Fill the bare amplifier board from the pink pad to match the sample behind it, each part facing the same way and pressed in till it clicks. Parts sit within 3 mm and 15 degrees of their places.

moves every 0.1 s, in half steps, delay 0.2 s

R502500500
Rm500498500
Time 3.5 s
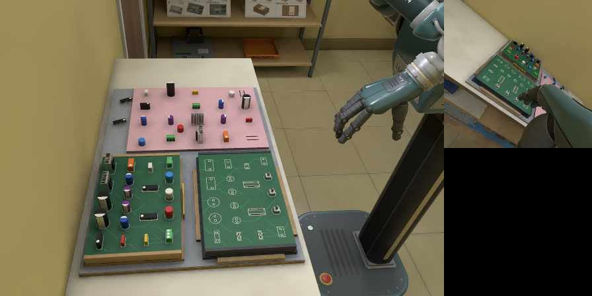C544 R584625393499600500400499492096t515488623i521606624m504606625r487607622l472604602e559550454

Ri498500500m500481499r500489501l500498501
Ri496500500m500456485r500458494l502476507
Ri495500500m502444462r502436467l506446496
Rm502458456r503448447l507438468
Ri498500500m502481468r502475456l504461454
Rl502488462
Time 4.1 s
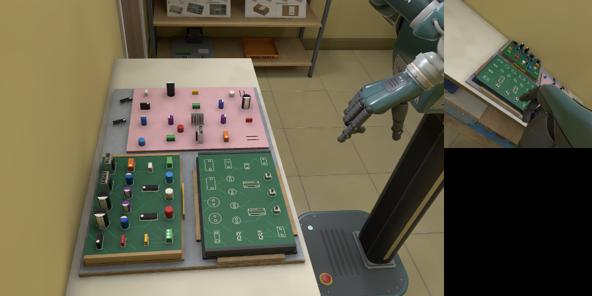C544 R584625393499600500400499492076t515488623i517605624m505553600r488551604l476564606e559550454

Rm500499493
Ri499499500m500500495r500501495l501501494
Rt500506501i499494501l500500498
Rt500511501i500489501
R502502500t500512501i500486501
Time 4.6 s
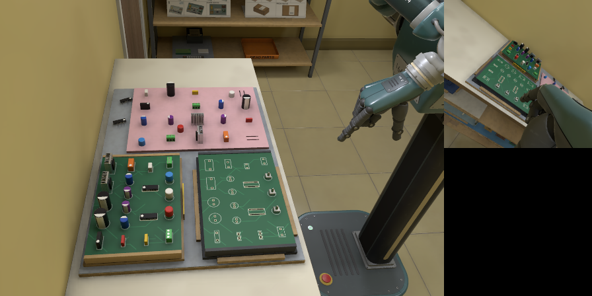C544 R584625393499600500400499492071t515488623i515604624m506544575r490540568l479539560e559550454

Rt500513500i500487500
Rt500513500i500487500
Rt500513500i500488500
Rt500513500i500487500
Rt500512500i500488500
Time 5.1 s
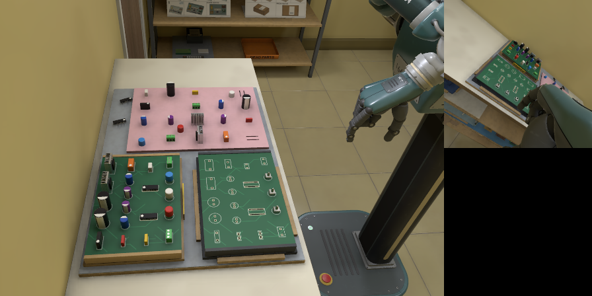C544 R584625394499600500400499492041t515507624i515584625m506544574r490540567l478539560e559550454

Rt500510500i500488500
R504498501t500509500i500495500
Rt500508500i500495500
Rt501506499i501491498r500500499l501500499
Rt502525492i504471490m500500497r500500497l501500498
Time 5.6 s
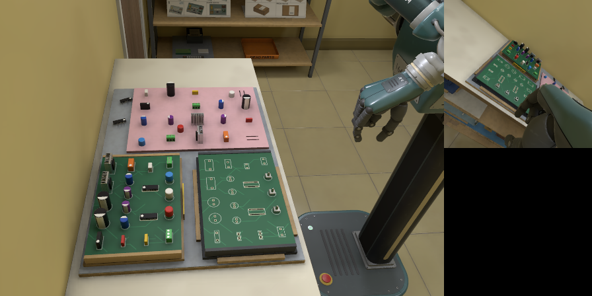C544 R585625394499600500400499492018t515523624i515569625m506543574r490540567l478539560e559550454

R502500498t500502499i500497499m501500500r500500499l501500500
Rt501515496i502490497m500500498r500500498l500500499 B500500501
Rt499489504i498516505m500500502r500500501l500500501 B501497510
Rt499491503r500500501 B503491527
Ri498512503 B506485545
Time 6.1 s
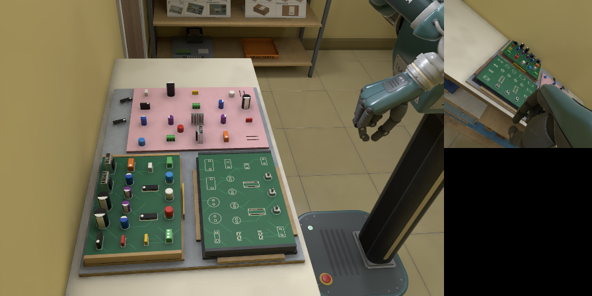C544 R585625393499600500400499491000t516538621i517553622m506544573r490540565l479539558e559550453

B508480559
B509478566
R502500502 B510477570
B509479567
B508481559
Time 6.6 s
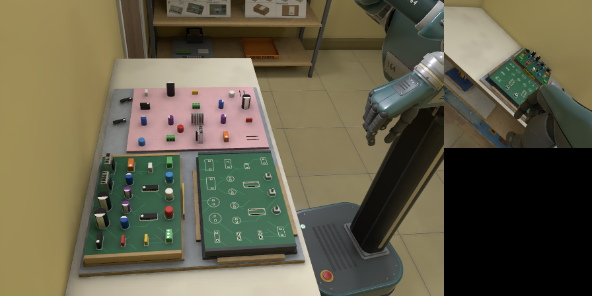C544 R590625392500600499404499473012t515527625i515566625m506544574r490540566l479539559e555550447

B506486546
B504491529
B502497512
hold
hold
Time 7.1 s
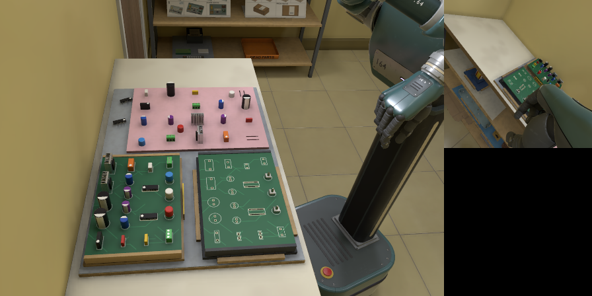C544 R596625391500600499410499457013t515527625i515566625m506544574r490540566l479539559e551550438

hold
hold
R498498502500502500500
R483492507500508500500e497482518
R463486516500518500500e489478533
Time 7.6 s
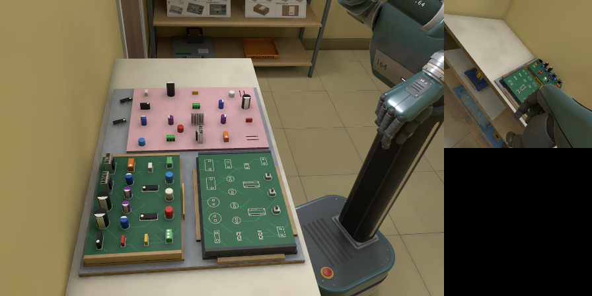C544 R596625390500600499410499457013t515527625i515566625m506544574r490540566l479539559e551550438

R432488530500532500500e472486546
R409496538500542500500
R385500544500552500500e457492568
R377502549502558500500e462490575
R372498550502560502500e461496577
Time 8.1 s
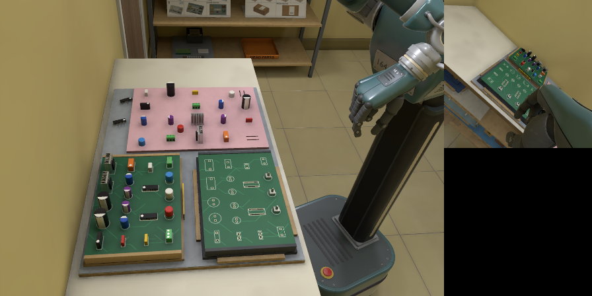C544 R580623397500600499402500481013t515527625i515566625m506544574r490540566l479539559e546547447

R372498550502560502500e460508574
R370500552500562502500e462512573
R370502550500562502500e471510566
R372500550502560502500e489494557
R372500550502560502500e492496547
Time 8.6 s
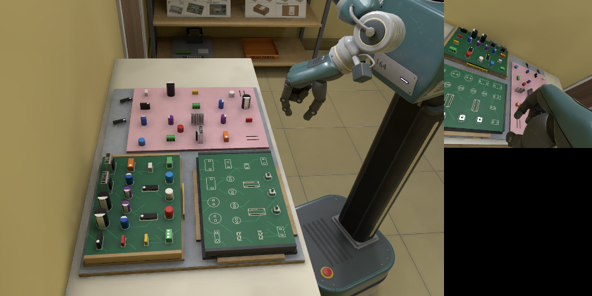C544 R546623410500600499406501535013t515527625i515566625m506544574r490540566l479539559e535547467

R373502548502560502500e484512538
R373510548502560502500e477528531
R373518548500560502500e474536520
R377528549500558502500e474542510
R383542546502556502500
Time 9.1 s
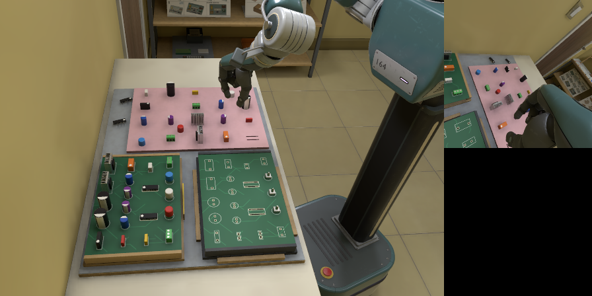C544 R512625423500600500438500578013t515527625i515566625m506544574r490540566l479539559e531550479

R390560543502552502500
R405580537500546502500
R422596530500538502500
R450600518500526502500
R474592508500514502500
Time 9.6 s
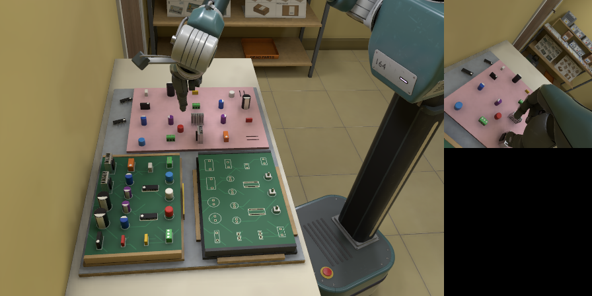C544 R483640434500600500480500598013t515527625i515566625m506544574r490540566l479539559e524564479

R491570503
R500548500
R502524498500500502500
hold
hold
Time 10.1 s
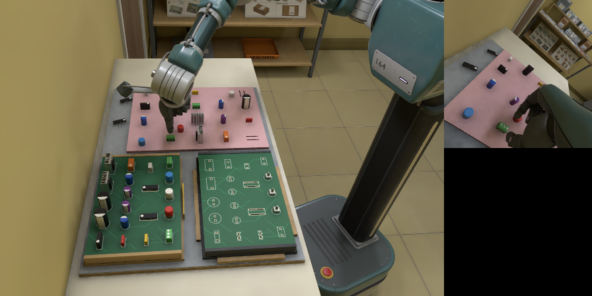C544 R477659436500600500490500599013t515527625i515566625m506544574r490540566l479539559e520579475

R504498499
R502502500
R500516502
R497534504
R497540504
R499538504
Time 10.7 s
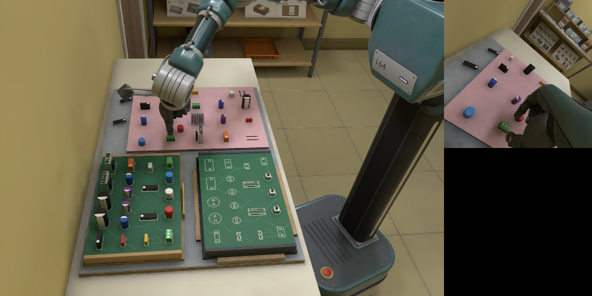C544 R477661437499600500490500600013t515527625i515566625m506544574r490540566l479539559e520580474

R502528500
R502520500
R502510498
R502506500
hold
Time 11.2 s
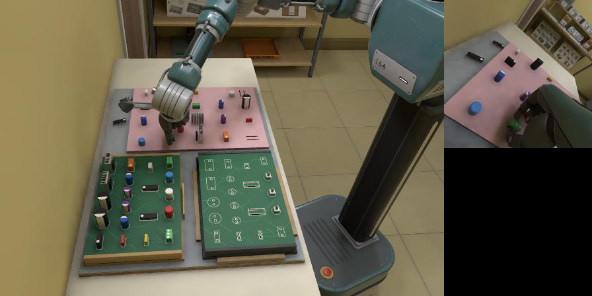C544 R476669437499600500490500600013t515527625i515566625m506544574r490540566l479539559e519586473

R504502501
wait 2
R502502498500500500500t500504500i500498500
Rt500506500i500496500
Rt500506500i500496500
Rt500507499i500495500
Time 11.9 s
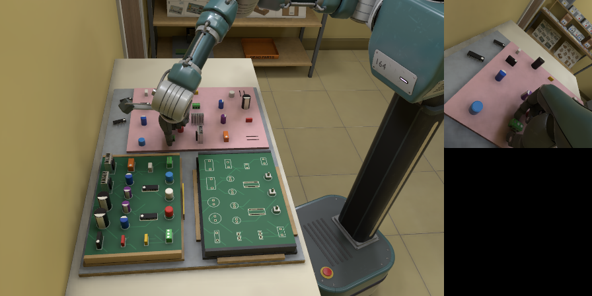C544 R476670437499600499490501599011t515528625i515565625m506544574r490540566l479539559e519587473

R504502503t500507499i500495500
Rt500507499i500495500
Ri500495500
Rt501502499i501497499
Rt501507497i501493497m500500498r500500498l500500499
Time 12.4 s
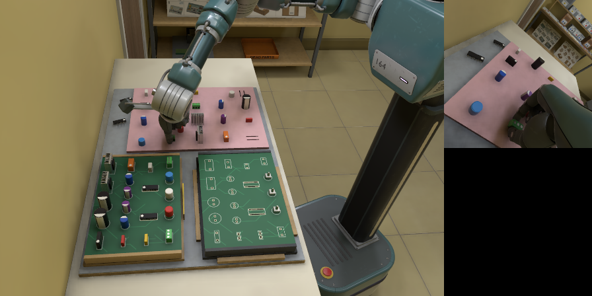C544 R476670437499600499490501600001t515535625i516559626m506544574r490540566l479539559e519587473

Rt501512495i502488495m500500497r500500497l501500497
Rt501513496
Rm500500497r500500497
Rt501511497m500500497r500500497l501500498
R502490498m500500497l500500498
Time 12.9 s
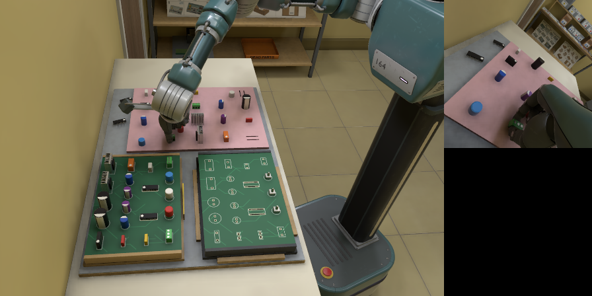C544 R476670437499600500490500600000t515536624i516558625m506544572r490540563l479539557e519587473

R505476497m500500497r500500497l500500498e502484498
R509454493500496502500m500500497l500500498e504466503
R519440483500490502500m500500497r500501497l500501498
R542442456500474500500
R564456427500458498500m500500497r500501498l500501498
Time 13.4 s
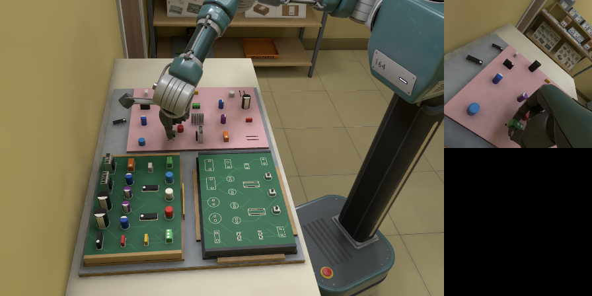C544 R477664436499600499488500599000t515536624i516558625m506544567r490540559l479539554e520583474

R584476406502444500500
R594492396502440500500e514492454
R598500394502438500500t502511496m500501498r500501499l500501499e515502448
R596500396500438500500e520496440
R596498396500438500500
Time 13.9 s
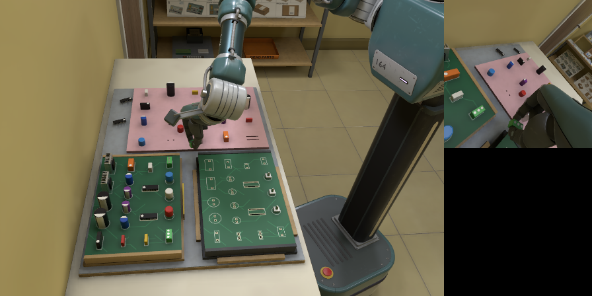C544 R495657416499600500448499585000t515536624i516558625m507544564r490541557l478541551e523575468

R596498394500438500500r499502499
R598500394500436500500
R598500396500436500500e523522443
R596498398500438502500e517554448
R593500402500440502500e511578457
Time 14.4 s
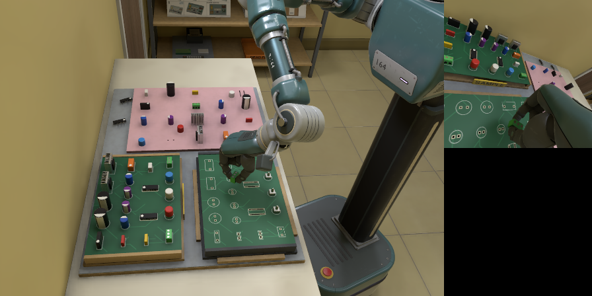C544 R520657388498600500410498544001t515536624i516558625m507545563r490543556l478542551e529574451

R581500412498448500500e512580463
R569502426498456500500e513572472
R546508451498470502500e509562479
R529516472498482502500
R512512490e502532498
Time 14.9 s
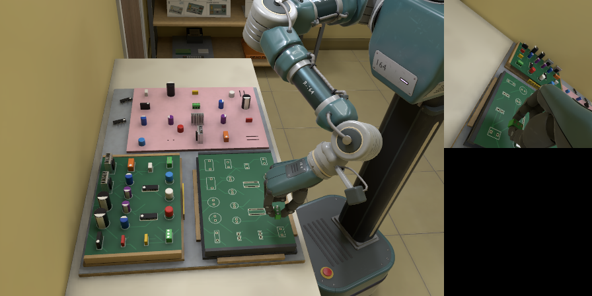C544 R540657366497600500400497498001t515536624i516558625m507545563r490543556l478542551e533590440

R504504499500498500500
R500502502
hold
R502500500
R502508498502500502500
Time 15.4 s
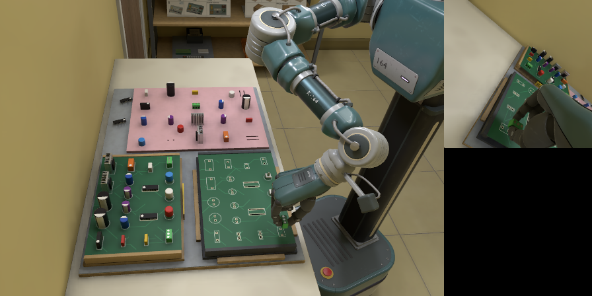C544 R542659363497600499400497493001t515536624i516558625m507545563r490543556l478542551e535597439

R504516499503498505500e508524491
R504518499503498507500e507532493
R504516499e504532499
R502512498e502524502
R502512500e502522502
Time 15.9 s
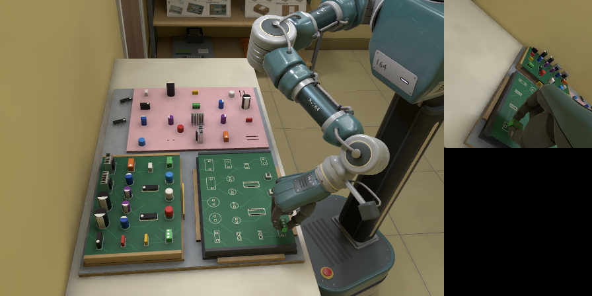C544 R543662363494600501401494492001t515536624i516558625m507545563r490543556l478542551e536601438

R502512500e502520502
R502510500e501522504
R502508500
R502502502
hold
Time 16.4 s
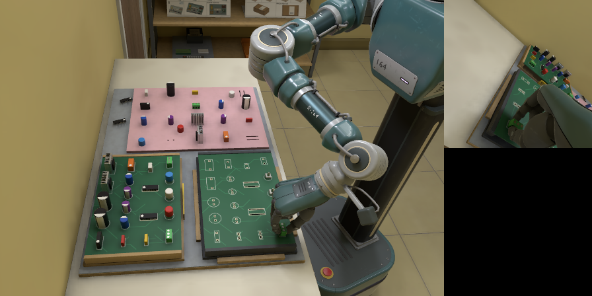C544 R543665363493600501401494492001t515536624i516558625m507545563r490543556l478542551e536607438

hold
Rt501508498i502491497
Rt500503499i500497499
Rt500499500i500501500
Rt500499500
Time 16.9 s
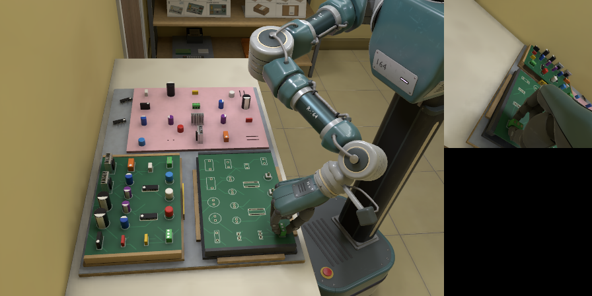C544 R543665363493600501401493492001t515536624i516558625m507545563r490543556l478542551e536607438

Rt500498500i500502500
Rt500498500
Ri499502500
Rm500500501
Rt500499500m500500502r500499502l500499501
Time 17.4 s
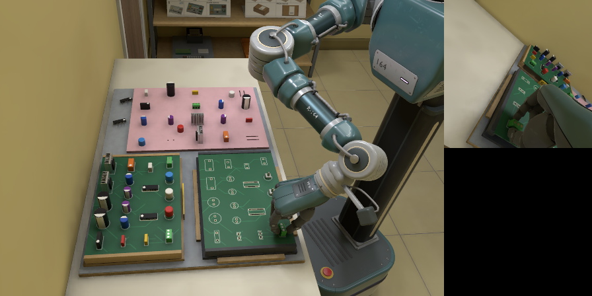C544 R543665363493600501401493492005t515533624i516561625m507545563r490543556l478542551e536607438

R500494500499500496500t500498500i500501500m500499507r500498506l501498505
R500486502497500493500i500501500m500499504r500499504
R499482506497502491500m500499507r500497504
R499484508497502491500m499501504r500499505l501499503
R499490504
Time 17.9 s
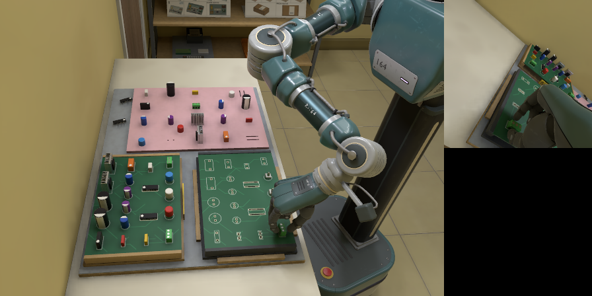C544 R543664363496600500400496492007t515531624i515563625m507544568r490541561l479540555e535607439

Rm500500502l500499502
Rm500500502r500500502l500500502
Rr500500501
Rt500501501i500497500m500499502
Rt500503501i500495500
Rt500504500i500495500
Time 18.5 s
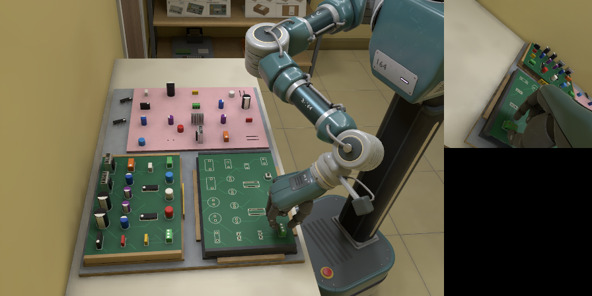C544 R542662364500600499400500493008t515531624i515563626m506544573r490540566l479539559e534607441

Rt501505500i501494500
Rt501505500i501494500
Rt500504500i501494500
Rt500505500i501495500
Rt500505500
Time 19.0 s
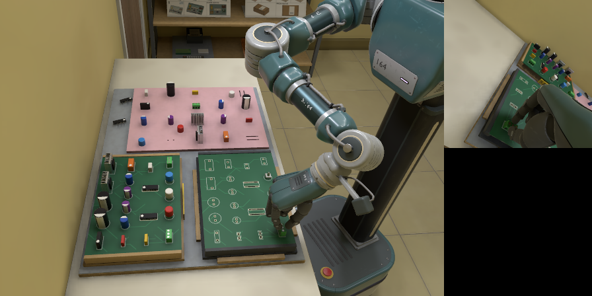C544 R542662364500600499400500493000t515537625i516555626m506543574r490540566l479539559e534607441

Rt500505500i500497499
R502506500t500505498i500494498m500500499
R502512502t501511496i502489496m500500497r500501498l500501498
R501522504t501512496i502489496r500500497l501500497
R501532504t502519493i504481492m500500497r500500497l501500497e503530505
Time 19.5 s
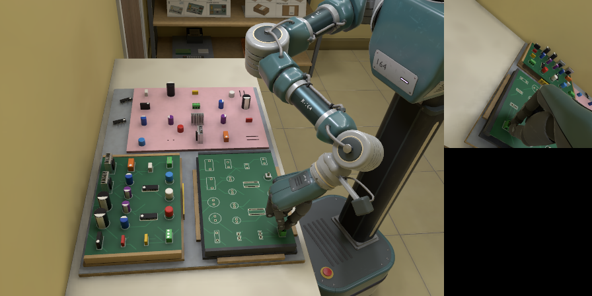C544 R542662364500600499400499493000t515540625i517551625m506543574r490540566l479539559e534607441

R501544506m500500497r500500497l501501498e505546509
R503554509m500500497r500500497l501501498e504546511
R503556509m500500497l500501498
R501552506m500500497r500500497l500500498
R501532504m500500497l500500498
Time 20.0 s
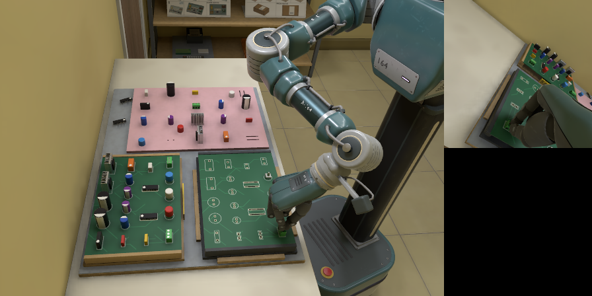C544 R542663364498600496400498493000t514541624i517550625m506543569r490540561l479540555e534611442

R502514502m500500497r500501497l500501498
R502510502m500500497l500501498
R504510503m500501498r500501498
Rm500501498r500501498l500501499
Rm500501499
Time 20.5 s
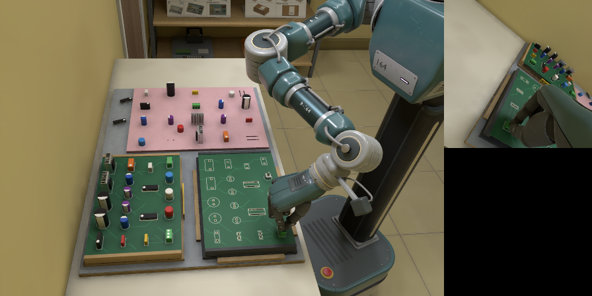C544 R542663364500600498400500493000t514540624i517550625m506543564r490541558l478541552e534611442

R504506503m500501499
R503488505t502511496i502489496m500500502r500500502l500499501
R498466512500496500500t501497499i500505500m500499507r500499506l501498505
R485454540500484500500t501488500i498516501m500499507
R468458572500470500500t501488500i498517500m500500506l501499507e443468590
R453474602500458500500m500500506r500500502l500499504e434472629
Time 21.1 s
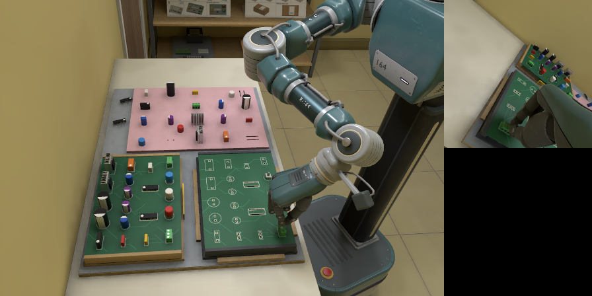C544 R542659365500600499400499491000t515538624i517550625m506544567r490541560l479540554e534610442

R446490619500452500500m500499504r500500502e440480660
R443500627500448500500m500500502r500500502l500500501e454484681
R443502625500448500500m500500501r500500502e476486687
R445500625502448500500r500500502e498486690
R445500625502448500500e519484694
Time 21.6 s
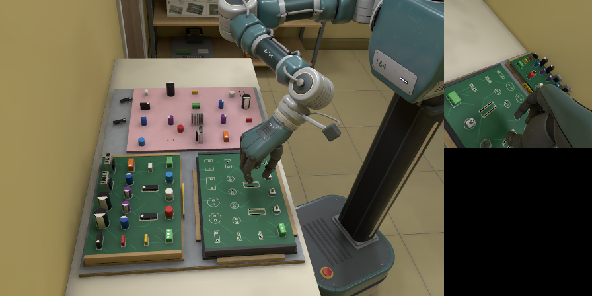C544 R529654393500600499412499452012t515527624i515566625m506543574r490541564l479539559e519604477

R443500625500448500500e541482687
R443500625500448500500e557478671
R444500623500448500500e567480647
R446500621500450500500e571482623
R447500615500452500500e567488598
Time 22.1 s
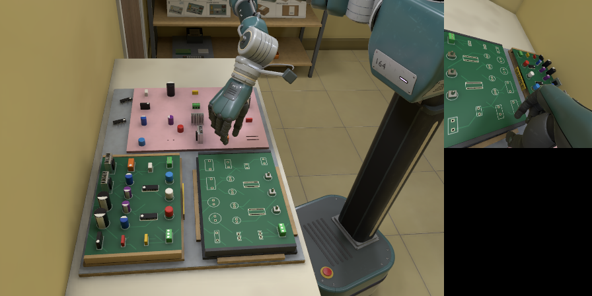C544 R514655425500600499443499418013t515527624i515566625m506543575r490541566l479539559e525599524

R450500609500452500500e559492576
R452502610500452500500e550496557
R452500612500450502500
R454500606500452502500
R461506593500458500500
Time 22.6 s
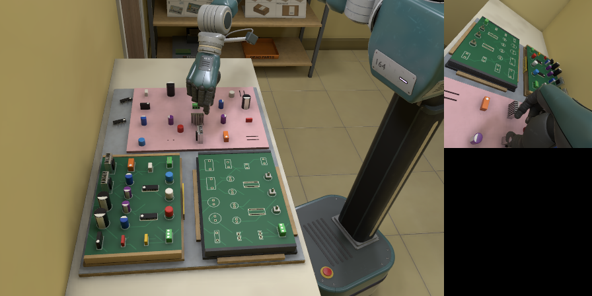C544 R500655455500600499481499402013t515527624i515566625m506543575r490541566l479539559e541596548

R473514569500468500500
R486524538502480500500
R495522515
R501512504
R502502500
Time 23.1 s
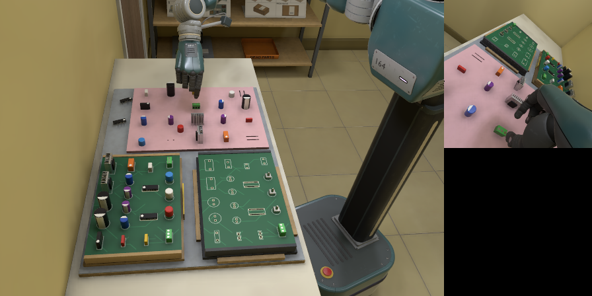C544 R492658474499600499509499400013t515527624i515566625m506543575r490541566l479539559e545597552

hold
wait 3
R505498497
hold
R503498496
hold
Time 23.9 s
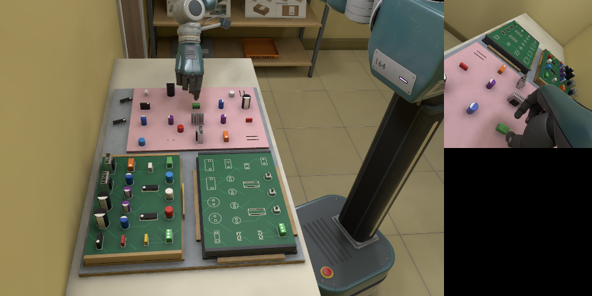C544 R492659474499600499509499400013t515527624i515566625m506543575r490541566l479539559e544598552

hold
R504516501
R506532501
R506540499500498500500
R504536499
R502528498
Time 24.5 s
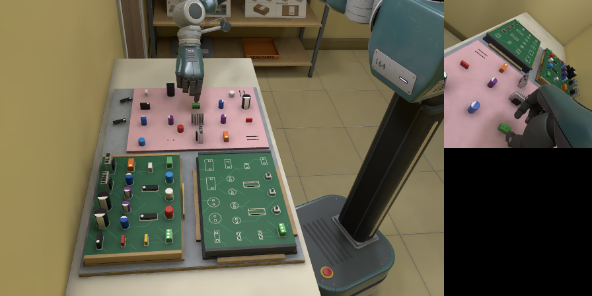C544 R492662474499600499509500400013t515527624i515566625m506543575r490541566l479539559e544599552

R502520500
R502512500
hold
R502502498
hold
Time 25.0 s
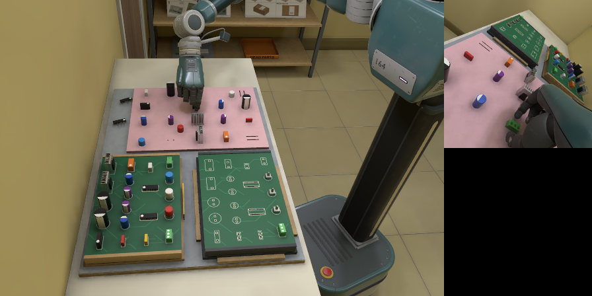C544 R492669474499600499510499401013t515527624i515566625m506543575r490541566l479539559e543601551

hold
hold
Rt500505500i500496500
hold
Rt499505500
Rt499505500i500496500
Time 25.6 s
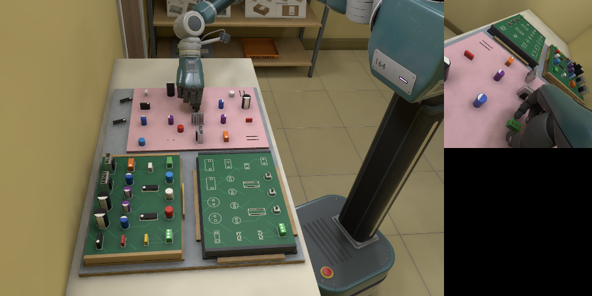C544 R492670474499600499510499401010t515529625i515565625m506543575r490541566l479539559e543601551

Rt500504500i501496500
Rt500505500i500496500
Rt500505500i500496500
Rt500502500i500499500
Rt501506498i501495498m500500499r500500499l500500499
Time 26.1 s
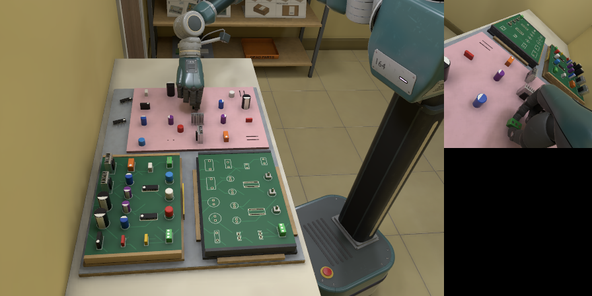C544 R492670474499600499510499401002t515535625i516560625m506543575r490541566l479539559e543601551

Rt501511496i502490496m500500497r500500497l500500497
Rt501513495i502488496l501500497
Rm500500497r500500497
Rt501513496i502488496m500500497r500500497l501501498
Rm500500497l500500498
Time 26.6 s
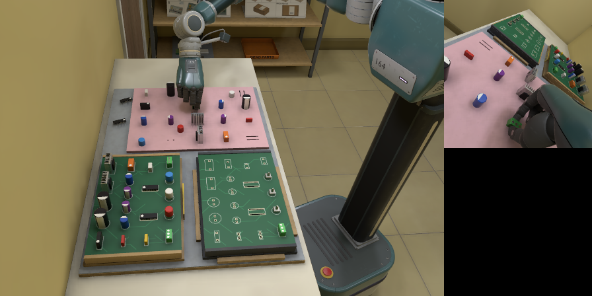C544 R492670474499600499510499401000t515537624i516559625m507544572r490541563l479539557e543601551

R502492498m500500497r500500497l500500498
R502482498m500500497r500500497l500500498
R505466497
R507450493500496500500m500500497r499501497l500501498
R518436479500484500500e494480497
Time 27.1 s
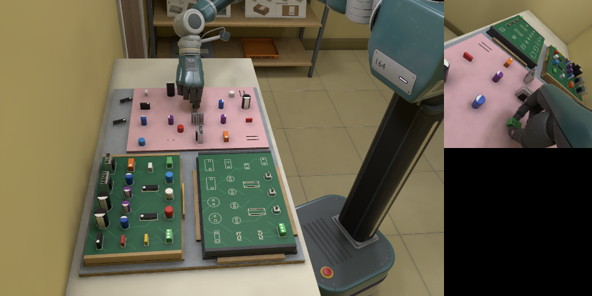C544 R492668474499600499510499401000t515537624i516559625m507544568r491541559l479540554e543600551

R536426455500466500500m500500497l500501498
R556436430500448500500
R574462409498432498500t502512496m500501498r500502499l500501499
R581484398498422498500
R586494392498420498500e434504408
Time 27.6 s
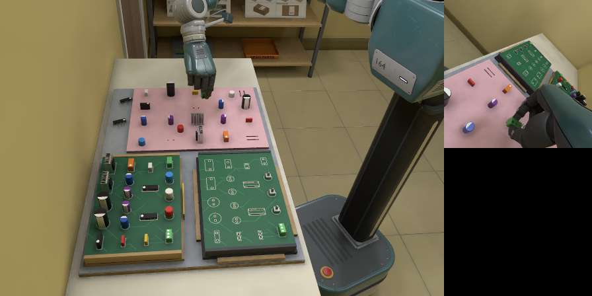C544 R500652463499600499537499407000t515537624i516559625m507544564r490541556l478541551e540597548

R588498393500420498500
R586498392500420498500
R586498394498420498500
R586498396498420498500e458504359
R578506407498428500500
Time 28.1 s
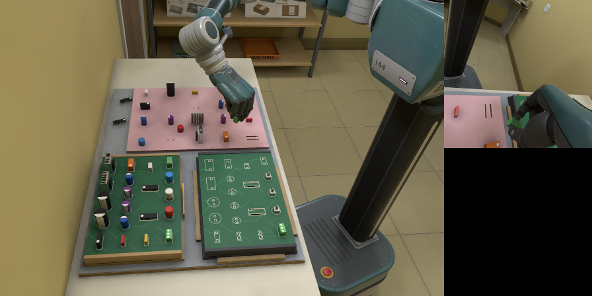C544 R522651436501600499589498455000t515537624i516559625m507545563r490543556l478542551e524598522

R563520421500442500500
R545532449500462500500
R523536473500480500500
R509528493
R504514499
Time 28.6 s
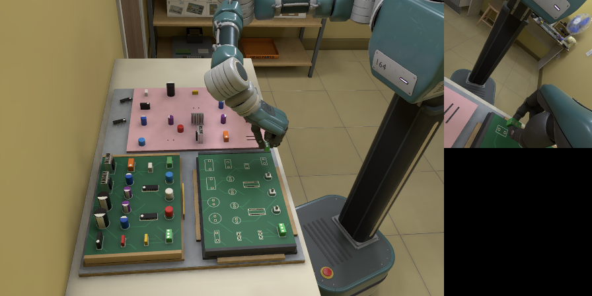C544 R538656416502600500600498506000t515537624i516559625m507545563r490543556l478542551e518601491

hold
R502500498500500500500
hold
hold
R500508502494500497500
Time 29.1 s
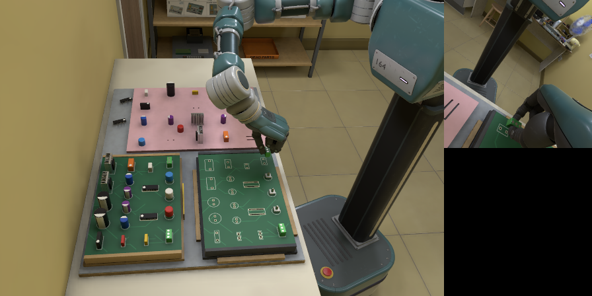C544 R538659416502600500600498507000t515537624i516559625m507545563r490543556l478542551e518604489

R498518502491500494500
R496522501493500495500
R498516500495500495500
R502512498e501504504
R502510498
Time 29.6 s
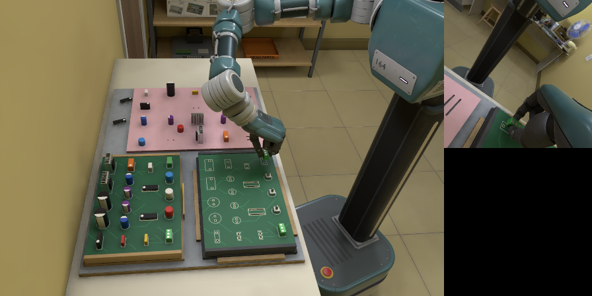C544 R537662416506600496600495507000t515537624i516559625m507545563r490543556l478542551e518606491

R502510498
R502512500
hold
hold
R504506503
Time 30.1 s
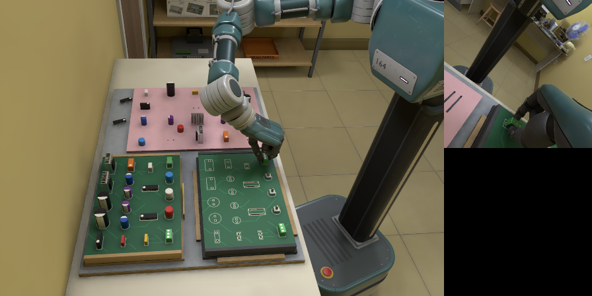C544 R537664416507600495600494507000t515537624i516559625m507545563r490543556l478542551e518608491

R503506505
R502506502
R500506500
R501500496
R503498494
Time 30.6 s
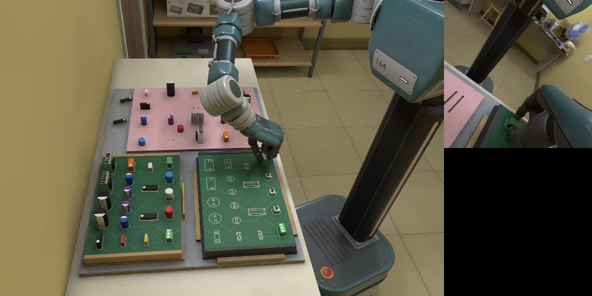C544 R537665416507600495600494507000t515537624i516559625m507545563r490543556l478542551e519608491

R505498495
R507498497
R506498499
R506498501
R504498501
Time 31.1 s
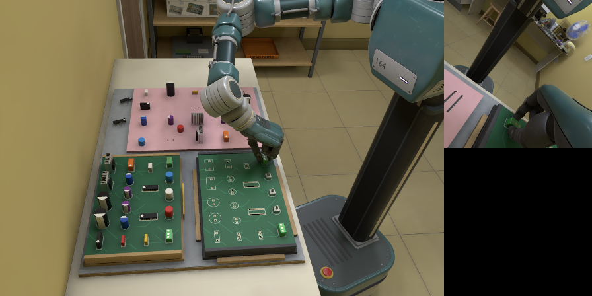C544 R537665416506600495600494507000t516536624i516558625m507545563r490543556l478542551e519608491

R502500500
hold
R502500498
hold
hold
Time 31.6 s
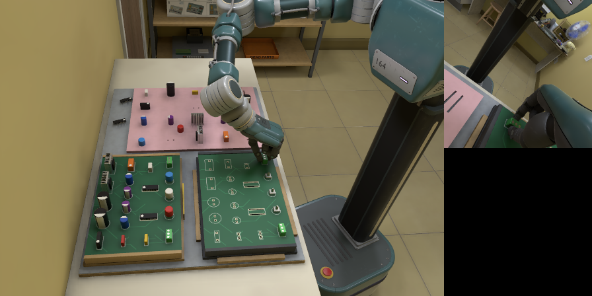C544 R537665416506600495600494507000t515536624i516558625m507545563r490543556l478542551e519608491

Rt502510497i501491497
Rt500503499i500497499
Rt500499500i500501500
Rt500499500i500501500
Rt500498500i500502500
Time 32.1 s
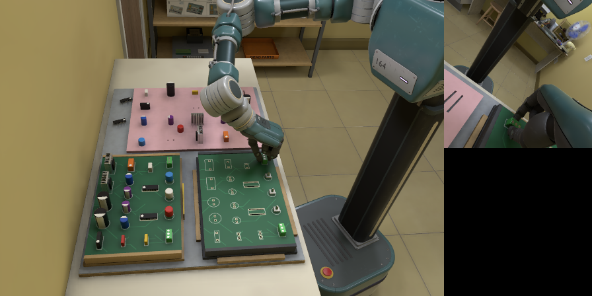C544 R537665416506600495600494507001t516536625i516559625m507545563r490543556l478542551e519608491

Rt500498500i500502500
Rt500497500i500503500
Rt500496500m500500502r500499502l500499501
Rt500497500i499501500m500498504r500498504l500499504
Rt500499500m500499507r500497505l500499503
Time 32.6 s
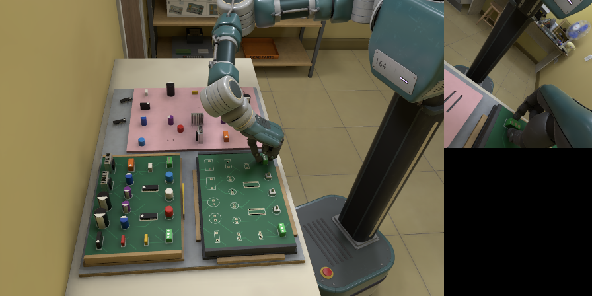C544 R537665416507600495600494507006t515532625i516562625m507545563r490543556l478542551e519608491

R502498500i499500500m500500505r500499506l501499505
R504492499503500505500m500500503
R504484499505500509500m499500502r500500504l500500503
R507480497506500511500m499500502l500500502
R507480497507500509500m500500502r500500502
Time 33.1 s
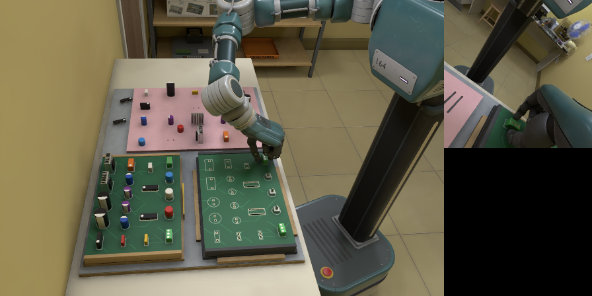C544 R537664416505600496600496507008t515530625i515563625m507544570r490541563l478540557e518608491

R506488499m500500502
R502494500502500502500m500500502r500500501l501500501
R502498500m500500502
Rm500500502
R502500498t500504500i500498500l500499501
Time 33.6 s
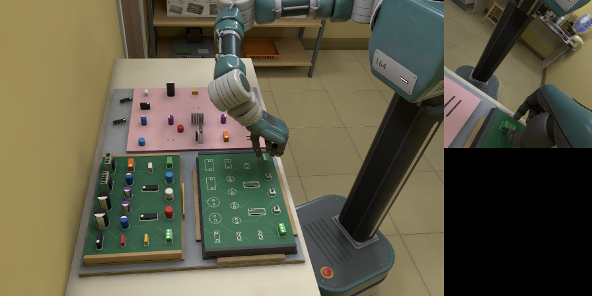C544 R538661416499600499600501507008t515530625i515563625m506543573r490540566l479540559e518605489

Rt500506500i501496500
Ri501495500
Rt499506500i500495500
Rt499505500i500495500
Rt500505500i500495500
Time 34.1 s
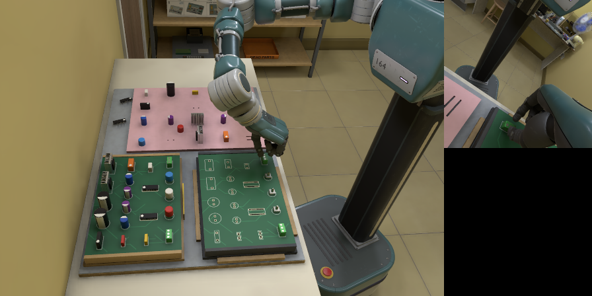C544 R538661416499600499600501507000t515536625i516559625m506543574r490540566l479539560e518604489

Rt500505500i500495500
Rt500503500i500496500
Rt501507498i501495498m500500499r500500499l500500499
R502504500t501513495i502488495m500500497r500500497l501500498
R504510501500502500500t501513495i502488495l501501497
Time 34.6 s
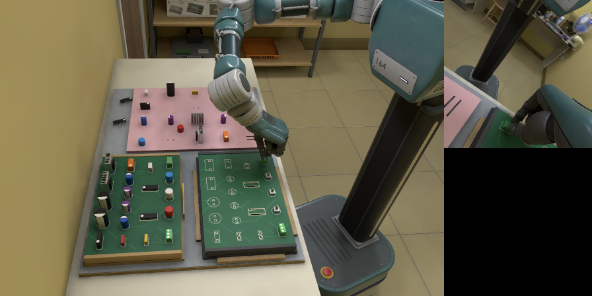C544 R538661416499600499600501507000t515541625i516554626m506543574r490540566l478539560e518604489

R504518501t501505498i501495498m500500497r500500497e500504500
R504524503t501505499i501496499m500500497r500500497l500500497
R504532503t501510497i501491497m500500497l500500498
R503540505t501511497m500500497r500501498l500501498
R504540503t502512496i502489496r500501498
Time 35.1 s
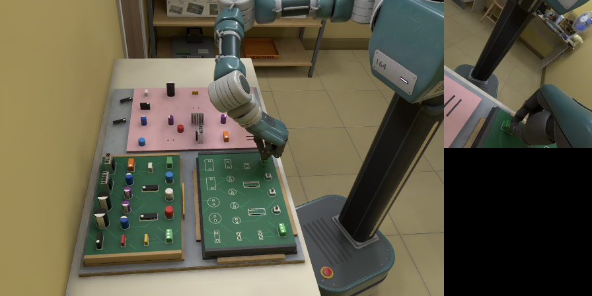C544 R538663416499600498600501506000t514543624i517553625m506543570r490540562l479539556e518605490

R504538503t502513496i502488496m500501498l500501498
R504522501t502514495i502487495m500501498r500501498
R502506498t502516494i502486494m500501498
R502504498t503517494i503485494m500500498r500501498l500500499
Rt502518493i503484493m500500498l500501499
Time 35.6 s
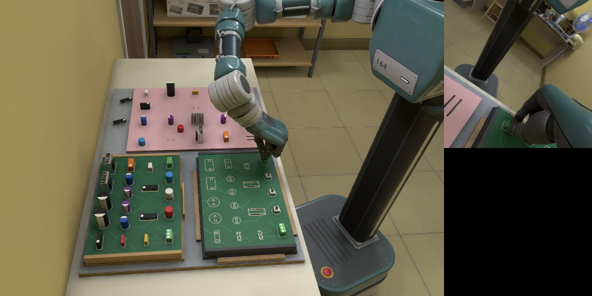C544 R538663416499600499600501506000t514543625i516552626m506544566r490541559l478541553e518605490

Rt502518493i503483493m500500498r499501498l500501498
R504504501
R504502503
R501484506502502500500t501511496i499489495m500500502r500500501l501499501
R493466515502508500500t501498498i497501498m500500506r500499504l501499502e498480522
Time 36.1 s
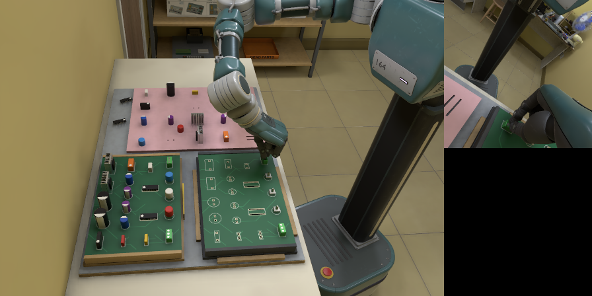C544 R538662416499600499600501506000t515543625i521551626m506545564r490543557l478542551e518605489

R477462539500524500500t500488500i496510500r500498508l501498507e501476559
R461474567500542498500t500488500i497511500m500500506r500499505e508482599
R445488590499556496500i498509501m500500505e520494625
R437496603499564496500i498504500m500499504r500500502l500500502e534496637
R434500609501568496500m500499503e547494637
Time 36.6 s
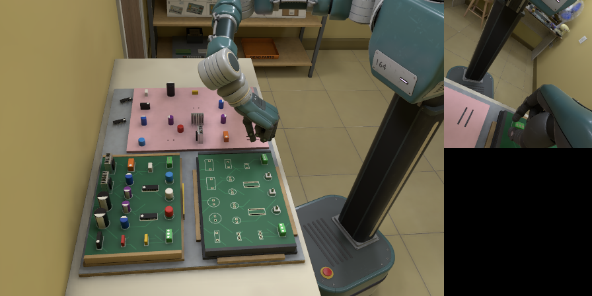C544 R532656426500600500599500485004t515533624i517561625m506544571r490541563l479539558e518601501

R434500609500568498500r500500502
R434500609498568498500r500500501l500500501
R433500611498568498500r500499501
R433500611498568498500
R433500611498568500500e568486578
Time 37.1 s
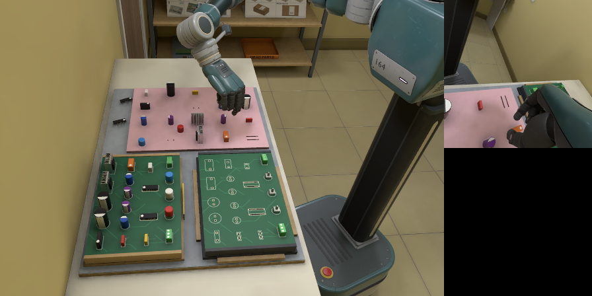C544 R514656454503600496572496431007t515531624i515563625m506543574r490541565l478539559e531600536

R436500607498566500500e568484568
R439500604498564500500e562488555
R447500591498556500500
R456502574498546500500
R472508548500532502500
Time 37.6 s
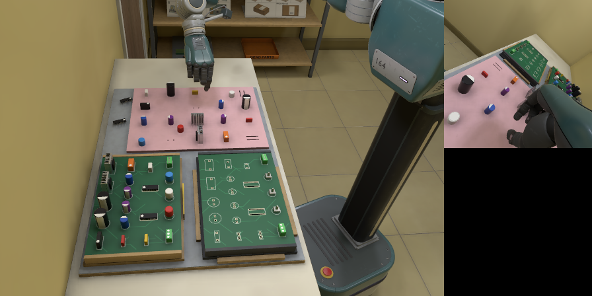C544 R496656482502600492521492403007t515531624i515563625m506543574r490540566l478539560e549597556

R483512530500520502500
R494508511
R500502502
hold
hold
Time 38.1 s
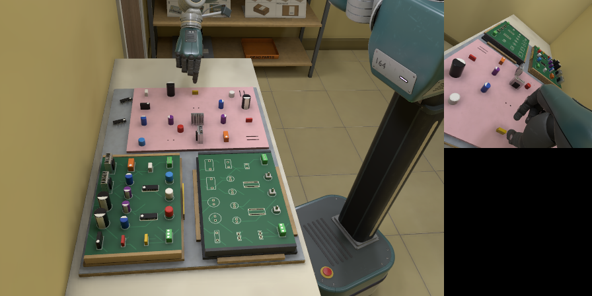C544 R490658492500600491500491400007t515531624i515563625m506543574r490540566l478539560e555596561

R502516498
R503534496
R503544496
R503540496
R505530497
R503520496
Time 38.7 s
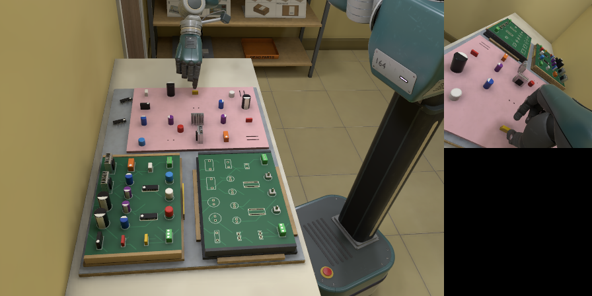C544 R490664491499600491501491400007t515531624i515563625m506543574r490540566l478539560e554597560

R502512498
R502506498
hold
hold
Rt500503500i500498500
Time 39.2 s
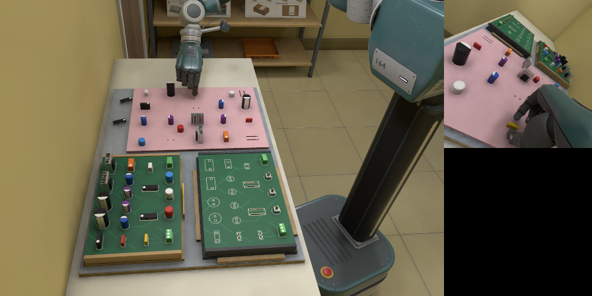C544 R490669491500600491501491400007t515531624i515563625m506543574r490540566l478539560e553599559

R502498500t500505500i501496500
Rt500505500
Rt500505500i501496500
Rt500501500i500499500
Rt500505498i500495498m500500499r500500499l501500499
Rt500501500i500499500m499500500r500501500l501500500
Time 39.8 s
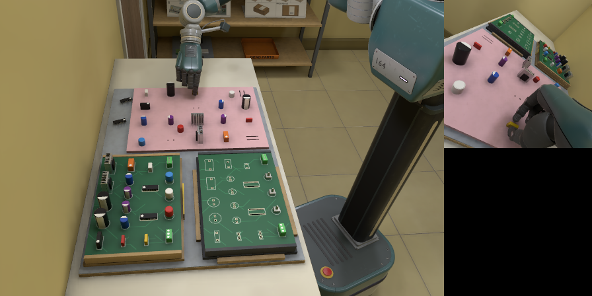C544 R490669491499600491501491400000t515536625i516559625m506543574r490540566l478539560e553599559

Rt500503499i500498499
Rt501508498i501494498m500500498r500500498l500500499
Rt501513496i502488496m501500497r500500497l500500497
Rt501513495
Ri502489496m500500497r500500497l501501497
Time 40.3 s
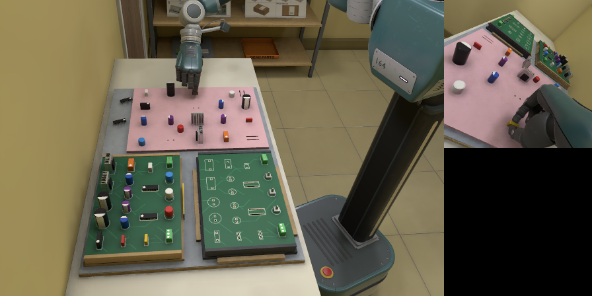C544 R490669491499600491501491400000t515538624i516556624m506543574r490541566l479539559e553599559

Ri502488496m500500497r500500497
Rm500500497l501501498
Rm500500497r500500497l500500498
hold
Rm500500497r500501497l500500498
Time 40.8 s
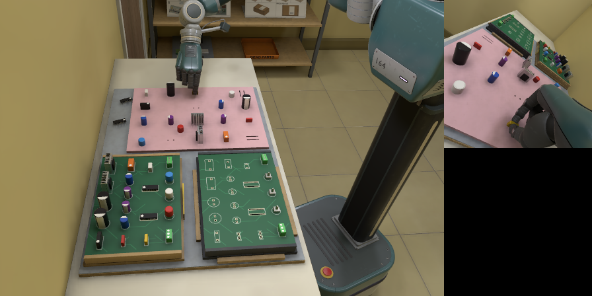C544 R490669491499600491501491400000t515540623i517555625m507544569r490540561l479540555e553599559

hold
R502496498m500500497r500501498l500501498
R502488498
R502476498
R505456495502502500500t502512496m500501498r500501499l500501499
R509440483502506500500
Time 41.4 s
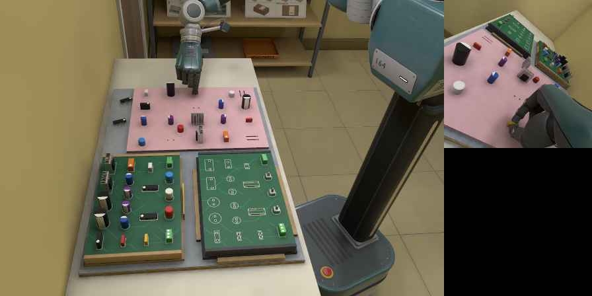C544 R490668491499600491501491400000t515539623i517555625m507544564r490541557l478541552e553598559

R516434452500516500500
R525440421500528500500
R536462392500536500500
R540484381500542500500
R540496379500542500500e463500476
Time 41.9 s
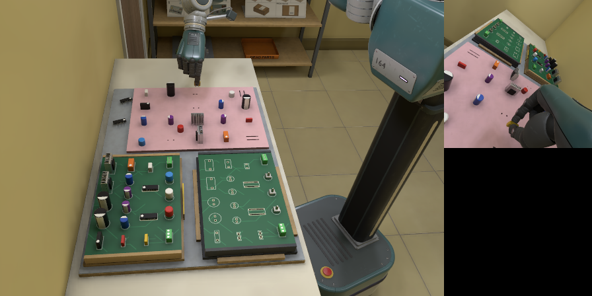C544 R493655482499600492490492401000t515539624i517555625m507545563r490542556l478542551e555596560

R539498385500540500500e453500464
R539498387500540500500
R539500387500540500500e437524439
R537498382498542500500e428532419
R541500375498546502500e419534398
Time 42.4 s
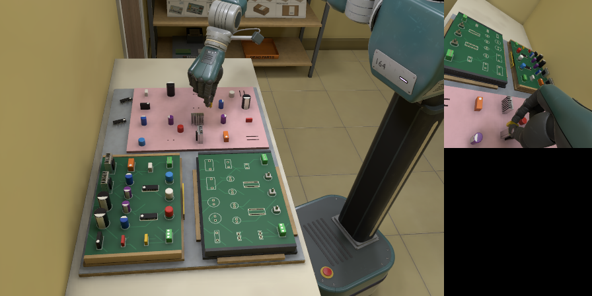C544 R502653453496600493456492410000t515539624i517555625m507545563r490542556l478542551e545597552

R542498369498548502500e416532369
R544498365498548502500e422532345
R542498367500548502500e435528325
R544498367500548502500e456526310
R546496368500546500500e476518310
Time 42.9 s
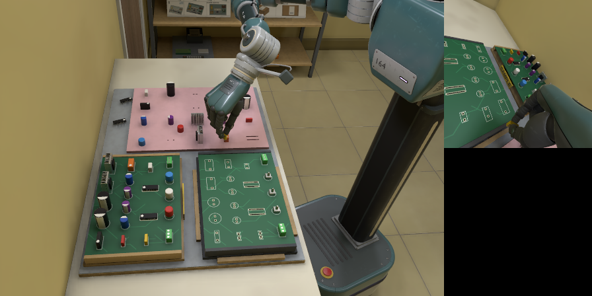C544 R512653421494600494425492434000t515539624i517555625m507545563r490542556l478542551e524605522

R548498368500546500500e499506305
R546500368500546500500e521504311
R545498370500544502500e541504320
R544502377500542502500e557506337
R540506393500538502500e561496364
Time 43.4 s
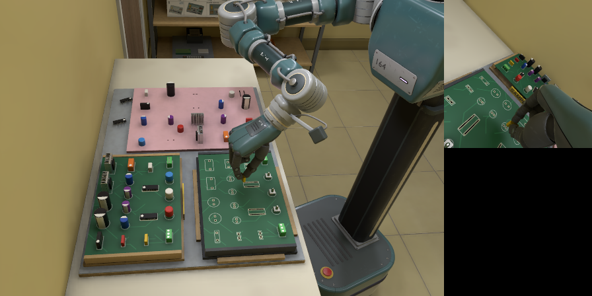C544 R523653387492600497405492470000t515539624i517555625m507545563r490542556l478542551e520609473

R532512416500530500500e558496394
R518522450500516500500
R507526479498506502500
R503518496498502502500
hold
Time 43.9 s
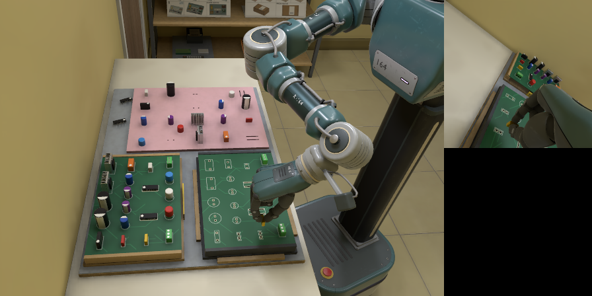C544 R531656362492600500400492499000t515539624i517555625m507545563r490542556l478542551e534609441

hold
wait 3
R500498502
hold
R500500502
R502500502
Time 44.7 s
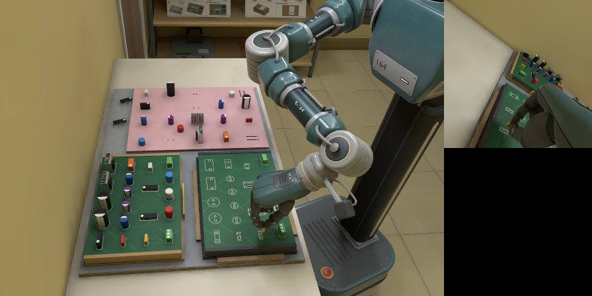C544 R531658361491600499400491500000t515539624i517555625m507545563r490542556l478542551e535611441

hold
hold
R502506500
R504514501502502502500
R504520501501502504500
R504518501501502504500
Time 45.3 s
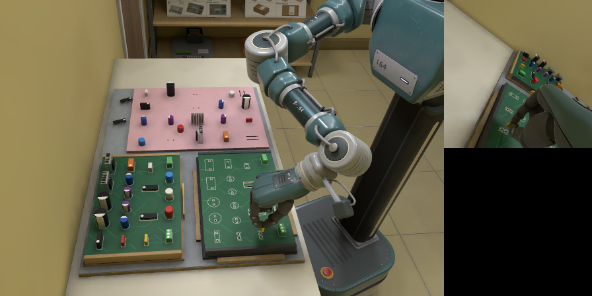C544 R531659362491600499400491500000t515539624i517555625m507545563r490542556l478542551e535611441

R502514500
R502512500
R502510502
R502508502
R502506502
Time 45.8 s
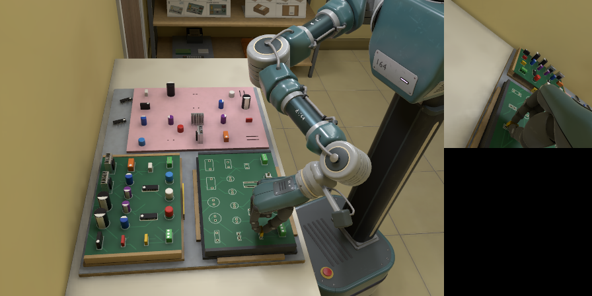C544 R531663362489599500401489501000t515539624i517555625m507545563r490542556l478542551e536613440

hold
hold
R502506500501500504500
R504510501500500510500t504519492i503481491m500500501r499501500
R506512499500500512500t505525489i505475487
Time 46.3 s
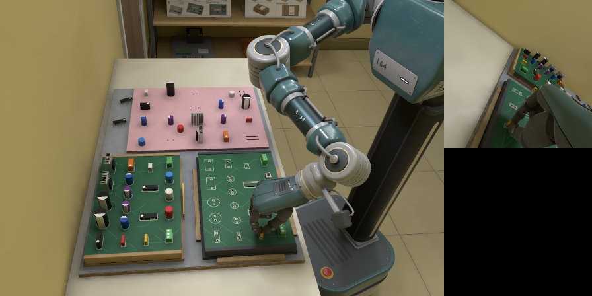C544 R531664362488599500401488501000t516539624i517555625m507545563r490542556l478542551e536614440

R507514495500500510500t505526488i505475486
R505514495
Ri505475487m500500499
R501514508
R499516516
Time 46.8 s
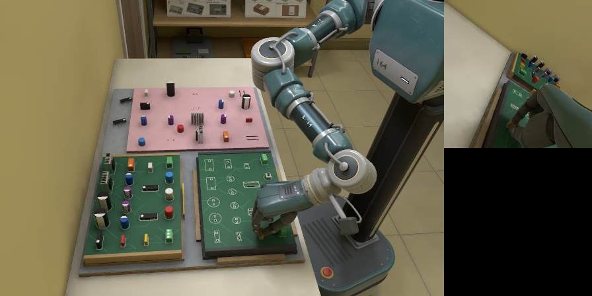C544 R532665361481598500402481501000t515540623i516555624m507545563r490543556l478542551e538614438

R499516516
R500516512
hold
hold
R500516500503500496500t504528486i506471484e503500496
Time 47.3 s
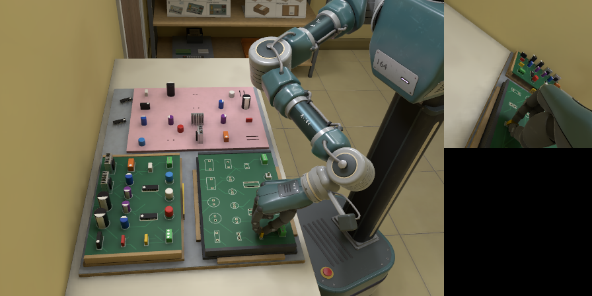C544 R532665363480598499402480501000t516541623i517555624m507545562r490543556l478542551e537615440

R501518492t504530484i506469482
R502518490
R503518492t506530484
R503514494500500498500
R502516498
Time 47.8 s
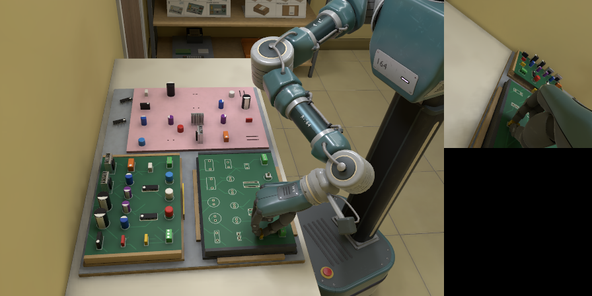C544 R531666361482598500402482501000t515541623i516555624m507545562r490543556l478542551e538614438

R501518506i507468481
R500518514
R499520516
R501520516t504531483i507469482
hold
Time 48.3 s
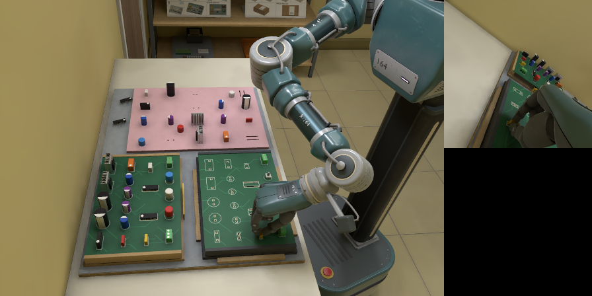C544 R531666362482598499402482501000t516541623i516555624m507545562r490543556l478542551e537615439

R500520512
R501518504
R500516498
R500516498
R500514500503502496500
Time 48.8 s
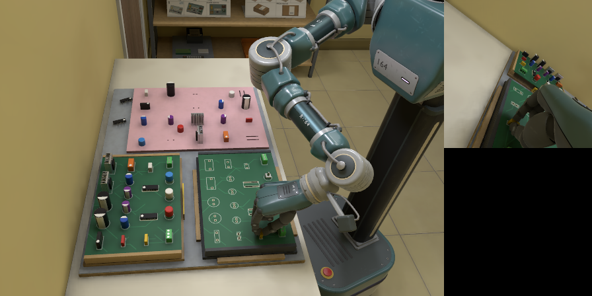C544 R532666362482598499402482501000t516542622i516556625m507545562r490543556l478542551e537615440

R498510502501502492500
R497504504502500486500
R497502504
hold
hold
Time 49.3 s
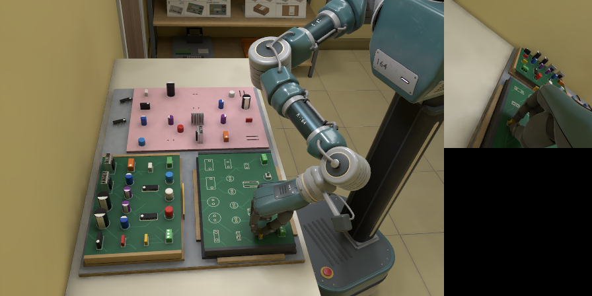C544 R531666362488599500401488501000t515542622i516556625m507545562r490543556l478542551e537615440

R506514501500500510500
R510522500499500518500
R511524496500500514500e516522488
R507522493i507467481e515528492
R503522494502500500500
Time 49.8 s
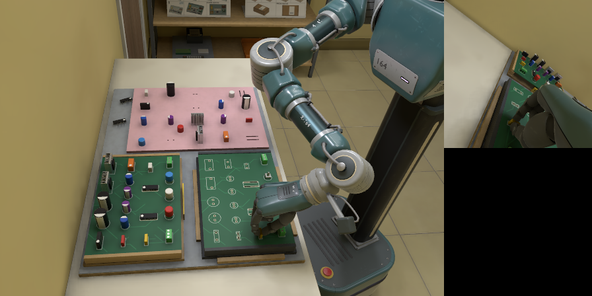C544 R532666362480598499402480501000t515543622i516557625m507545562r490543556l478542551e538615439

hold
R501522504
R500524514
R499526518
R499528518
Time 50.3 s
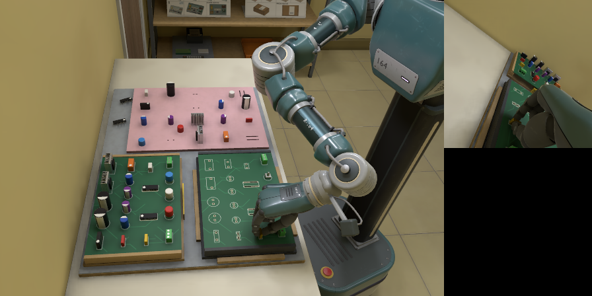C544 R532666362478598499402478501000t514545621i516558625m507545562r490543556l478542551e539618438

hold
R500526512
R499524504
R500522498
hold
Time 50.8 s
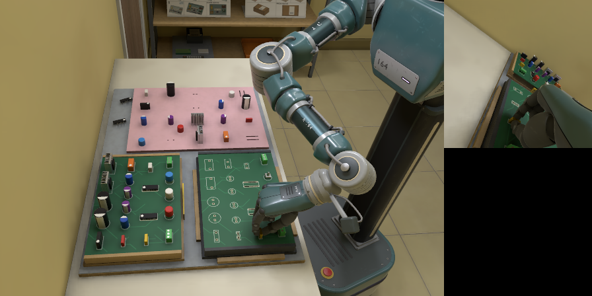C544 R532667362478598498402478501000t516546621i516559625m507545562r490543556l478542551e538618440

R500522502
R497516504504500490500
R495508503503500484500
R495508503502502486500
hold
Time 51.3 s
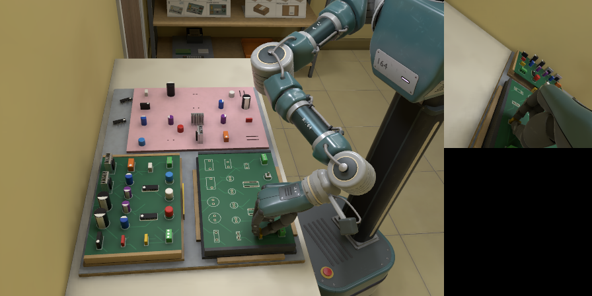C544 R532666362482598499402482501000t515545621i516558625m507545562r490543556l478542551e539618439

hold
R501502504t505526487i507467483
R500498502t504522490i505471486
R500494502t504520491i505474488
R502494502t503519492i504477490
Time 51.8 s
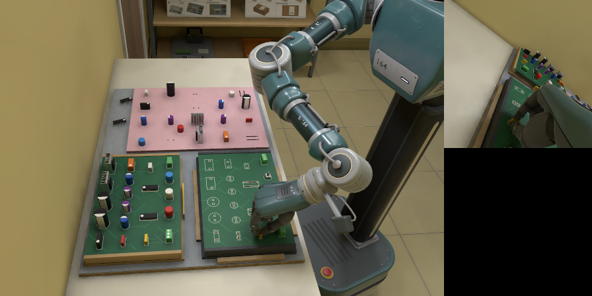C544 R532666362486599500401486501000t515544622i516558625m507545562r490543556l478542551e538618440

R502494502t503518492i504479491
Rt503517493i503480492
Rt503516493i504481492
hold
Rt502512495i502486495
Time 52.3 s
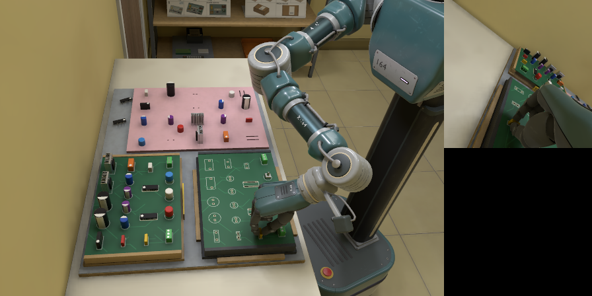C544 R532666362486599500401486502000t515543623i516558626m507545562r490543556l478542551e538618440

Rt500504498i498495498
R502500498t499500500i497501500
Rt500499500i499501500
R502498502t500499500i499502500
R502478502500498500500t500498500i499502500
R501454508500496500500t500493500i499505499m500500502r500499501l500499501
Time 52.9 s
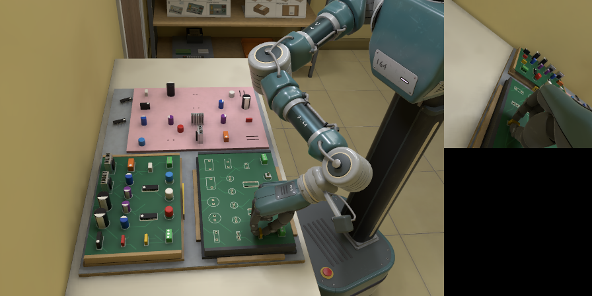C544 R532666362486599500401486502000t515541623i516559626m507545562r490543556l478542551e538618440

R501442533500484500500t500492501i499504500r500498504l501498504e464468537
R500446565500472498500i500502500m500500505r500499504l500499503e443468574
R496464599500458498500t500496501m500497506r500499507l501498505e430478618
R497486621500446498500t500497501m500499508l500500503e433488651
R499500632500440498500r500499505l500500503e443490677
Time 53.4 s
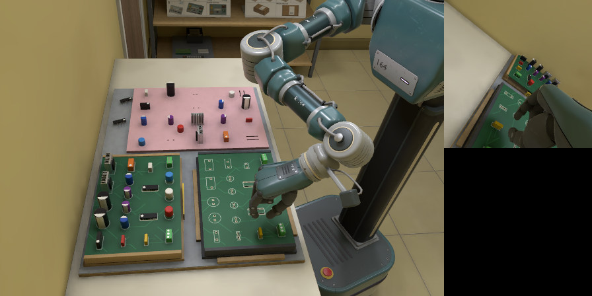C544 R532655368486599499401486491006t515533624i515564626m507544565r490541559l478541554e531612447

R501500634500438498500r500500502l500500502e463484689
R501500634503438496500m499500502r500500502e483478704
R501500632503438496500m499500502e511476708
R501500630502440498500l501500501e537472711
R501500632502440498500e566462707
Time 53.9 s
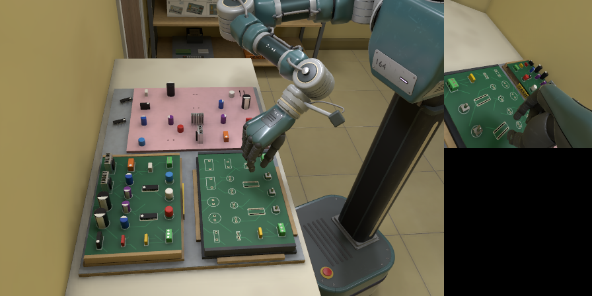C544 R531653401490599493419488443008t514530625i515564626m507543573r490540565l478540558e518608492

R501502632503438496500
R499500630503440496500l500499501
R500500615502446498500
R498498599500454498500
R498502589500458498500
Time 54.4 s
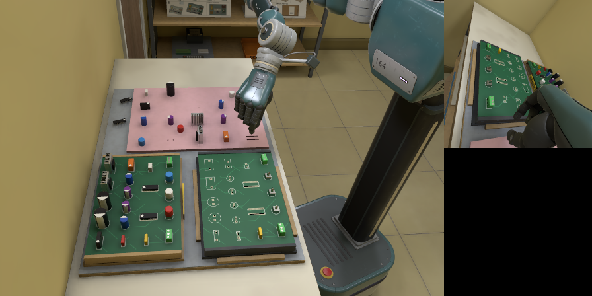C544 R531654435496600492460491409008t514530625i516564626m506543574r490540566l479540559e536599543

R498508585502460498500
R498512573502464500500
R501520545500476500500
R503524521500488500500
hold
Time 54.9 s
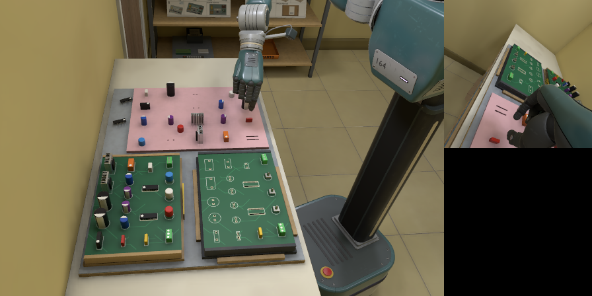C544 R531655458499600491495491401008t514530625i516564626m506543574r490540566l478539560e556595562

R502504500
hold
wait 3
R505500497
hold
hold
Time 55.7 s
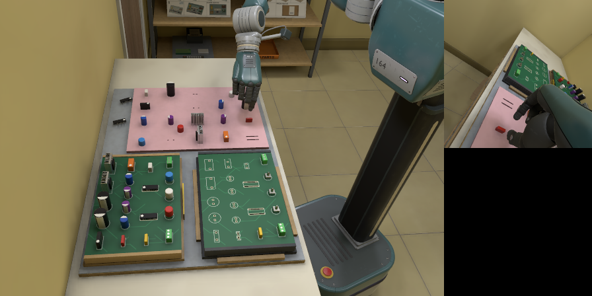C544 R531658461500600491500491400008t514530625i516564626m506543574r490540566l478539560e558596562

hold
R505518497
R505536495
R505544495
R503540496
R503530496
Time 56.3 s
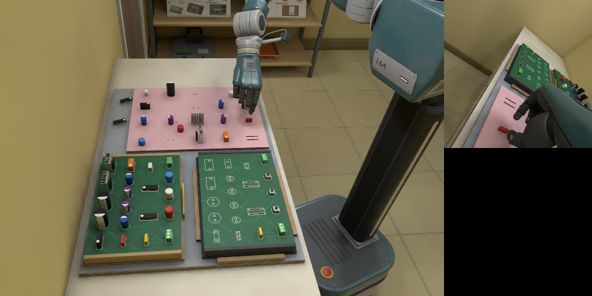C544 R531662460500600491500491400008t514530625i516564626m506543574r490540566l478539560e557596562

R505522497
R504512499
R502506498
hold
hold
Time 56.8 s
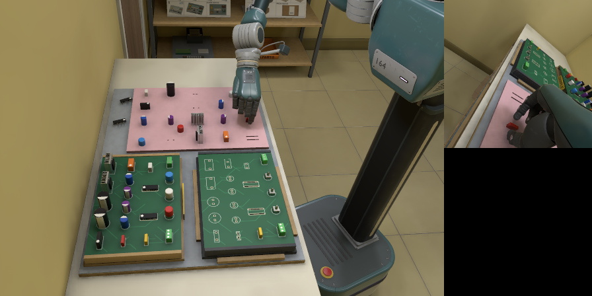C544 R531669460500600491500491400008t514530625i516564626m506543574r490540566l478539560e555598560

R502500498
hold
Rt501504500i500496500
Rt500506500i500494500
R502498500t500506500i500494500
Rt500503499i500496499l501500500
Rt501508498i501492498m500500499r500500498l501500499
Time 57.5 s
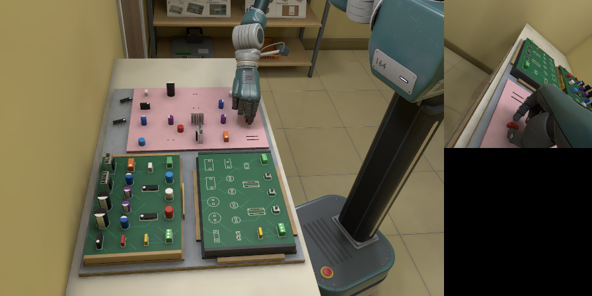C544 R531669460500600491500491400004t515533625i516561626m506543574r490540566l478539560e554598560

R504500499t501503499i501496499m500501500r500500499l501500500
Rt501507498i501493498m500500498r500500498l500500499
Rt501512496i502488495m500500497r500500497l500500497
Rt501513496i502487495l501500497
Rm500500497r500500497l501501497
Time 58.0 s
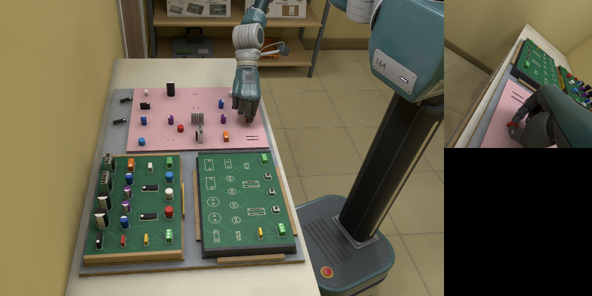C544 R531669460500600491500491400000t515538624i516555625m506544574r490540565l479539559e555598560

Rt501513495m500500497r500500497l501501498
Rt501511496i502489496m500500497l500501498
Rt501509497i502490497m500500497r500500497l500500498
Rt501508497i501491497m500500497l500500498
Rt501507498i501492497m500500497r500501497l500501498
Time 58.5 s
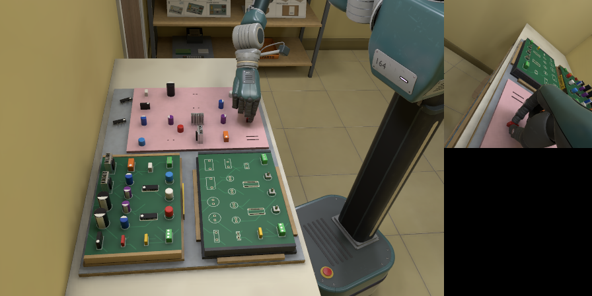C544 R531669460500600491500491400000t515539624i516555625m506544569r490540561l479540555e555598560

Rt501505498i501494497m500500497l500501498
R502498498t501504499i501496499m500501498l500501499
R502488498r500501500
R503474496t501509497i501492497
R502454490500504500500t501511497i501490496r500501500
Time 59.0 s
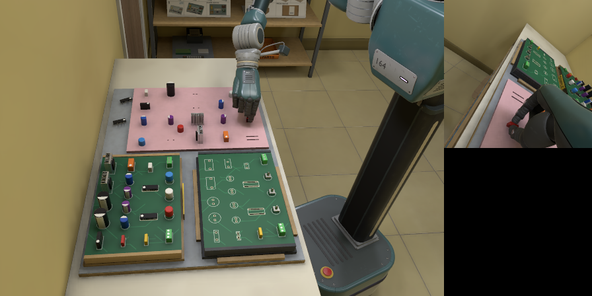C544 R531669460500600491500491400000t515538624i516555625m506544565r490541557l478541552e555598560

R500442476500510500500t501508497i501492497m500500499r500501499
R495446446502524500500t501507498i501494498l500501499e467492478
R491460418502536500500e437494453
R490474399500544500500e420502432
R491490393500548500500e412514415
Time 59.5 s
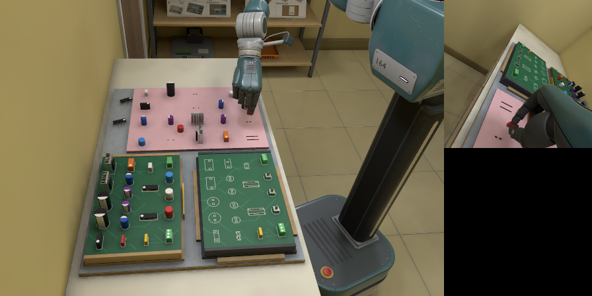C544 R531659455499600491492491401000t515538624i516555625m506545564r490542557l478541552e553596559

R490496389500552500500
R490498377500558500500
R488498362498562502500
R487500354498566502500
R487500356500568502500e450532297
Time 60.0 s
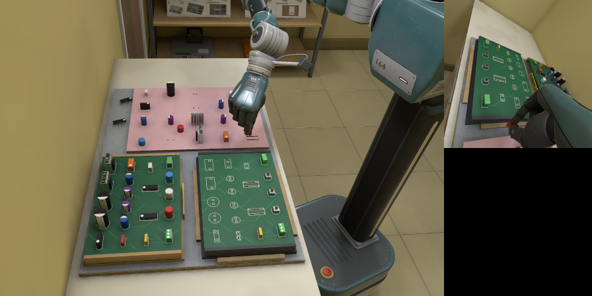C544 R527656428497600494452493413000t515538624i516555625m506545563r490542557l478542551e529600533

R489500358500566500500t501506498i501494498m500500501l501499501e476522298
R488500360500566500500e499514303
R488502360500566502500
R488502364502564502500
R491502381502556500500t501507498
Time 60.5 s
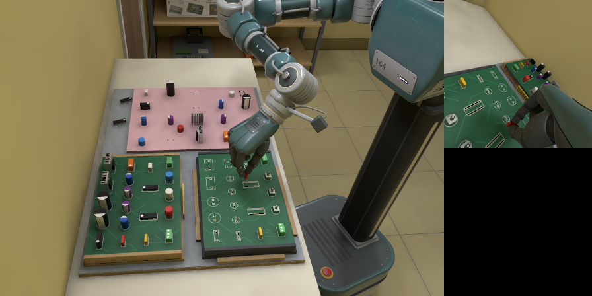C544 R523655391493600495412492453000t515538624i516555625m506545564r490542557l478541552e519607482

R492504401500548500500i501493498m500500499
R494512434500532500500t501508498l500501499e549504411
R496520463500518500500i501492497e533504447
R496516487500508500500t501506498i501494497
Rt501504498i501495498m500500501l500500501
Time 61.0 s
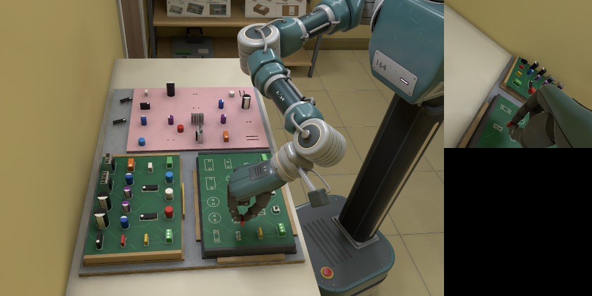C544 R520656362492600499400492496000t515538624i516555625m506545564r490542557l478541552e532609445

Rt501503499i501497499m500499502r500500501l501499502
Rt501506498i501495498m500499503r500499502
Rt501511497i501490497m500500501r500500501
Rt502513495i502487495m500501499
R502500502m500501498r499501498l500501499
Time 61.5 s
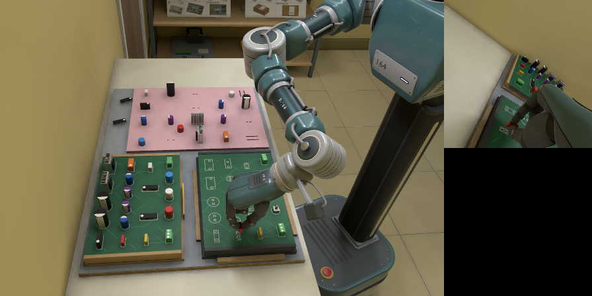C544 R519658360492600499400492500000t515538624i517555625m506544565r490542558l479541553e534610442

Rt501512496i502488495m500500498
Rt501510497i501490496l500501498
Rt502511497i502489496m500500499l500500499
hold
Rt502511497i502490497
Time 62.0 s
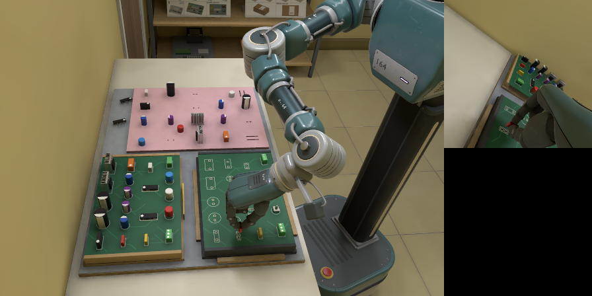C544 R519658361492600499400492500000t515538624i516554625m506545564r490543557l478542552e534610443

R500504502t501512495i501488495
R500512502502500498500t501513495i501487495
R500518502t501514495i502486494
R502518500500498498500t502514495
R502514500
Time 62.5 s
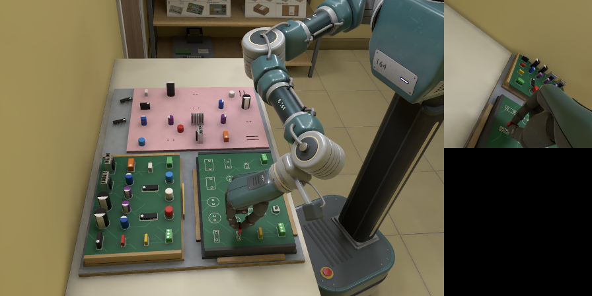C544 R519659361492600500400492500000t515538624i516554625m506545563r490543556l478542551e534610443

R502512500500500498500
R502510500
R502510500
hold
hold
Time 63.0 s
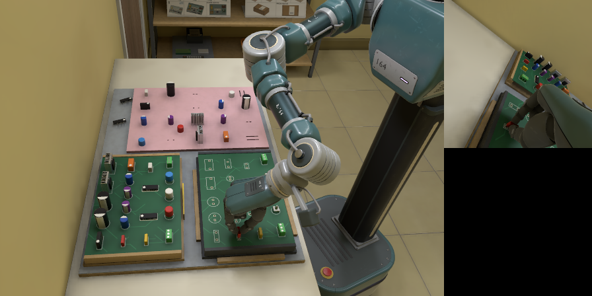C544 R519663361494600500400494499000t515538624i516554625m506545563r490543556l478542551e534612443

R502504500
hold
hold
R504508503501500506500t503521492i504480491
R506510501500500512500t504528487i505474486
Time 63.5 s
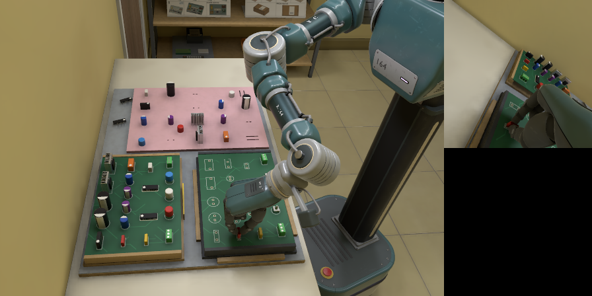C544 R519663361494600500400494499000t515539624i516554625m506545563r490543556l478542551e534613443

R509512497500500512500i505473486
R507514495500500510500
R503514496
R502514498
R501516506
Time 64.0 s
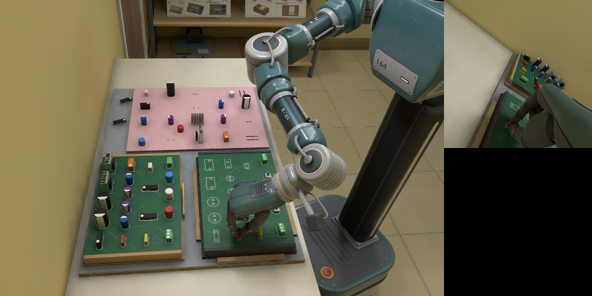C544 R520664360486599500401486500000t515540623i517554625m506545563r490543556l478542551e535613441

R502516514i505472485
R499518518
R500518514
hold
hold
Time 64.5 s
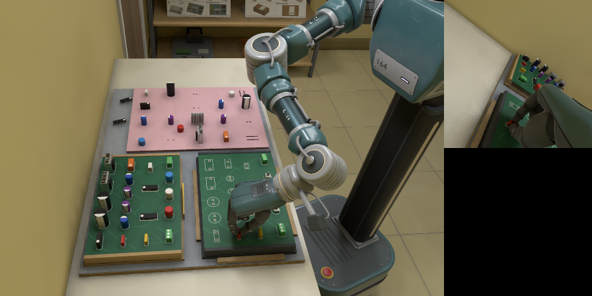C544 R520665361485599499401485499000t515540623i517554625m506545563r490543556l478542551e535614442

R502518500t504529486i506469482
R503520492t505531484i507466480
R504520490502500500500
R504520490m500500499
Rt505532483
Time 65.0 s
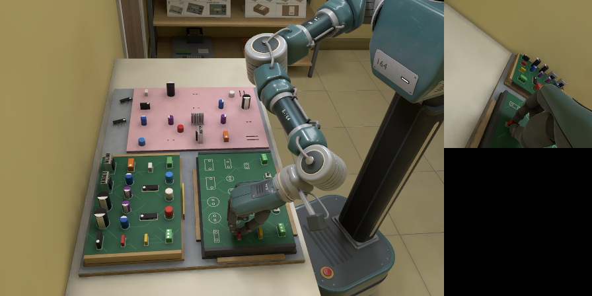C544 R520665361485599499401485500000t515541623i517554625m506545563r490543556l478542551e535614442

R502518500
R503520509r500501499e497504504
R501522516e492504513
R501522520
R501522520
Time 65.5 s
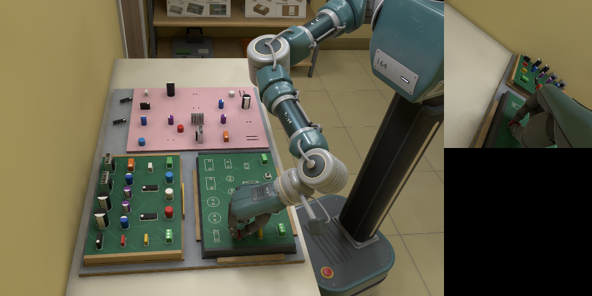C544 R520665360484599499401484499000t514541623i516555625m506545562r490543556l478542551e536614441

hold
R500522512
R501520504
R502518498
R502518498
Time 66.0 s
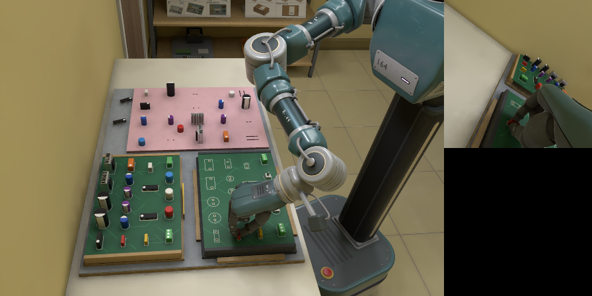C544 R520666361484599498401484499000t515542623i517555626m506545562r490543556l478542551e534614443

hold
R497512504503500492500
R495506503502500486500
R497504504502500488500
R499504504
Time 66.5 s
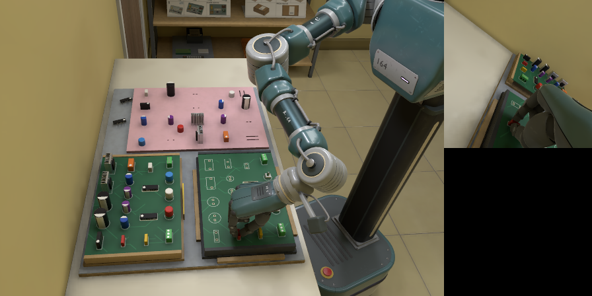C544 R520666361486599500401486499000t514542623i516555626m506545562r490543556l478542551e535614442

hold
hold
R500500502t505527487i506470484
R500496502t504524489i505473486
Rt504522490i505475488
R502494502t503521491i504477489
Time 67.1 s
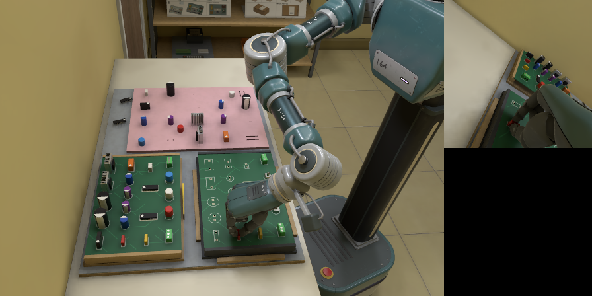C544 R519666361491600500400491499000t514541623i516555625m506545562r490543556l478542551e535614442

Rt503520492i503479491
Rt503519492i504480491
hold
Rt502518493i502481492
Rt502514495i503486494
Rt501505498i501495498
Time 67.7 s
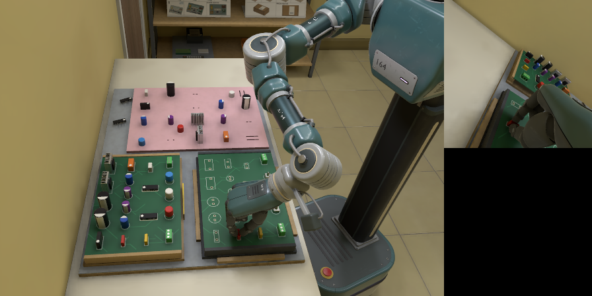C544 R519665361491600500400491499000t515540624i516555626m506545562r490543556l478542551e535613442

R502498502t501500500i500501500
R502500500t500499500i499501500
R502498500t500498500i499502500
R500478502i499502500
R496456510t500495500i499506500m500500502r500499501l500499501
R484450534t500494500i499506500r500500503l500500503e473472532
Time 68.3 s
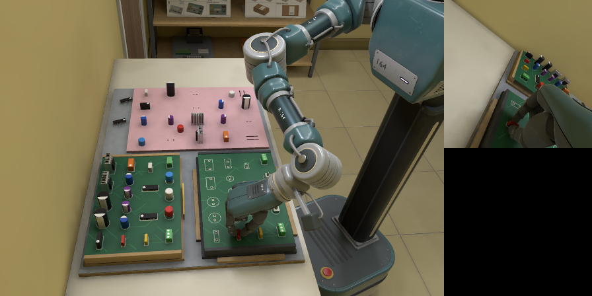C544 R519665361491600500400491499000t515537624i516557626m506545562r490543556l478542551e535613442

R469462564m500499507r500499504l501498505e460480558
R452478594m500499504r500498507l500499503e451488589
R446492611m500499507l501498505e452498608
R442500618m500500505r500500503e456496621
R443500616m500500505r500500502l501499503e466494622
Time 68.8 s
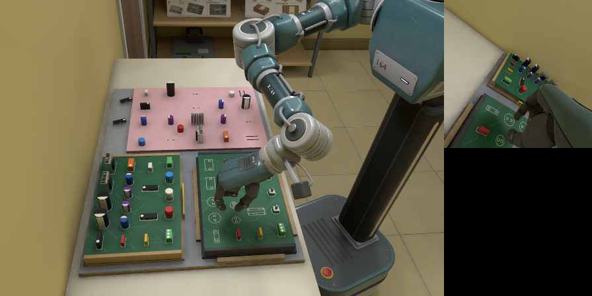C544 R513656372491600500400491499007t515531624i515564626m506544568r490542560l478540555e527609454

R443500616500502500500r500500502l500500502e477492620
R443498614m500500502
R443500616500500500500
R441500616t500499501r500499501
R443500616l501500500e513490620
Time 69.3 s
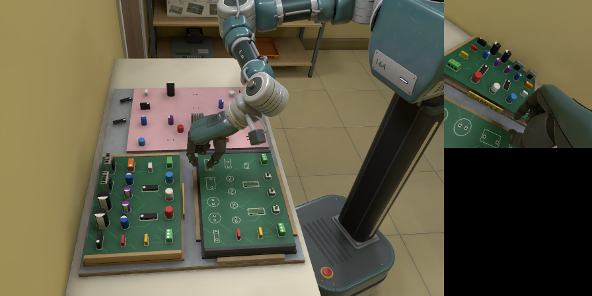C544 R498655403491600500400491500007t515531624i515564626m507543573r490541565l478539559e518607485

R443500614500500500500e520486613
R443500614e527484608
R443500616e534488603
R443498616e539486597
R443498616
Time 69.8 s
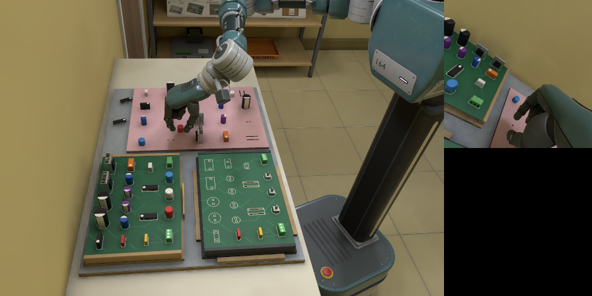C544 R482656433491600499400491499008t515530625i515564626m507543574r490540566l479539560e522605516

R443498616500500500500
R443500616
R443500612
R446498609e538488551
R454498596e532488540
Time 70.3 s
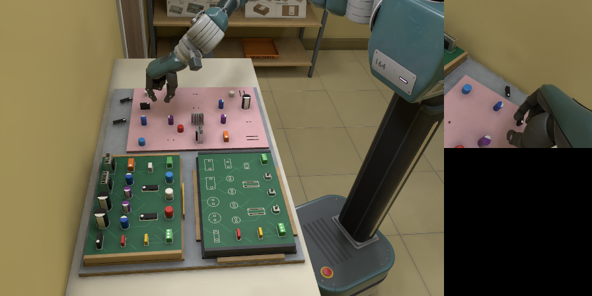C544 R467656463491600499400491499008t515530625i515564626m507543574r490540566l479539560e533602538

R463500579498500500500e524490528
R475508553
R485510530
R496508513
hold
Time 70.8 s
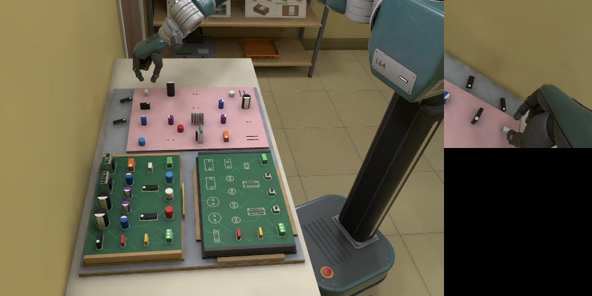C544 R455656486492600498400492499008t515530625i515564626m507543574r490540566l479539560e540600547

hold
hold
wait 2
R503498496
R505498497
hold
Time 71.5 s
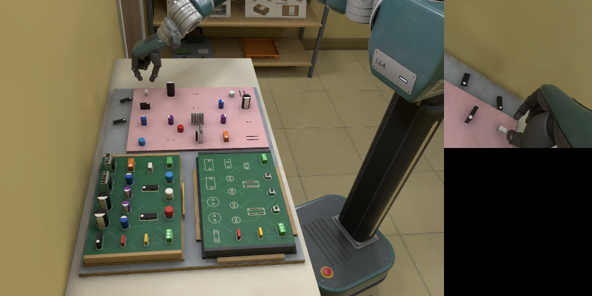C544 R454657488492600498400492499008t515530625i515564626m507543574r490540566l479539560e540600548

hold
hold
R500516498t500499500i500501500
R498534498
R498544500
R500538500
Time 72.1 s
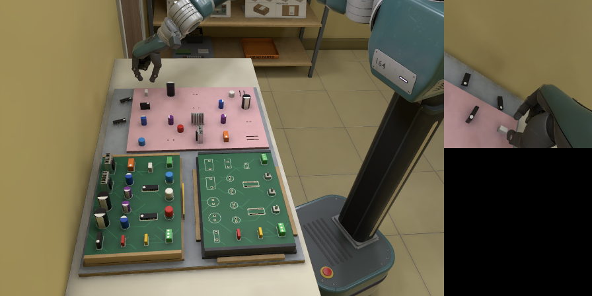C544 R454658488492600498400492499009t515530625i515564626m507543574r490540566l479539560e540600548

R502528498502500502500
R502520498
R502512498
R502508500
hold
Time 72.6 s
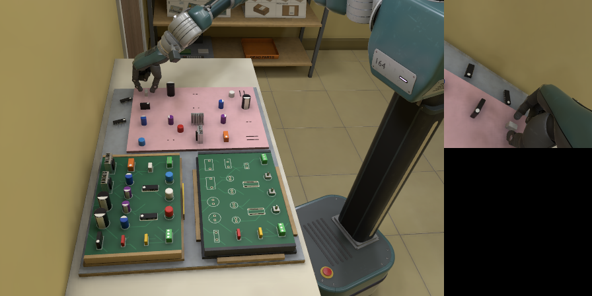C544 R453667488491600499400491499010t515529625i515565626m507544574r490540566l479539560e539603546

hold
hold
Rt501507500i501494500
hold
Rt500504499
Rt500507498i501493498m500500499r500500499
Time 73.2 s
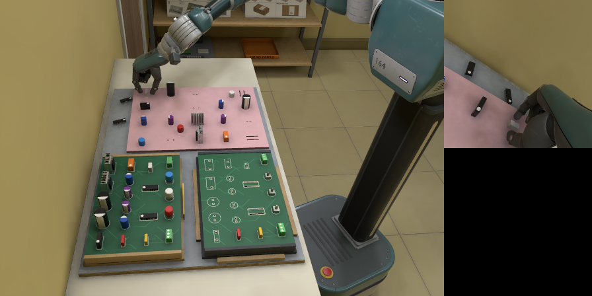C544 R453669488491600499400491499008t515530625i515564626m507544574r490540566l479539560e539603546

Rt500501500i500498500m499500500r500501500
Ri500498500
R502492498t501506498i501492498m500500499r500500499l500500499
R502482498t501513495i502486495m500500497r500500497l500500497
R505466497t500509496i501491496l501500497
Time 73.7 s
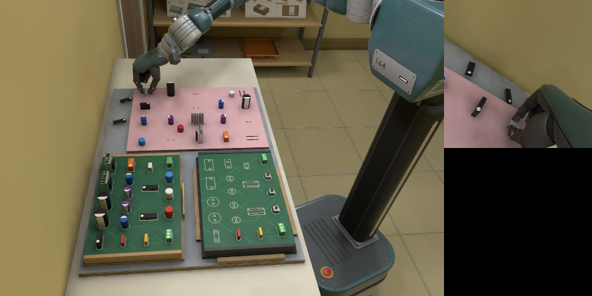C544 R453669488491600499400491499000t515536625i516558626m506544574r490541566l479539560e539603546

R509448493t500508498i501492498m500500497r500500497
R524438476t500506499i501495499m500500497r500500497l501501498
R546436451t501508498i501493498m500500497l500500498
R568450428t501507498m500500497r500500497l500500498e491484492
R583472412t501505498i501495498m500500497l500500498
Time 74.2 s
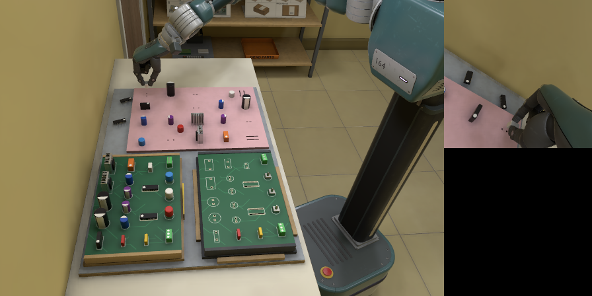C544 R455659486491600499400491499000t515536624i516556626m506544570r490540562l479539556e540601547

R593490402t501504499i501496499r500501498l500501499
R597500400t500503499i500497499m501500500r500501500l500501500
R597500400m500500502r500501501l500500501
R597498400t500503499i500497499m500500503r500500502l500500502
R597498400t500502499i500498499r500500502e455508426
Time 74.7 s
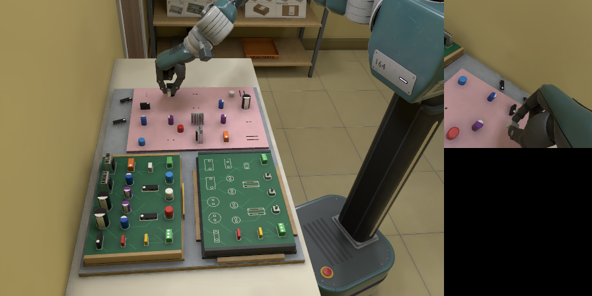C544 R476653464491600499400491499000t515536624i516556626m506544567r490541559l479540554e535600542

R595498402m500500502r500500502l501500502
R595498402m500500502
R597500400500502498500t501504499i501497499r500500501
R597500400t501508498i501493498m500500499e465520381
R595498402t501511497i501490497m500500497r500500497l500500498e472508376
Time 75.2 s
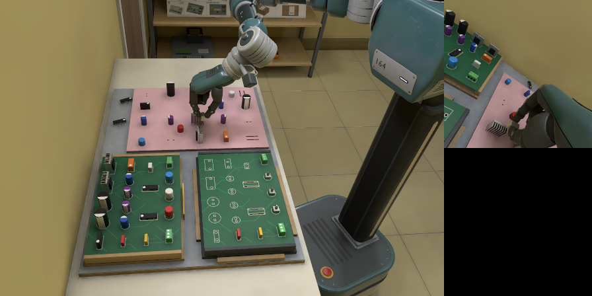C544 R500653439491600499400491499000t515536624i516557625m506544570r490541562l479540556e524604522

R587500411i501490497e481492377
R575506425t501508498i502491497m500500497l500500498e490476389
R555516446t501506499i501493498m500500497r499500497l500501498e492466422
R531526471t501504499i501495498r499501498e497474455
R512524490i500496499m500500499r500501499e499484484
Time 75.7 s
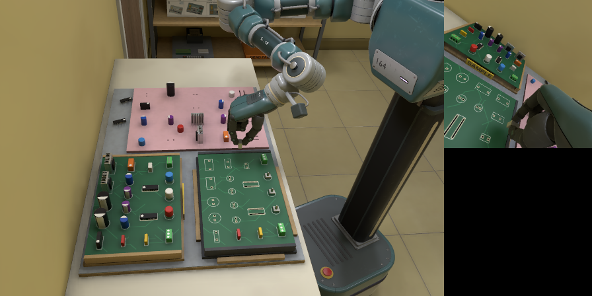C544 R523653415491600499400491500000t515537624i516556626m506544568r490541560l479540555e518605490

R504512499t500503499i500497499m500500501r500500501l500499501e501494494
Ri500498499m500500503r500500503l501499502e500496500
Rl501499503
Rt500502499m500500503r500500503
R502504498502500502500t501507498i501493498
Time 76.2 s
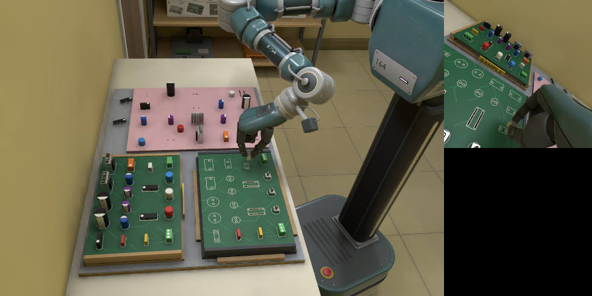C544 R527658412492600499400492500000t515536624i516557626m506544567r490541560l478540554e518601483

R503514496505500505500t501512496i502488496m500499500r500500499e501496484
R503520496505500507500t502518494i503483494m500500497r500500497l500500498e502490478
R502520498503500505500e503490480
R502516500502500502500m500500497r500500497l500500498e502494490
R502512500i503483493m500500497r500501497l500501498
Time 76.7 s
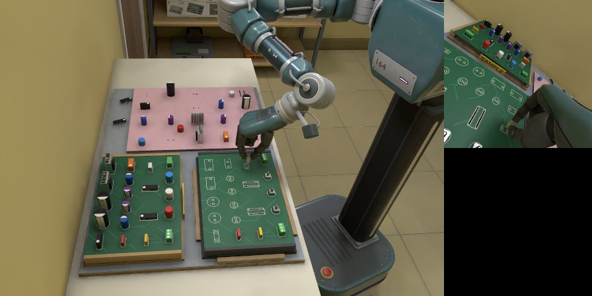C544 R527660411489599501401489500000t515537624i516556625m507544569r490541561l479540556e518600481

R502510498m500500497l500501498
R502510498
R502508500m500501498r499501498l500501498
hold
R502504500
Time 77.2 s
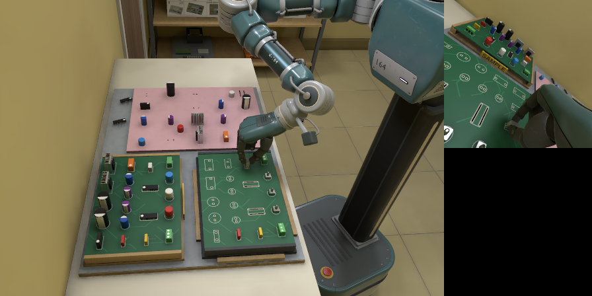C544 R526664411488599502401488500000t515537624i517556626m507544564r490542557l478541552e518600479

hold
hold
R504506501501500506500t503524490i504476489
R506506499500500510500t504528487i505473486
R507510495500500512500i505472486e504500476
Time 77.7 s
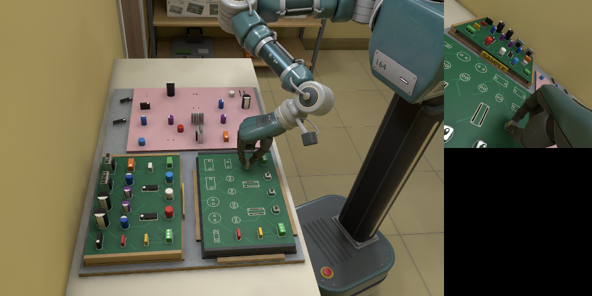C544 R526664412488599502401488500000t515537624i517556626m507545563r489543556l478542551e518600479

R505512493500500510500e504492472
R505510495i506472485e504488478
R502510498502500502500e502488486
R501510506
R500512514
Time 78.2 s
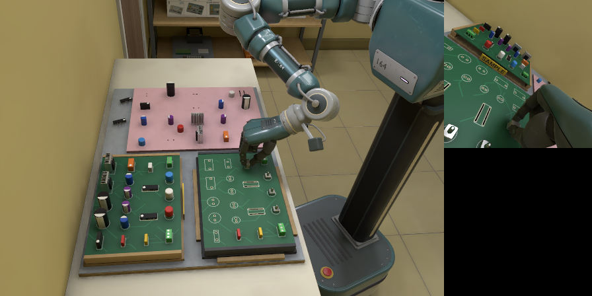C544 R527665411480598502402480500000t514539624i516556626m507545563r489543556l478542551e519598474

R499512516
R502512512
hold
hold
R500512500501502494500t504530485i506468483
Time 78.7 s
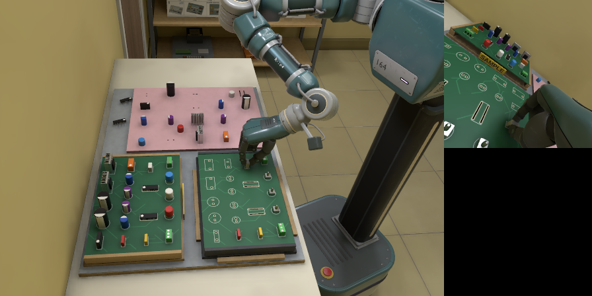C544 R527665412479598501402479500000t515538624i516556625m507545563r489543556l478542551e519597475

R499514492502502488500t504532484i507466481
R502514490t505533483i507466480
R502514490
hold
Rt506532483
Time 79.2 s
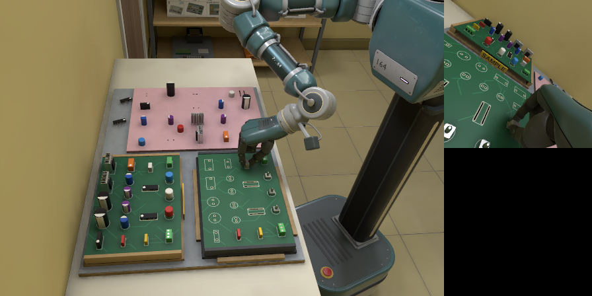C544 R527665411484599502401484501000t514539623i516556626m507545563r489543556l478542551e519597476

R502516502
R500518510
R500518514
R499520516
hold
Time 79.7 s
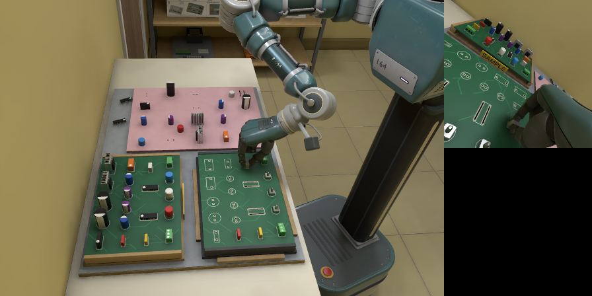C544 R527666411484599502401484501000t514540623i516556626m507545563r489543556l478542551e518598476

hold
R502518502
R503516494e502502486
hold
R502516498503500496500
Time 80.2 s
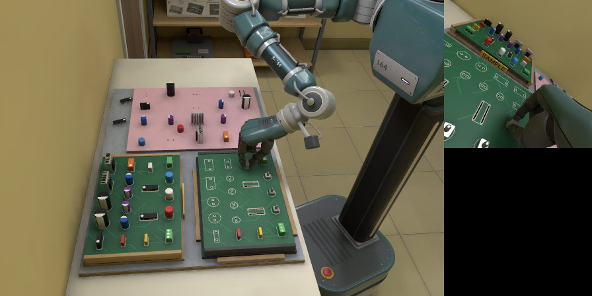C544 R527666412484599501401484500000t515539623i517556626m507545563r489543556l478542551e518598477

R500510502502500490500
R496504501500500486500
hold
R500506502501500496500
hold
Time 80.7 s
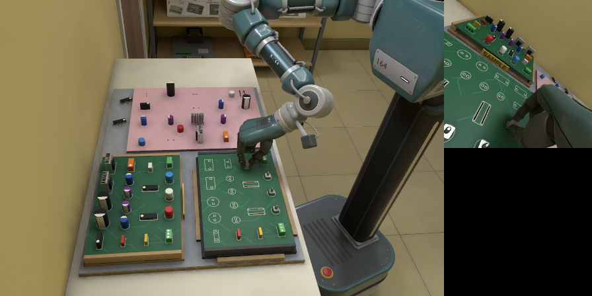C544 R526665411489599502401489501000t514539623i516556625m507545563r489543556l478542551e518597478

hold
R502500500t505529486i506469484
R502496500t504527488i505472486
R500494500t504525489i505474487
R502492498t503524490i504475488
R502494498t503523490i504477489
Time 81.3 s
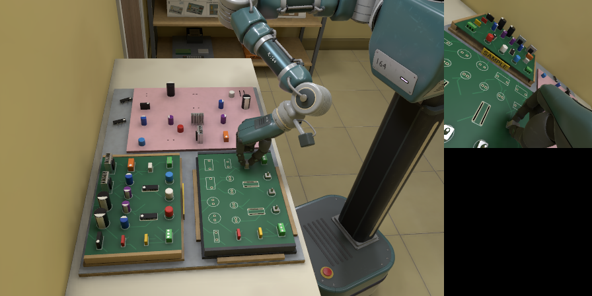C544 R526665412491600502400491501000t514538624i516556626m507545563r489543556l478542551e518596479

R502494498500500500500t503523491
Rt503522491i503478490
hold
Rt502517493i502484493
R502496498t500506498i500494498
R502498498t500499500i500501500
Rt500499500
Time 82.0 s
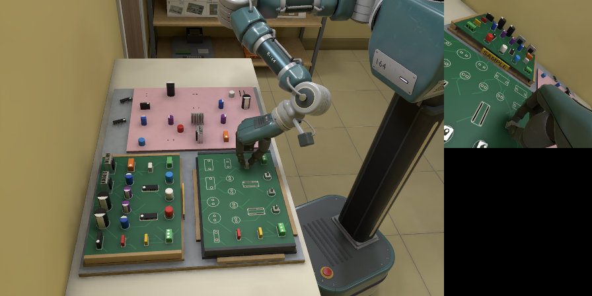C544 R526665412491600502400491501000t515538624i517556626m507545563r489543556l478542551e518596479

R502496500t500499500i500502500
R502478500t501498500i500502500
R495458503500502500500t500495500i499506500m500500502r500499501l500499501
R473448516498512500500t501493500i499507500m500500504r501497503
R444456531494522499500t500495500m500499504r500498506l501498505e498474550
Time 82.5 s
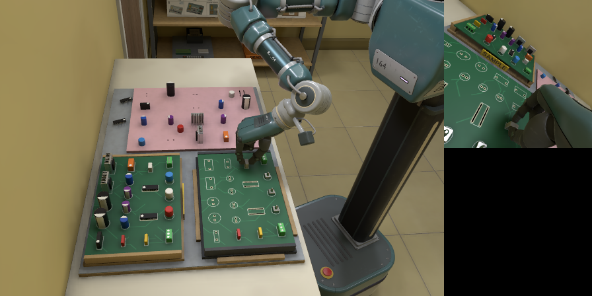C544 R526663412491600502400491501002t514535624i516558626m507545563r489543556l478542551e518595479

R415474547492532499500m500499507r500499505l501499504e497482568
R398490556490540498500l501498504e500496573
R391500561488542498500m500501504r500500502l501499503e505504572
R391502561488544500500m500500502r500500502e504508561
R389496561489544502500m499500502r500500502e506504552
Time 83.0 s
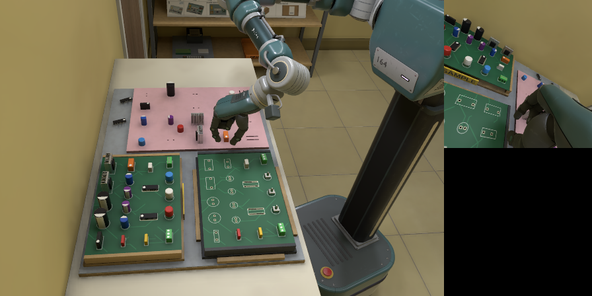C544 R510654420492600498403493523010t515529624i515565626m507544570r490540562l478539556e517590493

R391498561489544504500r500500502l500500502e505508541
R393504562489542504500m500500502r500500502e505512531
R391500561489542506500r500500502e503510519
R391502559491542507500m500500501e501508506
R393500560491544507500
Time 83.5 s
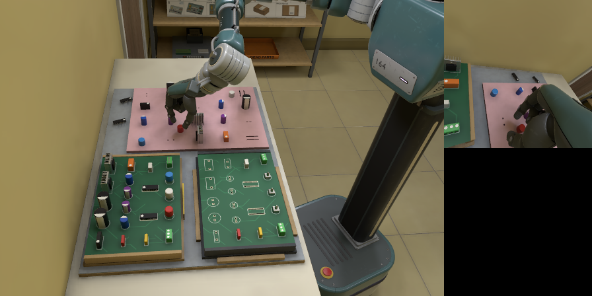C544 R480654436490599491419497558011t515529624i515565626m506544573r490540565l479538559e519592505

R395498558491542509500
R400502557492540509500
R416512545494534509500
R438524534495526507500
R465530519497514506500e496514475
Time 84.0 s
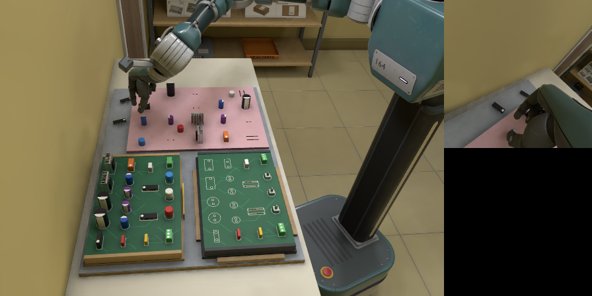C544 R451655452480597488446500584011t515529624i515565626m506544574r490540566l479539559e519595505

R487530508500506502500e500512486
R500518500
hold
hold
R499516496t500498500i499501499
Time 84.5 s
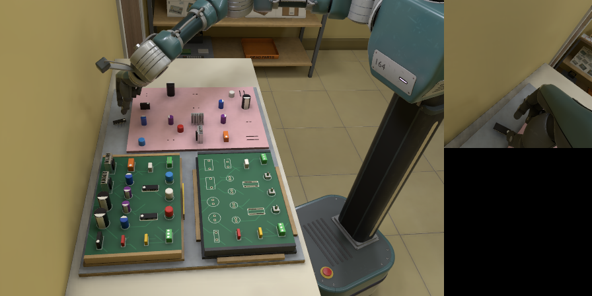C544 R442661457476596488458501591011t515529624i515565626m506544574r490540566l479539559e518599500

R493532493
R493542493i500501500
R493536493
R497528495
R498518498
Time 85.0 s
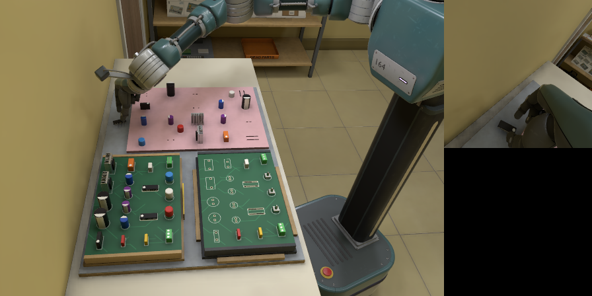C544 R440667456476596488457501590013t514527624i515566625m506544574r490540566l479539559e518602497

R500512498
hold
R502502498t501500500
hold
hold
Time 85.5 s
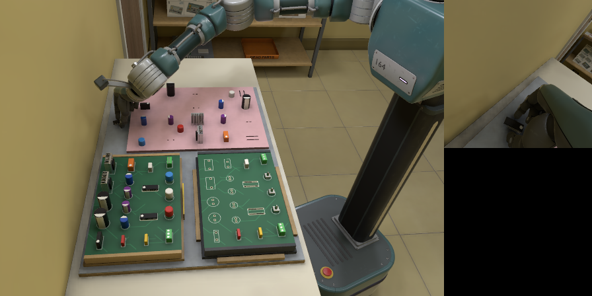C544 R439672455476596488457501590013t514527624i516566626m506544574r490540566l479539559e518605495

Rt501505500i500495500
Rt501504500
Rt501505500i500494500
Rt500504500i500494499
hold
R505504497t500501500i501494499
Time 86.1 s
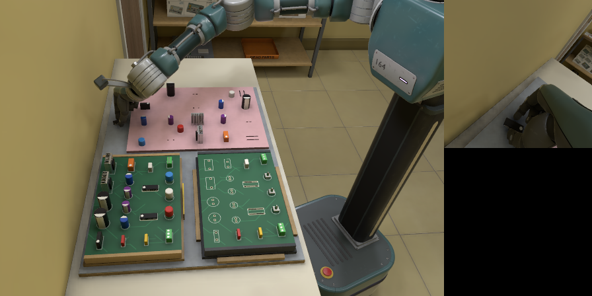C544 R439672456476596488458500591007t515531624i515564626m506544574r490540566l479539559e518605495

Rt501505498i502489497m500500498r500500499l500501499
Rt501509497i502485496m500500497r500500497l501500497
Rt501510497i502486496m500500497l501501497
Rm500500497r500500497
R505496497m500500497r500500497l501501497
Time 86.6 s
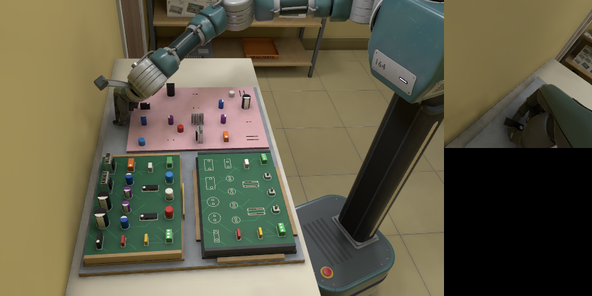C544 R439672456476596489458500591002t515535623i516560626m506544572r490540564l479539558e518605495

R505488497i502487496m500500497
R505468497t501510497i502488496m500500497r500500497l500500498
R509446495500496500500t501505499i501493498m500500497r500501497l500500498e500470514
R523432481500480500500t500503499i500497499m500500497l500501498e499458528
R547428461500460500500m500500499r500502499l500501500
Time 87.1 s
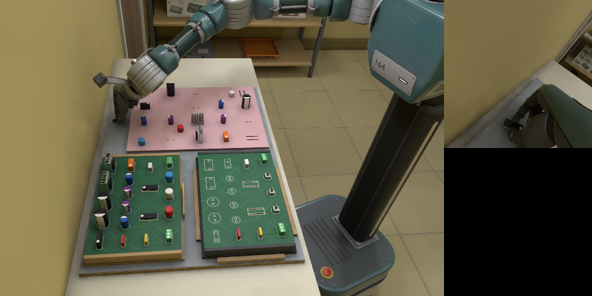C544 R439668455476596488457500590002t515534624i516558626m506544568r490540560l479540554e518604495

R572444441500438500500r500501501
R589468425500422500500t501505499m500500501l500500502
R599488415500414500500e510488550
R602496411500410500500t501507498i501494498e509492542
R602498409500410498500t501507498m500500499r500500499l500500499e507498530
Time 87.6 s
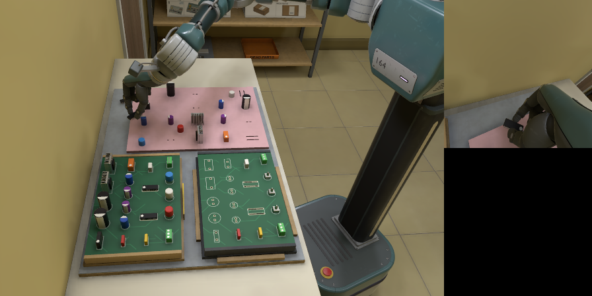C544 R455655441484596479420500560003t515533624i516559626m506544567r490542559l478541554e519595508

R602498409500410498500t501508498i501493498e505500521
R602498409498410498500t501509498i501491498m500500498r500501498l500501498e501498508
R602500409498408500500t501510497i501491497m500500498r500501498e498496498
R600500409498408500500t501508498m500501498l500501498
R602500407498410500500t500503499i500498498
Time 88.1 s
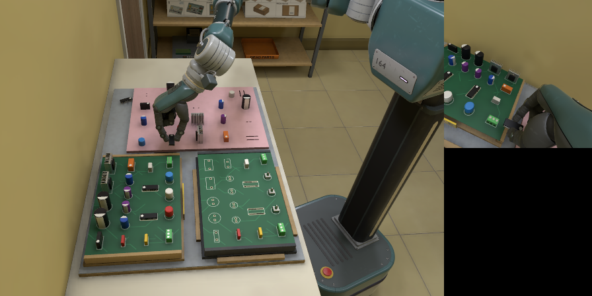C544 R482655418504597475401500484002t515534624i516558626m506544565r490542558l478541553e521593514

R602500405498410500500t499495502i499507502m500499506r500498505l500498505
R602500405498410500500i499507502
R601498405498410500500
R601498405498412500500m500500502r500500502e488512409
R595502412498418500500m500500502r500500502l501500502e493524406
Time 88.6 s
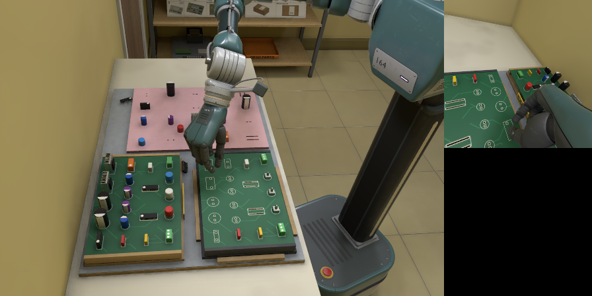C544 R509655395520597485444499417000t515536624i516558625m507543569r490541562l478540556e519593505

R583506426498430498500m500500502
R561514447498448498500m500500502r500500502
R533524471498472500500m500500502r500500502l500500501
R514526490498488502500m500500502
R506514499
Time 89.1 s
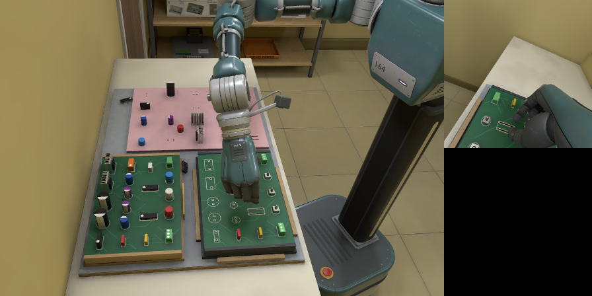C544 R529657377526597499501499400001t515535624i516559625m507543572r490540564l479540559e518599484

R504504499500500500500
hold
hold
hold
hold
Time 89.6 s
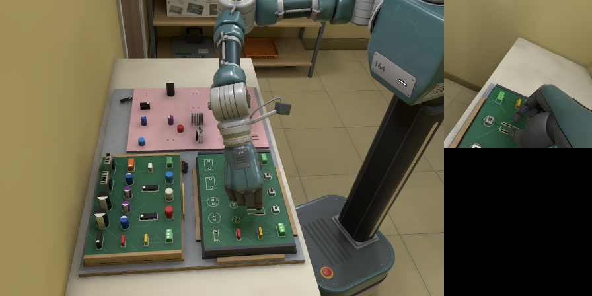C544 R529660377525597499503498400001t515535624i516559625m507543574r490540566l478540559e518602482

R500500500
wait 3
R500478502t500494500i499506500
R493456505500500502500t500489500i499510500
R473440518499500506500
R450444532501500508500t500494500
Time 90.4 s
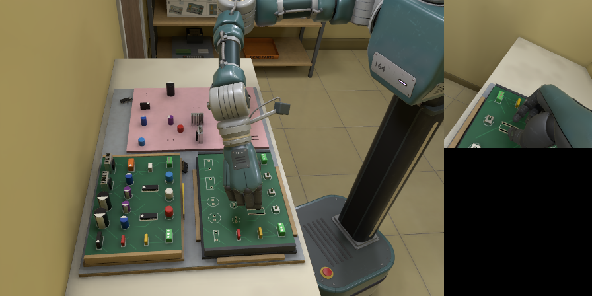C544 R529659377525597499503498400003t515534624i516560625m507543574r490540566l478540559e518602482

R421462550502500512500e498482538
R401482559502500514500i500501500e499488542
R392496566499500516500e501500545
R392498568499500516500e501504541
R394500566501500516500
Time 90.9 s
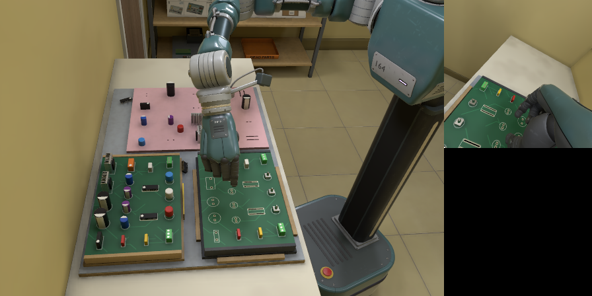C544 R513648387517599499503499400017t515524624i515569625m507544574r490540566l478540559e517596491

R399500563501500516500
R412502555500500514500
R430502545500500510500
R452502531501500508500
R471502518
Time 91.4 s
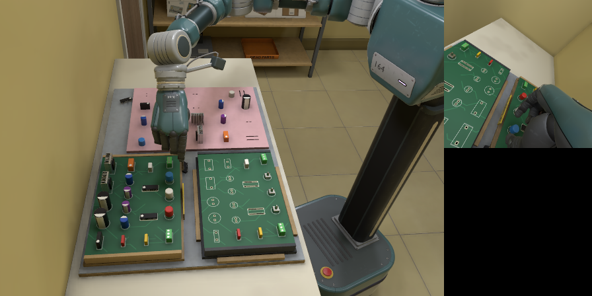C544 R485648403504600499503499400017t515524624i515569625m507544574r490540566l478540559e518598499

R489500506
hold
R504498499
hold
hold
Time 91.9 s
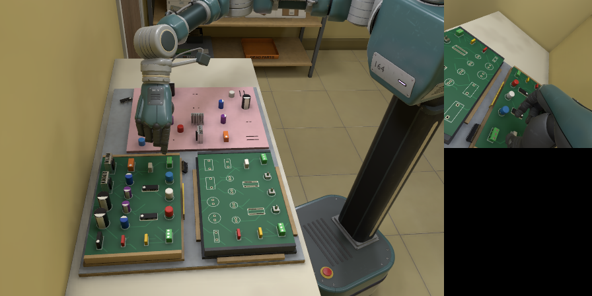C544 R477648408500600499503499400017t515524624i515569625m507544574r490540566l478540559e518599500

hold
R517492505501498504500t500495500i500505500e502490512
R533488511501496508500t500492500i500508500e505484531
R551500520498494512500e507490546
R559524524498494512500
R546548518499494508500
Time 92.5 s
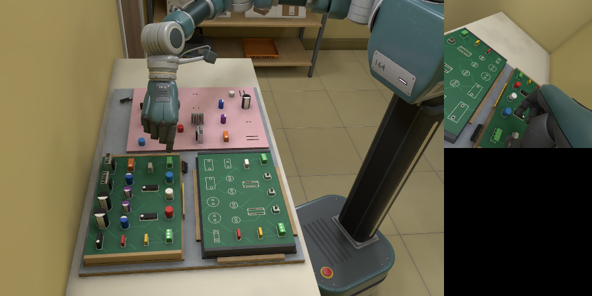C544 R481647410496600499505499400025t515519624i515575626m507544574r490540566l478540559e518597503

R527560508501496504500
R512556502
R506538499
R504518501
R504506501
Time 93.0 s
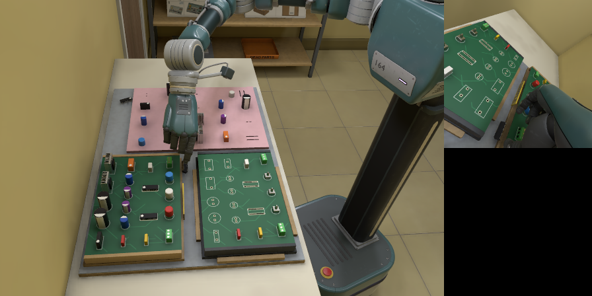C544 R489659413491600499509500400029t515516624i515577625m507544574r490540566l478540559e520601511

hold
hold
R498516498499502494500
R494536497500506486500
R494546497500506486500e497520481
R496540497e497516483
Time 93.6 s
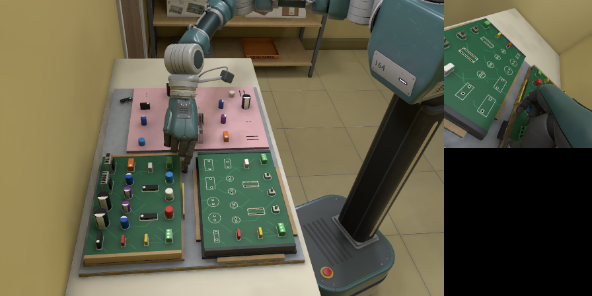C544 R488662413492600499508499400029t515516624i515577625m507544574r490540566l478540559e520603511

R500528498500500498500e500518490
R504520501e499516492
R504514501
R502510500
hold
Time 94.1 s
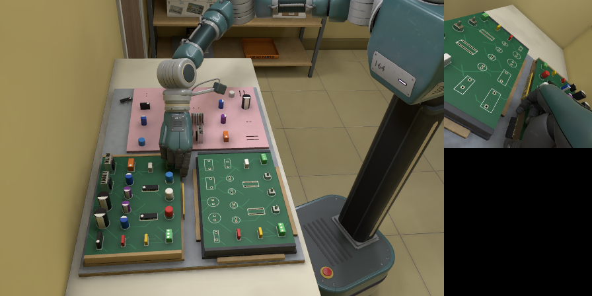C544 R488671413499600499506499400029t515516624i515577625m507544574r490540566l478540559e520607508

hold
R500502500502498500500r499500501
R500502500502494500500i499501500
R500502500500494498500
Rr500500501
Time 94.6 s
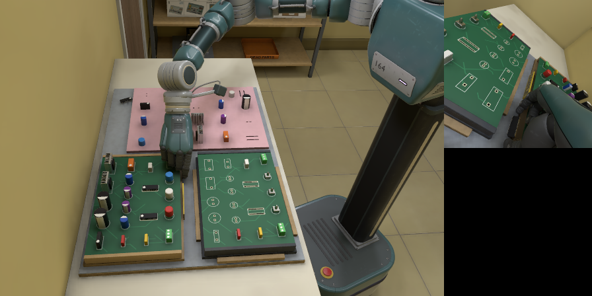C544 R487672413499600499507499400029t515516624i515577625m507544574r490540565l478540559e520608507

hold
hold
Rt499506500i500494500
Rt499511500i500489500
Rt499512500i500488500
Rt499504499i500497499
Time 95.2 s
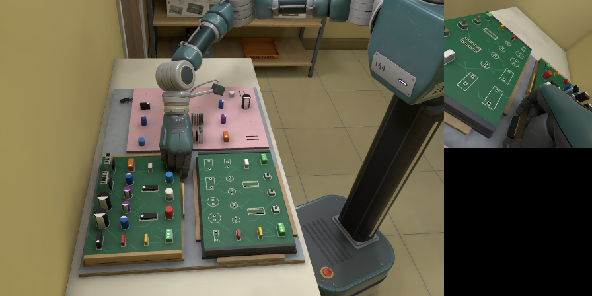C544 R487672413499600498509498400026t516518625i515575626m507543574r490540566l478540559e520608507

R502502498t500509498i501494498m500500498r500500497l501500498
Rm500500497
Ri501493499m500500497r500500497l501500497
Rm500500497r500500497
Rm500500497r500500497l500500498
Rm500500497r500500497l500500498
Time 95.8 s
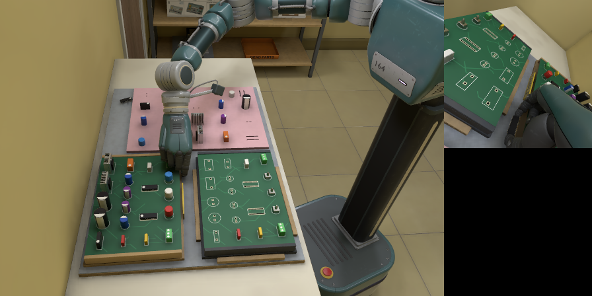C544 R487672413500600499509499400019t516522624i515569625m507544571r490540564l479540557e520608507

hold
R504498501m500500497r500501497l501501498
R504494501
R502488500t500506499i501494499m500501498l500501498
R502480498t500504499i500496499r500501499l500500499
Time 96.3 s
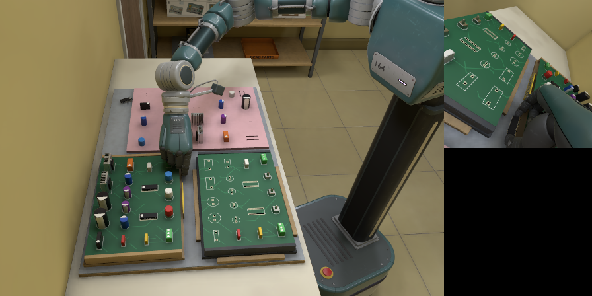C544 R487672413500600499509499400019t515522624i515569625m507544567r490540559l479540554e520608507

R502478498m500500501r500501501l500500501
R502480498
R502486500m500500502
R502492500
hold
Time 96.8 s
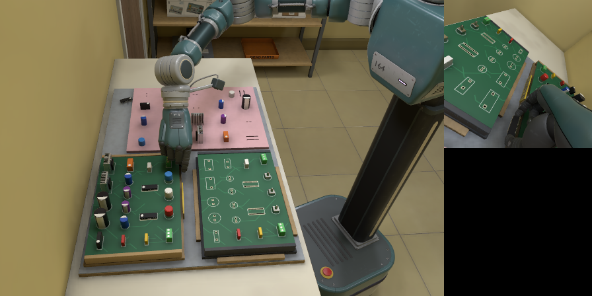C544 R487668413500600499509499400020t515522624i515570625m507544566r490542559l479541554e520607507

hold
hold
R504488499
R504476501502502502500
R504456511501508504500
R505444529500516510500
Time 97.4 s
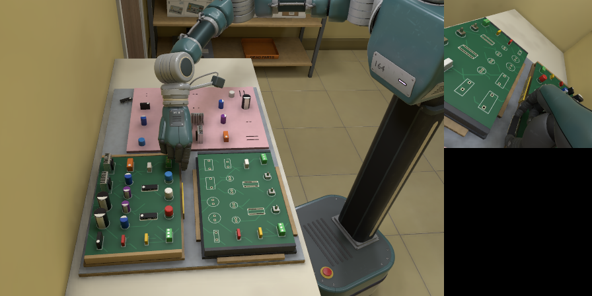C544 R487666413500600499509499400020t515522624i515570625m507544567r490542560l478541554e520606508

R510446564503536519500e521446580
R515460596506554527500
R521478609507564532500
R521492609509568534500t500506499i501494499r500500501l500499501
R519500610515570533500
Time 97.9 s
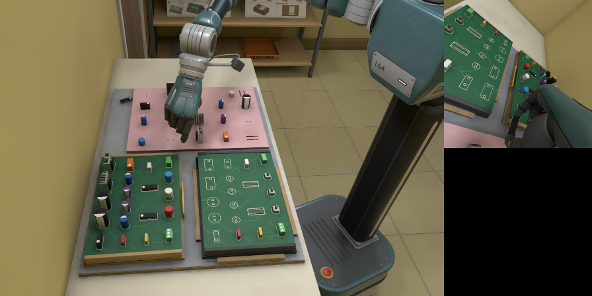C544 R489654428485599504479501402020t515522624i515570625m507544567r490542560l478541554e524595523

R516500616521574532500t500507499i501493499m500500499r500500499l500500499
R515500622525578530500t501507499m500500498
R514500624530580529500r500501498
R514502624535578524500i501493498m500500498
R513506620538578518500r500501499l501501499e485504481
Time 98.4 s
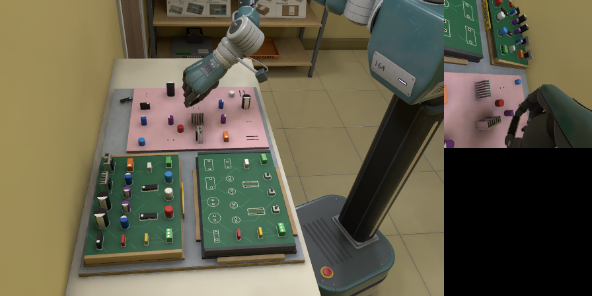C544 R492654460470589534424499435019t515522624i515569625m507544566r490542559l478541553e533595540

R511520605537568512500
R509538584531554507500
R505548556522536502500
R504546527512518500500
R503528507i501494499
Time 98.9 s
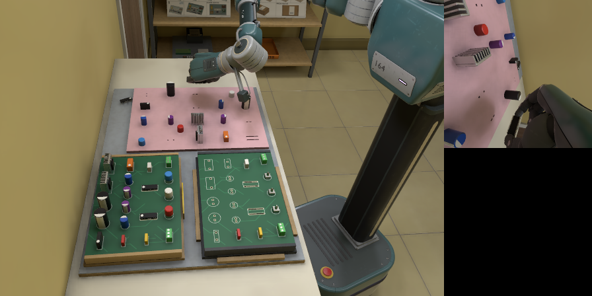C544 R495659488490572568401499487019t516522624i515569625m507544565r490543558l479541552e531598537

R504512499t500504500i500496500m500500501
Rm500500502r500499501l500499501
Rl500499502
Rm500500502r500499502
R502506498502502500500i501495499
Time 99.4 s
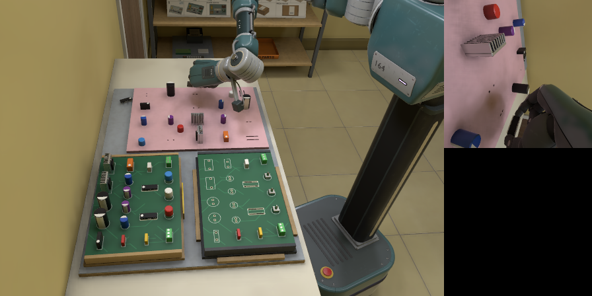C544 R495664490493570571400499491020t516522625i514570626m507544566r490542559l479541553e530601535

R502516498502504498500
R502522498
R502522498502502500500
R502518500
R502514500502500500500
R502508498
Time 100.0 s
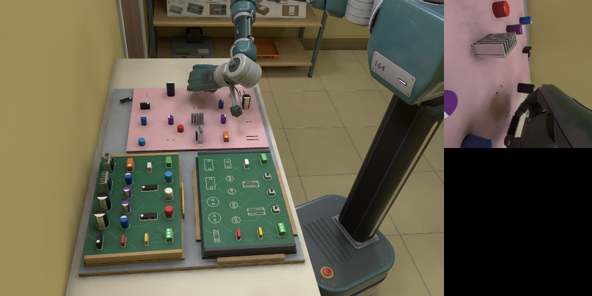C544 R495668490495569572400500493020t516522625i515569625m507544567r490541560l479540554e529603533

hold
R502500498
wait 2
R504500501i500496499
Rt500502500i500498500
Rt500499500i500501500
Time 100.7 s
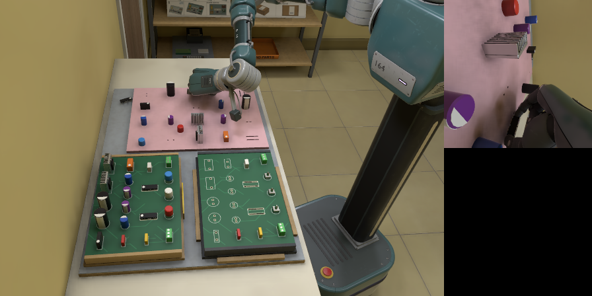C544 R495670490495568573400500493020t516522625i515569625m507544567r490541560l479540554e529604532

R502494498498500500500t500499500
R502478500494500499500t500498500i500502500e506482513
R501462504486500500500t500498500i500502500
R500460512468500499500t500496500i500504500
R499468518452500496500t500496500i500506500m500499503r500500502l500500502
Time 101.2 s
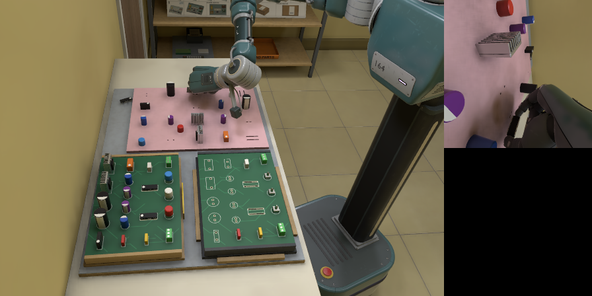C544 R495668490495571571400500493023t516520625i515571626m507544567r490541560l479540554e529603533

R500478522438500496500m500499505r500500503l500498503
R498484524432498495500m499500505
R498490524430498495500m499500504r500500502l501499503
R500492524428498494500t499500500r499500502
R500496524426500494500
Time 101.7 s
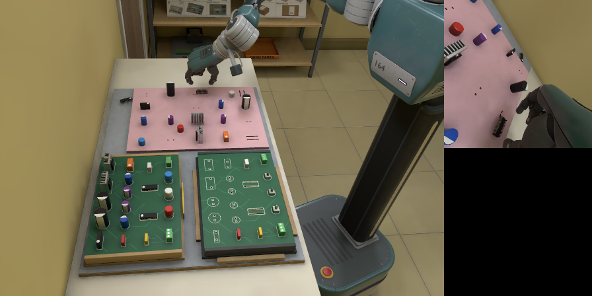C544 R495663494498596530400500492029t515516625i515577626m506543572r490541563l478539557e547598554

R500500526428500494500r500500502l500500501
R500502526428500494500r500499501
R500504524430498495500r500499501e569496525
R499504520442500497500r500499501e546500516
R497504518454500499500
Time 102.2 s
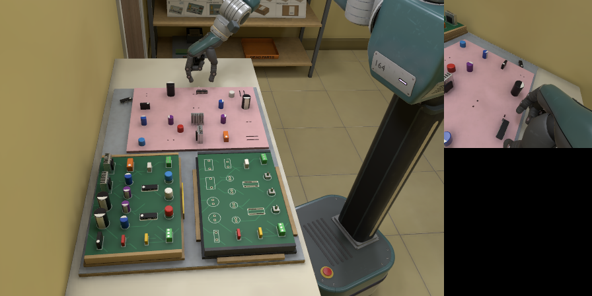C544 R495662497504594467400500490029t515516625i515578626m506543574r490541565l479539559e573595570

R500504514460500498500
R500506514460502498500
R500506514458500497500e528562503
R500506512458500497500e533588499
R501506506464498498500e529582497
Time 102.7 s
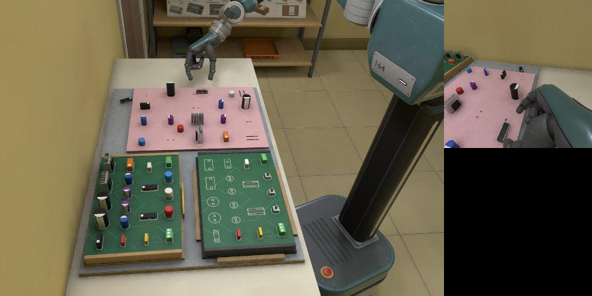C544 R494663501505573432400499491029t515516625i515578626m506543574r490540566l479539559e581597572

R502510500474498498500
hold
hold
hold
hold
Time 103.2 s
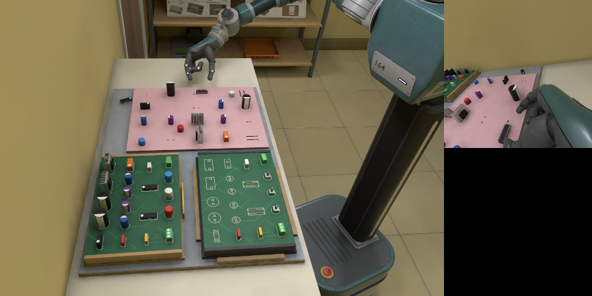C544 R494665502508557418401499490029t515516625i515578626m506543574r490540566l479539559e586612572

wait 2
Re509522497
R502498500e517538495
Re520550491
Re520554487
Re521560483
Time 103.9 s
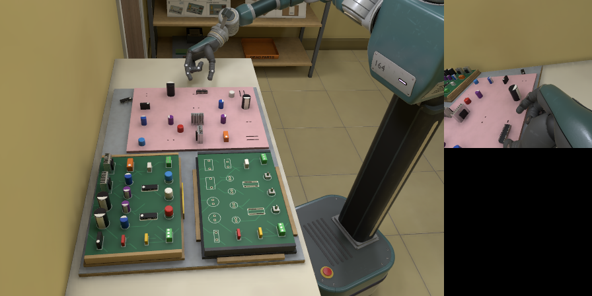C544 R494664502508557418401499490029t515516625i515578626m506543574r490540566l479539559e588615571

Re519562481
R504500499498502500500e521576471
R506502489490502498500e527614446
R508504473480502499500e526630425
R510508463476502498500e519614422
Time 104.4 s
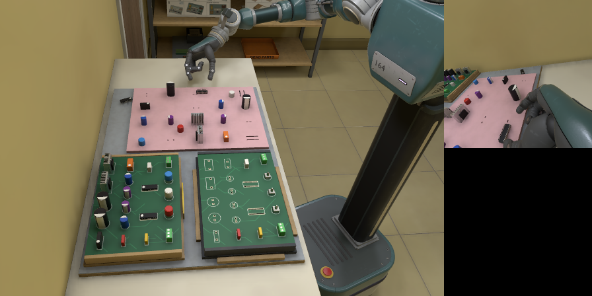C544 R494665501507556417400499490029t515516625i515578626m506543574r490540566l479539559e593630567

R510508465478502498500e515582434
R507514481486502498500e508552453
R503518494e503532470
R502522500e502522478
R502522500e501520480
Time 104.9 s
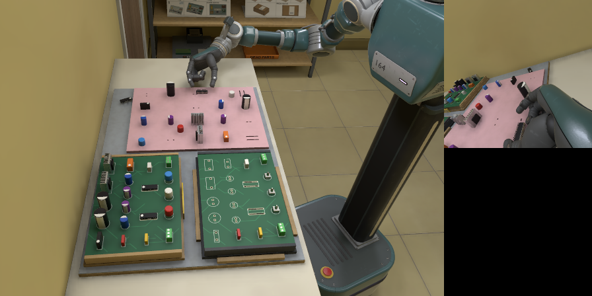C544 R495667494507541409400500492029t515516625i515578626m506543574r490540566l479539559e598655550

R502518498e501516484
R502512498e500510488
R502508498
R502504500
Rt500500499
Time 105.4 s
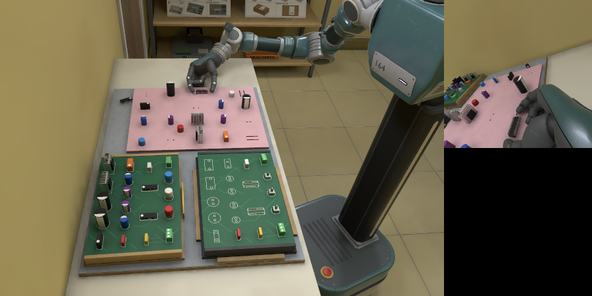C544 R495671494507541409400499492029t515516625i515578626m506543574r490540566l479539559e598660546

R500504500500500500500t499500499
hold
hold
R501500496499500504500l500501501
R499500494499500508500t498501500
hold
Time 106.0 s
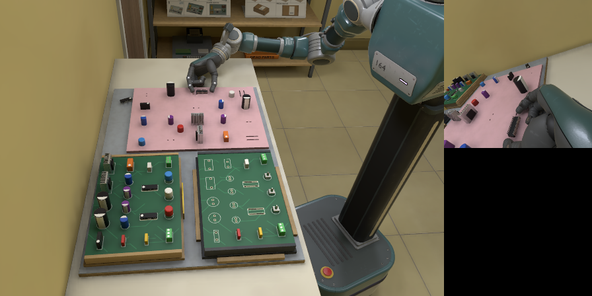C544 R495671494507541409400499492029t516516624i515577626m506543574r490540566l479539559e598660545

R501504496
Rt497501500
hold
Rt496501500
Rl500499500
Rt495501500
Rl500499499
R500502498
Rt494501500
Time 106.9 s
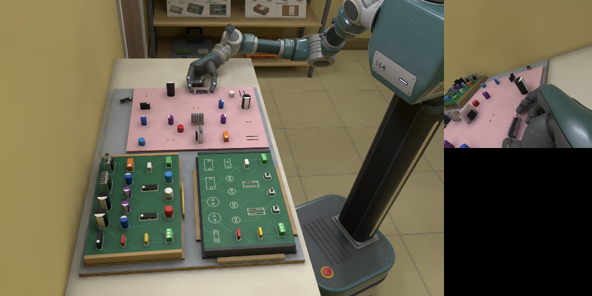C544 R495671494506541409400496492029t517516624i515577626m506543574r490540566l479539560e599661544

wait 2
R501502496t497506500i500494500
Rt498511500i500488500
Rt498512500i500488500
Rt498504499i500496499l500501500
Rt498508498i501493498m500500498r500500497l500501498
Rm500500497l501500497
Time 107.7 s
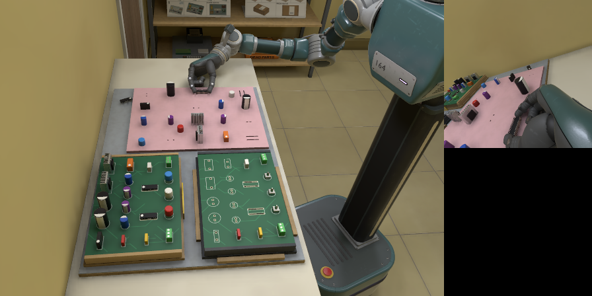C544 R495671494506540409400496492018t517523625i515569626m506543574r490540566l479539559e598661544

Rr500500497l501500497
Ri501493499m500500497r500500497l501501498
Rm500500497r500500497l500500498
Rm500500497r500500497l500500498
Rt499507499m500500497r500500497l500500498
R500500500
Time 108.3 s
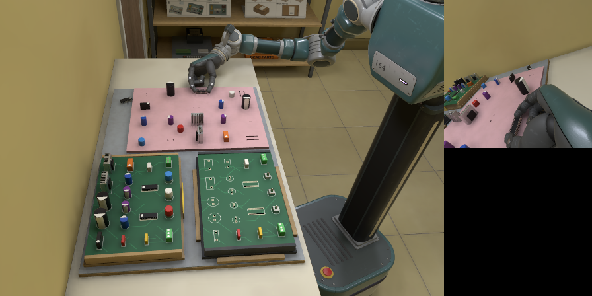C544 R495671494506540409400495492014t516525624i516565625m506543569r490540562l479540555e598661544

R500496500i499495499m500500497r500501498l500501499
R500490498e500490512
R502484498t499505499i500495499m500501498l500501499e499486518
R502480498t499503499i500497499r499501499e499484518
R502480498t500501500i500499500m500501501r499501500e499486516
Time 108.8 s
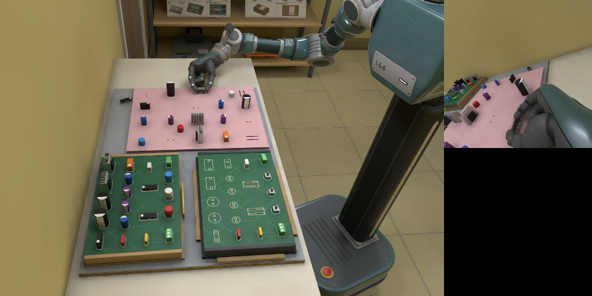C544 R495670494505541409400495492009t516529624i515564625m506543565r490541558l479540553e598660545

R502484498m500500502r500501501l500500501e498488512
Rm500500503r500500502
Rl501499502
Rt500503499i501496499
Rm500500501r500500501
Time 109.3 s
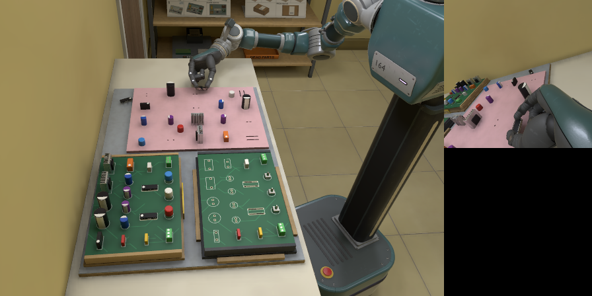C544 R495667494505541409400495492009t516530624i515564625m506544566r490542559l478541553e598657548

R500504498
R500512498i500497499e500512488
R502516498e501516482
R502514498e501514484
R502510498e500508490
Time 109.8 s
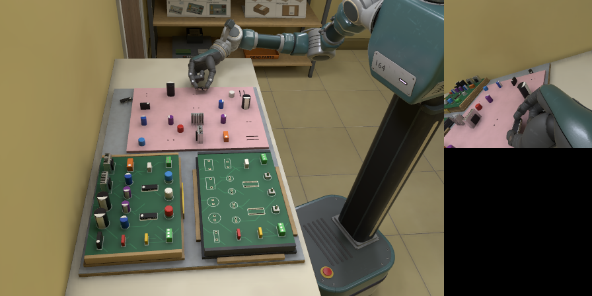C544 R495668494506541409400495492009t515529624i516564625m506544567r490541560l479540555e598658547

Re499506494
R502502500
hold
hold
hold
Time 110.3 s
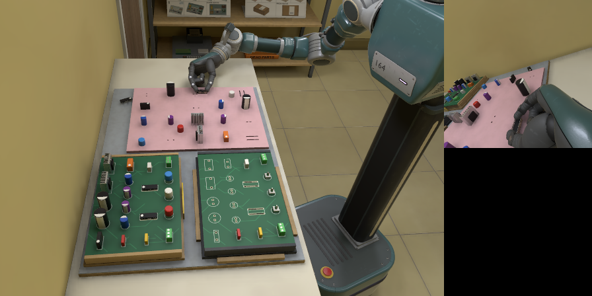C544 R495670494505541409400495492009t516530624i516564625m506544567r490541560l479540555e599660545

Rt499501500i500498500m500500501l500500501
Rt499496500i500504500m500500502r500500502l500500502
Rt499489501i500511501r500498503l500499504
Rt499487500i500513500m500500502r500498504l500499504
Rt499488500m500500502r500499503
Rt498491500i499504500m500500505
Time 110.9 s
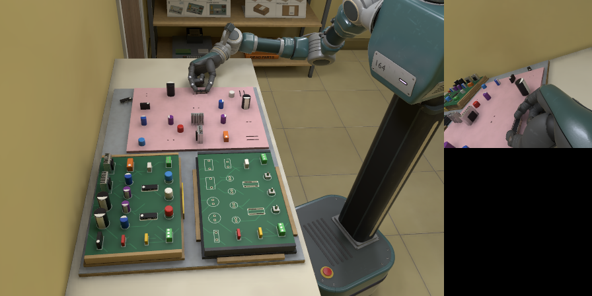C544 R495670494506541409400495492014t516526624i516568625m506544569r490541562l479540557e599660545

Rt498494500r500501501
Rt498496500r500501501
hold
Rt498499500
R502498498t497500500
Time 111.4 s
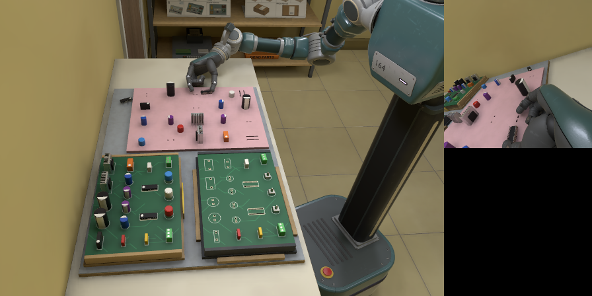C544 R495670494506541409400495492032t516513624i515577626m506544574r490540566l478539559e598660545

R502492498t497501500
R500482498e497486516
R500472498t498502500e498476526
R500460498t501502500e496464538
R500448498t502502500e494450548
R501434496e491434557
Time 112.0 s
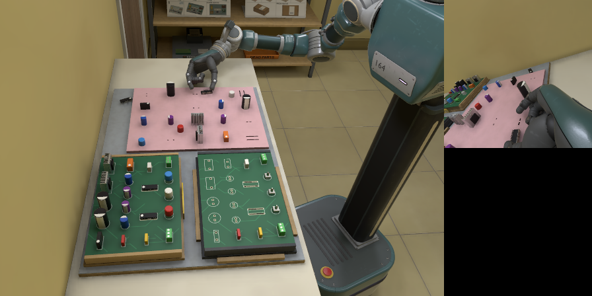C544 R495667494506541409400496492031t513514624i515577626m506544574r490540566l478539559e598658548

R501424496e489428557
R503420496e489440543
R501422496e490458527
R501430496e489472516
R500440498
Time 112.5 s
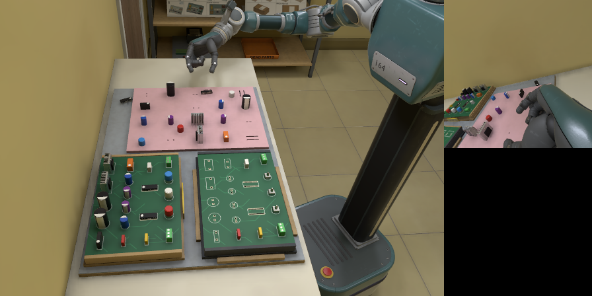C544 R495651494505541409400496492030t515516624i515577626m506544574r490540566l478539559e596642561

R502460498
R502480498
hold
hold
R494504501512478498500t500502500i500497500
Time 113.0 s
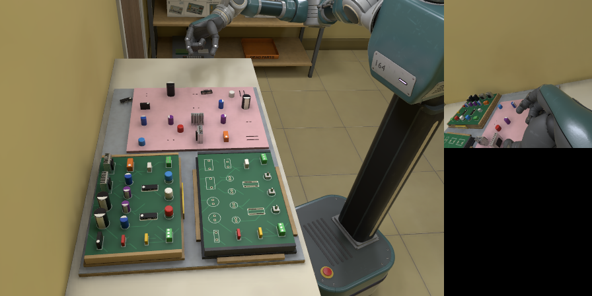C544 R495638494506541409400496492030t515516624i515577626m506544574r490540566l478539559e594636564

R488508502527454496500t500508500i500494500e418426521
R482510501532442501500t500510500e393388523
R486512500533438507500t500504500i500494500e392358515
R490512498536436518500t500503500i500494500e395340499
R492514497538432526500t500499500i500497500e396348477
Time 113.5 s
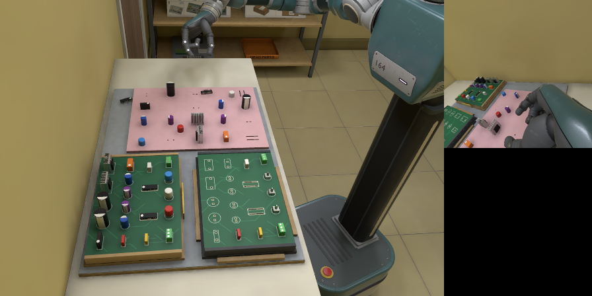C544 R493640494528553420406499466021t515522624i515573626m506544574r490540566l478539559e580623567

R497518491539430535500t501506499i501494498m500500498r500500498l501500499e410392465
R500518490536432540500t500503500i500499500m500499500r500499500l501500500
R506524491533434548500t500502500i500496500m500500499r500499500
R511526492530438555500t500503499i500494499m500500498r500500498l500501498
R515528494526444563500t500499500i500501500m500500501r500501501l500500501
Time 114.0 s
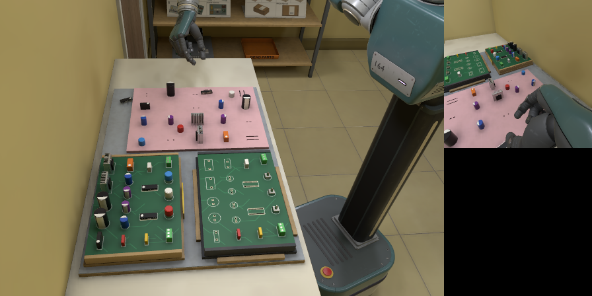C544 R492646495545583467441500419013t515527624i516566625m506544573r490540565l479539559e557592562

R517528495522450566500l500500501
R523530498515454569500m500500502r500500502e552550531
R529534497509458572500e569560538
R533536497504462576500e585550538
R536538500500466575500e596538536
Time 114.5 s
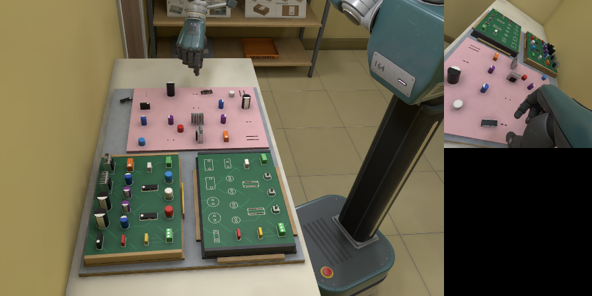C544 R493655495499600500486500401014t515526624i515567625m506543574r490540566l479539560e561595564

R538536500496470574500e600530530
R537536498492474572500e596530522
R535534496489480565500e585526514
R529532499489484557500
R518522499494490536500
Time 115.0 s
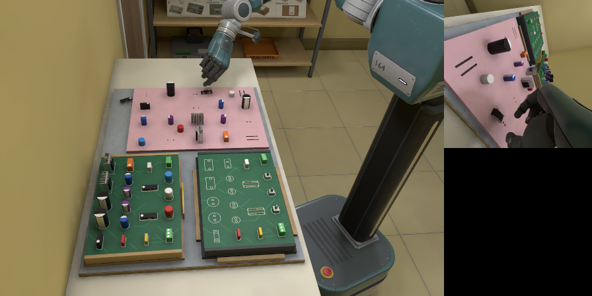C544 R499663495438578490515500401014t515526624i515567625m506543574r490540566l479539560e584606572

R507508497497496516500
hold
hold
hold
hold
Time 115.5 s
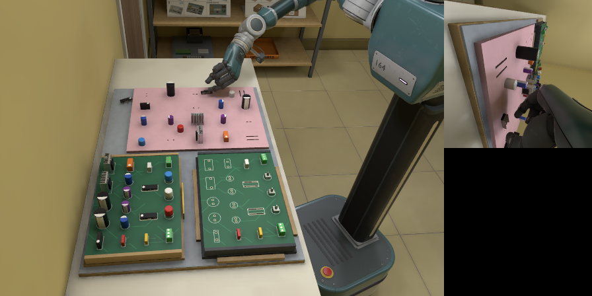C544 R502667495420557482522500402014t515526624i515567625m506543574r490540566l479539560e596613573

hold
R501496496
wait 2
R502500498
hold
R500502498500498500500
R499510496498494502500
R497516493498492502500
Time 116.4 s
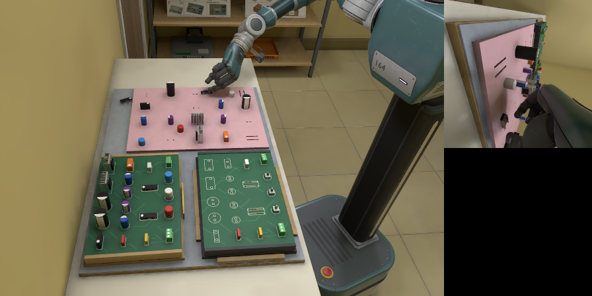C544 R502667494420557482522500402014t515526624i515567625m506543574r490540566l479539560e595613573

R499518494
R501514496500496500500
R502512498
R502508498
hold
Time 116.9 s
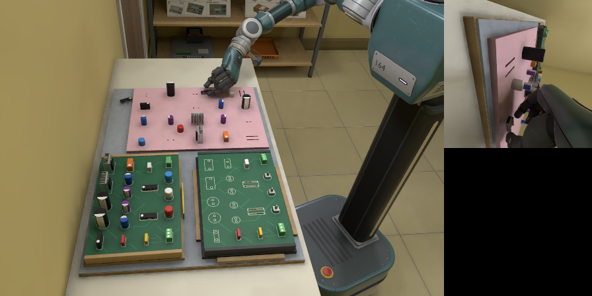C544 R502670493421556478526499404014t515526624i515567625m506543574r490540566l479539560e595618572

R500502498
hold
hold
Rt500501501
R500500500i499500500
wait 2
R502500498t501500500
hold
Rt502499500
hold
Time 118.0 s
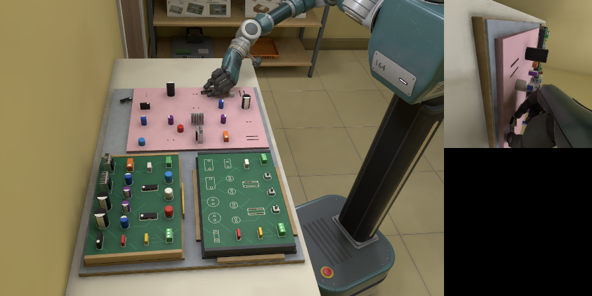C544 R502671493421556477527499404014t514526625i515567625m506543574r490540566l479539560e595619571

Ri501500500
hold
Rt502500499
R502502498t502500499
hold
Ri499500500
Rt501503500i500496500
hold
Rt501503501i501495500
Rt501503501i501494500
Rt501504500i501494500
Rt501506500i501493500
Rt500506499i501492499
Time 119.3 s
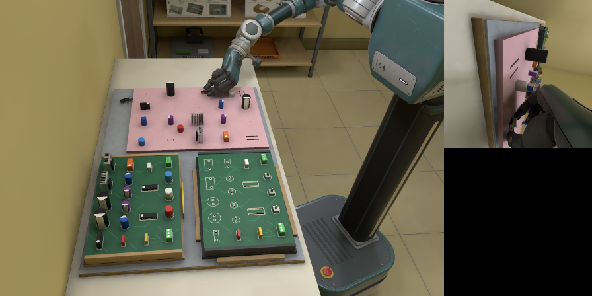C544 R502671493421556477527499404010t515528625i515564626m506543574r490540566l479539560e595619571

Rt500505500i501491499
Rt500505500i501491499
R500502500t500503499i501492498m500500499r500500499l500500499
Rt501507497i502489496m500500497r500500497l500500497
Ri502490496l501500497
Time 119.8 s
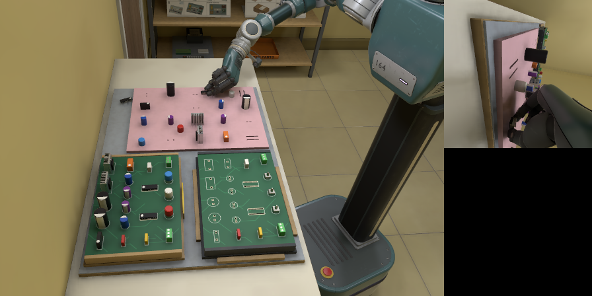C544 R502671493421556477527499404003t515533625i515560627m506543574r490540566l479539560e595619571

Rt501511498i502488497m500500497r500500497
Rt501510498m500500497r500500497l501501498
Rm500500497r500500497l500500498
hold
Rm500500497r500500497l500500498
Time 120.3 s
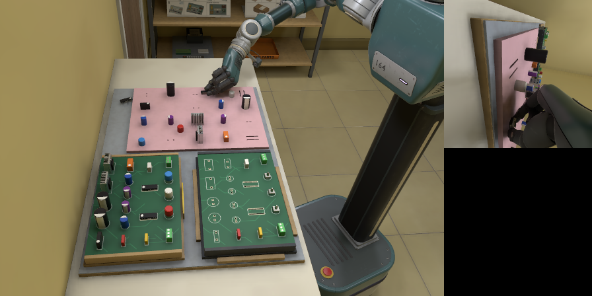C544 R502671493421556477527499404002t515534625i516559627m507543570r490540563l479539556e595619571

R500500498
R500496498
R500490498m500501498r500501499l500501499
R500482498t501508498i501490497
R500480498t501507498i501492497m500500499r499502500
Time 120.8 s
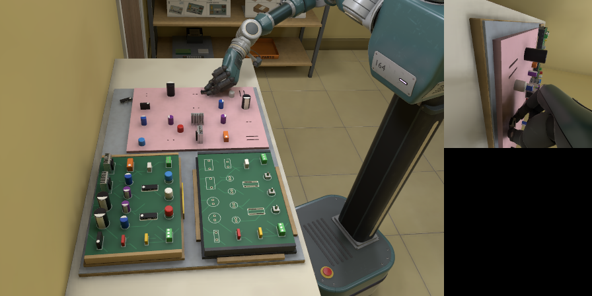C544 R502671493421557477527499404002t515534625i516558627m507544567r491540559l479540554e595618572

R500480498m500500501l500500501
R502486498m500499502r500501501
Rr500500501
hold
R500498498
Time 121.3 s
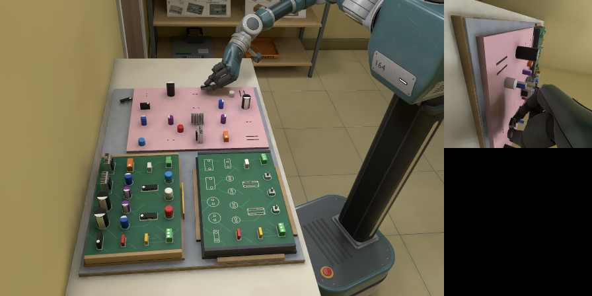C544 R502667493421557477527499404003t515533625i516558626m507544567r490542559l478541554e596616572

hold
Re495488503
R503498496e485468506
Re479456507
Re479460505
R500500498e479464503
Re480468501
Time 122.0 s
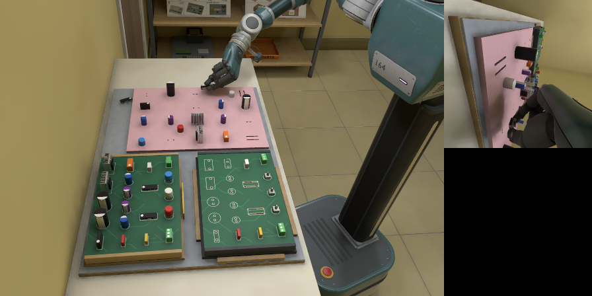C544 R502666493421557477527499404003t515533625i516558626m507544567r490542560l478541554e593610573

R503500496e484470501
R503500496498500502500e486478500
Re486476500
hold
R500496498503502496500e484474499
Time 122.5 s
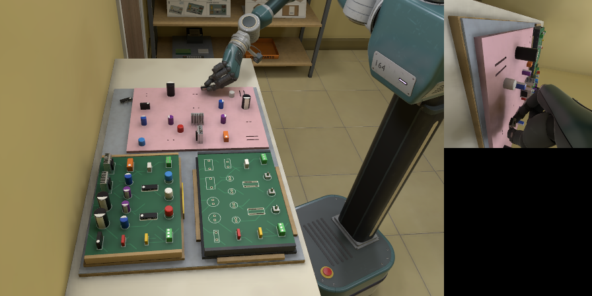C544 R502667493421556477527499404003t515533625i516558626m507544567r490542560l478541554e587602574

R500490498504506488500
R501488494507510481500
R501486494508510477500
R499486494506512475500e469452489
R499486496504512474500
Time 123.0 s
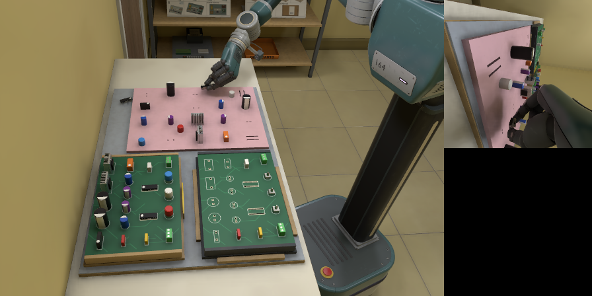C544 R502665493424562482523499403003t515533625i516558626m507544567r490542560l478541554e582592573

R499484496504514474500t502508498i501493498m500500501r500500501l501500501
R499484496505516470500
R497482493504518464500
R493482495502522460500
R492480497499526453500e474494488
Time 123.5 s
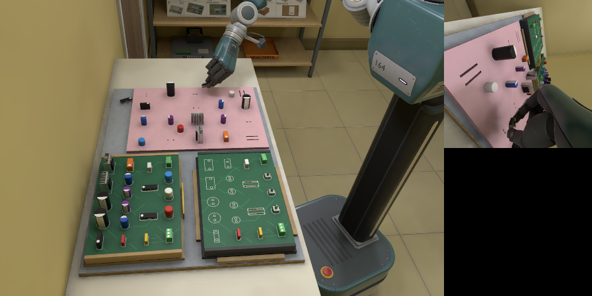C544 R502663493439579492513500401003t515533625i516558626m507544568r490542560l479540555e574580569

R492480497498530447500e471510489
R490484496495532442500e471528493
R490488496493534442500e472552497
R490494500489536443500
R492498501487536443500
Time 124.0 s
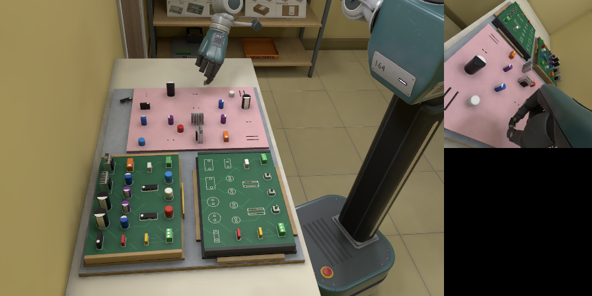C544 R501659493478597502490500401003t516533625i516558626m507544568r490542561l479540555e567580565

R493502503483538445500
R493504505478538446500
R493506507476538449500
R492510509473538453500
R494514509471540457500
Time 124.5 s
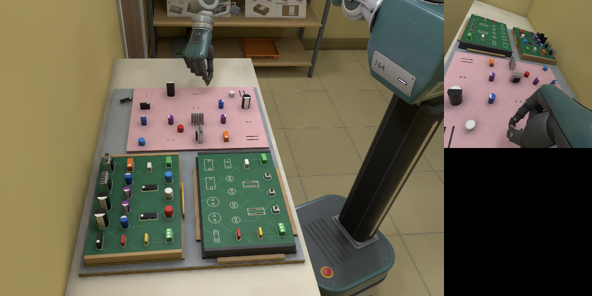C544 R500659493527595487458500409003t516533625i516558626m507544568r490542561l479540555e562596565

R496516510468540460500
R498518510467538464500
R498518510469534469500
R501514508477526478500
R501510504484518487500e510518504
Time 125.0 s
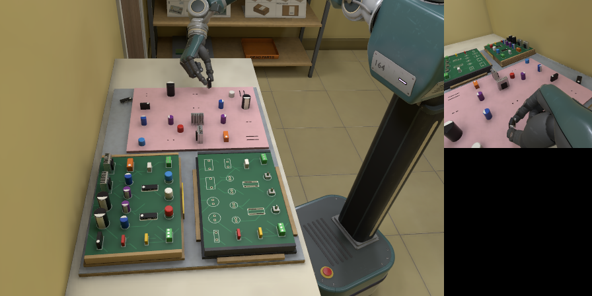C544 R498661494549571450429499429003t516533625i516558626m507544568r490542561l479540555e561600564

R502506502487514492500e515536505
R505510507487514490500e527544508
R505508509489514490500e523542506
R505510507485518490500e531548507
R503512505478522488500e542572503
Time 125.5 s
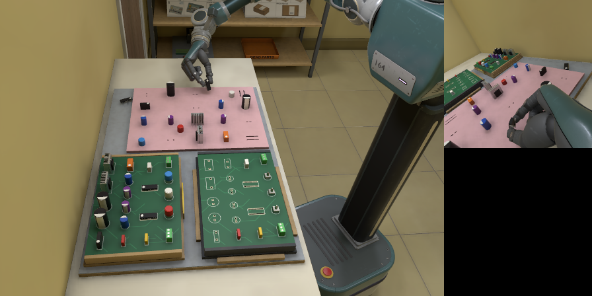C544 R498664495548554431418500442003t516533625i516558626m507544568r490542561l479540555e564605565

R505514505481518491500e538566500
R504504501490510496500
hold
hold
hold
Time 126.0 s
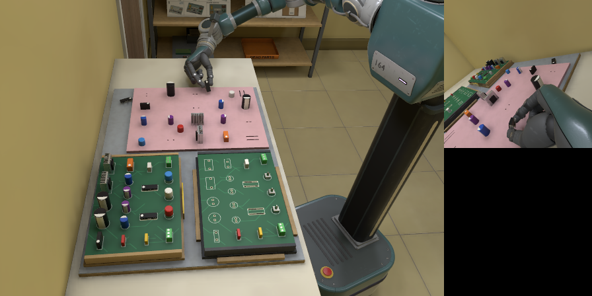C544 R498666496542541419411500454003t516533625i516558626m507544568r490542561l479540555e572618566

hold
R504498501
hold
hold
R501500496500498500500
R499506496500498502500t500508498e499520494
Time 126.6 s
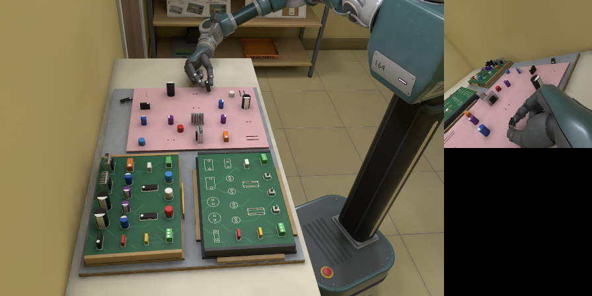C544 R498666496541541418411500455003t516533625i516558626m507544568r490542561l479540555e572618566

R501508496e503528492
R502510498e507528493
R502506500e505522495
R502506502e505522495
R499504504e503518494
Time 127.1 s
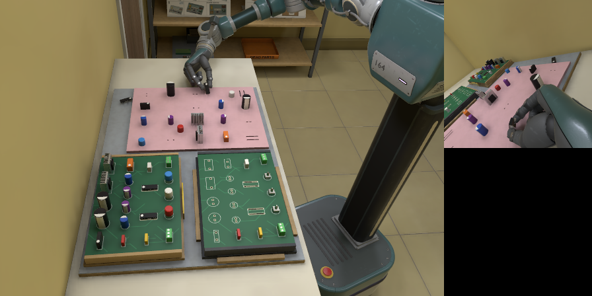C544 R497668495542541419411499454003t515533625i516558626m507544568r490542561l479540555e573621565

R501504504e503520492
R502504502e505520493
R502504500e503518494
R502502500e501512496
Re500506498
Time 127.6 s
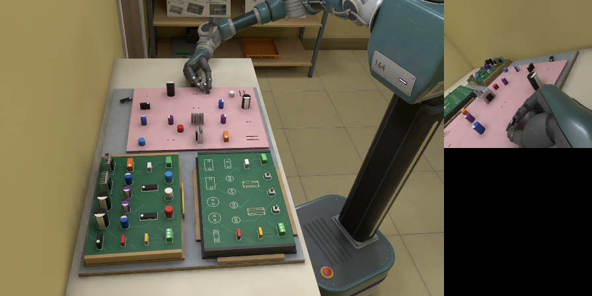C544 R497669496542541419411499454003t515533625i516558626m507544568r490542561l479540555e574626564

hold
hold
Rt500504499i500496499
Rt499500500i500499500
Rt500499500i500501500
Rt500498500i500501500
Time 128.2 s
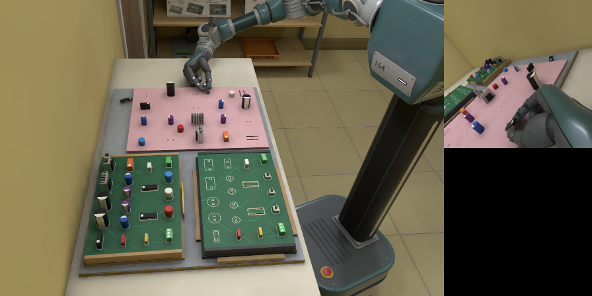C544 R496670497542541419411499454003t515533625i516558626m507544568r490542561l479540555e574627564

Rt501498500i500502500
Rt500497500i499503500
Rt500493499i499509499m500500502r500500502l500500502
Rt500496499i499507499m500499503r500499503l500499503
Ri500505499m500499503r500498503
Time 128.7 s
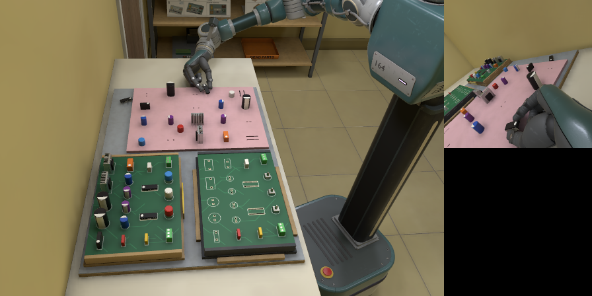C544 R497670497542541419411499454007t515530625i515561627m507544568r490542561l479540555e574627564

Rt500501500m500500503r500499503l500499503
hold
Rm500500502r500500502
R502488498510500504500i500499500m499500502e503490505
R504468499525500510500e512470516
R505456497540500517500e519456523
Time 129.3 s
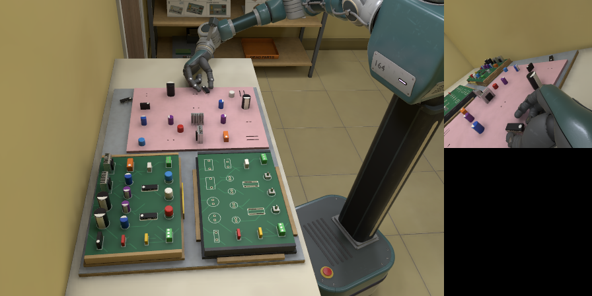C544 R497670497542541419411499454014t515527624i515568625m507543573r490540565l478539559e574627564

R507458497549500522500e519448523
R505466495554500527500
R507474493556500529500
R509482491556500529500e513482508
R509484491554498527500e510508502
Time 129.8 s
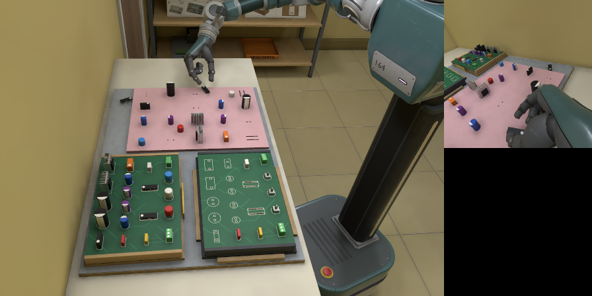C544 R497663496532572438411501454013t515527624i515567626m506543574r490540566l479539559e578616569

R509488493551500524500
R509492495547500524500
R509498497534500516500e496498499
R504498499517500509500
hold
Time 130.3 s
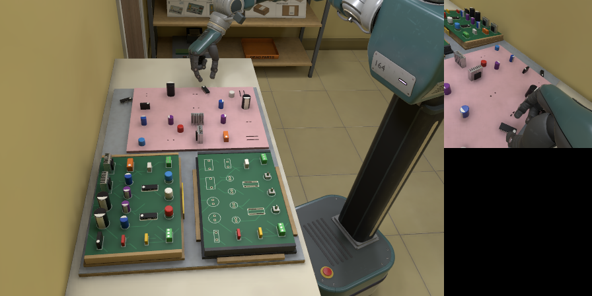C544 R498661496512597477411500454013t515527624i515567626m506543574r490540566l479539559e580613570

hold
R502500498
hold
hold
R502500498
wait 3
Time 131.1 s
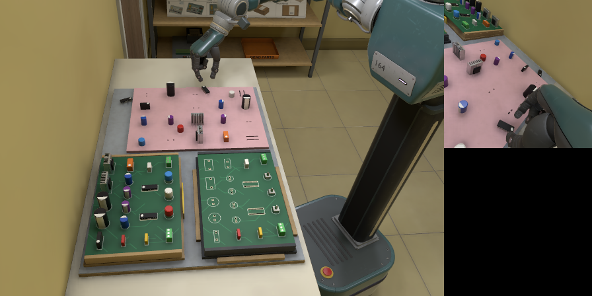C544 R499661496508598485411500454013t515527624i515567626m506543574r490540566l479539559e579613570

R501486492504500503500
R502474488507498505500
R502476488515496508500
R503490492520494513500
R503506492518496511500
R504514490511496508500
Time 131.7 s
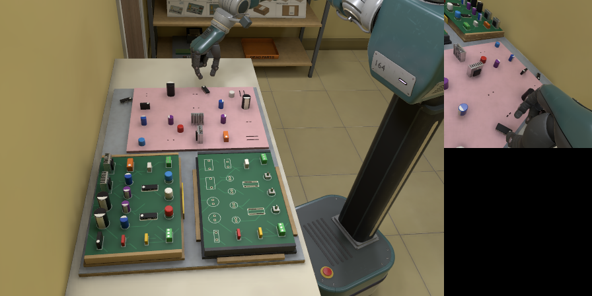C544 R498657495505599490412499453013t515527624i515567626m506543574r490540566l479539559e577612570

R501510492506498503500
hold
hold
hold
R502518498
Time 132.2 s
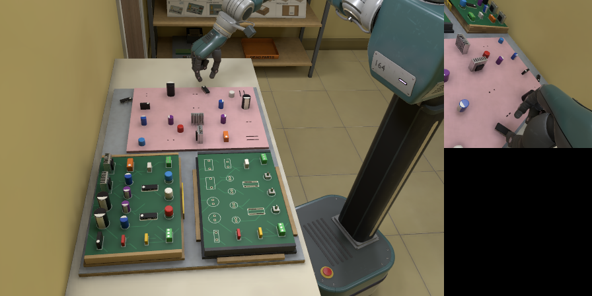C544 R498659494499600499413499451013t515527624i515567626m506543574r490540566l479539559e575610569

R502536498
R502544498e500510498
R504540499
R502530498
R502522498
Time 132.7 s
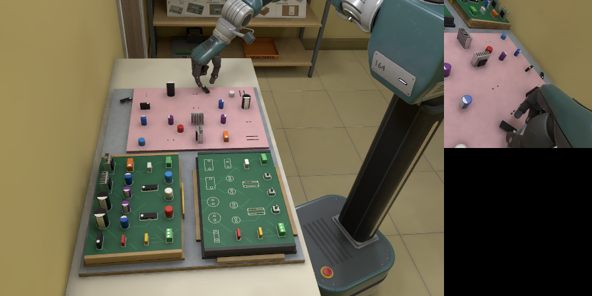C544 R498665494499600499413499451013t515527624i515567626m506543574r490540566l479539559e574610569

R502512498
R502506498
hold
hold
R502504500
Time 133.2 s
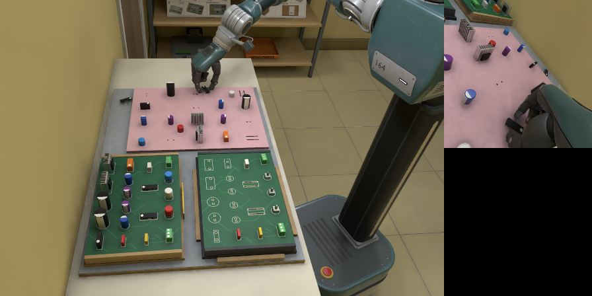C544 R498670494499600499413498451013t515527624i515567625m506543574r490540566l479539559e574610569

R502502500
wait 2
Rt500505500i500495500
hold
Rt500505500i500495500
Rt500505500i500498500
Rt500503499i500494498m500501500
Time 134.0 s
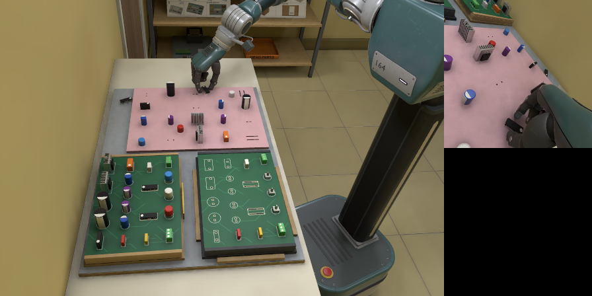C544 R498670494499600499413498451009t515530624i515565626m506543574r490540566l479539559e574610569

Rt500505498i501491497m500500498r500501498l500500498
Rt501506498i502490497m500500497r500500497l501500497
Rt500507498i501492498m500500497
Rt501508498i501492498m500500497r500500497l501501497
Rt501509498i501491498m500500497r500500497
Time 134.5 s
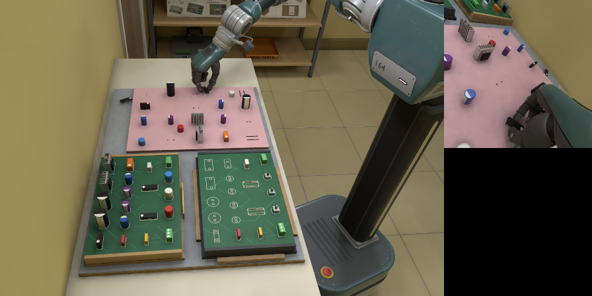C544 R498670494499600499413498451002t515534623i516560625m506543573r490541564l479539558e574610569

Rt501510497m500500497l500500498e506510501
Ri501491497m500500497r500500497l500500498e511528498
R504502499e515546494
Ri501490497m500500497r500501497l500501498e517554493
Re518558489
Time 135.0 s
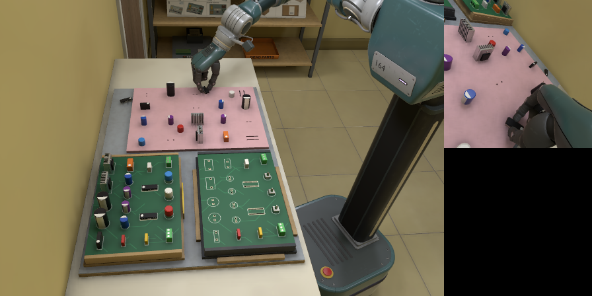C544 R498670494499600499413498451002t515535624i516560625m506544568r490540560l479540554e575613569

R505502497m500500497r500501498l500501498e517564482
Re518568479
Re518570475
R505504497m500501498r499501499l500501499e517572470
R505498497e510554473
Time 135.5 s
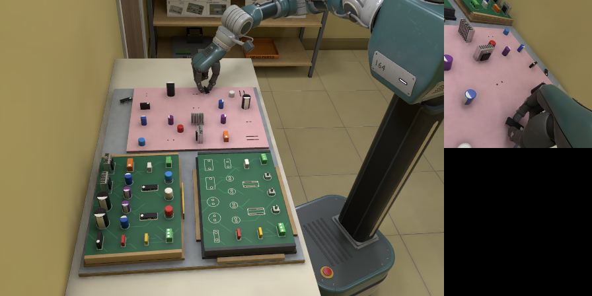C544 R498670494498600499413498451002t515535624i516560625m506544564r490541557l478541552e579627565

R505488497500498498500e502524486
R503470494
R502448488500496500500
R508438465500492502500
R517438432500482500500
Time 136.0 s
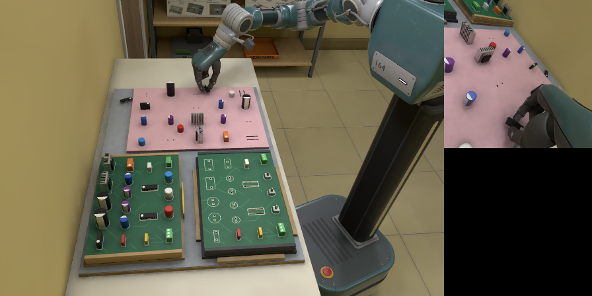C544 R498667494499600499413499451002t515535624i516560625m506545563r490542556l478542551e580637561

R526454401500474500500
R531476381500468500500e426492470
R535492370498466500500e428532444
R536496364496464501500e430556422
R536498364498464502500e432560408
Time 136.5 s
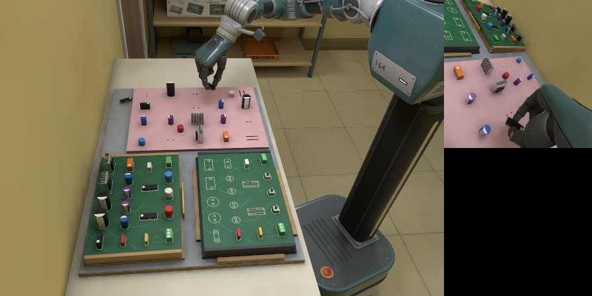C544 R503655476499600500423499437002t515535624i516560625m506545563r490542556l478542551e565630558

R538498364498462502500e438560397
R538498364498462500500
R540498365498464500500
R538498366498464502500e449522390
R540498367498464502500e455512391
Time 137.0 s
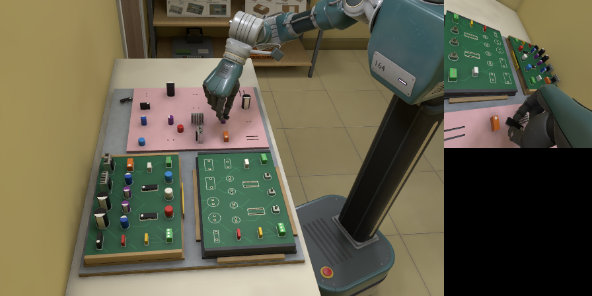C544 R513655441499600499447498415002t515535624i516560625m506545563r490542556l478542551e548644533

R540498369498464500500
R540498367498464500500
R538498368498466500500
R537498370498466502500
R536500380498468502500
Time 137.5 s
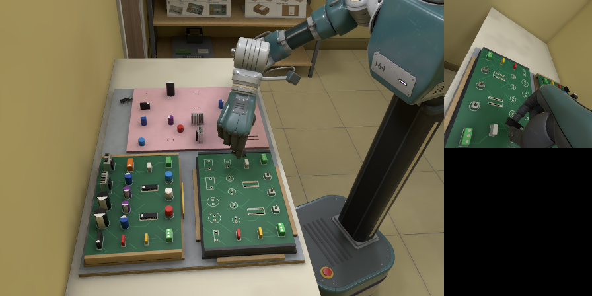C544 R522655407499600498477498403002t515535624i516560625m506545563r490542556l478542551e537648502

R531506398496472499500
R522514425496480499500
R513526458498488500500
R507526483
R503516496
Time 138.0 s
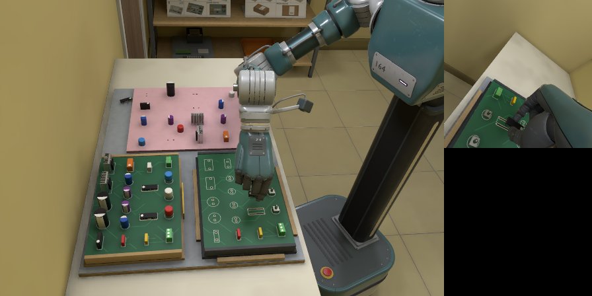C544 R530656379500600497503497400002t515535624i516560625m506545563r490542556l478542551e535646477

hold
hold
hold
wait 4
R500510502498494500500
R499518504498490498500
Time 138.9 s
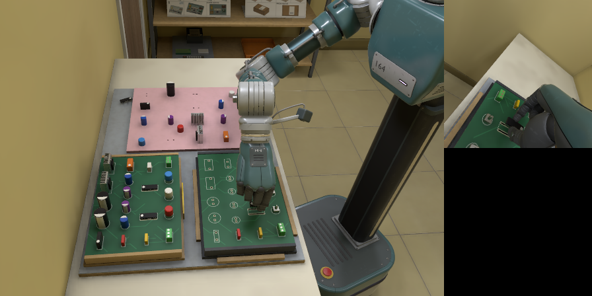C544 R530660376500600496505496400002t515535624i516560625m506545563r490542556l478542551e536647475

R500522502498490498500
R502518500498494498500
R504514501
R502510500
R502510498
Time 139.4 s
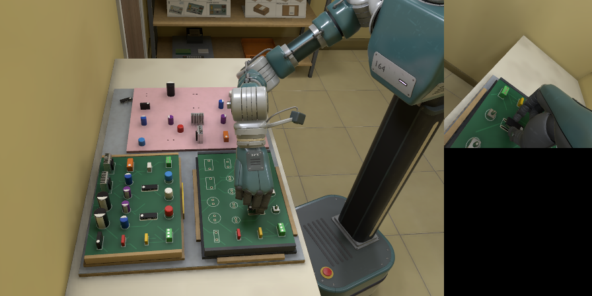C544 R530664377502600495511495401002t515535624i516560625m506545563r490542556l478542551e537648477

R502508498
R502504498t502509498r500501499
hold
hold
Rt501504499i501495499
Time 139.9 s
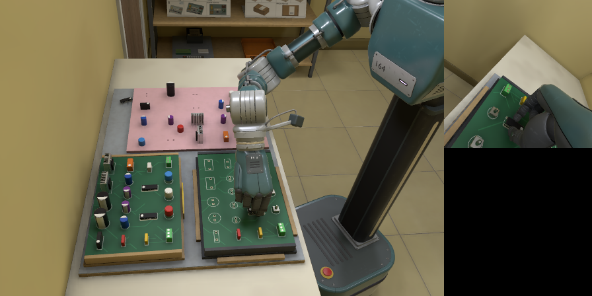C544 R530666377502600495511495401002t515535624i516560625m506545563r490542556l478542551e537649477

R504502499t500500499i500501500r500499500
Rt500499500
R502500500t500498500i500501500
R502500500t500497500i500501500
Ri500502500
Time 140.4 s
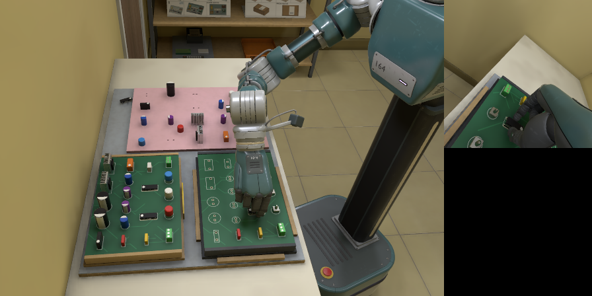C544 R530666377502600495511495401004t515534624i516561626m506545563r490542556l478542551e537649477

R502496498504500503500t500497500
R502492498505500505500t500497500
R503486496505500505500m500500502r500500502l500499501
R503486496505500505500t500499501m500499505r500499504l500499503
R501488496t500499501i500501500m500499504r500499507l501498506
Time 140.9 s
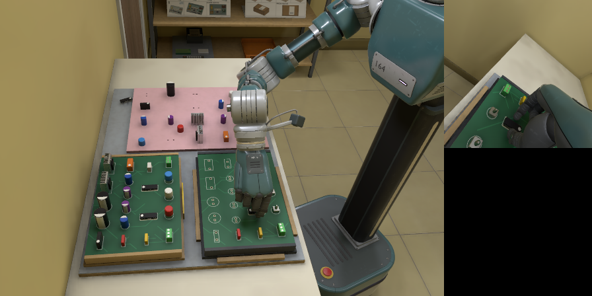C544 R530665377501600497511497401008t515531624i516563626m506545563r490542556l478542551e537648476

Rm500499507l500499504
Rm500500505
Rr500500502l500500502
Rt500503500i500496500m500500504r500500503l501499504
Rt500506500i500494500
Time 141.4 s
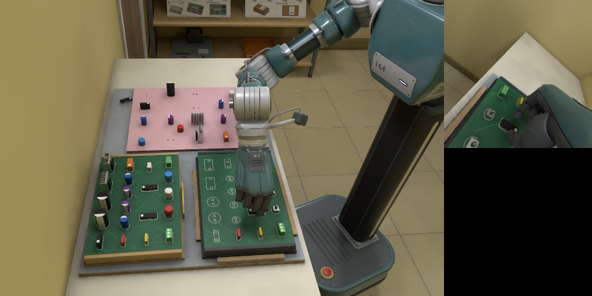C544 R529663377499600499511499401010t515529624i516565626m506543570r490541563l478540556e536646475

Ri500494500m500500503
Rt500505500i501494500
Rt500505500i501494500
Rt500505500i501494500
Rt500505500i501494500
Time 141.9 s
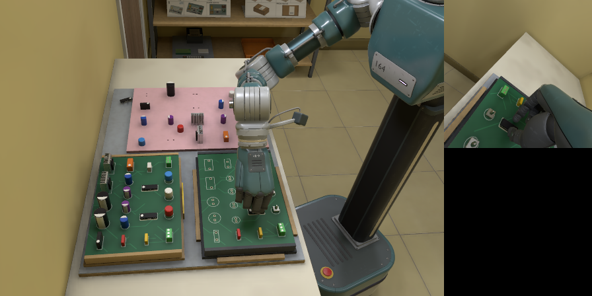C544 R529663377499600499511499401001t515535625i516558626m506543574r490541566l479539560e536646475

Rt500505500i500496499
Rt500504499i500494498m500500499
R502504498t500510496i501490496m500500498r500500498l500500498
R502508498500502500500t500504499i500499500m500500497
R502508500i500501500m500500499r500500499l500500499
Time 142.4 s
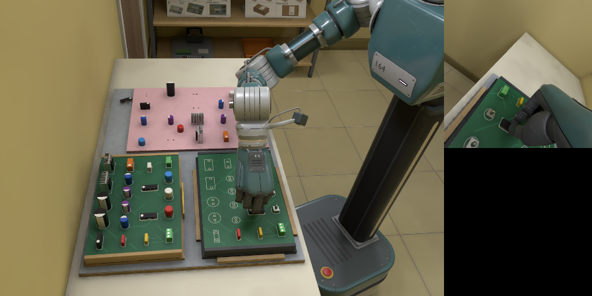C544 R530663377499600499511499401000t515539625i517551625m506543574r490541566l479539560e536646475

R502506500r500500501
Rt500506498i500498499m500500501r500500501
Rt500503499i500501500m500500501l501500501
Rt501512497i501491497m500500499r500500498l501500499
Rm500500497r500500497l500501498
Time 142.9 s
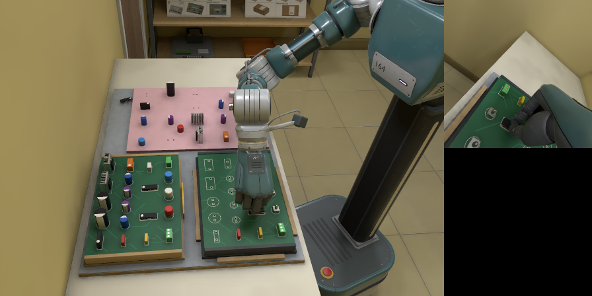C544 R529664377499600499510499401000t515539625i517550625m506543573r490540565l478539558e536647475

hold
R502500498l500501498
R503502496m500500499r500501499
R504516499
R504530501
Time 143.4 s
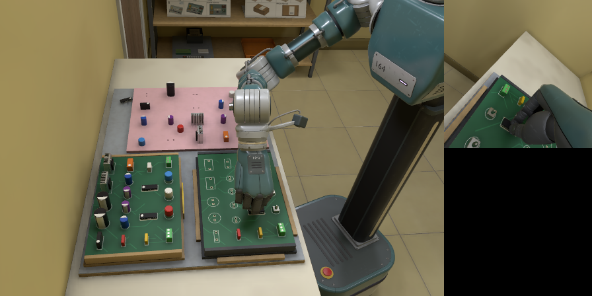C544 R529664377499600499510499401000t514540625i517550625m506543570r490540562l478540556e536647475

R504542503t502511496i502491497m500500499
R503550505t502512496i502490496r500500499
R501552504t502513496i502488496m500500498l500500499
R502548502t502514496i502487495r500500498
R502530500t502515495i502485494m500501498r500501498l500500498
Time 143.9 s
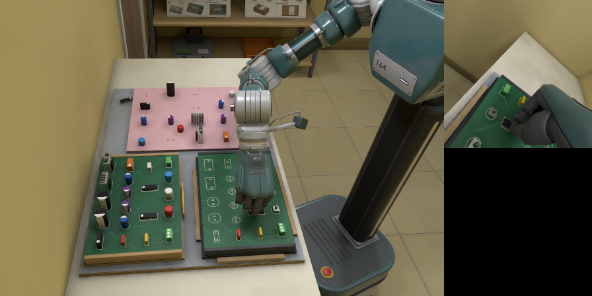C544 R530665377498600497510497401000t514541625i517551625m506543569r490541561l479540556e537648476

R500510498t503516494i503484493m500501498r500501498
R501506496t503517494i503483493m500501498r500501498l500501498
Rt503518493i503482492m500500498
Rt503520492i503482492m500500498r499501498
Rt502521492i502481492m500500498l500500499
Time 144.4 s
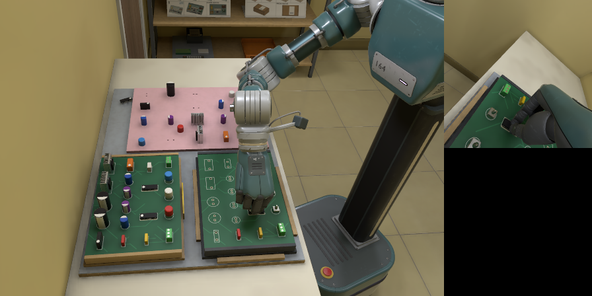C544 R530665376499600499510500401000t514540625i517550625m506545566r490542559l478541553e536647475

R504504501t502520492l500500499
R499486504500504500500t502512495i501489495m500500502r500499501l501499501
R490468513500510500500t501498498i498505499m500500506r501498504l501498503
R467464539500530498500t501487499i497515500r501498507l501498506
R446478568501550496500t501486500i497516500m500500506r500499504
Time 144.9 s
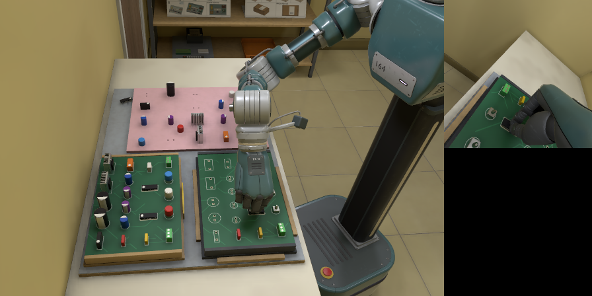C544 R529664376499600500509500400000t514541625i518550625m506545564r490543557l478541552e536647475

R426494591501566496500m500500502r500500502
R417498600501572496500m500500502r500500502l500500502
R414502604501576496500m500500502r500500502
R414502604501578496500l500500502
R414502604498578498500r500500502
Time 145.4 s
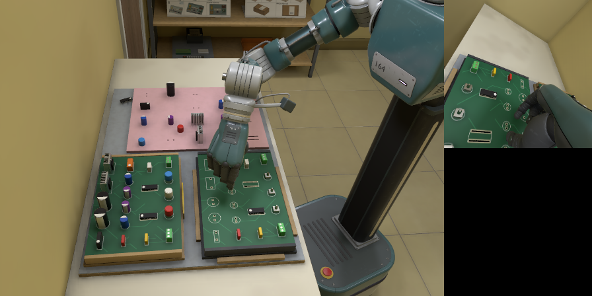C544 R514659394502600499465500406013t515527624i515566625m506544571r490541563l479539558e535648490

R414500604498576498500m500499501
R414500604498576498500
R414500604498578498500
R414502604498578500500m500500501
R416502604498578500500
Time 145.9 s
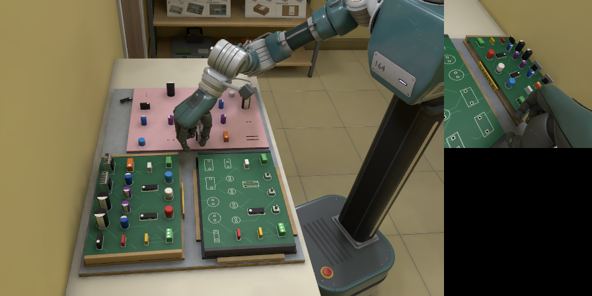C544 R491659421503600494413500450014t515526624i515567625m507544574r490541566l478539560e538649506

R416502604498578500500
R416502604498578500500
R414500604500578500500
R415500602500576502500
R417500600500576502500e477476482
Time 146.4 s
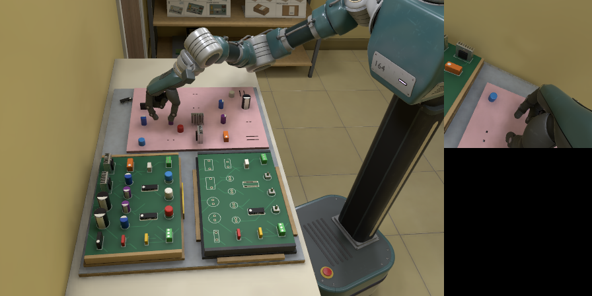C544 R468659448498599489402500518014t515526624i515567625m507544574r490541566l478539560e538648510

R422502597498574502500e471470477
R429500586499566504500e472468473
R442502568499554504500
R460508546502538502500
R477512527502522500500
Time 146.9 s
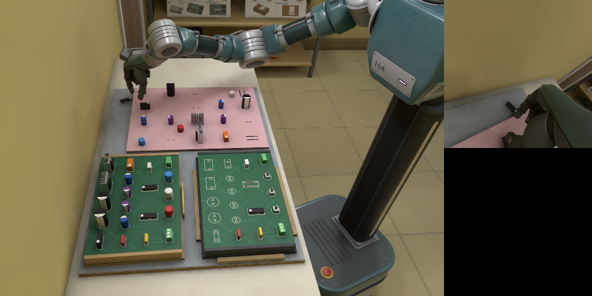C544 R446659474490599490433501574014t515526624i515567625m507544574r490541566l478539560e533642506

R492510511502510500500
R500502502500504502500
hold
hold
hold
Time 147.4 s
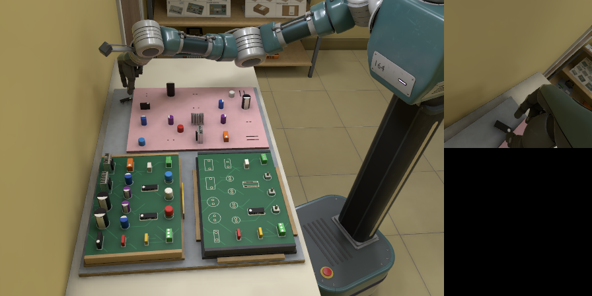C544 R440661482487599492449501586014t515526624i515567625m507544574r490541566l478539560e530639502

hold
hold
hold
R504498499
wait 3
R498514498502498500500
R492530497502498502500
R492538497
R494534497500498502500
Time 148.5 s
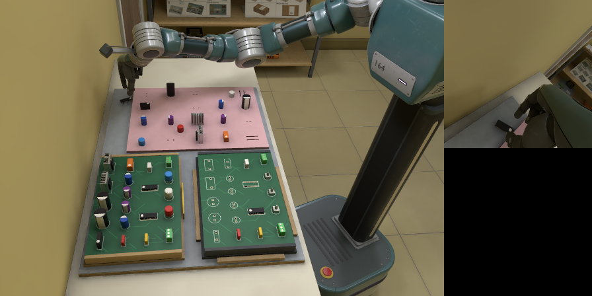C544 R440664481487599492448500586014t515526624i515567625m507544574r490541566l478539560e530639502

R498526498
R502518498
R502510498
R502506498
hold
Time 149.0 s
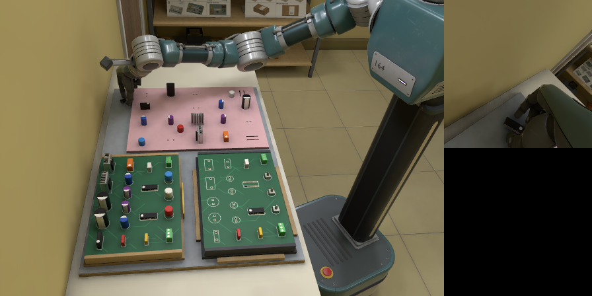C544 R438671481486599492448500585014t515526624i515567625m507544574r490541566l478539560e532641501

hold
R502502500
Rt500501500
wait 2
Rt500505500i500496500
hold
Ri500496500
Rt500506500i500496500
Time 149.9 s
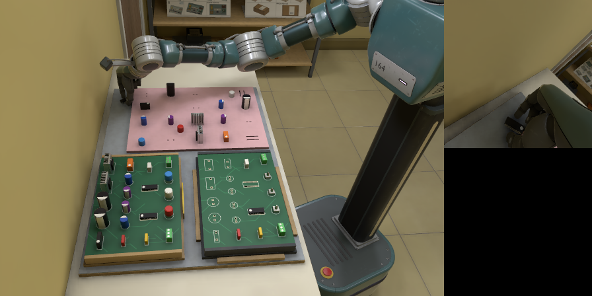C544 R438671481486599492448500585013t514527624i515566625m507544574r490541566l478539560e532641500

Ri501496500
Rt501506499i500497499m500500499l500500499
Rt502512497i501492498m500500497r500500498l501500498
Rt502516495i501489496r500500497l501500497
Rm500500497
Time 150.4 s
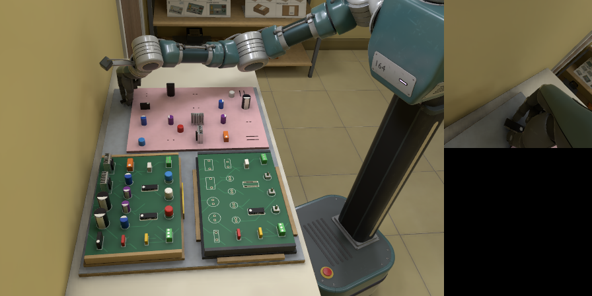C544 R438671480486599492448500585008t514529625i516560625m507544574r490541566l478539560e532641500

Ri501492497m500500497r500500497l501500497
Rt501512497m500500497r500500497
Rm500500497l500500498
R502496500m500500497r500500497l500500498
R502486500
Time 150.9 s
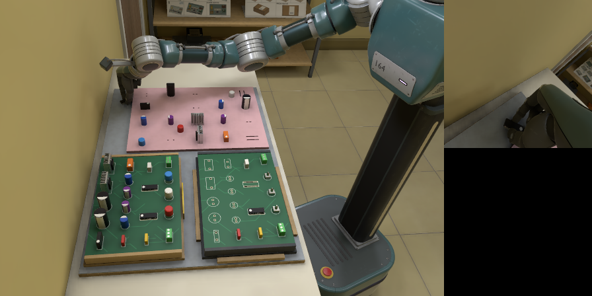C544 R438671480486599492448500585003t515532624i516557624m507544570r491540562l479539556e532641500

R504466499502498500500t501509497i501493498m500500497r499500497l500501498
R511442494500494500500t501505499i501496499m500500497r499501498l500501498
R526432478500480500500t500504499m500501498l500501499
R550434453500460500500m499500500r500502500l500501500e510504536
R574452431500438500500e523518548
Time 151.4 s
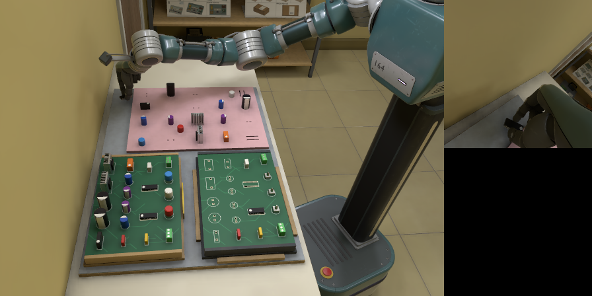C544 R438665480487599492446499584003t515533624i516558625m507544565r490540558l479540553e531640501

R592474418500424500500t501506498i501494498m500500501e532528552
R600490409498416500500t501507498i501493498e535530546
R603496403498414500500t501508498i501492498m500501499r500500499l500500499e532524540
R601498403498412500500t501509498i501491497m500501498r500501498l500501499e525516530
R601500403498412498500t501510497i501490496e519512523
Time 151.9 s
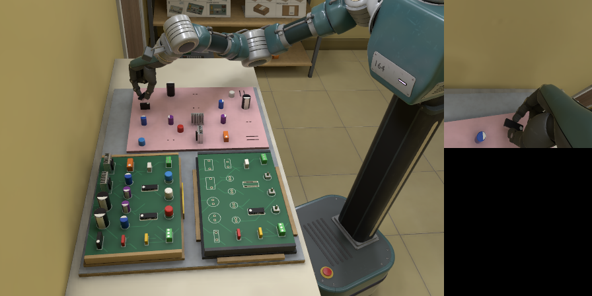C544 R457655463492599487410498544003t515533624i517558625m507544565r490542558l478541553e537645512

R601500403498414498500l500501499
R601498401498414500500t501511497i501490497m500500499
R603498401498412500500
R603498401498412500500
R603498399498412500500
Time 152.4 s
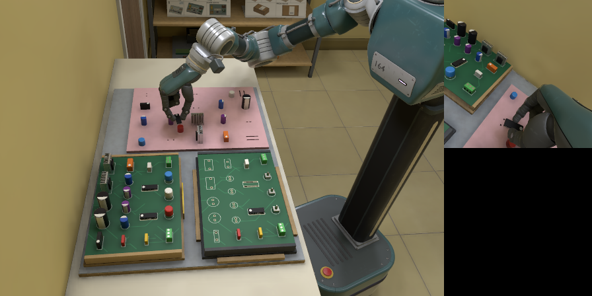C544 R483655438503599486405498470003t514533624i516558625m507545564r490543556l478542551e541648517

R601498399496414499500
R601498399496414499500t500495501i499507502m500498511r500497510l501497508
R601498401498414500500t500495502
R596500408498420500500r500498508l501498507
R582504420498432500500t500498501m500500502l500500502
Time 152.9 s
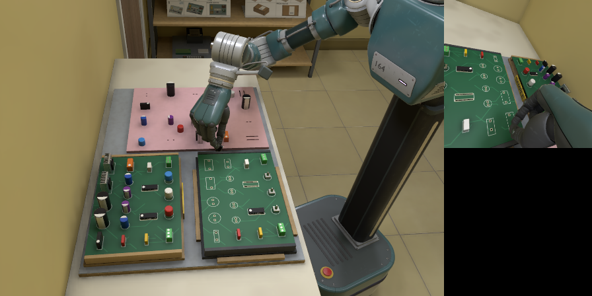C544 R510655414511599492453498412000t515539623i517552623m507544565r490542558l478541552e538649507

R560514443498452500500m500501501l500500501
R535526469498472500500
R516526488498488498500
R507514497
hold
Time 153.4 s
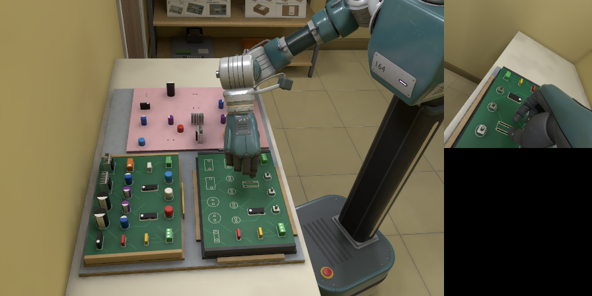C544 R527658397513599498503498400001t515535624i516559625m507544574r490540566l479539559e536649492

hold
hold
hold
R500476500t500494500i499506500
R497452508500500502500t500489500i499511500
R485436528501500506500
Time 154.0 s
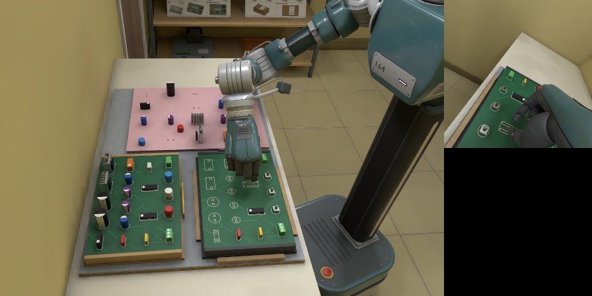C544 R528660397514599498504498400001t515535624i516559625m507544574r490540566l479539560e537650492

R473436554501500508500t500494500
R458452582500502510500i500502500
R449474601502502512500
R451494600502500512500
R458500582500500512500
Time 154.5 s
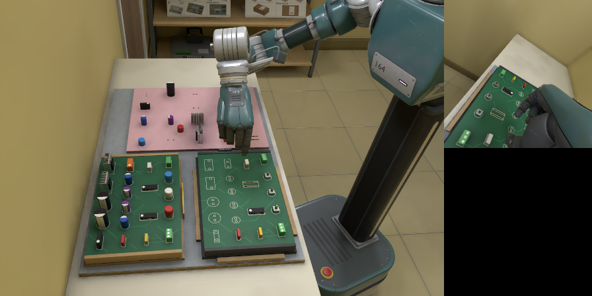C544 R521646410508600498504498400017t515524624i515569625m507544574r490540566l479539560e532643498

R473502554501500508500
R485502532501500506500
R496502513502500502500
hold
hold
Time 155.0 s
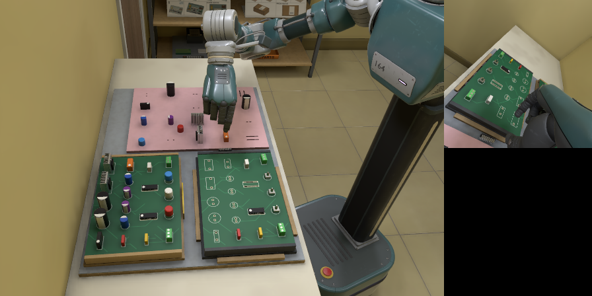C544 R512646426500600498504498400017t515524624i515569625m507544574r490540566l479539560e534640515

hold
R505492497500508502500t500495500i500506500
R507486493501520506500t500492500i500508500
R509486491502538511500
R511494492504554515500
R509498493507568517500e502512486
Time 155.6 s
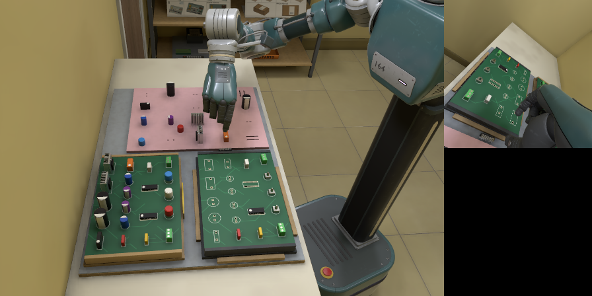C544 R512645426498600499497499400023t515521624i515574625m507544574r490540566l479539560e535640515

R507500495509578518500
R505498495511582518500
R505498495514580516500
R503498494514568514500e474484433
R503500494513554510500e470464450
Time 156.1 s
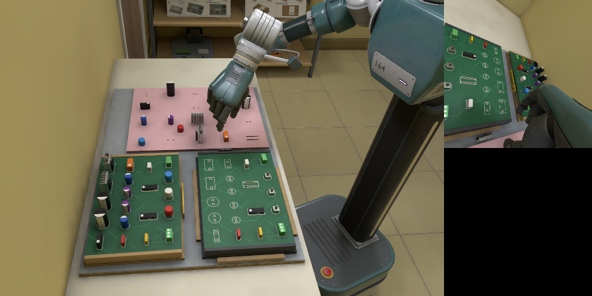C544 R513644425486599510441500419029t515516624i515577625m507544574r490540566l479539560e534642509

R503498494513544506500e449414476
R505504493513544506500e436362484
R503516492513548506500e442342472
R505530493513552504500e459352455
R507544493512544502500e478392448
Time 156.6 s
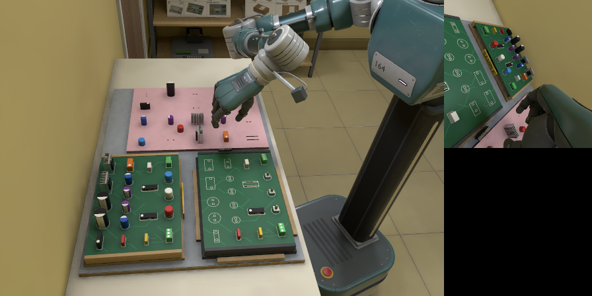C544 R513645424487595527410499457029t515516624i515577625m507544574r490540566l479539560e523625497

R505560495506524503500e491440466
R505568497e499478482
R504556501e499486492
R504534501e499486496
R502514498500500500500
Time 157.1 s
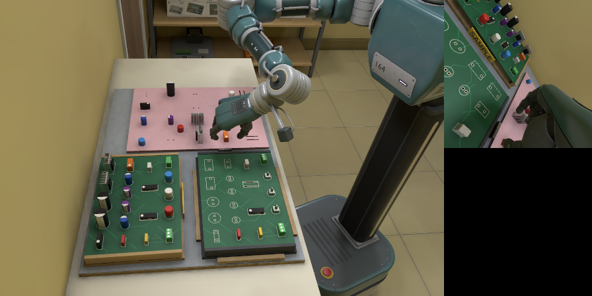C544 R514657424494593536401499485029t515516624i515577625m507544574r490540566l479539560e518602488

hold
hold
hold
R501516506e499492504
R500532512e499490506
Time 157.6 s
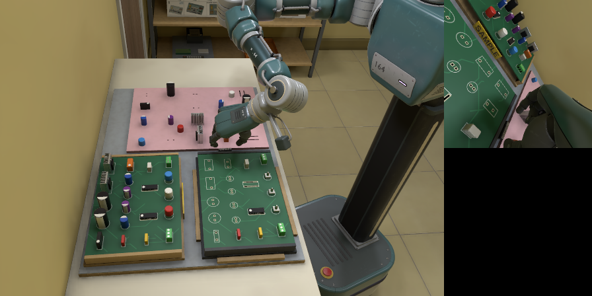C544 R514662424494593536401499485029t515516624i515577625m507544574r490540566l479539560e518600487

R499538516e501500506
R500534514e500512510
R500526510e501514506
R501520508e501512504
R501510504
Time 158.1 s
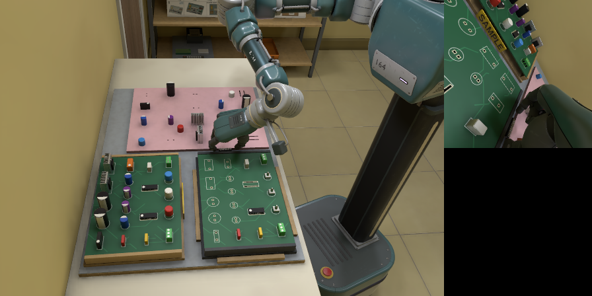C544 R513669427494593536401499485029t515516624i515577625m507544574r490540566l479539560e518600488

R502506502
hold
hold
R502502500t500504500i500498500
Rt500506500i500492500
R502502500t500506500i500490500
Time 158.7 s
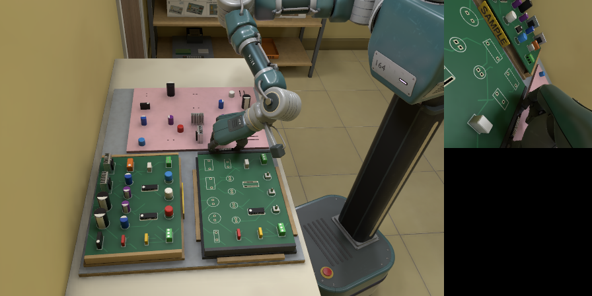C544 R513672428494593536401499485029t515516624i515577625m507544574r490540566l479539560e518602489

Rt500505500i500495500
Rt500504500i500496500
hold
Rt501507498i501492498m500500497r500500497l500500498
Rt501505499i501494499l501500497
Rt501506499i501494499m500500497r500500497
Rt500506499m500500497r500500497l501500497
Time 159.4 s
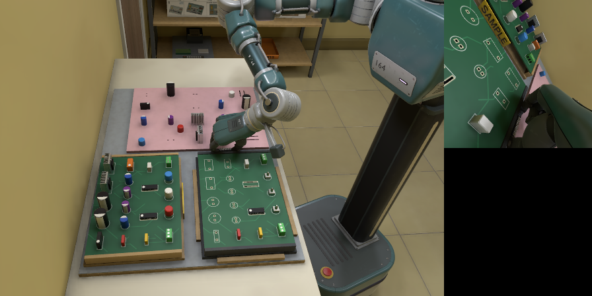C544 R513672428494593536401499485020t515522625i515570626m507544574r490540566l479539559e518602489

Rm500500497r500501498l500501498
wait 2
R502494498
R502486498
R502478500
R502474500
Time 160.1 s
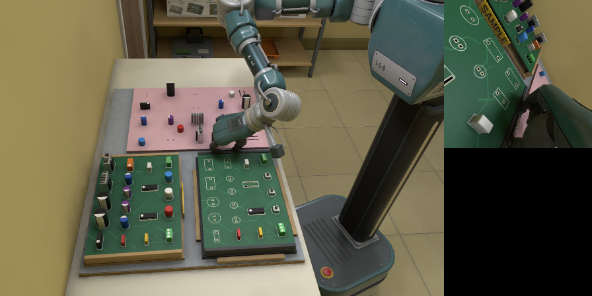C544 R513672428494593536401499485019t515522624i515570626m507544568r490541561l479540555e518602489

R502468500
R502466498
R502470498
R502478498
hold
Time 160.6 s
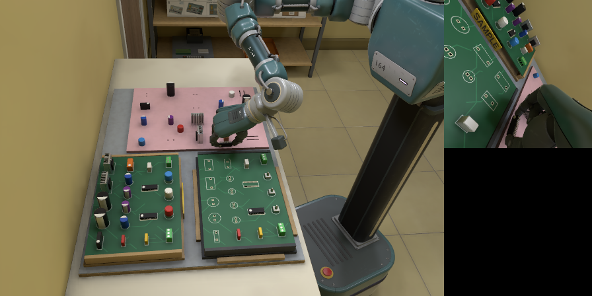C544 R513665428494593536401499485019t515523624i515570626m507544568r490541561l479540555e517598490

hold
hold
R501490482484502497500e500498510
R500484465464506494500e500498526
R499480455451508492500
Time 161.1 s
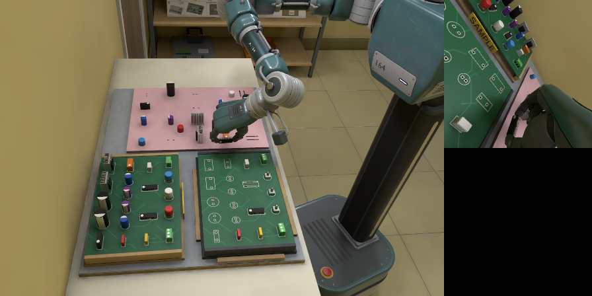C544 R513662428494593536401499485019t515523624i515570626m507544568r490541561l479540555e517597490

R500484449444506493500
R498488447438506494500
R499496445436504494500
R498502447434502495500e513544555
R498510449434500495500t501507499i500492499m500500499r500501498l500500499e518550554
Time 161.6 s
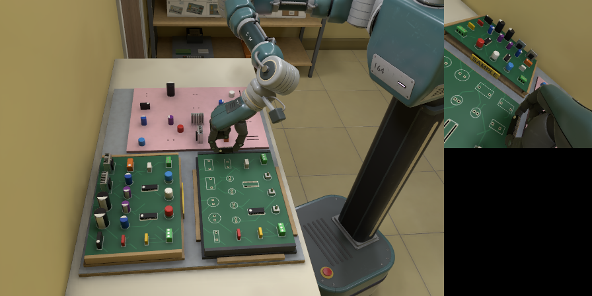C544 R513659415501600495400500490019t515523624i515570626m507544568r490541561l479540555e518600499

R499516453434500495500t502508499m500500498l500501498e522558552
R501520456438502494500t501509499i501491498m500500497r500501497e524566542
R500520462446502495500t501510498i502490497m500500497l500501498e525568534
R501520468454500497500t500510498m500500497r499501498l500501498e524562524
R503514482472500499500i501491498m500501498r499501498e516538515
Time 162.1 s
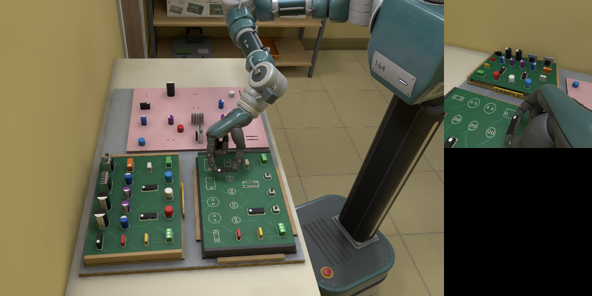C544 R512660400505581442400500491019t516523625i514569626m507544567r490542559l479541554e522614511

R503506492t500508499i501492499
Ri501493499
R502502498500500500500t500505499i501495499m500500501r500500501l501499501
R502500500m500499503r500499502l501499502
R498500500r500499503
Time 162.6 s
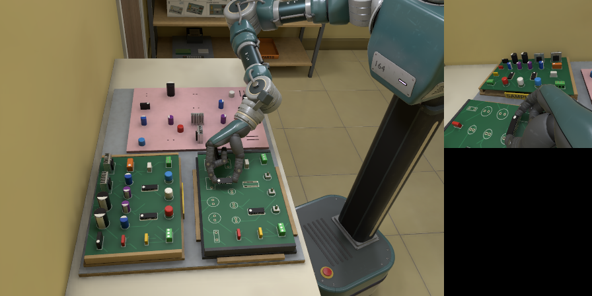C544 R512663395506567426400500491019t515523625i515569626m507545564r490543557l478542552e525622514

R484502501m500499503l500499502
R471508503498500502500
R477510504
R492512501
R500508498
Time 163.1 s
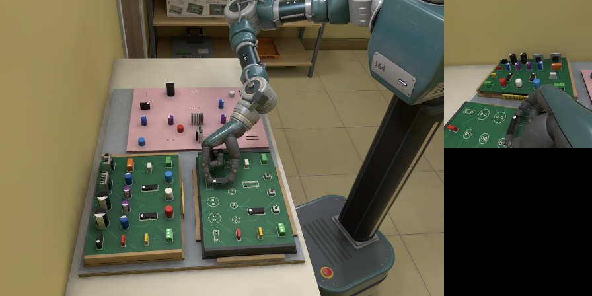C544 R508663396506567426400500491019t515522625i515569625m507544567r490542560l478540554e525622515

R502506498
hold
hold
hold
Rt500503500i500497500
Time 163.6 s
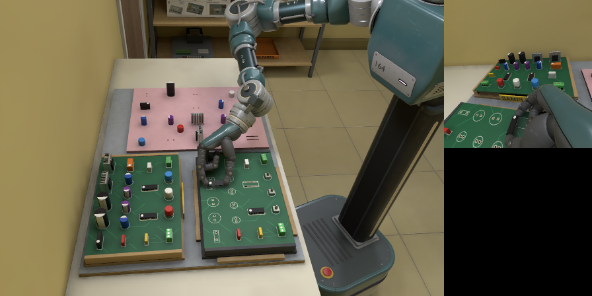C544 R507666396506566425400499491019t515522625i515569625m507544567r490542560l478540554e526623515

Rt499500500i500499500
Rt500499500i500501500
Rt500498500i500502500
Rt500498500i500503500
Rt500497500i500503500
Rt500498500i500503500m500500502r500500502l500500502
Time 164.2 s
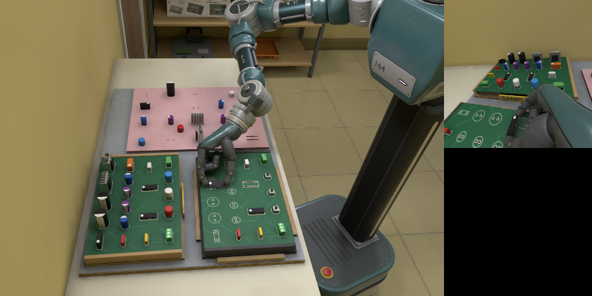C544 R507666396506566425400499491022t515520625i515571626m507544568r490542560l478540554e526623515

Rm500500504l501499503
Rm500500505l501499504
Rm499500504r500500502
Rr500500502
Rm500500502r500500502l500500501
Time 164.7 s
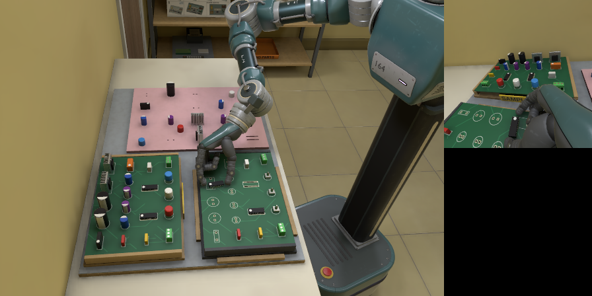C544 R507665396506566425400499491026t515518625i515575626m507543572r490542562l479539558e526623515

R502486498508494501500m500500501r500500502l500500501
R501464496522482502500
R499454494532468503500r500499501e472410487
R499464492533458507500r500499501e475406482
R499476492533452511500e480412474
R499482492534448514500
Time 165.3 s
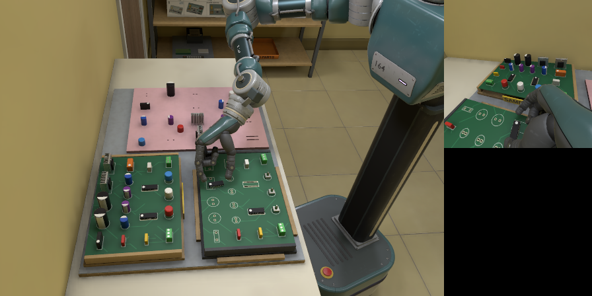C544 R507660396513575436402500479026t515518625i515575626m506543574r490541565l478539559e523613513

R503482492536444518500
R507486493533440522500
R509488491528436525500
R511490492524434526500
R513492494520432528500
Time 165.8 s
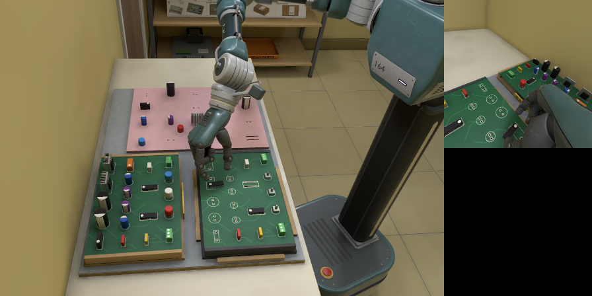C544 R507656395524593470422500437026t515518625i515575626m506543574r490540566l478539559e519593505

R515496496516432527500
R515496496510434524500e498498486
R515496496507438519500e498506488
R515498496503440517500e497518491
R514500498500446514500
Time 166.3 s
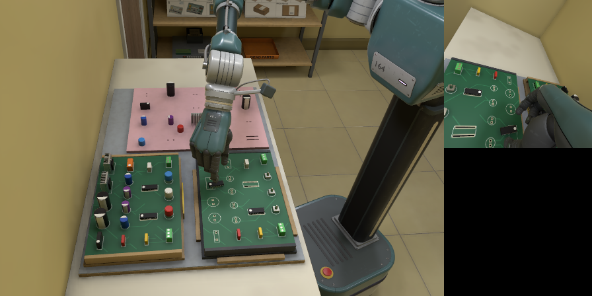C544 R509655395510599497470500405026t515518625i515575626m506543574r490540566l478539559e518587498

R510500500498460510500
R506500501499480504500
hold
R502498498
R502498498
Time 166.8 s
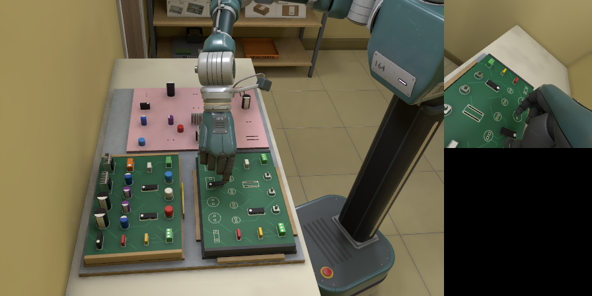C544 R511655395500600500509500400026t515518625i515575626m506543574r490540566l478539559e518591497

R496508497500492502500t500506500i500494500
R486528498500478502500
R482542497500474500500t500506500i500494500
R488544498500482500500t500501500
R496534499500490500500t501505499i501493499m500500499r500500499l500500499
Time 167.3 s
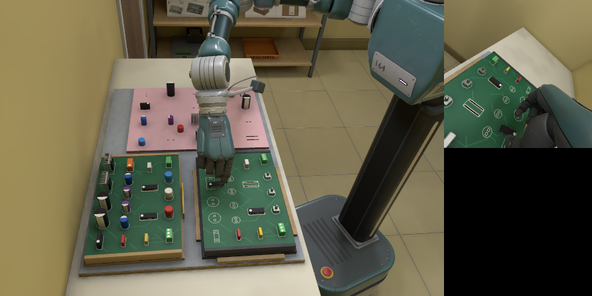C544 R509658394499600500519500402019t515523625i515570626m506543574r490540566l478539559e518594496

R502524500t500502500i500498500m500500501r500500501l501500500
R502516498t500504499i500496499m500501500r500499500
R502512498t500501500i499501500m500500501r500500501e500502498
hold
Rt500499500
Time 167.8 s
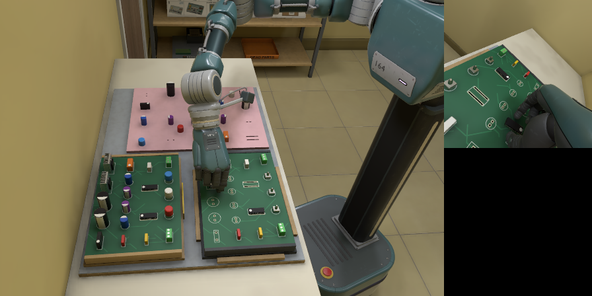C544 R508665394500600499525499403012t515527624i516565625m506544574r490540566l479539559e518601494

Ri500502500
hold
Rt500499501i499503501
hold
R502502500t500504499i500497499m500500499r500500499l500500499
Rt500507498i501493498m500500497r500500497l500500497
Rt500505499i501495499
Rt500501500i500499500m500500497r500500497
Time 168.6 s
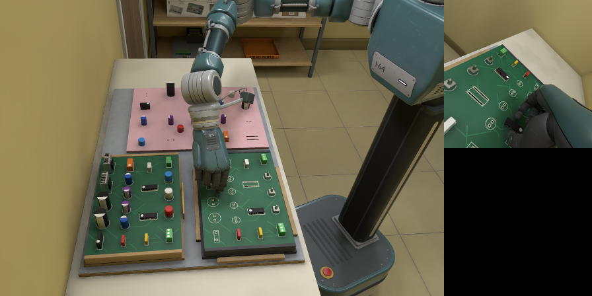C544 R507665394500600499525500403009t515529624i515565625m506543574r490540566l479539559e518600494

Rt500496501i499504501m500500497r500500497l500501498
Rm500500498r500501499l500501499
Rt500501500i500499500m500501500
Rt501507499i501494499m500500499r500501499
Rt500510498i501491498m500500497r500501497l500501498
hold
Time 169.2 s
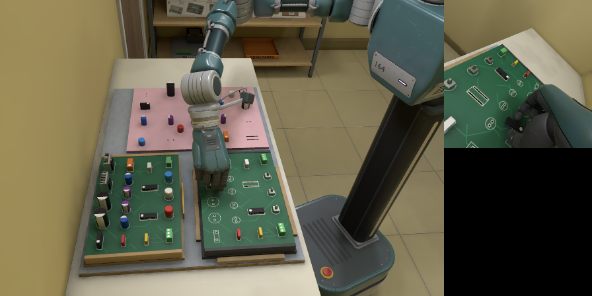C544 R507666394500600500525500403007t515531624i516563624m506543570r490541562l479540556e518600494

Rt500508498i501492498m500500497r500500497l501501498
Rm500500497r500501497l500501498
R502496500t501508498
R502488500t501509498i501492498m500501498l500501498
R508476501498502500500
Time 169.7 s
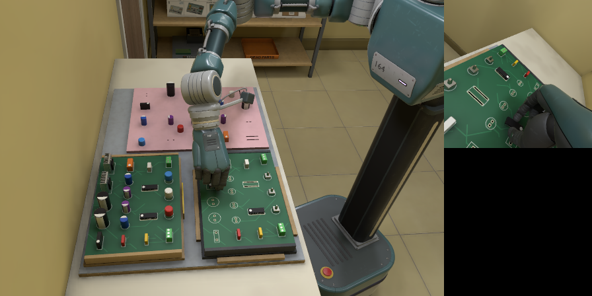C544 R508666394500600500525500403002t515534623i516559624m507544566r490542558l479541553e517600494

R516462501498504500500
R536460502498510500500t501509497i502490497m500501499r499501499
R564472502498518500500
R582486507498522500500e503454519
R584496508498520500500
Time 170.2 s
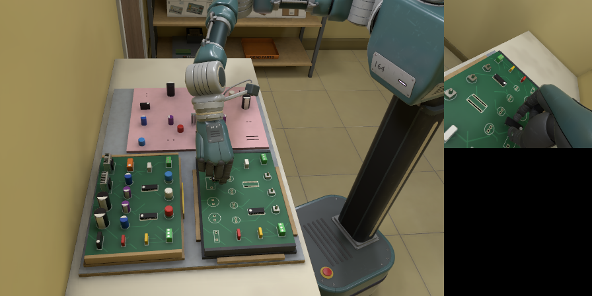C544 R511659395500600498522498402002t515535624i516560625m507545564r490543557l478542551e518596496

R566504505498516500500
R542514503498512500500
R520514499
R510510500500502498500
R504502499
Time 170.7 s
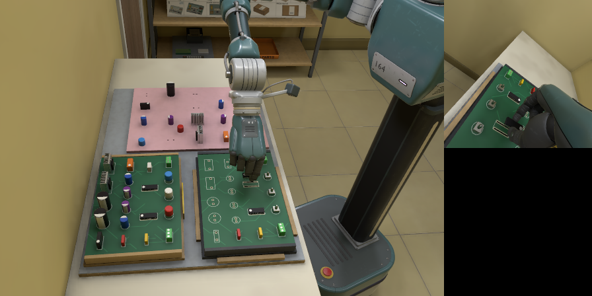C544 R528659396500600496506496400003t515535624i516559625m507545563r490543556l478542551e518588499

hold
hold
R502508500502500500500
R500518500502498498500
R502522500
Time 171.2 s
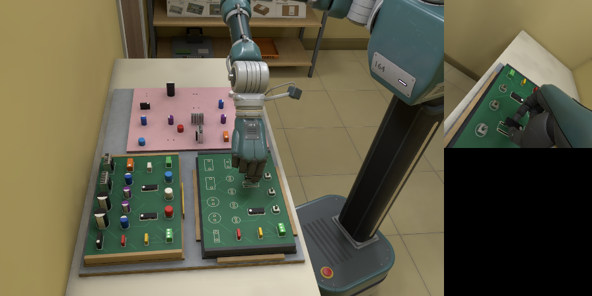C544 R529660396501600496505496400003t515535624i516559625m507545563r490543556l478542551e518589499

R502518500
R502514500
R502512498
R502510498
R504508499
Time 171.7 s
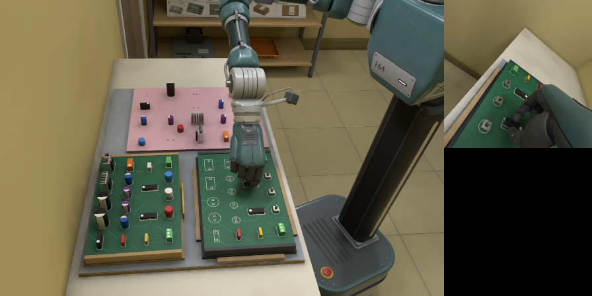C544 R528665396501600497506497400003t515535624i516559625m507545563r490543556l478542551e518592498

R504506501
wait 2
Rt501505499i500495499
R502502500t500499500i500499500
Ri500501500
R502500498t500498500i500502500
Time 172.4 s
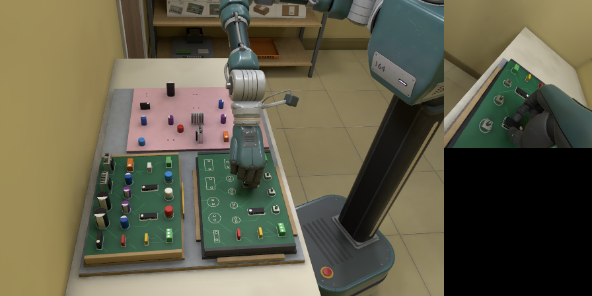C544 R528666396501600497506497400003t515535624i516560625m507545563r490543556l478542551e518592498

R504502501t500498500e500492498
Re500494498
R504498499502500500500i500501500
R502492498504502501500t500498500
R502486498504502503500t500499500
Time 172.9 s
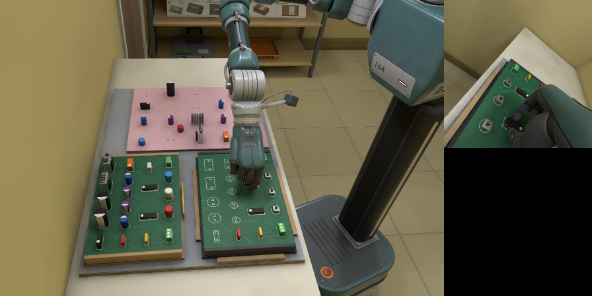C544 R528666396501600497506497400006t515533623i516561625m507545563r490543556l478542551e518591498

R502484498t500499500i500501500m500498503r500498503l501498503
R502488498t500498501i499502500m500499504r500499503l500499503
R502494498500500502500m500500506r500498507l501498505
Rm500500504r500500504l500499502
Rm500498505r500500504l500500502
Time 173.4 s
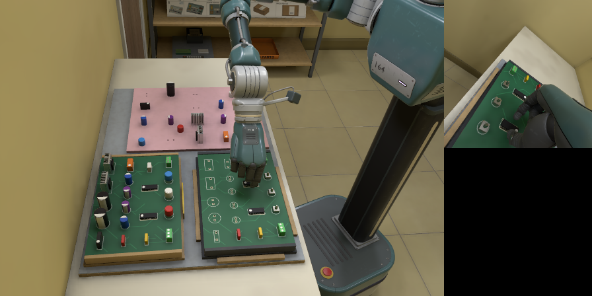C544 R528663396500600499505499400009t515530624i516564625m507544566r490542559l478541554e518589497

Rt500503500i500498500m499499506r500499504l500499504
Rt500506500i500496500l501499504
Ri500496500
Rt500505500i500495500m500501501
Rt500505500i501495500
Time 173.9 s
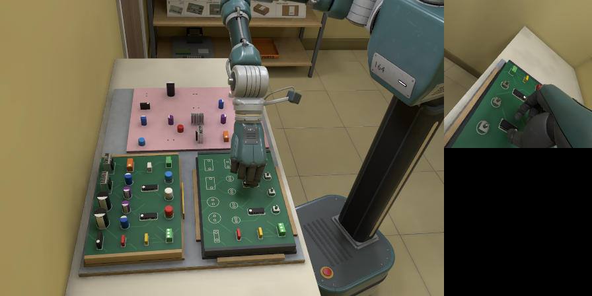C544 R528663396500600499505499400005t515533625i515562625m506543574r490540566l478539559e518589497

Rt500505500i501495500
Rt500505500i501495500
Rt500505500i500495500
Rt500504500i500495500
R502504500t500504499i500497499
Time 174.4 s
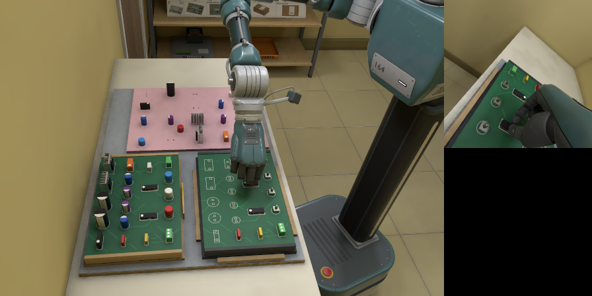C544 R528663396500600499505499400000t515540625i517555626m506544575r490540566l479539560e518589497

R504508501500502500500t501510497i502491497m500500498r500500498l500500498
R504508501m500500497r500500497l501500497
R502506498t500505498i500498499m500500497
Rt500502499i500501500r500501498l500501499
Rm500500501r500500501l500500501
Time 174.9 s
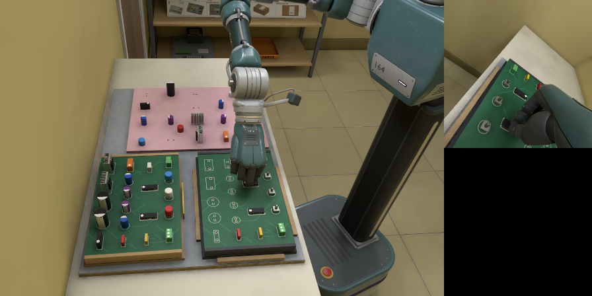C544 R528664396500600499504499400000t515540625i517550625m506544572r490540564l479539557e518590497

Rl500500502
Rm500500502r500500502
Rt500504499i499500500
Rm500500501r500500501l500500501
R502502498500502500500t500508498i500496499
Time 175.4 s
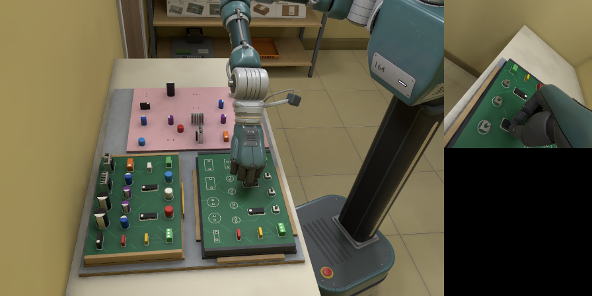C544 R528664396500600499504499400000t515539625i517551625m506544573r490540565l479539559e518590497

R502514498t502518494i503485494m500500497r500500498l500500498
R504528501t502519493i503484493r500500497l501500497
R504540503t502518494i502485494m500500497
R505548505t501523492i500483492m500500497r500500497l501501497
R501550504m500500497r500500497
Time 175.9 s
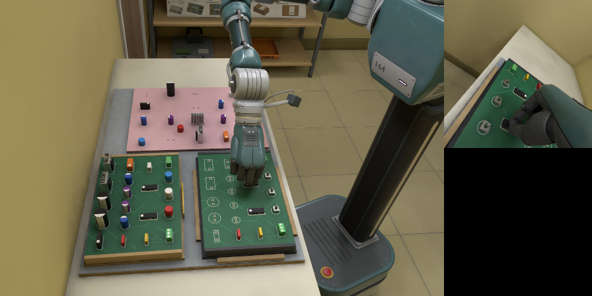C544 R528665396499600498503498400000t515541625i519550625m506544571r490540563l479539557e518591497

R501546504i501482492m500500497l500501498
R498528500m500500497r500501497l500500498
R496510497
R496506497m500500497r500501497l500501498
Rt504522492m500500497l500501498
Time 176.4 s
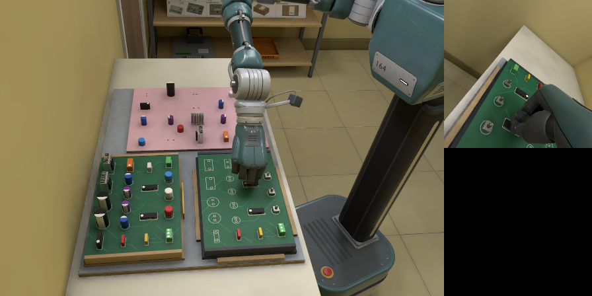C544 R529665396500600498504498400000t513542625i517551625m506544567r490541559l479540554e518591497

Rr500501498
Rm500501498l500501499
hold
R500504498t503516495i502488495m500500502r500500501l500500501
R500500498t502504498i500499499m500499506r500499504l501497503e500492500
R500496498t501496499i499506500m500499511r500498508l500499505
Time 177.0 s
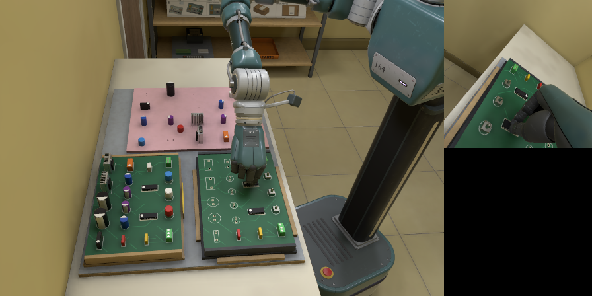C544 R528665396500600499504499400000t514542625i517550625m506545563r490542556l478542551e518591497

R500492498t501495499i499506500l500499504
Rl500500503
R504494501m500500502r500500502
R504498501r500500502l500500502
hold
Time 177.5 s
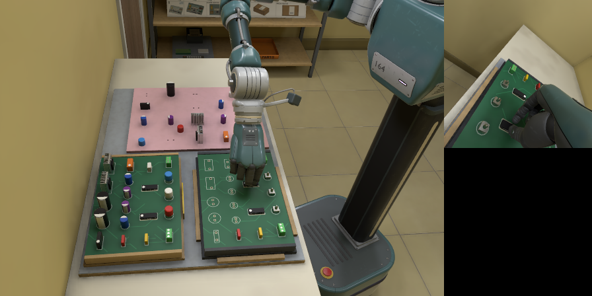C544 R528664396500600499504499400000t515537624i516557625m506544574r490540564l478540557e518589497

Rt500503500i500497500l501499502
R504506501t500505500i500495500l501499502
R504512501502502500500t500505500i501495500
R504522503t500502499i500497499
R504526503t501508497i502492497m500500499r500501499l500500499
R503538505500500500500t502515495i503486495m500500497r500500497l500500497
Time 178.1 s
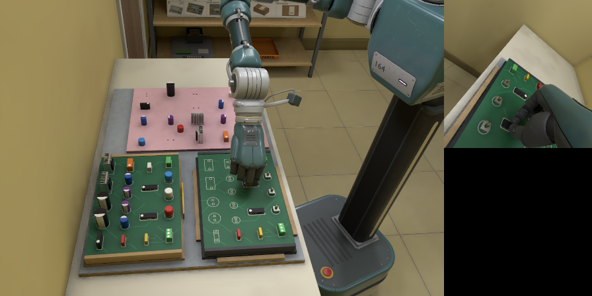C544 R528665396500600499503499400000t515540625i516554626m506543574r490540566l479539560e518590497

R503546507t502519493i503482493l501500497
R505550507m500500497r500500497
R505546507m500500497r500500497l501501497
R508528503m500500497
R506512501m500500497r500500497
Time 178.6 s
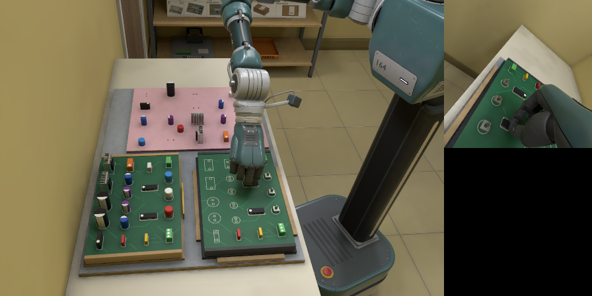C544 R528665396499600497502497400000t516541624i520551625m506544571r490540563l479539557e518591497

R506508501m500500497r500500497l500500498
hold
Rm500500497r499501497l500500498
R508508501
R508506501m500500498
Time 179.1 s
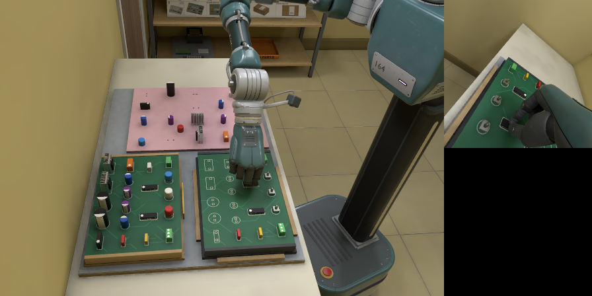C544 R528665396500600499502499400000t516541624i520550625m506544567r491540559l479540553e518591497

R508496501t500512495i498490495m500500501r500500502l500500501
R506482501t499500498i497500498m500500506r500501504l500500505e501482504
R504460501t500491500i497509500m500500509r500500505l500499504
R502444500i498510501m500500507
R502442498m500500504r500500502l500500502
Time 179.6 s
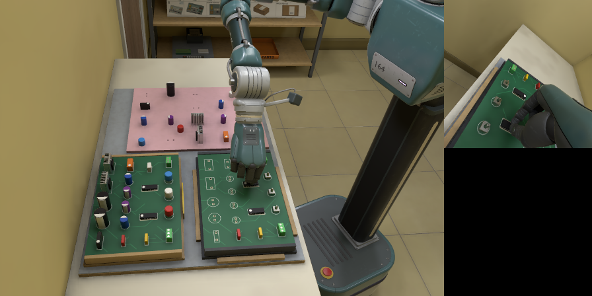C544 R528663396500600499503499400000t514540623i517552625m506543568r490541560l478540555e518589497

R502450498i499504500r500500502
R504470499m500500501r500500502
Rt500499500r500500502l501500502
Rr500500502
hold
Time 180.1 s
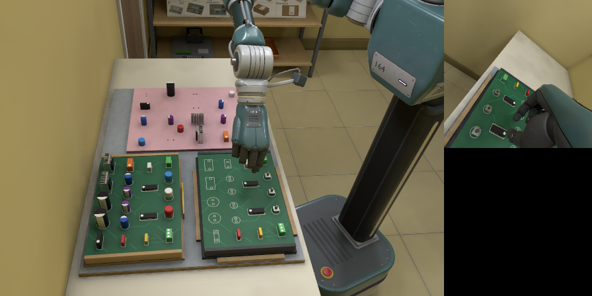C544 R528651396500600499503499400005t515533624i516561625m506544574r490540564l478539558e519583499

R502500498
hold
R502500498
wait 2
Rt500499501i500503501
Rt499490502i500514502m499501511
Rt499474502i502528502m498513533
Rt500463499i505536499m499543547
R502500498t501466497i505530497m499557538
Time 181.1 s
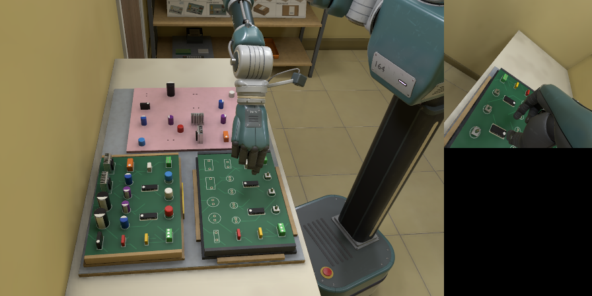C544 R528651396500600499503499400014t515527626i516569627m506543581r490541566l479539559e519583499

Ri506519497m502548518
Rt500490498m502527503
R502500500
hold
hold
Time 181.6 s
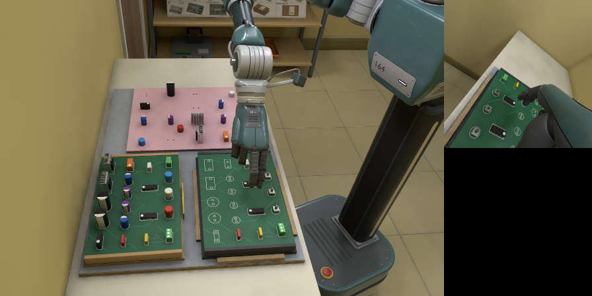C544 R528651396500600499503499400096t515489623i523606624m506604626r490541566l479539559e519583499

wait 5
R490492513t500508501i500493501m500496499
R475486530t500514501i500487501m500491499
R453488555500498500500t500515501i500485501m500489500e509506556
R437496575502496500500t500513500i501488500m500487500e513512569
R421500590500496500500t500513500i500488500m500487500e519524582
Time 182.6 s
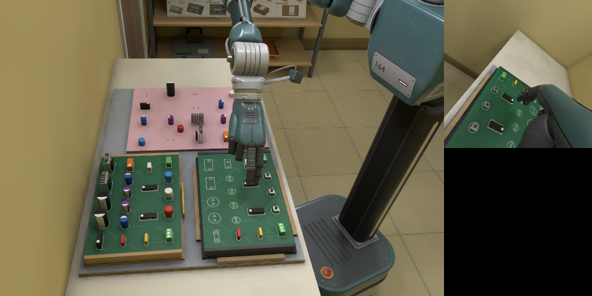C544 R525650399500600499503499400090t515495624i523599625m506602625r490541566l479539559e519584503

R415500598500496500500t500514500i500488500m500488500e523526581
R410498603500496500500t500514500i500488500m500488500
R410498603502496500500t500511500i500488500m500488500
R411500601502496500500t500508500i500495500m500488500
R416504596500496502500t500502500i500495500m500495500e518518537
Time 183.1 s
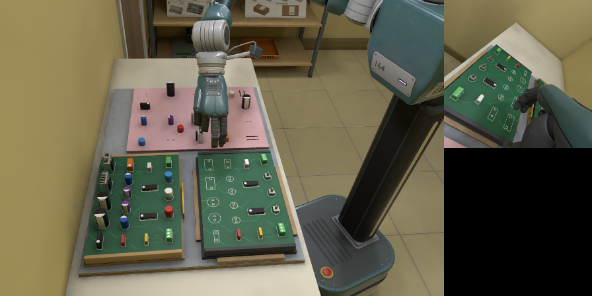C544 R505649422500600499506499400050t515516624i523579625m506583625r490541566l479539559e524588523

R430518582500496502500t500502500i500497500m500495500e512516524
R445532564i500498500m500499500e504520511
R470540538502498500500t501507498i500496499m500496499r500500499l500500499e500522502
R487536516t500501500i500499500m500499500r500500501l500500501e498516498
R500522502t500506499i500496499m500497499r500500499l500500499e498506498
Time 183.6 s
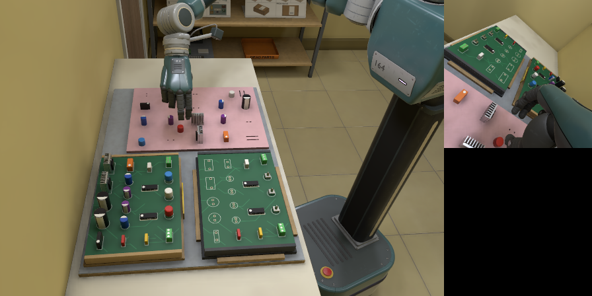C544 R484653445500600499509499400033t515523624i524570625m506571625r490541566l479539559e529594532

Rt499498501i500501501m500500501r500500501l500500501
Ri500501500
Rt500497501
hold
hold
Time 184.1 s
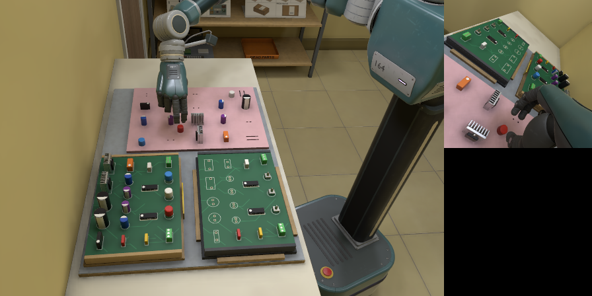C544 R482658447500600499509499400029t515526624i524569625m506570625r490540566l479539560e528595532

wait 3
R502516498
R502534498
R502544500
R504540501
R504530499
R504520499
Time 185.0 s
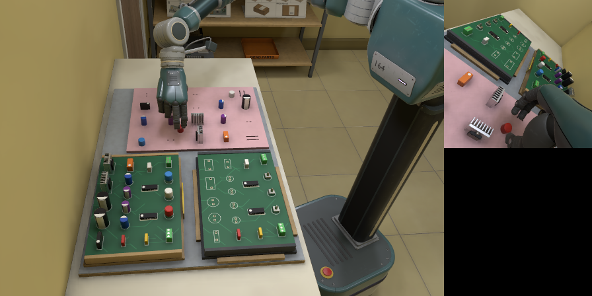C544 R482664447500600499509499400030t515525625i524569625m506570626r490541566l479539560e528598531

R502512498
R502508498
hold
hold
hold
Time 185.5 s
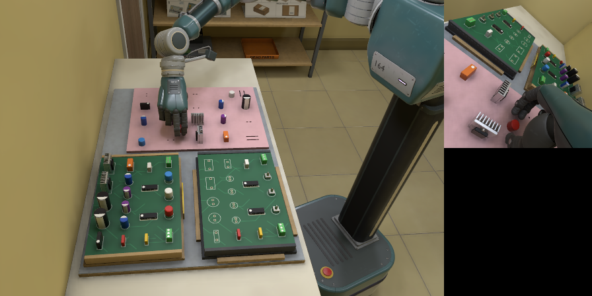C544 R482669447499600499509499400030t515525625i524569625m506570626r490541566l479539560e528600530

Rt500507500i500495501m500494500
Rt500512500i500490501m500488500
Rt500506500i500489500
Rt500506499i500493499m500494499
Rt500504499m500499499
Rt501511497i499497499m500498498r500500498l500500498
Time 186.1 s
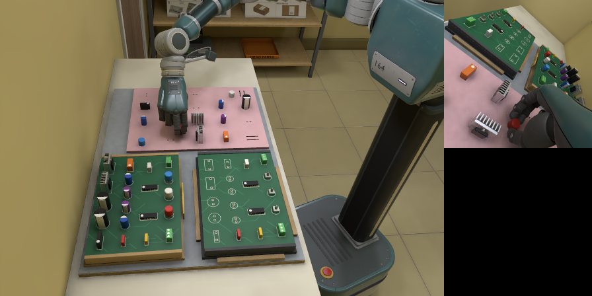C544 R482669447499600499509499400013t515532625i524560626m506560626r490541566l479539560e528600530

Rt502515495i499494498m500495497r500500497l501500497
Rt502515495
Ri499492497m500493497r500500497l501501497
Rr500500497
R502494500l500500498
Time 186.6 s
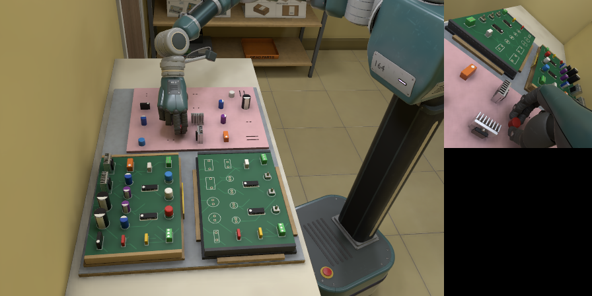C544 R482669447499600499509499400009t515536624i524560626m506560625r490540563l479539557e528600530

R502484500t501513496m499494498r500500497l500500498
R504470499
R505458495r500501497l500501498
R512444486e500476502
R523434473r500501498l500501498e500472498
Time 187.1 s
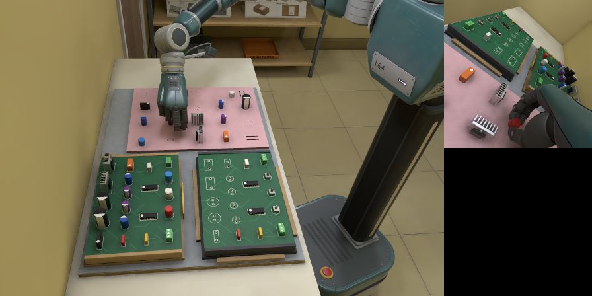C544 R482665447499600499509499400009t515535624i524559625m506559625r490540559l479540554e528599531

R540438454e495472491
R555454436r499501498l500501498e491478482
R567472422e488482476
R572486416498498500500e482486463
R572496416e482488461
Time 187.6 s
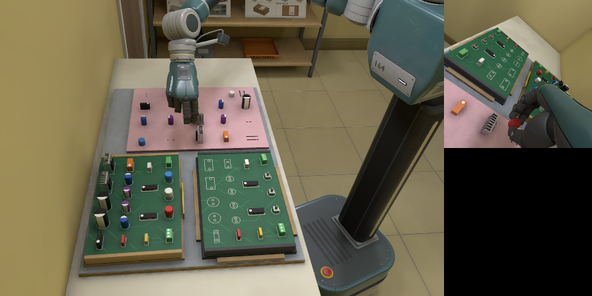C544 R491652436499600499509499400009t515535624i524559625m506559625r490542557l478542551e527593530

R572500416e479488452
R572498416e479490444
R575498415498500498500e479488440
R574500417e482484436
R572498416e483484428
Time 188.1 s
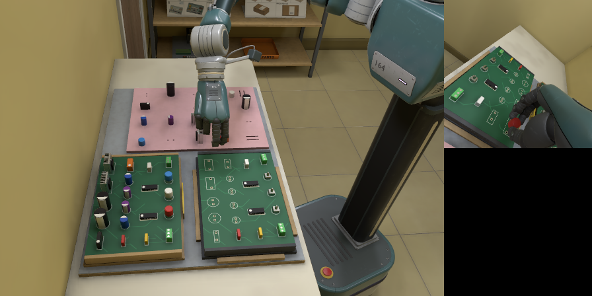C544 R510651415500600499510499401009t515535624i524559625m506559625r490542556l478542551e522589518

R572498416e486480423
R573500415
R572500416498500500500
R570498418
R562502427e503488421
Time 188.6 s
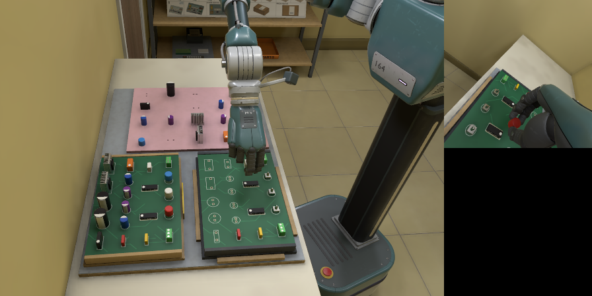C544 R528651393501600498510498401009t515535624i524559625m506559625r490542556l478542551e519584498

R552510440
R539518460
R522524479
R509522493
R502512498
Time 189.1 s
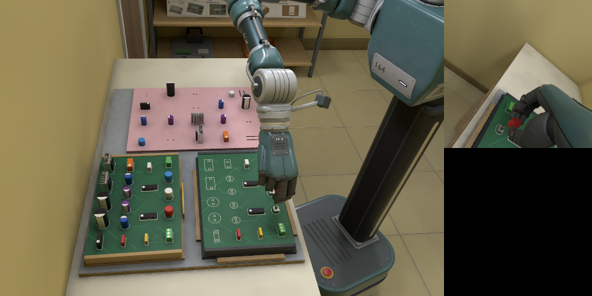C544 R541654378501600498510498401009t515535624i524559625m506559625r490542556l478542551e519582479

hold
hold
hold
R504506503
R503514505502500502500
R501516504
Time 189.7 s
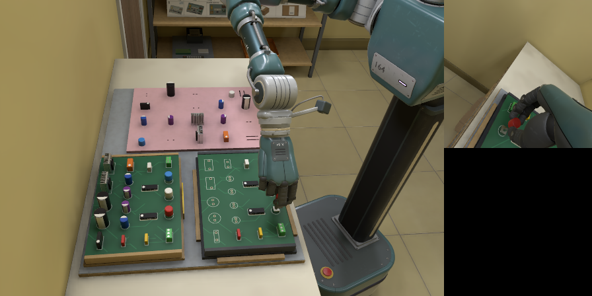C544 R541656378501600497510497401009t515535624i524559625m506559625r490542556l478542551e519584478

R502512500502500502500
R502512500
R504512501
R504512501
R502512498
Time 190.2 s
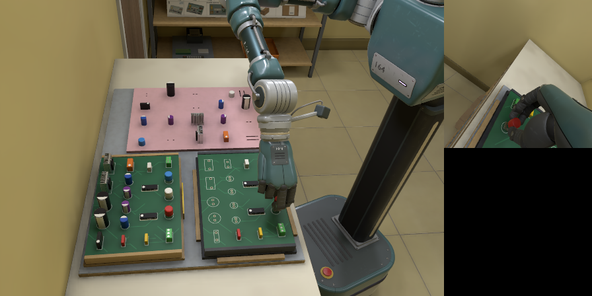C544 R541660378500600498510498401009t515535624i524559625m506559625r490542556l478542551e519585478

R502510498
hold
hold
hold
Rt500507498i499496499m500497499
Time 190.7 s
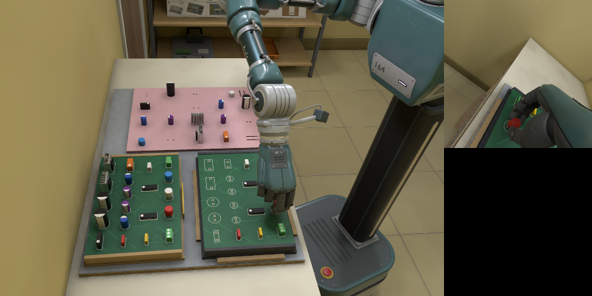C544 R541662378500600498510498401009t515535624i524559625m506559625r490542556l478542551e519587477

Rt501500500i500499500m500499500
Rt500499500i500501500m500501500
Rt500498500i500502500m500502500
Rt500498500i500503500m500503500
Rt500498500i500503500m500503500
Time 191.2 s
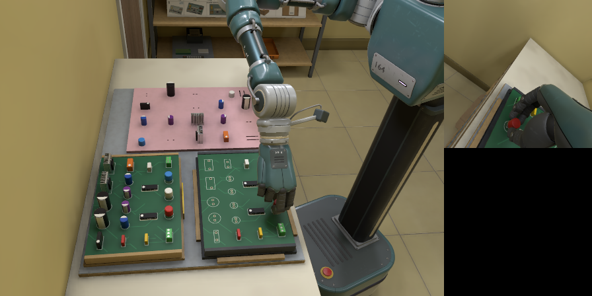C544 R541662378500600498510498401012t515533624i525561626m506560625r490542556l478542551e519587477

Rt500495500i500504500m500505500r500500503l500499503
Rr500499504
Ri499502500r500498508l501498506
Rl500499504
R502496498l500500503
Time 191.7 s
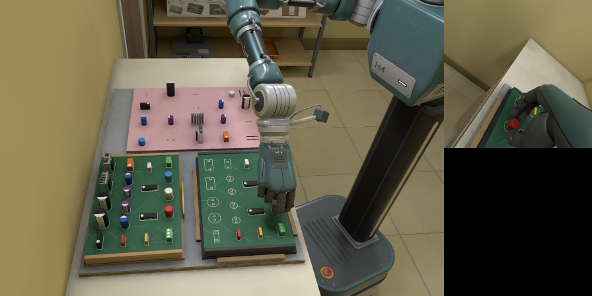C544 R541662378500600498510498401022t515528624i524565626m506566625r490541559l478541553e519587477

R502490498r500500502l500500502
R503486494502500500500r500500502
R503486492
R503488492l501500501e501490492
Re501492496
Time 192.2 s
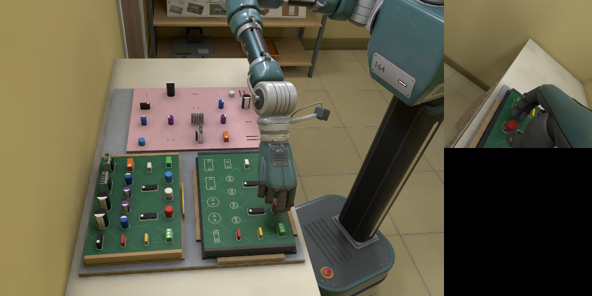C544 R541660378500600499510499401023t515528624i524566626m506566625r490540565l478540558e519586477

hold
Rl500499501
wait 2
Rt500503500i500497500m500497500
Rt500505500i500494500m500495500
hold
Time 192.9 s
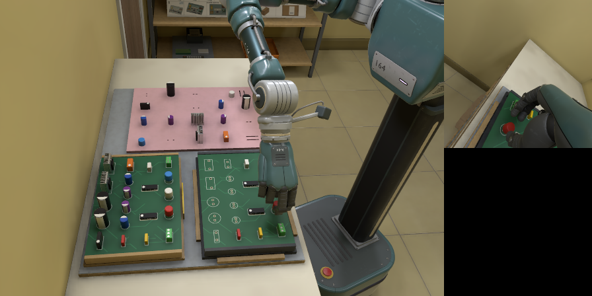C544 R541659377500600499510499401023t515528624i524566626m506566625r490540566l478539560e519584476

Rt500504500i500494500m500495500
Rt500504500i500494500m500495500
Rt500504500i500494500m500495500
Rt500504500i500494500m500495500
Rt500504500i500494500m500495500
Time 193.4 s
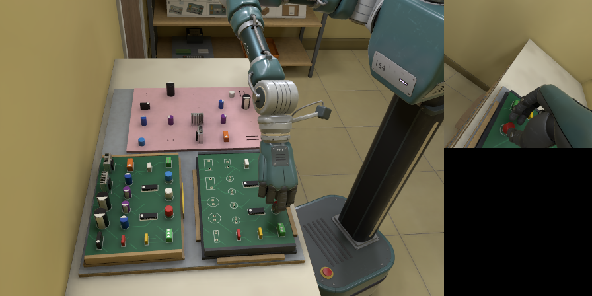C544 R541659377500600499510499401008t515534624i524557626m506559625r490540566l478539560e519584476

Rt499504500m500495500
Rt499504500m500496500
Rt500505500
R502506498500502502500t500503499i499498499m500498499
R502512500t501508497i499496498m500496498r500501498l501501498
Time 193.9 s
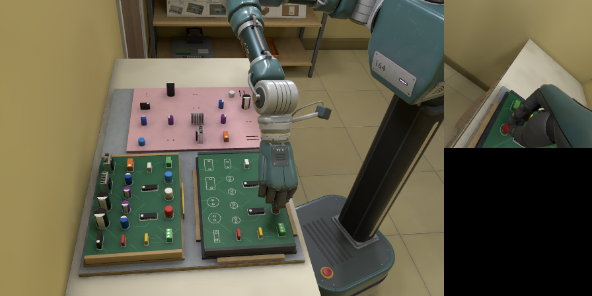C544 R541659377500600499510499401000t515540625i524551626m506552626r490540566l478539560e519584476

R504522503500502500500t501508497i499493498m500495498r500500497l501501497
R503532505t501508498m500496499
R503542505r500500497l500500498
R503550505t502509497l500500498
R503552505t502510496i498495498r500501498
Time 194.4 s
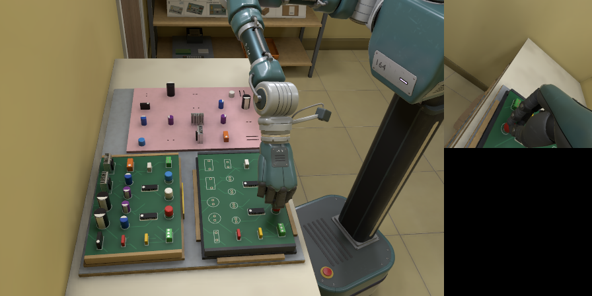C544 R541660377499600498509498400000t514540625i524547625m506547623r490540563l479540557e519585476

R501548504t502511496m500499500r500501498l500501498
R502530502t502512496i498495498r500501498
R502510500t502514496i498494498m500498500r500501498
R502506500e502494500
Rt502516495i497493497m500497499r500501498l500500498e500500502
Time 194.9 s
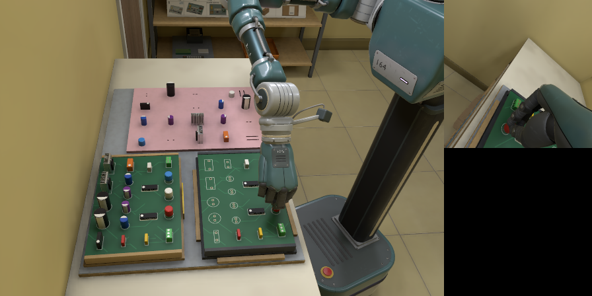C544 R541660377499600499509499400000t514540624i524547625m506547623r490541560l478541554e519586476

Rt502517493m500496498r500501498
Rt503518493r500501498l500501498
R502504500m499496498
R502488502t502510496i500501500m499502500r500499501l501500501
R500468512t501495499i501512502m500513501r500500503l501498504
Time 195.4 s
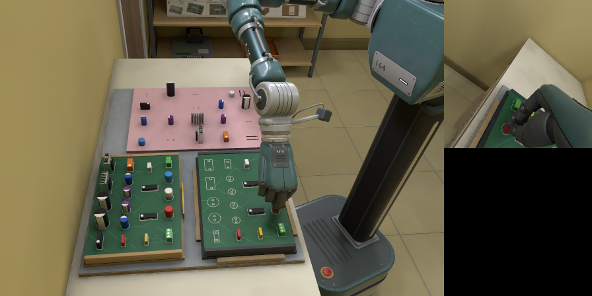C544 R541660377500600499509499400000t514540624i523545624m507547623r490543558l478541552e519585476

R493462541t501485500i501521502m500520501r500499504l501498506
R488470575t501483501i501520501m500518501r500499503l500499503e497478579
R481486604i500514499m500511501r500499502l500500502e501484606
R479496620502498500500i499506499r500500502l500500502
R478500626r500500502
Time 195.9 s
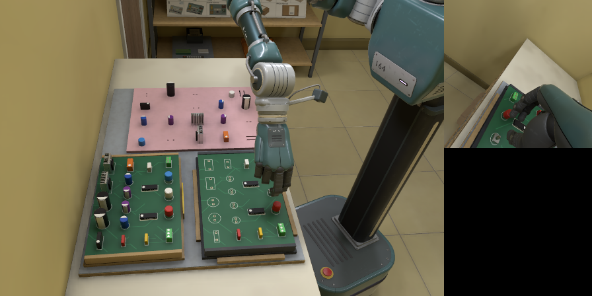C544 R539654388500600499509499400024t515527624i525565626m506567625r490541562l479540557e519581485

R478498626r500500502e525512632
R478500626r500500502l500500501e537512632
R477500628e551516634
R477502628502498500500r500499502e563526634
R478500626e575530628
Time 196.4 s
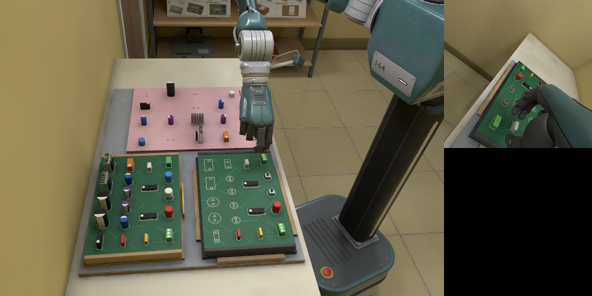C544 R532653421499600499510499400030t515524624i523569625m506569625r490541564l478539559e524582519

R478500626e583532613
R478500626
R477500628
R475498628
R476498626502498500500
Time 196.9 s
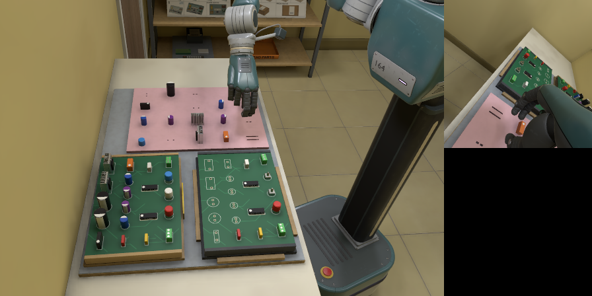C544 R526654454499600499510499401030t515524624i523569625m506569625r490540566l478539559e543589551

R477500620
R481504604
R484510585
R489518553
R496524526
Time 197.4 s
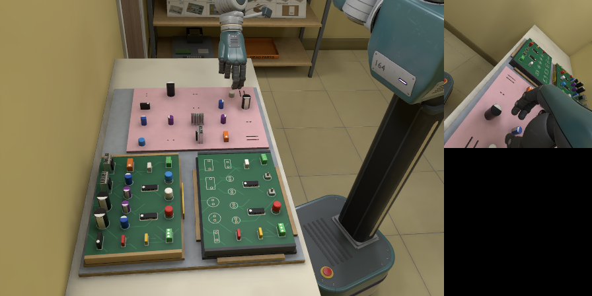C544 R520654484499600499511499401030t515524624i523569625m506569625r490540566l478539559e567598567

R499518508
hold
hold
hold
R504518501
R505536505500502500500e504508499
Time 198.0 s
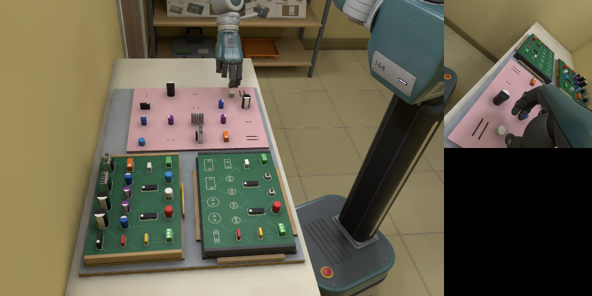C544 R519658489499600499511499401030t515524624i523569625m506569625r490540566l478539559e570599569

R505544505
R504540503498502500500
R504532501
R502522500
R502512498
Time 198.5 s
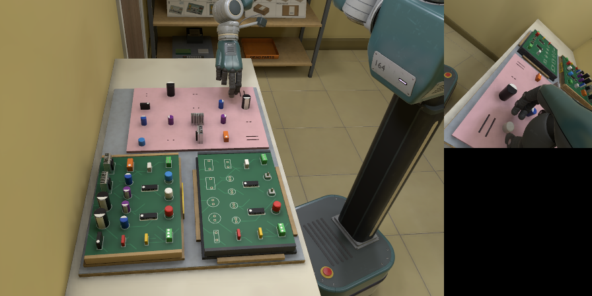C544 R519666490499600499510499401030t515524624i523569625m506569625r490540566l478539559e570599569

R502508498
hold
hold
hold
Rt500506500i500495500m500495500
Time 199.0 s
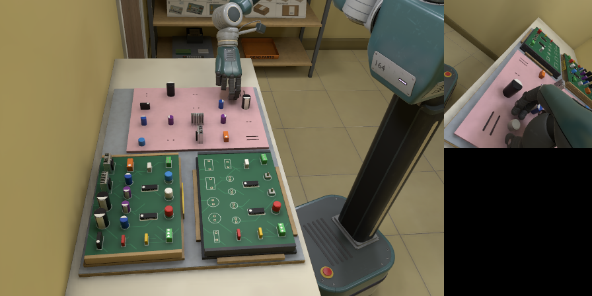C544 R519670490500600499510499400030t515524624i523569625m506569625r490540566l478539559e569599568

Rt500511500i500490500m500489500
Rt500509500i500491500m500491500
Rt500505499i500498500m500498499r500500499l501500500
Rt500499500i500499500m500498500r499500500
Rt500504499i500498499m500497499
Rt500509498i499494499m500494499r500500498l500500498
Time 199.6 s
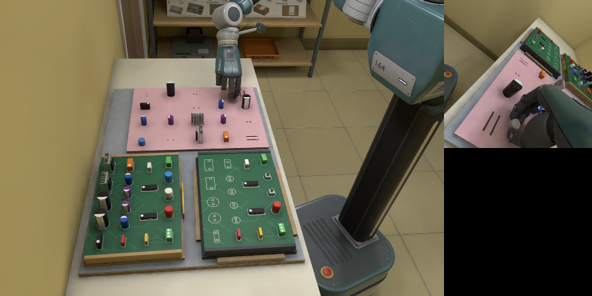C544 R519670490500600499510499400013t515533625i524561625m506561625r490540566l478539559e569599568

Rt501515495i499493498m500493497r500500497
Rl501500497
Ri499493498m499493497r500500497
R502494498t501513496r500500497l501501498
R502486498l500500498
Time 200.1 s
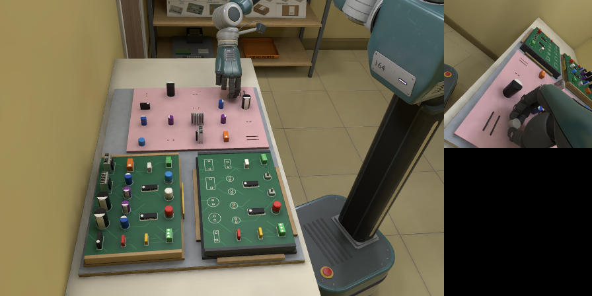C544 R519670490499600499510499400010t515535624i524559625m507559625r490540563l479540557e569599568

R502472498m500493497r500500497l500500498
R503458496
R505444485500502500500r500501497l500501498
R508434465500506500500
R514436441500508500500
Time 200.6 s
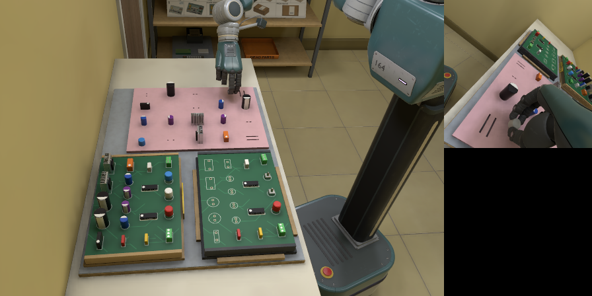C544 R519665490499600499510499400009t515535624i524559625m506559625r490540559l479540554e571599569

R519450418500512500500r500501498l500501498
R522470400500514500500
R524488392500516500500
R524498392500516500500r500502499
R524500392498516500500e423470447
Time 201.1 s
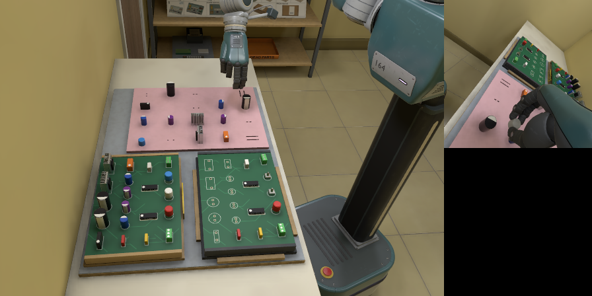C544 R523651474499600499501499400009t515535624i524559625m506559625r490541556l478542551e564597566

R524500390498516500500e419464438
R526498391498516500500e418464428
R526500391498516500500e419470412
R526498391498516500500
R525500393498518500500
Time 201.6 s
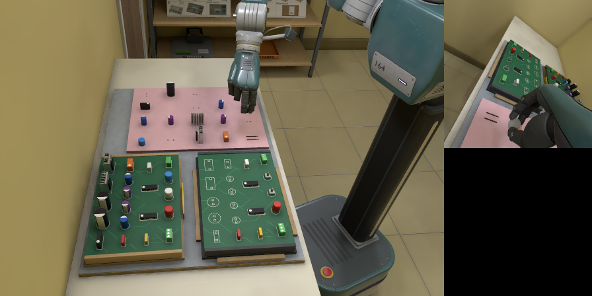C544 R528651446500600499488499401009t515535624i524559625m506559625r490543556l478542551e542588550

R525498393498518500500
R525500393496516499500
R526500391498516500500e452498381
R525500395498516500500e465500379
R525498397498516502500e475500380
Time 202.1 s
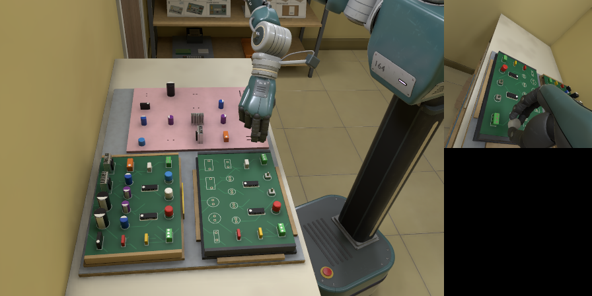C544 R534651418500600498474498403009t515535624i524559625m506559625r490543556l478542551e524584521

R521502408498514502500
R519508422498512500500
R513518447498508500500
R508526473
R504522490500502502500
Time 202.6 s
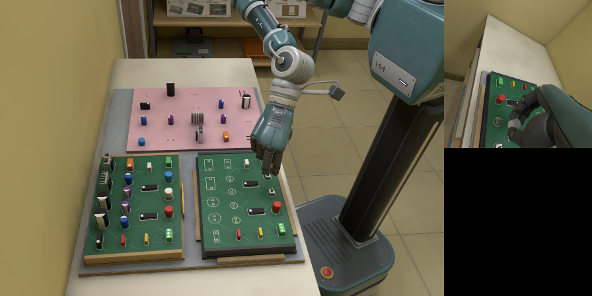C544 R539652394500600497462497408009t515535624i524559625m506559625r490543556l478542551e518585492

hold
hold
hold
R504508501504500503500
R506516501507500505500
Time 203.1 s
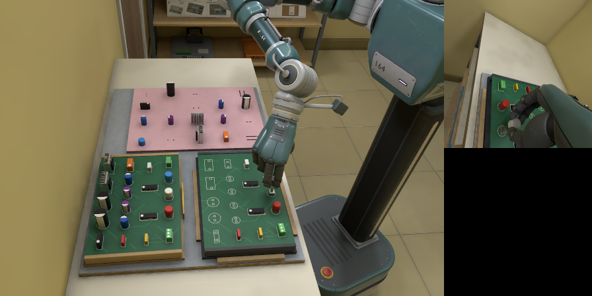C544 R540656390500600496460497408009t515535624i524559625m506559625r490543556l478542551e518589488

R506518499507500505500
R502514498506500503500
R502510500
R502510500
R502512500
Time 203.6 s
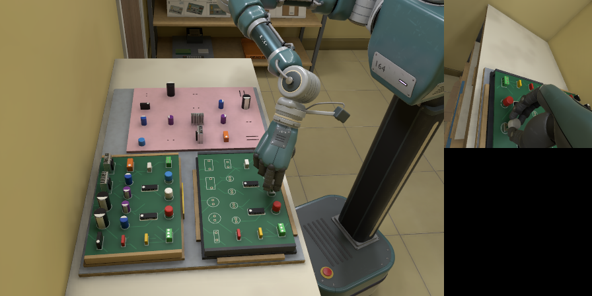C544 R540659390497600501460500408009t515535624i524559625m506559625r490543556l478542551e518589485

R502514498
hold
hold
hold
Rt500509497i499495498m500495498
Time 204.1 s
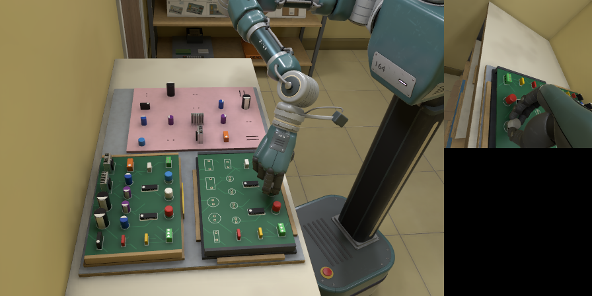C544 R540662390497600501460500408009t515535624i524559625m506559625r490543556l478542551e518591484

Rt500503499i500498499m500498499
Rt500499500i500501500m500501500
Rt500499500i500502500
Rt500499500i500502500m500502500
Rt500498500i500503500m500503500
Rt500495500i500505500m500506500r500499501l500499501
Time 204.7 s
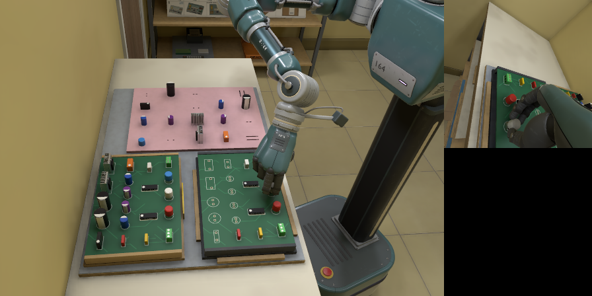C544 R540662390497600501460500408012t515533624i524560625m506560625r490543556l478542551e518591484

Ri500505500r500499502
Rm500503500r500498506l501498505
Rr500499505l501499504
Rl501498504
R502494498r500498503l501498503
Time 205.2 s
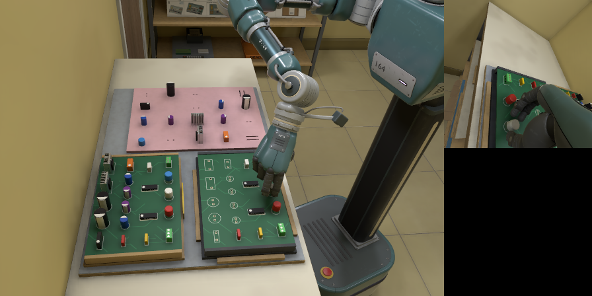C544 R540662390497600501460500408023t515528624i524566625m506566625r490542558l478540552e518591484

R500488498498502498500r500498503l501499503
R501484496497502495500r500499503e501488504
R499484496
Rl500501501
Rr500501501
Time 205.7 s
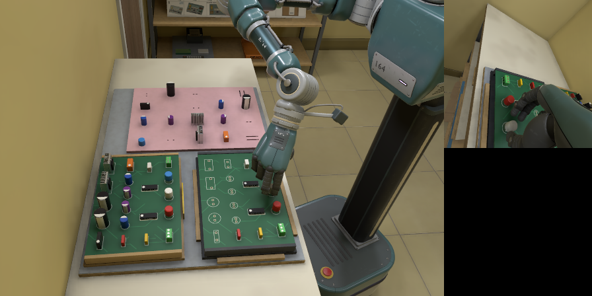C544 R540660390499600500459500409024t515527624i524566625m506566625r490539564l479538558e518590485

hold
Rl500500501
hold
R502498498
Rt500504500i500496500m500495500
hold
Rt500504500i500496500m500495500
Rt500503500i500496500m500495500
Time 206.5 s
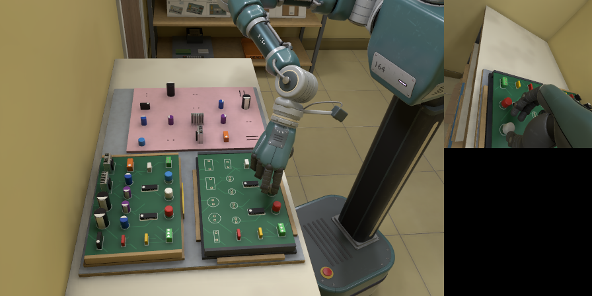C544 R540659390499600500459499409022t515528624i524566625m506565625r491540566l479539560e518589485

Rt500503500i500496500m500495500
Rt500503500i500495500m500495500
Rt500504500i500495500m500495500
Ri499495500m500495500
Rt500504500i499495500m500495500
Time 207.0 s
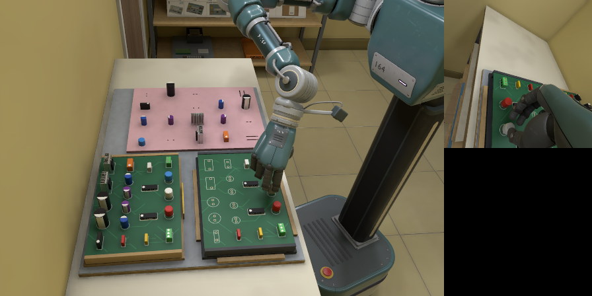C544 R540659390499600500459499409009t515534624i524559625m506557625r491540566l479539560e518589485

Rt500504500i500495500
Rt500504500i500496500
Rt500504500
R504504501t500504500
R504510501t500503499i499497499m500498499l500500499
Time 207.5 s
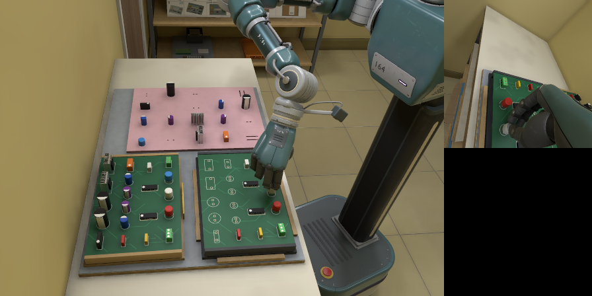C544 R540659390499600500459499409000t515539624i524552626m506551625r491540566l479539560e518589485

R504516501500502500500t501509497i499494498m500495498r500500498l500500498
R502526502t500507497r500500497l500500497
R502536502i499496499
R502544502r499500498l500501498
R501548504t501509497r499501498
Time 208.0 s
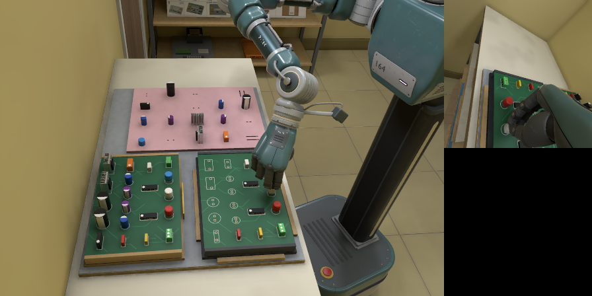C544 R540660390499600499459499409000t515540624i524549625m506548624r491540564l479539558e518590485

Rt502510497i499497499m500499501l500501498
R500536502t502511497r500501498
R498516500t502512496i499496498m500498500r500501498l501501498
R498506498
Rt502514495i498495497m500497499r500501498l500501498
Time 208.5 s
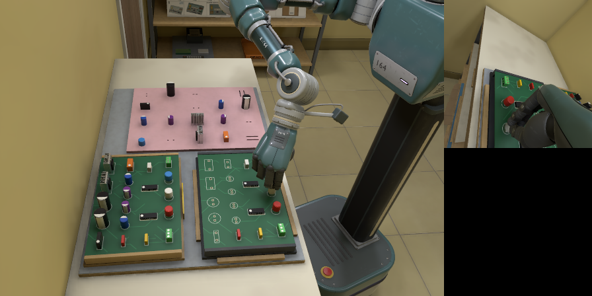C544 R540660390498600499459498409000t514540624i523548625m506546622r490541561l478540555e518591485

Rt502516495i498494498r500501498
Rt502517494m499496498r500501498l500500498
Rt502518494i498493497r500501498
R498500502t501514495i498496498m499498499r500500499e499490508
R491482505500500500500t501502498i501506500m501508501r500498503l501499502
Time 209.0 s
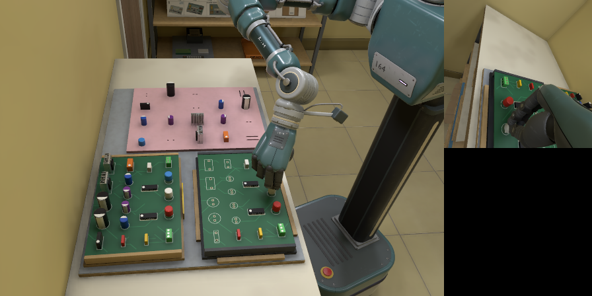C544 R540660390499600500459499409000t515540624i523548625m506546623r490542558l478541553e518591485

R469472515t500488500i502515501m501519502r500499503l501498506
R442478533t500482501i501519501m501521502r500498507l500499504
R413488547i500516500m500516501
R396496556m500507500r500499505l500500502
R387500559r500500502e511492573
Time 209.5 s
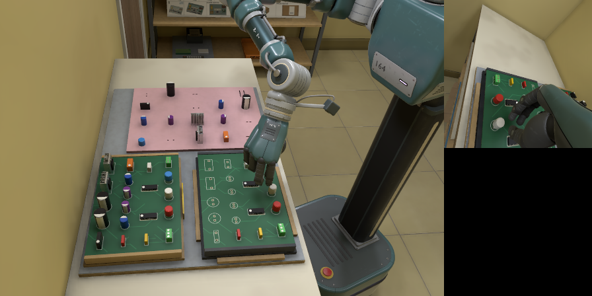C544 R533656393500600500459499409014t515533624i525561626m506562625r490541561l479539556e518587491

R385500560i499501500r500500502e512492563
R385498560l500500502e513496557
R385500562e512506551
R385500562e510514540
R385500560e507518530
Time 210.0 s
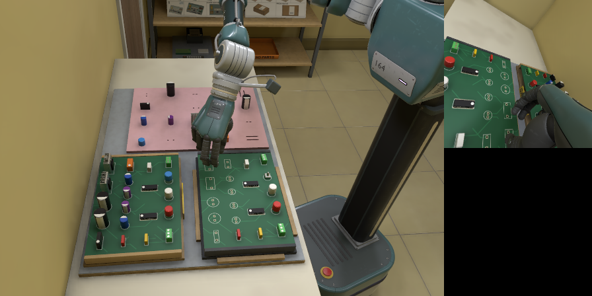C544 R504656408500600499459499409030t515524625i524570625m506569625r490540566l478539558e520585509

R387500559e503522517
R391500557e501526508
R400500555e498526500
R415502547e495526491
R436504534e494524487
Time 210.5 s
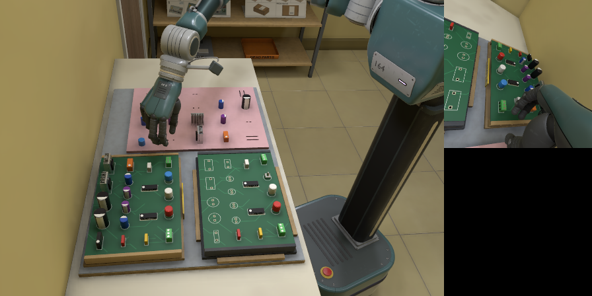C544 R474655424500600499458499409030t515524625i523570625m506569625r490540567l478539560e522590516

R460510520e496520487
R480512511e497514491
hold
hold
hold
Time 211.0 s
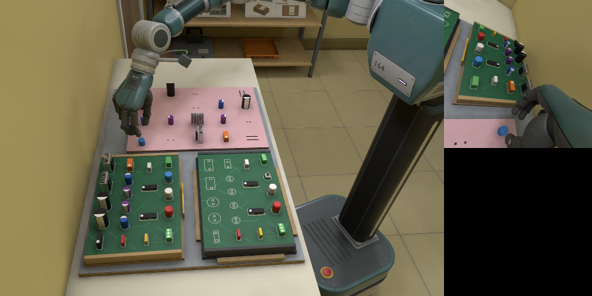C544 R458658432500600499458499409030t515524625i523570625m506569625r490540567l478539560e521595514

R504498499500500500500
R502502498
R502518498
R502534498
R504542499
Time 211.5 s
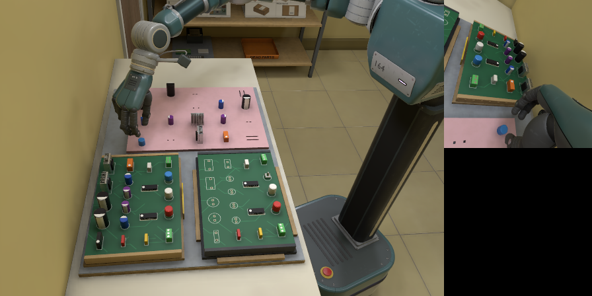C544 R458658432499600499458499409030t515524625i523570625m506569625r490540567l478539560e521595514

R504538499
R502530498
R502520500
R504512501
R504506499
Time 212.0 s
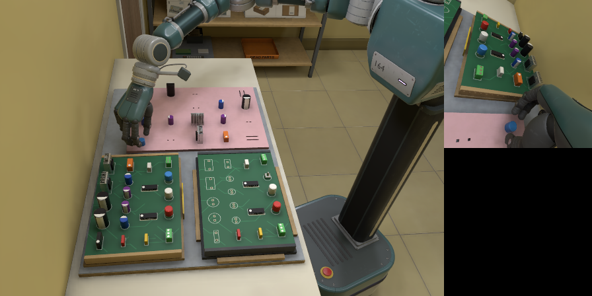C544 R458667432499600499458499409030t515524625i523570625m506569625r490540567l478539560e521600513

R504502499
hold
hold
Rt500506500i500495500m500494500
Rt500512500i500489500m500489500
Rt500509500i500491500m500492500
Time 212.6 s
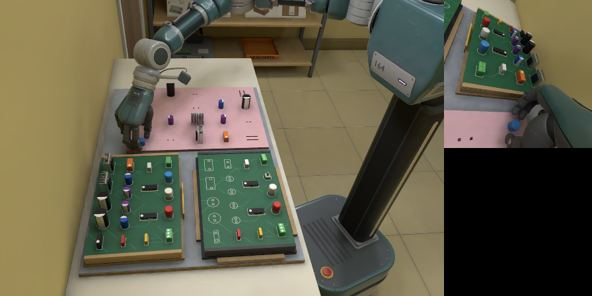C544 R458669432499600499458499409030t515524625i523570625m506569625r490540567l478539560e521601513

Rt500505499i500498500m500498499r500500499l501500499
Rt500509497i500497499m500496498r500500497l501500498
Rt501513496i499495498m500494497l501500497
Rr500500497
Ri499494498m499493498r500500497l501500498
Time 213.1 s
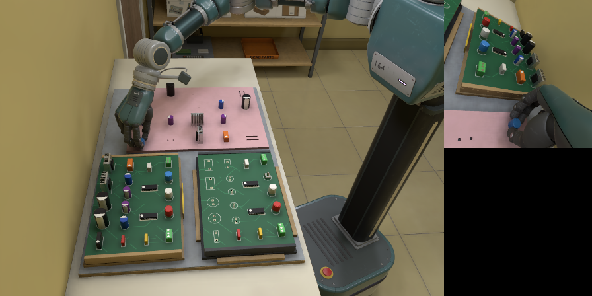C544 R458669432499600499458499409012t515535624i524561625m506561625r490540565l479539558e521601513

R502494498r500500497l501500498
R502484498r500500497l500500498
R504470499r500500497l500500498e498482500
R509456497t500511496l500500498
R524444492t500512496r500501497l500501498
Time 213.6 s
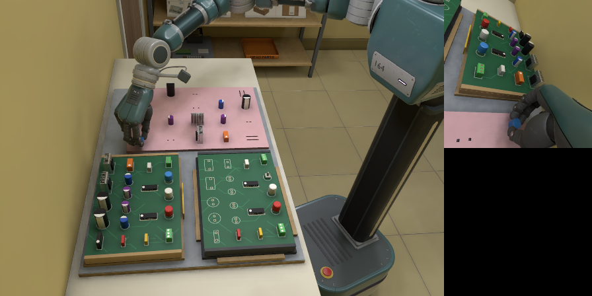C544 R458667432499600499458499409010t516535624i524560625m506560625r490540561l479540555e521600513

R545440485l500501498
R569450475m500494497
R591468466
R604486460t499511496r499501499l500501499
R608496461498498500500e505478509
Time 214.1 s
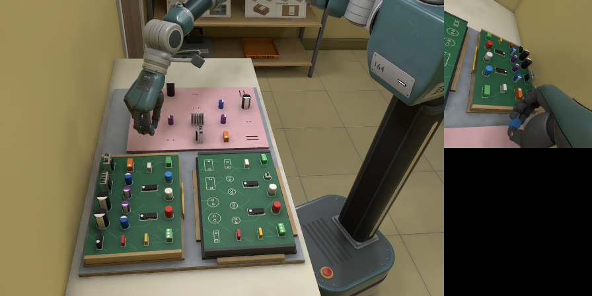C544 R468655428499600499458499409009t516536624i524560625m506560625r491541557l479541552e522592517

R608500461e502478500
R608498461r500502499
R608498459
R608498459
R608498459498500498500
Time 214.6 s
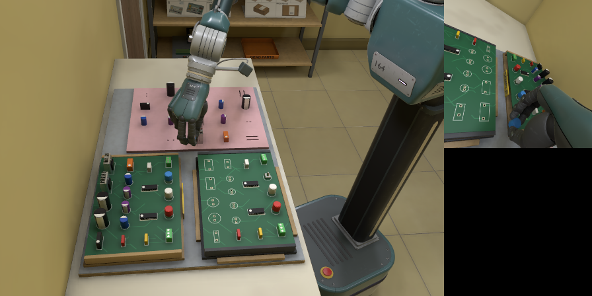C544 R496654418499600498459498409009t516535624i524560625m506560625r490542556l478542551e523586519

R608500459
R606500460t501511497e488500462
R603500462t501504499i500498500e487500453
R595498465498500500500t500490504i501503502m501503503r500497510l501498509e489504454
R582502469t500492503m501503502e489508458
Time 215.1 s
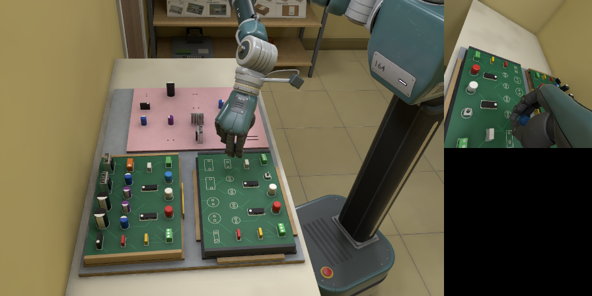C544 R523654408500600497460498409000t515546621i523556624m506555622r490543556l478541551e521585512

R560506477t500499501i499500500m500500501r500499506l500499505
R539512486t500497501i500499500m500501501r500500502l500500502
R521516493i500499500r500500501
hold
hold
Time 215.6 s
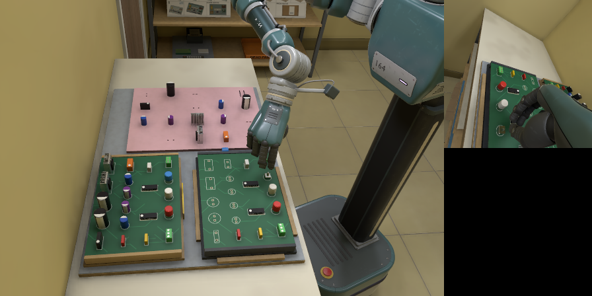C544 R539656402500600497459497409002t515539623i523557625m506557625r490540565l479539559e518587501

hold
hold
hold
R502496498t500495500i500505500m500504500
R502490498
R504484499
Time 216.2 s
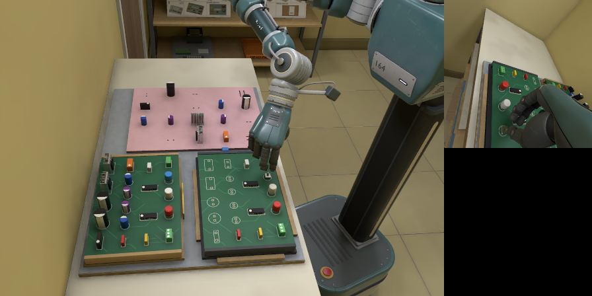C544 R539656402500600497460497409006t515537624i523557625m506558626r490540566l479539560e518588500

R504480501
R502480500
R502482498
hold
R502496498
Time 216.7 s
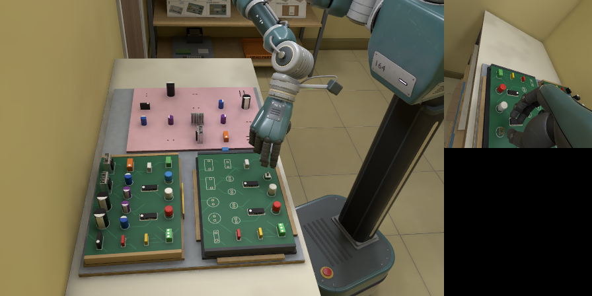C544 R539652402500600497460497409015t515532624i523562625m506561626r490540566l479539560e519586501

hold
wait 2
Rt500495501i500506502m500497497
Rt499482503i498521503m499486485
Rt499467501i497535501m499480466
Rt500463498i494536497m500486458
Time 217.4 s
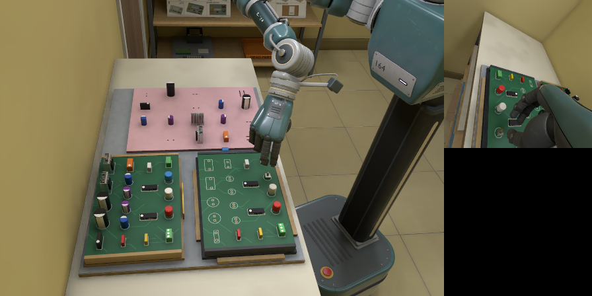C544 R539651402500600497460497409016t515531624i523563626m506561625r490540566l479539560e519585501

Rt501472496i494524495m501495469
Ri495510497m501500484
hold
Rm500501496
Rm500502497
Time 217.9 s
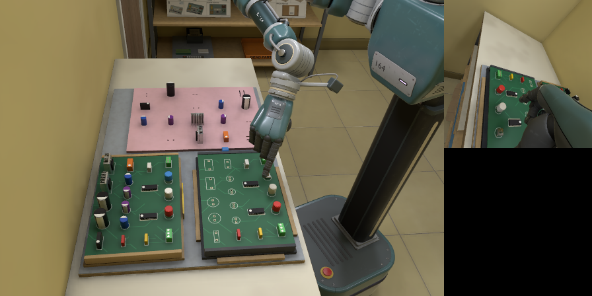C544 R539651402500600497460497409068t515490623i517604625m506542579r490540566l479539560e519585501

hold
hold
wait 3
R494492509500512500500t500508502i500493502
R483486519500524500500t500513502i500487502
R468488535502542500500t500516501i500484501
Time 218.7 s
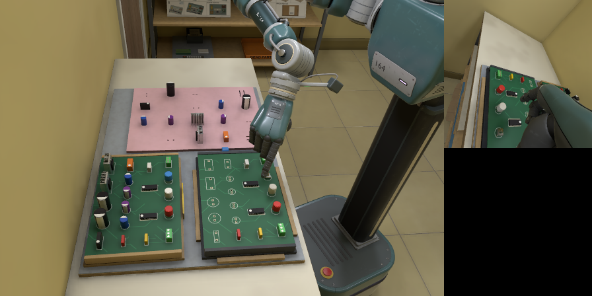C544 R539651402500600497459497409071t515488623i516605624m506544574r490540566l479539560e519585501

R456494548502556500500t499512500i499488500e506496523
R446498558502568500500t499509499i499490499e506494523
R439500565502576500500t500511500i500489500
R438506569504580501500t500513500i500488500
R438516567504578501500t500512500i500488500
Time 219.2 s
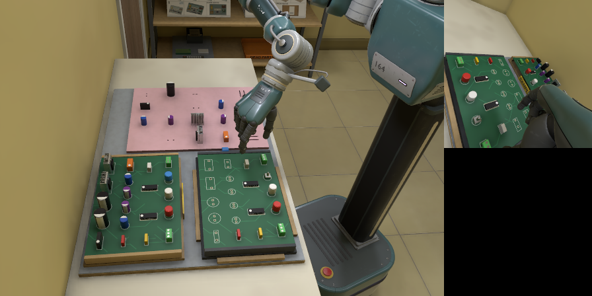C544 R528649414500600497423498437042t515507624i515585625m506544574r490540566l479539560e520584507

R451530555502564500500t500510500i500493500e499514506
R463544541502548500500t500508500i500495500
R480544521502528500500t500499500i500497500
R495538507502512500500t501504499i501491499m500500498r500500499l500500499
R502520502t500502500i500498500m500500501r500500501l500499500
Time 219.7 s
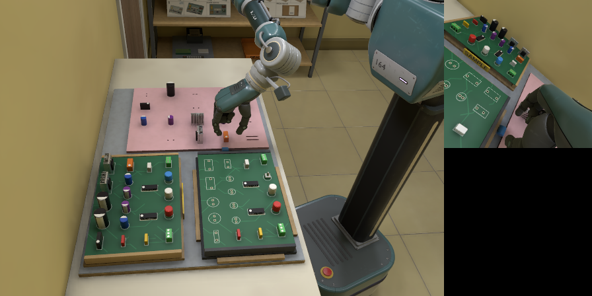C544 R514656428499600498401499488020t515523624i515572626m506544574r490540566l479539560e520587509

Rt500506499i500496499m500500499r500500499l500500499
R502498498500500500500t500500501i499502500m500500501r500500501l500500501
Rt500500501
R502502498t500499500
R504518499500496500500
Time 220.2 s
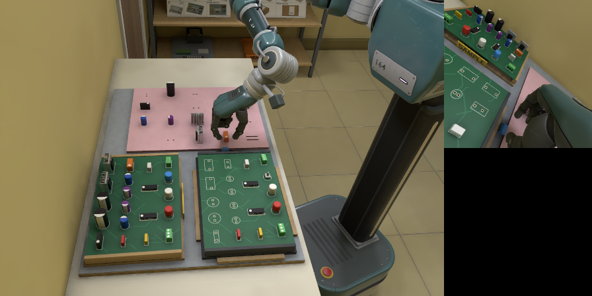C544 R514660429500600499400500491015t515525624i515567625m506544574r490540566l478539559e519591509

R508534499500494500500
R508542499500494500500
R506540499
R504532499
R504522499e498506498
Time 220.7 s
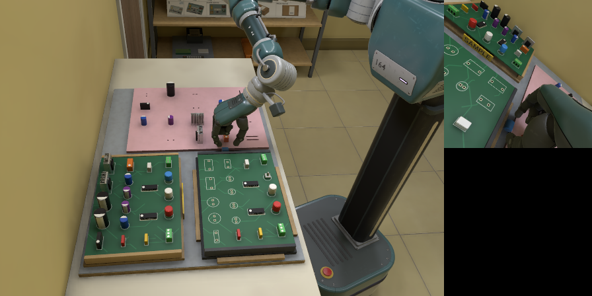C544 R515667429500600499401500487016t515525624i515568625m506544574r490540566l478539560e519594508

R504514501
R502506500
hold
hold
R498500500t500502500i500498500
R496500499t500504500i500496500
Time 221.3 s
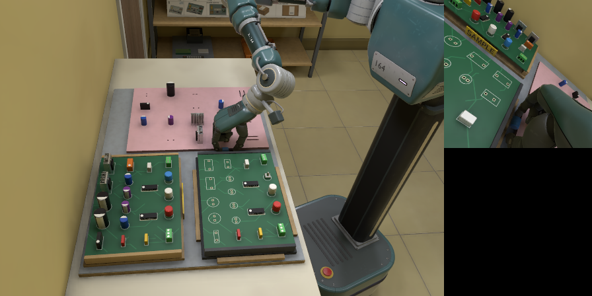C544 R515671429500600499401500487016t515525624i515568625m506544574r490540566l478539560e519596507

R496498499
R498498500t500504500i500496500
R498498498t500503500i500496500
Rt500503500i500496500
Rt500503500i500496500
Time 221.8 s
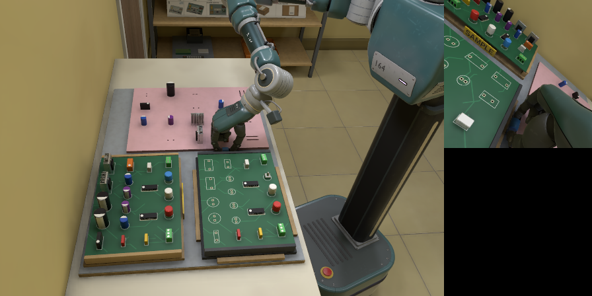C544 R514671429500600499401500487010t515529624i515565625m506544574r490540566l478539560e519596508

Rt500503500i501496500
Rt500499500i500499500
Rt500503499i500495498m500500499r500500499l500500499
Rt501508498i501491497m500500497r500500497l501500497
Rt501512497i502490497
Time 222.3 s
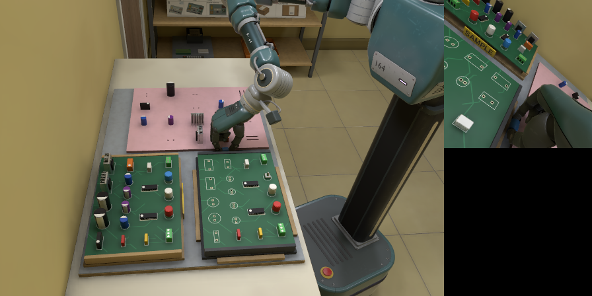C544 R513671429500600499401500487006t515531624i516561626m506544574r490540566l478539560e519596508

Rm500500497r500500497
R502494500i501491497m500500497r500500497l501500497
R502490500i501490497m500500497r500500497
R502484498t501507498i501493498m500500497r500500497
R502482498t501504499i500497499m500500497r500500497l500500498
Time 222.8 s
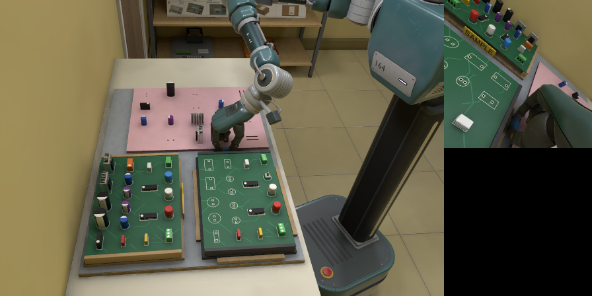C544 R514671429500600499401500487004t515533624i516559625m506544570r490540563l479539557e519596508

R502480498m500500497r500501498l500501498
R502482498l500501499
Rr499502500l500501500
R504496501
hold
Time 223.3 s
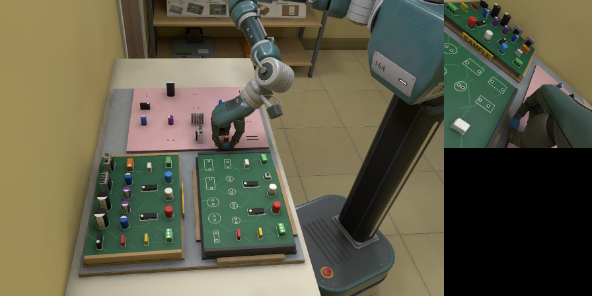C544 R514667429500600499401499487005t515532624i516560625m506544566r491540559l479540553e519594509

R502498498m500500501
hold
R502490498500498500500
R502478498500496500500
R501466492500486502500
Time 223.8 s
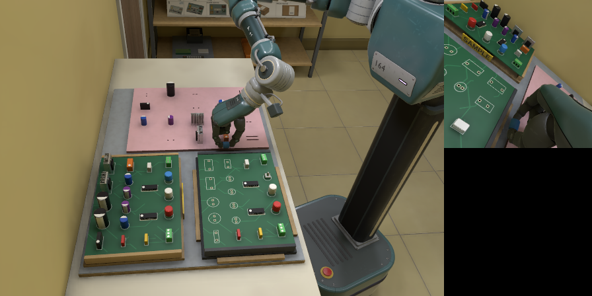C544 R514666429500600499401500487005t515532624i516560625m506544566r490542559l479541554e519594509

R499458484500474500500
R498462477502458500500e507468519
R495468471500446500500
R496480465500438500500
R496488463500432500500t501505499i501495499
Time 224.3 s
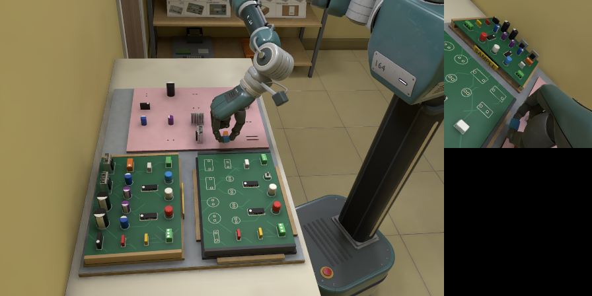C544 R513658426500600499405499469005t515532624i516560625m507544567r490542559l479541554e520589512

R496492461500428500500t501506498i501494498
R496496461498428500500t501507498i501493498m500500499r500501499l500500499e505486509
R496500461498430500500t501508498i501492498m500501498r500501498l500501498
R496500461498430500500t501510497i501491497m500500497
R496498463500430500500t501511497i501490497m500501498r500501498
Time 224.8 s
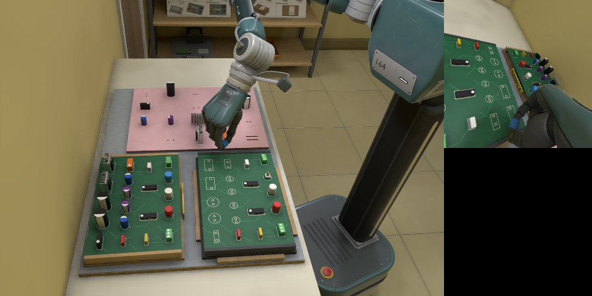C544 R512655416500600500439500421004t515532624i516560625m507544566r490542559l479541553e522585515

R496500463498432502500i502490497m500500498
R497502467498440502500l500500499
R498504473498450500500m500500499r500500499
R501508482498466500500
R504514488498480500500
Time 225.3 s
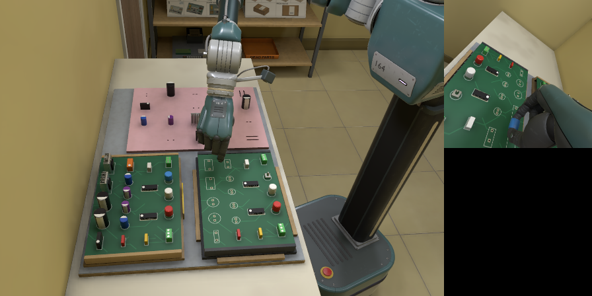C544 R510655407500600499494499400004t515533624i516560625m507545563r490543557l478542551e520586509

R505512497500490500500
R502504498
hold
hold
R504510499502500500500
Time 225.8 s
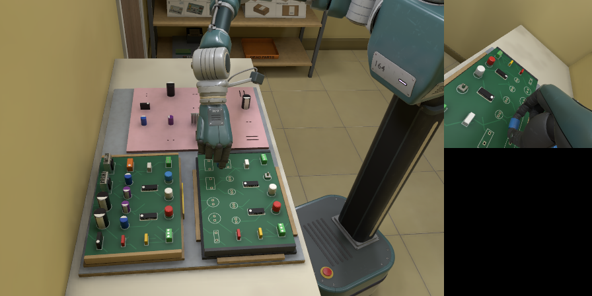C544 R509658404500600498511498401004t515533624i516560625m507545563r490543556l478541551e519591506

R504522499
R504528501502500500500
R502526500502500502500e499502494
R502518500e499500494
R502510498
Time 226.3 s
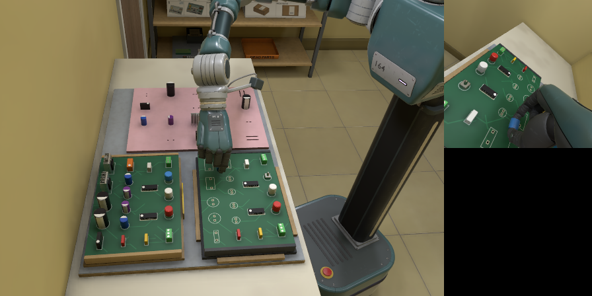C544 R510662404500600500512500401004t515533624i516560625m507545563r490543556l478541551e519593505

R502506498
R502504498
hold
hold
hold
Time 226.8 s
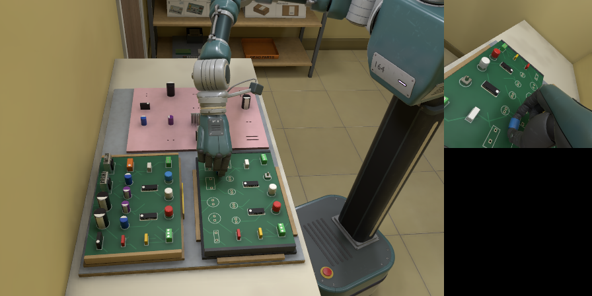C544 R509665404499600500512500401004t515533624i516560625m507545563r490543556l478541551e519593504

R502502500t501505499i500495499
Rt499500500i500499500
Rt500499500i500501500
R504496501t500498500i500501500
R502478500501506496500t500498500i500502500
R502458502501514492500t500497500i500503500
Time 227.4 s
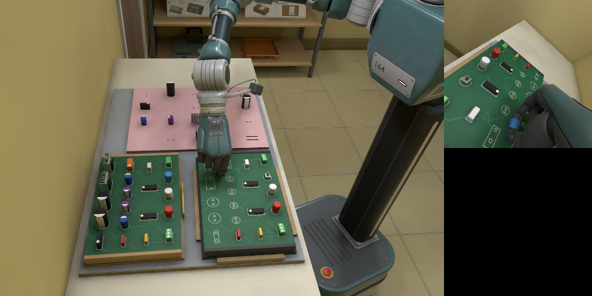C544 R509665404499600500512500401006t515532624i516561626m507545563r490543556l478541551e519593504

R499456504500532486500t500494500i500507500m500499504r500499502l500499503
R498468510500550478500t500495500i499506500r500498506
R498482514495564469500m500500506r500499505l501498506e508476528
R495488517491572466500m500500506r500499503e510478536
R495494519487574468500m500500506r500500502l500500503e512482538
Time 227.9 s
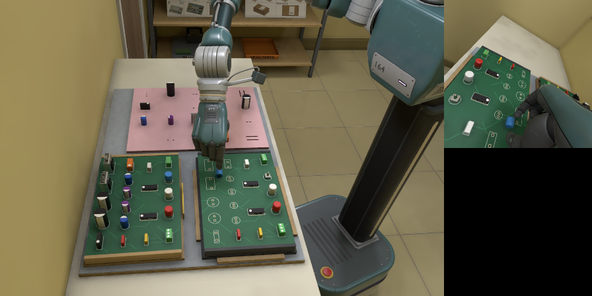C544 R509657406512599498484500401015t515526624i515568626m507544566r490541560l478540553e519589507

R499498520483574469500m500500505r500500502l500500502e515498547
R503500519478572470500m500500502r500500502e517538559
R505502517474570473500m499500502r500500502l501499502e519584568
R503504519471572477500r500500502l501500501
R503504521471574481500r500500502l501500501e533602558
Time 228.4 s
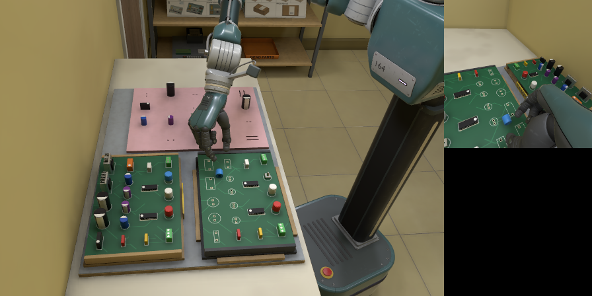C544 R509656410530590468428500430016t515525624i515569626m507544573r490541563l478539558e523588519

R503504517470568487500
R504506515473560492500r500499501
R505506509478544496500
R503510505484528497500
R502508502490514498500
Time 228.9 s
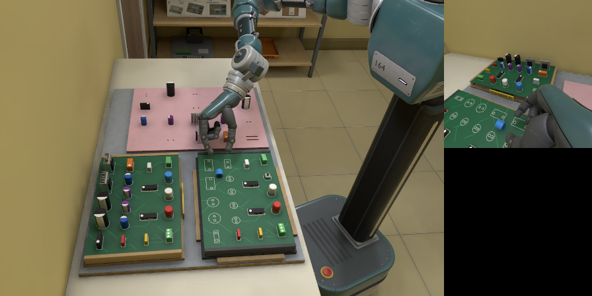C544 R509656414513574434402500481016t515525624i515569626m506544574r490540566l479539559e530611531

R502504500496506499500
hold
hold
hold
hold
hold
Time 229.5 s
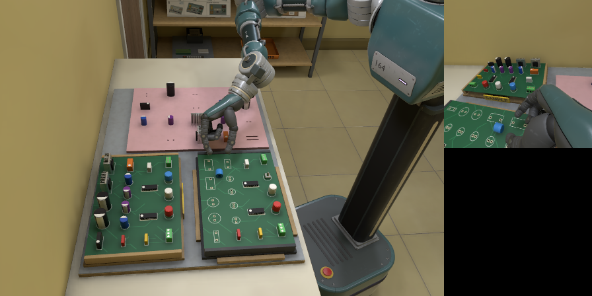C544 R509658414507570429400500490016t515525624i515569626m506544574r490540566l479539559e532616532

R504500499
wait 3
R503512480500502502500t500499500
R506522464502504502500
R507528459502504500500
R504526464500504500500
R504524474e492514472
R503516482e495508481
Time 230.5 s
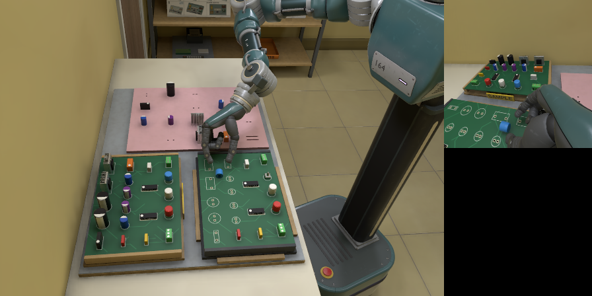C544 R509662409505571429400499492017t515524624i515569626m506544574r490540566l479539559e530620526

R504510488
R503506492
hold
hold
hold
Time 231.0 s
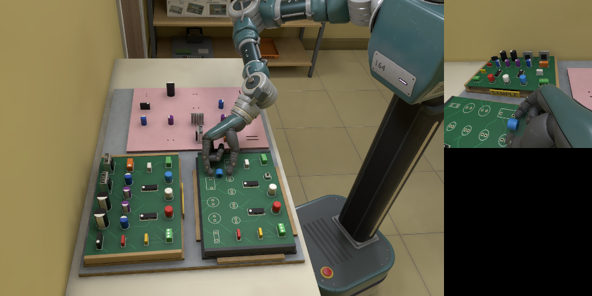C544 R509666404504570429400499493017t515524624i515569626m506544574r490540566l479539559e529624521

Rt500504500i500494499
hold
Rt500504500i500494500
Rt499499500i500496500
Ri500496500
Ri500495500
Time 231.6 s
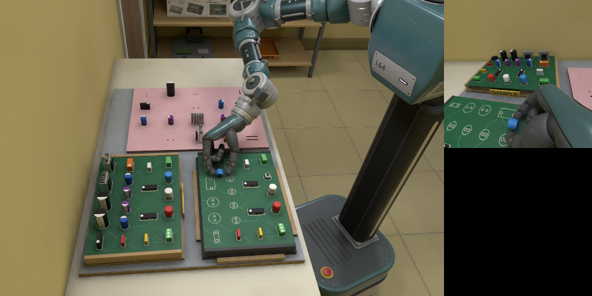C544 R510666404505570429400500493011t516527624i515563625m506544574r490540566l479539559e529624521

Ri500495500
Ri500495500
Ri501494500
hold
Rt500503500i501497499
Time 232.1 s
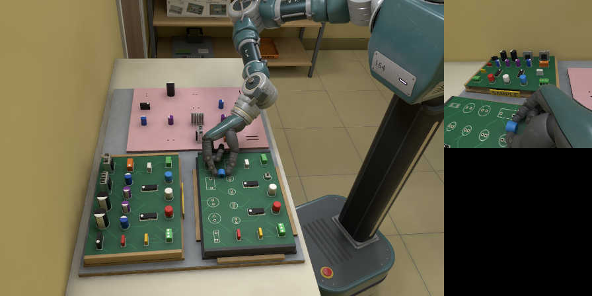C544 R509666404504570429400499493009t516526624i516557626m506544574r490540566l479539559e529624521

Rt500509498i501493497m501500498r500500498l500500499
Rt501515497i502488495m501500497r500500497l500500497
Rt500513497i501489496
R502496498t500508499i501494498m500500497r500500497
R502492498t499505499i501495498m500500497r500500497l501501498
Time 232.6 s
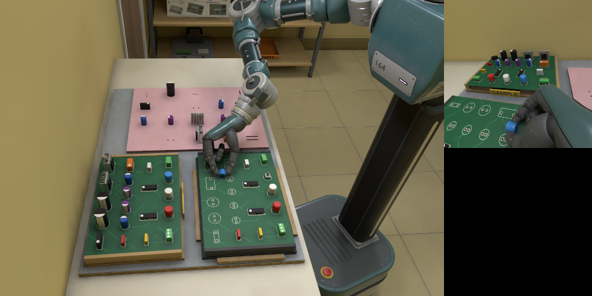C544 R510666404505570429400500493007t516527624i516555625m507544572r490540564l479539558e529624521

R502486498m500500497l501501498
R502482498m500500497r500500497l500501498
R502480500t501506498m500500497r500501498l500500498
R500480500
R502484498
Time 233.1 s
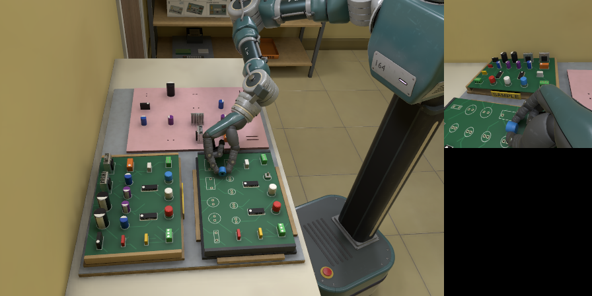C544 R510663404505570429400499493007t515527624i516555625m507544568r490540560l479540554e528623521

R502492498m500500499r500501499l500501499
hold
hold
R504490499502500500500
R506480499506498501500
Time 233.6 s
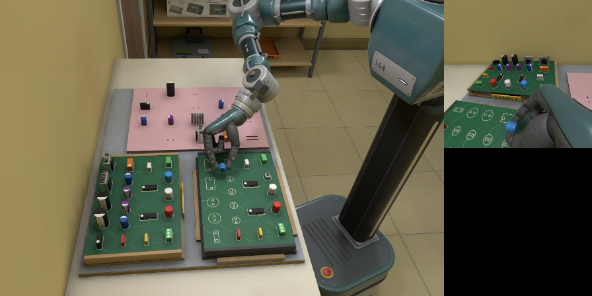C544 R509661404504570429400499493007t516527624i516555625m507544566r490541558l478541553e528621521

R511472496514494502500
R515472494522492502500
R524476492534488503500e474454463
R530482493542486505500e470446450
R534486491547482508500t501507499
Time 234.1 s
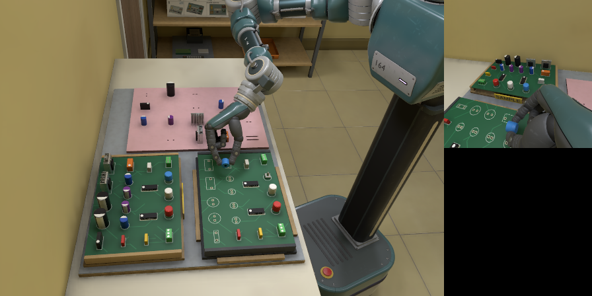C544 R512656404506578438401499489007t516527624i516555625m507544566r490542558l478541553e526617519

R538492490551482510500t501508499i501493498m500501499r499501499
R538494488553482513500t501510498i501491497m500501498l500501499
R538496488553482513500t501508498i501493497r500501498
R538498490552480515500t501506499i501494498m500500498
R540498490552480517500t501505499i501495498m500499500e495462406
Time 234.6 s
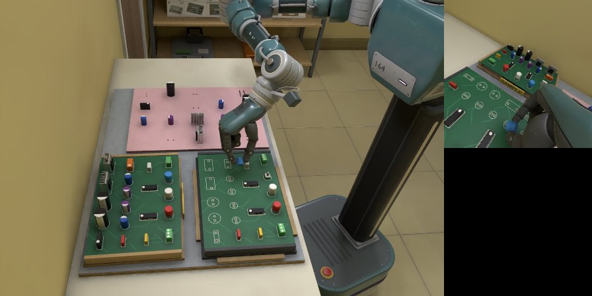C544 R520655403505597478403499474007t516528624i516556625m507545565r490542557l478542552e519605502

R542500491549482520500t500505499r500500501l501499500e502458399
R542500489549482522500
R542500489549482522500m500500501l500499501e517464397
R542500489547482522500l500500501e525452397
R542502491545482523500e535454394
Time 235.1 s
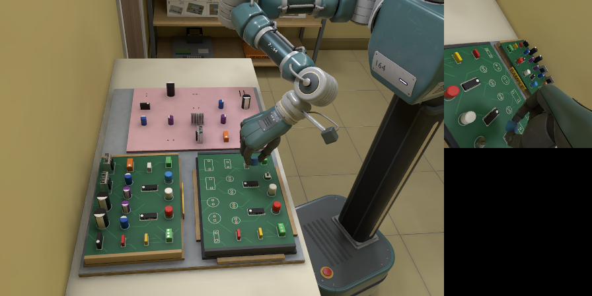C544 R529655403488597522409499458007t516528624i516556625m507544564r490542557l479541552e518595477

R540504492543482525500t500506498i501494498e540458401
R535508494539484524500
R529506495531488521500e531508436
R521512497520492513500t500505499e521526459
R514516500511494508500e507528483
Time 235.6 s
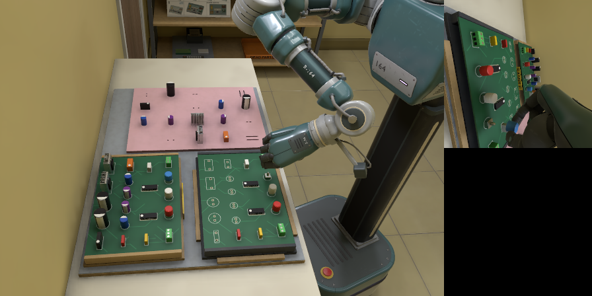C544 R538655402464577552417498444007t516528624i516556625m507544565r490543558l478541553e527585451

R506510501
R504504501502500500500
hold
hold
R497506495502504498500e498512502
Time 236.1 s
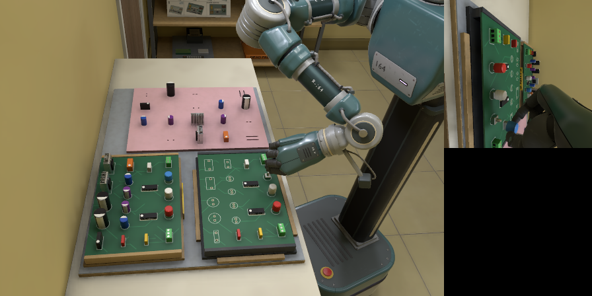C544 R539657402458571557419499442008t516527624i516556625m507544565r490543558l478541553e530590445

R493512495505508495500e495526505
R493516495505506495500e495532503
R496514497503504496500e497524504
R500510498
R502508500t501506499i500495499
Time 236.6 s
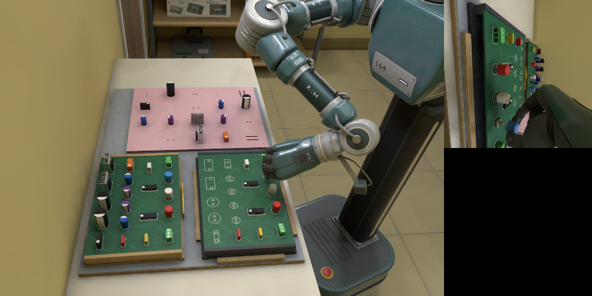C544 R538660401463570560417503445008t516527624i516556625m507544565r490543558l478541553e530594445

R502508500
R502510500
R502510500e500518502
R502508500e500516502
R502504500e500512502
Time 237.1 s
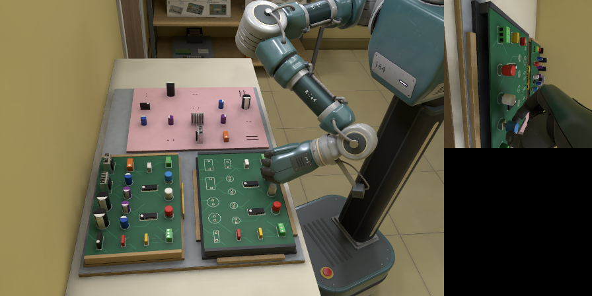C544 R538662401463570561416503445007t516528624i516556626m507544565r490543558l478541553e530597445

hold
hold
hold
Rt500503500i500497499
Rt499500500i500499500
Rt500499500i500501500
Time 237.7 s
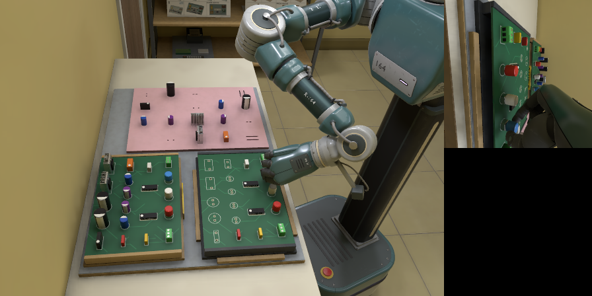C544 R538663401463570561416503445007t516528624i516556626m507544565r490543558l478541553e530599446

Rt500498500i500502500
Ri500503500
Rt500497500
Rt500497500i499506500m500500502r500499502l500499501
Rt500499500i499508500m500499505r500498504l500499504
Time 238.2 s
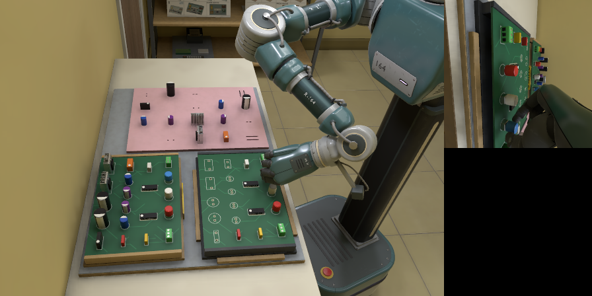C544 R538663401463570561416503445010t516526624i516558626m507544565r490543558l478541553e530599446

Rt499502500i499506499r500500504
Rt499503500m499501504r500500504l500500503
R500498500494500497500t499503500m499501503r500500503e495488507
R500494502481500491500m500500502l500500502e484474526
R499490506472500483500m500500502r500500502
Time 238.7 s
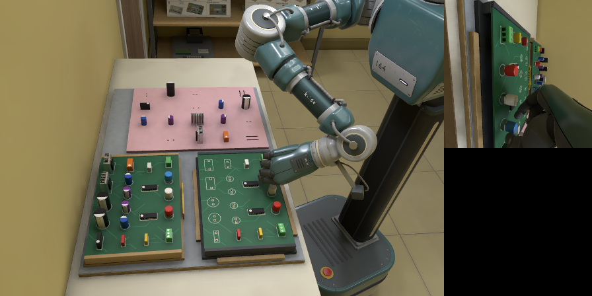C544 R538663401463570561416503445014t515525624i515566625m507544570r490542562l478540556e530599446

R499488506469502481500m500500502r500500502e476462551
R499490506469502481500m500500502r500499501e478462551
R499490506468502483500r500499501l501499501e476478559
R501490506466502482500e475496567
R501492508468500483500e476510573
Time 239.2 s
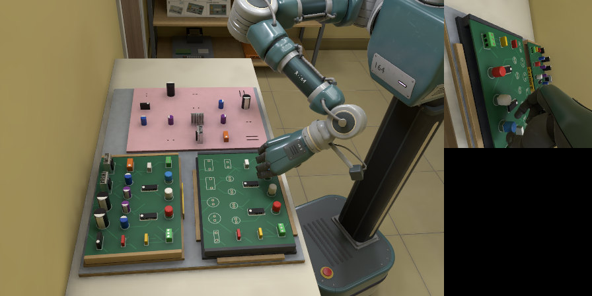C544 R538662401474586543416502445013t515527624i515566625m506544573r490541565l478540558e525592456

R499492508469500481500e480512576
R499494506469500481500e481526580
R499492506468502483500
R501494508468502483500
R501494506474500486500
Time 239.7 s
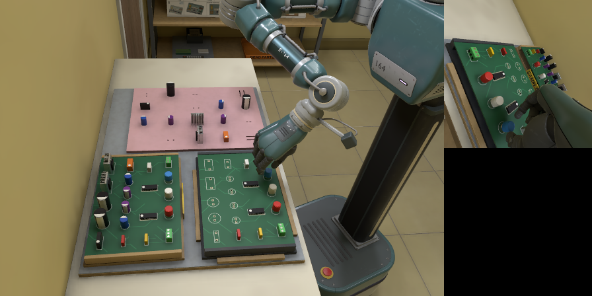C544 R538660402490598517416500445013t515527624i515566625m507544574r490540566l479539559e519593474

hold
hold
hold
hold
Rt500503500i500498500
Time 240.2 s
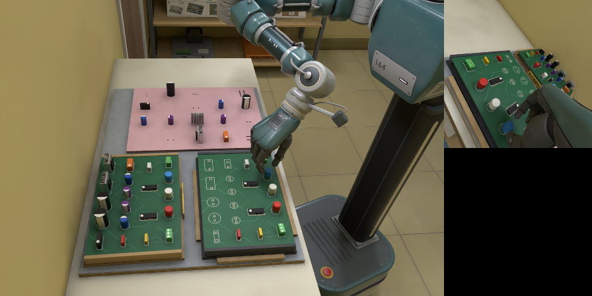C544 R538659403499600499416499445013t515527624i515566625m507544574r490540566l479539559e517597486

Rt500505500i500496500
Rt500505500
Rt500504500i500496500
Rt500504500i501496500
Rt500504500i501496500
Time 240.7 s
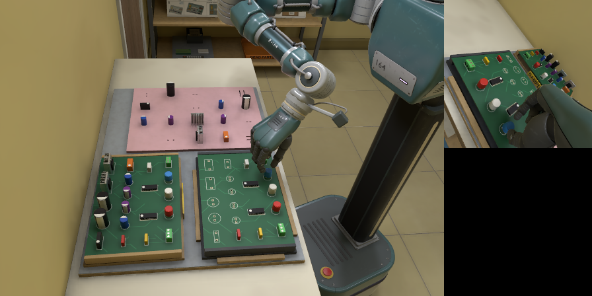C544 R538659403499600500416499445007t515531624i515563625m507544574r490540566l479539559e517597486

Rt500504500i501496500
Rt500504500i500496500
Rt500504500i500496500
Rt500504500i500496500
Rt500504500i501496500
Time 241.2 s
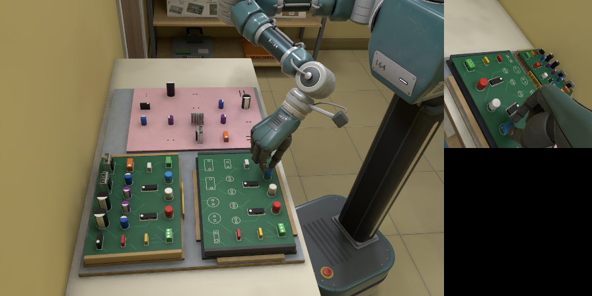C544 R538659403499600500416499445000t515537624i516557625m506544574r490540566l479539559e517597486

Rt500504500i501496500
R504500499t500502499i500498499
R504506499500502500500t500508497i501492497m500500499r500500499l500500499
R504512501t501514495i502486495m500500497r500500497l500500497
R504520501t500506498i501494498l501500497
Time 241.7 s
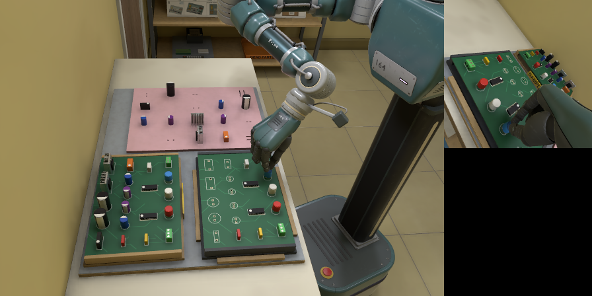C544 R538659403499600500416499446000t515541624i517553625m506544574r490540566l479539559e517597486

R504530503t501508498i501493498m500500497r500500497
R503540505m500500497r500500497l500501498
R503548507m500500497
R503552507r499501499
R501548504
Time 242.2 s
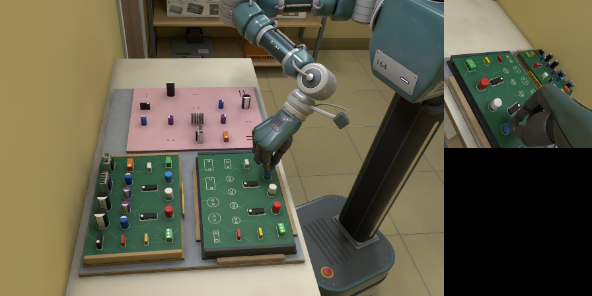C544 R539660403498600498416497446000t514541624i516552626m507544569r490540562l479540555e518599486

R500532502
R500516500
R500512500
Rm500500501
hold
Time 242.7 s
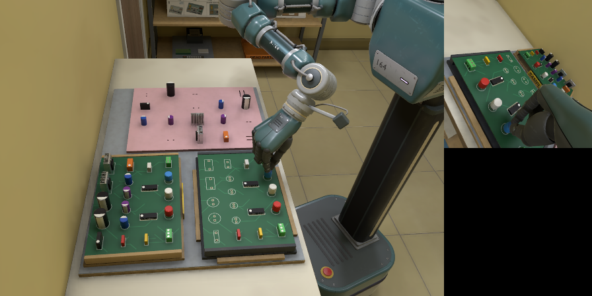C544 R538660402499600499416498446000t514541624i516552625m507544568r490541561l478540555e518599486

hold
R502504500t502506498i501495498l501500501
R502494500t501500499i500501499m500500502r500500502l500500502
R502478500t501493500i499507500m500500505r500500504e500482502
R502462500t501491500i499509500r500499504e497470504
R504458501t500492500r500500502l500500502
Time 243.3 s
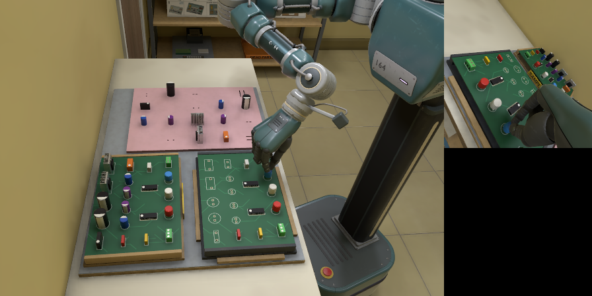C544 R538659402499600500416499446000t515541624i516553625m507544570r490541562l478540556e517599486

R504466501r500500502
R502478498r500500501
Rl501499501
R502500498
hold
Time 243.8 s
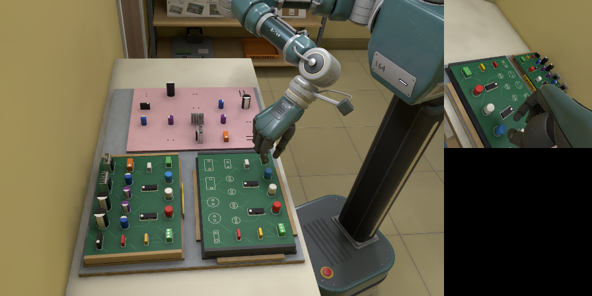C544 R538651403499600500416499446005t515532624i516561625m507544574r490540566l478540558e517593486

Ri500501500
Rt500495502i500507502m499499505
Rt500482503i499521503m499502521
Rt500467501i505535501m498523542
Rt500463498i506534498m498556545
Rt500472496i506524496m501554529
Ri505511497m502541509
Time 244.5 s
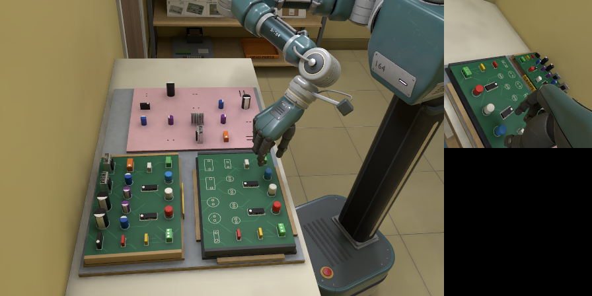C544 R538651403499600500416499446033t515516627i516582628m505546596r490540566l479539559e517593486

Rm502518500
hold
hold
R505490481500498500500t500507502i500497501m500498500
R506486461500496500500t500512502i500491501m500491500
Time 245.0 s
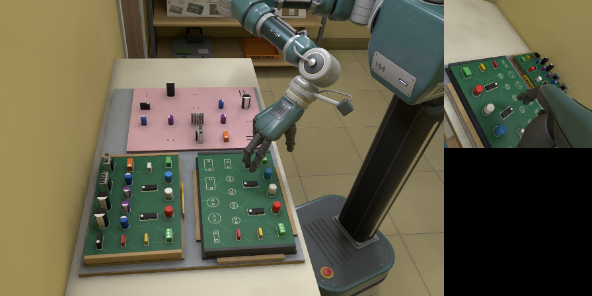C544 R538651403499600500416499446096t515488623i524604625m506606626r490540566l479539559e517593486

R508502440500494500500t500515501i500488501m500488500
R508524437500492500500t500511500i500490500m500489500
R505538454t500508499i500492499m500489500e502520460
R503538480t500509500i500491500m500489500e503516482
R503524496t500513500i500490500m500488500
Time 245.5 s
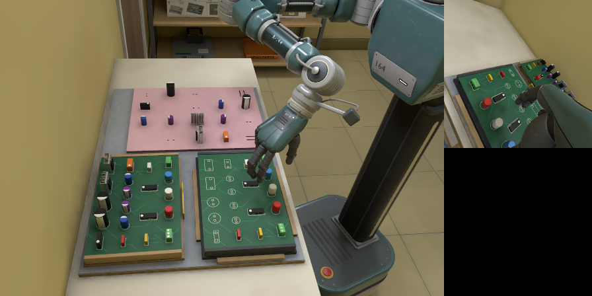C544 R539652392499600500418499443076t515503625i524592626m506595626r490540566l479539559e518595477

Rt500512500i500489500m500488500
Rt500510500i500489500m500488500
Rt500509500i500488500m500487500
Rt500509500i500487500m500487500
Rt500510500i500493500m500489500
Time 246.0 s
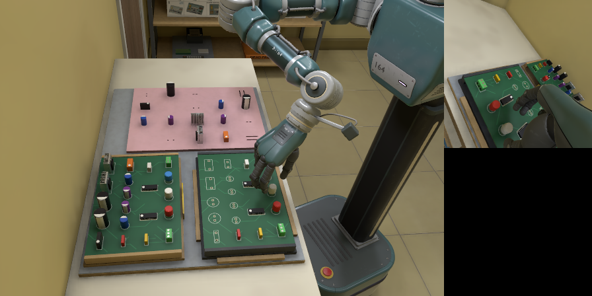C544 R539657390499600499418499442044t515518625i524577626m506577626r490540566l479539559e519597475

Rt500504500i500493500
Rt500505500
Rt500503499i500496499m500498499
Rt500502499i500496499m500497499
Rt500505500i500494500m500494500
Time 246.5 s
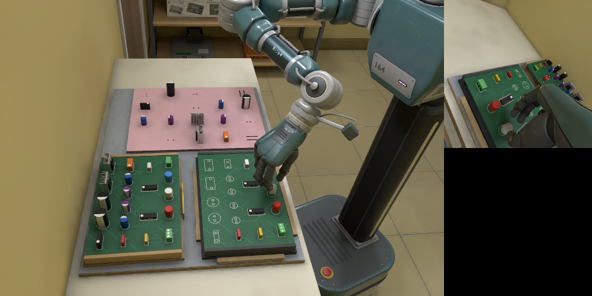C544 R539657390499600499418499442020t515528625i524564626m506563626r490540566l479539559e519597475

hold
Ri500495500m500495500
Rt500505500i500494500m500495500
Rt500505500i500494500m500495500
Rt500506500m500495500
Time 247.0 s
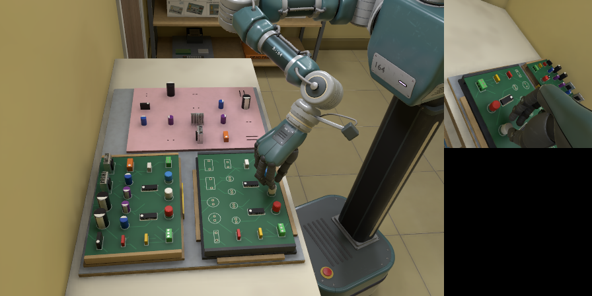C544 R539657390499600499418499442007t515534625i524557626m506557626r490540566l479539559e519597475

R504502499t500506500
R502514498t500504499i499497499m500498499
R502526500t501509497i499495498m500495498r500500498l500500499
R502532502t501513495i498493497m500493497r500500497l500500497
R503536505t501510496m500496498l501500497
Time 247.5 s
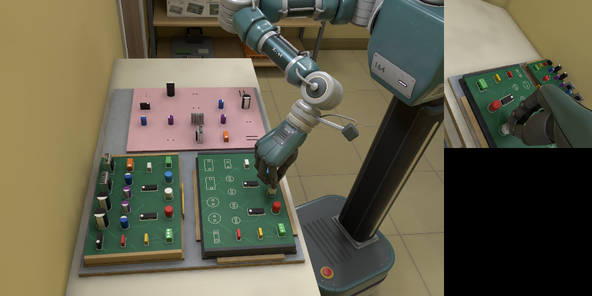C544 R540658390499600499418499442000t515541625i524551626m506551626r490540566l479539559e519598475

R501548504t501508497i499496499m500498499r500500497
R501560506r500500497l500501498
R501558506r500501498
R497504495500500500500t502510498i499495499r500501498
hold
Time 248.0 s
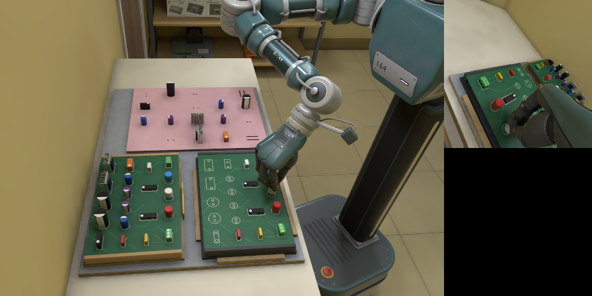C544 R540661390498600497419497442000t514540624i523548625m506548622r490540562l479540556e519600475

Rt502512496i499495498m499497500r500501498l501500499
Rt503515495i499496499m499496499
Rt503516494i498495498m499496498r500501498l500501498
Rt503517494m500496498r500501498
R500506500t503518493m500495497
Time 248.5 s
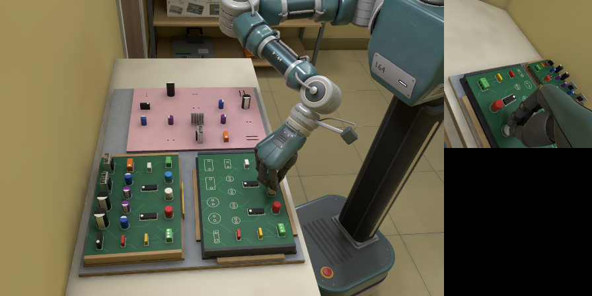C544 R540660389499600498419497442000t514539625i524546624m506547624r490541560l479540554e519600475

R500504500t503519492i499496498r500501498l500500499
R500502500
R502500500m499496498l500500499
R502498502i499497499r500501499
R497490506t502516494i500499499m499498498r499500500
R490474511500496500500t502505497i501506501m500506500r500499502l501500501
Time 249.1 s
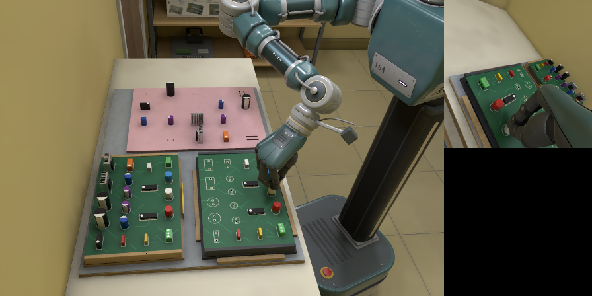C544 R540660389499600498419498442000t514540624i523544623m506547624r490543557l478541552e519600475

R475470526500488500500t501492500i501516502m501514501r500498507l501498506e494472550
R454480547502482500500t501488501i501518502m501515502r500498508l501498504
R430492568502476500500i499512500l500499503
R418498582500470500500i499508500r500499503l500500502
R411498589500468500500r500500502
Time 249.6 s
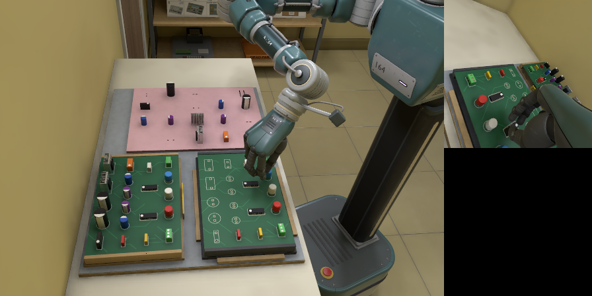C544 R532655397499600498424498435012t515533624i524559626m506561625r490541564l479539556e517596485

R408500590500466500500
R409500589502466500500l500500502
R409500589502466500500
R409500589502466500500
R409500589500466500500l501500501
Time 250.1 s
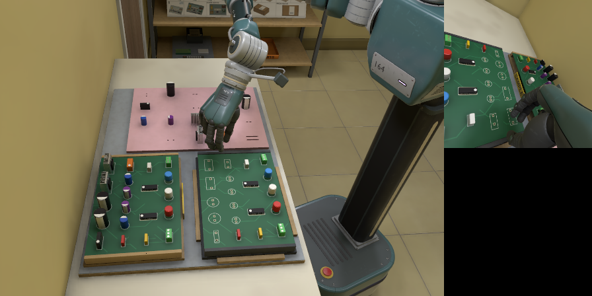C544 R508655420499600498446498416020t515529625i523564626m506564626r490540566l478539559e523595520

R409498589500466500500
R411498589502466502500
R411500589502466502500e508506515
R413500589500464500500e498504500
R411498585500464500500
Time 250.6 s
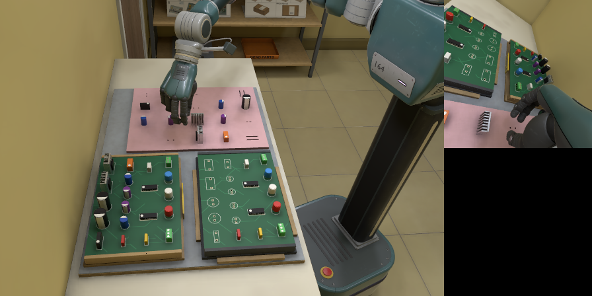C544 R484655443499600499473499404020t515529625i523564626m506564626r490540566l479539560e530596535

R414500583500466502500
R423500577502470502500
R434500568502474502500
R452504549502480500500
R469510531502488500500
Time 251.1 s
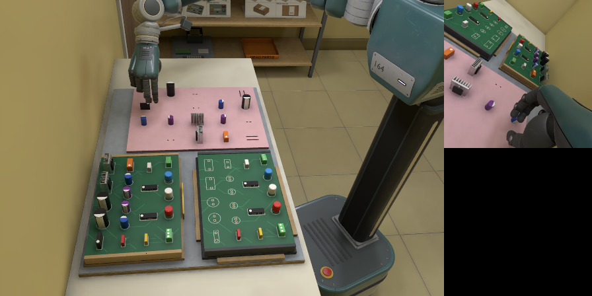C544 R461655465499600499501499400020t515529625i523564626m506564626r490540566l479539560e528599531

R485510516500494502500
hold
hold
R502498500502500500500
hold
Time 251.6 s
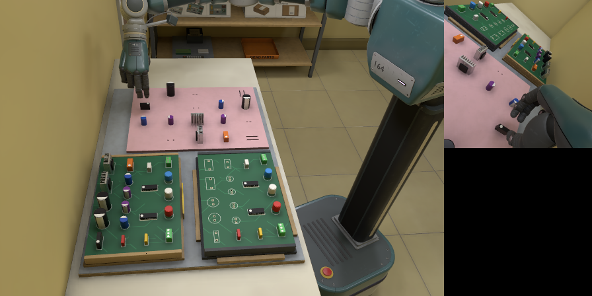C544 R455657471499600498509498400020t515529625i523564626m506564626r490540566l479539560e525601524

hold
hold
R503518496
R503536496
R503544496e494516485
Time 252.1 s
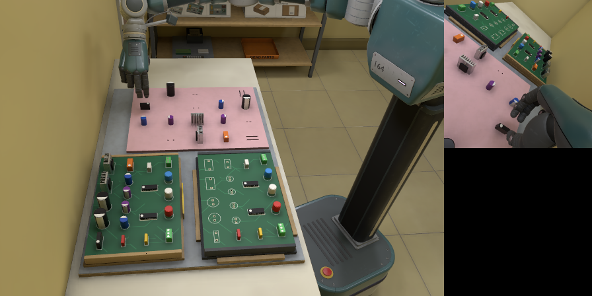C544 R455657471499600499509499400020t515529625i523564626m506564626r490540566l479539560e525601524

R502538498
R502530498
R504522499
R504512499
R504506499
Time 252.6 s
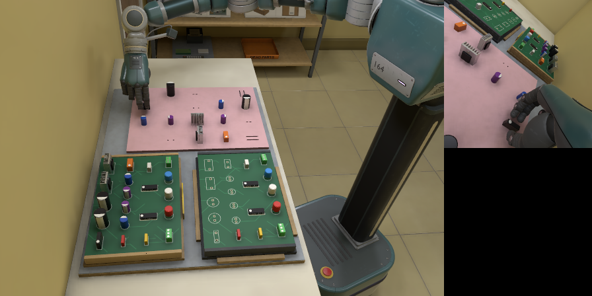C544 R454667471499600499509499400020t515529625i523564626m506564626r490540566l479539560e524605522

hold
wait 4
R504496501
hold
hold
hold
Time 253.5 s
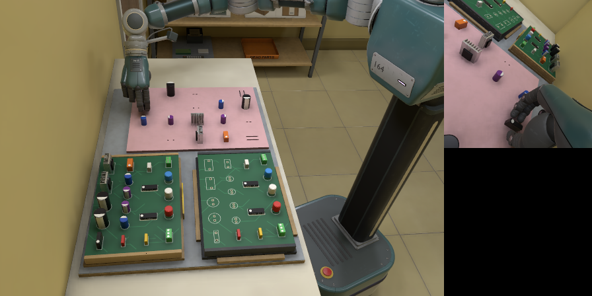C544 R454668470499600499509499400020t515529625i523564626m506564626r490540566l479539560e524606522

Rt500506500i500493500m500494500
hold
Rt500506500i500493500m500494500
Rt500506500i500493500m500494500
Rt500505500i500493500m500494500
Rt500501499i500497499m500499499
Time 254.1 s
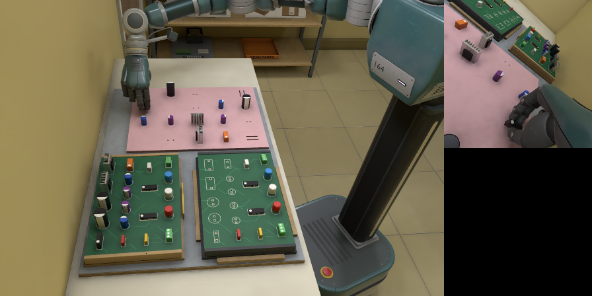C544 R454668471499600499509499400007t515535625i523557626m506558626r490540566l479539560e524606522

Rt501510496i499494497m500496497r500500499l500500499
Rt502519492i498491495m499493495r500500497l500500497
Rt503525490i497488495m499490495
Rt503523491r500500497
Rt503522491r500500497l501501498
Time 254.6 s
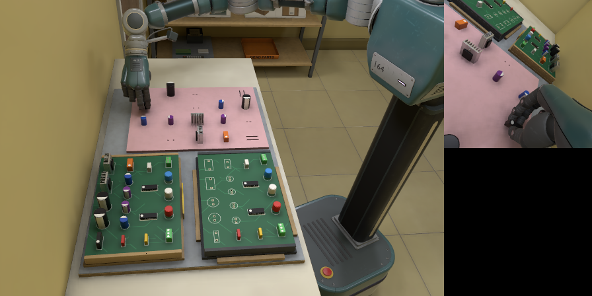C544 R454668471499600499509499400003t515537624i524555626m506556625r490540564l479539558e524606522

Rl501501498
R502492498i497487494r500500497l501501498
R502484498r500500497l500500498
R505468497
R507452495i498487495r500501497l500500498
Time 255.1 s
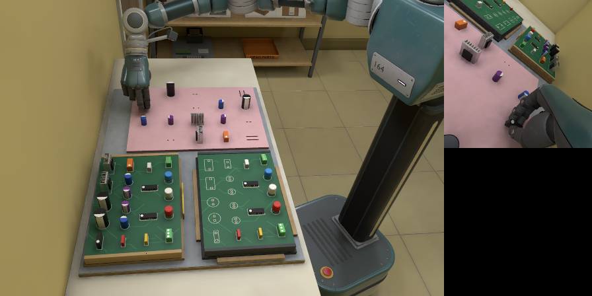C544 R454668471499600499509499400002t515538624i523555626m506556625r490540561l479540555e524606522

R513440480500508500500
R521436457500518500500
R534448430500526500500t503521492r500501498l500501498e509468522
R545466410500534500500e509470520
R551484399500540500500e503478509
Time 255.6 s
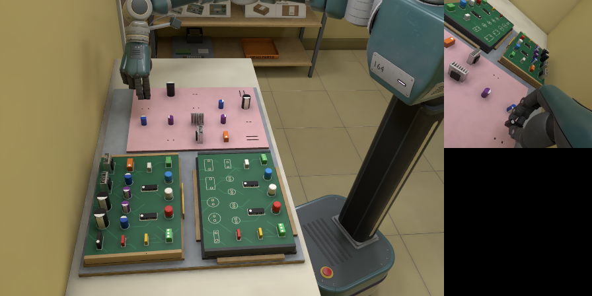C544 R457655465499600499501499400002t515538624i524555626m506556625r490541557l479541552e525600526

R553496397500542500500r499502499e499478496
R551498395498542500500
R553498395498544500500
R553498395498544500500
R553498395498544500500
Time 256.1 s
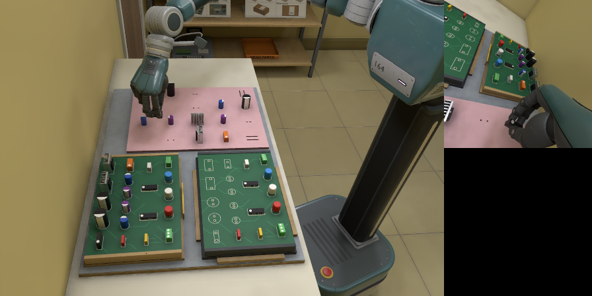C544 R470652439499600499466499406002t515538624i524555626m506556625r490543556l478542551e526593527

R551498395498542500500e477466427
R551498397498544500500
R551498397498544500500
R553498395498544502500
R553498395500544502500e488494387
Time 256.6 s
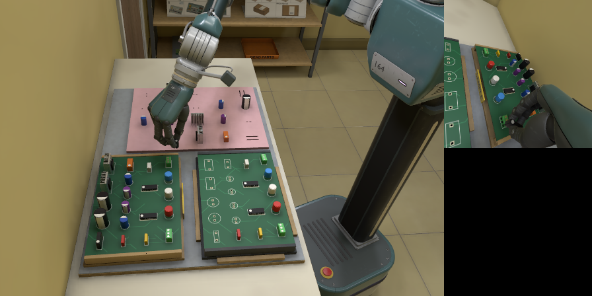C544 R483652412499600498434498425002t515538624i524555626m506556625r490543556l478542551e521585511

R553498395500544500500e496496378
R551498395498542500500e504500373
R553500395498542502500e515502371
R553498397498542502500
R553498399500542502500
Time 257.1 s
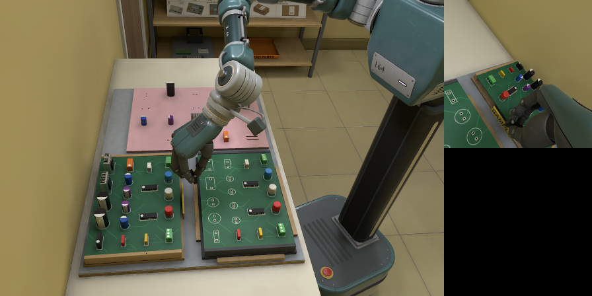C544 R496652385499600498411498455002t515538624i524555626m506556625r490543556l478542551e519583481

R547502408500538500500
R541510424500530500500
R529516446498522502500e534532428
R517524472500512502500e519544460
R508522491e504544488
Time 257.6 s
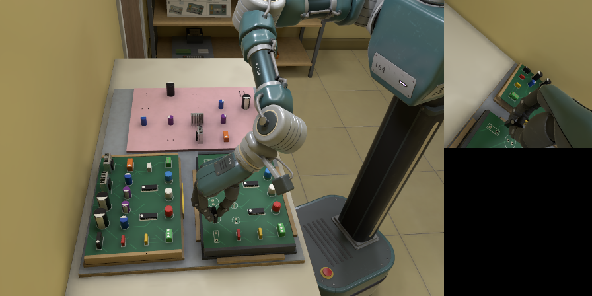C544 R507653362498600498401497486002t515538624i524555626m506556625r490543556l478542551e528587450

R502512500e500526498
Re500504502
hold
hold
R500510500500502500500
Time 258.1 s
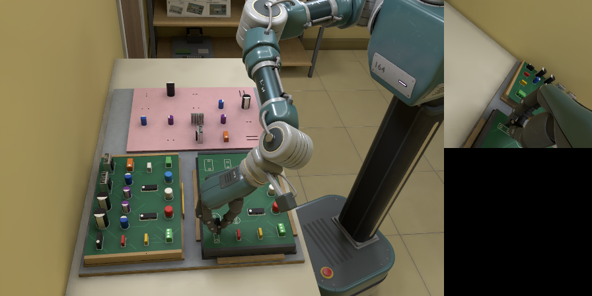C544 R508657360497600498401497489002t515538624i524555626m506556625r490543556l478542551e530594445

R500518500502504498500
R502520500
R502516498
R502512500e500540500
R502510500e500544502
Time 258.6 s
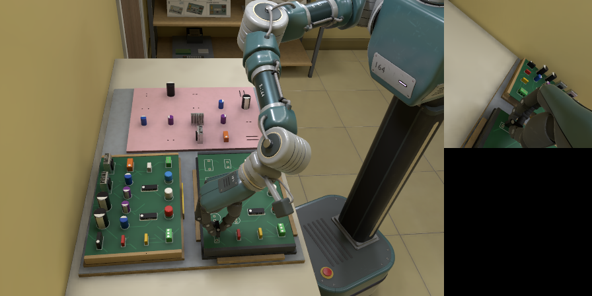C544 R508660360498600499400498491002t515538624i524555626m506556625r490543556l478542551e531596444

R502512502e500534502
R502510500e502522500
hold
hold
hold
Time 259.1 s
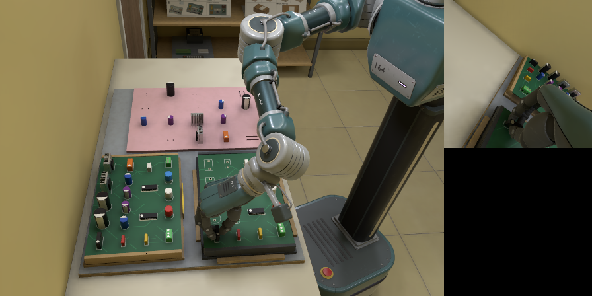C544 R508663360498600499400498491002t515538624i524555626m506556625r490543556l478542551e531603445

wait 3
R502500500
hold
R502500502
hold
Ri497486494
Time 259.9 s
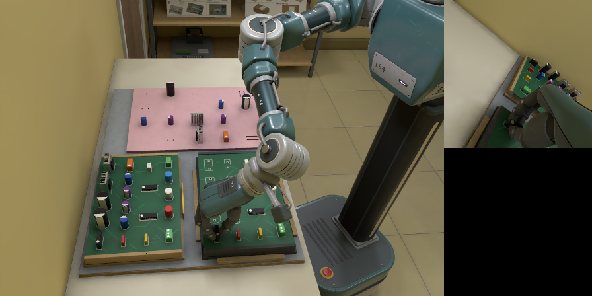C544 R508663360498600499400497491002t515538624i524555626m506556625r490543556l478542551e531604445

R502500500
Rt502511496i499493497m500495497
Rt500501500i500501500m500499500
Rt500499500m500501500
Rt500499500i499502500m500502500
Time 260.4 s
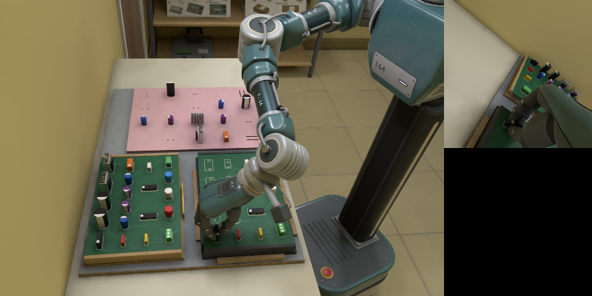C544 R508664360498600499400497491003t515537624i524555626m506556625r490543556l478542551e531604445

Rt500498500i500502500m500502500
Rt500498500i500503500m500503500
Rt500495500i500506500m500505500r500498504l500499503
Rm500504500
Rr500498507l501498506
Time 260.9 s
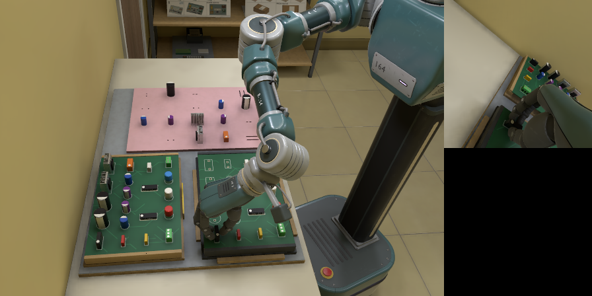C544 R508664360498600499400497491010t514534624i524559626m506560625r490543556l478542551e531604445

Rr500500504l500499504
R502494500500502500500r500500504l500500502
R502488500i500499499l500500502
R502482500500500498500r500500502e500506502
R502480502501500496500r500500502e499514504
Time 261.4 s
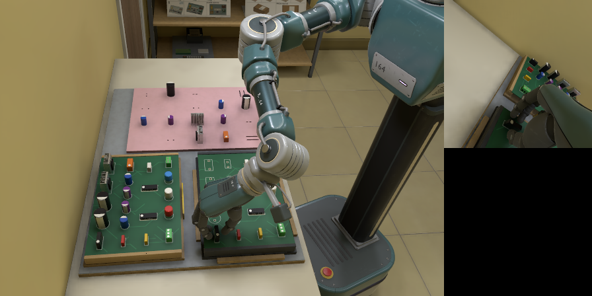C544 R508663360498600499400498491017t515531624i523563626m506563626r490541563l478540557e531604445

R502484502l501500501
Rr500499501l501500501
R502496500r500499501
Rl500500501
hold
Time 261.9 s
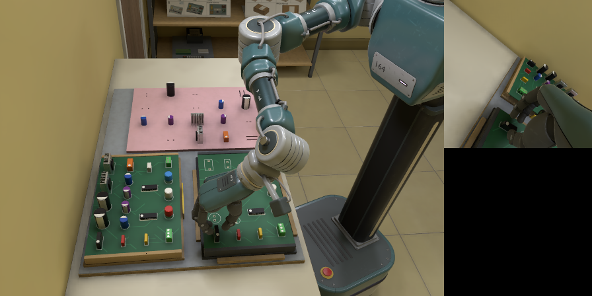C544 R508660360499600499400499491017t515531624i523562625m506563626r490540566l479539559e530605446

Rt500505500i500496500m500494500
hold
Rt500505500m500494500
Rt500505500i500496500m500494499
Rt500505500i500496500m500494500
Rt500505500i500496500m500495500
Rt500505500i500496500m500497500
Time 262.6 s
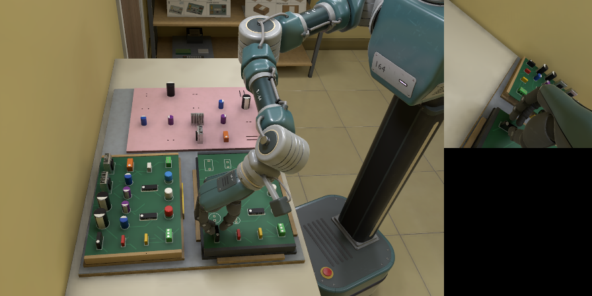C544 R508659360499600499400499491006t515536624i523558625m506556625r490540566l478539559e530605446

Rt500504500i500496500
R502504500t500502499i500499500m500498499
R502510500t501507498i500498499m500496498r500500499l501500499
R504518503500502500500t501513495i499496498m499494497r500500497l501500497
R504526503t500505498i500499499m500498499
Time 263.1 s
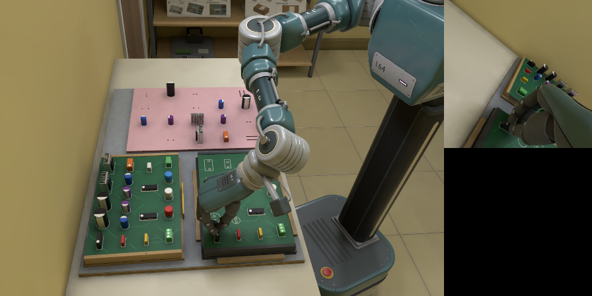C544 R508660360499600499400499491000t515541625i524553625m506551626r490540566l478539559e530605446

R506538503500500500500t500506498i499498499m500497499r500500497
R505550505t501512495i499496498m500495498r500500497l500500498e505544505
R507554507t502517494i498493498m499492498l500500498e505548505
Rr500500497l501501498
R505542505r500501497l501501498
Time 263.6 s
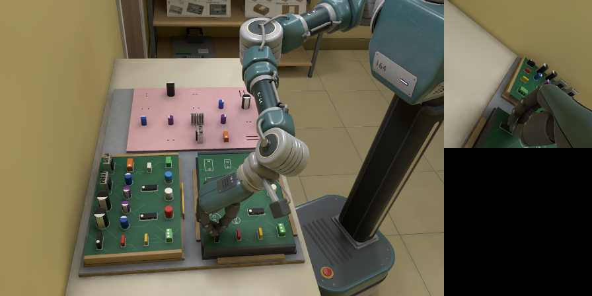C544 R507661360498600498400497492000t515543624i523552624m506550623r490540562l479539556e531607446

R504520501l500501498
R504508501
R504506501i499494497r500501498l500501498
Rr500501498
hold
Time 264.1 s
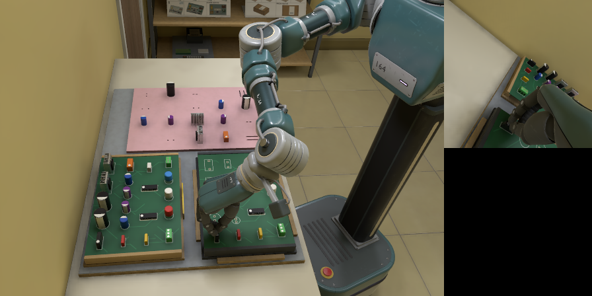C544 R507661360499600499400499492000t515543624i523551625m506548624r490541559l478541553e531609446

Rr500501499
R506496503t501513494i499496498m500496497
R505474507t500501498i500504500m501505500r500500503l500499501
R505460529t500487500i501512501m501515501r500499504l501498505
R508460566t499483501i500514501m500517501r500498508l501498507
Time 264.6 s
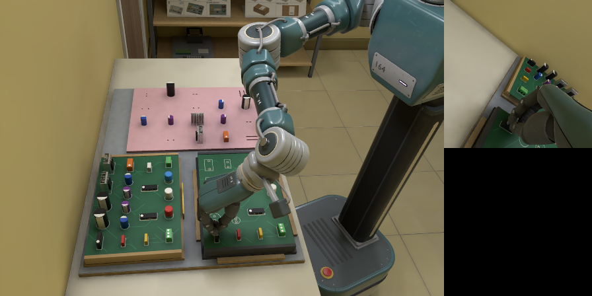C544 R508660360499600499400499492000t516544624i524552625m506549624r490542557l479542551e531609446

R510476603m500513501l500499506e454488596
R510488627
R512498638t500497500r500500502l500500502
R514500640500498498500
R514502640e484500635
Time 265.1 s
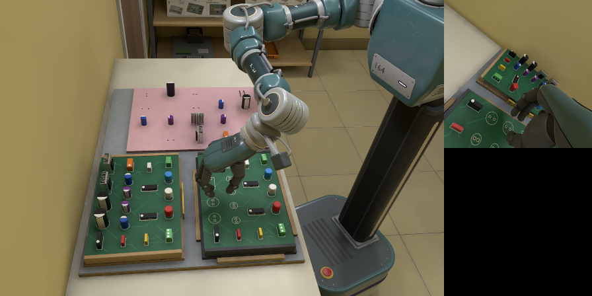C544 R509653383499600499400499492024t515528624i524566625m506567625r490540565l479539559e522606464

R514500640e494492635
R514500638e506494637
R512500636502498498500e518496639
R512502626e527494632
R511506609e534498617
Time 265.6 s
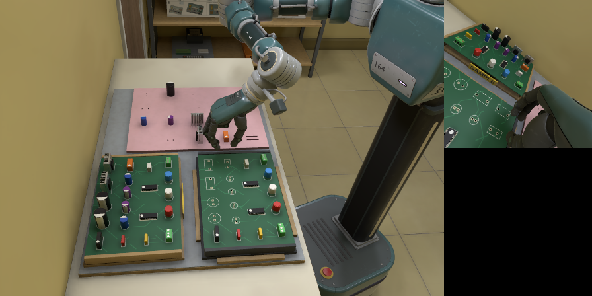C544 R513654419499600498400499491024t515527624i524567626m506567625r490540566l479539560e518606499

R510514579e531500586
R507524544
R505526517
R501514504
hold
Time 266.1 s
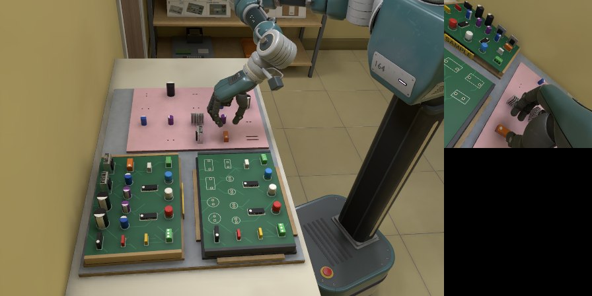C544 R514657440500600499400500490024t515527624i524567626m506567625r490540566l479539560e525605524

hold
hold
R502516498
R502536500500500502500
R502544500
R500538500
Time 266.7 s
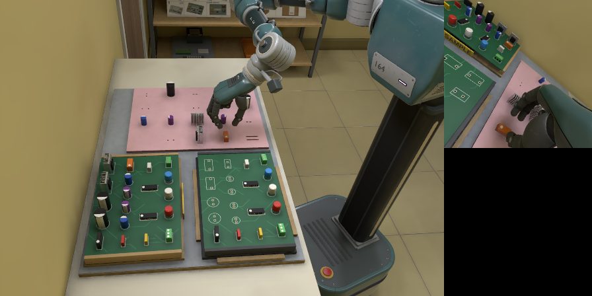C544 R514659440500600499400500490024t515527624i524567626m506567625r490540566l479539560e526607525

R500530498
R502522498
R504512499
R504508499
hold
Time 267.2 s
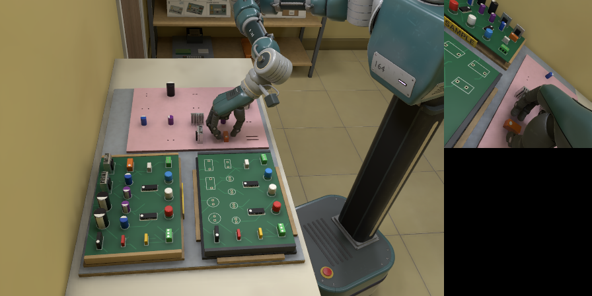C544 R514669441499600499400499490024t515527624i524567626m506567625r490540566l479539560e526611525

hold
hold
Rt500505500i500495500m500495500
hold
Rt500505500i500494500m500495500
Rt500504500i500494500m500495500
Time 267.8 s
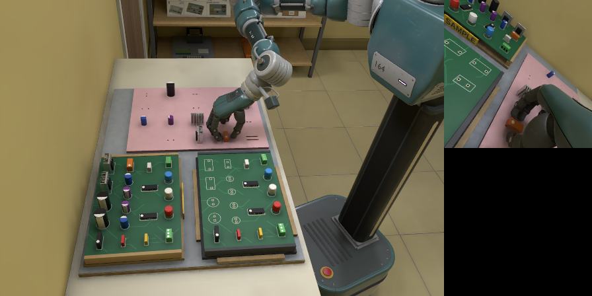C544 R514670440499600499400499490023t515528624i524566626m506566625r490540566l479539560e526612525

Rt500504500i500494500m500495500
Rt500504500i500496500m500495500
Rt500504499i499497499m500498499
Rt501514495i498493497m499494497r500501498l500500498
Rt503523490i498489495m499490494r500500497
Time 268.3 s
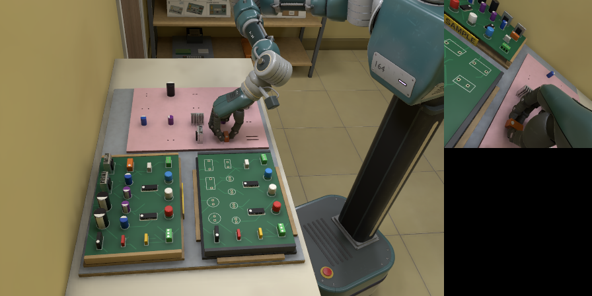C544 R514670440499600499400499490010t515533625i524558626m507559626r490540566l479539560e526612525

Rt503524490i498489495l501500497
Ri498488495m499489494r500500497
Rr500500497l501501497
R502494498
R502484498r500500497l500500498
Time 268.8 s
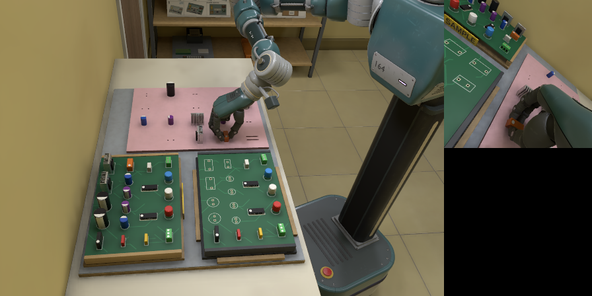C544 R514670440499600499400499490007t515535624i524558625m506558625r491540563l479539557e526612525

R503470496l500500498e496480499
R501458494r499500497l500500498
R502448476
R504446452500502502500r500501498l500501498
R506456426500504502500
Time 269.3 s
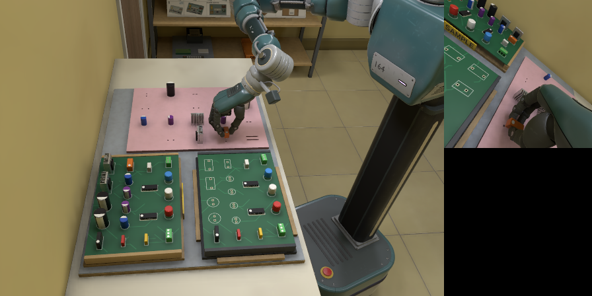C544 R514664440499600499400499490007t515535624i524558625m505558625r490540559l479540553e526609524

R505474408498504502500
R505490406497504504500r499501499l500501499e477502403
R505500418497504504500e485502415
R506506440
R504514464m500490495r500502499
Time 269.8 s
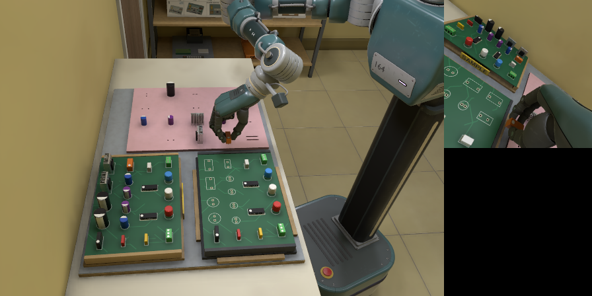C544 R514656422498600497400498493007t515535624i524558625m505558625r490541557l479541551e519608504

R503514482
hold
R502502498500500502500
hold
hold
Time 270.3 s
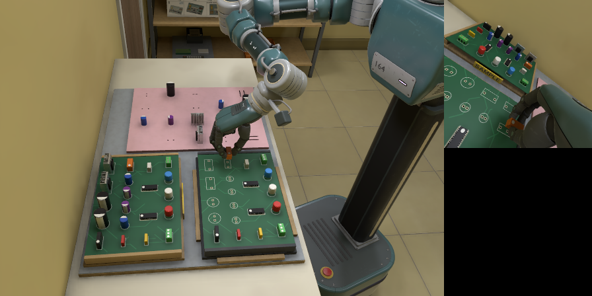C544 R515658412497600497400497494007t515535624i524558625m506558625r490543555l478542551e519609495

R504508499502504502500
R505516497505506507500
R503520496505504507500
R503516496503502505500
R502514500
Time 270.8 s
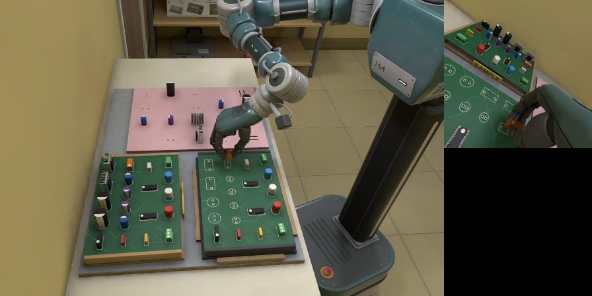C544 R515660413494600498400494496007t515535624i524558625m506558625r490543555l478542551e519610493

R502512500
R502510500
R504510501
R504512501
R502516502
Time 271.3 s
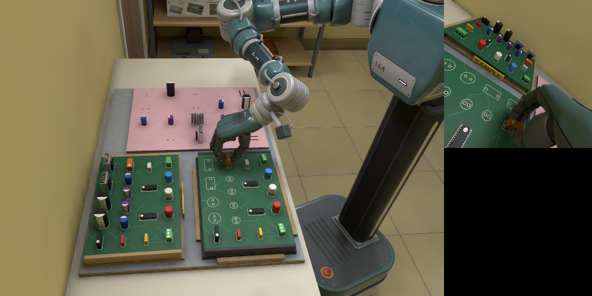C544 R514664412492600500400492497007t515535624i524557625m506558625r490543555l478542551e519612492

hold
hold
R502516500502500498500t503525489i497486494m500487494
R504518501t504527488i497485494m499486494
R504522501t504528487m499486493
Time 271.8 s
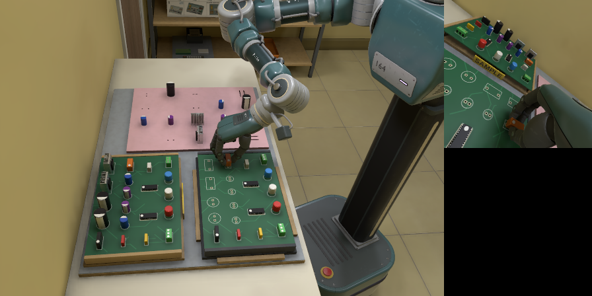C544 R515664412492600499400492497007t514536623i524557625m506559625r490543555l478542551e519613492

R504524501
hold
hold
R504522503t505529486i497484493m499485493
R504526503
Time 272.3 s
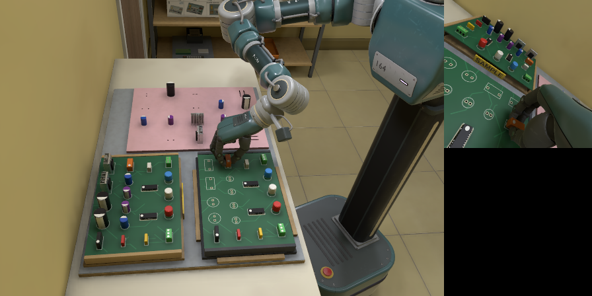C544 R515665412492600499400492497007t514536623i524557625m506558624r490543555l478542551e519613492

Rt505530485
R506528503
hold
Rt505530486
hold
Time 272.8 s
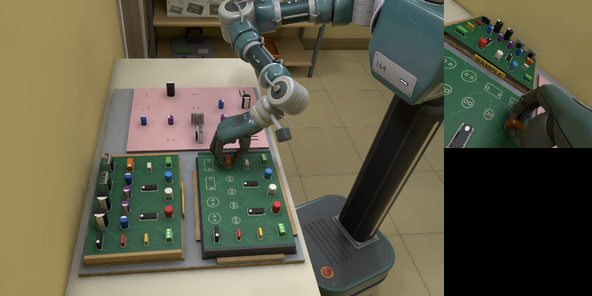C544 R515665412491600499400491497006t514536623i525557625m506558624r490543555l478542551e519614492

hold
R504514501
R502502498e498494498
R503496496e496488499
R503492496
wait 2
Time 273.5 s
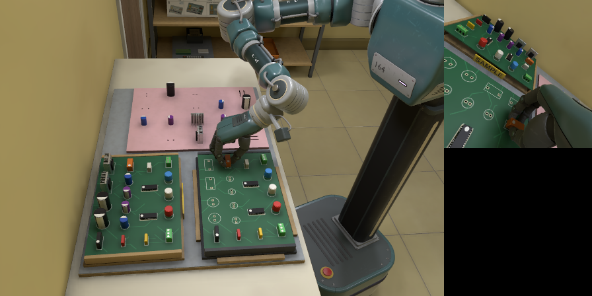C544 R514665412493600500400493497007t514536623i525557625m506558625r490543555l478542551e519612491

R504498499
hold
Rt505532485i495484493m500484492
R504506501t505533484
R504512501
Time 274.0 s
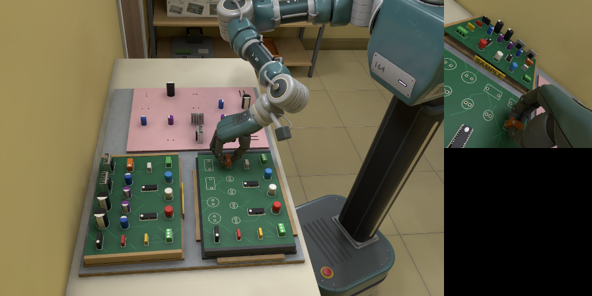C544 R514664412493600500400493497007t514536623i525557625m506558625r490543555l478542551e519612491

R504518503
R504524503
R503528505m496483491
R503530505i497482493m496484492
R503528505
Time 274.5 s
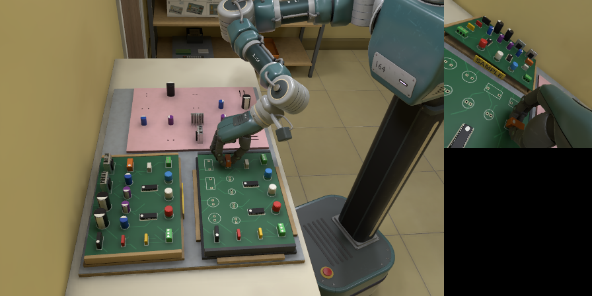C544 R515665412492600499400492497006t514536623i523557625m509558625r490543555l478542551e519613491

hold
R503528505
hold
R503524505
R503514505
R503502505t505531485i497483492
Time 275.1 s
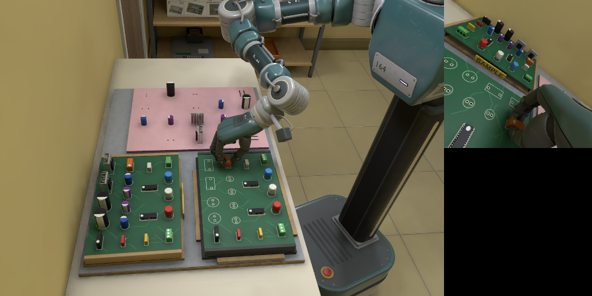C544 R515665412492600499400491497006t514536623i523557625m508558625r490543555l478542551e519613492

R503500505
hold
hold
Rt502516494i499491497m498492496
Rt500499500i500499500m500499500
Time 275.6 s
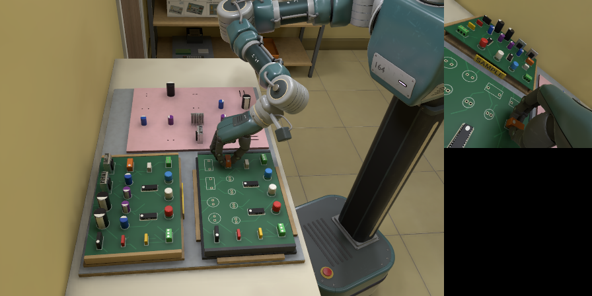C544 R515665412493600500400493497007t514536623i522558625m508559625r490543555l478542551e519613492

R503500505i500501500m500501500
Rt500499500i500501500m501501500
Rt500499500i500502500m500502500
R502502498t500498500i500503500m500502500
Rt500497499m500503499
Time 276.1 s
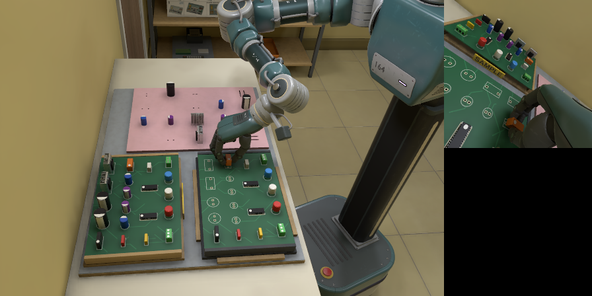C544 R515665413493600500400493497011t514534623i522560626m508561625r490543555l478542551e519613492

Rt500498500i500502500
Ri500502500m499502500r500499502l500499501
Rt501499502i501501500r500498506l501498505
R502498498t501499501i501501500r500498505l500498504
Rm499500500r500498507l501499506
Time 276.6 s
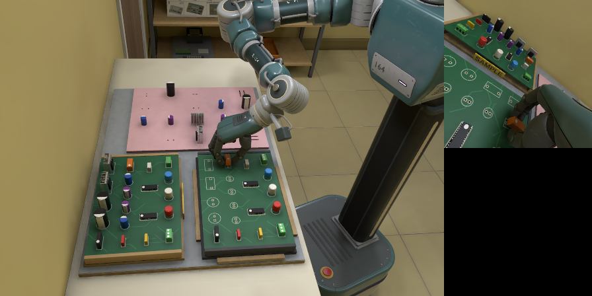C544 R515665413493600500400493497017t514531623i522563626m508564625r490543556l478541551e519613492

R502494500500500498500l500499504
R500486500499500496500r500499504l501499504
R500480500499500492500r500500502l500500502
R498478500499500492500
R498480500499500494500
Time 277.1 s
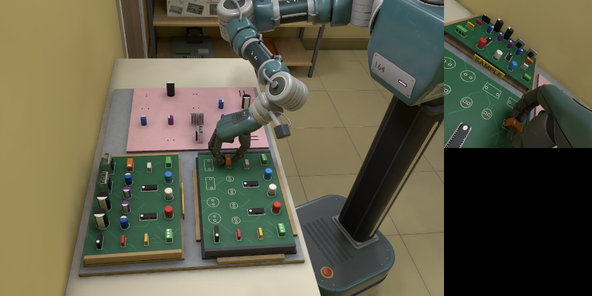C544 R515663413495600500400495497019t515530624i523564626m506564625r490540565l479539559e519612492

R500488498499500496500
R502496498
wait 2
Rt500504501i500494500m500496501
hold
Rt500504500i500494500m500495500
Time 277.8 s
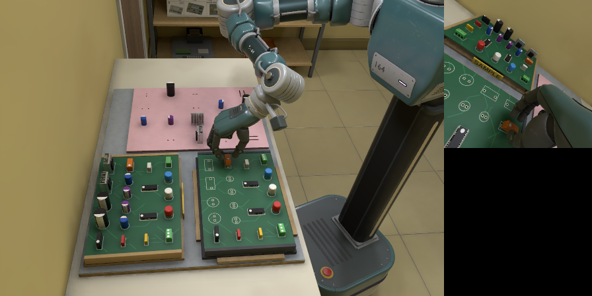C544 R514660413500600499400500497019t515530624i523564626m506564625r490540566l478539559e519611494

Rt500506500i500494500m500494500
Rt500506500i500494500m500494500
Rt500505500i500494500m500494500
Rt500506499m500494499
Rt500503499i500498499m500498499
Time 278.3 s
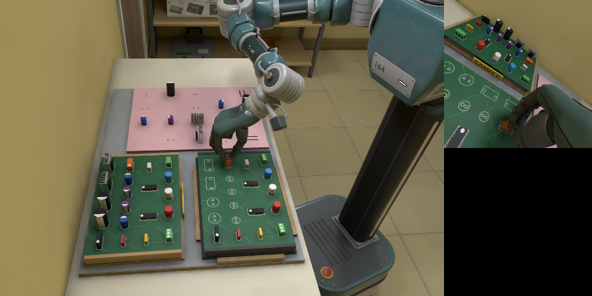C544 R514660413500600499400499497003t515537625i524555626m506557626r490540566l478539559e519611494

R502504500t501509497i499495498m500496498r500500499l501500499
R502510500500502500500t501509497i499495498m500496498r500500497l501500497
R504518501t500504499i499497499m500498499e500500500
R504526501t501508498i499496499m499497499r500500497e502508500
R501536504t501509497i499495498m499497498r500501498l500500498e504514503
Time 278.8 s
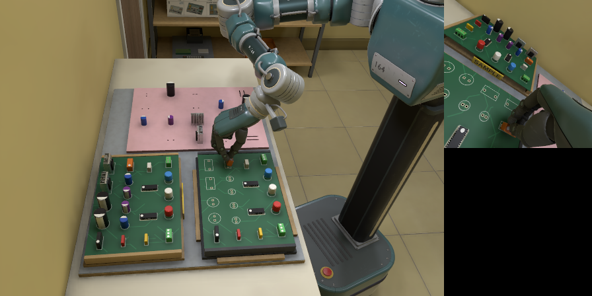C544 R514661413499600499400499497000t515542624i524550625m507551625r490540564l479539558e519611494

R499546506t501509497m500497499r500501498
R497550508t501507498i499497499m500498500l500501498
R495550507m500499499l500501499
R493538505
R493518503m500498499
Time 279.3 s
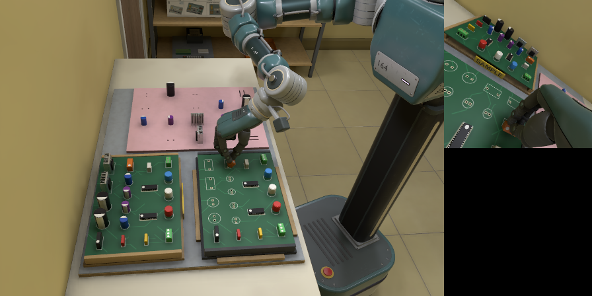C544 R516662413499600497400499497000t515542624i524549625m506550625r490541561l479540555e519611494

R493506503l500500501
R494506501
R498508502
hold
hold
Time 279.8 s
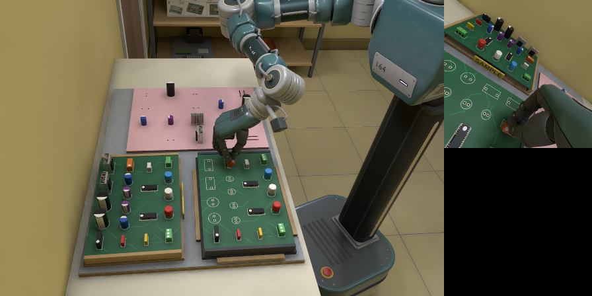C544 R515661413500600498400500498000t515539625i523548625m506550624r490541561l478540555e519611494

R500506502
R500504502
R500500502
R500498502t501510497m500498499
R500496500t501511496i499497498l501500499
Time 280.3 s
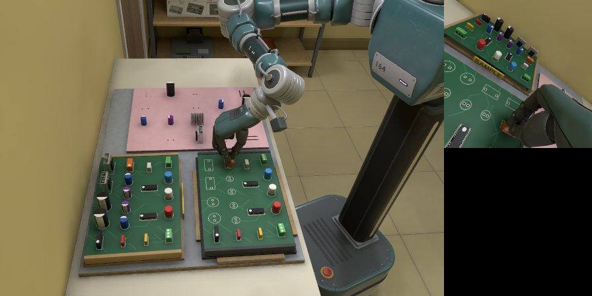C544 R515661413500600499400500498000t515540625i523549625m506550624r490541561l478540555e519611494

R502492500t501511496i499496498m499497499r500501499
R502484500t501512496l500500498
R502474500t501510496r499501498
R502466498t501511496i498495498m500496498
R504466499t501512496i498494498m500495498l500501499e496476499
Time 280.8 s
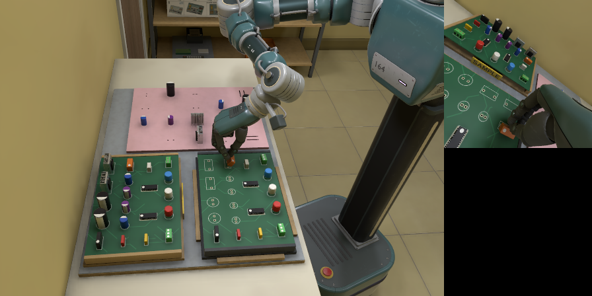C544 R514659413500600499400500498000t515543624i524550625m506550625r490542560l479540554e519610494

R504478499t502513495m500495497r500500499e499486496
Rt502514495i498493497m500494497r500500499e500496498
Rt502514494r500501498l501500499
Rt501512496i498494498m500496498r500501498l500501498
Rt500503499i500498499m500499500r500501498
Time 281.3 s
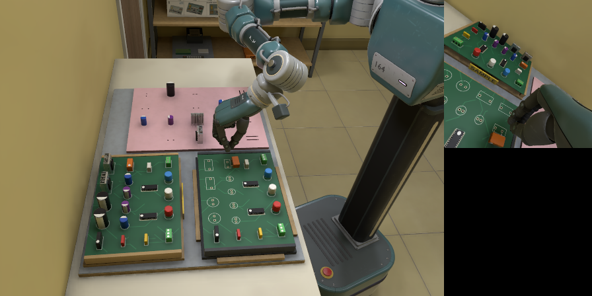C544 R514653413500600499400499498000t515544624i524550625m506550624r490542558l478541553e518607493

Rt500501499i500499499m499500500r500500499l501500500
Ri500499499m499500500r500499502l501499502
Rt501503499r500499504l501498503
R500496502500492500500t501501499i499500500m500501500r500499504l501499503
R497490506500480500500t500493500i500508501m500509501r500499504l501499504
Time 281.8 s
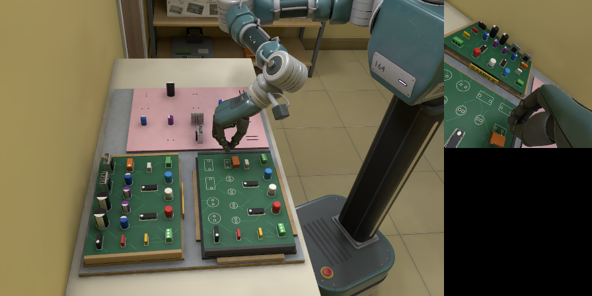C544 R514653413500600499400500498000t515542624i524551625m506551625r490542557l479541552e518607493

R494488511500464500500t500485501i501516501m500516501r500499505l500499504
R492492515500446500500t500482500i501518500m500517500r500499505l500499504
R487496520500430500500t500488501i500512500m501511500r500499503e515486594
R484496522500418500500t500494500r500500502l500500502e522484603
R484498524498412500500i499501500r500500501e528486600
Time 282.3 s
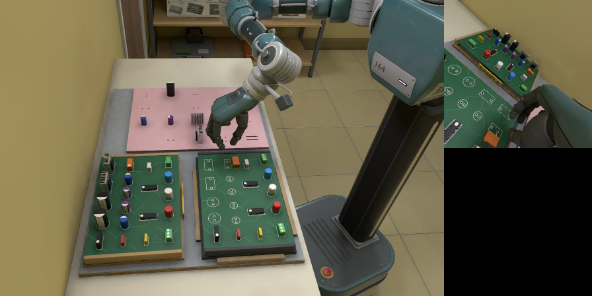C544 R513652415500600499403500474019t515530624i525564626m506564626r490541564l479539558e519605503

R484500524498410500500e529486584
R484500524500412500500e526486567
R484498522500416500500e519484546
R486498522498420500500e512492524
R486500522498420500500e506500513
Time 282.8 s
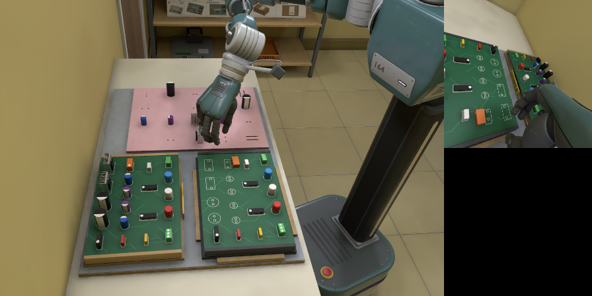C544 R509652421500600500448500414030t515524624i524569626m507569626r490540566l478539560e525601524

R486500522498420500500e499512496
R486498522500416500500
R486498522500412500500
R486500522500408500500
R486500524498408500500
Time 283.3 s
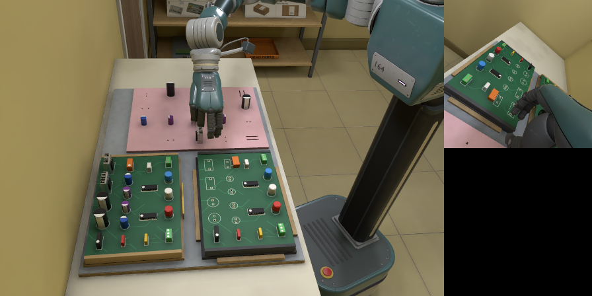C544 R504651427500600500517500401030t515524624i524569626m507569626r490540566l478539560e525602526

R486498524498408500500e478506436
R488500524500410500500e479494432
R486502524502410502500e481486430
R486506524502412502500e482488426
R486510522502422500500e490494440
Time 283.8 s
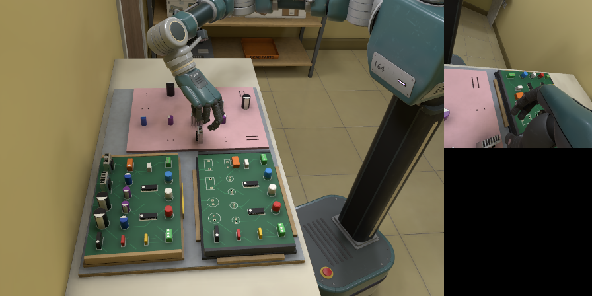C544 R499651434500600499583500444030t515524624i524569626m507569626r490540566l478539560e521604512

R489514518502434500500
R494520513502454502500
R499524508500472502500
R501518504500486500500
hold
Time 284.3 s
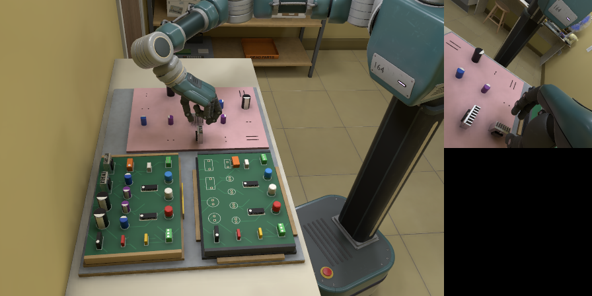C544 R496655439500600499600500504030t515524624i524569626m507569626r490540566l478539560e518603498

hold
R502500498
R502502498
R502516498502500502500
R500532500
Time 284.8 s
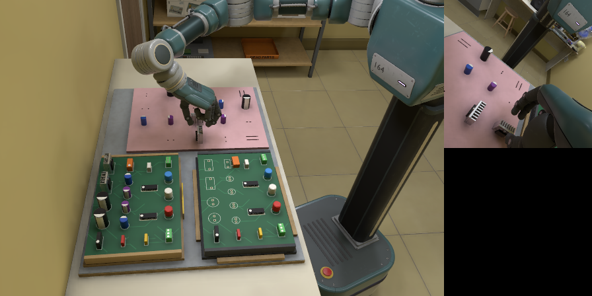C544 R496657439500600499600500510030t515524624i524569626m507569626r490540566l478539560e518604497

R500542500
R502540500
R504530499
R504522499
R502512498
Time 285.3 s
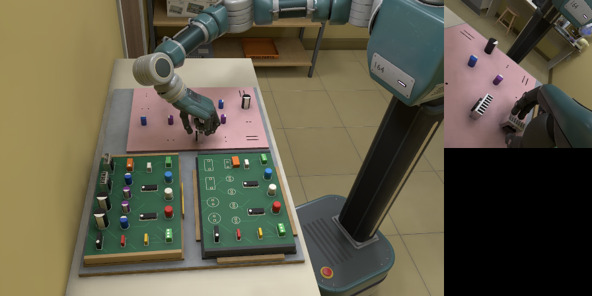C544 R495666439499600500600501510030t515524624i524569626m507569626r490540566l478539560e518608496

R502508500
hold
hold
hold
Rt500505500i500494500m500494500
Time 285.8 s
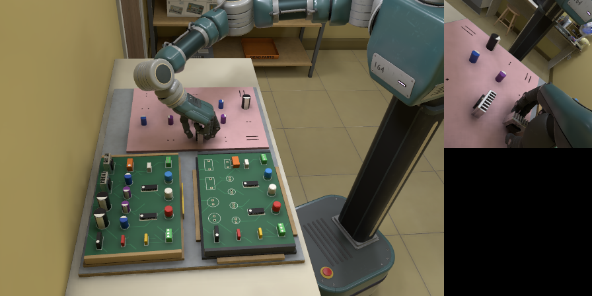C544 R495669439499600500600501510030t515524624i524569626m507569626r490540566l478539560e519610496

Rt500511500i500489500m500489500
Rt500507499i500496499m499496499
Rt500501500i500497500m500498500
Rt500506498i499495498m500495498
Rt501518494i499488497m500489496r500500497l501500498
Rt503529488i498484494m499485493
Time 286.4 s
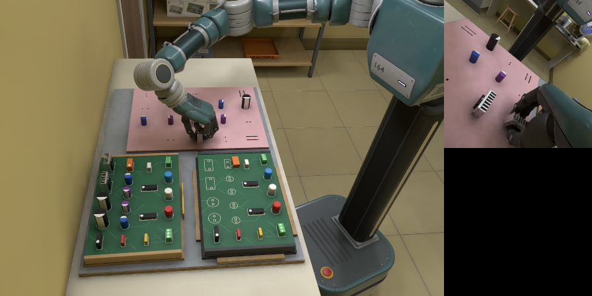C544 R495668439499600500600501510017t515530624i524563626m506563625r490540566l478539560e519610496

Rt503530487i498484494m499486493r500500497l501500497
Rt503529488r500500497l501500497
Rr500500497
R502494498r500500497l500500498
R502484498i496485494r500500497l500500498e498488498
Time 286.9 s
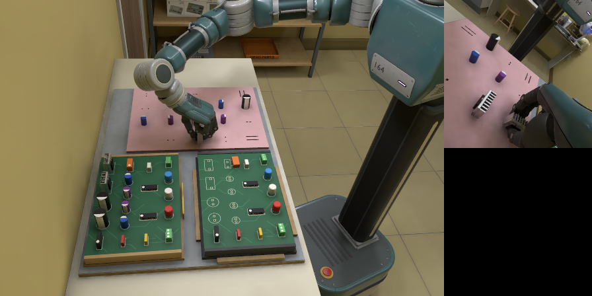C544 R495669439499600500600501510013t515533624i525560625m507561625r490540562l479539556e519610496

R503470496500504500500e498484500
R503456494500512500500t504529488r500501497l500501498e499482506
R504450487500526500500e500482512
R505454479500544500500e499482518
R509462471500560500500r500501499l500501499
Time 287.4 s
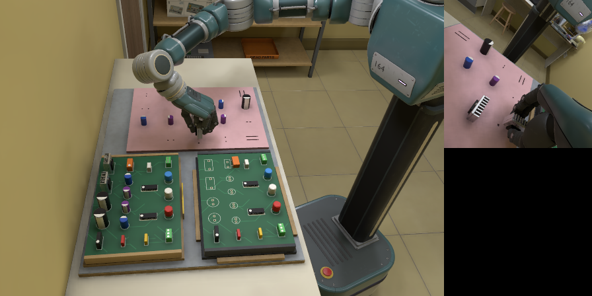C544 R495662438499600500600501504013t515533624i524560625m507560625r490541558l479540553e518607497

R509472467502568500500
R510482465502572500500
R510488463500572498500r499501499l500501499
R510492465498572500500e509496544
R510496465500574500500
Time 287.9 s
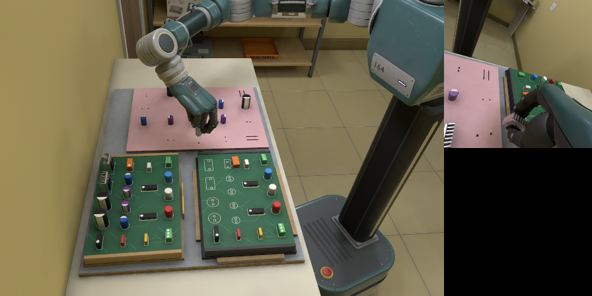C544 R497654431499600501587501450013t515533624i524560625m507560625r490542557l478541552e519604504

R510496465500574500500
R510498465500574500500
R510500465498572500500
R510500465498572500500e506484523
R510500465500574500500e504476515
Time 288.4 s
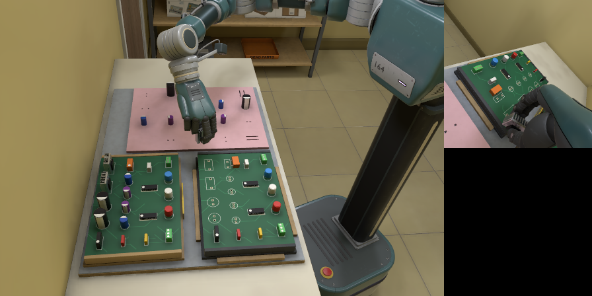C544 R499653422501600500538500408013t515533624i524560625m507560625r490542556l478542551e521603514

R510498463500574502500e501468508
R512498465500574502500
R512498465500574500500
R510498465498574500500
R510500463498574500500
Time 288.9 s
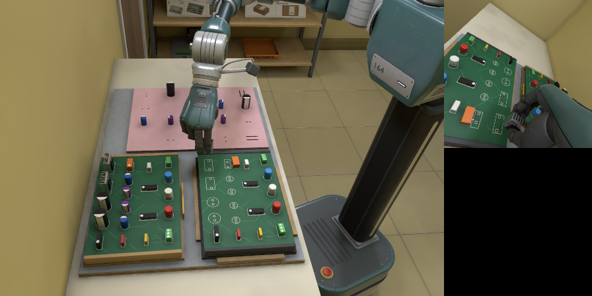C544 R501654413500600499475499403012t515533624i524560625m507560625r490542556l478542551e522597517

R508498463498574502500
R510498463500574502500
R510498463500574502500
R510498465500572502500
R509500467500568502500
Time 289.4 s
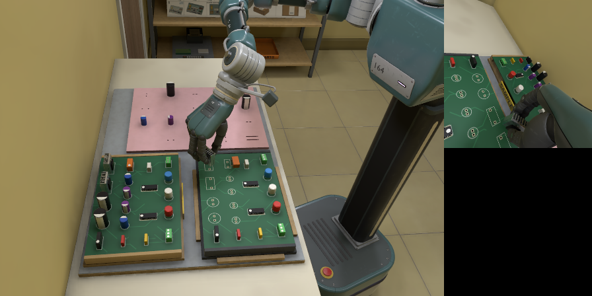C544 R503654404499600497421498438012t515533624i524560625m507560625r490542556l478542551e519596505

R508502473500558502500
R507506479500544502500e502506439
R506512487500530500500e502506460
R505512493500516500500e502504478
hold
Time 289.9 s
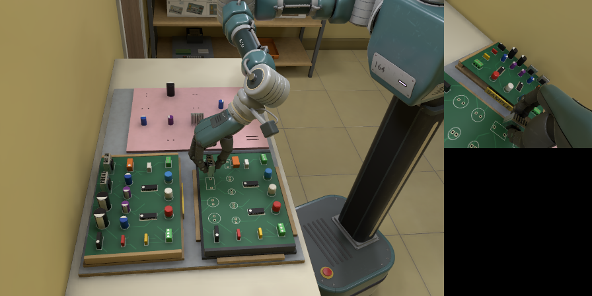C544 R504654397497600497401497484012t515533624i524560625m507560625r490542556l478542551e517599485

R500498498
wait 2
R504500499
Rt505529487m498485493r500501500
R504500499
hold
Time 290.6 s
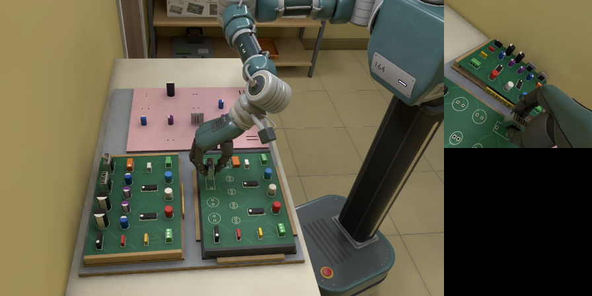C544 R504656396497600497401497489012t515533624i524560625m507560625r490542556l478542551e518599482

hold
R502500498
hold
hold
R500510498501502494500
R498520500500504486500
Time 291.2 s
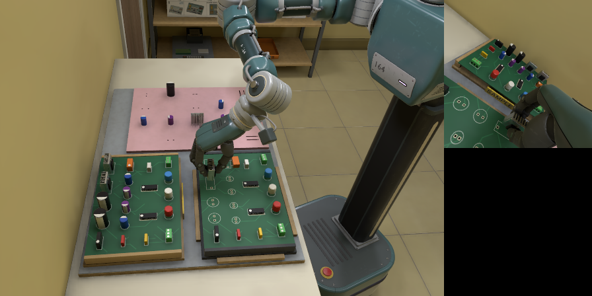C544 R504656396497600497401497488012t516533624i523560625m507560625r490543556l478542551e518599481

R498524500500504486500
R500522500499502492500
R504518499
R502512500
R502510500
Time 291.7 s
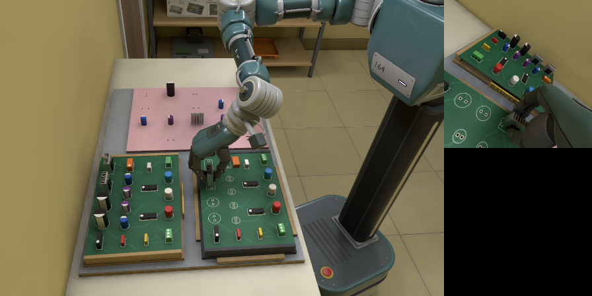C544 R504661396506600497401505490012t516533624i523560625m507560625r490543556l478542551e518602482

R502510500
R504514501t503528488m499486494
R506518503
R506518503
hold
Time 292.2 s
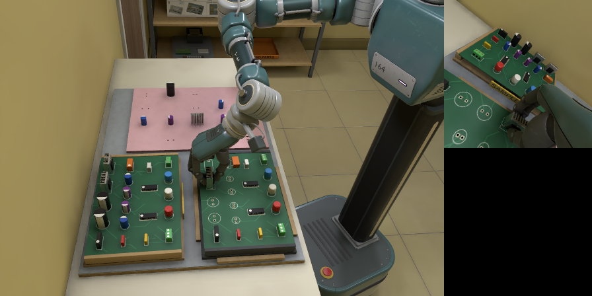C544 R504663396505600497401505490012t516533624i523560625m507560625r490543556l478542551e518604482

hold
R506520503t505532485i497482493m498483492
R506526503t505536482i497480492m498481491
R508528503t505537481i497479491m498481490
R508528503
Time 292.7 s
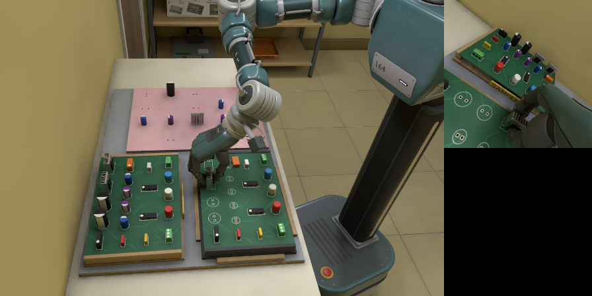C544 R504663396505600496401504490012t516533623i523560625m507560625r490543556l478542551e518604482

R508528503
Rt504536482i493481492m498482491
hold
Rt504535483m498483492
hold
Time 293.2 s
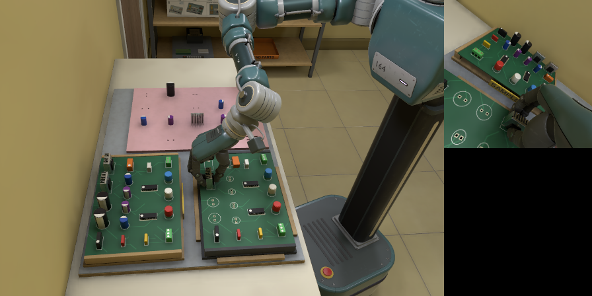C544 R503664396505600496401504491012t516533623i524560625m508560624r490543556l478542551e518605482

Rt504537481i498479491m496482491
R508526503
hold
hold
hold
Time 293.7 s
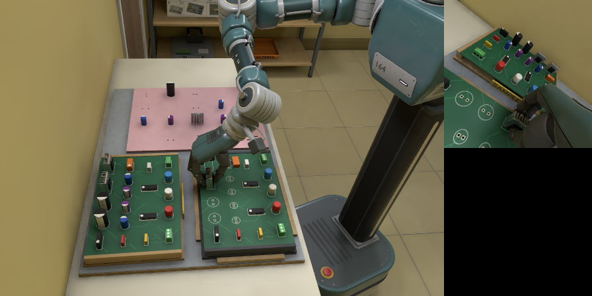C544 R504665396505600496401504490012t514534623i521560625m500560624r490543556l478542551e518605482

R507528505t507540478i499477490m505480490
R508532503
R508534501t506541477m503479489
R507530495t504541478
Rt504539479i495480491m496482491
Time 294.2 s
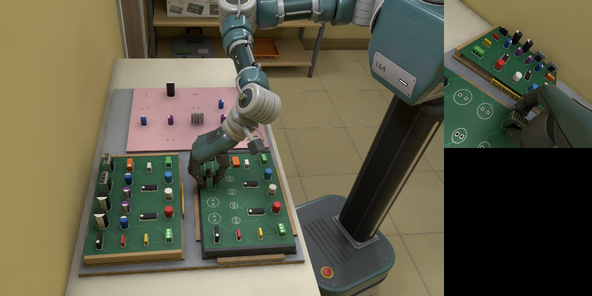C544 R504665396505600496401504491012t517533623i525559625m509560624r490543556l478542551e518605482

Rt504538481i495481492
hold
hold
R506516499e500500498
R505504497t506539479i497480491e499490494
R505498495e499490494
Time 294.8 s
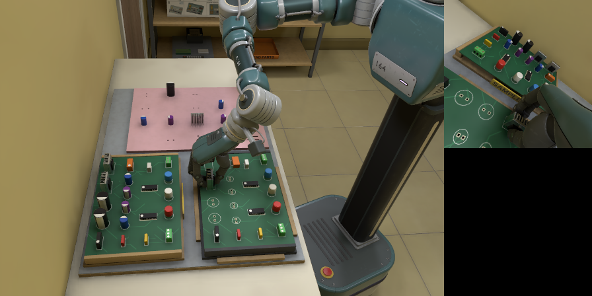C544 R504666396504600496401504491012t515532624i523559625m506559624r490543556l478542551e518606481

R505492495e500498498
R505492495
hold
Rt505538481i497480492
hold
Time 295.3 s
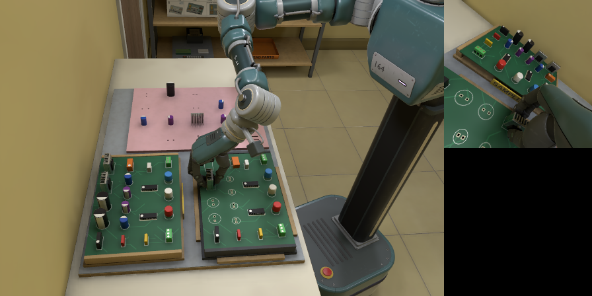C544 R504665396506600498401505491012t515532624i523559625m506560624r490543556l478542551e518604481

Rt504529487i499485494m500486493
R503496496500500500500t501510497i501494498m500495498
Rt501500500i501500500m500501500
R503498496t500499500i500502500
R505498497t500499500i500502500m500502500
R502488498t500499500i500502500m500502500
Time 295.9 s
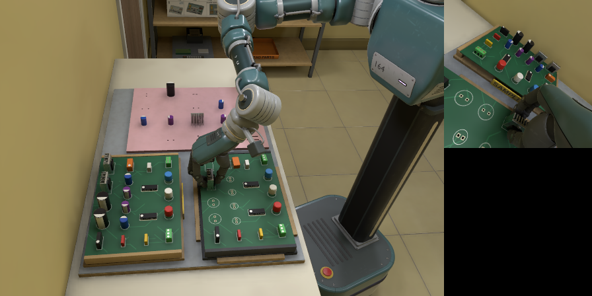C544 R504665395505600498401505491015t515530624i523561625m506561625r490543556l478542551e518604480

R502474498t501495500i500506500m500506500r500499501l500499501
R502458500i500506500m500507500r500500503l500500503
R502450500i501504500m500504500r500498506l500499504
R502448500t500499500i501502500r500499504l501498506
R502454500r500497504e498472500
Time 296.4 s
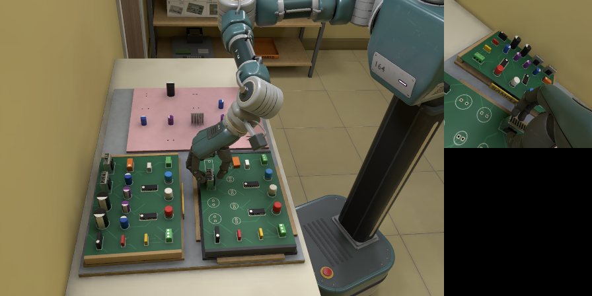C544 R504659395505600497401505490027t515525624i523567625m506568625r490542558l478542553e518602481

R502472500r500498503l500500502
Rm500500501r500499503l500500502
hold
Rr500501502
hold
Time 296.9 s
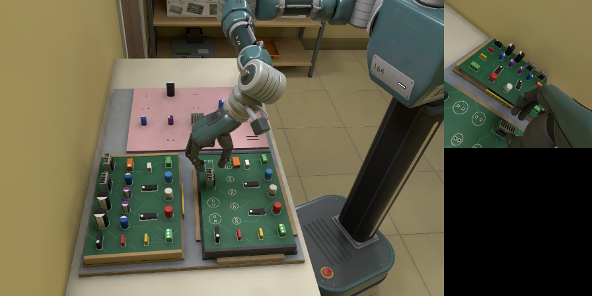C544 R504651395505600497401505491028t515525624i524568625m506568625r490539564l478540558e518597481

Rl501499501
Rt500499501i500502501m500500499
Rt500491502i499511502m499492494
Rt500478502i496524502m499481478
Rt500469499i495531498m499479463
Rt500472497i494526496m500487460
Rm501494474
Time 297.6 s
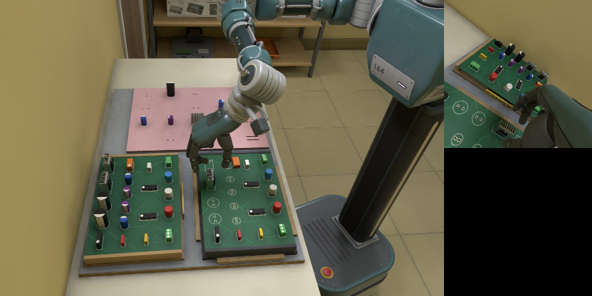C544 R504651395506600497401505491044t515511627i522586628m506553611r490540566l479539560e518597481

Rt500492498i496506498m501497490
Rm501498494
Ri499500500
R506496501504494501500t500505501i500495502
R512490504510482502500t500511501i500489502
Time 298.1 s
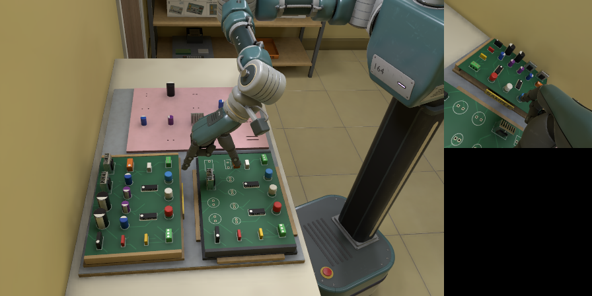C544 R504651395506600497401505491071t515488623i515606624m506543576r490540566l479539560e518597481

R521486507515468505500t500511501i500489501
R530490513523452508500t500513500i500488500
R540494519528440513500t500512500i500489500
R545498523531430519500t500512500i500488500e502470514
R548500526532426526500t500513500i500488500
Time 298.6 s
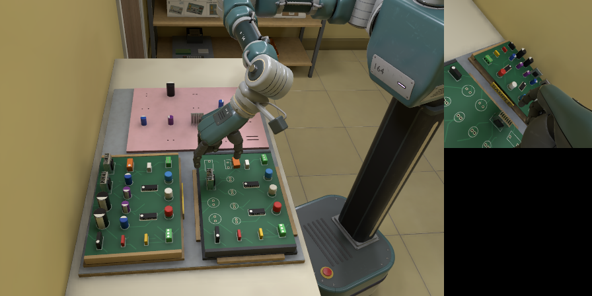C544 R508650398500599512406504465049t515503624i515591625m506543574r490540566l479539560e518594482

R550500528530424529500t500505500i500493500
R550500528525424530500t500511499i500490499m500500499r500500499l500500499
R551504533521424534500t500499500i500498500m500501500r500500501e502478537
R551508535516424537500t500502500i500498500r500500501
R549514534510426538500t501509499i501489499m500500499r500500499
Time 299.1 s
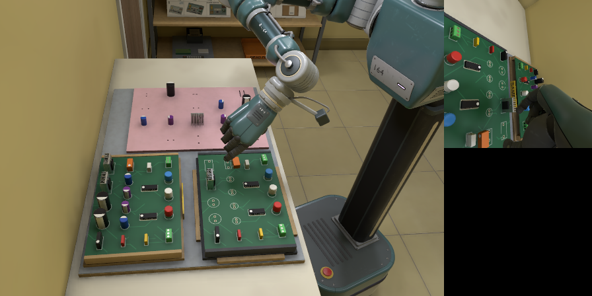C544 R519649406462589525448501415026t515518624i515575625m506543574r490540566l479539559e518588488

R545522534504432535500t502526494i503473493m500500497r500500497l500501498
R538530530501440531500t500504500i500497500m500499500r500500499l500500501
R529536523498456524500t499492501i499511501m500500501r500500501e504528549
R518540511498474514500i498518504
R512530502499488506500
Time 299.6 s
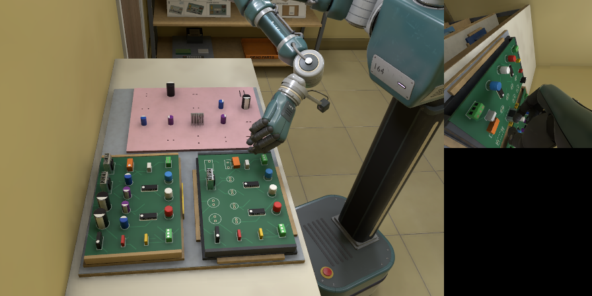C544 R528654414429570496505500400006t516531622i517561623m506543573r490540565l478539559e519589502

R504516501
hold
R502500500500500500500
hold
hold
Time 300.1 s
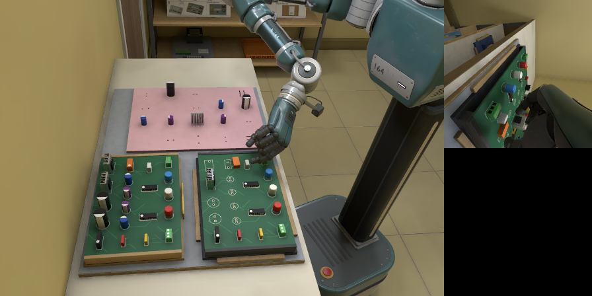C544 R530659414426567489514499401025t515519624i515575626m506544574r490540566l478539560e519593505

hold
hold
R500498498
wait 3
R488512496
R475524494
R469530493
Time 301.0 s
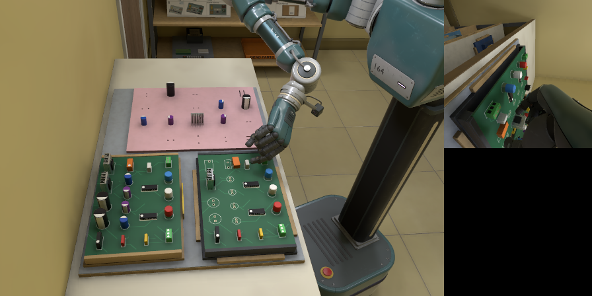C544 R530659414426567489514499401025t515519624i515575626m506544574r490540566l478539560e519593505

R473526494
R481520495
R487514496
R492508497
R496504497
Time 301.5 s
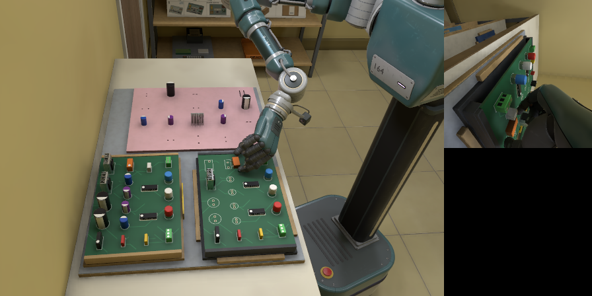C544 R522666413426567489514499401025t515519624i515575626m506544574r490540566l478539560e519596506

R500502500
hold
Ri500500499
Ri500499499
Rt501503501i500495500
R502500498t501508500i500490500
Rt501512500i500489500
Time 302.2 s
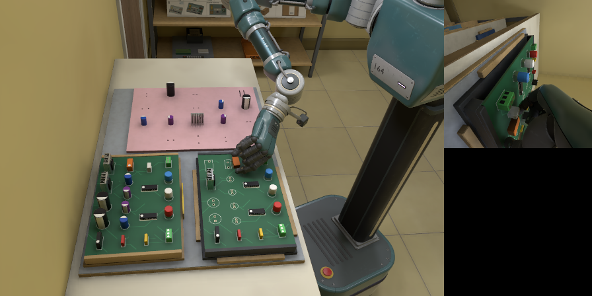C544 R521666413426567489514499401025t514519624i515575625m506544574r490540566l478539560e519597507

Rt501509500
Rt501505499i501495499r500500499l501500499
Rt502508498i502491498m500500497r500500497l501500497
Rt502509497i502489497
R502496498t501508498i501491498m500500497r500500497l501500497
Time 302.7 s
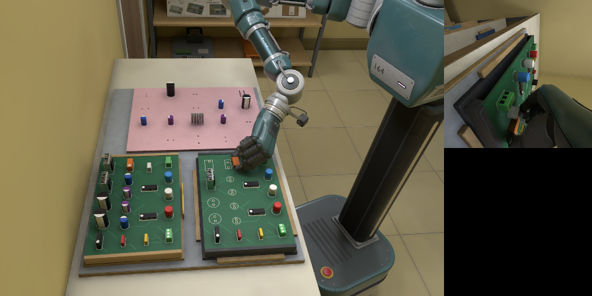C544 R521666413426567489514499401014t514526625i515567626m507544574r490540566l479539560e519597507

R502490500t501509498i501490497m500500497r500500497l501501497
R502484500t501507498i501492497m500500497e502484500
R502480498t501504499i501496499m500500497r500500497l500500498
R504480499m500500497r500501497l500500498
R502480498m500500497r500501498l500501498
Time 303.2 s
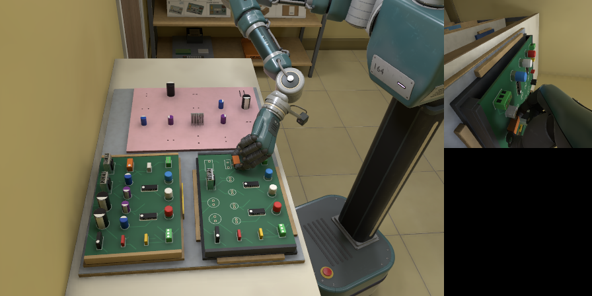C544 R521665413426567489513499401013t515526624i515566625m507544569r490540561l479540555e519596507

Rt500504499l500501499
hold
hold
R502494502500500498500
R499490504501500492500
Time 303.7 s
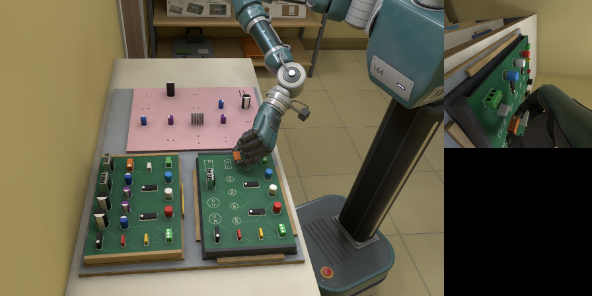C544 R521662412426567489514499401014t515526624i516566625m507544565r490541559l479540553e519593507

R497488508503500484500
R496492513504500478500
R493494521505500468500
R490494527506502461500
R487494528508502453500t500506499i500494499m500501501r499501500e522452540
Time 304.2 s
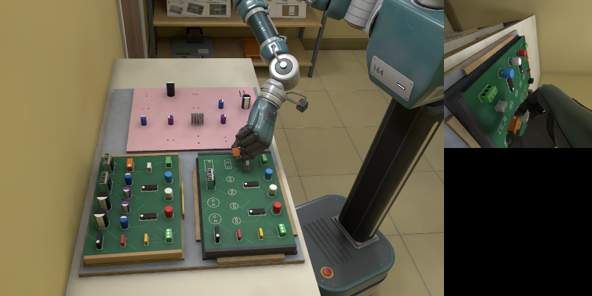C544 R521660415435576491514499401014t515526624i516566625m507544565r490541559l479540553e521589511

R487496528508500451500t500507499i500493499m500501500r499501499l500501500e522446530
R488494526505500454500t501508499i501492498m500501499l500501499
R490494523504502462500t501509498i502490497m500501498r500501498e516448503
R491496519503504466500i502491497m500500498l500501498e510474504
R491500521506504464500t500505499i500495499e503516519
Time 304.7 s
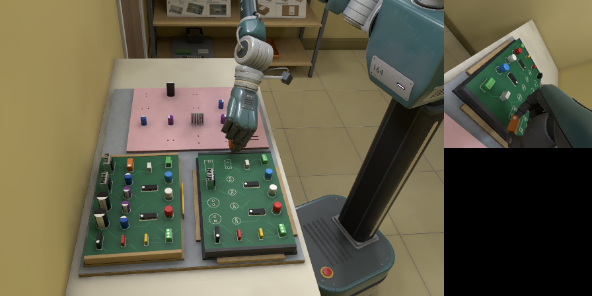C544 R518660422470595495513499401014t515526624i515566625m507545565r490542558l478541553e526576519

R490500523504502460500i500496499m500499500l501500500e499552530
R492500525505500454500m500500502r500500501l501499501
R491500529504500450500l501499502
R491500529505500446500i501494499
R489500531505500446500i501495499r500500501
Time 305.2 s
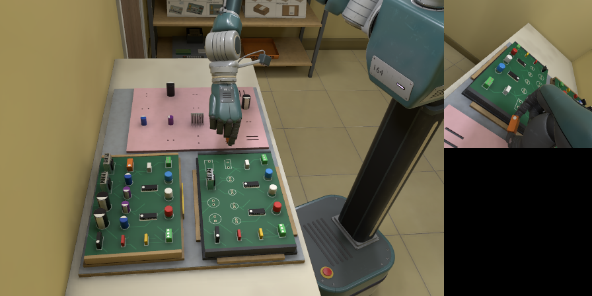C544 R516660428504600500511500401014t515526624i515566625m507544564r490542557l479541552e527580524

R487502530506502448500t501506499i501493499
R487504528506502448500t500505499i500495499
R490506527504502452500e489548482
R492508523503500458500
R495512519503500468500i501495499
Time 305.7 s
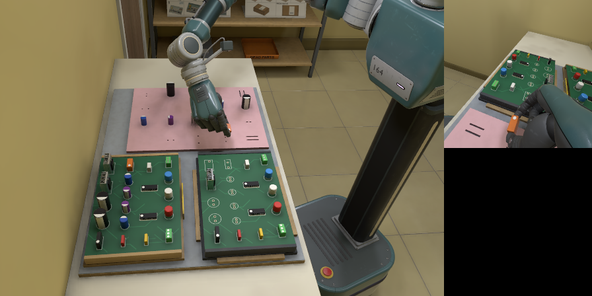C544 R513660437549587504510499400014t514526624i515566625m507545565r490542558l479541553e525593524

R498516510503500480500e496542487
R501520504502500490500e501540496
hold
R502504500
R502498498502500500500
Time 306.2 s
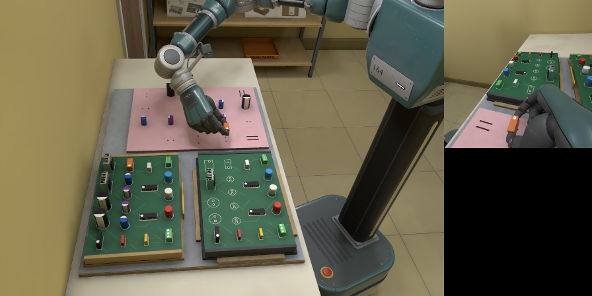C544 R512664441566575505509499400014t514526624i515566625m507545565r490542558l479541553e524604521

hold
hold
R502508500500502500500
R502518500500504498500e504520503
R502520500498504498500e504526503
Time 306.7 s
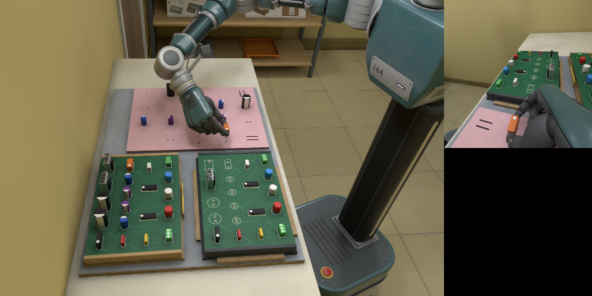C544 R512664441566575506509500400014t514526624i515566625m507545565r490542558l479541553e523604521

R502516500e502522500
R502512498500502500500e500512498
R502510498e499508496
R504510499e499506496
R504510501e499506496
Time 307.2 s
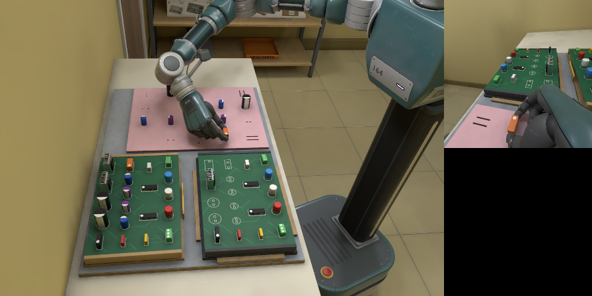C544 R512668441567574504507499400014t514526624i515566625m507545565r490542558l479541553e524608522

Re499506496
hold
R502498498
hold
Rt501504499i500496499
Rt500501500i500499500
R502500498t500499500i500501500
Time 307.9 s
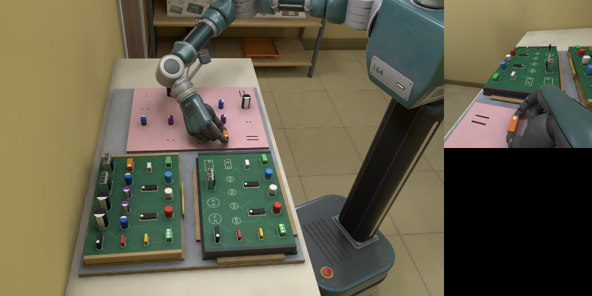C544 R512670441567574504507499400014t514526624i515566625m507545565r490542558l479541553e524609521

Rt500499500i500501500
R502496500t500498500i500502500
R502482500t500497500i500503500
R502468500t500495500i500506500m500500501r500500501l500500501
R502446498m500499505r500499504l500498503
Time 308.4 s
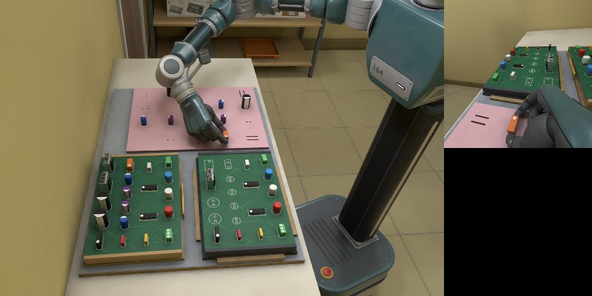C544 R512670441567574504507499400017t514524624i515568626m507545565r490542558l479541553e524609521

R502432498t501498500i500503500m500499506r500499505
R502428498t501499500m499500506r500499505l501499503
R502438500m499500504r500499503l501499502e501472506
R502460500r500500502l500500502
Rr500500502l500500502
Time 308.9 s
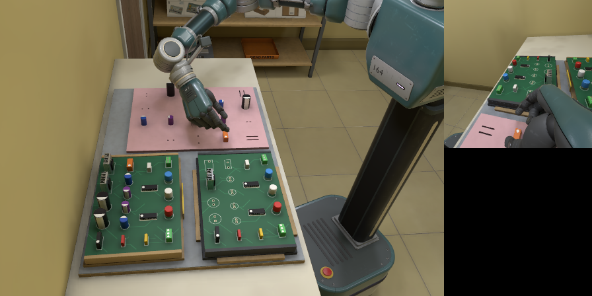C544 R512656441567574504507499400024t515520624i515574626m507544571r490541563l478539556e525604524

Rm500500501
R502500498
Rl500500501
Rt500496501i500505501m500500505
Rt500487502i502515502m499502521
Rt500476500i506525500m499522542
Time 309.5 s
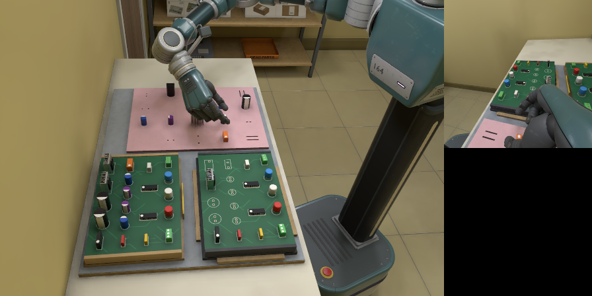C544 R512651441567574504507499400024t515520624i515574626m506544574r490541566l479539559e525601524

Rt500473498i505524498m499555545
Rt500480497i504517497m501555529
Ri504508498m501542509
Rm501518500
hold
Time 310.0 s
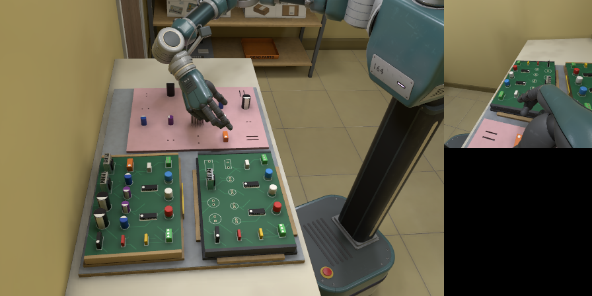C544 R512652441567574504507499400089t515491624i521603625m505588625r490541566l478539560e525602524

hold
R506490499499508504500t500507501i500497501m500497500
R508484499500520510500t500513501i500491501m500491500
R510484504503538519500t500515501i500489501m500488500
R507492505506552525500t500513500i500488500m500488500
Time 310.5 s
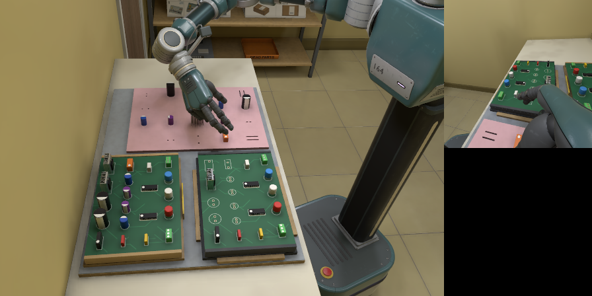C544 R512651440567574502505499400096t515489623i524605624m506605625r490541566l478539560e525601525

R507496505509564530500t500513500i500490500m500488500
R508496503511568532500t500514500i500489500m500488500
R510496502513564531500t500516500i500489500m500488500
R508496499514556525500t500513500i500489500m500488500
R507496497515552521500t500510500i500489500m501488500
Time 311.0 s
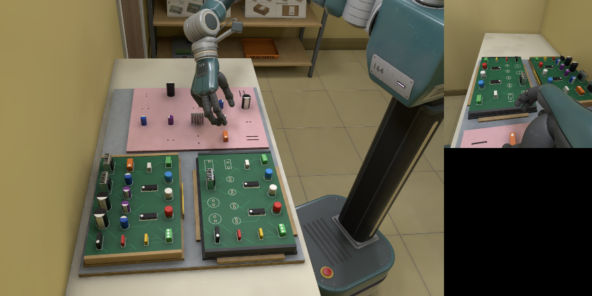C544 R513650441545587481459501409060t515511624i524587626m506587625r490541566l478539560e537595544

R505498497517554519500t500503500i500488500m501488500
R507498497521558520500t500502500i500494500m500495500e486502486
R505498495525564518500t500502500i500494500m500495500
R505500493530570517500t500503499i500498499m500498499r500500499
R506504491530570515500t500499500i500498500m500499500r500499500
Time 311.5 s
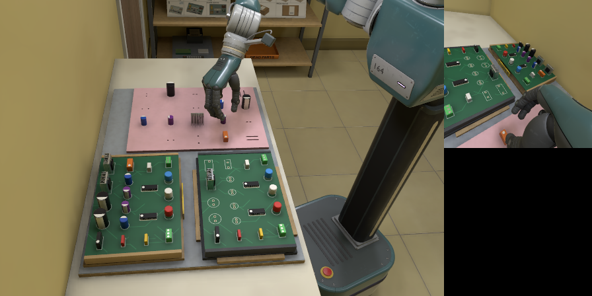C544 R514650441517596479421501439030t515524624i524570626m507569625r490541566l478539560e539592546

R506518491527558510500t500501500i500498500m500499500
R505532495519540507500t501505499i500496499m500497499r500500499l501500499
R504542499512522502500t500499500i500499500m499500500r500501500l501500500
R504536501t500500501m500500501
R504522501t500498501m500501501r500500501
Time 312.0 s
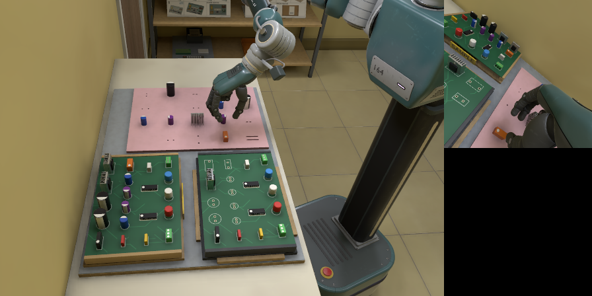C544 R514653440500600497401499487024t515527624i524566625m506567625r490540566l479539560e525590525

hold
hold
R502498498
R502504498
R500520498
R500538498
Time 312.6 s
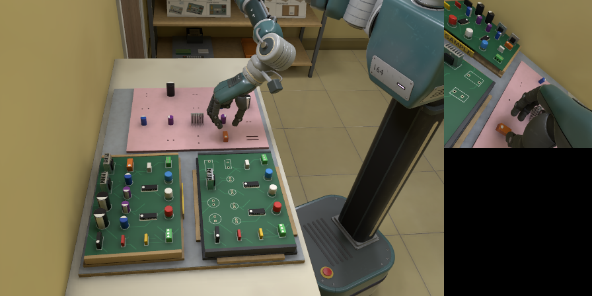C544 R514658440500600499400500490025t515527625i524567625m506567626r490540566l479539560e524592522

R502542498500500502500
R502538500e498514498
R502528500
R502518498
R502510498
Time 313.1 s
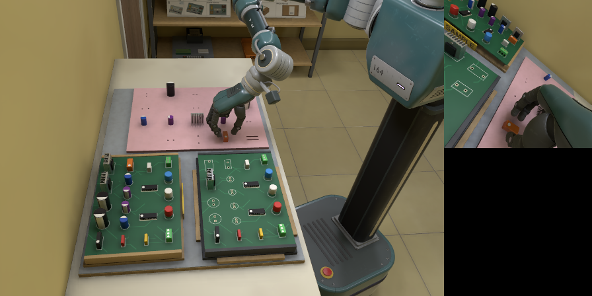C544 R514667440499600499400499490025t515527625i524567625m506567626r490540566l479539560e523596521

R502506498
R502502500
hold
hold
hold
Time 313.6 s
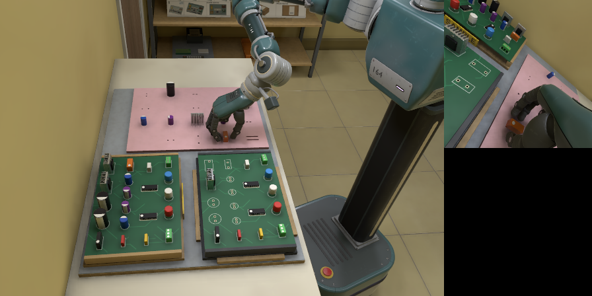C544 R514670440499600499400499490025t515527625i524567625m506567626r490540566l479539560e523598520

Rt500505500i500496500m500495500
Rt500506500i500495500m500494500
Rt500506500i500494500
Rt500505500i500494500m500494500
Rt500505500i500494500m500495500
Rt500505499i500497499m500497499r500500499
Rt501514495i499494498m500494497r500500497l500500498
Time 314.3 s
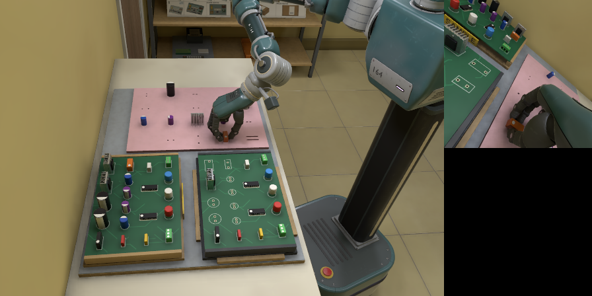C544 R514670440499600499400499490012t515533625i524560626m506560626r490540566l479539560e523598520

Rt502523491i498491496m499491495l500500497
Rt502523490i498490495m499490494r500500497
Rt502523490i498488495m499489494r500500497l501500497
R502496498r500500497
R502488498r500500497l501501498
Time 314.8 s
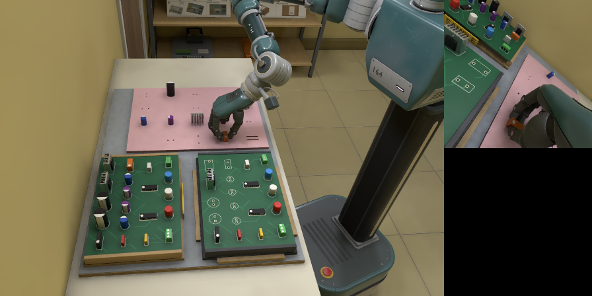C544 R514670440499600499400499490007t515536624i524559625m506559625r490540563l479539557e523598520

R503476496r500500497l500500498
R503460494l500500498
R503450484r500501497l500500498
R504446460500502502500
R505452432e480472434
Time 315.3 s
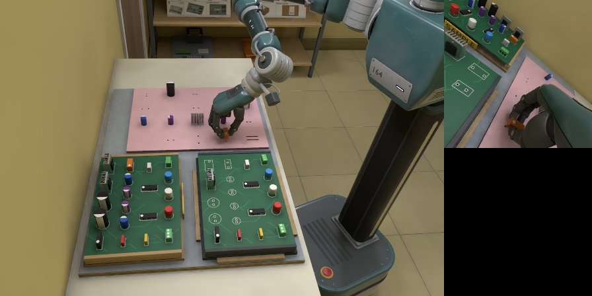C544 R514665440499600499400499490007t515536624i524559625m506559625r491540559l479539554e523596521

R507470408500504502500t503522491r499501499l500501499e477478407
R506486402497504504500e478490397
R506496412497504504500
R505502432r500501499l500501499
R505514456498502502500
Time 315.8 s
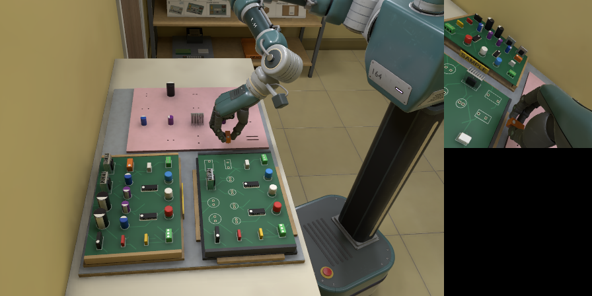C544 R515656422498600498400498493007t515536624i524559625m506559625r490541557l479540552e519591502

R504514476
R504510490500500502500
hold
hold
R504508499504502503500
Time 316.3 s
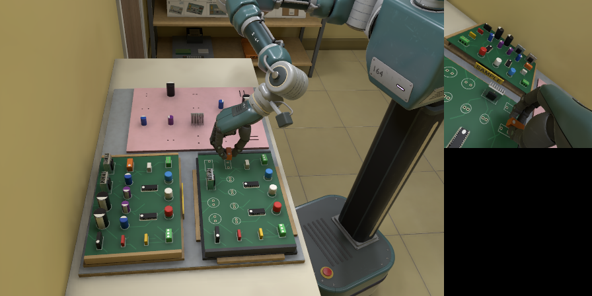C544 R515658411496600497400496494007t515536624i524559625m506559625r490542556l478541551e518593491

R504518499505502505500
R504522499505502505500
R504518499504502503500
R504514501
R502510498502500500500
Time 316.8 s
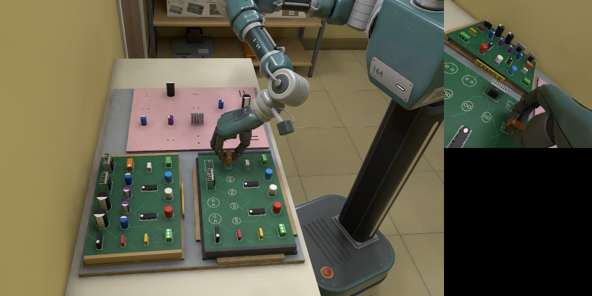C544 R515661411494600500400494495007t515536624i524559625m506559625r490542556l478541551e517594488

R502510500
R504510501e500500498
R504512503
R504516503
hold
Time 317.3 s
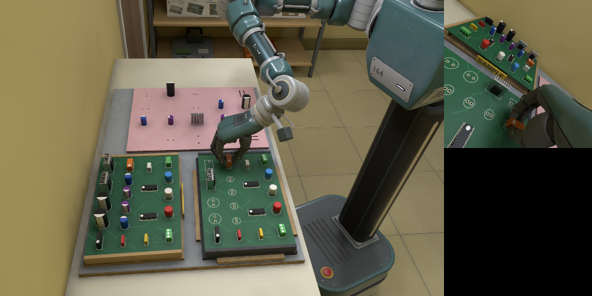C544 R515664412493600501400493496007t515536624i524558625m506559625r490542556l478541551e517595487

hold
hold
R504516503t505529487i497485494m499485493r500501500
R504518503t505530485m499484492
R504522503i497484493
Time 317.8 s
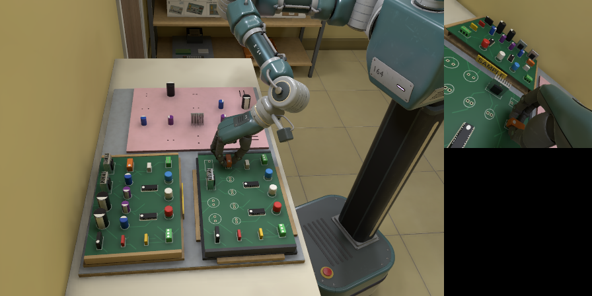C544 R515664412493600501400493496007t515536624i524558625m506559625r490542556l478541551e517595487

R504526503t505530485
R506528503
R506528503t504531485i496486494
hold
hold
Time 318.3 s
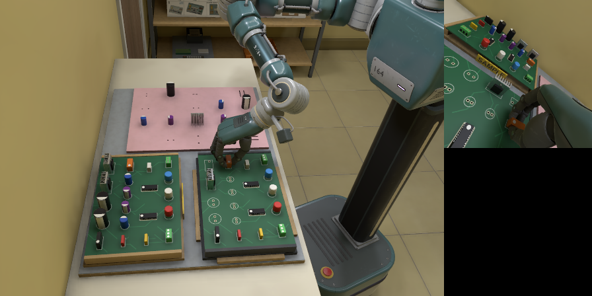C544 R515665412492600500400492496006t515536623i525557624m508558624r490543556l478541551e517596487

R505530505t505534483i497483493m497483492
R505534507t505535482
R505536507m499482491
R505536507
hold
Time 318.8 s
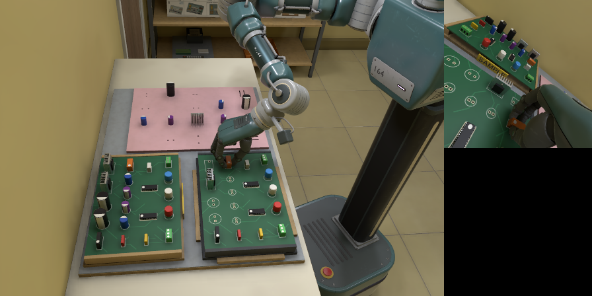C544 R515666411492600500400492496006t514537623i524558625m502559625r490543556l478541551e517597487

hold
R503520505t506533484i496483493m504483492
R502506502t506531484i496484493
R502496502t506530485m504484492
R502490500t506530486i498485494
Rm503485492e500488498
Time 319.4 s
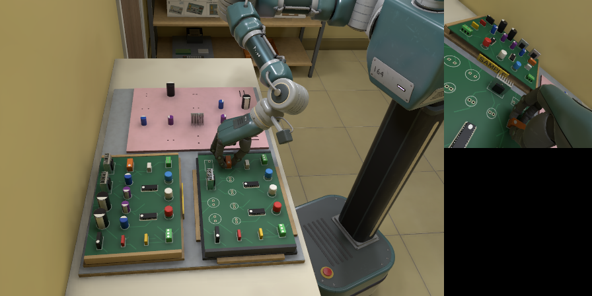C544 R515666411493600500400493495007t513537623i523558625m501559625r490543556l478541551e517597487

R502492500t505529486
Ri497486494
hold
Rt503522491i498489496m501488495
Rt501508498i500496499m501496499
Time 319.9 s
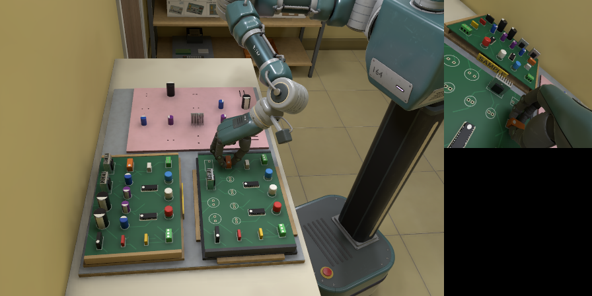C544 R515665412494600501400494495007t514537623i524558625m504559625r490543556l478541551e517596487

R502496500t500499500i501500500m500501500
Rt500499500i500501500
R502496500t500499499i500502499m499502499
R502474502500496500500t500499499i500503499m499502499
R499452508500490500500t500494500i500506500m500506500r500499501l500499501
R487450532500466498500t500493501m501505501r500498504l501498503
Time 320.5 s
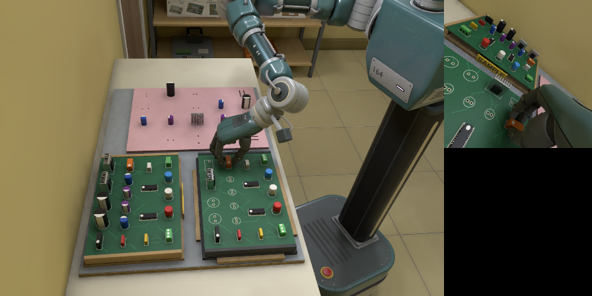C544 R515665412493600501400493496012t514534624i525560625m504561625r490543556l478541551e517595487

R474464559501440496500i499504501m502503500r500499503l500498505
R463480579501420496500t501497501m502501500r500499507e536486676
R462492585501414496500r500499505e555492673
R467500576500420498500r500500504l501500502e560492641
R471502564500430498500r500500502e554496604
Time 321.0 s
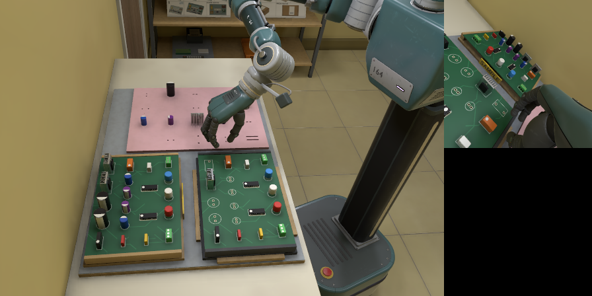C544 R510655422495600499409495459024t514527624i524566625m505566625r490541560l478539555e521589512

R475500557502436498500r500500502l501500502
R475500555502442498500l500500502
R475498553500444498500
R478500551500446498500l500500502
R478500549500444498500l500500501
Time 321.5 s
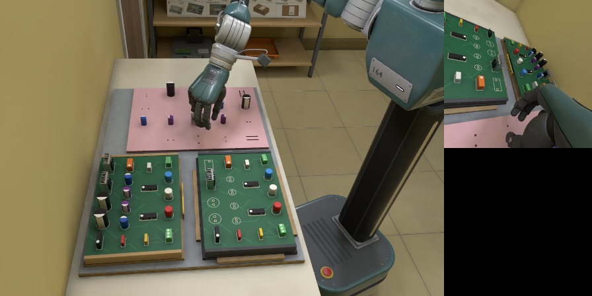C544 R502655439498600498450498414025t515526625i524567625m506567625r490541566l479539558e533588538

R478502551502442498500
R480502549502442500500
R486506538500454500500
R492510523500470500500
R498508510
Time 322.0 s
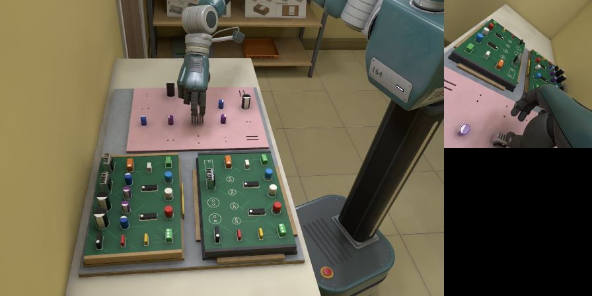C544 R495655453499600499496499400025t515526625i524567625m506567625r490541566l479539560e537593544

hold
hold
hold
R502518498t500498500i500503500m501503500
R502536498
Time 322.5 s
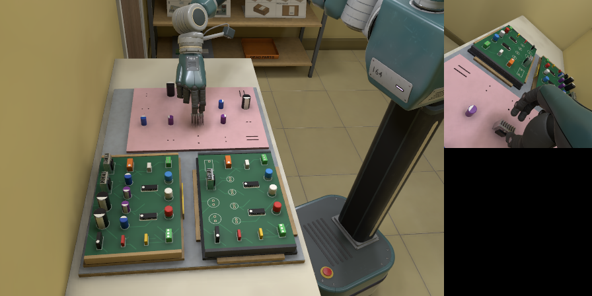C544 R494657456499600499510499400025t515526625i524567625m506567625r490541566l479539560e536595543

R502544500
R504540501
R504530499
R502522498
R502512498
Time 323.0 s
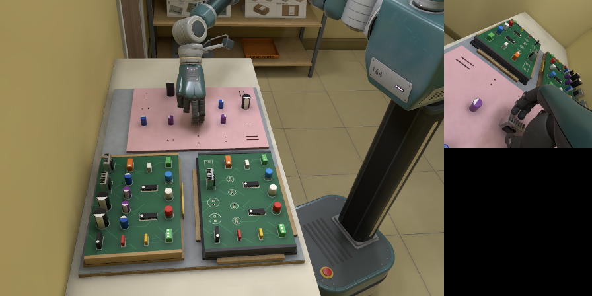C544 R494666456500600499509499400030t515525625i524569625m507569625r490541566l479539560e536597543

R502506498
hold
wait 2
Rt500506500i500494500m500494500
Ri500488500m500489500
Rt500506500m500489500
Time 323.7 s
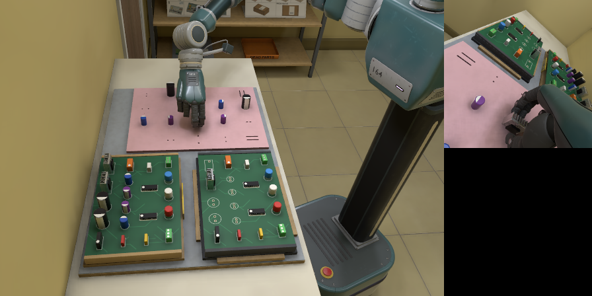C544 R494668456499600499509499400030t515525625i524569625m507569625r490541566l479539560e535599542

Rt500505500i500494500m500494500
Rt500505499i499497499m499498499
Rt502517494i498492497m499494496r500500498l500500498
Rt503528489i497487495m499488494r500500497l501500497
Rt504530487i498485494m499486493
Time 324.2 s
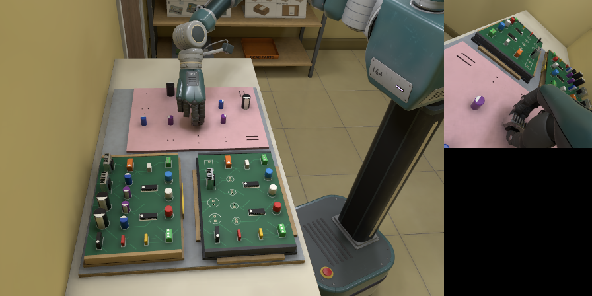C544 R494668456499600499509499400016t515529625i524560626m507560626r490541566l479539560e535598542

Rt503530487i498483493m499485493r500500497l501501497
Rr500500497
R502494500l500500498
R502484500r499500497l500500498
R503468496500502500500
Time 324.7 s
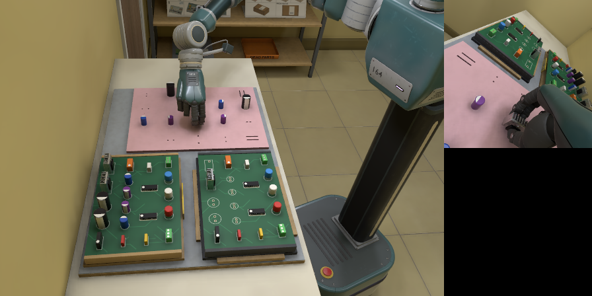C544 R494668456499600499509499400012t515532624i525559626m506560625r491540562l479540555e535599542

R503452492500508500500t503529488r500501497l500501498e503480505
R508444477500522500500e506472503
R511444455500542500500t504528488i496485494r500501498l500501498
R514458441502556500500
R514472437500560500500
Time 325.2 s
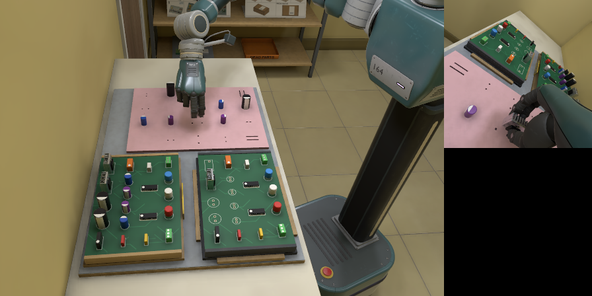C544 R494660454500600499502499400012t514532624i525559625m506560625r490541558l479540553e536594543

R516490440500560500500t504527489m499486494r500501499l500501499
R516496442498558500500e477486464
R514498439498560500500e470506459
R515498435498564500500e462518445
R515498430498570502500e456510422
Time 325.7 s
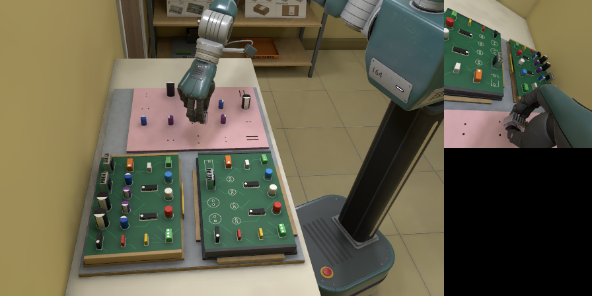C544 R497654439500600499454499411012t515532624i524559625m506560625r490542556l478542551e533588537

R518498424497574504500r499501500e453500401
R518498424497574504500e456496383
R517498430498568502500e465496381
R516502440498560500500t504526490m500487494e475500391
R512504453498548502500e486504411
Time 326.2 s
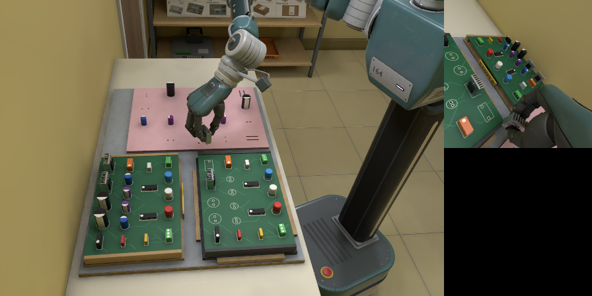C544 R501654421498600498411497454012t515532624i524559625m505560625r490543556l478542551e522589515

R509510471500530502500
R506512487500516500500
R503506494500506500500
hold
hold
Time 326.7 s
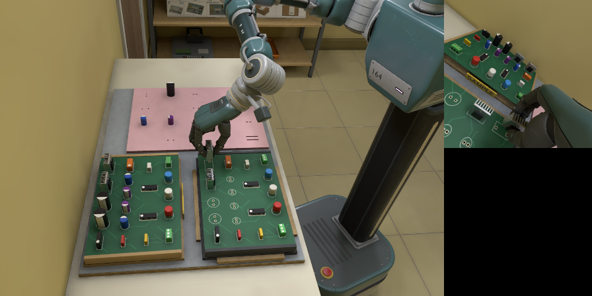C544 R503656411497600497401497488013t515532624i524559625m506560625r490543556l478542551e518590495

R502512500502506498500
R500524500503512496500
R500526498500510498500
R500520498500506500500
R502514500
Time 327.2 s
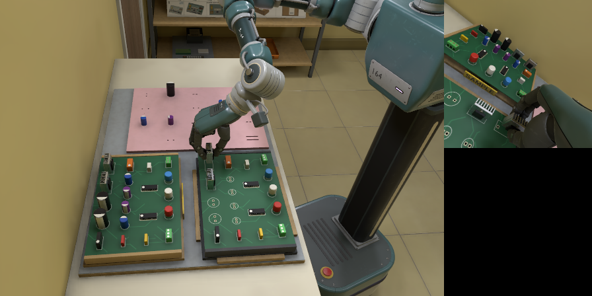C544 R503659411498600498400498493013t515532624i524559625m506560625r490543556l478542551e518592493

R502512498t503525490i497486494
R502510498
R504510501
R504514503t504528488i497485494m499486493
R504518503t505530488m499485493
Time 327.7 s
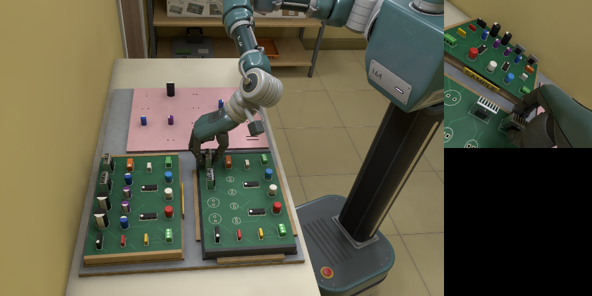C544 R503663411498600498400498496013t514531624i523559625m506560625r490543556l478542551e518594492

Ri498484494
hold
R504516503
hold
hold
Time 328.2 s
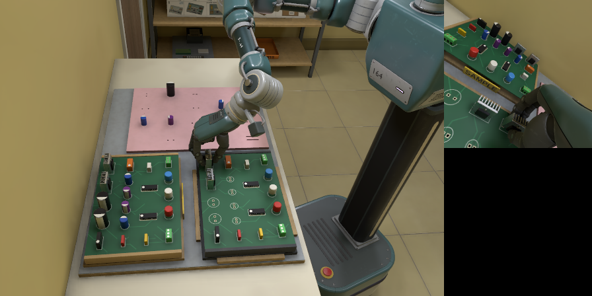C544 R503663411498600498400498496012t514532624i524558625m506559625r490543556l478542551e518595492

R506518503t505531487i496484493m500485492
R506522503
R505526505
R505528505t505533486m498485493
R505530505t505534484i497483493m497484492
R505532505t505535484i497482493
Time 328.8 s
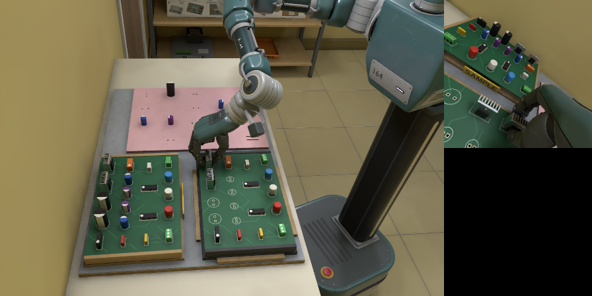C544 R503664411498600497400498496012t514531624i524558625m508559624r490543556l478542551e518595492

Rm498483492
Rt506537482i496482492
Rm500483492
Rt505536483
R505524505
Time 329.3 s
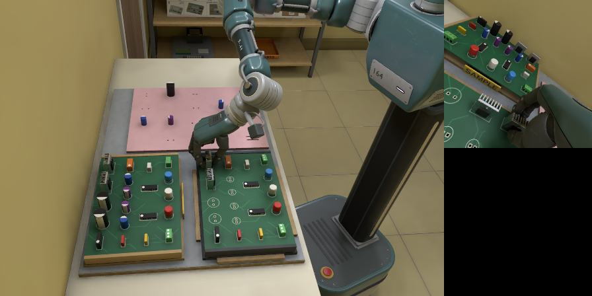C544 R502665411497600497400497496012t514532624i524558625m506559624r490543556l478542551e517596492

R504512503e500498498
R504502501t505535484m496484493e500492498
R502496498
R502492498t505534485i499483493
Rt506533485m499484492
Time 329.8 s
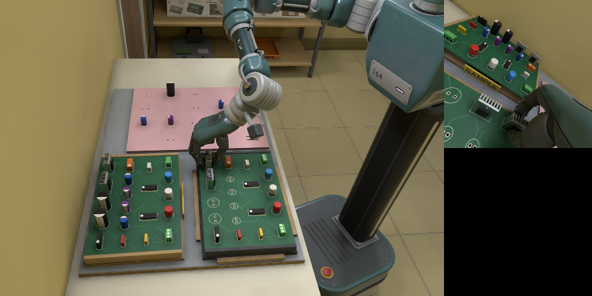C544 R502665411498600498400498496012t514531624i521558625m508559624r490543556l478542551e518595491

Rt506533486
Rt505532486i499484493m499485492
Rt505531487m499485493
Rt503524492i499488496m499489495
Rt501508498i499496499m500496499
R504496499t500499500i499501500m500501500
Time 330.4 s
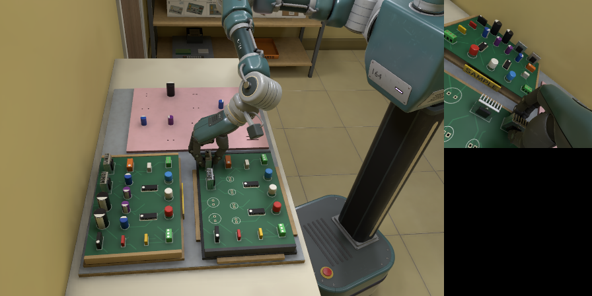C544 R502665411498600498400498496012t514531624i522558625m507559625r490543556l478542551e518595491

R504498499i499501500
R504496501t500499499i500502499m500502499
R502478500t500498499i500502499m500502499
R500454502t501495500i500506500m500506500r500499501l500499501
R491432509i501507500m500506500r500500503
R476424522t501497500r500499504l501498505e506462535
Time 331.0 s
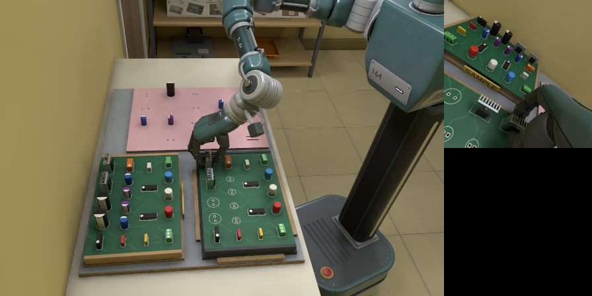C544 R503663411498600498400498496018t513529624i522561625m507562625r490543556l478542551e518594492

R450440547500498498500t501500500l501499503e510470560
R426464569i501501500r501497504l501499506e514486579
R411486585502496500500r500498504e516504586
R409494587l500499504e517508580
R409500587500496500500r500500502l500500502e519512572
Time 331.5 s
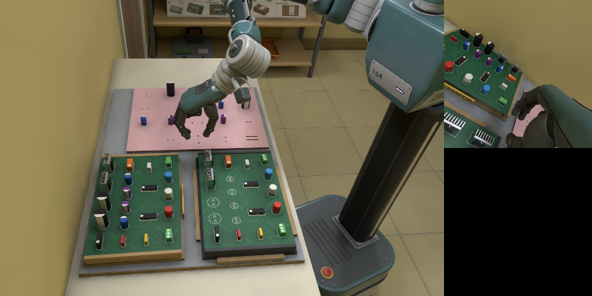C544 R493648420499600498400499495028t515525624i523568625m507568625r490541561l478540555e520587504

R409500585r500500502e518512562
R409504585500498500500e518514552
R416508580502498500500
R433522564
R452536547500498502500
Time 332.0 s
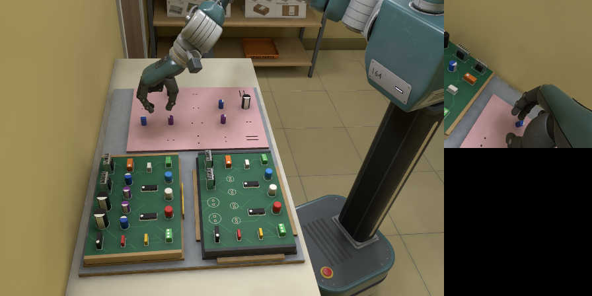C544 R468647442500600498400500492028t515525624i523568625m507568625r490540565l478539559e524589521

R476542524
R492534511
R500518500
R502506498
hold
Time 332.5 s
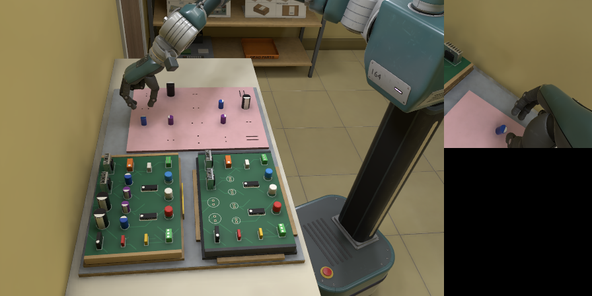C544 R457656453500600499400499490028t515525624i523568625m507568625r490540565l478539559e525594525

hold
hold
R502518500
R502536498
R502544498e495512491
R502538498
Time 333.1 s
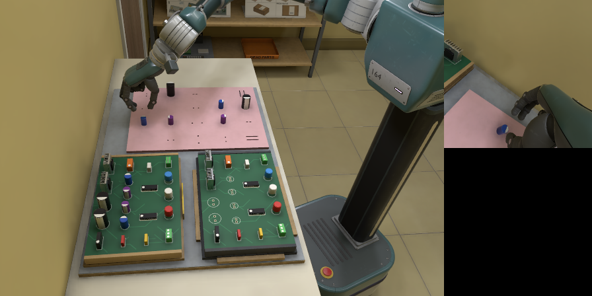C544 R456658453499600498400499490028t515525624i523568625m507568625r490540565l478539559e525595525

R502528498
R504522499
R504512499
R504506501
R502502500
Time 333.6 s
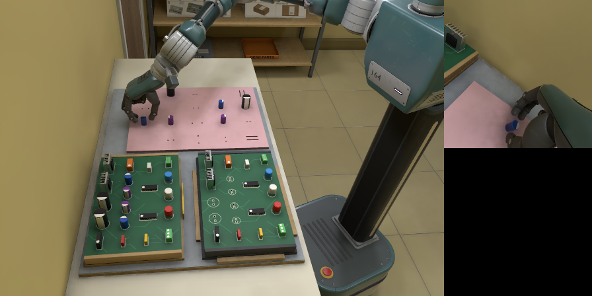C544 R456667453499600499400499490028t515525624i523568625m507568625r490540565l478539559e524598524

hold
hold
hold
Rt500503500i500496500m500496500
hold
Rt500503500m500496500
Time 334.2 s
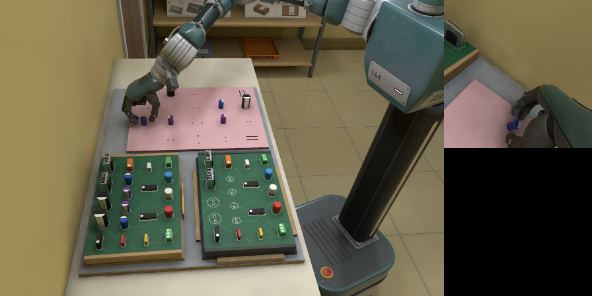C544 R456668453499600499400499490028t515525624i523568625m507568625r490540565l478539559e524598524

Rt500503500i500496500m500496500
Ri500496500m500496500
Rt500503500i500496500m500496500
Rt500503500i500496500m500496500
Rt500503500i500496500m500496500
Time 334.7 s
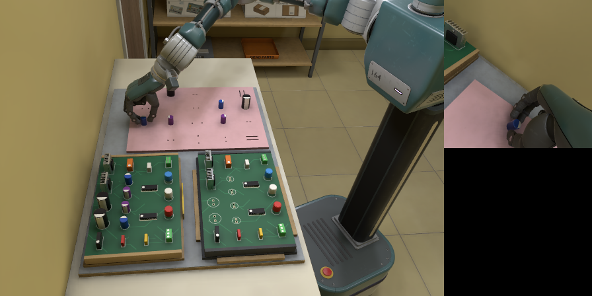C544 R456668453499600499400499490017t515530624i523561625m507561625r490540565l478539559e524598524

Rt500503500i500496500
Rt500499500i500501500m499500500
Rt500507498i500498499m499497498l501500499
Rt501514496i499495498m499494497r500500497l501500497
Rt501516495i499493498m500493497
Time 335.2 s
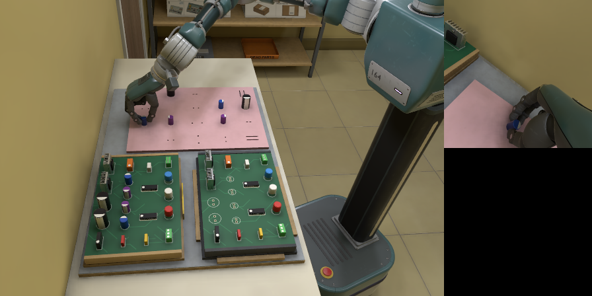C544 R456668453499600499400499490012t515531624i524558625m506558625r490540565l478539559e524598524

Rt501510497i499494498m500495498r500500497
Rt501510497i499493498m500494498r500500497l501500498
Rt501511497l501500498
R502494498t501512496m500493497r500500497l500500498
R502484498t501513496i498492497m500493497r500501497l500500498
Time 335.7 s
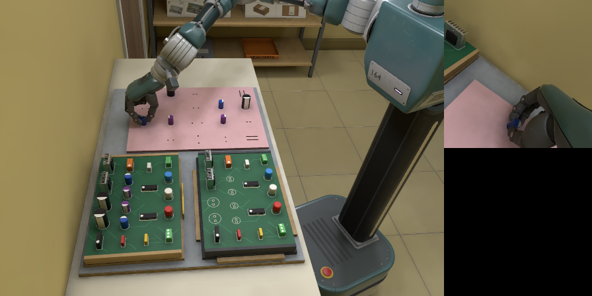C544 R456668453499600499400499490008t516535624i524557625m506557625r490540561l479540556e524598524

R505468497t501514496m500492497l500500498
R507454497r500501498l500501498
R512438486t501515495r500501498l500501498
R521426473i498492497e499468494
R536430451r500501499l500501499e495466481
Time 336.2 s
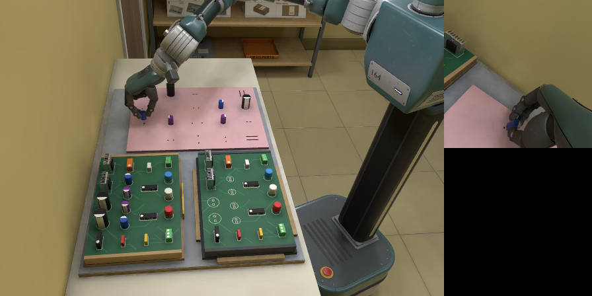C544 R457661452499600499400499491007t515534624i524557625m506557625r490540558l479540553e525597524

R552444431r499501499e489472468
R564464417t501516494i498491497m499492496r499502499l500501499e485482457
R569478410e482486446
R572494408500498502500t501517494m499491496e482490438
R570498408i498490496e483492432
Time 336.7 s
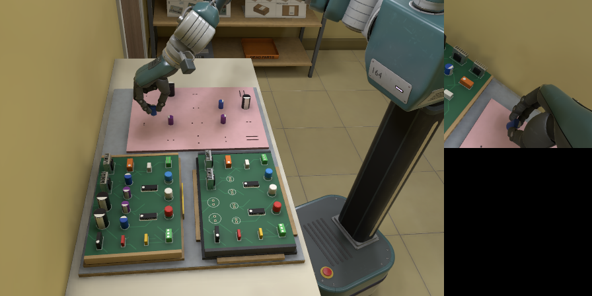C544 R468647437499600499400499490007t515535624i523557625m506557625r490542556l478542551e523589519

R570498408t501517494e486494427
R572500408e488496421
R572498408e491496418
R572498408e494496414
R572500408498500500500e498498411
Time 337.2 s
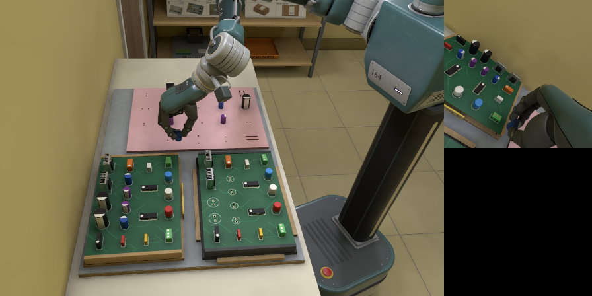C544 R486647413498600499401498490007t515535624i523557625m506556625r490543556l478542551e519587501

R569500410e503500409
R569500410e509502406
R572500408e515502405
R571502410500500502500e520506404
R569504412e525508407
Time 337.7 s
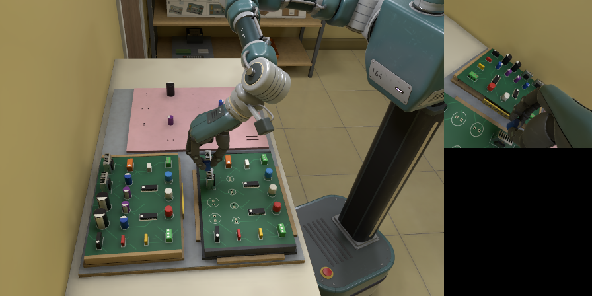C544 R504647390498600498401498490007t515535624i523557625m506556625r490543556l478542551e520586477

R559520424e525516419
R545536445
R528540466
R515540484498498500500
R505528497
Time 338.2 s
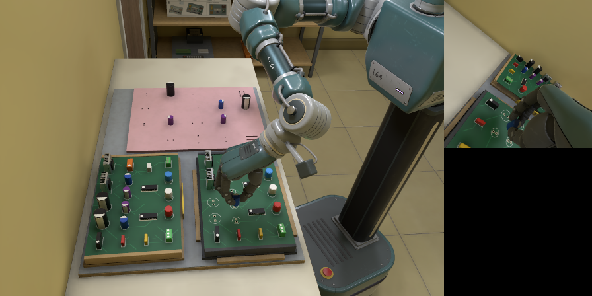C544 R518652371497600498401497490007t515535624i523557625m506556625r490543556l478542551e526589455

hold
hold
hold
R502508500500496502500
R502518502499494504500
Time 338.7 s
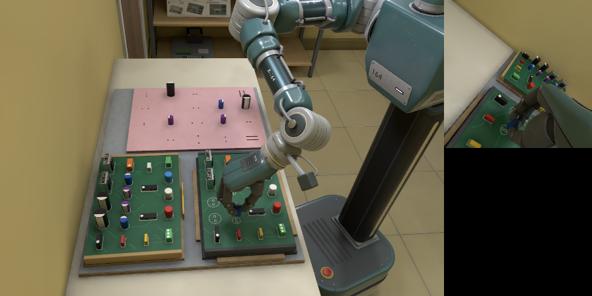C544 R519657370498600497401497489007t515535624i523557625m506556625r490543556l478542551e526593453

R502522502500494502500
R502518502498496502500
R502514500t500517494
R502510500
R502508500
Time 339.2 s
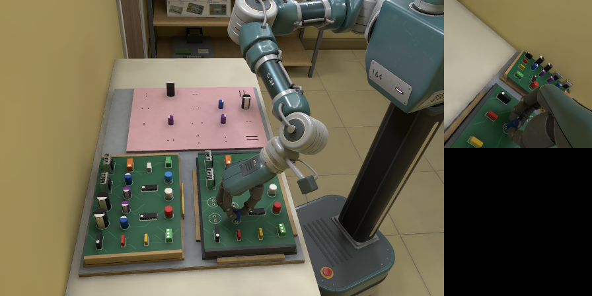C544 R519661370496600496401495485007t515535624i523557625m506556625r490543556l478542551e526595454

R502510500
R502512502
R502514502
hold
hold
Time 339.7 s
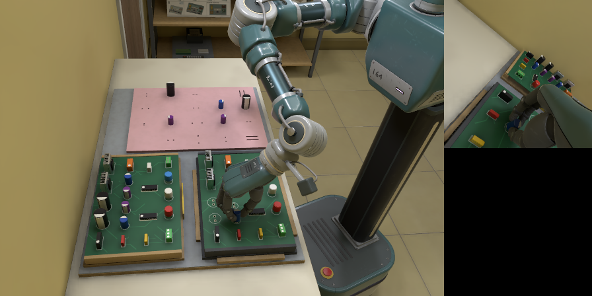C544 R519663370496600495401495485006t514535624i523556625m505556625r490543556l478542551e525596454

R502516500t501520492i498489496m500490495e503502496
R502520502t502523491i498487495m500489494
R504522503t502524491
R504522503
R504522501
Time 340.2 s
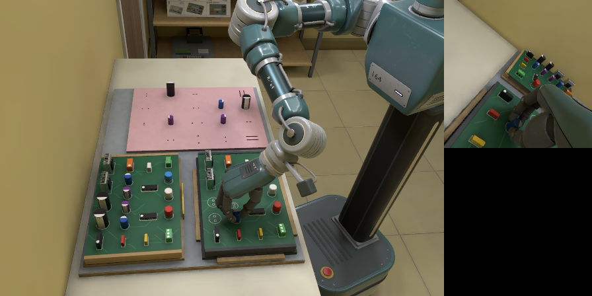C544 R518663371495600495401495485006t514535623i524556625m506556625r490543556l478542551e526596454

Rt504524490i497488495m499488494
hold
hold
R504524503t504527489i497487495m500487494
R504528503t504527488i497486494
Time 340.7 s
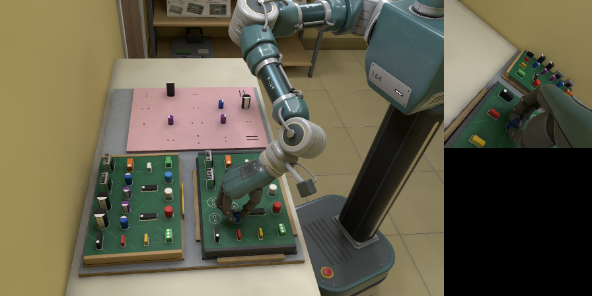C544 R519664370495600495401495485005t514536623i524556625m505555624r490543556l478542551e526596454

R503532505
R504528503
R504530503
hold
hold
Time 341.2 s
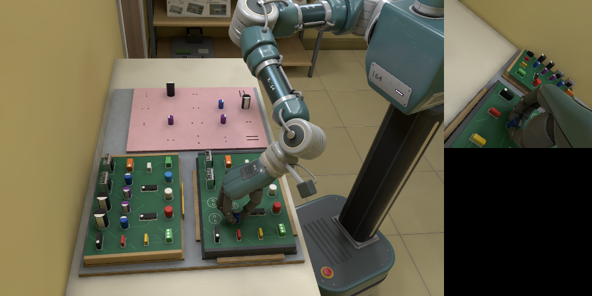C544 R519665371495600495401494485005t515536623i525556625m506556624r490543556l478542551e526597454

R502516500
R502504498t504526489i496487495
R503496496
R503492496
Rt503525489m499488493
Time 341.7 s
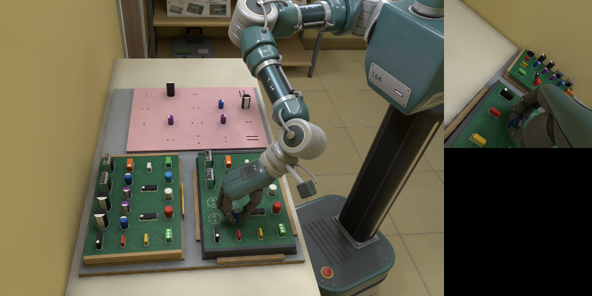C544 R519665371496600496401495485005t515536623i524557625m506556625r490543556l478542551e526597454

R502494498500500500500t503524490
hold
Rt504523491i498487495m500488494
Rt503517493i498490496m500491495
Rt501506498i499497499m500497499
R502498500t500499500i499501500m500501500
Rt500499500i500501500
R502496500t500499500i500502500m500502500
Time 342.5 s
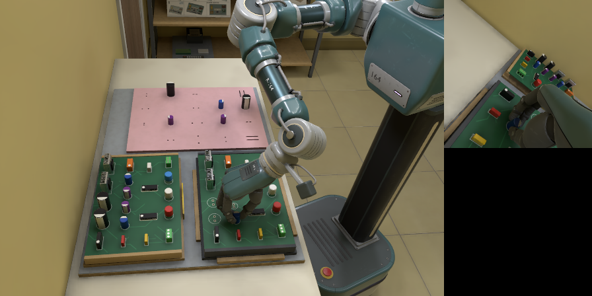C544 R519664370496600496401496485006t514535623i524558625m505556625r490543556l478542551e526597454

R502476500t500498500i500502500m500502500
R501454508500496500500t500495500i499506500m500507500r500499501l500499501e498470514
R500444535502482500500t501490500i500509499m500510499r500499502
R497450568502466500500t501493501i500507500m501509500r500498506l501498505
R492468602502452498500m501505500r500499504l501499504
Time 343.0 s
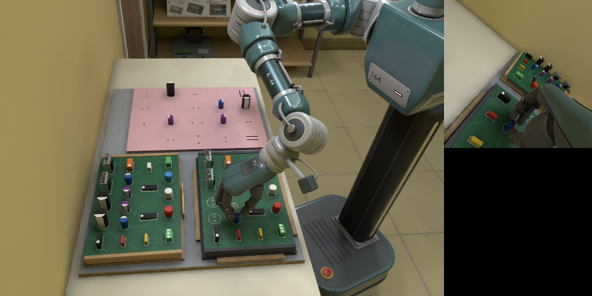C544 R519659371496600496401495484014t514532624i523562626m505560626r490543556l478542551e525594455

R490488624502440498500l501499506e470486671
R491500632502434498500t500501500r500498503e486494688
R492500635502434498500r500498503l501499504e507502692
R495500633502434498500r500499503l500500502e530510687
R493500631502434498500e548512676
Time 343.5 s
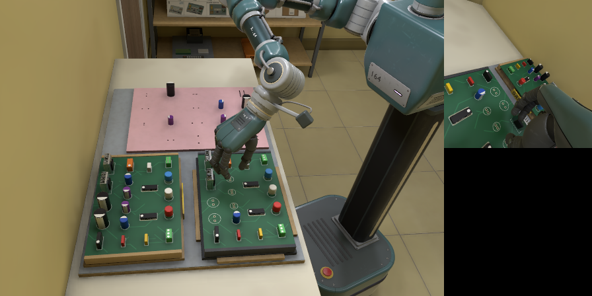C544 R517652397498600496418496443029t515525625i523569626m506568625r490540561l478539557e519587491

R492498622502438500500r500501501e559504649
R492498612504444501500r500501501e563504624
R495500605504446501500r500501501e562516605
R493500604502446498500r500500501
R493500604502446500500r500500501
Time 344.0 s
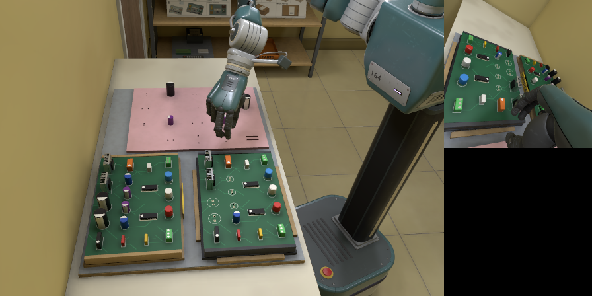C544 R515652429499600498460497408028t515525624i523569626m506568625r490540565l478539559e530589533

R494506598502450500500
R497510583502456500500
R500520553502470500500
R502524525502484500500
R503518509
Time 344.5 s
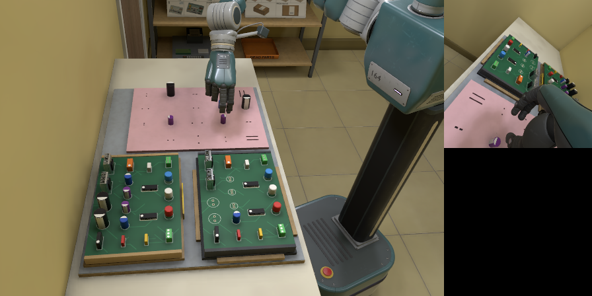C544 R513653455499600498503498400028t515525624i523569626m506568625r490540566l478539559e544597552

R502506502
hold
hold
R502518498
R500536498
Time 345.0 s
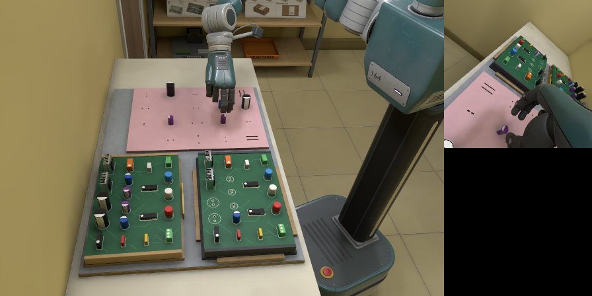C544 R513657458499600499510499400028t515525624i523569626m506568625r490540566l478539559e545598553

R502544498
R502540498
R504530499
R504522501
R502512498e498496498
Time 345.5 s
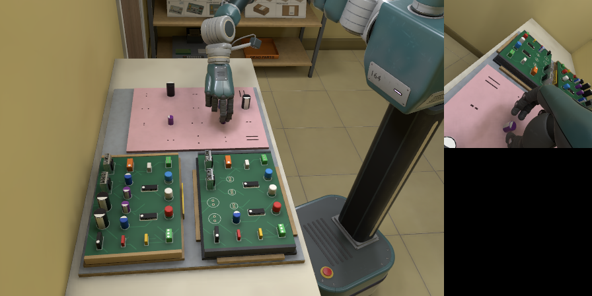C544 R513666458500600499510499400028t515525624i523569626m506568625r490540566l478539559e544600552

R502506498
R502502498
R502500500
hold
hold
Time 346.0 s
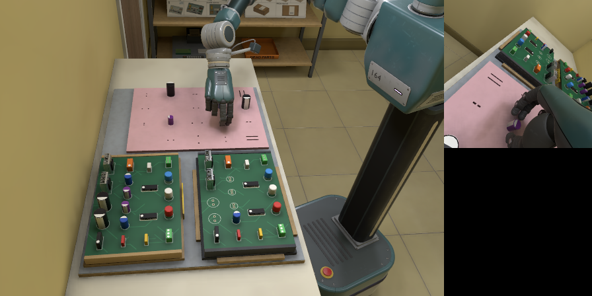C544 R513669458499600499510499400028t515525624i523569626m506568625r490540566l478539559e543600551

Rt500503500i500496500m500497500
Rt500505500i500494500m500495500
Ri500494500m500495500
Rt500504500i500494500m500495500
Rt500504500i500494500m500495500
Rt500504500i500494500m500495500
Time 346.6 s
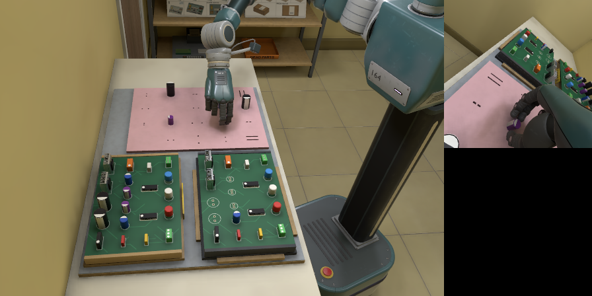C544 R512668458499600499510499400019t515529624i523563626m506564625r490540566l478539559e544600551

Rt500504500m500495500
Rt500501500i500498499m500499500
Rt501507498i499495498m500497498r500500499l501500499
Rt502515495i499492497m500494497r500500497l501500497
Rt502520492i498490496m500492495
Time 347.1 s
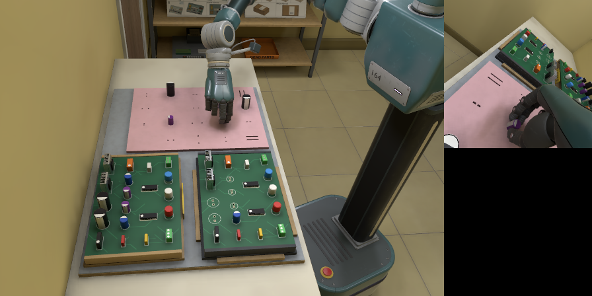C544 R512668458499600499510499400010t515533625i524557626m506558626r490540566l478539559e544600551

Rt502519493r500500497
R502498498i498490496m499491496r500500497l501500498
R502490498l501501498
R502476498r500500497l500500498
R503458494500502500500r500500497l500500498
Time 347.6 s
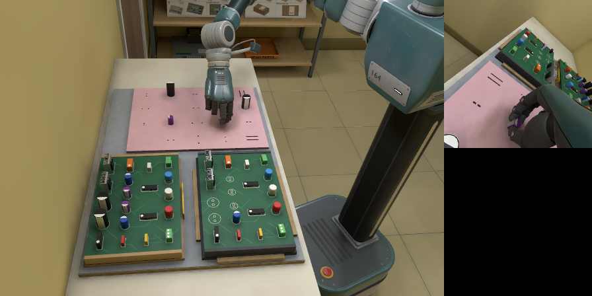C544 R512668458499600499510499400007t515535624i524556625m507558625r490540562l479539556e544600551

R504446487500508500500
R504440460500522500500r500501498l500501498
R505440434502536500500
R508458414502548500500e463462455
R509480406500554500500r500501499l500501498
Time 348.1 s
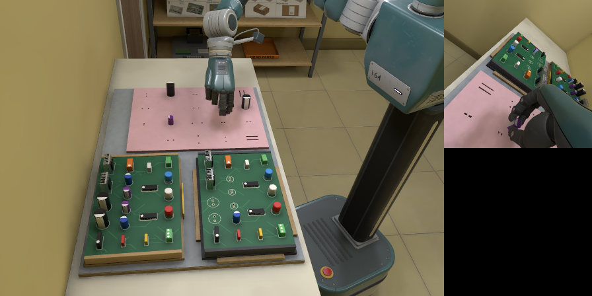C544 R513658455500600499502499400006t515535624i524555625m506558625r490540558l479540553e544598551

R509492404498556500500e447472429
R510496400498556500500e440494417
R511500396498558500500r499501499e439510401
R510502390498564502500e439510377
R509496384498568502500e443498353
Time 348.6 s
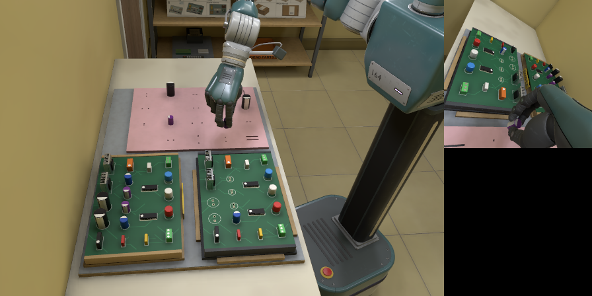C544 R514652431500600499459499409006t515536624i524555625m506558625r490541557l478541551e531590534

R511496380496570501500e456492335
R511500380498570502500e473494327
R511502384498568502500e492500326
R512500390498564502500e506504335
R513506407498554502500e517510359
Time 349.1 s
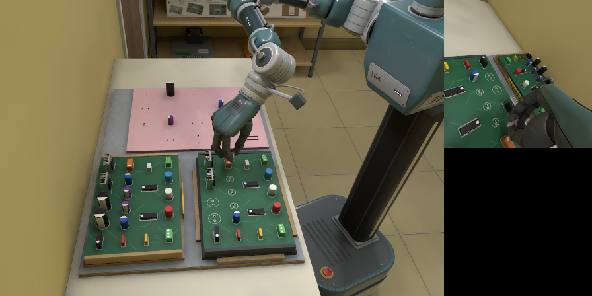C544 R516652402499600498415498447006t515536624i524555625m506558625r490542556l478542551e519590495

R512514427500542502500e522516390
R507524459500526502500e517520434
R503526482e507518471
R501516496t504518494i497490497r500501499
hold
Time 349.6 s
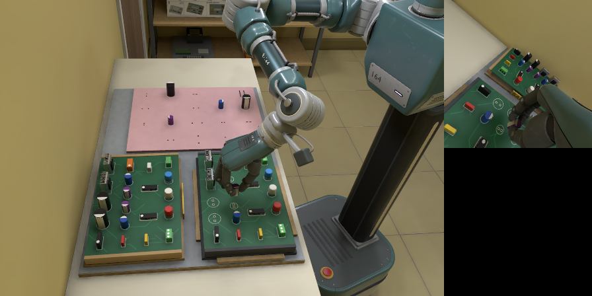C544 R518655380497600498401497488006t515536624i524555625m506558625r490542556l478542551e522592463

R502500500500500500500
hold
R502502500500504500500
R502510498502512500500
R505518497504518501500
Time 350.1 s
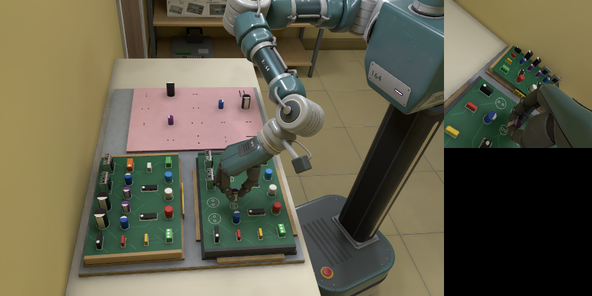C544 R518657380497600498401497489006t515536624i524556626m506558625r490543556l478542551e522594462

R507520497504516501500
R504516499502510500500
R502512500
R502510500
R502510500
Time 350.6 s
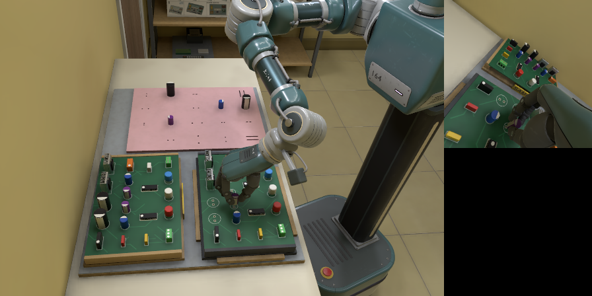C544 R518661380497600500400497500006t515536624i524556626m506558625r490543556l478542551e524596458

R502510500
R504512501
R504514503
hold
hold
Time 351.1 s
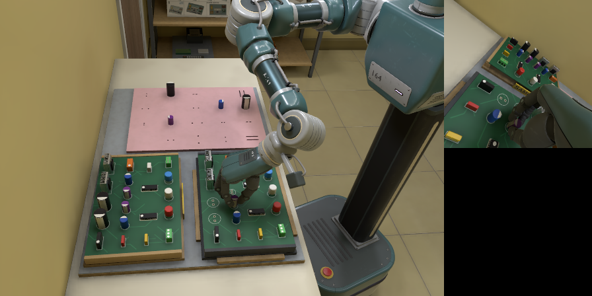C544 R518663380497600500400497500006t515536624i524556626m506558625r490543556l478542551e524598458

R504516501
R504520503t503520492i497488495m500490496
R504522503t503521491m500489495
R503524505t504522491i497487494
Rt504523490
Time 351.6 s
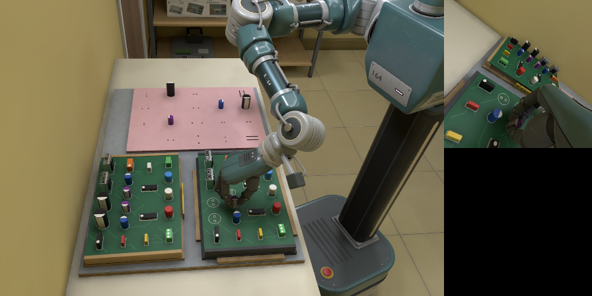C544 R518663380496600499400496500006t515536624i524555626m506558625r490543556l478542551e524598458

Rt503524490m499488494
hold
R504516503
Rt504526489i497487494m500487494
R504518503t504527488i497486494
R504522503t504528488
R504526503
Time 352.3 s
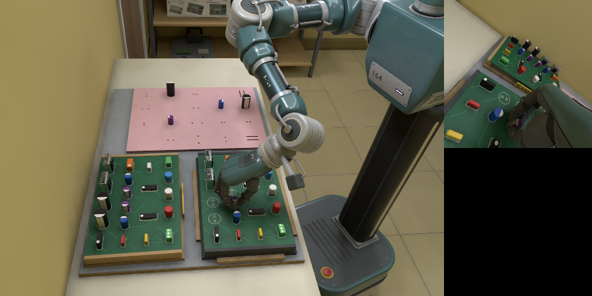C544 R518665380496600499400496500005t515536623i524555625m506558624r490543556l478542551e524599458

R504530503
R503534505e500510498
R503536505
hold
hold
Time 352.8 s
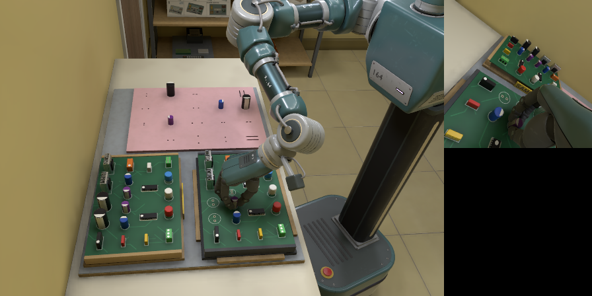C544 R518665380496600499400496501005t515536623i524554625m506557624r490543556l478542551e524599458

hold
R502518500
R502504498
R502496498t503526489i496487495
R502492498
R502492498
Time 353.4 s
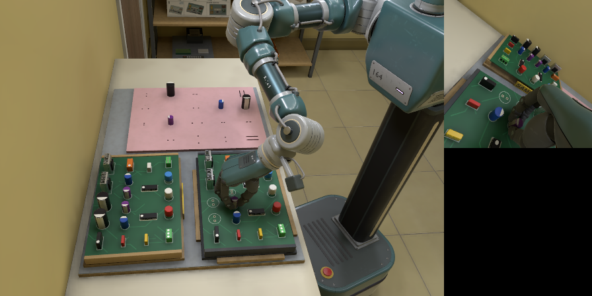C544 R518665380497600500400497501005t515536624i525554625m506558625r490543556l478542551e524599457

Rt503524490i497488495m499488494
Rt502522491i497489495m499489494
Rt502520492m500489495
Rt502515495i498492497m500492497
R502496500t501505499i500497499m500497499
Rt500499500i501500500m499500500
R502500498i500501500m500501500
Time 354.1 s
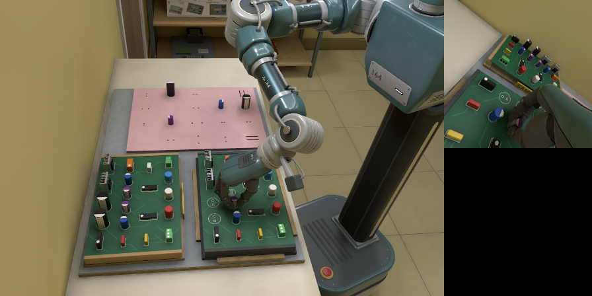C544 R518665380497600500400497500006t515535624i524555625m506558625r490543556l478542551e524598457

R502496498t500499500i500502500m500502500
R502476500t500499500i499503500m500503500
R499450506500496500500t500495500i500508500m500506500r500499501l500499501
R488430522500486500500t500490500i500511500m501509500r500497503e489454543
R476424547502470498500t500492500i500509500m501506500r500500505l500499504
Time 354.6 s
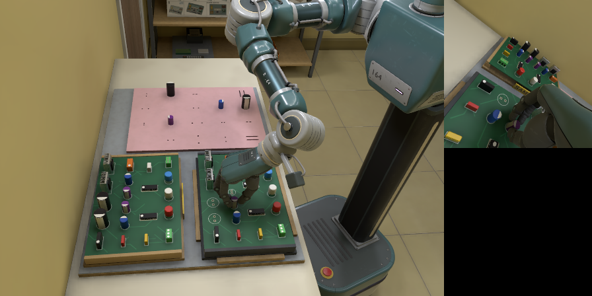C544 R518661380497600500400497500012t515533624i524558626m505561626r490543556l478542551e524597458

R457440580500450498500t500496500r500499504l501499504
R440466606500434498500r500500507l501499506e475484678
R432488621500426498500r500499505e492502697
R434496619500424500500r500500504l501499504e514512691
R442502610500428500500r500500502l500500502e528516665
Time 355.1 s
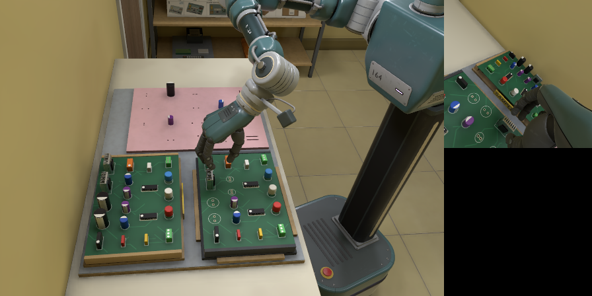C544 R507647398498600499408498461028t515525624i524568626m506568626r490540563l478539556e519588484

R445500601502434500500e535506631
R448500595502438498500e536508603
R451500589500440498500
R451500587500442500500
R452500585500444500500
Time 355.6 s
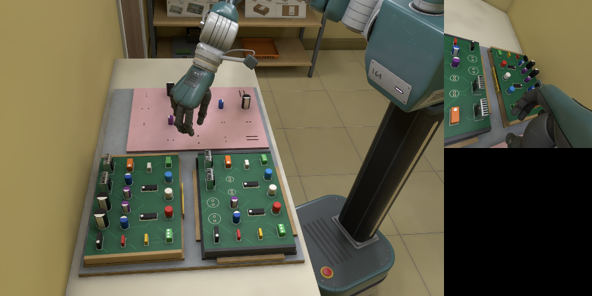C544 R492647425499600499446499416028t515525624i524568626m506568626r490540566l478539559e525590523

R454502586500442500500
R456506584500442500500
R461522577500446500500
R468536562500456500500
R482544538500472500500
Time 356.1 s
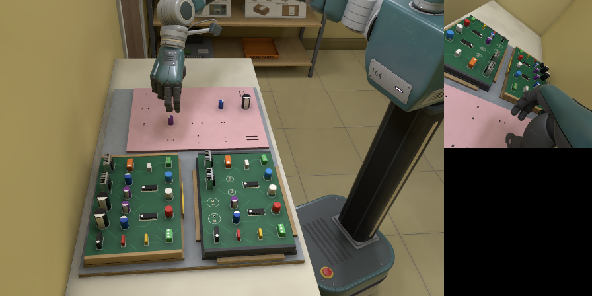C544 R479648448500600499493499400028t515525624i524568626m506568626r490540566l478539559e530597534

R493538515
R502520502
R504506499502500502500e500532498
hold
hold
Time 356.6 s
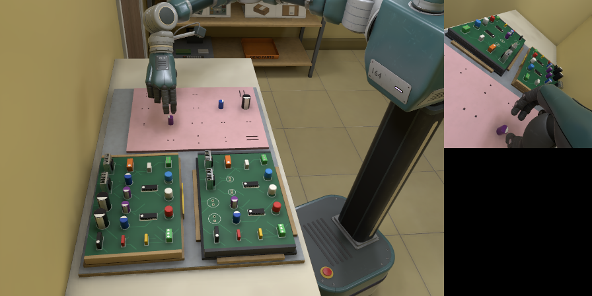C544 R475657455500600499509499400028t515525624i524568626m506568626r490540566l478539559e529603533

hold
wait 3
R504498499
hold
hold
R502502498
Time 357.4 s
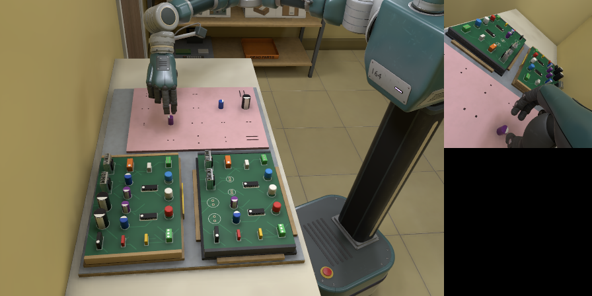C544 R475657455499600499509499400028t515525624i524568626m506568626r490540566l478539559e529606533

R502516498
R502534498
R502542500
R502538500
R502530498
R504520499
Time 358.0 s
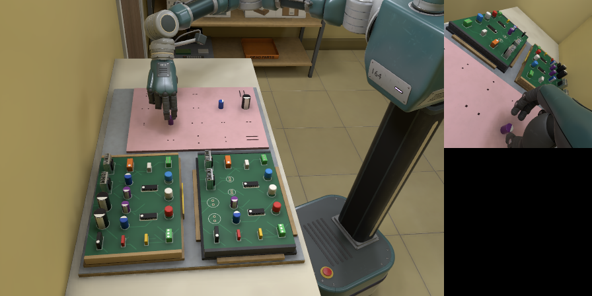C544 R475662455499600499509499400028t515525624i524568626m506568626r490540566l478539559e529608533

R504512501
R502506500
hold
hold
hold
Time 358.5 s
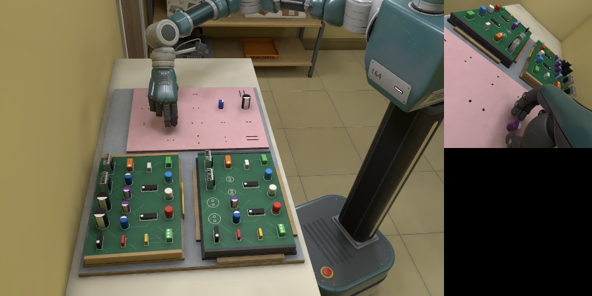C544 R475668455499600499509499400028t515525624i524568626m506568626r490540566l478539559e529611533

Rt500504501i500494500m500494500
Rt500504501
Rt500505500i500494500m500494500
Rt500506500i500494500m500494500
Rt500507500i500494500m500494500
Rt500506500i500495500
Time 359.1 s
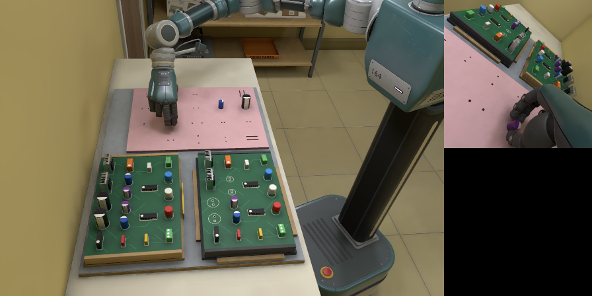C544 R475668455499600499509499400018t515529625i524562626m506562626r490540566l478539559e529611533

Rt500502499i500498499m500498499
Rt501508497i499497498m500496497r500500499l501500499
Rt501514495i499495498m500493496r500500497l501500497
Rt501517494i499493498m500492496
Rt501513496i499494498m500493497r500500497
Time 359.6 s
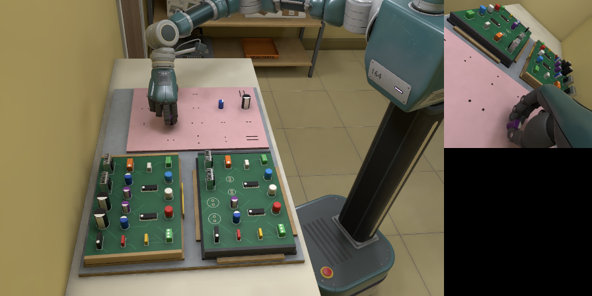C544 R475668455499600499509499400009t515534624i524557625m506558625r490540566l479539559e529611533

Rm499492497r500500497l501501498
R502494498l501501498
R502484498r500500497l500500498
R504470499500498500500r500500497l500500498
R505456497
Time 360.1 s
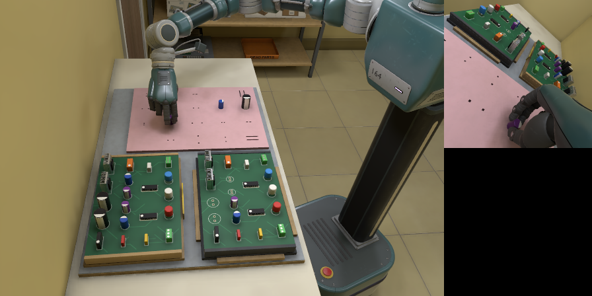C544 R475667455499600499509499400007t515535624i524556625m506557625r490540561l479540555e529611533

R510442487500492500500r500501497l500501498e493476493
R518430475500482500500
R532428453500468500500
R543442432500454500500t500513496r500501499l500501499
R554460416500442498500
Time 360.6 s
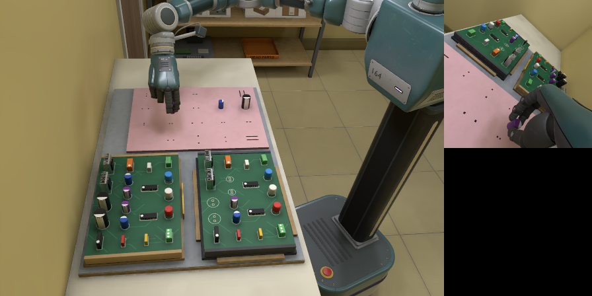C544 R477654451499600499518499402007t515535624i524556625m506557625r490541557l478541552e528606532

R559478408500438498500e465494413
R562492407500436498500r499501499e467496405
R564498407498436498500e472500396
R564500407500434498500e477506389
R562496405500434500500e485500382
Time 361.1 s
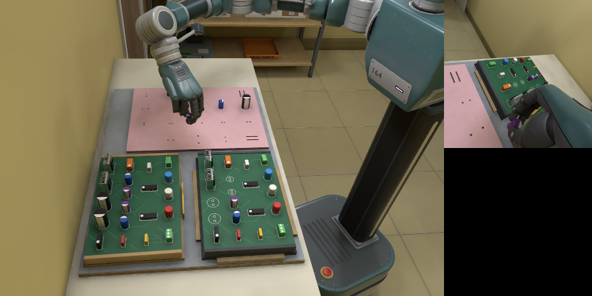C544 R491647429501600499565499424007t515535624i524556625m506557625r490542556l478542551e520603513

R564502407500436500500e494504375
R562494407500436498500t501514495r500501500e503498371
R563500409500436498500t501513496e514496364
R561512411500438500500e526502364
R551518423500448500500
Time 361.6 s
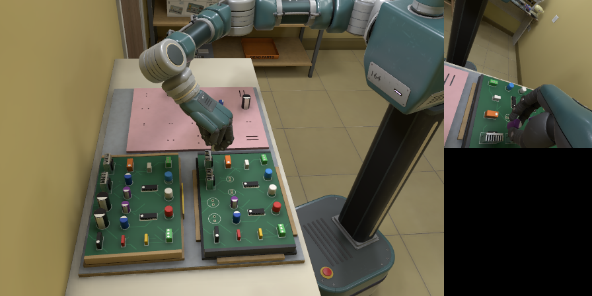C544 R507647405502600500596498473007t515535624i524556625m506557625r490543556l478542551e518603482

R542538444500462500500
R526546468500476500500
R510536485
R505526497500496500500
hold
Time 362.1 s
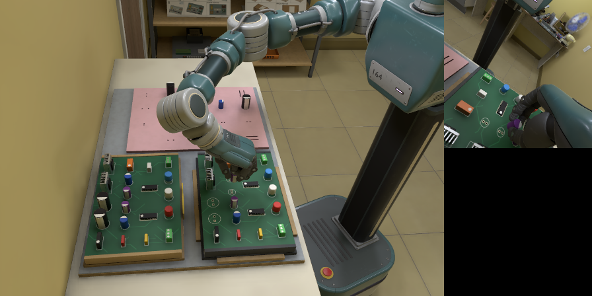C544 R517654390502600501600498510007t515535624i524556625m506557625r490543556l478542551e524606456

hold
hold
hold
R502508500500498500500
R500518500498496498500
R500522500
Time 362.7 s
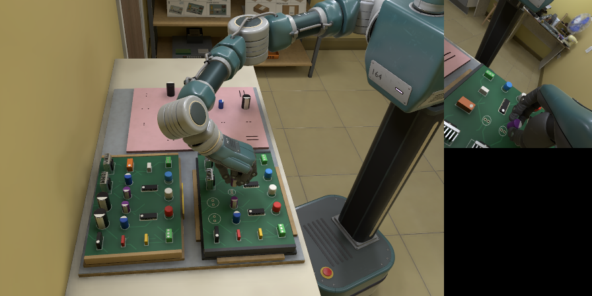C544 R517657390502600501599498511007t515535624i524556625m506557625r490543556l478542551e525608455

R500518500500498498500
R502514500
R504510499500500500500
R504510501
R504510501
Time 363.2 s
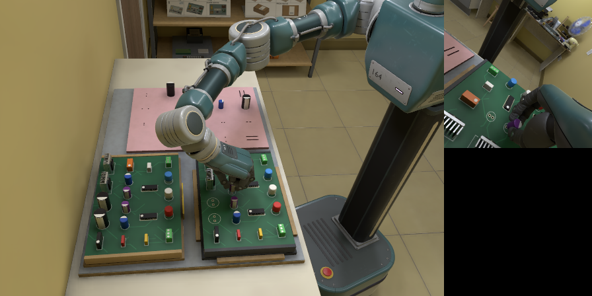C544 R516662390504600501599496513007t515535624i524556625m506557625r490543556l478542551e526611454

R504512503t500515495m500492496
R504512501t501517494i498493498m500491495
Rt501519493i498492497m500490495
hold
R504508501t501518493
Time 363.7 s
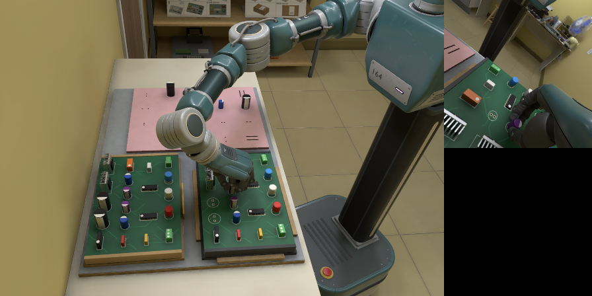C544 R516663390503600501599497512007t515535624i523556625m506557625r490543556l478542551e526612454

hold
Rt501521492i498491497m500489495
R504510501t501524490i498490496m500488494
R504514501i498489496m500487494
R504516501
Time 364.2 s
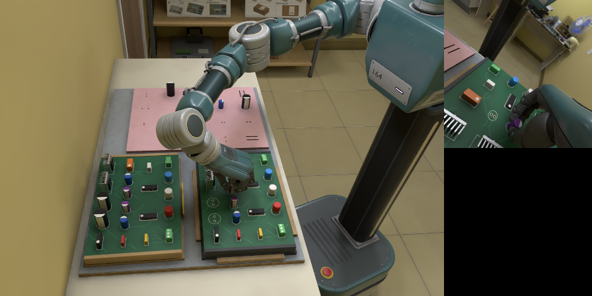C544 R516663390503600501599497512006t515535624i523556625m506557625r490543556l478542551e526612454

R502518502
R502520502
R504520503
hold
Rt503525490m498488494
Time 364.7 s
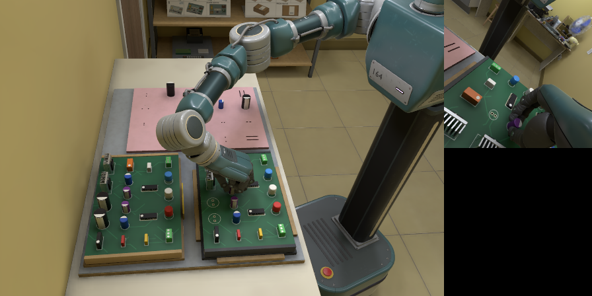C544 R516664390503600500599496512006t515535624i524556625m507557625r490543556l478542551e526612454

hold
hold
R504524501t503527489i497489495m499487494
R504528501t503528487i497488494m500486493
R506530501t503529487e503508496
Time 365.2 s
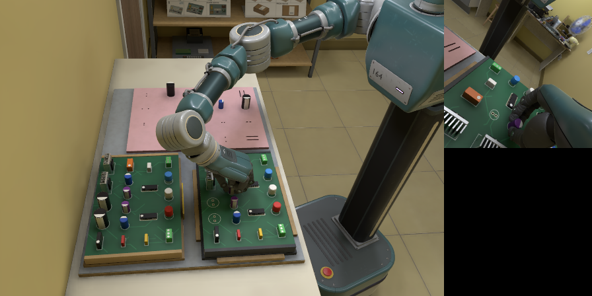C544 R516665390504600500599496512006t515535624i524555625m506557625r490543556l478542551e526613454

R506530501i498488495
hold
R503530505
hold
R503530505
R503528505
R504516503t501528488
R502504500
R502496498
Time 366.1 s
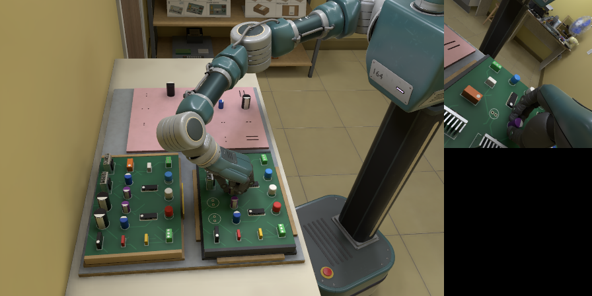C544 R516665390504600500599496513006t518535624i524555624m507556624r490543556l478542551e526612453

R504492499
R504492499t500526489m498487493
Rt499519493i497491497m498489495r500500499l500500499
Rt500520492i497490496
Rt501522491i497489495m499488494
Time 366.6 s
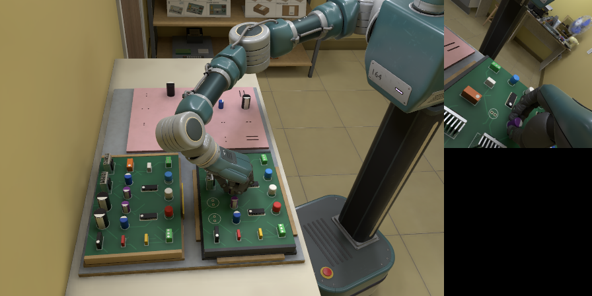C544 R516665390504600501599496512006t518536624i525556625m507557625r490543556l478542551e526612453

Rt501518493i498491496m500490495
R504496499t500506498i499497499m500497498
Rt500499500i500501500m500501500
R504498501t500499500i500502500m500502500
R504496501t500499500i500502500m500502500
R502476500500502500500t500498500i500502500m500502500
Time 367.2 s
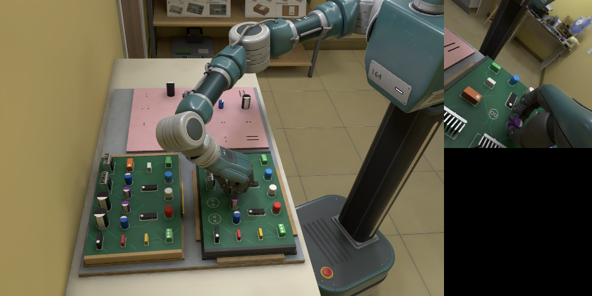C544 R516665390503600501599496512008t517534624i524557625m506558625r490543555l478542550e526612453

R501452508500506500500t499495500i500506500m500506500r500499502l500500501
R498442536500526500500t498492500i500509500m500509500r500499504l501498505e471476566
R497448568500548502500r500498507l501499504e457480625
R494466602500570502500t499496500l501498506e457492677
R495488621500584500500t499499500r500500503e477506705
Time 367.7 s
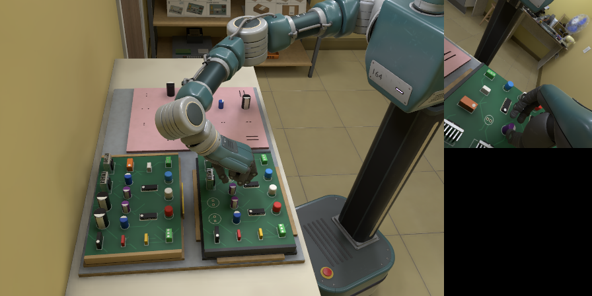C544 R516657392503600501600497505020t517529624i524564625m506564625r490542557l478541552e523608459

R495498629502592500500r500500502l501499504e502508711
R496496627502592500500r500500502l500500502e530498705
R496500627502592500500r500500502l500500502e552494693
R494498625500590500500r500500502e572488680
R496500625502590500500e591484667
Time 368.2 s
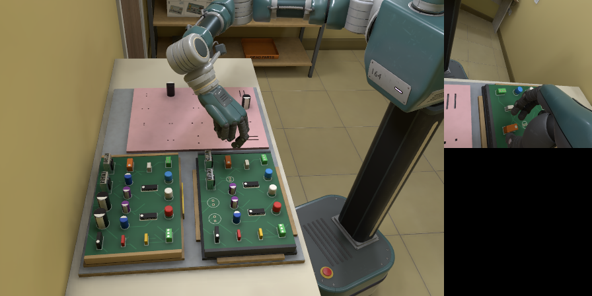C544 R514652422501600499578498438028t515525624i524568625m506569625r490541564l479539558e520607510

R496500625502590500500r500499501
R496498625502590502500
R497500621502588500500
R497504607502578500500
R496510586502564500500
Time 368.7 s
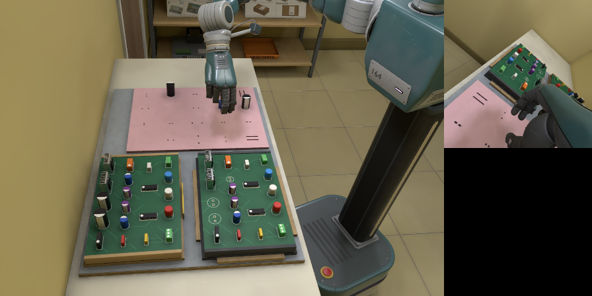C544 R512652454499600498509498400028t515525624i524568625m506569625r490540566l478539560e543603551

R497520556502542500500
R499526528502522498500
R502520511502508498500
R502506502
hold
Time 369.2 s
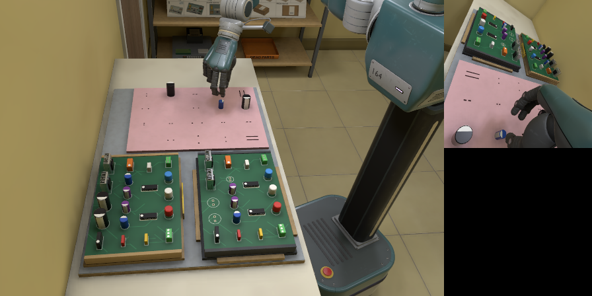C544 R511656474499600499461499408028t515525624i524568625m506569625r490540566l478539560e563602565

hold
R502518502500502500500
R501536506
R503546507500502500500
R504540503
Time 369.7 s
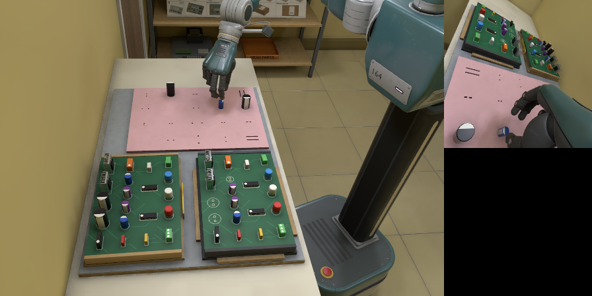C544 R511659475499600499459499409028t515525624i524568625m506569625r490540566l478539560e563602565

R504532501
R502522498
R502514498
R502506498
hold
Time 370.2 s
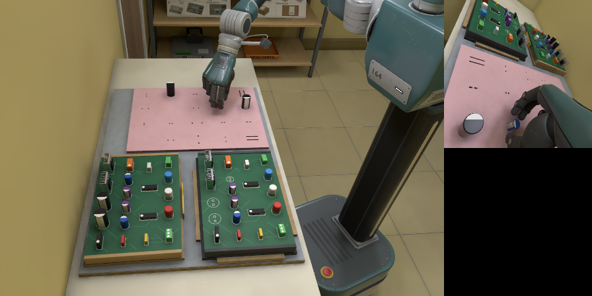C544 R511668476499600499459499409028t515525624i524568625m506569625r490540566l478539560e563602565

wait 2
Rt500505500i500496500m500495500
hold
Ri500496500m500495500
Rt500504500i499496500m500495500
Rt500503500i499496500m500495500
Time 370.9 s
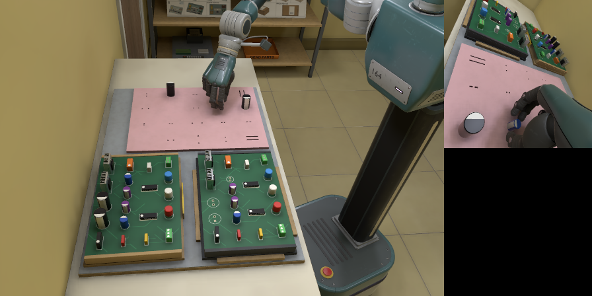C544 R511668476499600499459499409022t515528624i524566625m506565625r490540566l478539560e562602565

Rt500503500i500496500m500495500
Rt500504500i500496500m500495500
Rt500504500i500496500
Rt500502499i500499500m500498499
Rt500507498i499498499m500497498r500500498l501500498
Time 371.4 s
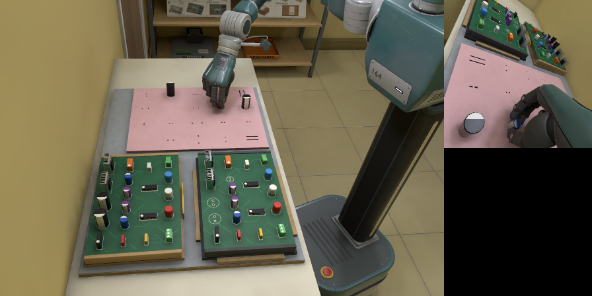C544 R511668476499600499459499409012t515533624i524560625m506559626r490540566l478539560e562602565

Rt501511496i499497498m500494497r500500497
Rt501513496i499495498m500494497l501501497
Rt501513496i499494498m500493497r500500497
Rt500512496r500500497l501500498
R502494498l500500498
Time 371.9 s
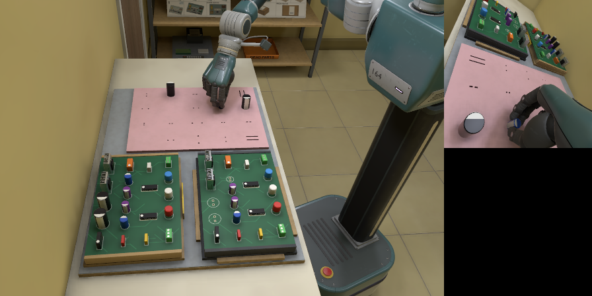C544 R511668476499600499459499409008t516535624i523559625m506558625r490540563l479539557e562602565

R502484498r500500497l500500498
R503468496
R503454492500496500500m500492496r500501497l500501498
R504444476500486500500
R504436452500472500500
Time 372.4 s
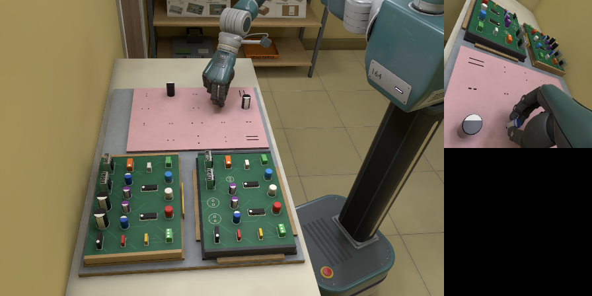C544 R511665475499600499459499409008t516535624i523558625m506558625r490540560l479540554e563602565

R504446424500456500500r500501498l500501498
R508466400498442500500e409504437
R508486388498434498500e398504419
R509494384498432498500t500513496r499502499e396506402
R511500384500432500500t501515495i499494498m499491496
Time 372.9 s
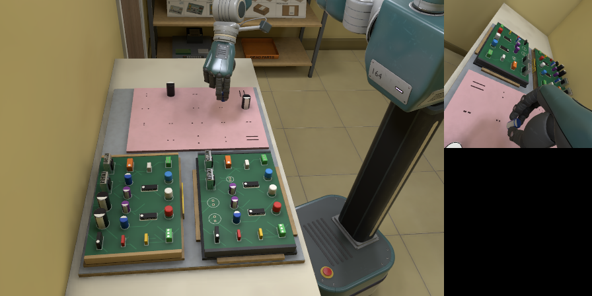C544 R512652461499600499488499401008t516535624i523558625m507558625r490541557l478541552e550603557

R511498384498430500500t501517494i499493497m499490495
R513498385498430500500i499492497
R511500384498432500500t501517494
R511500384500432500500e446508347
R510500386500432500500e461502342
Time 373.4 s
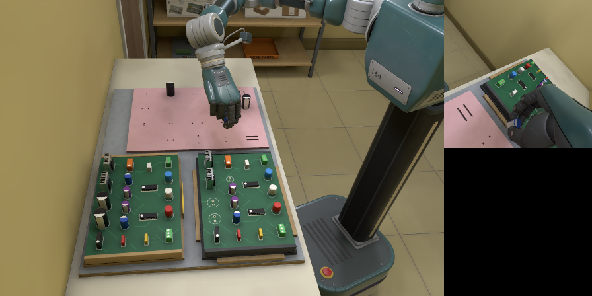C544 R514652431501600499548498412007t516535624i524558624m506558625r490543556l478542551e526606527

R511502396498438502500e478504350
R510508412498448500500e493508369
R508518440500464500500
R505526468500480502500
R504522490t501515495i499494499
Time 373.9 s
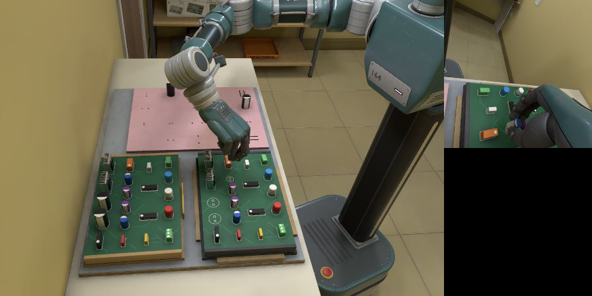C544 R516653404502600499587498451007t516535624i524558624m506558625r490543556l478542551e518608489

R502512498t500511496i499496499m499492497
hold
hold
hold
R502508500498496500500
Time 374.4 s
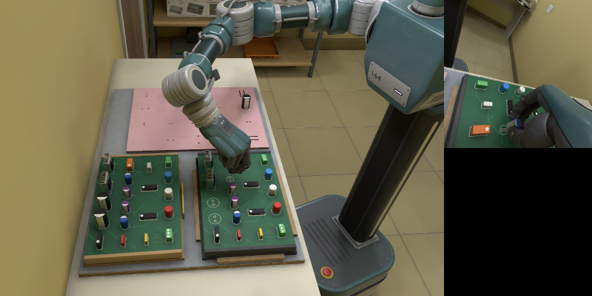C544 R516657400501600500591499459007t516535624i524558625m506557625r490543556l478542551e518610482

R500518500496494499500
R500520500496494499500
R500516500496496499500
R502514500
R502512500
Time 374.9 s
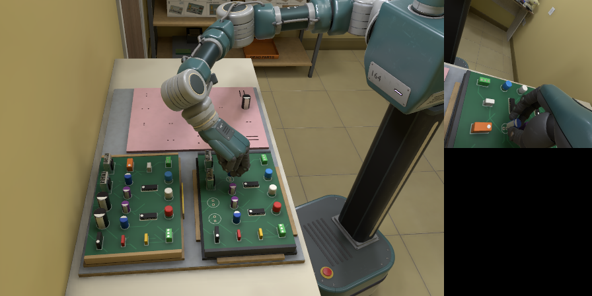C544 R515660400502600498593497462007t516535624i524558625m506557625r490543556l478542551e518612482

R502508498
R502508498
R504510501
R504512503t500512496i499495498
Rt500514495i499494498m500492496
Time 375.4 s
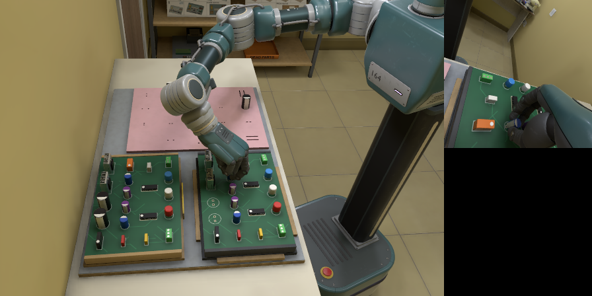C544 R515662400502600496593497463007t516535624i524558625m506557625r490543556l478542551e518613482

Rt500516495i498493498m500491496
Rt500517494m500491495
Ri498493497
Rt501520492i498491496m500489494
R504510501t501522491i498489496m500487494
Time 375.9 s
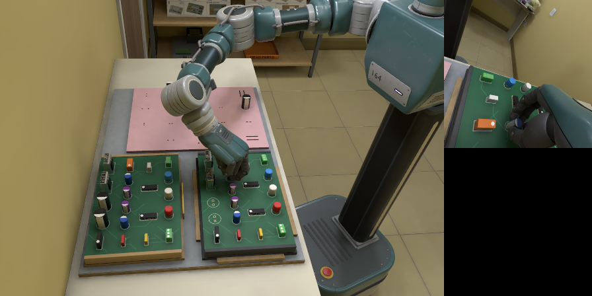C544 R515663400502600496593497463007t515536624i523558625m506557625r490543556l478542551e518614482

R504514501t501523491
R504516503
R503520505m499487493
R503520505
R504522503
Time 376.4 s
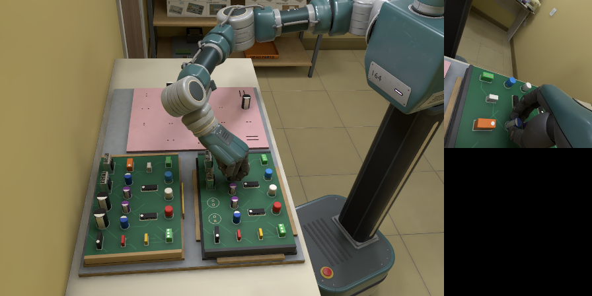C544 R515663400502600496593497463006t516536623i524558625m507557625r490543556l478542551e519614482

hold
R504516503t503524490m499488494
hold
hold
R504508501e500496498
R504500501
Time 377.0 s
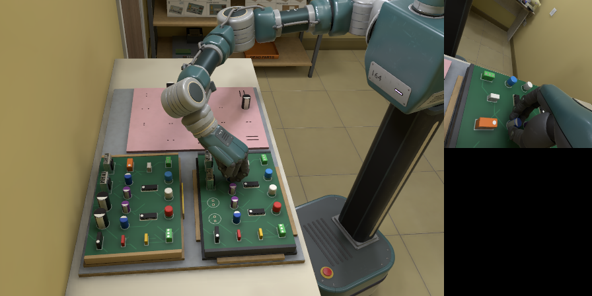C544 R515664400502600496593496463006t516536623i524558625m507557625r490543556l478542551e519615482

R504496499
R504494499
R504494499t501520492i498490496m499489495
Rt500516494i499492497m499491496
Rt501518493i498491496m499489495
R502494498t501521492i498490496m499488494
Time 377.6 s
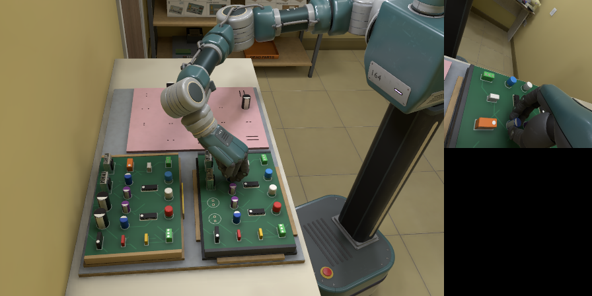C544 R515664400502600497593497463007t516536624i524558625m506557625r490543556l478542551e519614482

Rt501517494i498492497m499491496
R502496498t500506498i500497499m500497498
Rt500499500i500501500m500501500
R504498499t500499500i500501500m501502500
R504496501t500498500i500502500m500502500
R502476500t500498500i500502500m500503500
R499452506t500495500i500506500m500507500r500499501l500499501
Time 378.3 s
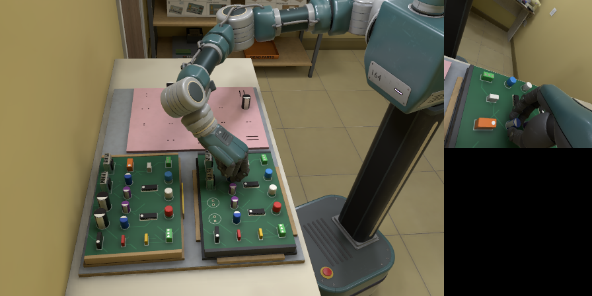C544 R515664400502600496593497463010t516534624i524559625m506558625r490543556l478542551e519614482

R490432523t500493500i500507500m500509500r500499502l500500503
R478428547502502500500t499494500i500506500m500507500r500498506l501498505e494462536
R463444581r500499504l501499503e496468560
R450470605502502502500r501497504l501498505e502482577
R444490619r500498503e507494584
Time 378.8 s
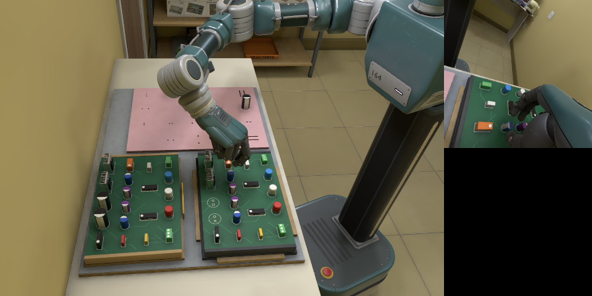C544 R513651405502600497593497463025t516527624i524567625m506568625r490542558l478541554e518608486

R444500621502502500500r500499503e510498579
R444502621r500500502l500500502e511500573
R444496621502502500500e514496565
R444496621502502502500r500501502e515496559
R444498621e514494551
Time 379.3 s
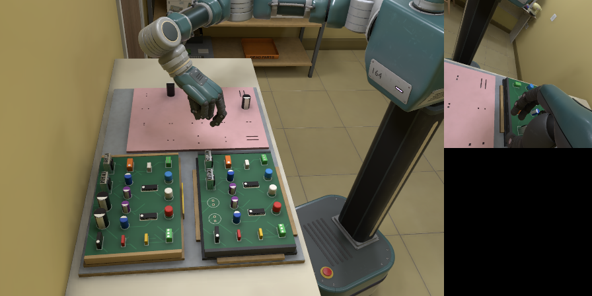C544 R498648435501600497592498461028t515526624i524568625m506569625r490539564l478539559e519605507

R446502621504502501500e514498541
R444496619e511494530
R445498617502502502500e509492520
R447502613
R456510598
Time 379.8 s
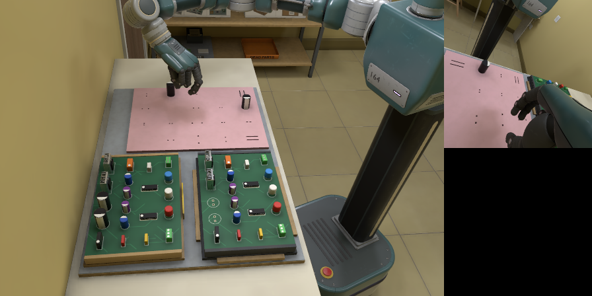C544 R483647466501600498591499459028t515526624i524568625m506569625r490540566l478539560e523604520

R467522576504500501500
R481532543
R493534519
R501522504502500502500
hold
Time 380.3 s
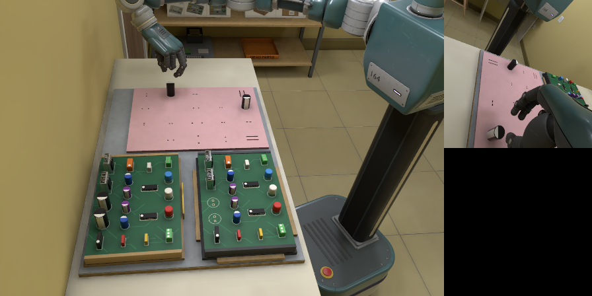C544 R472651489500600499591499459028t515526624i524568625m506569625r490540566l478539560e523605522

hold
hold
R502518498t500496500i499504500m500503500
R502536498t500495500i499505500m500504500
R502542498
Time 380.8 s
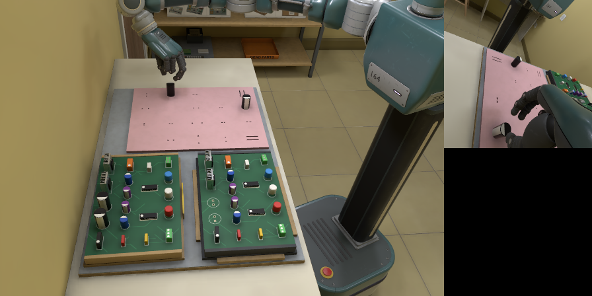C544 R472654490499600499591500459028t515526624i524568625m506569625r490540566l478539560e524606522

R502536498i500502500
R504528499
R504520499
R504512499
R502506498
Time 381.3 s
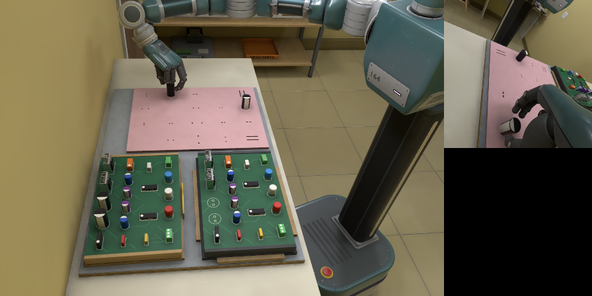C544 R472664490499600500591501459037t515521624i523573625m506573625r490540566l478539560e523610521

hold
hold
hold
Rt500505500i500495500m500494500
Rt500511500i500490500m500488500
Rt500511500i500489500
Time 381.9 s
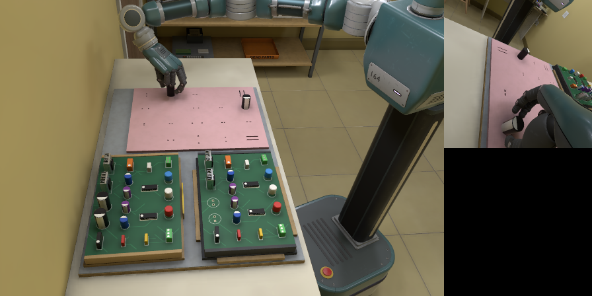C544 R471666490499600499591501459037t515521624i523573625m506573625r490540566l478539560e523611521

Rt501505499i500498499m500498498l501500499
Rt501512497i499496499m500495497r500500497l501500497
R504500499t502520493i499493497m500492495
Ri499491498r500500497
Rt501518494i499490497m499490497r500500497l501500497
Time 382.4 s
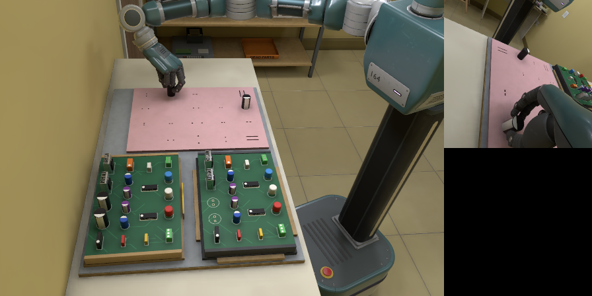C544 R471665490499600499591501459020t515530624i524565625m506564625r490540565l479539559e523611521

R504492499
R504484499t501518494i498489497r500500497
R504470499t501519494m500490496r500500497l500500498
R505454495500504500500t501520493l500500498
R507438483500512500500r500501498l500501498
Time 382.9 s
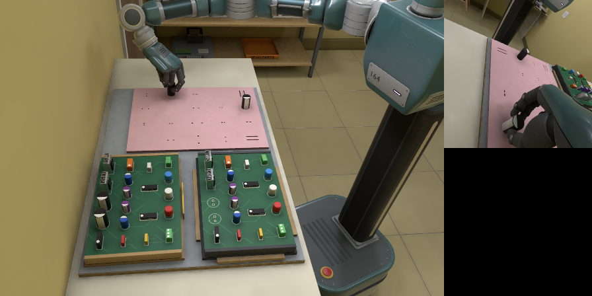C544 R471664490499600499591501459017t515531623i524564625m505563625r490540561l479539555e523610521

R512428465500526500500r500501498e504472513
R519432444502542500500e509474522
R525446423502558500500r499501499l500501499e513484531
R529468409500568500500e517496535
R530484406498572500500
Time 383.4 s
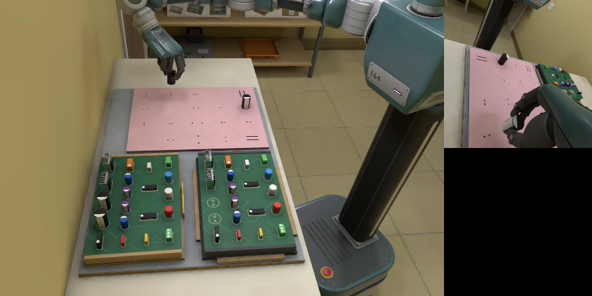C544 R473649483499600500582501443017t515531624i523564625m506563625r490541557l479540552e525604525

R530492404498572500500r500502499l500501499
R532498404500572500500
R530500404500572500500
R530502406498572500500e506490511
R530502406498574502500
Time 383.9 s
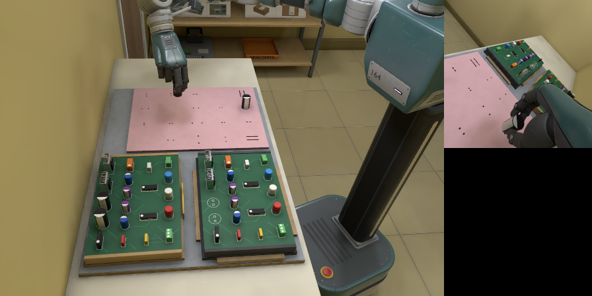C544 R481645459500600501534501406017t515531624i523564625m506563625r490542556l478542551e529604533

R530500404500574502500
R530500404500572502500
R530500406498570502500e478478458
R529500407498570502500
R529498407498570502500
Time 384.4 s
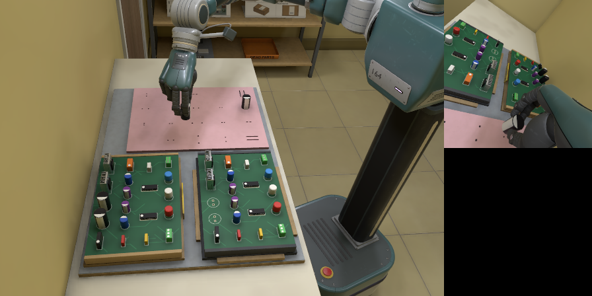C544 R488645435501600500471500404017t515531624i523564625m506563625r490543556l478542551e528601531

R530496404498572502500
R532498404498574502500
R532498404498574502500
R532498404498574502500e483484355
R532500404500574502500e495486345
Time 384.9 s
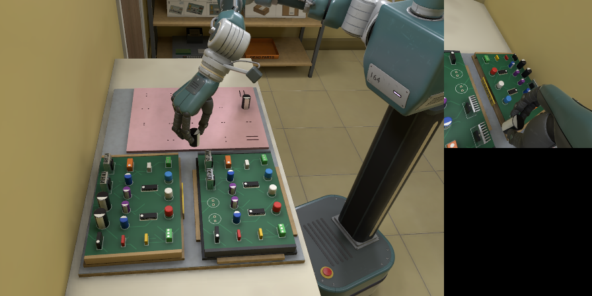C544 R495645411500600498420499439017t515531624i523564625m506563625r490543556l478542551e520595509

R530500406500572502500e510492340
R530500406500570502500e524500342
R531502408500570502500e539508344
R532506416500564502500e549514358
R527522431500552502500
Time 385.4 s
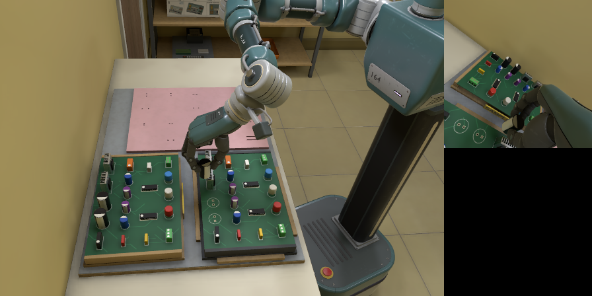C544 R502645386498600498400498500017t515531624i523564625m506563625r490543556l478542551e520593470

R518530452500536502500
R510534477500520500500t500520493i499489496m500491496
R503526492
R502514500
hold
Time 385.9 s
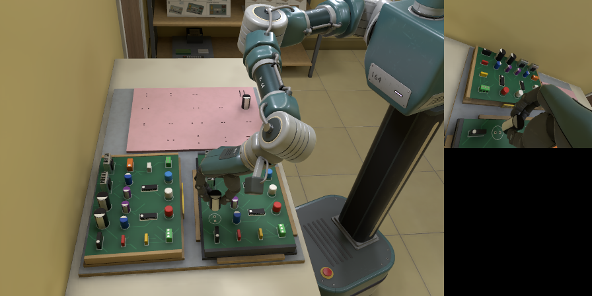C544 R507651371496600499408497540017t515531624i524564625m506563625r490543556l478542551e531598444

R502498500500500502500
hold
hold
hold
hold
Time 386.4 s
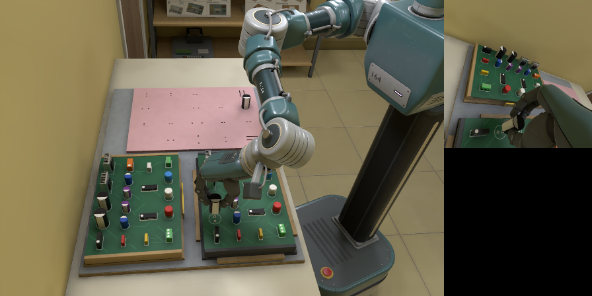C544 R507653371496600499409497540017t514531623i524563625m506563625r490543556l478542551e531599443

R502498502
hold
R502500502t503520493
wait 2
R504512501500504500500
R506524501500508500500
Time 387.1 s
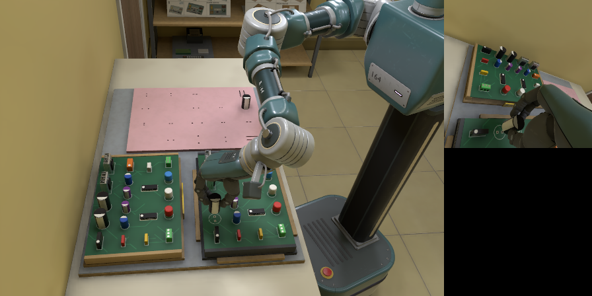C544 R507653371496600499408497540017t514531624i524563625m506563625r490543556l478542551e531599444

R506528499
R504522501500504500500
R504516501
R502512500
R502510500
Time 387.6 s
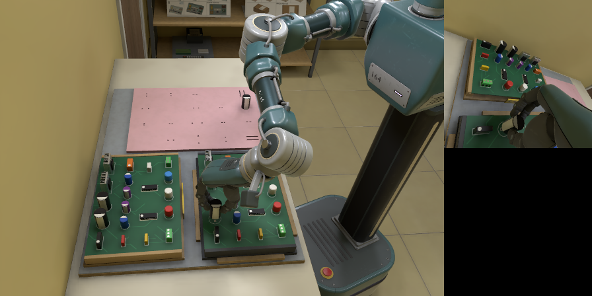C544 R507658371496600499410497544017t514531624i524563625m506563625r490543556l478542551e532602442

R502510502
R504512503
R504516503
Rt504521493i497489496m500492497
R502512502500500498500
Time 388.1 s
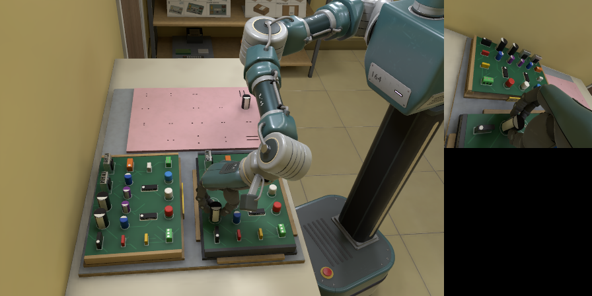C544 R507660371496600499410497544016t514531623i524563625m506563625r490543556l478542551e532604442

hold
hold
R502516502t505524491i498487496m500490497
R502520502t505528488i498485495m500488495
R502524502t506529487i498484494
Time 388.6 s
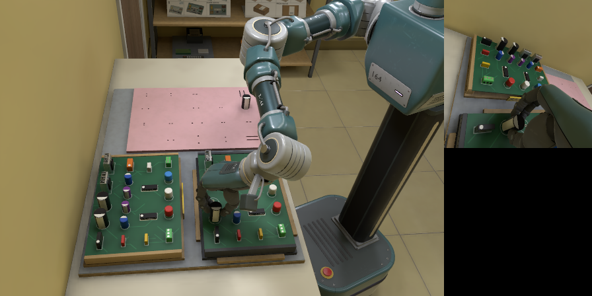C544 R507660371496600499410497544016t514531623i523563624m506563624r490543556l478542551e532604442

R502526502m499487495e500528502
Rt504529488i498486496m499486494
hold
R502516502
hold
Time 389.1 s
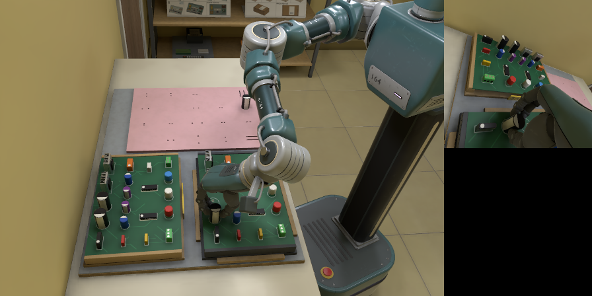C544 R507662371496600499410497544015t514532623i525564625m506562625r490543556l478542551e532607443

R502514502
R502508502
R500500500
R500496500
R500494500
R500494500
R500494500i496485494
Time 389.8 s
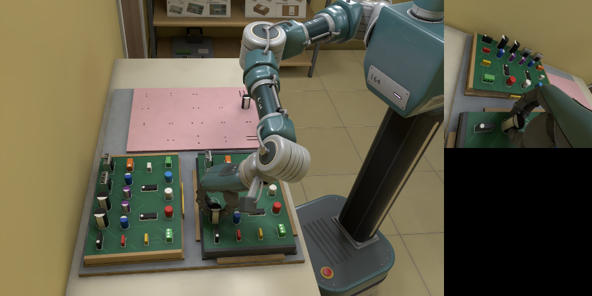C544 R507662371497600499410497544015t514533623i525564625m506562625r490543556l478542551e532607443

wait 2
Rt502515495i499492498m500493497
R502496500t501500500i501500500m501500500
R502498500t500499500i501501500m500501500
R502496500t500499500i500502500m500502500
R502474500500498500500t500499500i500502500m500502500
R503452507500494500500t500498500i500503500m500503500
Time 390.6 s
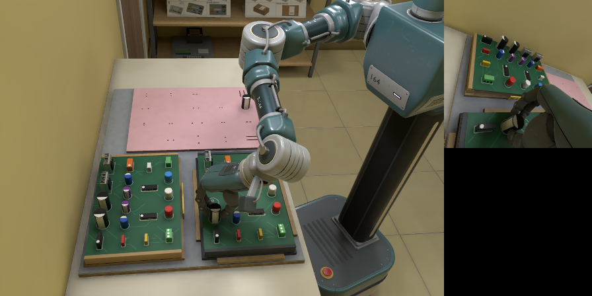C544 R507661371496600499410497544020t514530624i525566625m506564625r490543556l478542551e532607443

R507444532500472500500t501491500i500507500m500508500r500500503l500499503
R512454563500448498500i500505500r500499504e449464603
R516472592500426498500t501493501i499503500r500497505l501498506e440468644
R522490605500414498500r500498505l500499503e448482668
R527496608500408498500r500500504l500500503e465494681
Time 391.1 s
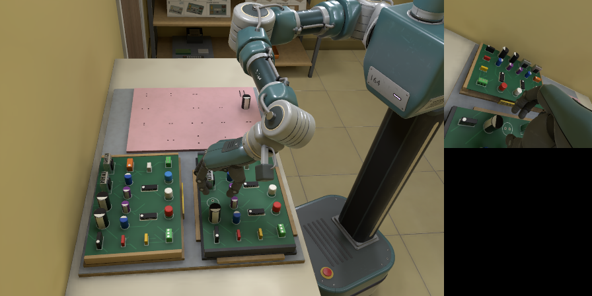C544 R509651379497600498402497520035t515522624i524572625m506572626r490542559l478541553e526600453

R529500608502406498500r500501503l500500502e484502684
R527498606502406498500r500500502e504506685
R525500605500408498500r500500502e525508682
R524502603500410498500l501500501e543512671
R524500601502412498500r500499501e556502653
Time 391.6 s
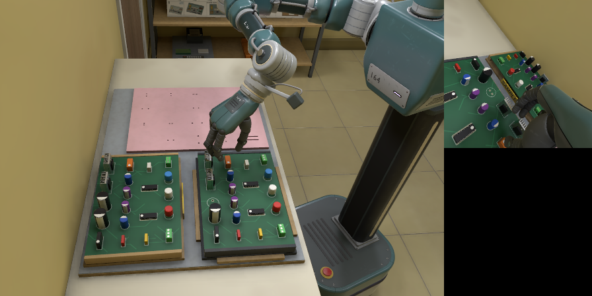C544 R515650408499600498419498442037t515520625i524573625m506573626r490541564l478540558e518598499

R523502595502416498500r500499501e561502625
R520496588500422498500l500499501e558506603
R519498584500424498500
R518500586500424498500
R520500588500422498500
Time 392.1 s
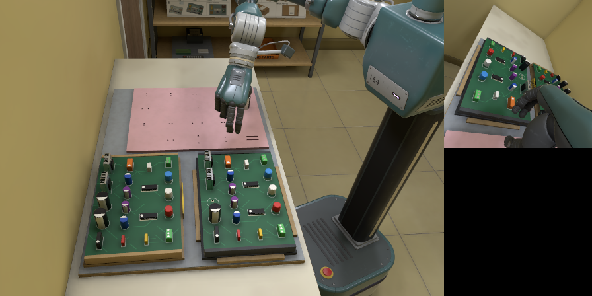C544 R520650433499600499480499402037t515520625i524573625m506573626r490540566l479539559e531599536

R523498595500416498500
R526500601502410498500
R526500603502406498500
R524498601502408498500
R522502591500420498500e512498512
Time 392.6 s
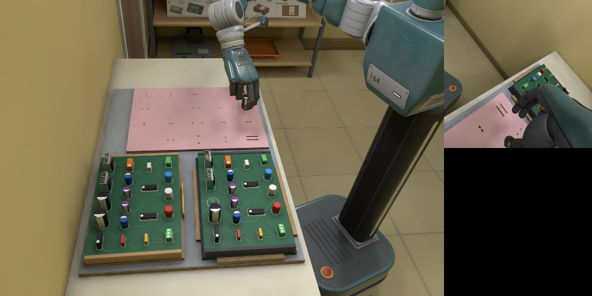C544 R526650458498600499551500414037t515520625i524573625m506573626r490540566l479539559e542603550

R518506576500432498500
R514518551502454498500
R508526528504474499500
R502520511
R502508502502496498500
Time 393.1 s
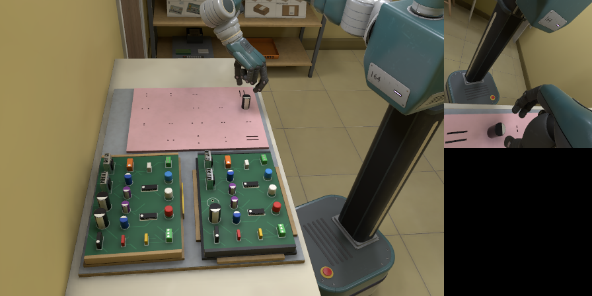C544 R530653476498600498590501456037t515520625i524573625m506573626r490540566l479539559e546604554

hold
hold
hold
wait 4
R502518498
R502536498
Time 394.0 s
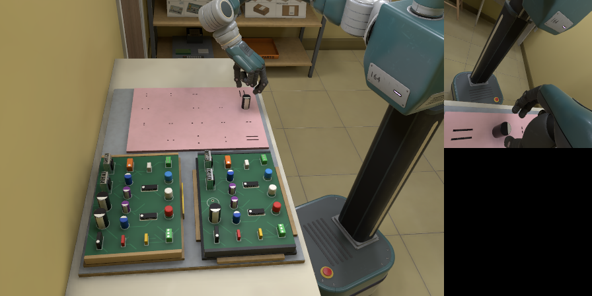C544 R530655477499600499591500459037t515520625i524573625m506573626r490540566l479539559e545604553

R502544500
R502538500
R502530498
R504522499
R504512499
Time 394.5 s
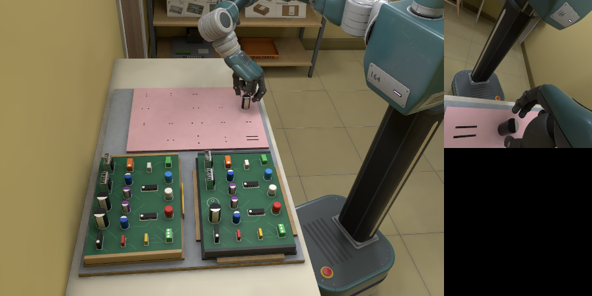C544 R529663477499600499591500458037t515520625i524573625m506573626r490540566l479539559e545606553

R504506501
R502502500
hold
hold
hold
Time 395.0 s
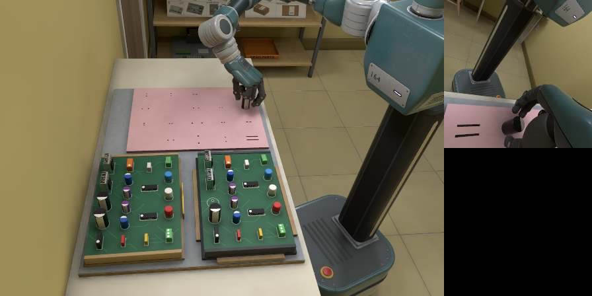C544 R530666477499600499591500459037t515520625i524573625m506573626r490540566l479539559e545607553

Rt500506500i500495500m500494500
Rt500512500i500489500m500488500
Rt500504500i500496501m500497500
Rt500508498i500497499m500496498r500501499l500500499
Rt501516495i499493498m500493497r500500497l501500498
Rt502525491i498488496m500487495l501500497
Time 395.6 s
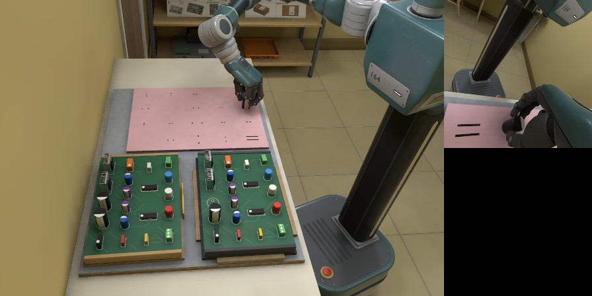C544 R529666477499600499591500459023t515528625i524566626m506566626r490540566l479539559e545607553

Ri498488497r500500497
Rt502521493r500500497l501501497
Rr500500497
Rm499489496r500500497l500500498
R502494498r500500497l500500498
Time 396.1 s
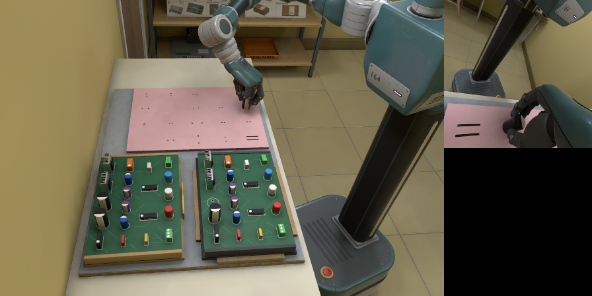C544 R529666477499600499591500459017t515532624i523564625m507564625r490540562l479539556e545607553

R502486498
R502472498r500501497l500501498
R501456496
R498440486
R496428473r499501499l500501499
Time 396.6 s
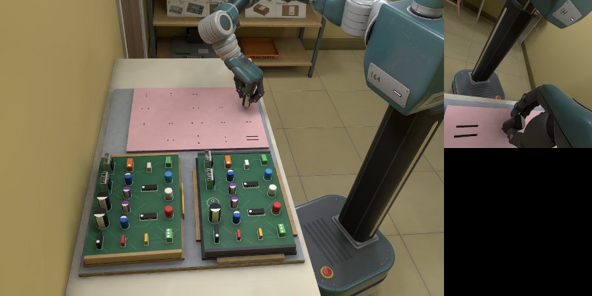C544 R529662477499600499591500459017t515532624i523564625m506564625r491540558l479540553e545606553

R492426452
R483434428e450480447
R478452409r500502499l500501499e439480429
R478472397e437486417
R479488393500500498500e441496411
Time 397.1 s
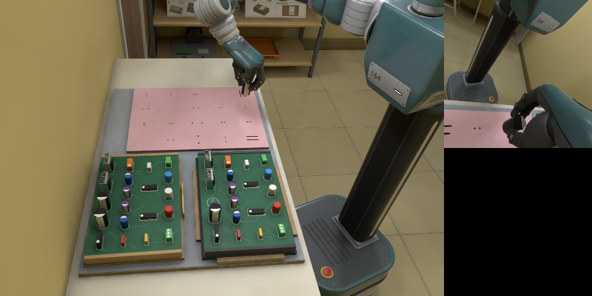C544 R526645466499600499591500459017t515532624i523564625m506564625r490541557l478541551e538603546

R477494393e446498406
R477498393e453498403
R477500393e461498401
R477500393e466486399
R477502393e474498397
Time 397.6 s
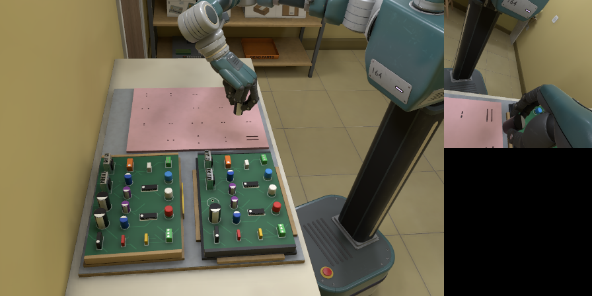C544 R520643438501600500591499459017t515532624i523564625m506564625r490543556l478542551e524601522

R477502393500500500500e481508392
R477498393e488506389
R477494393e494498386
R477498393498498500500e503498383
R478508395
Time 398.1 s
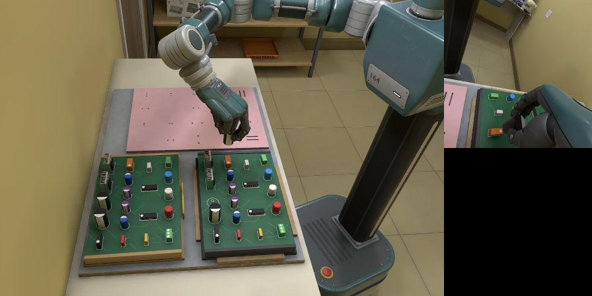C544 R513642410502600500591499459017t515532624i523564625m506564625r490543556l478542551e517601494

R478514399t501521493
R482522414
R488536437
R494542465
R498540486
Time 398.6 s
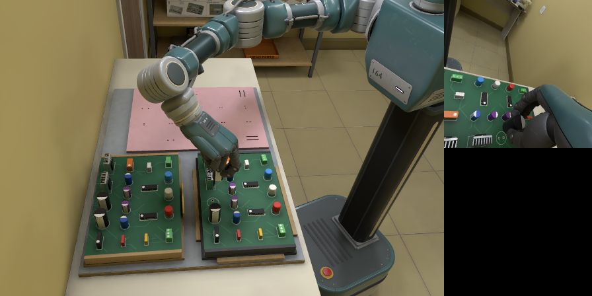C544 R507646385502600500591498460017t515532624i523564625m506564625r490543556l478542551e522601463

R501526496
R502512498
hold
hold
hold
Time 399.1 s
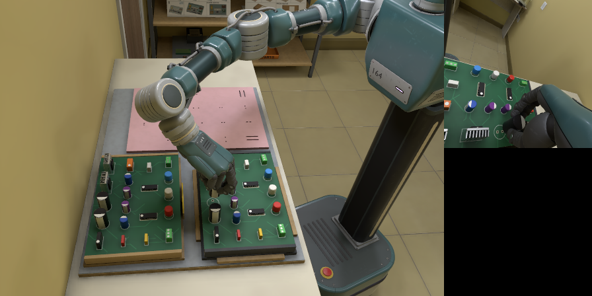C544 R506653382502600499591498460017t515532624i523564625m506564625r490543556l478542551e524605456

hold
hold
R504498503
hold
Rt500521492m500489495
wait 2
R502514500500496498500
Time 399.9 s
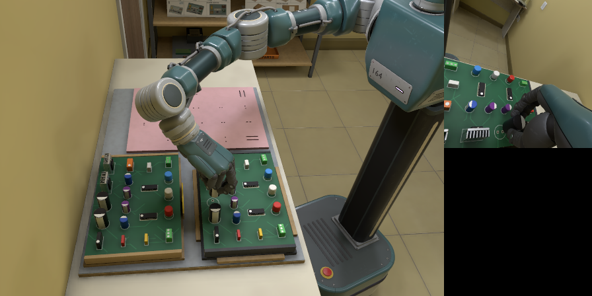C544 R506653382502600499591498459017t515532624i523564625m506564625r490543556l478542551e524605456

R500526500500494498500
R500530498502494498500
R500522500
R504518501
R504512503
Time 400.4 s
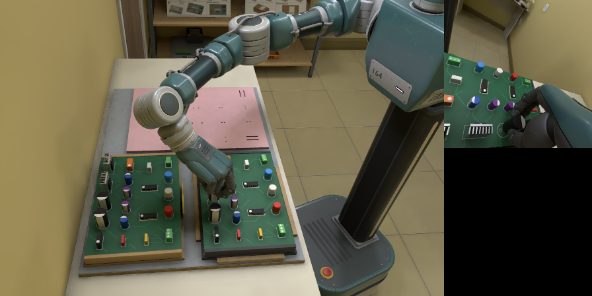C544 R505657382503600500593497462017t515532624i523564625m506564625r490543556l478542551e526607453

R504510503
R504510501
R504512501
R504514503
R504514503
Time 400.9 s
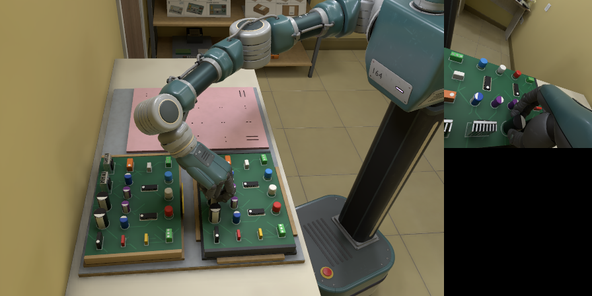C544 R505660382503600500593497463017t515532624i523564625m506564624r490543556l478542551e526609453

hold
hold
R504516501t502524491i499488496m499487495
R504520501t503528488i499486495m499485494
R504524503t503529488
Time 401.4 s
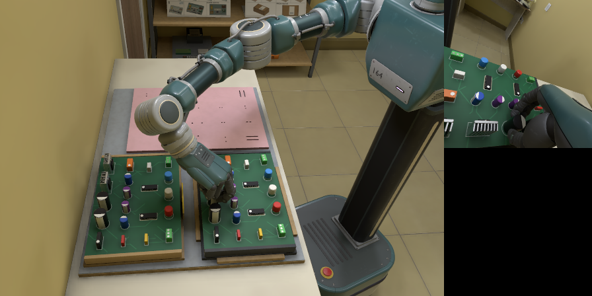C544 R505661382503600500593497463017t515532624i523564625m506564624r490543556l478542551e526609453

R504526503
Ri497487495m500484494
Rt504529487m500485494
hold
hold
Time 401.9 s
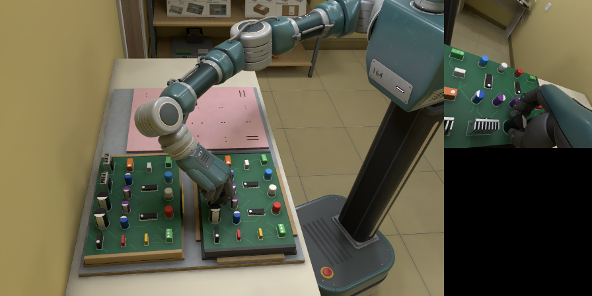C544 R505662382503600500593497463015t514533623i524562624m505564624r490543556l478542551e527610452

R506522501t505533485i497485494m500483493
R506526503t505534484i497484494
R506530503
R506534503
R508536503
R508538503
hold
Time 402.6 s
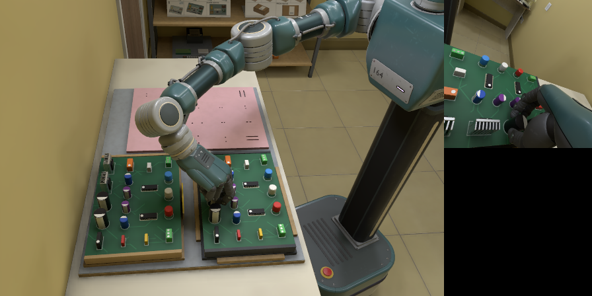C544 R505663383503600499593497463014t515533623i524561624m505564624r490543556l478542551e527610452

hold
R504516499
R502504498t504533485i498487495
R503496496
R505492497
R505492497t502532485
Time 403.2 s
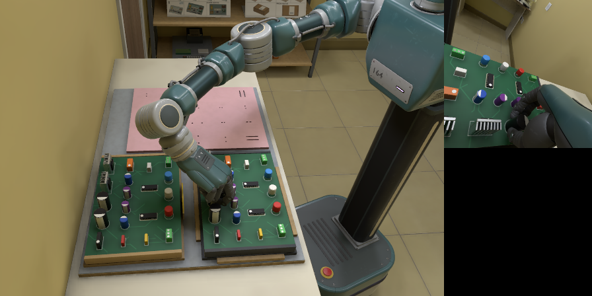C544 R505663383503600500593497463014t516533623i524560624m505564624r490543556l478542551e527611452

hold
Rt502530486i497487495
hold
Rt501523491i498491497m500488495
R504496499t500508498i499497499m500496499
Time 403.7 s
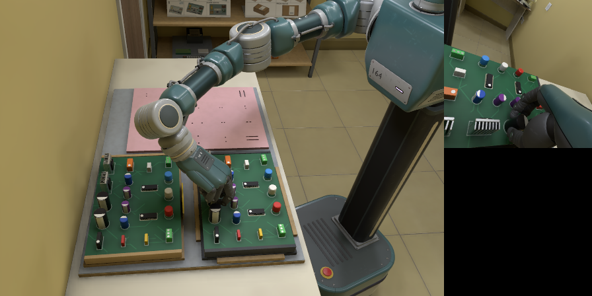C544 R505662382503600501593497463014t517533623i524561624m505564625r490543556l478542551e527611452

R504498499t500499500i501500500m500501500
Rt500499500i500501500
R504496499t500499500i500502500m500502500
R504474501t500499500i500503500m500502500
R504446501t499494500i500506500m500506500r500499501l500499501e496468499
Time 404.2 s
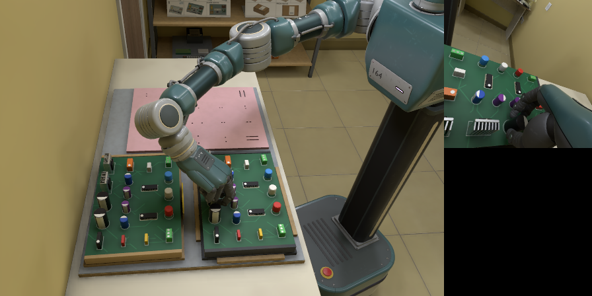C544 R505662382503600500593497463018t517531624i525562625m505566625r490543556l478542551e527611452

R506416503500498500500t499490500i500509500m501507500r500499502
R513398508500494500500t499492500m501505500r500498506l501498505
R530392527500482502500r500499504l501499504
R549400546499472504500i499501500r500499507l501499506e479454553
R563436561499464504500i499501500l500499504e477470565
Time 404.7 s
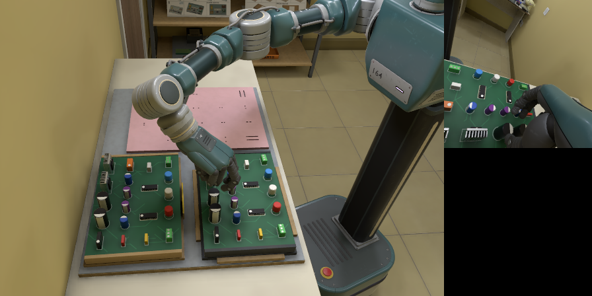C544 R506647383503600500593497464035t516522624i524571625m505573625r490542558l478541552e525602454

R567476563499462504500i499500501r500499504l500499504e482492562
R555502549500470502500e489506545
R536508530500480500500m501500500
R518500513
hold
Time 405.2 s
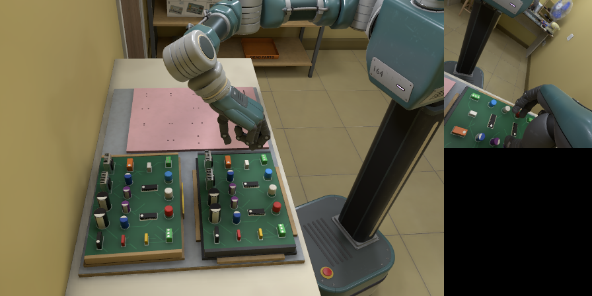C544 R520634397499600499600501492037t516521624i523573625m506573625r490540565l478539559e520596470

hold
hold
hold
hold
R502500498
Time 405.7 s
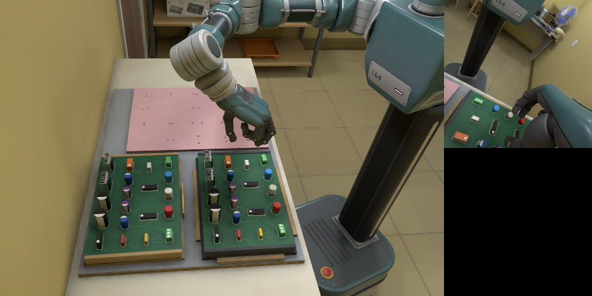C544 R522634398499600499600501496037t515521624i523572626m507573625r490540566l478539560e520597471

hold
R502502498
hold
R502500498
hold
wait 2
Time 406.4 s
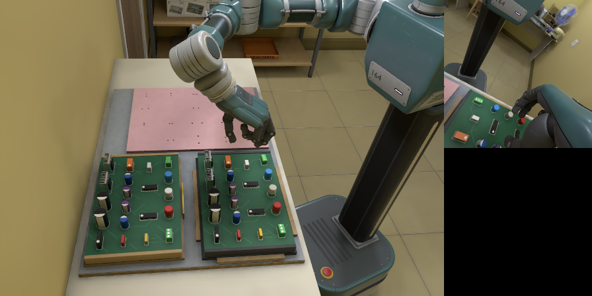C544 R522634398499600499600501496037t515521624i523572626m507573625r490540566l478539560e520597471

hold
hold
hold
hold
hold
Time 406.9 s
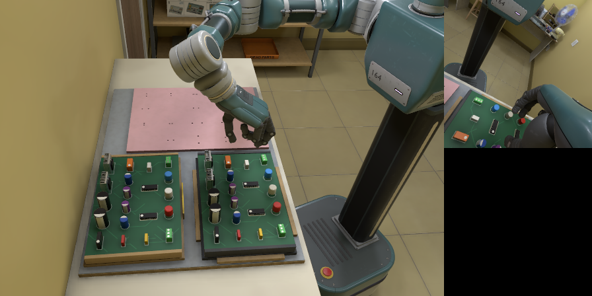C544 R522634398499600499600501496037t515521624i523572626m507573625r490540566l478539560e520597471

done
